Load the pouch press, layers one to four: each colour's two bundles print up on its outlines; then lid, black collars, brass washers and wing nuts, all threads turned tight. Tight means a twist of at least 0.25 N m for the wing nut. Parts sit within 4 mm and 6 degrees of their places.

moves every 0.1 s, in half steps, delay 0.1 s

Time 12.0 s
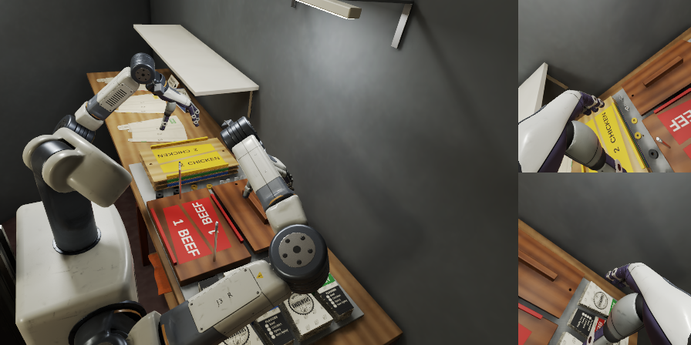C534 R522641437500600500587500549096t515488623i521606624m504606625r487607622l472604602e531608348 L449637510500600500413500451096t515512623i521394624m504394625r487393622l472396602e369645490

hold
R500496500 L500496500
R500488500e500488500 L500486500e500486500
R500474500e500472500 L500472500e500474500
R500458500e500458500 L500458500e500460500
R500448500e498452501 L500450500e500450500
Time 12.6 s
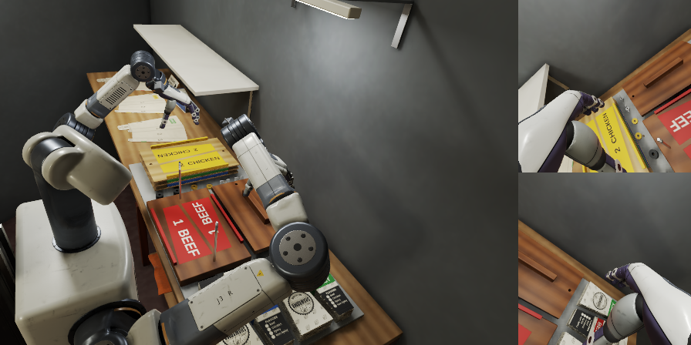C534 R522639437500600500587500549096t515488623i521606624m504606625r487607622l472604602e531606348 L449635510500600500413500451096t515512623i521394624m504394625r487393622l472396602e369643490

R500444500e498450501 L500444500e499444498
R500446500e498450501 L500446500e499444498
R500450500e500452500 L500450500e500450500
R500452500e500452500 L500454500e500454500
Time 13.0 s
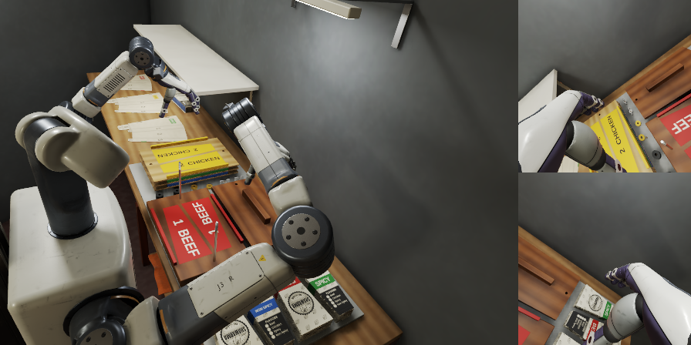C534 R522628437500600500587500549096t515488623i521606624m504606625r487607622l472604602e531596348 L449624510500600500413500451096t515512623i521394624m504394625r487393622l472396602e368632490

R500454500e500452500 L500454500e500454500
R500454500e500454500 L500456500e500456500
R500454500e500454500 L500454500e500454500
R500454500e500454500 L500454500e500456500
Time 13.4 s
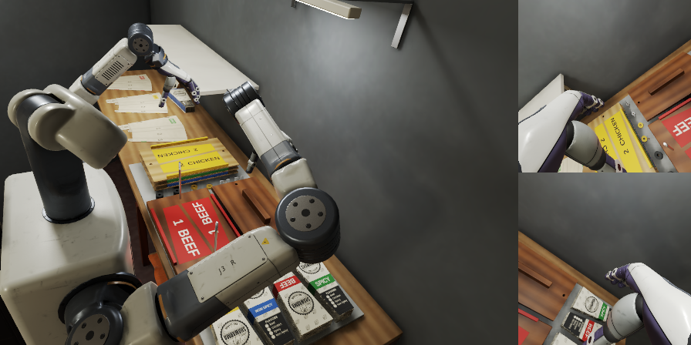C534 R522619437500600500587500549096t515488623i521606624m504606625r487607622l472604602e531587348 L449616510500600500413500451096t515512623i521394624m504394625r487393622l472396602e368623490

R500456500e500454500 L500454500e500454500
R500456500e500454500 L500456500e500456500
R500456500e500456500 L500456500e500456500
R500456500e500456500 L500458500e500458500
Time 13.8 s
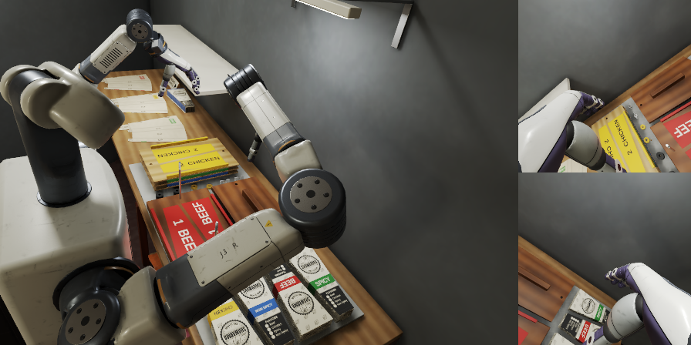C534 R522610437500600500587500549096t515488623i521606624m504606625r487607622l472604602e531578348 L449606510500600500413500451096t515512623i521394624m504394625r487393622l472396602e368614490

R500460500e502458499 L500460500e500462500
R500472500e504464500 L500472500e500472500
R500486500 L500484500e501486502
hold
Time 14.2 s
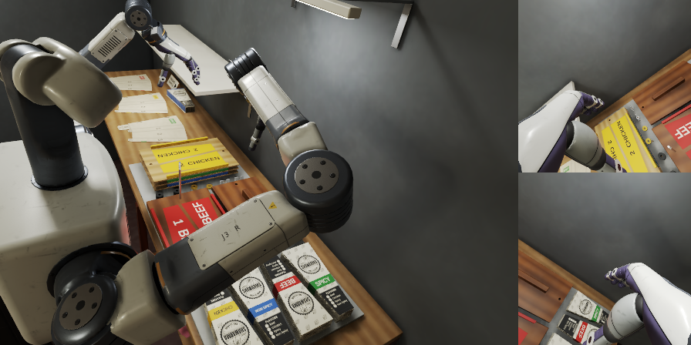C534 R522602437500600500587500549096t515488623i521606624m504606625r487607622l472604602e531570348 L449599510500600500413500451096t515512623i521394624m504394625r487393622l472396602e368607490

hold
hold
hold
hold
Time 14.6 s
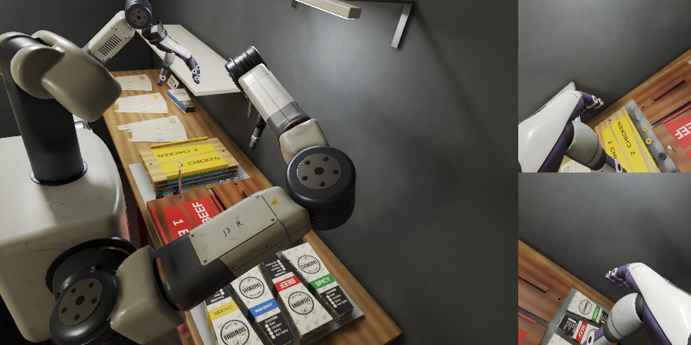C534 R522602437500600500587500549096t515488623i521606624m504606625r487607622l472604602e531569348 L449599510500600500413500451096t515512623i521394624m504394625r487393622l472396602e369607490

hold
R501498502502498499500
R503498507504494498500
R505496513505490496500
R508494518508486492500
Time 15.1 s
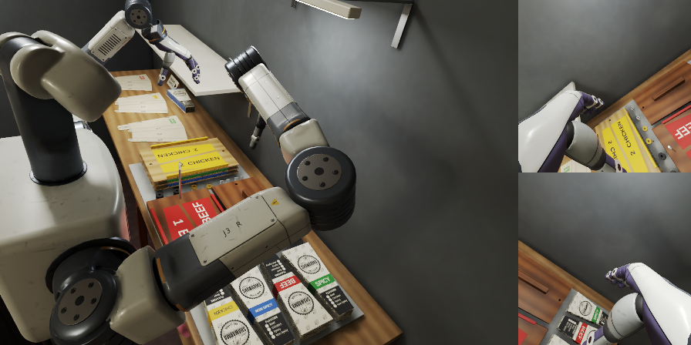C534 R522602437500600501587499550096t515488623i521606624m504606625r487607622l472604602e532569348 L449598510500600500413500451096t515512623i521394624m504394625r487393622l472396602e369607490

R512490523511480491500 L500500500
R514486527514474487500
R516480532517470484500
R517476534519466479500
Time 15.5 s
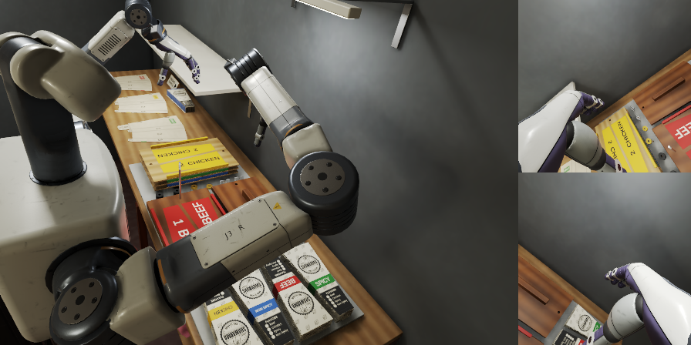C534 R524600442506600508579491560096t515488623i521606624m504606625r487607622l472604602e533571347 L449598510500600500413500451096t515512623i521394624m504394625r487393622l472396602e369607490

R516472539521462474500e517524484
R516466539525460467500e520530481
R516458539527456460500e520530481
R515450535526454454500e520530476
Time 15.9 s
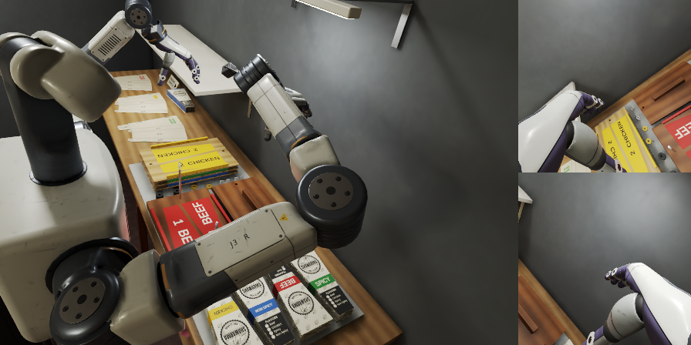C534 R528595450519595524559469575096t515488623i521606624m504606625r487607622l472604602e536575344 L449599510500600500413500451096t515512623i521394624m504394625r487393622l472396602e369607490

R511442530527452447500e519530474
R504438524529452440500e521534472
R499432518531452430500e521538472
R493430509532454423500e521538467
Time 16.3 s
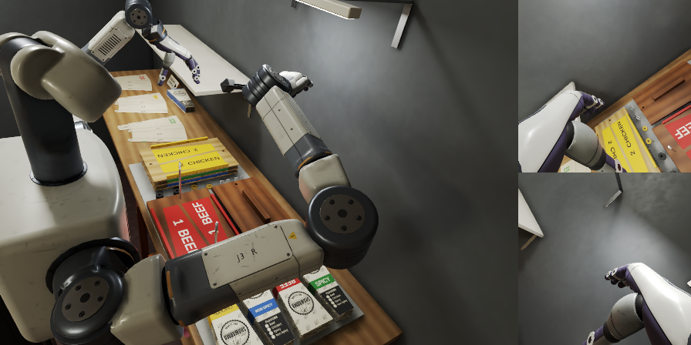C534 R530583457537579549518442579096t515488623i521606624m504606625r487607622l472604602e539580339 L449599510500600500413500451096t515512623i521394624m504394625r487393622l472396602e369607490

R484428498534456416500e519542468
R473428488532458408500e517540464
R463436474534462401500e517544462
R452442464536464396500e516546461
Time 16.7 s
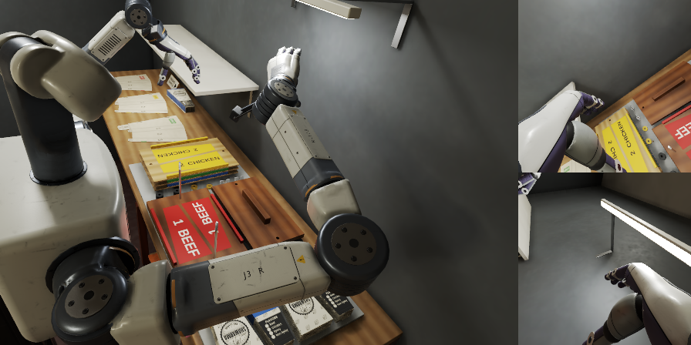C534 R528568458552540576460433562096t515488623i521606624m504606625r487607622l472604602e543588333 L449599510500600500413500451096t515512623i521394624m504394625r487393622l472396602e369607490

R445456452538468390500e514548461
R436470441540470385500
R432490431542474380500
R428508424544478375500
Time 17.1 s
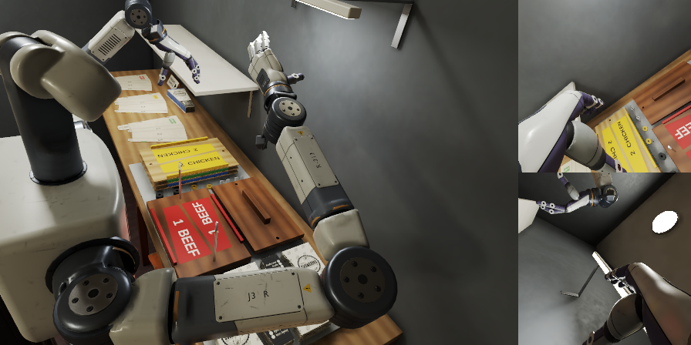C534 R517556450541482589411470535096t515488623i521606624m504606625r487607622l472604602e546596325 L449598510500600500413500451096t515512623i521394624m504394625r487393622l472396602e369607490

R430530417547482371500
R436550412549486366500
R452572412549488364500e498552444 Le499500498
R468588416549492364500e495550448
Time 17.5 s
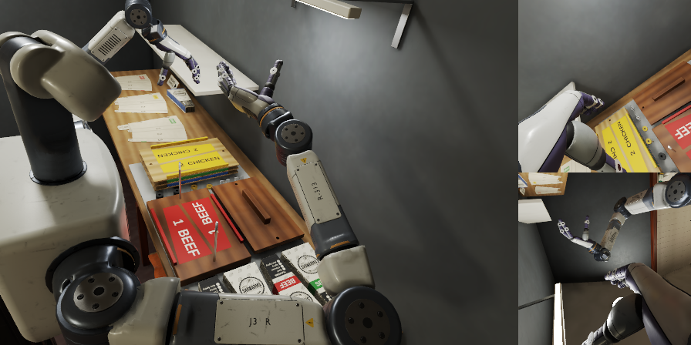C534 R502559434493438578413543525096t515488623i521606624m504606625r487607622l472604602e547605315 L449598510500600500413500451096t515512623i521394624m504394625r487393622l472396602e369607490

R487604423545494366500e493552442
R506612432540496370500e490546441
R524616440534496375500e487542445
R541620443526496378500e484540448
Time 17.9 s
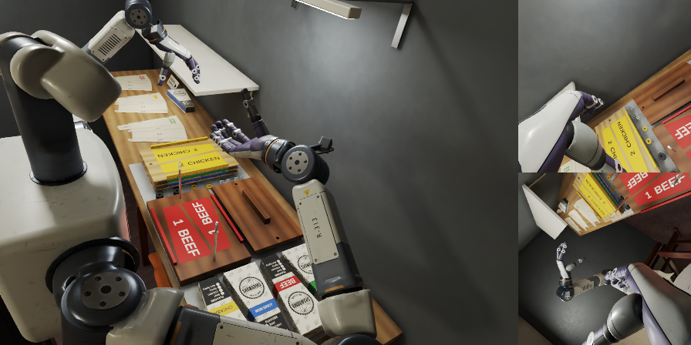C534 R496579417436451559474586544096t515488623i521606624m504606625r487607622l472604602e546615304 L449598510500600500413500451096t515512623i521394624m504394625r487393622l472396602e369607490

R555620446516496380500e484536446
R570620444509494383500e481532445
R582612441499494390500e481528450
R590604436491494397500e479524450
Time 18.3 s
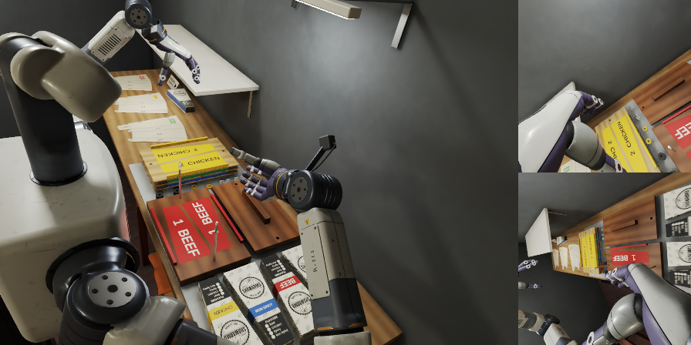C534 R505604406415506553540573556096t515488623i521606624m504606625r487607622l472604602e542622293 L449598510500600500413500451096t515512623i521394624m504394625r487393622l472396602e369607490

R593594432483496405500e479520455
R595584427476496413500e479518455
R593570423471496421500e480516463
R590556420468496431500e481510465
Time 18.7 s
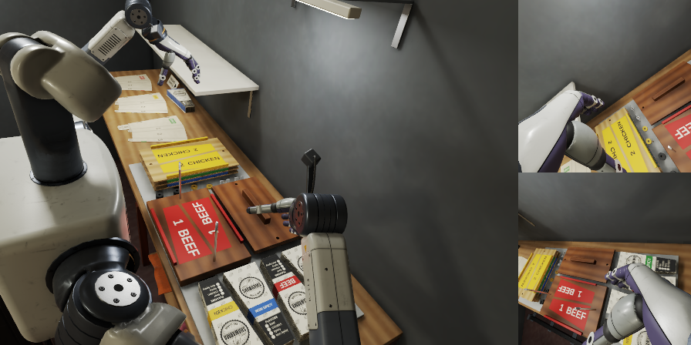C534 R524625393436562546576539552096t515488623i521606624m504606625r487607622l472604602e538627284 L449598510500600500413500451096t515512623i521394624m504394625r487393622l472396602e369607490

R585546418466498436500e481508465
R577536420466500445500e482504468
R566526424465500454500e485504476
R559516429468502459500e487504479
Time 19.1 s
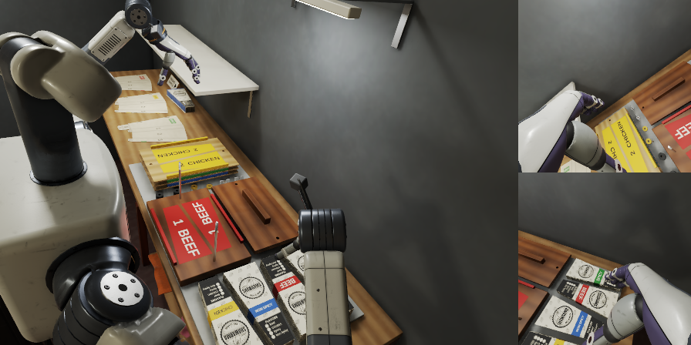C534 R542636376469591528587515548096t515488623i521606624m504606625r487607622l472604602e534628277 L449598510500600500413500451096t515512623i521394624m504394625r487393622l472396602e369607490

R549512436471502467500e488504481
R538506442476502473500e488502483
R530504453478502479500e492500486
R521502463482502484500e494500492
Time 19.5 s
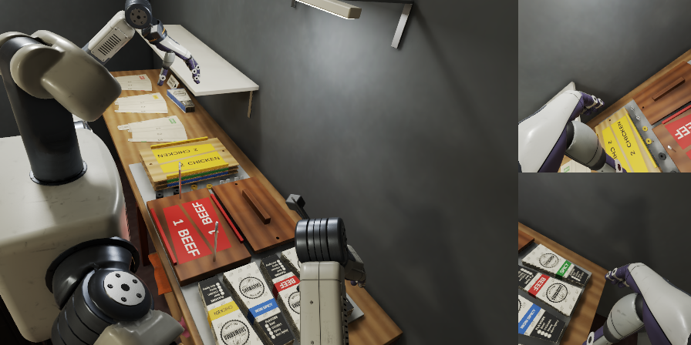C534 R553639363491599510589503545096t515488623i521606624m504606625r487607622l472604602e531629273 L449598510500600500413500451096t515512623i521394624m504394625r487393622l472396602e369607490

R513502475487502490500e497498493
R509500485493500494500e497500499
R504500494497500497500
hold
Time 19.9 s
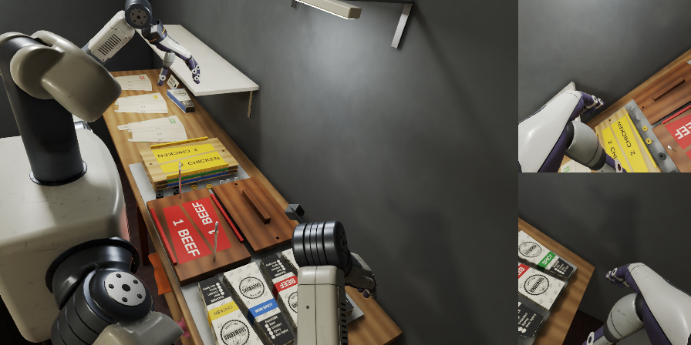C534 R557639356500600500590500544096t515488623i521606624m504606625r487607622l472604602e530629271 L449598510500600500413500451096t515512623i521394624m504394625r487393622l472396602e369607490

hold
hold
B500501500
B500508503
B500522508
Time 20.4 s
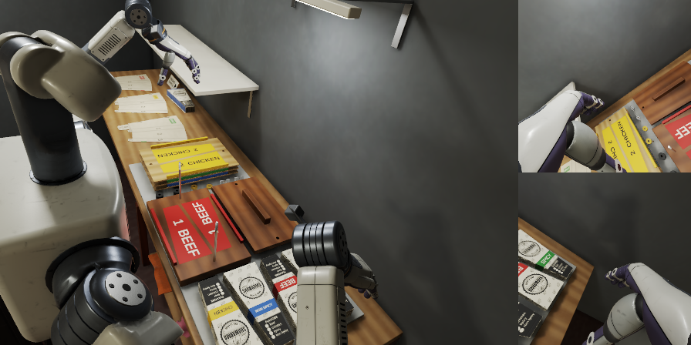C534 R557639356500600500590500544096t515488623i521606624m504606625r487607622l472604602e530629271 L449598510500600500413500451096t515512623i521394624m504394625r487393622l472396602e369607490

B500537513
R494496511 B500550517
B501558520
B502563522
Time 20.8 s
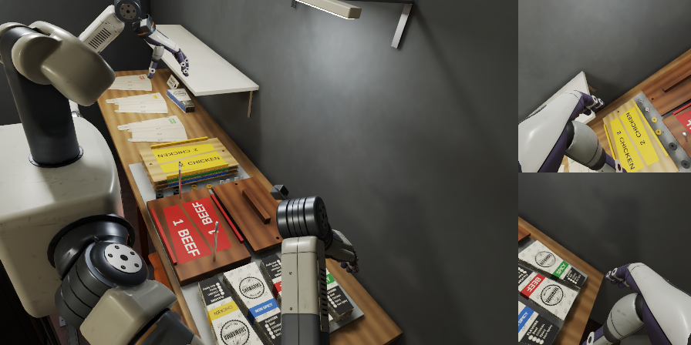C534 R549639375500600500588500547096t515488623i521606624m504606625r487607622l472604602e527629286 L435598524500600500415500448096t515512623i521394624m504394625r487393622l472396602e358607500

B502564522
B503561521
B504554519
B504543515
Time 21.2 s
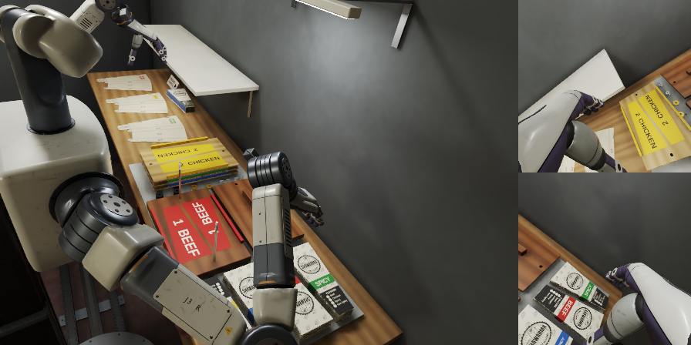C534 R535639407500600500585500553096t515488623i521606624m504606625r487607622l472604602e519629316 L412599549500600500418500443096t515512623i521394624m504394625r487393622l472396602e337607519

B503530511
B502515506
hold
hold
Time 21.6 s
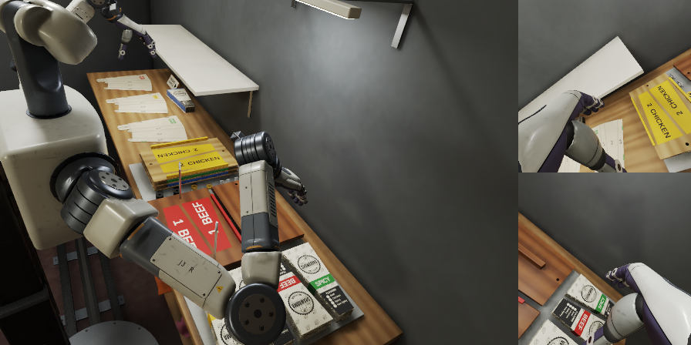C534 R529639421500600499583500555096t515488623i521606624m504606625r487607622l472604602e515629333 L402599560500600499420500440096t515512623i521394624m504394625r487393622l472396602e326607529

hold
hold
hold
hold
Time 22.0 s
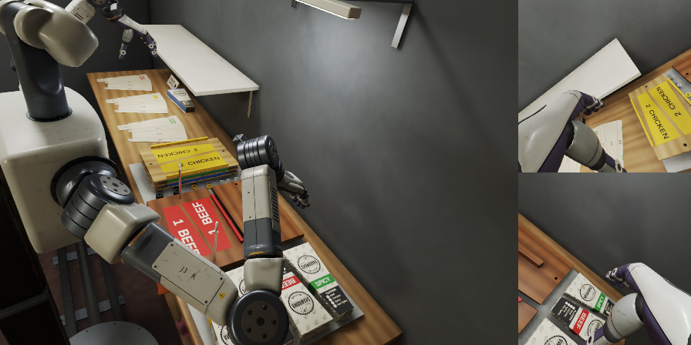C534 R530639419500600500583500555096t515488623i521606624m504606625r487607622l472604602e515629332 L403598558500600500420500440096t515512623i521394624m504394625r487393622l472396602e326607528

hold
hold
R508520492t500505501i500495501m500495500r500495500l500497502
R514542487
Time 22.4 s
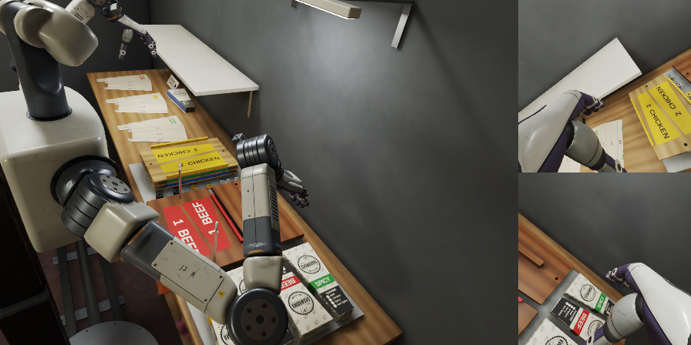C534 R530639419500600500583500555096t515488623i521606624m504606625r487607622l472604602e515629332 L403598558500600500420500440096t515512623i521394624m504394625r487393622l472396602e326607528

R524570479i500495501m500495500r500495500l500497502
R532586473t500504501m500499500r500497500l500497501
R537598469t500510502i500495501m500498500l500498501
R539602468t500501500i500499500m500498500
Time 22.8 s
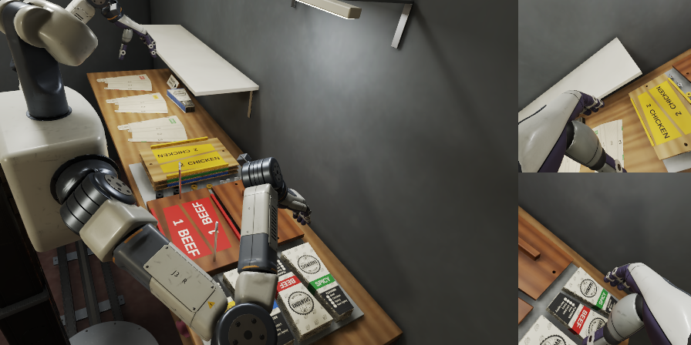C534 R535653416500600500583500555091t515494624i521600626m504601625r488600622l472600605e510630324 L403598558500600500420500440096t515512623i521394624m504394625r487393622l472396602e326607528

R539606468l500499501
R537606469l501500500
R537606469
R536602467
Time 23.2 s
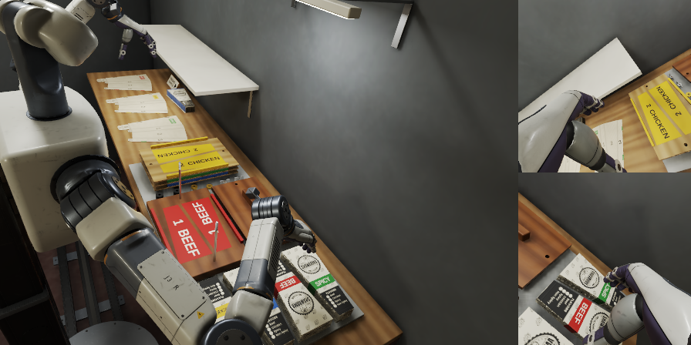C534 R542673409500600500583500555089t515495624i521599626m504599625r488600622l472599605e504629315 L403598558500600500420500440096t515512623i521394624m504394625r487393622l472396602e326607528

R533592471l499500500
R528578475500502500500
R521558482
R515540489l500502499
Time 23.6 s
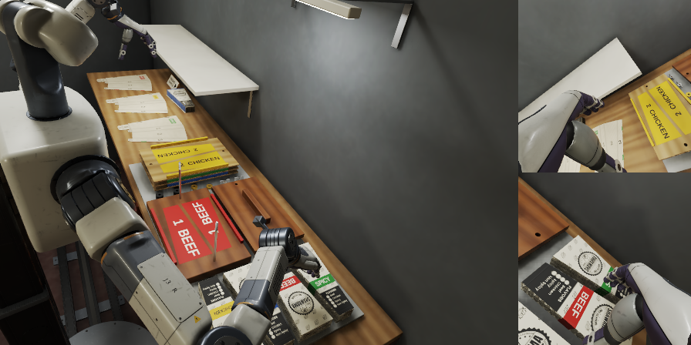C534 R548691404500600500584500555090t515494624i521599626m504599625r488600622l472598606e501631312 L403598558500600500420500440096t515512623i521394624m504394625r487393622l472396602e326607528

R507522495
hold
hold
hold
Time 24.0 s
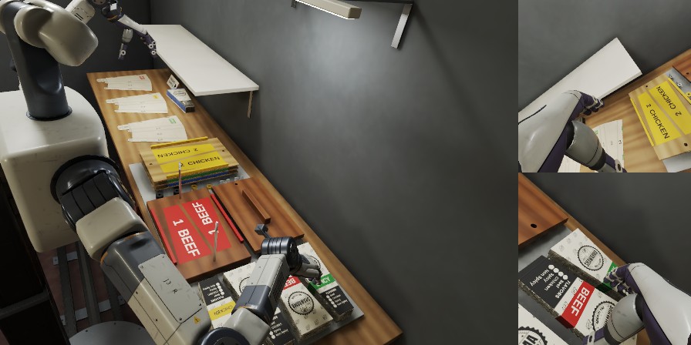C534 R550695403500600500584500554090t515494624i521599626m504599625r488600622l473599605e500632312 L403598558500600500420500440096t515512623i521394624m504394625r487393622l472396602e326607528

R501512502
R501528502
R499542503
R500542500
R498536501
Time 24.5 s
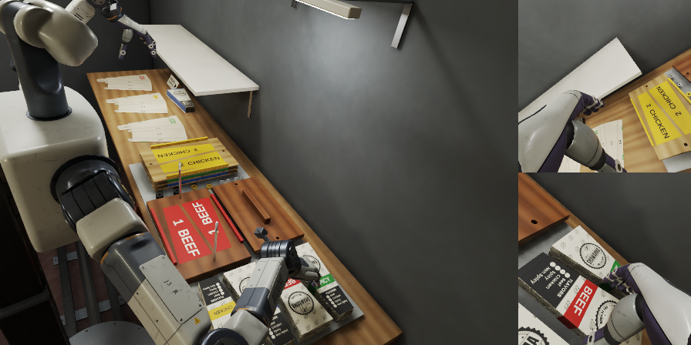C534 R550699403500600500584500554090t515494624i521599626m504599625r488600622l473599605e500635313 L403598558500600500420500440096t515512623i521394624m504394625r487393622l472396602e326607528

R500528500
R498516501
hold
hold
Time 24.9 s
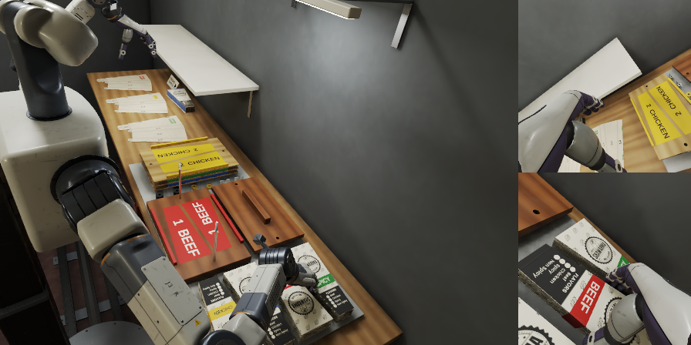C534 R550705403500600500584500554090t515494624i521599626m504599625r488600622l473599605e499637314 L403598558500600500420500440096t515512623i521394624m504394625r487393622l472396602e326607528

hold
Rt500512500i500489500m500488500r500488500l500490504
R502500499i500488500
Rt500511500i500489500m500489500r500489500l500495502
Rt500505501i500503500m500503500r500500499l500502499
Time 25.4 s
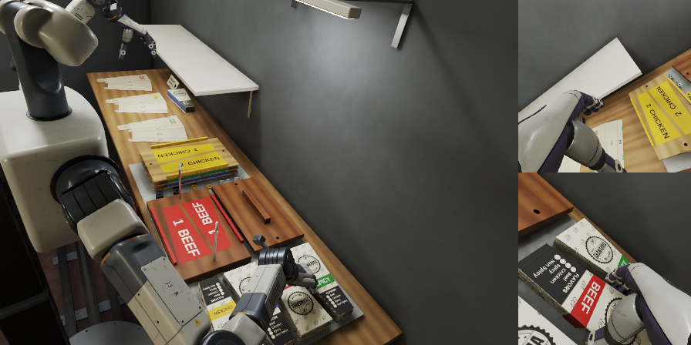C534 R550705403500600500584500554079t515498624i521592626m504592625r487593622l473590609e499637314 L403598558500600500420500440096t515512623i521394624m504394625r487393622l472396602e326607528

Rt499511502i500502501m500503500r500499500
Rt499517502i500498501m500501500
R498488501t499514501i500495501m500497500l499504499
R498468501500502500500t499513501i500493501m500495500l499503499
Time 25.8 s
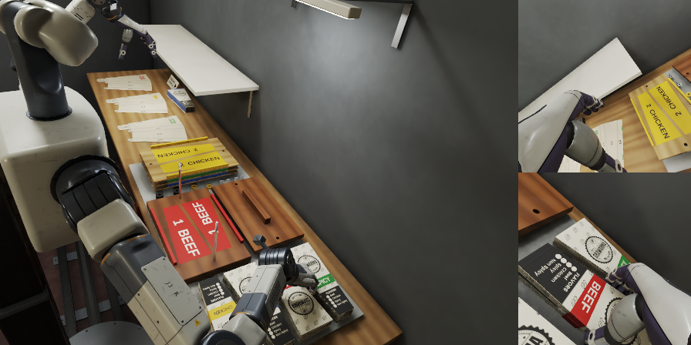C534 R550705403500600500584500554079t516501625i521594626m504595625r487594621l474589609e499637314 L403598558500600500420500440096t515512623i521394624m504394625r487393622l472396602e326607528

R491446510500514500500
R475430524500532500500
R460424539500550500500t499513500i500494500
R452422546500560500500
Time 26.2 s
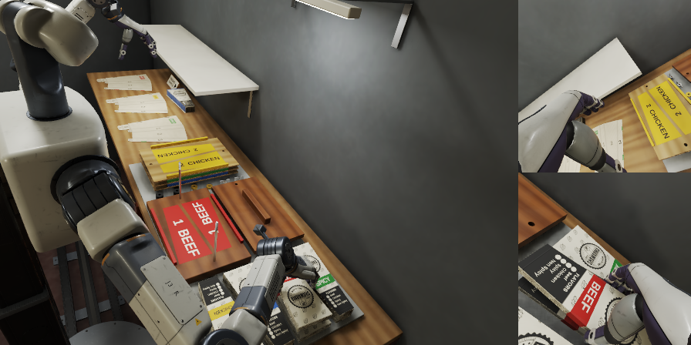C534 R548696405500600500589500546078t516501625i521593626m504594625r487594621l473590609e500636315 L403598558500600500420500440096t515512623i521394624m504394625r487393622l472396602e326607528

R449424550500566500500
R448424551500568500500e540552609
R453434544498560501500e545524607
R464450533498546501500e541502587
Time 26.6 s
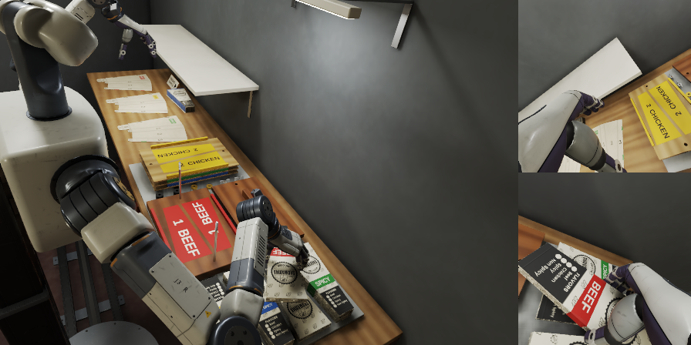C534 R538681414500600501600500506078t515501625i521593626m504594625r487594621l473589609e505647330 L403598558500600500420500440096t515512623i521394624m504394625r487393622l472396602e326607528

R474462526498534501500e536484565
R475468524498528501500e550442551
R479468522500526500500e560396544
R478468520500530500500e563366545
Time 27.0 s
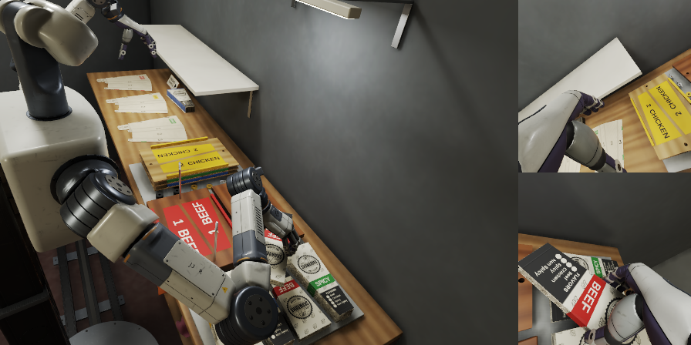C534 R532673420500600501598500480078t515501625i521593626m504594625r487594621l473590609e513643344 L403598558500600500420500440096t515512623i521394624m504394625r487393622l472396602e326606528

R476466521499532503500e551366554
R474462522499534503500e538374564
R473460524501536502500e526382567
R465454535500544500500e517384586 Le498500501
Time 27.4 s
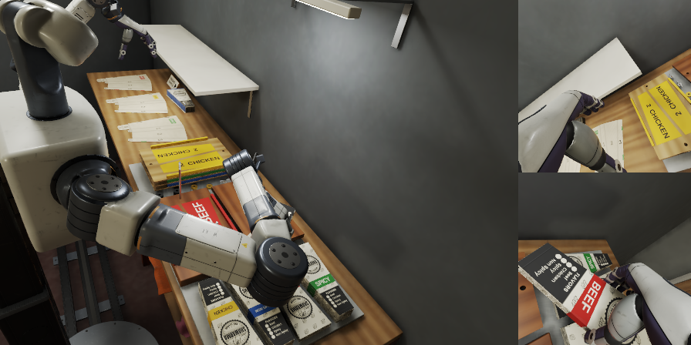C534 R527667424500600500592500460078t515501625i521593626m504594625r487594621l473590609e524619354 L403598558500600500420500440096t515512623i521394624m504394625r487393622l472396602e326607528

R453446544500556500500e505380604
R443448555498566501500e493390621
R436458560498568501500e480406617
R431472567499568503500e470422617
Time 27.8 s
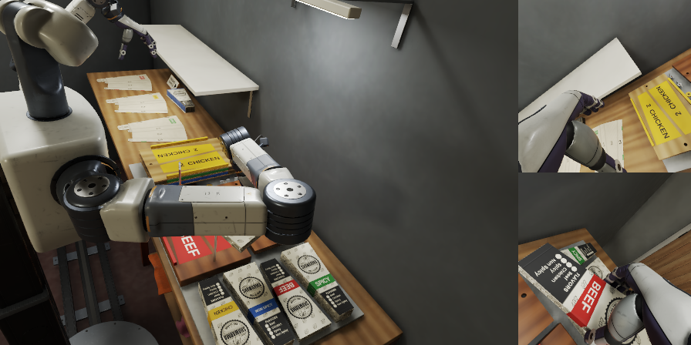C534 R519658431501600500572500431078t515501625i521593626m504594625r487594621l473590609e525597372 L403599558500600500420500440096t515512623i521394624m504394625r487393622l472396602e326607528

R429484567501568502500t498513501r501497501e463438612
R431500567501568502500e463466603
R432514564500568500500
R436534560501568502500
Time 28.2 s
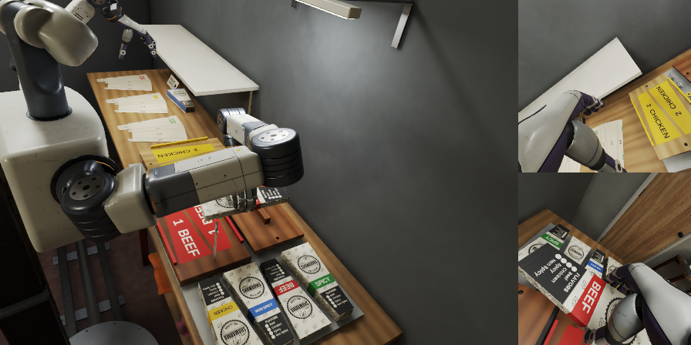C534 R506654444501600500534500406078t515501625i521593626m504594625r488594622l473590609e519584394 L403598558500600500420500440096t515512623i521394624m504394625r487393622l472396602e326606528

R444548552501566502500i499494501r501498500
R452564545503566501500
R458574540502566499500
R461584536502568499500
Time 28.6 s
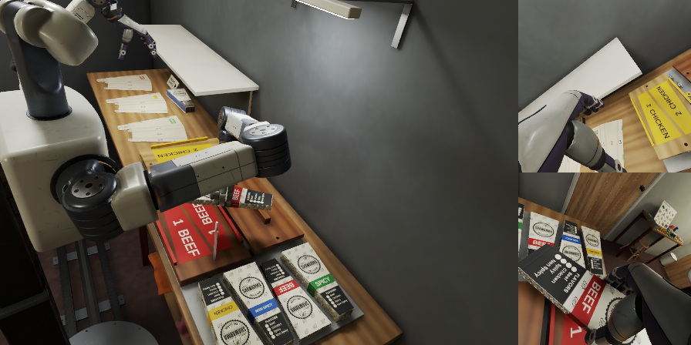C534 R495662454500600500490500401078t514501625i521593626m504594625r488595622l473590609e515592406 L403599558500600500420500440096t515512623i521394624m504394625r487393622l472396602e326606528

R463586535501566502500
R464590533501566502500t501513501r500498500
R464588533501566502500
R467580529502560499500
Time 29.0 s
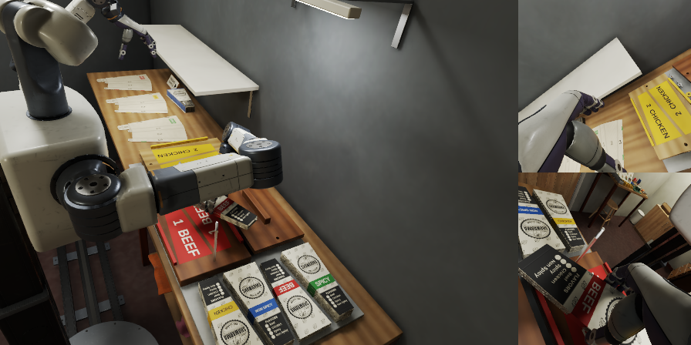C534 R488679461500600499447499415078t514501625i521593626m504594625r488595622l473590609e514604411 L403598558500600500420500440096t515512623i521394624m504394625r487393622l472396602e326606528

R472570525502552499500
R478552520502540499500e497530499
R485538515503530501500e499520498
R492520508503516501500
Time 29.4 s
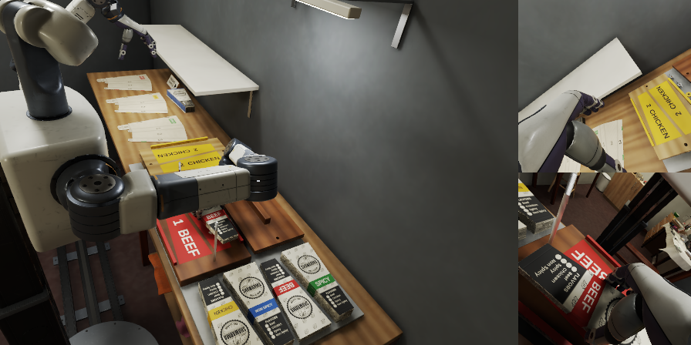C534 R482693466500600499420500440078t515501625i520593626m504594625r488595622l473590609e513614412 L403598558500600500420500440096t515512623i521394624m504394625r487393622l472396602e326607528

R496508502
R500500500500500500500
R500498500
hold
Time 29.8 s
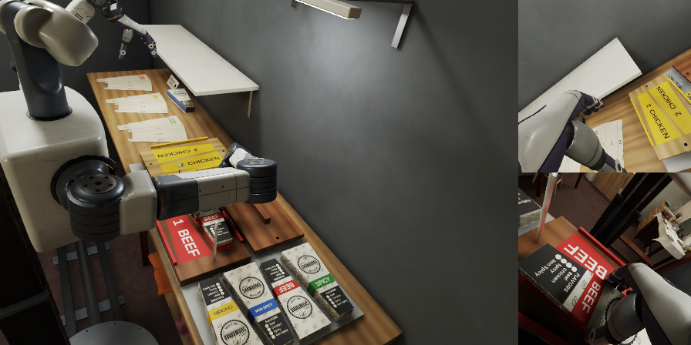C534 R481696467500600500416500446078t515501625i520593626m504594625r488595622l473590609e513615412 L403598558500600500420500440096t515512623i521394624m504394625r487393622l472396602e326607528

R498504501
R499518503
R499530503
R501534502
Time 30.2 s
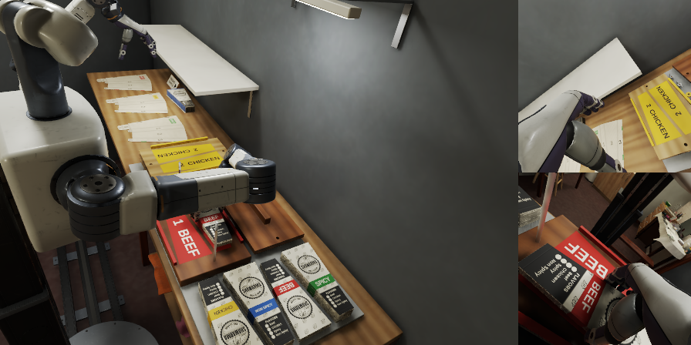C534 R481698468500600500416500445078t515501625i520593626m504594625r488595622l473590609e512616412 L403598558500600500420500440096t515512623i521394624m504394625r487393622l472396602e326607528

R501526502
R500514500
hold
R500500500
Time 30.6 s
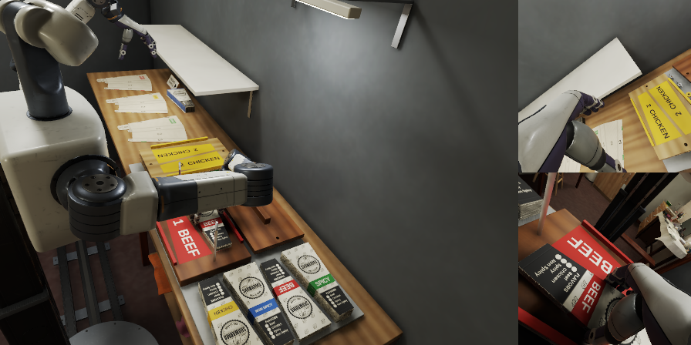C534 R481702468500600500416500445078t515501625i520593626m504594625r488595622l473590609e511619413 L403598558500600500420500440096t515512623i521394624m504394625r487393622l472396602e326607528

Ri500494500m501496500r499497500
Rt500511500i500495500r499498500
Rt500504500i500498500m500499500r500499500l500501500
Rt500499500i500501500m500501500r501501500
Rt500498500i500503500m500503500r501503500l500502499
Rm500502500
hold
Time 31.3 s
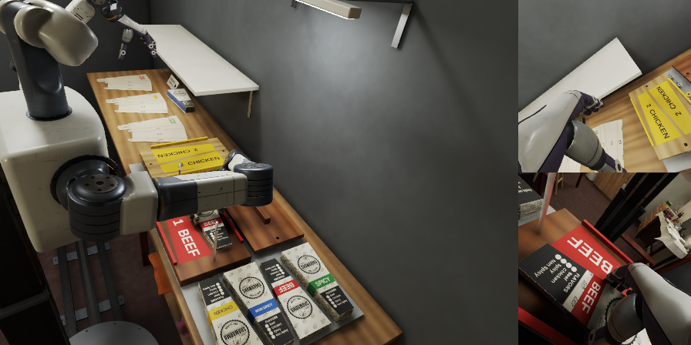C534 R481702468500600500416500445082t515499625i521595626m504595625r488596622l473591609e511619413 L403598558500600500420500440096t515512623i521394624m504394625r487393622l472396602e326607528

R500498500i500499500l500499500
R504482498t500499500i500500501m500502500r500501500l500503499
R512462493t500498500i500501500l500505498
R539460475
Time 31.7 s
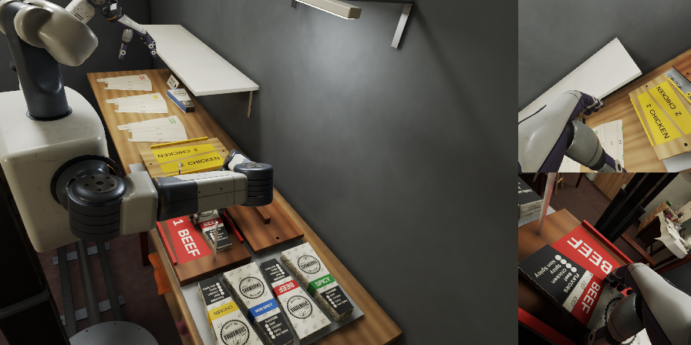C534 R481701468500600500416500445083t515498625i521596626m504597625r488598622l473592608e511619413 L403598558500600500420500440096t515512623i521394624m504394625r487393622l472396602e326607528

R572474454500502500500i500501499l499504498
R600486438500504500500t500499500r499501500
R606492433500506500500i500501500
R608492432l500501500
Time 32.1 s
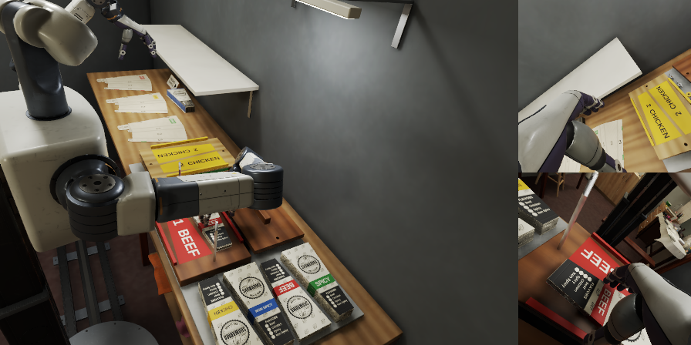C534 R493695460500600500416500446087t515496625i521597625m504598625r488598622l472598605e517614404 L403599558500600500420500440096t515512623i521394624m504394625r487393622l472396602e326607528

R606492433499504498500
R604492432500504500500
R603494430498506501500
R597498422498506501500e514490446
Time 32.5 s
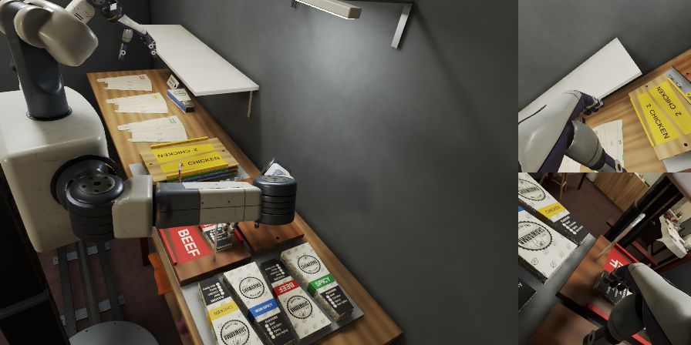C534 R513693447500600500414501449088t515496625i521598626m504598625r487599622l472599605e522612391 L403598558500600500420500440096t515512623i521394624m504394625r487393622l472396602e326607528

R589504414
R579510405499504498500
R572516400499506498500
R568518395
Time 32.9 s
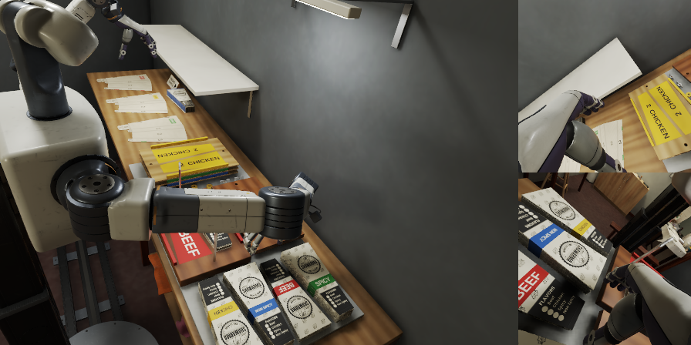C534 R531694431500600500412500452088t515496625i521598626m504598625r487599622l472599605e525611380 L403598558500600500420500440096t515512623i521394624m504394625r487393622l472396602e326607528

R568520395500504500500
R561518404500504500500
R553516416500504500500
R542512434
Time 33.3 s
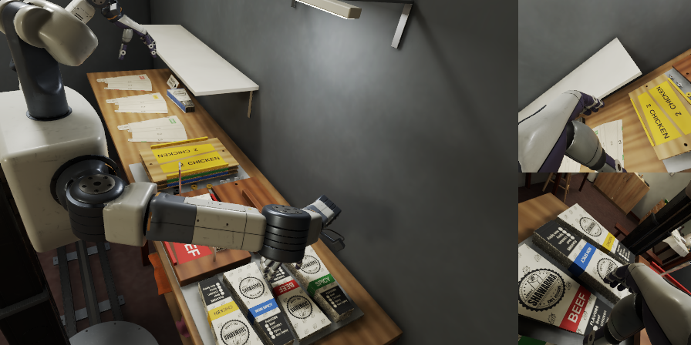C534 R544698411500600500411500455088t515496625i521598626m504598625r487599622l472599605e526613367 L403598558500600500420500440096t515512623i521394624m504394625r487393622l472396602e326607528

R532508454500502500500
R518504475
hold
hold
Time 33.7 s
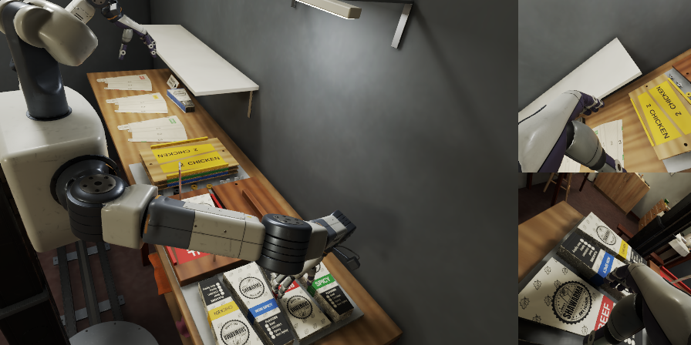C534 R551699401500600500410500456088t515496625i521598626m504598625r487599622l472599605e525614362 L403598558500600500420500440096t515512623i521394624m504394625r487393622l472396602e326607528

hold
R499514503
R499530503
R499542503
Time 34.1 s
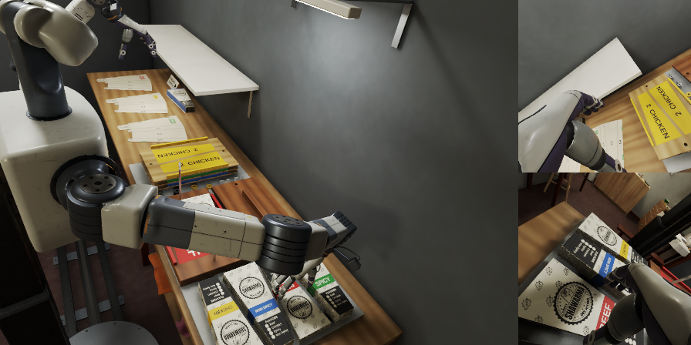C534 R551700401500600500410500456088t515496625i521598626m504598625r487599622l472599605e525614363 L403598558500600500420500440096t515512623i521394624m504394625r487393622l472396602e326607528

R501544502
R500538500
R498528501
R498516501
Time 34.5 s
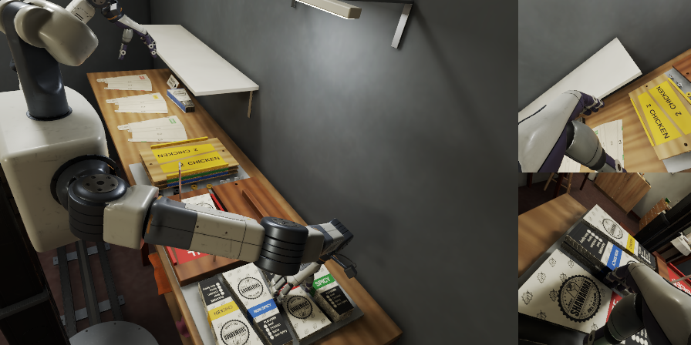C534 R551708401500600500410500456088t515496625i521598626m504598625r487599622l472599605e525619366 L403598558500600500420500440096t515512623i521394624m504394625r487393622l472396602e326607528

R500506500
hold
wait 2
Rt500505500i500495500m500494500r500494500l500495502
Ri500497500m500500499l500496502
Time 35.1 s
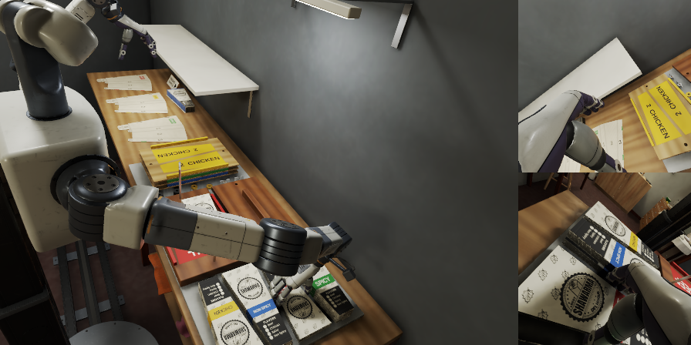C534 R551710401500600500410500456088t515496625i521598626m504598625r487599622l472599605e525620366 L403598558500600500420500440096t515512623i521394624m504394625r487393622l472396602e326607528

Rt500505501m500499500l500496502
Rt500509501i500497501m500499500
R500496500t500513502i500494502m500497501r500498500
R498476501i500493501e505480496
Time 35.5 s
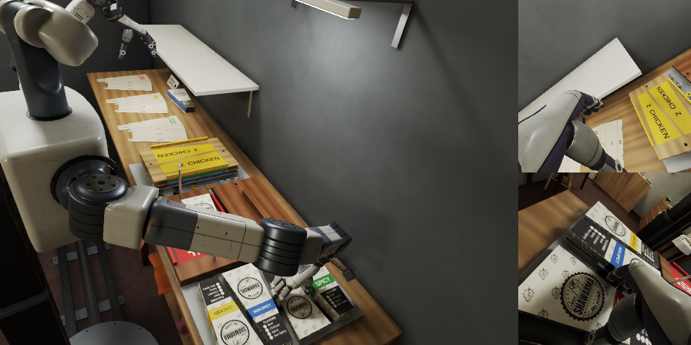C534 R551710401500600500410500456083t515499625i521596626m504596625r487594622l472594607e525620366 L403598558500600500420500440096t515512623i521394624m504394625r487393622l472396602e326607528

R493454505t500513501i500491501m500496500l500499500
R478428514r501497500
R457414522i500492501
R442406531
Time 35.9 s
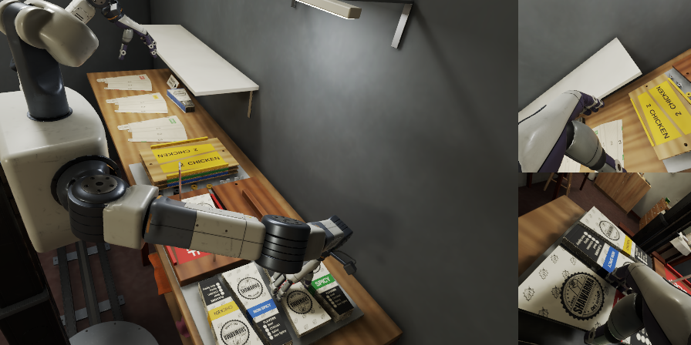C534 R549702402500600500410500456080t515500625i521595626m504595625r487594621l472593608e525615364 L403599558500600500420500440096t515512623i521394624m504394625r487393622l472396602e326607528

R433404537r500497500
R430404541
R430404541
R432406540e497452493
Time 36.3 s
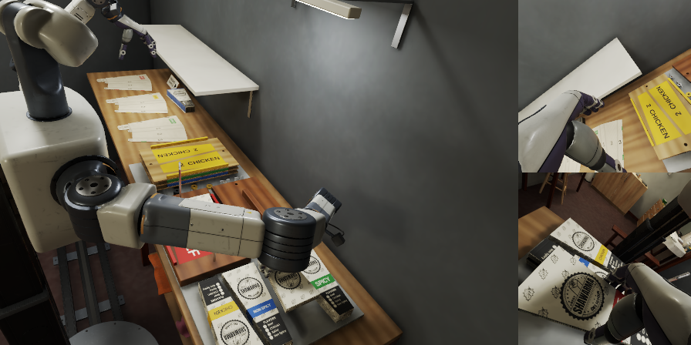C534 R537684409501600500410501456080t516500625i521595626m504595625r488594621l472593608e525605358 L403598558500600500420500440096t515512623i521394624m504394625r487393622l472396602e326606528

R431406538e497452503
R430406539
R428408540
R423416544
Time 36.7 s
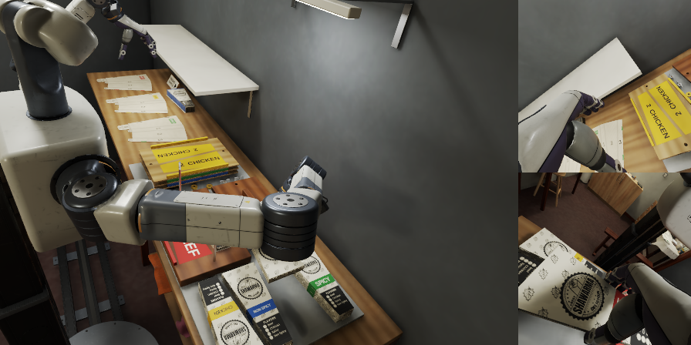C534 R523666416500600500410500456080t516500625i521595626m504595625r487594621l472593608e525595357 L403599558500600500420500440096t515512623i521394624m504394625r487393622l472396602e326607528

R416426549
R408442554t498512501r500497501
R402458557e496468552
R397476559
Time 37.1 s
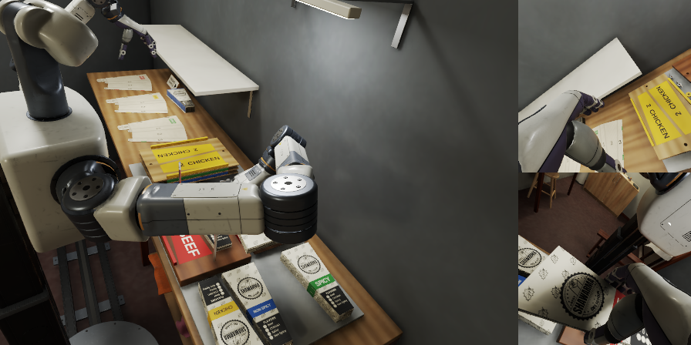C534 R508651426500600500410501456080t515500625i521595626m504595625r487594621l472593608e524589361 L403598558500600500420500440096t515512623i521394624m504394625r487393622l472396602e326606528

R393488561500500500500
R391496561t500513501i500493501r500498500
R393500561
R395510560
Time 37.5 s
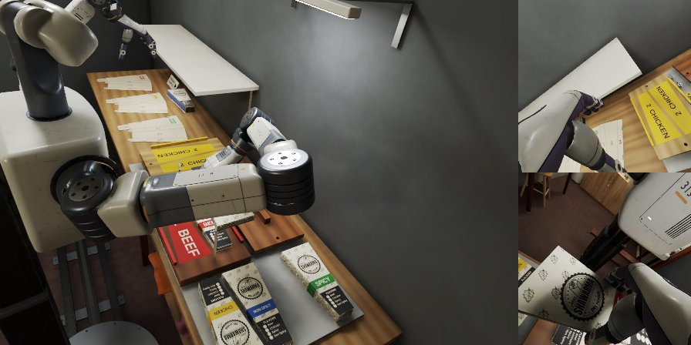C534 R487648437501600500410501456080t514500625i521595626m504595625r487594622l472593608e523585375 L403598558500600500420500440096t515512623i521394624m504394625r487393622l472396602e326606528

R397524559
R411552551
R428580541
R458604524e491548556
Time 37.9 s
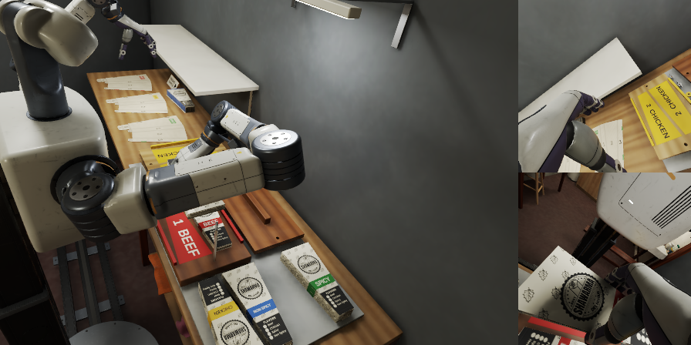C534 R467652448501600499410501456080t514500625i521595626m504595625r487594622l472593608e520586391 L403598558500600500420500440096t515512623i521394624m504394625r487393622l472396602e326606528

R481616512e498556536
R497622503e501564523
R500622500t501512501e499568522
R499610498
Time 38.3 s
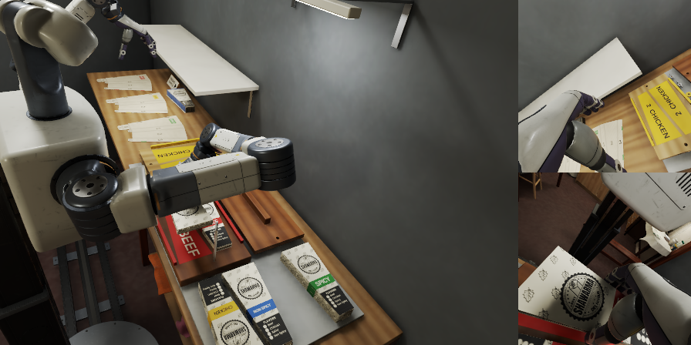C534 R462673452500600500410500456080t514500625i521595626m504595625r487594622l472593608e519596400 L403598558500600500420500440096t515512623i521394624m504394625r487393622l472396602e326606528

R498594501
R500570500
R500550500
R502526499
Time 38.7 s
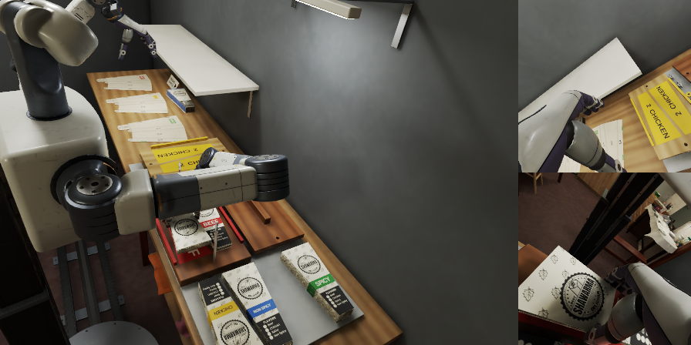C534 R461692451500600500410500456080t515500625i521595626m504595625r487594622l472593608e518607404 L403599558500600500420500440096t515512623i521394624m504394625r487393622l472396602e326607528

hold
hold
hold
hold
hold
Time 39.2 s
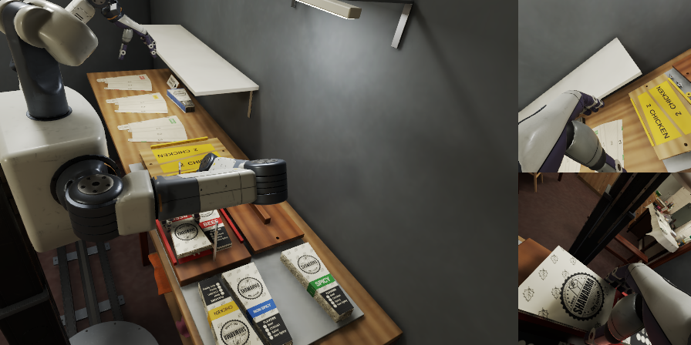C534 R462696451500600500410500456080t515500625i521595626m504595625r487594622l472593608e517609404 L403598558500600500420500440096t515512623i521394624m504394625r487393622l472396602e326607528

R498514501498500501500
R498528501
R498536501
R500530500
R500518500
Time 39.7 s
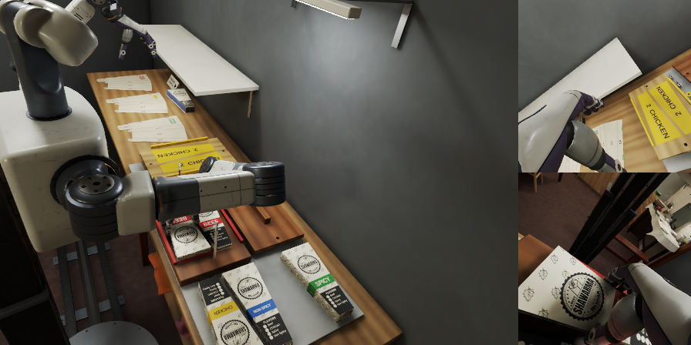C534 R461700451500600499410500456080t515500625i521595626m504595625r487594622l472593608e517612405 L403598558500600500420500440096t515512623i521394624m504394625r487393622l472396602e326607528

R500508500
hold
hold
hold
Rt500506500i500497500m500499500r500499500 L504514494500512500500t500489501i500511501m500512500r500512500l500509504
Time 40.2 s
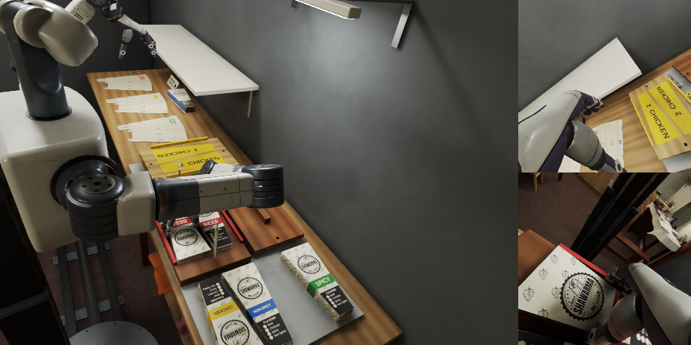C534 R461702452500600499410500456080t515500625i521595626m504595625r487594622l472593608e516614406 L403598558500600500420500440096t515512623i521394624m504394625r487393622l472396602e326607528

Rt499500500i500499500m500500501r500500501 L506530489500524500500
Rt500498500i500502500m500502500r500502500l500502499 L511548480500540500500t500487501i500513501m500512500r500512500l500507504
Rm500502500r500502500 L514560477500550500500t500488500i500511500m500512500r500512500l501507503
L516570471500560500500t500488500i500511500m500512500r500512500l501518503
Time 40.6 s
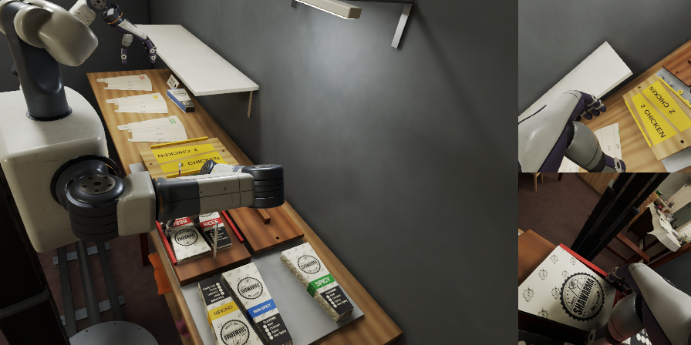C534 R461702452500600499410500456083t515498625i521596626m504595626r487595622l472593607e516614406 L404603556500600500412500452080t515501624i521406626m504405625r488405622l472404606e326612528

R500500500501498497500l500501500 L515576470500564500500t500488500i500510500m500512500r500512500l501518502
R499494498505498487500 L517576469500564500500t500489500i500511500m500512500r500512500l500514500
R497488499512500477500e499466507 L517574469500562500500t500490500i500512500m500512500r500512500l500511500
R497486499513500475500e501468502 L515574470500562500500t500491500i500512500m500512500r500512500l500505500
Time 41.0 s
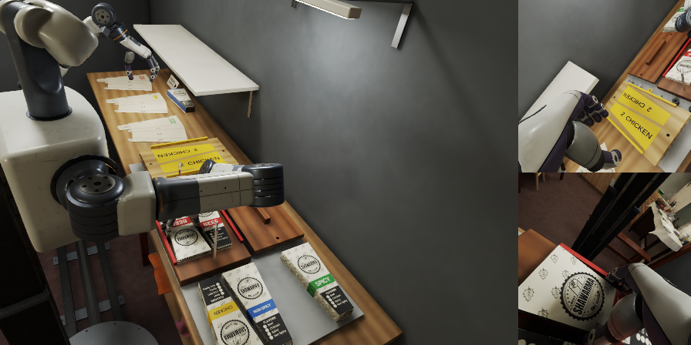C534 R462702452503600500411503455085t515497625i521597626m504597626r487596622l472595607e516613406 L407617550500600500400500491052t515487625i521420626m504420625r488420622l473423609e328624527

R500488500509500481500e503482497 L515574470498564501500t500491500i500506500m500505500r500505500l500505500
R503490501506500489500m500502500r500502500l500501500 L517574469498564501500t500497500i500505500m500505500r500505500
R503490501502500495500 L517574469500564500500t500496500r500502500
R503472503499498498500 L517574469499562498500t500498499i500503499m500502499
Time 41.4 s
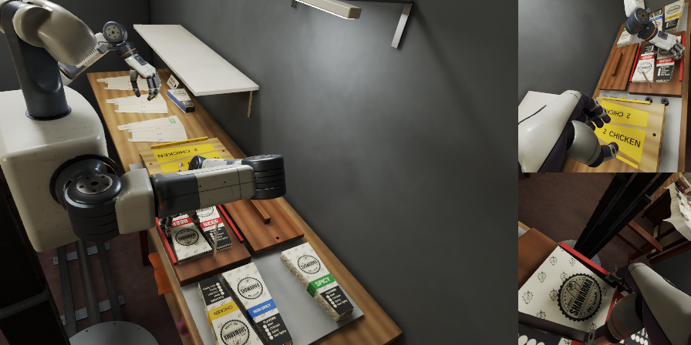C534 R462700452516598507412518456085t515498625i521597626m504597626r487596622l472596607e516608406 L410632544499600500406500533031t515477625i521430626m504430625r488430622l473430609e329629526

R509456505497492499500 L516572471499560498500t501490498i500506499m500503499
R530454513493472494500 L513562475500554500500t500498500i500501500m499500500
R553468523487452490500t500498500i500501500m500501500r500502500l500507496 L510552478500546500500i500499501m500500501
R571480533485438489500t500497500i500502500l500506497 L510540483500536500500i500497500
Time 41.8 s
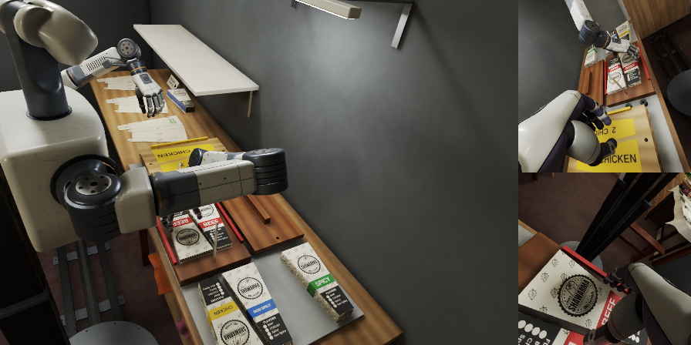C534 R464693453518598507416519450085t515498625i521597626m504599626r487598622l472595607e516604407 L413645539500600500426500568021t516470623i521436625m504434625r488432622l473430609e331630527

R576486535484434487500r500502500l500505498 L507530491500524500500
R575488533484432487500 L505516496500512500500
R577488532483430486500l500501500
R575488533485432485500t500499500
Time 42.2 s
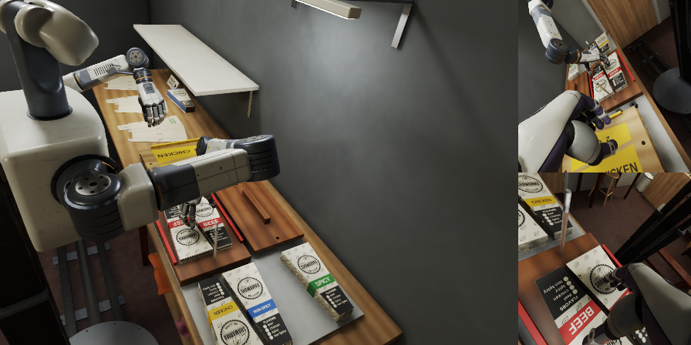C534 R478690459523597506446518418090t515495625i521599626m504599626r487600622l472600604e510601416 L415652536500600500440500580025t515473624i521433625m504433626r488432622l473430609e334631529

R577488532485432485500
R577488532485432485500e482506523
R574488531484432487500e492524512 L500500500
R569490529486438487500e499524503
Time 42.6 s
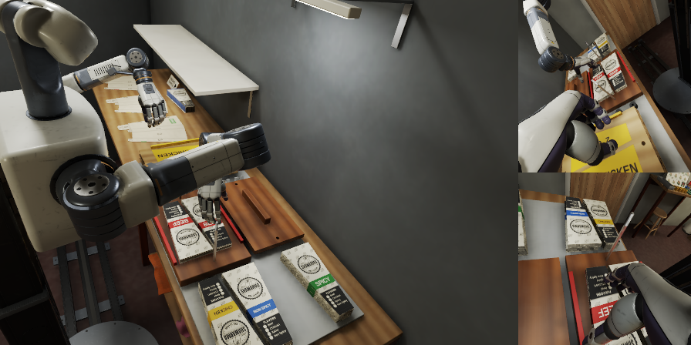C534 R493687465528596508489511401091t515494625i521599626m504599626r487600622l473599605e505600423 L415652536500600500440500580025t515473624i521433625m504433626r488432622l473430609e334631529

R560492524488448488500e497508503
R545494520492460491500e498498501
R531494513493472494500e503504497
R516496506497484497500e505508496
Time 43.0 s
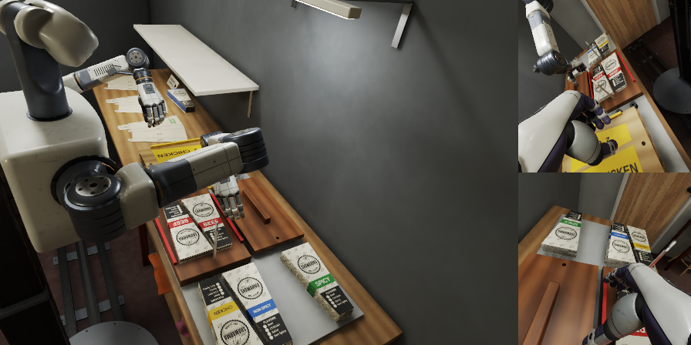C534 R505685470532594510526502403091t515494625i521599626m504599626r487600622l473599605e505603424 L415652536500600500440500580025t515473624i521433625m504433626r488432622l473430609e334631529

hold
hold
hold
hold
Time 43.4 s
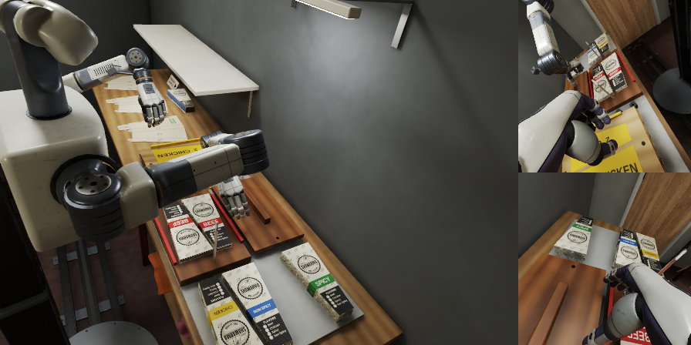C534 R507685471532594511533500405091t515494625i521599626m504599626r487600622l473599605e505603423 L415652536500600500440500580025t515473624i521433625m504433626r488432622l473430609e334631529

R501500502 B500503502
B502514509
B504529518
R496500506499500498500 B506545527
B508554533
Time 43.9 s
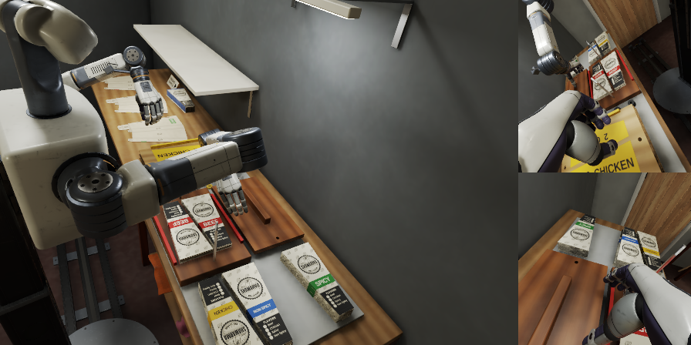C534 R504685477531594512535501406091t515494625i521599626m504599626r487600622l473599605e502603430 L410651539500600501438499579025t515473624i521433625m504433626r488432622l473430609e328631532

B510560537
B512560537
B513556535
B511546529
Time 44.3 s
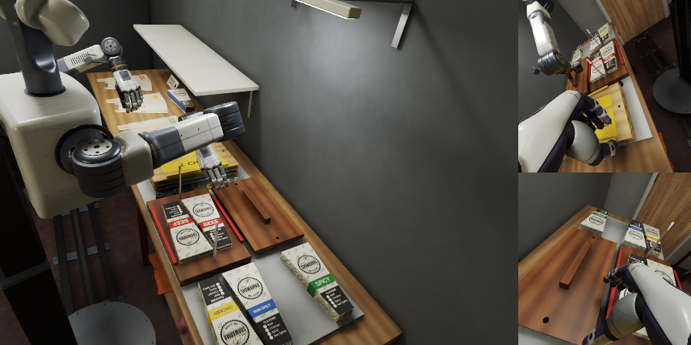C534 R483685511531594515544500410091t515494625i521599626m504599626r487600622l473599605e487603462 L384652563500600500431500572025t515473624i521433625m504433626r488432622l473430609e304631545

B508532521
B505517511
hold
hold
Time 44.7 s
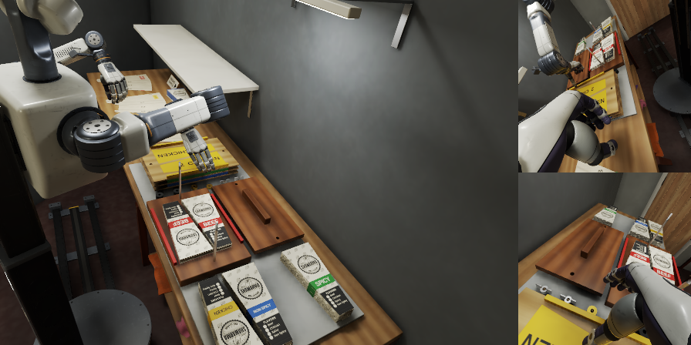C534 R470685531530594516550499413091t515494625i521599626m504599626r487600622l473599605e477604482 L366652577501600499426501567025t515473624i521433625m504433626r488432622l473430609e289631554

hold
R498500501
hold
hold
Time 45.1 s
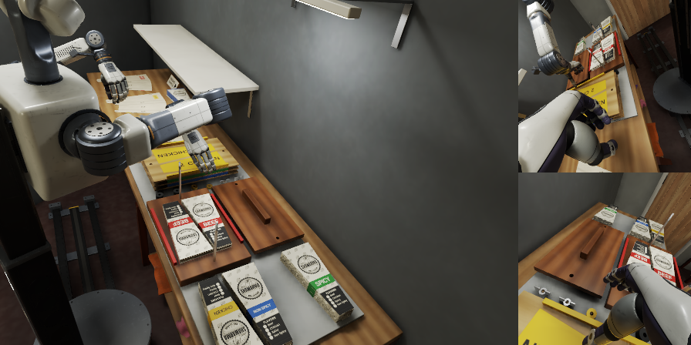C534 R471685529530594517549500413091t515494625i521599626m504599626r487600622l473599605e478603482 L368651575500600500426500567025t515473624i521433625m504433626r488432622l473430609e289631553

hold
hold
R503504503t500505500i500495500m500493500r500494500l500494503 L520512496500504500500
R504508509t500510500i500490500m500489500r500489500l500489504e502516499 L542528495502506499500
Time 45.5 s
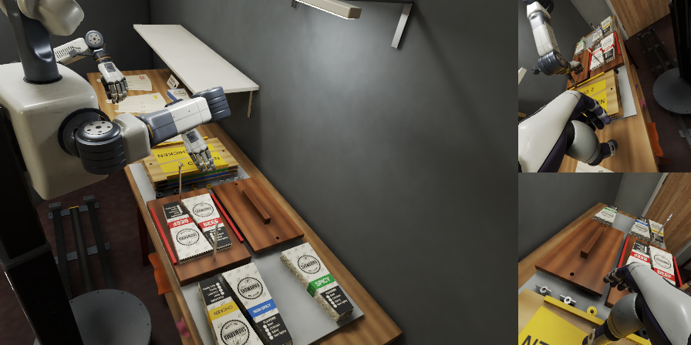C534 R471685530530594517550500413091t515494625i521599626m504599626r487600622l473599605e477604482 L368652576500600500426500567025t515473624i521433625m504433626r488432622l473430609e289631554

R504512514t500510499i500491499m500489499r500489500l500489503e500526500 L570548496501510497500
R506512515t500509499i500492499m500488500r500489500l500488501e500530500 L589558495503514497500
R507512512t500510500i500491500m500488500r500489500l499492499e498526501 L601566492503518497500
R507510510t500512500i500488500m500488500r500489500e498522501 L604568488503518497500
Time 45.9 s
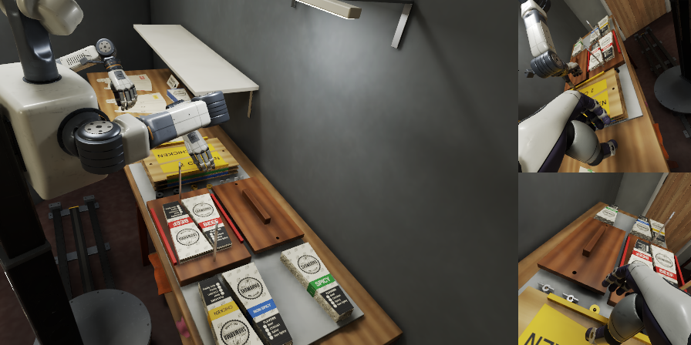C534 R471686532530594517549500413068t515505624i521588625m504587625r487588622l473584611e477607482 L379659575501600501430500572025t515473624i521433625m504433626r488432622l473430609e299638557

R503506507t500511500i500488500m500488500r500488500l499492499e501522497 L604568488503516497500
R501506506t500510500i500488500m500489500r500488500l500495500e501522497 L604570488503516497500
R502504504t500510500i500495500m500495500r500494500l500494500e500514500 L603566491503516497500
Rt500509500i500494500m500496500r500495500l500496500 L603568491503516497500
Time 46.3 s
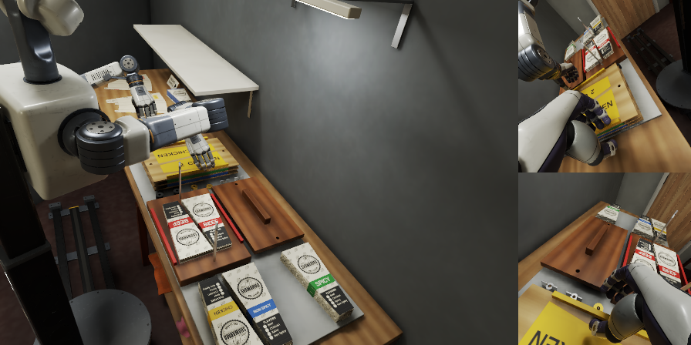C534 R472688534530594517549500413040t515518624i521574626m504572625r487573622l472574609e477612482 L399673573503600502439500579025t515473624i521433625m504433626r488432622l473430609e317650560

Rt500504500i500496500 L592560491503514497500
R500500500t500500499i500498500m500499500 L579552490503514497500
Rt500505499i500496499m500497499 L558538493503510497500
Rt500502500i500499500m500499500 L542528495501508497500
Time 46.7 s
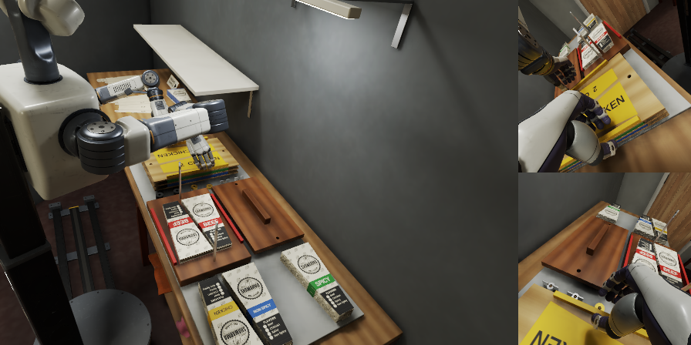C534 R472688534530594517549500413029t515525624i521568626m504568625r487568622l472570609e477612482 L417685571505600503448500585025t515473624i521433625m504433626r488432622l473430609e335656560

L522514500
hold
Rt500499500
hold
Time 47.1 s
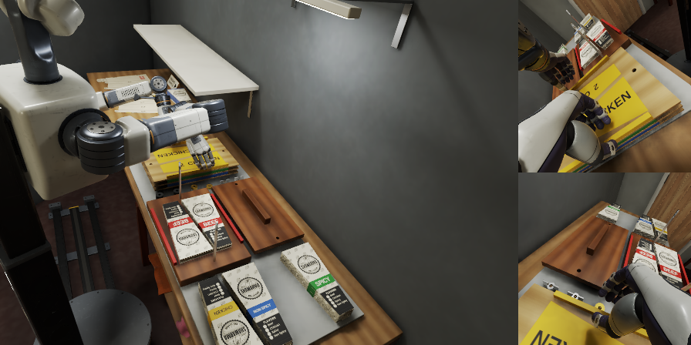C534 R472688534530594517550500413026t515527624i521567626m504567625r487568622l472570609e477612482 L423688571506600503451500587025t515473624i521433625m504433626r488432622l473430609e340657560

L500500500
R500508500 L500510500
R498524501 L498524501
R496536502e495534498 L496536502
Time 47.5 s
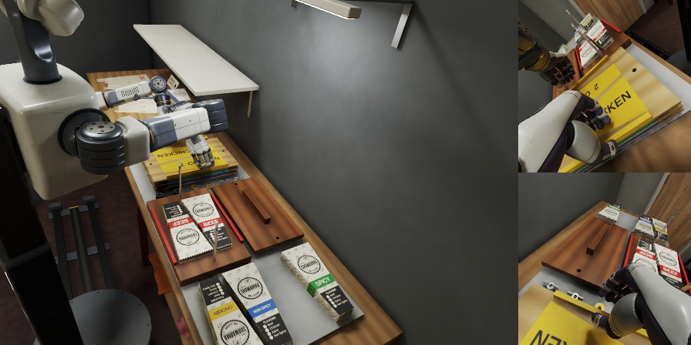C534 R472688534530594517549500413026t515526624i521567626m504567625r487568622l472570609e477613482 L423689571506600503451500587025t515473624i521433625m504433626r488432622l473430609e340657560

R498538501e495542498 L498536501
R500526500e499532494 L500526500
L500512500
R500502500 L500504500
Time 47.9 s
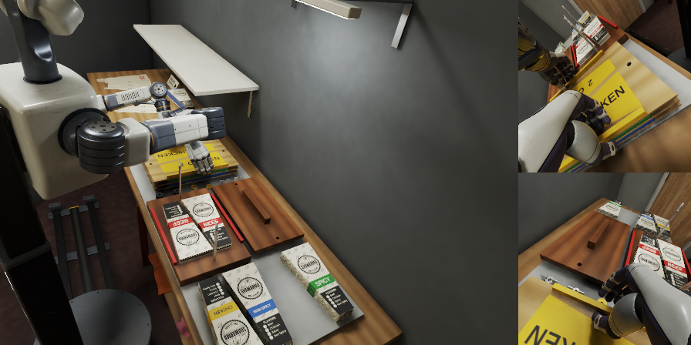C534 R472695534530594517550500413026t515526624i521567626m504567625r487568622l472570609e476619482 L423695571506600503451500587025t515473624i521433625m504433626r488432622l473430609e340658558

hold
Li500500501
Rt500504500i500494500m500495500r500494500l500495500 Lt500495500i500503501m500506500r500505500l500505500
hold
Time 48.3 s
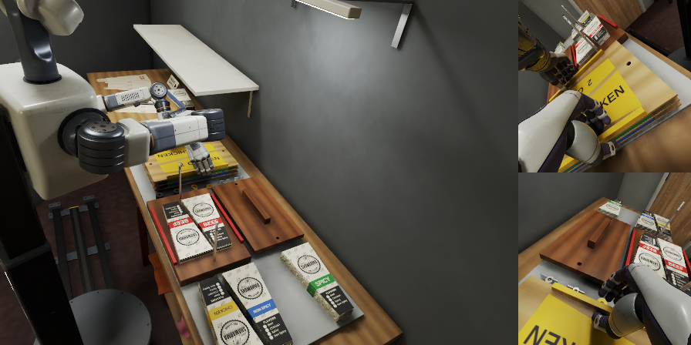C534 R472695534530594517549500413026t515526624i521567626m504567625r487568622l472570609e476620482 L423695571506600503451500587025t515473624i521433625m504433626r488432622l473430609e340659558

Rt500504500i500494500m500495500r500494499l500495500 Lt500495500i500506500m500506500r500505500l500505500
Rt500504500i500494500m500495500r500494499l500495500 Lt500495500i500507500m500506500r500505500l500505500
Rt500504500i500494500m500495500r500494500l500495500 Li500507499m500506499r500505500l500505500
Ri500493500m500495500l500495500 Lt500501500i500508499m500506499r500505500l500505500
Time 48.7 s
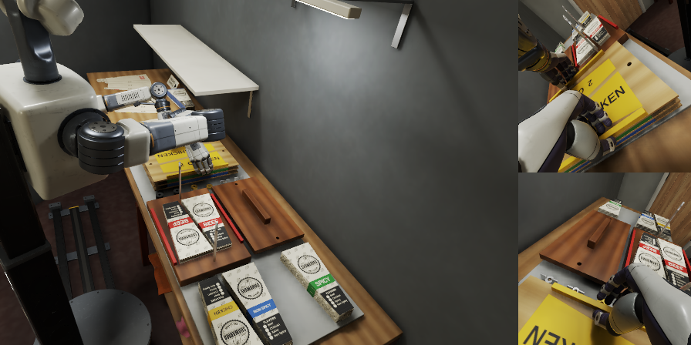C534 R472695534530594517550500413014t515531624i521559626m504560626r487560621l472563609e476620482 L423695571506600503451501587013t515468625i521438626m504441626r488439622l472437609e340659558

Rt500504500i500493500m500494500r500495500l500495500 Li500507499m500506499r500506500l500505500
Rt500504500m500495500r500494500l500495500 Lt500501500i500506500m500501500r500505500l500505500
Rt500499500i500499499m500494500l500495500 Li500506500m500499500r500506500l500505500
Rt500507498i500493498m500498499r501498499l500492500 Lt500498500i500503500m500501500r500506500l500506500
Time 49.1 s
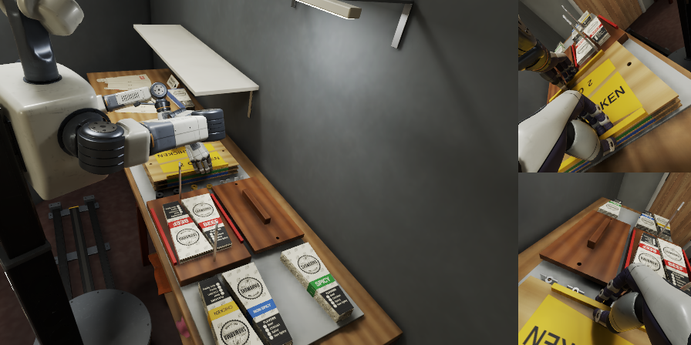C534 R472695534530594517550500413007t515533625i521554627m504555626r487554622l472557609e476619482 L423695571506600503451500587009t515469625i521445626m504445625r488445622l472443609e340659558

Rt501519493i499488495m500497497r501496498 Lt501487496i500505497m500504498
Rt503529488i499484493m501495496r501496498 Lt502476492i499509495m500507497r501504498
R501498502t503531487i498484493r500497499l502498499 L499500503t503470487i499513493m501508496r501506497
R497482499i498484493m501494497l502497499 L498482501t503472488m501507497r501507497
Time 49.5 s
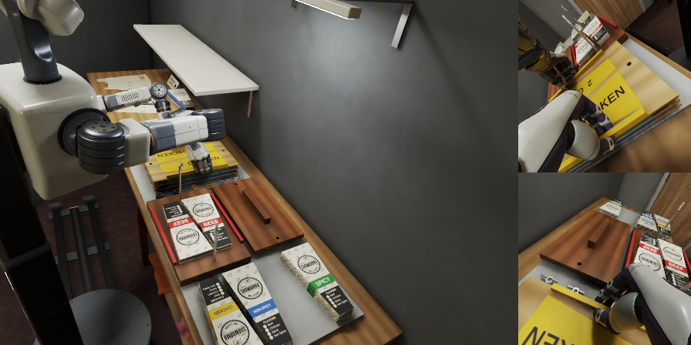C534 R472695534530594517550500413005t515533624i522552626m504553625r487553622l471552610e476619482 L423695571506600503451500587005t515467624i521447625m504447625r487447623l472449609e340659558

R495460493500504500500r501496499 L497460497t503472488r501506497l500501500
R482434479500508500500i503483493r501496498l502497499e514440496 L491434489500504500500m500508497r501507497
R469418463502510499500e510406502 L482418477500508500500
R459406450502514499500e504388500 L476408469500512500500e495488509
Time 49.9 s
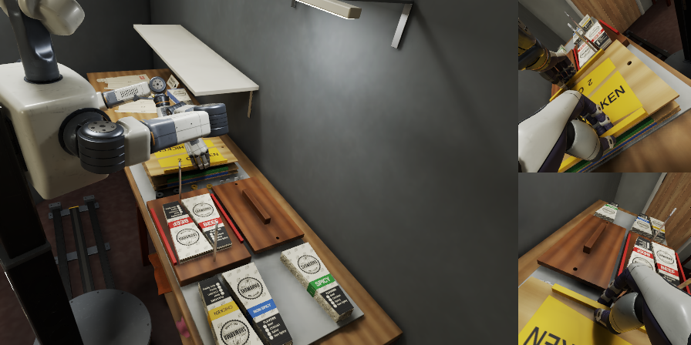C534 R470687532530594516548500412005t514533624i516552626m505553625r487553622l471552610e478615481 L422687570506600503453500588004t515466624i522447625m504447625r487447623l472449609e339657559

R451406441500516500500e500392496 L472408464500514500500e485468522
R444412435498520501500e496406491 L471412462500518500500e478454529
R437418429498522501500e492410491 L468418459500518500500e471444534
R433426424498524501500e488420488 L465426454498520501500e474452526
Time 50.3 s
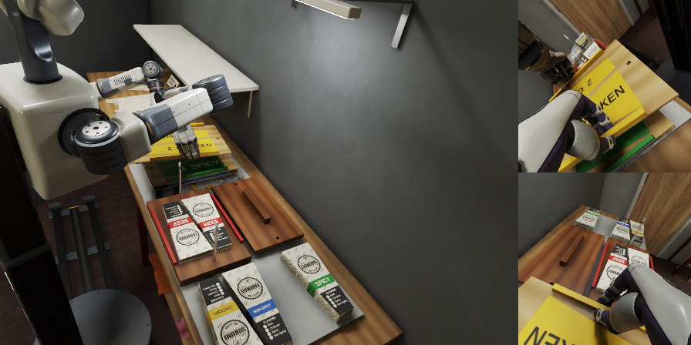C534 R460670520532594513539500408005t514533624i517552626m505553625r487553622l472552610e478594480 L416670563507600503462500593004t515466624i522447625m504447625r487447623l472450609e336651563

R430430421500524500500t505530487m500495498r500497499l501498499e492432486 L464430452498520501500i498513495r502508496e475450524
R434440428500522500500e496454486 L468440455498518501500e480454519
R444448439500518500500e498466490 L475450461500516500500e487464514
R460462456498514501500e499476492 L482462473500512500500e491474510
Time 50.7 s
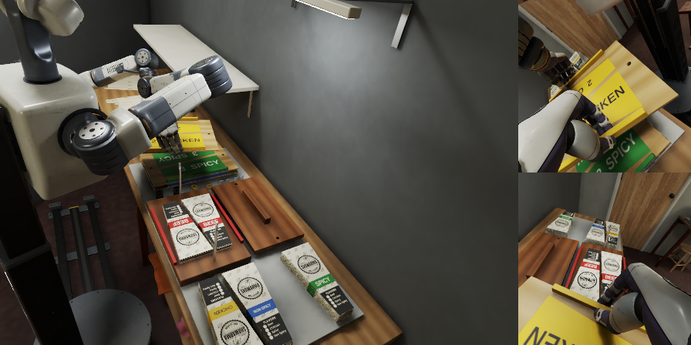C534 R448657506534594509526500403005t514534624i517552626m505553625r487553622l471552610e477581478 L410657554507600502475500597004t515467624i520447625m504447625r487447622l472450609e332641568

R472474471499512503500 L488474481e494480507
R485486485 L494488492498502501500e495488504
hold
L500500500
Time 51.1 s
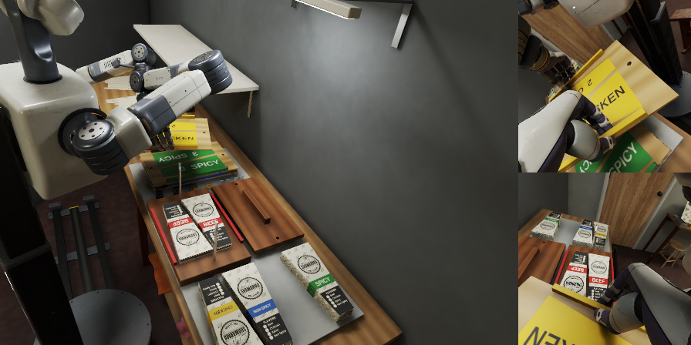C534 R443652500534594507521500402005t514534624i517552626m505553625r487553622l471552610e476577477 L408653551507600501480500598004t515467624i520447625m504447625r487447622l472450609e330637570

hold
R500500500500502500500
B500498497
Ri503482492m500496498l500497499 B499495487
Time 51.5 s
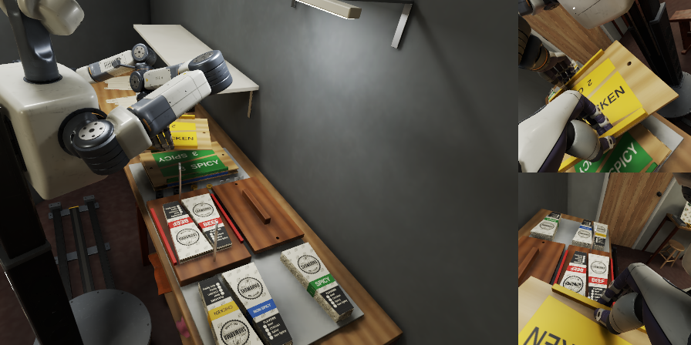C534 R443652500534594507520500402005t514534624i517552626m505553625r487553622l471552610e476577477 L408653551507600501480500598004t515467624i520447625m504447625r487447622l472450609e330637570

B497490471
B495485456
Ri502483493 B494479443
B494475433
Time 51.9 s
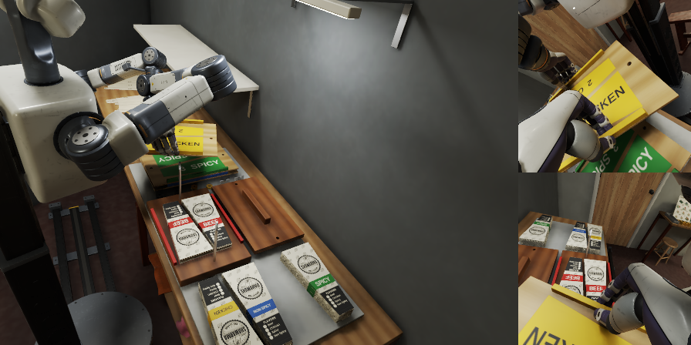C534 R450652490534594503511499401005t514533624i518552626m504553625r487553622l470552610e481577466 L420653544507600500489501599004t515467624i520447625m504447625r487447622l472450609e341637569

Li500512495m500508496 B494473427
Ri503482492l501497499 B496472424
B498471424
B499473428
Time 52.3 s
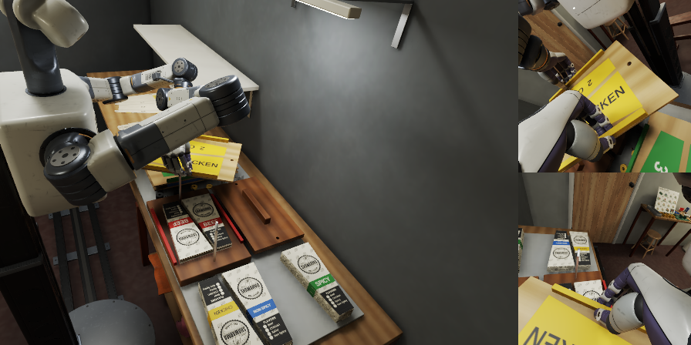C534 R466652462534594497491500400005t514533624i518552626m504553625r487553622l470552610e490577434 L447653521506600499510500599004t515467624i520447625m503447625r487447622l472450609e374637563

Ri500485494 B500476436
Ri500486494 B501480446
B502485458
B502490473
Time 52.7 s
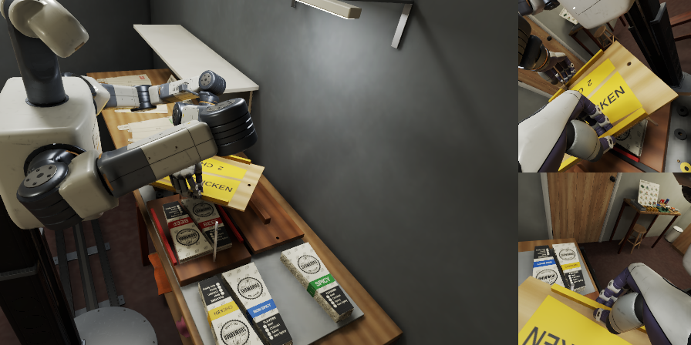C534 R476652438533594491473500404005t515533624i521552626m504553625r487553622l471552610e494577404 L467653499506600498527500596004t515467624i520447625m503447625r487447622l472450609e405637553

Ri498488495l501496499 B501496488
hold
hold
hold
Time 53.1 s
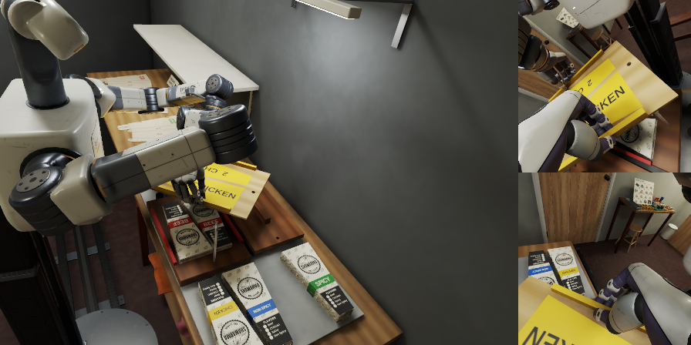C534 R477652434533594490470500405005t515533624i521553626m504553625r487553622l471552610e494577396 L471653495506600498530500595004t515467624i520447625m503447625r487447622l472450609e413637549

Ri499486495m500497499r501496498
hold
hold
hold
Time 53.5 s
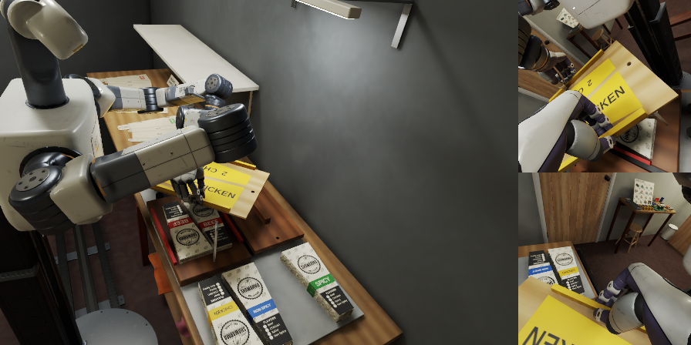C534 R477652434533594490470500405005t515533624i520552626m504553625r487553622l471552610e494577397 L471653495506600498530500595004t515467624i520447625m503447625r487447622l472450609e412637549

Lt502473489i500511495m502509495r501508496
hold
Ri500486494l502495498
R499500498 L502500499500500500500
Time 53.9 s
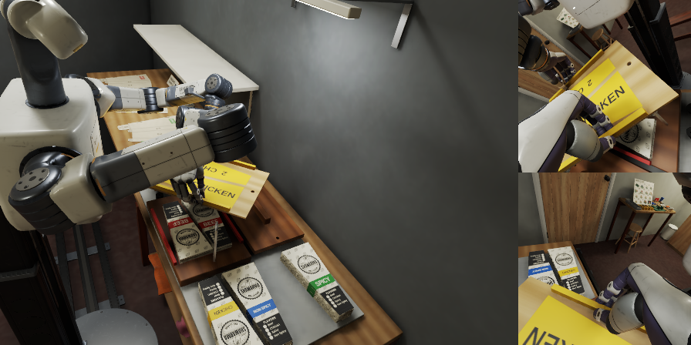C534 R477652434533594489470500405005t515533624i520552626m504553625r487553622l471552610e494577397 L471653495506600498530500595004t515467624i521447625m505447625r487447622l472450609e412637549

R491502499500508500500 L504502500500506500500
R480504500500516500500i498489495r500497499 L511504500500512500500e518490497
R469506498500526500500 L519506498500522500500e529480496
R462508499500532500500 L524508496500528500500e535472496
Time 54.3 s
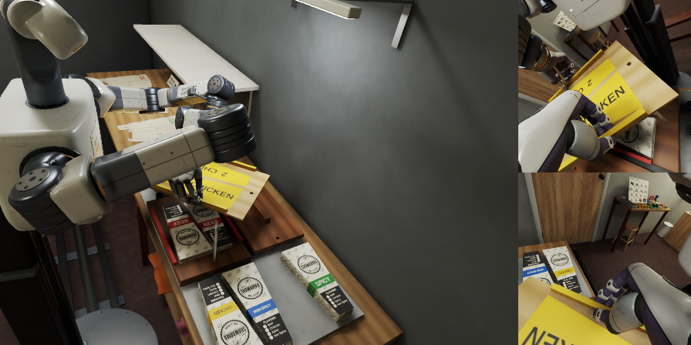C534 R474653434532594487465500406005t515533624i522552626m504553625r487553622l472551610e494578397 L472653495506600497536500593004t515467624i521447625m505447625r487447622l472450609e414637549

R458510498500536500500 L527510493500532500500e544474490
R455510502500538500500i499487495r501496498l502495498 L527510493500534500500e545474487
R454510504502538499500 L528510490500534500500e548474484
R455510506502538499500 L528508488500534500500t503472489i499510496r502508496e547472482
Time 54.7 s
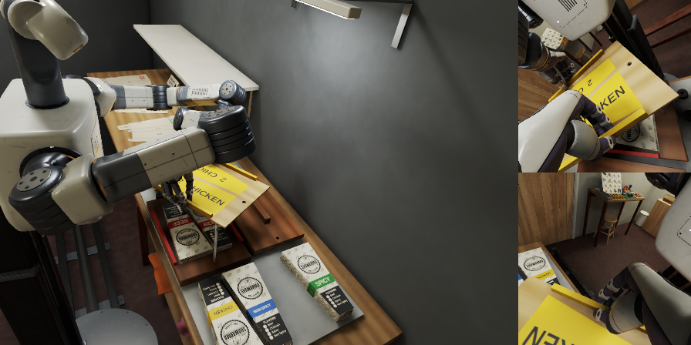C534 R466655433529594480445499417005t515533624i521553626m504553625r487553622l471551610e494579399 L477655494505600496556501583004t515467624i521447625m505447625r487447622l472450609e422632547

R457510507501538502500 L526510485500534500500e548472480
R458510509501538502500 L527510482500534500500e545472479
R462512512500536500500e507526501 L525510483500534500500e544472477
R464510513500536500500e512538497 L524508481499532498500e543470478
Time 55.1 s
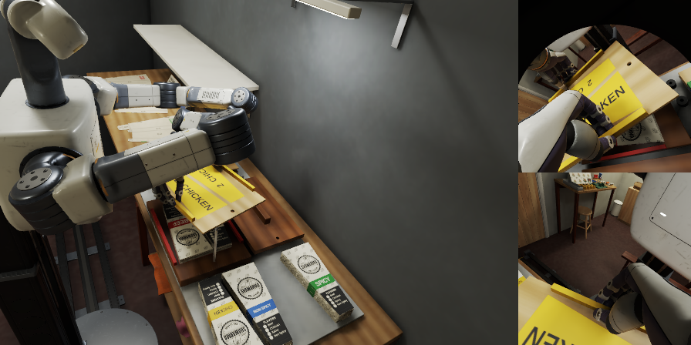C534 R457657435523594475427500432005t515533624i522552626m504553625r487553622l472551610e494581400 L483657491504600495574501568004t516467624i522447625m505447625r488447622l472450609e431627543

R468508511500532500500e511534495 L519508483499526498500e535470481
R474506511502526499500 L517506484500522500500e530470483
R480506509502520499500 L512504488502516499500e524476485
R485504506501514502500 L507502491502512499500e514480492
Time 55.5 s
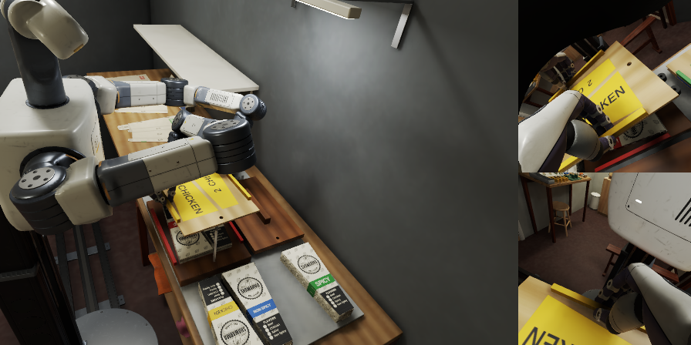C534 R452659437519594471416500446005t515533624i522552626m504553625r487553622l472551610e496587401 L487659488503600494585501553004t516467624i522447625m505447625r488447622l472450609e438621539

R493500503501510502500
Ri498488495m500498499l503495498
hold
hold
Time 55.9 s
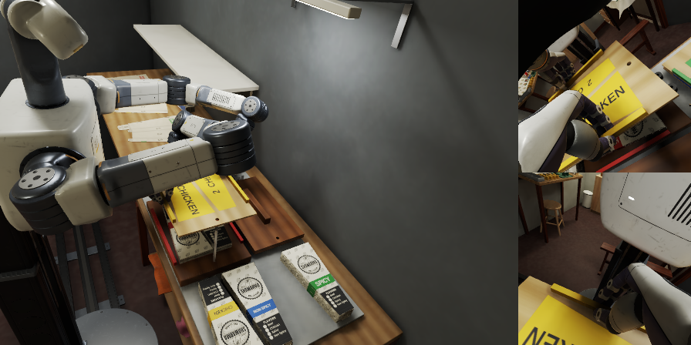C534 R450659438517594470413499450005t515533624i521553626m504554625r487553622l472552610e496588400 L487659487503600495587500549004t516466624i522447625m505447625r488447622l472450609e441618538

R500502500 L500502500
R500506500 L501506502e497494503
R499510503 L501508502e499492503
R500510500 L501510502e501488502
R500510500 L500510500e499490503
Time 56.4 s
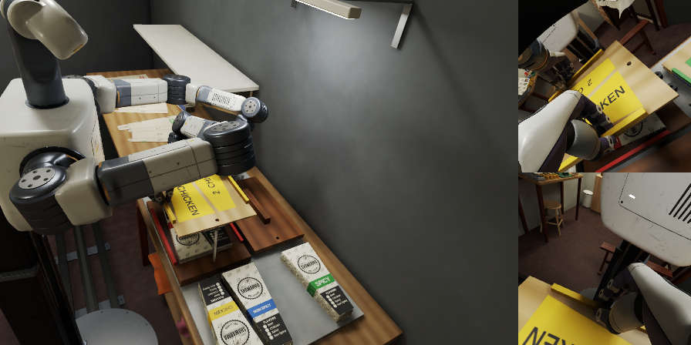C534 R450660438517594470413499450005t515533624i521553626m504554625r487553622l472552610e496588401 L487660487503600495587500550004t516466624i522447625m505447625r488447622l472450609e441618538

R500510500 L500510500
R498510501 L500508500
R500510500e504518498 L500510500
R500508500e504518498 L498508501
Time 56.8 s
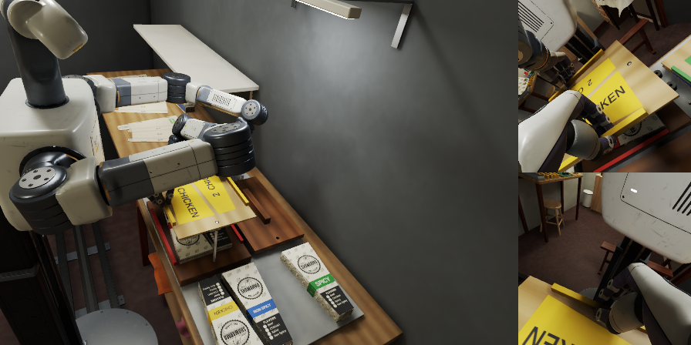C534 R450662438517594470413499450005t515533624i521553626m504554625r487553622l472552610e496589401 L487662487503600495587500550004t516467624i522447625m505447625r488447622l472450609e441617538

Re505516496
L500500500
hold
hold
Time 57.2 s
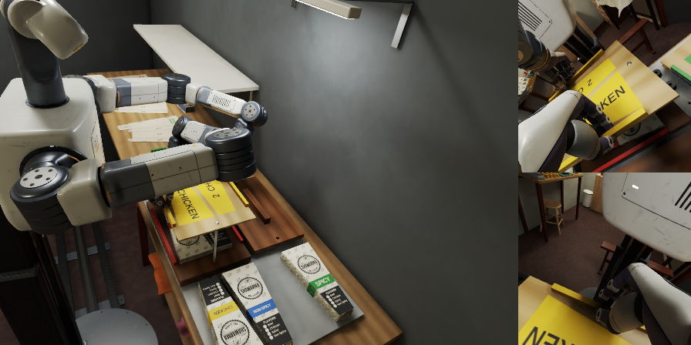C534 R450663438517594470413499450005t515533624i521553626m504554625r487553622l472552610e497592401 L487664487503600495587500550004t516467624i522447625m505447625r488447622l472450609e440617538

R499510498 L498512501
R499522498 L498522501498500501500t503473489i498509496r501509495
R499532498 L500532500
R498532501e504534500 L500530500
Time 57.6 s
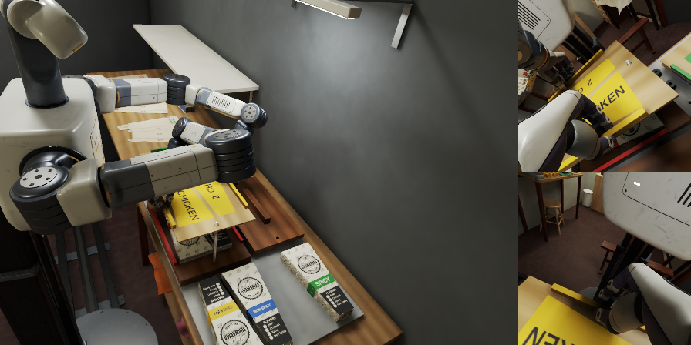C534 R450665438517594470413499450005t515533624i521553626m504554625r487553622l472552610e497593401 L487666487503600494587500549004t516467624i521447625m505447625r488447622l472450609e440618538

R498532501e506542498 L500532500
R500530500e504540498 L500530500
R500530500e501530502 L500532500
R500530500e502526499 L500530500
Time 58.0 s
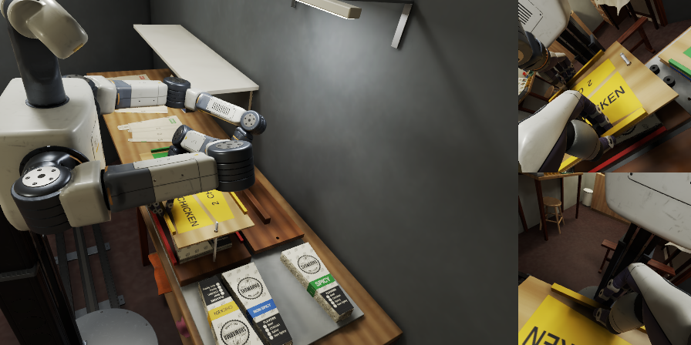C534 R450672438516594470413499450005t515533624i521553626m504554625r487553622l472552610e497600401 L487672487503600494587501549004t516467624i520447625m505447625r488447622l472450609e440621538

R500532500e502530499 L500530500
R499532498e501534497 L500532500e499510498
R499532498e499540498 L500532500
R500530500e499538498 L500530500
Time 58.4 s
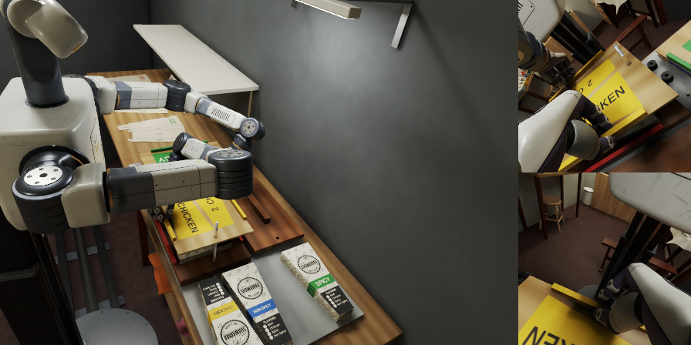C534 R450678438517594470413499450005t515533624i521553626m504554625r487553622l472552610e498606402 L487678487502600494587501549004t516467624i520447625m505447625r488447622l472450609e440624537

R500530500e499530498 L500530500
R499532498e498526501 L498532501
R500528500e497526499 L501528502
R500532500e497536497 L500532500
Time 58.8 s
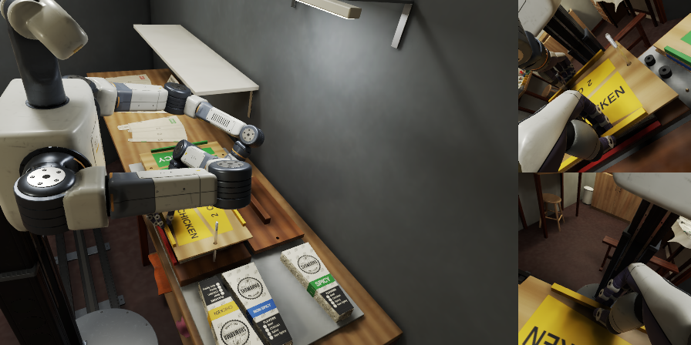C534 R450684438517594470413499450005t515533624i521553626m504554625r487553622l472552610e497612401 L487684487503600494587501549004t516467624i520447625m505447625r488447622l472450609e440626536

R500532500e497536497 L500532500
R500532500e498534494 L500530500
R500530500e497530497 L500530500
R498530501e497524497 L500530500
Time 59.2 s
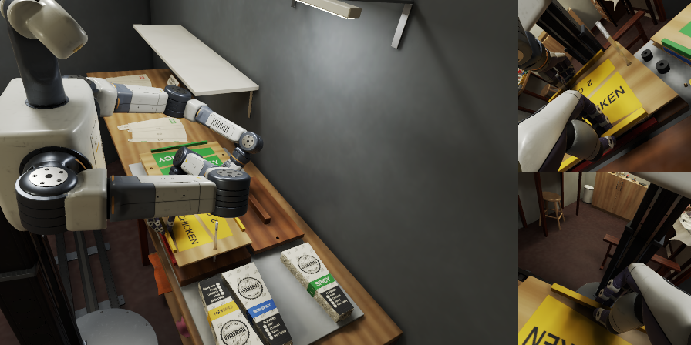C534 R450690438517594470413499450005t515533624i521553626m504554625r487553622l472552610e497619401 L487691487503600494587501549004t516467624i520447625m505447625r488447622l472450609e440629535

R500530500e495526498 L500530500
R500528500t505530487m500499500e494532496 L498528501
R499518498 L498518501
hold
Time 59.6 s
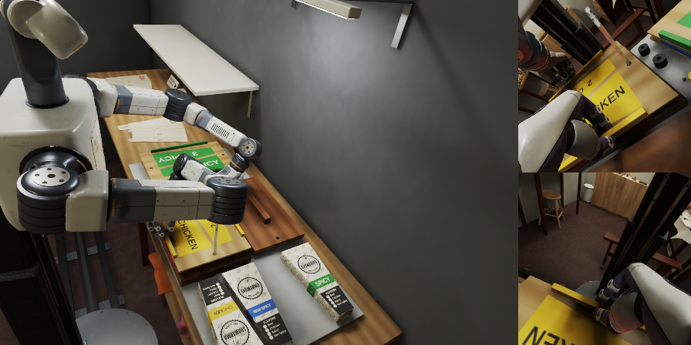C534 R450696438517594470413499450005t515534624i521553626m504554625r487553622l472552610e496624401 L487696487503600494587501549004t516467624i520447625m505447625r488447622l472450609e440631534

hold
R500500500500500500500t503523492i500491497r501497499l502496498 Lt502479492i500506498m500507496r501506497
R500494500t501508498i500497499m500499500r500499500l501499499 L501496502t501493498i500502499m500503499r500502499
R501476497t500499500i500501500m500501500r500501500l500501500 L501478502t500501500i500499500m500499500r500499500l500499500
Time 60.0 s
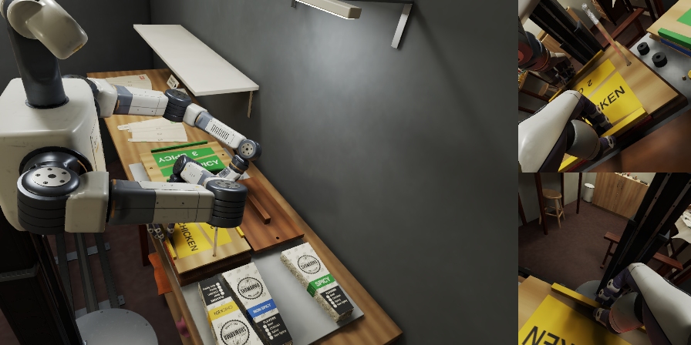C534 R450697438517594470414499449005t516533624i521553626m504554626r487553622l472552610e495625401 L487697487503600494587501549005t516467624i520447625m505447625r488447622l472450609e440632534

R506456489502504499500t500497500i500504500m500504500r500503500l500502500 L495454504500496500500t500503500i500497500m500497500r500497500l500496500
R522456456505504502500t500496500i500507501m500506500r500504500l500505500 L478432520500482500500t500505500i500495500m500495500r500496500l499495500
R539470418509504505500t500486499i499520499m500515500r500514500l500524499 L457424538501468502500t500510500i500486500m500487500r500486500l499485500
R550488394511502506500t500476500i499525500m500526500r500526500l500530500 L440426554501454502500t500505500i500489500r500488500l500487500
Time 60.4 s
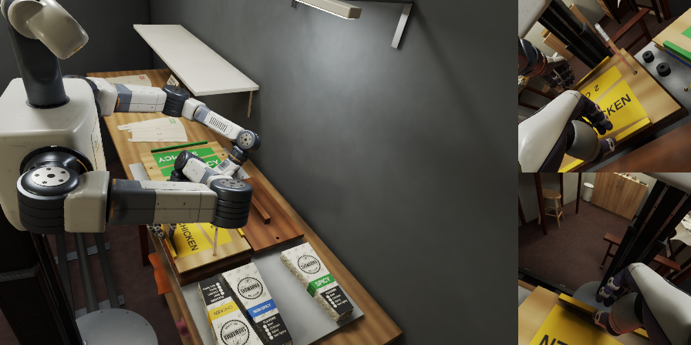C534 R453690433516595472413500451014t515529625i521558627m504559626r487557622l472556610e498621396 L485688489503600494583501555013t515471624i520443625m505443625r488443622l471445609e438629537

R554496388512502508500t500468500i500531499m500530500r501533500l500534498 L434428559502450504500m499492500
R557500384512502508500i500530499m500531499r501527501l498526495 L428428566502446504500t500498500i501498500l501493500e385458571
R561500387512502508500t500485499i500520499r501518500l500516495 L430428565502446504500l501496500e382452561
R570500394511502506500r500512499l501507497 L430428565502446504500
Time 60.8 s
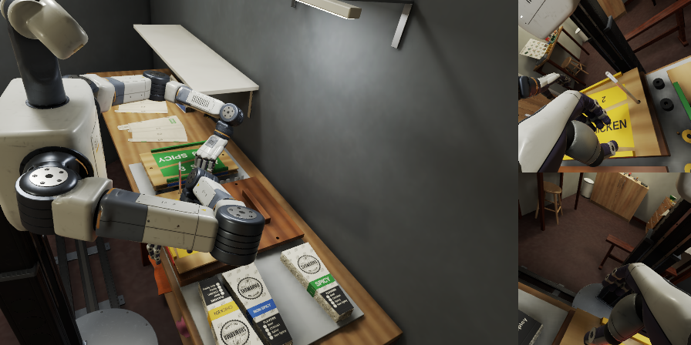C534 R463689411510597480412500452083t515497625i521595626m504594626r488592623l471595607e503617369 L472674501503600497560501580027t515474624i521433625m504433625r488432622l472432609e419622552

R581502405511502506500m500503500 L429430563502446504500
R594508414511504506500 L430430565502446504500
R602514422511504506500 L432432566502448504500
R604516427513502505500 L440438558500454504500
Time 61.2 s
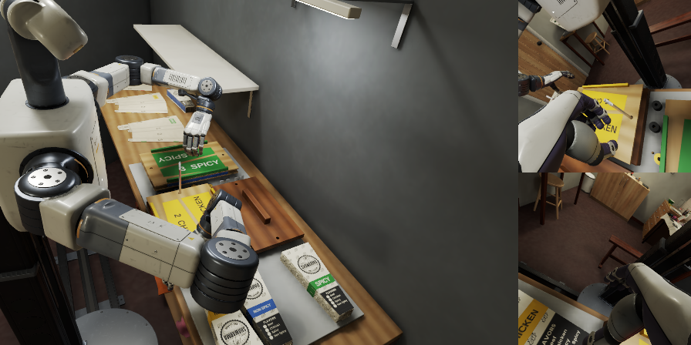C534 R479690394505599489411500454092t515494624i521600625m504600625r488600622l472600605e500614342 L458660514502600499528500596026t515474625i521433625m504433625r488432622l472430609e394614560

R603514430513502505500 L449446548500460504500
R594514436511502506500 L461460536502470504500
R580512444509502505500e486490471 L474472526501478502500
R563510458507500501500e490496482 L487486514501488502500
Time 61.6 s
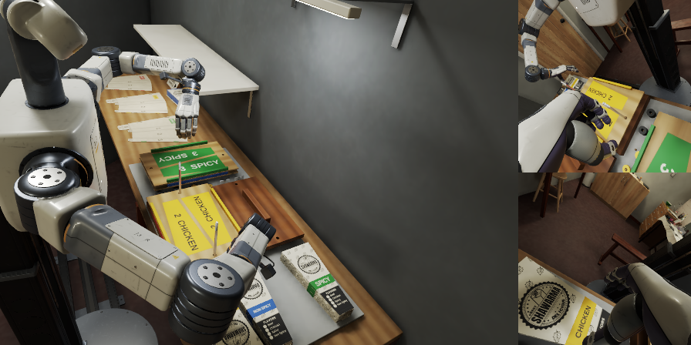C534 R498693381501600497411500455092t515494624i521600625m504600625r488600622l472600605e494613329 L449650522500600500503500600026t515474625i521433625m504433625r488432622l472430609e375608560

R544506470504500500500e493498490 L494496507
R522504486e499498498
Re500500500
hold
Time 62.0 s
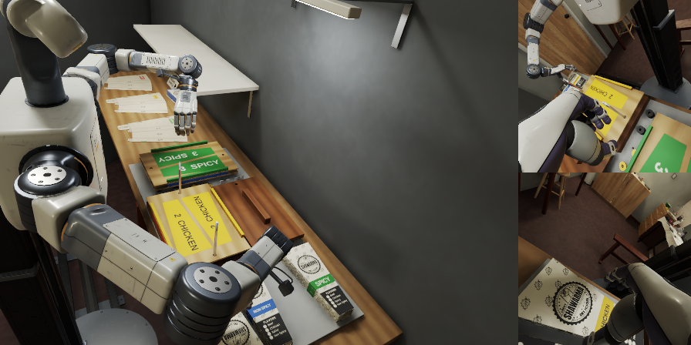C534 R505694375500600500410500455092t515494624i521600625m504600625r488600622l472600605e493612326 L447649524500600500499500600026t515474625i521433625m504433625r488432622l472430609e372606560

hold
hold
R500516500
R500530500
R497542499
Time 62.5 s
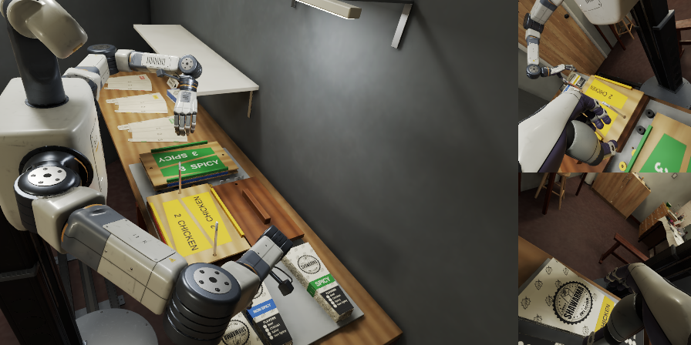C534 R505695376500600500410500455092t515494624i521600625m504600625r488600622l472600605e493613326 L447649524500600500499500600026t515474625i521433625m504433625r488432622l472430609e372607560

R498542501
R498538501
R500528500
R500516500
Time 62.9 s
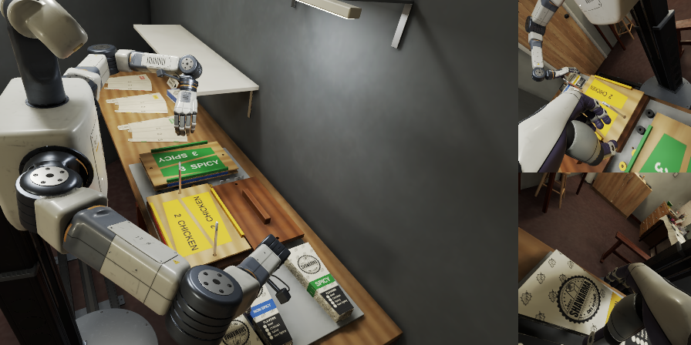C534 R505703376500600500410500455092t515494624i521600625m504600625r488600622l472600605e493616328 L447649524500600500499500600026t515474625i521433625m504433625r488432622l472430609e372607560

hold
hold
hold
Rt500513500i500488500m500488500r500488500l500490504
hold
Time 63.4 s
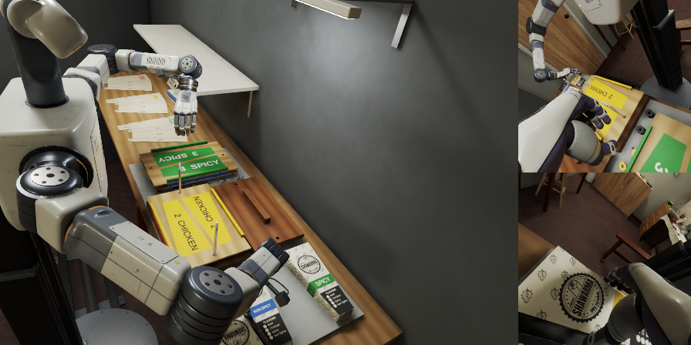C534 R505705376500600500411500455092t515494624i521600625m504600625r488600622l472600605e493617329 L447649524500600500499500600026t515474625i521433625m504433625r488432622l472430609e372607560

Ri500490500m500489500r500489500
Rt500504501i500502500m500503500r500501500l500501500
Rt499510502i500500501m500502500r500501500
Rt499516502i500496502m501500500r500499500
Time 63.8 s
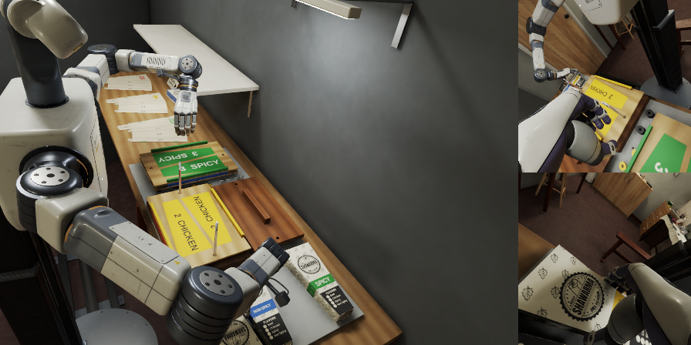C534 R505705376500600500411500455080t516498624i521594625m504593626r488592622l472591609e493617329 L447649524500600500499500600026t515474625i521433625m504433625r488432622l472430609e372607560

R500488500i500493501m500497500r500499500
R499466498i500491501m500495500r500498500
R500438500
R500410500i500492501e493456479
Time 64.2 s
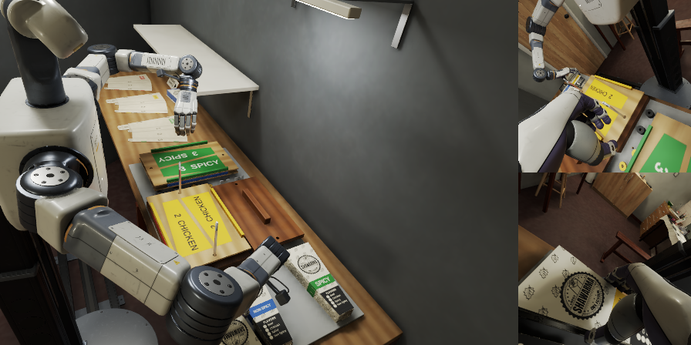C534 R505702375500600500411500455080t515501625i521595626m504595625r487594621l472593608e493616328 L447649524500600500499500600026t515474625i521433625m504433625r488432622l472430609e372607560

R500390500i500493501r500497500e490450476
R500380500e488446477 Le503502501
R500378500e490450481 Le498504501
R500380500e488454483
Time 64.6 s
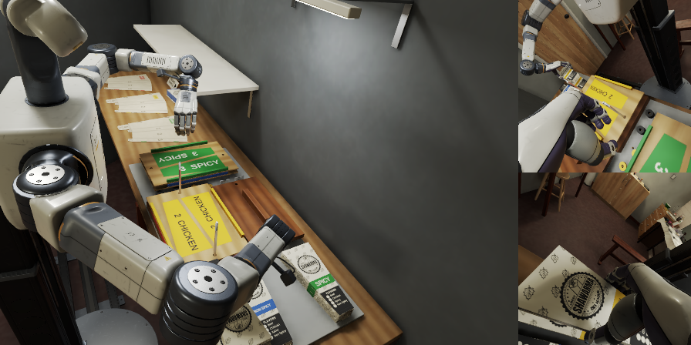C534 R505683375501600500411501455079t515501625i521595626m504595625r487594621l472593608e491607324 L447649524500600500500500600026t515474625i521433625m504433625r488432622l472430609e372606560

R497376508e493446494
R489382520e497424508
R477396542e504420524
R462420568e514436542
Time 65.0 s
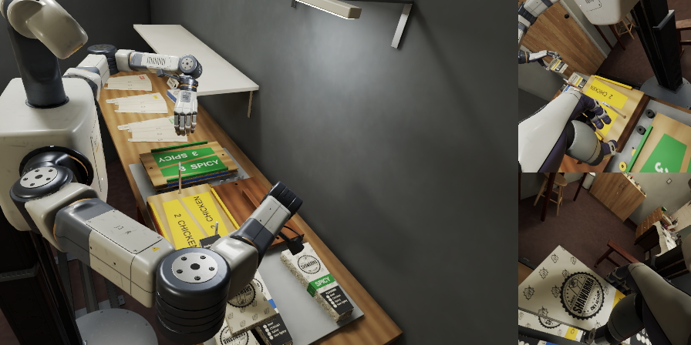C534 R504659377501600500411501455079t515501625i521595626m504595625r487594621l472593608e490596322 L447649523500600500499500600026t515474625i521433625m504433625r488432622l472430609e372607560

R449448589e524462557
R442476603e532476569
R441492606e534484579
R440500608e533488588
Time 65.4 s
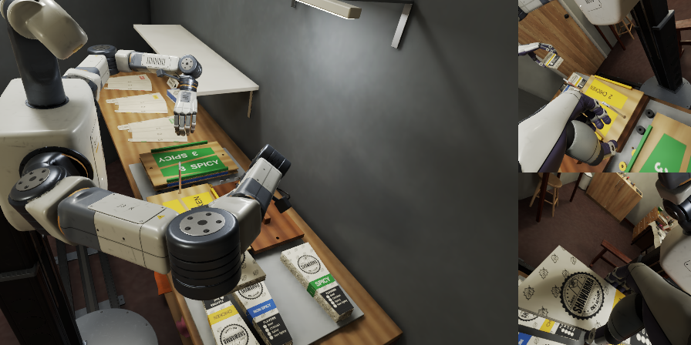C534 R496647392501600499411500455079t515501625i521595626m504595625r487594621l472593608e493586332 L447649524500600500499500600026t515474625i521433625m504433625r488432622l472430609e372607560

R440500608e529490594
R438502609e526492596 L500500500
R438502609e521494600
R440502608e515496607
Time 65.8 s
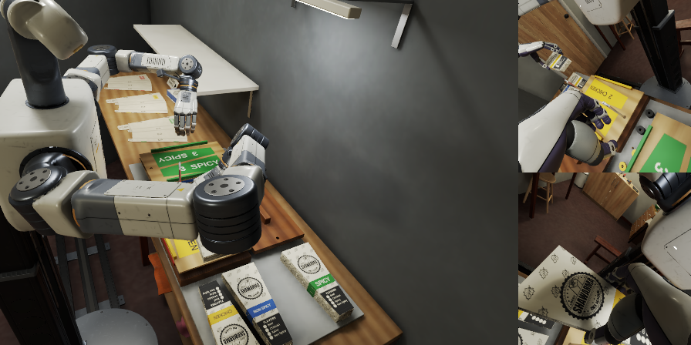C534 R484647413501600499411500455079t515501625i521595626m504595625r487594621l472593608e499584350 L447649524500600500500500600026t515474625i521433625m504433625r488432622l472430609e372607560

R438502609e509498609
R440502608e505510609
R441514606e501520604
R444536598
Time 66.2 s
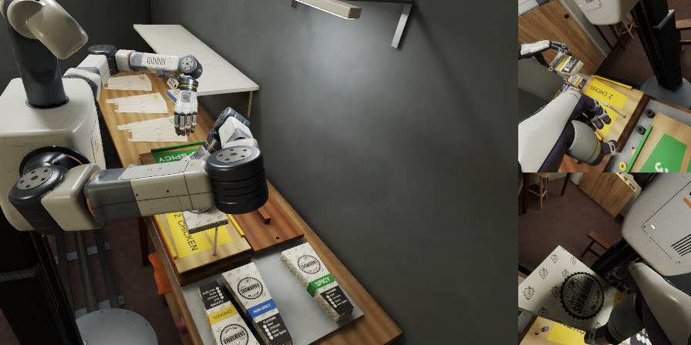C534 R472648434501600499411500455079t515501625i521595626m504595625r487594621l472593608e501584371 L447649524500600500500500600026t515474625i521433625m504433625r488432622l472430609e372607560

R454566581
R470592556
R485612530
R494620511
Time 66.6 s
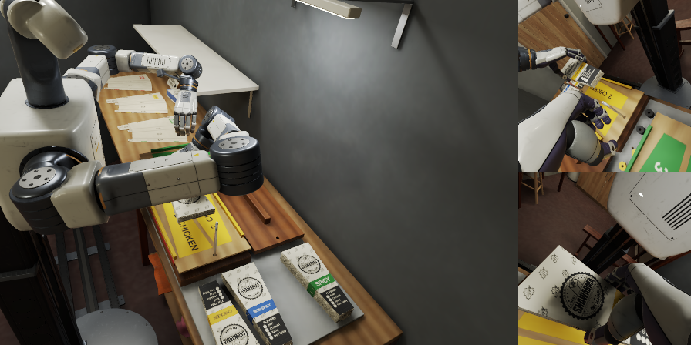C534 R462659450500600499410500455079t515501625i521595626m504595625r487594621l472593608e500591389 L447649524500600500500500600026t515474625i521433625m504433625r488432622l472430609e372607560

R500616500
R499604498t499513500r501497501
R500584500
R500560500
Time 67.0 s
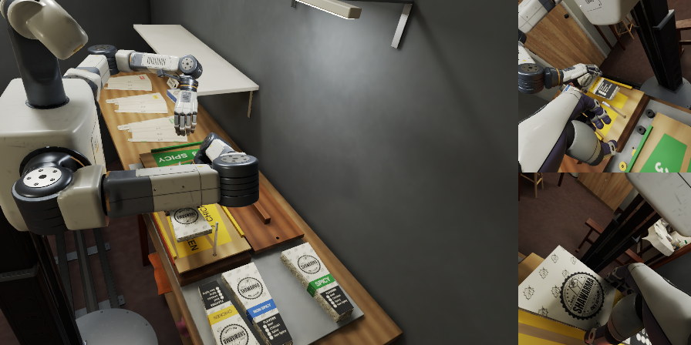C534 R462681451500600499410500455079t515501625i521595626m504595625r487594621l472593608e500604394 L448649524500600500500500600026t515474625i521433625m504433625r488432622l472430609e372607560

R500536500r500498500
R500516500
hold
hold
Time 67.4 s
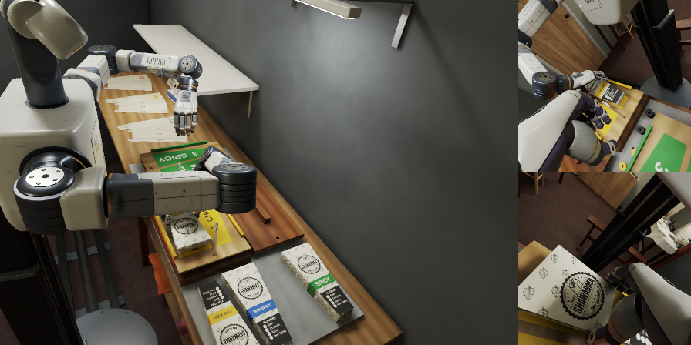C534 R462690451500600500410500455079t515501625i521595626m504595625r488594622l472593608e500609395 L447649524500600500499500600026t515474625i521433625m504433625r488432622l472430609e372607560

hold
R503512501
R506526504
R503534503
R501530502
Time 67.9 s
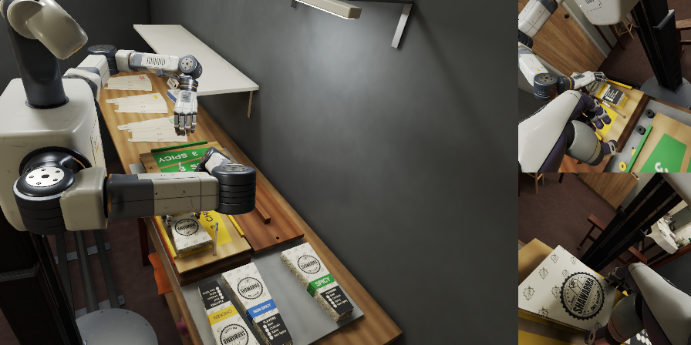C534 R462692452500600500411500455079t515501625i521595626m504595625r488594622l472593608e500611395 L447649524500600500499500600026t515474625i521433625m504433625r488432622l472430609e372607560

R500518500
hold
hold
hold
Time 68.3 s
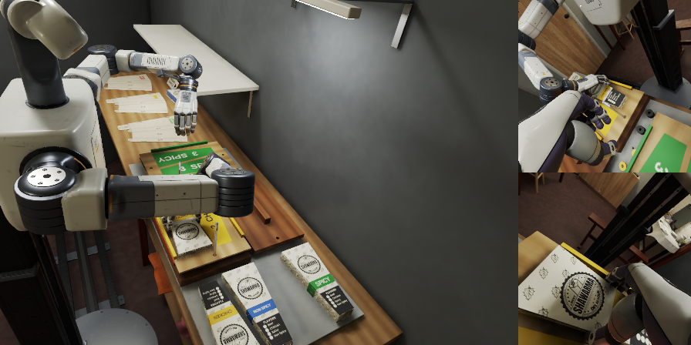C534 R462696452500600500411500455079t515501625i521595626m504595625r488594622l472593608e499613396 L447649524500600500499500600026t515474625i521433625m504433625r488432622l472430609e372607560

Rt500506501i500496501m500498500r500499500
Rt500501500i500499500m500499500r500499500
Rt500498500i500502500m500502500r500502500l500502499
Rm500503500r500503500
R502488499t500499500i500502500
R504468498m500501500r500501500
R519450488
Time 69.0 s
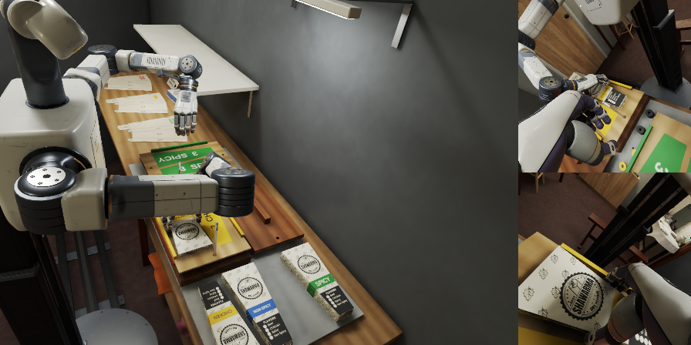C534 R463694452500600500411500455085t515498624i521598626m504597626r488596622l473593608e499613396 L447649524500600500499500600026t515474625i521433625m504433625r488432622l472430609e372607560

R541440469498500501500t500499500i500499500r500501500l499506498
R562438452t500498500r500502500
R575440442
R578448432
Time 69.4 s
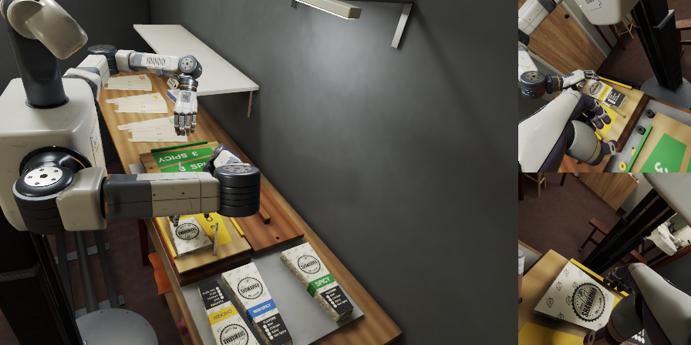C534 R471683446500600499411500455086t515496624i521597626m504597626r488598622l472598606e502606389 L447649524500600500499500600026t515474625i521433625m504433625r488432622l472430609e372607560

R574458425500500500500i500501500
R571470416e505468415
R567482406
R559498403
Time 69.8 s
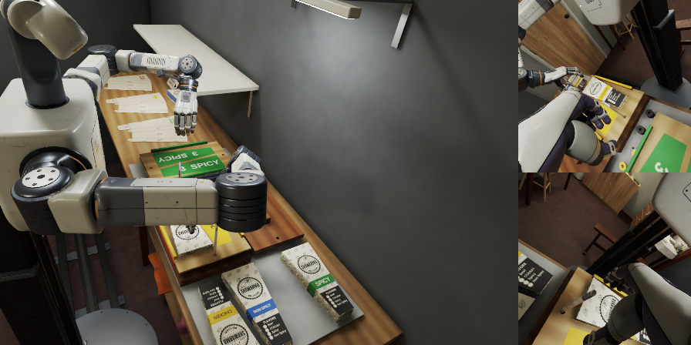C534 R485675431500600500411500455087t515496624i521598626m504597626r488598622l472598605e504599373 L447649524500600500499500600026t515474625i521433625m504433625r488432622l472430609e372607560

R553512399
R546526398
R539538397
R533550399
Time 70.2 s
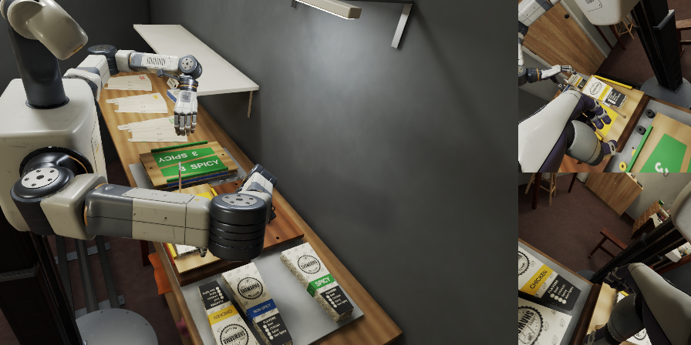C534 R495678411500600500410500455087t515496624i521598626m504597626r488598622l472598605e503598356 L447649524500600500499500600026t515474625i521433625m504433625r488432622l472430609e372607560

R529558401
R526560404e482518438
R525558407e482518442
R524554414e483518451
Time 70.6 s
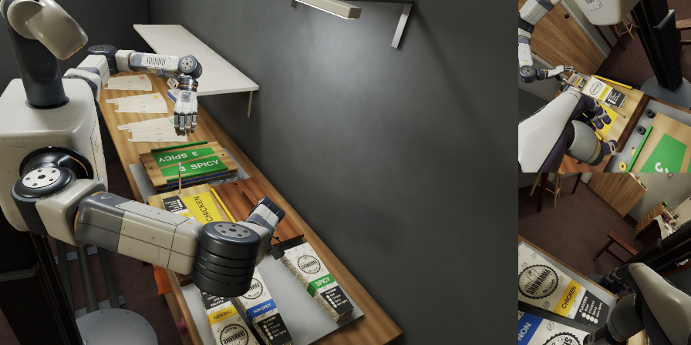C534 R501689392500600500411500455087t515496624i521598626m504597626r488598622l472598605e500603342 L447649524500600500499500600026t515474625i521433625m504433625r488432622l472430609e372607560

R521550422e484518457
R516542436e487512469
R513526455
R509516475
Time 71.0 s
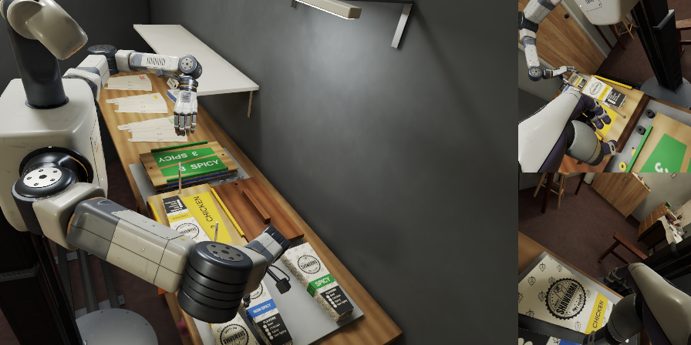C534 R505698378500600500411500455087t515496624i521598626m504597626r488598622l472598605e497606333 L447649523500600500499500600026t515474625i521433625m504433625r488432622l472430609e372607560

R503508488
hold
hold
hold
R499514503
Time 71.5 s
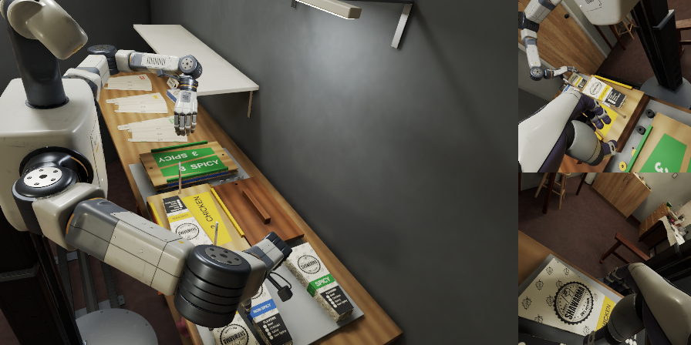C534 R506699375500600499410500455087t515496624i521598626m504597626r488598622l472598605e496606332 L447649524500600500499500600026t515474625i521433625m504433625r488432622l472430609e372607560

R499528503
R499540503
R500542500
R500538500
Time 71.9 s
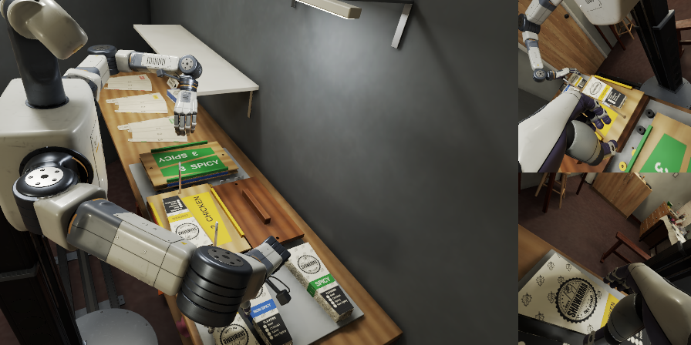C534 R505705376500600499411500455087t515496624i521598626m504597626r488598622l472598605e497609333 L447649524500600500499500600026t515474625i521433625m504433625r488432622l472430609e372607560

R500528500
R500514500
hold
hold
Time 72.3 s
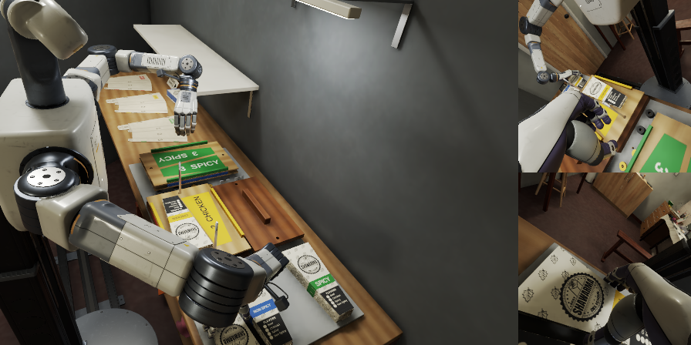C534 R505710376500600499411500455087t515496624i521598626m504597626r488598622l472598605e497612335 L447649524500600500500500600026t515474625i521433625m504433625r488432622l472430609e372607560

hold
Rt500511500i500490500m500490500r500489500l501493503
hold
Rt500501500i500497500m500501500r500496500l500496502
Rt500506501i500503500m500503499
Rt500513502i500501501m500502500
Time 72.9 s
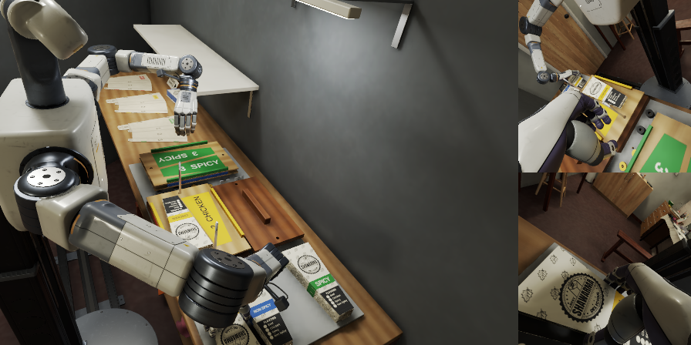C534 R505710376500600499411500455081t515497624i521593626m504592626r487591622l473592608e497612335 L447649524500600500499500600026t515474625i521433625m504433625r488432622l472430609e372607560

Rt500517502i500496501m500497500
R500488500t500513501i500493501
R499468503500498500500i500491501m500494500l500499500
R498440510502488499500t499512500
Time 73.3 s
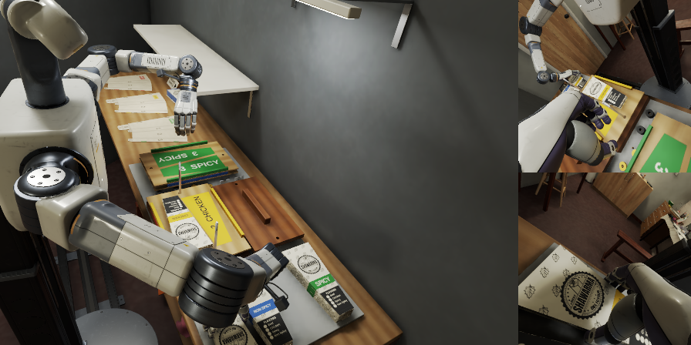C534 R505709376500600499411500455080t516501625i521596626m504596625r487594622l472593608e497612335 L447649524500600500499500600026t515474625i521433625m504433625r488432622l472430609e372607560

R495416524500470500500
R490400537500452500500
R486394549500440500500e512438534
R485392552500436500500e511434541
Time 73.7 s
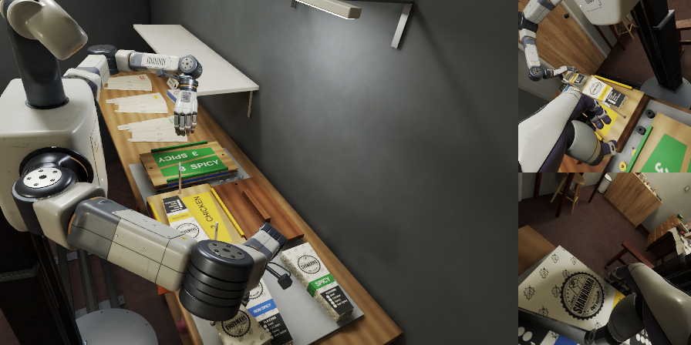C534 R504695379500600500420500440079t515501625i521595626m504594625r487594622l472592608e497604335 L447649523500600500499500600026t515474625i521433625m504433625r488432622l472430609e372607560

R485392552498434501500
R485392552498432501500
R486396554500434500500
R485406561500434500500e502438551
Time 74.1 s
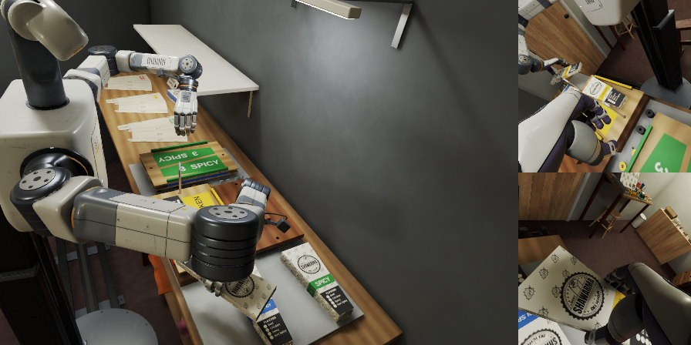C534 R501674390500600500453500412079t515501625i521595626m504594625r487594622l472592608e499592342 L447649524500600500500500600026t515474625i521433625m504433625r488432622l472430609e372608560

R482418571500434500500e498422572
R479436583498432501500e496422587
R475452593500432500500e489424601
R471470601500432500500e487446603
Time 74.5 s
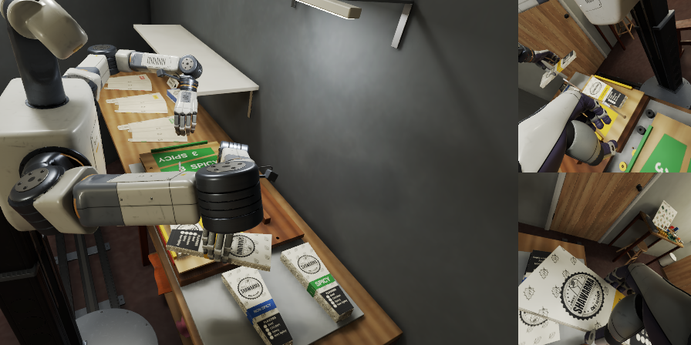C534 R498657403500600500496500400079t515501625i521595626m504594625r487594622l472592608e499578355 L447649523500600500499500600026t515474625i521433625m504433625r488432622l472430609e372607560

R470482608500432500500e489468607
R468494614501432502500e491490602
R470498617501434502500e489498601
R469500615500434500500e484500596
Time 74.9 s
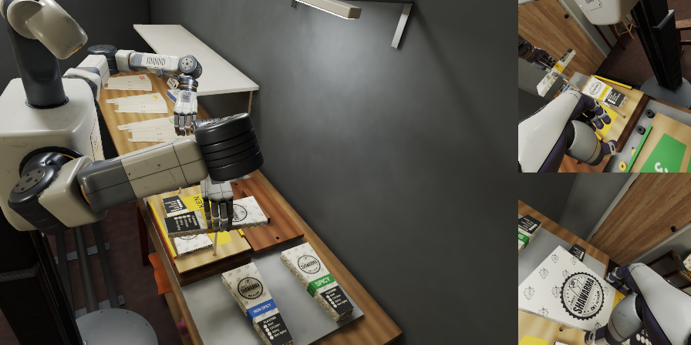C534 R492653423500600500541500409079t515501625i521595626m504594625r487594622l472592608e496570376 L447649524500600500500500600026t515474625i521433625m504433625r488432622l472430609e372607560

R468500618502434499500e480502591
R467502616502434499500e478504581
R469504615503432501500e485522572
R471512606500432500500e502554556
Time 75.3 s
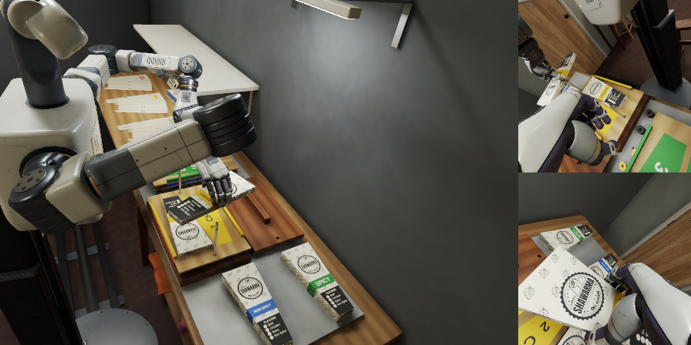C534 R486653446500600500576500435079t515501625i521595626m504594625r487594622l472592608e493571393 L447649524500600500500500600026t515474625i521433625m504433625r488432622l472430609e372607560

R476526593502432499500e516584539
R482548575502432499500e525606522
R487566556503432501500e529612501
R491586534503434501500e526596485
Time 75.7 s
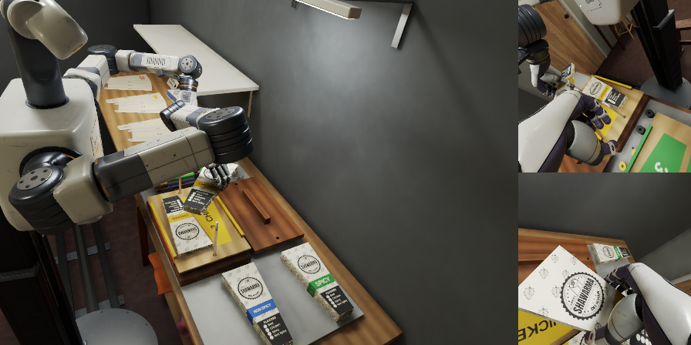C534 R481658465500600499597500477079t515501625i521595626m504594625r487594622l472592608e494584402 L447649524500600500500500600026t515474625i521433625m504433625r488432622l472430609e372607560

R496602517503434501500e520580476
R498606505502438499500e519562468
R500600500500444500500
R501582497500456500500
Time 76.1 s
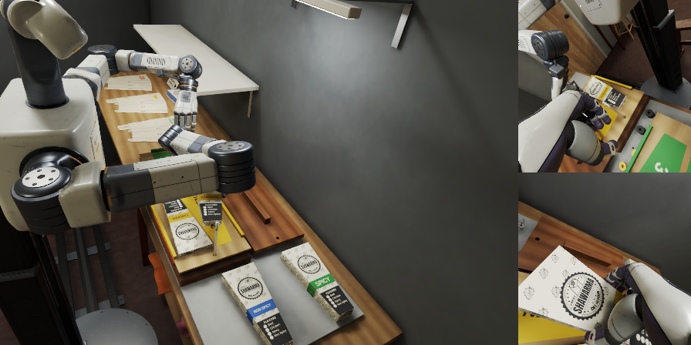C534 R480676470500600500598500521079t515501625i521595626m504594625r487594622l472592608e498600399 L447649524500600500499500600026t515474625i521433625m504433625r488432622l472430609e372607560

R503562497500468500500
R501538497503480501500
R501518497
hold
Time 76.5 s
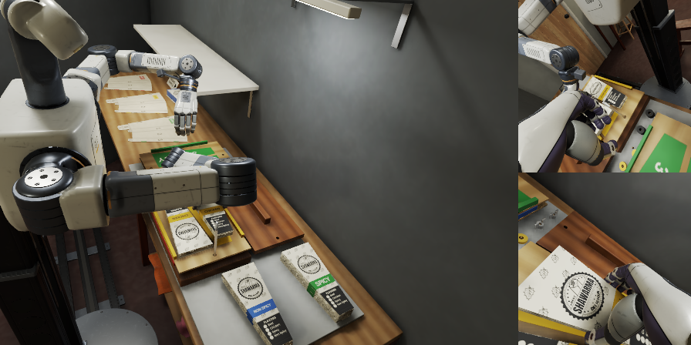C534 R480689470500600500590500543079t515501625i521595626m504594625r487594622l472592608e500606396 L447649524500600500499500600026t515474625i521433625m504433625r488432622l472430609e372607560

R502500499500500500500
R500500500
R500502500
R500514500502498499500
R501528502
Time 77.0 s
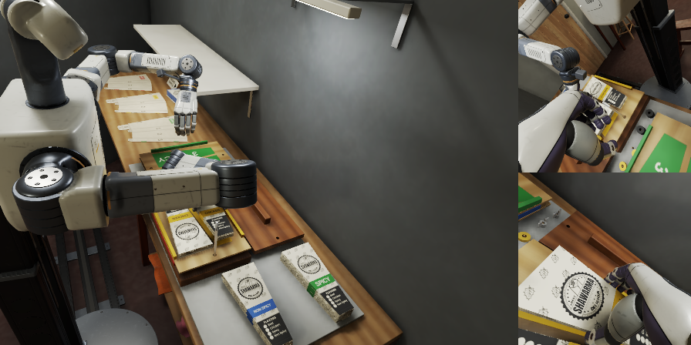C534 R480689470500600500589500545079t515501625i521595626m504594625r487594622l472592608e500606395 L447649524500600500499500600026t515474625i521433625m504433625r488432622l472430609e372607560

R500534500502498499500
R500530500
R500518500
hold
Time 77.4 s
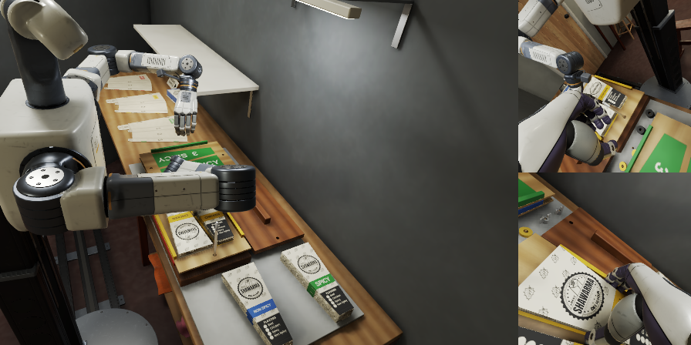C534 R480695470500600501589499546079t515501625i521595626m504594625r487594622l472592608e500610396 L447649524500600500499500600026t515474625i521433625m504433625r488432622l472430609e372607560

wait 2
Rt500506501i500496501m500498500
Rt500499500i500499500m500499500r500499500
Rt500498500i500502500m500502500r500502500l500502499
Rr500503500
R502498499497500508500i500502500m500502500
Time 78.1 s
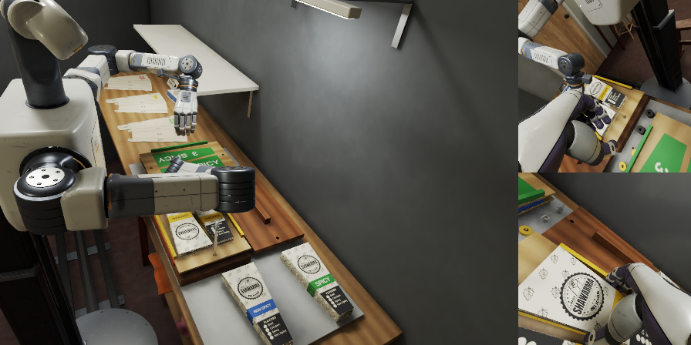C534 R480696470500600501589499546083t515498624i521597626m504596625r487595622l472593607e500611396 L447649524500600500499500600026t515474625i521433625m504433625r488432622l472430609e372607560

R503492501491500519500l500501500
R505486502487500525500
R503486503489500524500i500498500
R501488502492500517500t500499500m500501500r500502500l500502499
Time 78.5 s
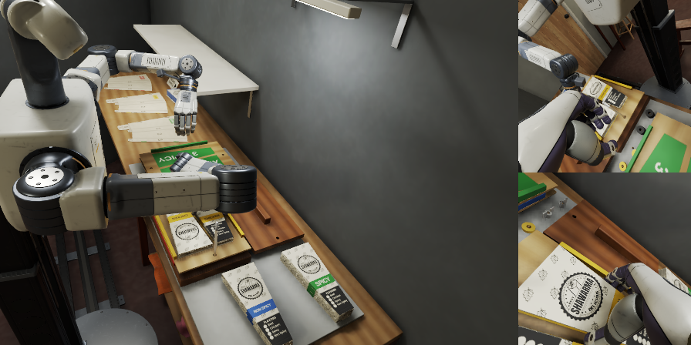C534 R480694470488599495588513545084t515498625i521598626m504597625r487597622l472595607e500609394 L447649524500600500499500600026t515474625i521433625m504433625r488432622l472430609e372607560

R500490500t500498500l500505498
R500482500r500501500l500504498
R501464497502502499500
R509456492503516497500l500502499
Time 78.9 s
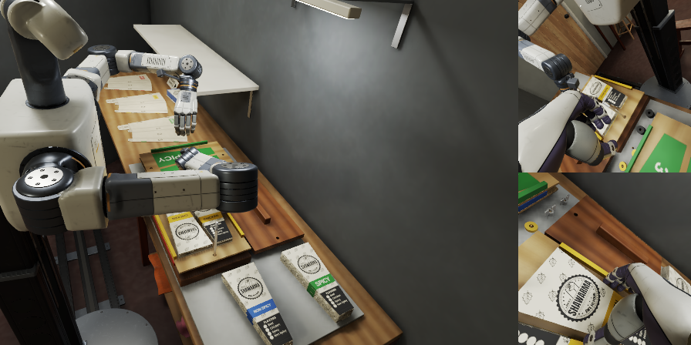C534 R480691470483598493587518545086t515496625i521596626m503598625r487598622l472599605e501607393 L447649524500600500499500600026t515474625i521433625m504433625r488432622l472430609e372607560

R523466482505538491500i500501500l500501500
R533484475506556489500
R538494473508564488500i500502500
R538498471506566489500
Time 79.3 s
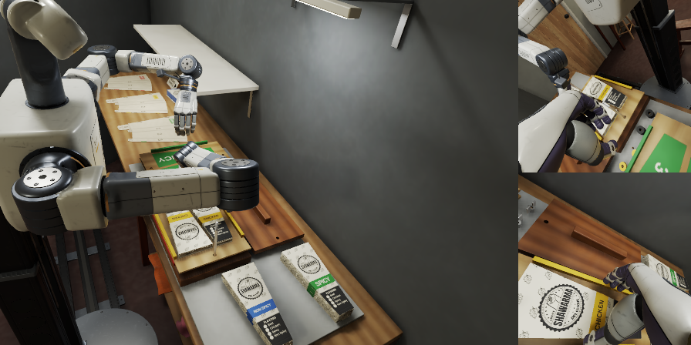C534 R484685467487599501597512521086t515496625i521597626m503598625r487598622l472599605e501604392 L447649524500600500499500600026t515474625i521433625m504433625r488432622l472430609e372607560

R539500470505568487500t500499500
R538500471507568486500
R538500471507568486500
R538498471507566486500
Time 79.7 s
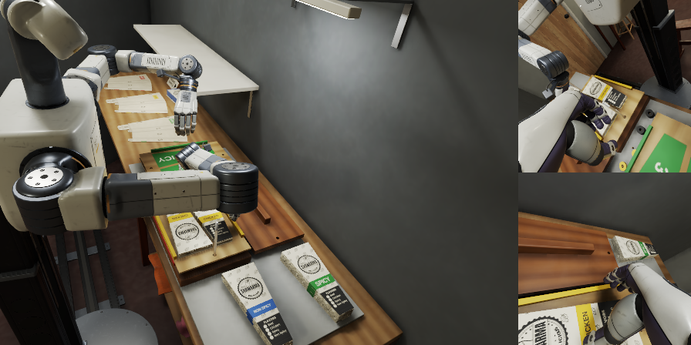C534 R492685461498600509597504476088t515495625i521598626m503598625r487598622l472599605e501607393 L447649524500600500499500600026t515474625i521433625m504433625r488432622l472430609e372607560

R538498473507566486500
R537498474507566486500
R537500474508566488500
R537500474506566489500e496498515
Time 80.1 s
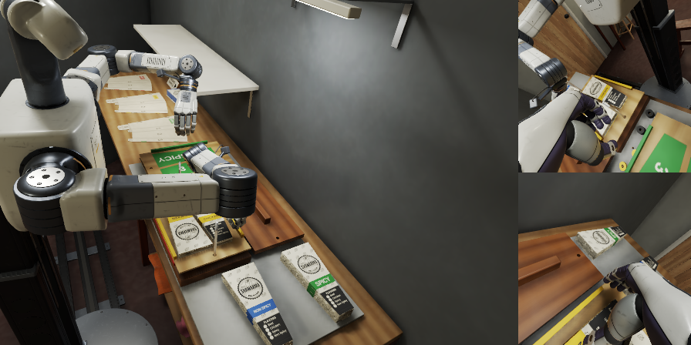C534 R500685456512599512577498436088t515495625i521598626m503598625r487598622l472599605e500611394 L447649524500600500499500600026t515474625i521433625m504433625r488432622l472430609e372607560

R538500473508566488500e494480522
R537498475507566486500e494476522
R537498474507566486500e496492515
R536498476506562489500e496492515
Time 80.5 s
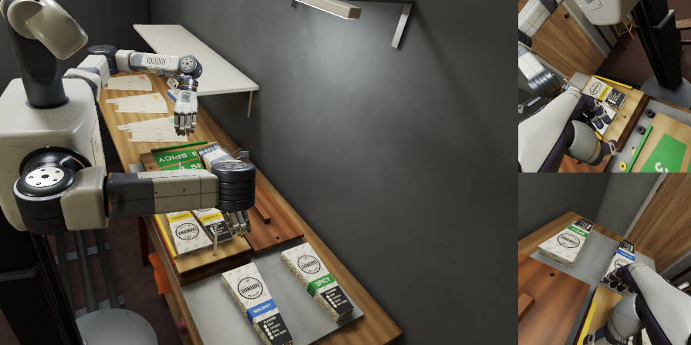C534 R508685451525596508542497409088t515495625i521598626m503598625r487598622l472599605e499609397 L447649524500600500499500600026t515474625i521433625m504433625r488432622l472430609e372607560

R532498478506556489500e498492505
R527498482505546491500
R519500488504534494500
R512498493503520497500
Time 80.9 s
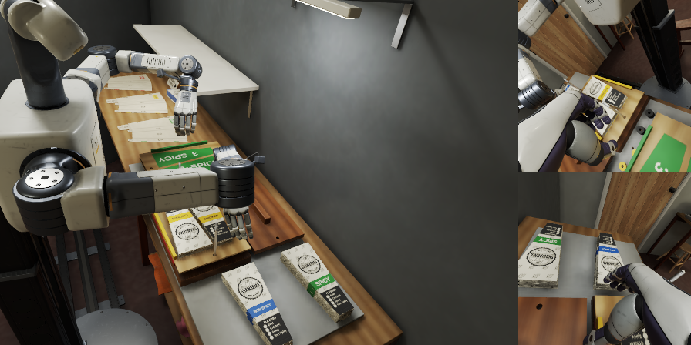C534 R514684446533594501507499400088t515495625i521598626m503598625r487598622l472599605e499608398 L447649524500600500500500600026t515474625i521433625m504433625r488432622l472430609e372608560

hold
hold
hold
B500500501
B499503508
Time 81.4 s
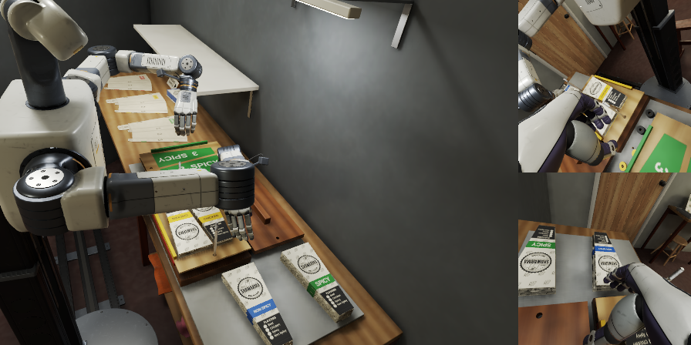C534 R515684446534594500501500400088t515495625i521598626m503598625r487598622l472599605e499609398 L447649524500600500499500600026t515474625i521433625m504433625r488432622l472430609e372608560

B498508521
R499500503 B497514536
B497520551
B497525562
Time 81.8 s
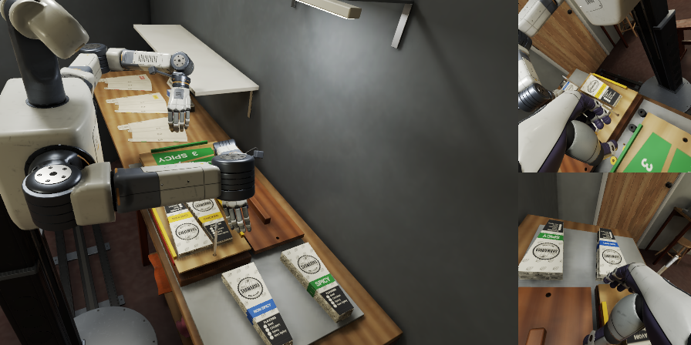C534 R511684458534594503509500400088t515495625i521598626m503598625r487598622l472599605e498609406 L438649530500600500492500600026t515474625i521433625m504433625r488432622l472430609e363608561

B497529571
B498530574
B499530576
B501529574
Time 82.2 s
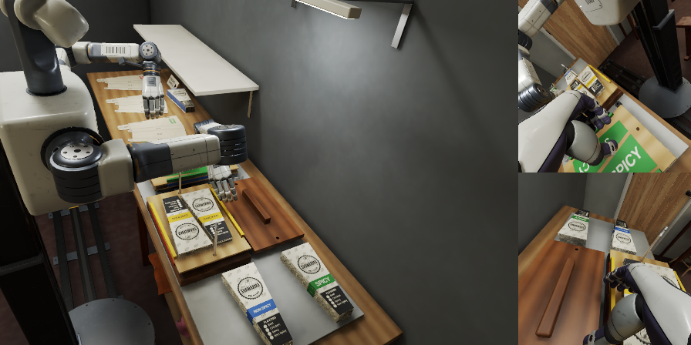C534 R495684494533594510528500404088t515495625i521598626m503598625r487598622l472599605e493609439 L408649550500600500472500596026t515474625i521433625m504433625r488432622l472430609e330608565

B503527568
B504523558
R502500499500500500500 B504518546
B503512532
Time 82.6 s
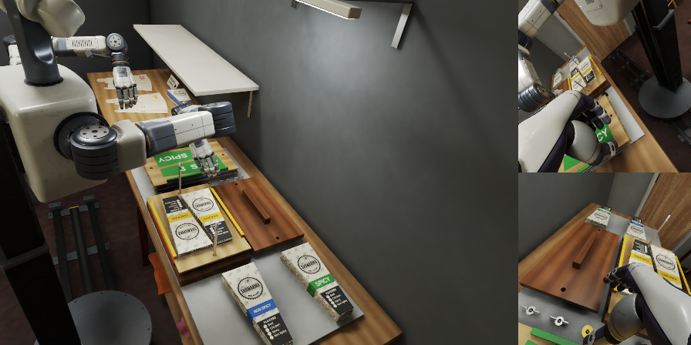C534 R475684524531594515546500411088t515495625i521598626m503598625r487598622l472599605e483609471 L380650564500600500455500589026t515474625i521433625m504433625r488432622l472430609e299608562

B501506516
hold
hold
hold
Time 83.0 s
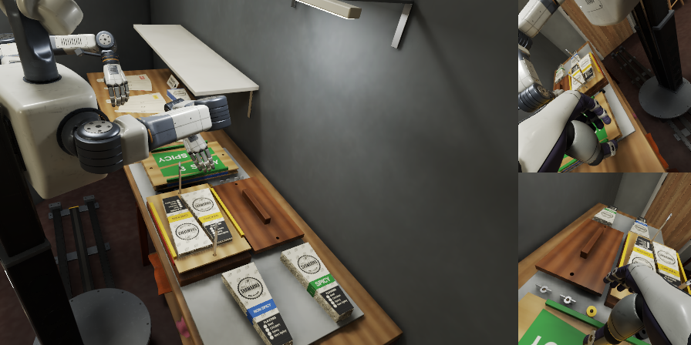C534 R470684530530594517549499413088t515495625i521598626m503598625r487598622l472599605e479609480 L374649565500600500451500587026t515474625i521433625m504433625r488432622l472430609e290608561

hold
hold
R498500501
hold
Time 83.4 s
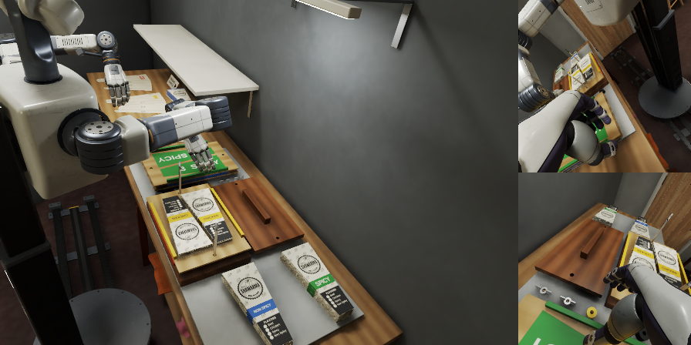C534 R471684530530594517549500413088t515495625i521598626m503598625r487598622l472599605e480609480 L374649565500600500451500587026t515474625i521433625m504433625r488432622l472430609e290608561

hold
R502510506t500508500i500493500m501492500r500492500l500493503 L518514501
R503520512t500511500i500490500m501488500r500489500l500490504 L536532504
R505528517t500510500i500490500m500488500r500489500l500489503 L562554508501500497500
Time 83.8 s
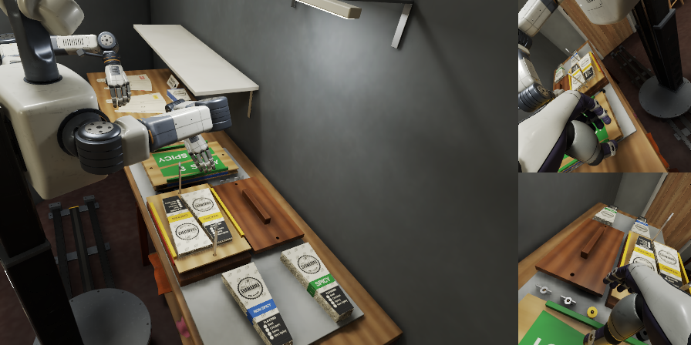C534 R471685530530594517549500413080t515499625i521594626m504594625r487594622l473595607e479609480 L376651565500600500451500587026t515474625i521433625m504433625r488432622l472430609e291608561

R508530518500498500500t500510500i500491500m500488500r500489500l500488501 L579568512
R506526515t500510500i500491500m500488500r500488500l499491500 L589578510503500497500
R505518511t500509500i500491500m500488500r500488500 L591578509503500497500
Rt500509500i500490500m500488500r500488500l499493499 L593578508502498495500
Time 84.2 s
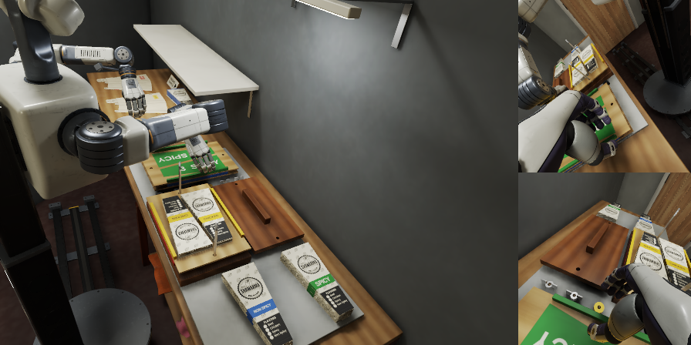C534 R472690533530594517550500413053t515512625i521582626m504578625r487579622l473579610e477613482 L391664567501600501451500587026t515474625i521433625m504433625r488432622l472430609e302613568

Rt500509500i500488500m500495500r500494500l500491499 L591578509502498495500
Rt500510500i500493500m500495500r500494500l500496500 L592580511e586538522
R500500500t500504500i500493500l500496500 L592578511503500497500e586534518
Rt500505500 L583570510503500497500
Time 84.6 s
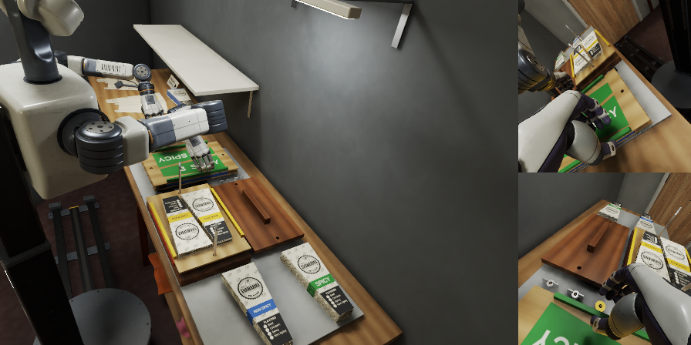C534 R472691534530594517550500413032t515523625i521570626m504569626r487569622l472572609e476614482 L409679569503600501451500587026t515474625i521433625m504433625r488432622l472430609e318621573

Rt501504499i500495499m500498500 L570560507503500497500
Rt500503500i500499500m500499500 L553546506503500497500
L536530504
Ri500501500 L519516503
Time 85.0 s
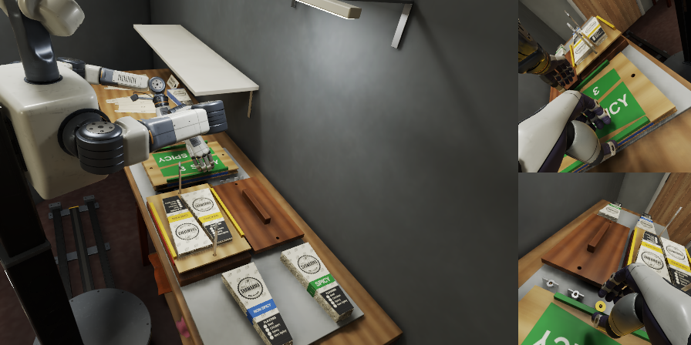C534 R472691534530594517550500413025t515527625i521566626m504567625r487568622l472570609e476614482 L422690571505600503451500587026t515474625i521433625m504433625r488432622l472430609e332627575

L506506499501500497500
hold
L500498500
hold
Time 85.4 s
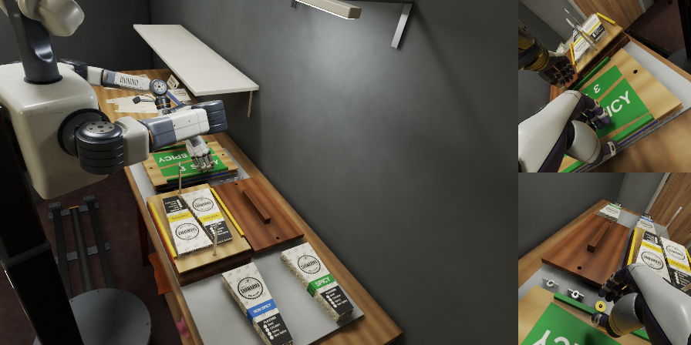C534 R472691534530594517550500413026t515526625i521567626m504567625r487568622l472570609e476614482 L423692571506600503451500587026t515474625i521433625m504433625r488432622l472430609e334629575

R500512500 L501510502
R500532500e496536500 L498530501
R498548501e495556493 L496544502
R499548503e494560492 L498544501
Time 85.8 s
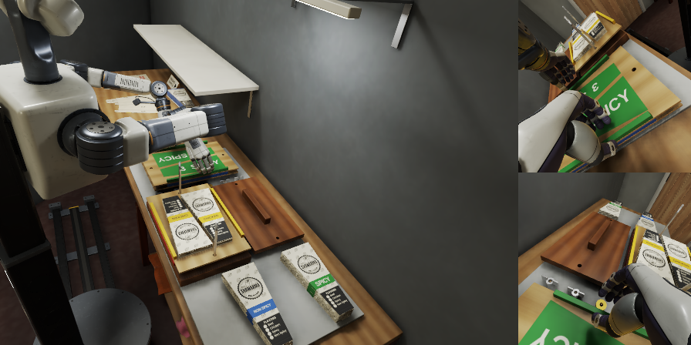C534 R472695534530594517550500413026t515526625i521567626m504567625r487568622l472570609e476616482 L423695571506600503451500587026t515474625i521433625m504433625r488432622l472430609e334630574

R500534500e494544496 L501534502
R500516500e498522496
hold
hold
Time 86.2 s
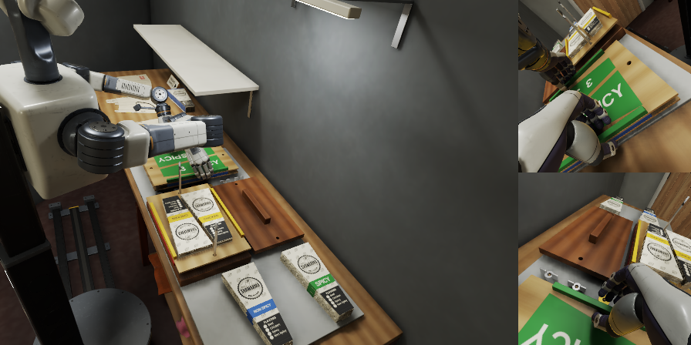C534 R472700534530594517550500413026t515526625i521567626m504567625r487568622l472570609e475624481 L423700571506600503451500587026t515474625i521433625m504433625r488432622l472430609e335632574

Rt500500499
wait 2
Rt500504500i500495500m500495500r500494500l500495500 Lt500494500i500504500m500505500r500505500l500505500
hold
Ri500494500m500494500r500494500l500495500 Lt500494500i500504500m500505500r500506500l500505500
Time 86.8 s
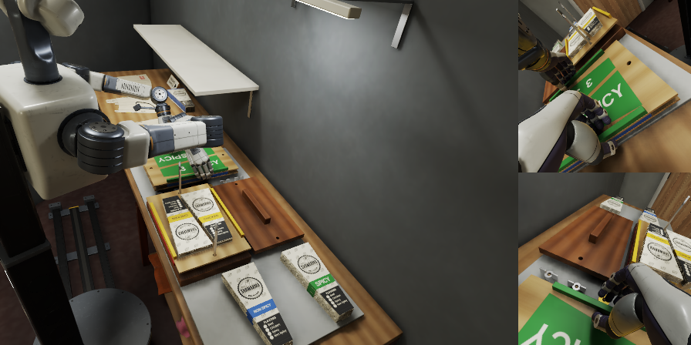C534 R472700534530594517550500413022t516528624i521565626m504565626r487565622l472568609e475625481 L423700571506600503451500587022t515471625i521434625m504435625r488435622l472433609e335632574

Rt499504500i500494500m500494500r500494500l500495500 Lt500495500i500504500m500505500r500506500l500505500
Rt499504500i500494500m500494500r500494500l500495500 Lt500495500i500504500m500505500r500506500l500505500
Ri500494500m500494500r500494500l500495500 Lt500497500i500505500m500505500r500506500l500505500
R500502500t500504500i500494500m500494500r500494500l500494500 Lt500501500i500505500m500505500r500506500l500505500
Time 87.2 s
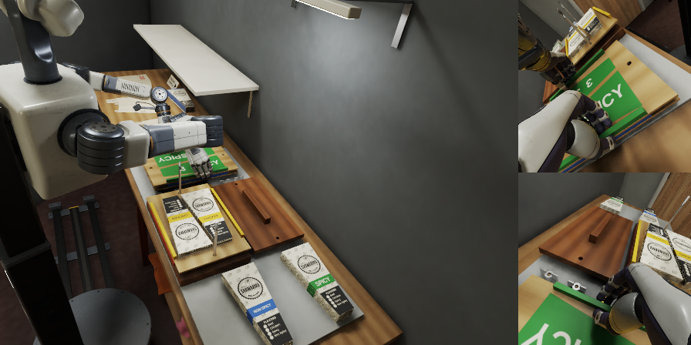C534 R472700534530594517550500413011t515532624i521558626m504558626r487557622l472561609e475625481 L423700571506600503451500587011t515466625i521439625m504441625r488442622l472439609e335632574

Rt500505500i500499499m500499499r500494499l500495500 Li500505500m500505500r500506500l500505500
Rt500501500i500497499m500499499r500498499l500492500 L500502500i500505500m500506500r500500499l500505500
Rt501512496i500493497m500497498r501497499 Lt500499499i500505500l500504500
Rt502523491i499488495m500493497r501496499 Li500506500m500500499
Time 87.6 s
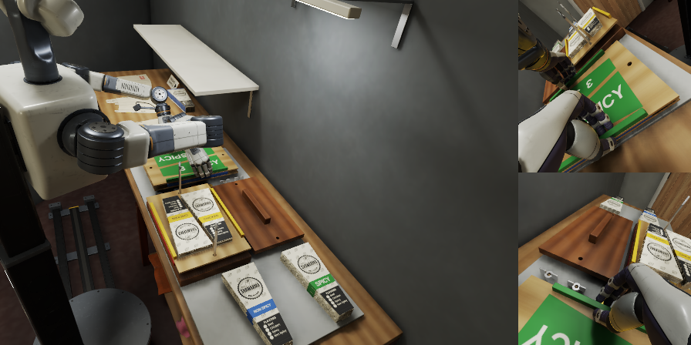C534 R472700534530594517550500413008t515532625i521555625m504555625r487554622l472554610e475625481 L423700571506600503451500587009t515469625i521444626m504446626r488445622l472445609e335632574

Rt503529487i499485494m500492496r501496498l501498499 Lt500491498i500502499m500503498r500501500l501504500
Rr500496498l501497499 Lt502480494i499506497m501506497
Rm501493497 Lt503470489i499510494m501509496r500503499
R500492500l501498499 L499492498t504470488i499513494m501510496r500503499l500501500
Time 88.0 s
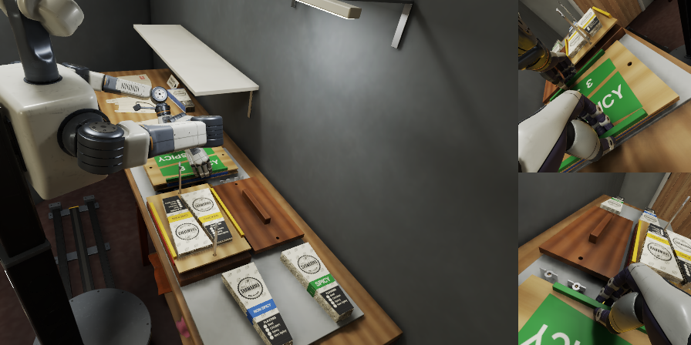C534 R472700534530594517550500414005t515534624i521553625m503554625r487553622l472552609e475625481 L423700571506600503451500587005t515467625i521446625m504446626r488445622l473449609e335632574

R497474497500502500500 L499474498m500510495r500504498
R486448488500506500500e511464500 L493448494500504500500m500511495
R469428472500512500500e513432501 L484428487500510500500
R453414457502518499500e510406504 L476416480500516500500r501503499
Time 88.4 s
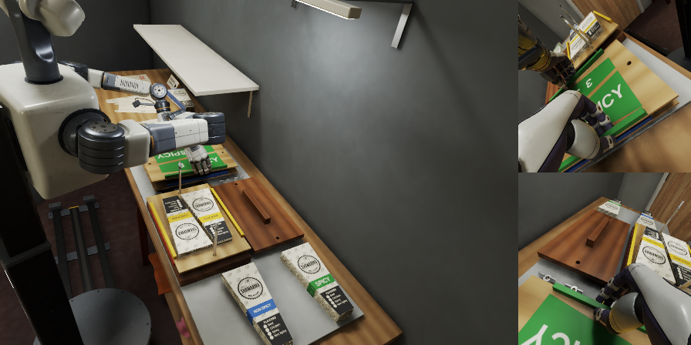C534 R470694533530594516549500413005t515534624i521553625m504554625r487553622l472552609e477622481 L422694571506600503452500588004t515466625i522447625m503446626r487446621l472450609e334631574

R445408447500520500500e501390508 L473410477500518500500e487478505
R443406444500522500500e497392503 L474406474500518500500e479460507
R445408443498522501500e493396499 L475408472500518500500e481458506
R446408440500522500500e491396493 L478408468500518500500e485456506
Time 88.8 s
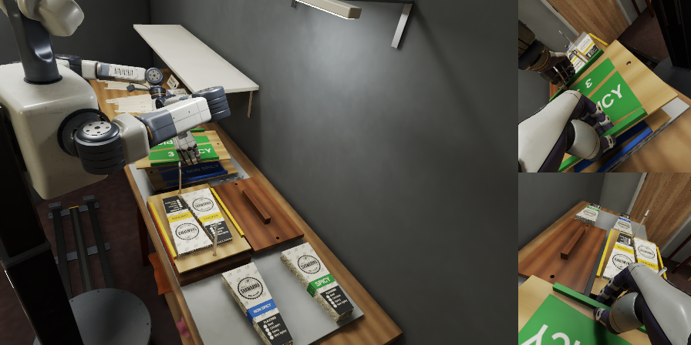C534 R460677523532594513538500408005t515534624i521553625m504554625r487553622l472552609e477603482 L417677566507600503464500593004t515466625i522447625m503446626r488446621l472450609e330624575

R450410439500520500500e490402487 L480412463498518501500e493468503
R453416442500520500500e495424483 L482416464498516501500
R461428449499518503500e498442481 L487430469498514501500
R468442461499514503500e491442484 L490444476501512502500
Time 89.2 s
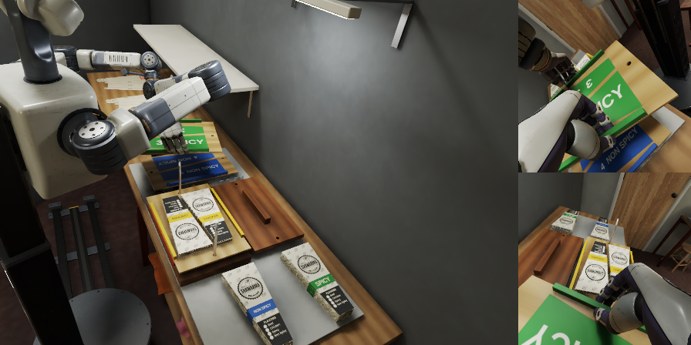C534 R451661511534594509527500404005t515534624i521553625m504554625r487553622l472552609e476585480 L413660560507600502475500597004t515466625i522447625m503446626r488446621l472450609e327617576

R477458471500510500500e486446488 L493460483501508502500
R486474482500508500500e489466494 L495476489500504500500
hold
R499496498 L499496498
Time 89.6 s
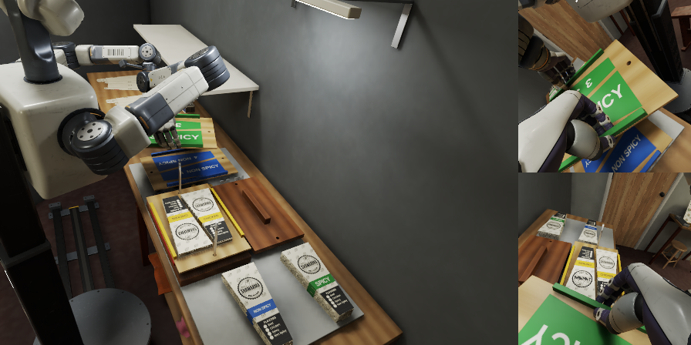C534 R447653506534594507521500402005t515534624i521553625m504554625r487553622l472552609e474575477 L412653556507600502480500598004t515466625i522447625m503446626r488446621l472450609e328614576

hold
hold
B500500499
B499497492
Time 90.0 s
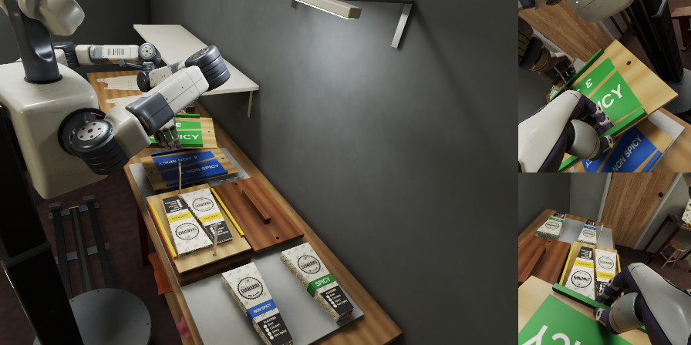C534 R447653506533594507521500402005t515534624i521553625m504554625r487553622l472552609e474575477 L412653556507600501480500598004t515466625i522447625m503446626r488446621l472450609e327614576

B498492479
B496486463
Li498513494m502511494 B494481449
B494476437
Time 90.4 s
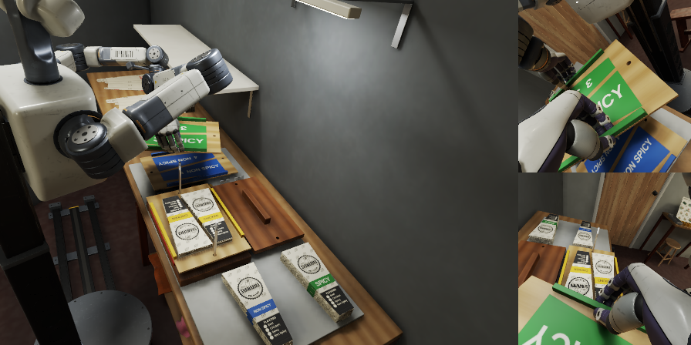C534 R453653497534594504514499401005t515534624i521553625m504554625r487553622l472552609e478575469 L421653551507600501487500599004t515466625i522447625m503446626r488446621l472450609e336614576

B495473429
B495471424
B496471424
B498471426
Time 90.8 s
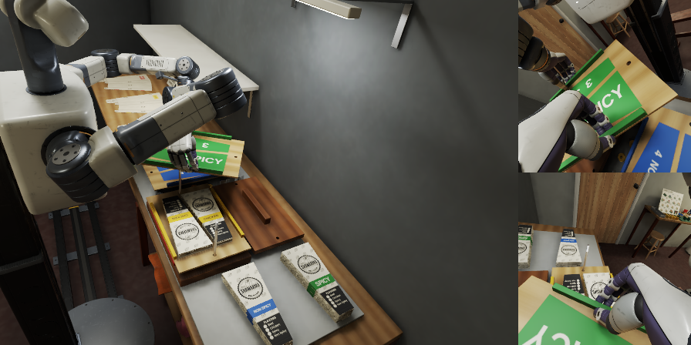C534 R469653469534594497493500400005t515534624i521553625m504554625r487553622l472552609e487575438 L449653528507600499508500600004t515466625i520447625m504446626r488446621l472450609e369614571

B500473432
B502477441
B502483453
B501489468
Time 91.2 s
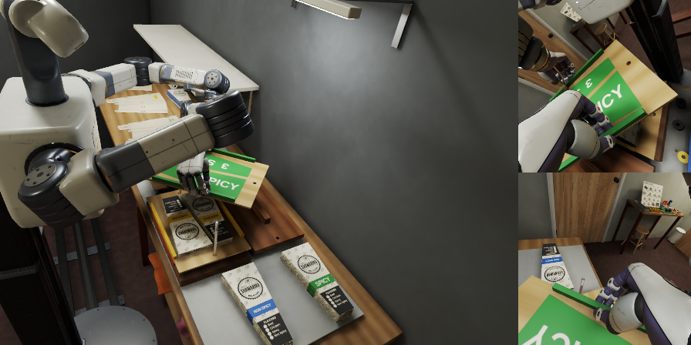C534 R481653442533594492475500403005t515534624i521553625m504554625r487553622l472552609e492575407 L472653503506600499526500597004t515466625i520447625m504446626r488446621l472450609e402614560

B501494484
hold
hold
Rt502528488i499487495
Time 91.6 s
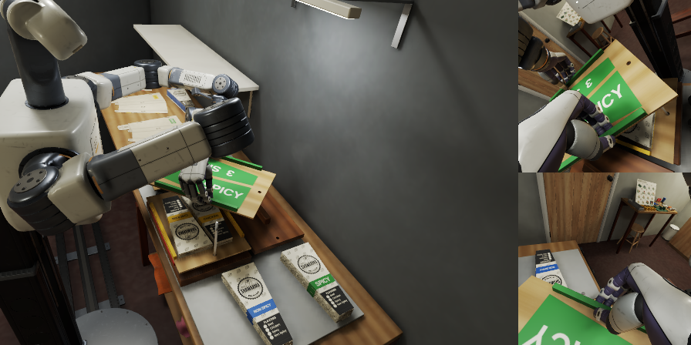C534 R482653436533594490471500404005t515534624i521553625m504554625r487553622l472552609e492575398 L476653498507600498530500595004t515466625i520447625m504446626r488446621l472450609e412614556

hold
hold
R490500496500508500500 L503500497500506500500
R477502497500516500500 L507502497500514500500
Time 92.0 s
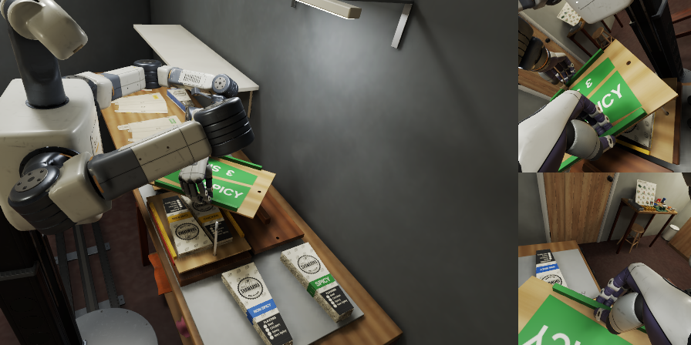C534 R482653436533594490471500404005t515534624i520553626m504554625r487553622l472552609e492575398 L476653498507600498530500595004t515466625i520447625m504446626r488446621l472450609e412614556

R464506496500524500500 L514506496500522500500
R455508495502530499500 L517508495500528500500
R448508496502534499500 L519508490500532500500
R446508497500536500500 L521508487500534500500
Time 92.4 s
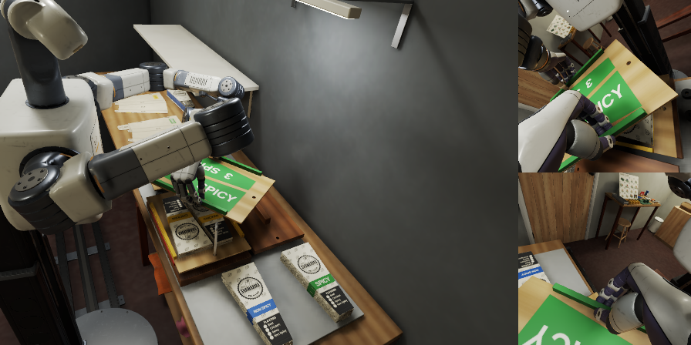C534 R475654435531594485456500410005t515534624i520553626m504554625r487553622l472552609e492576399 L479654497506600497545500589004t515466625i520447625m504446626r488446621l472450609e417615554

R447508499500536500500 L520508485500534500500
R449508502501536502500e507522501 L519508483500534500500
R448508505501536502500e514534496 L518508481502534499500
R450508506501538502500e512532497 L519508479502534499500
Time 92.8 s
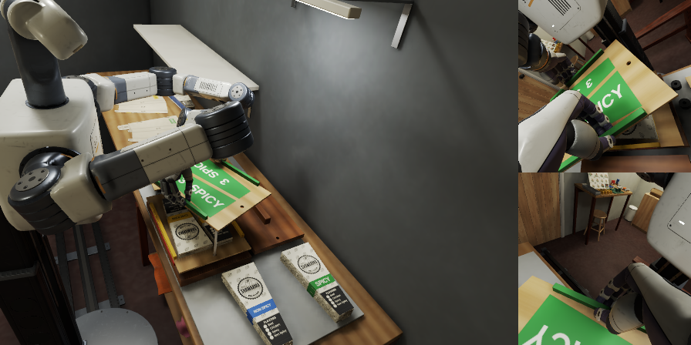C534 R464656435526594478436499423005t515534624i520553626m504554625r487553622l472552609e493578400 L483656494505600495565500576004t515466625i520447625m504446626r488446621l472450609e427616549

R452508505502536499500e506518499 L518508477500534500500
R457506507502534499500 L516508476500532500500t503471488i500512495r500504498
R462506508500528500500 L512506477500526500500
R468506507500524500500 L509504481500522500500e531496476
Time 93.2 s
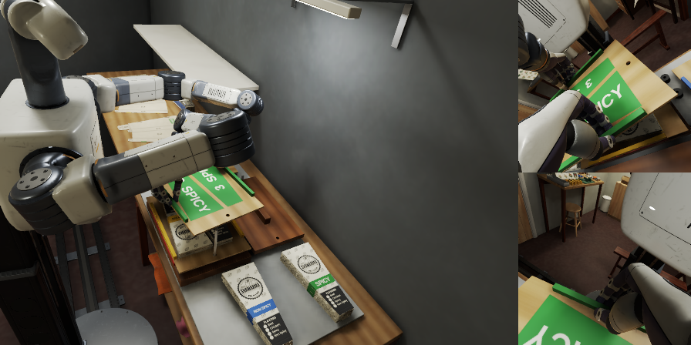C534 R455658436521594473421500439005t515534624i520553626m504554625r487553622l472553609e494582400 L486658490504600494580500560004t515466625i520447625m504446626r487446621l472450609e435617543

R476504506500518500500 L507502486500516500500e520488485
R484502504502514499500 L505502491500512500500e517484488
L502502495
R496500502500504500500 L501500497
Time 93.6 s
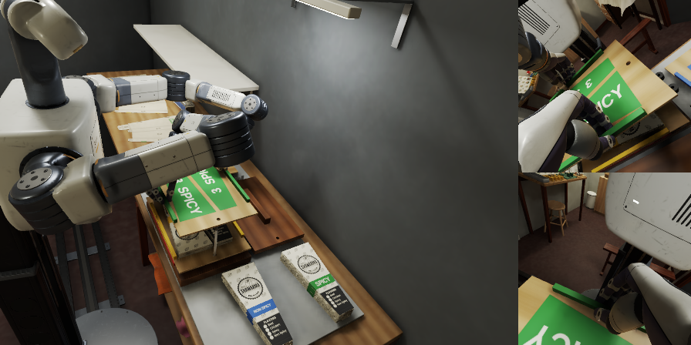C534 R451659437518594471414500448005t515534624i520553626m504554625r487553622l472553609e494583401 L487659487503600494586500550004t515466625i520446625m504446626r487446621l472450609e440615539

hold
hold
hold
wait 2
R498502501e504510498 L498502501
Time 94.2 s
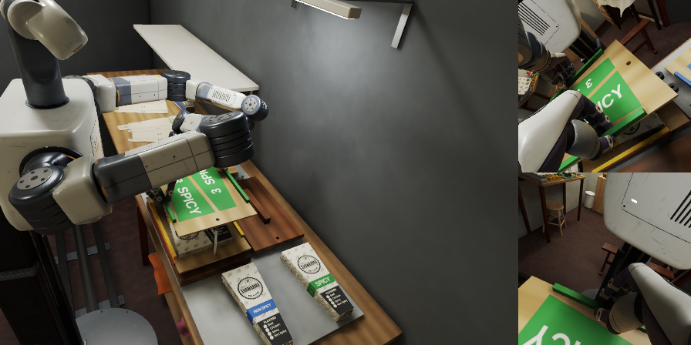C534 R451659437517594470414499449005t515534624i520553626m504554625r487553622l472553609e494583401 L487659487503600494586500550004t515466625i520446625m504446626r487446621l472450609e440615539

R497506503e507520497 L499508503500500500500
R499510503e509528496 L499510503
R500510500e507524497 L500510500
R500510500 L500510500
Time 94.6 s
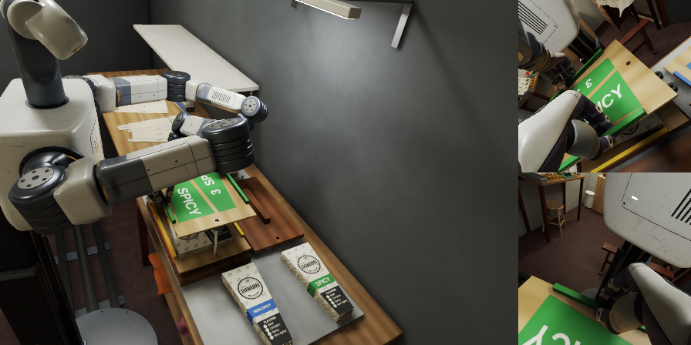C534 R451660438517594470414499449005t515534624i520553626m504554625r487553622l472553609e495587401 L487660487503600494587500550004t515466625i520446625m504446626r487446621l472450609e440615539

R500510500502502499500 L500510500
R500510500 L498510501
R500510500 L498510501
R500510500 L500510500
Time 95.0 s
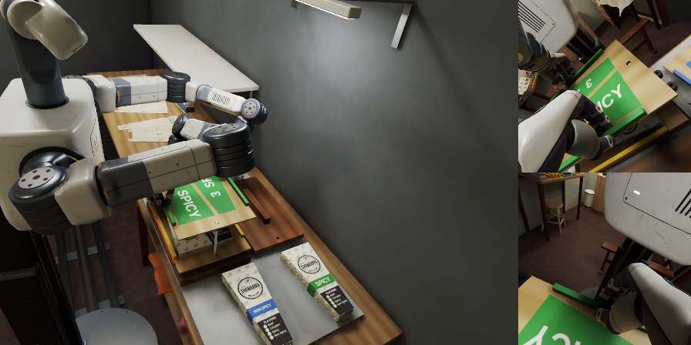C534 R451662437517594471414500449005t515534624i520553626m504554625r487553622l472553609e496589401 L487662487503600494587500550004t515466625i520446625m504446626r487446621l472450609e440616539

R500510500 L500510500
hold
Rm500492496r501495498l500498500
hold
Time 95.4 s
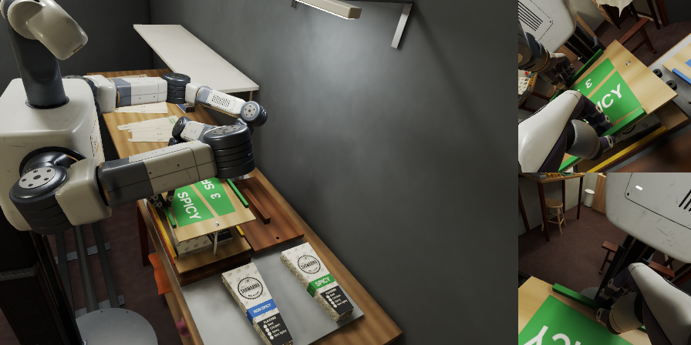C534 R451664437517594471414500449005t515534624i520553626m504554625r487553622l472553609e496590401 L487664487503600494587500550004t515466625i520446625m504446626r487446621l472450609e440617539

hold
hold
R498510501m501493496l501497499e503518501 L500512500
R498522501500502500500e503528503 L500522500500500500500
R498532501e505540502 L500532500
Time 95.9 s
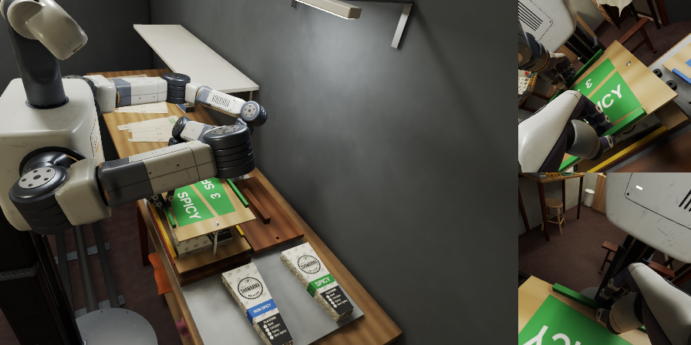C534 R451664438517594471414500449005t515534624i520553626m504554625r487553622l471552610e496591401 L487664487504600494587500550004t515466625i520446625m504446626r487446621l472450609e440617539

R500530500e504536500 L502530499t503472488m501512493r501503499
R500530500e503532501 L500532500
R500530500e500524504 L500530500
R500530500e500528504 L500530500
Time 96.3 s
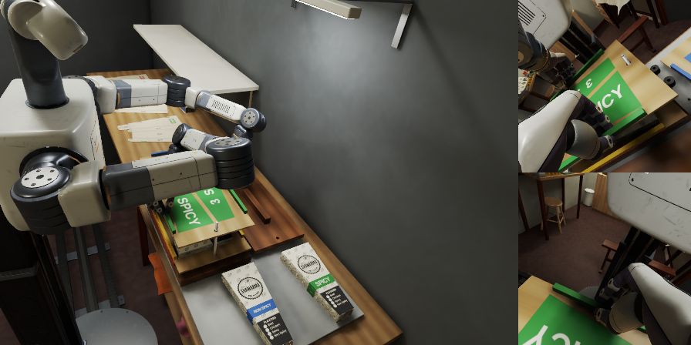C534 R450670438517594470414500449005t515534624i520553626m504553625r487553622l471552610e497598401 L487670487503600494587500550004t515466625i520446625m503446626r487446621l472450609e440620539

R500530500e504536498 L500530500
R500530500e502538499 L499532498
R500530500e501536497 L499530498e497510499
R499532498 L497532499
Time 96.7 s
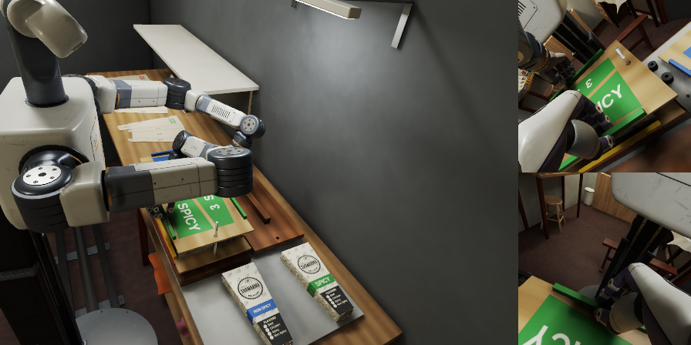C534 R450676438517594470414499449005t515534624i520553626m504553625r487553622l471552610e497604401 L487676487503600494587500550004t514466624i520446625m503446626r487446621l472450609e440622538

R500526500 L500526500
R500530500e498528501 L498532501
R500530500e499532498 L500530500
R500530500e498538496 L500530500
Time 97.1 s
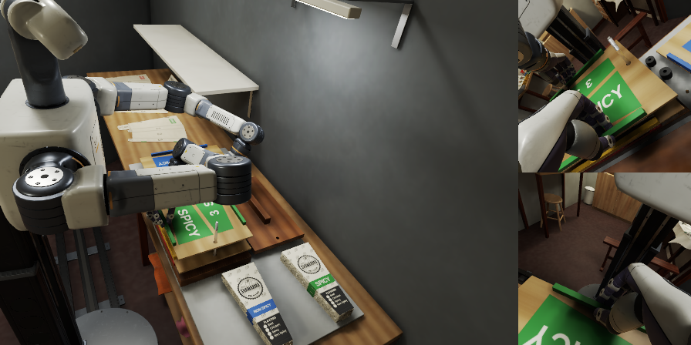C534 R450682438517594470414500449005t515534624i520553626m504554625r487553622l471552610e497610402 L487682487503600494587500550004t514466625i520446625m503446626r487446621l472450609e440625537

R500530500t502528488l502497499e497540497 L500530500
R500528500 L500528500
R500528500 L500528500
R500518500 L500518500
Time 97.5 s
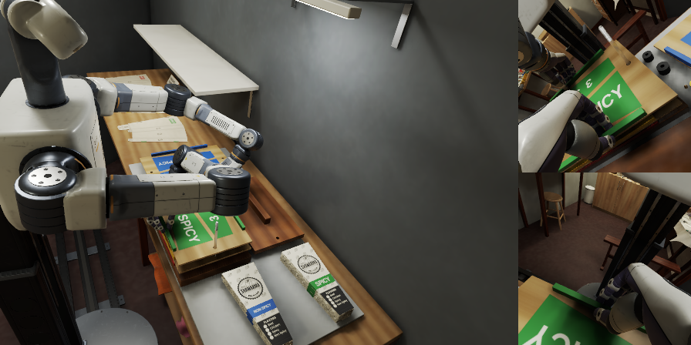C534 R450688438517594470414499449005t515534624i520553626m504553625r487553622l472552610e497617401 L487688487503600494587500550004t514466624i520446625m503446626r487446621l472450609e440628536

hold
hold
R500500500500500500500t501521492i500491496m500495498r501497499 Lt503478492i500509497m502509496
R500496500t500507498i500497499m500498499r500499500l500499500 L500496500t501492498i500503499m501503499r500501500
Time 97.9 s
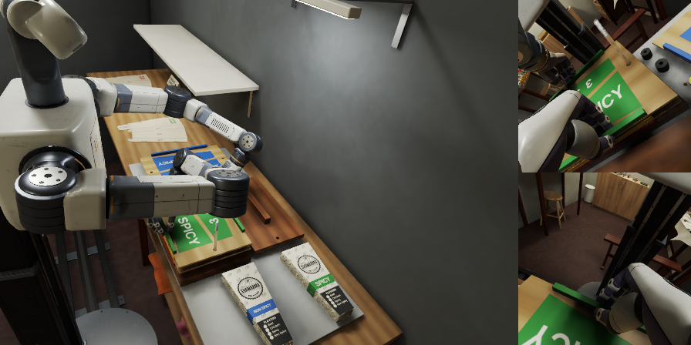C534 R450691438517594470414500449005t515534624i520553626m504553625r487553622l472552610e496618401 L487691487503600494587500550004t514466625i520446625m503446625r488446621l472450609e440629536

R502476499500500500500t500499500i500501500m500501500r500501500l500501500 L498478501t500501500i500499500m500499500r500499500l500499500
R509454496500494500500t500497500i500503500m500503500r500503500l500502500 L493456505500496500500t500503500i499497500m499497500r500497500l500496500
R535448490502474504500t500496500i500505500m500505500r500504500l500505500 L478438520500484500500t500504499i500495499m499495499r500496500l500495500
R563458480502452506500t500485499i500517499m500516500r499520499l501527499 L457432538501470502500t500510499i500488500m500487499r500491500l500482500
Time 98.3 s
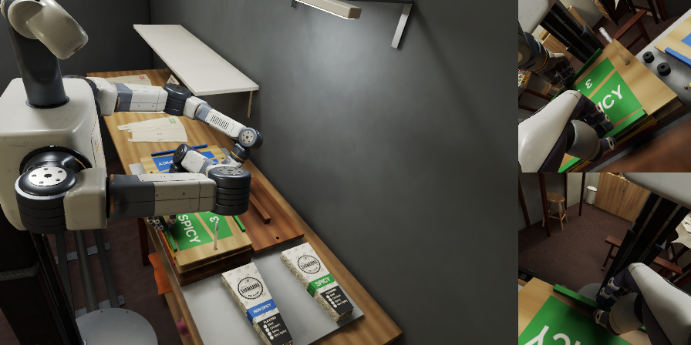C534 R452685437518594471416499446010t515531624i520556626m504556625r487555622l472554610e497616401 L487685488504600494586500551009t515468625i520444625m503444626r487444621l472448609e439627537

R582470474503438507500t500475500i500529499m500526500r500525500l500528500 L441434556502456504500t500506500r500491500l500485500e415466571
R590476472503432507500t500468500i500531501m500529501r501531500l500534497 L433436563502448504500t500503500m501492500r500491500e397462574
R594480471502430506500t500474500i501527500m500529500r501527499l499524495e512460471 L430440565502446504500l500495500
R593482469502428506500m500520500r501519500l501516495e507434475 L430440565502446504500m501500500
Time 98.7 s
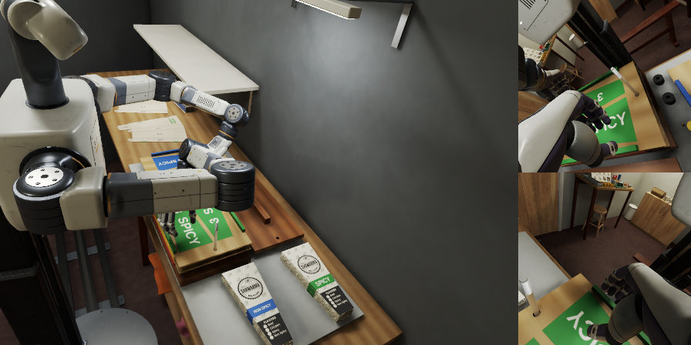C534 R468680433522596482444498417067t514503625i520586626m504584626r487585623l471589609e499609397 L476673498504600496567500574027t515475624i521433625m503432625r487434621l472432609e424621549

R593482469503428507500i501510499r500512499l501508497e507430466 L427440564502446504500
R593482469503430507500r500505500e508440453 L428440566502446504500
R594480471503430507500 L428438566502446504500
R595484473502430506500 L433442563502448504500
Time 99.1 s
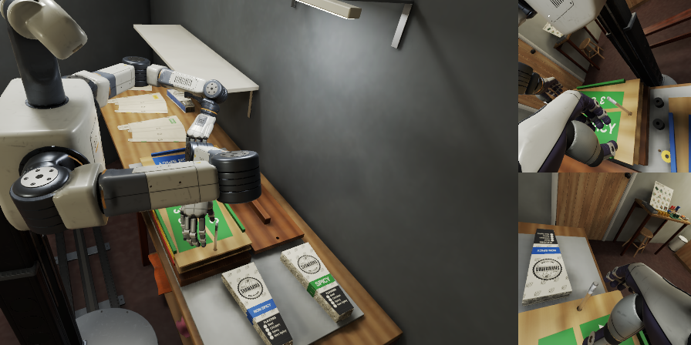C534 R486676427523597496488498401092t514493624i521600625m504600626r487600622l472599605e501597390 L461661511503600499536500593027t515474624i521433625m504432625r487432621l472430610e400614559

R596490476501430506500e503454440 L440450554502454504500
R600498479499430507500e499456442 L449456548502460504500
R600506485496430506500 L461466536502470504500
R599516488495428504500 L472476527501478502500
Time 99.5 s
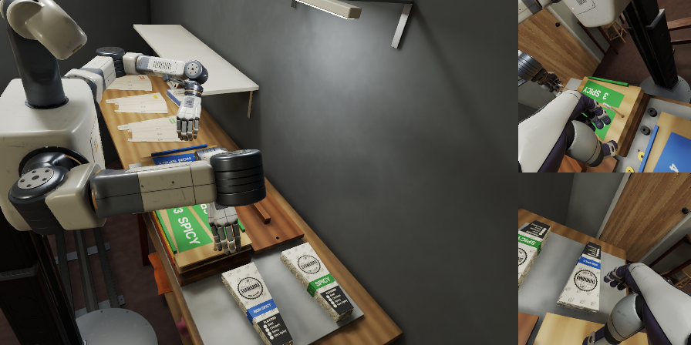C534 R504674423518598506534499406092t514493624i521600625m504600626r487601622l472599605e502589378 L450651521501600500507500600027t515474624i521433625m504432625r487432621l472430610e378609561

R597526493493428503500 L488488514
R597530493493428503500
R596532496493430503500e502520445
R596532496493430503500e503534436 L500502500
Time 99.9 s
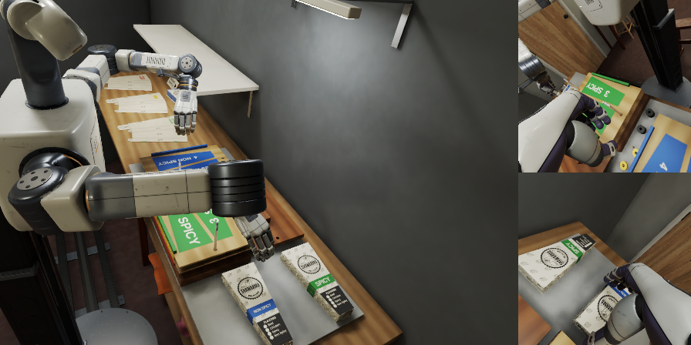C534 R523679422511599508574497433092t514493624i521600625m504600626r487601622l472598605e502587368 L448649524501600500500500600027t515474624i521433625m504432625r487432621l472430610e372607560

R596532496492430501500e502548428
R596532496492430501500e498542434
R598532495494430502500e495538443 L500500500
R596532496494430502500e495540452
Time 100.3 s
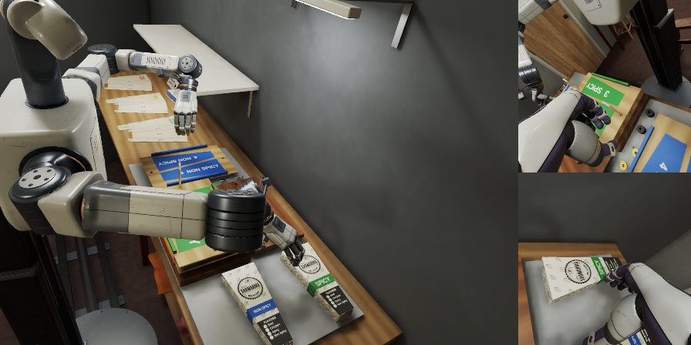C534 R541685421505600506596496474092t514493624i521600625m504600626r487601622l472598605e502594355 L447649524500600500500500600027t515474624i521433625m504432625r487432621l472430610e372607560

R596532496494430502500e496532471
R592534498493430503500e499534487
R586530498494438502500e501536497 Le500498500
R574524499496446502500e502532506
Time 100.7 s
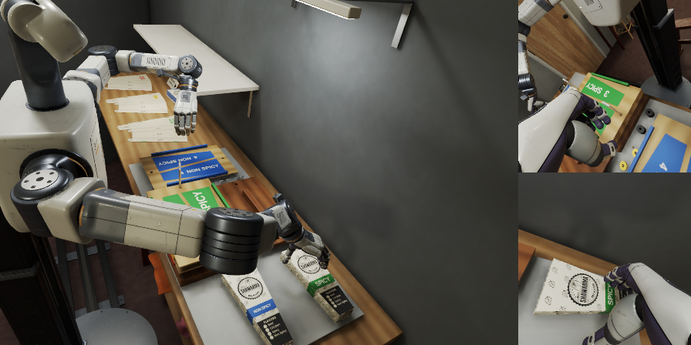C534 R559691420501600502598499520092t514493624i521600625m504600626r487601622l472598605e501601350 L447649524500600500500500600027t515474624i521433625m504432625r487432621l472430610e372608560

R558518497497458499500e504528509
R541514500497470499500e502530510
R522508501
R509504501500494500500
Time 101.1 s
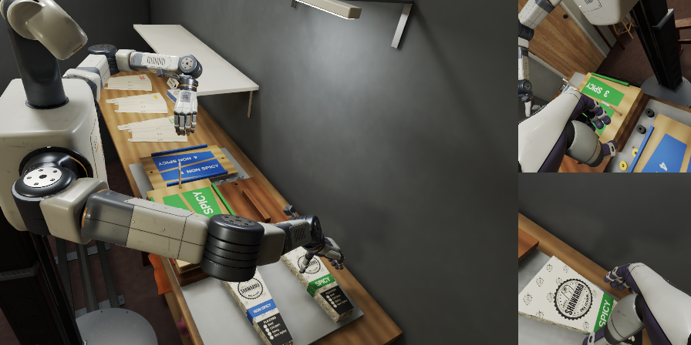C534 R569694420500600499590500545092t514493624i521600625m504600626r487601622l472598605e502606351 L447649524500600500500500600027t515474624i521433625m504432625r487432621l472430610e372607560

hold
hold
hold
R499514503
R500530504
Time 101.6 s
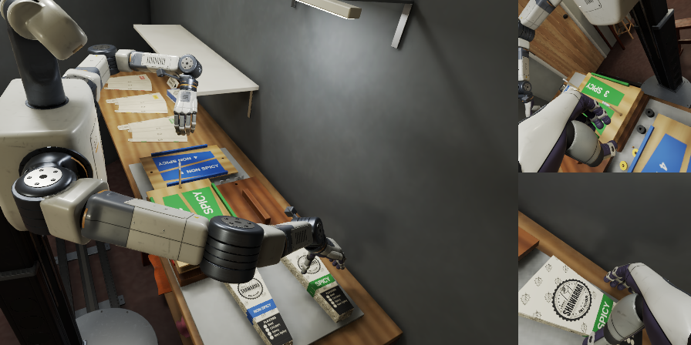C534 R570694420500600500589500546092t514493624i521600625m504600626r487601622l472598605e502608351 L447649524500600500500500600027t515474624i521433625m504432625r487432621l472430610e372607560

R498542505
R500544504
R499538503
R501528502
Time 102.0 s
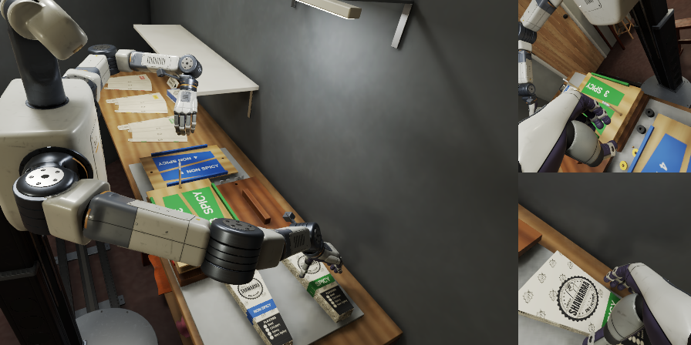C534 R570701420500600500589500546092t514493624i521600625m504600626r487601622l472598605e502612354 L447649524500600500500500600027t515474624i521433625m504432625r487432621l472430610e372607560

R500514500
hold
hold
R500500500
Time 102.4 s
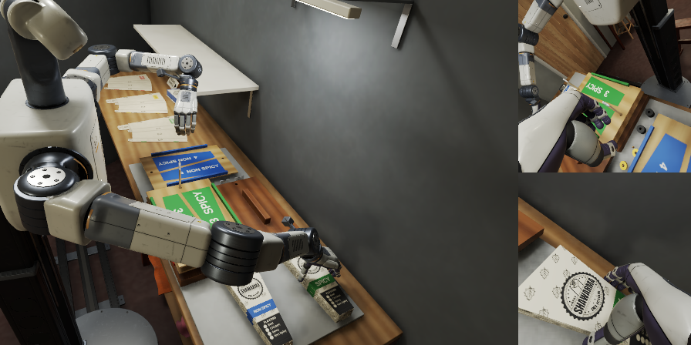C534 R569705421500600500589500546092t514493624i521600625m504600626r487601622l472598605e502614355 L447649524500600500500500600027t515474624i521433625m504432625r487432621l472430610e372607560

hold
hold
hold
R501500502
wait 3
Rt501507500i500493500m500495500r500495500l500495502
Rt501513500i500487500m500489500r500489500
Rt500512500i500488500m500489500r500489500l500495502
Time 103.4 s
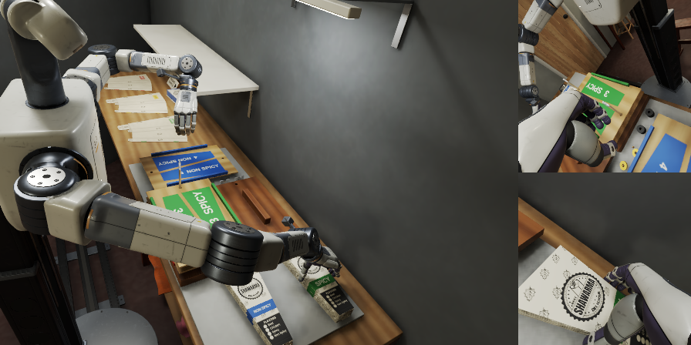C534 R570705421500600500589500546085t515497624i521596625m504597626r488598622l473595607e502614355 L447649524500600500500500600027t515474624i521433625m504432625r487432621l472430610e372607560

Rt500502501i500500501m500502500r500496500l499501500
Rt500508502i500499501
Rt500515502i500496501m500502500r500499500
R500496500i499493501m500498500r500499500
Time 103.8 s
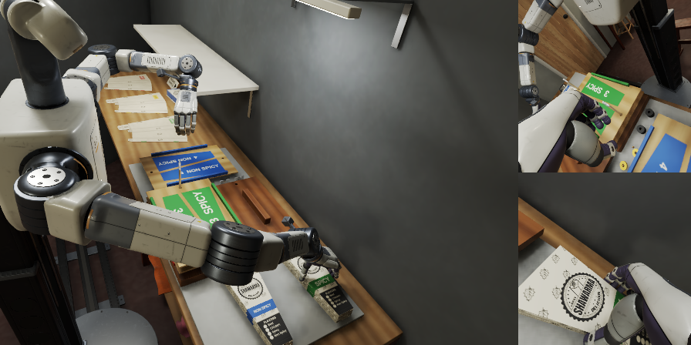C534 R570705421500600500589500546082t515498625i521595626m504596626r487593622l472593608e502614355 L447649524500600500500500600027t515474624i521433625m504432625r487432621l472430610e372607560

R498478501i499492501
R492456506i500491501m500497500l500499500
R466442521
R434444535
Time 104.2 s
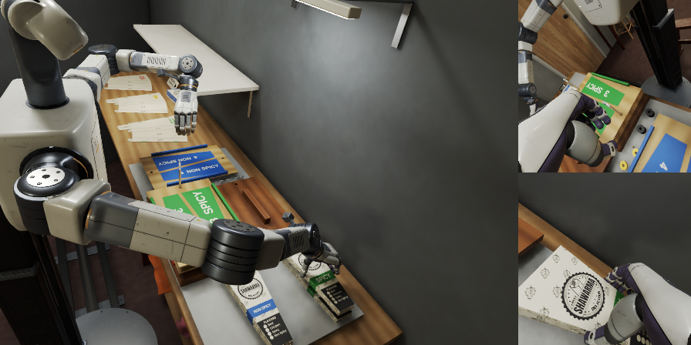C534 R569700421500600500589500546080t515500625i521595626m504595626r487594622l472592608e502612354 L448649524500600500500500600027t515474624i521433625m504432625r487432621l472430610e372607560

R411450547t500513501
R401454553
R400456556
R400456556
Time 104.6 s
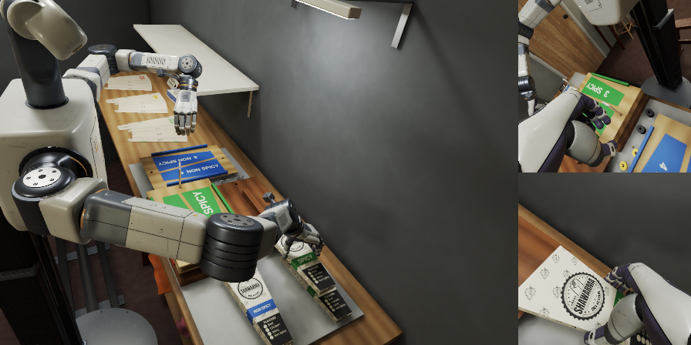C534 R552690430500600500589500545080t515500625i521595626m504595626r487594622l473589609e502605350 L447649524500600500500500600027t515474624i521433625m504432625r487432621l472430610e372607560

R400454556
R398458557
R396468557e506480539
R394482558e507486547
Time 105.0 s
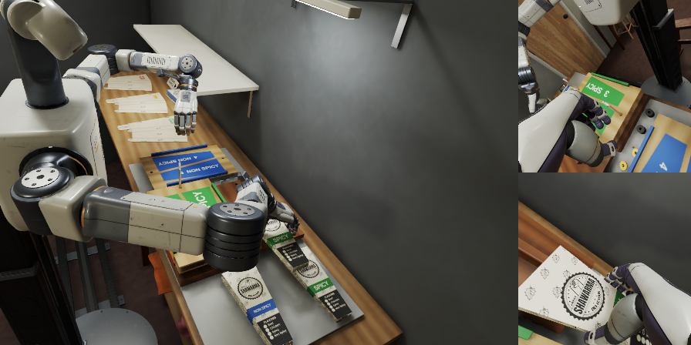C534 R532681441500600500589500545080t515500625i521595626m504595626r487594622l473589609e502601352 L447649524500600500500500600027t515474624i521433625m504432625r487432621l472430610e372607560

R394494558
R393502561
R393508561
R394508558
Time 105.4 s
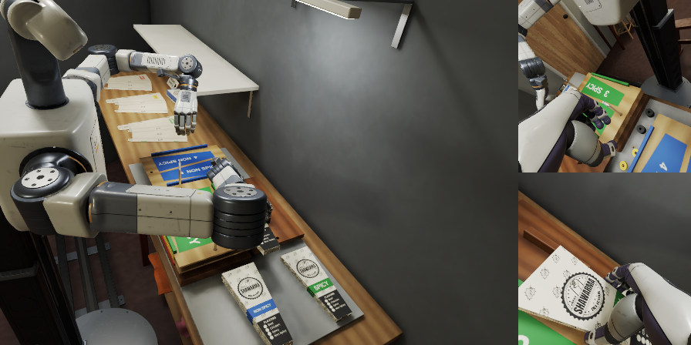C534 R511680453500600500589500545080t515500625i521595626m504595626r487594622l473589609e503600363 L448649524500600500500500600027t515474624i521433625m504432625r487432621l472430610e372607560

R392508559
R394508558
R403508552
R417506546t499513501r501497500
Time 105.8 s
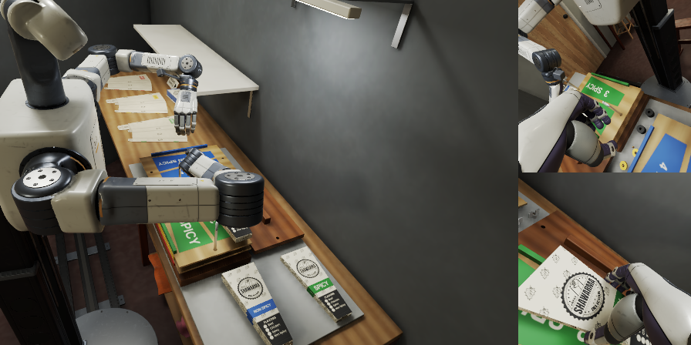C534 R491682464500600500589500545080t515500625i521595626m504595626r487594622l473589609e503604380 L447649524500600500500500600027t515474624i521433625m504432625r487432621l472430610e372607560

R438504533
R457504522
R479502511
hold
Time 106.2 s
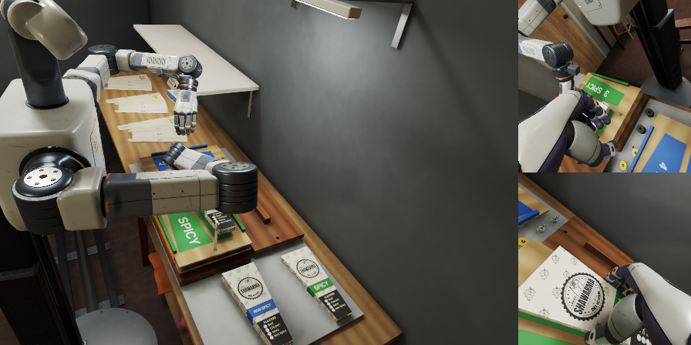C534 R480683470500600500589500545080t515500625i521595626m504595626r488593622l473589609e501606392 L447649524500600500500500600027t515474624i521433625m504432625r487432621l472430610e372607560

R500498500500502500500
hold
hold
hold
R500514500503498501500
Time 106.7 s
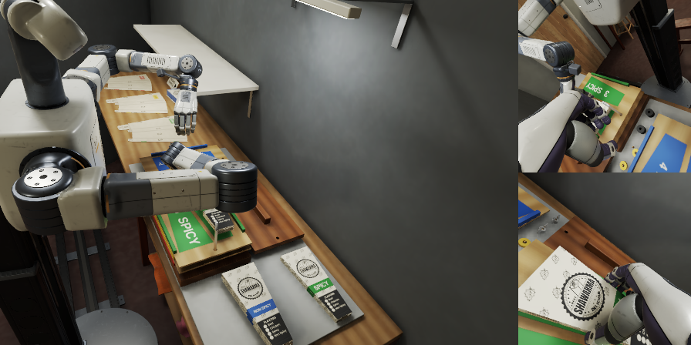C534 R479683470500600500589500545080t515500625i521595626m504595626r488593622l473589609e500607393 L447649524500600500500500600027t515474624i521433625m504432625r487432621l472430610e372607560

R500528500505498502500
R502536499
R502530499
R500518500t501513501i499492501r500497500
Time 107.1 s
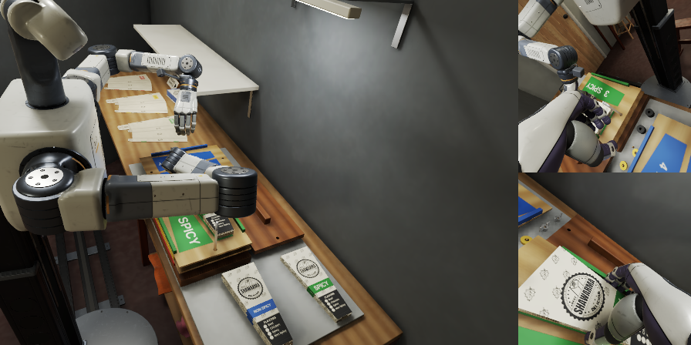C534 R479688470499600502589500545080t515500625i521595626m504595626r488593622l473590609e500610393 L448649524500600500500500600027t515474624i521433625m504432625r487432621l472430610e372607560

hold
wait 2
Rt500506501i500496501m500499500r500498500l500501500
Rt499500500i501500500m500501500r500501500l500499500
Rt500498500i500502500m500502500r500502500l500502499
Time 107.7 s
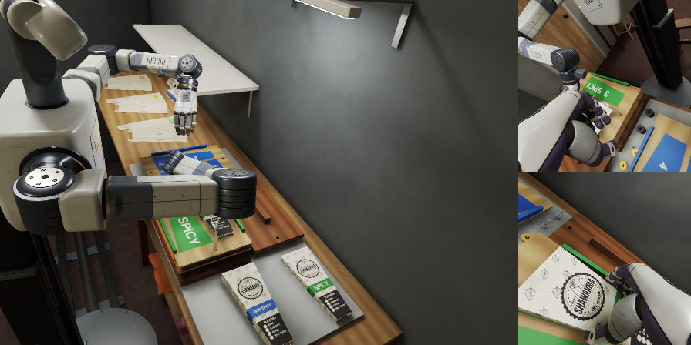C534 R479689470499600502589500546080t515500625i521595626m504595626r488593621l473590609e500611393 L447649524500600500500500600027t515474624i521433625m504432625r487432621l472430610e372607560

Ri500502500m500503500r500503500
Rt500499500m500502500
Rr500501500
R502490499
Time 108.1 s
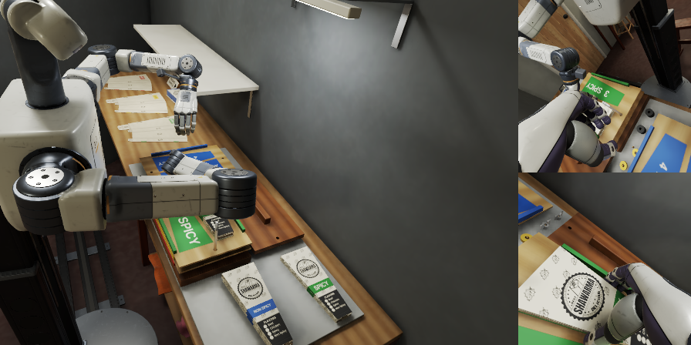C534 R479689470499600502589500546085t515497625i521598626m503598626r487596621l473592608e500611393 L447649524500600500500500600027t515474624i521433625m504432625r487432621l472430610e372607560

R507470497
R529458486
R562466467m500501500r500501500l500501500
R589482449t500499500i500501500r500504500l499507497
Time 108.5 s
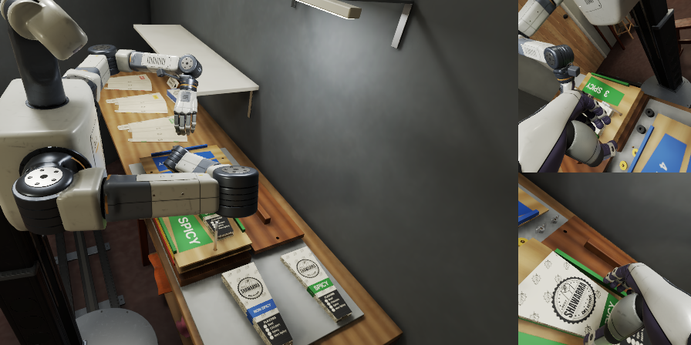C534 R482684469499600502589500546086t515497625i521597626m503598626r487596621l473592608e501608391 L447649524500600500500500600027t515474624i521433625m504432625r487432621l472430610e372607560

R603490441t500498500
R606492442l500505498
R606492444i500501500
R606492442497500499500t500499500
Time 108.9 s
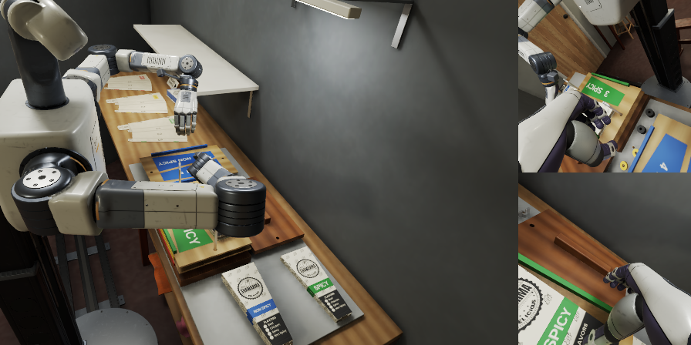C534 R502682458499600502589500546088t515495625i521598626m503598626r487600621l473597606e504603373 L448649524500600500500500600027t515474624i521433625m504432625r487432621l472430610e372607560

R606492442
R606496442
R606504442
R606516442e493502453
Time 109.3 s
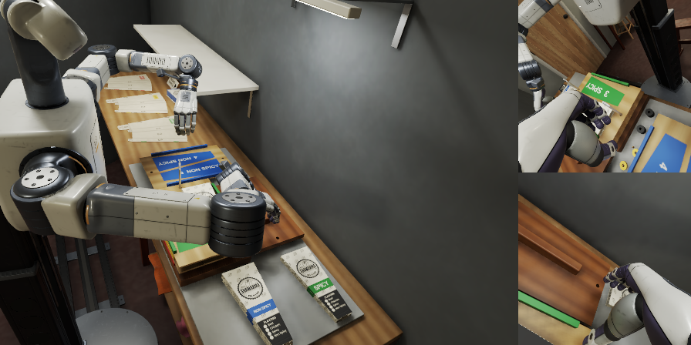C534 R522681447499600501589500546090t514494625i521599626m503598626r487600621l473598605e503600359 L447649524500600500500500600027t515474624i521433625m504432625r487432621l472430610e372607560

R600530444e495508467
R597540448
R596548446
R599546447
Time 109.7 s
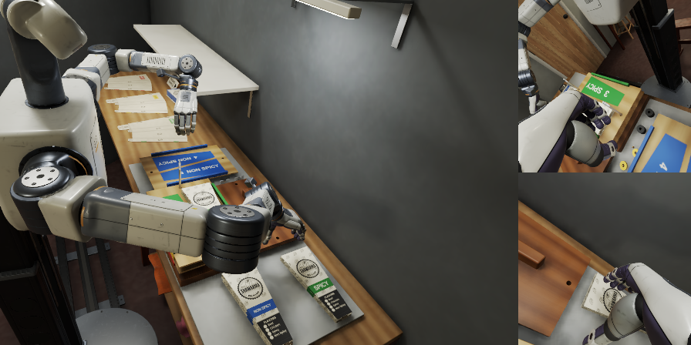C534 R542687436499600501589501546090t514494625i521599626m503598626r487600621l473598605e502602352 L447649524500600500500500600027t515474624i521433625m504432625r487432621l472430610e372607560

R598546445499502498500
R592542450
R583538454
R565530464499500498500
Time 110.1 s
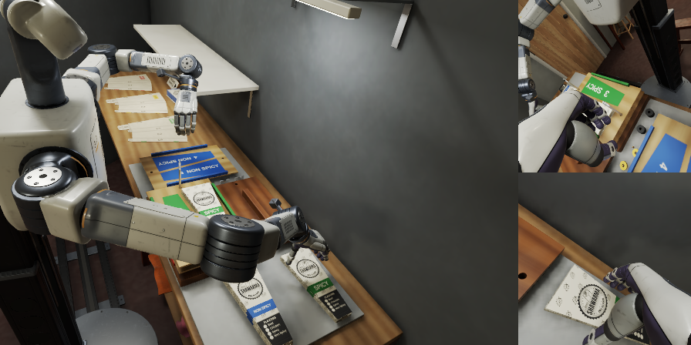C534 R561695426499600500589501545090t514494625i521599626m503598626r487600621l473598605e502607351 L447649524500600500500500600027t515474624i521433625m504432625r487432621l472430610e372607560

R547522473
R529514486
R515506494
hold
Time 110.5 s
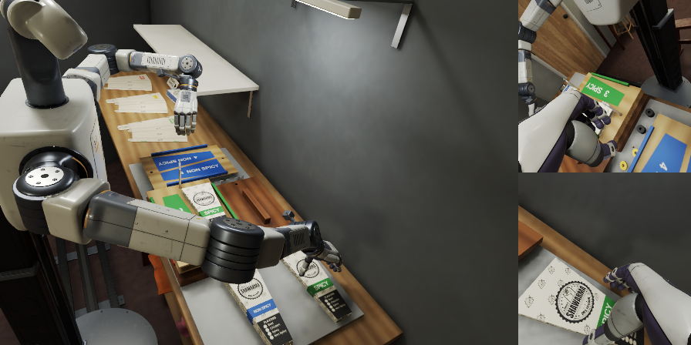C534 R569699421500600500589500545090t514494625i521599626m503598626r487600621l473598605e502610353 L448649524500600500500500600027t515474624i521433625m504432625r487432621l472430610e372607560

hold
hold
R499514498
R501530497
R499542498
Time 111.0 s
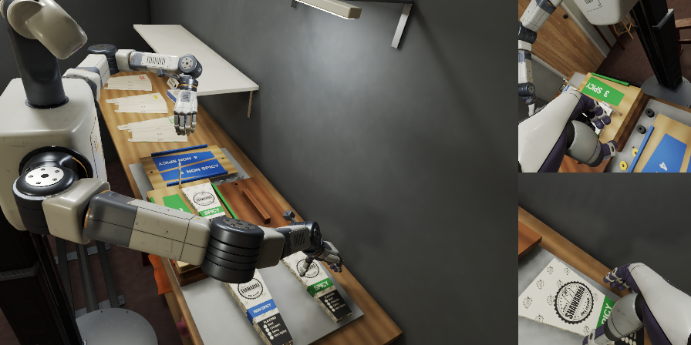C534 R569700421500600500589500545090t514494625i521599626m503598626r487600621l473598605e502611354 L447649524500600500500500600027t515474624i521433625m504432625r487432621l472430610e372607560

R502542499
R500538500
R500528500
R500516500
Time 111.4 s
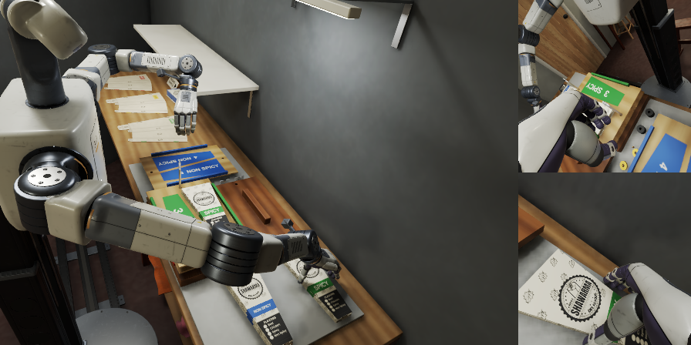C534 R570708421500600500589500545090t514494625i521599626m503598626r487600621l473598605e502616356 L448649524500600500500500600027t515474624i521433625m504432625r487432621l472430610e372607560

hold
hold
hold
Rt501510500i500489500m501489500r500488500l500491504
hold
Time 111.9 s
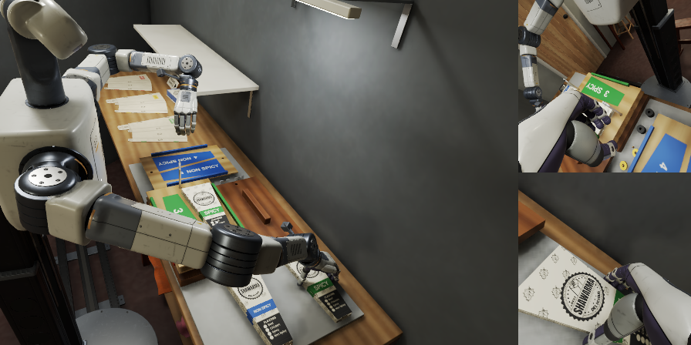C534 R570710421500600500589500545089t514495625i521599626m503598626r487600621l473598606e502618357 L447649524500600500500500600027t515474624i521433625m504432625r487432621l472430610e372607560

Ri500494499r500490500l500495502
Rt500502501i500503500m500503500r500501500l500502499
Rt499510503i500502501m500503500r500503500
Rt499515503i500498502m500501500
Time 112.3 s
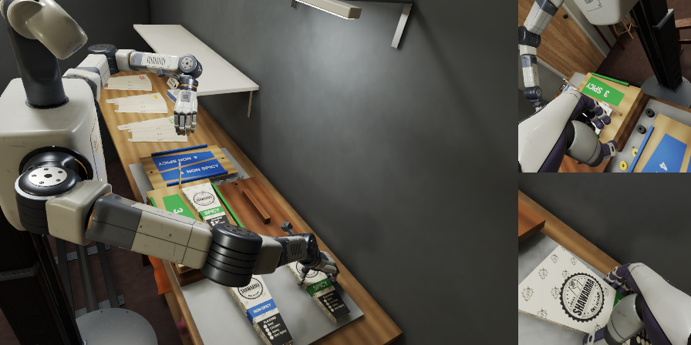C534 R570710421500600500589500545083t516496625i521595626m504593626r487592622l473590609e502618357 L448649524500600500500500600027t515474624i521433625m504432625r487432621l472430610e372607560

R498488501t499513502i500495501m500498500r500499500l499503499
R497466499500502500500i499493501m500496500
R484442504500512500500t500509501e500454480
R463422509500530500500r501497500
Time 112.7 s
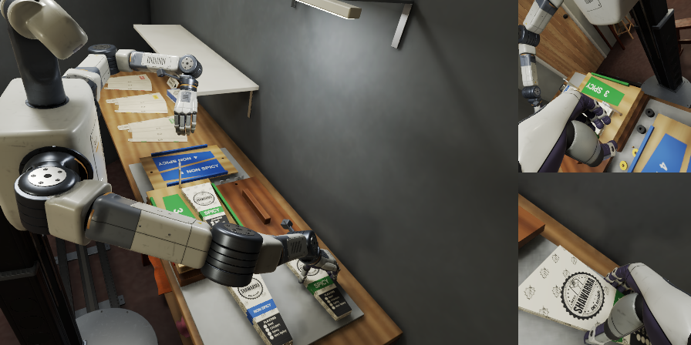C534 R569706421500600500590500544081t515500626i521596626m504595626r487594621l473592608e502616356 L448649524500600500500500600027t515474624i521433625m504432625r487432621l472430610e372607560

R439414520500548500500i500494501
R427410522500560500500t499510501
R420410526500566500500
R417410525498568501500
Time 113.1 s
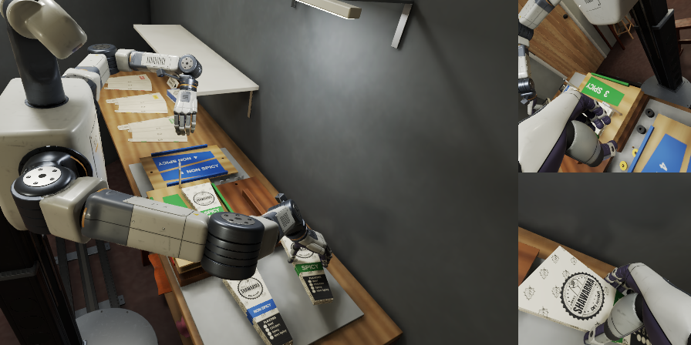C534 R558690424500600500599500513081t515500626i521595626m504595626r488594621l473592608e502606352 L447649524500600500500500600027t515474624i521433625m504432625r487432621l472430610e372607560

R417412525499566503500
R417410525499566503500e503450547
R417410525499566503500e501448558
R415410525498568501500e499452564
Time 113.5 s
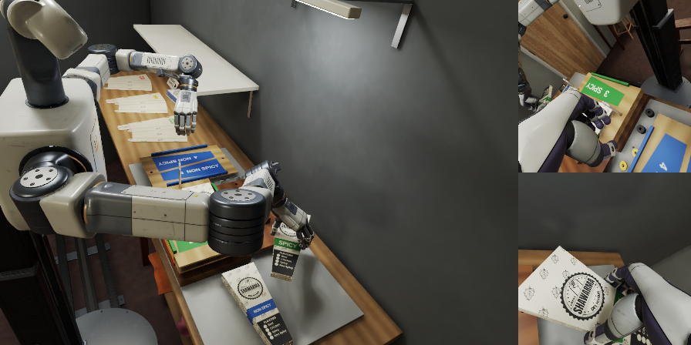C534 R542673428501600501595500470081t515500626i521595626m504595626r488594621l473592608e502597357 L448649524500600500500500600027t515474624i521433625m504432625r487432621l472430610e372607560

R413414526499568503500
R410424528499568503500e493458570
R404436530499568503500e484438581
R396448531499568503500e473422590
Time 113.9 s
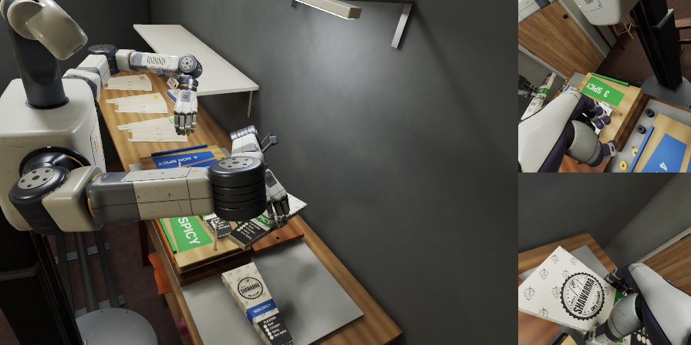C534 R525657433501600501572500431081t515500626i521595626m504595626r488594621l473592608e502588369 L448649524500600500500500600027t515474624i521433625m504432625r487432621l472430610e372607560

R388462533499570503500e470434587
R384476534499570503500e468452583
R382490535499568503500e470468578
R380498536500568504500t500510501r500497501e475484569
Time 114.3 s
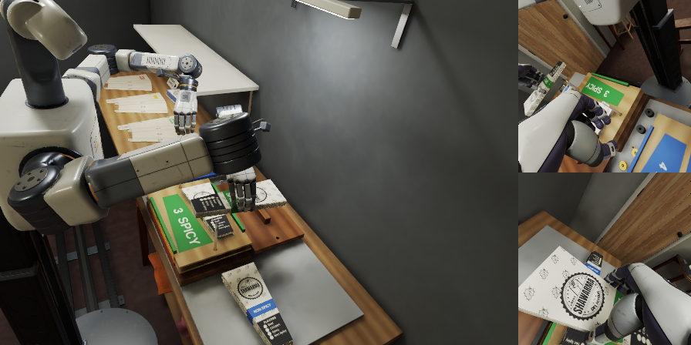C534 R504650439501600500534500406081t515500626i521595626m504595626r488594621l473592608e497576385 L447649524500600500500500600027t515474624i521433625m504432625r487432621l472430610e372607560

R380500536500568504500
R380502536502568504500
R383508537501568502500
R390518534501568502500r500498500e504542531
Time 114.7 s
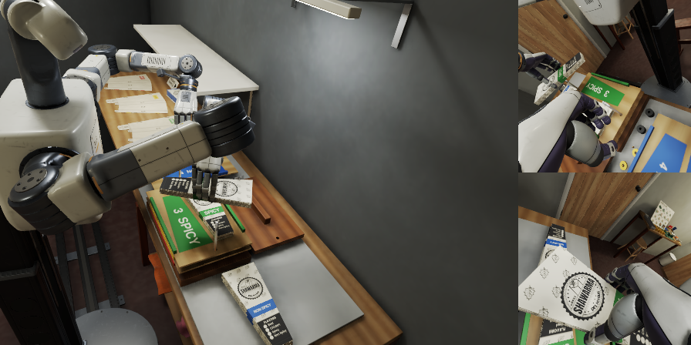C534 R482650446501600500490500401081t515500626i521595626m504595626r488593622l473592608e493574397 L448649524500600500500500600027t515474624i521433625m504432625r487432621l472430610e372607560

R404534530502570504500e516562517
R422554522502572504500e520566507
R446576516502570504500e517556499
R465596510502570504500
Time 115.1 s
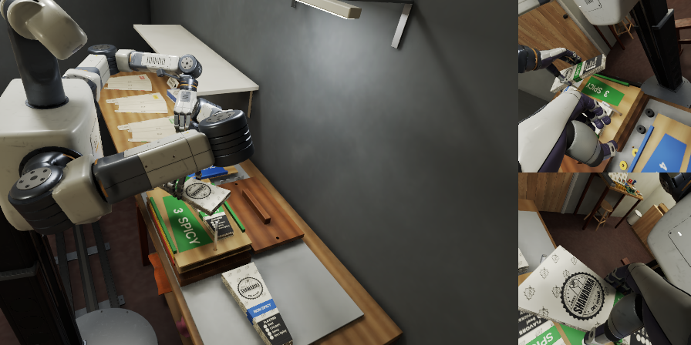C534 R465657451501600500447501415081t515500626i521595626m504595626r487593622l473592608e494583401 L448649524500600500500500600027t515474624i521433625m504432625r487432621l472430610e372607560

R481604506502566504500
R493600503501560502500
R498582501501546502500
R498562501501534502500
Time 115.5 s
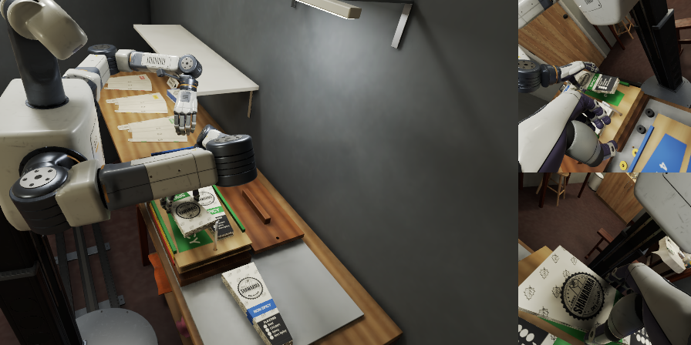C534 R462676452501600500417500444081t515500626i521595626m504595626r487593622l473592608e497594399 L447649524500600500500500600027t515474624i521433625m504432625r487432621l472430610e372607560

R498536501503520501500
R500516500
R500504500500502500500
R500500500500500500500
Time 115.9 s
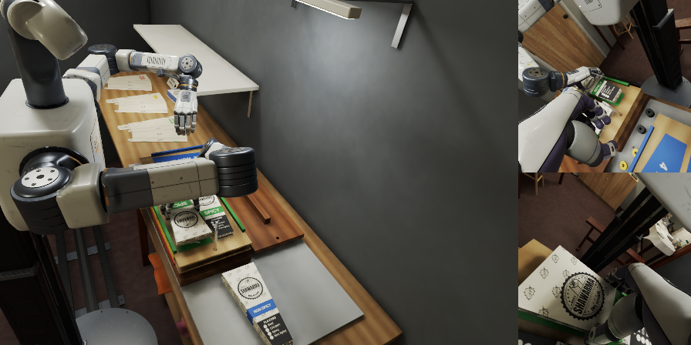C534 R461683452500600500411500455081t515500626i521595626m504595626r487593622l473592608e499599396 L447649524500600500500500600027t515474624i521433625m504432625r487432621l472430610e372607560

hold
R500502500
R500514500
R501526497498498501500
R502532499
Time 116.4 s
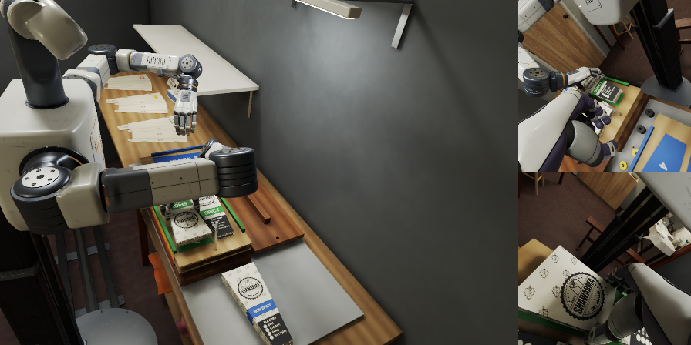C534 R462684452500600500411500455081t515500626i521595626m504595626r487593622l473592608e499600396 L447649524500600500500500600027t515474624i521433625m504432625r487432621l472430610e372607560

R500528500
R500518500
hold
R500500500
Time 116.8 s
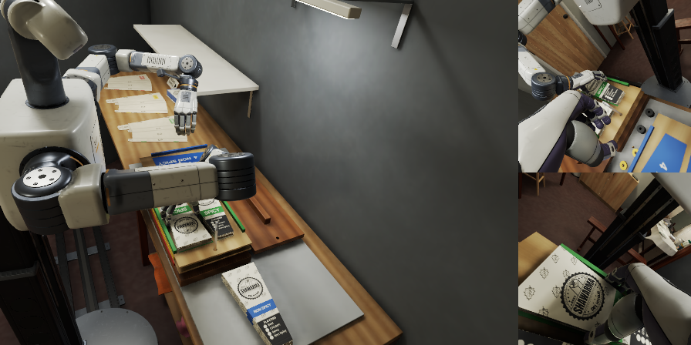C534 R462689452500600499411499454081t515500626i521595626m504595626r487593622l473592608e499604398 L448649524500600500500500600027t515474624i521433625m504432625r487432621l472430610e372607560

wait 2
Rt500505501i500498501m500498500r500499500
Rt499500500i500499500m500499500r500500501l500501500
Rt500498500i500502500m500502500r500502500l500502499
Ri500502500m500503500r500502500
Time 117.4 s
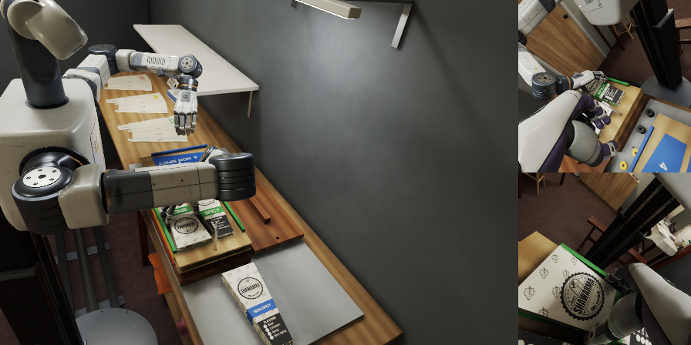C534 R462689452500600499411499454083t515498626i521596626m504595626r487594622l473593608e499604398 L447649524500600500500500600027t515474624i521433625m504432625r487432621l472430610e372607560

Rm500502500
hold
R500498500503500492500
R499492498509500481500
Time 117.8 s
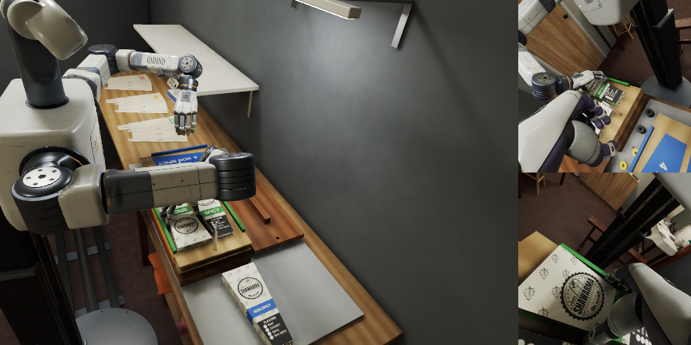C534 R462689452500600500411500454086t515497625i521598627m504597626r487595622l473594607e499604398 L448649524500600500500500600027t515474624i521433625m504432625r487432621l472430610e372607560

R497486499512500473500
R500486500511500476500
R501490502508500483500t500501500m500502500r500502500l500501500
R503492501t500500499m500504500r500505500l500503499
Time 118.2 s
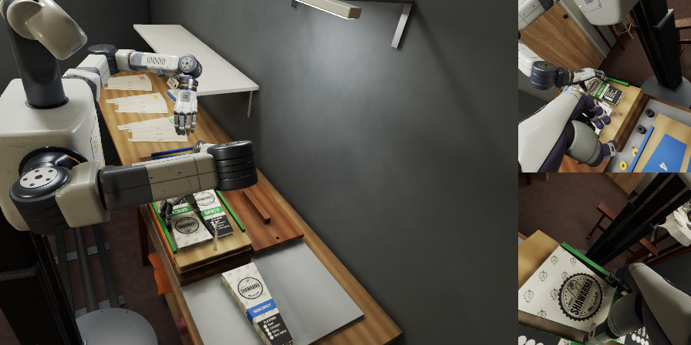C534 R462687452516599507412517455086t515497626i521598626m504597626r487596622l473594607e498596397 L447649524500600500500500600027t515474624i521433625m504432625r487432621l472430610e372607560

R503482501t500499500r500505500l500504499
R504464500498498501500t500499500
R523448497496488500500
R554440494490472498500t500499500i500501500r500501500l499504498
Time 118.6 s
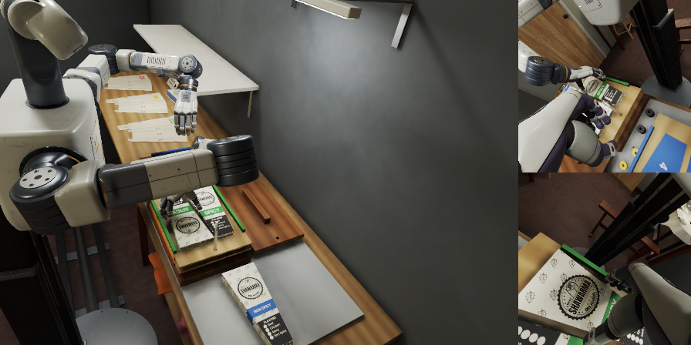C534 R463682452517598507413518454088t515497625i521598626m504601626r487601622l473597606e498593397 L448649524500600500500500600027t515474624i521433625m504432625r487432621l472430610e372607560

R586442492485458496500t500497499i500502499
R603444491482450494500i500502499
R606448489481448495500t500497499e486468517
R608448489480448493500
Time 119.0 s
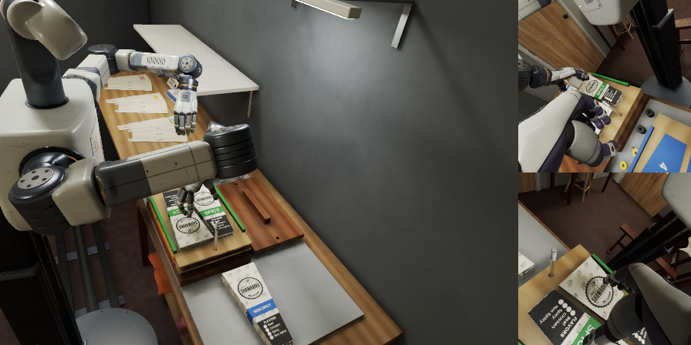C534 R479671450518598503430515431090t515495625i521597627m504601626r487601622l472599605e497587397 L448649524500600500500500600027t515474624i521433625m504432625r487432621l472430610e372607560

R608452489482448493500
R611460490481446491500
R606490488482446488500e498510512
R593534489483444486500i500505498e508544509
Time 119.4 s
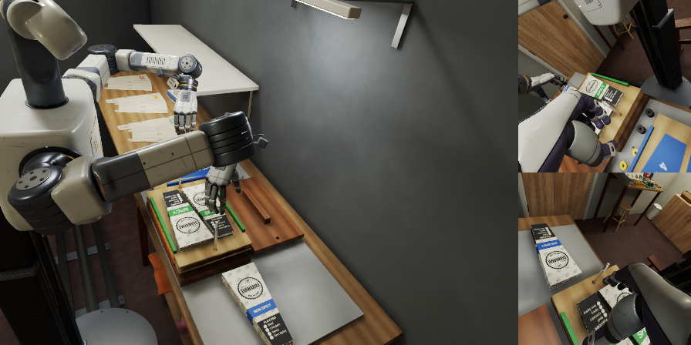C534 R500662448522598498459508409091t515493624i521596627m504601626r487601622l472599605e494583400 L447649524500600500500500600027t515474624i521433625m504432625r487432621l472430610e372607560

R568570491486446487500e515568504
R546584496489452485500e512570503
R527576497493462488500e510564502
R516562497493472490500e505548502
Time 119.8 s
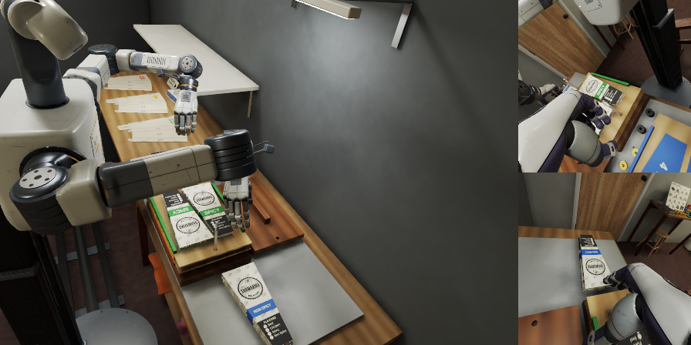C534 R513674446531595499491502400091t515493624i521597627m504601626r487601622l472599605e496592401 L448649524500600500500500600027t515474624i521433625m504432625r487432621l472430610e372607560

R510538498496484495500
R504518500498492496500
hold
hold
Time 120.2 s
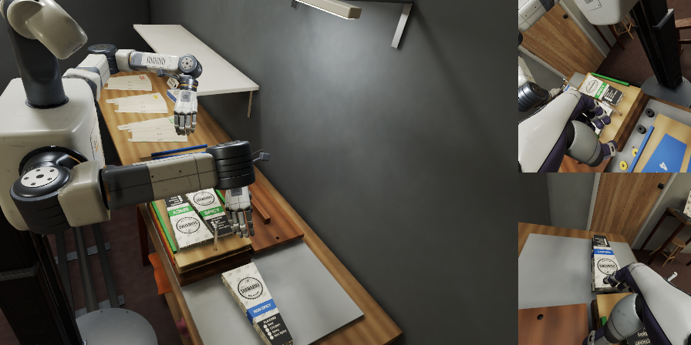C534 R515681446534594500502499400091t515493624i521597627m504601626r487601622l472599605e497599401 L448649524500600500500500600027t515474624i521433625m504432625r487432621l472430610e372607560

hold
B500501501
B499503508
B498507521
B498513536
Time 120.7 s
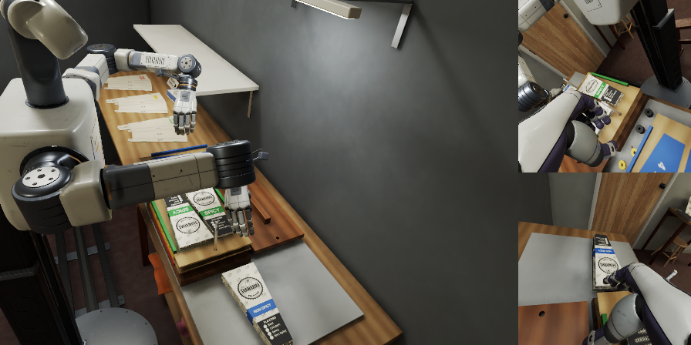C534 R514681448534594501503500400091t515493624i521597627m504601626r487601622l472599605e497599403 L446649525500600501499499600027t515474624i521433625m504432625r487432621l472430610e371607561

B497519550
R496500506 B496523562
B497526570
B499528575
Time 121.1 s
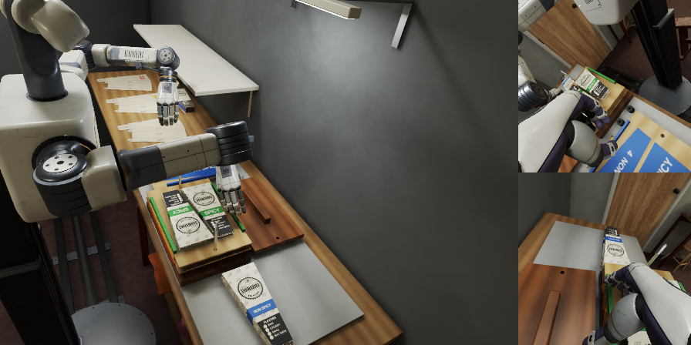C534 R504681475534594506518499402091t515493624i521597627m504601626r487601622l472599605e494599424 L425649540500600501484499599027t515474624i521433625m504432625r487432621l472430610e348607564

B500529576
B501528575
B502525569
B503522562
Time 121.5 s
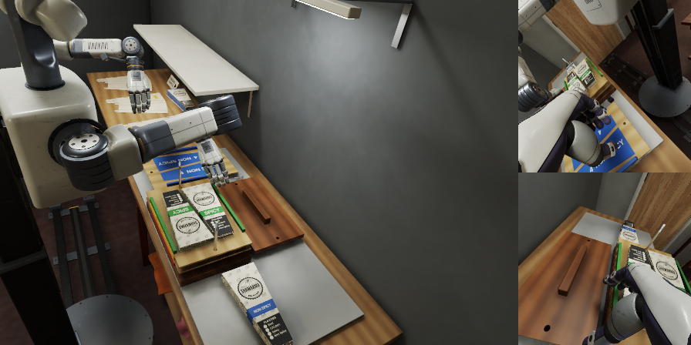C534 R485681511532594512538499408091t515493624i521597627m504601626r487601622l472599605e486599458 L393649558500600500463500593027t515474624i521433625m504432625r487432621l472430610e314607564

B504518550
B503513536
B502507520
hold
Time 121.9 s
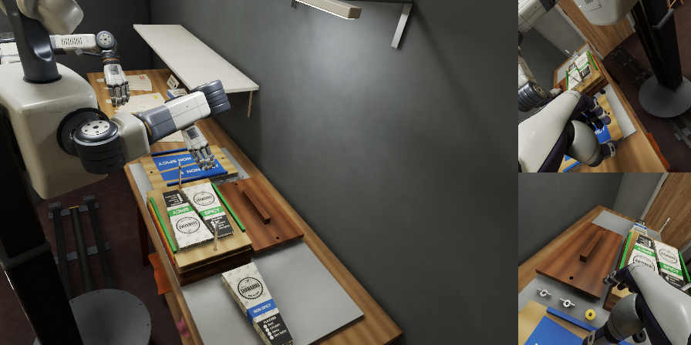C534 R470681531530594516550499414091t515493624i521597627m504601626r487601622l472599605e477599481 L373649565501600500451500587027t515474624i521433625m504432625r487432621l472430610e291607560

hold
hold
hold
hold
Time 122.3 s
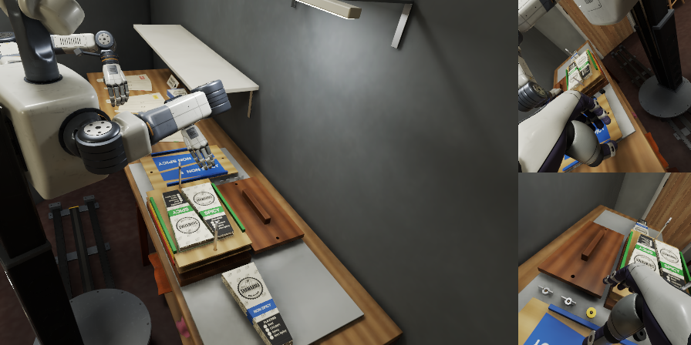C534 R470681530530594517551500414091t515493624i521597627m504601626r487601622l472599605e477599483 L373649565500600501451499587027t515474624i521433625m504432625r487432621l472430610e289607559

hold
hold
hold
R503514501t500505500i500503499m500496500r500497500l500495502e504520498 L515514500
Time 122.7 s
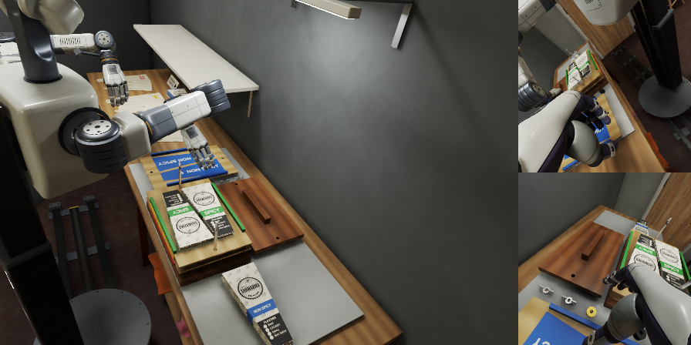C534 R470681531530594517551499414091t515493624i521597627m504601626r487601622l472599605e477599483 L373649565500600501451500587027t515474624i521433625m504432625r487432621l472430610e289607559

R502528506t500512500i500496498m500489499r500489500l500489504e501532502 L532530504
R506546508t500512500l500488504e501548502 L553550508501500497500
R510552513t500511500i500495499m500489500r500490499l500487501 L567562510
R509554511t500511500i500492499m500488500r500489500e499566498 L577574508501500497500
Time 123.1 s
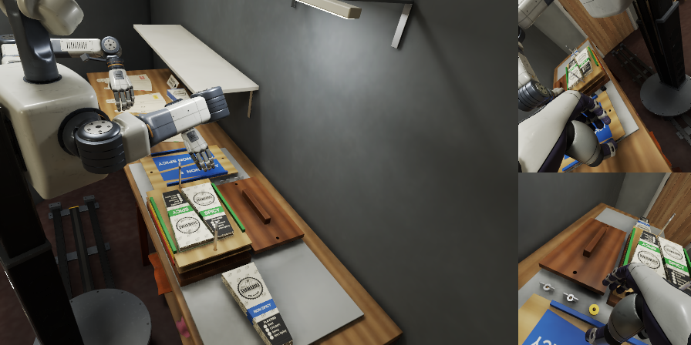C534 R471687532530594517551499414072t515504625i521592626m504591625r487591622l473585610e477604483 L380656566501600501451500587027t515474624i521433625m504432625r487432621l472430610e293608562

R507546510t500511500i500488500m500488500r500489500e501564493 L581576507503500497500
R504536505t500510500m500488500r500488500l499493499e501556493 L581576507
R502526506t500509500i500488500m500488500r500488500l499496500e497534497 L582576509503500497500
R502514504t500509500i500488500m500489500r500488500l500495500 L580574509
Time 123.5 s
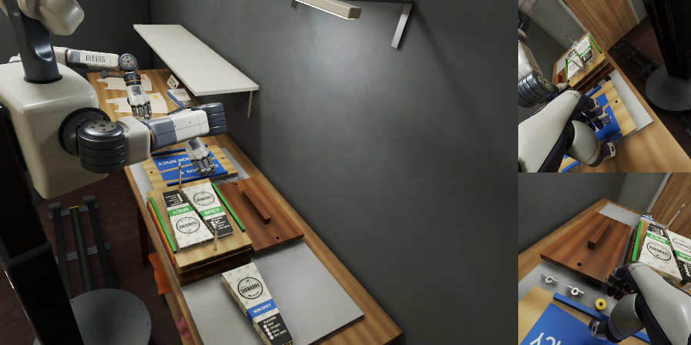C534 R472695534530594517551499414047t515517625i521581625m504576625r487578622l473576609e476616483 L395670568502600502451499587027t515474624i521433625m504432625r487432621l472430610e306614569

R501506502t500509500i500488500m500495500r500495500l500495500 L580576509502500495500
Rt500503500i500494500m500497500r500496500 L580576509
Ri500499500 L577574508502500495500
Rt501504499i500497500m500497500 L570564507503500497500
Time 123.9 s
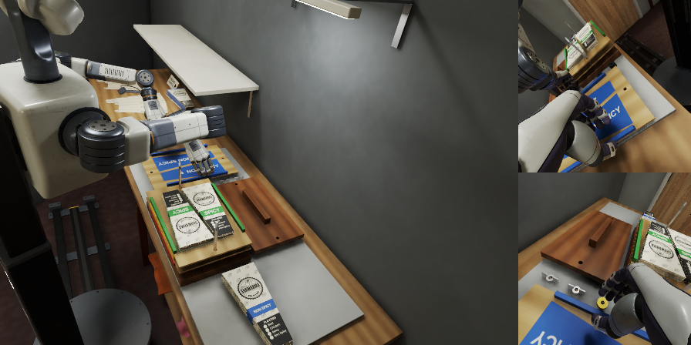C534 R472696534530594517551499414029t515525625i521569626m504568625r487569622l473570609e476618483 L411685570504600502451500587027t515474624i521433625m504432625r487432621l472430610e321622573

Rt500501500i500499500m501500500 L559556505e562526504
Rt501506499i500496499m500499500 L545540505
Rt500500501i501500500m500501500 L530528505
Rt500499500 L516514502501500497500
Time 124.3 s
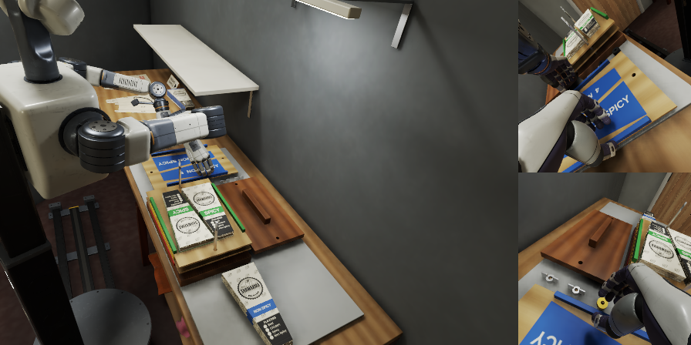C534 R472696534530594517551499414024t515528624i521566625m504567625r487568622l473570609e476618483 L422695571505600503451500587027t515474624i521433625m504432625r487432621l472430610e333628574

Rt500498500i500501500
L500500500
hold
hold
hold
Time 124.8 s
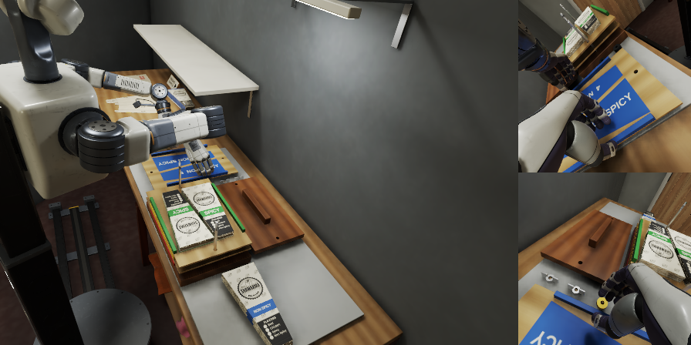C534 R472696534530594517551499414026t515526624i521567625m504568625r487568622l473570609e476618483 L423696571506600504451500587027t515474624i521433625m504432625r487432621l472430610e335629574

hold
R501500497500502500500
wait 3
R499520503e497524497 L498520501
R499540503e493544494 L494540502
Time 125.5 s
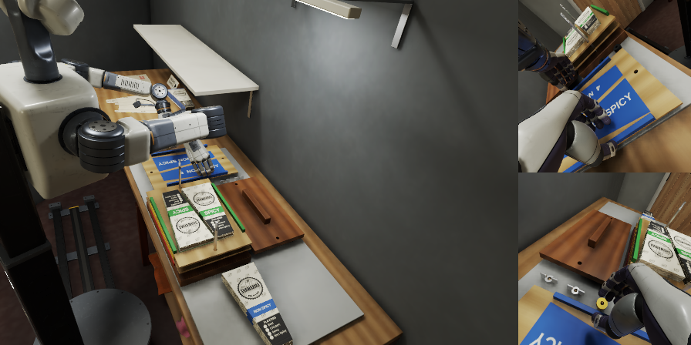C534 R472696534530594517550499413026t515526624i521567625m504568625r487568622l473570609e476618483 L423696571506600504451500587027t515474624i521433625m504432625r487432621l472430610e335629574

R499550503e489560494 L496552502
R501540502e492550491 L499542503
R500526500e495532493 L500526500
hold
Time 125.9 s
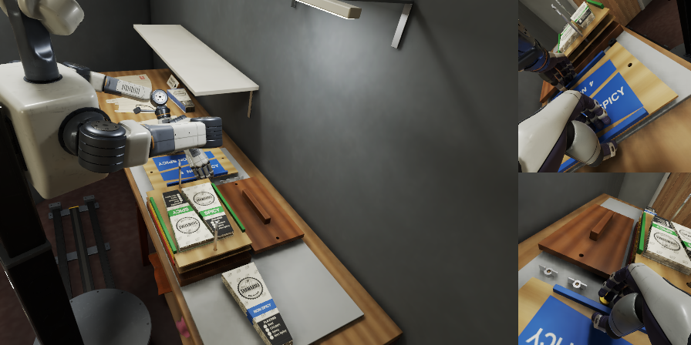C534 R472704534530594516550499413026t515526624i521567625m504568625r487568622l473570609e474627482 L423704571506600504451500587027t515474624i521433625m504432625r487432621l472430610e336632573

hold
Rt499500500
Li501499500
hold
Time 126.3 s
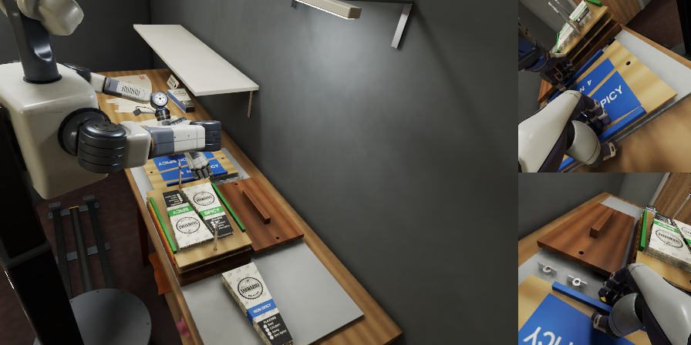C534 R472705534530594517550500413026t516526624i521567625m504568625r487568622l473570609e474629481 L423705571506600504451500587026t515474624i521433625m504432625r487432621l472430610e337633573

Rt499504500i500496500m500495500r500494500l500495500 Lt500495500i500504500m500504500r500505500l500505500
Rt500504500 Li500503500
Rt500505500m500495500r500494500l500495500 Li500504500m500504500r500505500l500506500
Rt500504500i500496500m500495500r500494500l500495500 Lt500496500i500504500m500505500r500505500l501506500
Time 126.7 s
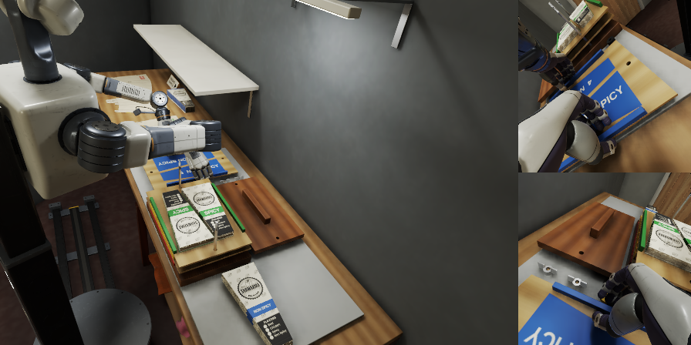C534 R472705534530594517550500413020t515529624i521564625m504563625r487563622l473566609e474629481 L423705571506600504451500587020t515470624i521435625m504436625r487436621l472434610e337633573

Rt500504500i500496500m500495500r500494500l500495500 Lt500496500i500504500r500505500l501506500
Rt500504500i500496500m500495500r500494500l500495500 Li500505500m500505500r500505500l500506500
Rt500504500i500496500m500495500r500494500l500495500 Lt500501500i500505500m500505500r500505500l500506500
Rt499505500i500496500m500495500r500494500l500495500 Li500505500m500505500r500505500l500506500
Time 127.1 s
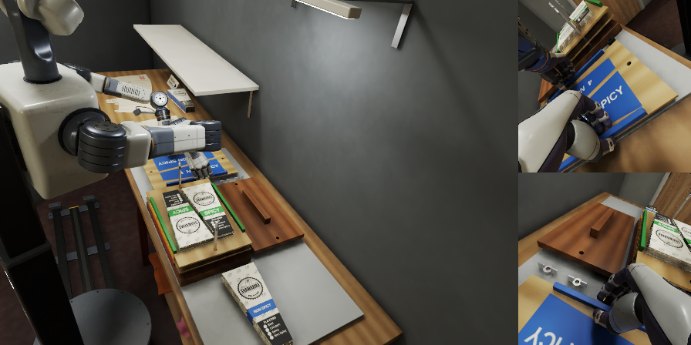C534 R472705534530594517550500413011t516533624i521559625m504558625r487556622l473560609e474629481 L423705571506600504451500587013t515468624i521439625m504441625r487442622l472442610e337633573

Rt499503500i500496500m500495500r500499499l500495500 Li500505500m500505500r500505500
Rt499500499i500496500m500500499l500495500 Li500506500m500505500r500505500
Ri500495500l500497500 Li500506500m500505500
Rt500501499i500495500m500501499 Li500506500r500500499
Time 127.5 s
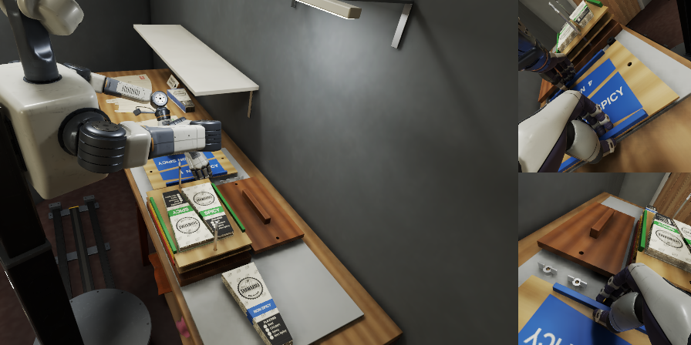C534 R472705534530594517550500414008t515532625i521555625m504555625r487555621l472554609e474629481 L423705571507600504451500587010t515470625i521444626m504447626r487447622l472447610e337633573

Rt501510498i500498499m500497500l500498500 Lt501487497i500504498m500502499r501502499l500503500
Rt502521494i500494497m500494499r501499500 Lt503476492i499508495m501503497r501503499
Rt503531488i499489494m500492497r501497499 Lt504469488i499511494m501506496r501503499
Rt503530487i499486493m500492496l501498499 Lm501508495r500504498
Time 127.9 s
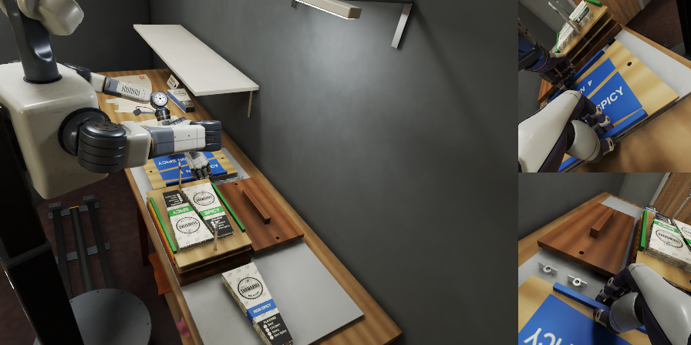C534 R472705534530594517550500414006t515534624i521554625m504554626r488555621l472553610e474629481 L423705571506600504451500587005t515467624i521447625m504447625r488447622l472449610e337633573

R503498501t503529488m501491496l501497499 L500498500i499513495m500509496r500505497l500501500
R500482500i499485494 L500484500t503473489
R497462497 L499464498500500500500
R488438488500504500500i498486494e519452498 L495438493500504500500i499513494
R482422477500508500500e519430503 L490420487500506500500
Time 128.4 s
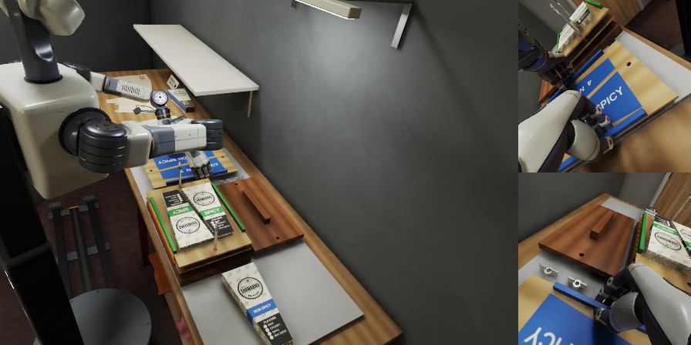C534 R472702534530594517551499414005t515534624i522554625m504554626r488554621l472552610e475627481 L423703571506600504451500587004t514467624i521447625m503447625r487447621l472450610e336632573

R474410470500510500500e513404510 L487410484500508500500
R470410465500512500500e505392511 L487410484500508500500
R465410463500514500500e502394504 L483412481500512500500e489478505
R460412458500516500500e497400499 L482414479500512500500e483462505
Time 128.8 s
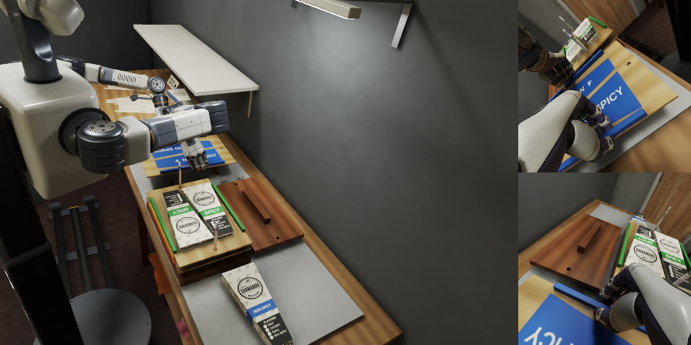C534 R467687529531594516546500411005t515534624i520554625m505554626r488554621l472552610e478610482 L420687568507600504456500590004t514467624i520448625m503447625r487447621l472450610e332625575

R456416453498516501500e498416494 L478418474500514500500e483460505
R452418449500518500500e492414492 L477416473500516500500e484458504
R448422444500520500500m500491495l502497499e493426490 L476422469498518501500e488472503
R445424443500520500500e488422488 L477424471498518501500e489474500
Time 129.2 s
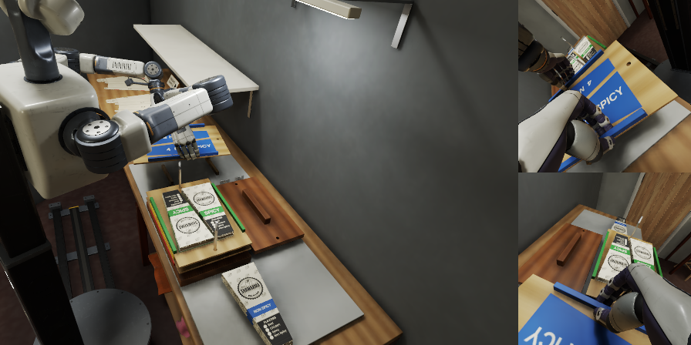C534 R460670520532594513538500407004t515535624i520554625m505554626r488554621l472552610e478593481 L417670564507600503465499594004t514467624i520448625m503447625r487447621l472450610e328618575

R449430448498520501500e485428489 L479434472500516500500e492476501
R454438454498518501500e486438488 L483440475500514500500
R463452464498514501500 L485454480500510500500
R474466474500510500500 L489466485498508501500
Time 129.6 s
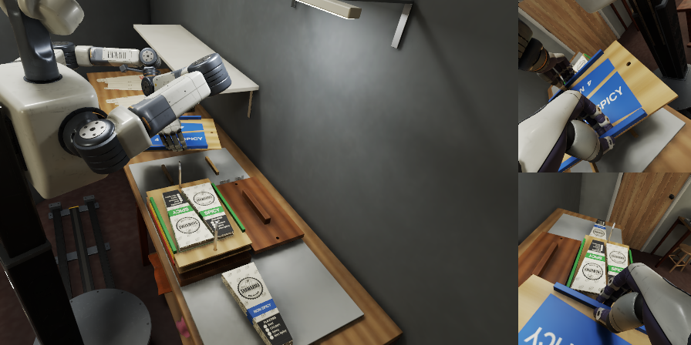C534 R450657510534594509526500403004t515534624i520554625m504554625r488554621l472552610e476579479 L412657558508600502477499597004t514467624i520448625m503447625r487447621l472450610e327613576

R486482487 L494482492
hold
hold
R500500500499502503500
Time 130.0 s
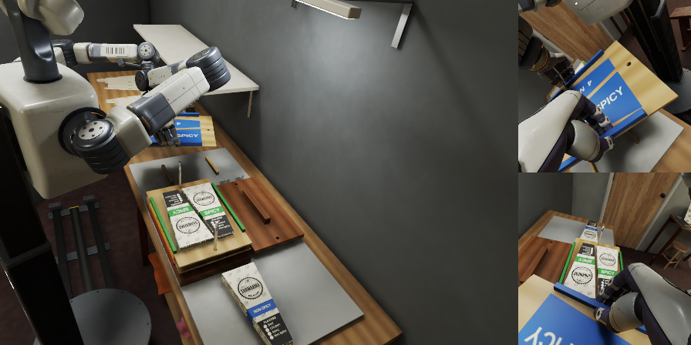C534 R447652506534594507523500403004t515534624i520554625m504554625r488554621l472552610e475576478 L411652556507600502480500598004t514467624i520448625m503447625r487447621l472450610e326612576

Li500512495m501510495
R500500500500504500500
hold
L500500500
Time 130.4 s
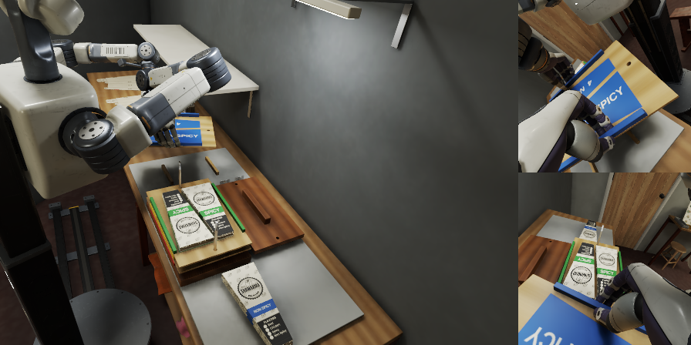C534 R446652506533594507522499402004t515534624i520554625m504554625r488554621l472552610e475576478 L411652556507600501480500598004t514467624i521448625m503447625r487447621l472450610e326612576

R500498500
B499499497
B498495486
B497489471
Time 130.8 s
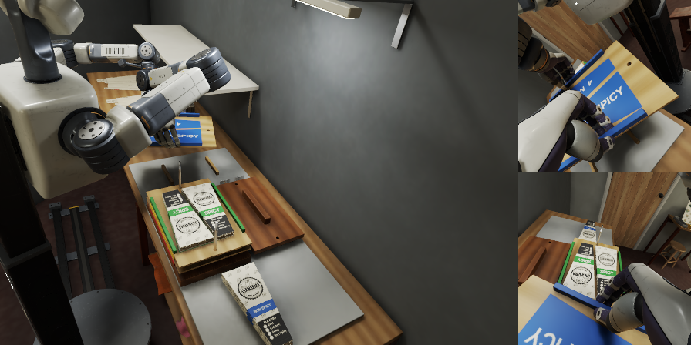C534 R447652506534594506521499402004t515534624i520554625m504554625r488554621l472552610e475576477 L411653556507600501481500598004t514467624i522448625m503447625r487447621l472450610e327612576

B495484456
B494479444
B494475434
B494472427
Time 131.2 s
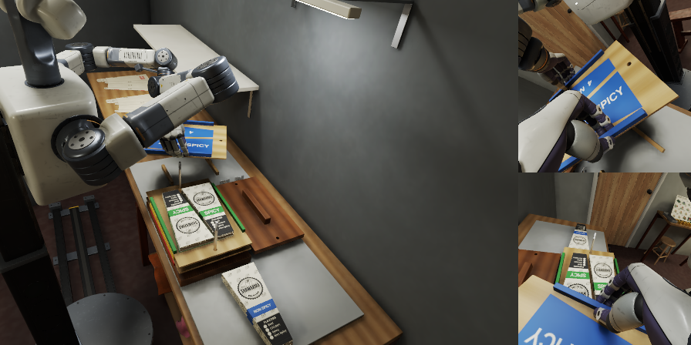C534 R459652489534594502508499400004t515534624i520554625m504554625r488554621l472552610e482576460 L430653543507600500494500600004t514467624i522448625m503447625r487447621l472450610e345612574

B495471424
L497498499502498499500 B497470423
B499471427
B501474434
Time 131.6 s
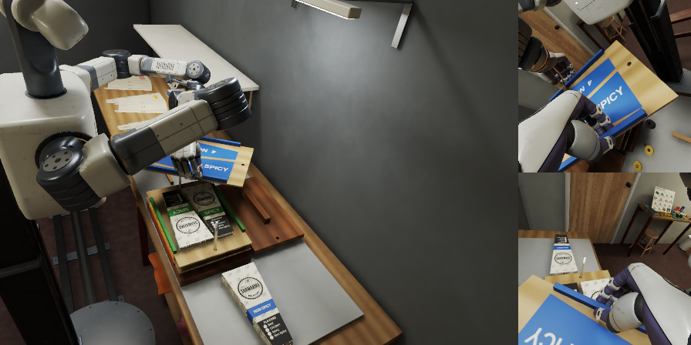C534 R474652459534594495486499401004t515534624i520554625m504554625r488554621l472552610e490576426 L458653518507600499515500599004t514467624i522448625m503447625r487447621l472450610e381612567

B502479445
B502484457
B501489471
B500495487
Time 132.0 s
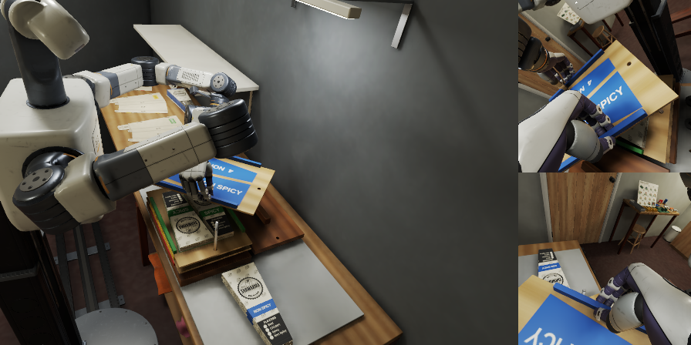C534 R483652436533594490472500404004t515534624i520554625m504554625r488554621l472552610e494576400 L476653498507600499530499595004t514467624i522448625m503447625r487447621l472450610e409612557

Lt503473489i498511495m502510494r502506497
hold
hold
hold
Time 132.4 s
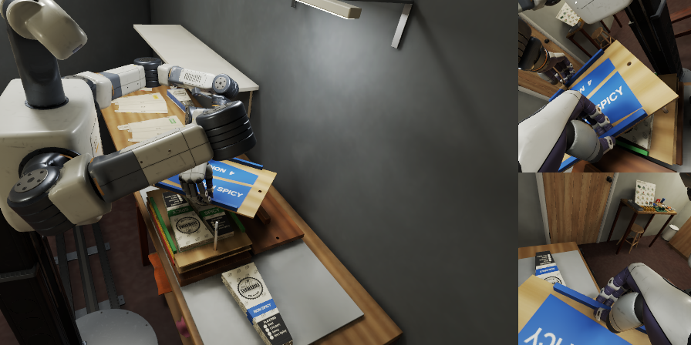C534 R483652436533594489471499404004t515534624i520554625m504554625r488554621l472552610e494576396 L477653497507600498531499595004t514467624i520448625m505447625r488447621l472450610e413612555

Lm500510495r500505498
Rm501490494r500498499
hold
hold
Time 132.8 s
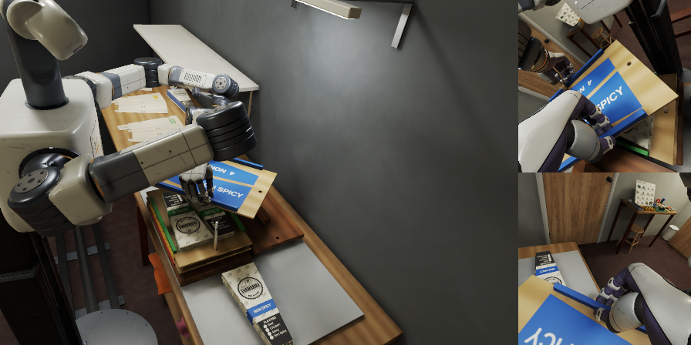C534 R483652435533594489470499404004t515534624i520554625m504553625r488554621l472552610e494576397 L477652496507600498531499595004t514467624i520448625m504447625r487447621l472450610e413612555

R489502500500508500500 L503502501500506500500
R477504497500516500500 L508504499500514500500
R464506496500524500500 L513506495500522500500
R455508497500530500500 L515508494500528500500
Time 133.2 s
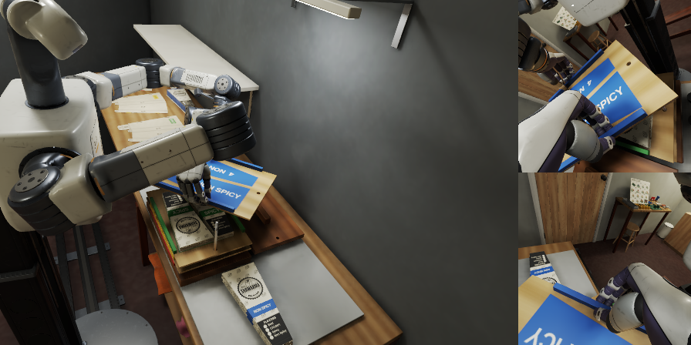C534 R480653435532594487465499406004t515534624i520554625m504553625r488554621l472552610e494576397 L478653496507600498537499593004t514467624i520447625m504447625r487447621l472450610e414612554

R447510499500534500500 L517510493500532500500
R446512501500536500500 L518512490500534500500
R445512504500536500500 L517512488500532500500
R447512503500536500500e505522507 L518512486500534500500
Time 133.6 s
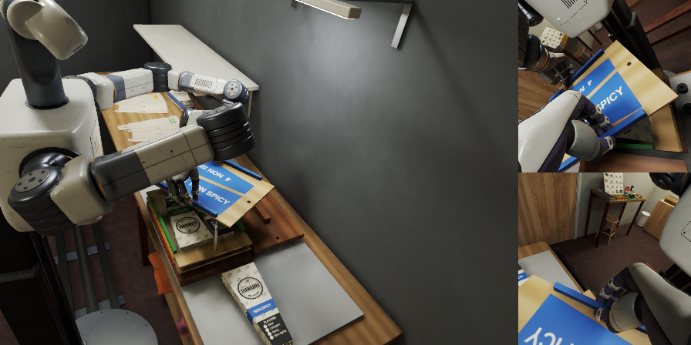C534 R470655434529594480446499416004t515534624i520554625m504554625r488554621l473552610e493578399 L481655495506600496556500583004t514467624i520448625m504447625r487447621l472450610e422613551

R446510506501538502500e512538502 L517510484500534500500
R449510507501538502500e511534500 L516510482500534500500
R452510510501536502500e507526501 L516510480502532499500
R455510511502532499500e505524502 L515510478502530499500i501510496r501506497
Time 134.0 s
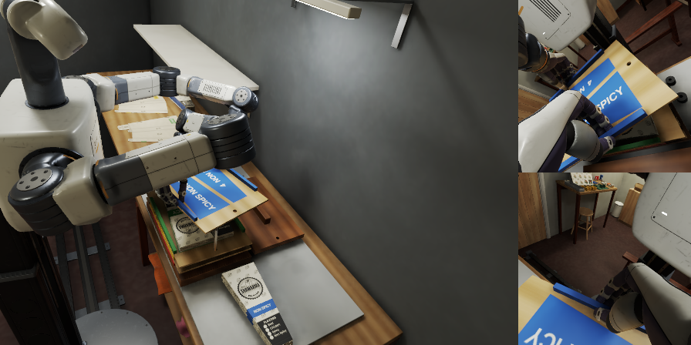C534 R460657435523594474427499431004t515534624i520554625m504554625r488554621l472552610e495583400 L484657492505600494573500568004t514467624i520448625m504447625r487447621l472450610e431615546

R459508511502528499500e508532499 L511508480500526500500
R467506510500524500500e508532499 L508506483500522500500
R477506508500520500500e506520498 L506504489500516500500
R485504506500514500500 L505504491500512500500
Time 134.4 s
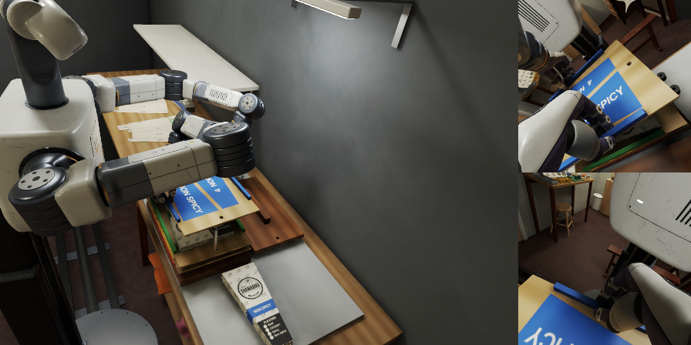C534 R452659437519594471417499445004t515534624i520554625m504554625r488554621l472552610e496589400 L486659488505600494584499554004t515467624i522448625m504447625r487447621l472450610e437615541

R493502503500508500500t504528489i500487494r500499500l501496498
hold
hold
hold
hold
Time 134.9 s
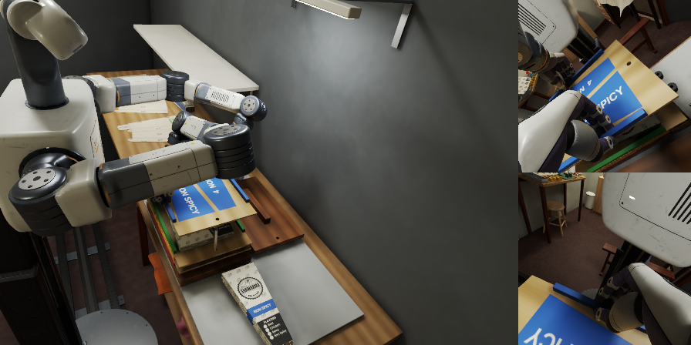C534 R451659438517594470414499448004t515534625i522553625m504553625r488554622l472552609e496590401 L487660487504600494586500551004t515467624i522448625m504447625r487447621l472450610e439615539

R499502498 L501502497500500500500
R499506498500504500500 L501506497
R499510498 L501508497
R500510500 L500510500
R500510500i498488495r500498499l501497499 L500508500
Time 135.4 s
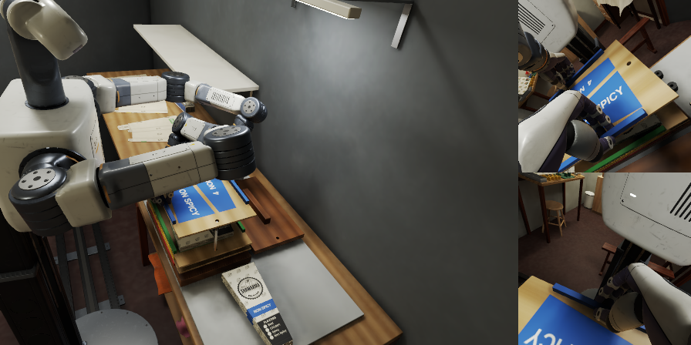C534 R451661437517594470414499449005t515534625i522553625m504553625r488554622l472552609e496590400 L487661487504600494586500550004t515467624i522448625m504447625r487447621l472450610e440616539

R500508500 L500508500
R500508500 L500508500
R500508500 L500508500
L500506500
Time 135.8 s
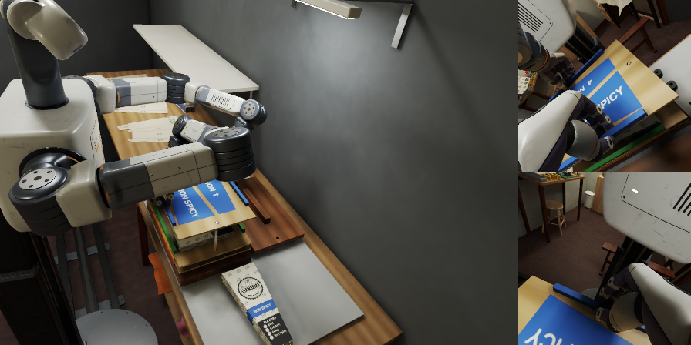C534 R451662437517594470414499449005t515534625i521554625m504553625r487554621l472552609e496591401 L487663487504600494586500550004t515467624i522448625m504447625r487447621l472450610e440617539

hold
hold
hold
R497512499e502516499 L497510499e498496501
R497524499e504530500 L497522499
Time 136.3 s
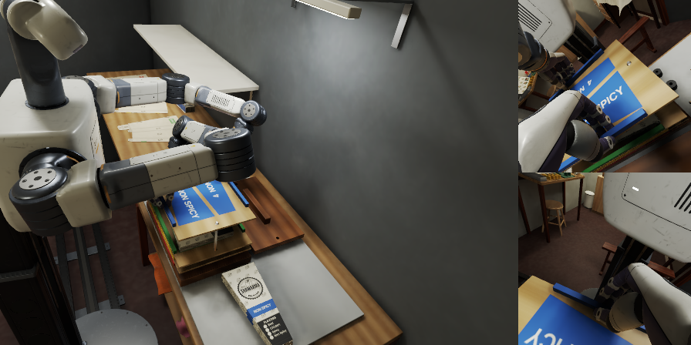C534 R451663437517594470414499449005t515534625i521554625m504554625r487554621l472552609e496592401 L487663487504600494586500550004t515467624i522448625m504447625r487447621l472450610e440617539

R498532501e507540497 L498530501
R500530500e507538495 L501530502500500500500
R500530500 L500530500
R500530500 L499532498
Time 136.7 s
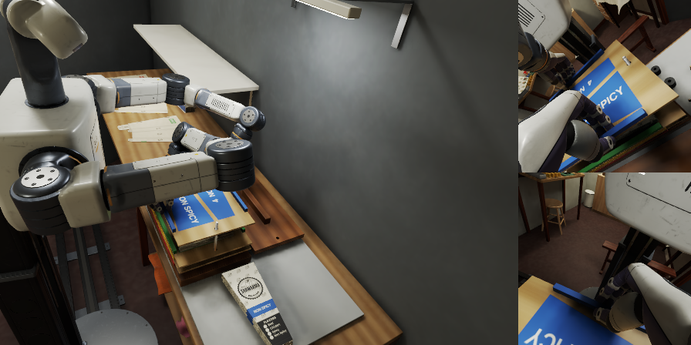C534 R450669437517594470414499449005t515534625i521554625m504553625r487554621l472552609e497598401 L487669487504600494587500550004t515467624i522448625m504447625r487447621l472450610e439618539

R500530500e502526499 L500530500
R500530500e503536497 L498530501
R500530500e503540497 L500530500e498508501
R500532500e501538497 L500532500e499516498
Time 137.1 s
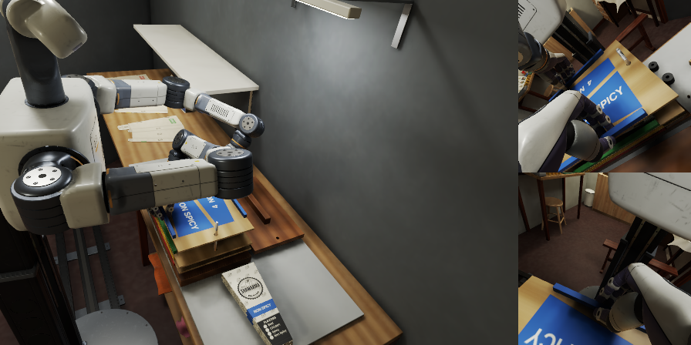C534 R450675437517594470414499449005t515534625i521554625m504554625r487554621l472552609e498604401 L487675487504600494587500550004t515467624i522448625m504447625r487447621l472450610e439621538

R500530500e499532498 L500528500
R500530500 L498530501
R500530500 L498530501
R500528500e499526498 L500528500
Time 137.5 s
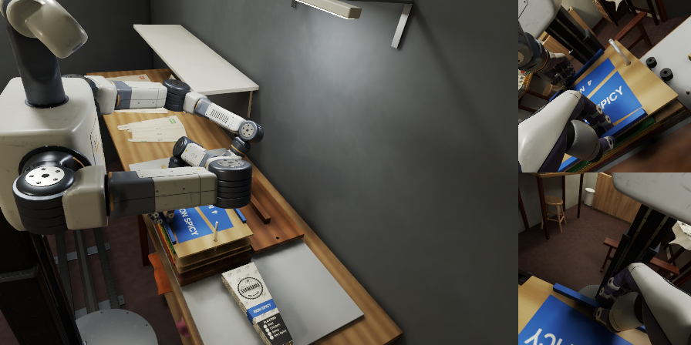C534 R451681437517594470414499449005t515534625i521554625m504554625r487554621l472552609e497611401 L487681487504600494587500550004t515467624i522448625m504447625r487447621l472450610e439623538

R500518500e500522496 L500518500
R500506500e500516496
Re501502497 L500500500
Lm501511494r501506497
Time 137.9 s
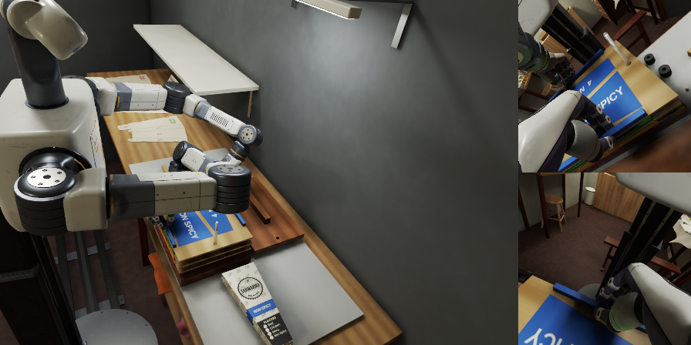C534 R451684437517594470414499449005t515534625i521554625m504554625r487554621l472552609e497614401 L487684487504600494587500550004t515467624i522448625m504447625r487447621l472450610e439625537

hold
R500500500
R500500500500500500500t501514496i500493498m500495498r500499500l501498499 L500502500500500500500t501486495i499505498m500506497r501503499
Rt500499500i500499500m500499500r500499500l500500501 L500500500t500501500i500501500m499500500r500500501
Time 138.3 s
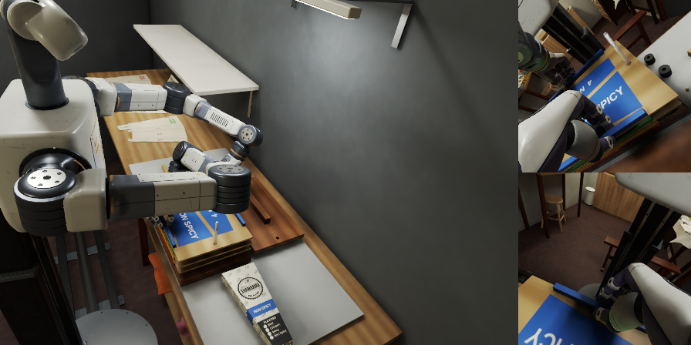C534 R450684437517594470414499449005t515534625i521554625m504554625r487554621l472552609e497614401 L487684487504600494587500550004t515467624i522448625m504447625r487447621l472450610e439626537

R502486499t500498500i500502500m500502500r500502500l500502500 L498486501t500502500i500498500m500498500r500498500l500498500
R504464498t500496500i500504500m500504500r500504500l500503500 L499464503500498500500t500503500i500495500m500495500r500496500l500495500
R525446493503500503500t500492499i500514500m500509500r500508499l499517500 L485444515500486500500t500508500i501483501m500486500r500486500l500488500
R561444485506500504500t500481499i500520499m500519499r500519500l500527499 L459434537501468502500t500507500i500486500m500487500r500488500l500481500
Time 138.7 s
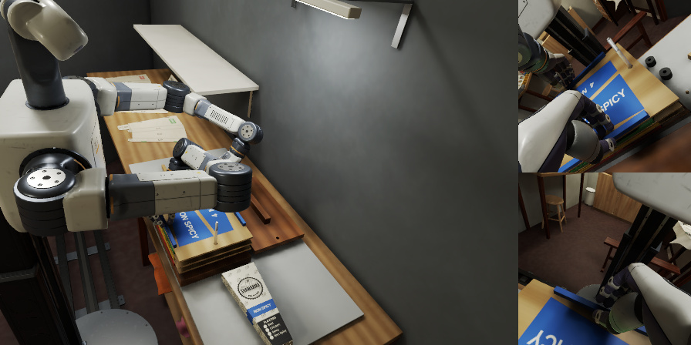C534 R451680437517594470414499449011t515531625i521557625m504557625r487557621l472555610e498613400 L487680487504600494586500550011t515470624i522444625m504444625r487445621l472447610e439625538

R595450477509500505500t500472499i500526500m500530500r500526501l501530500 L434434561502450504500t500503500i499491500r500490500l500485500e403468574
R611456470511498506500t500471500i500532500m500532501r501532501l500528496 L421438570502442504500e381464577
R616464466511498506500t500479500i500525500l500520495 L417442575502438504500t500498500e365464571
R616474457511498506500m500514500r500517499 L418444574502438504500e358466559
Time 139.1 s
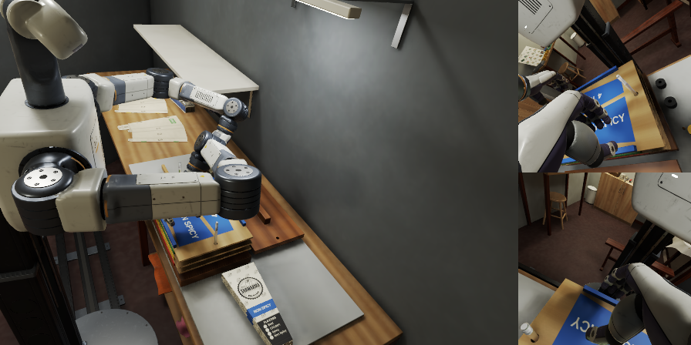C534 R469670433513596476415499448075t515501625i521591626m504590626r488588623l472591608e502606388 L474668499504600496566500575027t515475624i521432625m504433625r487433621l472430610e423619550

R617484448509498505500m500507499l500507497e509468424 L419442576502436506500e355464547
R611494440509498505500e505468426 L420442573502438506500e357464533
R606508433511498506500 L423444570502440504500e362466518
R600524429511496506500 L429452563502448504500
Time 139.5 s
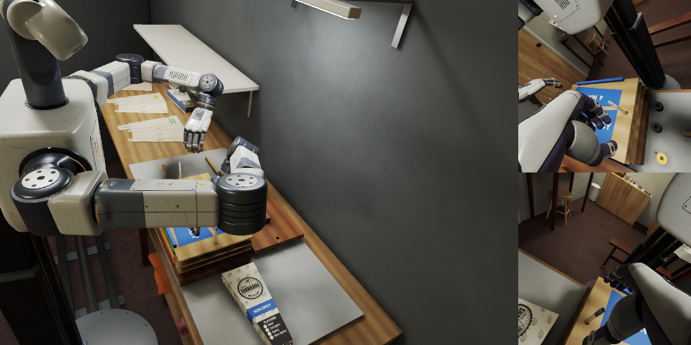C534 R491668423509598483415499447091t515494624i521599625m504599625r487599622l472599605e504600373 L458657513502600499529500596027t515474624i521432625m504432625r487432621l472430610e395612559

R590542427511496506500 L445462550502458504500
R583560425509498507500 L460472539502468504500
R577572426509498507500 L478482525501480502500
R573576427510498504500
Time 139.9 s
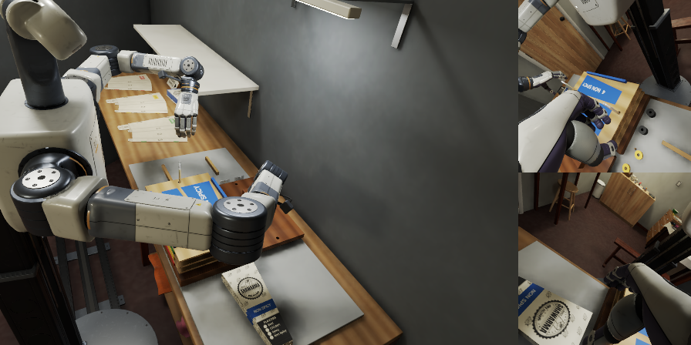C534 R508677409505599491416499446091t515494624i521599625m504599625r487599622l472600605e504604359 L448649522501600501502499600027t515474624i521432625m504432625r487432621l472430610e374607559

R567570432510498504500 L499500503
R558564438509498505500
R548552449506498504500
R536540463505498502500
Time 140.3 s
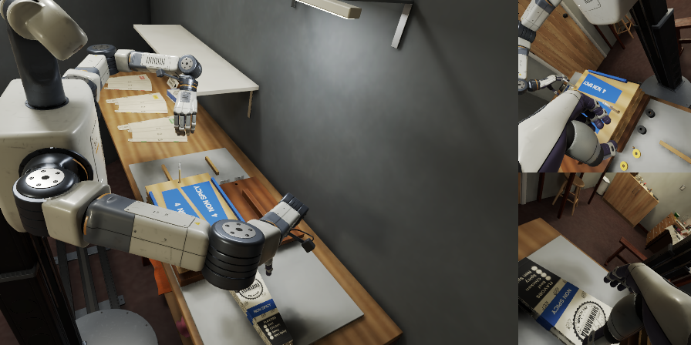C534 R520690396501600498417499445091t515494624i521599625m504600625r487599622l472600605e502611351 L448649523501600501500499600027t515474624i521432625m504432625r487432621l472430610e372607559

R522524480
R509510492
hold
hold
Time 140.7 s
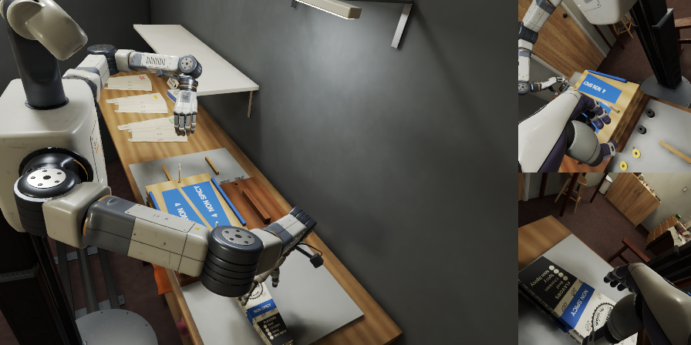C534 R524694392500600499417500444091t515494624i521599625m504600625r487599622l472600605e502614350 L447649523501600501500499600027t515474624i521432625m504432625r487432621l472430610e372607559

hold
R500500500
R500508500
R500522500
R500536500
R502544499
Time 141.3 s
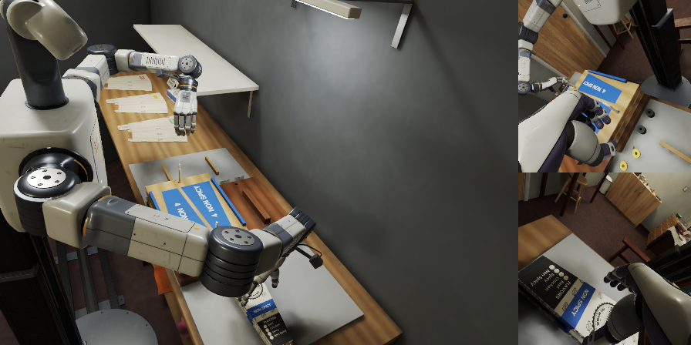C534 R524696392500600499417500444091t515494624i521599625m504600625r487599622l472600605e502615350 L447649523501600501500499600027t515474624i521432625m504432625r487432621l472430610e372607559

R503540501
R500534500
R500522500
hold
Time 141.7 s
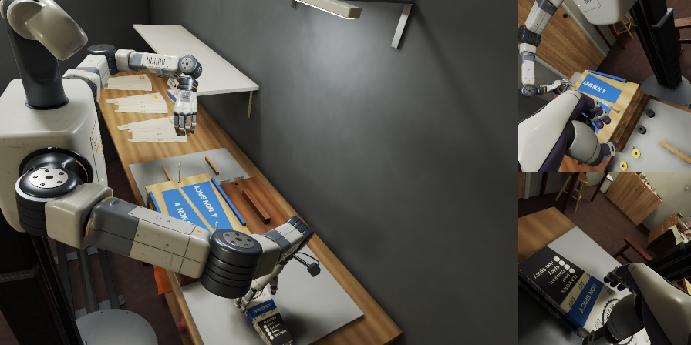C534 R524704393500600499417500444091t515494624i521599625m504600625r487599622l472600605e502619353 L448649523500600501500499600027t515474624i521432625m504432625r487432621l472430610e372607559

hold
hold
Rt500506500i500493500m500494500r500494500l500495502
Rt500512500i500487500m500488500r500488500l500490504
Rm500488500r500488500
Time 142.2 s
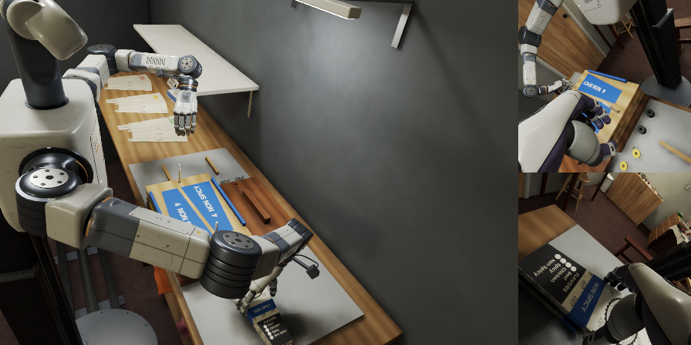C534 R524705392500600499417500444088t515495625i521598625m504598625r487598622l472599605e502620353 L448649523501600501500499600027t515474624i521432625m504432625r487432621l472430610e372607559

Rt500501500i500500501m500501500r501500500l500496502
Rt500508502i500500501m500503500r500499500
Rt500515502i500497501m500502500
R500496500t500516502i500493500m500497500r500499500
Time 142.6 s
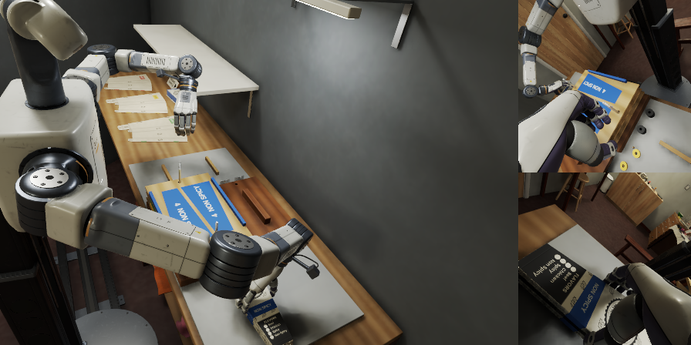C534 R524705392500600499417500444081t515498624i521593626m504594625r488593622l472591609e502620353 L448649523501600501500499600027t515474624i521432625m504432625r487432621l472430610e372607559

R500478500r500498500
R500456500500496500500t499513501
R501426502500480500500i500492501e504452490
R498406501500460500500e504438490
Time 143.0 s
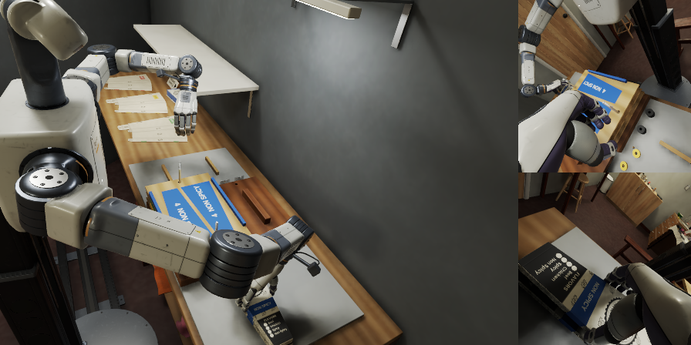C534 R524701392500600499418500443078t516500625i521593625m504594625r487594621l472591609e502618352 L448649523500600501500499600027t515474624i521432625m504432625r487432621l472430610e372607559

R499390503500444500500e502422488
R498388501500436500500e499412492
R498388501501434502500e496402500
R496394502498434501500e489398500
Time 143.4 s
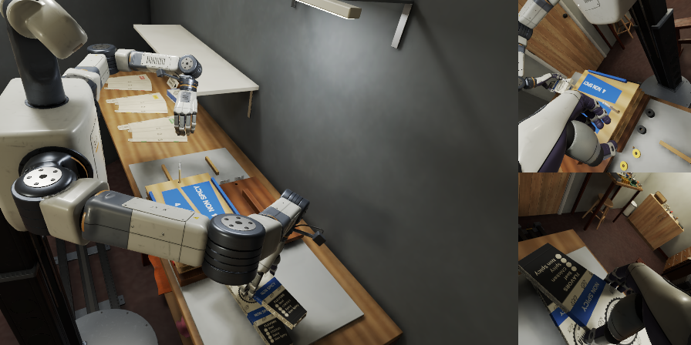C534 R524681393501600500440501420078t515500625i521593626m504594625r487594621l472591609e502603350 L448649523500600501500499600027t515474624i521432625m504432625r487432621l472430610e372606559

R488404512498434501500e487416501
R479416522498432501500e487432501
R465438535500432500500e486434513
R454452546500434500500e486434523
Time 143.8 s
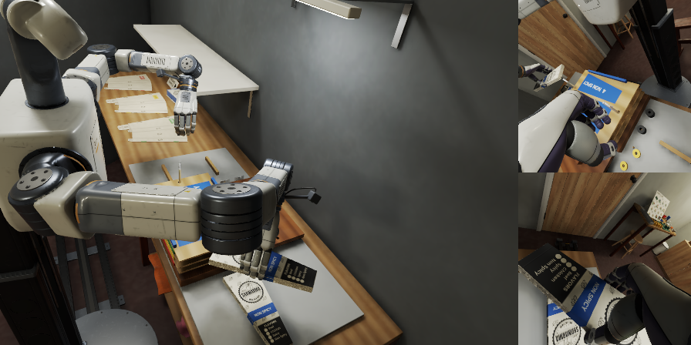C534 R522663395500600500481500402078t515500625i521593626m504594625r487594621l472591609e500587349 L448649523501600501500499600027t515474624i521432625m504432625r487432621l472430610e372607559

R440470558500434500500e490446537
R429484567498434501500
R421494575499432503500
R420498578501432502500
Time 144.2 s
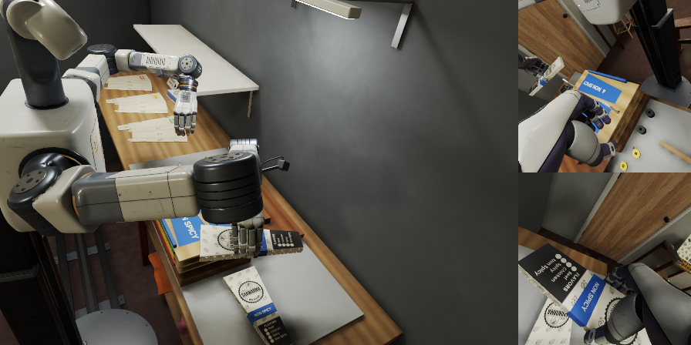C534 R511656405501600500526500403078t515500625i521593626m504594625r487594621l472591609e498576355 L447649523500600501500499600027t515474624i521432625m504432625r487432621l472430610e372607559

R418498578501432502500
R418500578502434499500
R418500578500434500500
R419500580500432500500
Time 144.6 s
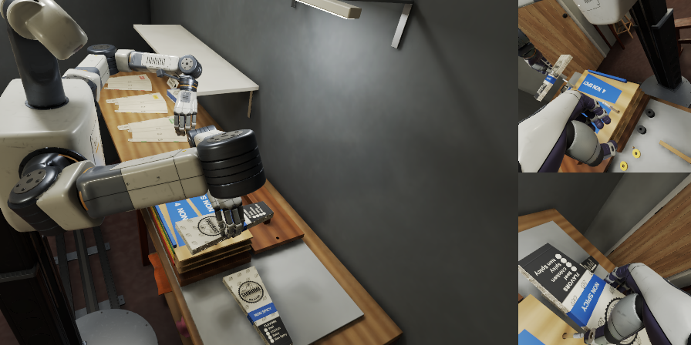C534 R496655420500600500566500425078t515500625i521593626m504594625r487594621l472591609e498574368 L448649523500600501500499600027t515474624i521432625m504432625r487432621l472430610e372607559

R419500580501432502500e485486578
R420500578501434502500
R419502576501434502500
R423504574501434502500e487512566
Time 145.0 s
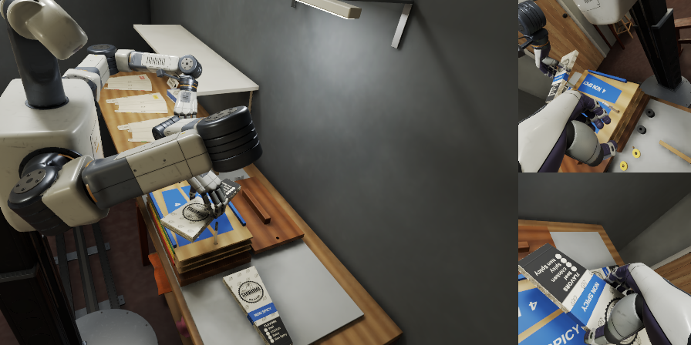C534 R480656435500600500592500462078t515500625i521593626m504594625r487594621l472591609e496571383 L448649523500600501500499600027t515474624i521432625m504432625r487432621l472430610e372607559

R431516567501432502500e493524555
R442528557502432499500 L500500500
R453548544502434499500
R464560533501436502500
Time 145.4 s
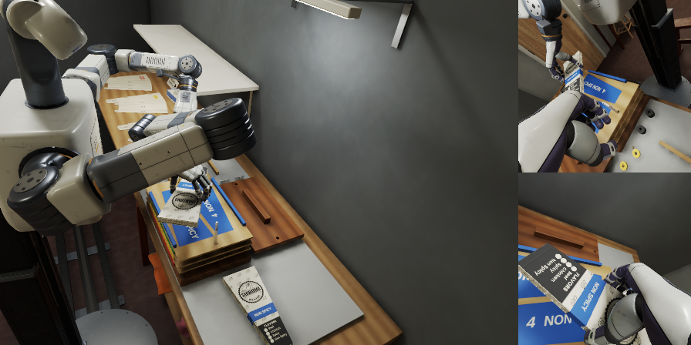C534 R466658449500600500600500506078t515500625i521593626m504594625r487594621l472591609e494574395 L447649523500600501500499600027t515474624i521432625m504432625r487432621l472430610e372607559

R478570520501440502500
R489568509501448502500
R496558502500462500500e521546487
R500542500500474500500e521552482
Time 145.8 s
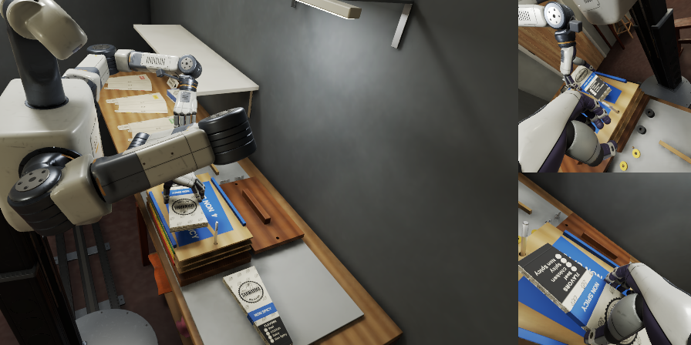C534 R461671453500600500589500545078t515500625i521593626m504594625r487594621l472591609e495581398 L447649523501600501500499600027t515474624i521432625m504432625r487432621l472430610e372607559

R502524499e515538485
R502510499502496499500
hold
hold
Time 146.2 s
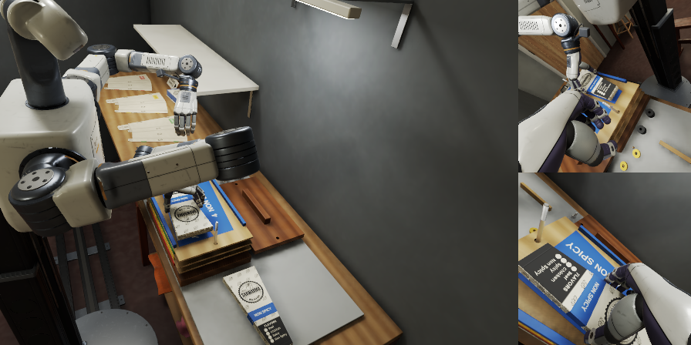C534 R461677453500600500583500556078t515500625i521593626m504594625r487594621l472591609e498588396 L448649523500600501500499600027t515474624i521432625m504432625r487432621l472430610e372607559

R500498500500500500500
R501506502t498512500r501497501
R503520503e506524499
R502530504501498502500e509542496
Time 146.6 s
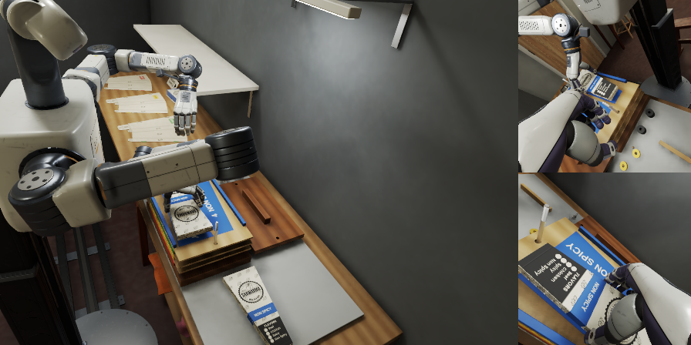C534 R461677454500600500583500556078t515500625i521593626m504594625r487594621l472591609e498588396 L447649523501600501500499600027t515474624i521432625m504432625r487432621l472430610e372607559

R503532501e509552492
R502524499t501512501i500493500r500499500e508538492
Re503522497
R500502500
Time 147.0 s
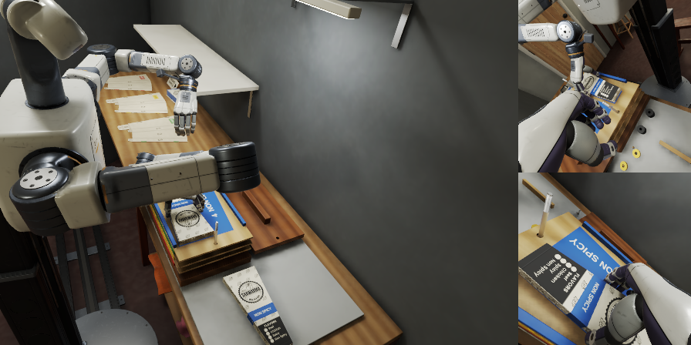C534 R461683454499600501583500556078t514500625i521592626m504594625r488594622l472591609e499596395 L448649523501600501500499600027t515474624i521432625m504432625r487432621l472430610e372607559

hold
hold
Rt500506501i500497501m500498500r500499500
Rt499500500i500500501m500499500r500500501
Rt500498500i500502500m500502500r500502500l500502499
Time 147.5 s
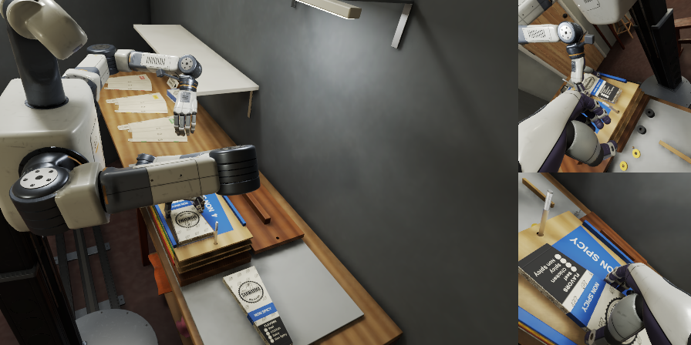C534 R461683454499600501583500556079t515500625i521593626m504594625r488594622l472591609e500597394 L447649523501600501500499600027t515474624i521432625m504432625r487432621l472430610e372607559

Rt500497500i500503500m500503500r500503500l500503499
Rm500503500
Rt500499500i500502500l499504499
R502488499i500502500l500506497
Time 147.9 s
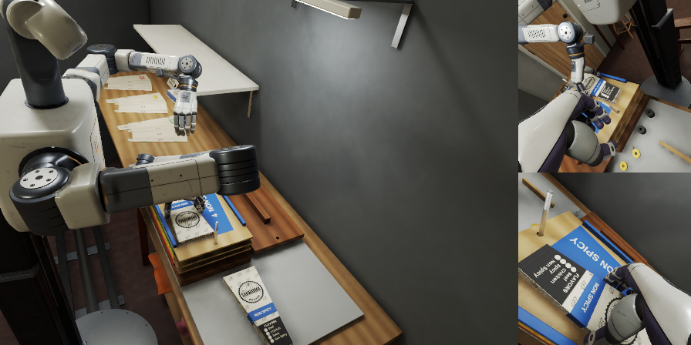C534 R461683454499600501583500556085t514496625i521596626m504596626r488597622l473593608e500597394 L447649523501600501500499600027t515474624i521432625m504432625r487432621l472430610e372607559

R505468496m500501500r500501500
R522460480500502500500t501500500
R549468453499504498500
R574482429
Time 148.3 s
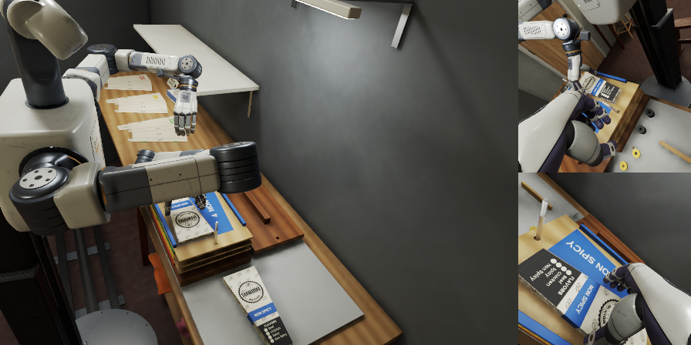C534 R462678453499600501583500556087t514496625i521598626m504598626r488598622l473595607e500593391 L447649523501600501500499600027t515474624i521432625m504432625r487432621l472430610e372607559

R587488419500504500500t500499500
R588490417500504500500
R588490417500506500500
R587492417
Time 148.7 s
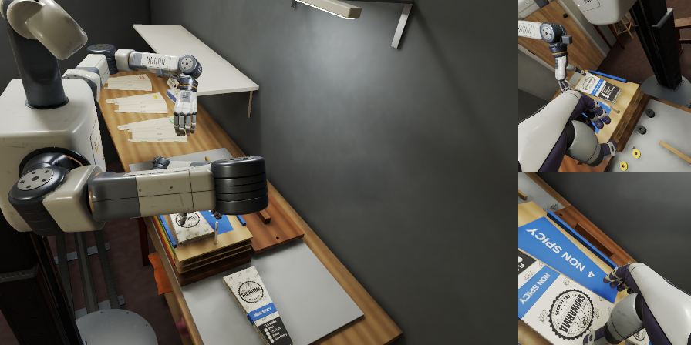C534 R478675438500600501584500554088t515496625i521598626m504598626r488598622l473595607e502587367 L448649523501600501500499600027t515474624i521432625m504432625r487432621l472430610e372607559

R587496419500506500500e471512351
R584512421e466550354
R581536424500506500500e463582368
R577554426e458586392
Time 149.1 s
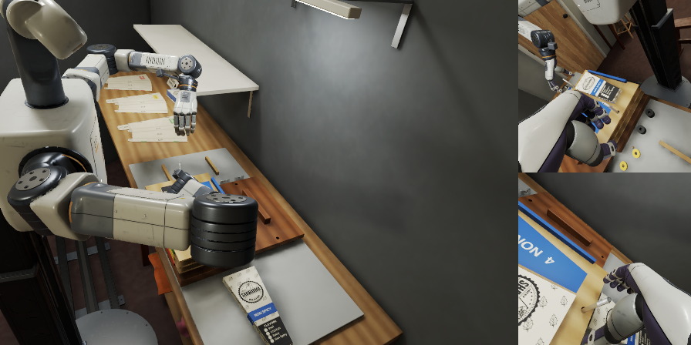C534 R495675423500600501586500551088t515495625i521598626m504598626r488598622l473595607e497589339 L447649523501600501500499600027t515474624i521432625m504432625r487432621l472430610e372607559

R576564428499506498500e459572415
R573564432499506498500e461560430
R573566432500506500500e461552445
R568562436500504500500
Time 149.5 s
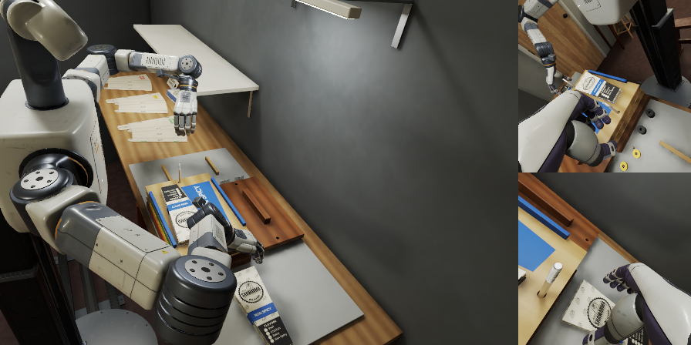C534 R509686409500600500588500548088t515495625i521598626m504598626r488598622l473595607e490603320 L447649523501600501500499600027t515474624i521432625m504432625r487432621l472430610e372607559

R562556441500504500500
R548542455e483522481
R536530467e484524483
R522518480499502498500e488520488
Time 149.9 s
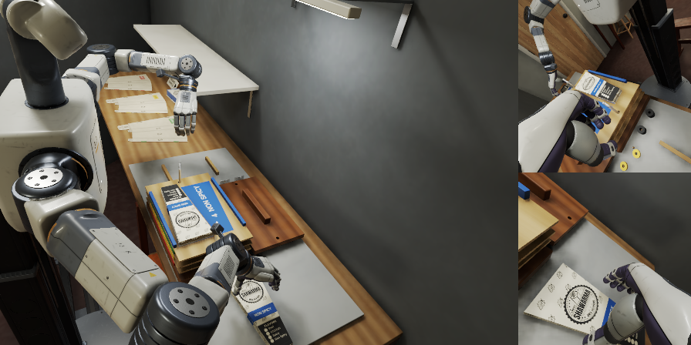C534 R521697397499600500589500546088t515495625i521598626m504598626r488598622l473595607e485609314 L447649523501600501500499600027t515474624i521432625m504432625r487432621l472430610e372607559

Re497508499
hold
hold
hold
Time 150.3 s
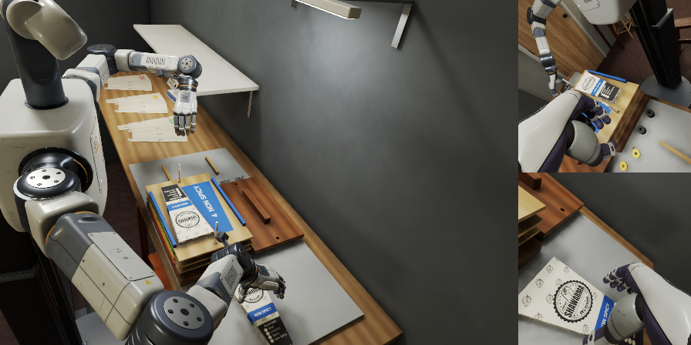C534 R524699395500600500589500545088t515495625i521598626m504598626r488598622l473596607e483612312 L447649523501600501500499600027t515474624i521432625m504432625r487432621l472430610e372607559

Rl499503499
R500500500
R500508500
R500522500
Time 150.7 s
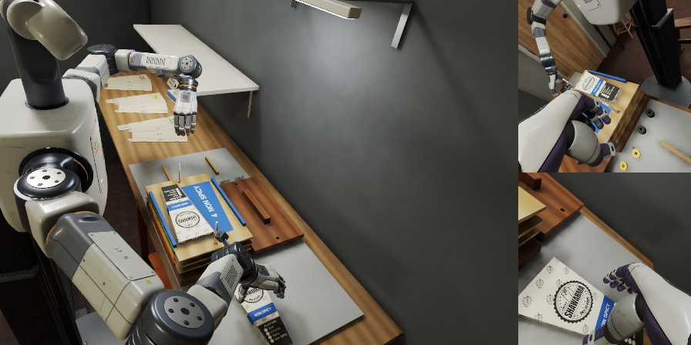C534 R524699395500600500589500545088t515495625i521598626m504598626r488598622l473597606e483611313 L447649523501600501500499600027t515474624i521432625m504432625r487432621l472430610e372607559

R500536500
R500544500
R501542502
R500534500
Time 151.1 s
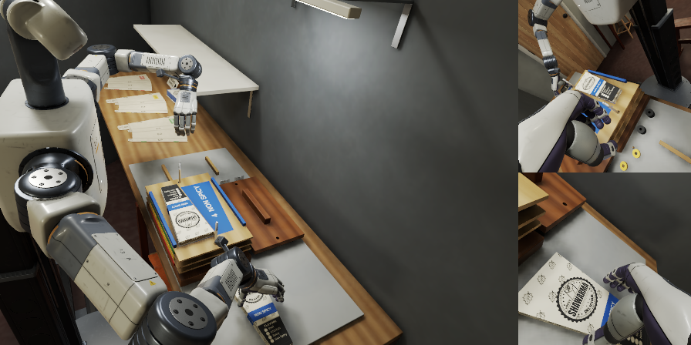C534 R524705395500600500589500545088t515495625i521598626m504598626r488598622l472598605e484614314 L447649523501600501500499600027t515474624i521432625m504432625r487432621l472430610e372607559

R500522500
hold
hold
hold
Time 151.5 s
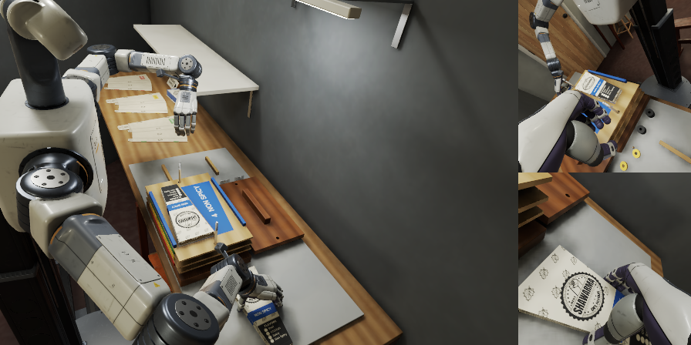C534 R524710395500600500589500545088t515495625i521598626m504598626r488598622l472598605e485617315 L447649523501600501500499600027t515474624i521432625m504432625r487432621l472430610e372607559

R500500500t500505500i500496500m500494500r500496500l500495502
Rt500511500i500490500m500489500r500489500l500491504
Ri500490500
Rt500502501i500502500m500502500r500498499l500499500
Rt500509502i500502501m501503500
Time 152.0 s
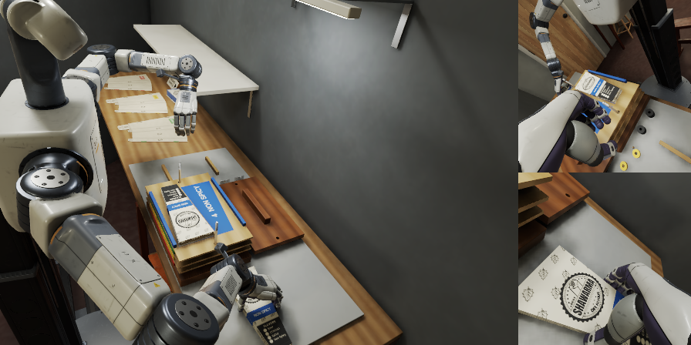C534 R524710395500600500589500545080t515497624i521593626m504592626r488591622l472591609e485617315 L447649523501600501500499600027t515474624i521432625m504432625r487432621l472430610e372607559

Rt500516502i500499501m501502500
R500496500i500494501m500497500r500498500
R500478500t500512501
R499454503i500492501m500495500
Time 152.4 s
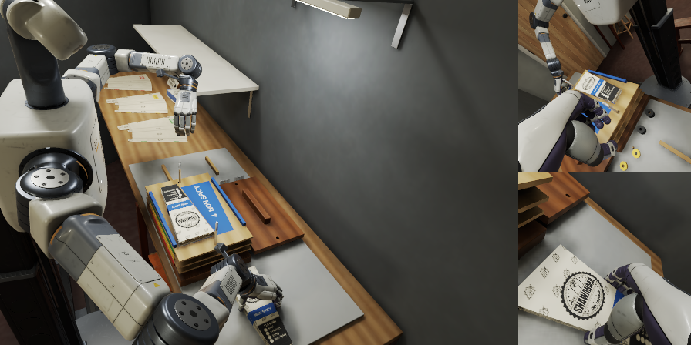C534 R524710395500600500589500545080t515501625i521596626m504595626r487594621l472593607e485617315 L447649523501600501500499600027t515474624i521432625m504432625r487432621l472430610e372607559

R496422506
R494402511i500493501e490452481
R491386515t499512501e491444484
R489382520e491446489 Le500500500
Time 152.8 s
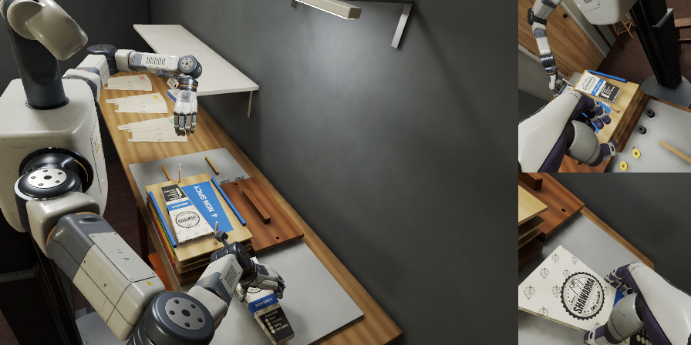C534 R524697396500600500589500545080t515500625i521595626m504594626r487593621l472593607e483611312 L447649523500600501500499600027t515474624i521432625m504432625r487432621l472430610e372607559

R489380520e491448489
R489380520 Le500500500
R487380521
R484386524e498452505
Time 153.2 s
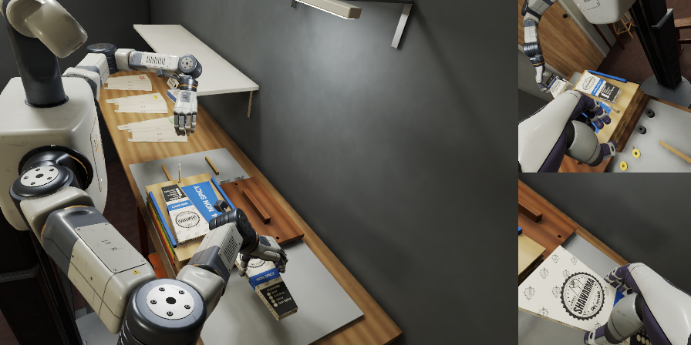C534 R522674400501600500589499545080t515500625i521595626m504594626r487593621l472593607e482601310 L448649523501600501500499600027t515474624i521432625m504432625r487432621l472430610e372606559

R476388541
R468404557
R456428580
R449452594
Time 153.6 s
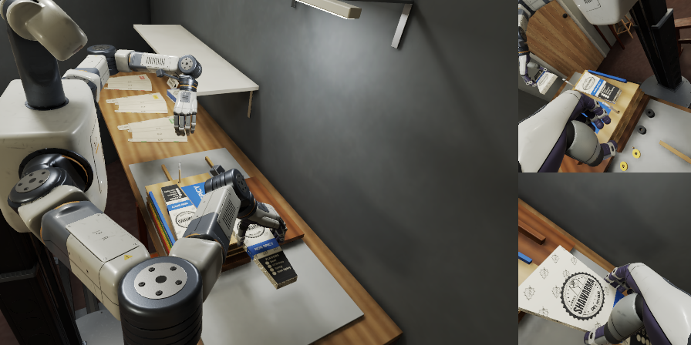C534 R517653407500600500589500545080t515500625i521595626m504594626r487593621l472593607e483592313 L447649523501600501500499600027t515474624i521432625m504432625r487432621l472430610e372607559

R441478601
R438490605e554466612
R437500607e550468622
R439500606e541472628
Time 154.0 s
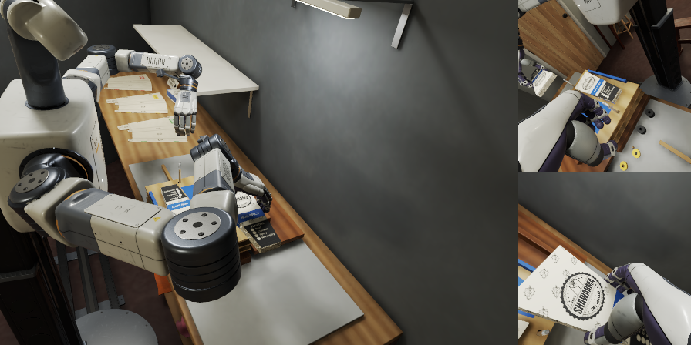C534 R506646425500600500589500545080t515500625i521595626m504594626r487593621l472593607e493585332 L447649523500600501500499600027t515474624i521432625m504432625r487432621l472430610e372607559

R437500607e532480632
R436500605e522484634
R438502605e512490634
R440506604e503496634
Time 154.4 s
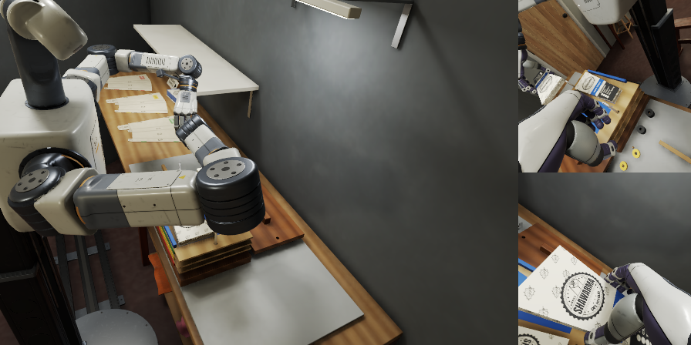C534 R494647446500600500589500545080t515500625i521595626m504594626r487593621l472593607e500580357 L447649523500600501500499600027t515474624i521432625m504432625r487432621l472430610e372607559

R442528599e498510627
R448550587i500495501r501496501
R462580564
R476600541
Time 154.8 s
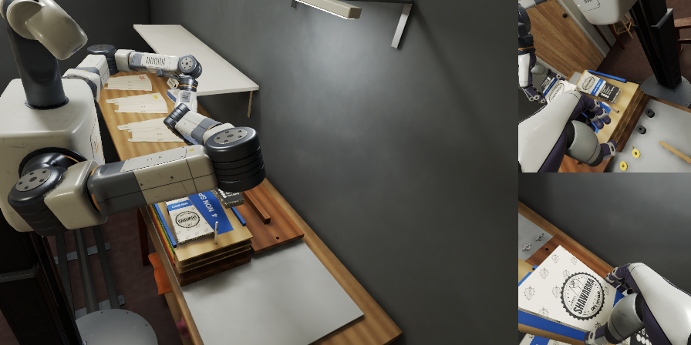C534 R483651465500600499589500545080t515500625i521595626m504594626r488593621l472593607e500582382 L447649523500600501500499600027t515474624i521432625m504432625r487432621l472430610e372607559

R488604518503500501500r500498500
R497590503
R500568500
R499550498
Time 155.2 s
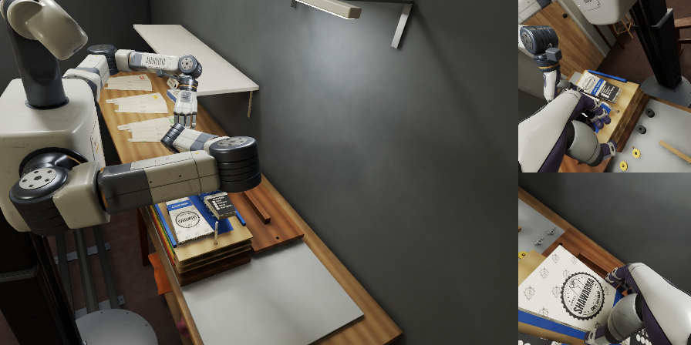C534 R480670470500600500589500545080t515500625i521595626m504594626r488593622l472593607e500593393 L448649523500600501500499600027t515474624i521432625m504432625r487432621l472430610e372607559

R500526500
hold
hold
hold
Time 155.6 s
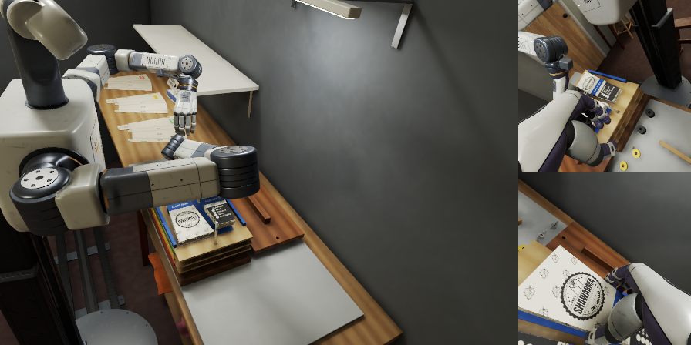C534 R480677470500600501589500545080t515500625i521595626m504594626r488593622l472593607e500597394 L447649523501600501500499600027t515474624i521432625m504432625r487432621l472430610e372607559

R500512500500498500500
R502526499
R500534500500498500500
R500528500
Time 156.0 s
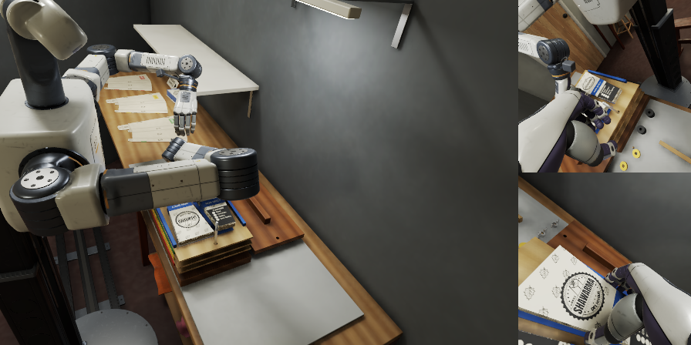C534 R480680470500600501589500546080t515500625i521595626m504594626r488593622l472593607e500599394 L447649523501600501500499600027t515474624i521432625m504432625r487432621l472430610e372607559

R499518498
hold
hold
hold
Rt500509501i500496500m500497500l500499501
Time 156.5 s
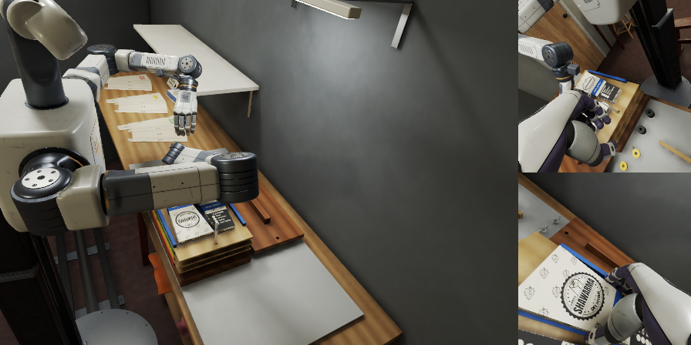C534 R480683470500600501589500546080t515500625i521595626m504594626r488593622l472593607e500601394 L447649523501600501500499600027t515474624i521432625m504432625r487432621l472430610e372607559

Rt500503500i500499500m500499500r500499500l500500501
Rt500499500i500501500m500501500r500501500l500501500
Rt500498500i500501501m500503500r500503500l500502499
Ri500501500l500503499
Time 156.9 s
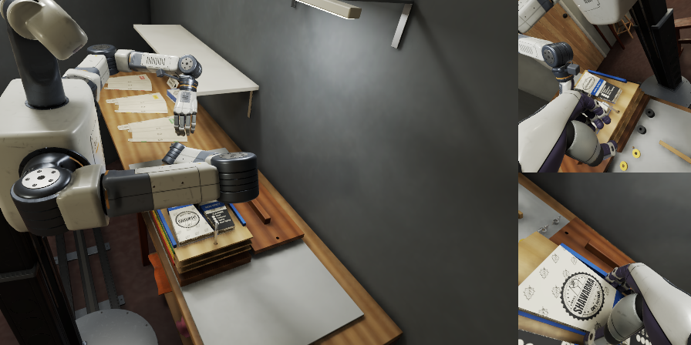C534 R480683470500600501589500546083t515498625i521597626m504595626r488594622l473593608e500601394 L447649523501600501500499600027t515474624i521432625m504432625r487432621l472430610e372607559

Ri500501500
R500500500499500503500
R501494502495500513500
R503488501489500524500
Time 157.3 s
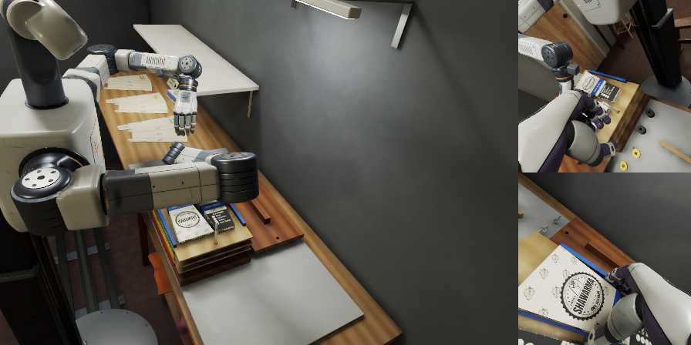C534 R480683470499600500589501546086t515497625i521598626m504597626r488596622l473595607e500601394 L447649523501600501500499600027t515474624i521432625m504432625r487432621l472430610e372607559

R503486501487500525500
R500488500489498520500i500499500m500503500r500504500l500503499
R500492500t500499500l500505498
R500490500500500504500m500502500
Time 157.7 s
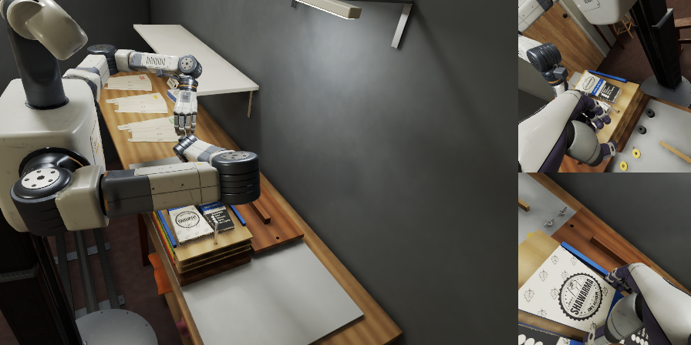C534 R479680470484598492587518546086t515497625i521598626m504599626r488598622l473596607e501600392 L447649523501600501500499600027t515474624i521432625m504432625r487432621l472430610e372607559

R500476500
R508462503t500498500i500502500r500501500l500503498
R535462516501498497500l500502499
R565474529503498492500l500501500
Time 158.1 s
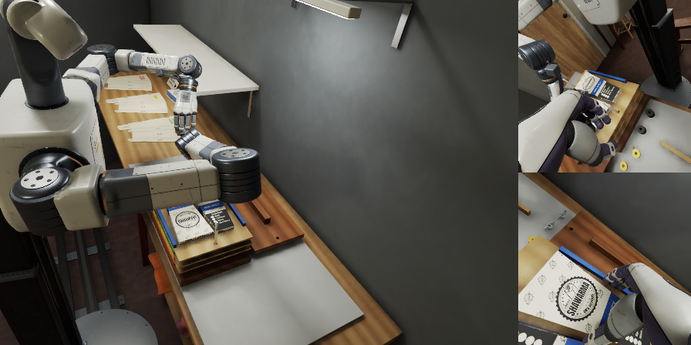C534 R480675470483598493587518546089t515495625i521599626m504600626r488600622l473601604e501597390 L447649523501600501500499600027t515474624i521432625m504432625r487432621l472430610e372607559

R584492540504498490500t500499499i500501499
R595504544504498490500
R596518546504496490500
R592532543506496489500t500499500
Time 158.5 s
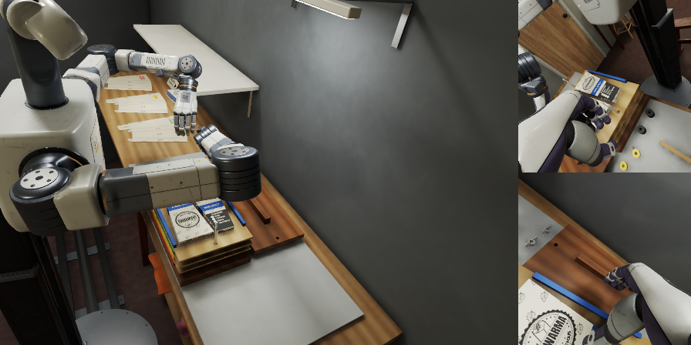C534 R497674478489599495587512548091t515494624i521600625m504600626r488600622l473601604e501596391 L447649523501600501500499600027t515474624i521432625m504432625r487432621l472430610e372607559

R584546540506498489500l499499501
R578556536506498489500
R567556530504498490500
R555550527505498491500
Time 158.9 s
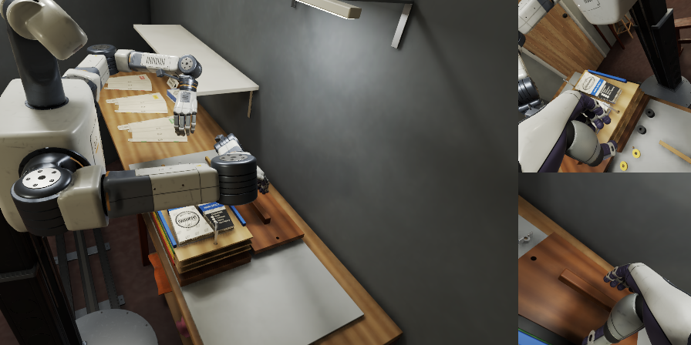C534 R513683486496600498587505550092t515493625i521600625m504600626r488600622l472600605e500603395 L447649523501600501500499600027t515474624i521432625m504432625r487432621l472430610e372607559

R539538520504498494500
R528526514
R514514507503500497500
R505506502
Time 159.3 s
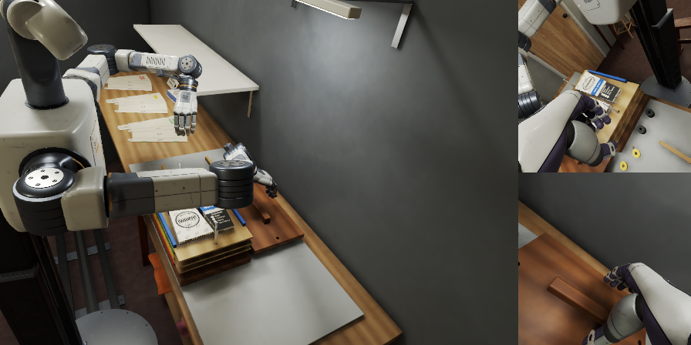C534 R521689489499600500586501551092t515494625i521600625m504600626r488600622l472599605e498610399 L447649523501600501500499600027t515474624i521432625m504432625r487432621l472430610e372607559

hold
hold
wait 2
Rt500499500i500502500m500501500r500492500l500499500
Rt500497499i501504500m501503500r500465493l502481505
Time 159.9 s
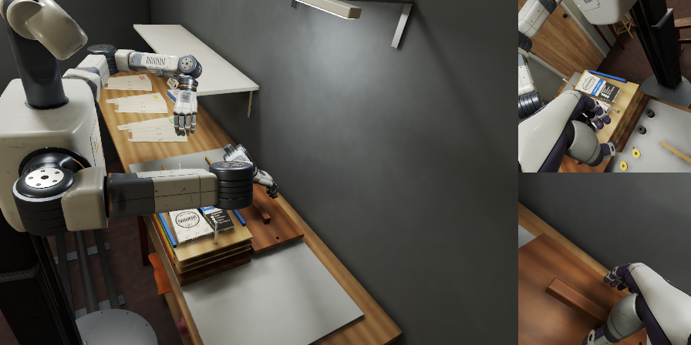C534 R521690490500600500586500551092t515493625i521600625m504600626r488600622l472599605e498610399 L447649523501600501500499600027t515474624i521432625m504432625r487432621l472430610e372607559

Rt500495499i502505499m502505500r501445471l506452495
Rm502506499r502452452l507444468
Rt500497499r502475453l504462450
Rm501502500r501494473l500490461
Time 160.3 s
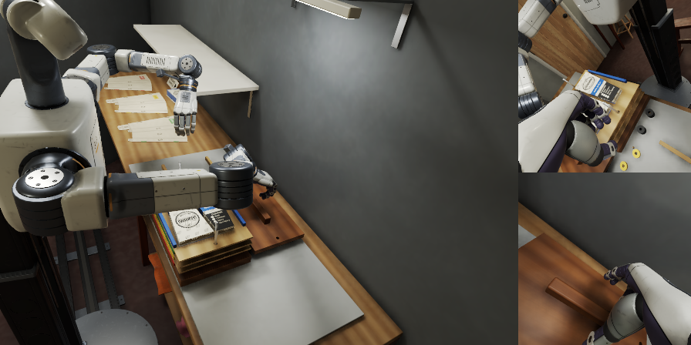C534 R521690489500600501586500551096t515489623i523605624m506605625r489542584l479541590e498610399 L447649523501600501500499600027t515474624i521432625m504432625r487432621l472430610e372607559

Rr501499493l499502482
Rr500500498l500501496
Rr500500498l501500497
hold
hold
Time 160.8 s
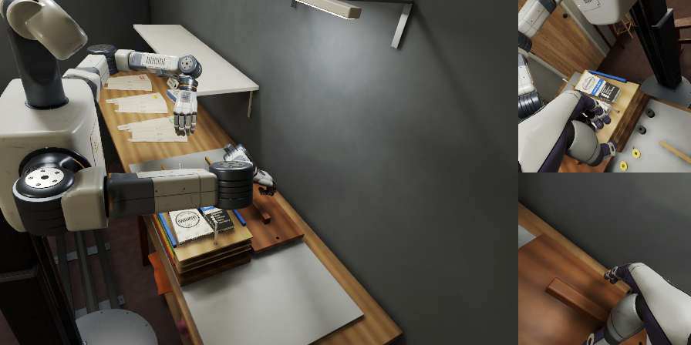C534 R521690489500600500586500551096t515488623i523606624m506606625r490540567l479539560e498610399 L447649523501600501500499600027t515474624i521432625m504432625r487432621l472430610e372607559

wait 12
R500514500t500515501i500486501m500489500
R500530500t500517501i500484501m500488500
R500544500t500515501m500489500
R500542500t500513500i500489500m500488500
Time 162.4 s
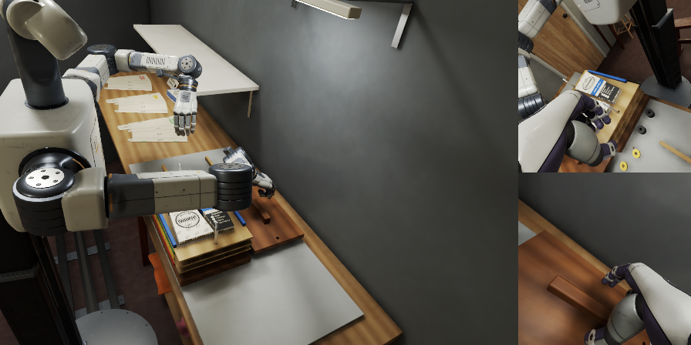C534 R521693490500600500586500551077t515502624i523591625m506596625r490540566l479539560e498612399 L447649523501600501500499600027t515474624i521432625m504432625r487432621l472430610e372607559

R500538500t500514500i500488500m500488500
R500528500t500514500i500488500m500488500e496526502
R500518500t500511500i500488500m500488500
Rt500502500i500495500m500488500
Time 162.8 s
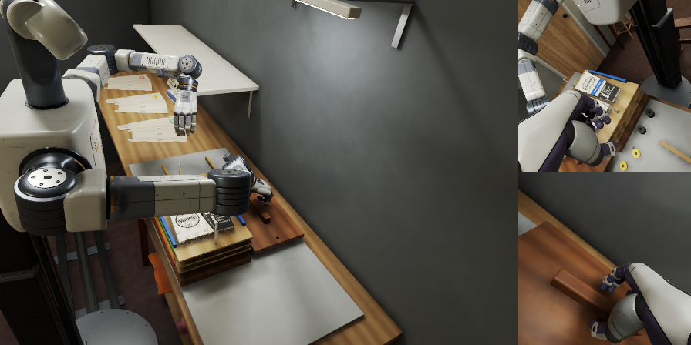C534 R521700490500600500586500551048t515517624i523578625m506582626r490540566l479539560e497617401 L447649523501600501500499600027t515474624i521432625m504432625r487432621l472430610e372607559

R500500500t500502500i500495500m500494500
Rt500498500i500499500
Rt500504499i500497499m500499499r500500499l500500499
Rt500504500i500495500m500494500l500499500
Rm500495500
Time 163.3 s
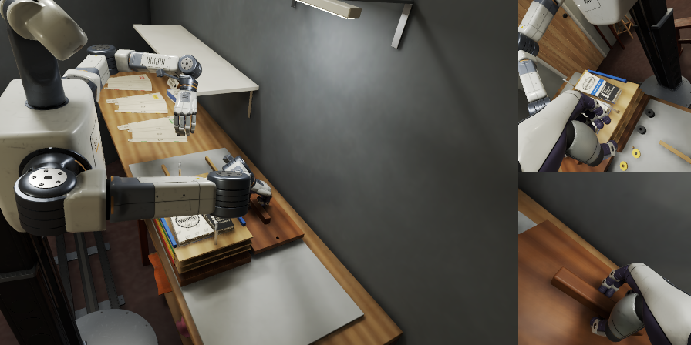C534 R521700490500600500586500551039t515520624i523572625m506574625r490540566l479539560e497618400 L447649523501600501500499600027t515474624i521432625m504432625r487432621l472430610e372607559

Rt500503500m500495500
Rt500504500i500495500m500495500
Rt500504500i500495500m500495500l500501500
Rt500504500i500495500m500495500
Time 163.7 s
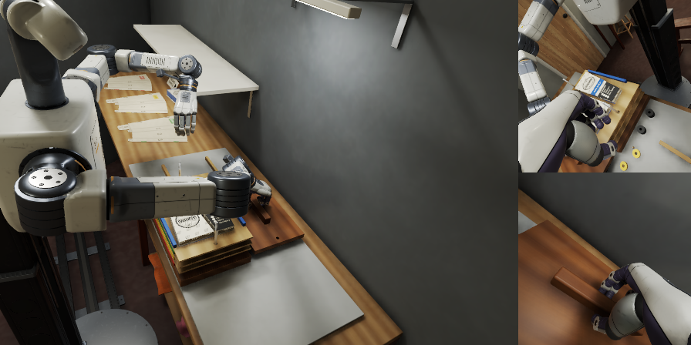C534 R521700489500600500586500551028t515524624i523567625m506568625r490540566l479538560e497618400 L447649523501600501500499600027t515474624i521432625m504432625r487432621l472430610e372607559

Rt500504500i500501500m500500499
Rt500504500m500501500r500500501
Rt500505499i500495499m500496499
Rt501516495i499488497m499490497r500500498l501500498
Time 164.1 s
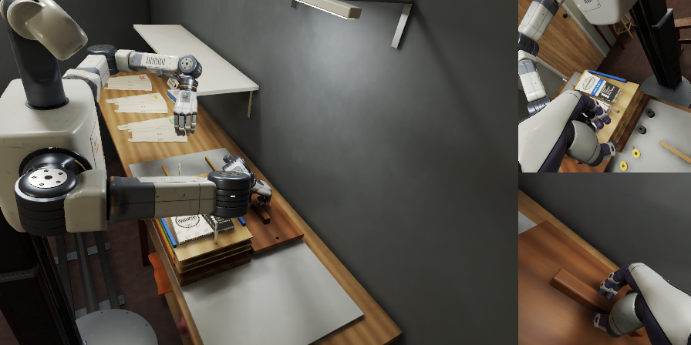C534 R521700490500600501586500551023t515528624i524566626m506566625r490540566l478539560e497618400 L447649523501600501500499600027t515474624i521432625m504432625r487432621l472430610e372607559

Rt503527490i498483495m499484494r500500497
Rt503530487i497483494m499484493l501500497
R500488500t504531487i497483494m499484493r500500497l501500497
R503466501r500500497
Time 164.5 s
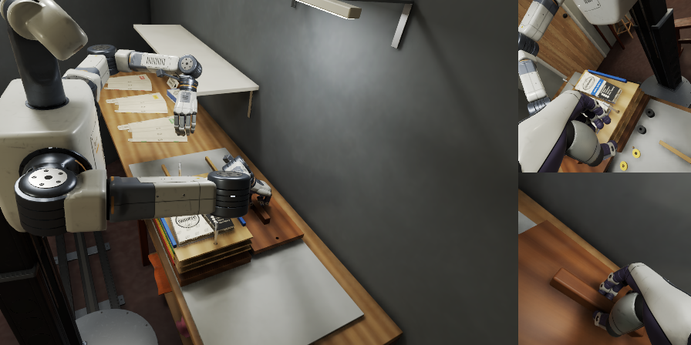C534 R521700490500600500586500551018t515530624i524563625m506563625r490540564l479539558e497618400 L447649523501600501500499600027t515474624i521432625m504432625r487432621l472430610e372607559

R506432504r500500497l500500498
R506398504r500500497l500500498
R503374503
R501370502t502531487r500501497l500501498
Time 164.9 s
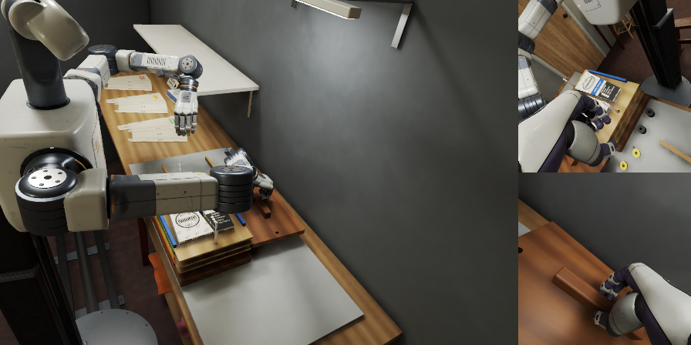C534 R522691490500600500586500550018t516530624i523564626m505563625r490540560l479540555e498612399 L448649523500600501500499600027t515474624i521432625m504432625r487432621l472430610e372607559

R489374494
R467388479
R440402467r500501498l500501498
R422414455
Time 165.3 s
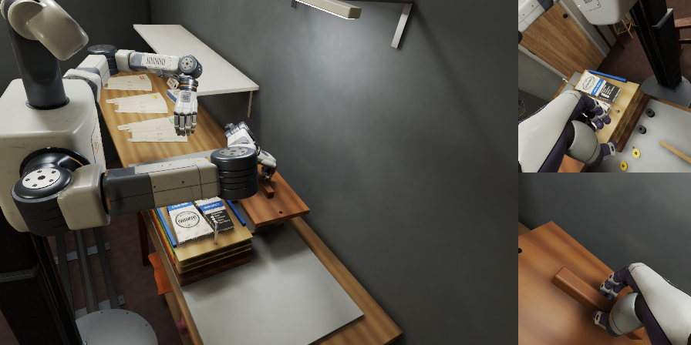C534 R520668489500600501586499551018t515530624i523564626m505563625r490541558l479541553e500598395 L448649523500600501500499600027t515474624i521432625m504432625r487432621l472430610e372607559

R411426449
R406436447r499502499
R403452446
R398470444
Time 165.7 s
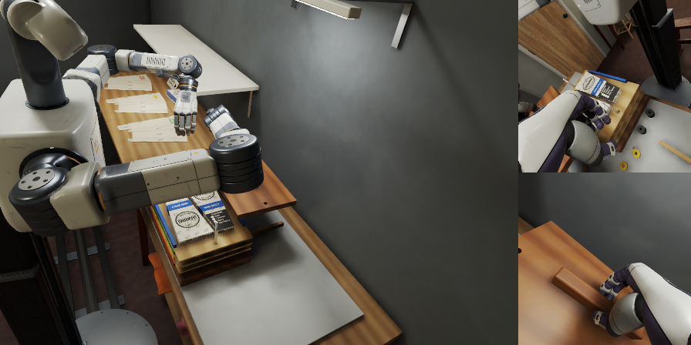C534 R504654480501600501586499551018t515530624i523564626m505563625r490542556l478541551e500587387 L448649523500600501500499600027t515474624i521432625m504432625r487432621l472430610e372607559

R397488442
R397500442
R408506448t501530487
R423506457
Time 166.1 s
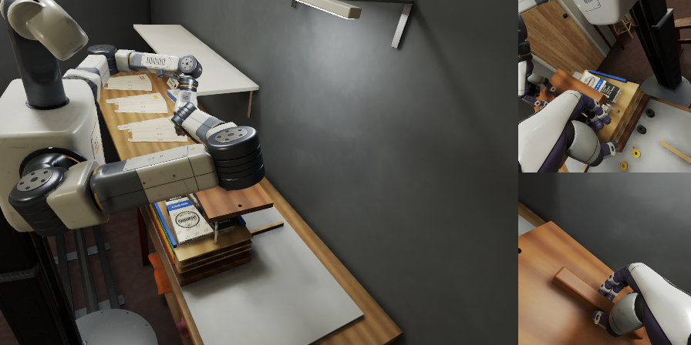C534 R485650469501600501586499551018t515530624i523564626m505563625r490543556l478541551e499582383 L448649523500600501500499600027t515474624i521432625m504432625r487432621l472430610e372607559

R440504467
R455502476
R471500484
hold
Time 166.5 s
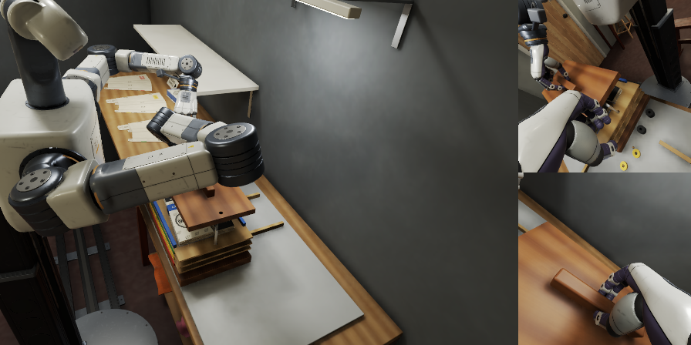C534 R472652462500600501586499551018t514530624i523563626m505563625r490543556l478541551e499581384 L448649523500600501500499600027t515474624i521432625m504432625r487432621l472430610e372607559

hold
R498496501
hold
Rr500497502
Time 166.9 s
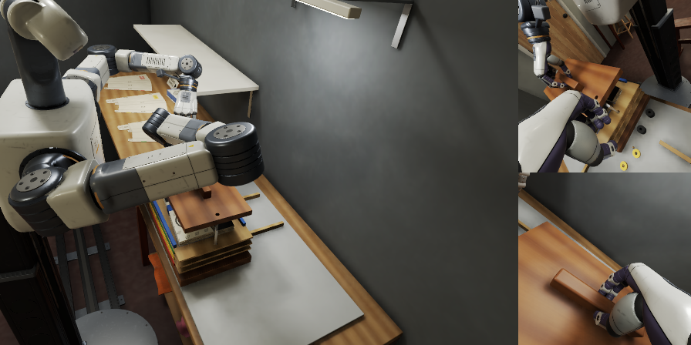C534 R471652461500600501586500551018t514530624i523563626m505563625r490543556l478541551e499581385 L448649523500600501500499600027t515474624i521432625m504432625r487432621l472430610e372607559

hold
Rr500497502
Rr500497502
Rr500498501
hold
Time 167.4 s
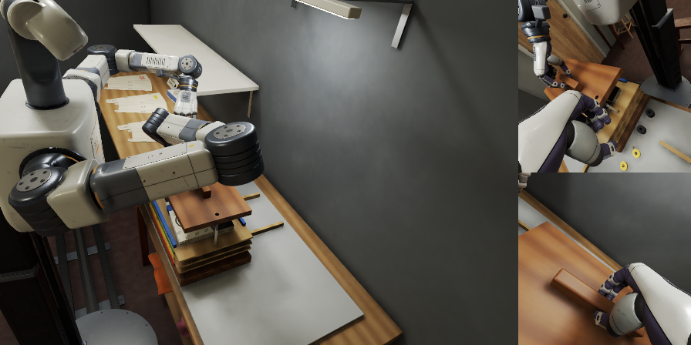C534 R471652461500600501586500551018t514530624i523563626m505563625r490538558l478541551e499581385 L448649523500600501500499600027t515474624i521432625m504432625r487432621l472430610e372607559

hold
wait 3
R500498500
R500502500
R498506501
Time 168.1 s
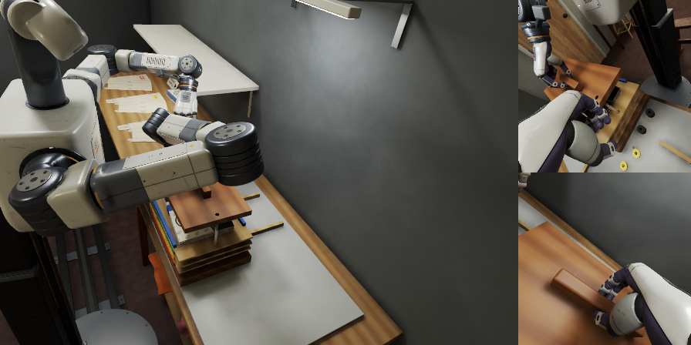C534 R471653461500600500586500551018t514530624i523563626m505563625r490538558l478541551e499581385 L448649523500600501500499600027t515474624i521432625m504432625r487432621l472430610e372607559

R499506503
R499506503
R500506500501500497500
R499506498
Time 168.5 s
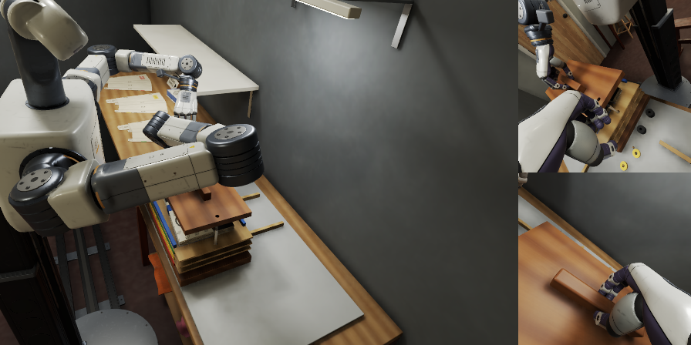C534 R471655461500600501586500551018t514530624i523563626m505563625r490538558l478541551e499582386 L448649523500600501500499600027t515474624i521432625m504432625r487432621l472430610e372607559

R499508498
R500506500
R498508501
R498504501
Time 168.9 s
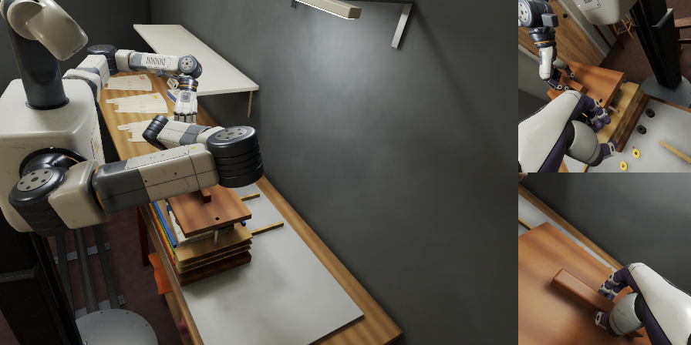C534 R471657461501600501586499551018t514530624i523563626m505563625r490538558l478541551e499584386 L448649523500600501500499600027t515474624i521432625m504432625r487432621l472430610e372607559

hold
hold
hold
hold
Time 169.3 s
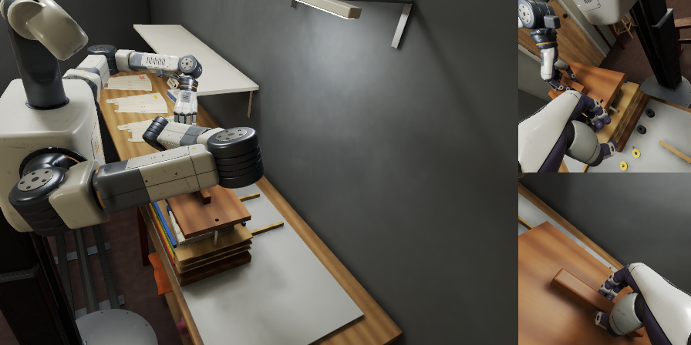C534 R471658461501600501586499551018t514530624i523563626m505563625r490538558l478541551e499584387 L448649523500600501500499600027t515474624i521432625m504432625r487432621l472430610e372607559

R500506500
R500518500
R499528498501500502500
R499526498
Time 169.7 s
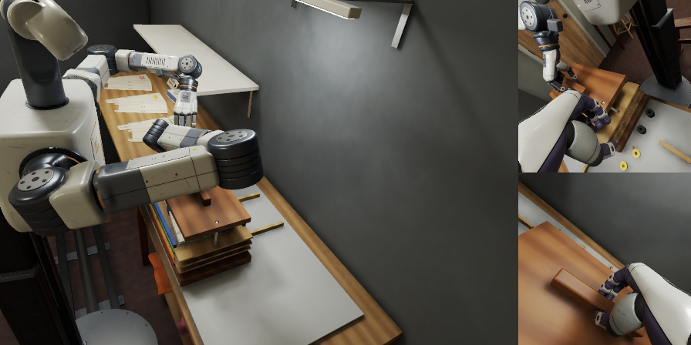C534 R471661461501600501586499551018t514530624i523563626m505563625r490538558l478541551e499586387 L448649523500600501500499600027t515474624i521432625m504432625r487432621l472430610e372607559

R499526498
R500526500
R498528501
R500526500
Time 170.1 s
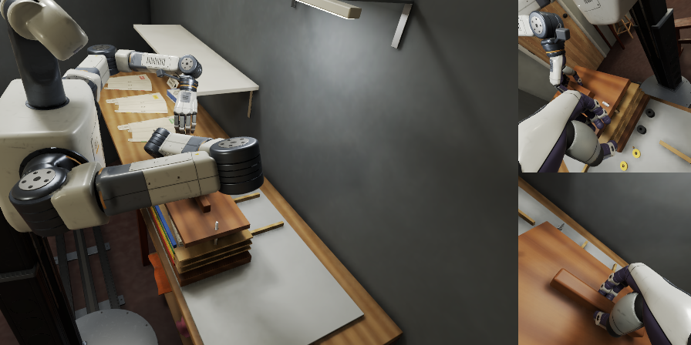C534 R471667461500600501586499551018t514530624i523563626m505563625r490538558l478541551e500590388 L448649523500600501500499600027t515474624i521432625m504432625r487432621l472430610e372607559

R499526498
R499522498
R497514499
hold
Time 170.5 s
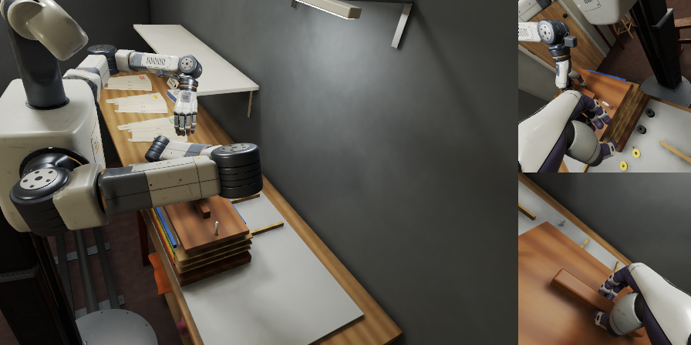C534 R471673461500600501586499551018t514530624i523563626m505563625r490538558l478541551e501594390 L448649523500600501500499600027t515474624i521432625m504432625r487432621l472430610e372607559

hold
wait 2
Lt500504501i499495501m500504498r500501500
Lt500515502i498482502m501516486r501512493l502506498
Lt500528501i496470501m501523468r502525476l505521488
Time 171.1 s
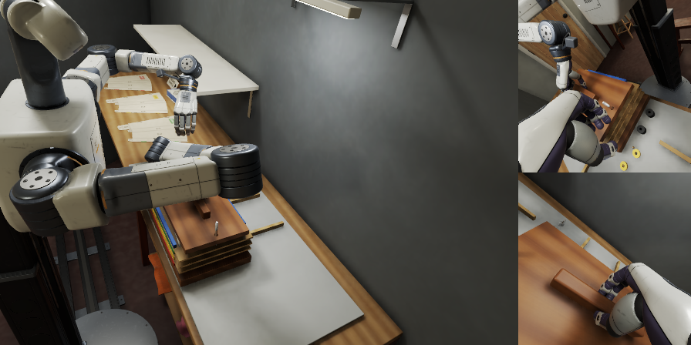C534 R471673461500600501586499551018t514530624i523563626m505563625r490538558l478541551e501594390 L448649523500600501500499600029t514476625i521430626m504435624r487433621l472430610e372607559

Lt500533498i495470498m502519456r503527455l507530469
Lt501525497i496480496m501508465r502516456l505522459
Li498491497m501500482r501504473l502510466
Lm500499494r500497490l500501480
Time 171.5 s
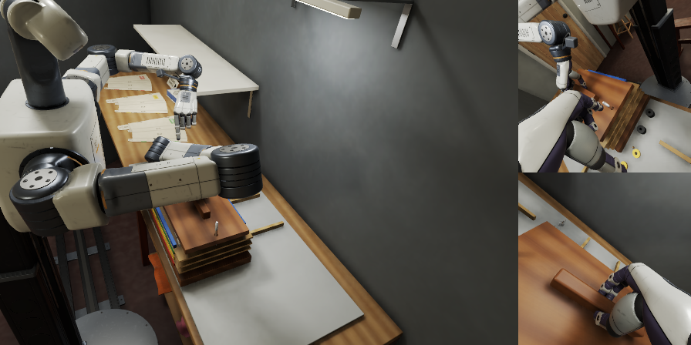C534 R471673461500600501586499551018t514530624i523563626m505563625r490538558l478541551e501594390 L448649523500600501500499600068t515510624i515397625m506457578r490462574l479461573e372607559

Lm500500498r500499496
Lr500499496l500499497
Lr500500498l500500499
R500502500t501516495i499491498m500492497 L504502498500496500500t500484501i500512501r500500499l500500499
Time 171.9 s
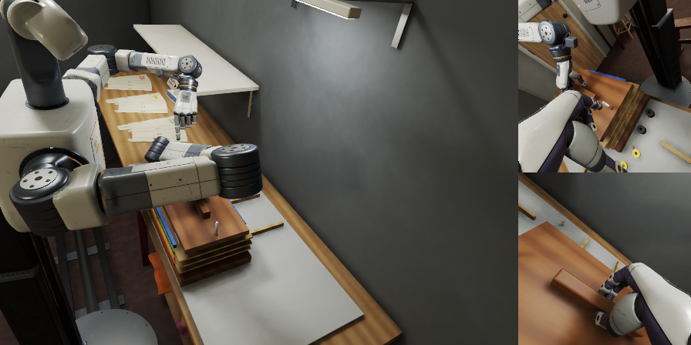C534 R471673461500600501586499551018t514530624i523563626m505563625r490538558l478541551e501594390 L448649523500600501500499600071t515512623i515396624m506456575r490460567l479461560e372607559

R500500500t500499500i500499500m500499500 L509506496500492500500t500483500
Rt500498500i500502500m500502500 L516512491500486500500t500485498i500512500
R500498500t500496500i500504500m500504500 L519516490500484500500t500491492i500511489
R499486498t500491500i500510500m500510500r500500502l500499501 L519516490500484500500t500489485i500512484
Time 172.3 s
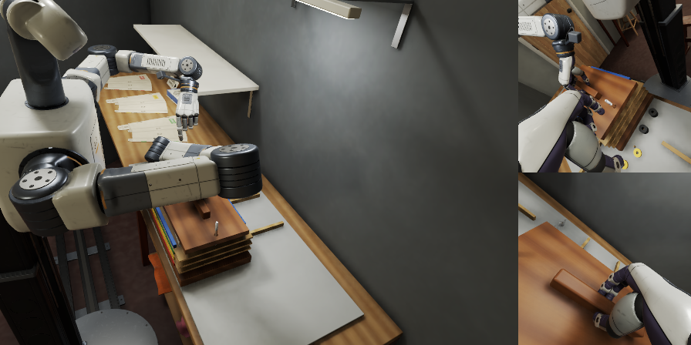C534 R471673461501600501586499551023t514527624i523565626m505565626r490538558l478541551e501594390 L450651522500600501494499600047t516495623i515410625m506456575r490460566l479461560e372607559

R501466497t501490500i500511500m501511500l501497503 L515512494500488500500t500490486i501511484
R512452482500504500500t501494500i501507499m501507499r500501505l501498505 L509506496500492500500t501489490i501509491
R530450453500508500500l500499503 L506502498t500493495i501506496m500500499r500500499
R547458426500512500500i501499500m501500500l500500502 Lt500496498i500502499
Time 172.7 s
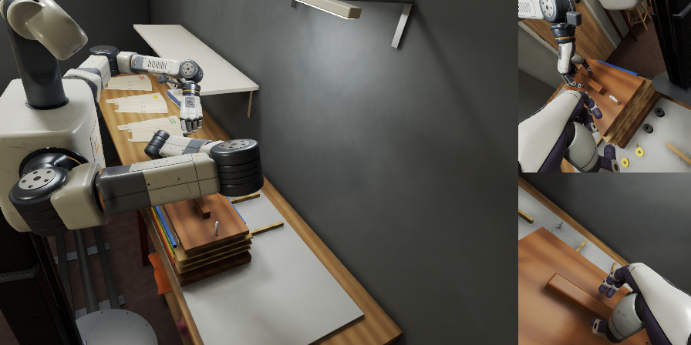C534 R472667459500600501587499549041t514519624i523575625m506575625r490538562l479539555e501590388 L452653521500600501486499599026t516482608i516425608m506456575r490460566l479461560e373608559

R557466408500514500500l500500502 L501500497t500496499i500503499
R561472402498516501500r500501501 Lt501492498i501507498m500500497r500500498l501499498
R562472402498516501500r500501501 Lt500501500i500502500m500500501r500499500l501500500
R561472404498516501500r500501501l501500502 Lt501497499i501505499m500500498r500499498l500500498
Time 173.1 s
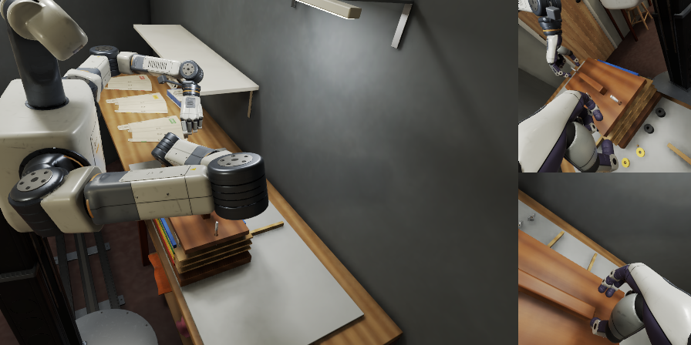C534 R483660442500600501591499541041t515519624i524574626m506575625r490539564l478539557e502585367 L452653521500600501486499599017t516475605i517431606m506456572r490460565l479461559e373608559

R560474405500514500500r500501501 Lt500504501i499496502m500500502r500500501l500500501
R561480402499514498500r500501501e463494372
R562486402499516498500l500500501e456500377
R562494402498516501500e450512382
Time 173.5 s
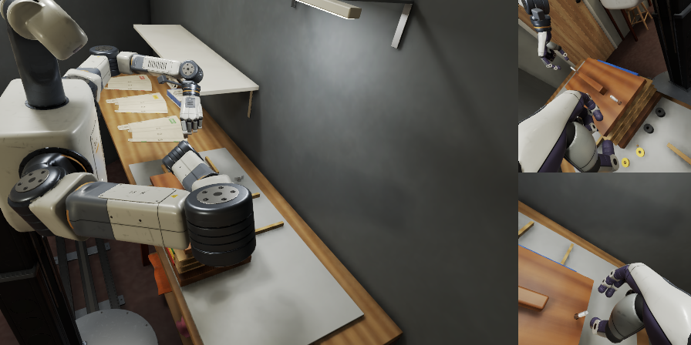C534 R495655423501600501595499532041t515519624i524574626m506575625r490540566l479539559e497583341 L452653521500600501486499599021t517478606i517428608m506456574r490460565l479461559e373608559

R562502402498516501500l500500501e444522385 Lt500501500
R562506402498516501500e440528395
R564508401500516500500e435530404
R564508401500516500500
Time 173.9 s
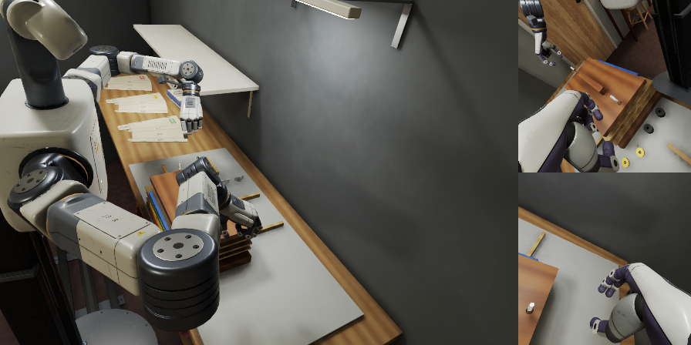C534 R507655404500600501598500521041t515519624i524574626m506575625r490540566l479539560e486587319 L452653521500600501486499599022t517479606i516427608m506456574r490460566l479461559e373608559

R562508402499516498500
R557506408499514498500
R551506420500512500500
R541504437500510500500
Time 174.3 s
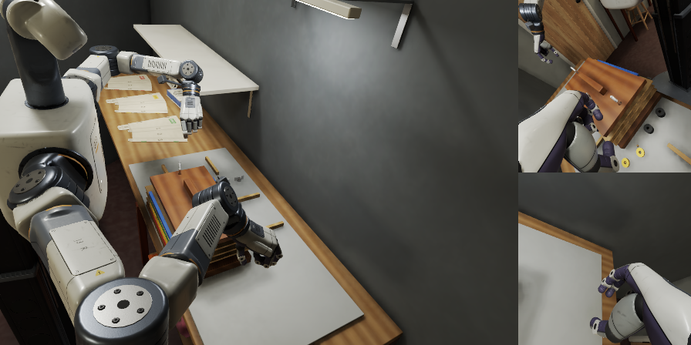C534 R519657385500600501599500512041t515519624i524574626m506575625r490540566l479539560e474594304 L452653521500600501486499599022t517479606i516427608m506456574r490460566l479461559e373608559

R531504454498508501500
R519502472
hold
R501500497
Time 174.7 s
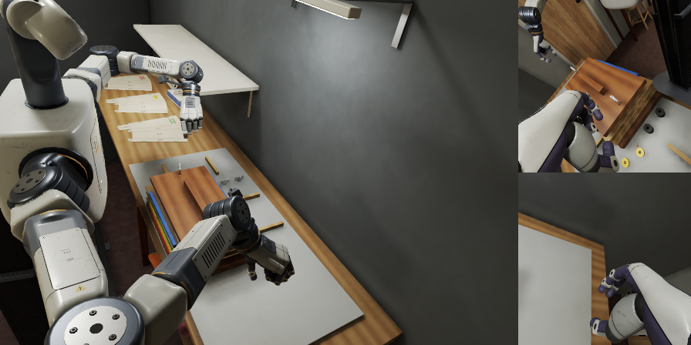C534 R524658377500600500600500507041t515519624i524574626m506575625r490540566l479539560e468597299 L452653521500600501486499599022t517479606i516427608m506456574r490460566l479461559e373608559

R500500500
hold
B501499501
B502494508
B503483522
B505470539
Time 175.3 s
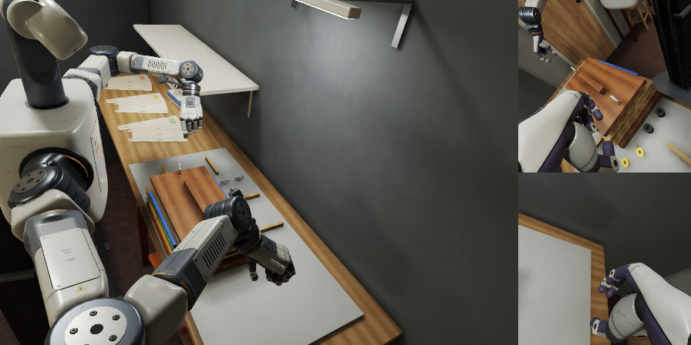C534 R525658377500600500600500508041t515519624i524574626m506575625r490540566l479539560e469597298 L452653521500600501486499599022t517479606i516427608m506456574r490460566l479461559e373608559

R502502495502500499500 B508459554
L503498492500500500500 B508449565
B506443572
B503440575
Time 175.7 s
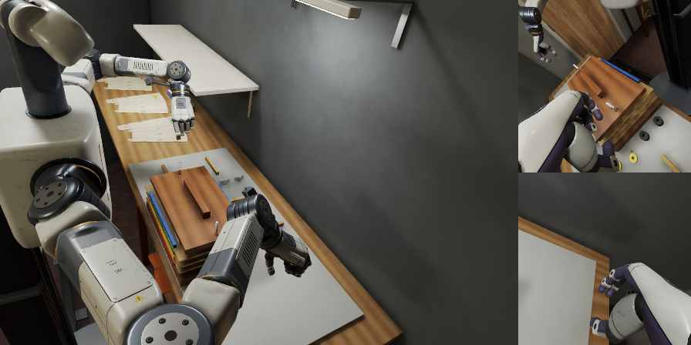C534 R536658384500600500598500522041t515519624i524574626m506575625r490540566l479539560e492597297 L444653516500600501472499596022t517479606i516427608m506456574r490460566l479461559e361608542

R497498499 B500442574
B497446569
B495454560
B495464547
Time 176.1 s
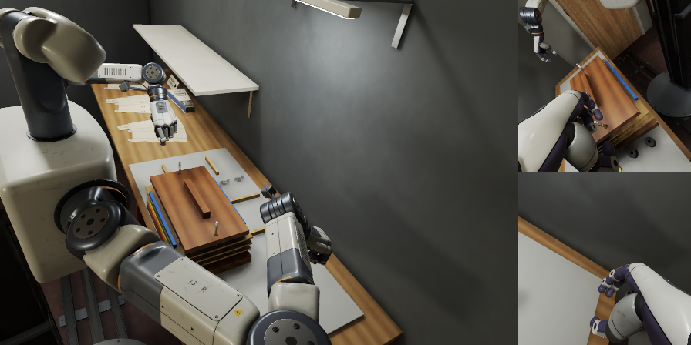C534 R549658393500600500591500542041t515519624i524574626m506575625r490540566l479539560e523597299 L431653502500600501453499588022t517479606i516427608m506456574r490460566l479461559e344608511

B496476532
B497489515
hold
hold
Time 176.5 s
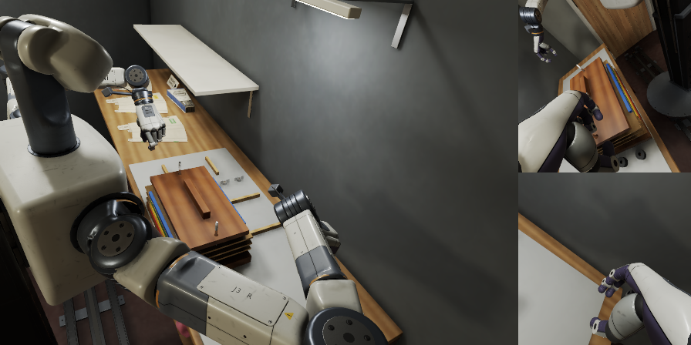C534 R553658397500600501586500551041t515519624i524574626m506575625r490540566l479539560e536597302 L425653494500600501444499583022t517479606i516427608m506456574r490460566l479461559e337608494

hold
hold
hold
hold
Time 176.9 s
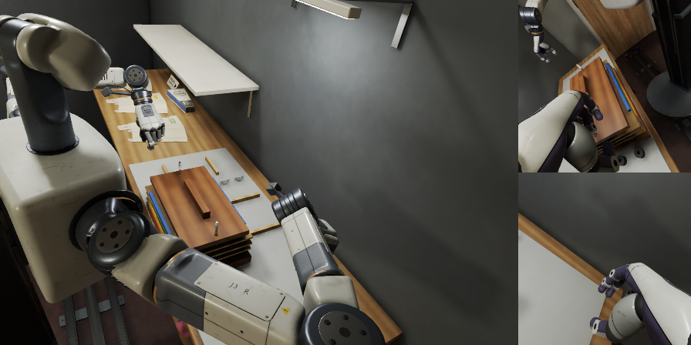C534 R552658398500600500586500550041t515519624i524574626m506575625r490540566l479539560e536597302 L425653496500600501444500583022t517479606i516427608m506456574r490460566l479461559e337608495

hold
hold
hold
hold
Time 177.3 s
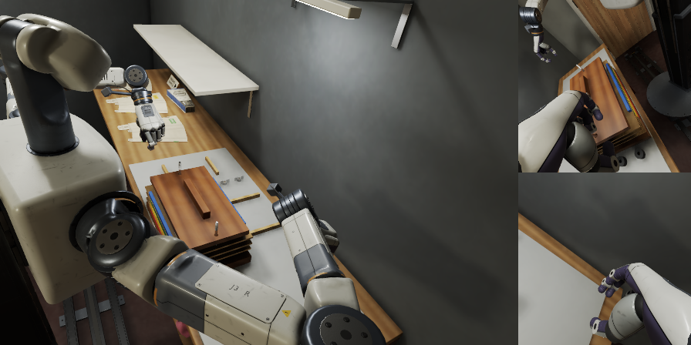C534 R552658398500600500586500550041t515519624i524574626m506575625r490540566l479539560e536597302 L425653495500600501444499583022t517479606i516427608m506456574r490460566l479461559e337608495

L513502521497488503500
L526506541492474508500
L541526561487456510500
L546548563483446512500
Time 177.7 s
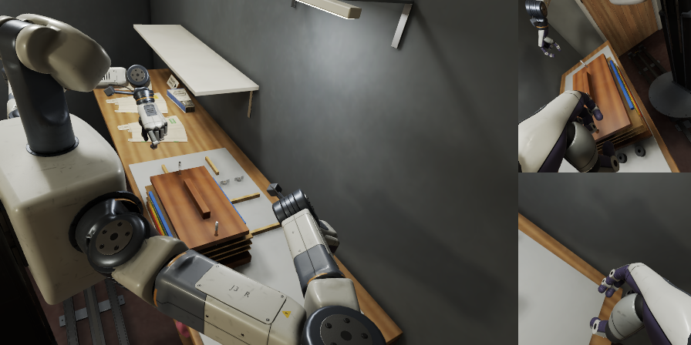C534 R552658397500600501586500550041t515519624i524574626m506575625r490540566l479539560e536597302 L427653498498600498438500579022t517479606i516427608m506456574r490460566l479461559e339608496

L545578550481440512500
L541600530479438511500
L537618515477438508500
L532622508479438507500
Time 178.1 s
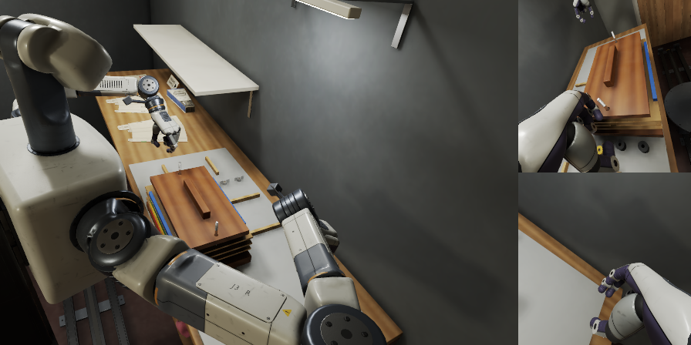C534 R552658398500600500586500550041t515519624i524574626m506575625r490540566l479539560e536597302 L435666508493598484414502550022t517479606i516427608m506456574r490460566l479461559e345612499

L531622506479438507500e514530503
L530620505479440507500e519528505
L528612505481446506500
L521596504484456504500
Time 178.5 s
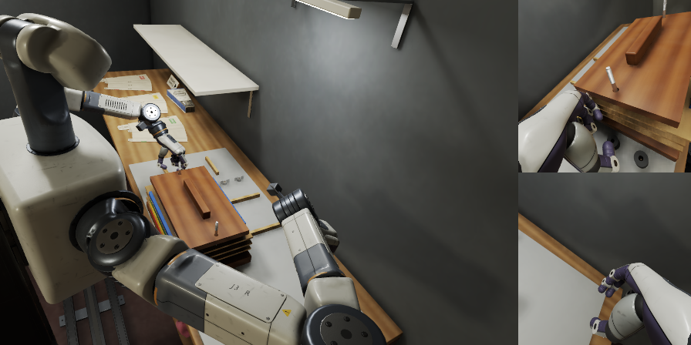C534 R552658398500600500586500550041t515519624i524574626m506575625r490540566l479539560e536597302 L442689508498594467401502511022t517479606i516427608m506456574r490460566l479461559e348618500

L514574503490470502500
L506554499496484502500
L503526501
hold
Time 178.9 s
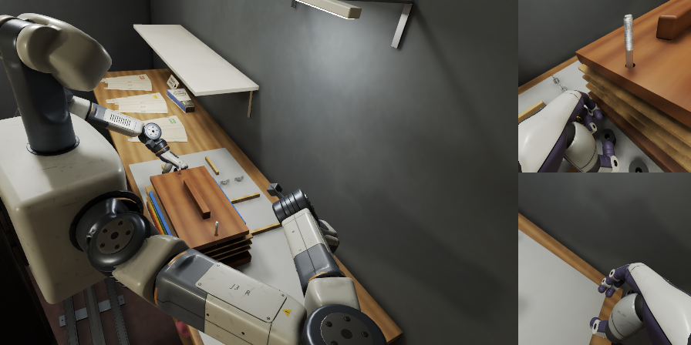C534 R552658398500600500586500550041t515519624i524574626m506575625r490540566l479539560e536597302 L445705509504591459401499489022t517479606i516427608m506456574r490460566l479461559e352624501

L500500500
hold
hold
L500518500
L501536502
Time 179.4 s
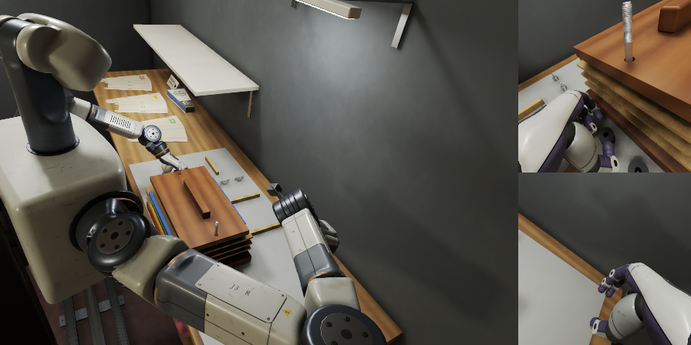C534 R552658398500600500586500550041t515519624i524574626m506575625r490540566l479539560e536597302 L445706509504592460401499489022t517479606i516427608m506456574r490460566l479461559e352625501

L502544499
L500536500
L500522500
hold
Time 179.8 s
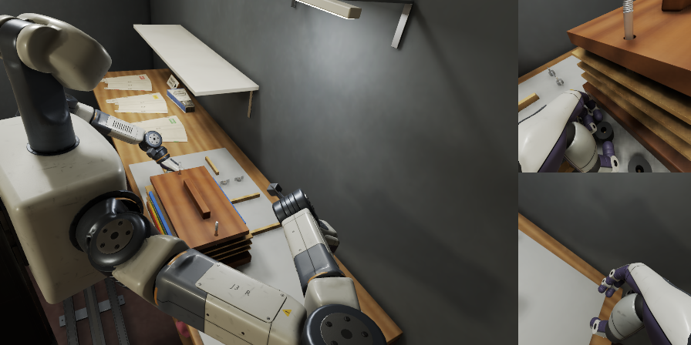C534 R552658398500600500586500550041t515519624i524574626m506575625r490540566l479539560e536597302 L445713509504591460401499489022t517479606i516427608m506456574r490460566l479461559e354628501

hold
hold
Lt501490500i501505500
L500500500
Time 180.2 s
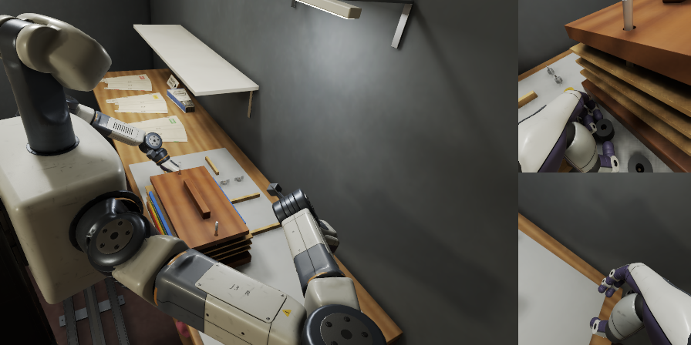C534 R552658398500600501586500550041t515519624i524574626m506575625r490540566l479539560e536597302 L445714509504592460401499489022t517479606i516427608m506456574r490460566l479461559e355629500

Li501505500
Lt500501500i500505500
Lt499507500i500503500
Lt499504499i500502499
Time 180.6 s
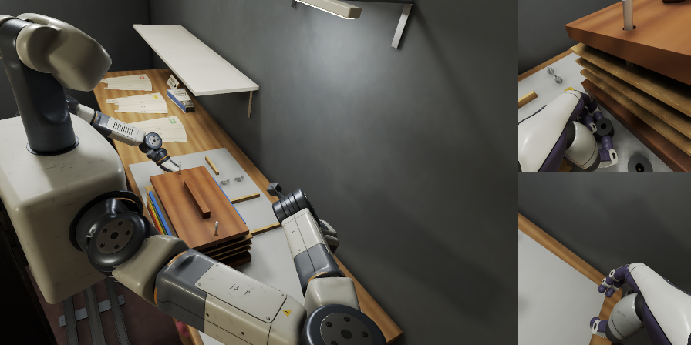C534 R552658398500600500586500550041t515519624i524574626m506575625r490540566l479539560e536597302 L445714509504592460401499489012t517471607i517432608m506456574r490460566l479461559e355629500

Lt500499499i501503498m500500497r500499498l500500498
Lt500495498i501505497r500500497
Lm500500497l501500497
Lt501495499i501506499m500500497r500500497
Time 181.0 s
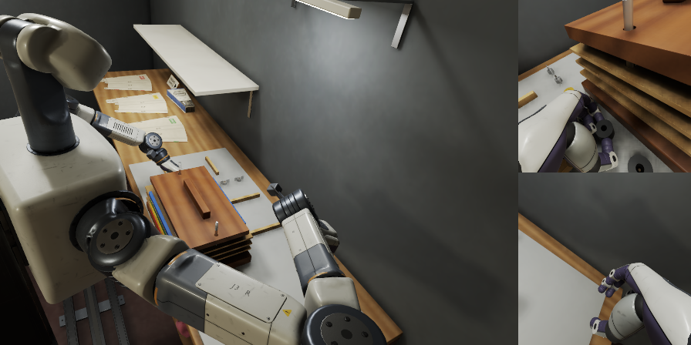C534 R552658398500600500586500550041t515519624i524574626m506575625r490540566l479539560e536597302 L445714509504592460401499489013t517473606i518435607m506456572r490459564l479461558e355629500

L500490500m500500497r500500497l501499498
L500472500i501507498m500500497l500500498
L500444500t500495498m500500497r500500497l500500498
L500418500t500495498m500500497l500500498e477456503
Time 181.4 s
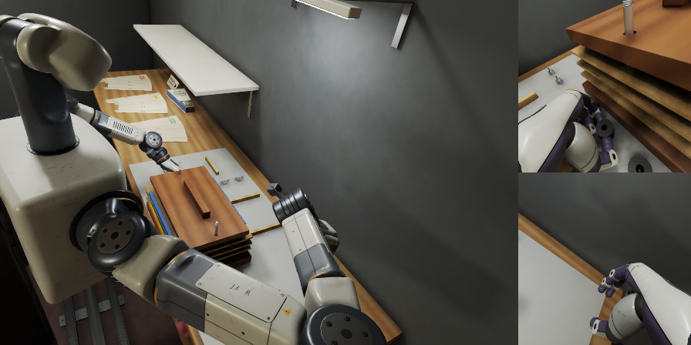C534 R552658398500600500586500550041t515519624i524574626m506575625r490540566l479539560e536597302 L445712509504591460401499489011t518472606i518435608m506456568r491460561l479460555e354628500

L500400500500502500500m500500497r499499497l500499498
L500388500500504500500
L500382500m500499498l500499498
L500382500500504500500
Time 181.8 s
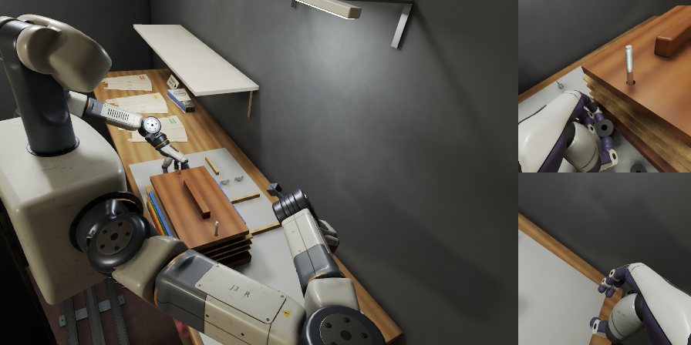C534 R552658398500600500586500550041t515519624i524574626m506575625r490540566l479539560e536598302 L445694509503592460401499490011t518472606i518435608m506456565r490459558l479460553e349620500

L503382497m500499498r500499499
L506382489497504499500
L519396468497504499500
L536420441498506501500r500499499l500499499e509482507
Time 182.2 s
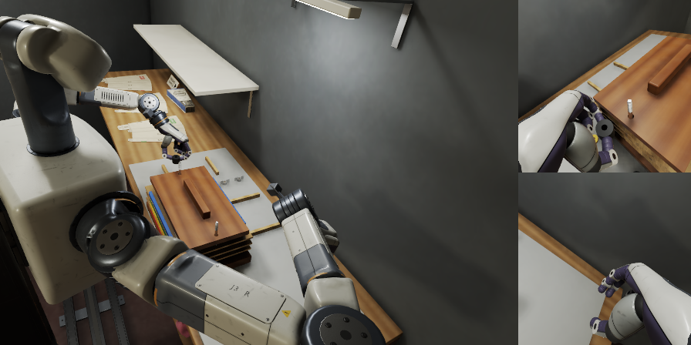C534 R552658398500600501586500550041t515519624i524574626m506575625r490540566l479539560e536597302 L446671508503592460400500492012t518472606i518435608m506455563r490459557l478459552e345613499

L550450418e525486513
L557478404500504500500
L560496401
L561502398499504498500
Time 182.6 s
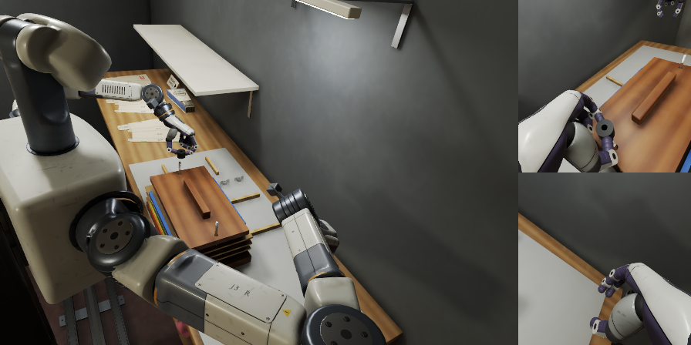C534 R552658398500600500586500550041t515519624i524574626m506575625r490540566l479539560e536597302 L454660494501592460400499495012t518472606i518435608m506455563r490458556l478458551e348611501

L561504398
L561504398500504500500e568506523
L561506398e581502522
L561504398500504500500
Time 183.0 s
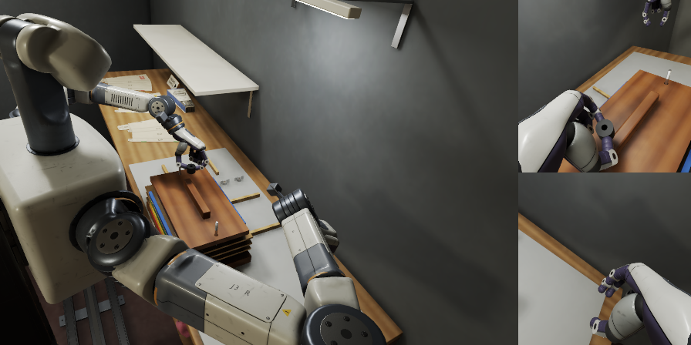C534 R552658398500600500586500550041t515519624i524574626m506575625r490540566l479539560e536597302 L466660474501592460400500497012t518472606i518435608m506455563r490458556l478458551e359613505

L560506396
L561504398
L559506399500502500500
L559506399500504500500
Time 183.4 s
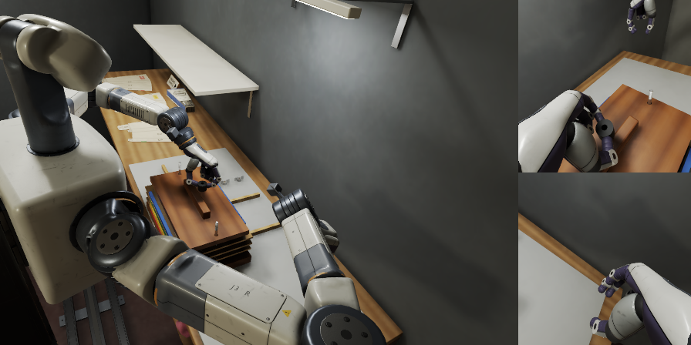C534 R552658398500600500586500550041t515519624i524574626m506575625r490540566l479539560e536597302 L477661454500592460400499499012t518472606i518435608m506455563r490458556l478458551e378614509

L557506404e609514491
L551504415499502498500t499496498r500499500e598512484
L541502433e578508484
L527502451
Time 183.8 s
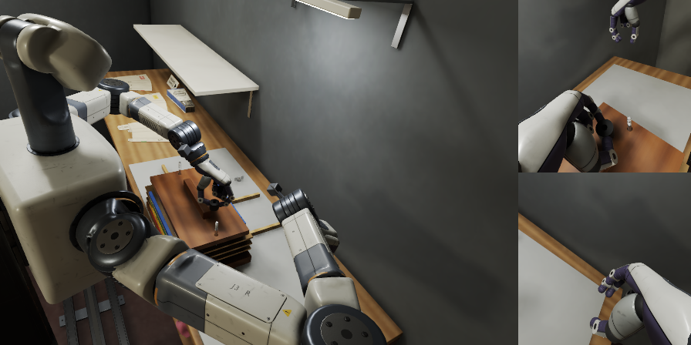C534 R552658398500600500586500550041t515519624i524574626m506575625r490540566l479539560e536597302 L488662436499592460400499501012t518472606i518435608m506455563r490458556l478458551e398617507

L516502471
hold
hold
hold
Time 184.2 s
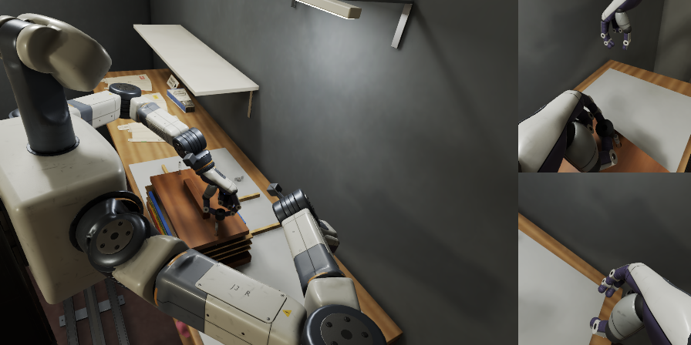C534 R552658398500600500586500550041t515519624i524574626m506575625r490540566l479539560e536597302 L492663429499592460400500501012t517472606i518435608m506455563r490457556l478458551e406619505

hold
hold
L498500496
L497502493t499496498i502508496
L493504490
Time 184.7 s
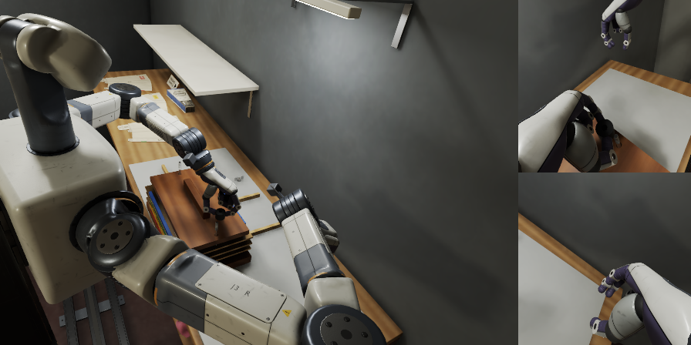C534 R552658398500600500586500550041t515519624i524574626m506575625r490540566l479539560e536597302 L492663429499592460400500501012t517472606i518435608m506455563r490457556l478458551e406619505

L493504490
L493504490
L494504492
L495506493
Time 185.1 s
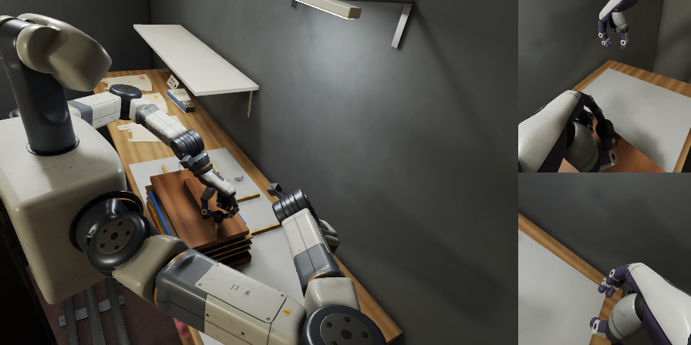C534 R552658398500600500586500550041t515519624i524574626m506575625r490540566l479539560e536597302 L491664427499592460400500501012t517472606i519435608m506455563r490457556l478458551e407620505

L498508494
L499510498
L500512500
L500512500
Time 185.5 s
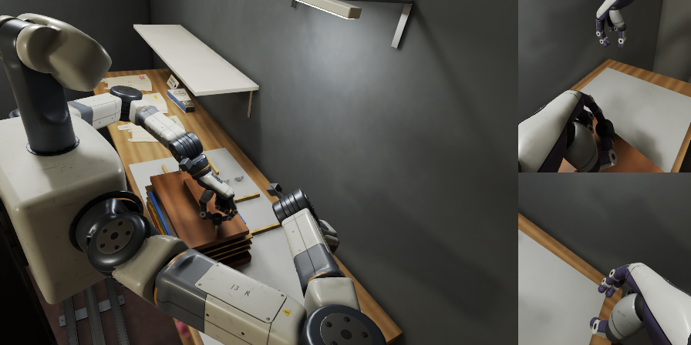C534 R552658398500600500586500550041t515519624i524574626m506575625r490540566l479539560e536597302 L491665426499592460400500501012t517472606i519435608m506455563r490457556l478458551e407621505

L500514500
L500512500
L500512500
L500510500
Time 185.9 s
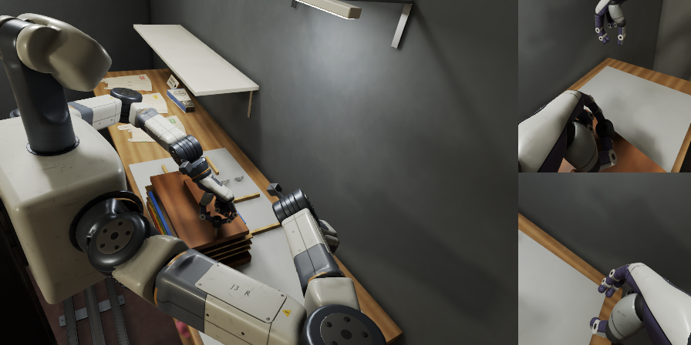C534 R552658398500600500586500550041t515519624i524574626m506575625r490540566l479539560e536597302 L491668426499592460400500501012t517472606i519435608m506455563r490457556l478458551e406622504

L500512500
L500512500
L500512500
L500512500
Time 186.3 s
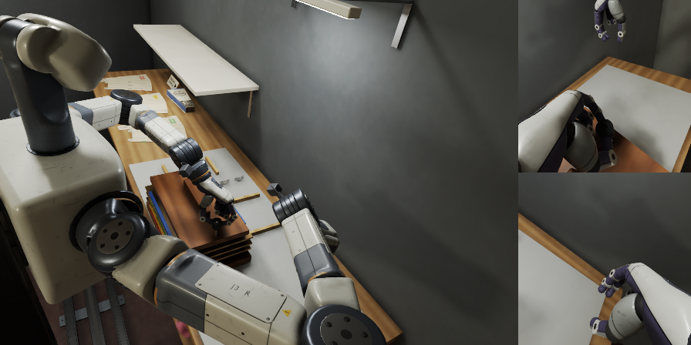C534 R552658398500600500586500550041t515519624i524574626m506575625r490540566l479539560e536597302 L491670426499592460400500501012t517472606i519435608m506455563r490457556l478458551e406624504

L500512500
L500512500
L500512500
L500512500
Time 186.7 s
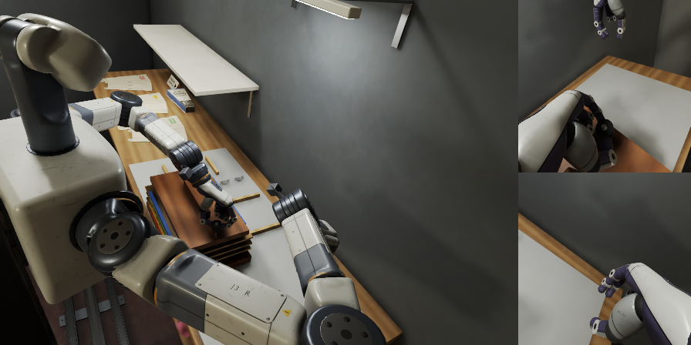C534 R552658398500600500586500550041t515519624i524574626m506575625r490540566l479539560e536597302 L491672426499592460400500501012t517472606i519435608m506455563r490457556l478458551e406625504

L500514500
L500512500
L500512500
L500512500
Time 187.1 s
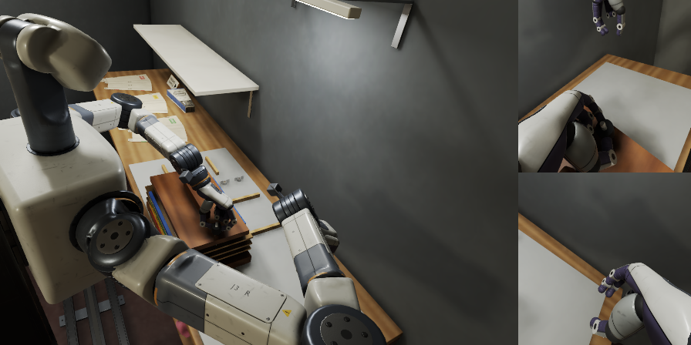C534 R552658398500600500586500550041t515519624i524574626m506575625r490540566l479539560e536597302 L491675426499592460400500501012t517472606i519435608m506455563r490457556l478458551e406627504

L500512500
L500512500
L500510500
L500508500
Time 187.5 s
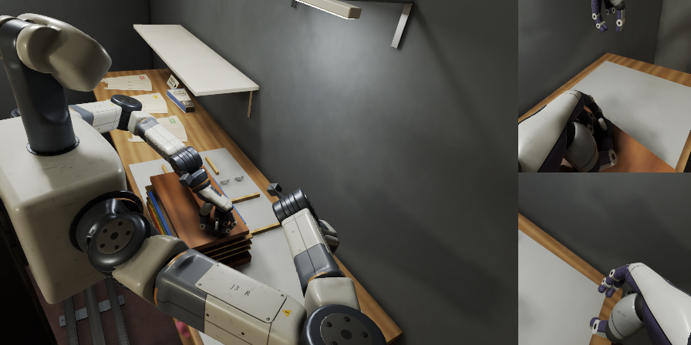C534 R552658398500600500586500550041t515519624i524574626m506575625r490540566l479539560e536597302 L491677426499592460400500501012t517472606i519435608m506455563r490457556l478458551e406628503

Lt501496499
hold
hold
L500500500t500498499i500504498
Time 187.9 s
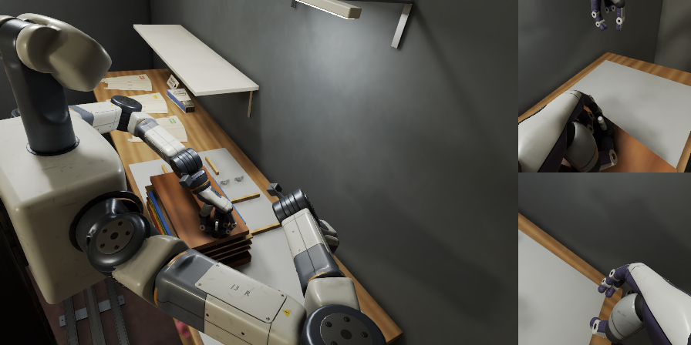C534 R552658398500600501586500550041t515519624i524574626m506575625r490540566l479539560e536597302 L491678426499592460400500501012t517472607i519435608m506455563r490457556l478458551e405629503

L500494500t499500500i500500501
L500476500t499502500i500498500e504478505
L498456501t499505500i500496500
L491438510t499508500i499492499m500501503r500501502l500501501
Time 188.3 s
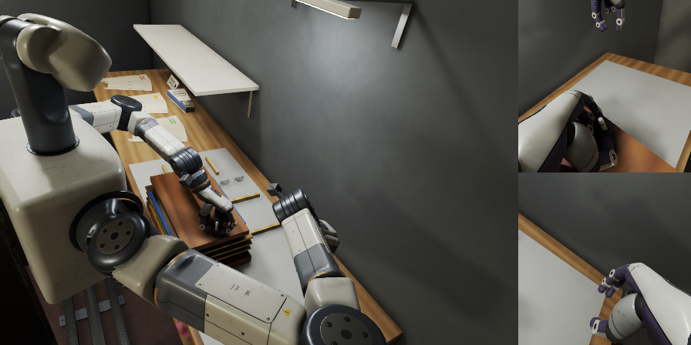C534 R552658398500600500586500550041t515519624i524574626m506575625r490540566l479539560e536597302 L490676426499592460400500501013t517473607i518434609m506455563r490457556l478458551e406628503

L479434526m500501507r500500504l501503503
L457448553500498500500t500503500m500502507r500501504l500501504
L439470576500494500500i499499500m500501507r500502506l500501503
L425488590498492501500m500500505r500502505l500501506
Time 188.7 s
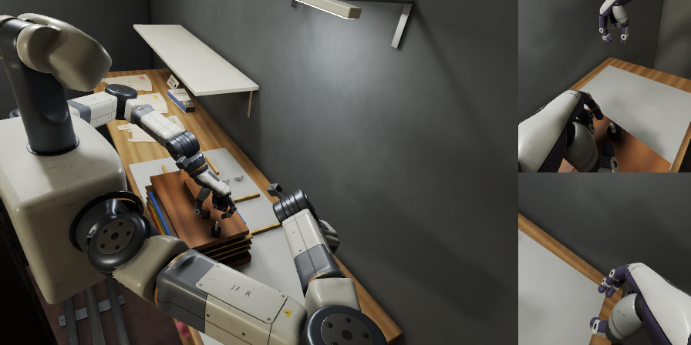C534 R553658397500600501586500550041t515519624i524574626m506575625r490540566l479539560e536597302 L487665431500592460400500501024t516480607i517426608m506457569r490458559l478460553e400620506

L423494594498494501500r500501504e366472507
L423494594500494500500m500499502e366472496
L423494596501494502500r500500502e368474487
L424496593501494502500e375480477
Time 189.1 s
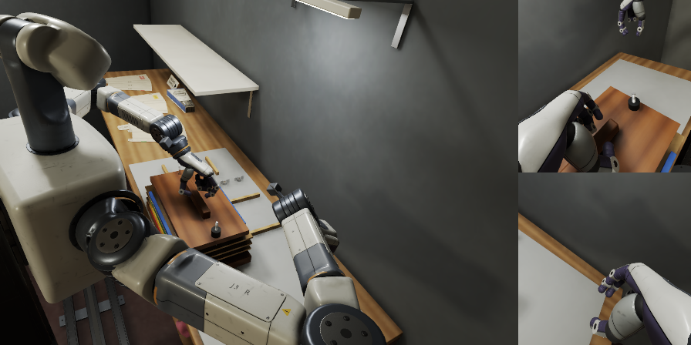C534 R552658398500600501586500550041t515519624i524574626m506575625r490540566l479539560e536597302 L472663449502591460400500496023t516480607i517427608m506457573r490459565l478461559e374615508

L424496593501494502500e383480470
L424496593500494500500e388480463
L421496595500494500500
L418496589500494500500
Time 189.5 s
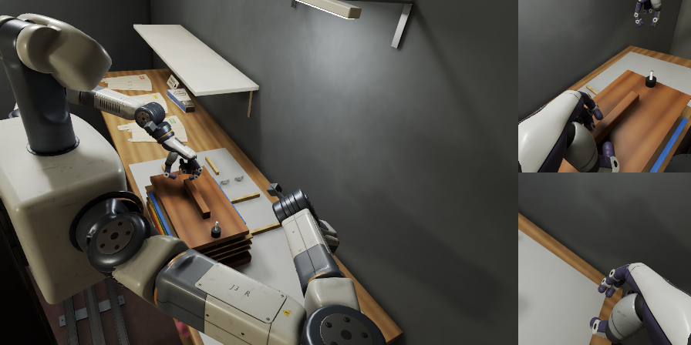C534 R552658398500600501586500550041t515519624i524574626m506575625r490540566l479539560e536597302 L457662467503592460400500491023t516480607i517427608m506456574r490460566l478461559e351611502

L415498586501494502500
L413502581501494502500
L414512578501492502500
L426540571500492500500
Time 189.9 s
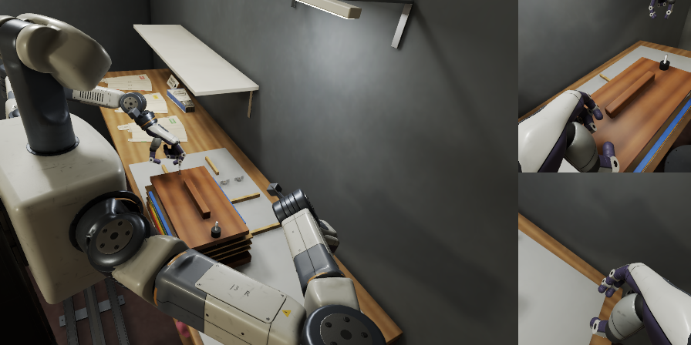C534 R552658398500600501586500550041t515519624i524574626m506575625r490540566l479539560e536597302 L441661484505592460401500487023t516480607i517427608m506456574r490460566l478461559e334608493

L444572558500492500500
L472600542500494500500
L491614530501492502500
L502622521501494502500
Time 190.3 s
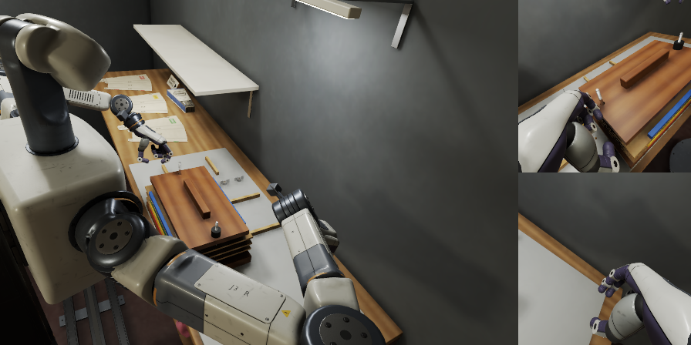C534 R552658397500600501586500550041t515519624i524574626m506575625r490540566l479539560e536597302 L430673495508591460402500482023t516480607i517427608m506456574r490460566l478461559e327607488

L503618518500494500500
L503606516500494500500
L501590513502494499500
L501568508e527518517
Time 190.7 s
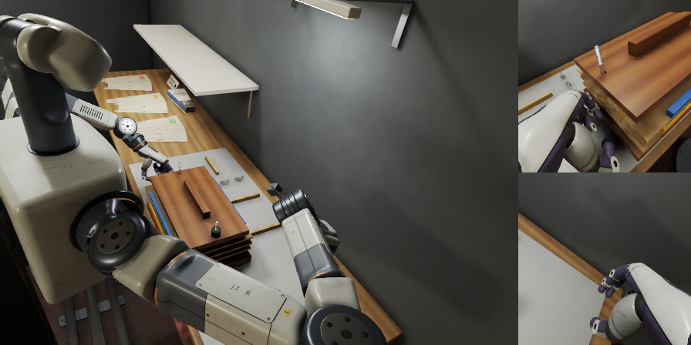C534 R552658398500600500586500550041t515519624i524574626m506575625r490540566l479539560e536597302 L430695499509591460403499478023t516480607i517427608m506456574r490460566l478461559e334612493

L502548504
L502524504
hold
hold
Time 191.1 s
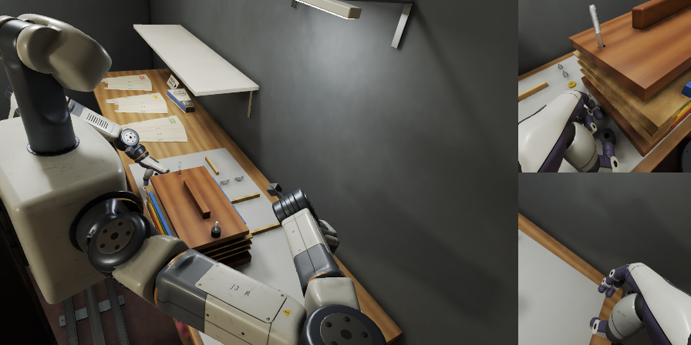C534 R552658398500600500586500550041t515519624i524574626m506575625r490540566l479539560e536597302 L430706500510591461403500476023t516480607i517427608m506456574r490460566l478461559e339615495

hold
hold
L502518499
L502536499
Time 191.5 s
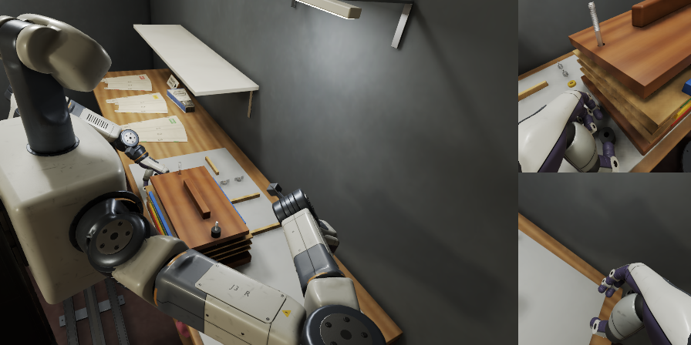C534 R552658398500600501586500550041t515519624i524574626m506575625r490540566l479539560e536597302 L430706500510592461403500476023t516480607i517427608m506456574r490460566l478461559e339615495

L501544497
L500536500
L500522500
hold
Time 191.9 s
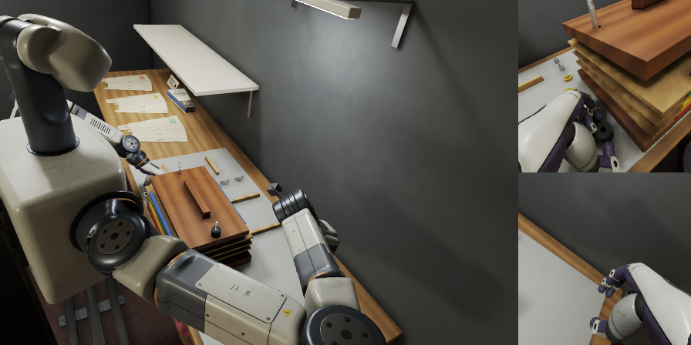C534 R552658398500600500586500550041t515519624i524574626m506575625r490540566l479539560e536597302 L431713500509592461403500476023t516480607i517427608m506456574r490460566l478461559e341619497

hold
hold
Lt501494500i501506500
Lt500495500i500502499
Lt500496499i500504499m500500499r500500499l501499499
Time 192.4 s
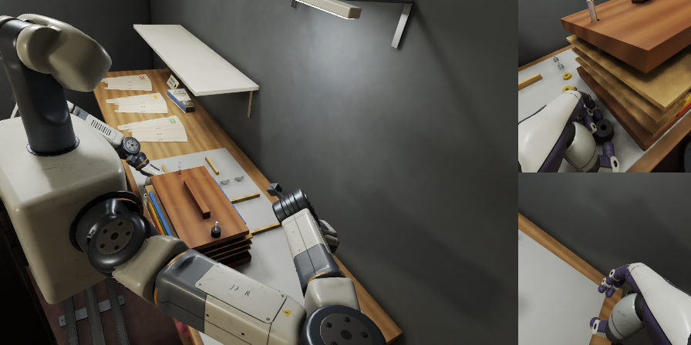C534 R552658398500600500586500550041t515519624i524574626m506575625r490540566l479539560e536597302 L431714500510592461403500476022t517479607i517428608m506456574r490460566l478461559e342619497

Lt500495498i500505498m500500497r500500497l501499497
Li501506498
Lt501496499m500500497r500500497
Lt501496499i501504499m500500497r500500497l500500498
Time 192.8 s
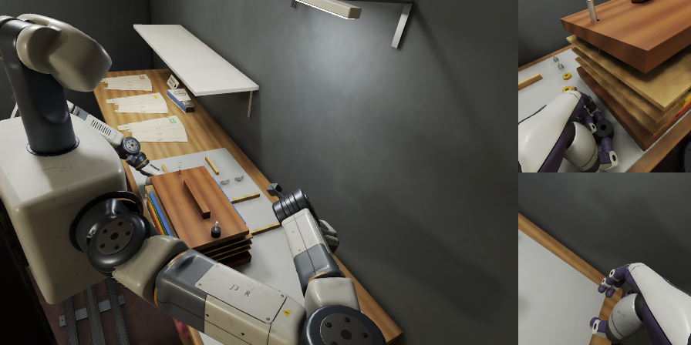C534 R552658398500600500586500550041t515519624i524574626m506575625r490540566l479539560e536597302 L431714500510592461403500476012t517472605i517434606m506456571r490459563l479460557e342619497

Lm500500497l500500498
L500496500t500496499i500504499m500500497r500500497l500499498
L500480500t500495499i500505499m500500497r500500497l501499498
L503458503i501506499m500500497l500499498
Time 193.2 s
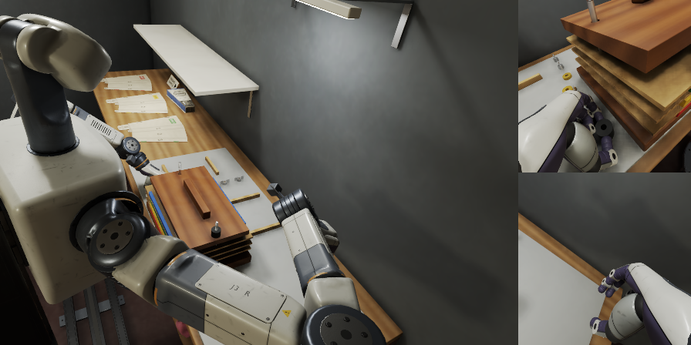C534 R552658398500600500586500550041t515519624i524574626m506575625r490540566l479539560e536597302 L431714500510592461403500476011t518471605i518434607m506456568r490460561l479460555e342619497

L514430507m500500497r500499497l500499498
L525410513t500494498i501506498m500500497l500500498
L535396520
L540392522m500499498r499499499l500499499
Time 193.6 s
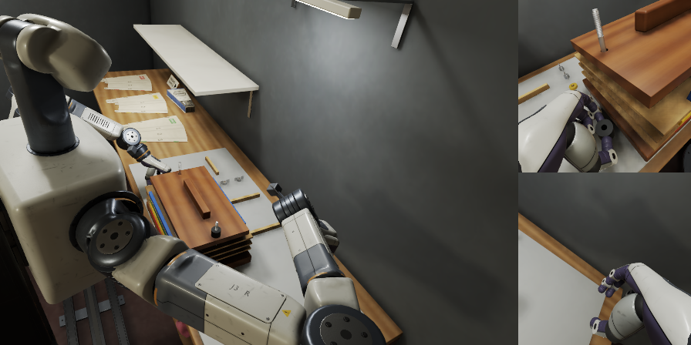C534 R552658398500600500586500550041t515519624i524574626m506575625r490540566l479539560e536597302 L433702502510592461403500476011t517471606i518434608m506456564r491459557l479459552e339615496

L542388523498500501500
L542388523
L546386517e516480513
L546394506e521482513
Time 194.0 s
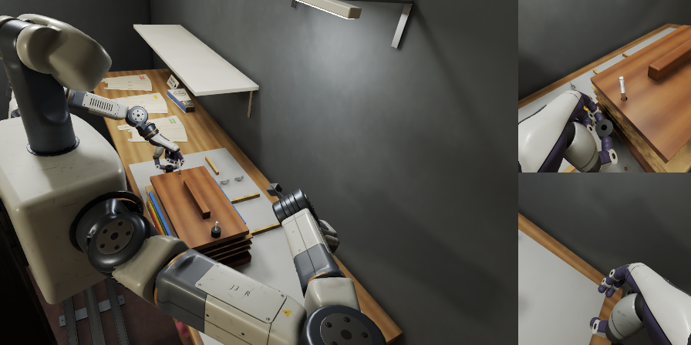C534 R552658398500600500586500550041t515519624i524574626m506575625r490540566l479539560e536597302 L441681506509592461403500476012t517471606i517434608m506455562r490458556l478458551e339611496

L549416483e524482516
L547446463e523488514
L539474455e520494511
L527490462e514502507
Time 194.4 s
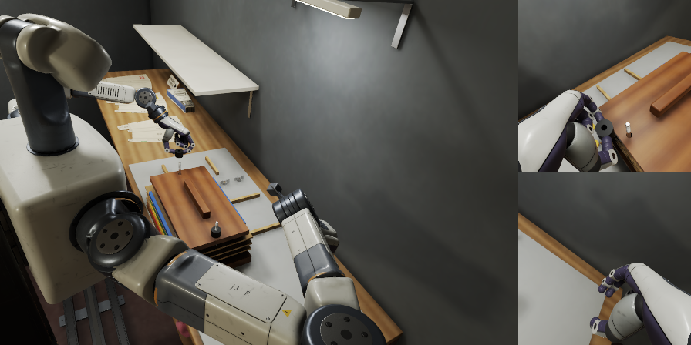C534 R552658398500600500586500550041t515519624i524574626m506575625r490540566l479539560e536597302 L450664504509592461403500476012t517471606i517434608m506455562r490458556l478458551e343608499

L514498477
hold
hold
hold
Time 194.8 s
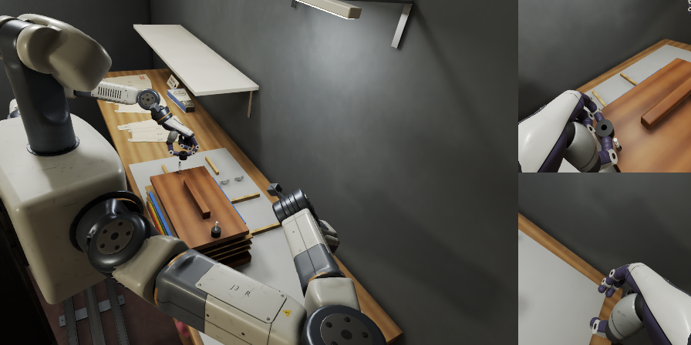C534 R552658398500600500586500550041t515519624i524574626m506575625r490540566l479539560e536597302 L453663499509591461403500476012t517471606i517434608m506455562r490458556l478458551e345608500

L497502499
L496502495
L494504492
L493504490
L492504491
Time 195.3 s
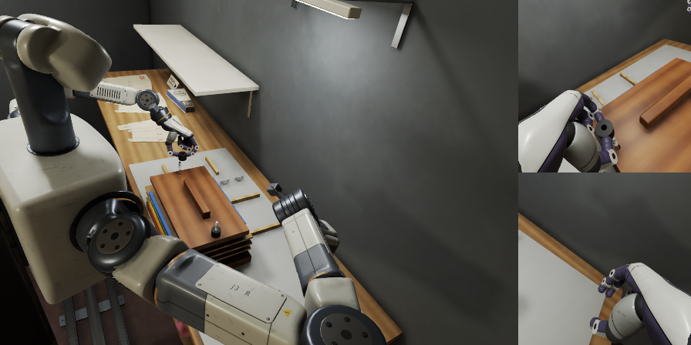C534 R552658398500600500586500550041t515519624i524574626m506575625r490540566l479539560e536597302 L453663498509591461403500476012t517471606i517434608m506455562r490458556l478458551e344608499

L492502491
L494504492
L495506493
L496510495
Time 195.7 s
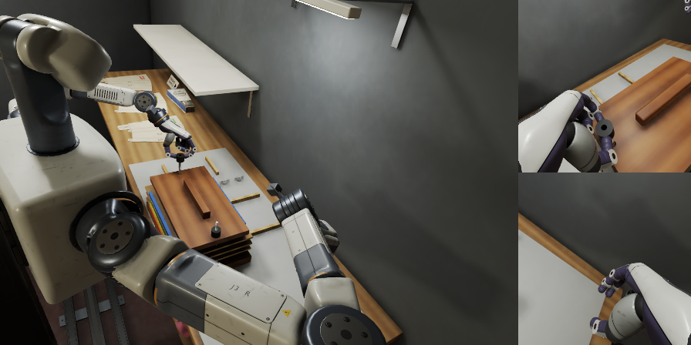C534 R552658398500600501586500550041t515519624i524574626m506575625r490540566l479539560e536597302 L451664496509591461403500476012t517471606i517434608m506455562r490458556l478458551e343608499

L498510496
L499512498
L500512500
L501514502
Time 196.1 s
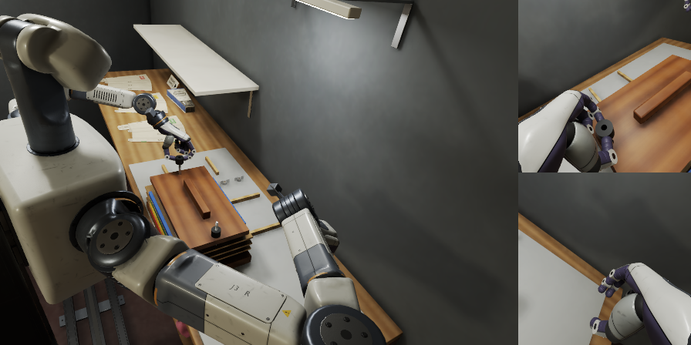C534 R552658398500600500586500550041t515519624i524574626m506575625r490540566l479539560e536597302 L451666495509591461403500476012t517471606i517434608m506455562r490458556l478458551e342609498

L500512500
L500512500
L500512500
L500512500
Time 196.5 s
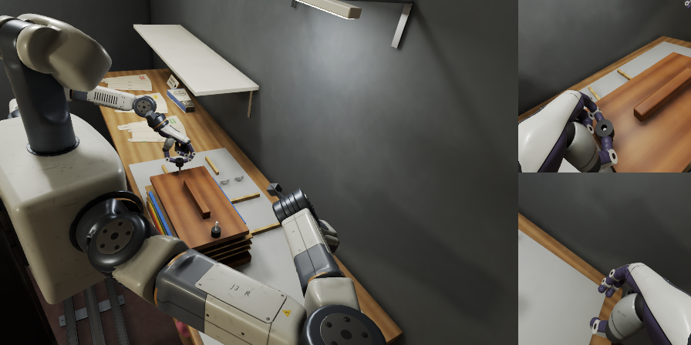C534 R552658398500600500586500550041t515519624i524574626m506575625r490540566l479539560e536597302 L451668495509591461403500476012t517471606i517434608m506455562r490458556l478458551e343609499

L500512500
L500512500
L500514500
L500514500
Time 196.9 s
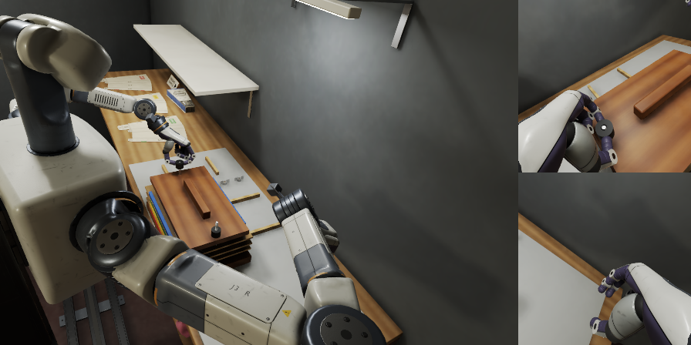C534 R552658398500600500586500550041t515519624i524574626m506575625r490540566l479539560e536597302 L451670495509591461403500476012t517471606i517434608m506455562r490458556l478458551e343610499

L500512500
L500512500
L500512500
L500512500
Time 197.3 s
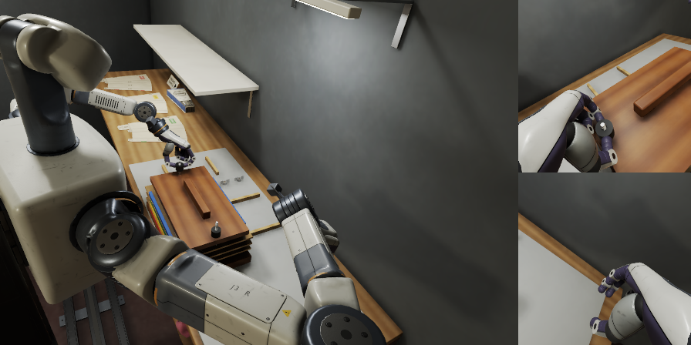C534 R552658398500600500586500550041t515519624i524574626m506575625r490540566l479539560e536597302 L451673495509591461403500476012t517471606i517434608m506455562r490458556l478458551e344610499

L500512500
L500512500
L500512500
L500512500
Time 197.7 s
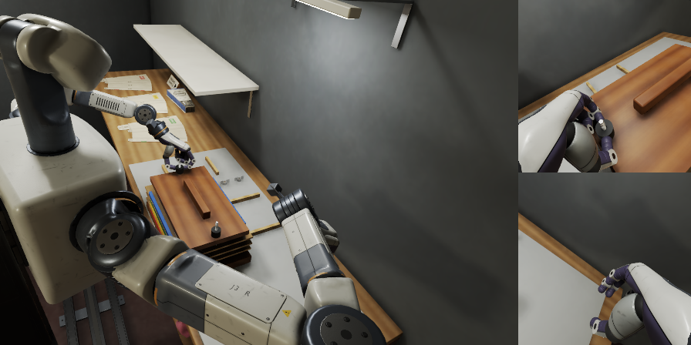C534 R552658398500600500586500550041t515519624i524574626m506575625r490540566l479539560e536597302 L451676495509591460403500476012t517471606i517434608m506455562r490458556l478458551e344611499

L500512500
L500510500
hold
hold
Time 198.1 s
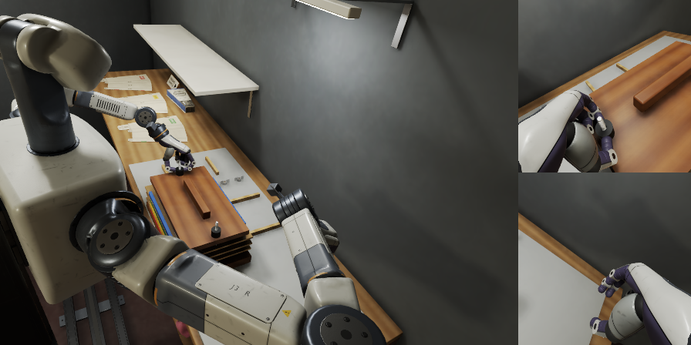C534 R552658398500600500586500550041t515519624i524574626m506575625r490540566l479539560e536597302 L451678495509591461403500476012t517471606i518434608m506455562r490458556l478458551e344611499

hold
Lt500497499i501503499
L500496500t500500501i500501500
L500476500t500502500i500498500
L499454503t499505501i499496500
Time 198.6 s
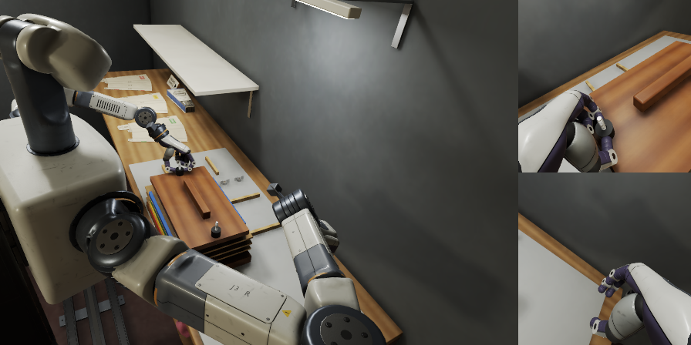C534 R552658398500600501586500550041t515519624i524574626m506575625r490540566l479539560e536597302 L451678495509591461403500476012t517472606i518434608m506455562r490458556l478458551e344611499

L496434506500498500500t499506500i499494500m500501503r500501502l500501501
L495436513500494500500i499495500m500501506r500503503l501502505
L503476538500480500500r500501506l500501503
L515526561498468501500m500500506l501502505
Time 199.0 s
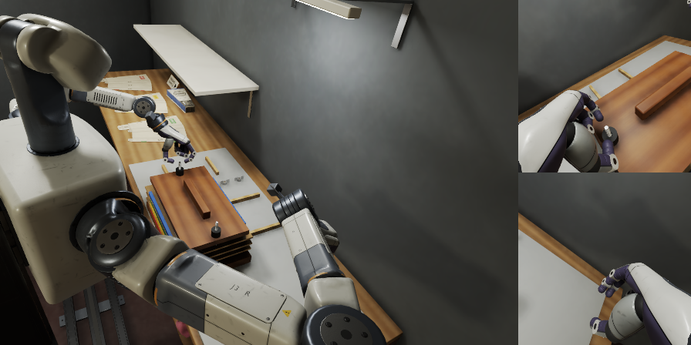C534 R552658398500600501586500550041t515519624i524574626m506575625r490540566l479539560e536597302 L450667497510592461403500475020t516478607i517429608m506456565r490459558l478459553e342609498

L534570570499462503500m500500506r500501503l500501504e536510519
L551586563499462503500m500500505r500500502e557514528
L561594557501460502500r500500502
L563594556500460500500m500500502r500500502l501500501
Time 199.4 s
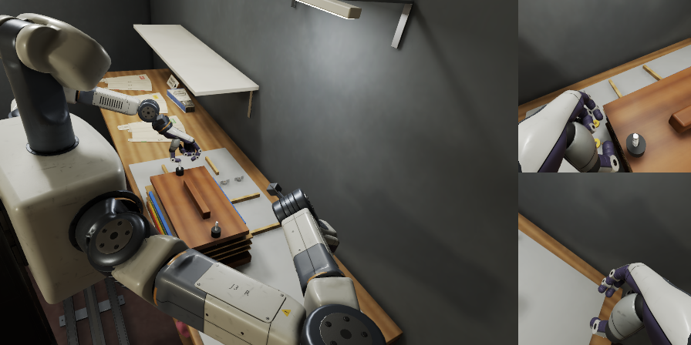C534 R552657398500600500586500550041t515519624i524574626m506575625r490540566l479539560e536597302 L456676509517591463411498454021t516478607i517428608m506456573r490460563l478461558e348611501

L562594554500460500500r500500502l501500501
L560592555500462500500r500500502
L555586548501464502500
L548576542503468501500
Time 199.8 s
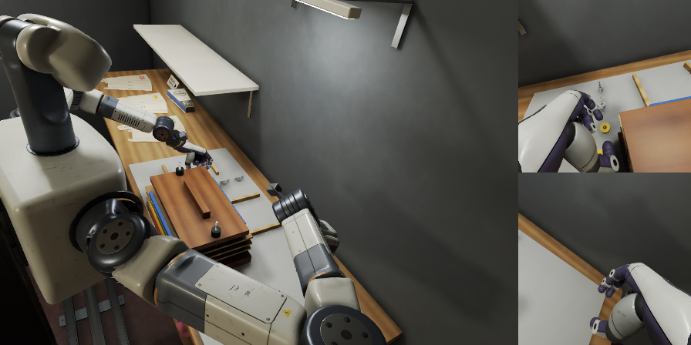C534 R552658397500600500586500550041t515519624i524574626m506575625r490540566l479539560e536597302 L468694519526591468426497432021t516478607i517428608m506456574r490460565l479461559e362618505

L531560528502480499500
L514546513502490499500
L504526505
hold
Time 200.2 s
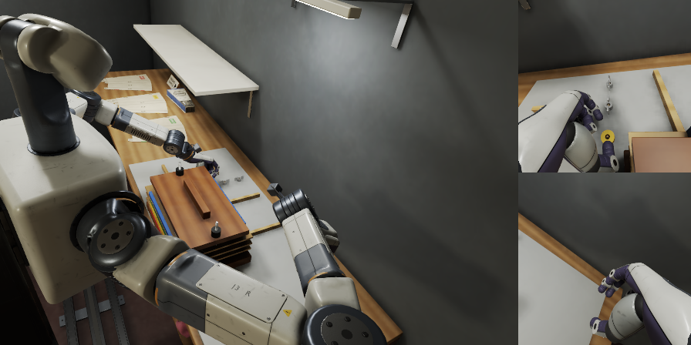C534 R552658398500600500586500550041t515519624i524574626m506575625r490540566l479539560e536597302 L475707525530591472437497422021t516478607i517428608m506456574r490460566l479461559e371626506

hold
L500500500
hold
L498506501
L498518501
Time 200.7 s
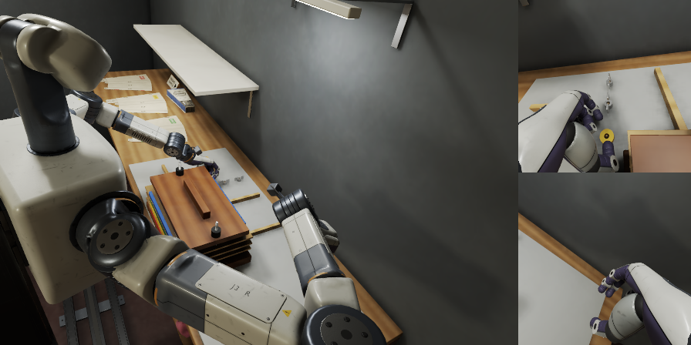C534 R552658398500600500586500550041t515519624i524574626m506575625r490540566l479539560e536597302 L475708526530592473438497422021t516478607i517428608m506456574r490460566l479461559e372628505

L500530500
L500536500e514514498
L502534499e514512498
L500528500
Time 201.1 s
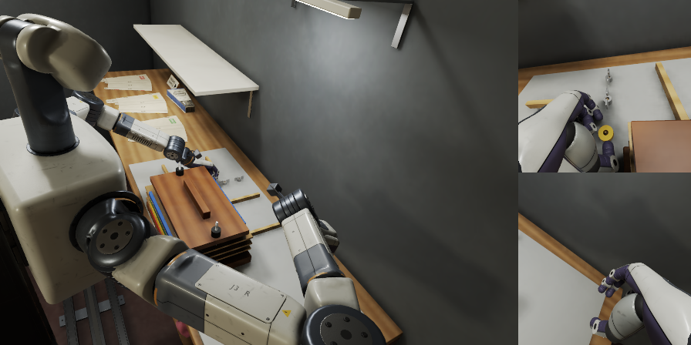C534 R552658398500600500586500550041t515519624i524574626m506575625r490540566l479539560e536597302 L475713526530591473437497422021t516478607i517428608m506456574r490460566l479461559e373630505

L499520498
hold
hold
hold
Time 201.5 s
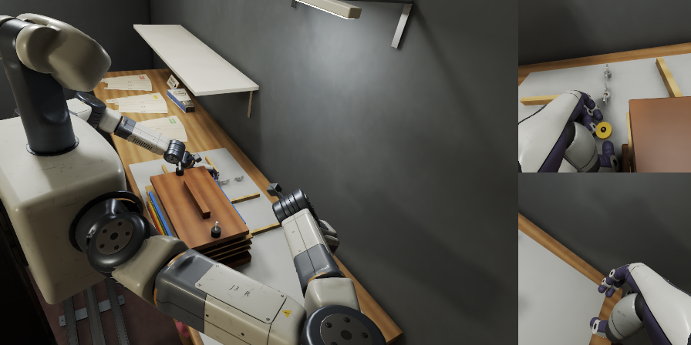C534 R552658397500600501586500550041t515519624i524574626m506575625r490540566l479539560e536597302 L475716526530591473437498422021t516478607i517428607m506456574r490460566l479461559e375631505

Lt501494500i501505501
Li500502500
Lt500496499i500503499m500500498r500499499l500500499
Lt500495498i500505498m500500497r500500497l500500497
Lt500495498i501506498m500500497
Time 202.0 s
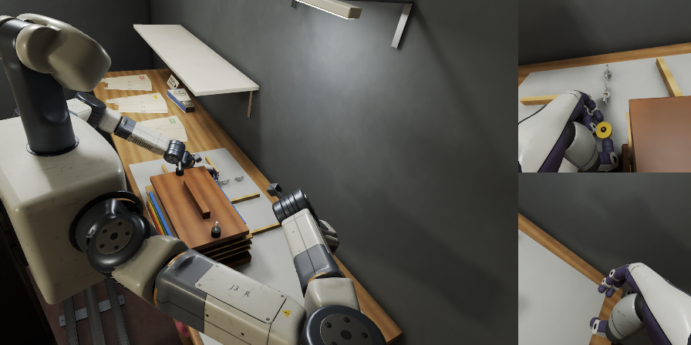C534 R552658397500600501586500550041t515519624i524574626m506575625r490540566l479539560e536597302 L475716526530591473438498422016t517474606i517430607m506456574r490460566l479461559e375631505

Lm500500497r500500497
Lt500496500i500504500m500500497r500500497l501499498
Lt500496500i500504500m500500497l501499498
L498500501m500500497r500500497l501499498
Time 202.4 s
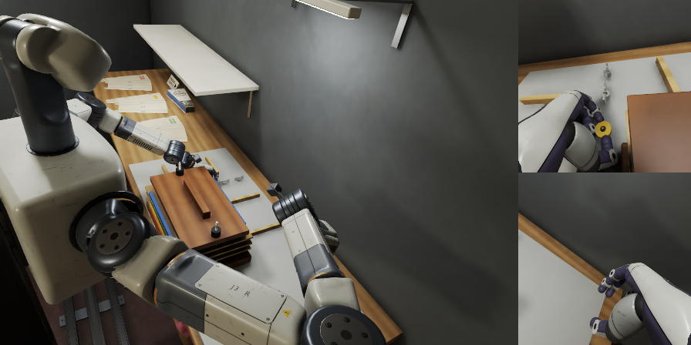C534 R552658397500600501586500550041t515519624i524574626m506575625r490540566l479539560e536597302 L475716525530591473438498422011t518471605i518434605m506456570r490460562l479460556e375631505

L498486501t501495498i501505499m500500497l500500498
L497464499500502500500t501494498i501506499m500500497r500499497l500500498
L498432494500512500500t500496499i500504499m500500497l500500498
L493410488500524500500t499498500i500502500l500499498
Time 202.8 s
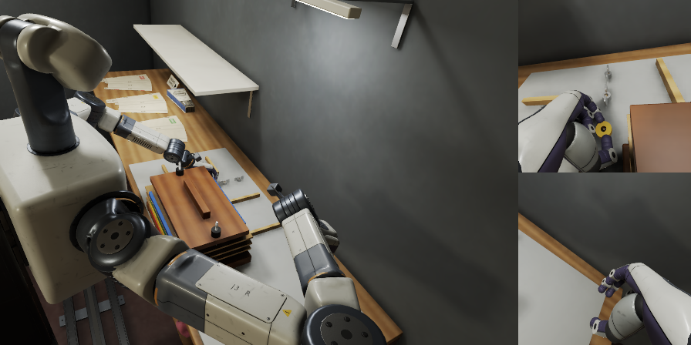C534 R552658398500600500586500550041t515519624i524574626m506575625r490540566l479539560e536597302 L475714526530592473437497422010t518470605i518435607m506456566r490460559l479460553e373630505

L490392482500534500500t500498499i501503499m500499499r500499499l500499499
L487388479498540501500t500497499r500498499
L487384479498542501500t501496498i501504498m500499499
L488382477498544501500i500505498
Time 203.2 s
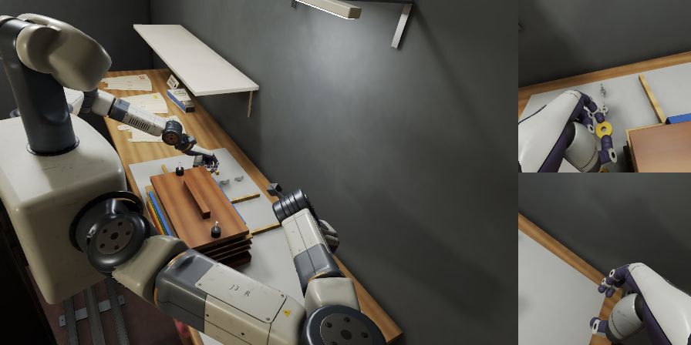C534 R552658398500600501586500550041t515519624i524574626m506575625r490540566l479539560e536597302 L473695523524592468424497436010t517470606i518435607m506456564r490458557l478459552e368617507

L493384468500546500500t500495498r499499499l500500499e480470498
L498390455499548498500t500494498i501506497m500500499e487472499
L507408434500550500500
L516428415498552501500t501493498i501507497
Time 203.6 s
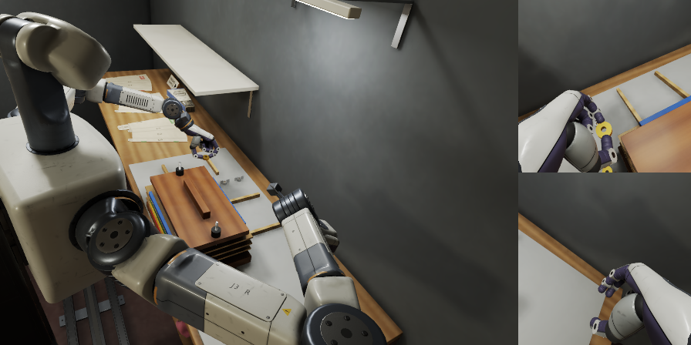C534 R552657398500600501586500550041t515519624i524574626m506575625r490540566l479539560e536597302 L471673516514592462408498461010t517470606i518435607m506455563r490457556l478459551e364610507

L528454397498550501500
L534478390498546501500
L536494387500544500500t500494498i501506498e556502509
L539498388500542500500t500497499i501504499e564502507
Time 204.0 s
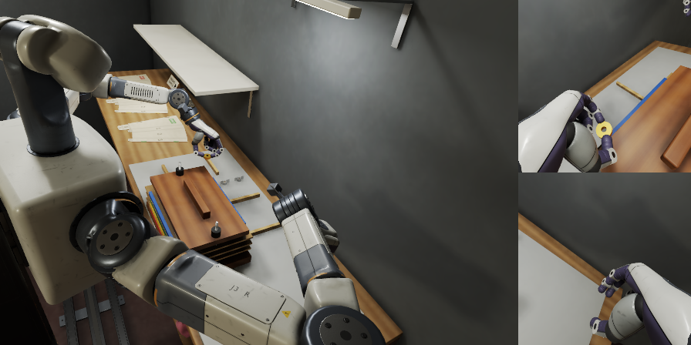C534 R552658398500600500586500550041t515519624i524574626m506575625r490540566l479539560e536598302 L475663498501592460400497493010t518470606i518435607m506455563r489457556l478459551e369609508

L540500385500542500500i501503499m500500501r500500501l501500501e572500506
L538502384498540501500m500500502r500501501e580504503
L536502387498540501500r500501502l501500502e582504500
L538500384500540500500m500501502
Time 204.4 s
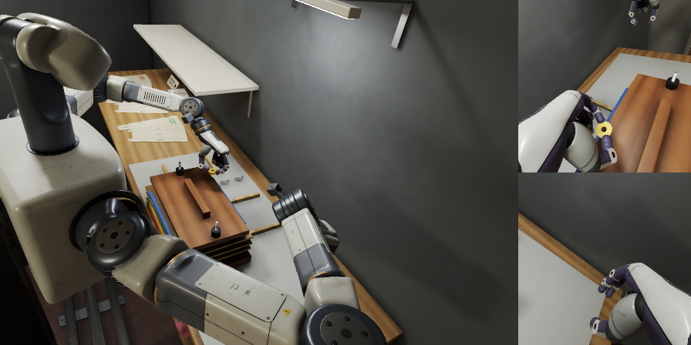C534 R552658398500600500586500550041t515519624i524574626m506575625r490540566l479539560e536597302 L481663476489592461402497521010t518470606i518435608m506455564r490457557l478459551e382609509

L536502385500542500500
L533504384499540498500
L531508385499540498500e595512479
L528508388500538500500e595510473
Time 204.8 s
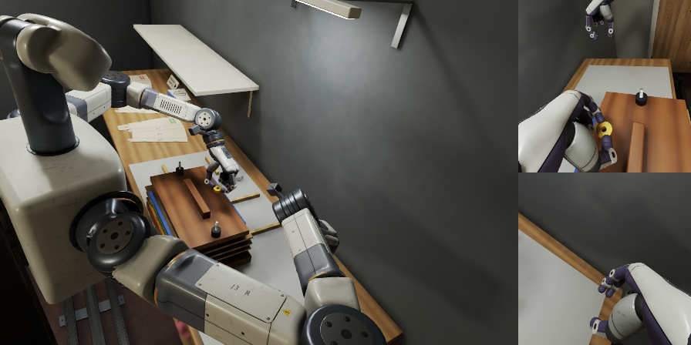C534 R552658398500600500586500550041t515519624i524574626m506575625r490540566l479539560e536597302 L488663454479591466412497547009t518470606i518435608m506456565r490458558l479459553e400611507

L523508397500536500500e590506471
L519508412498530501500
L513508434500524500500
L509504455500516500500
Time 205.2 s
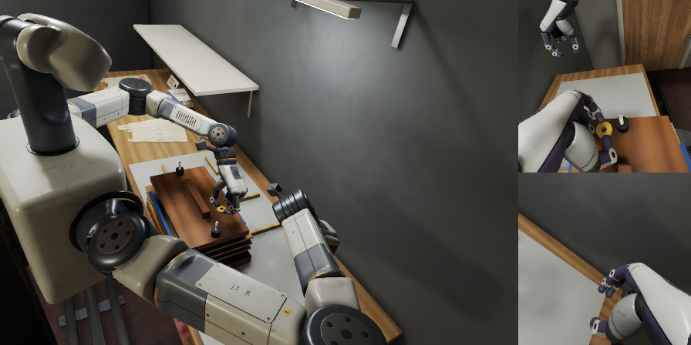C534 R552658397500600500586500550041t515519624i524574626m506575625r490540566l479539560e536598302 L492665434471591472426497567009t518470606i518435608m506456565r490458558l479459553e417613502

L503504477
hold
L500500500499500498500
hold
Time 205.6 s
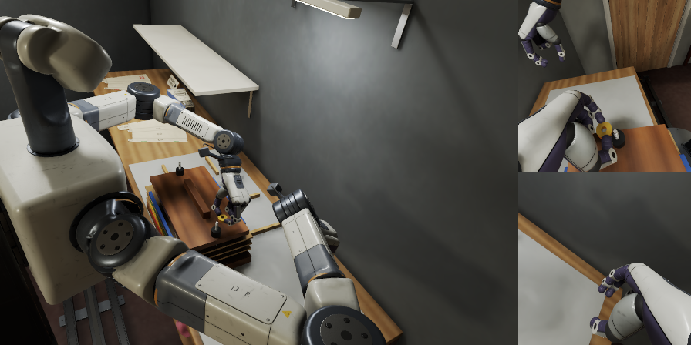C534 R552658398500600501586500550041t515519624i524574626m506575625r490540566l479539560e536598302 L494665428469591474431497572009t518470606i518435608m506456565r490458558l479459553e423614499

hold
L497500499
L494500496
L490500496
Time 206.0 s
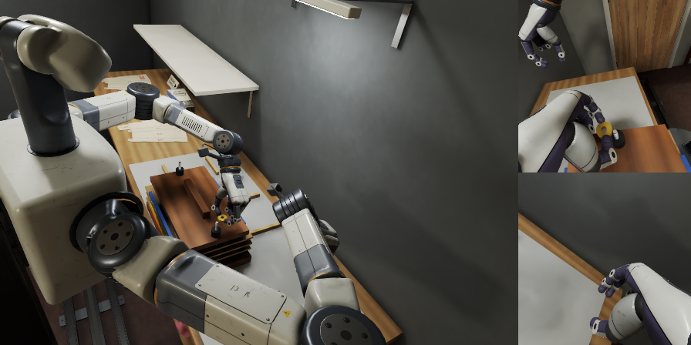C534 R552658398500600500586500550041t515519624i524574626m506575625r490540566l479539560e536598302 L493665428470592474431498572009t518470606i518435608m506456565r490458558l479459553e422614500

L490500496
L490500496
L489500494
L491502495
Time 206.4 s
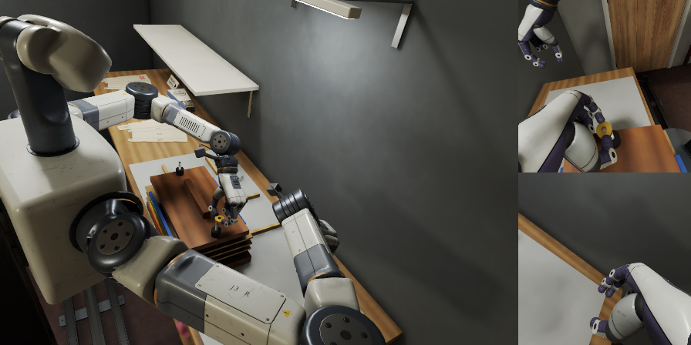C534 R552658398500600500586500550041t515519624i524574626m506575625r490540566l479539560e536598302 L491665427470592474431498572009t518470606i518435608m506456565r490458558l479459553e421614500

L494506496
L497510497
L497512499
L498514501
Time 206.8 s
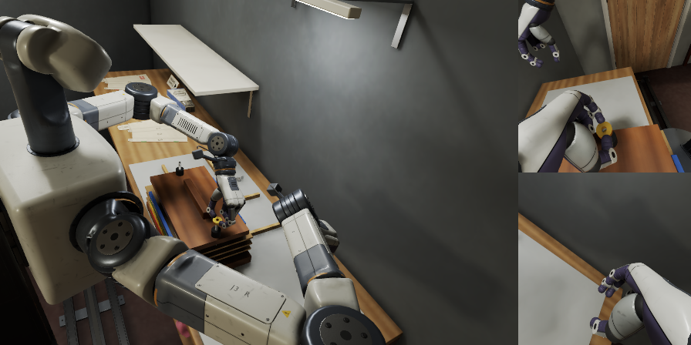C534 R552658398500600500586500550041t515519624i524574626m506575625r490540566l479539560e536598302 L490667426470592474431498572009t518470606i518435608m506456565r490458558l479459553e421615500

L500514500
L500514500
L500512500
L500512500
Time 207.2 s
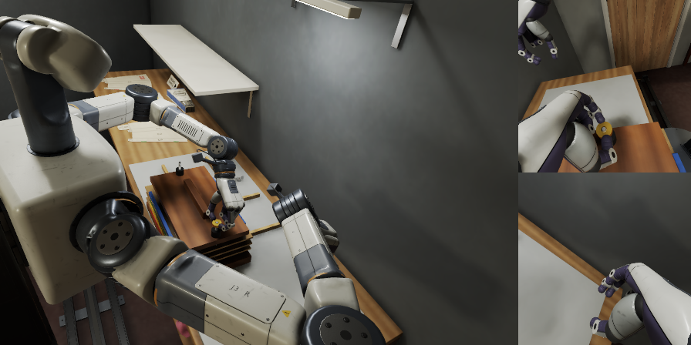C534 R552658398500600500586500550041t515519624i524574626m506575625r490540566l479539560e536598302 L490669426469592474431498572009t518470606i518435608m506456565r490458558l479459553e420616500

L500512500
L500512500
L500512500
L500512500
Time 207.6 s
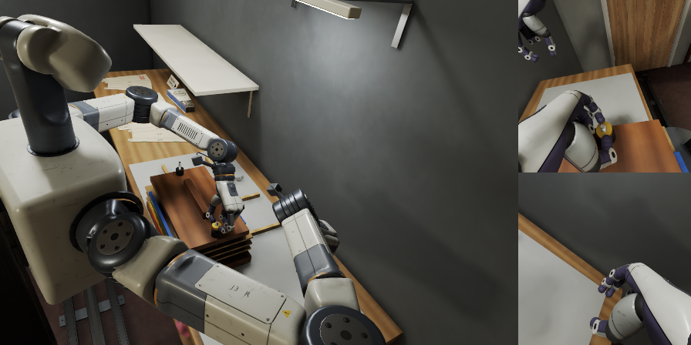C534 R552658398500600500586500550041t515519624i524574626m506575625r490540566l479539560e536598302 L490672426470592474431498572009t518470606i518435608m506456565r490458558l479459553e420618500

L502512499e502498499
L500510500
hold
hold
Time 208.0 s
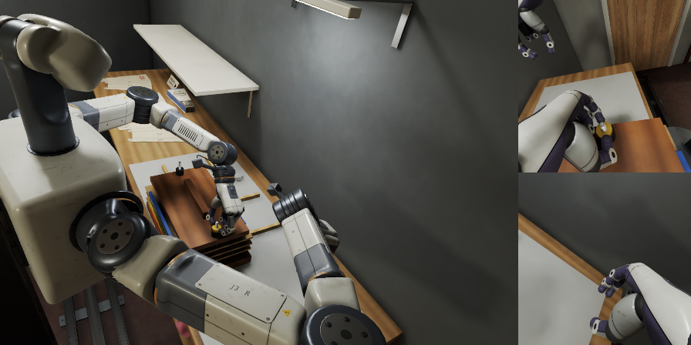C534 R552658398500600500586500550041t515519624i524574626m506575625r490540566l479539560e536597302 L490674426470592474431498572009t518470606i518435608m506456565r490458558l479459553e421618500

L500500500
hold
Lt500498500
Lt500499500i500501500
L500494500t500501500i500499500
L500476500t500503500i500497500
L499456503500498500500t499505500i499495500
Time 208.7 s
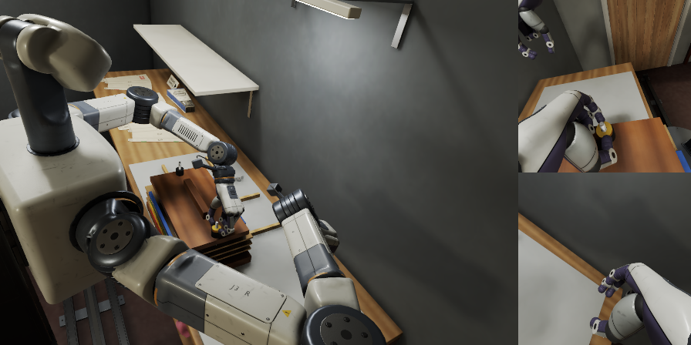C534 R552658398500600500586500550041t515519624i524574626m506575625r490540566l479539560e536597302 L490674426470592474431498572010t517471607i518435608m506456565r490458558l479459553e421618500

L492438523500492500500t499507501i499494500m500500504r500500502l500502502
L485432546500486500500t499505500m500500506r500499503l500502503
L476442577500478500500m500500506r500502506l500501502e430464530
L472460597500472500500m500500505l500500502e409472532
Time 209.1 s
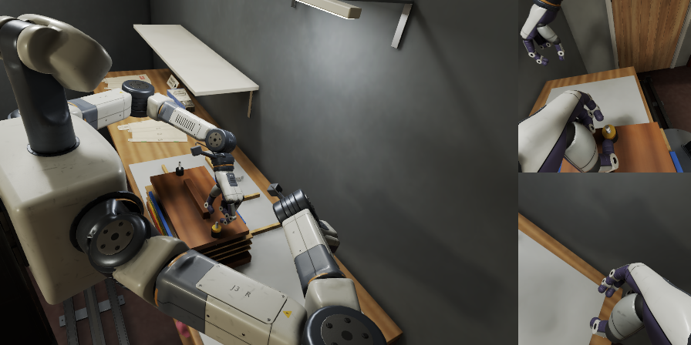C534 R553658397500600501586500550041t515519624i524574626m506575625r490540566l479539560e536597302 L489663430471592472427498569020t517477607i517429608m506456569r490458560l478460554e416613502

L470478613498466501500e403480528
L470492617498466501500r500500502l501500502
L470498619501466502500m500500501
L471500617501468502500r500500501l501500502
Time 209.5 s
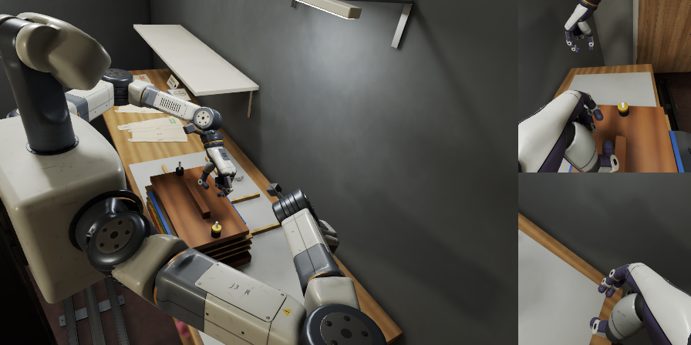C534 R552658398500600500586500550041t515519624i524574626m506575625r490540566l479539560e536597302 L483658450477591466415498552021t516478607i517428608m506456574r490460565l478460557e398609508

L471502615501468502500l500500502
L469502615500468500500e426498501
L471500617500466500500e432494499
L471500617500466500500e438494496
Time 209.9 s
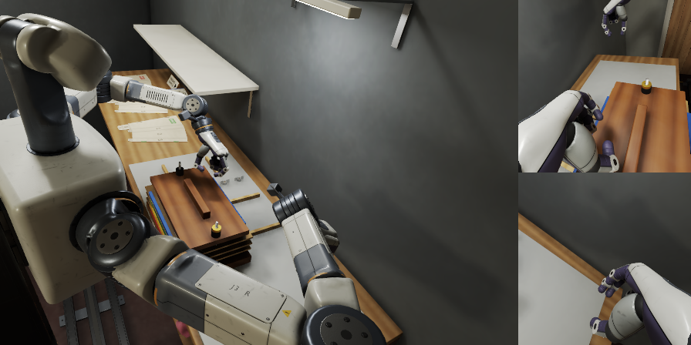C534 R552658398500600501586500550041t515519624i524574626m506575625r490540566l479539560e536597302 L478658472485591462405497532021t516478607i517428608m506456574r490460566l478461559e382609509

L471506615500466500500e446498495
L468514614502466499500e449502493
L467536607503462501500e456508493
L467556597501460502500e455514491
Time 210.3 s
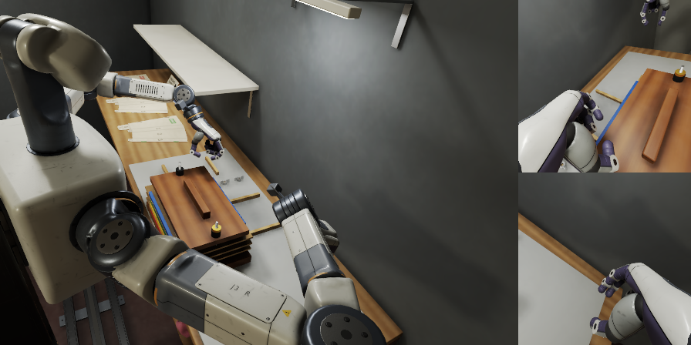C534 R552658398500600501586500550041t515519624i524574626m506575625r490540566l479539560e536597302 L473659494494591460401498510021t516478607i517428608m506456574r490460566l478460559e371609508

L468578579500462500500e461520490
L471592565500464500500e470526491
L473604549500466500500e477524492
L473610540502466499500
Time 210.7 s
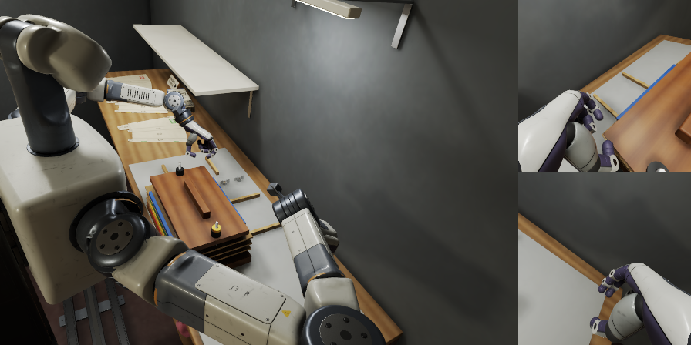C534 R552657398500600501586500550041t515519624i524574626m506575625r490540566l479539560e536597302 L467672511504591459401497484021t516478607i517428608m506456574r490460566l478460559e364612506

L476610534502466499500
L476606534500468500500
L478598531500470500500
L482584525502476499500
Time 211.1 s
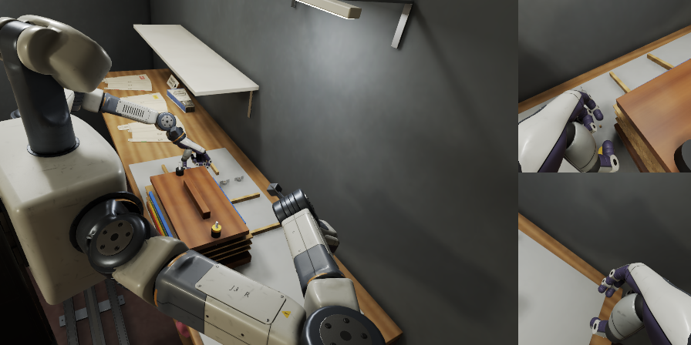C534 R552658398500600501586500550041t515519624i524574626m506575625r490540566l479539560e536598302 L462693518513591461407497462021t516478607i517428608m506456574r490460566l478460559e361618505

L489562515502486499500
L494546507501494502500
L499524503
hold
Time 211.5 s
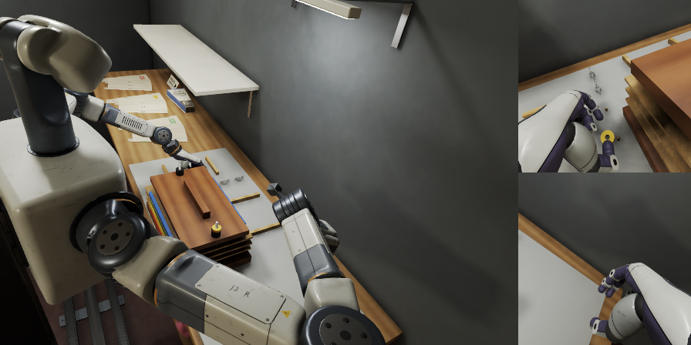C534 R552658398500600501586500550041t515519624i524574626m506575625r490540566l479539560e536598302 L460707522517591463412497452021t516478607i517428608m506456574r490460566l478460559e362624504

L500500500
hold
hold
L500512500
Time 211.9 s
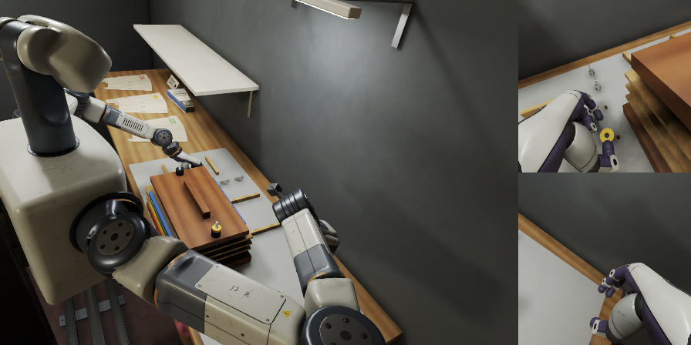C534 R552658398500600500586500550041t515519624i524574626m506575625r490540566l479539560e536598302 L460708522517591463412497452021t516478607i517428608m506456574r490460566l478460559e363624505

L502526499
L502536499
L503534501e512516497
L500530500e510512498
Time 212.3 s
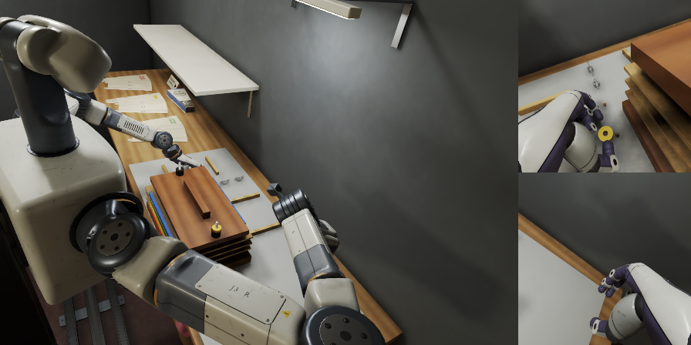C534 R552658398500600500586500550041t515519624i524574626m506575625r490540566l479539560e536598302 L460712522517591463412497452021t516478607i517428608m506456574r490460566l478460559e364627504

L500524500e507512497
Le504508498
L497508499
L497506499500500500500i499499501
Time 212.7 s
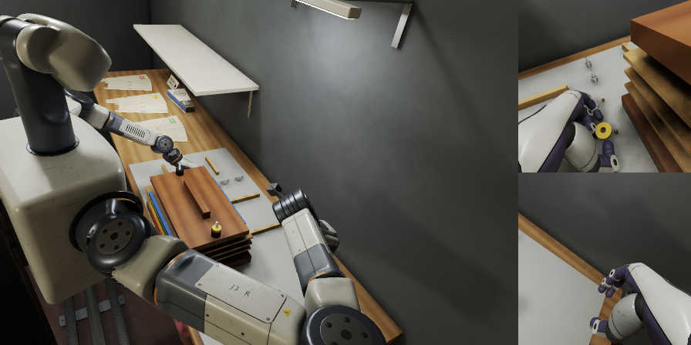C534 R552658397500600501586500550041t515519624i524574626m506575625r490540566l479539560e536597302 L460716522517591463412497452020t517478606i517429607m506456574r490460566l478460559e366629504

hold
hold
Lt501490500i501510501
Lt500497499i500502500
L497508499t501495499i501505499m500500497r500500497l501500498
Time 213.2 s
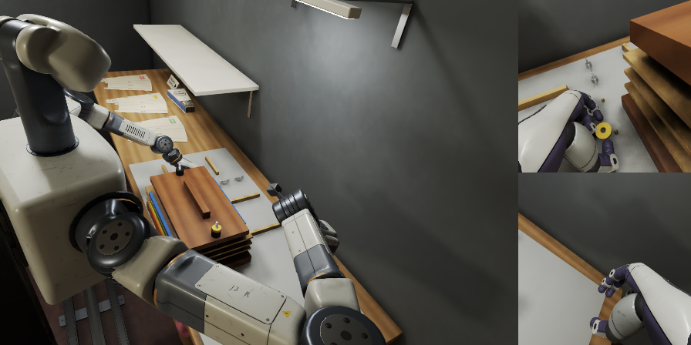C534 R552658397500600501586500550041t515519624i524574626m506575625r490540566l479539560e536597302 L460716522518591464412498452015t517474607i517432608m506456574r490460566l478460559e365629504

Lt501495498i501505498
Lm500500497r500500497l501499497
Lm500500497r500500497
Lt500496499i500505499m500500497l501500498
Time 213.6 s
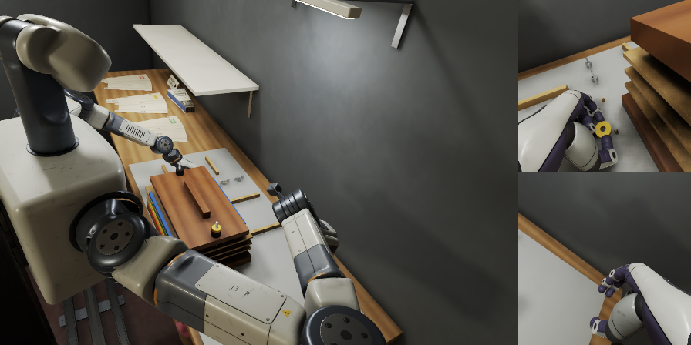C534 R552658397500600501586500550041t515519624i524574626m506575625r490540566l479539560e536597302 L460716522518591464412498452010t518470605i518434606m506456571r490460563l479460556e365629504

Lt500495499m500500497r500500497l500500498
L497494499i501506499m500500497l500500498
L497476497t500495498i501506499m500500497r500499497l500500498
L492450492t500494498i501507498m500500497r500499497l500499498
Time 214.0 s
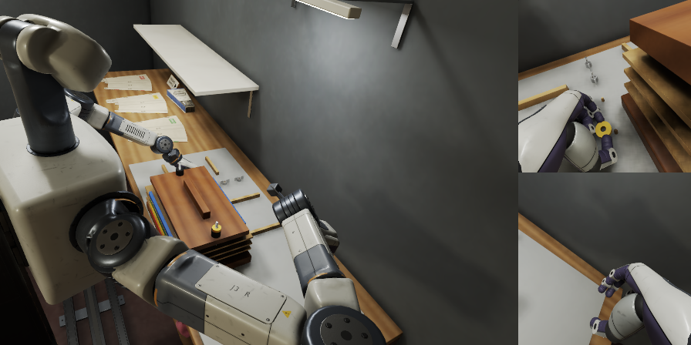C534 R552658397500600501586500550041t515519624i524574626m506575625r490540566l479539560e536597302 L460716522517591463412497452010t518470606i518434607m506456567r490460560l479460554e365629504

L488424481t500496499i501505499m500500497l500499498
L479406472t499498499i500503499m500499498r500499498e452436499
L475396463m500499500r500499500e445436493
L473392462t500497498e440442486
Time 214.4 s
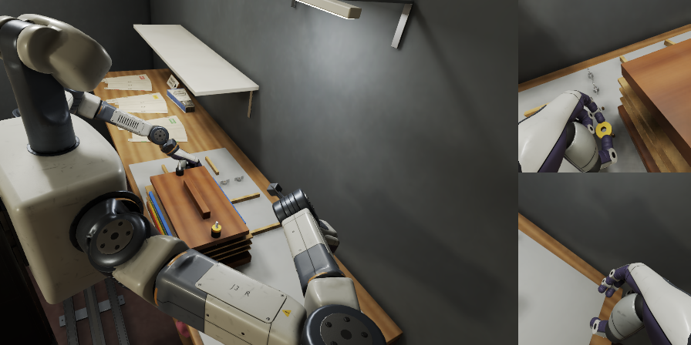C534 R552658398500600501586500550041t515519624i524574626m506575625r490540566l479539560e536597302 L457701518517592464412497452010t517470606i518435608m506456564r490459557l478459552e359620504

L472392460t501496498i501504498r500499500
L472392460t501495498i501505498m500500499
L474394459r500499499
L479404457t500494498i501506497
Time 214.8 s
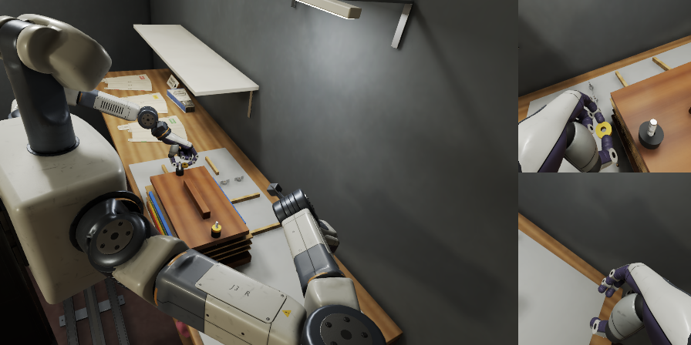C534 R552658398500600501586500550041t515519624i524574626m506575625r490540566l479539560e536597302 L452680511517592464413497452010t518470606i518435607m506455564r490458557l478459552e347610501

L487418455m500500499r499499499l500499499
L499444457t500493498i501507497
L510470461
L512490473
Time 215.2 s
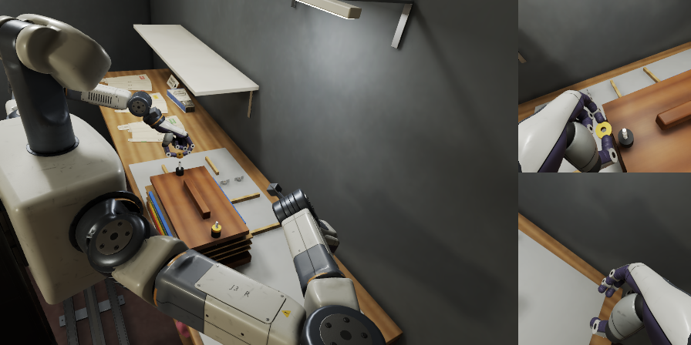C534 R552658397500600501586500550041t515519624i524574626m506575625r490540566l479539560e536597302 L450666502517592464413497452010t518470606i518435607m506455563r490457556l478458551e339607497

L509500485t500495498i501505498r500500499
Lt500497499i501503499r500501500l501501500
Lt499497499m500500501r500501501l501501501
Lm500500502r500501502l501501502
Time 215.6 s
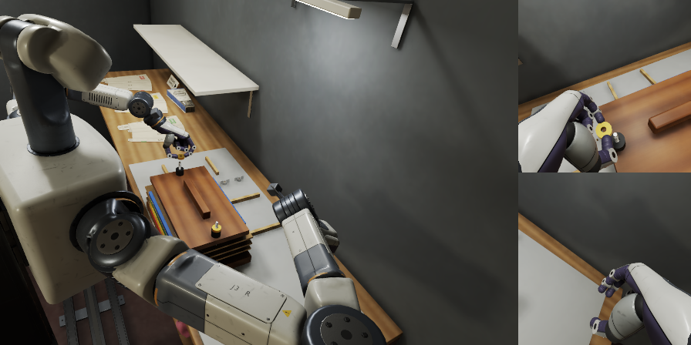C534 R552658398500600500586500550041t515519624i524574626m506575625r490540566l479539560e536597302 L451665499517591463412497452010t518470606i518435607m506455563r490457556l478458551e340607497

hold
L500500496
L501500491
L499500487
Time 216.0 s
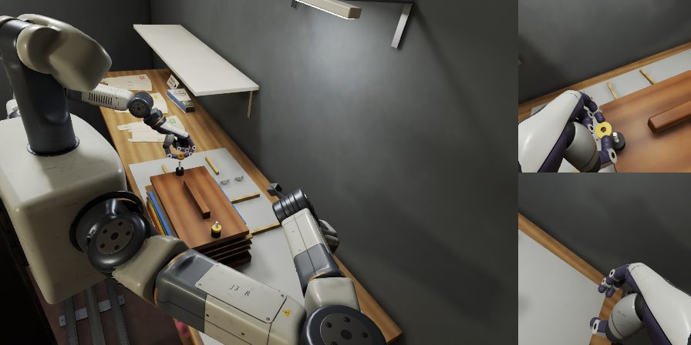C534 R552658398500600500586500550041t515519624i524574626m506575625r490540566l479539560e536597302 L451665499517591463412497452010t517470606i518435608m506455565r490458558l478459553e340607497

L499500487
L499502487
L499502487
L498504490
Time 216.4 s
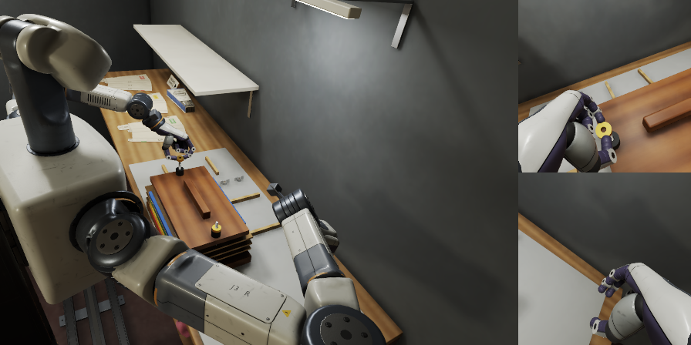C534 R552658398500600500586500550041t515519624i524574626m506575625r490540566l479539560e536597302 L451665496517591463412497452010t517470606i518435608m506455565r490458558l478459553e340607497

L499506492
L500510496
L501512497
L500514500
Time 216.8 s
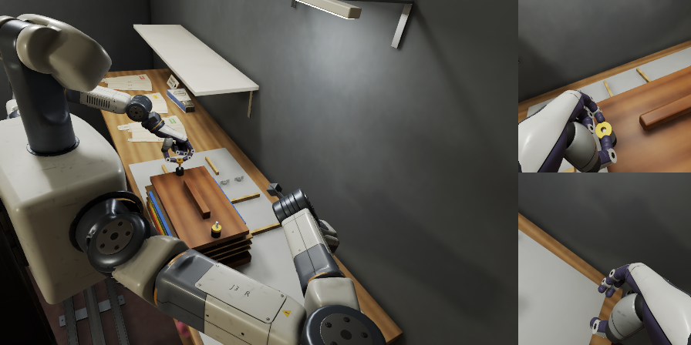C534 R552658398500600500586500550041t515519624i524574626m506575625r490540566l479539560e536597302 L451667495517591463412497452010t517470606i518435608m506455565r490458558l478459553e340607497

L500514500
L500512500
L500512500
L500512500
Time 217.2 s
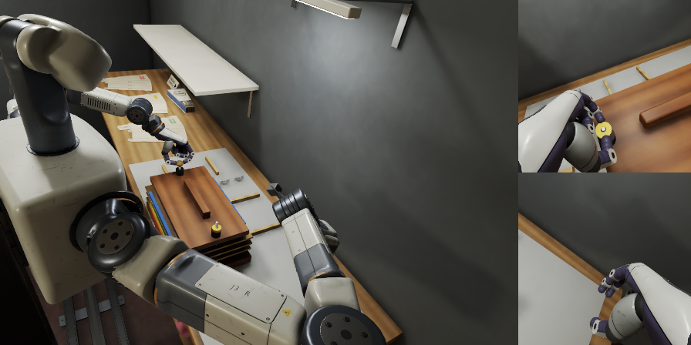C534 R552658398500600500586500550041t515519624i524574626m506575625r490540566l479539560e536597302 L451669495517591463412497452010t517470606i518435608m506455565r490458558l478459553e340608497

L500514500
L500514500
L500514500
L500512500
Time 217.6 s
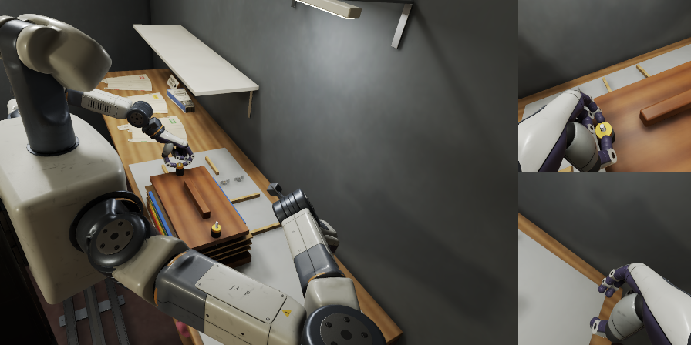C534 R552658398500600500586500550041t515519624i524574626m506575625r490540566l479539560e536597302 L451672495517591463412497452010t517470606i518435608m506455565r490458558l478459553e341609497

L500510500
L500508500
hold
hold
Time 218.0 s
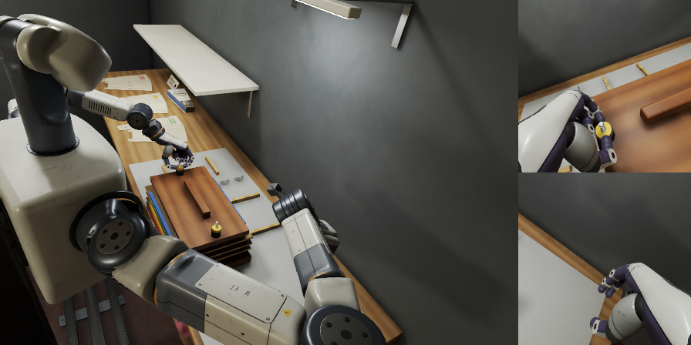C534 R552658398500600500586500550041t515519624i524574626m506575625r490540566l479539560e536597302 L451674495517591463412497452010t517470606i518435608m506455565r490458558l478459553e341609498

hold
L500498500t501499499i500502499
L500494500t501500500i500501500
L500476500t500502500i500498500
L503454503502498499500t499504501i500495500
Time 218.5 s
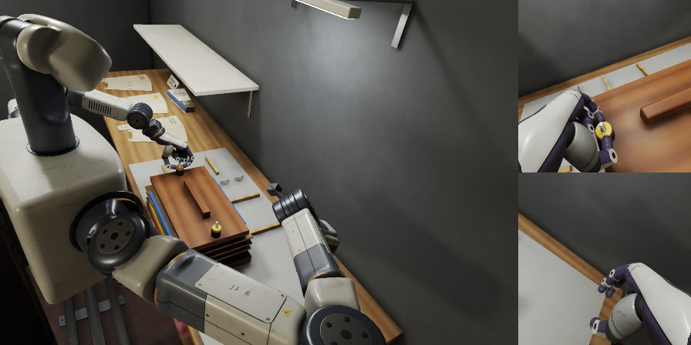C534 R552658398500600500586500550041t515519624i524574626m506575625r490540566l479539560e536597302 L451673495517591463412497452011t518471606i518435608m506455565r490458558l478459553e341609498

L516438517506490504500t499505500e507482506
L535436535512478508500i499497500m500501504r500502503l500501502e533480521
L560456559517466514500m500501507r500502504e570480536
L579482577521458519500t500501500m500501507r501503504l501502503e600486546
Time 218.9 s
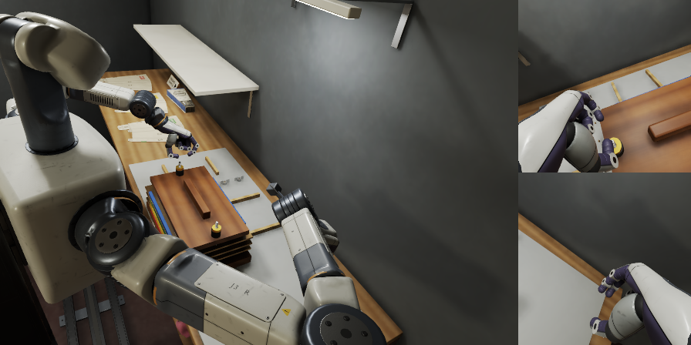C534 R552657397500600501586500550041t515519624i524574626m506575625r490540566l479539560e536597302 L455662499517594470417497444018t517476606i517430608m506456567r490459560l478460554e343606498

L589506586525452522500m500500505r500501503l501502503e631488548
L585530583524448525500m500500503r500500502l501502503
L574560571521448528500r500500502l500500502
L562586558518450532500r500500502
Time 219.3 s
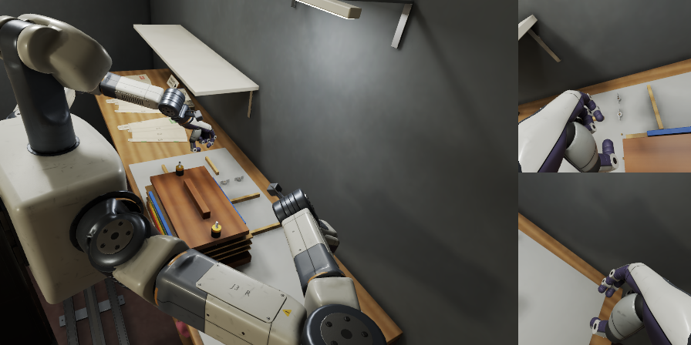C534 R552658398500600500586500550041t515519624i524574626m506575625r490540566l479539560e536597302 L471665516509599488440496420018t517476607i517430607m506457574r490461563l479462557e365604507

L553604549516452532500l500500501
L550612546515452530500r500499501l500500502e655540491
L547616545513454531500r500499501e648546476
L547614543513454531500e650558460
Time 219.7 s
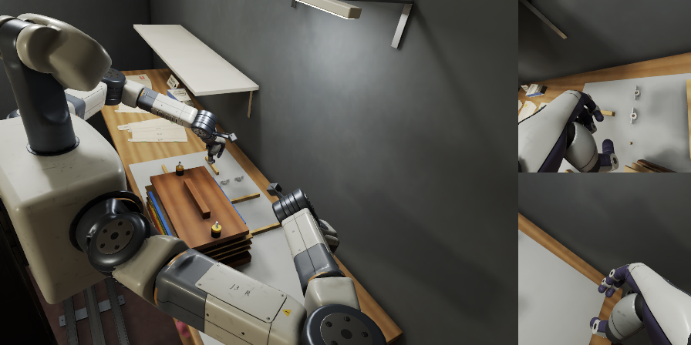C534 R552658398500600500586500550041t515519624i524574626m506575625r490540566l479539560e536597302 L480684526491600497469495405018t517476607i517430607m506457574r490460565l478462559e393609509

L540606537512458528500e643566448
L535594531510464524500
L521572519506478515500
L508554508503490507500
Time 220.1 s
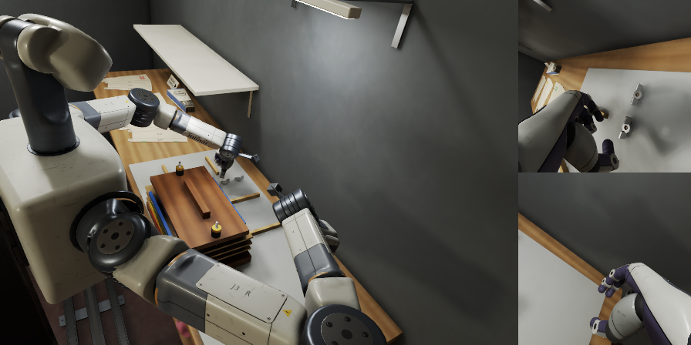C534 R552658398500600500586500550041t515519624i524574626m506575625r490540566l479539560e536597302 L488702534474597500496498400018t517476607i517430607m506457574r490460566l478461560e420620500

L499530503
hold
L500504500500500500500
L500502500
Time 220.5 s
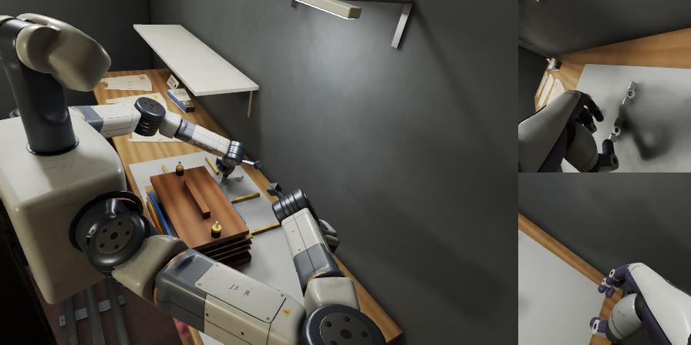C534 R552658398500600500586500550041t515519624i524574626m506575625r490540566l479539560e536597302 L488707534472596500498499400018t517476607i517430607m506457574r490460566l478461560e426626495

hold
L500510500
L502528499
L502542499
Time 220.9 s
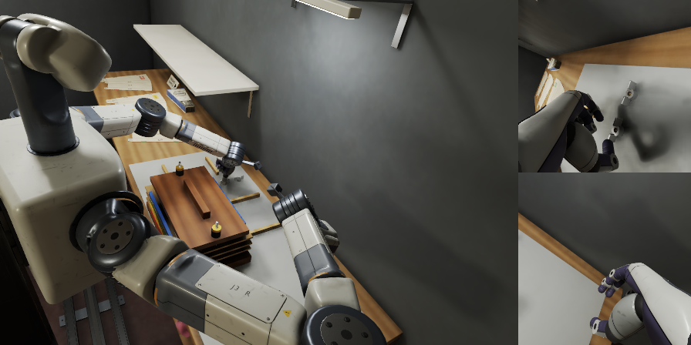C534 R552658398500600501586500550041t515519624i524574626m506575625r490540566l479539560e536597302 L488708534472596500498499400018t517476607i517430607m506457574r490460566l478461560e426626495

L502542499
L502530499
hold
hold
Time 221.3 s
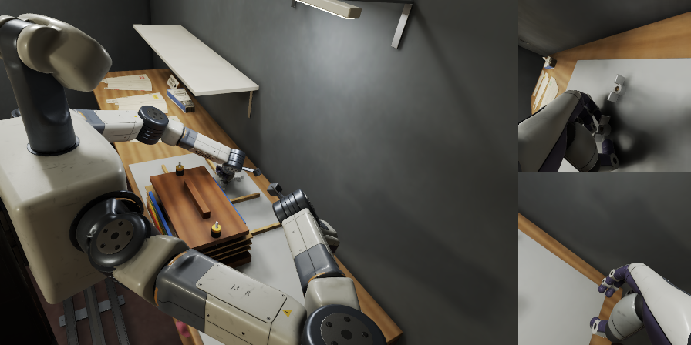C534 R552658398500600500586500550041t515519624i524574626m506575625r490540566l479539560e536597302 L488715534472596500498499400018t517476607i517430607m506457574r490460566l478461560e428631492

Lm500500501
hold
Lt501494500i501506500
Lt500488500i501512501
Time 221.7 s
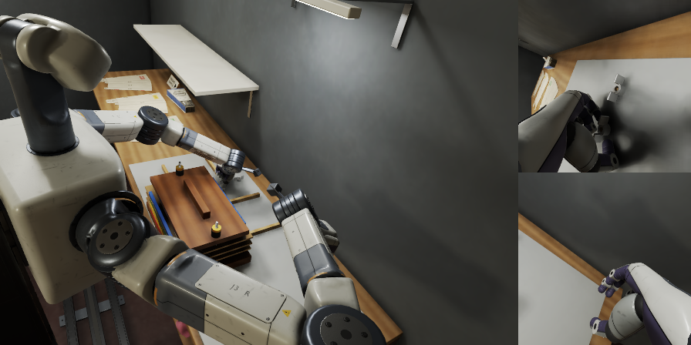C534 R552658398500600501586500550041t515519624i524574626m506575625r490540566l479539560e536597302 L488715534472596500498499400018t517476607i517430607m506457574r490460566l478461560e428631492

Lt500489500i501511500
Lt500492500i500505500
Lt500502500i500501499
L500502500t501505498i501503498m500500498r500500499l501499499
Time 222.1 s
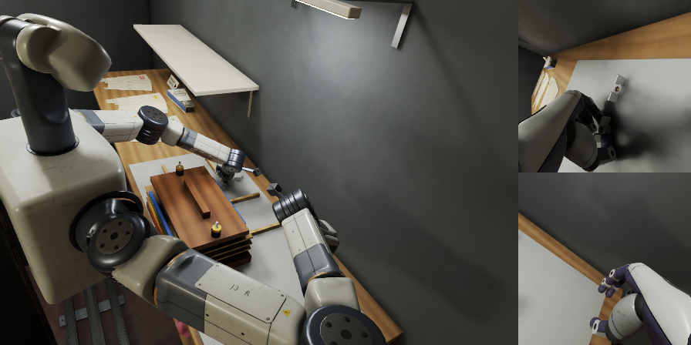C534 R552658398500600501586500550041t515519624i524574626m506575625r490540566l479539560e536597302 L488715534472596500498499400004t517467607i518439608m506457574r490460566l478461560e428631492

Lt500502497i501506497m500500497r500500497l501500497
Lt500501498i501504498m500500497
L500498500t500501500i500502499m500500497r500500497l501500497
L500482496i500502499m500500497r500500497l501500497
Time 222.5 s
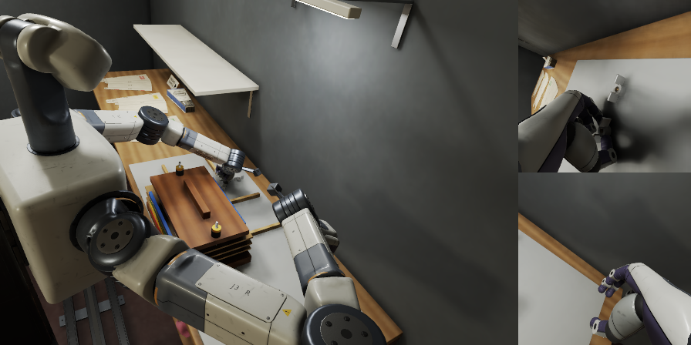C534 R552658398500600500586500550041t515519624i524574626m506575625r490540566l479539560e536597302 L488716535472596500499499400006t517470605i518441607m506457571r490460563l479461557e428631492

L501462491500502500500t500499500m500500497
L503440471500510500500t500498499i501504498m500500497r500500497l500500498e478454529
L500430448500516500500t501495499i501505499m500500497r500500497l500500498e471444534
L500436444500518500500t501495499i501505499m500500497l500499498
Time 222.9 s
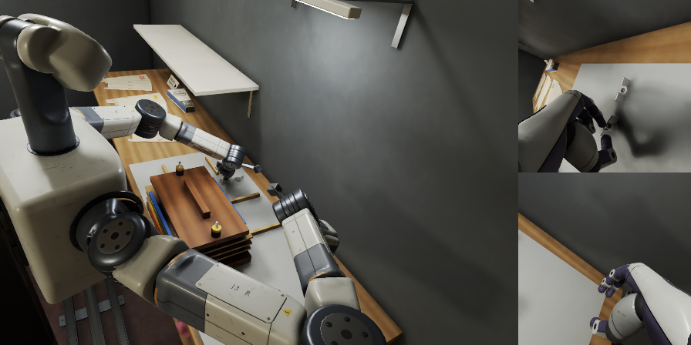C534 R552658398500600500586500550041t515519624i524574626m506575625r490540566l479539560e536597302 L489708531472596501495499400005t517469605i519443606m506456568r490460560l479461554e426627495

L498464466500512500500t500497501i499499502m500500507r500500507l500500506
L500490489t500498502i499497502
Lt500499501i500499501r499499506l500500505
Lt500498501i500499501
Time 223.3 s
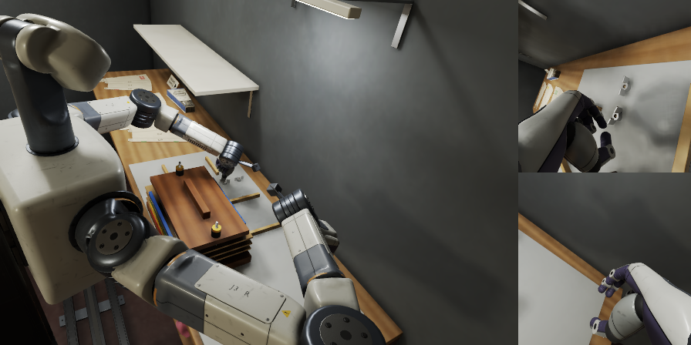C534 R552658397500600501586500550041t515519624i524574626m506575625r490540566l479539560e536597302 L488701525473596503488500401000t518465606i519443607m506457573r491460565l479461559e422621499

L500504511500500496500t499500500i500498500
L498506527499502487500t500505501i499493500l500500501
L497514545498502481500t499509500i498490500
L496520552498502479500t500509501i499491500
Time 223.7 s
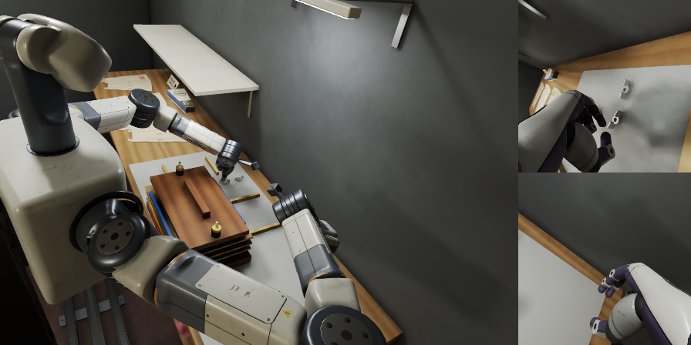C534 R552658397500600501586500550041t515519624i524574626m506575625r490540566l479539560e536597302 L489702528477597503487500401004t517467607i518439607m506456574r490460566l479461559e420621499

L498526540497502484500
L499526522t500502500i500498500
L501520506
hold
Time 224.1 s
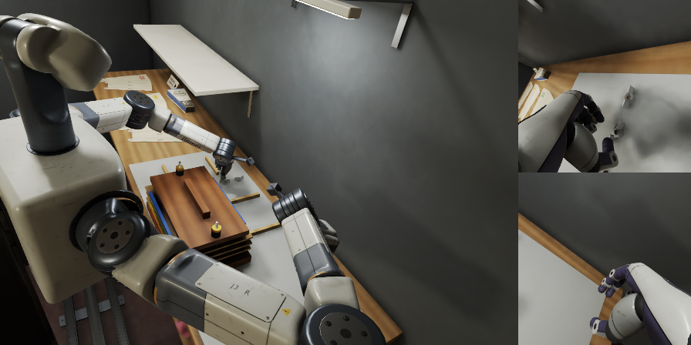C534 R552658398500600500586500550041t515519624i524574626m506575625r490540566l479539560e536597302 L489707535486599501486499401015t517474607i517432608m506456574r490460566l478461560e416624501

hold
hold
L500500500
L502506499
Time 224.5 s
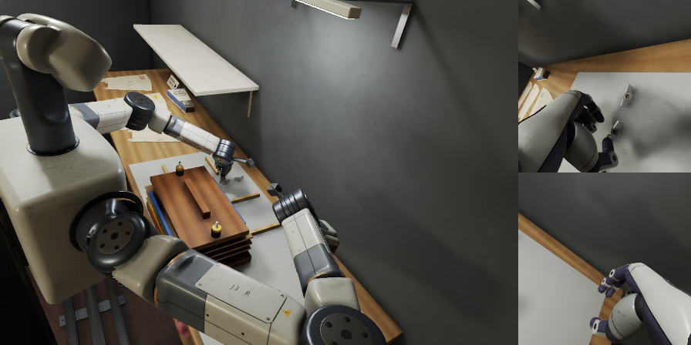C534 R552658398500600500586500550041t515519624i524574626m506575625r490540566l479539560e536597302 L488708535486599502486500401014t517474607i517432608m506456574r490460566l478461560e416624501

L501522497
L501536497
L500542500
L500534500
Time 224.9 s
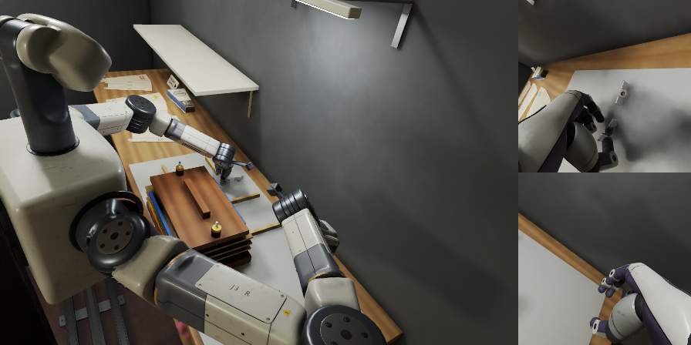C534 R552658397500600500586500550041t515519624i524574626m506575625r490540566l479539560e536597302 L489712535486599502486500401014t517474607i517432608m506456574r490460566l478461560e417627500

L500518500
hold
L499502498
Lm500500501
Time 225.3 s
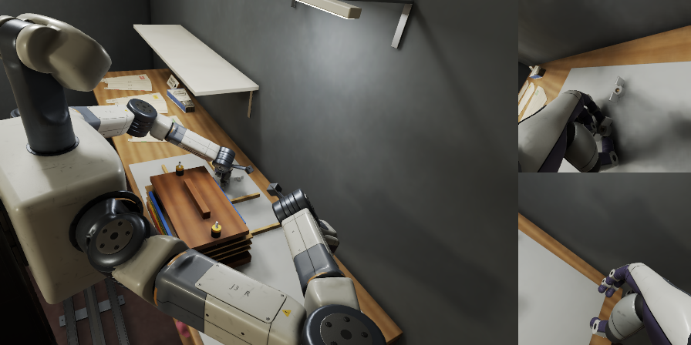C534 R552658398500600501586500550041t515519624i524574626m506575625r490540566l479539560e536597302 L489715535486599502486500401015t517474607i517432608m506456573r490460566l478461560e418629498

hold
hold
Lt500498500i500502500
Lt500495500i501510500
hold
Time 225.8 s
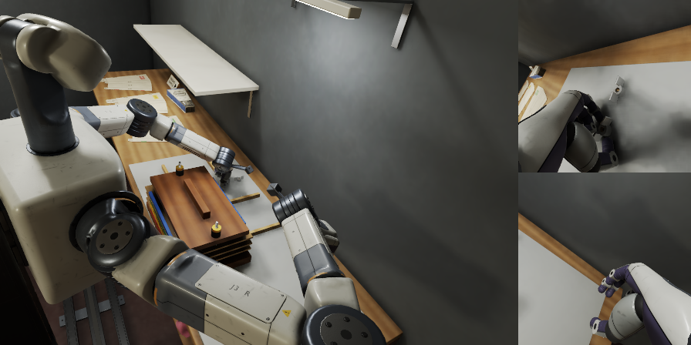C534 R552658398500600501586500550041t515519624i524574626m506575625r490540566l479539560e536597302 L489715535486599502486500401014t517474607i517432608m506456573r490460566l478461560e418629498

Li500505500
Li500499500
Lt500502499i500502499
Lt500500498i501505498m500500499r500500499l501500498
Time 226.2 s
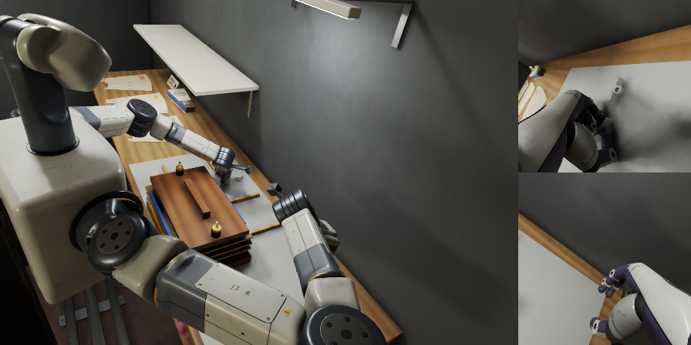C534 R552658398500600500586500550041t515519624i524574626m506575625r490540566l479539560e536597302 L489716535486599502486500401006t517469607i518439608m506456574r490460566l478461560e418629498

Lt500497498i501507497m500500497r500500497
Li501506497l501500497
L502492499t501495499i501507498m500500497r500500497e501488502
L500478500i501507497m500500497r500500497l501500497
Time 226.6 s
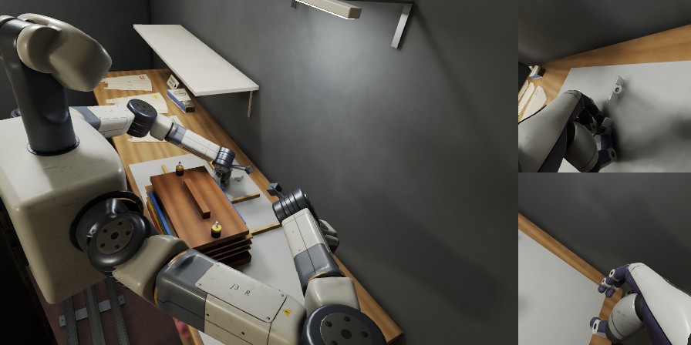C534 R552658398500600500586500550041t515519624i524574626m506575625r490540566l479539560e536597302 L489716535486599502486500401005t517469606i518441607m507456572r490460564l479461558e418629498

L502462495500502500500m500500497
L500450485500504500500i502508496m500500497r500500497l500500498
L500436463500508500500m500500497r500499497l500500498
L498428440500512500500
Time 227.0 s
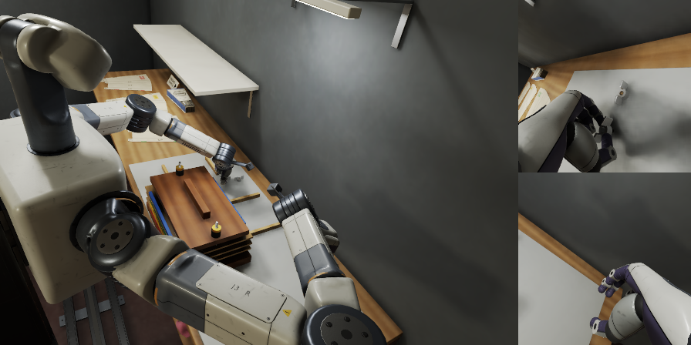C534 R552658398500600500586500550041t515519624i524574626m506575625r490540566l479539560e536597302 L489710533486599502485500401004t518468606i518441608m507456568r490460561l479461555e416625500

L500420419500516500500m500500497r500499497l500499498e476448519
L501418410500518500500e478448516
L500416409500518500500e483452512
L500416409498518501500m500499498r500499499l500499499e492452508
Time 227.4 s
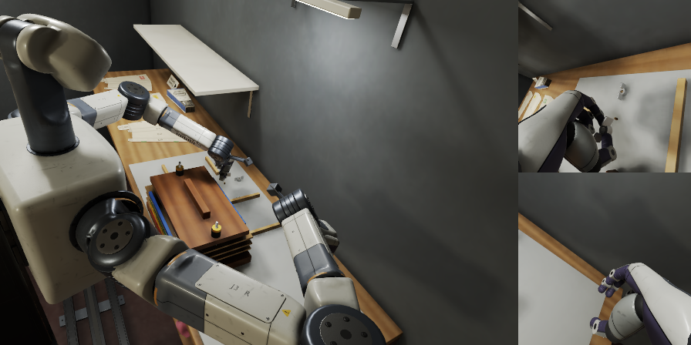C534 R552658398500600500586500550041t515519624i524574626m506575625r490540566l479539560e536597302 L489695520487599504475500403004t518468606i519441609m507456565r490459557l478460553e412616504

L501416410498518501500
L502418408499520503500
L503420405498520501500t499497498r500499499l500499499
L501428400498520501500
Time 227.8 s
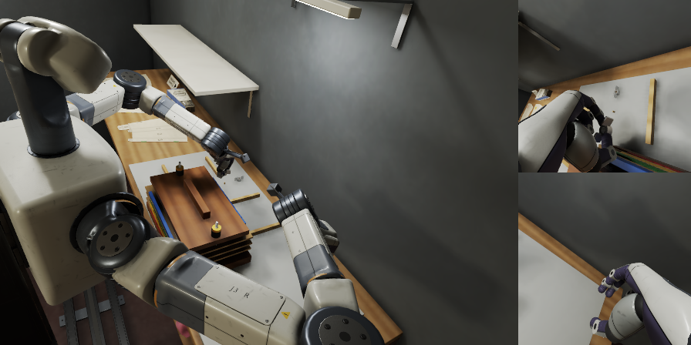C534 R552658398500600501586500550041t515519624i524574626m506575625r490540566l479539560e536598302 L489679503488599505463500407005t518468606i519441609m507455563r490458557l478459552e410608505

L500442393500520500500
L502454386501520502500e538474486
L502470382499520503500e552480478
L501484380498518501500e558488473
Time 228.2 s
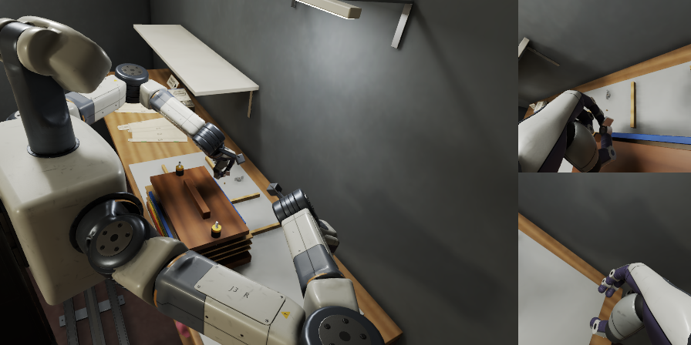C534 R552658398500600500586500550041t515519624i524574626m506575625r490540566l479539560e536598302 L489667482488599507451501413005t518468606i519441609m507455563r490457556l478458551e415602503

L500496378498518501500
L502498377500518500500
L502500377500520500500
L501500376498520501500e576506448
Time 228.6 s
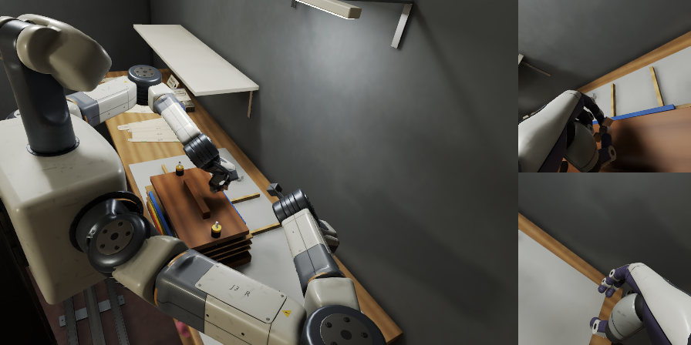C534 R552658398500600500586500550041t515519624i524574626m506575625r490540566l479539560e536597302 L489664459489599509441500420005t518468606i519441609m507455563r490457556l478458551e427601497

L500500387498518501500e572502443
L502500402500514500500
L500500424500510500500
L500500444498508501500e535494465
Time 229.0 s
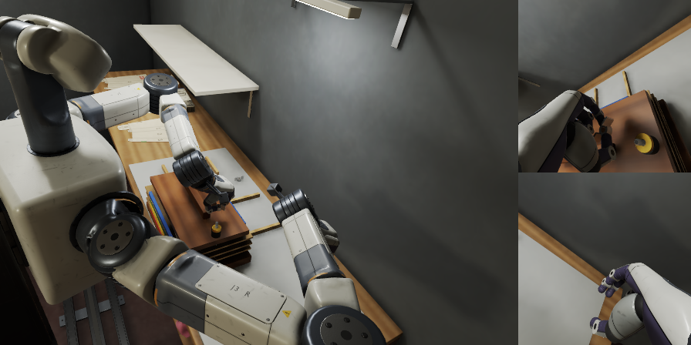C534 R552658397500600500586500550041t515519624i524574626m506575625r490540566l479539560e536597302 L490664437490599510431500427005t518468606i519441609m507455563r490457556l478458551e441602487

L499500468498506501500e519482479
Le509486490
hold
hold
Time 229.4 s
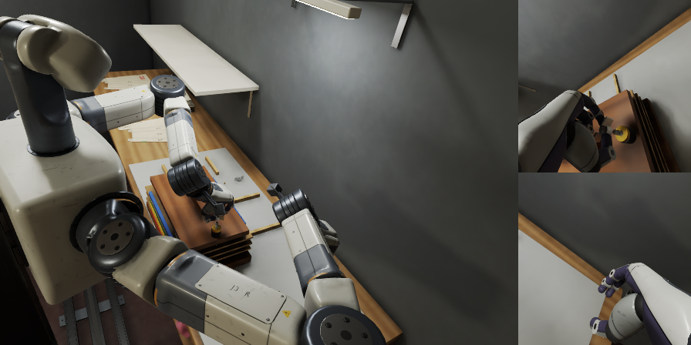C534 R552658397500600500586500550041t515519624i524574626m506575625r490540566l479539560e536597302 L489664429490599510428500430005t518468606i519441609m507455563r490457556l478458551e446600482

hold
hold
hold
L501500497
L501502493
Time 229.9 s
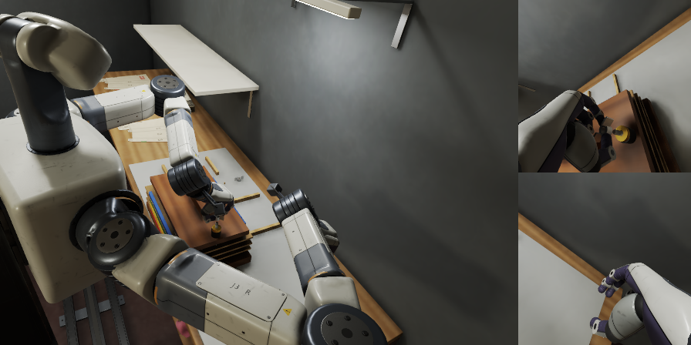C534 R552658398500600500586500550041t515519624i524574626m506575625r490540566l479539560e536597302 L490664429490599510428500430005t518468606i519441609m507455563r490457556l478458551e446600482

L503506492
L501510493
L500512496
L499512498
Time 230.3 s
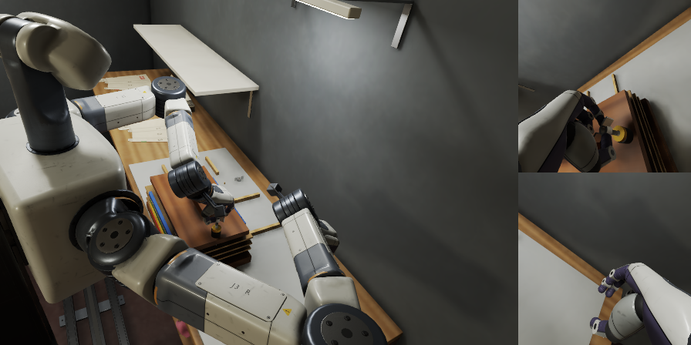C534 R552658398500600500586500550041t515519624i524574626m506575625r490540566l479539560e536597302 L490665428490599510428500430005t518468606i519441609m507455563r490457556l478458551e447601481

L500512500
L500512500
L500512500
L500512500
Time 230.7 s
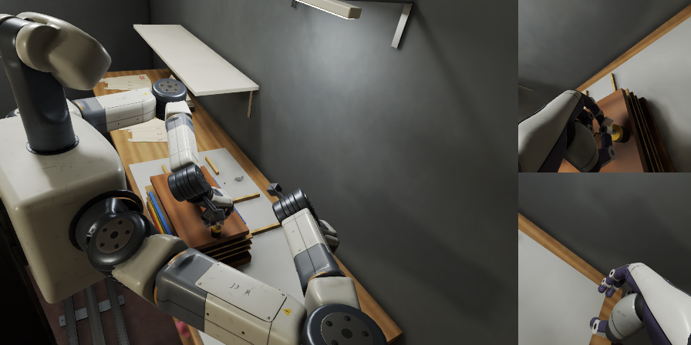C534 R552658398500600501586500550041t515519624i524574626m506575625r490540566l479539560e536597302 L490668427490599510428500430005t518468606i519441609m507455563r490457556l478458551e447603481

L500512500
L500512500
L500508500
hold
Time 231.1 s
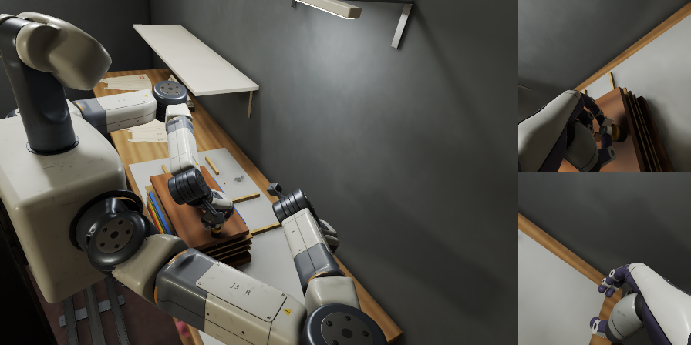C534 R552658398500600500586500550041t515519624i524574626m506575625r490540566l479539560e536597302 L490670427490599510428500430005t518468607i519441609m507455563r490457556l478458551e447604481

L500500500
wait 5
Lt500498498i500506497
L501494502t500499499i500502499
L502476504t500501500i500499500
L501456513500498500500t500504500i500497500
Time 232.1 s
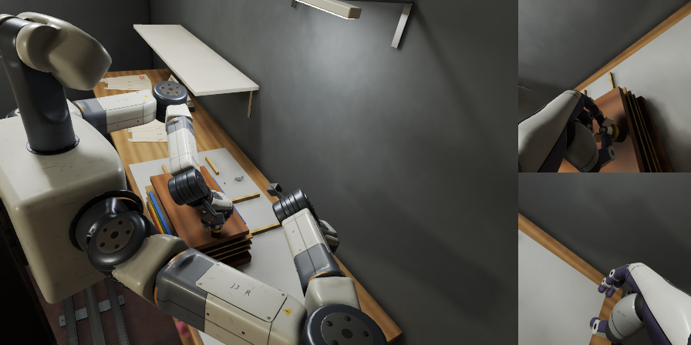C534 R552658397500600501586500550041t515519624i524574626m506575625r490540566l479539560e536597302 L490670427490599510428499430005t518468607i519441609m507455563r490457556l478458551e447604481

L505454543499494498500t500505500i500493500m500500501
L510468579499490498500t499505500i499491500m500501505r500502503l500501501
L512486610498486496500i499494499m500501506r500502506l501502505
L513496618497486497500m500500506r500501505l500502504e426490560
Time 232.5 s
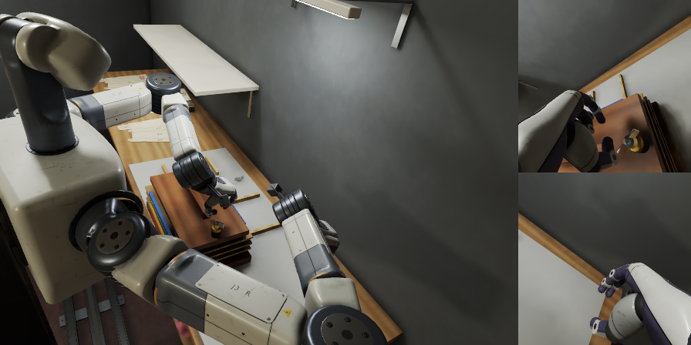C534 R552658397500600501586500550041t515519624i524574626m506575625r490540566l479539560e536597302 L491662437491599509431500427014t517474607i518433609m507456566r490459557l478459551e442600486

L513508623497486497500m500500506r500500503l501502506e427496553
L514514620498486496500m500500505r500500502e432500544
L513526616498486496500r500500502l501500504
L514534616498484496500m500500502r500500502l500500502
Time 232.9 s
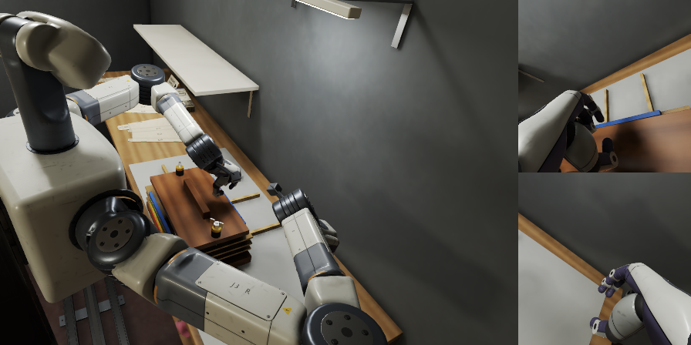C534 R552658398500600501586500550041t515519624i524574626m506575625r490540566l479539560e536597302 L494664460492599506439500421015t517474607i518432608m507456573r490459562l479461558e428599497

L514542614498484496500r500500502
L513550612498486496500r500500502e462524518
L512554610498486496500
L512554606500486496500r500500502
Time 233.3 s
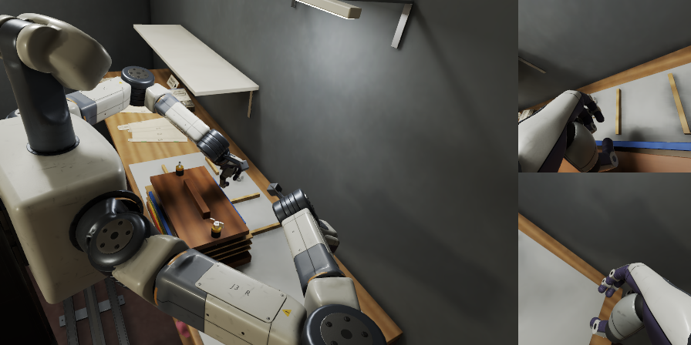C534 R552658398500600501586500550041t515519624i524574626m506575625r490540566l479539560e536597302 L497673482493600504447500415015t517474607i518432608m507456574r490459565l478461559e418604502

L512556606500484496500
L512556606500486496500e484530504
L513556607498486496500e492528501
L513556607498486496500e501528497
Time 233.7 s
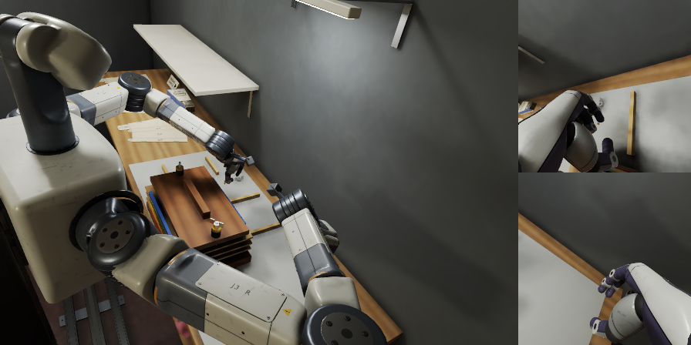C534 R552658398500600501586500550041t515519624i524574626m506575625r490540566l479539560e536597302 L499683503495600503455500410015t517474607i518432608m507456574r490459566l478461559e414610504

L513556607498484496500e504532494
L513554607499486494500e514534492
L512556606500486496500
L514556605500486496500
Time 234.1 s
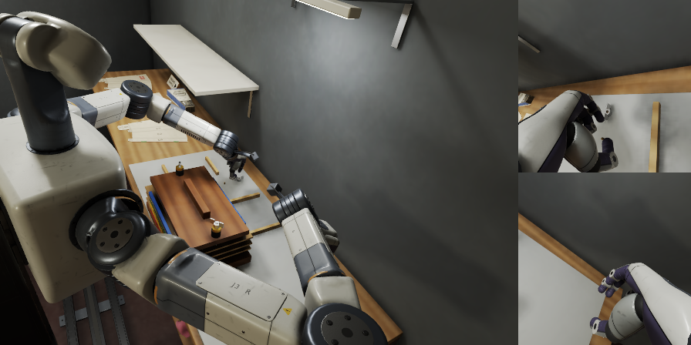C534 R552658398500600500586500550041t515519624i524574626m506575625r490540566l479539560e536597302 L501694524497600501464500407015t517474607i518432608m507456574r490459566l478461559e415616503

L514550594500486496500
L512544580500488496500
L508540549
L505534522
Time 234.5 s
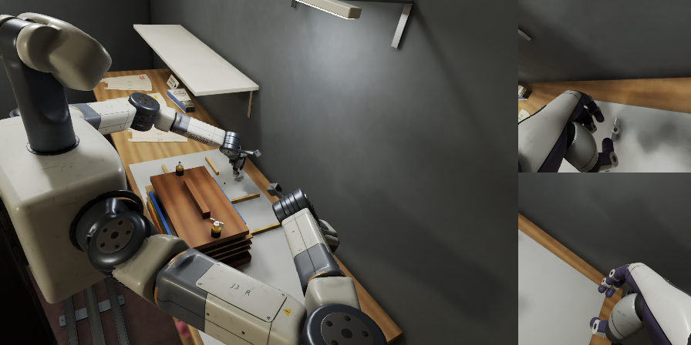C534 R552658398500600500586500550041t515519624i524574626m506575625r490540566l479539560e536597302 L503704542499600500472500404015t517474607i518432608m507456574r490459566l478461559e421624499

L503522503
L502510499
hold
hold
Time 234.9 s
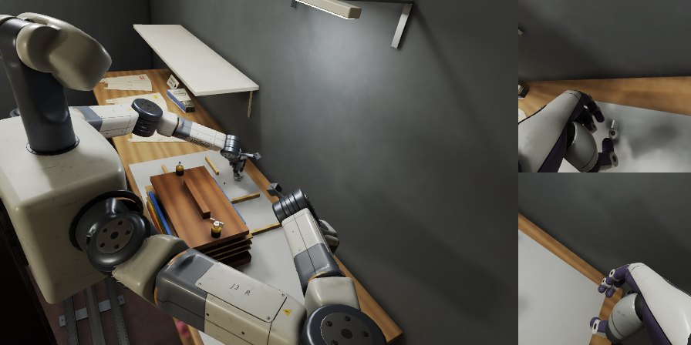C534 R552658398500600500586500550041t515519624i524574626m506575625r490540566l479539560e536597302 L504708543500600500473500404015t517474607i518432608m507456574r490459566l478461559e423627496

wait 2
L500516500
L501534497
L501544497
L500536500e515516485
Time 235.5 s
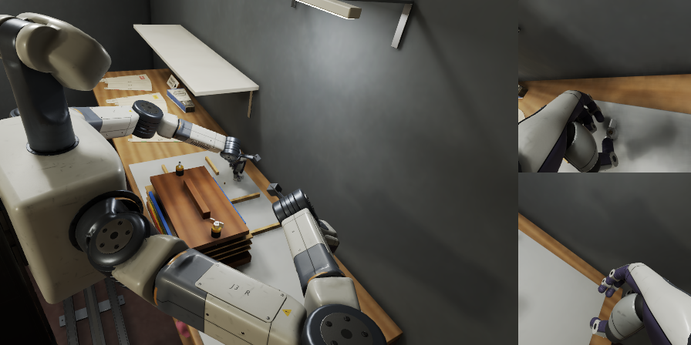C534 R552658398500600501586500550041t515519624i524574626m506575625r490540566l479539560e536597302 L504711543500600501473500404015t517474607i518432608m507456574r490459566l478461559e424629495

L501520502
hold
L499502498
hold
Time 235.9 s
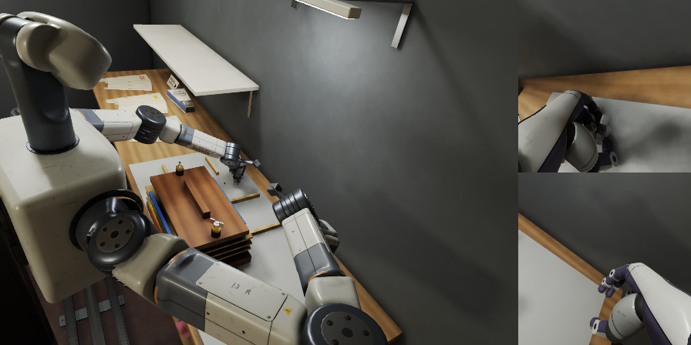C534 R552658398500600500586500550041t515519624i524574626m506575625r490540566l479539560e536597302 L504716543500600500473500404015t517474607i518432608m507456574r490459566l478461559e426631493

hold
Lt501489499i501510500
Lt500497499i500502499r500500499
Lt500497500i500504500r500501500
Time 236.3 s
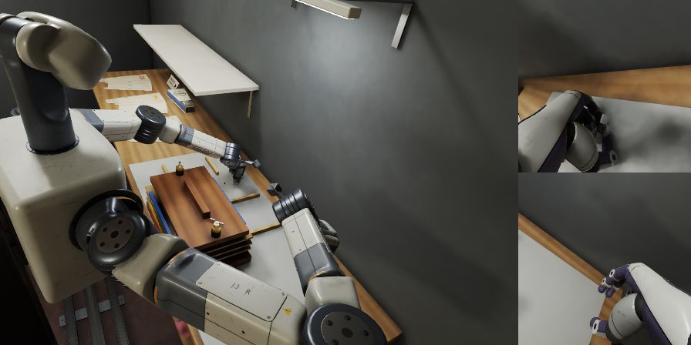C534 R552658398500600500586500550041t515519624i524574626m506575625r490540566l479539560e536597302 L504716543500600501473500404009t517470607i518436608m507456574r490459566l478461559e426631493

Lt500499500
Lt500501499i500504499m500500499r500500499
Lt501498498i501506498m500500497r500500497l501499498
Lt500497497i501507497
Lt501497499i501504499m500500497r500500497l501499497
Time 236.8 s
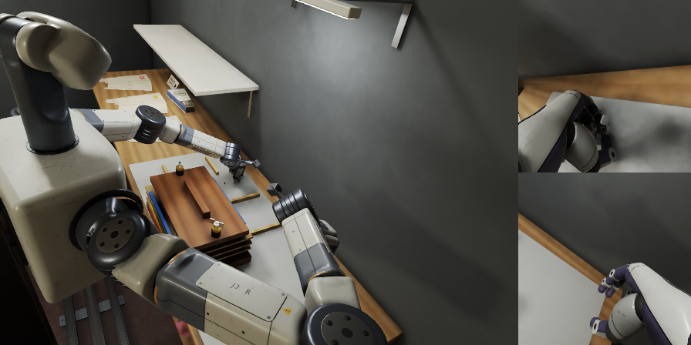C534 R552658398500600500586500550041t515519624i524574626m506575625r490540566l479539560e536597302 L504716543500600501473500404007t517470606i518439607m507456573r490460565l478461559e426631493

L500494500t500496499i501505499m500500497r500500497
L500482500m500500497l500500498
L497466497t500496499i501507498m500500497r500500497l500500498
L491452493500504500500i501507497m500500497l500500498
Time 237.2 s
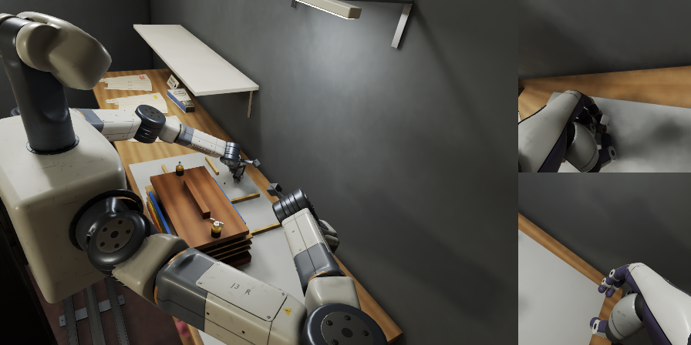C534 R552658398500600500586500550041t515519624i524574626m506575625r490540566l479539560e536597302 L504714543500600501473500404005t518468606i518440608m507456569r490460561l479460556e426631494

L477440482498514501500t500496498m500500497r500500497l500499498
L459430465498526501500t500495498m500500497r500499497l500499498
L442424451500536500500i501507496m500500497l500499498e391434555
L433418444500542500500m500499498l500499498e383432548
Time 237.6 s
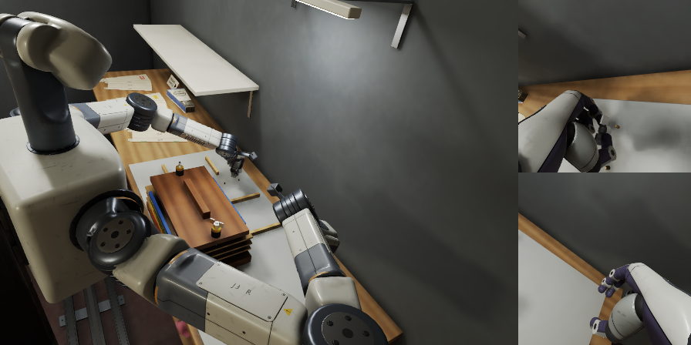C534 R553658398500600501586500550041t515519624i524574626m506575625r490540566l479539560e536597302 L500704539499600500465500406005t518468606i518440608m507456565r491460558l479459553e415623501

L429418441498544501500m500499498r499499499e387438535
L431418440498544501500e388444524
L431418440498544501500e389446515
L431418440498544501500r500498499
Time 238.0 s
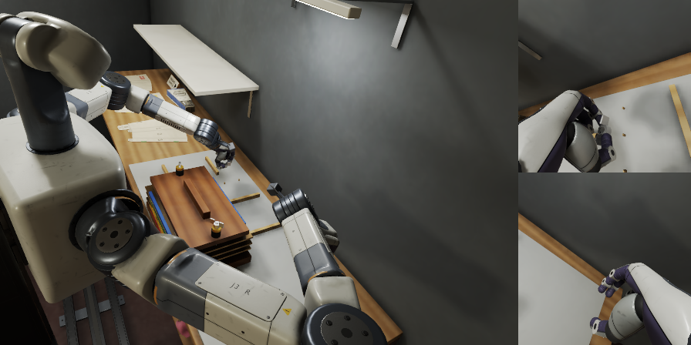C534 R552658398500600501586500550041t515519624i524574626m506575625r490540566l479539560e536597302 L487688529500600501441501420005t518468606i518440608m507455563r490459557l478458551e394611508

L428420439498544501500
L428426437498544501500
L423438433498546501500
L417450429498546501500e395480477
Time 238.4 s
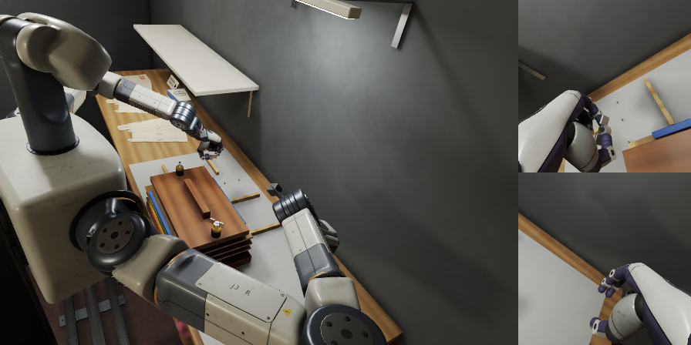C534 R552658398500600501586500550041t515519624i524574626m506575625r490540566l479539560e536597302 L474673517500600501420501440005t518468606i518440608m507455562r490457556l478458551e373603509

L418464431498544501500e401486472
L425478436498538501500
L440490447498530501500
L456496462498522501500
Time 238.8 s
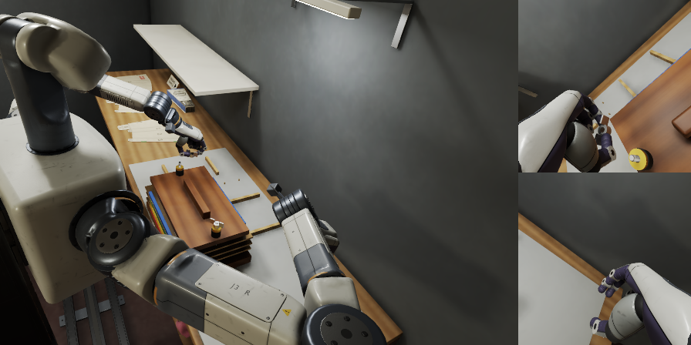C534 R552658397500600501586500550041t515519624i524574626m506575625r490540566l479539560e536597302 L458665504500600501406501465005t518468606i518440608m507455562r490457556l478458551e354601504

L474500479498514501500
L487500490
hold
hold
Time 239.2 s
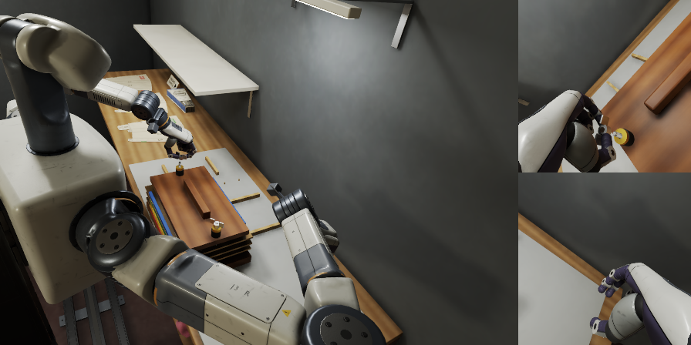C534 R552658398500600501586500550041t515519624i524574626m506575625r490540566l479539560e536597302 L452664498500600500403500475005t518468606i518440608m507455562r490457556l478458551e347602501

hold
L499502498
L498504494
L499506492
L499506492
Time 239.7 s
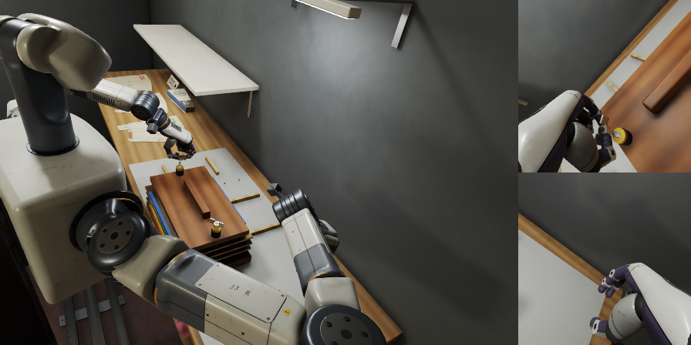C534 R552658398500600500586500550041t515519624i524574626m506575625r490540566l479539560e536597302 L452665498500600500403500475005t518468606i518440608m507455562r490457556l478458551e347602501

L499508494
L498510494
L498512496
L499510498
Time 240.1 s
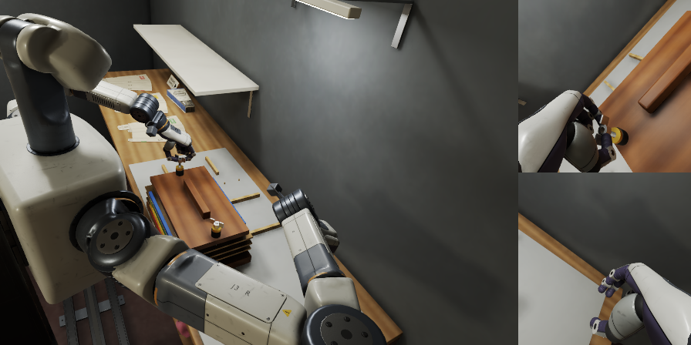C534 R552658398500600500586500550041t515519624i524574626m506575625r490540566l479539560e536597302 L451666496500600500403500475005t518468606i518440608m507455562r490457556l478458551e347603501

L500510500
L501512502
L501512502
L500512500
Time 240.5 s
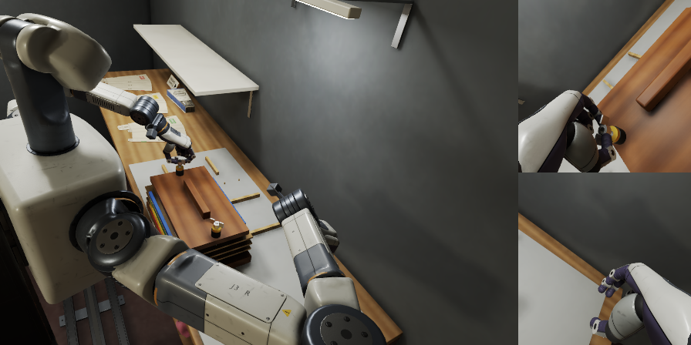C534 R552658398500600500586500550041t515519624i524574626m506575625r490540566l479539560e536597302 L451669496500600500403500475005t518468606i518440608m507455562r490457556l478458551e347603501

L500510500
L500512500
L501510502
hold
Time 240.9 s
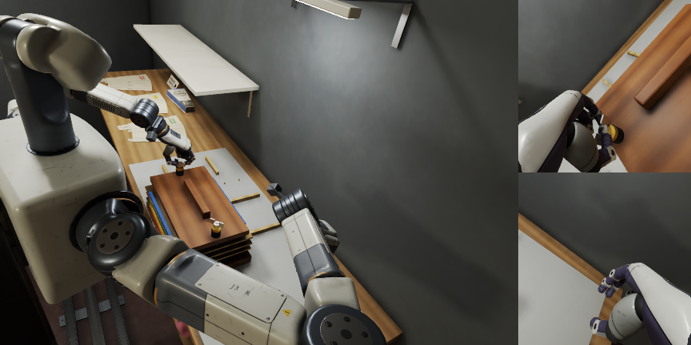C534 R552658398500600500586500550041t515519624i524574626m506575625r490540566l479539560e536597302 L451671496500600500403500475006t518468607i518440608m507455562r490457556l478458551e347604501

L500500500
hold
hold
hold
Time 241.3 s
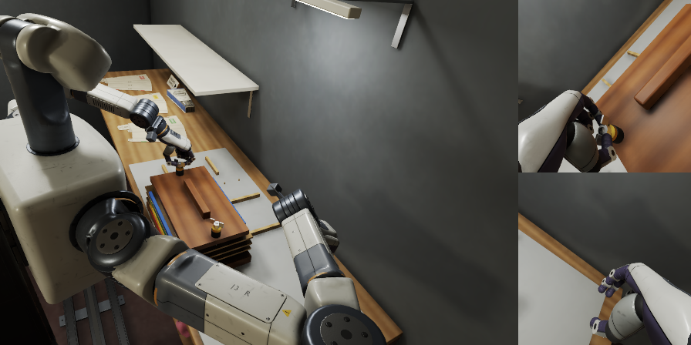C534 R552658398500600500586500550041t515519624i524574626m506575625r490540566l479539560e536597302 L451671496500600500403500475006t518468607i518440608m507455562r490457556l478458551e347604501

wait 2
Lt499497498i501505497
L501494502t500499499i500502499
L501476502500502500500t500501500i500499500
L502454504500506500500t500504500i500497500
L498450510500526500500t499506500i499494500m500500501
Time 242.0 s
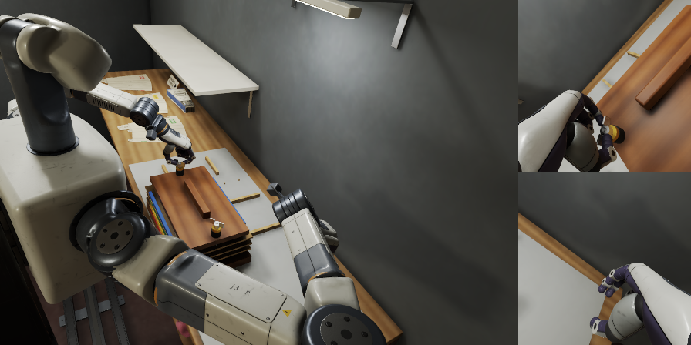C534 R552658398500600500586500550041t515519624i524574626m506575625r490540566l479539560e536597302 L451668497500600500403500476006t518469607i518439608m507455562r490457556l478458551e347604501

L492464517500548500500t498516502i498482500m500501505r500501502l500500503
L489480524500564500500t498517510i497476514m500502507r500502506l501502505
L489488526500568500500t499522516i498468517m500502508r500502504l500501503
L489494526500570500500t499523514m500500506r500502506l501502505
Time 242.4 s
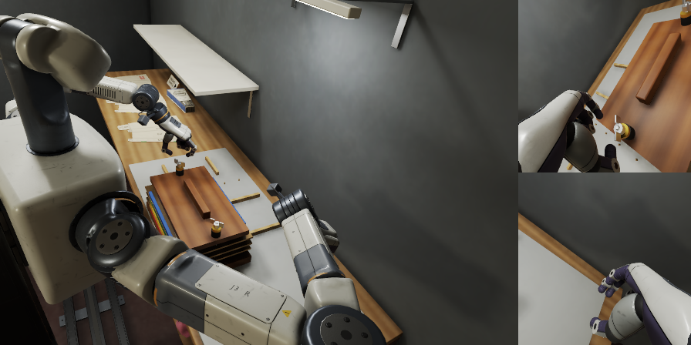C534 R552658397500600501586500550041t515519624i524574626m506575625r490540566l479539560e536597302 L450661500500600500400500507033t516485613i515418617m507457568r490459560l478459555e345602500

L489494524500570500500t500517508i500489504m499499505r500501505
L489492524500570500500i501498500
L490494524500568500500t499503500l500500502e538496517
L492506521500560500500r500500501l500500501e545496518
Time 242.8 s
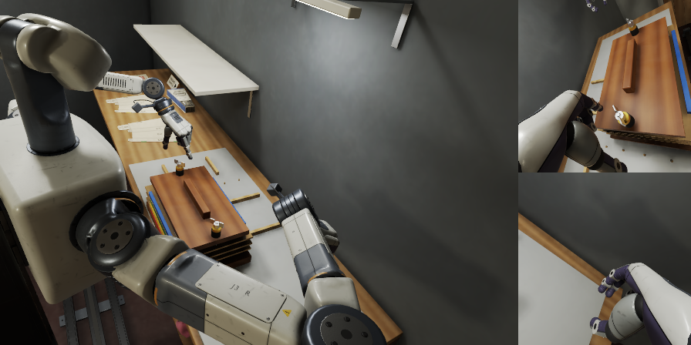C534 R552658398500600500586500550041t515519624i524574626m506575625r490540566l479539560e536597302 L447660505500600500414500550062t516505625i515401626m506456574r490460565l479461559e348603501

L494520516500546500500
L496530510500528500500t500501500
L498532505i499496499
L498522501
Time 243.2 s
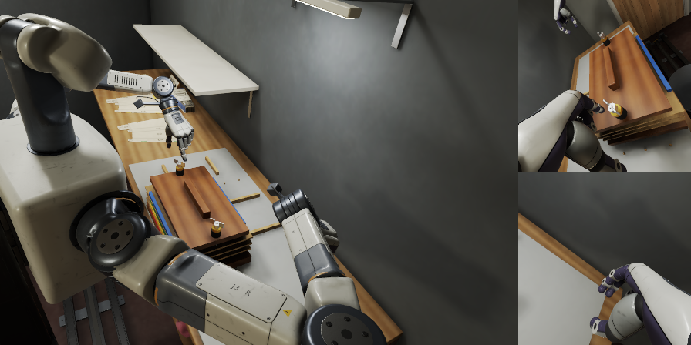C534 R552658398500600500586500550041t515519624i524574626m506575625r490540566l479539560e536597302 L446664508500600500431500572062t515507624i516404627m506456574r490460566l479461559e355603504

hold
L500502500
hold
hold
L502500490
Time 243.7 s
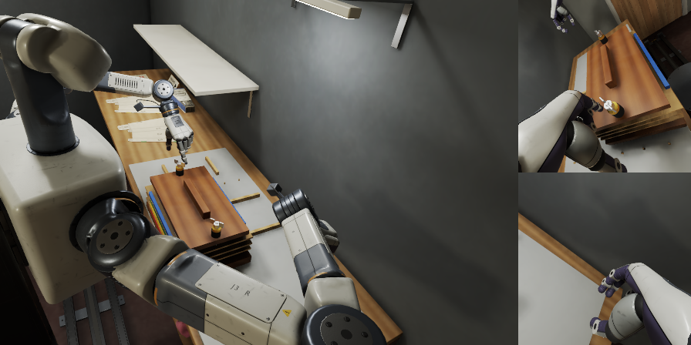C534 R552658398500600501586500550041t515519624i524574626m506575625r490540566l479539560e536597302 L446666508500600500431500572064t515507624i515400626m506456574r490460566l479461559e356604504

L502500480
L498500470
L493500468
L483500470
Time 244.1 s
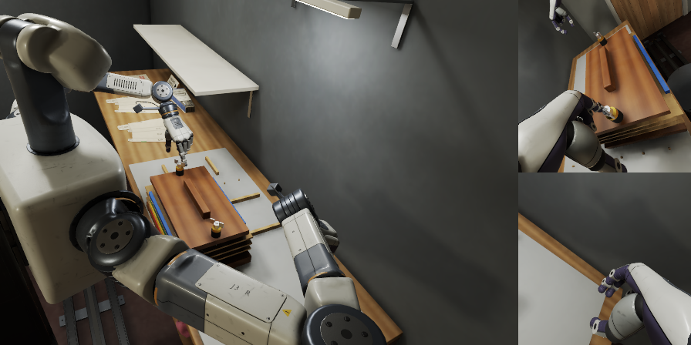C534 R552658398500600500586500550041t515519624i524574626m506575625r490540566l479539560e536597302 L446666504500600500430500572063t515507624i513401626m506456574r490460566l479461559e355604504

L474500474i502498499
L467500484i503498500
L464502496
L463504511i504499500
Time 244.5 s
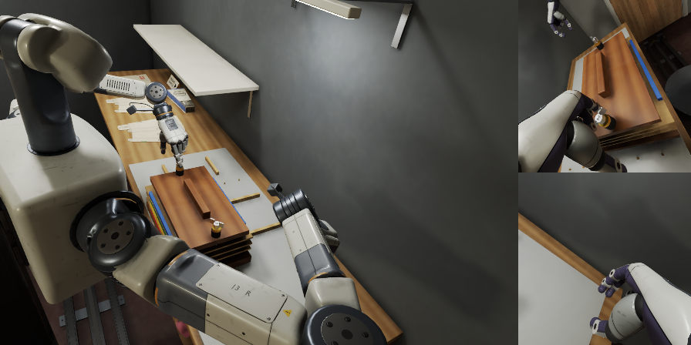C534 R552658397500600501586500550041t515519624i524574626m506575625r490540566l479539560e536597302 L442666500500600500430500572064t515507624i514399625m506456574r490460566l479461559e350604502

L468504522
L478502529i502502500
L488502533i501502500
L502502536i499501499
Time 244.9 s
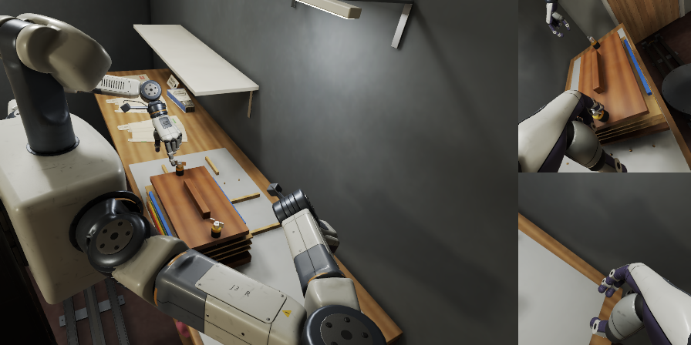C534 R552658397500600501586500550041t515519624i524574626m506575625r490540566l479539560e536597302 L437666504500600500431500572064t515507624i518400626m506456574r490460566l479461559e346605500

L514502533i499499499
L524500527i498499498e529492512
L530500520i498496498
L534500509i497494497
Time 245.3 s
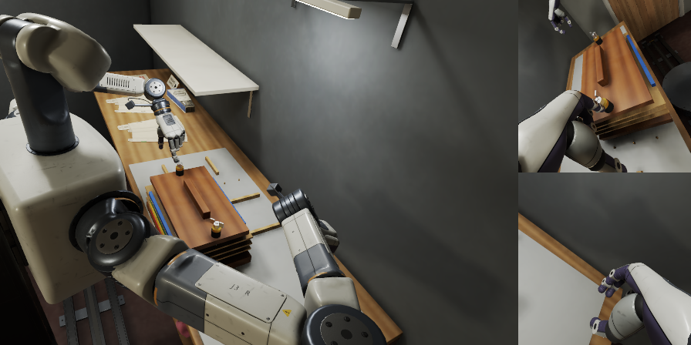C534 R552657398500600501586500550041t515519624i524574626m506575625r490540566l479539560e536597302 L440666510500600500431500572062t515507624i518403627m506456574r490460566l479461559e350605502

L536502498i497491496
L533500486i496490495
L527500476i497488495
L516500467i497487494
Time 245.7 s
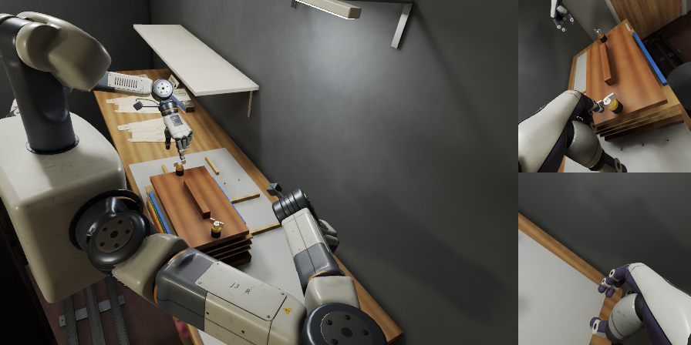C534 R552658398500600500586500550041t515519624i524574626m506575625r490540566l479539560e536597302 L446666509500600500431500572063t515507624i515402626m506456574r490460566l479461559e355604504

L506500463i499487494
L494498466i500489494
L484498468i501490495
L475500476i502494496
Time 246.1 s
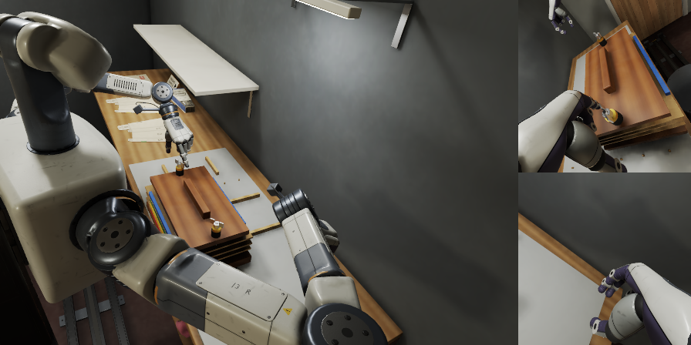C534 R552658398500600500586500550041t515519624i524574626m506575625r490540566l479539560e536597302 L447666503500600500431500572068t515507624i512391622m506456574r490460566l479461559e355604504

L468500485i502503502
L464500498i502510505
L466500508i501511505
L471502519i500508503
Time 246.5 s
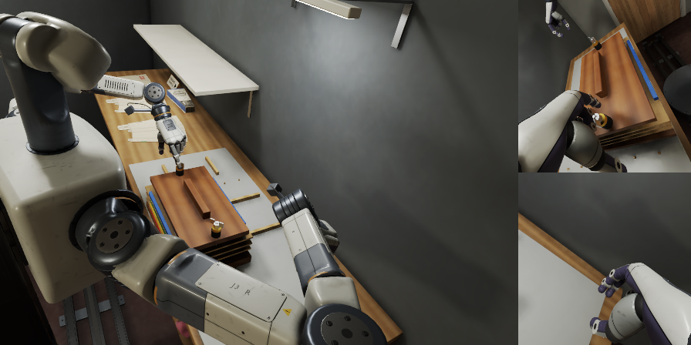C534 R552658398500600501586500550041t515519624i524574626m506575625r490540566l479539560e536597302 L440666500500600500431500572067t515507624i515394623m506456574r490460566l479461559e349604502

L479500526
L489500531
L499500533
Re499500498 L510502533e521492508
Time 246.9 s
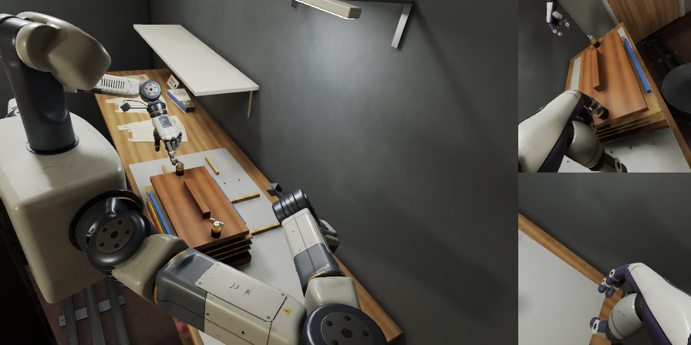C534 R552658398500600501586500550041t515519624i524574626m506575625r490540566l479539560e536597302 L437666505500600500431500572064t515507624i515400625m506456574r490460566l479461559e346605500

L519502529
L529500522
L534500514i498502501
L536500504
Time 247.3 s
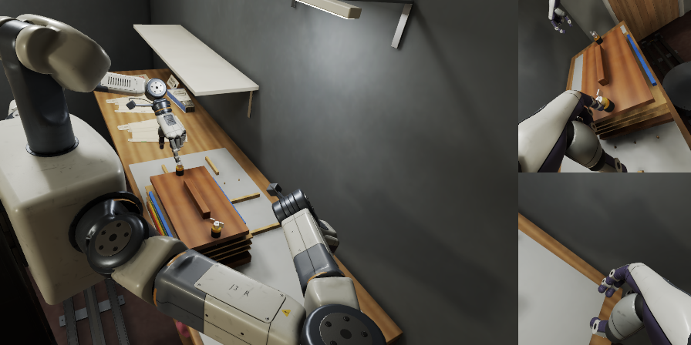C534 R552658397500600501586500550041t515519624i524574626m506575625r490540566l479539560e536597302 L440666510500600500431500572064t515507624i517400625m506456574r490460566l479461559e351604502

L536500493
L531500480i498498499
L522500471
L511500465i498495498
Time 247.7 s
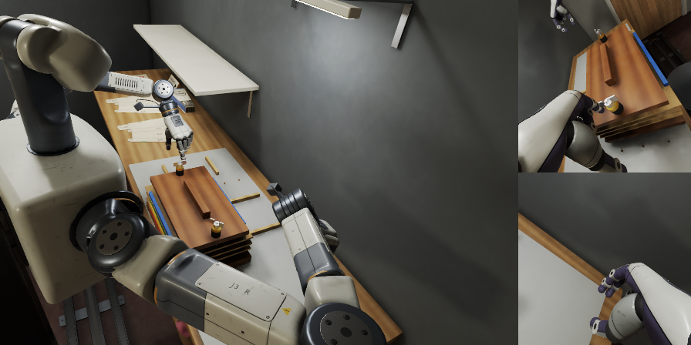C534 R552658398500600500586500550041t515519624i524574626m506575625r490540566l479539560e536597302 L446666508500600500431500572062t515507624i515405627m506456574r490460566l479461559e356604504

L500500463i499493498
L488500466i500493498
L479500470i501494499
L470500480i502495499
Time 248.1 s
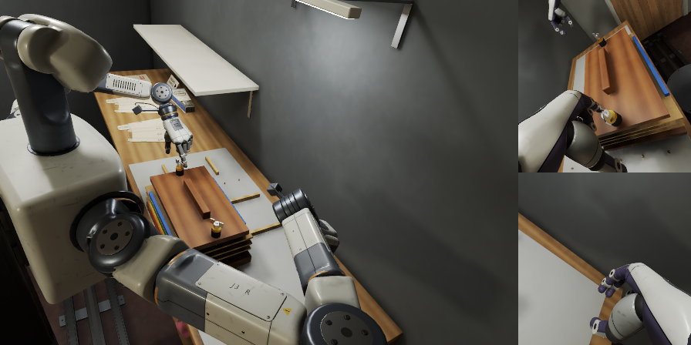C534 R552658398500600500586500550041t515519624i524574626m506575625r490540566l479539560e536597302 L446666502500600500430500572064t515507624i512400625m506456574r490460566l479461559e354604504

L464500492i503498500
L462502503
L466502512i504502501
L473502523i503504502
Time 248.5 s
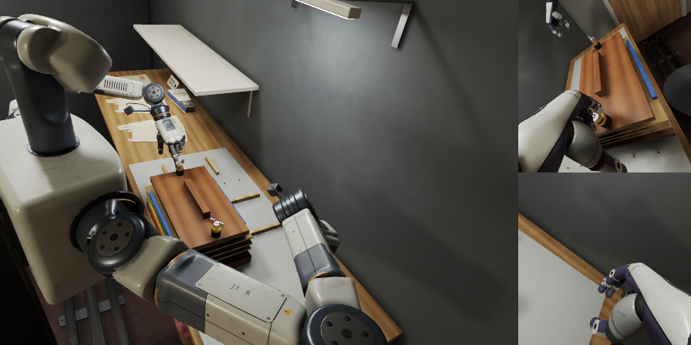C534 R552658397500600501586500550041t515519624i524574626m506575625r490540566l479539560e536597302 L440666501500600500430500572067t515507624i514394623m506456574r490460566l479461559e348604501

L483500531i502506502
L493500535i501507502
L505500537i500508503
L516502532e524492510
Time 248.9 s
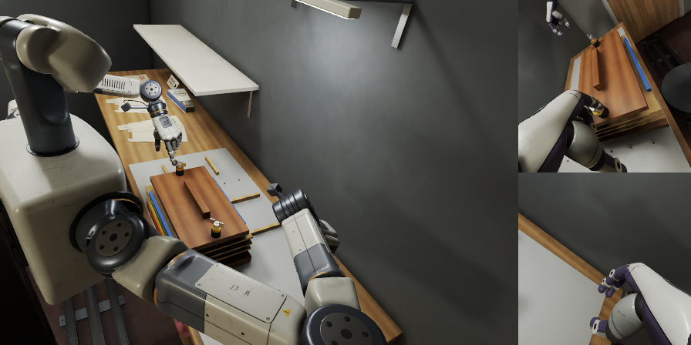C534 R552658397500600501586500550041t515519624i524574626m506575625r490540566l479539560e536597302 L437666506500600500431500572065t515507624i517397625m506456574r490460566l479461559e347605501

L524502527i498506502
L533500516
L536500508
L537500495i497500500
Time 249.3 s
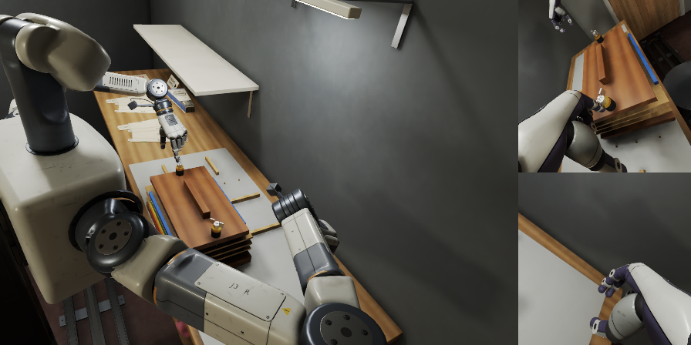C534 R552658398500600501586500550041t515519624i524574626m506575625r490540566l479539560e536596302 L441667510500600500431500572061t515507624i518404627m506456574r490460566l479461559e352604503

L532500484i497497499
L523500473i497495498
L514500466i497493498
L504500464i498492498
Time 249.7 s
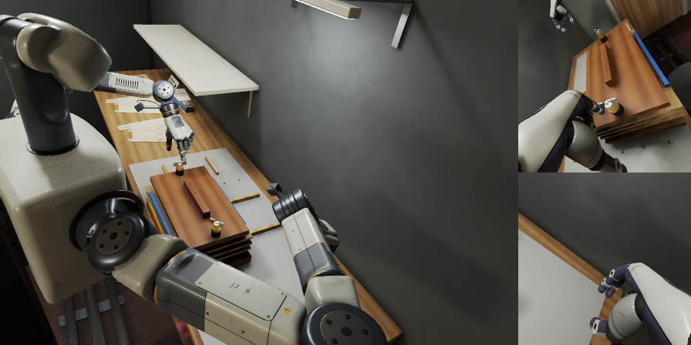C534 R552658398500600500586500550041t515519624i524574626m506575625r490540566l479539560e536596302 L447667507500600500431500572060t515507624i515407627m506456574r490460566l479461559e356604505

L492500466i499490497
L483500470i501492498
L472500475i502492498
L465500484
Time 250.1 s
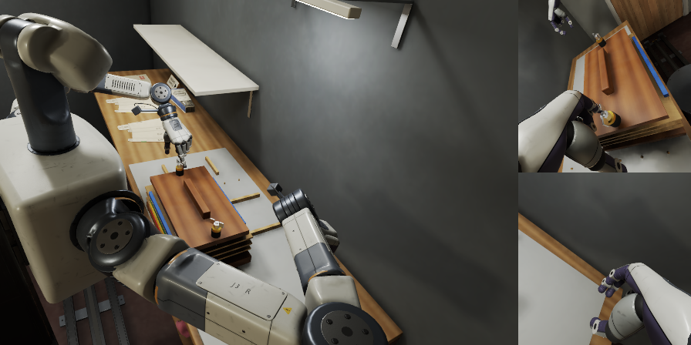C534 R552658398500600500586500550041t515519624i524574626m506575625r490540566l479539560e536596302 L446667502500600500430500572064t515507624i512400625m506456574r490460566l479461559e354604504

L461502495i503497499
L465502509i504500500
L468502518i504502501
L478502529i503503501
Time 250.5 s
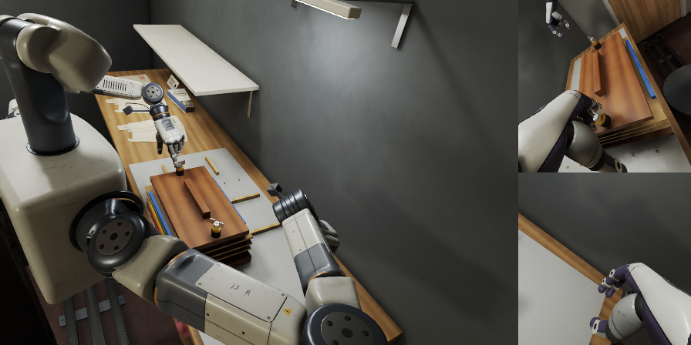C534 R552658397500600501586500550041t515519624i524574626m506575625r490540566l479539560e536596302 L439666501500600500430500572066t515507624i515395624m506456574r490460566l479461559e348604501

L486502534
L500502537i500503500
Re500502500 L512502534i499501499e522492510
L523502527i498499498
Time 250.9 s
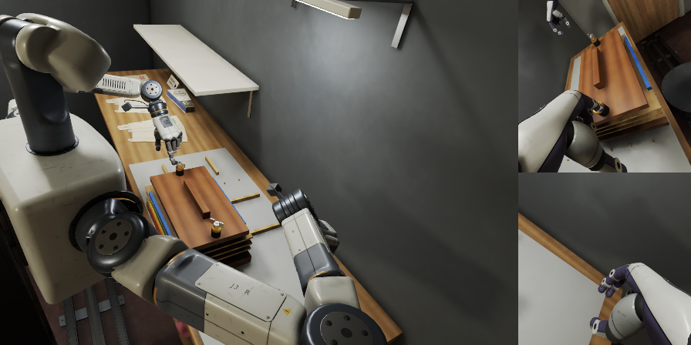C534 R552658397500600501586500550041t515519624i524574626m506575625r490540566l479539560e536597302 L437667507500600500431500572063t515507624i517401626m506456574r490460566l479461559e347605501

L528500521i498497498
L531500511i497494497
L531500502i497492496
L525500493i497490495
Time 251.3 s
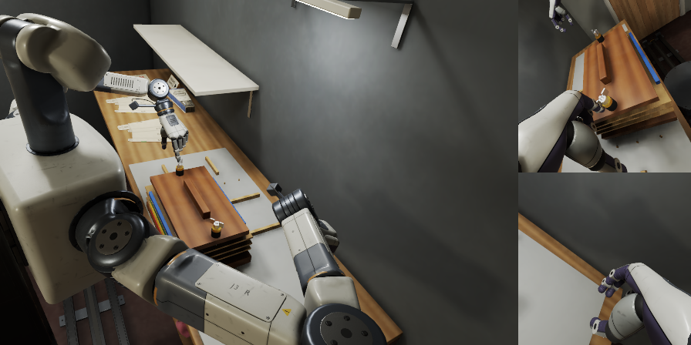C534 R552658398500600500586500550041t515519624i524574626m506575625r490540566l479539560e536597302 L442667510500600500431500572062t515507624i517403626m506456574r490460566l479461559e353604503

L518500490i497489495
Li498489494
L500498496i498488494
Li499488494
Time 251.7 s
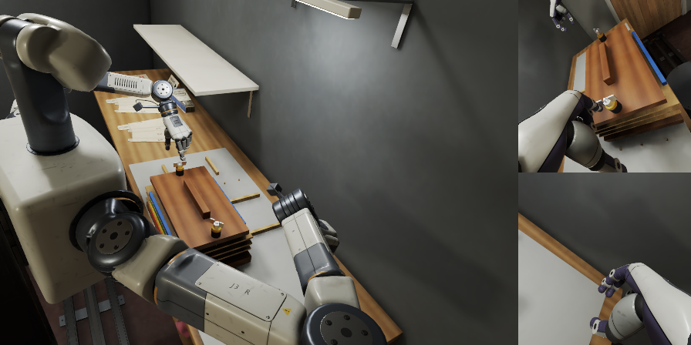C534 R552658398500600500586500550041t515519624i524574626m506575625r490540566l479539560e536597302 L445667509500600500431500572064t515507624i514399625m506456574r490460566l479461559e355604504

Li500489494
Li501490495
hold
L501500497
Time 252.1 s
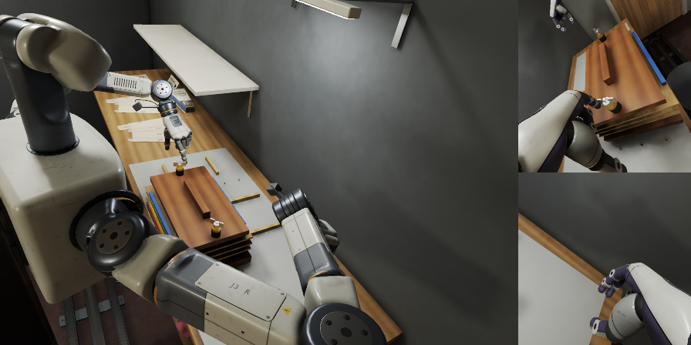C534 R552658398500600500586500550041t515519624i524574626m506575625r490540566l479539560e536597302 L445667509500600500431500572067t515507624i513393621m506456574r490460566l479461559e355604504

Li501497499
Li501499501
Li502501502
L504500494i502503502
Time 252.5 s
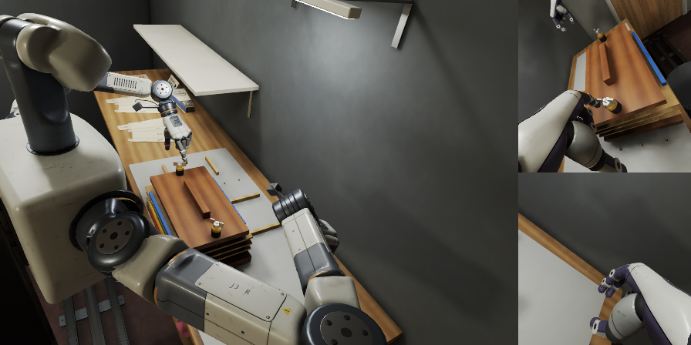C534 R552658398500600500586500550041t515519624i524574626m506575625r490540566l479539560e536597302 L445667509500600500430500572068t515507624i514391622m506456574r490460566l479461559e355604504

L510500487i502505502
L511500480i502505502
L511500474i502503501
L505500470i501501501
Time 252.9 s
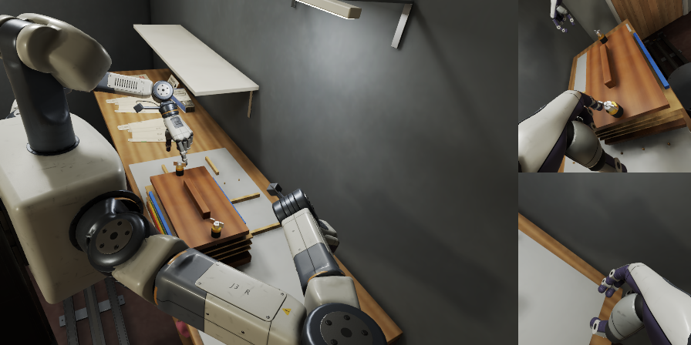C534 R552658398500600500586500550041t515519624i524574626m506575625r490540566l479539560e536597302 L446667507500600500430500572064t515507624i515399625m506456574r490460566l479461559e355604504

L495500467i501500500
L484500472i501498500
L475500476
L470500485
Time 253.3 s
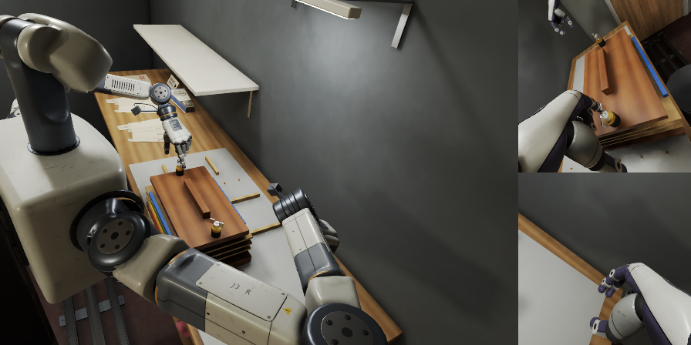C534 R552658398500600500586500550041t515519624i524574626m506575625r490540566l479539560e536597302 L445667502500600500430500572064t515507624i514400625m506456574r490460566l479461559e354604504

L467502494
L471502504i503501501
L478502509i503502501
L486502508i503504501
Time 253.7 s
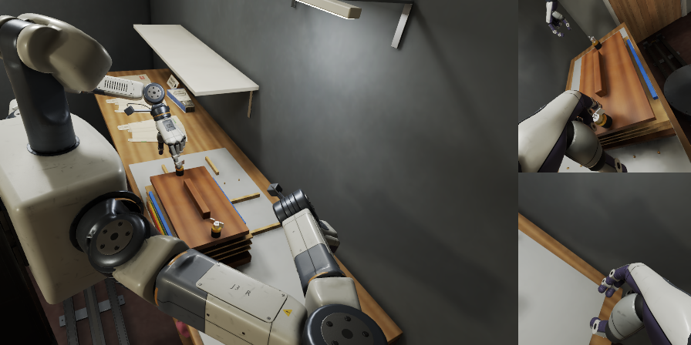C534 R552658397500600501586500550041t515519624i524574626m506575625r490540566l479539560e536597302 L441667501500600500430500572066t515507624i515396624m506456574r490460566l479461559e349604502

L494502507
Li501505502
hold
Li500503500
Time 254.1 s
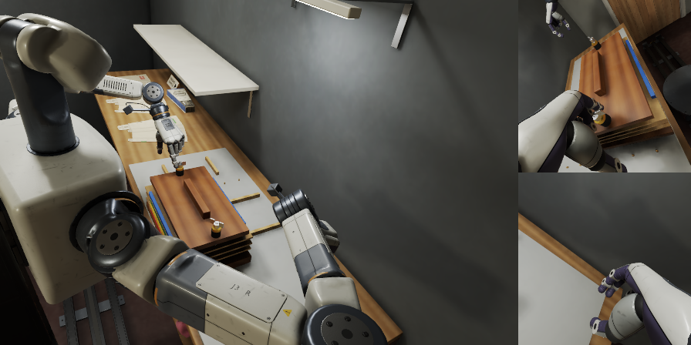C534 R552658397500600501586500550041t515519624i524574626m506575625r490540566l479539560e536597302 L440666501500600500430500572064t515507624i517399626m506456574r490460566l479461559e348604501

hold
hold
L502480499i499502501
L508460492500504500500e507484501
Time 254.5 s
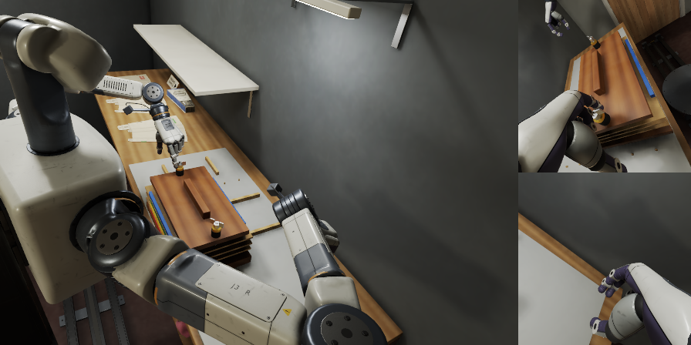C534 R552658398500600501586500550041t515519624i524574626m506575625r490540566l479539560e536597302 L439667501500600500431500572064t515507624i516400625m506456574r490460566l479461559e348605501

L527452467500516500500
L549466436500530500500i499500500
L565478413500538500500
L574484408500542500500i500498499e592482528
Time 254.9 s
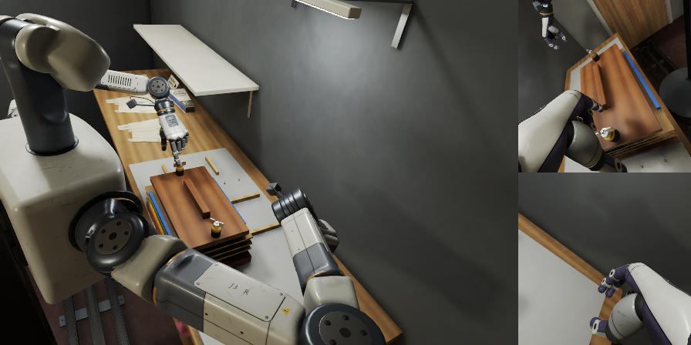C534 R552657398500600500586500550041t515519624i524574626m506575625r490540566l479539560e536597302 L445659494500600500440500580063t515507624i515401626m506456574r490460566l479461559e353602503

L574484408500542500500
L573484406500542500500
L571486407500542500500
L570486405500542500500e620486505
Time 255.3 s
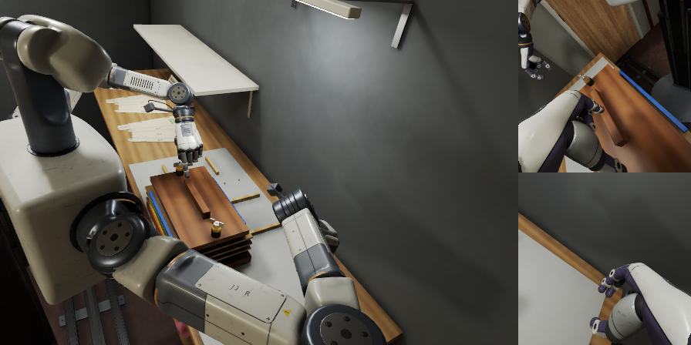C534 R552658398500600500586500550041t515519624i524574626m506575625r490540566l479539560e536597302 L460656476500600501465499594062t515507624i515404626m506456574r490460566l479461559e372599508

L573486406500542500500e625484497
L573486406498542501500e627486487
L573492406498542501500e628496478
L571498407499542498500e631500466
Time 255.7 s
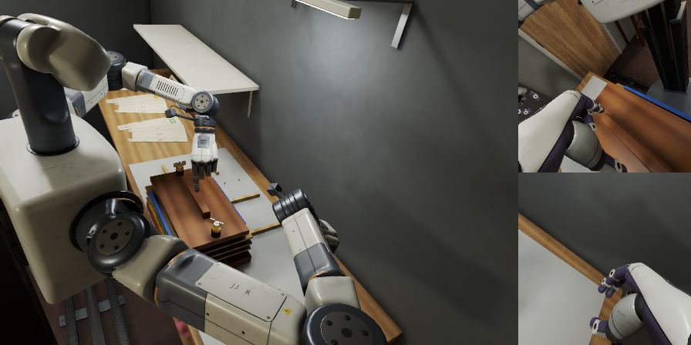C534 R552658398500600500586500550041t515519624i524574626m506575625r490540566l479539560e536597302 L473654458499600500493500600062t515507624i515404627m506456574r490460566l479461559e396596508

L570510409499542498500
L564528416500540500500
L549542436500532500500
L534550457499522498500e561530470
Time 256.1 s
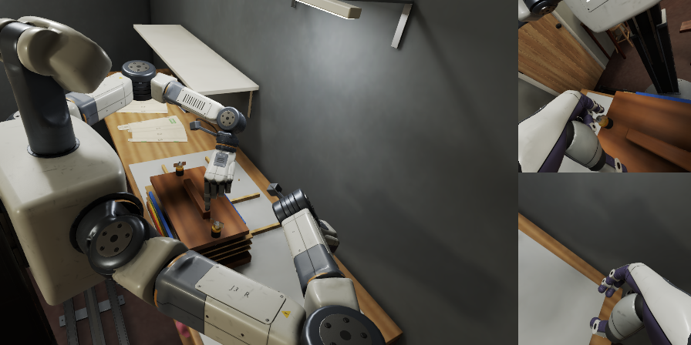C534 R552658397500600500586500550041t515519624i524574626m506575625r490540566l479539560e536598302 L487657440500600500520500598062t515507624i515404627m506456574r490460566l479461559e421598500

Re500498500 L516548480499512498500e532520484
L506540493e516516491
L498526501
hold
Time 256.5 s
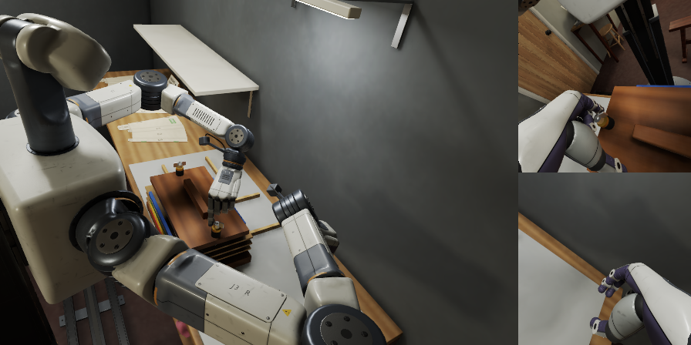C534 R552658398500600500586500550041t515519624i524574626m506575625r490540566l479539560e536597302 L490665436500600500528500596062t515507624i515404626m506456574r490460566l479461559e430603496

hold
L500502511i499495498
L500504520i499494498
L502504530
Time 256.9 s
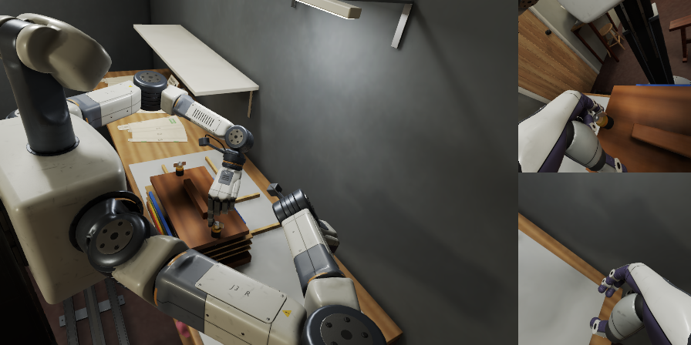C534 R552658397500600501586500550041t515519624i524574626m506575625r490540566l479539560e536597302 L490666437500600500528500596063t515507624i515401626m506456574r490460566l479461559e430604496

L506502534
L515502535i501499499
L525502528i501500499
L532502515i500500499
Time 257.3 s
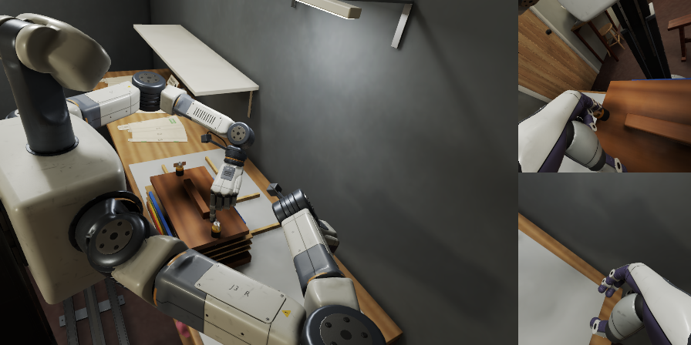C534 R552658397500600501586500550041t515519624i524574626m506575625r490540566l479539560e536597302 L491666443500600500528500596065t515507624i515398625m506456574r490460566l479461559e428605497

L536500502i500499498
L535500490i499497498
L529500481i498497498e529498481
L521502472i497497498e524494481
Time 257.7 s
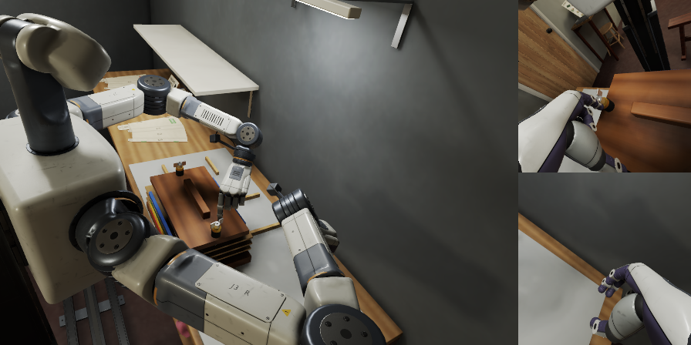C534 R552658398500600500586500550041t515519624i524574626m506575625r490540566l479539560e536597302 L497666443500600500528500596065t515507624i517398624m506456574r490460566l479461559e433606494

L513500464i496498499
L499500461
L489498463
L477500471i499497500
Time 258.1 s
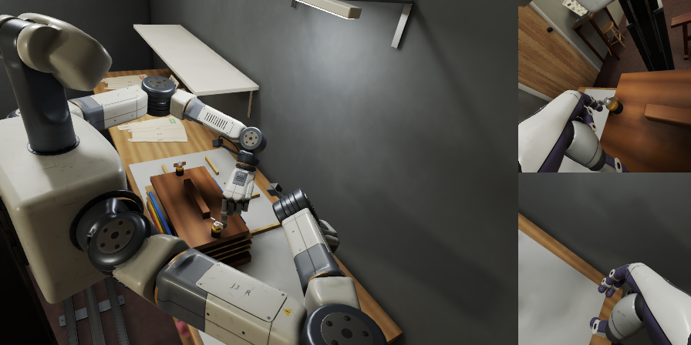C534 R552658398500600500586500550041t515519624i524574626m506575625r490540566l479539560e536597302 L499666437500600500528500596064t515507624i514400624m506456574r490460566l479461559e437605491

L469500478
L466500491
L464500502i501498500
L467500514i502498500e475490517
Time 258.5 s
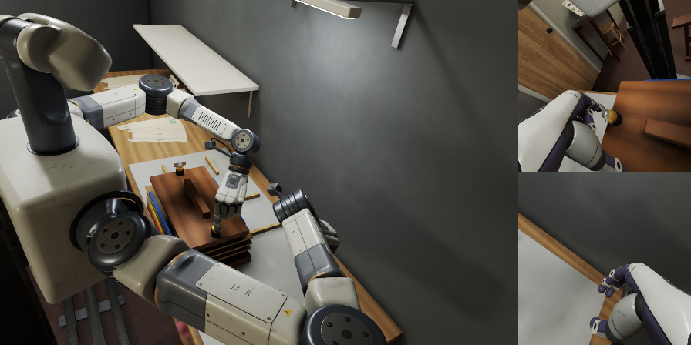C534 R552658398500600501586500550041t515519624i524574626m506575625r490540566l479539560e536597302 L494666434500600500527500596064t515507624i512399625m506456574r490460566l479461559e434605493

L471500523i503499500
L481502532
L492502536i504503501
L505502537i503504502
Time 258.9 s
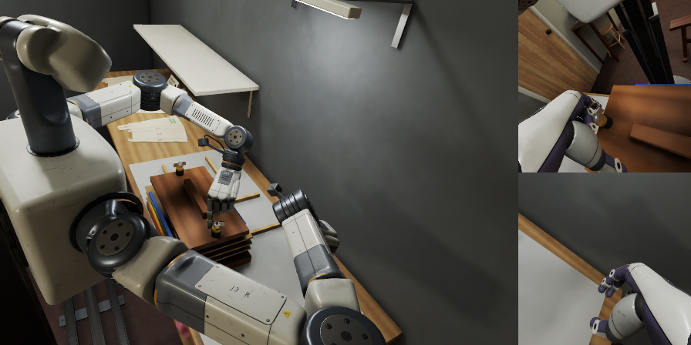C534 R552658397500600501586500550041t515519624i524574626m506575625r490540566l479539560e536598302 L489666438500600500527500596066t515507624i514395624m506456574r490460566l479461559e429604496

L514500533i503505502
L524500525i501506502
L533500516i500507502
L537502506i499506502
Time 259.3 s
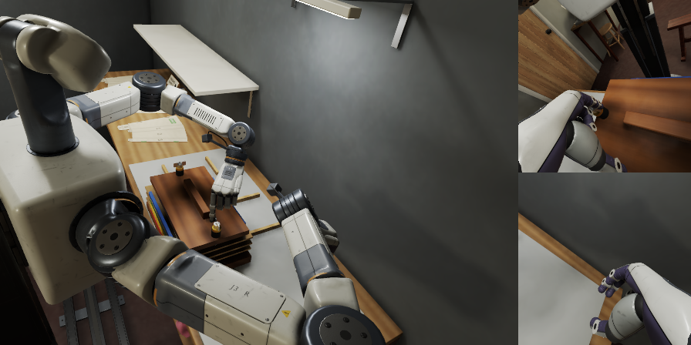C534 R552658398500600501586500550041t515519624i524574626m506575625r490540566l479539560e536597302 L492666443500600500528500596065t515507624i517397625m506456574r490460566l479461559e428605497

L535502496i498506502
L530502483e528496479
L526500474
L516500467i497500500
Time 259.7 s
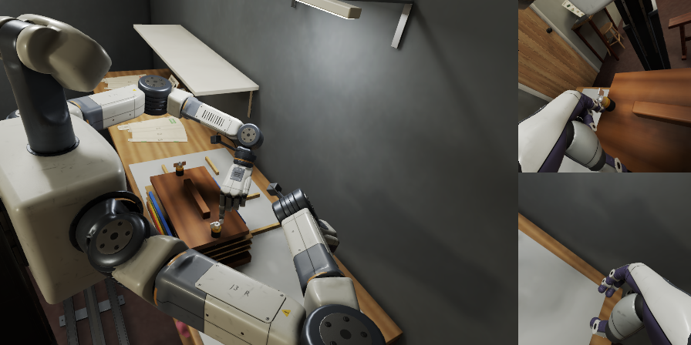C534 R552658398500600500586500550041t515519624i524574626m506575625r490540566l479539560e536597302 L498666442500600500528500596061t515507624i517405627m506456574r490460566l479461559e434606493

L504500464i497497499
L491500465i497494498
L482500468i498493498
L473500477i498492497
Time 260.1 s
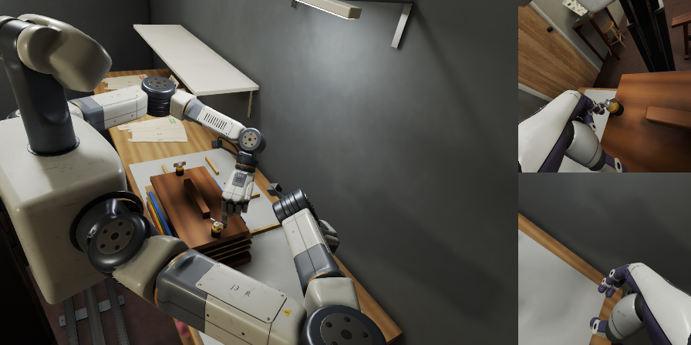C534 R552658398500600500586500550041t515519624i524574626m506575625r490540566l479539560e536597302 L499666436500600500528500596061t515507624i514406627m506456574r490460566l479461559e437605491

L468500485i499490497
L464500498i500490497e476494519
L465500509e473490518
L467500520i503492497
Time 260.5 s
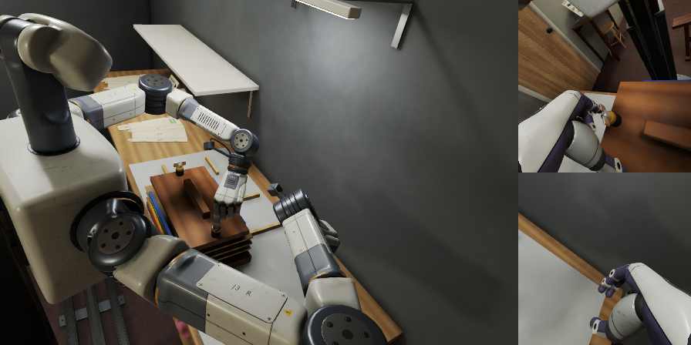C534 R553658398500600501586500550041t515519624i524574626m506575625r490540566l479539560e536597302 L493666434500600500527500596063t515507624i512401625m506456574r490460566l479461559e434605493

L473502529
L485502537i504496498
L498504540i504498499
L512502538i503499499
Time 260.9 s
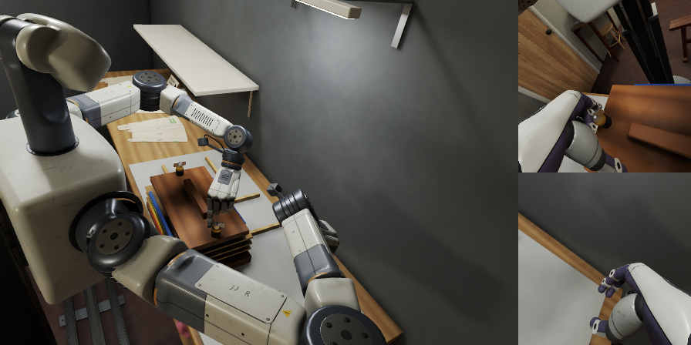C534 R552658397500600501586500550041t515519624i524574626m506575625r490540566l479539560e536597302 L489666438500600500527500596066t515507624i514396624m506456574r490460566l479461559e429604496

L520502533i502499499
L530502520i501499499
L535502511i500498498
L536500498i499497498e530498483
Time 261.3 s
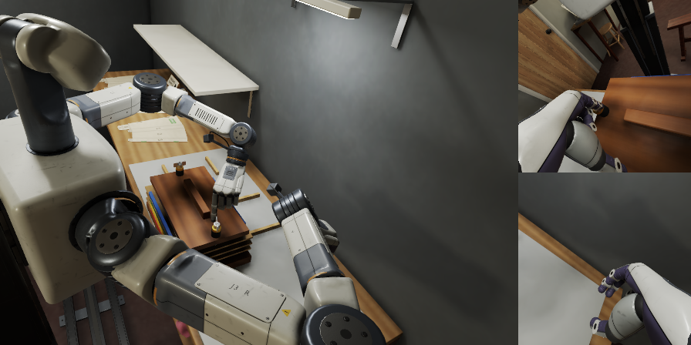C534 R552658398500600500586500550041t515519624i524574626m506575625r490540566l479539560e536597302 L493666444500600500528500596065t515507624i518397625m506456574r490460566l479461559e429605496

L532500489i498497498e529498481
L527500477i498496497e526496480
L522502469i495496497
L510500463i495494496
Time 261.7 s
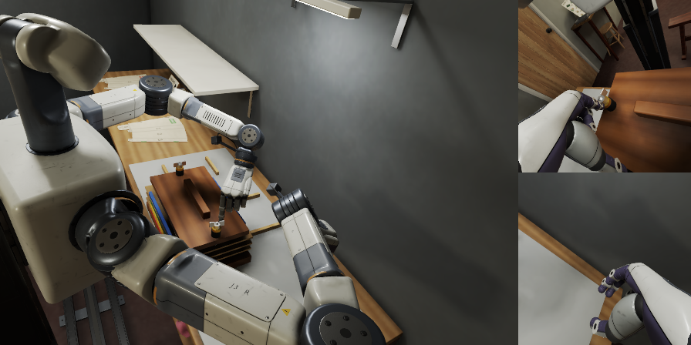C534 R552658398500600500586500550041t515519624i524574626m506575625r490540566l479539560e536597302 L498667442500600500528500596064t515507624i519399625m506456574r490460566l479461559e434605493

L499500461i496492496
L485498465i497491495
L475500472i498490495
L467500484i499490495
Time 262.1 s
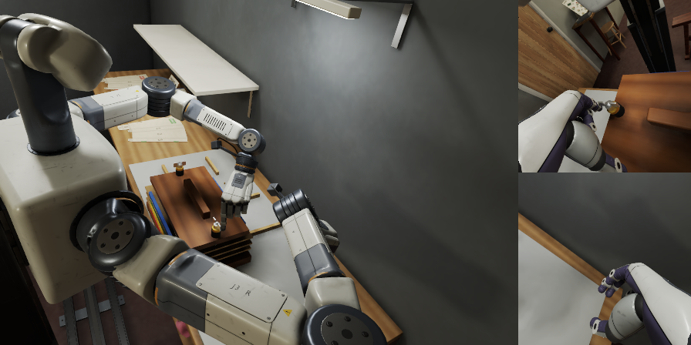C534 R552658398500600500586500550041t515519624i524574626m506575625r490540566l479539560e536597302 L498667435500600500528500596065t515507624i513398625m506456574r490460566l479461559e437605491

L465500493i501491495e477492516
L464500507i502492496e474492520
L467500514i503493496e471492519
L474500526i503495497
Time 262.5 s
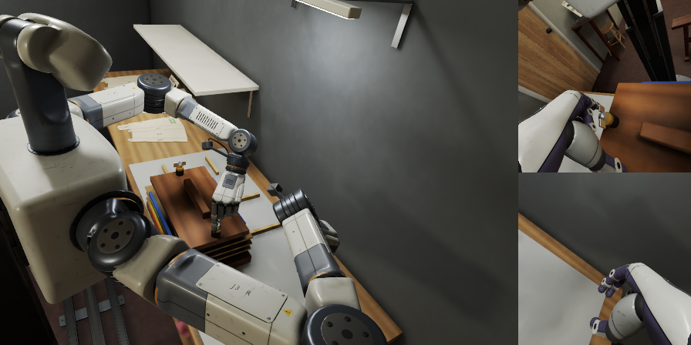C534 R553658398500600501586500550041t515519624i524574626m506575625r490540566l479539560e536597302 L492667434500600500527500596067t515507624i512393622m506456574r490460566l479461559e433604494

L483502531i503496498
L496500536i503498498
L507502536i503499499
L518502532i503500499
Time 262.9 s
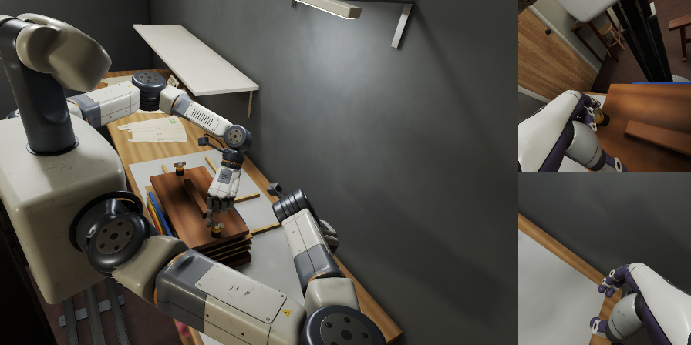C534 R552658397500600501586500550041t515519624i524574626m506575625r490540566l479539560e536597302 L489667440500600500527500596069t515507624i514390622m506456574r490460566l479461559e428604497

L527502523i502501500
L533500512i501502500
L536502504i499502500
L534502492i498502499e530498483
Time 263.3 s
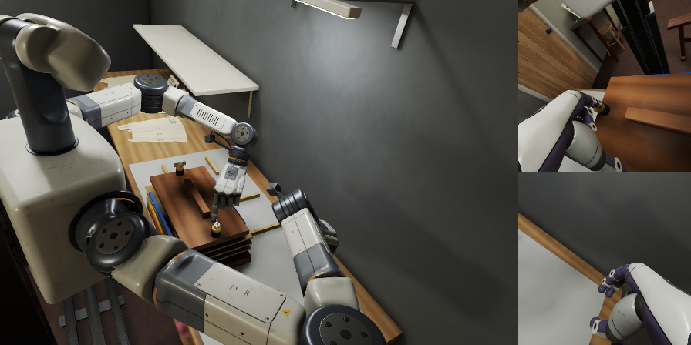C534 R552658398500600500586500550041t515519624i524574626m506575625r490540566l479539560e536597302 L494667444500600500528500596068t515507624i520392623m506456574r490460566l479461559e430606496

L533502481i494502499e528494479
L531502470i490503499
L525504461i489502499
L510504457i490500500
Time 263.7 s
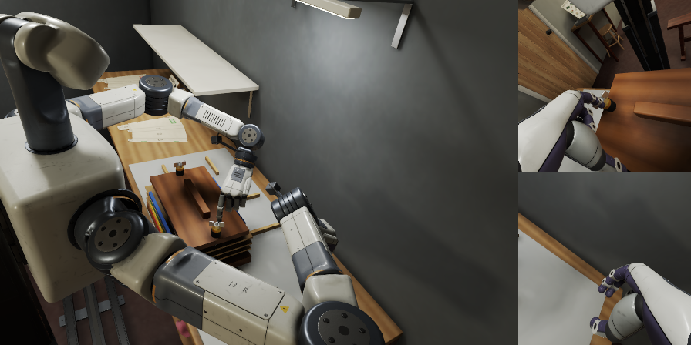C534 R552657398500600500586500550041t515519624i524574626m506575625r490540566l479539560e536597302 L499667441500600500529500596065t515507624i518398624m506456574r490460566l479461559e435605492

L491500463i495500500
L476498469
L468498477i500497500
L469500487
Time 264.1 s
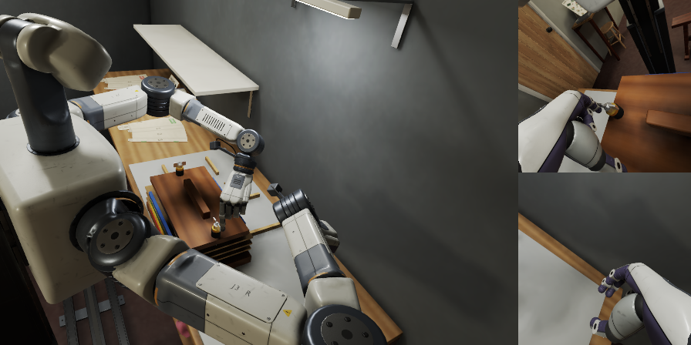C534 R552658398500600500586500550041t515519624i524574626m506575625r490540566l479539560e536597302 L497667435500600500528500596063t515507624i511402624m506456574r490460566l479461559e436605491

L468500496i503496500
L473500503e483492512
L479500507i505498500
hold
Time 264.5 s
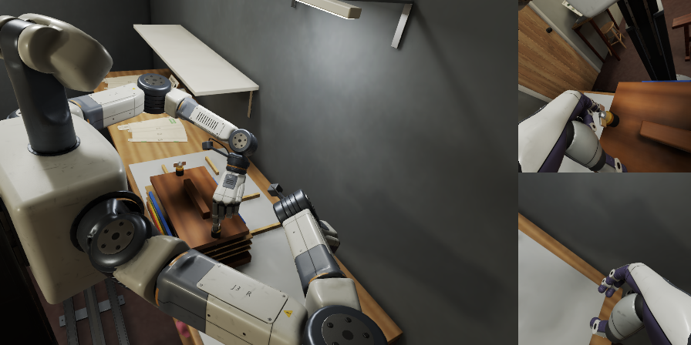C534 R553658397500600501586500550041t515519624i524574626m506575625r490540566l479539560e536597302 L493667434500600500527500596065t515507624i511399624m506456574r490460566l479461559e432605494

L495500504i506499501
hold
Li505502501
Li504503501
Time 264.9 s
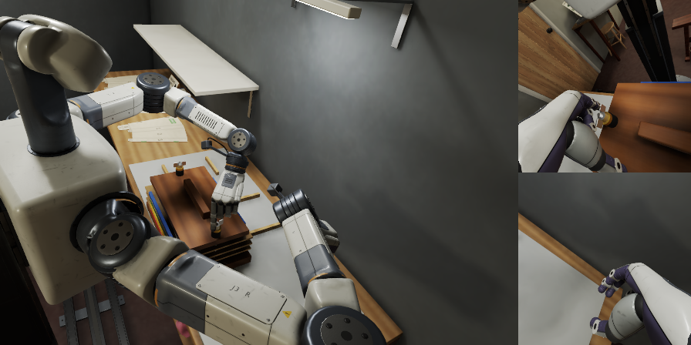C534 R553658397500600501586500550041t515519624i524574626m506575625r490540566l479539560e536597302 L492667435500600500527500596066t515507624i514396624m506456574r490460566l479461559e432604494

Li504503501
Li503503501
hold
hold
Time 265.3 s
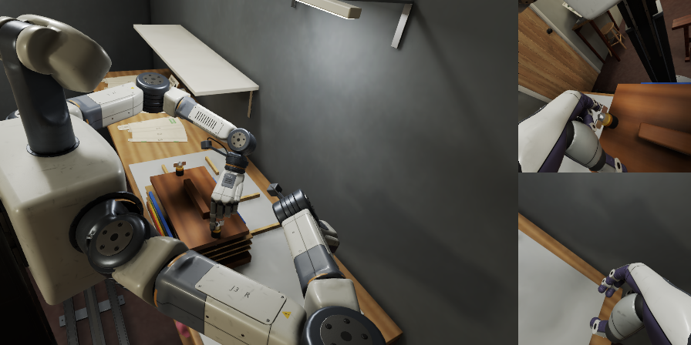C534 R552658397500600501586500550041t515519624i524574626m506575625r490540566l479539560e536597302 L492666434500600500527500596064t515507624i517400626m506456574r490460566l479461559e432604494

Li501501500
L498500505t500494500i500499500
L498482505500498500500t500489499i499498500
L500464504500490500500t500489496i499498499
L499464498500462500500t500490491
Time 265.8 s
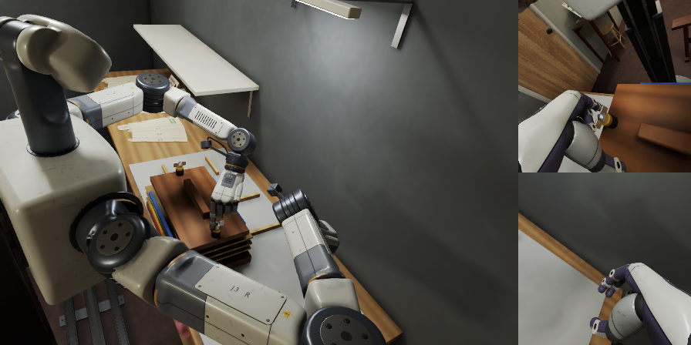C534 R552658397500600501586500550041t515519624i524574626m506575625r490540566l479539560e536598302 L492666435500600500527500596059t515501625i516399625m506456574r490460566l479461559e432604495

L497480493500434500500t500488484e455468526
L496496491500416500500t500490486e445458528
L496502491500408500500t501488490
L498506490500408500500t501494496i500507501
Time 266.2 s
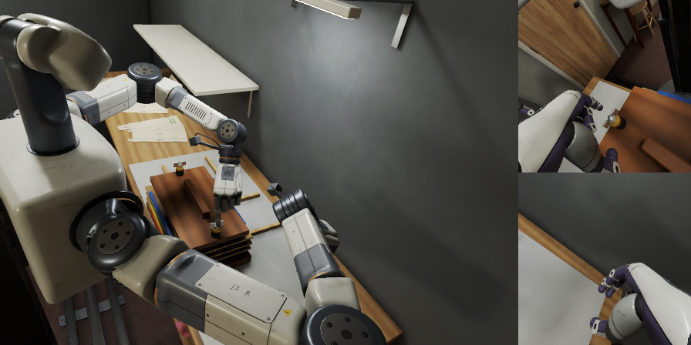C534 R552658398500600501586500550041t515519624i524574626m506575625r490540566l479539560e536597302 L492661434500600500490500600044t516486610i515398625m506456574r490460566l479461559e424598499

L498502490500412500500i500506501e471416497
L500502489499430498500t501495500i500514496e490408482
L499500492499450498500t500497500i499512492e503408471
L499502494500462500500i500512486e515410459
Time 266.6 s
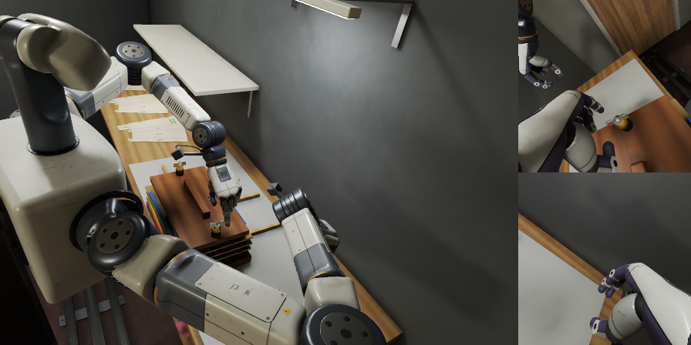C534 R552658398500600500586500550041t515519624i524574626m506575625r490540566l479539560e536597302 L491662433500600501439499579033t517479606i515407625m506456574r490460566l479461559e418583499

L501502497500464500500i501511486
L501502497500466500500i502510490
L498502496498466501500i501510495e520432446
L496502495499464503500t499504500i499498501
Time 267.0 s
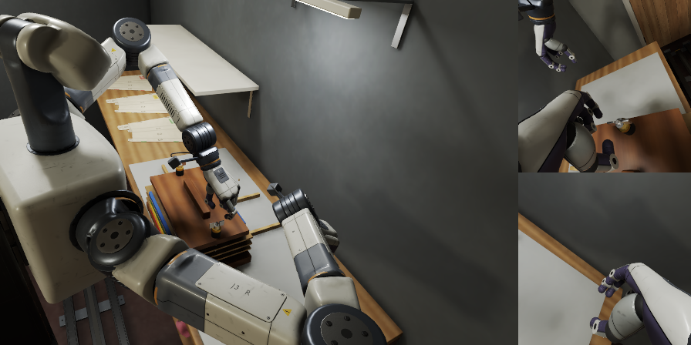C534 R552658398500600500586500550041t515519624i524574626m506575625r490540566l479539560e536597302 L491662432500600501421500562022t517477606i516424609m506456574r490460566l479461559e422566489

L498504494498462501500t500498499i500501499m500500499r500500499l500500499
L501502497499462498500t500499500i500504500m501500500r500500501l501500500
L502502499499460498500t501498500i501506499
L499502498500452500500i500501500m500500501r500500501l500500501
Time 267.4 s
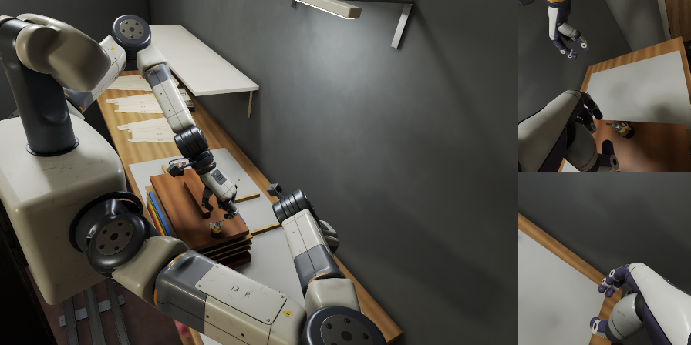C534 R552658397500600501586500550041t515519624i524574626m506575625r490540566l479539560e536597302 L491663430500600500409500541020t516477606i516427608m506456574r490460565l479461559e422567490

L499502492500432500500t500497500i500502499m500500499r500500499l500500499
L499504487500416500500t500499500i500501500m499500500r499500500l499500500e547536489
L499504487500406500500t500501500i500503500l501500500e569522464
L500504489500406500500t501500500i500501500m500500501l500500501e578512449
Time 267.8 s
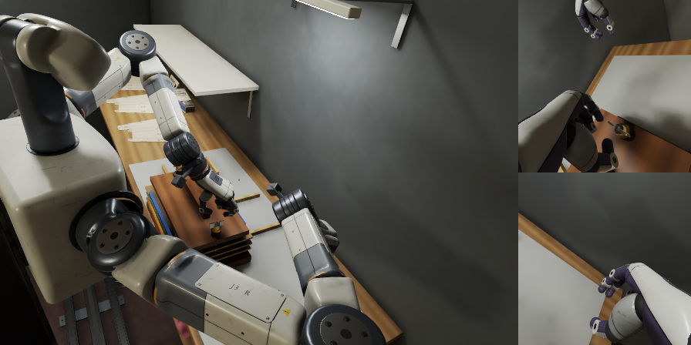C534 R552658398500600500586500550041t515519624i524574626m506575625r490540566l479539560e536597302 L490663430500600500400500501016t517475606i517431607m506456574r490460566l479461559e425577493

L500506489501406502500t500498499i500502499m501500500r500500499l501500500e582514441
L498506490503412501500t500499500i500499500r501500500e577514437
L496506491503422501500i500499500e564512442
L497504493501436502500i500499501
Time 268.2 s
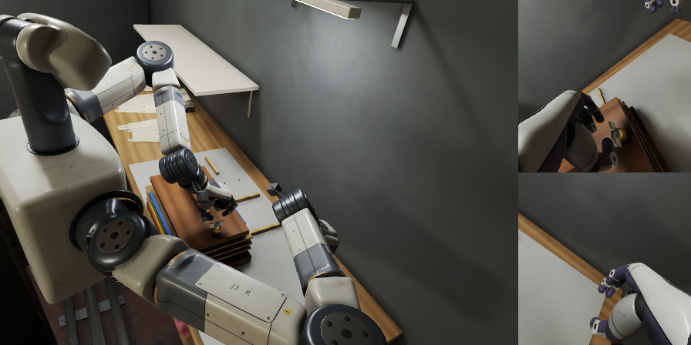C534 R552658398500600500586500550041t515519624i524574626m506575625r490540566l479539560e536597302 L490664428500600499418500443015t517474606i517432607m507456574r490460566l479461559e440579483

L498502496500452500500
L499502498500470500500m499500500e521524487
L499502498500486500500
hold
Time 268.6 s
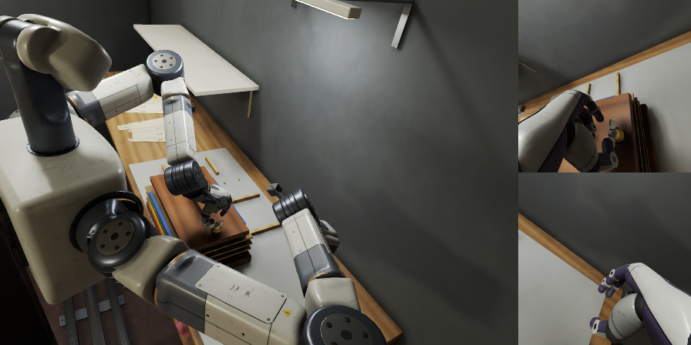C534 R552658397500600501586500550041t515519624i524574626m506575625r490540566l479539560e536597302 L490664427500600500442500418016t517475606i517431608m507456574r491460566l479461559e447582476

L500500500
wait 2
L500504500500492500500e505524502
L500508500500482500500e510544502
L500510500500474500500e513560501
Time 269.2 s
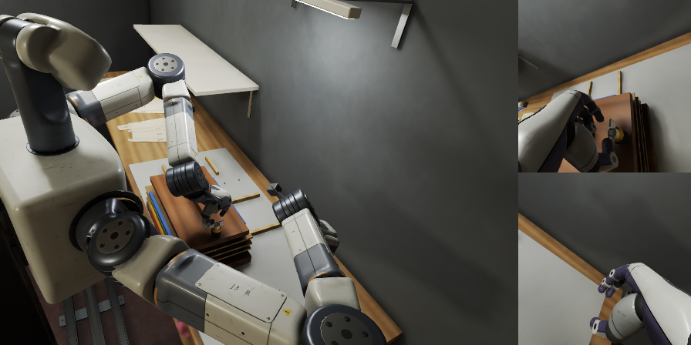C534 R552658397500600501586500550041t515519624i524574626m506575625r490540566l479539560e536597302 L490665426500600500445500416016t517475606i517431608m506456574r491460566l479461559e448585477

L500510500501472502500e514564498
L499516498501472502500e513566499
L497522499500474500500e510568498
Re500498500 L497526499e506562499
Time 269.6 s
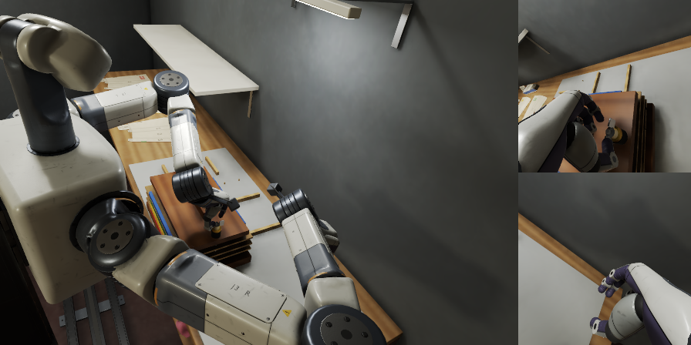C534 R552658398500600501586500550041t515519624i524574626m506575625r490540566l479539560e536597302 L490667426499600500461499408016t517475606i517431608m506456574r491460566l479461559e450597477

L500526500e503546501
L500520500e500526500
Le500510500
L500500500
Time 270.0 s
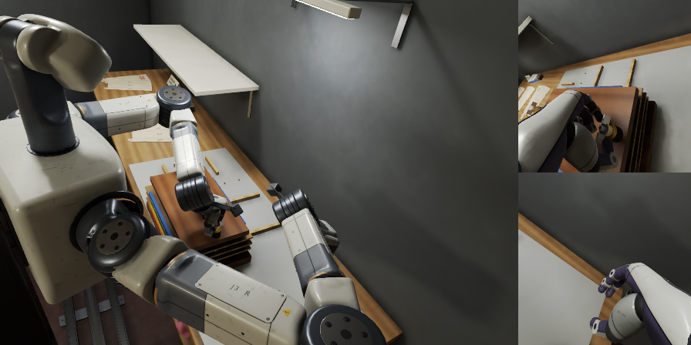C534 R552658398500600500586500550041t515519624i524574626m506575625r490540566l479539560e536597302 L490672426500600500467500406016t517475606i517431608m506456574r491460566l479461559e451606477

L500500500500498500500
hold
hold
L500500500500506500500t501495500i501505500e497506503
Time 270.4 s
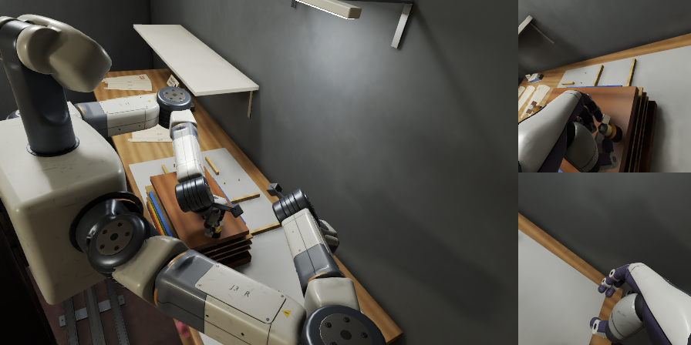C534 R552658398500600501586500550041t515519624i524574626m506575625r490540566l479539560e536597302 L490672426500600500468500405016t517475606i517431608m506456574r491460566l479461559e451606477

L500500500500510500500e494512507
L500500500500516500500i500505500e488522514
L501498502500522500500t500498500i500505500
L501500502500530500500i500505500
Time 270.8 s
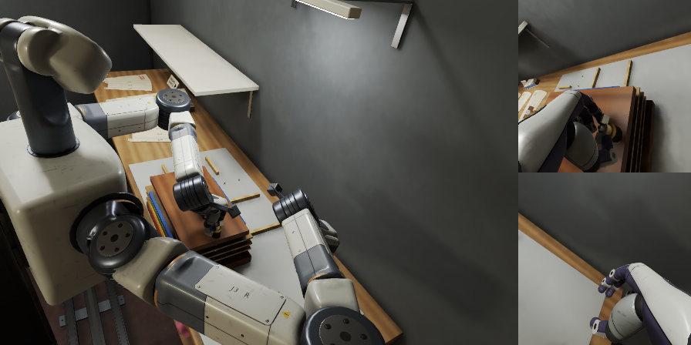C534 R552657398500600501586500550041t515519624i524574626m506575625r490540566l479539560e536598302 L490672426500600500461500408009t518470606i518436608m506456574r491460566l479461559e450609478

L499502503500540500500t500499500i501506500
L500500500500556500500i500501499
L501500502500570500500t500496497i501506496m500500499r500500499l500500499
L501500502500578500500t500491496i502510494m501500497r500500497l500500497e451466547
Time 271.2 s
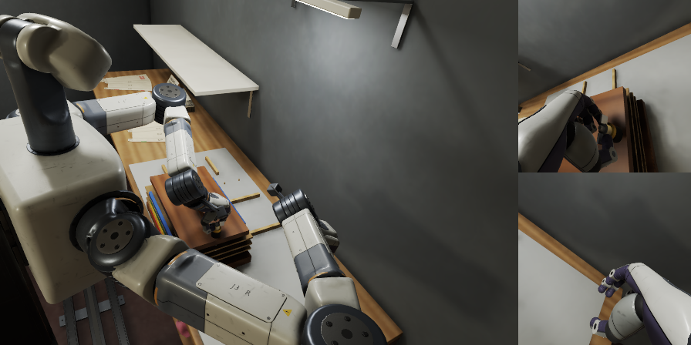C534 R552658398500600501586500550041t515519624i524574626m506575625r490540566l479539560e536597302 L490672427499600500435500424007t519469607i518438609m506456574r491460566l479461559e446607482

L501500502499580498500t500491496i502511494
L501498502499582498500m500500497r500500497
L500498500500582500500t500490496i502511494m500500497r500500497l501499498e434474550
L500498500500582500500t500489494i503513492m500500497l501499498
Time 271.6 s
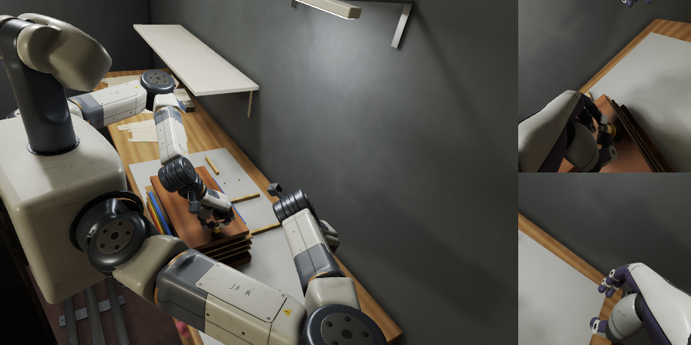C534 R552658398500600501586500550041t515519624i524574626m506575625r490540566l479539560e536597302 L490672427500600500405500468005t519468606i518440608m506456570r491460563l479461556e436601492

L500498500500580500500t500487493i503515491m500500497r500500497l501499498e444470532
L500500500498582501500t500485492i503517489m500500497r499500497l500500498
L499500498498582501500t500484491i502519488m500500497l500500498e466450512
L499500498498580501500m500500497r500499497l500500498
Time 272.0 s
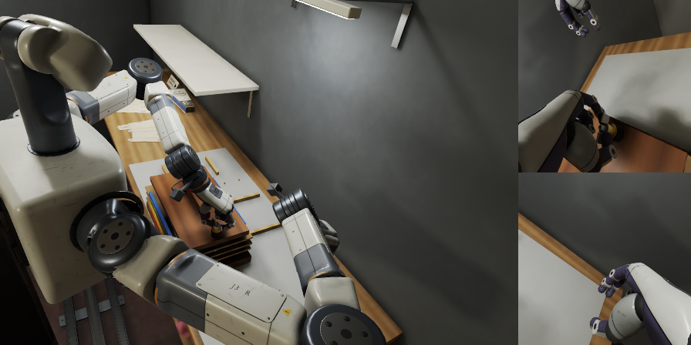C534 R552658398500600500586500550041t515519624i524574626m506575625r490540566l479539560e536597302 L491672427500600501402499521004t519467606i521439608m506456566r490460559l479460554e425596498

L497500499498574501500r500499498
L498500501498564501500m500499498l500499499
L501500502500556500500e511466485
L501500502500548500500i504519487m500499499r500499499l500499499e499526507
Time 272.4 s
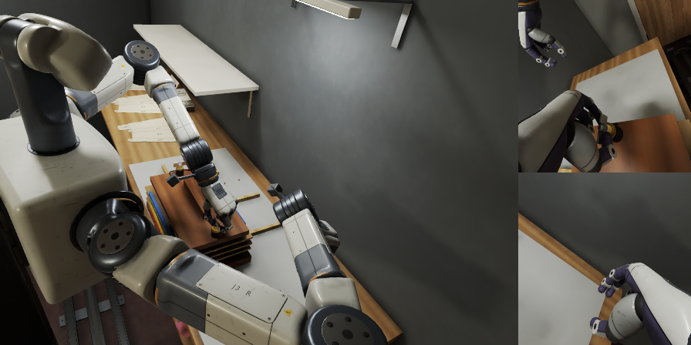C534 R553658397500600501586500550041t515519624i524574626m506575625r490540566l479539560e536597302 L491672427500600500423500564004t519467605i518439608m506456563r490459557l479459552e424583496

L501500502500548500500t501481490i505522487l500499499e488580527
L499500503501552502500
L499500503501556502500r499498499
L500500500501558502500
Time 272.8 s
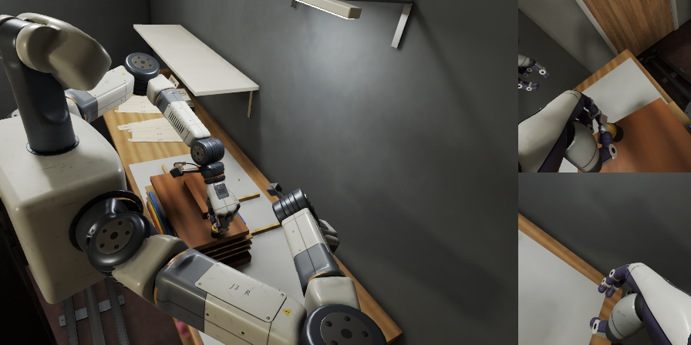C534 R552658398500600501586500550041t515519624i524574626m506575625r490540566l479539560e536597302 L491672427500600501448500585004t520466606i518439609m506455563r490459556l478458551e423593499

L500500500498558501500t500483490i505521486
L498502501498558501500t499484490i504520487
L499502503500558500500i504519487
L498502501503558501500t499485491e536520478
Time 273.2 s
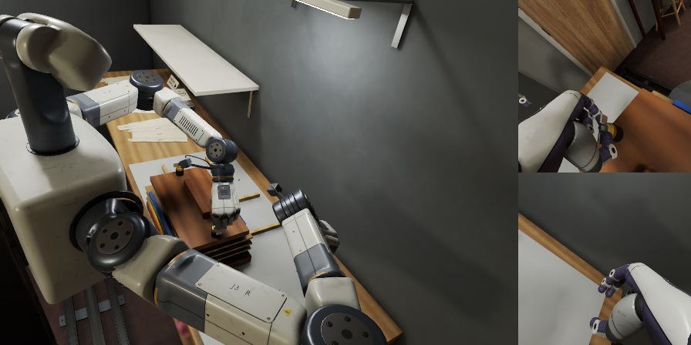C534 R552658397500600500586500550041t515519624i524574626m506575625r490540566l479539560e536597302 L491672426501600499483501599004t520466606i518439609m506455563r490457556l478458551e426605498

L498500501503558501500i504519488
L499500503501558502500t499485492
L499500503501558502500
L499500503503558501500e544506466
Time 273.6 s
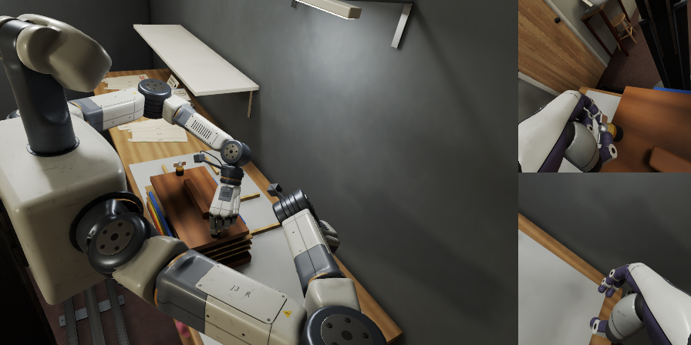C534 R552658397500600501586500550041t515519624i524574626m506575625r490540566l479539560e536597302 L491672426500600499521501598004t520466606i518439609m506455563r490457556l478458551e433609494

L499500503502558499500
L499502503502558499500e542496465
L499502503500558500500
L501500502503558501500
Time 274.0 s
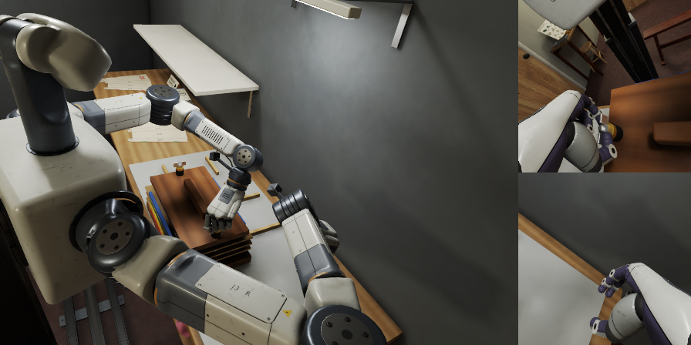C534 R552658397500600501586500550041t515519624i524574626m506575625r490540566l479539560e536597302 L491672426501600499556500583004t520466606i518439609m506455563r490457556l478458551e440610488

L501500502503556501500
L499500503502558499500e534490464
L499500503502558499500
L499500503502558499500e527512467
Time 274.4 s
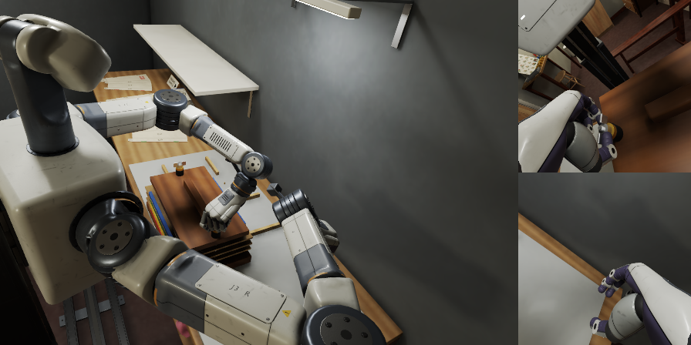C534 R552658397500600501586500550041t515519624i524574626m506575625r490540566l479539560e536597302 L491672425500600499583500556004t520466606i518440609m506455563r490457556l478458551e447610481

L501500502502558499500
L501500502502558499500
L501500502502556499500
L501500502502556499500
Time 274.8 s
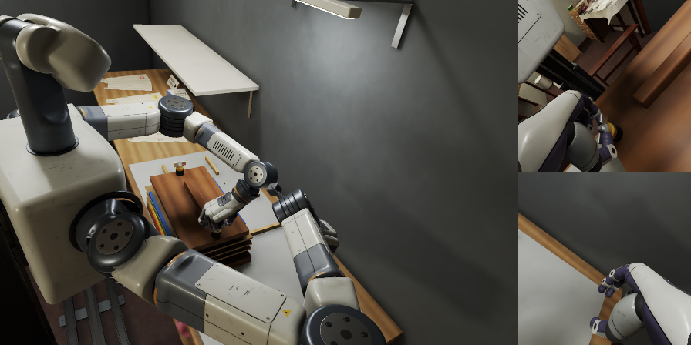C534 R552658397500600500586500550041t515519624i524574626m506575625r490540566l479539560e536597302 L491672425500600499598500521004t520466606i518440609m506455563r490457556l478458551e452612475

L501500502502548499500
L502500504502528499500
Lt499486492i504518488
L502500504500502500500
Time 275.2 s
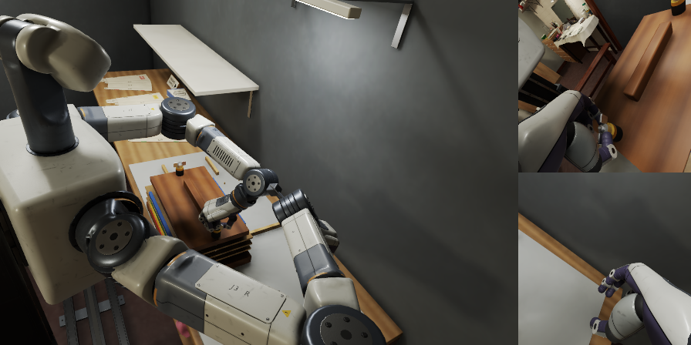C534 R552658397500600501586500550041t515519624i524574626m506575625r490540566l479539560e536597302 L490672425500600500600500495004t520466606i518440609m506455563r490457556l478458551e455611471

hold
hold
Lt499488494i503515491
Lt499496498i501506497
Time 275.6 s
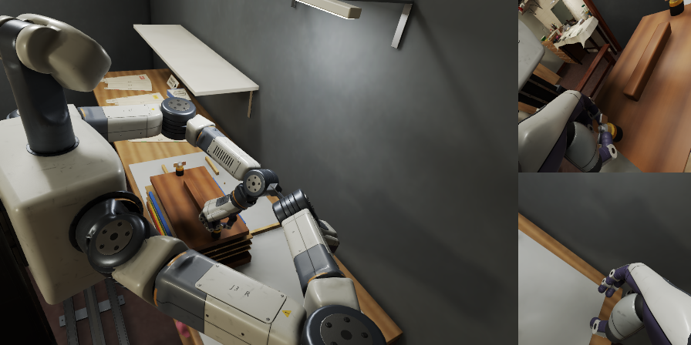C534 R552658397500600501586500550041t515519624i524574626m506575625r490540566l479539560e536597302 L490672425499600499600501494004t520467606i518440609m506455563r490457556l478458551e455611470

L502498504t500501500i499499500
L502494504t500503501i499497500
L501476502501494497500t500505501i499495500e498480505
L501462502502484499500t499509500i499492498m500501505r500501502l500500502e497472508
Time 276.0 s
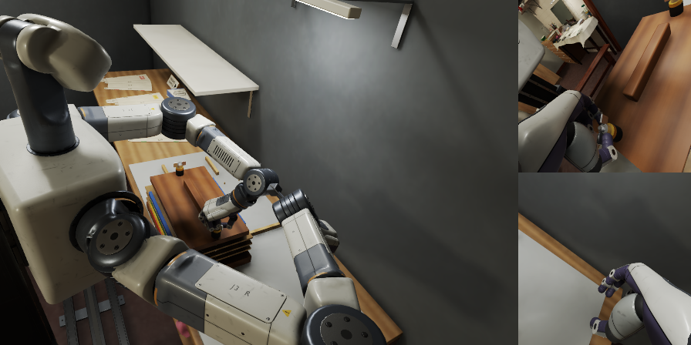C534 R552658398500600500586500550041t515519624i524574626m506575625r490540566l479539560e536597302 L491671425500600500600500495008t519469607i518437610m506455563r490457556l478458551e455611471

L501466502500458500500t499506500i499493497m500500506r500502506l501502505
L500482500500430500500t498502499i499496498m500500506r500501505l500502503
L499494503500412500500i500500499m500500506r500501503l501502505e462512549
L499498503500408500500i500502501m500501505r500502504l500500503
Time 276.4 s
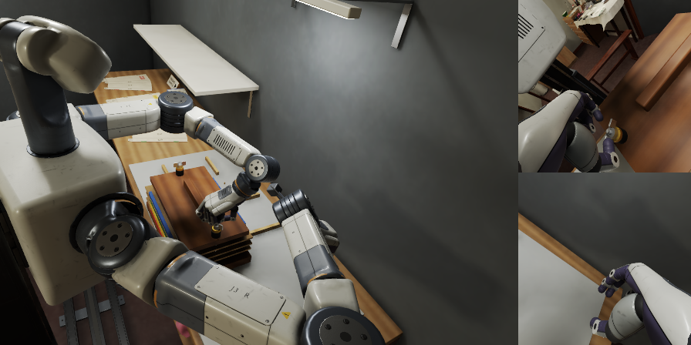C534 R552658397500600501586500550041t515519624i524574626m506575625r490540566l479539560e536598302 L491666426500600501596499527017t518475607i517430607m506456569r490459561l478460555e453608474

L499500503498406501500m500501504e447504560
L498498501497406499500l500500502
L498496501499404498500r500500502
L500496500500406500500e435494556
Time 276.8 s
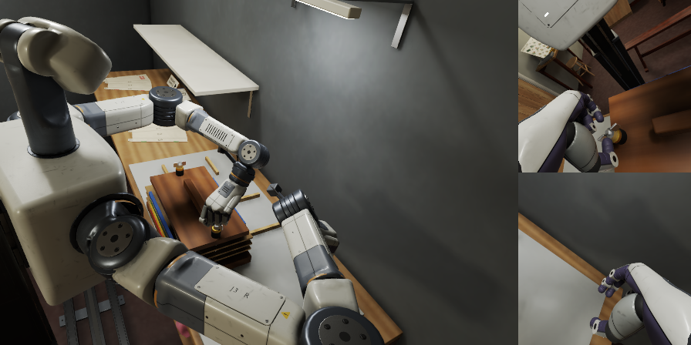C534 R552658398500600501586500550041t515519624i524574626m506575625r490540566l479539560e536598302 L490665426500600500562500578015t517474606i517432608m506457574r490461564l478460558e443610485

L499500503500406500500r500499501
L499498503500406500500r500499501l501501501
L498500501499406498500e432478544
L498500501499404498500
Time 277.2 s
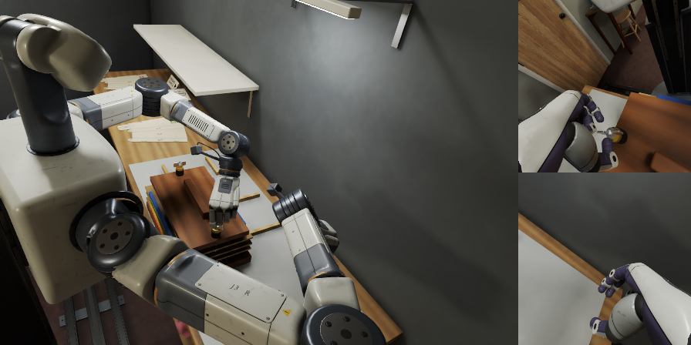C534 R552658398500600500586500550041t515519624i524574626m506575625r490540566l479539560e536597302 L490665426500600501503499600015t517474606i517432608m506457574r490460566l479461559e431608495

L498500501497406499500e448448526
L500500500498406501500e462416514
L500500500498416501500
L500500500500426500500e491440495
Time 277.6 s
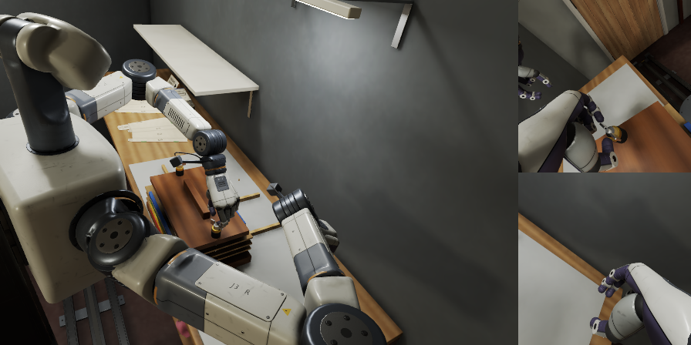C534 R552658398500600500586500550041t515519624i524574626m506575625r490540566l479539560e536597302 L490665427500600501444499583015t517474606i517432608m506457574r490460566l479461560e421598501

L499500498500428500500e490506507
L500502500500424500500e494554511
L502502504499416498500
L502500504499410498500
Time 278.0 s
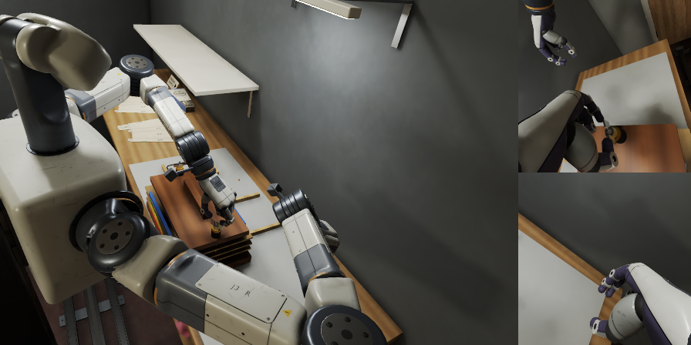C534 R552658397500600501586500550041t515519624i524574626m506575625r490540566l479539560e536597302 L490666427499600501412499547015t517474606i517432608m506457574r490460566l479461560e419595501

L503500501499410498500
L502508499500420500500
L502520499502436499500
L503530501502462499500e533522481
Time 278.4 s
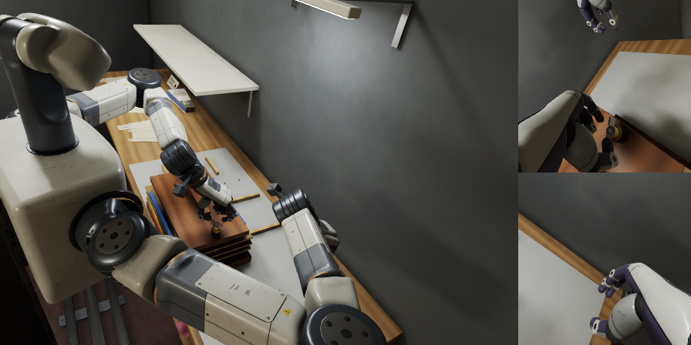C534 R552658397500600501586500550041t515519624i524574626m506575625r490540566l479539560e536597302 L490666427500600499400500493015t517474606i517432608m506457574r490460566l479461560e424603499

L501534502
L499524503501496502500
hold
hold
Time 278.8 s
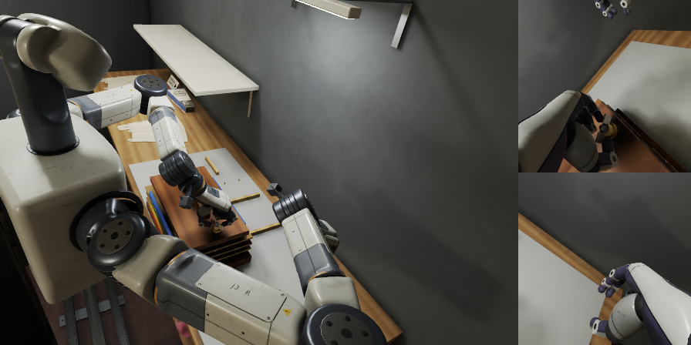C534 R552658398500600500586500550041t515519624i524574626m506575625r490540566l479539560e536597302 L490672427500600500402500481015t517474606i517432608m506457574r490460566l479461560e429607496

hold
L502500499500504500500t501495500i501505500
L502500499500510500500
L501500502500516500500i501505500
L501498502500522500500t500498500i500505500
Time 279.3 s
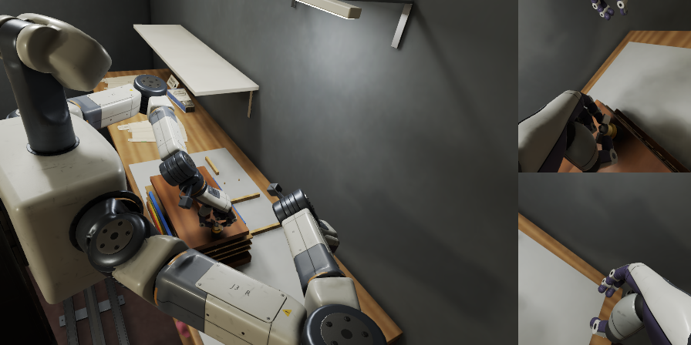C534 R552658398500600501586500550041t515519624i524574626m506575625r490540566l479539560e536597302 L490672427500600500401500485009t518470606i518436608m506457574r490460566l479461560e429607497

L500500500500530500500i500505500
L502500499500538500500i500501499
L502500499500548500500t500496497i501506496m500500499r500500499l500500499e473480514
L501500502498554501500t500489495i502512493m500500497r500500497l500500497
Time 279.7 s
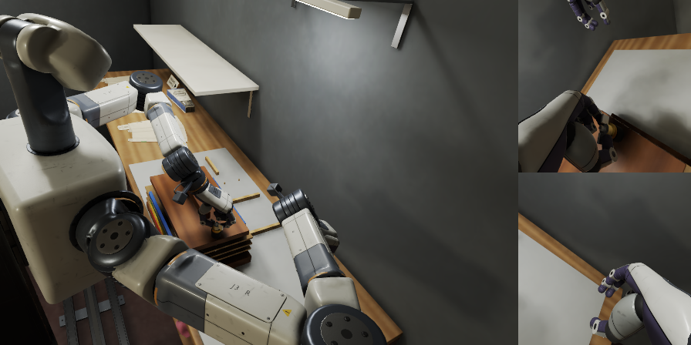C534 R552658398500600501586500550041t515519624i524574626m506575625r490540566l479539560e536597302 L490672427499600501400499506007t518470607i518438608m507457574r490460566l479461560e425606499

L501500502498556501500t501483491i504518489l501500497e478464509
L503500501498556501500t500483491i504518489m500500497r500500497
L500500500499558498500t500482490i504520488m500500497r500500497l501499497
L500498500499558498500m500500497
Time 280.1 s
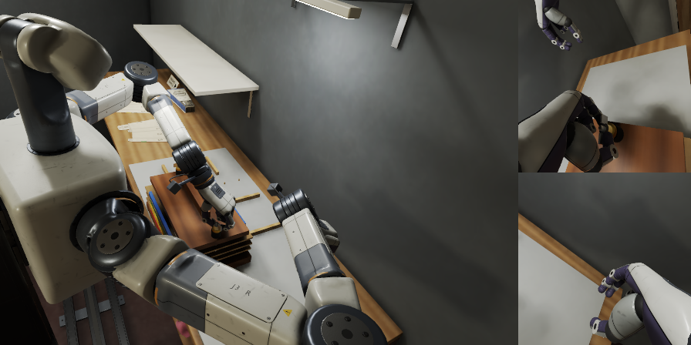C534 R552658397500600501586500550041t515519624i524574626m506575625r490540566l479539560e536597302 L491672427499600500409499542004t521467605i518439607m507457570r490460563l479461557e421600500

L500500500500556500500t499482490m500500497r500500497
L502500499500556500500i505521487m500500497r500500497l500500498
L502500499500558500500
L502500499500558500500t499482489i505522486m500500497r500499497l500500498
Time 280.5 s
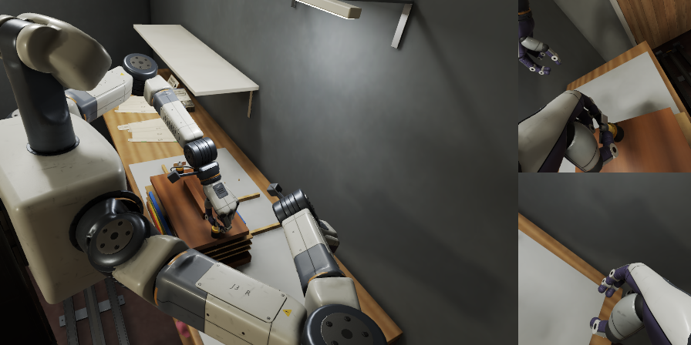C534 R552658397500600501586500550041t515519624i524574626m506575625r490540566l479539560e536597302 L491672427500600500431500572003t521466606i518439608m507457567r490460559l479460554e421594500

L502500499500558500500
L501500497498556501500
L500500500500500500500t494482490i504521487m500499498r500499499l500499499
hold
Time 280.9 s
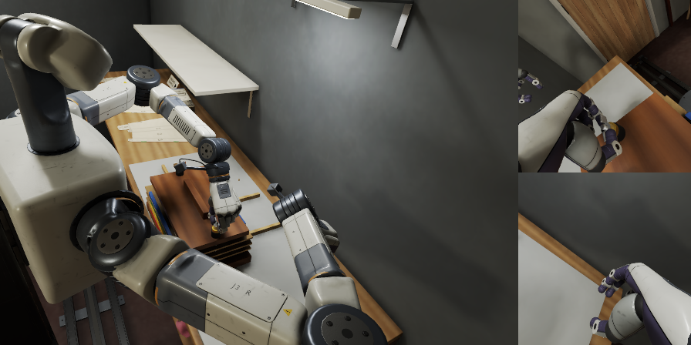C534 R553658398500600500586500550041t515519624i524574626m506575625r490540566l479539560e536597302 L492671427500600500459500591003t528466606i518440609m507457564r490459557l479460552e423602500

hold
Lt493482488i505521485m500499500r499499499l500499499
hold
Lt493482489r499498499
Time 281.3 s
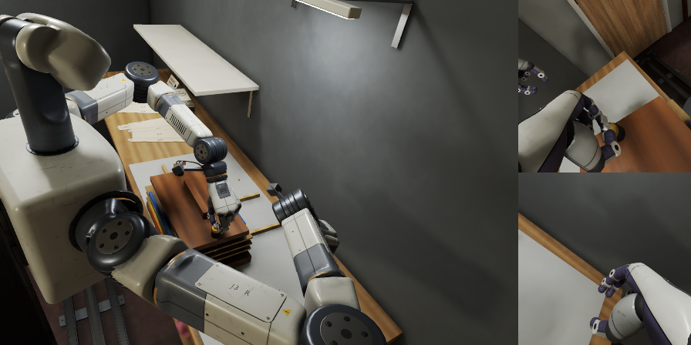C534 R552658398500600500586500550041t515519624i524574626m506575625r490540566l479539560e536597302 L492671427500600500448500586003t526466606i518440609m507455563r490458556l478459551e422600500

L500500500500506500500t491484490i504519487
L500500500500512500500t491485491i504519488
L500500500500516500500t491486492i504518489
L499500498500518500500
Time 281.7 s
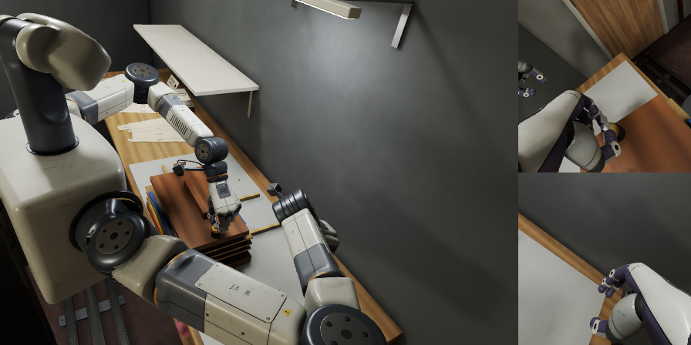C534 R552658397500600501586500550041t515519624i524574626m506575625r490540566l479539560e536597302 L492671427500600500452500587003t526466607i518440609m507455563r489457556l478458551e422600500

L499502498500516500500t490487492i504517489
hold
Lt488488493
hold
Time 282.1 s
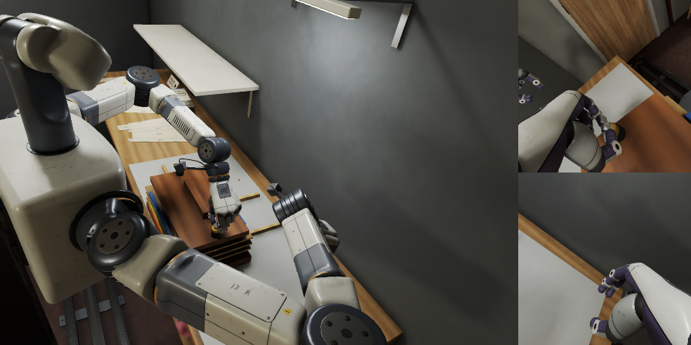C534 R552658398500600500586500550041t515519624i524574626m506575625r490540566l479539560e536597302 L492671427501600500457500590003t527466606i518440609m507455563r489457556l478458551e423603500

hold
L497500499t492492495i502512493
Lt497498499i501504498
L497498499t500501500i500499500
L497494499t500504501i500497500
L496476502500500500500t498506500i499494499m500500501e494482502
L491458508500492500500t494510500i499490498m500501505r500501502l500501501e484462504
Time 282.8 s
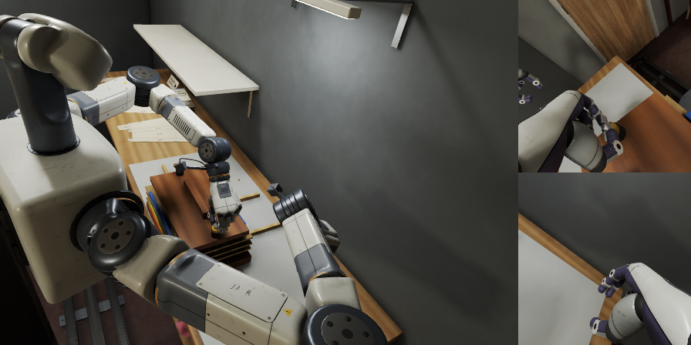C534 R553658398500600500586500550041t515519624i524574626m506575625r490540566l479539560e536597302 L492671427500600500458500591005t529467607i518439610m507455563r489457556l478458551e423602500

L474450537500466500500t491511501i499491497m500502507r500502506l501502505e447440518
L455462569500438500500t489508500i500494497m500502508r500502504l500501504e408432528
L443474596500416500500t493500500i500500499m500500506r500502507l501501506
L437486601500410500500t497497499i501503500
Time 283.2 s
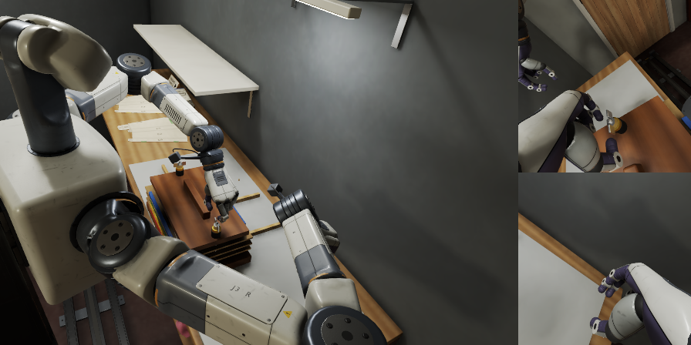C534 R553658397500600501586500550041t515519624i524574626m506575625r490540566l479539560e536597302 L488663433500600501440499580021t521478607i517428607m507457570r490459560l478460554e413593503

L439494602498408501500i500503501m500499502r500500505l501501504
L440500599498408501500t500498500i500502501r500500502l500500502
L441506601500408500500t500499500
L440508604501406502500
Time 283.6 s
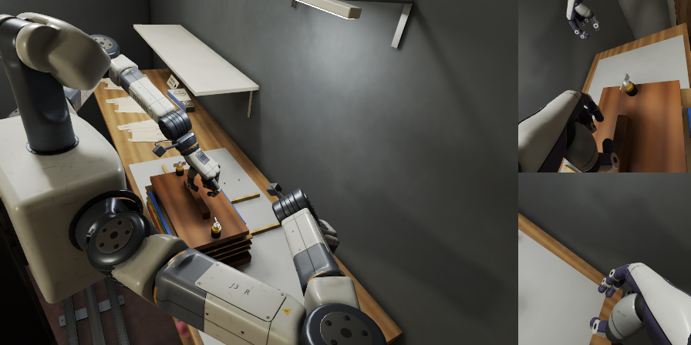C534 R552658398500600501586500550041t515519624i524574626m506575625r490540566l479539560e536597302 L476662453500600500405500532017t518476606i517431608m507456574r490460566l479461559e390586507

L440510604501406502500
L439510606501406502500
L440508604501406502500e437522494
L441508601501408502500e456514493
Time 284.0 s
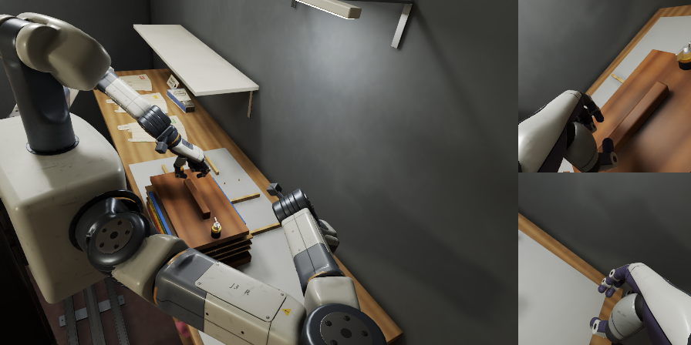C534 R552658398500600501586500550041t515519624i524574626m506575625r490540566l479539560e536597302 L464663473500600500404500471016t517475607i517431608m507456574r490460566l478461559e371593507

L446508593501416502500e469508494
L452508581501428502500
L465508561501446502500
L475504543501462502500
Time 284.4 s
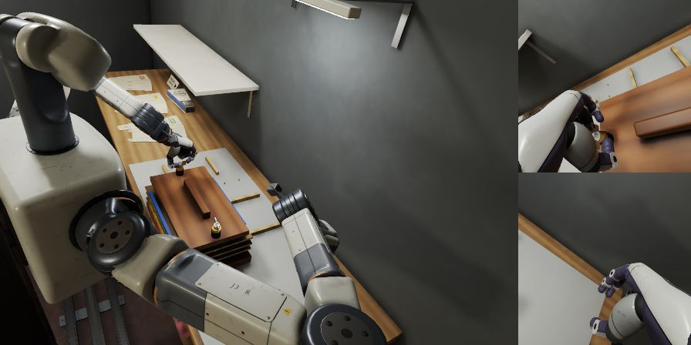C534 R552658398500600501586500550041t515519624i524574626m506575625r490540566l479539560e536597302 L453665490501600499434500425016t517475606i517431608m507456574r490460566l478461559e363596506

L488502523501480502500
hold
hold
hold
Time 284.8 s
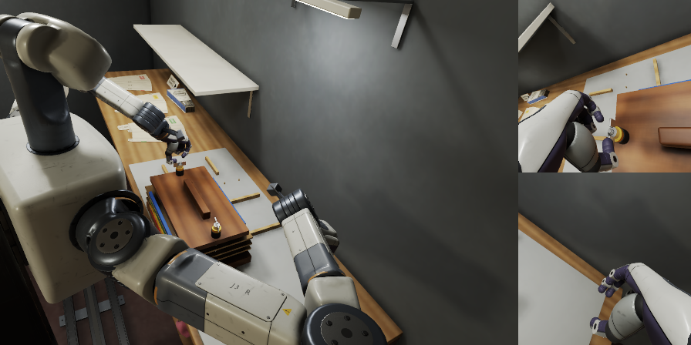C534 R552658398500600500586500550041t515519624i524574626m506575625r490540566l479539560e536597302 L450665496500600499448500414016t517475606i517431608m507456574r490460566l478461559e362597506

L500516500
L500530500
L499538498
L502532499
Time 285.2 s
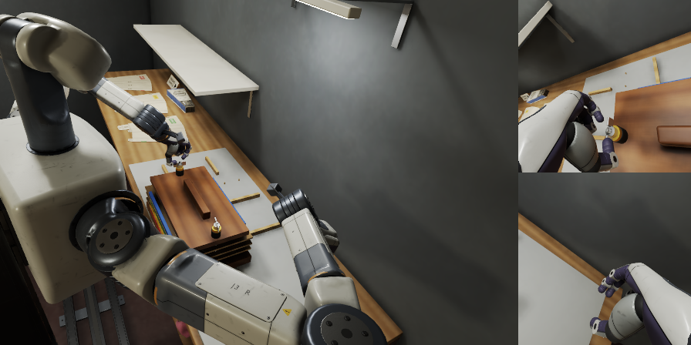C534 R552658398500600501586500550041t515519624i524574626m506575625r490540566l479539560e536597302 L450668496500600499448499414016t517475606i517431608m507456574r490460566l478461559e362598506

L500520500
L500508500
hold
hold
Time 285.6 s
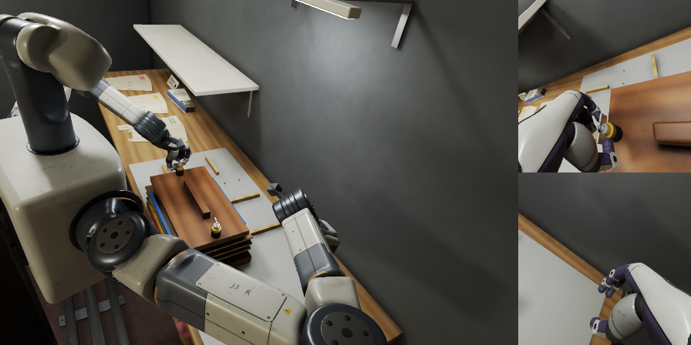C534 R552658398500600500586500550041t515519624i524574626m506575625r490540566l479539560e536597302 L450672496500600500448499414016t517475606i517431608m507456574r490460566l478461559e363600507

L500500500500504500500t500496500i501505500
L500500500500508500500
L501500502500516500500t500496500i501505500
L501498502500522500500t500497500i501505500e480496493
L501500502500532500500i501506500
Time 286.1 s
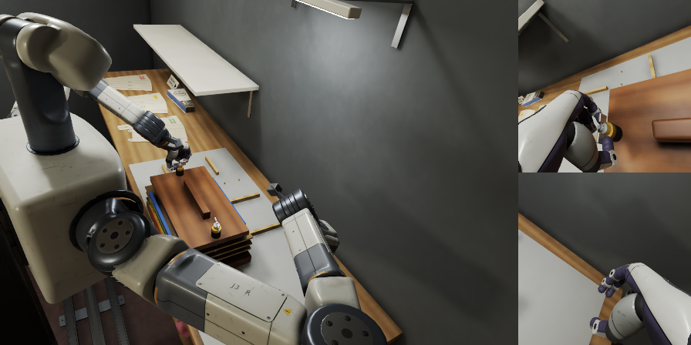C534 R552658398500600501586500550041t515519624i524574626m506575625r490540566l479539560e536597302 L450672496500600500444499417012t518472607i518435608m507456574r490460566l478461559e362600506

L500500500500540500500t499501499
L500500500500556500500i501507499
L500502500500570500500t499492496i501509495m500500499r500500499l501500499e446498482
L498502501500580500500t501483493i503515491m500500497r500500497l501500498
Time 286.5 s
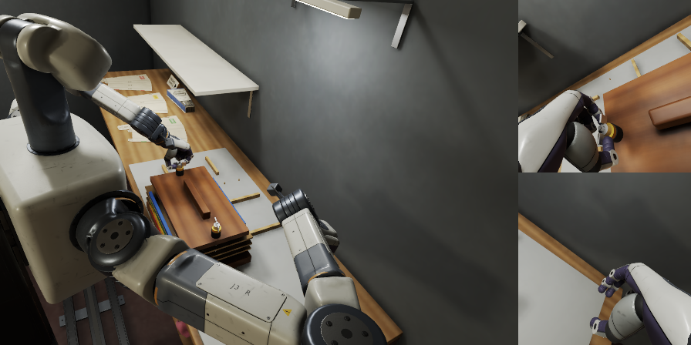C534 R552658398500600500586500550041t515519624i524574626m506575625r490540566l479539560e536597302 L451672496499600500425499434011t518473607i518438609m507456574r490460566l478461559e355600504

L497500499500582500500t501477489i504519486l501500497e461506484
L497500499500580500500t501482491i503519487m500500497r500500497
L499500498497576499500t501482491i502520487m500500497r500500497l501500498
L500500500499574498500m500500497l501500498
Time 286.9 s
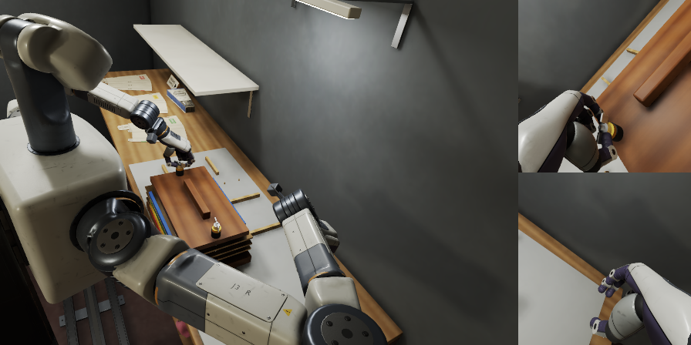C534 R552658398500600500586500550041t515519624i524574626m506575625r490540566l479539560e536597302 L451672497499600501402499481004t519467605i519439608m507456571r490460563l479461557e348600501

L500500500500574500500i504521486m500500497r500500497l500500498
L498502501500576500500m500500497l500500498
L500502500498578501500m500500497r500499497l500500498
L500502500498580501500
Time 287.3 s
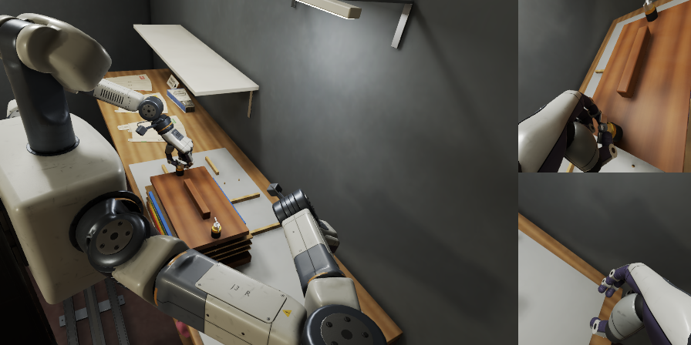C534 R552658397500600501586500550041t515519624i524574626m506575625r490540566l479539560e536597302 L451672497500600501405499530004t520466606i518439609m507456567r490460560l479460554e351600502

L500502500498582501500t499485491i504520486m500500497r500499498l500499498
L500502500500584500500
L498502501500582500500
L498500501501578502500m500499499r500499499l500499499
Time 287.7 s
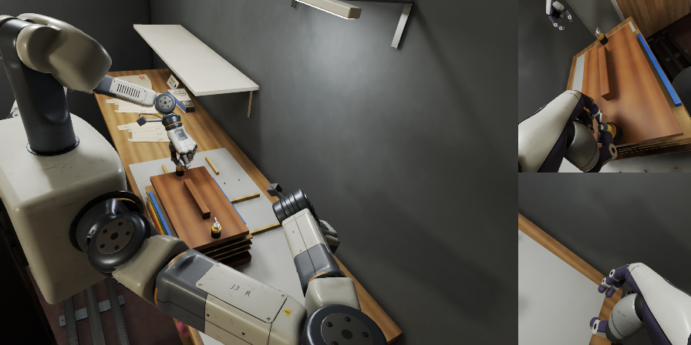C534 R552658397500600500586500550041t515519624i524574626m506575625r490540566l479539560e536597302 L452672496501600500433500574004t520466606i518439609m507456563r490459557l478460552e360602506

L498500501499568503500
L498500501499562503500e559500510
L498500501501558502500i504520487r500498499
L496500502501560502500
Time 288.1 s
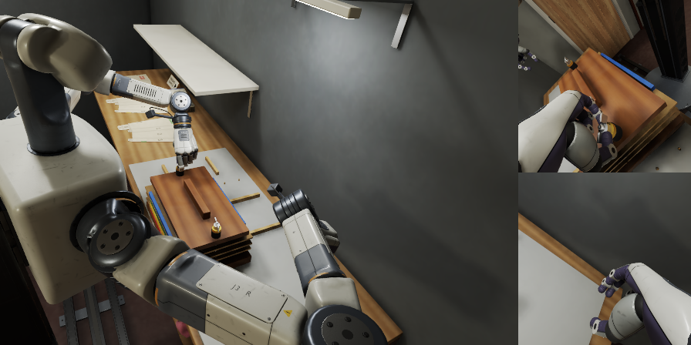C534 R553658397500600500586500550041t515519624i524574626m506575625r490540566l479539560e536597302 L452672496501600500473500596004t520466606i518439609m507455562r490458556l478459551e372603508

L496500502501558502500e554496503
L498500501501558502500
L498500501501558502500
L496500502501560502500
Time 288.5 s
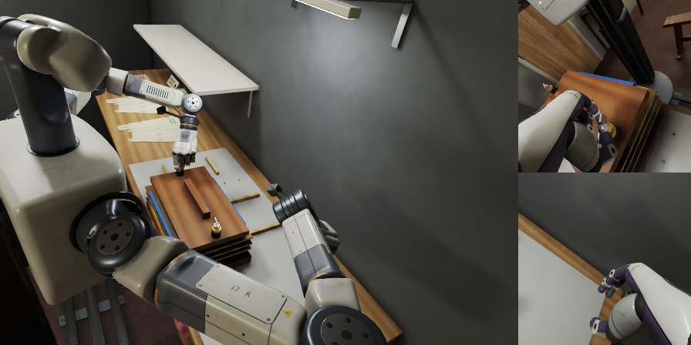C534 R552658397500600500586500550041t515519624i524574626m506575625r490540566l479539560e536598302 L452672496501600500511500599004t520466606i518439609m507455562r490457556l478459551e381603509

L497500503501558502500t499486492i504519487e549492499
L497500503501558502500e544482496
L497500503500558500500
L497500503500550500500
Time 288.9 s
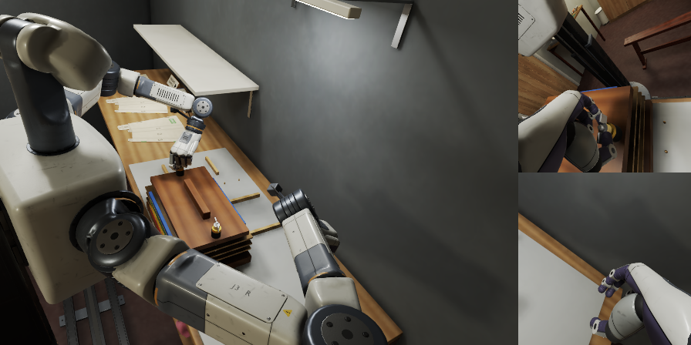C534 R552657397500600501586500550041t515519624i524574626m506575625r490540566l479539560e536597302 L452672495500600500547500588004t520466606i518439609m507455562r490457556l478459551e390602509

L497500503501536502500
L497500503503524501500t498484491i504521486
L497500503503522501500
L499500503500498500500
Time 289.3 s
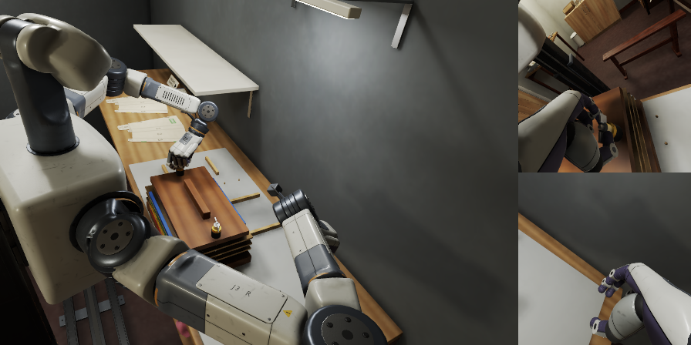C534 R552658397500600501586500550041t515519624i524574626m506575625r490540566l479539560e536597302 L452672495500600500568500573004t521466605i518439609m507455562r490457556l478459551e395601508

hold
hold
hold
hold
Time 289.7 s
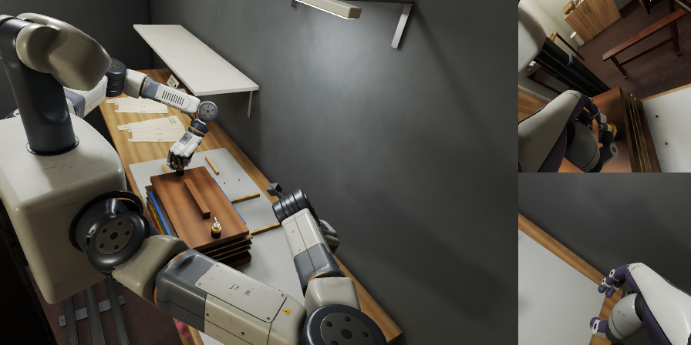C534 R552658398500600501586500550041t515519624i524574626m506575625r490540566l479539560e536597302 L452672495501600499567500575004t521466606i518439609m507455562r490457556l478459551e395602508

L498500501500508500500
L498500501500514500500t496485492
L498500501501518502500
L498500501501518502500
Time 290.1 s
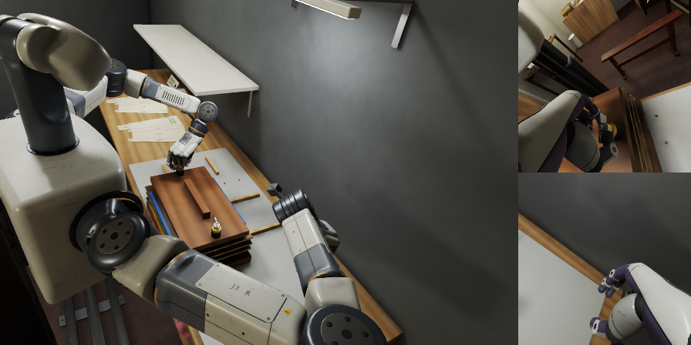C534 R552658397500600501586500550041t515519624i524574626m506575625r490540566l479539560e536597302 L452672495501600499569500572004t522466606i518439609m507455562r490457556l478459551e395602508

L498502501501514502500
hold
hold
L497502503500506500500t492485492i504520487
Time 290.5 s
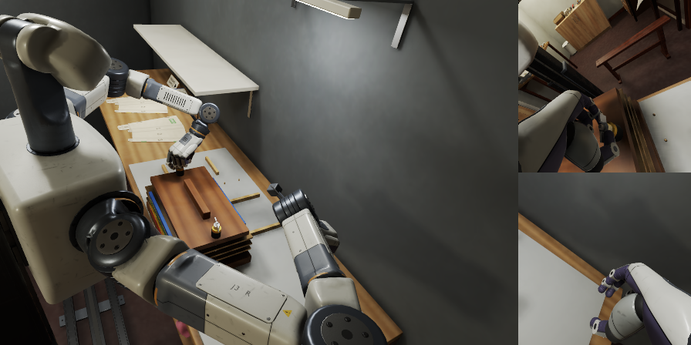C534 R552658397500600501586500550041t515519624i524574626m506575625r490540566l479539560e536597302 L452672495501600499574500567004t523466606i518440609m507455562r490457556l478459551e396602508

L497502503500510500500
L497502503501512502500
L497502503501512502500t492486492
hold
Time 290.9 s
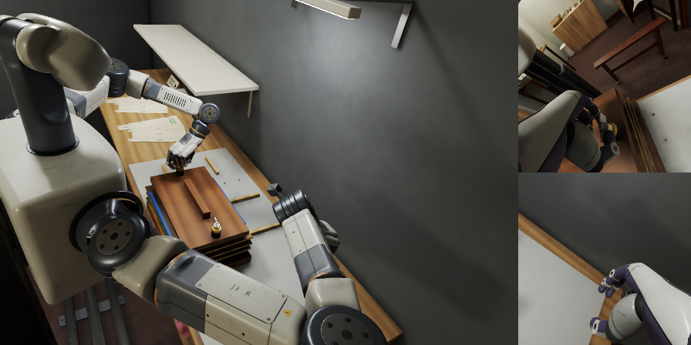C534 R552658397500600501586500550041t515519624i524574626m506575625r490540566l479539560e536597302 L452672495501600499577500564004t524466606i518439609m507455562r490457556l478459551e397602508

hold
L497502503
Lt496493497i502511494
L497500503t500499500i500501500e502494499
Lt500502500i500498500e502494499
L497498503t499505500i500496500
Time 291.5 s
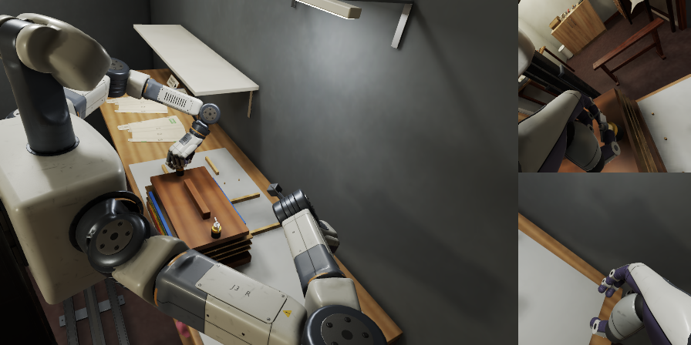C534 R552658397500600501586500550041t515519624i524574626m506575625r490540566l479539560e536597302 L452672495501600499578500563004t525466606i518439609m507455562r490457556l478459551e397601508

L495488504t497511500i499489498m500501503r500501502l500501501
L493466503500500500500t492524506i497476502m500501506r500504503l501503503
L481452502500484500500t490526515i497465513m500500507r500501505l501502505
L465452500501462502500t489528516i499470513m500500506r500501503e443478505
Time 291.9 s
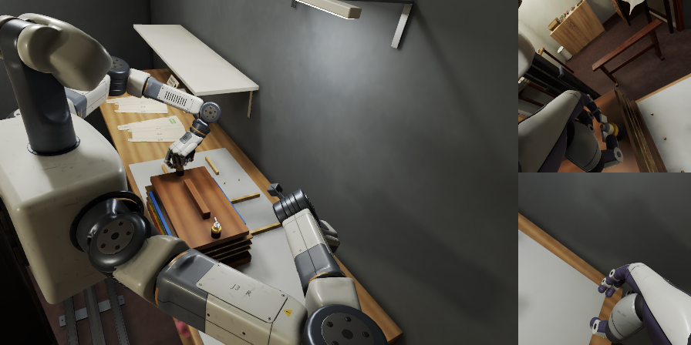C534 R553658398500600500586500550041t515519624i524574626m506575625r490540566l479539560e536597302 L452670495501600499578500562021t523477608i516427610m507456565r490458557l478460552e397600508

L452462499501446502500t495511510i501493509m500500505r499499505e419482504
L445468499501436502500t499501503i501508503m500501504r500501505l500500502e405490501
L445472499498434501500i500511501r500501505e396496496
L444472500498432501500t501497500m500500502r500500502l500500502e391498490
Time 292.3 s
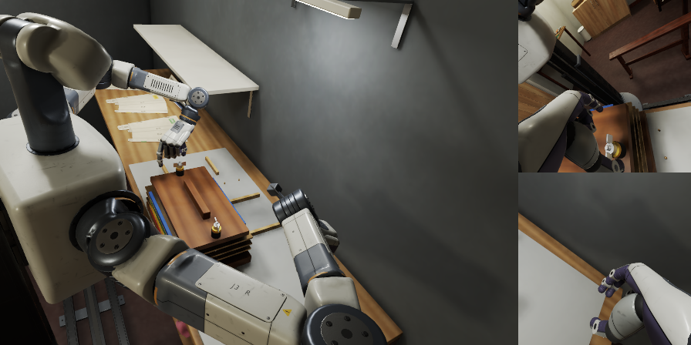C534 R552658398500600501586500550041t515519624i524574626m506575625r490540566l479539560e536597302 L444661495500600500555500583054t515499624i515405624m507456572r490459563l479461556e383597509

L444472500498432501500r500500501e391500483
L445472499500432500500t498499500l501500502e388504476
L445474499500434500500e392510470
L445474499501434502500e393512463
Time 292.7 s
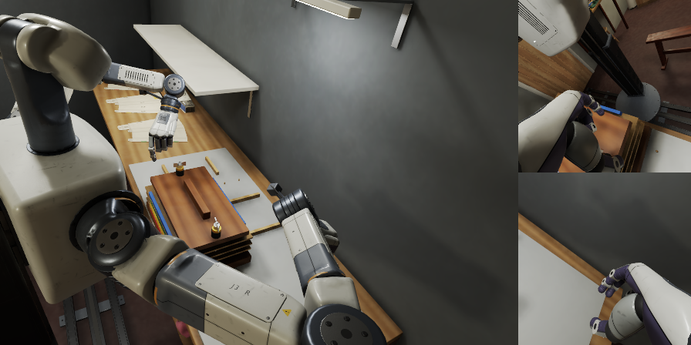C534 R552658398500600501586500550041t515519624i524574626m506575625r490540566l479539560e536597302 L433656495500600500513500599048t515496624i515410624m507456574r490460566l479461558e362597506

L448476500499438503500t501500500l500500501
L454478500498446501500t501500500
L463482500500456500500
L474486500500468500500
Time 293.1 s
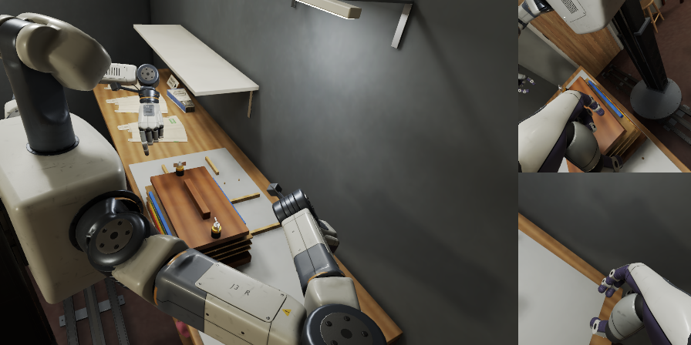C534 R552658398500600501586500550041t515519624i524574626m506575625r490540566l479539560e536597302 L423651495500600500471500596047t514496623i515410624m507456574r490460566l479461560e343600498

L485492500500480500500t501500500
hold
hold
hold
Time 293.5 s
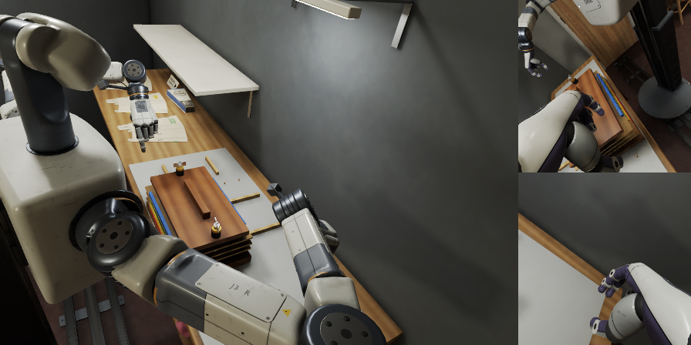C534 R552658397500600501586500550041t515519624i524574626m506575625r490540566l479539560e536597302 L419649495500600500456500590047t515496624i515410624m507456574r490460566l479461560e336602494

hold
hold
hold
hold
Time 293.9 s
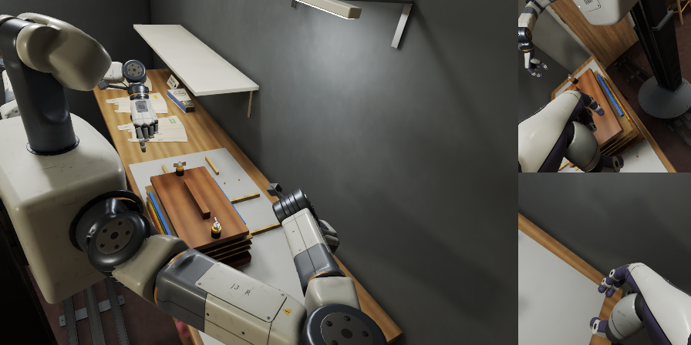C534 R552658398500600500586500550041t515519624i524574626m506575625r490540566l479539560e536597302 L420649495500600500457500590047t515496624i515410624m507456574r490460566l479461560e336602494

hold
hold
hold
hold
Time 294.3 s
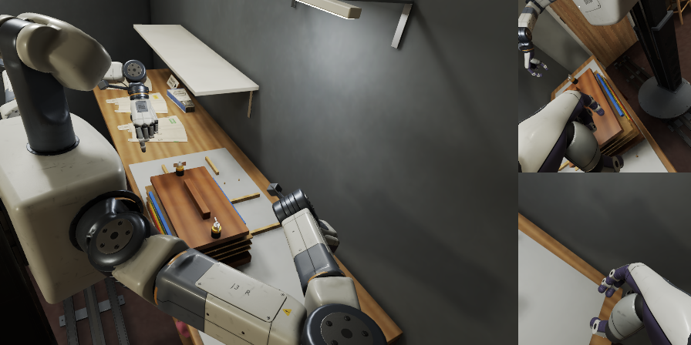C534 R552658398500600500586500550041t515519624i524574626m506575625r490540566l479539560e536597302 L420649495500600500457500590047t515496624i515410624m507456574r490460566l479461560e336602494

done
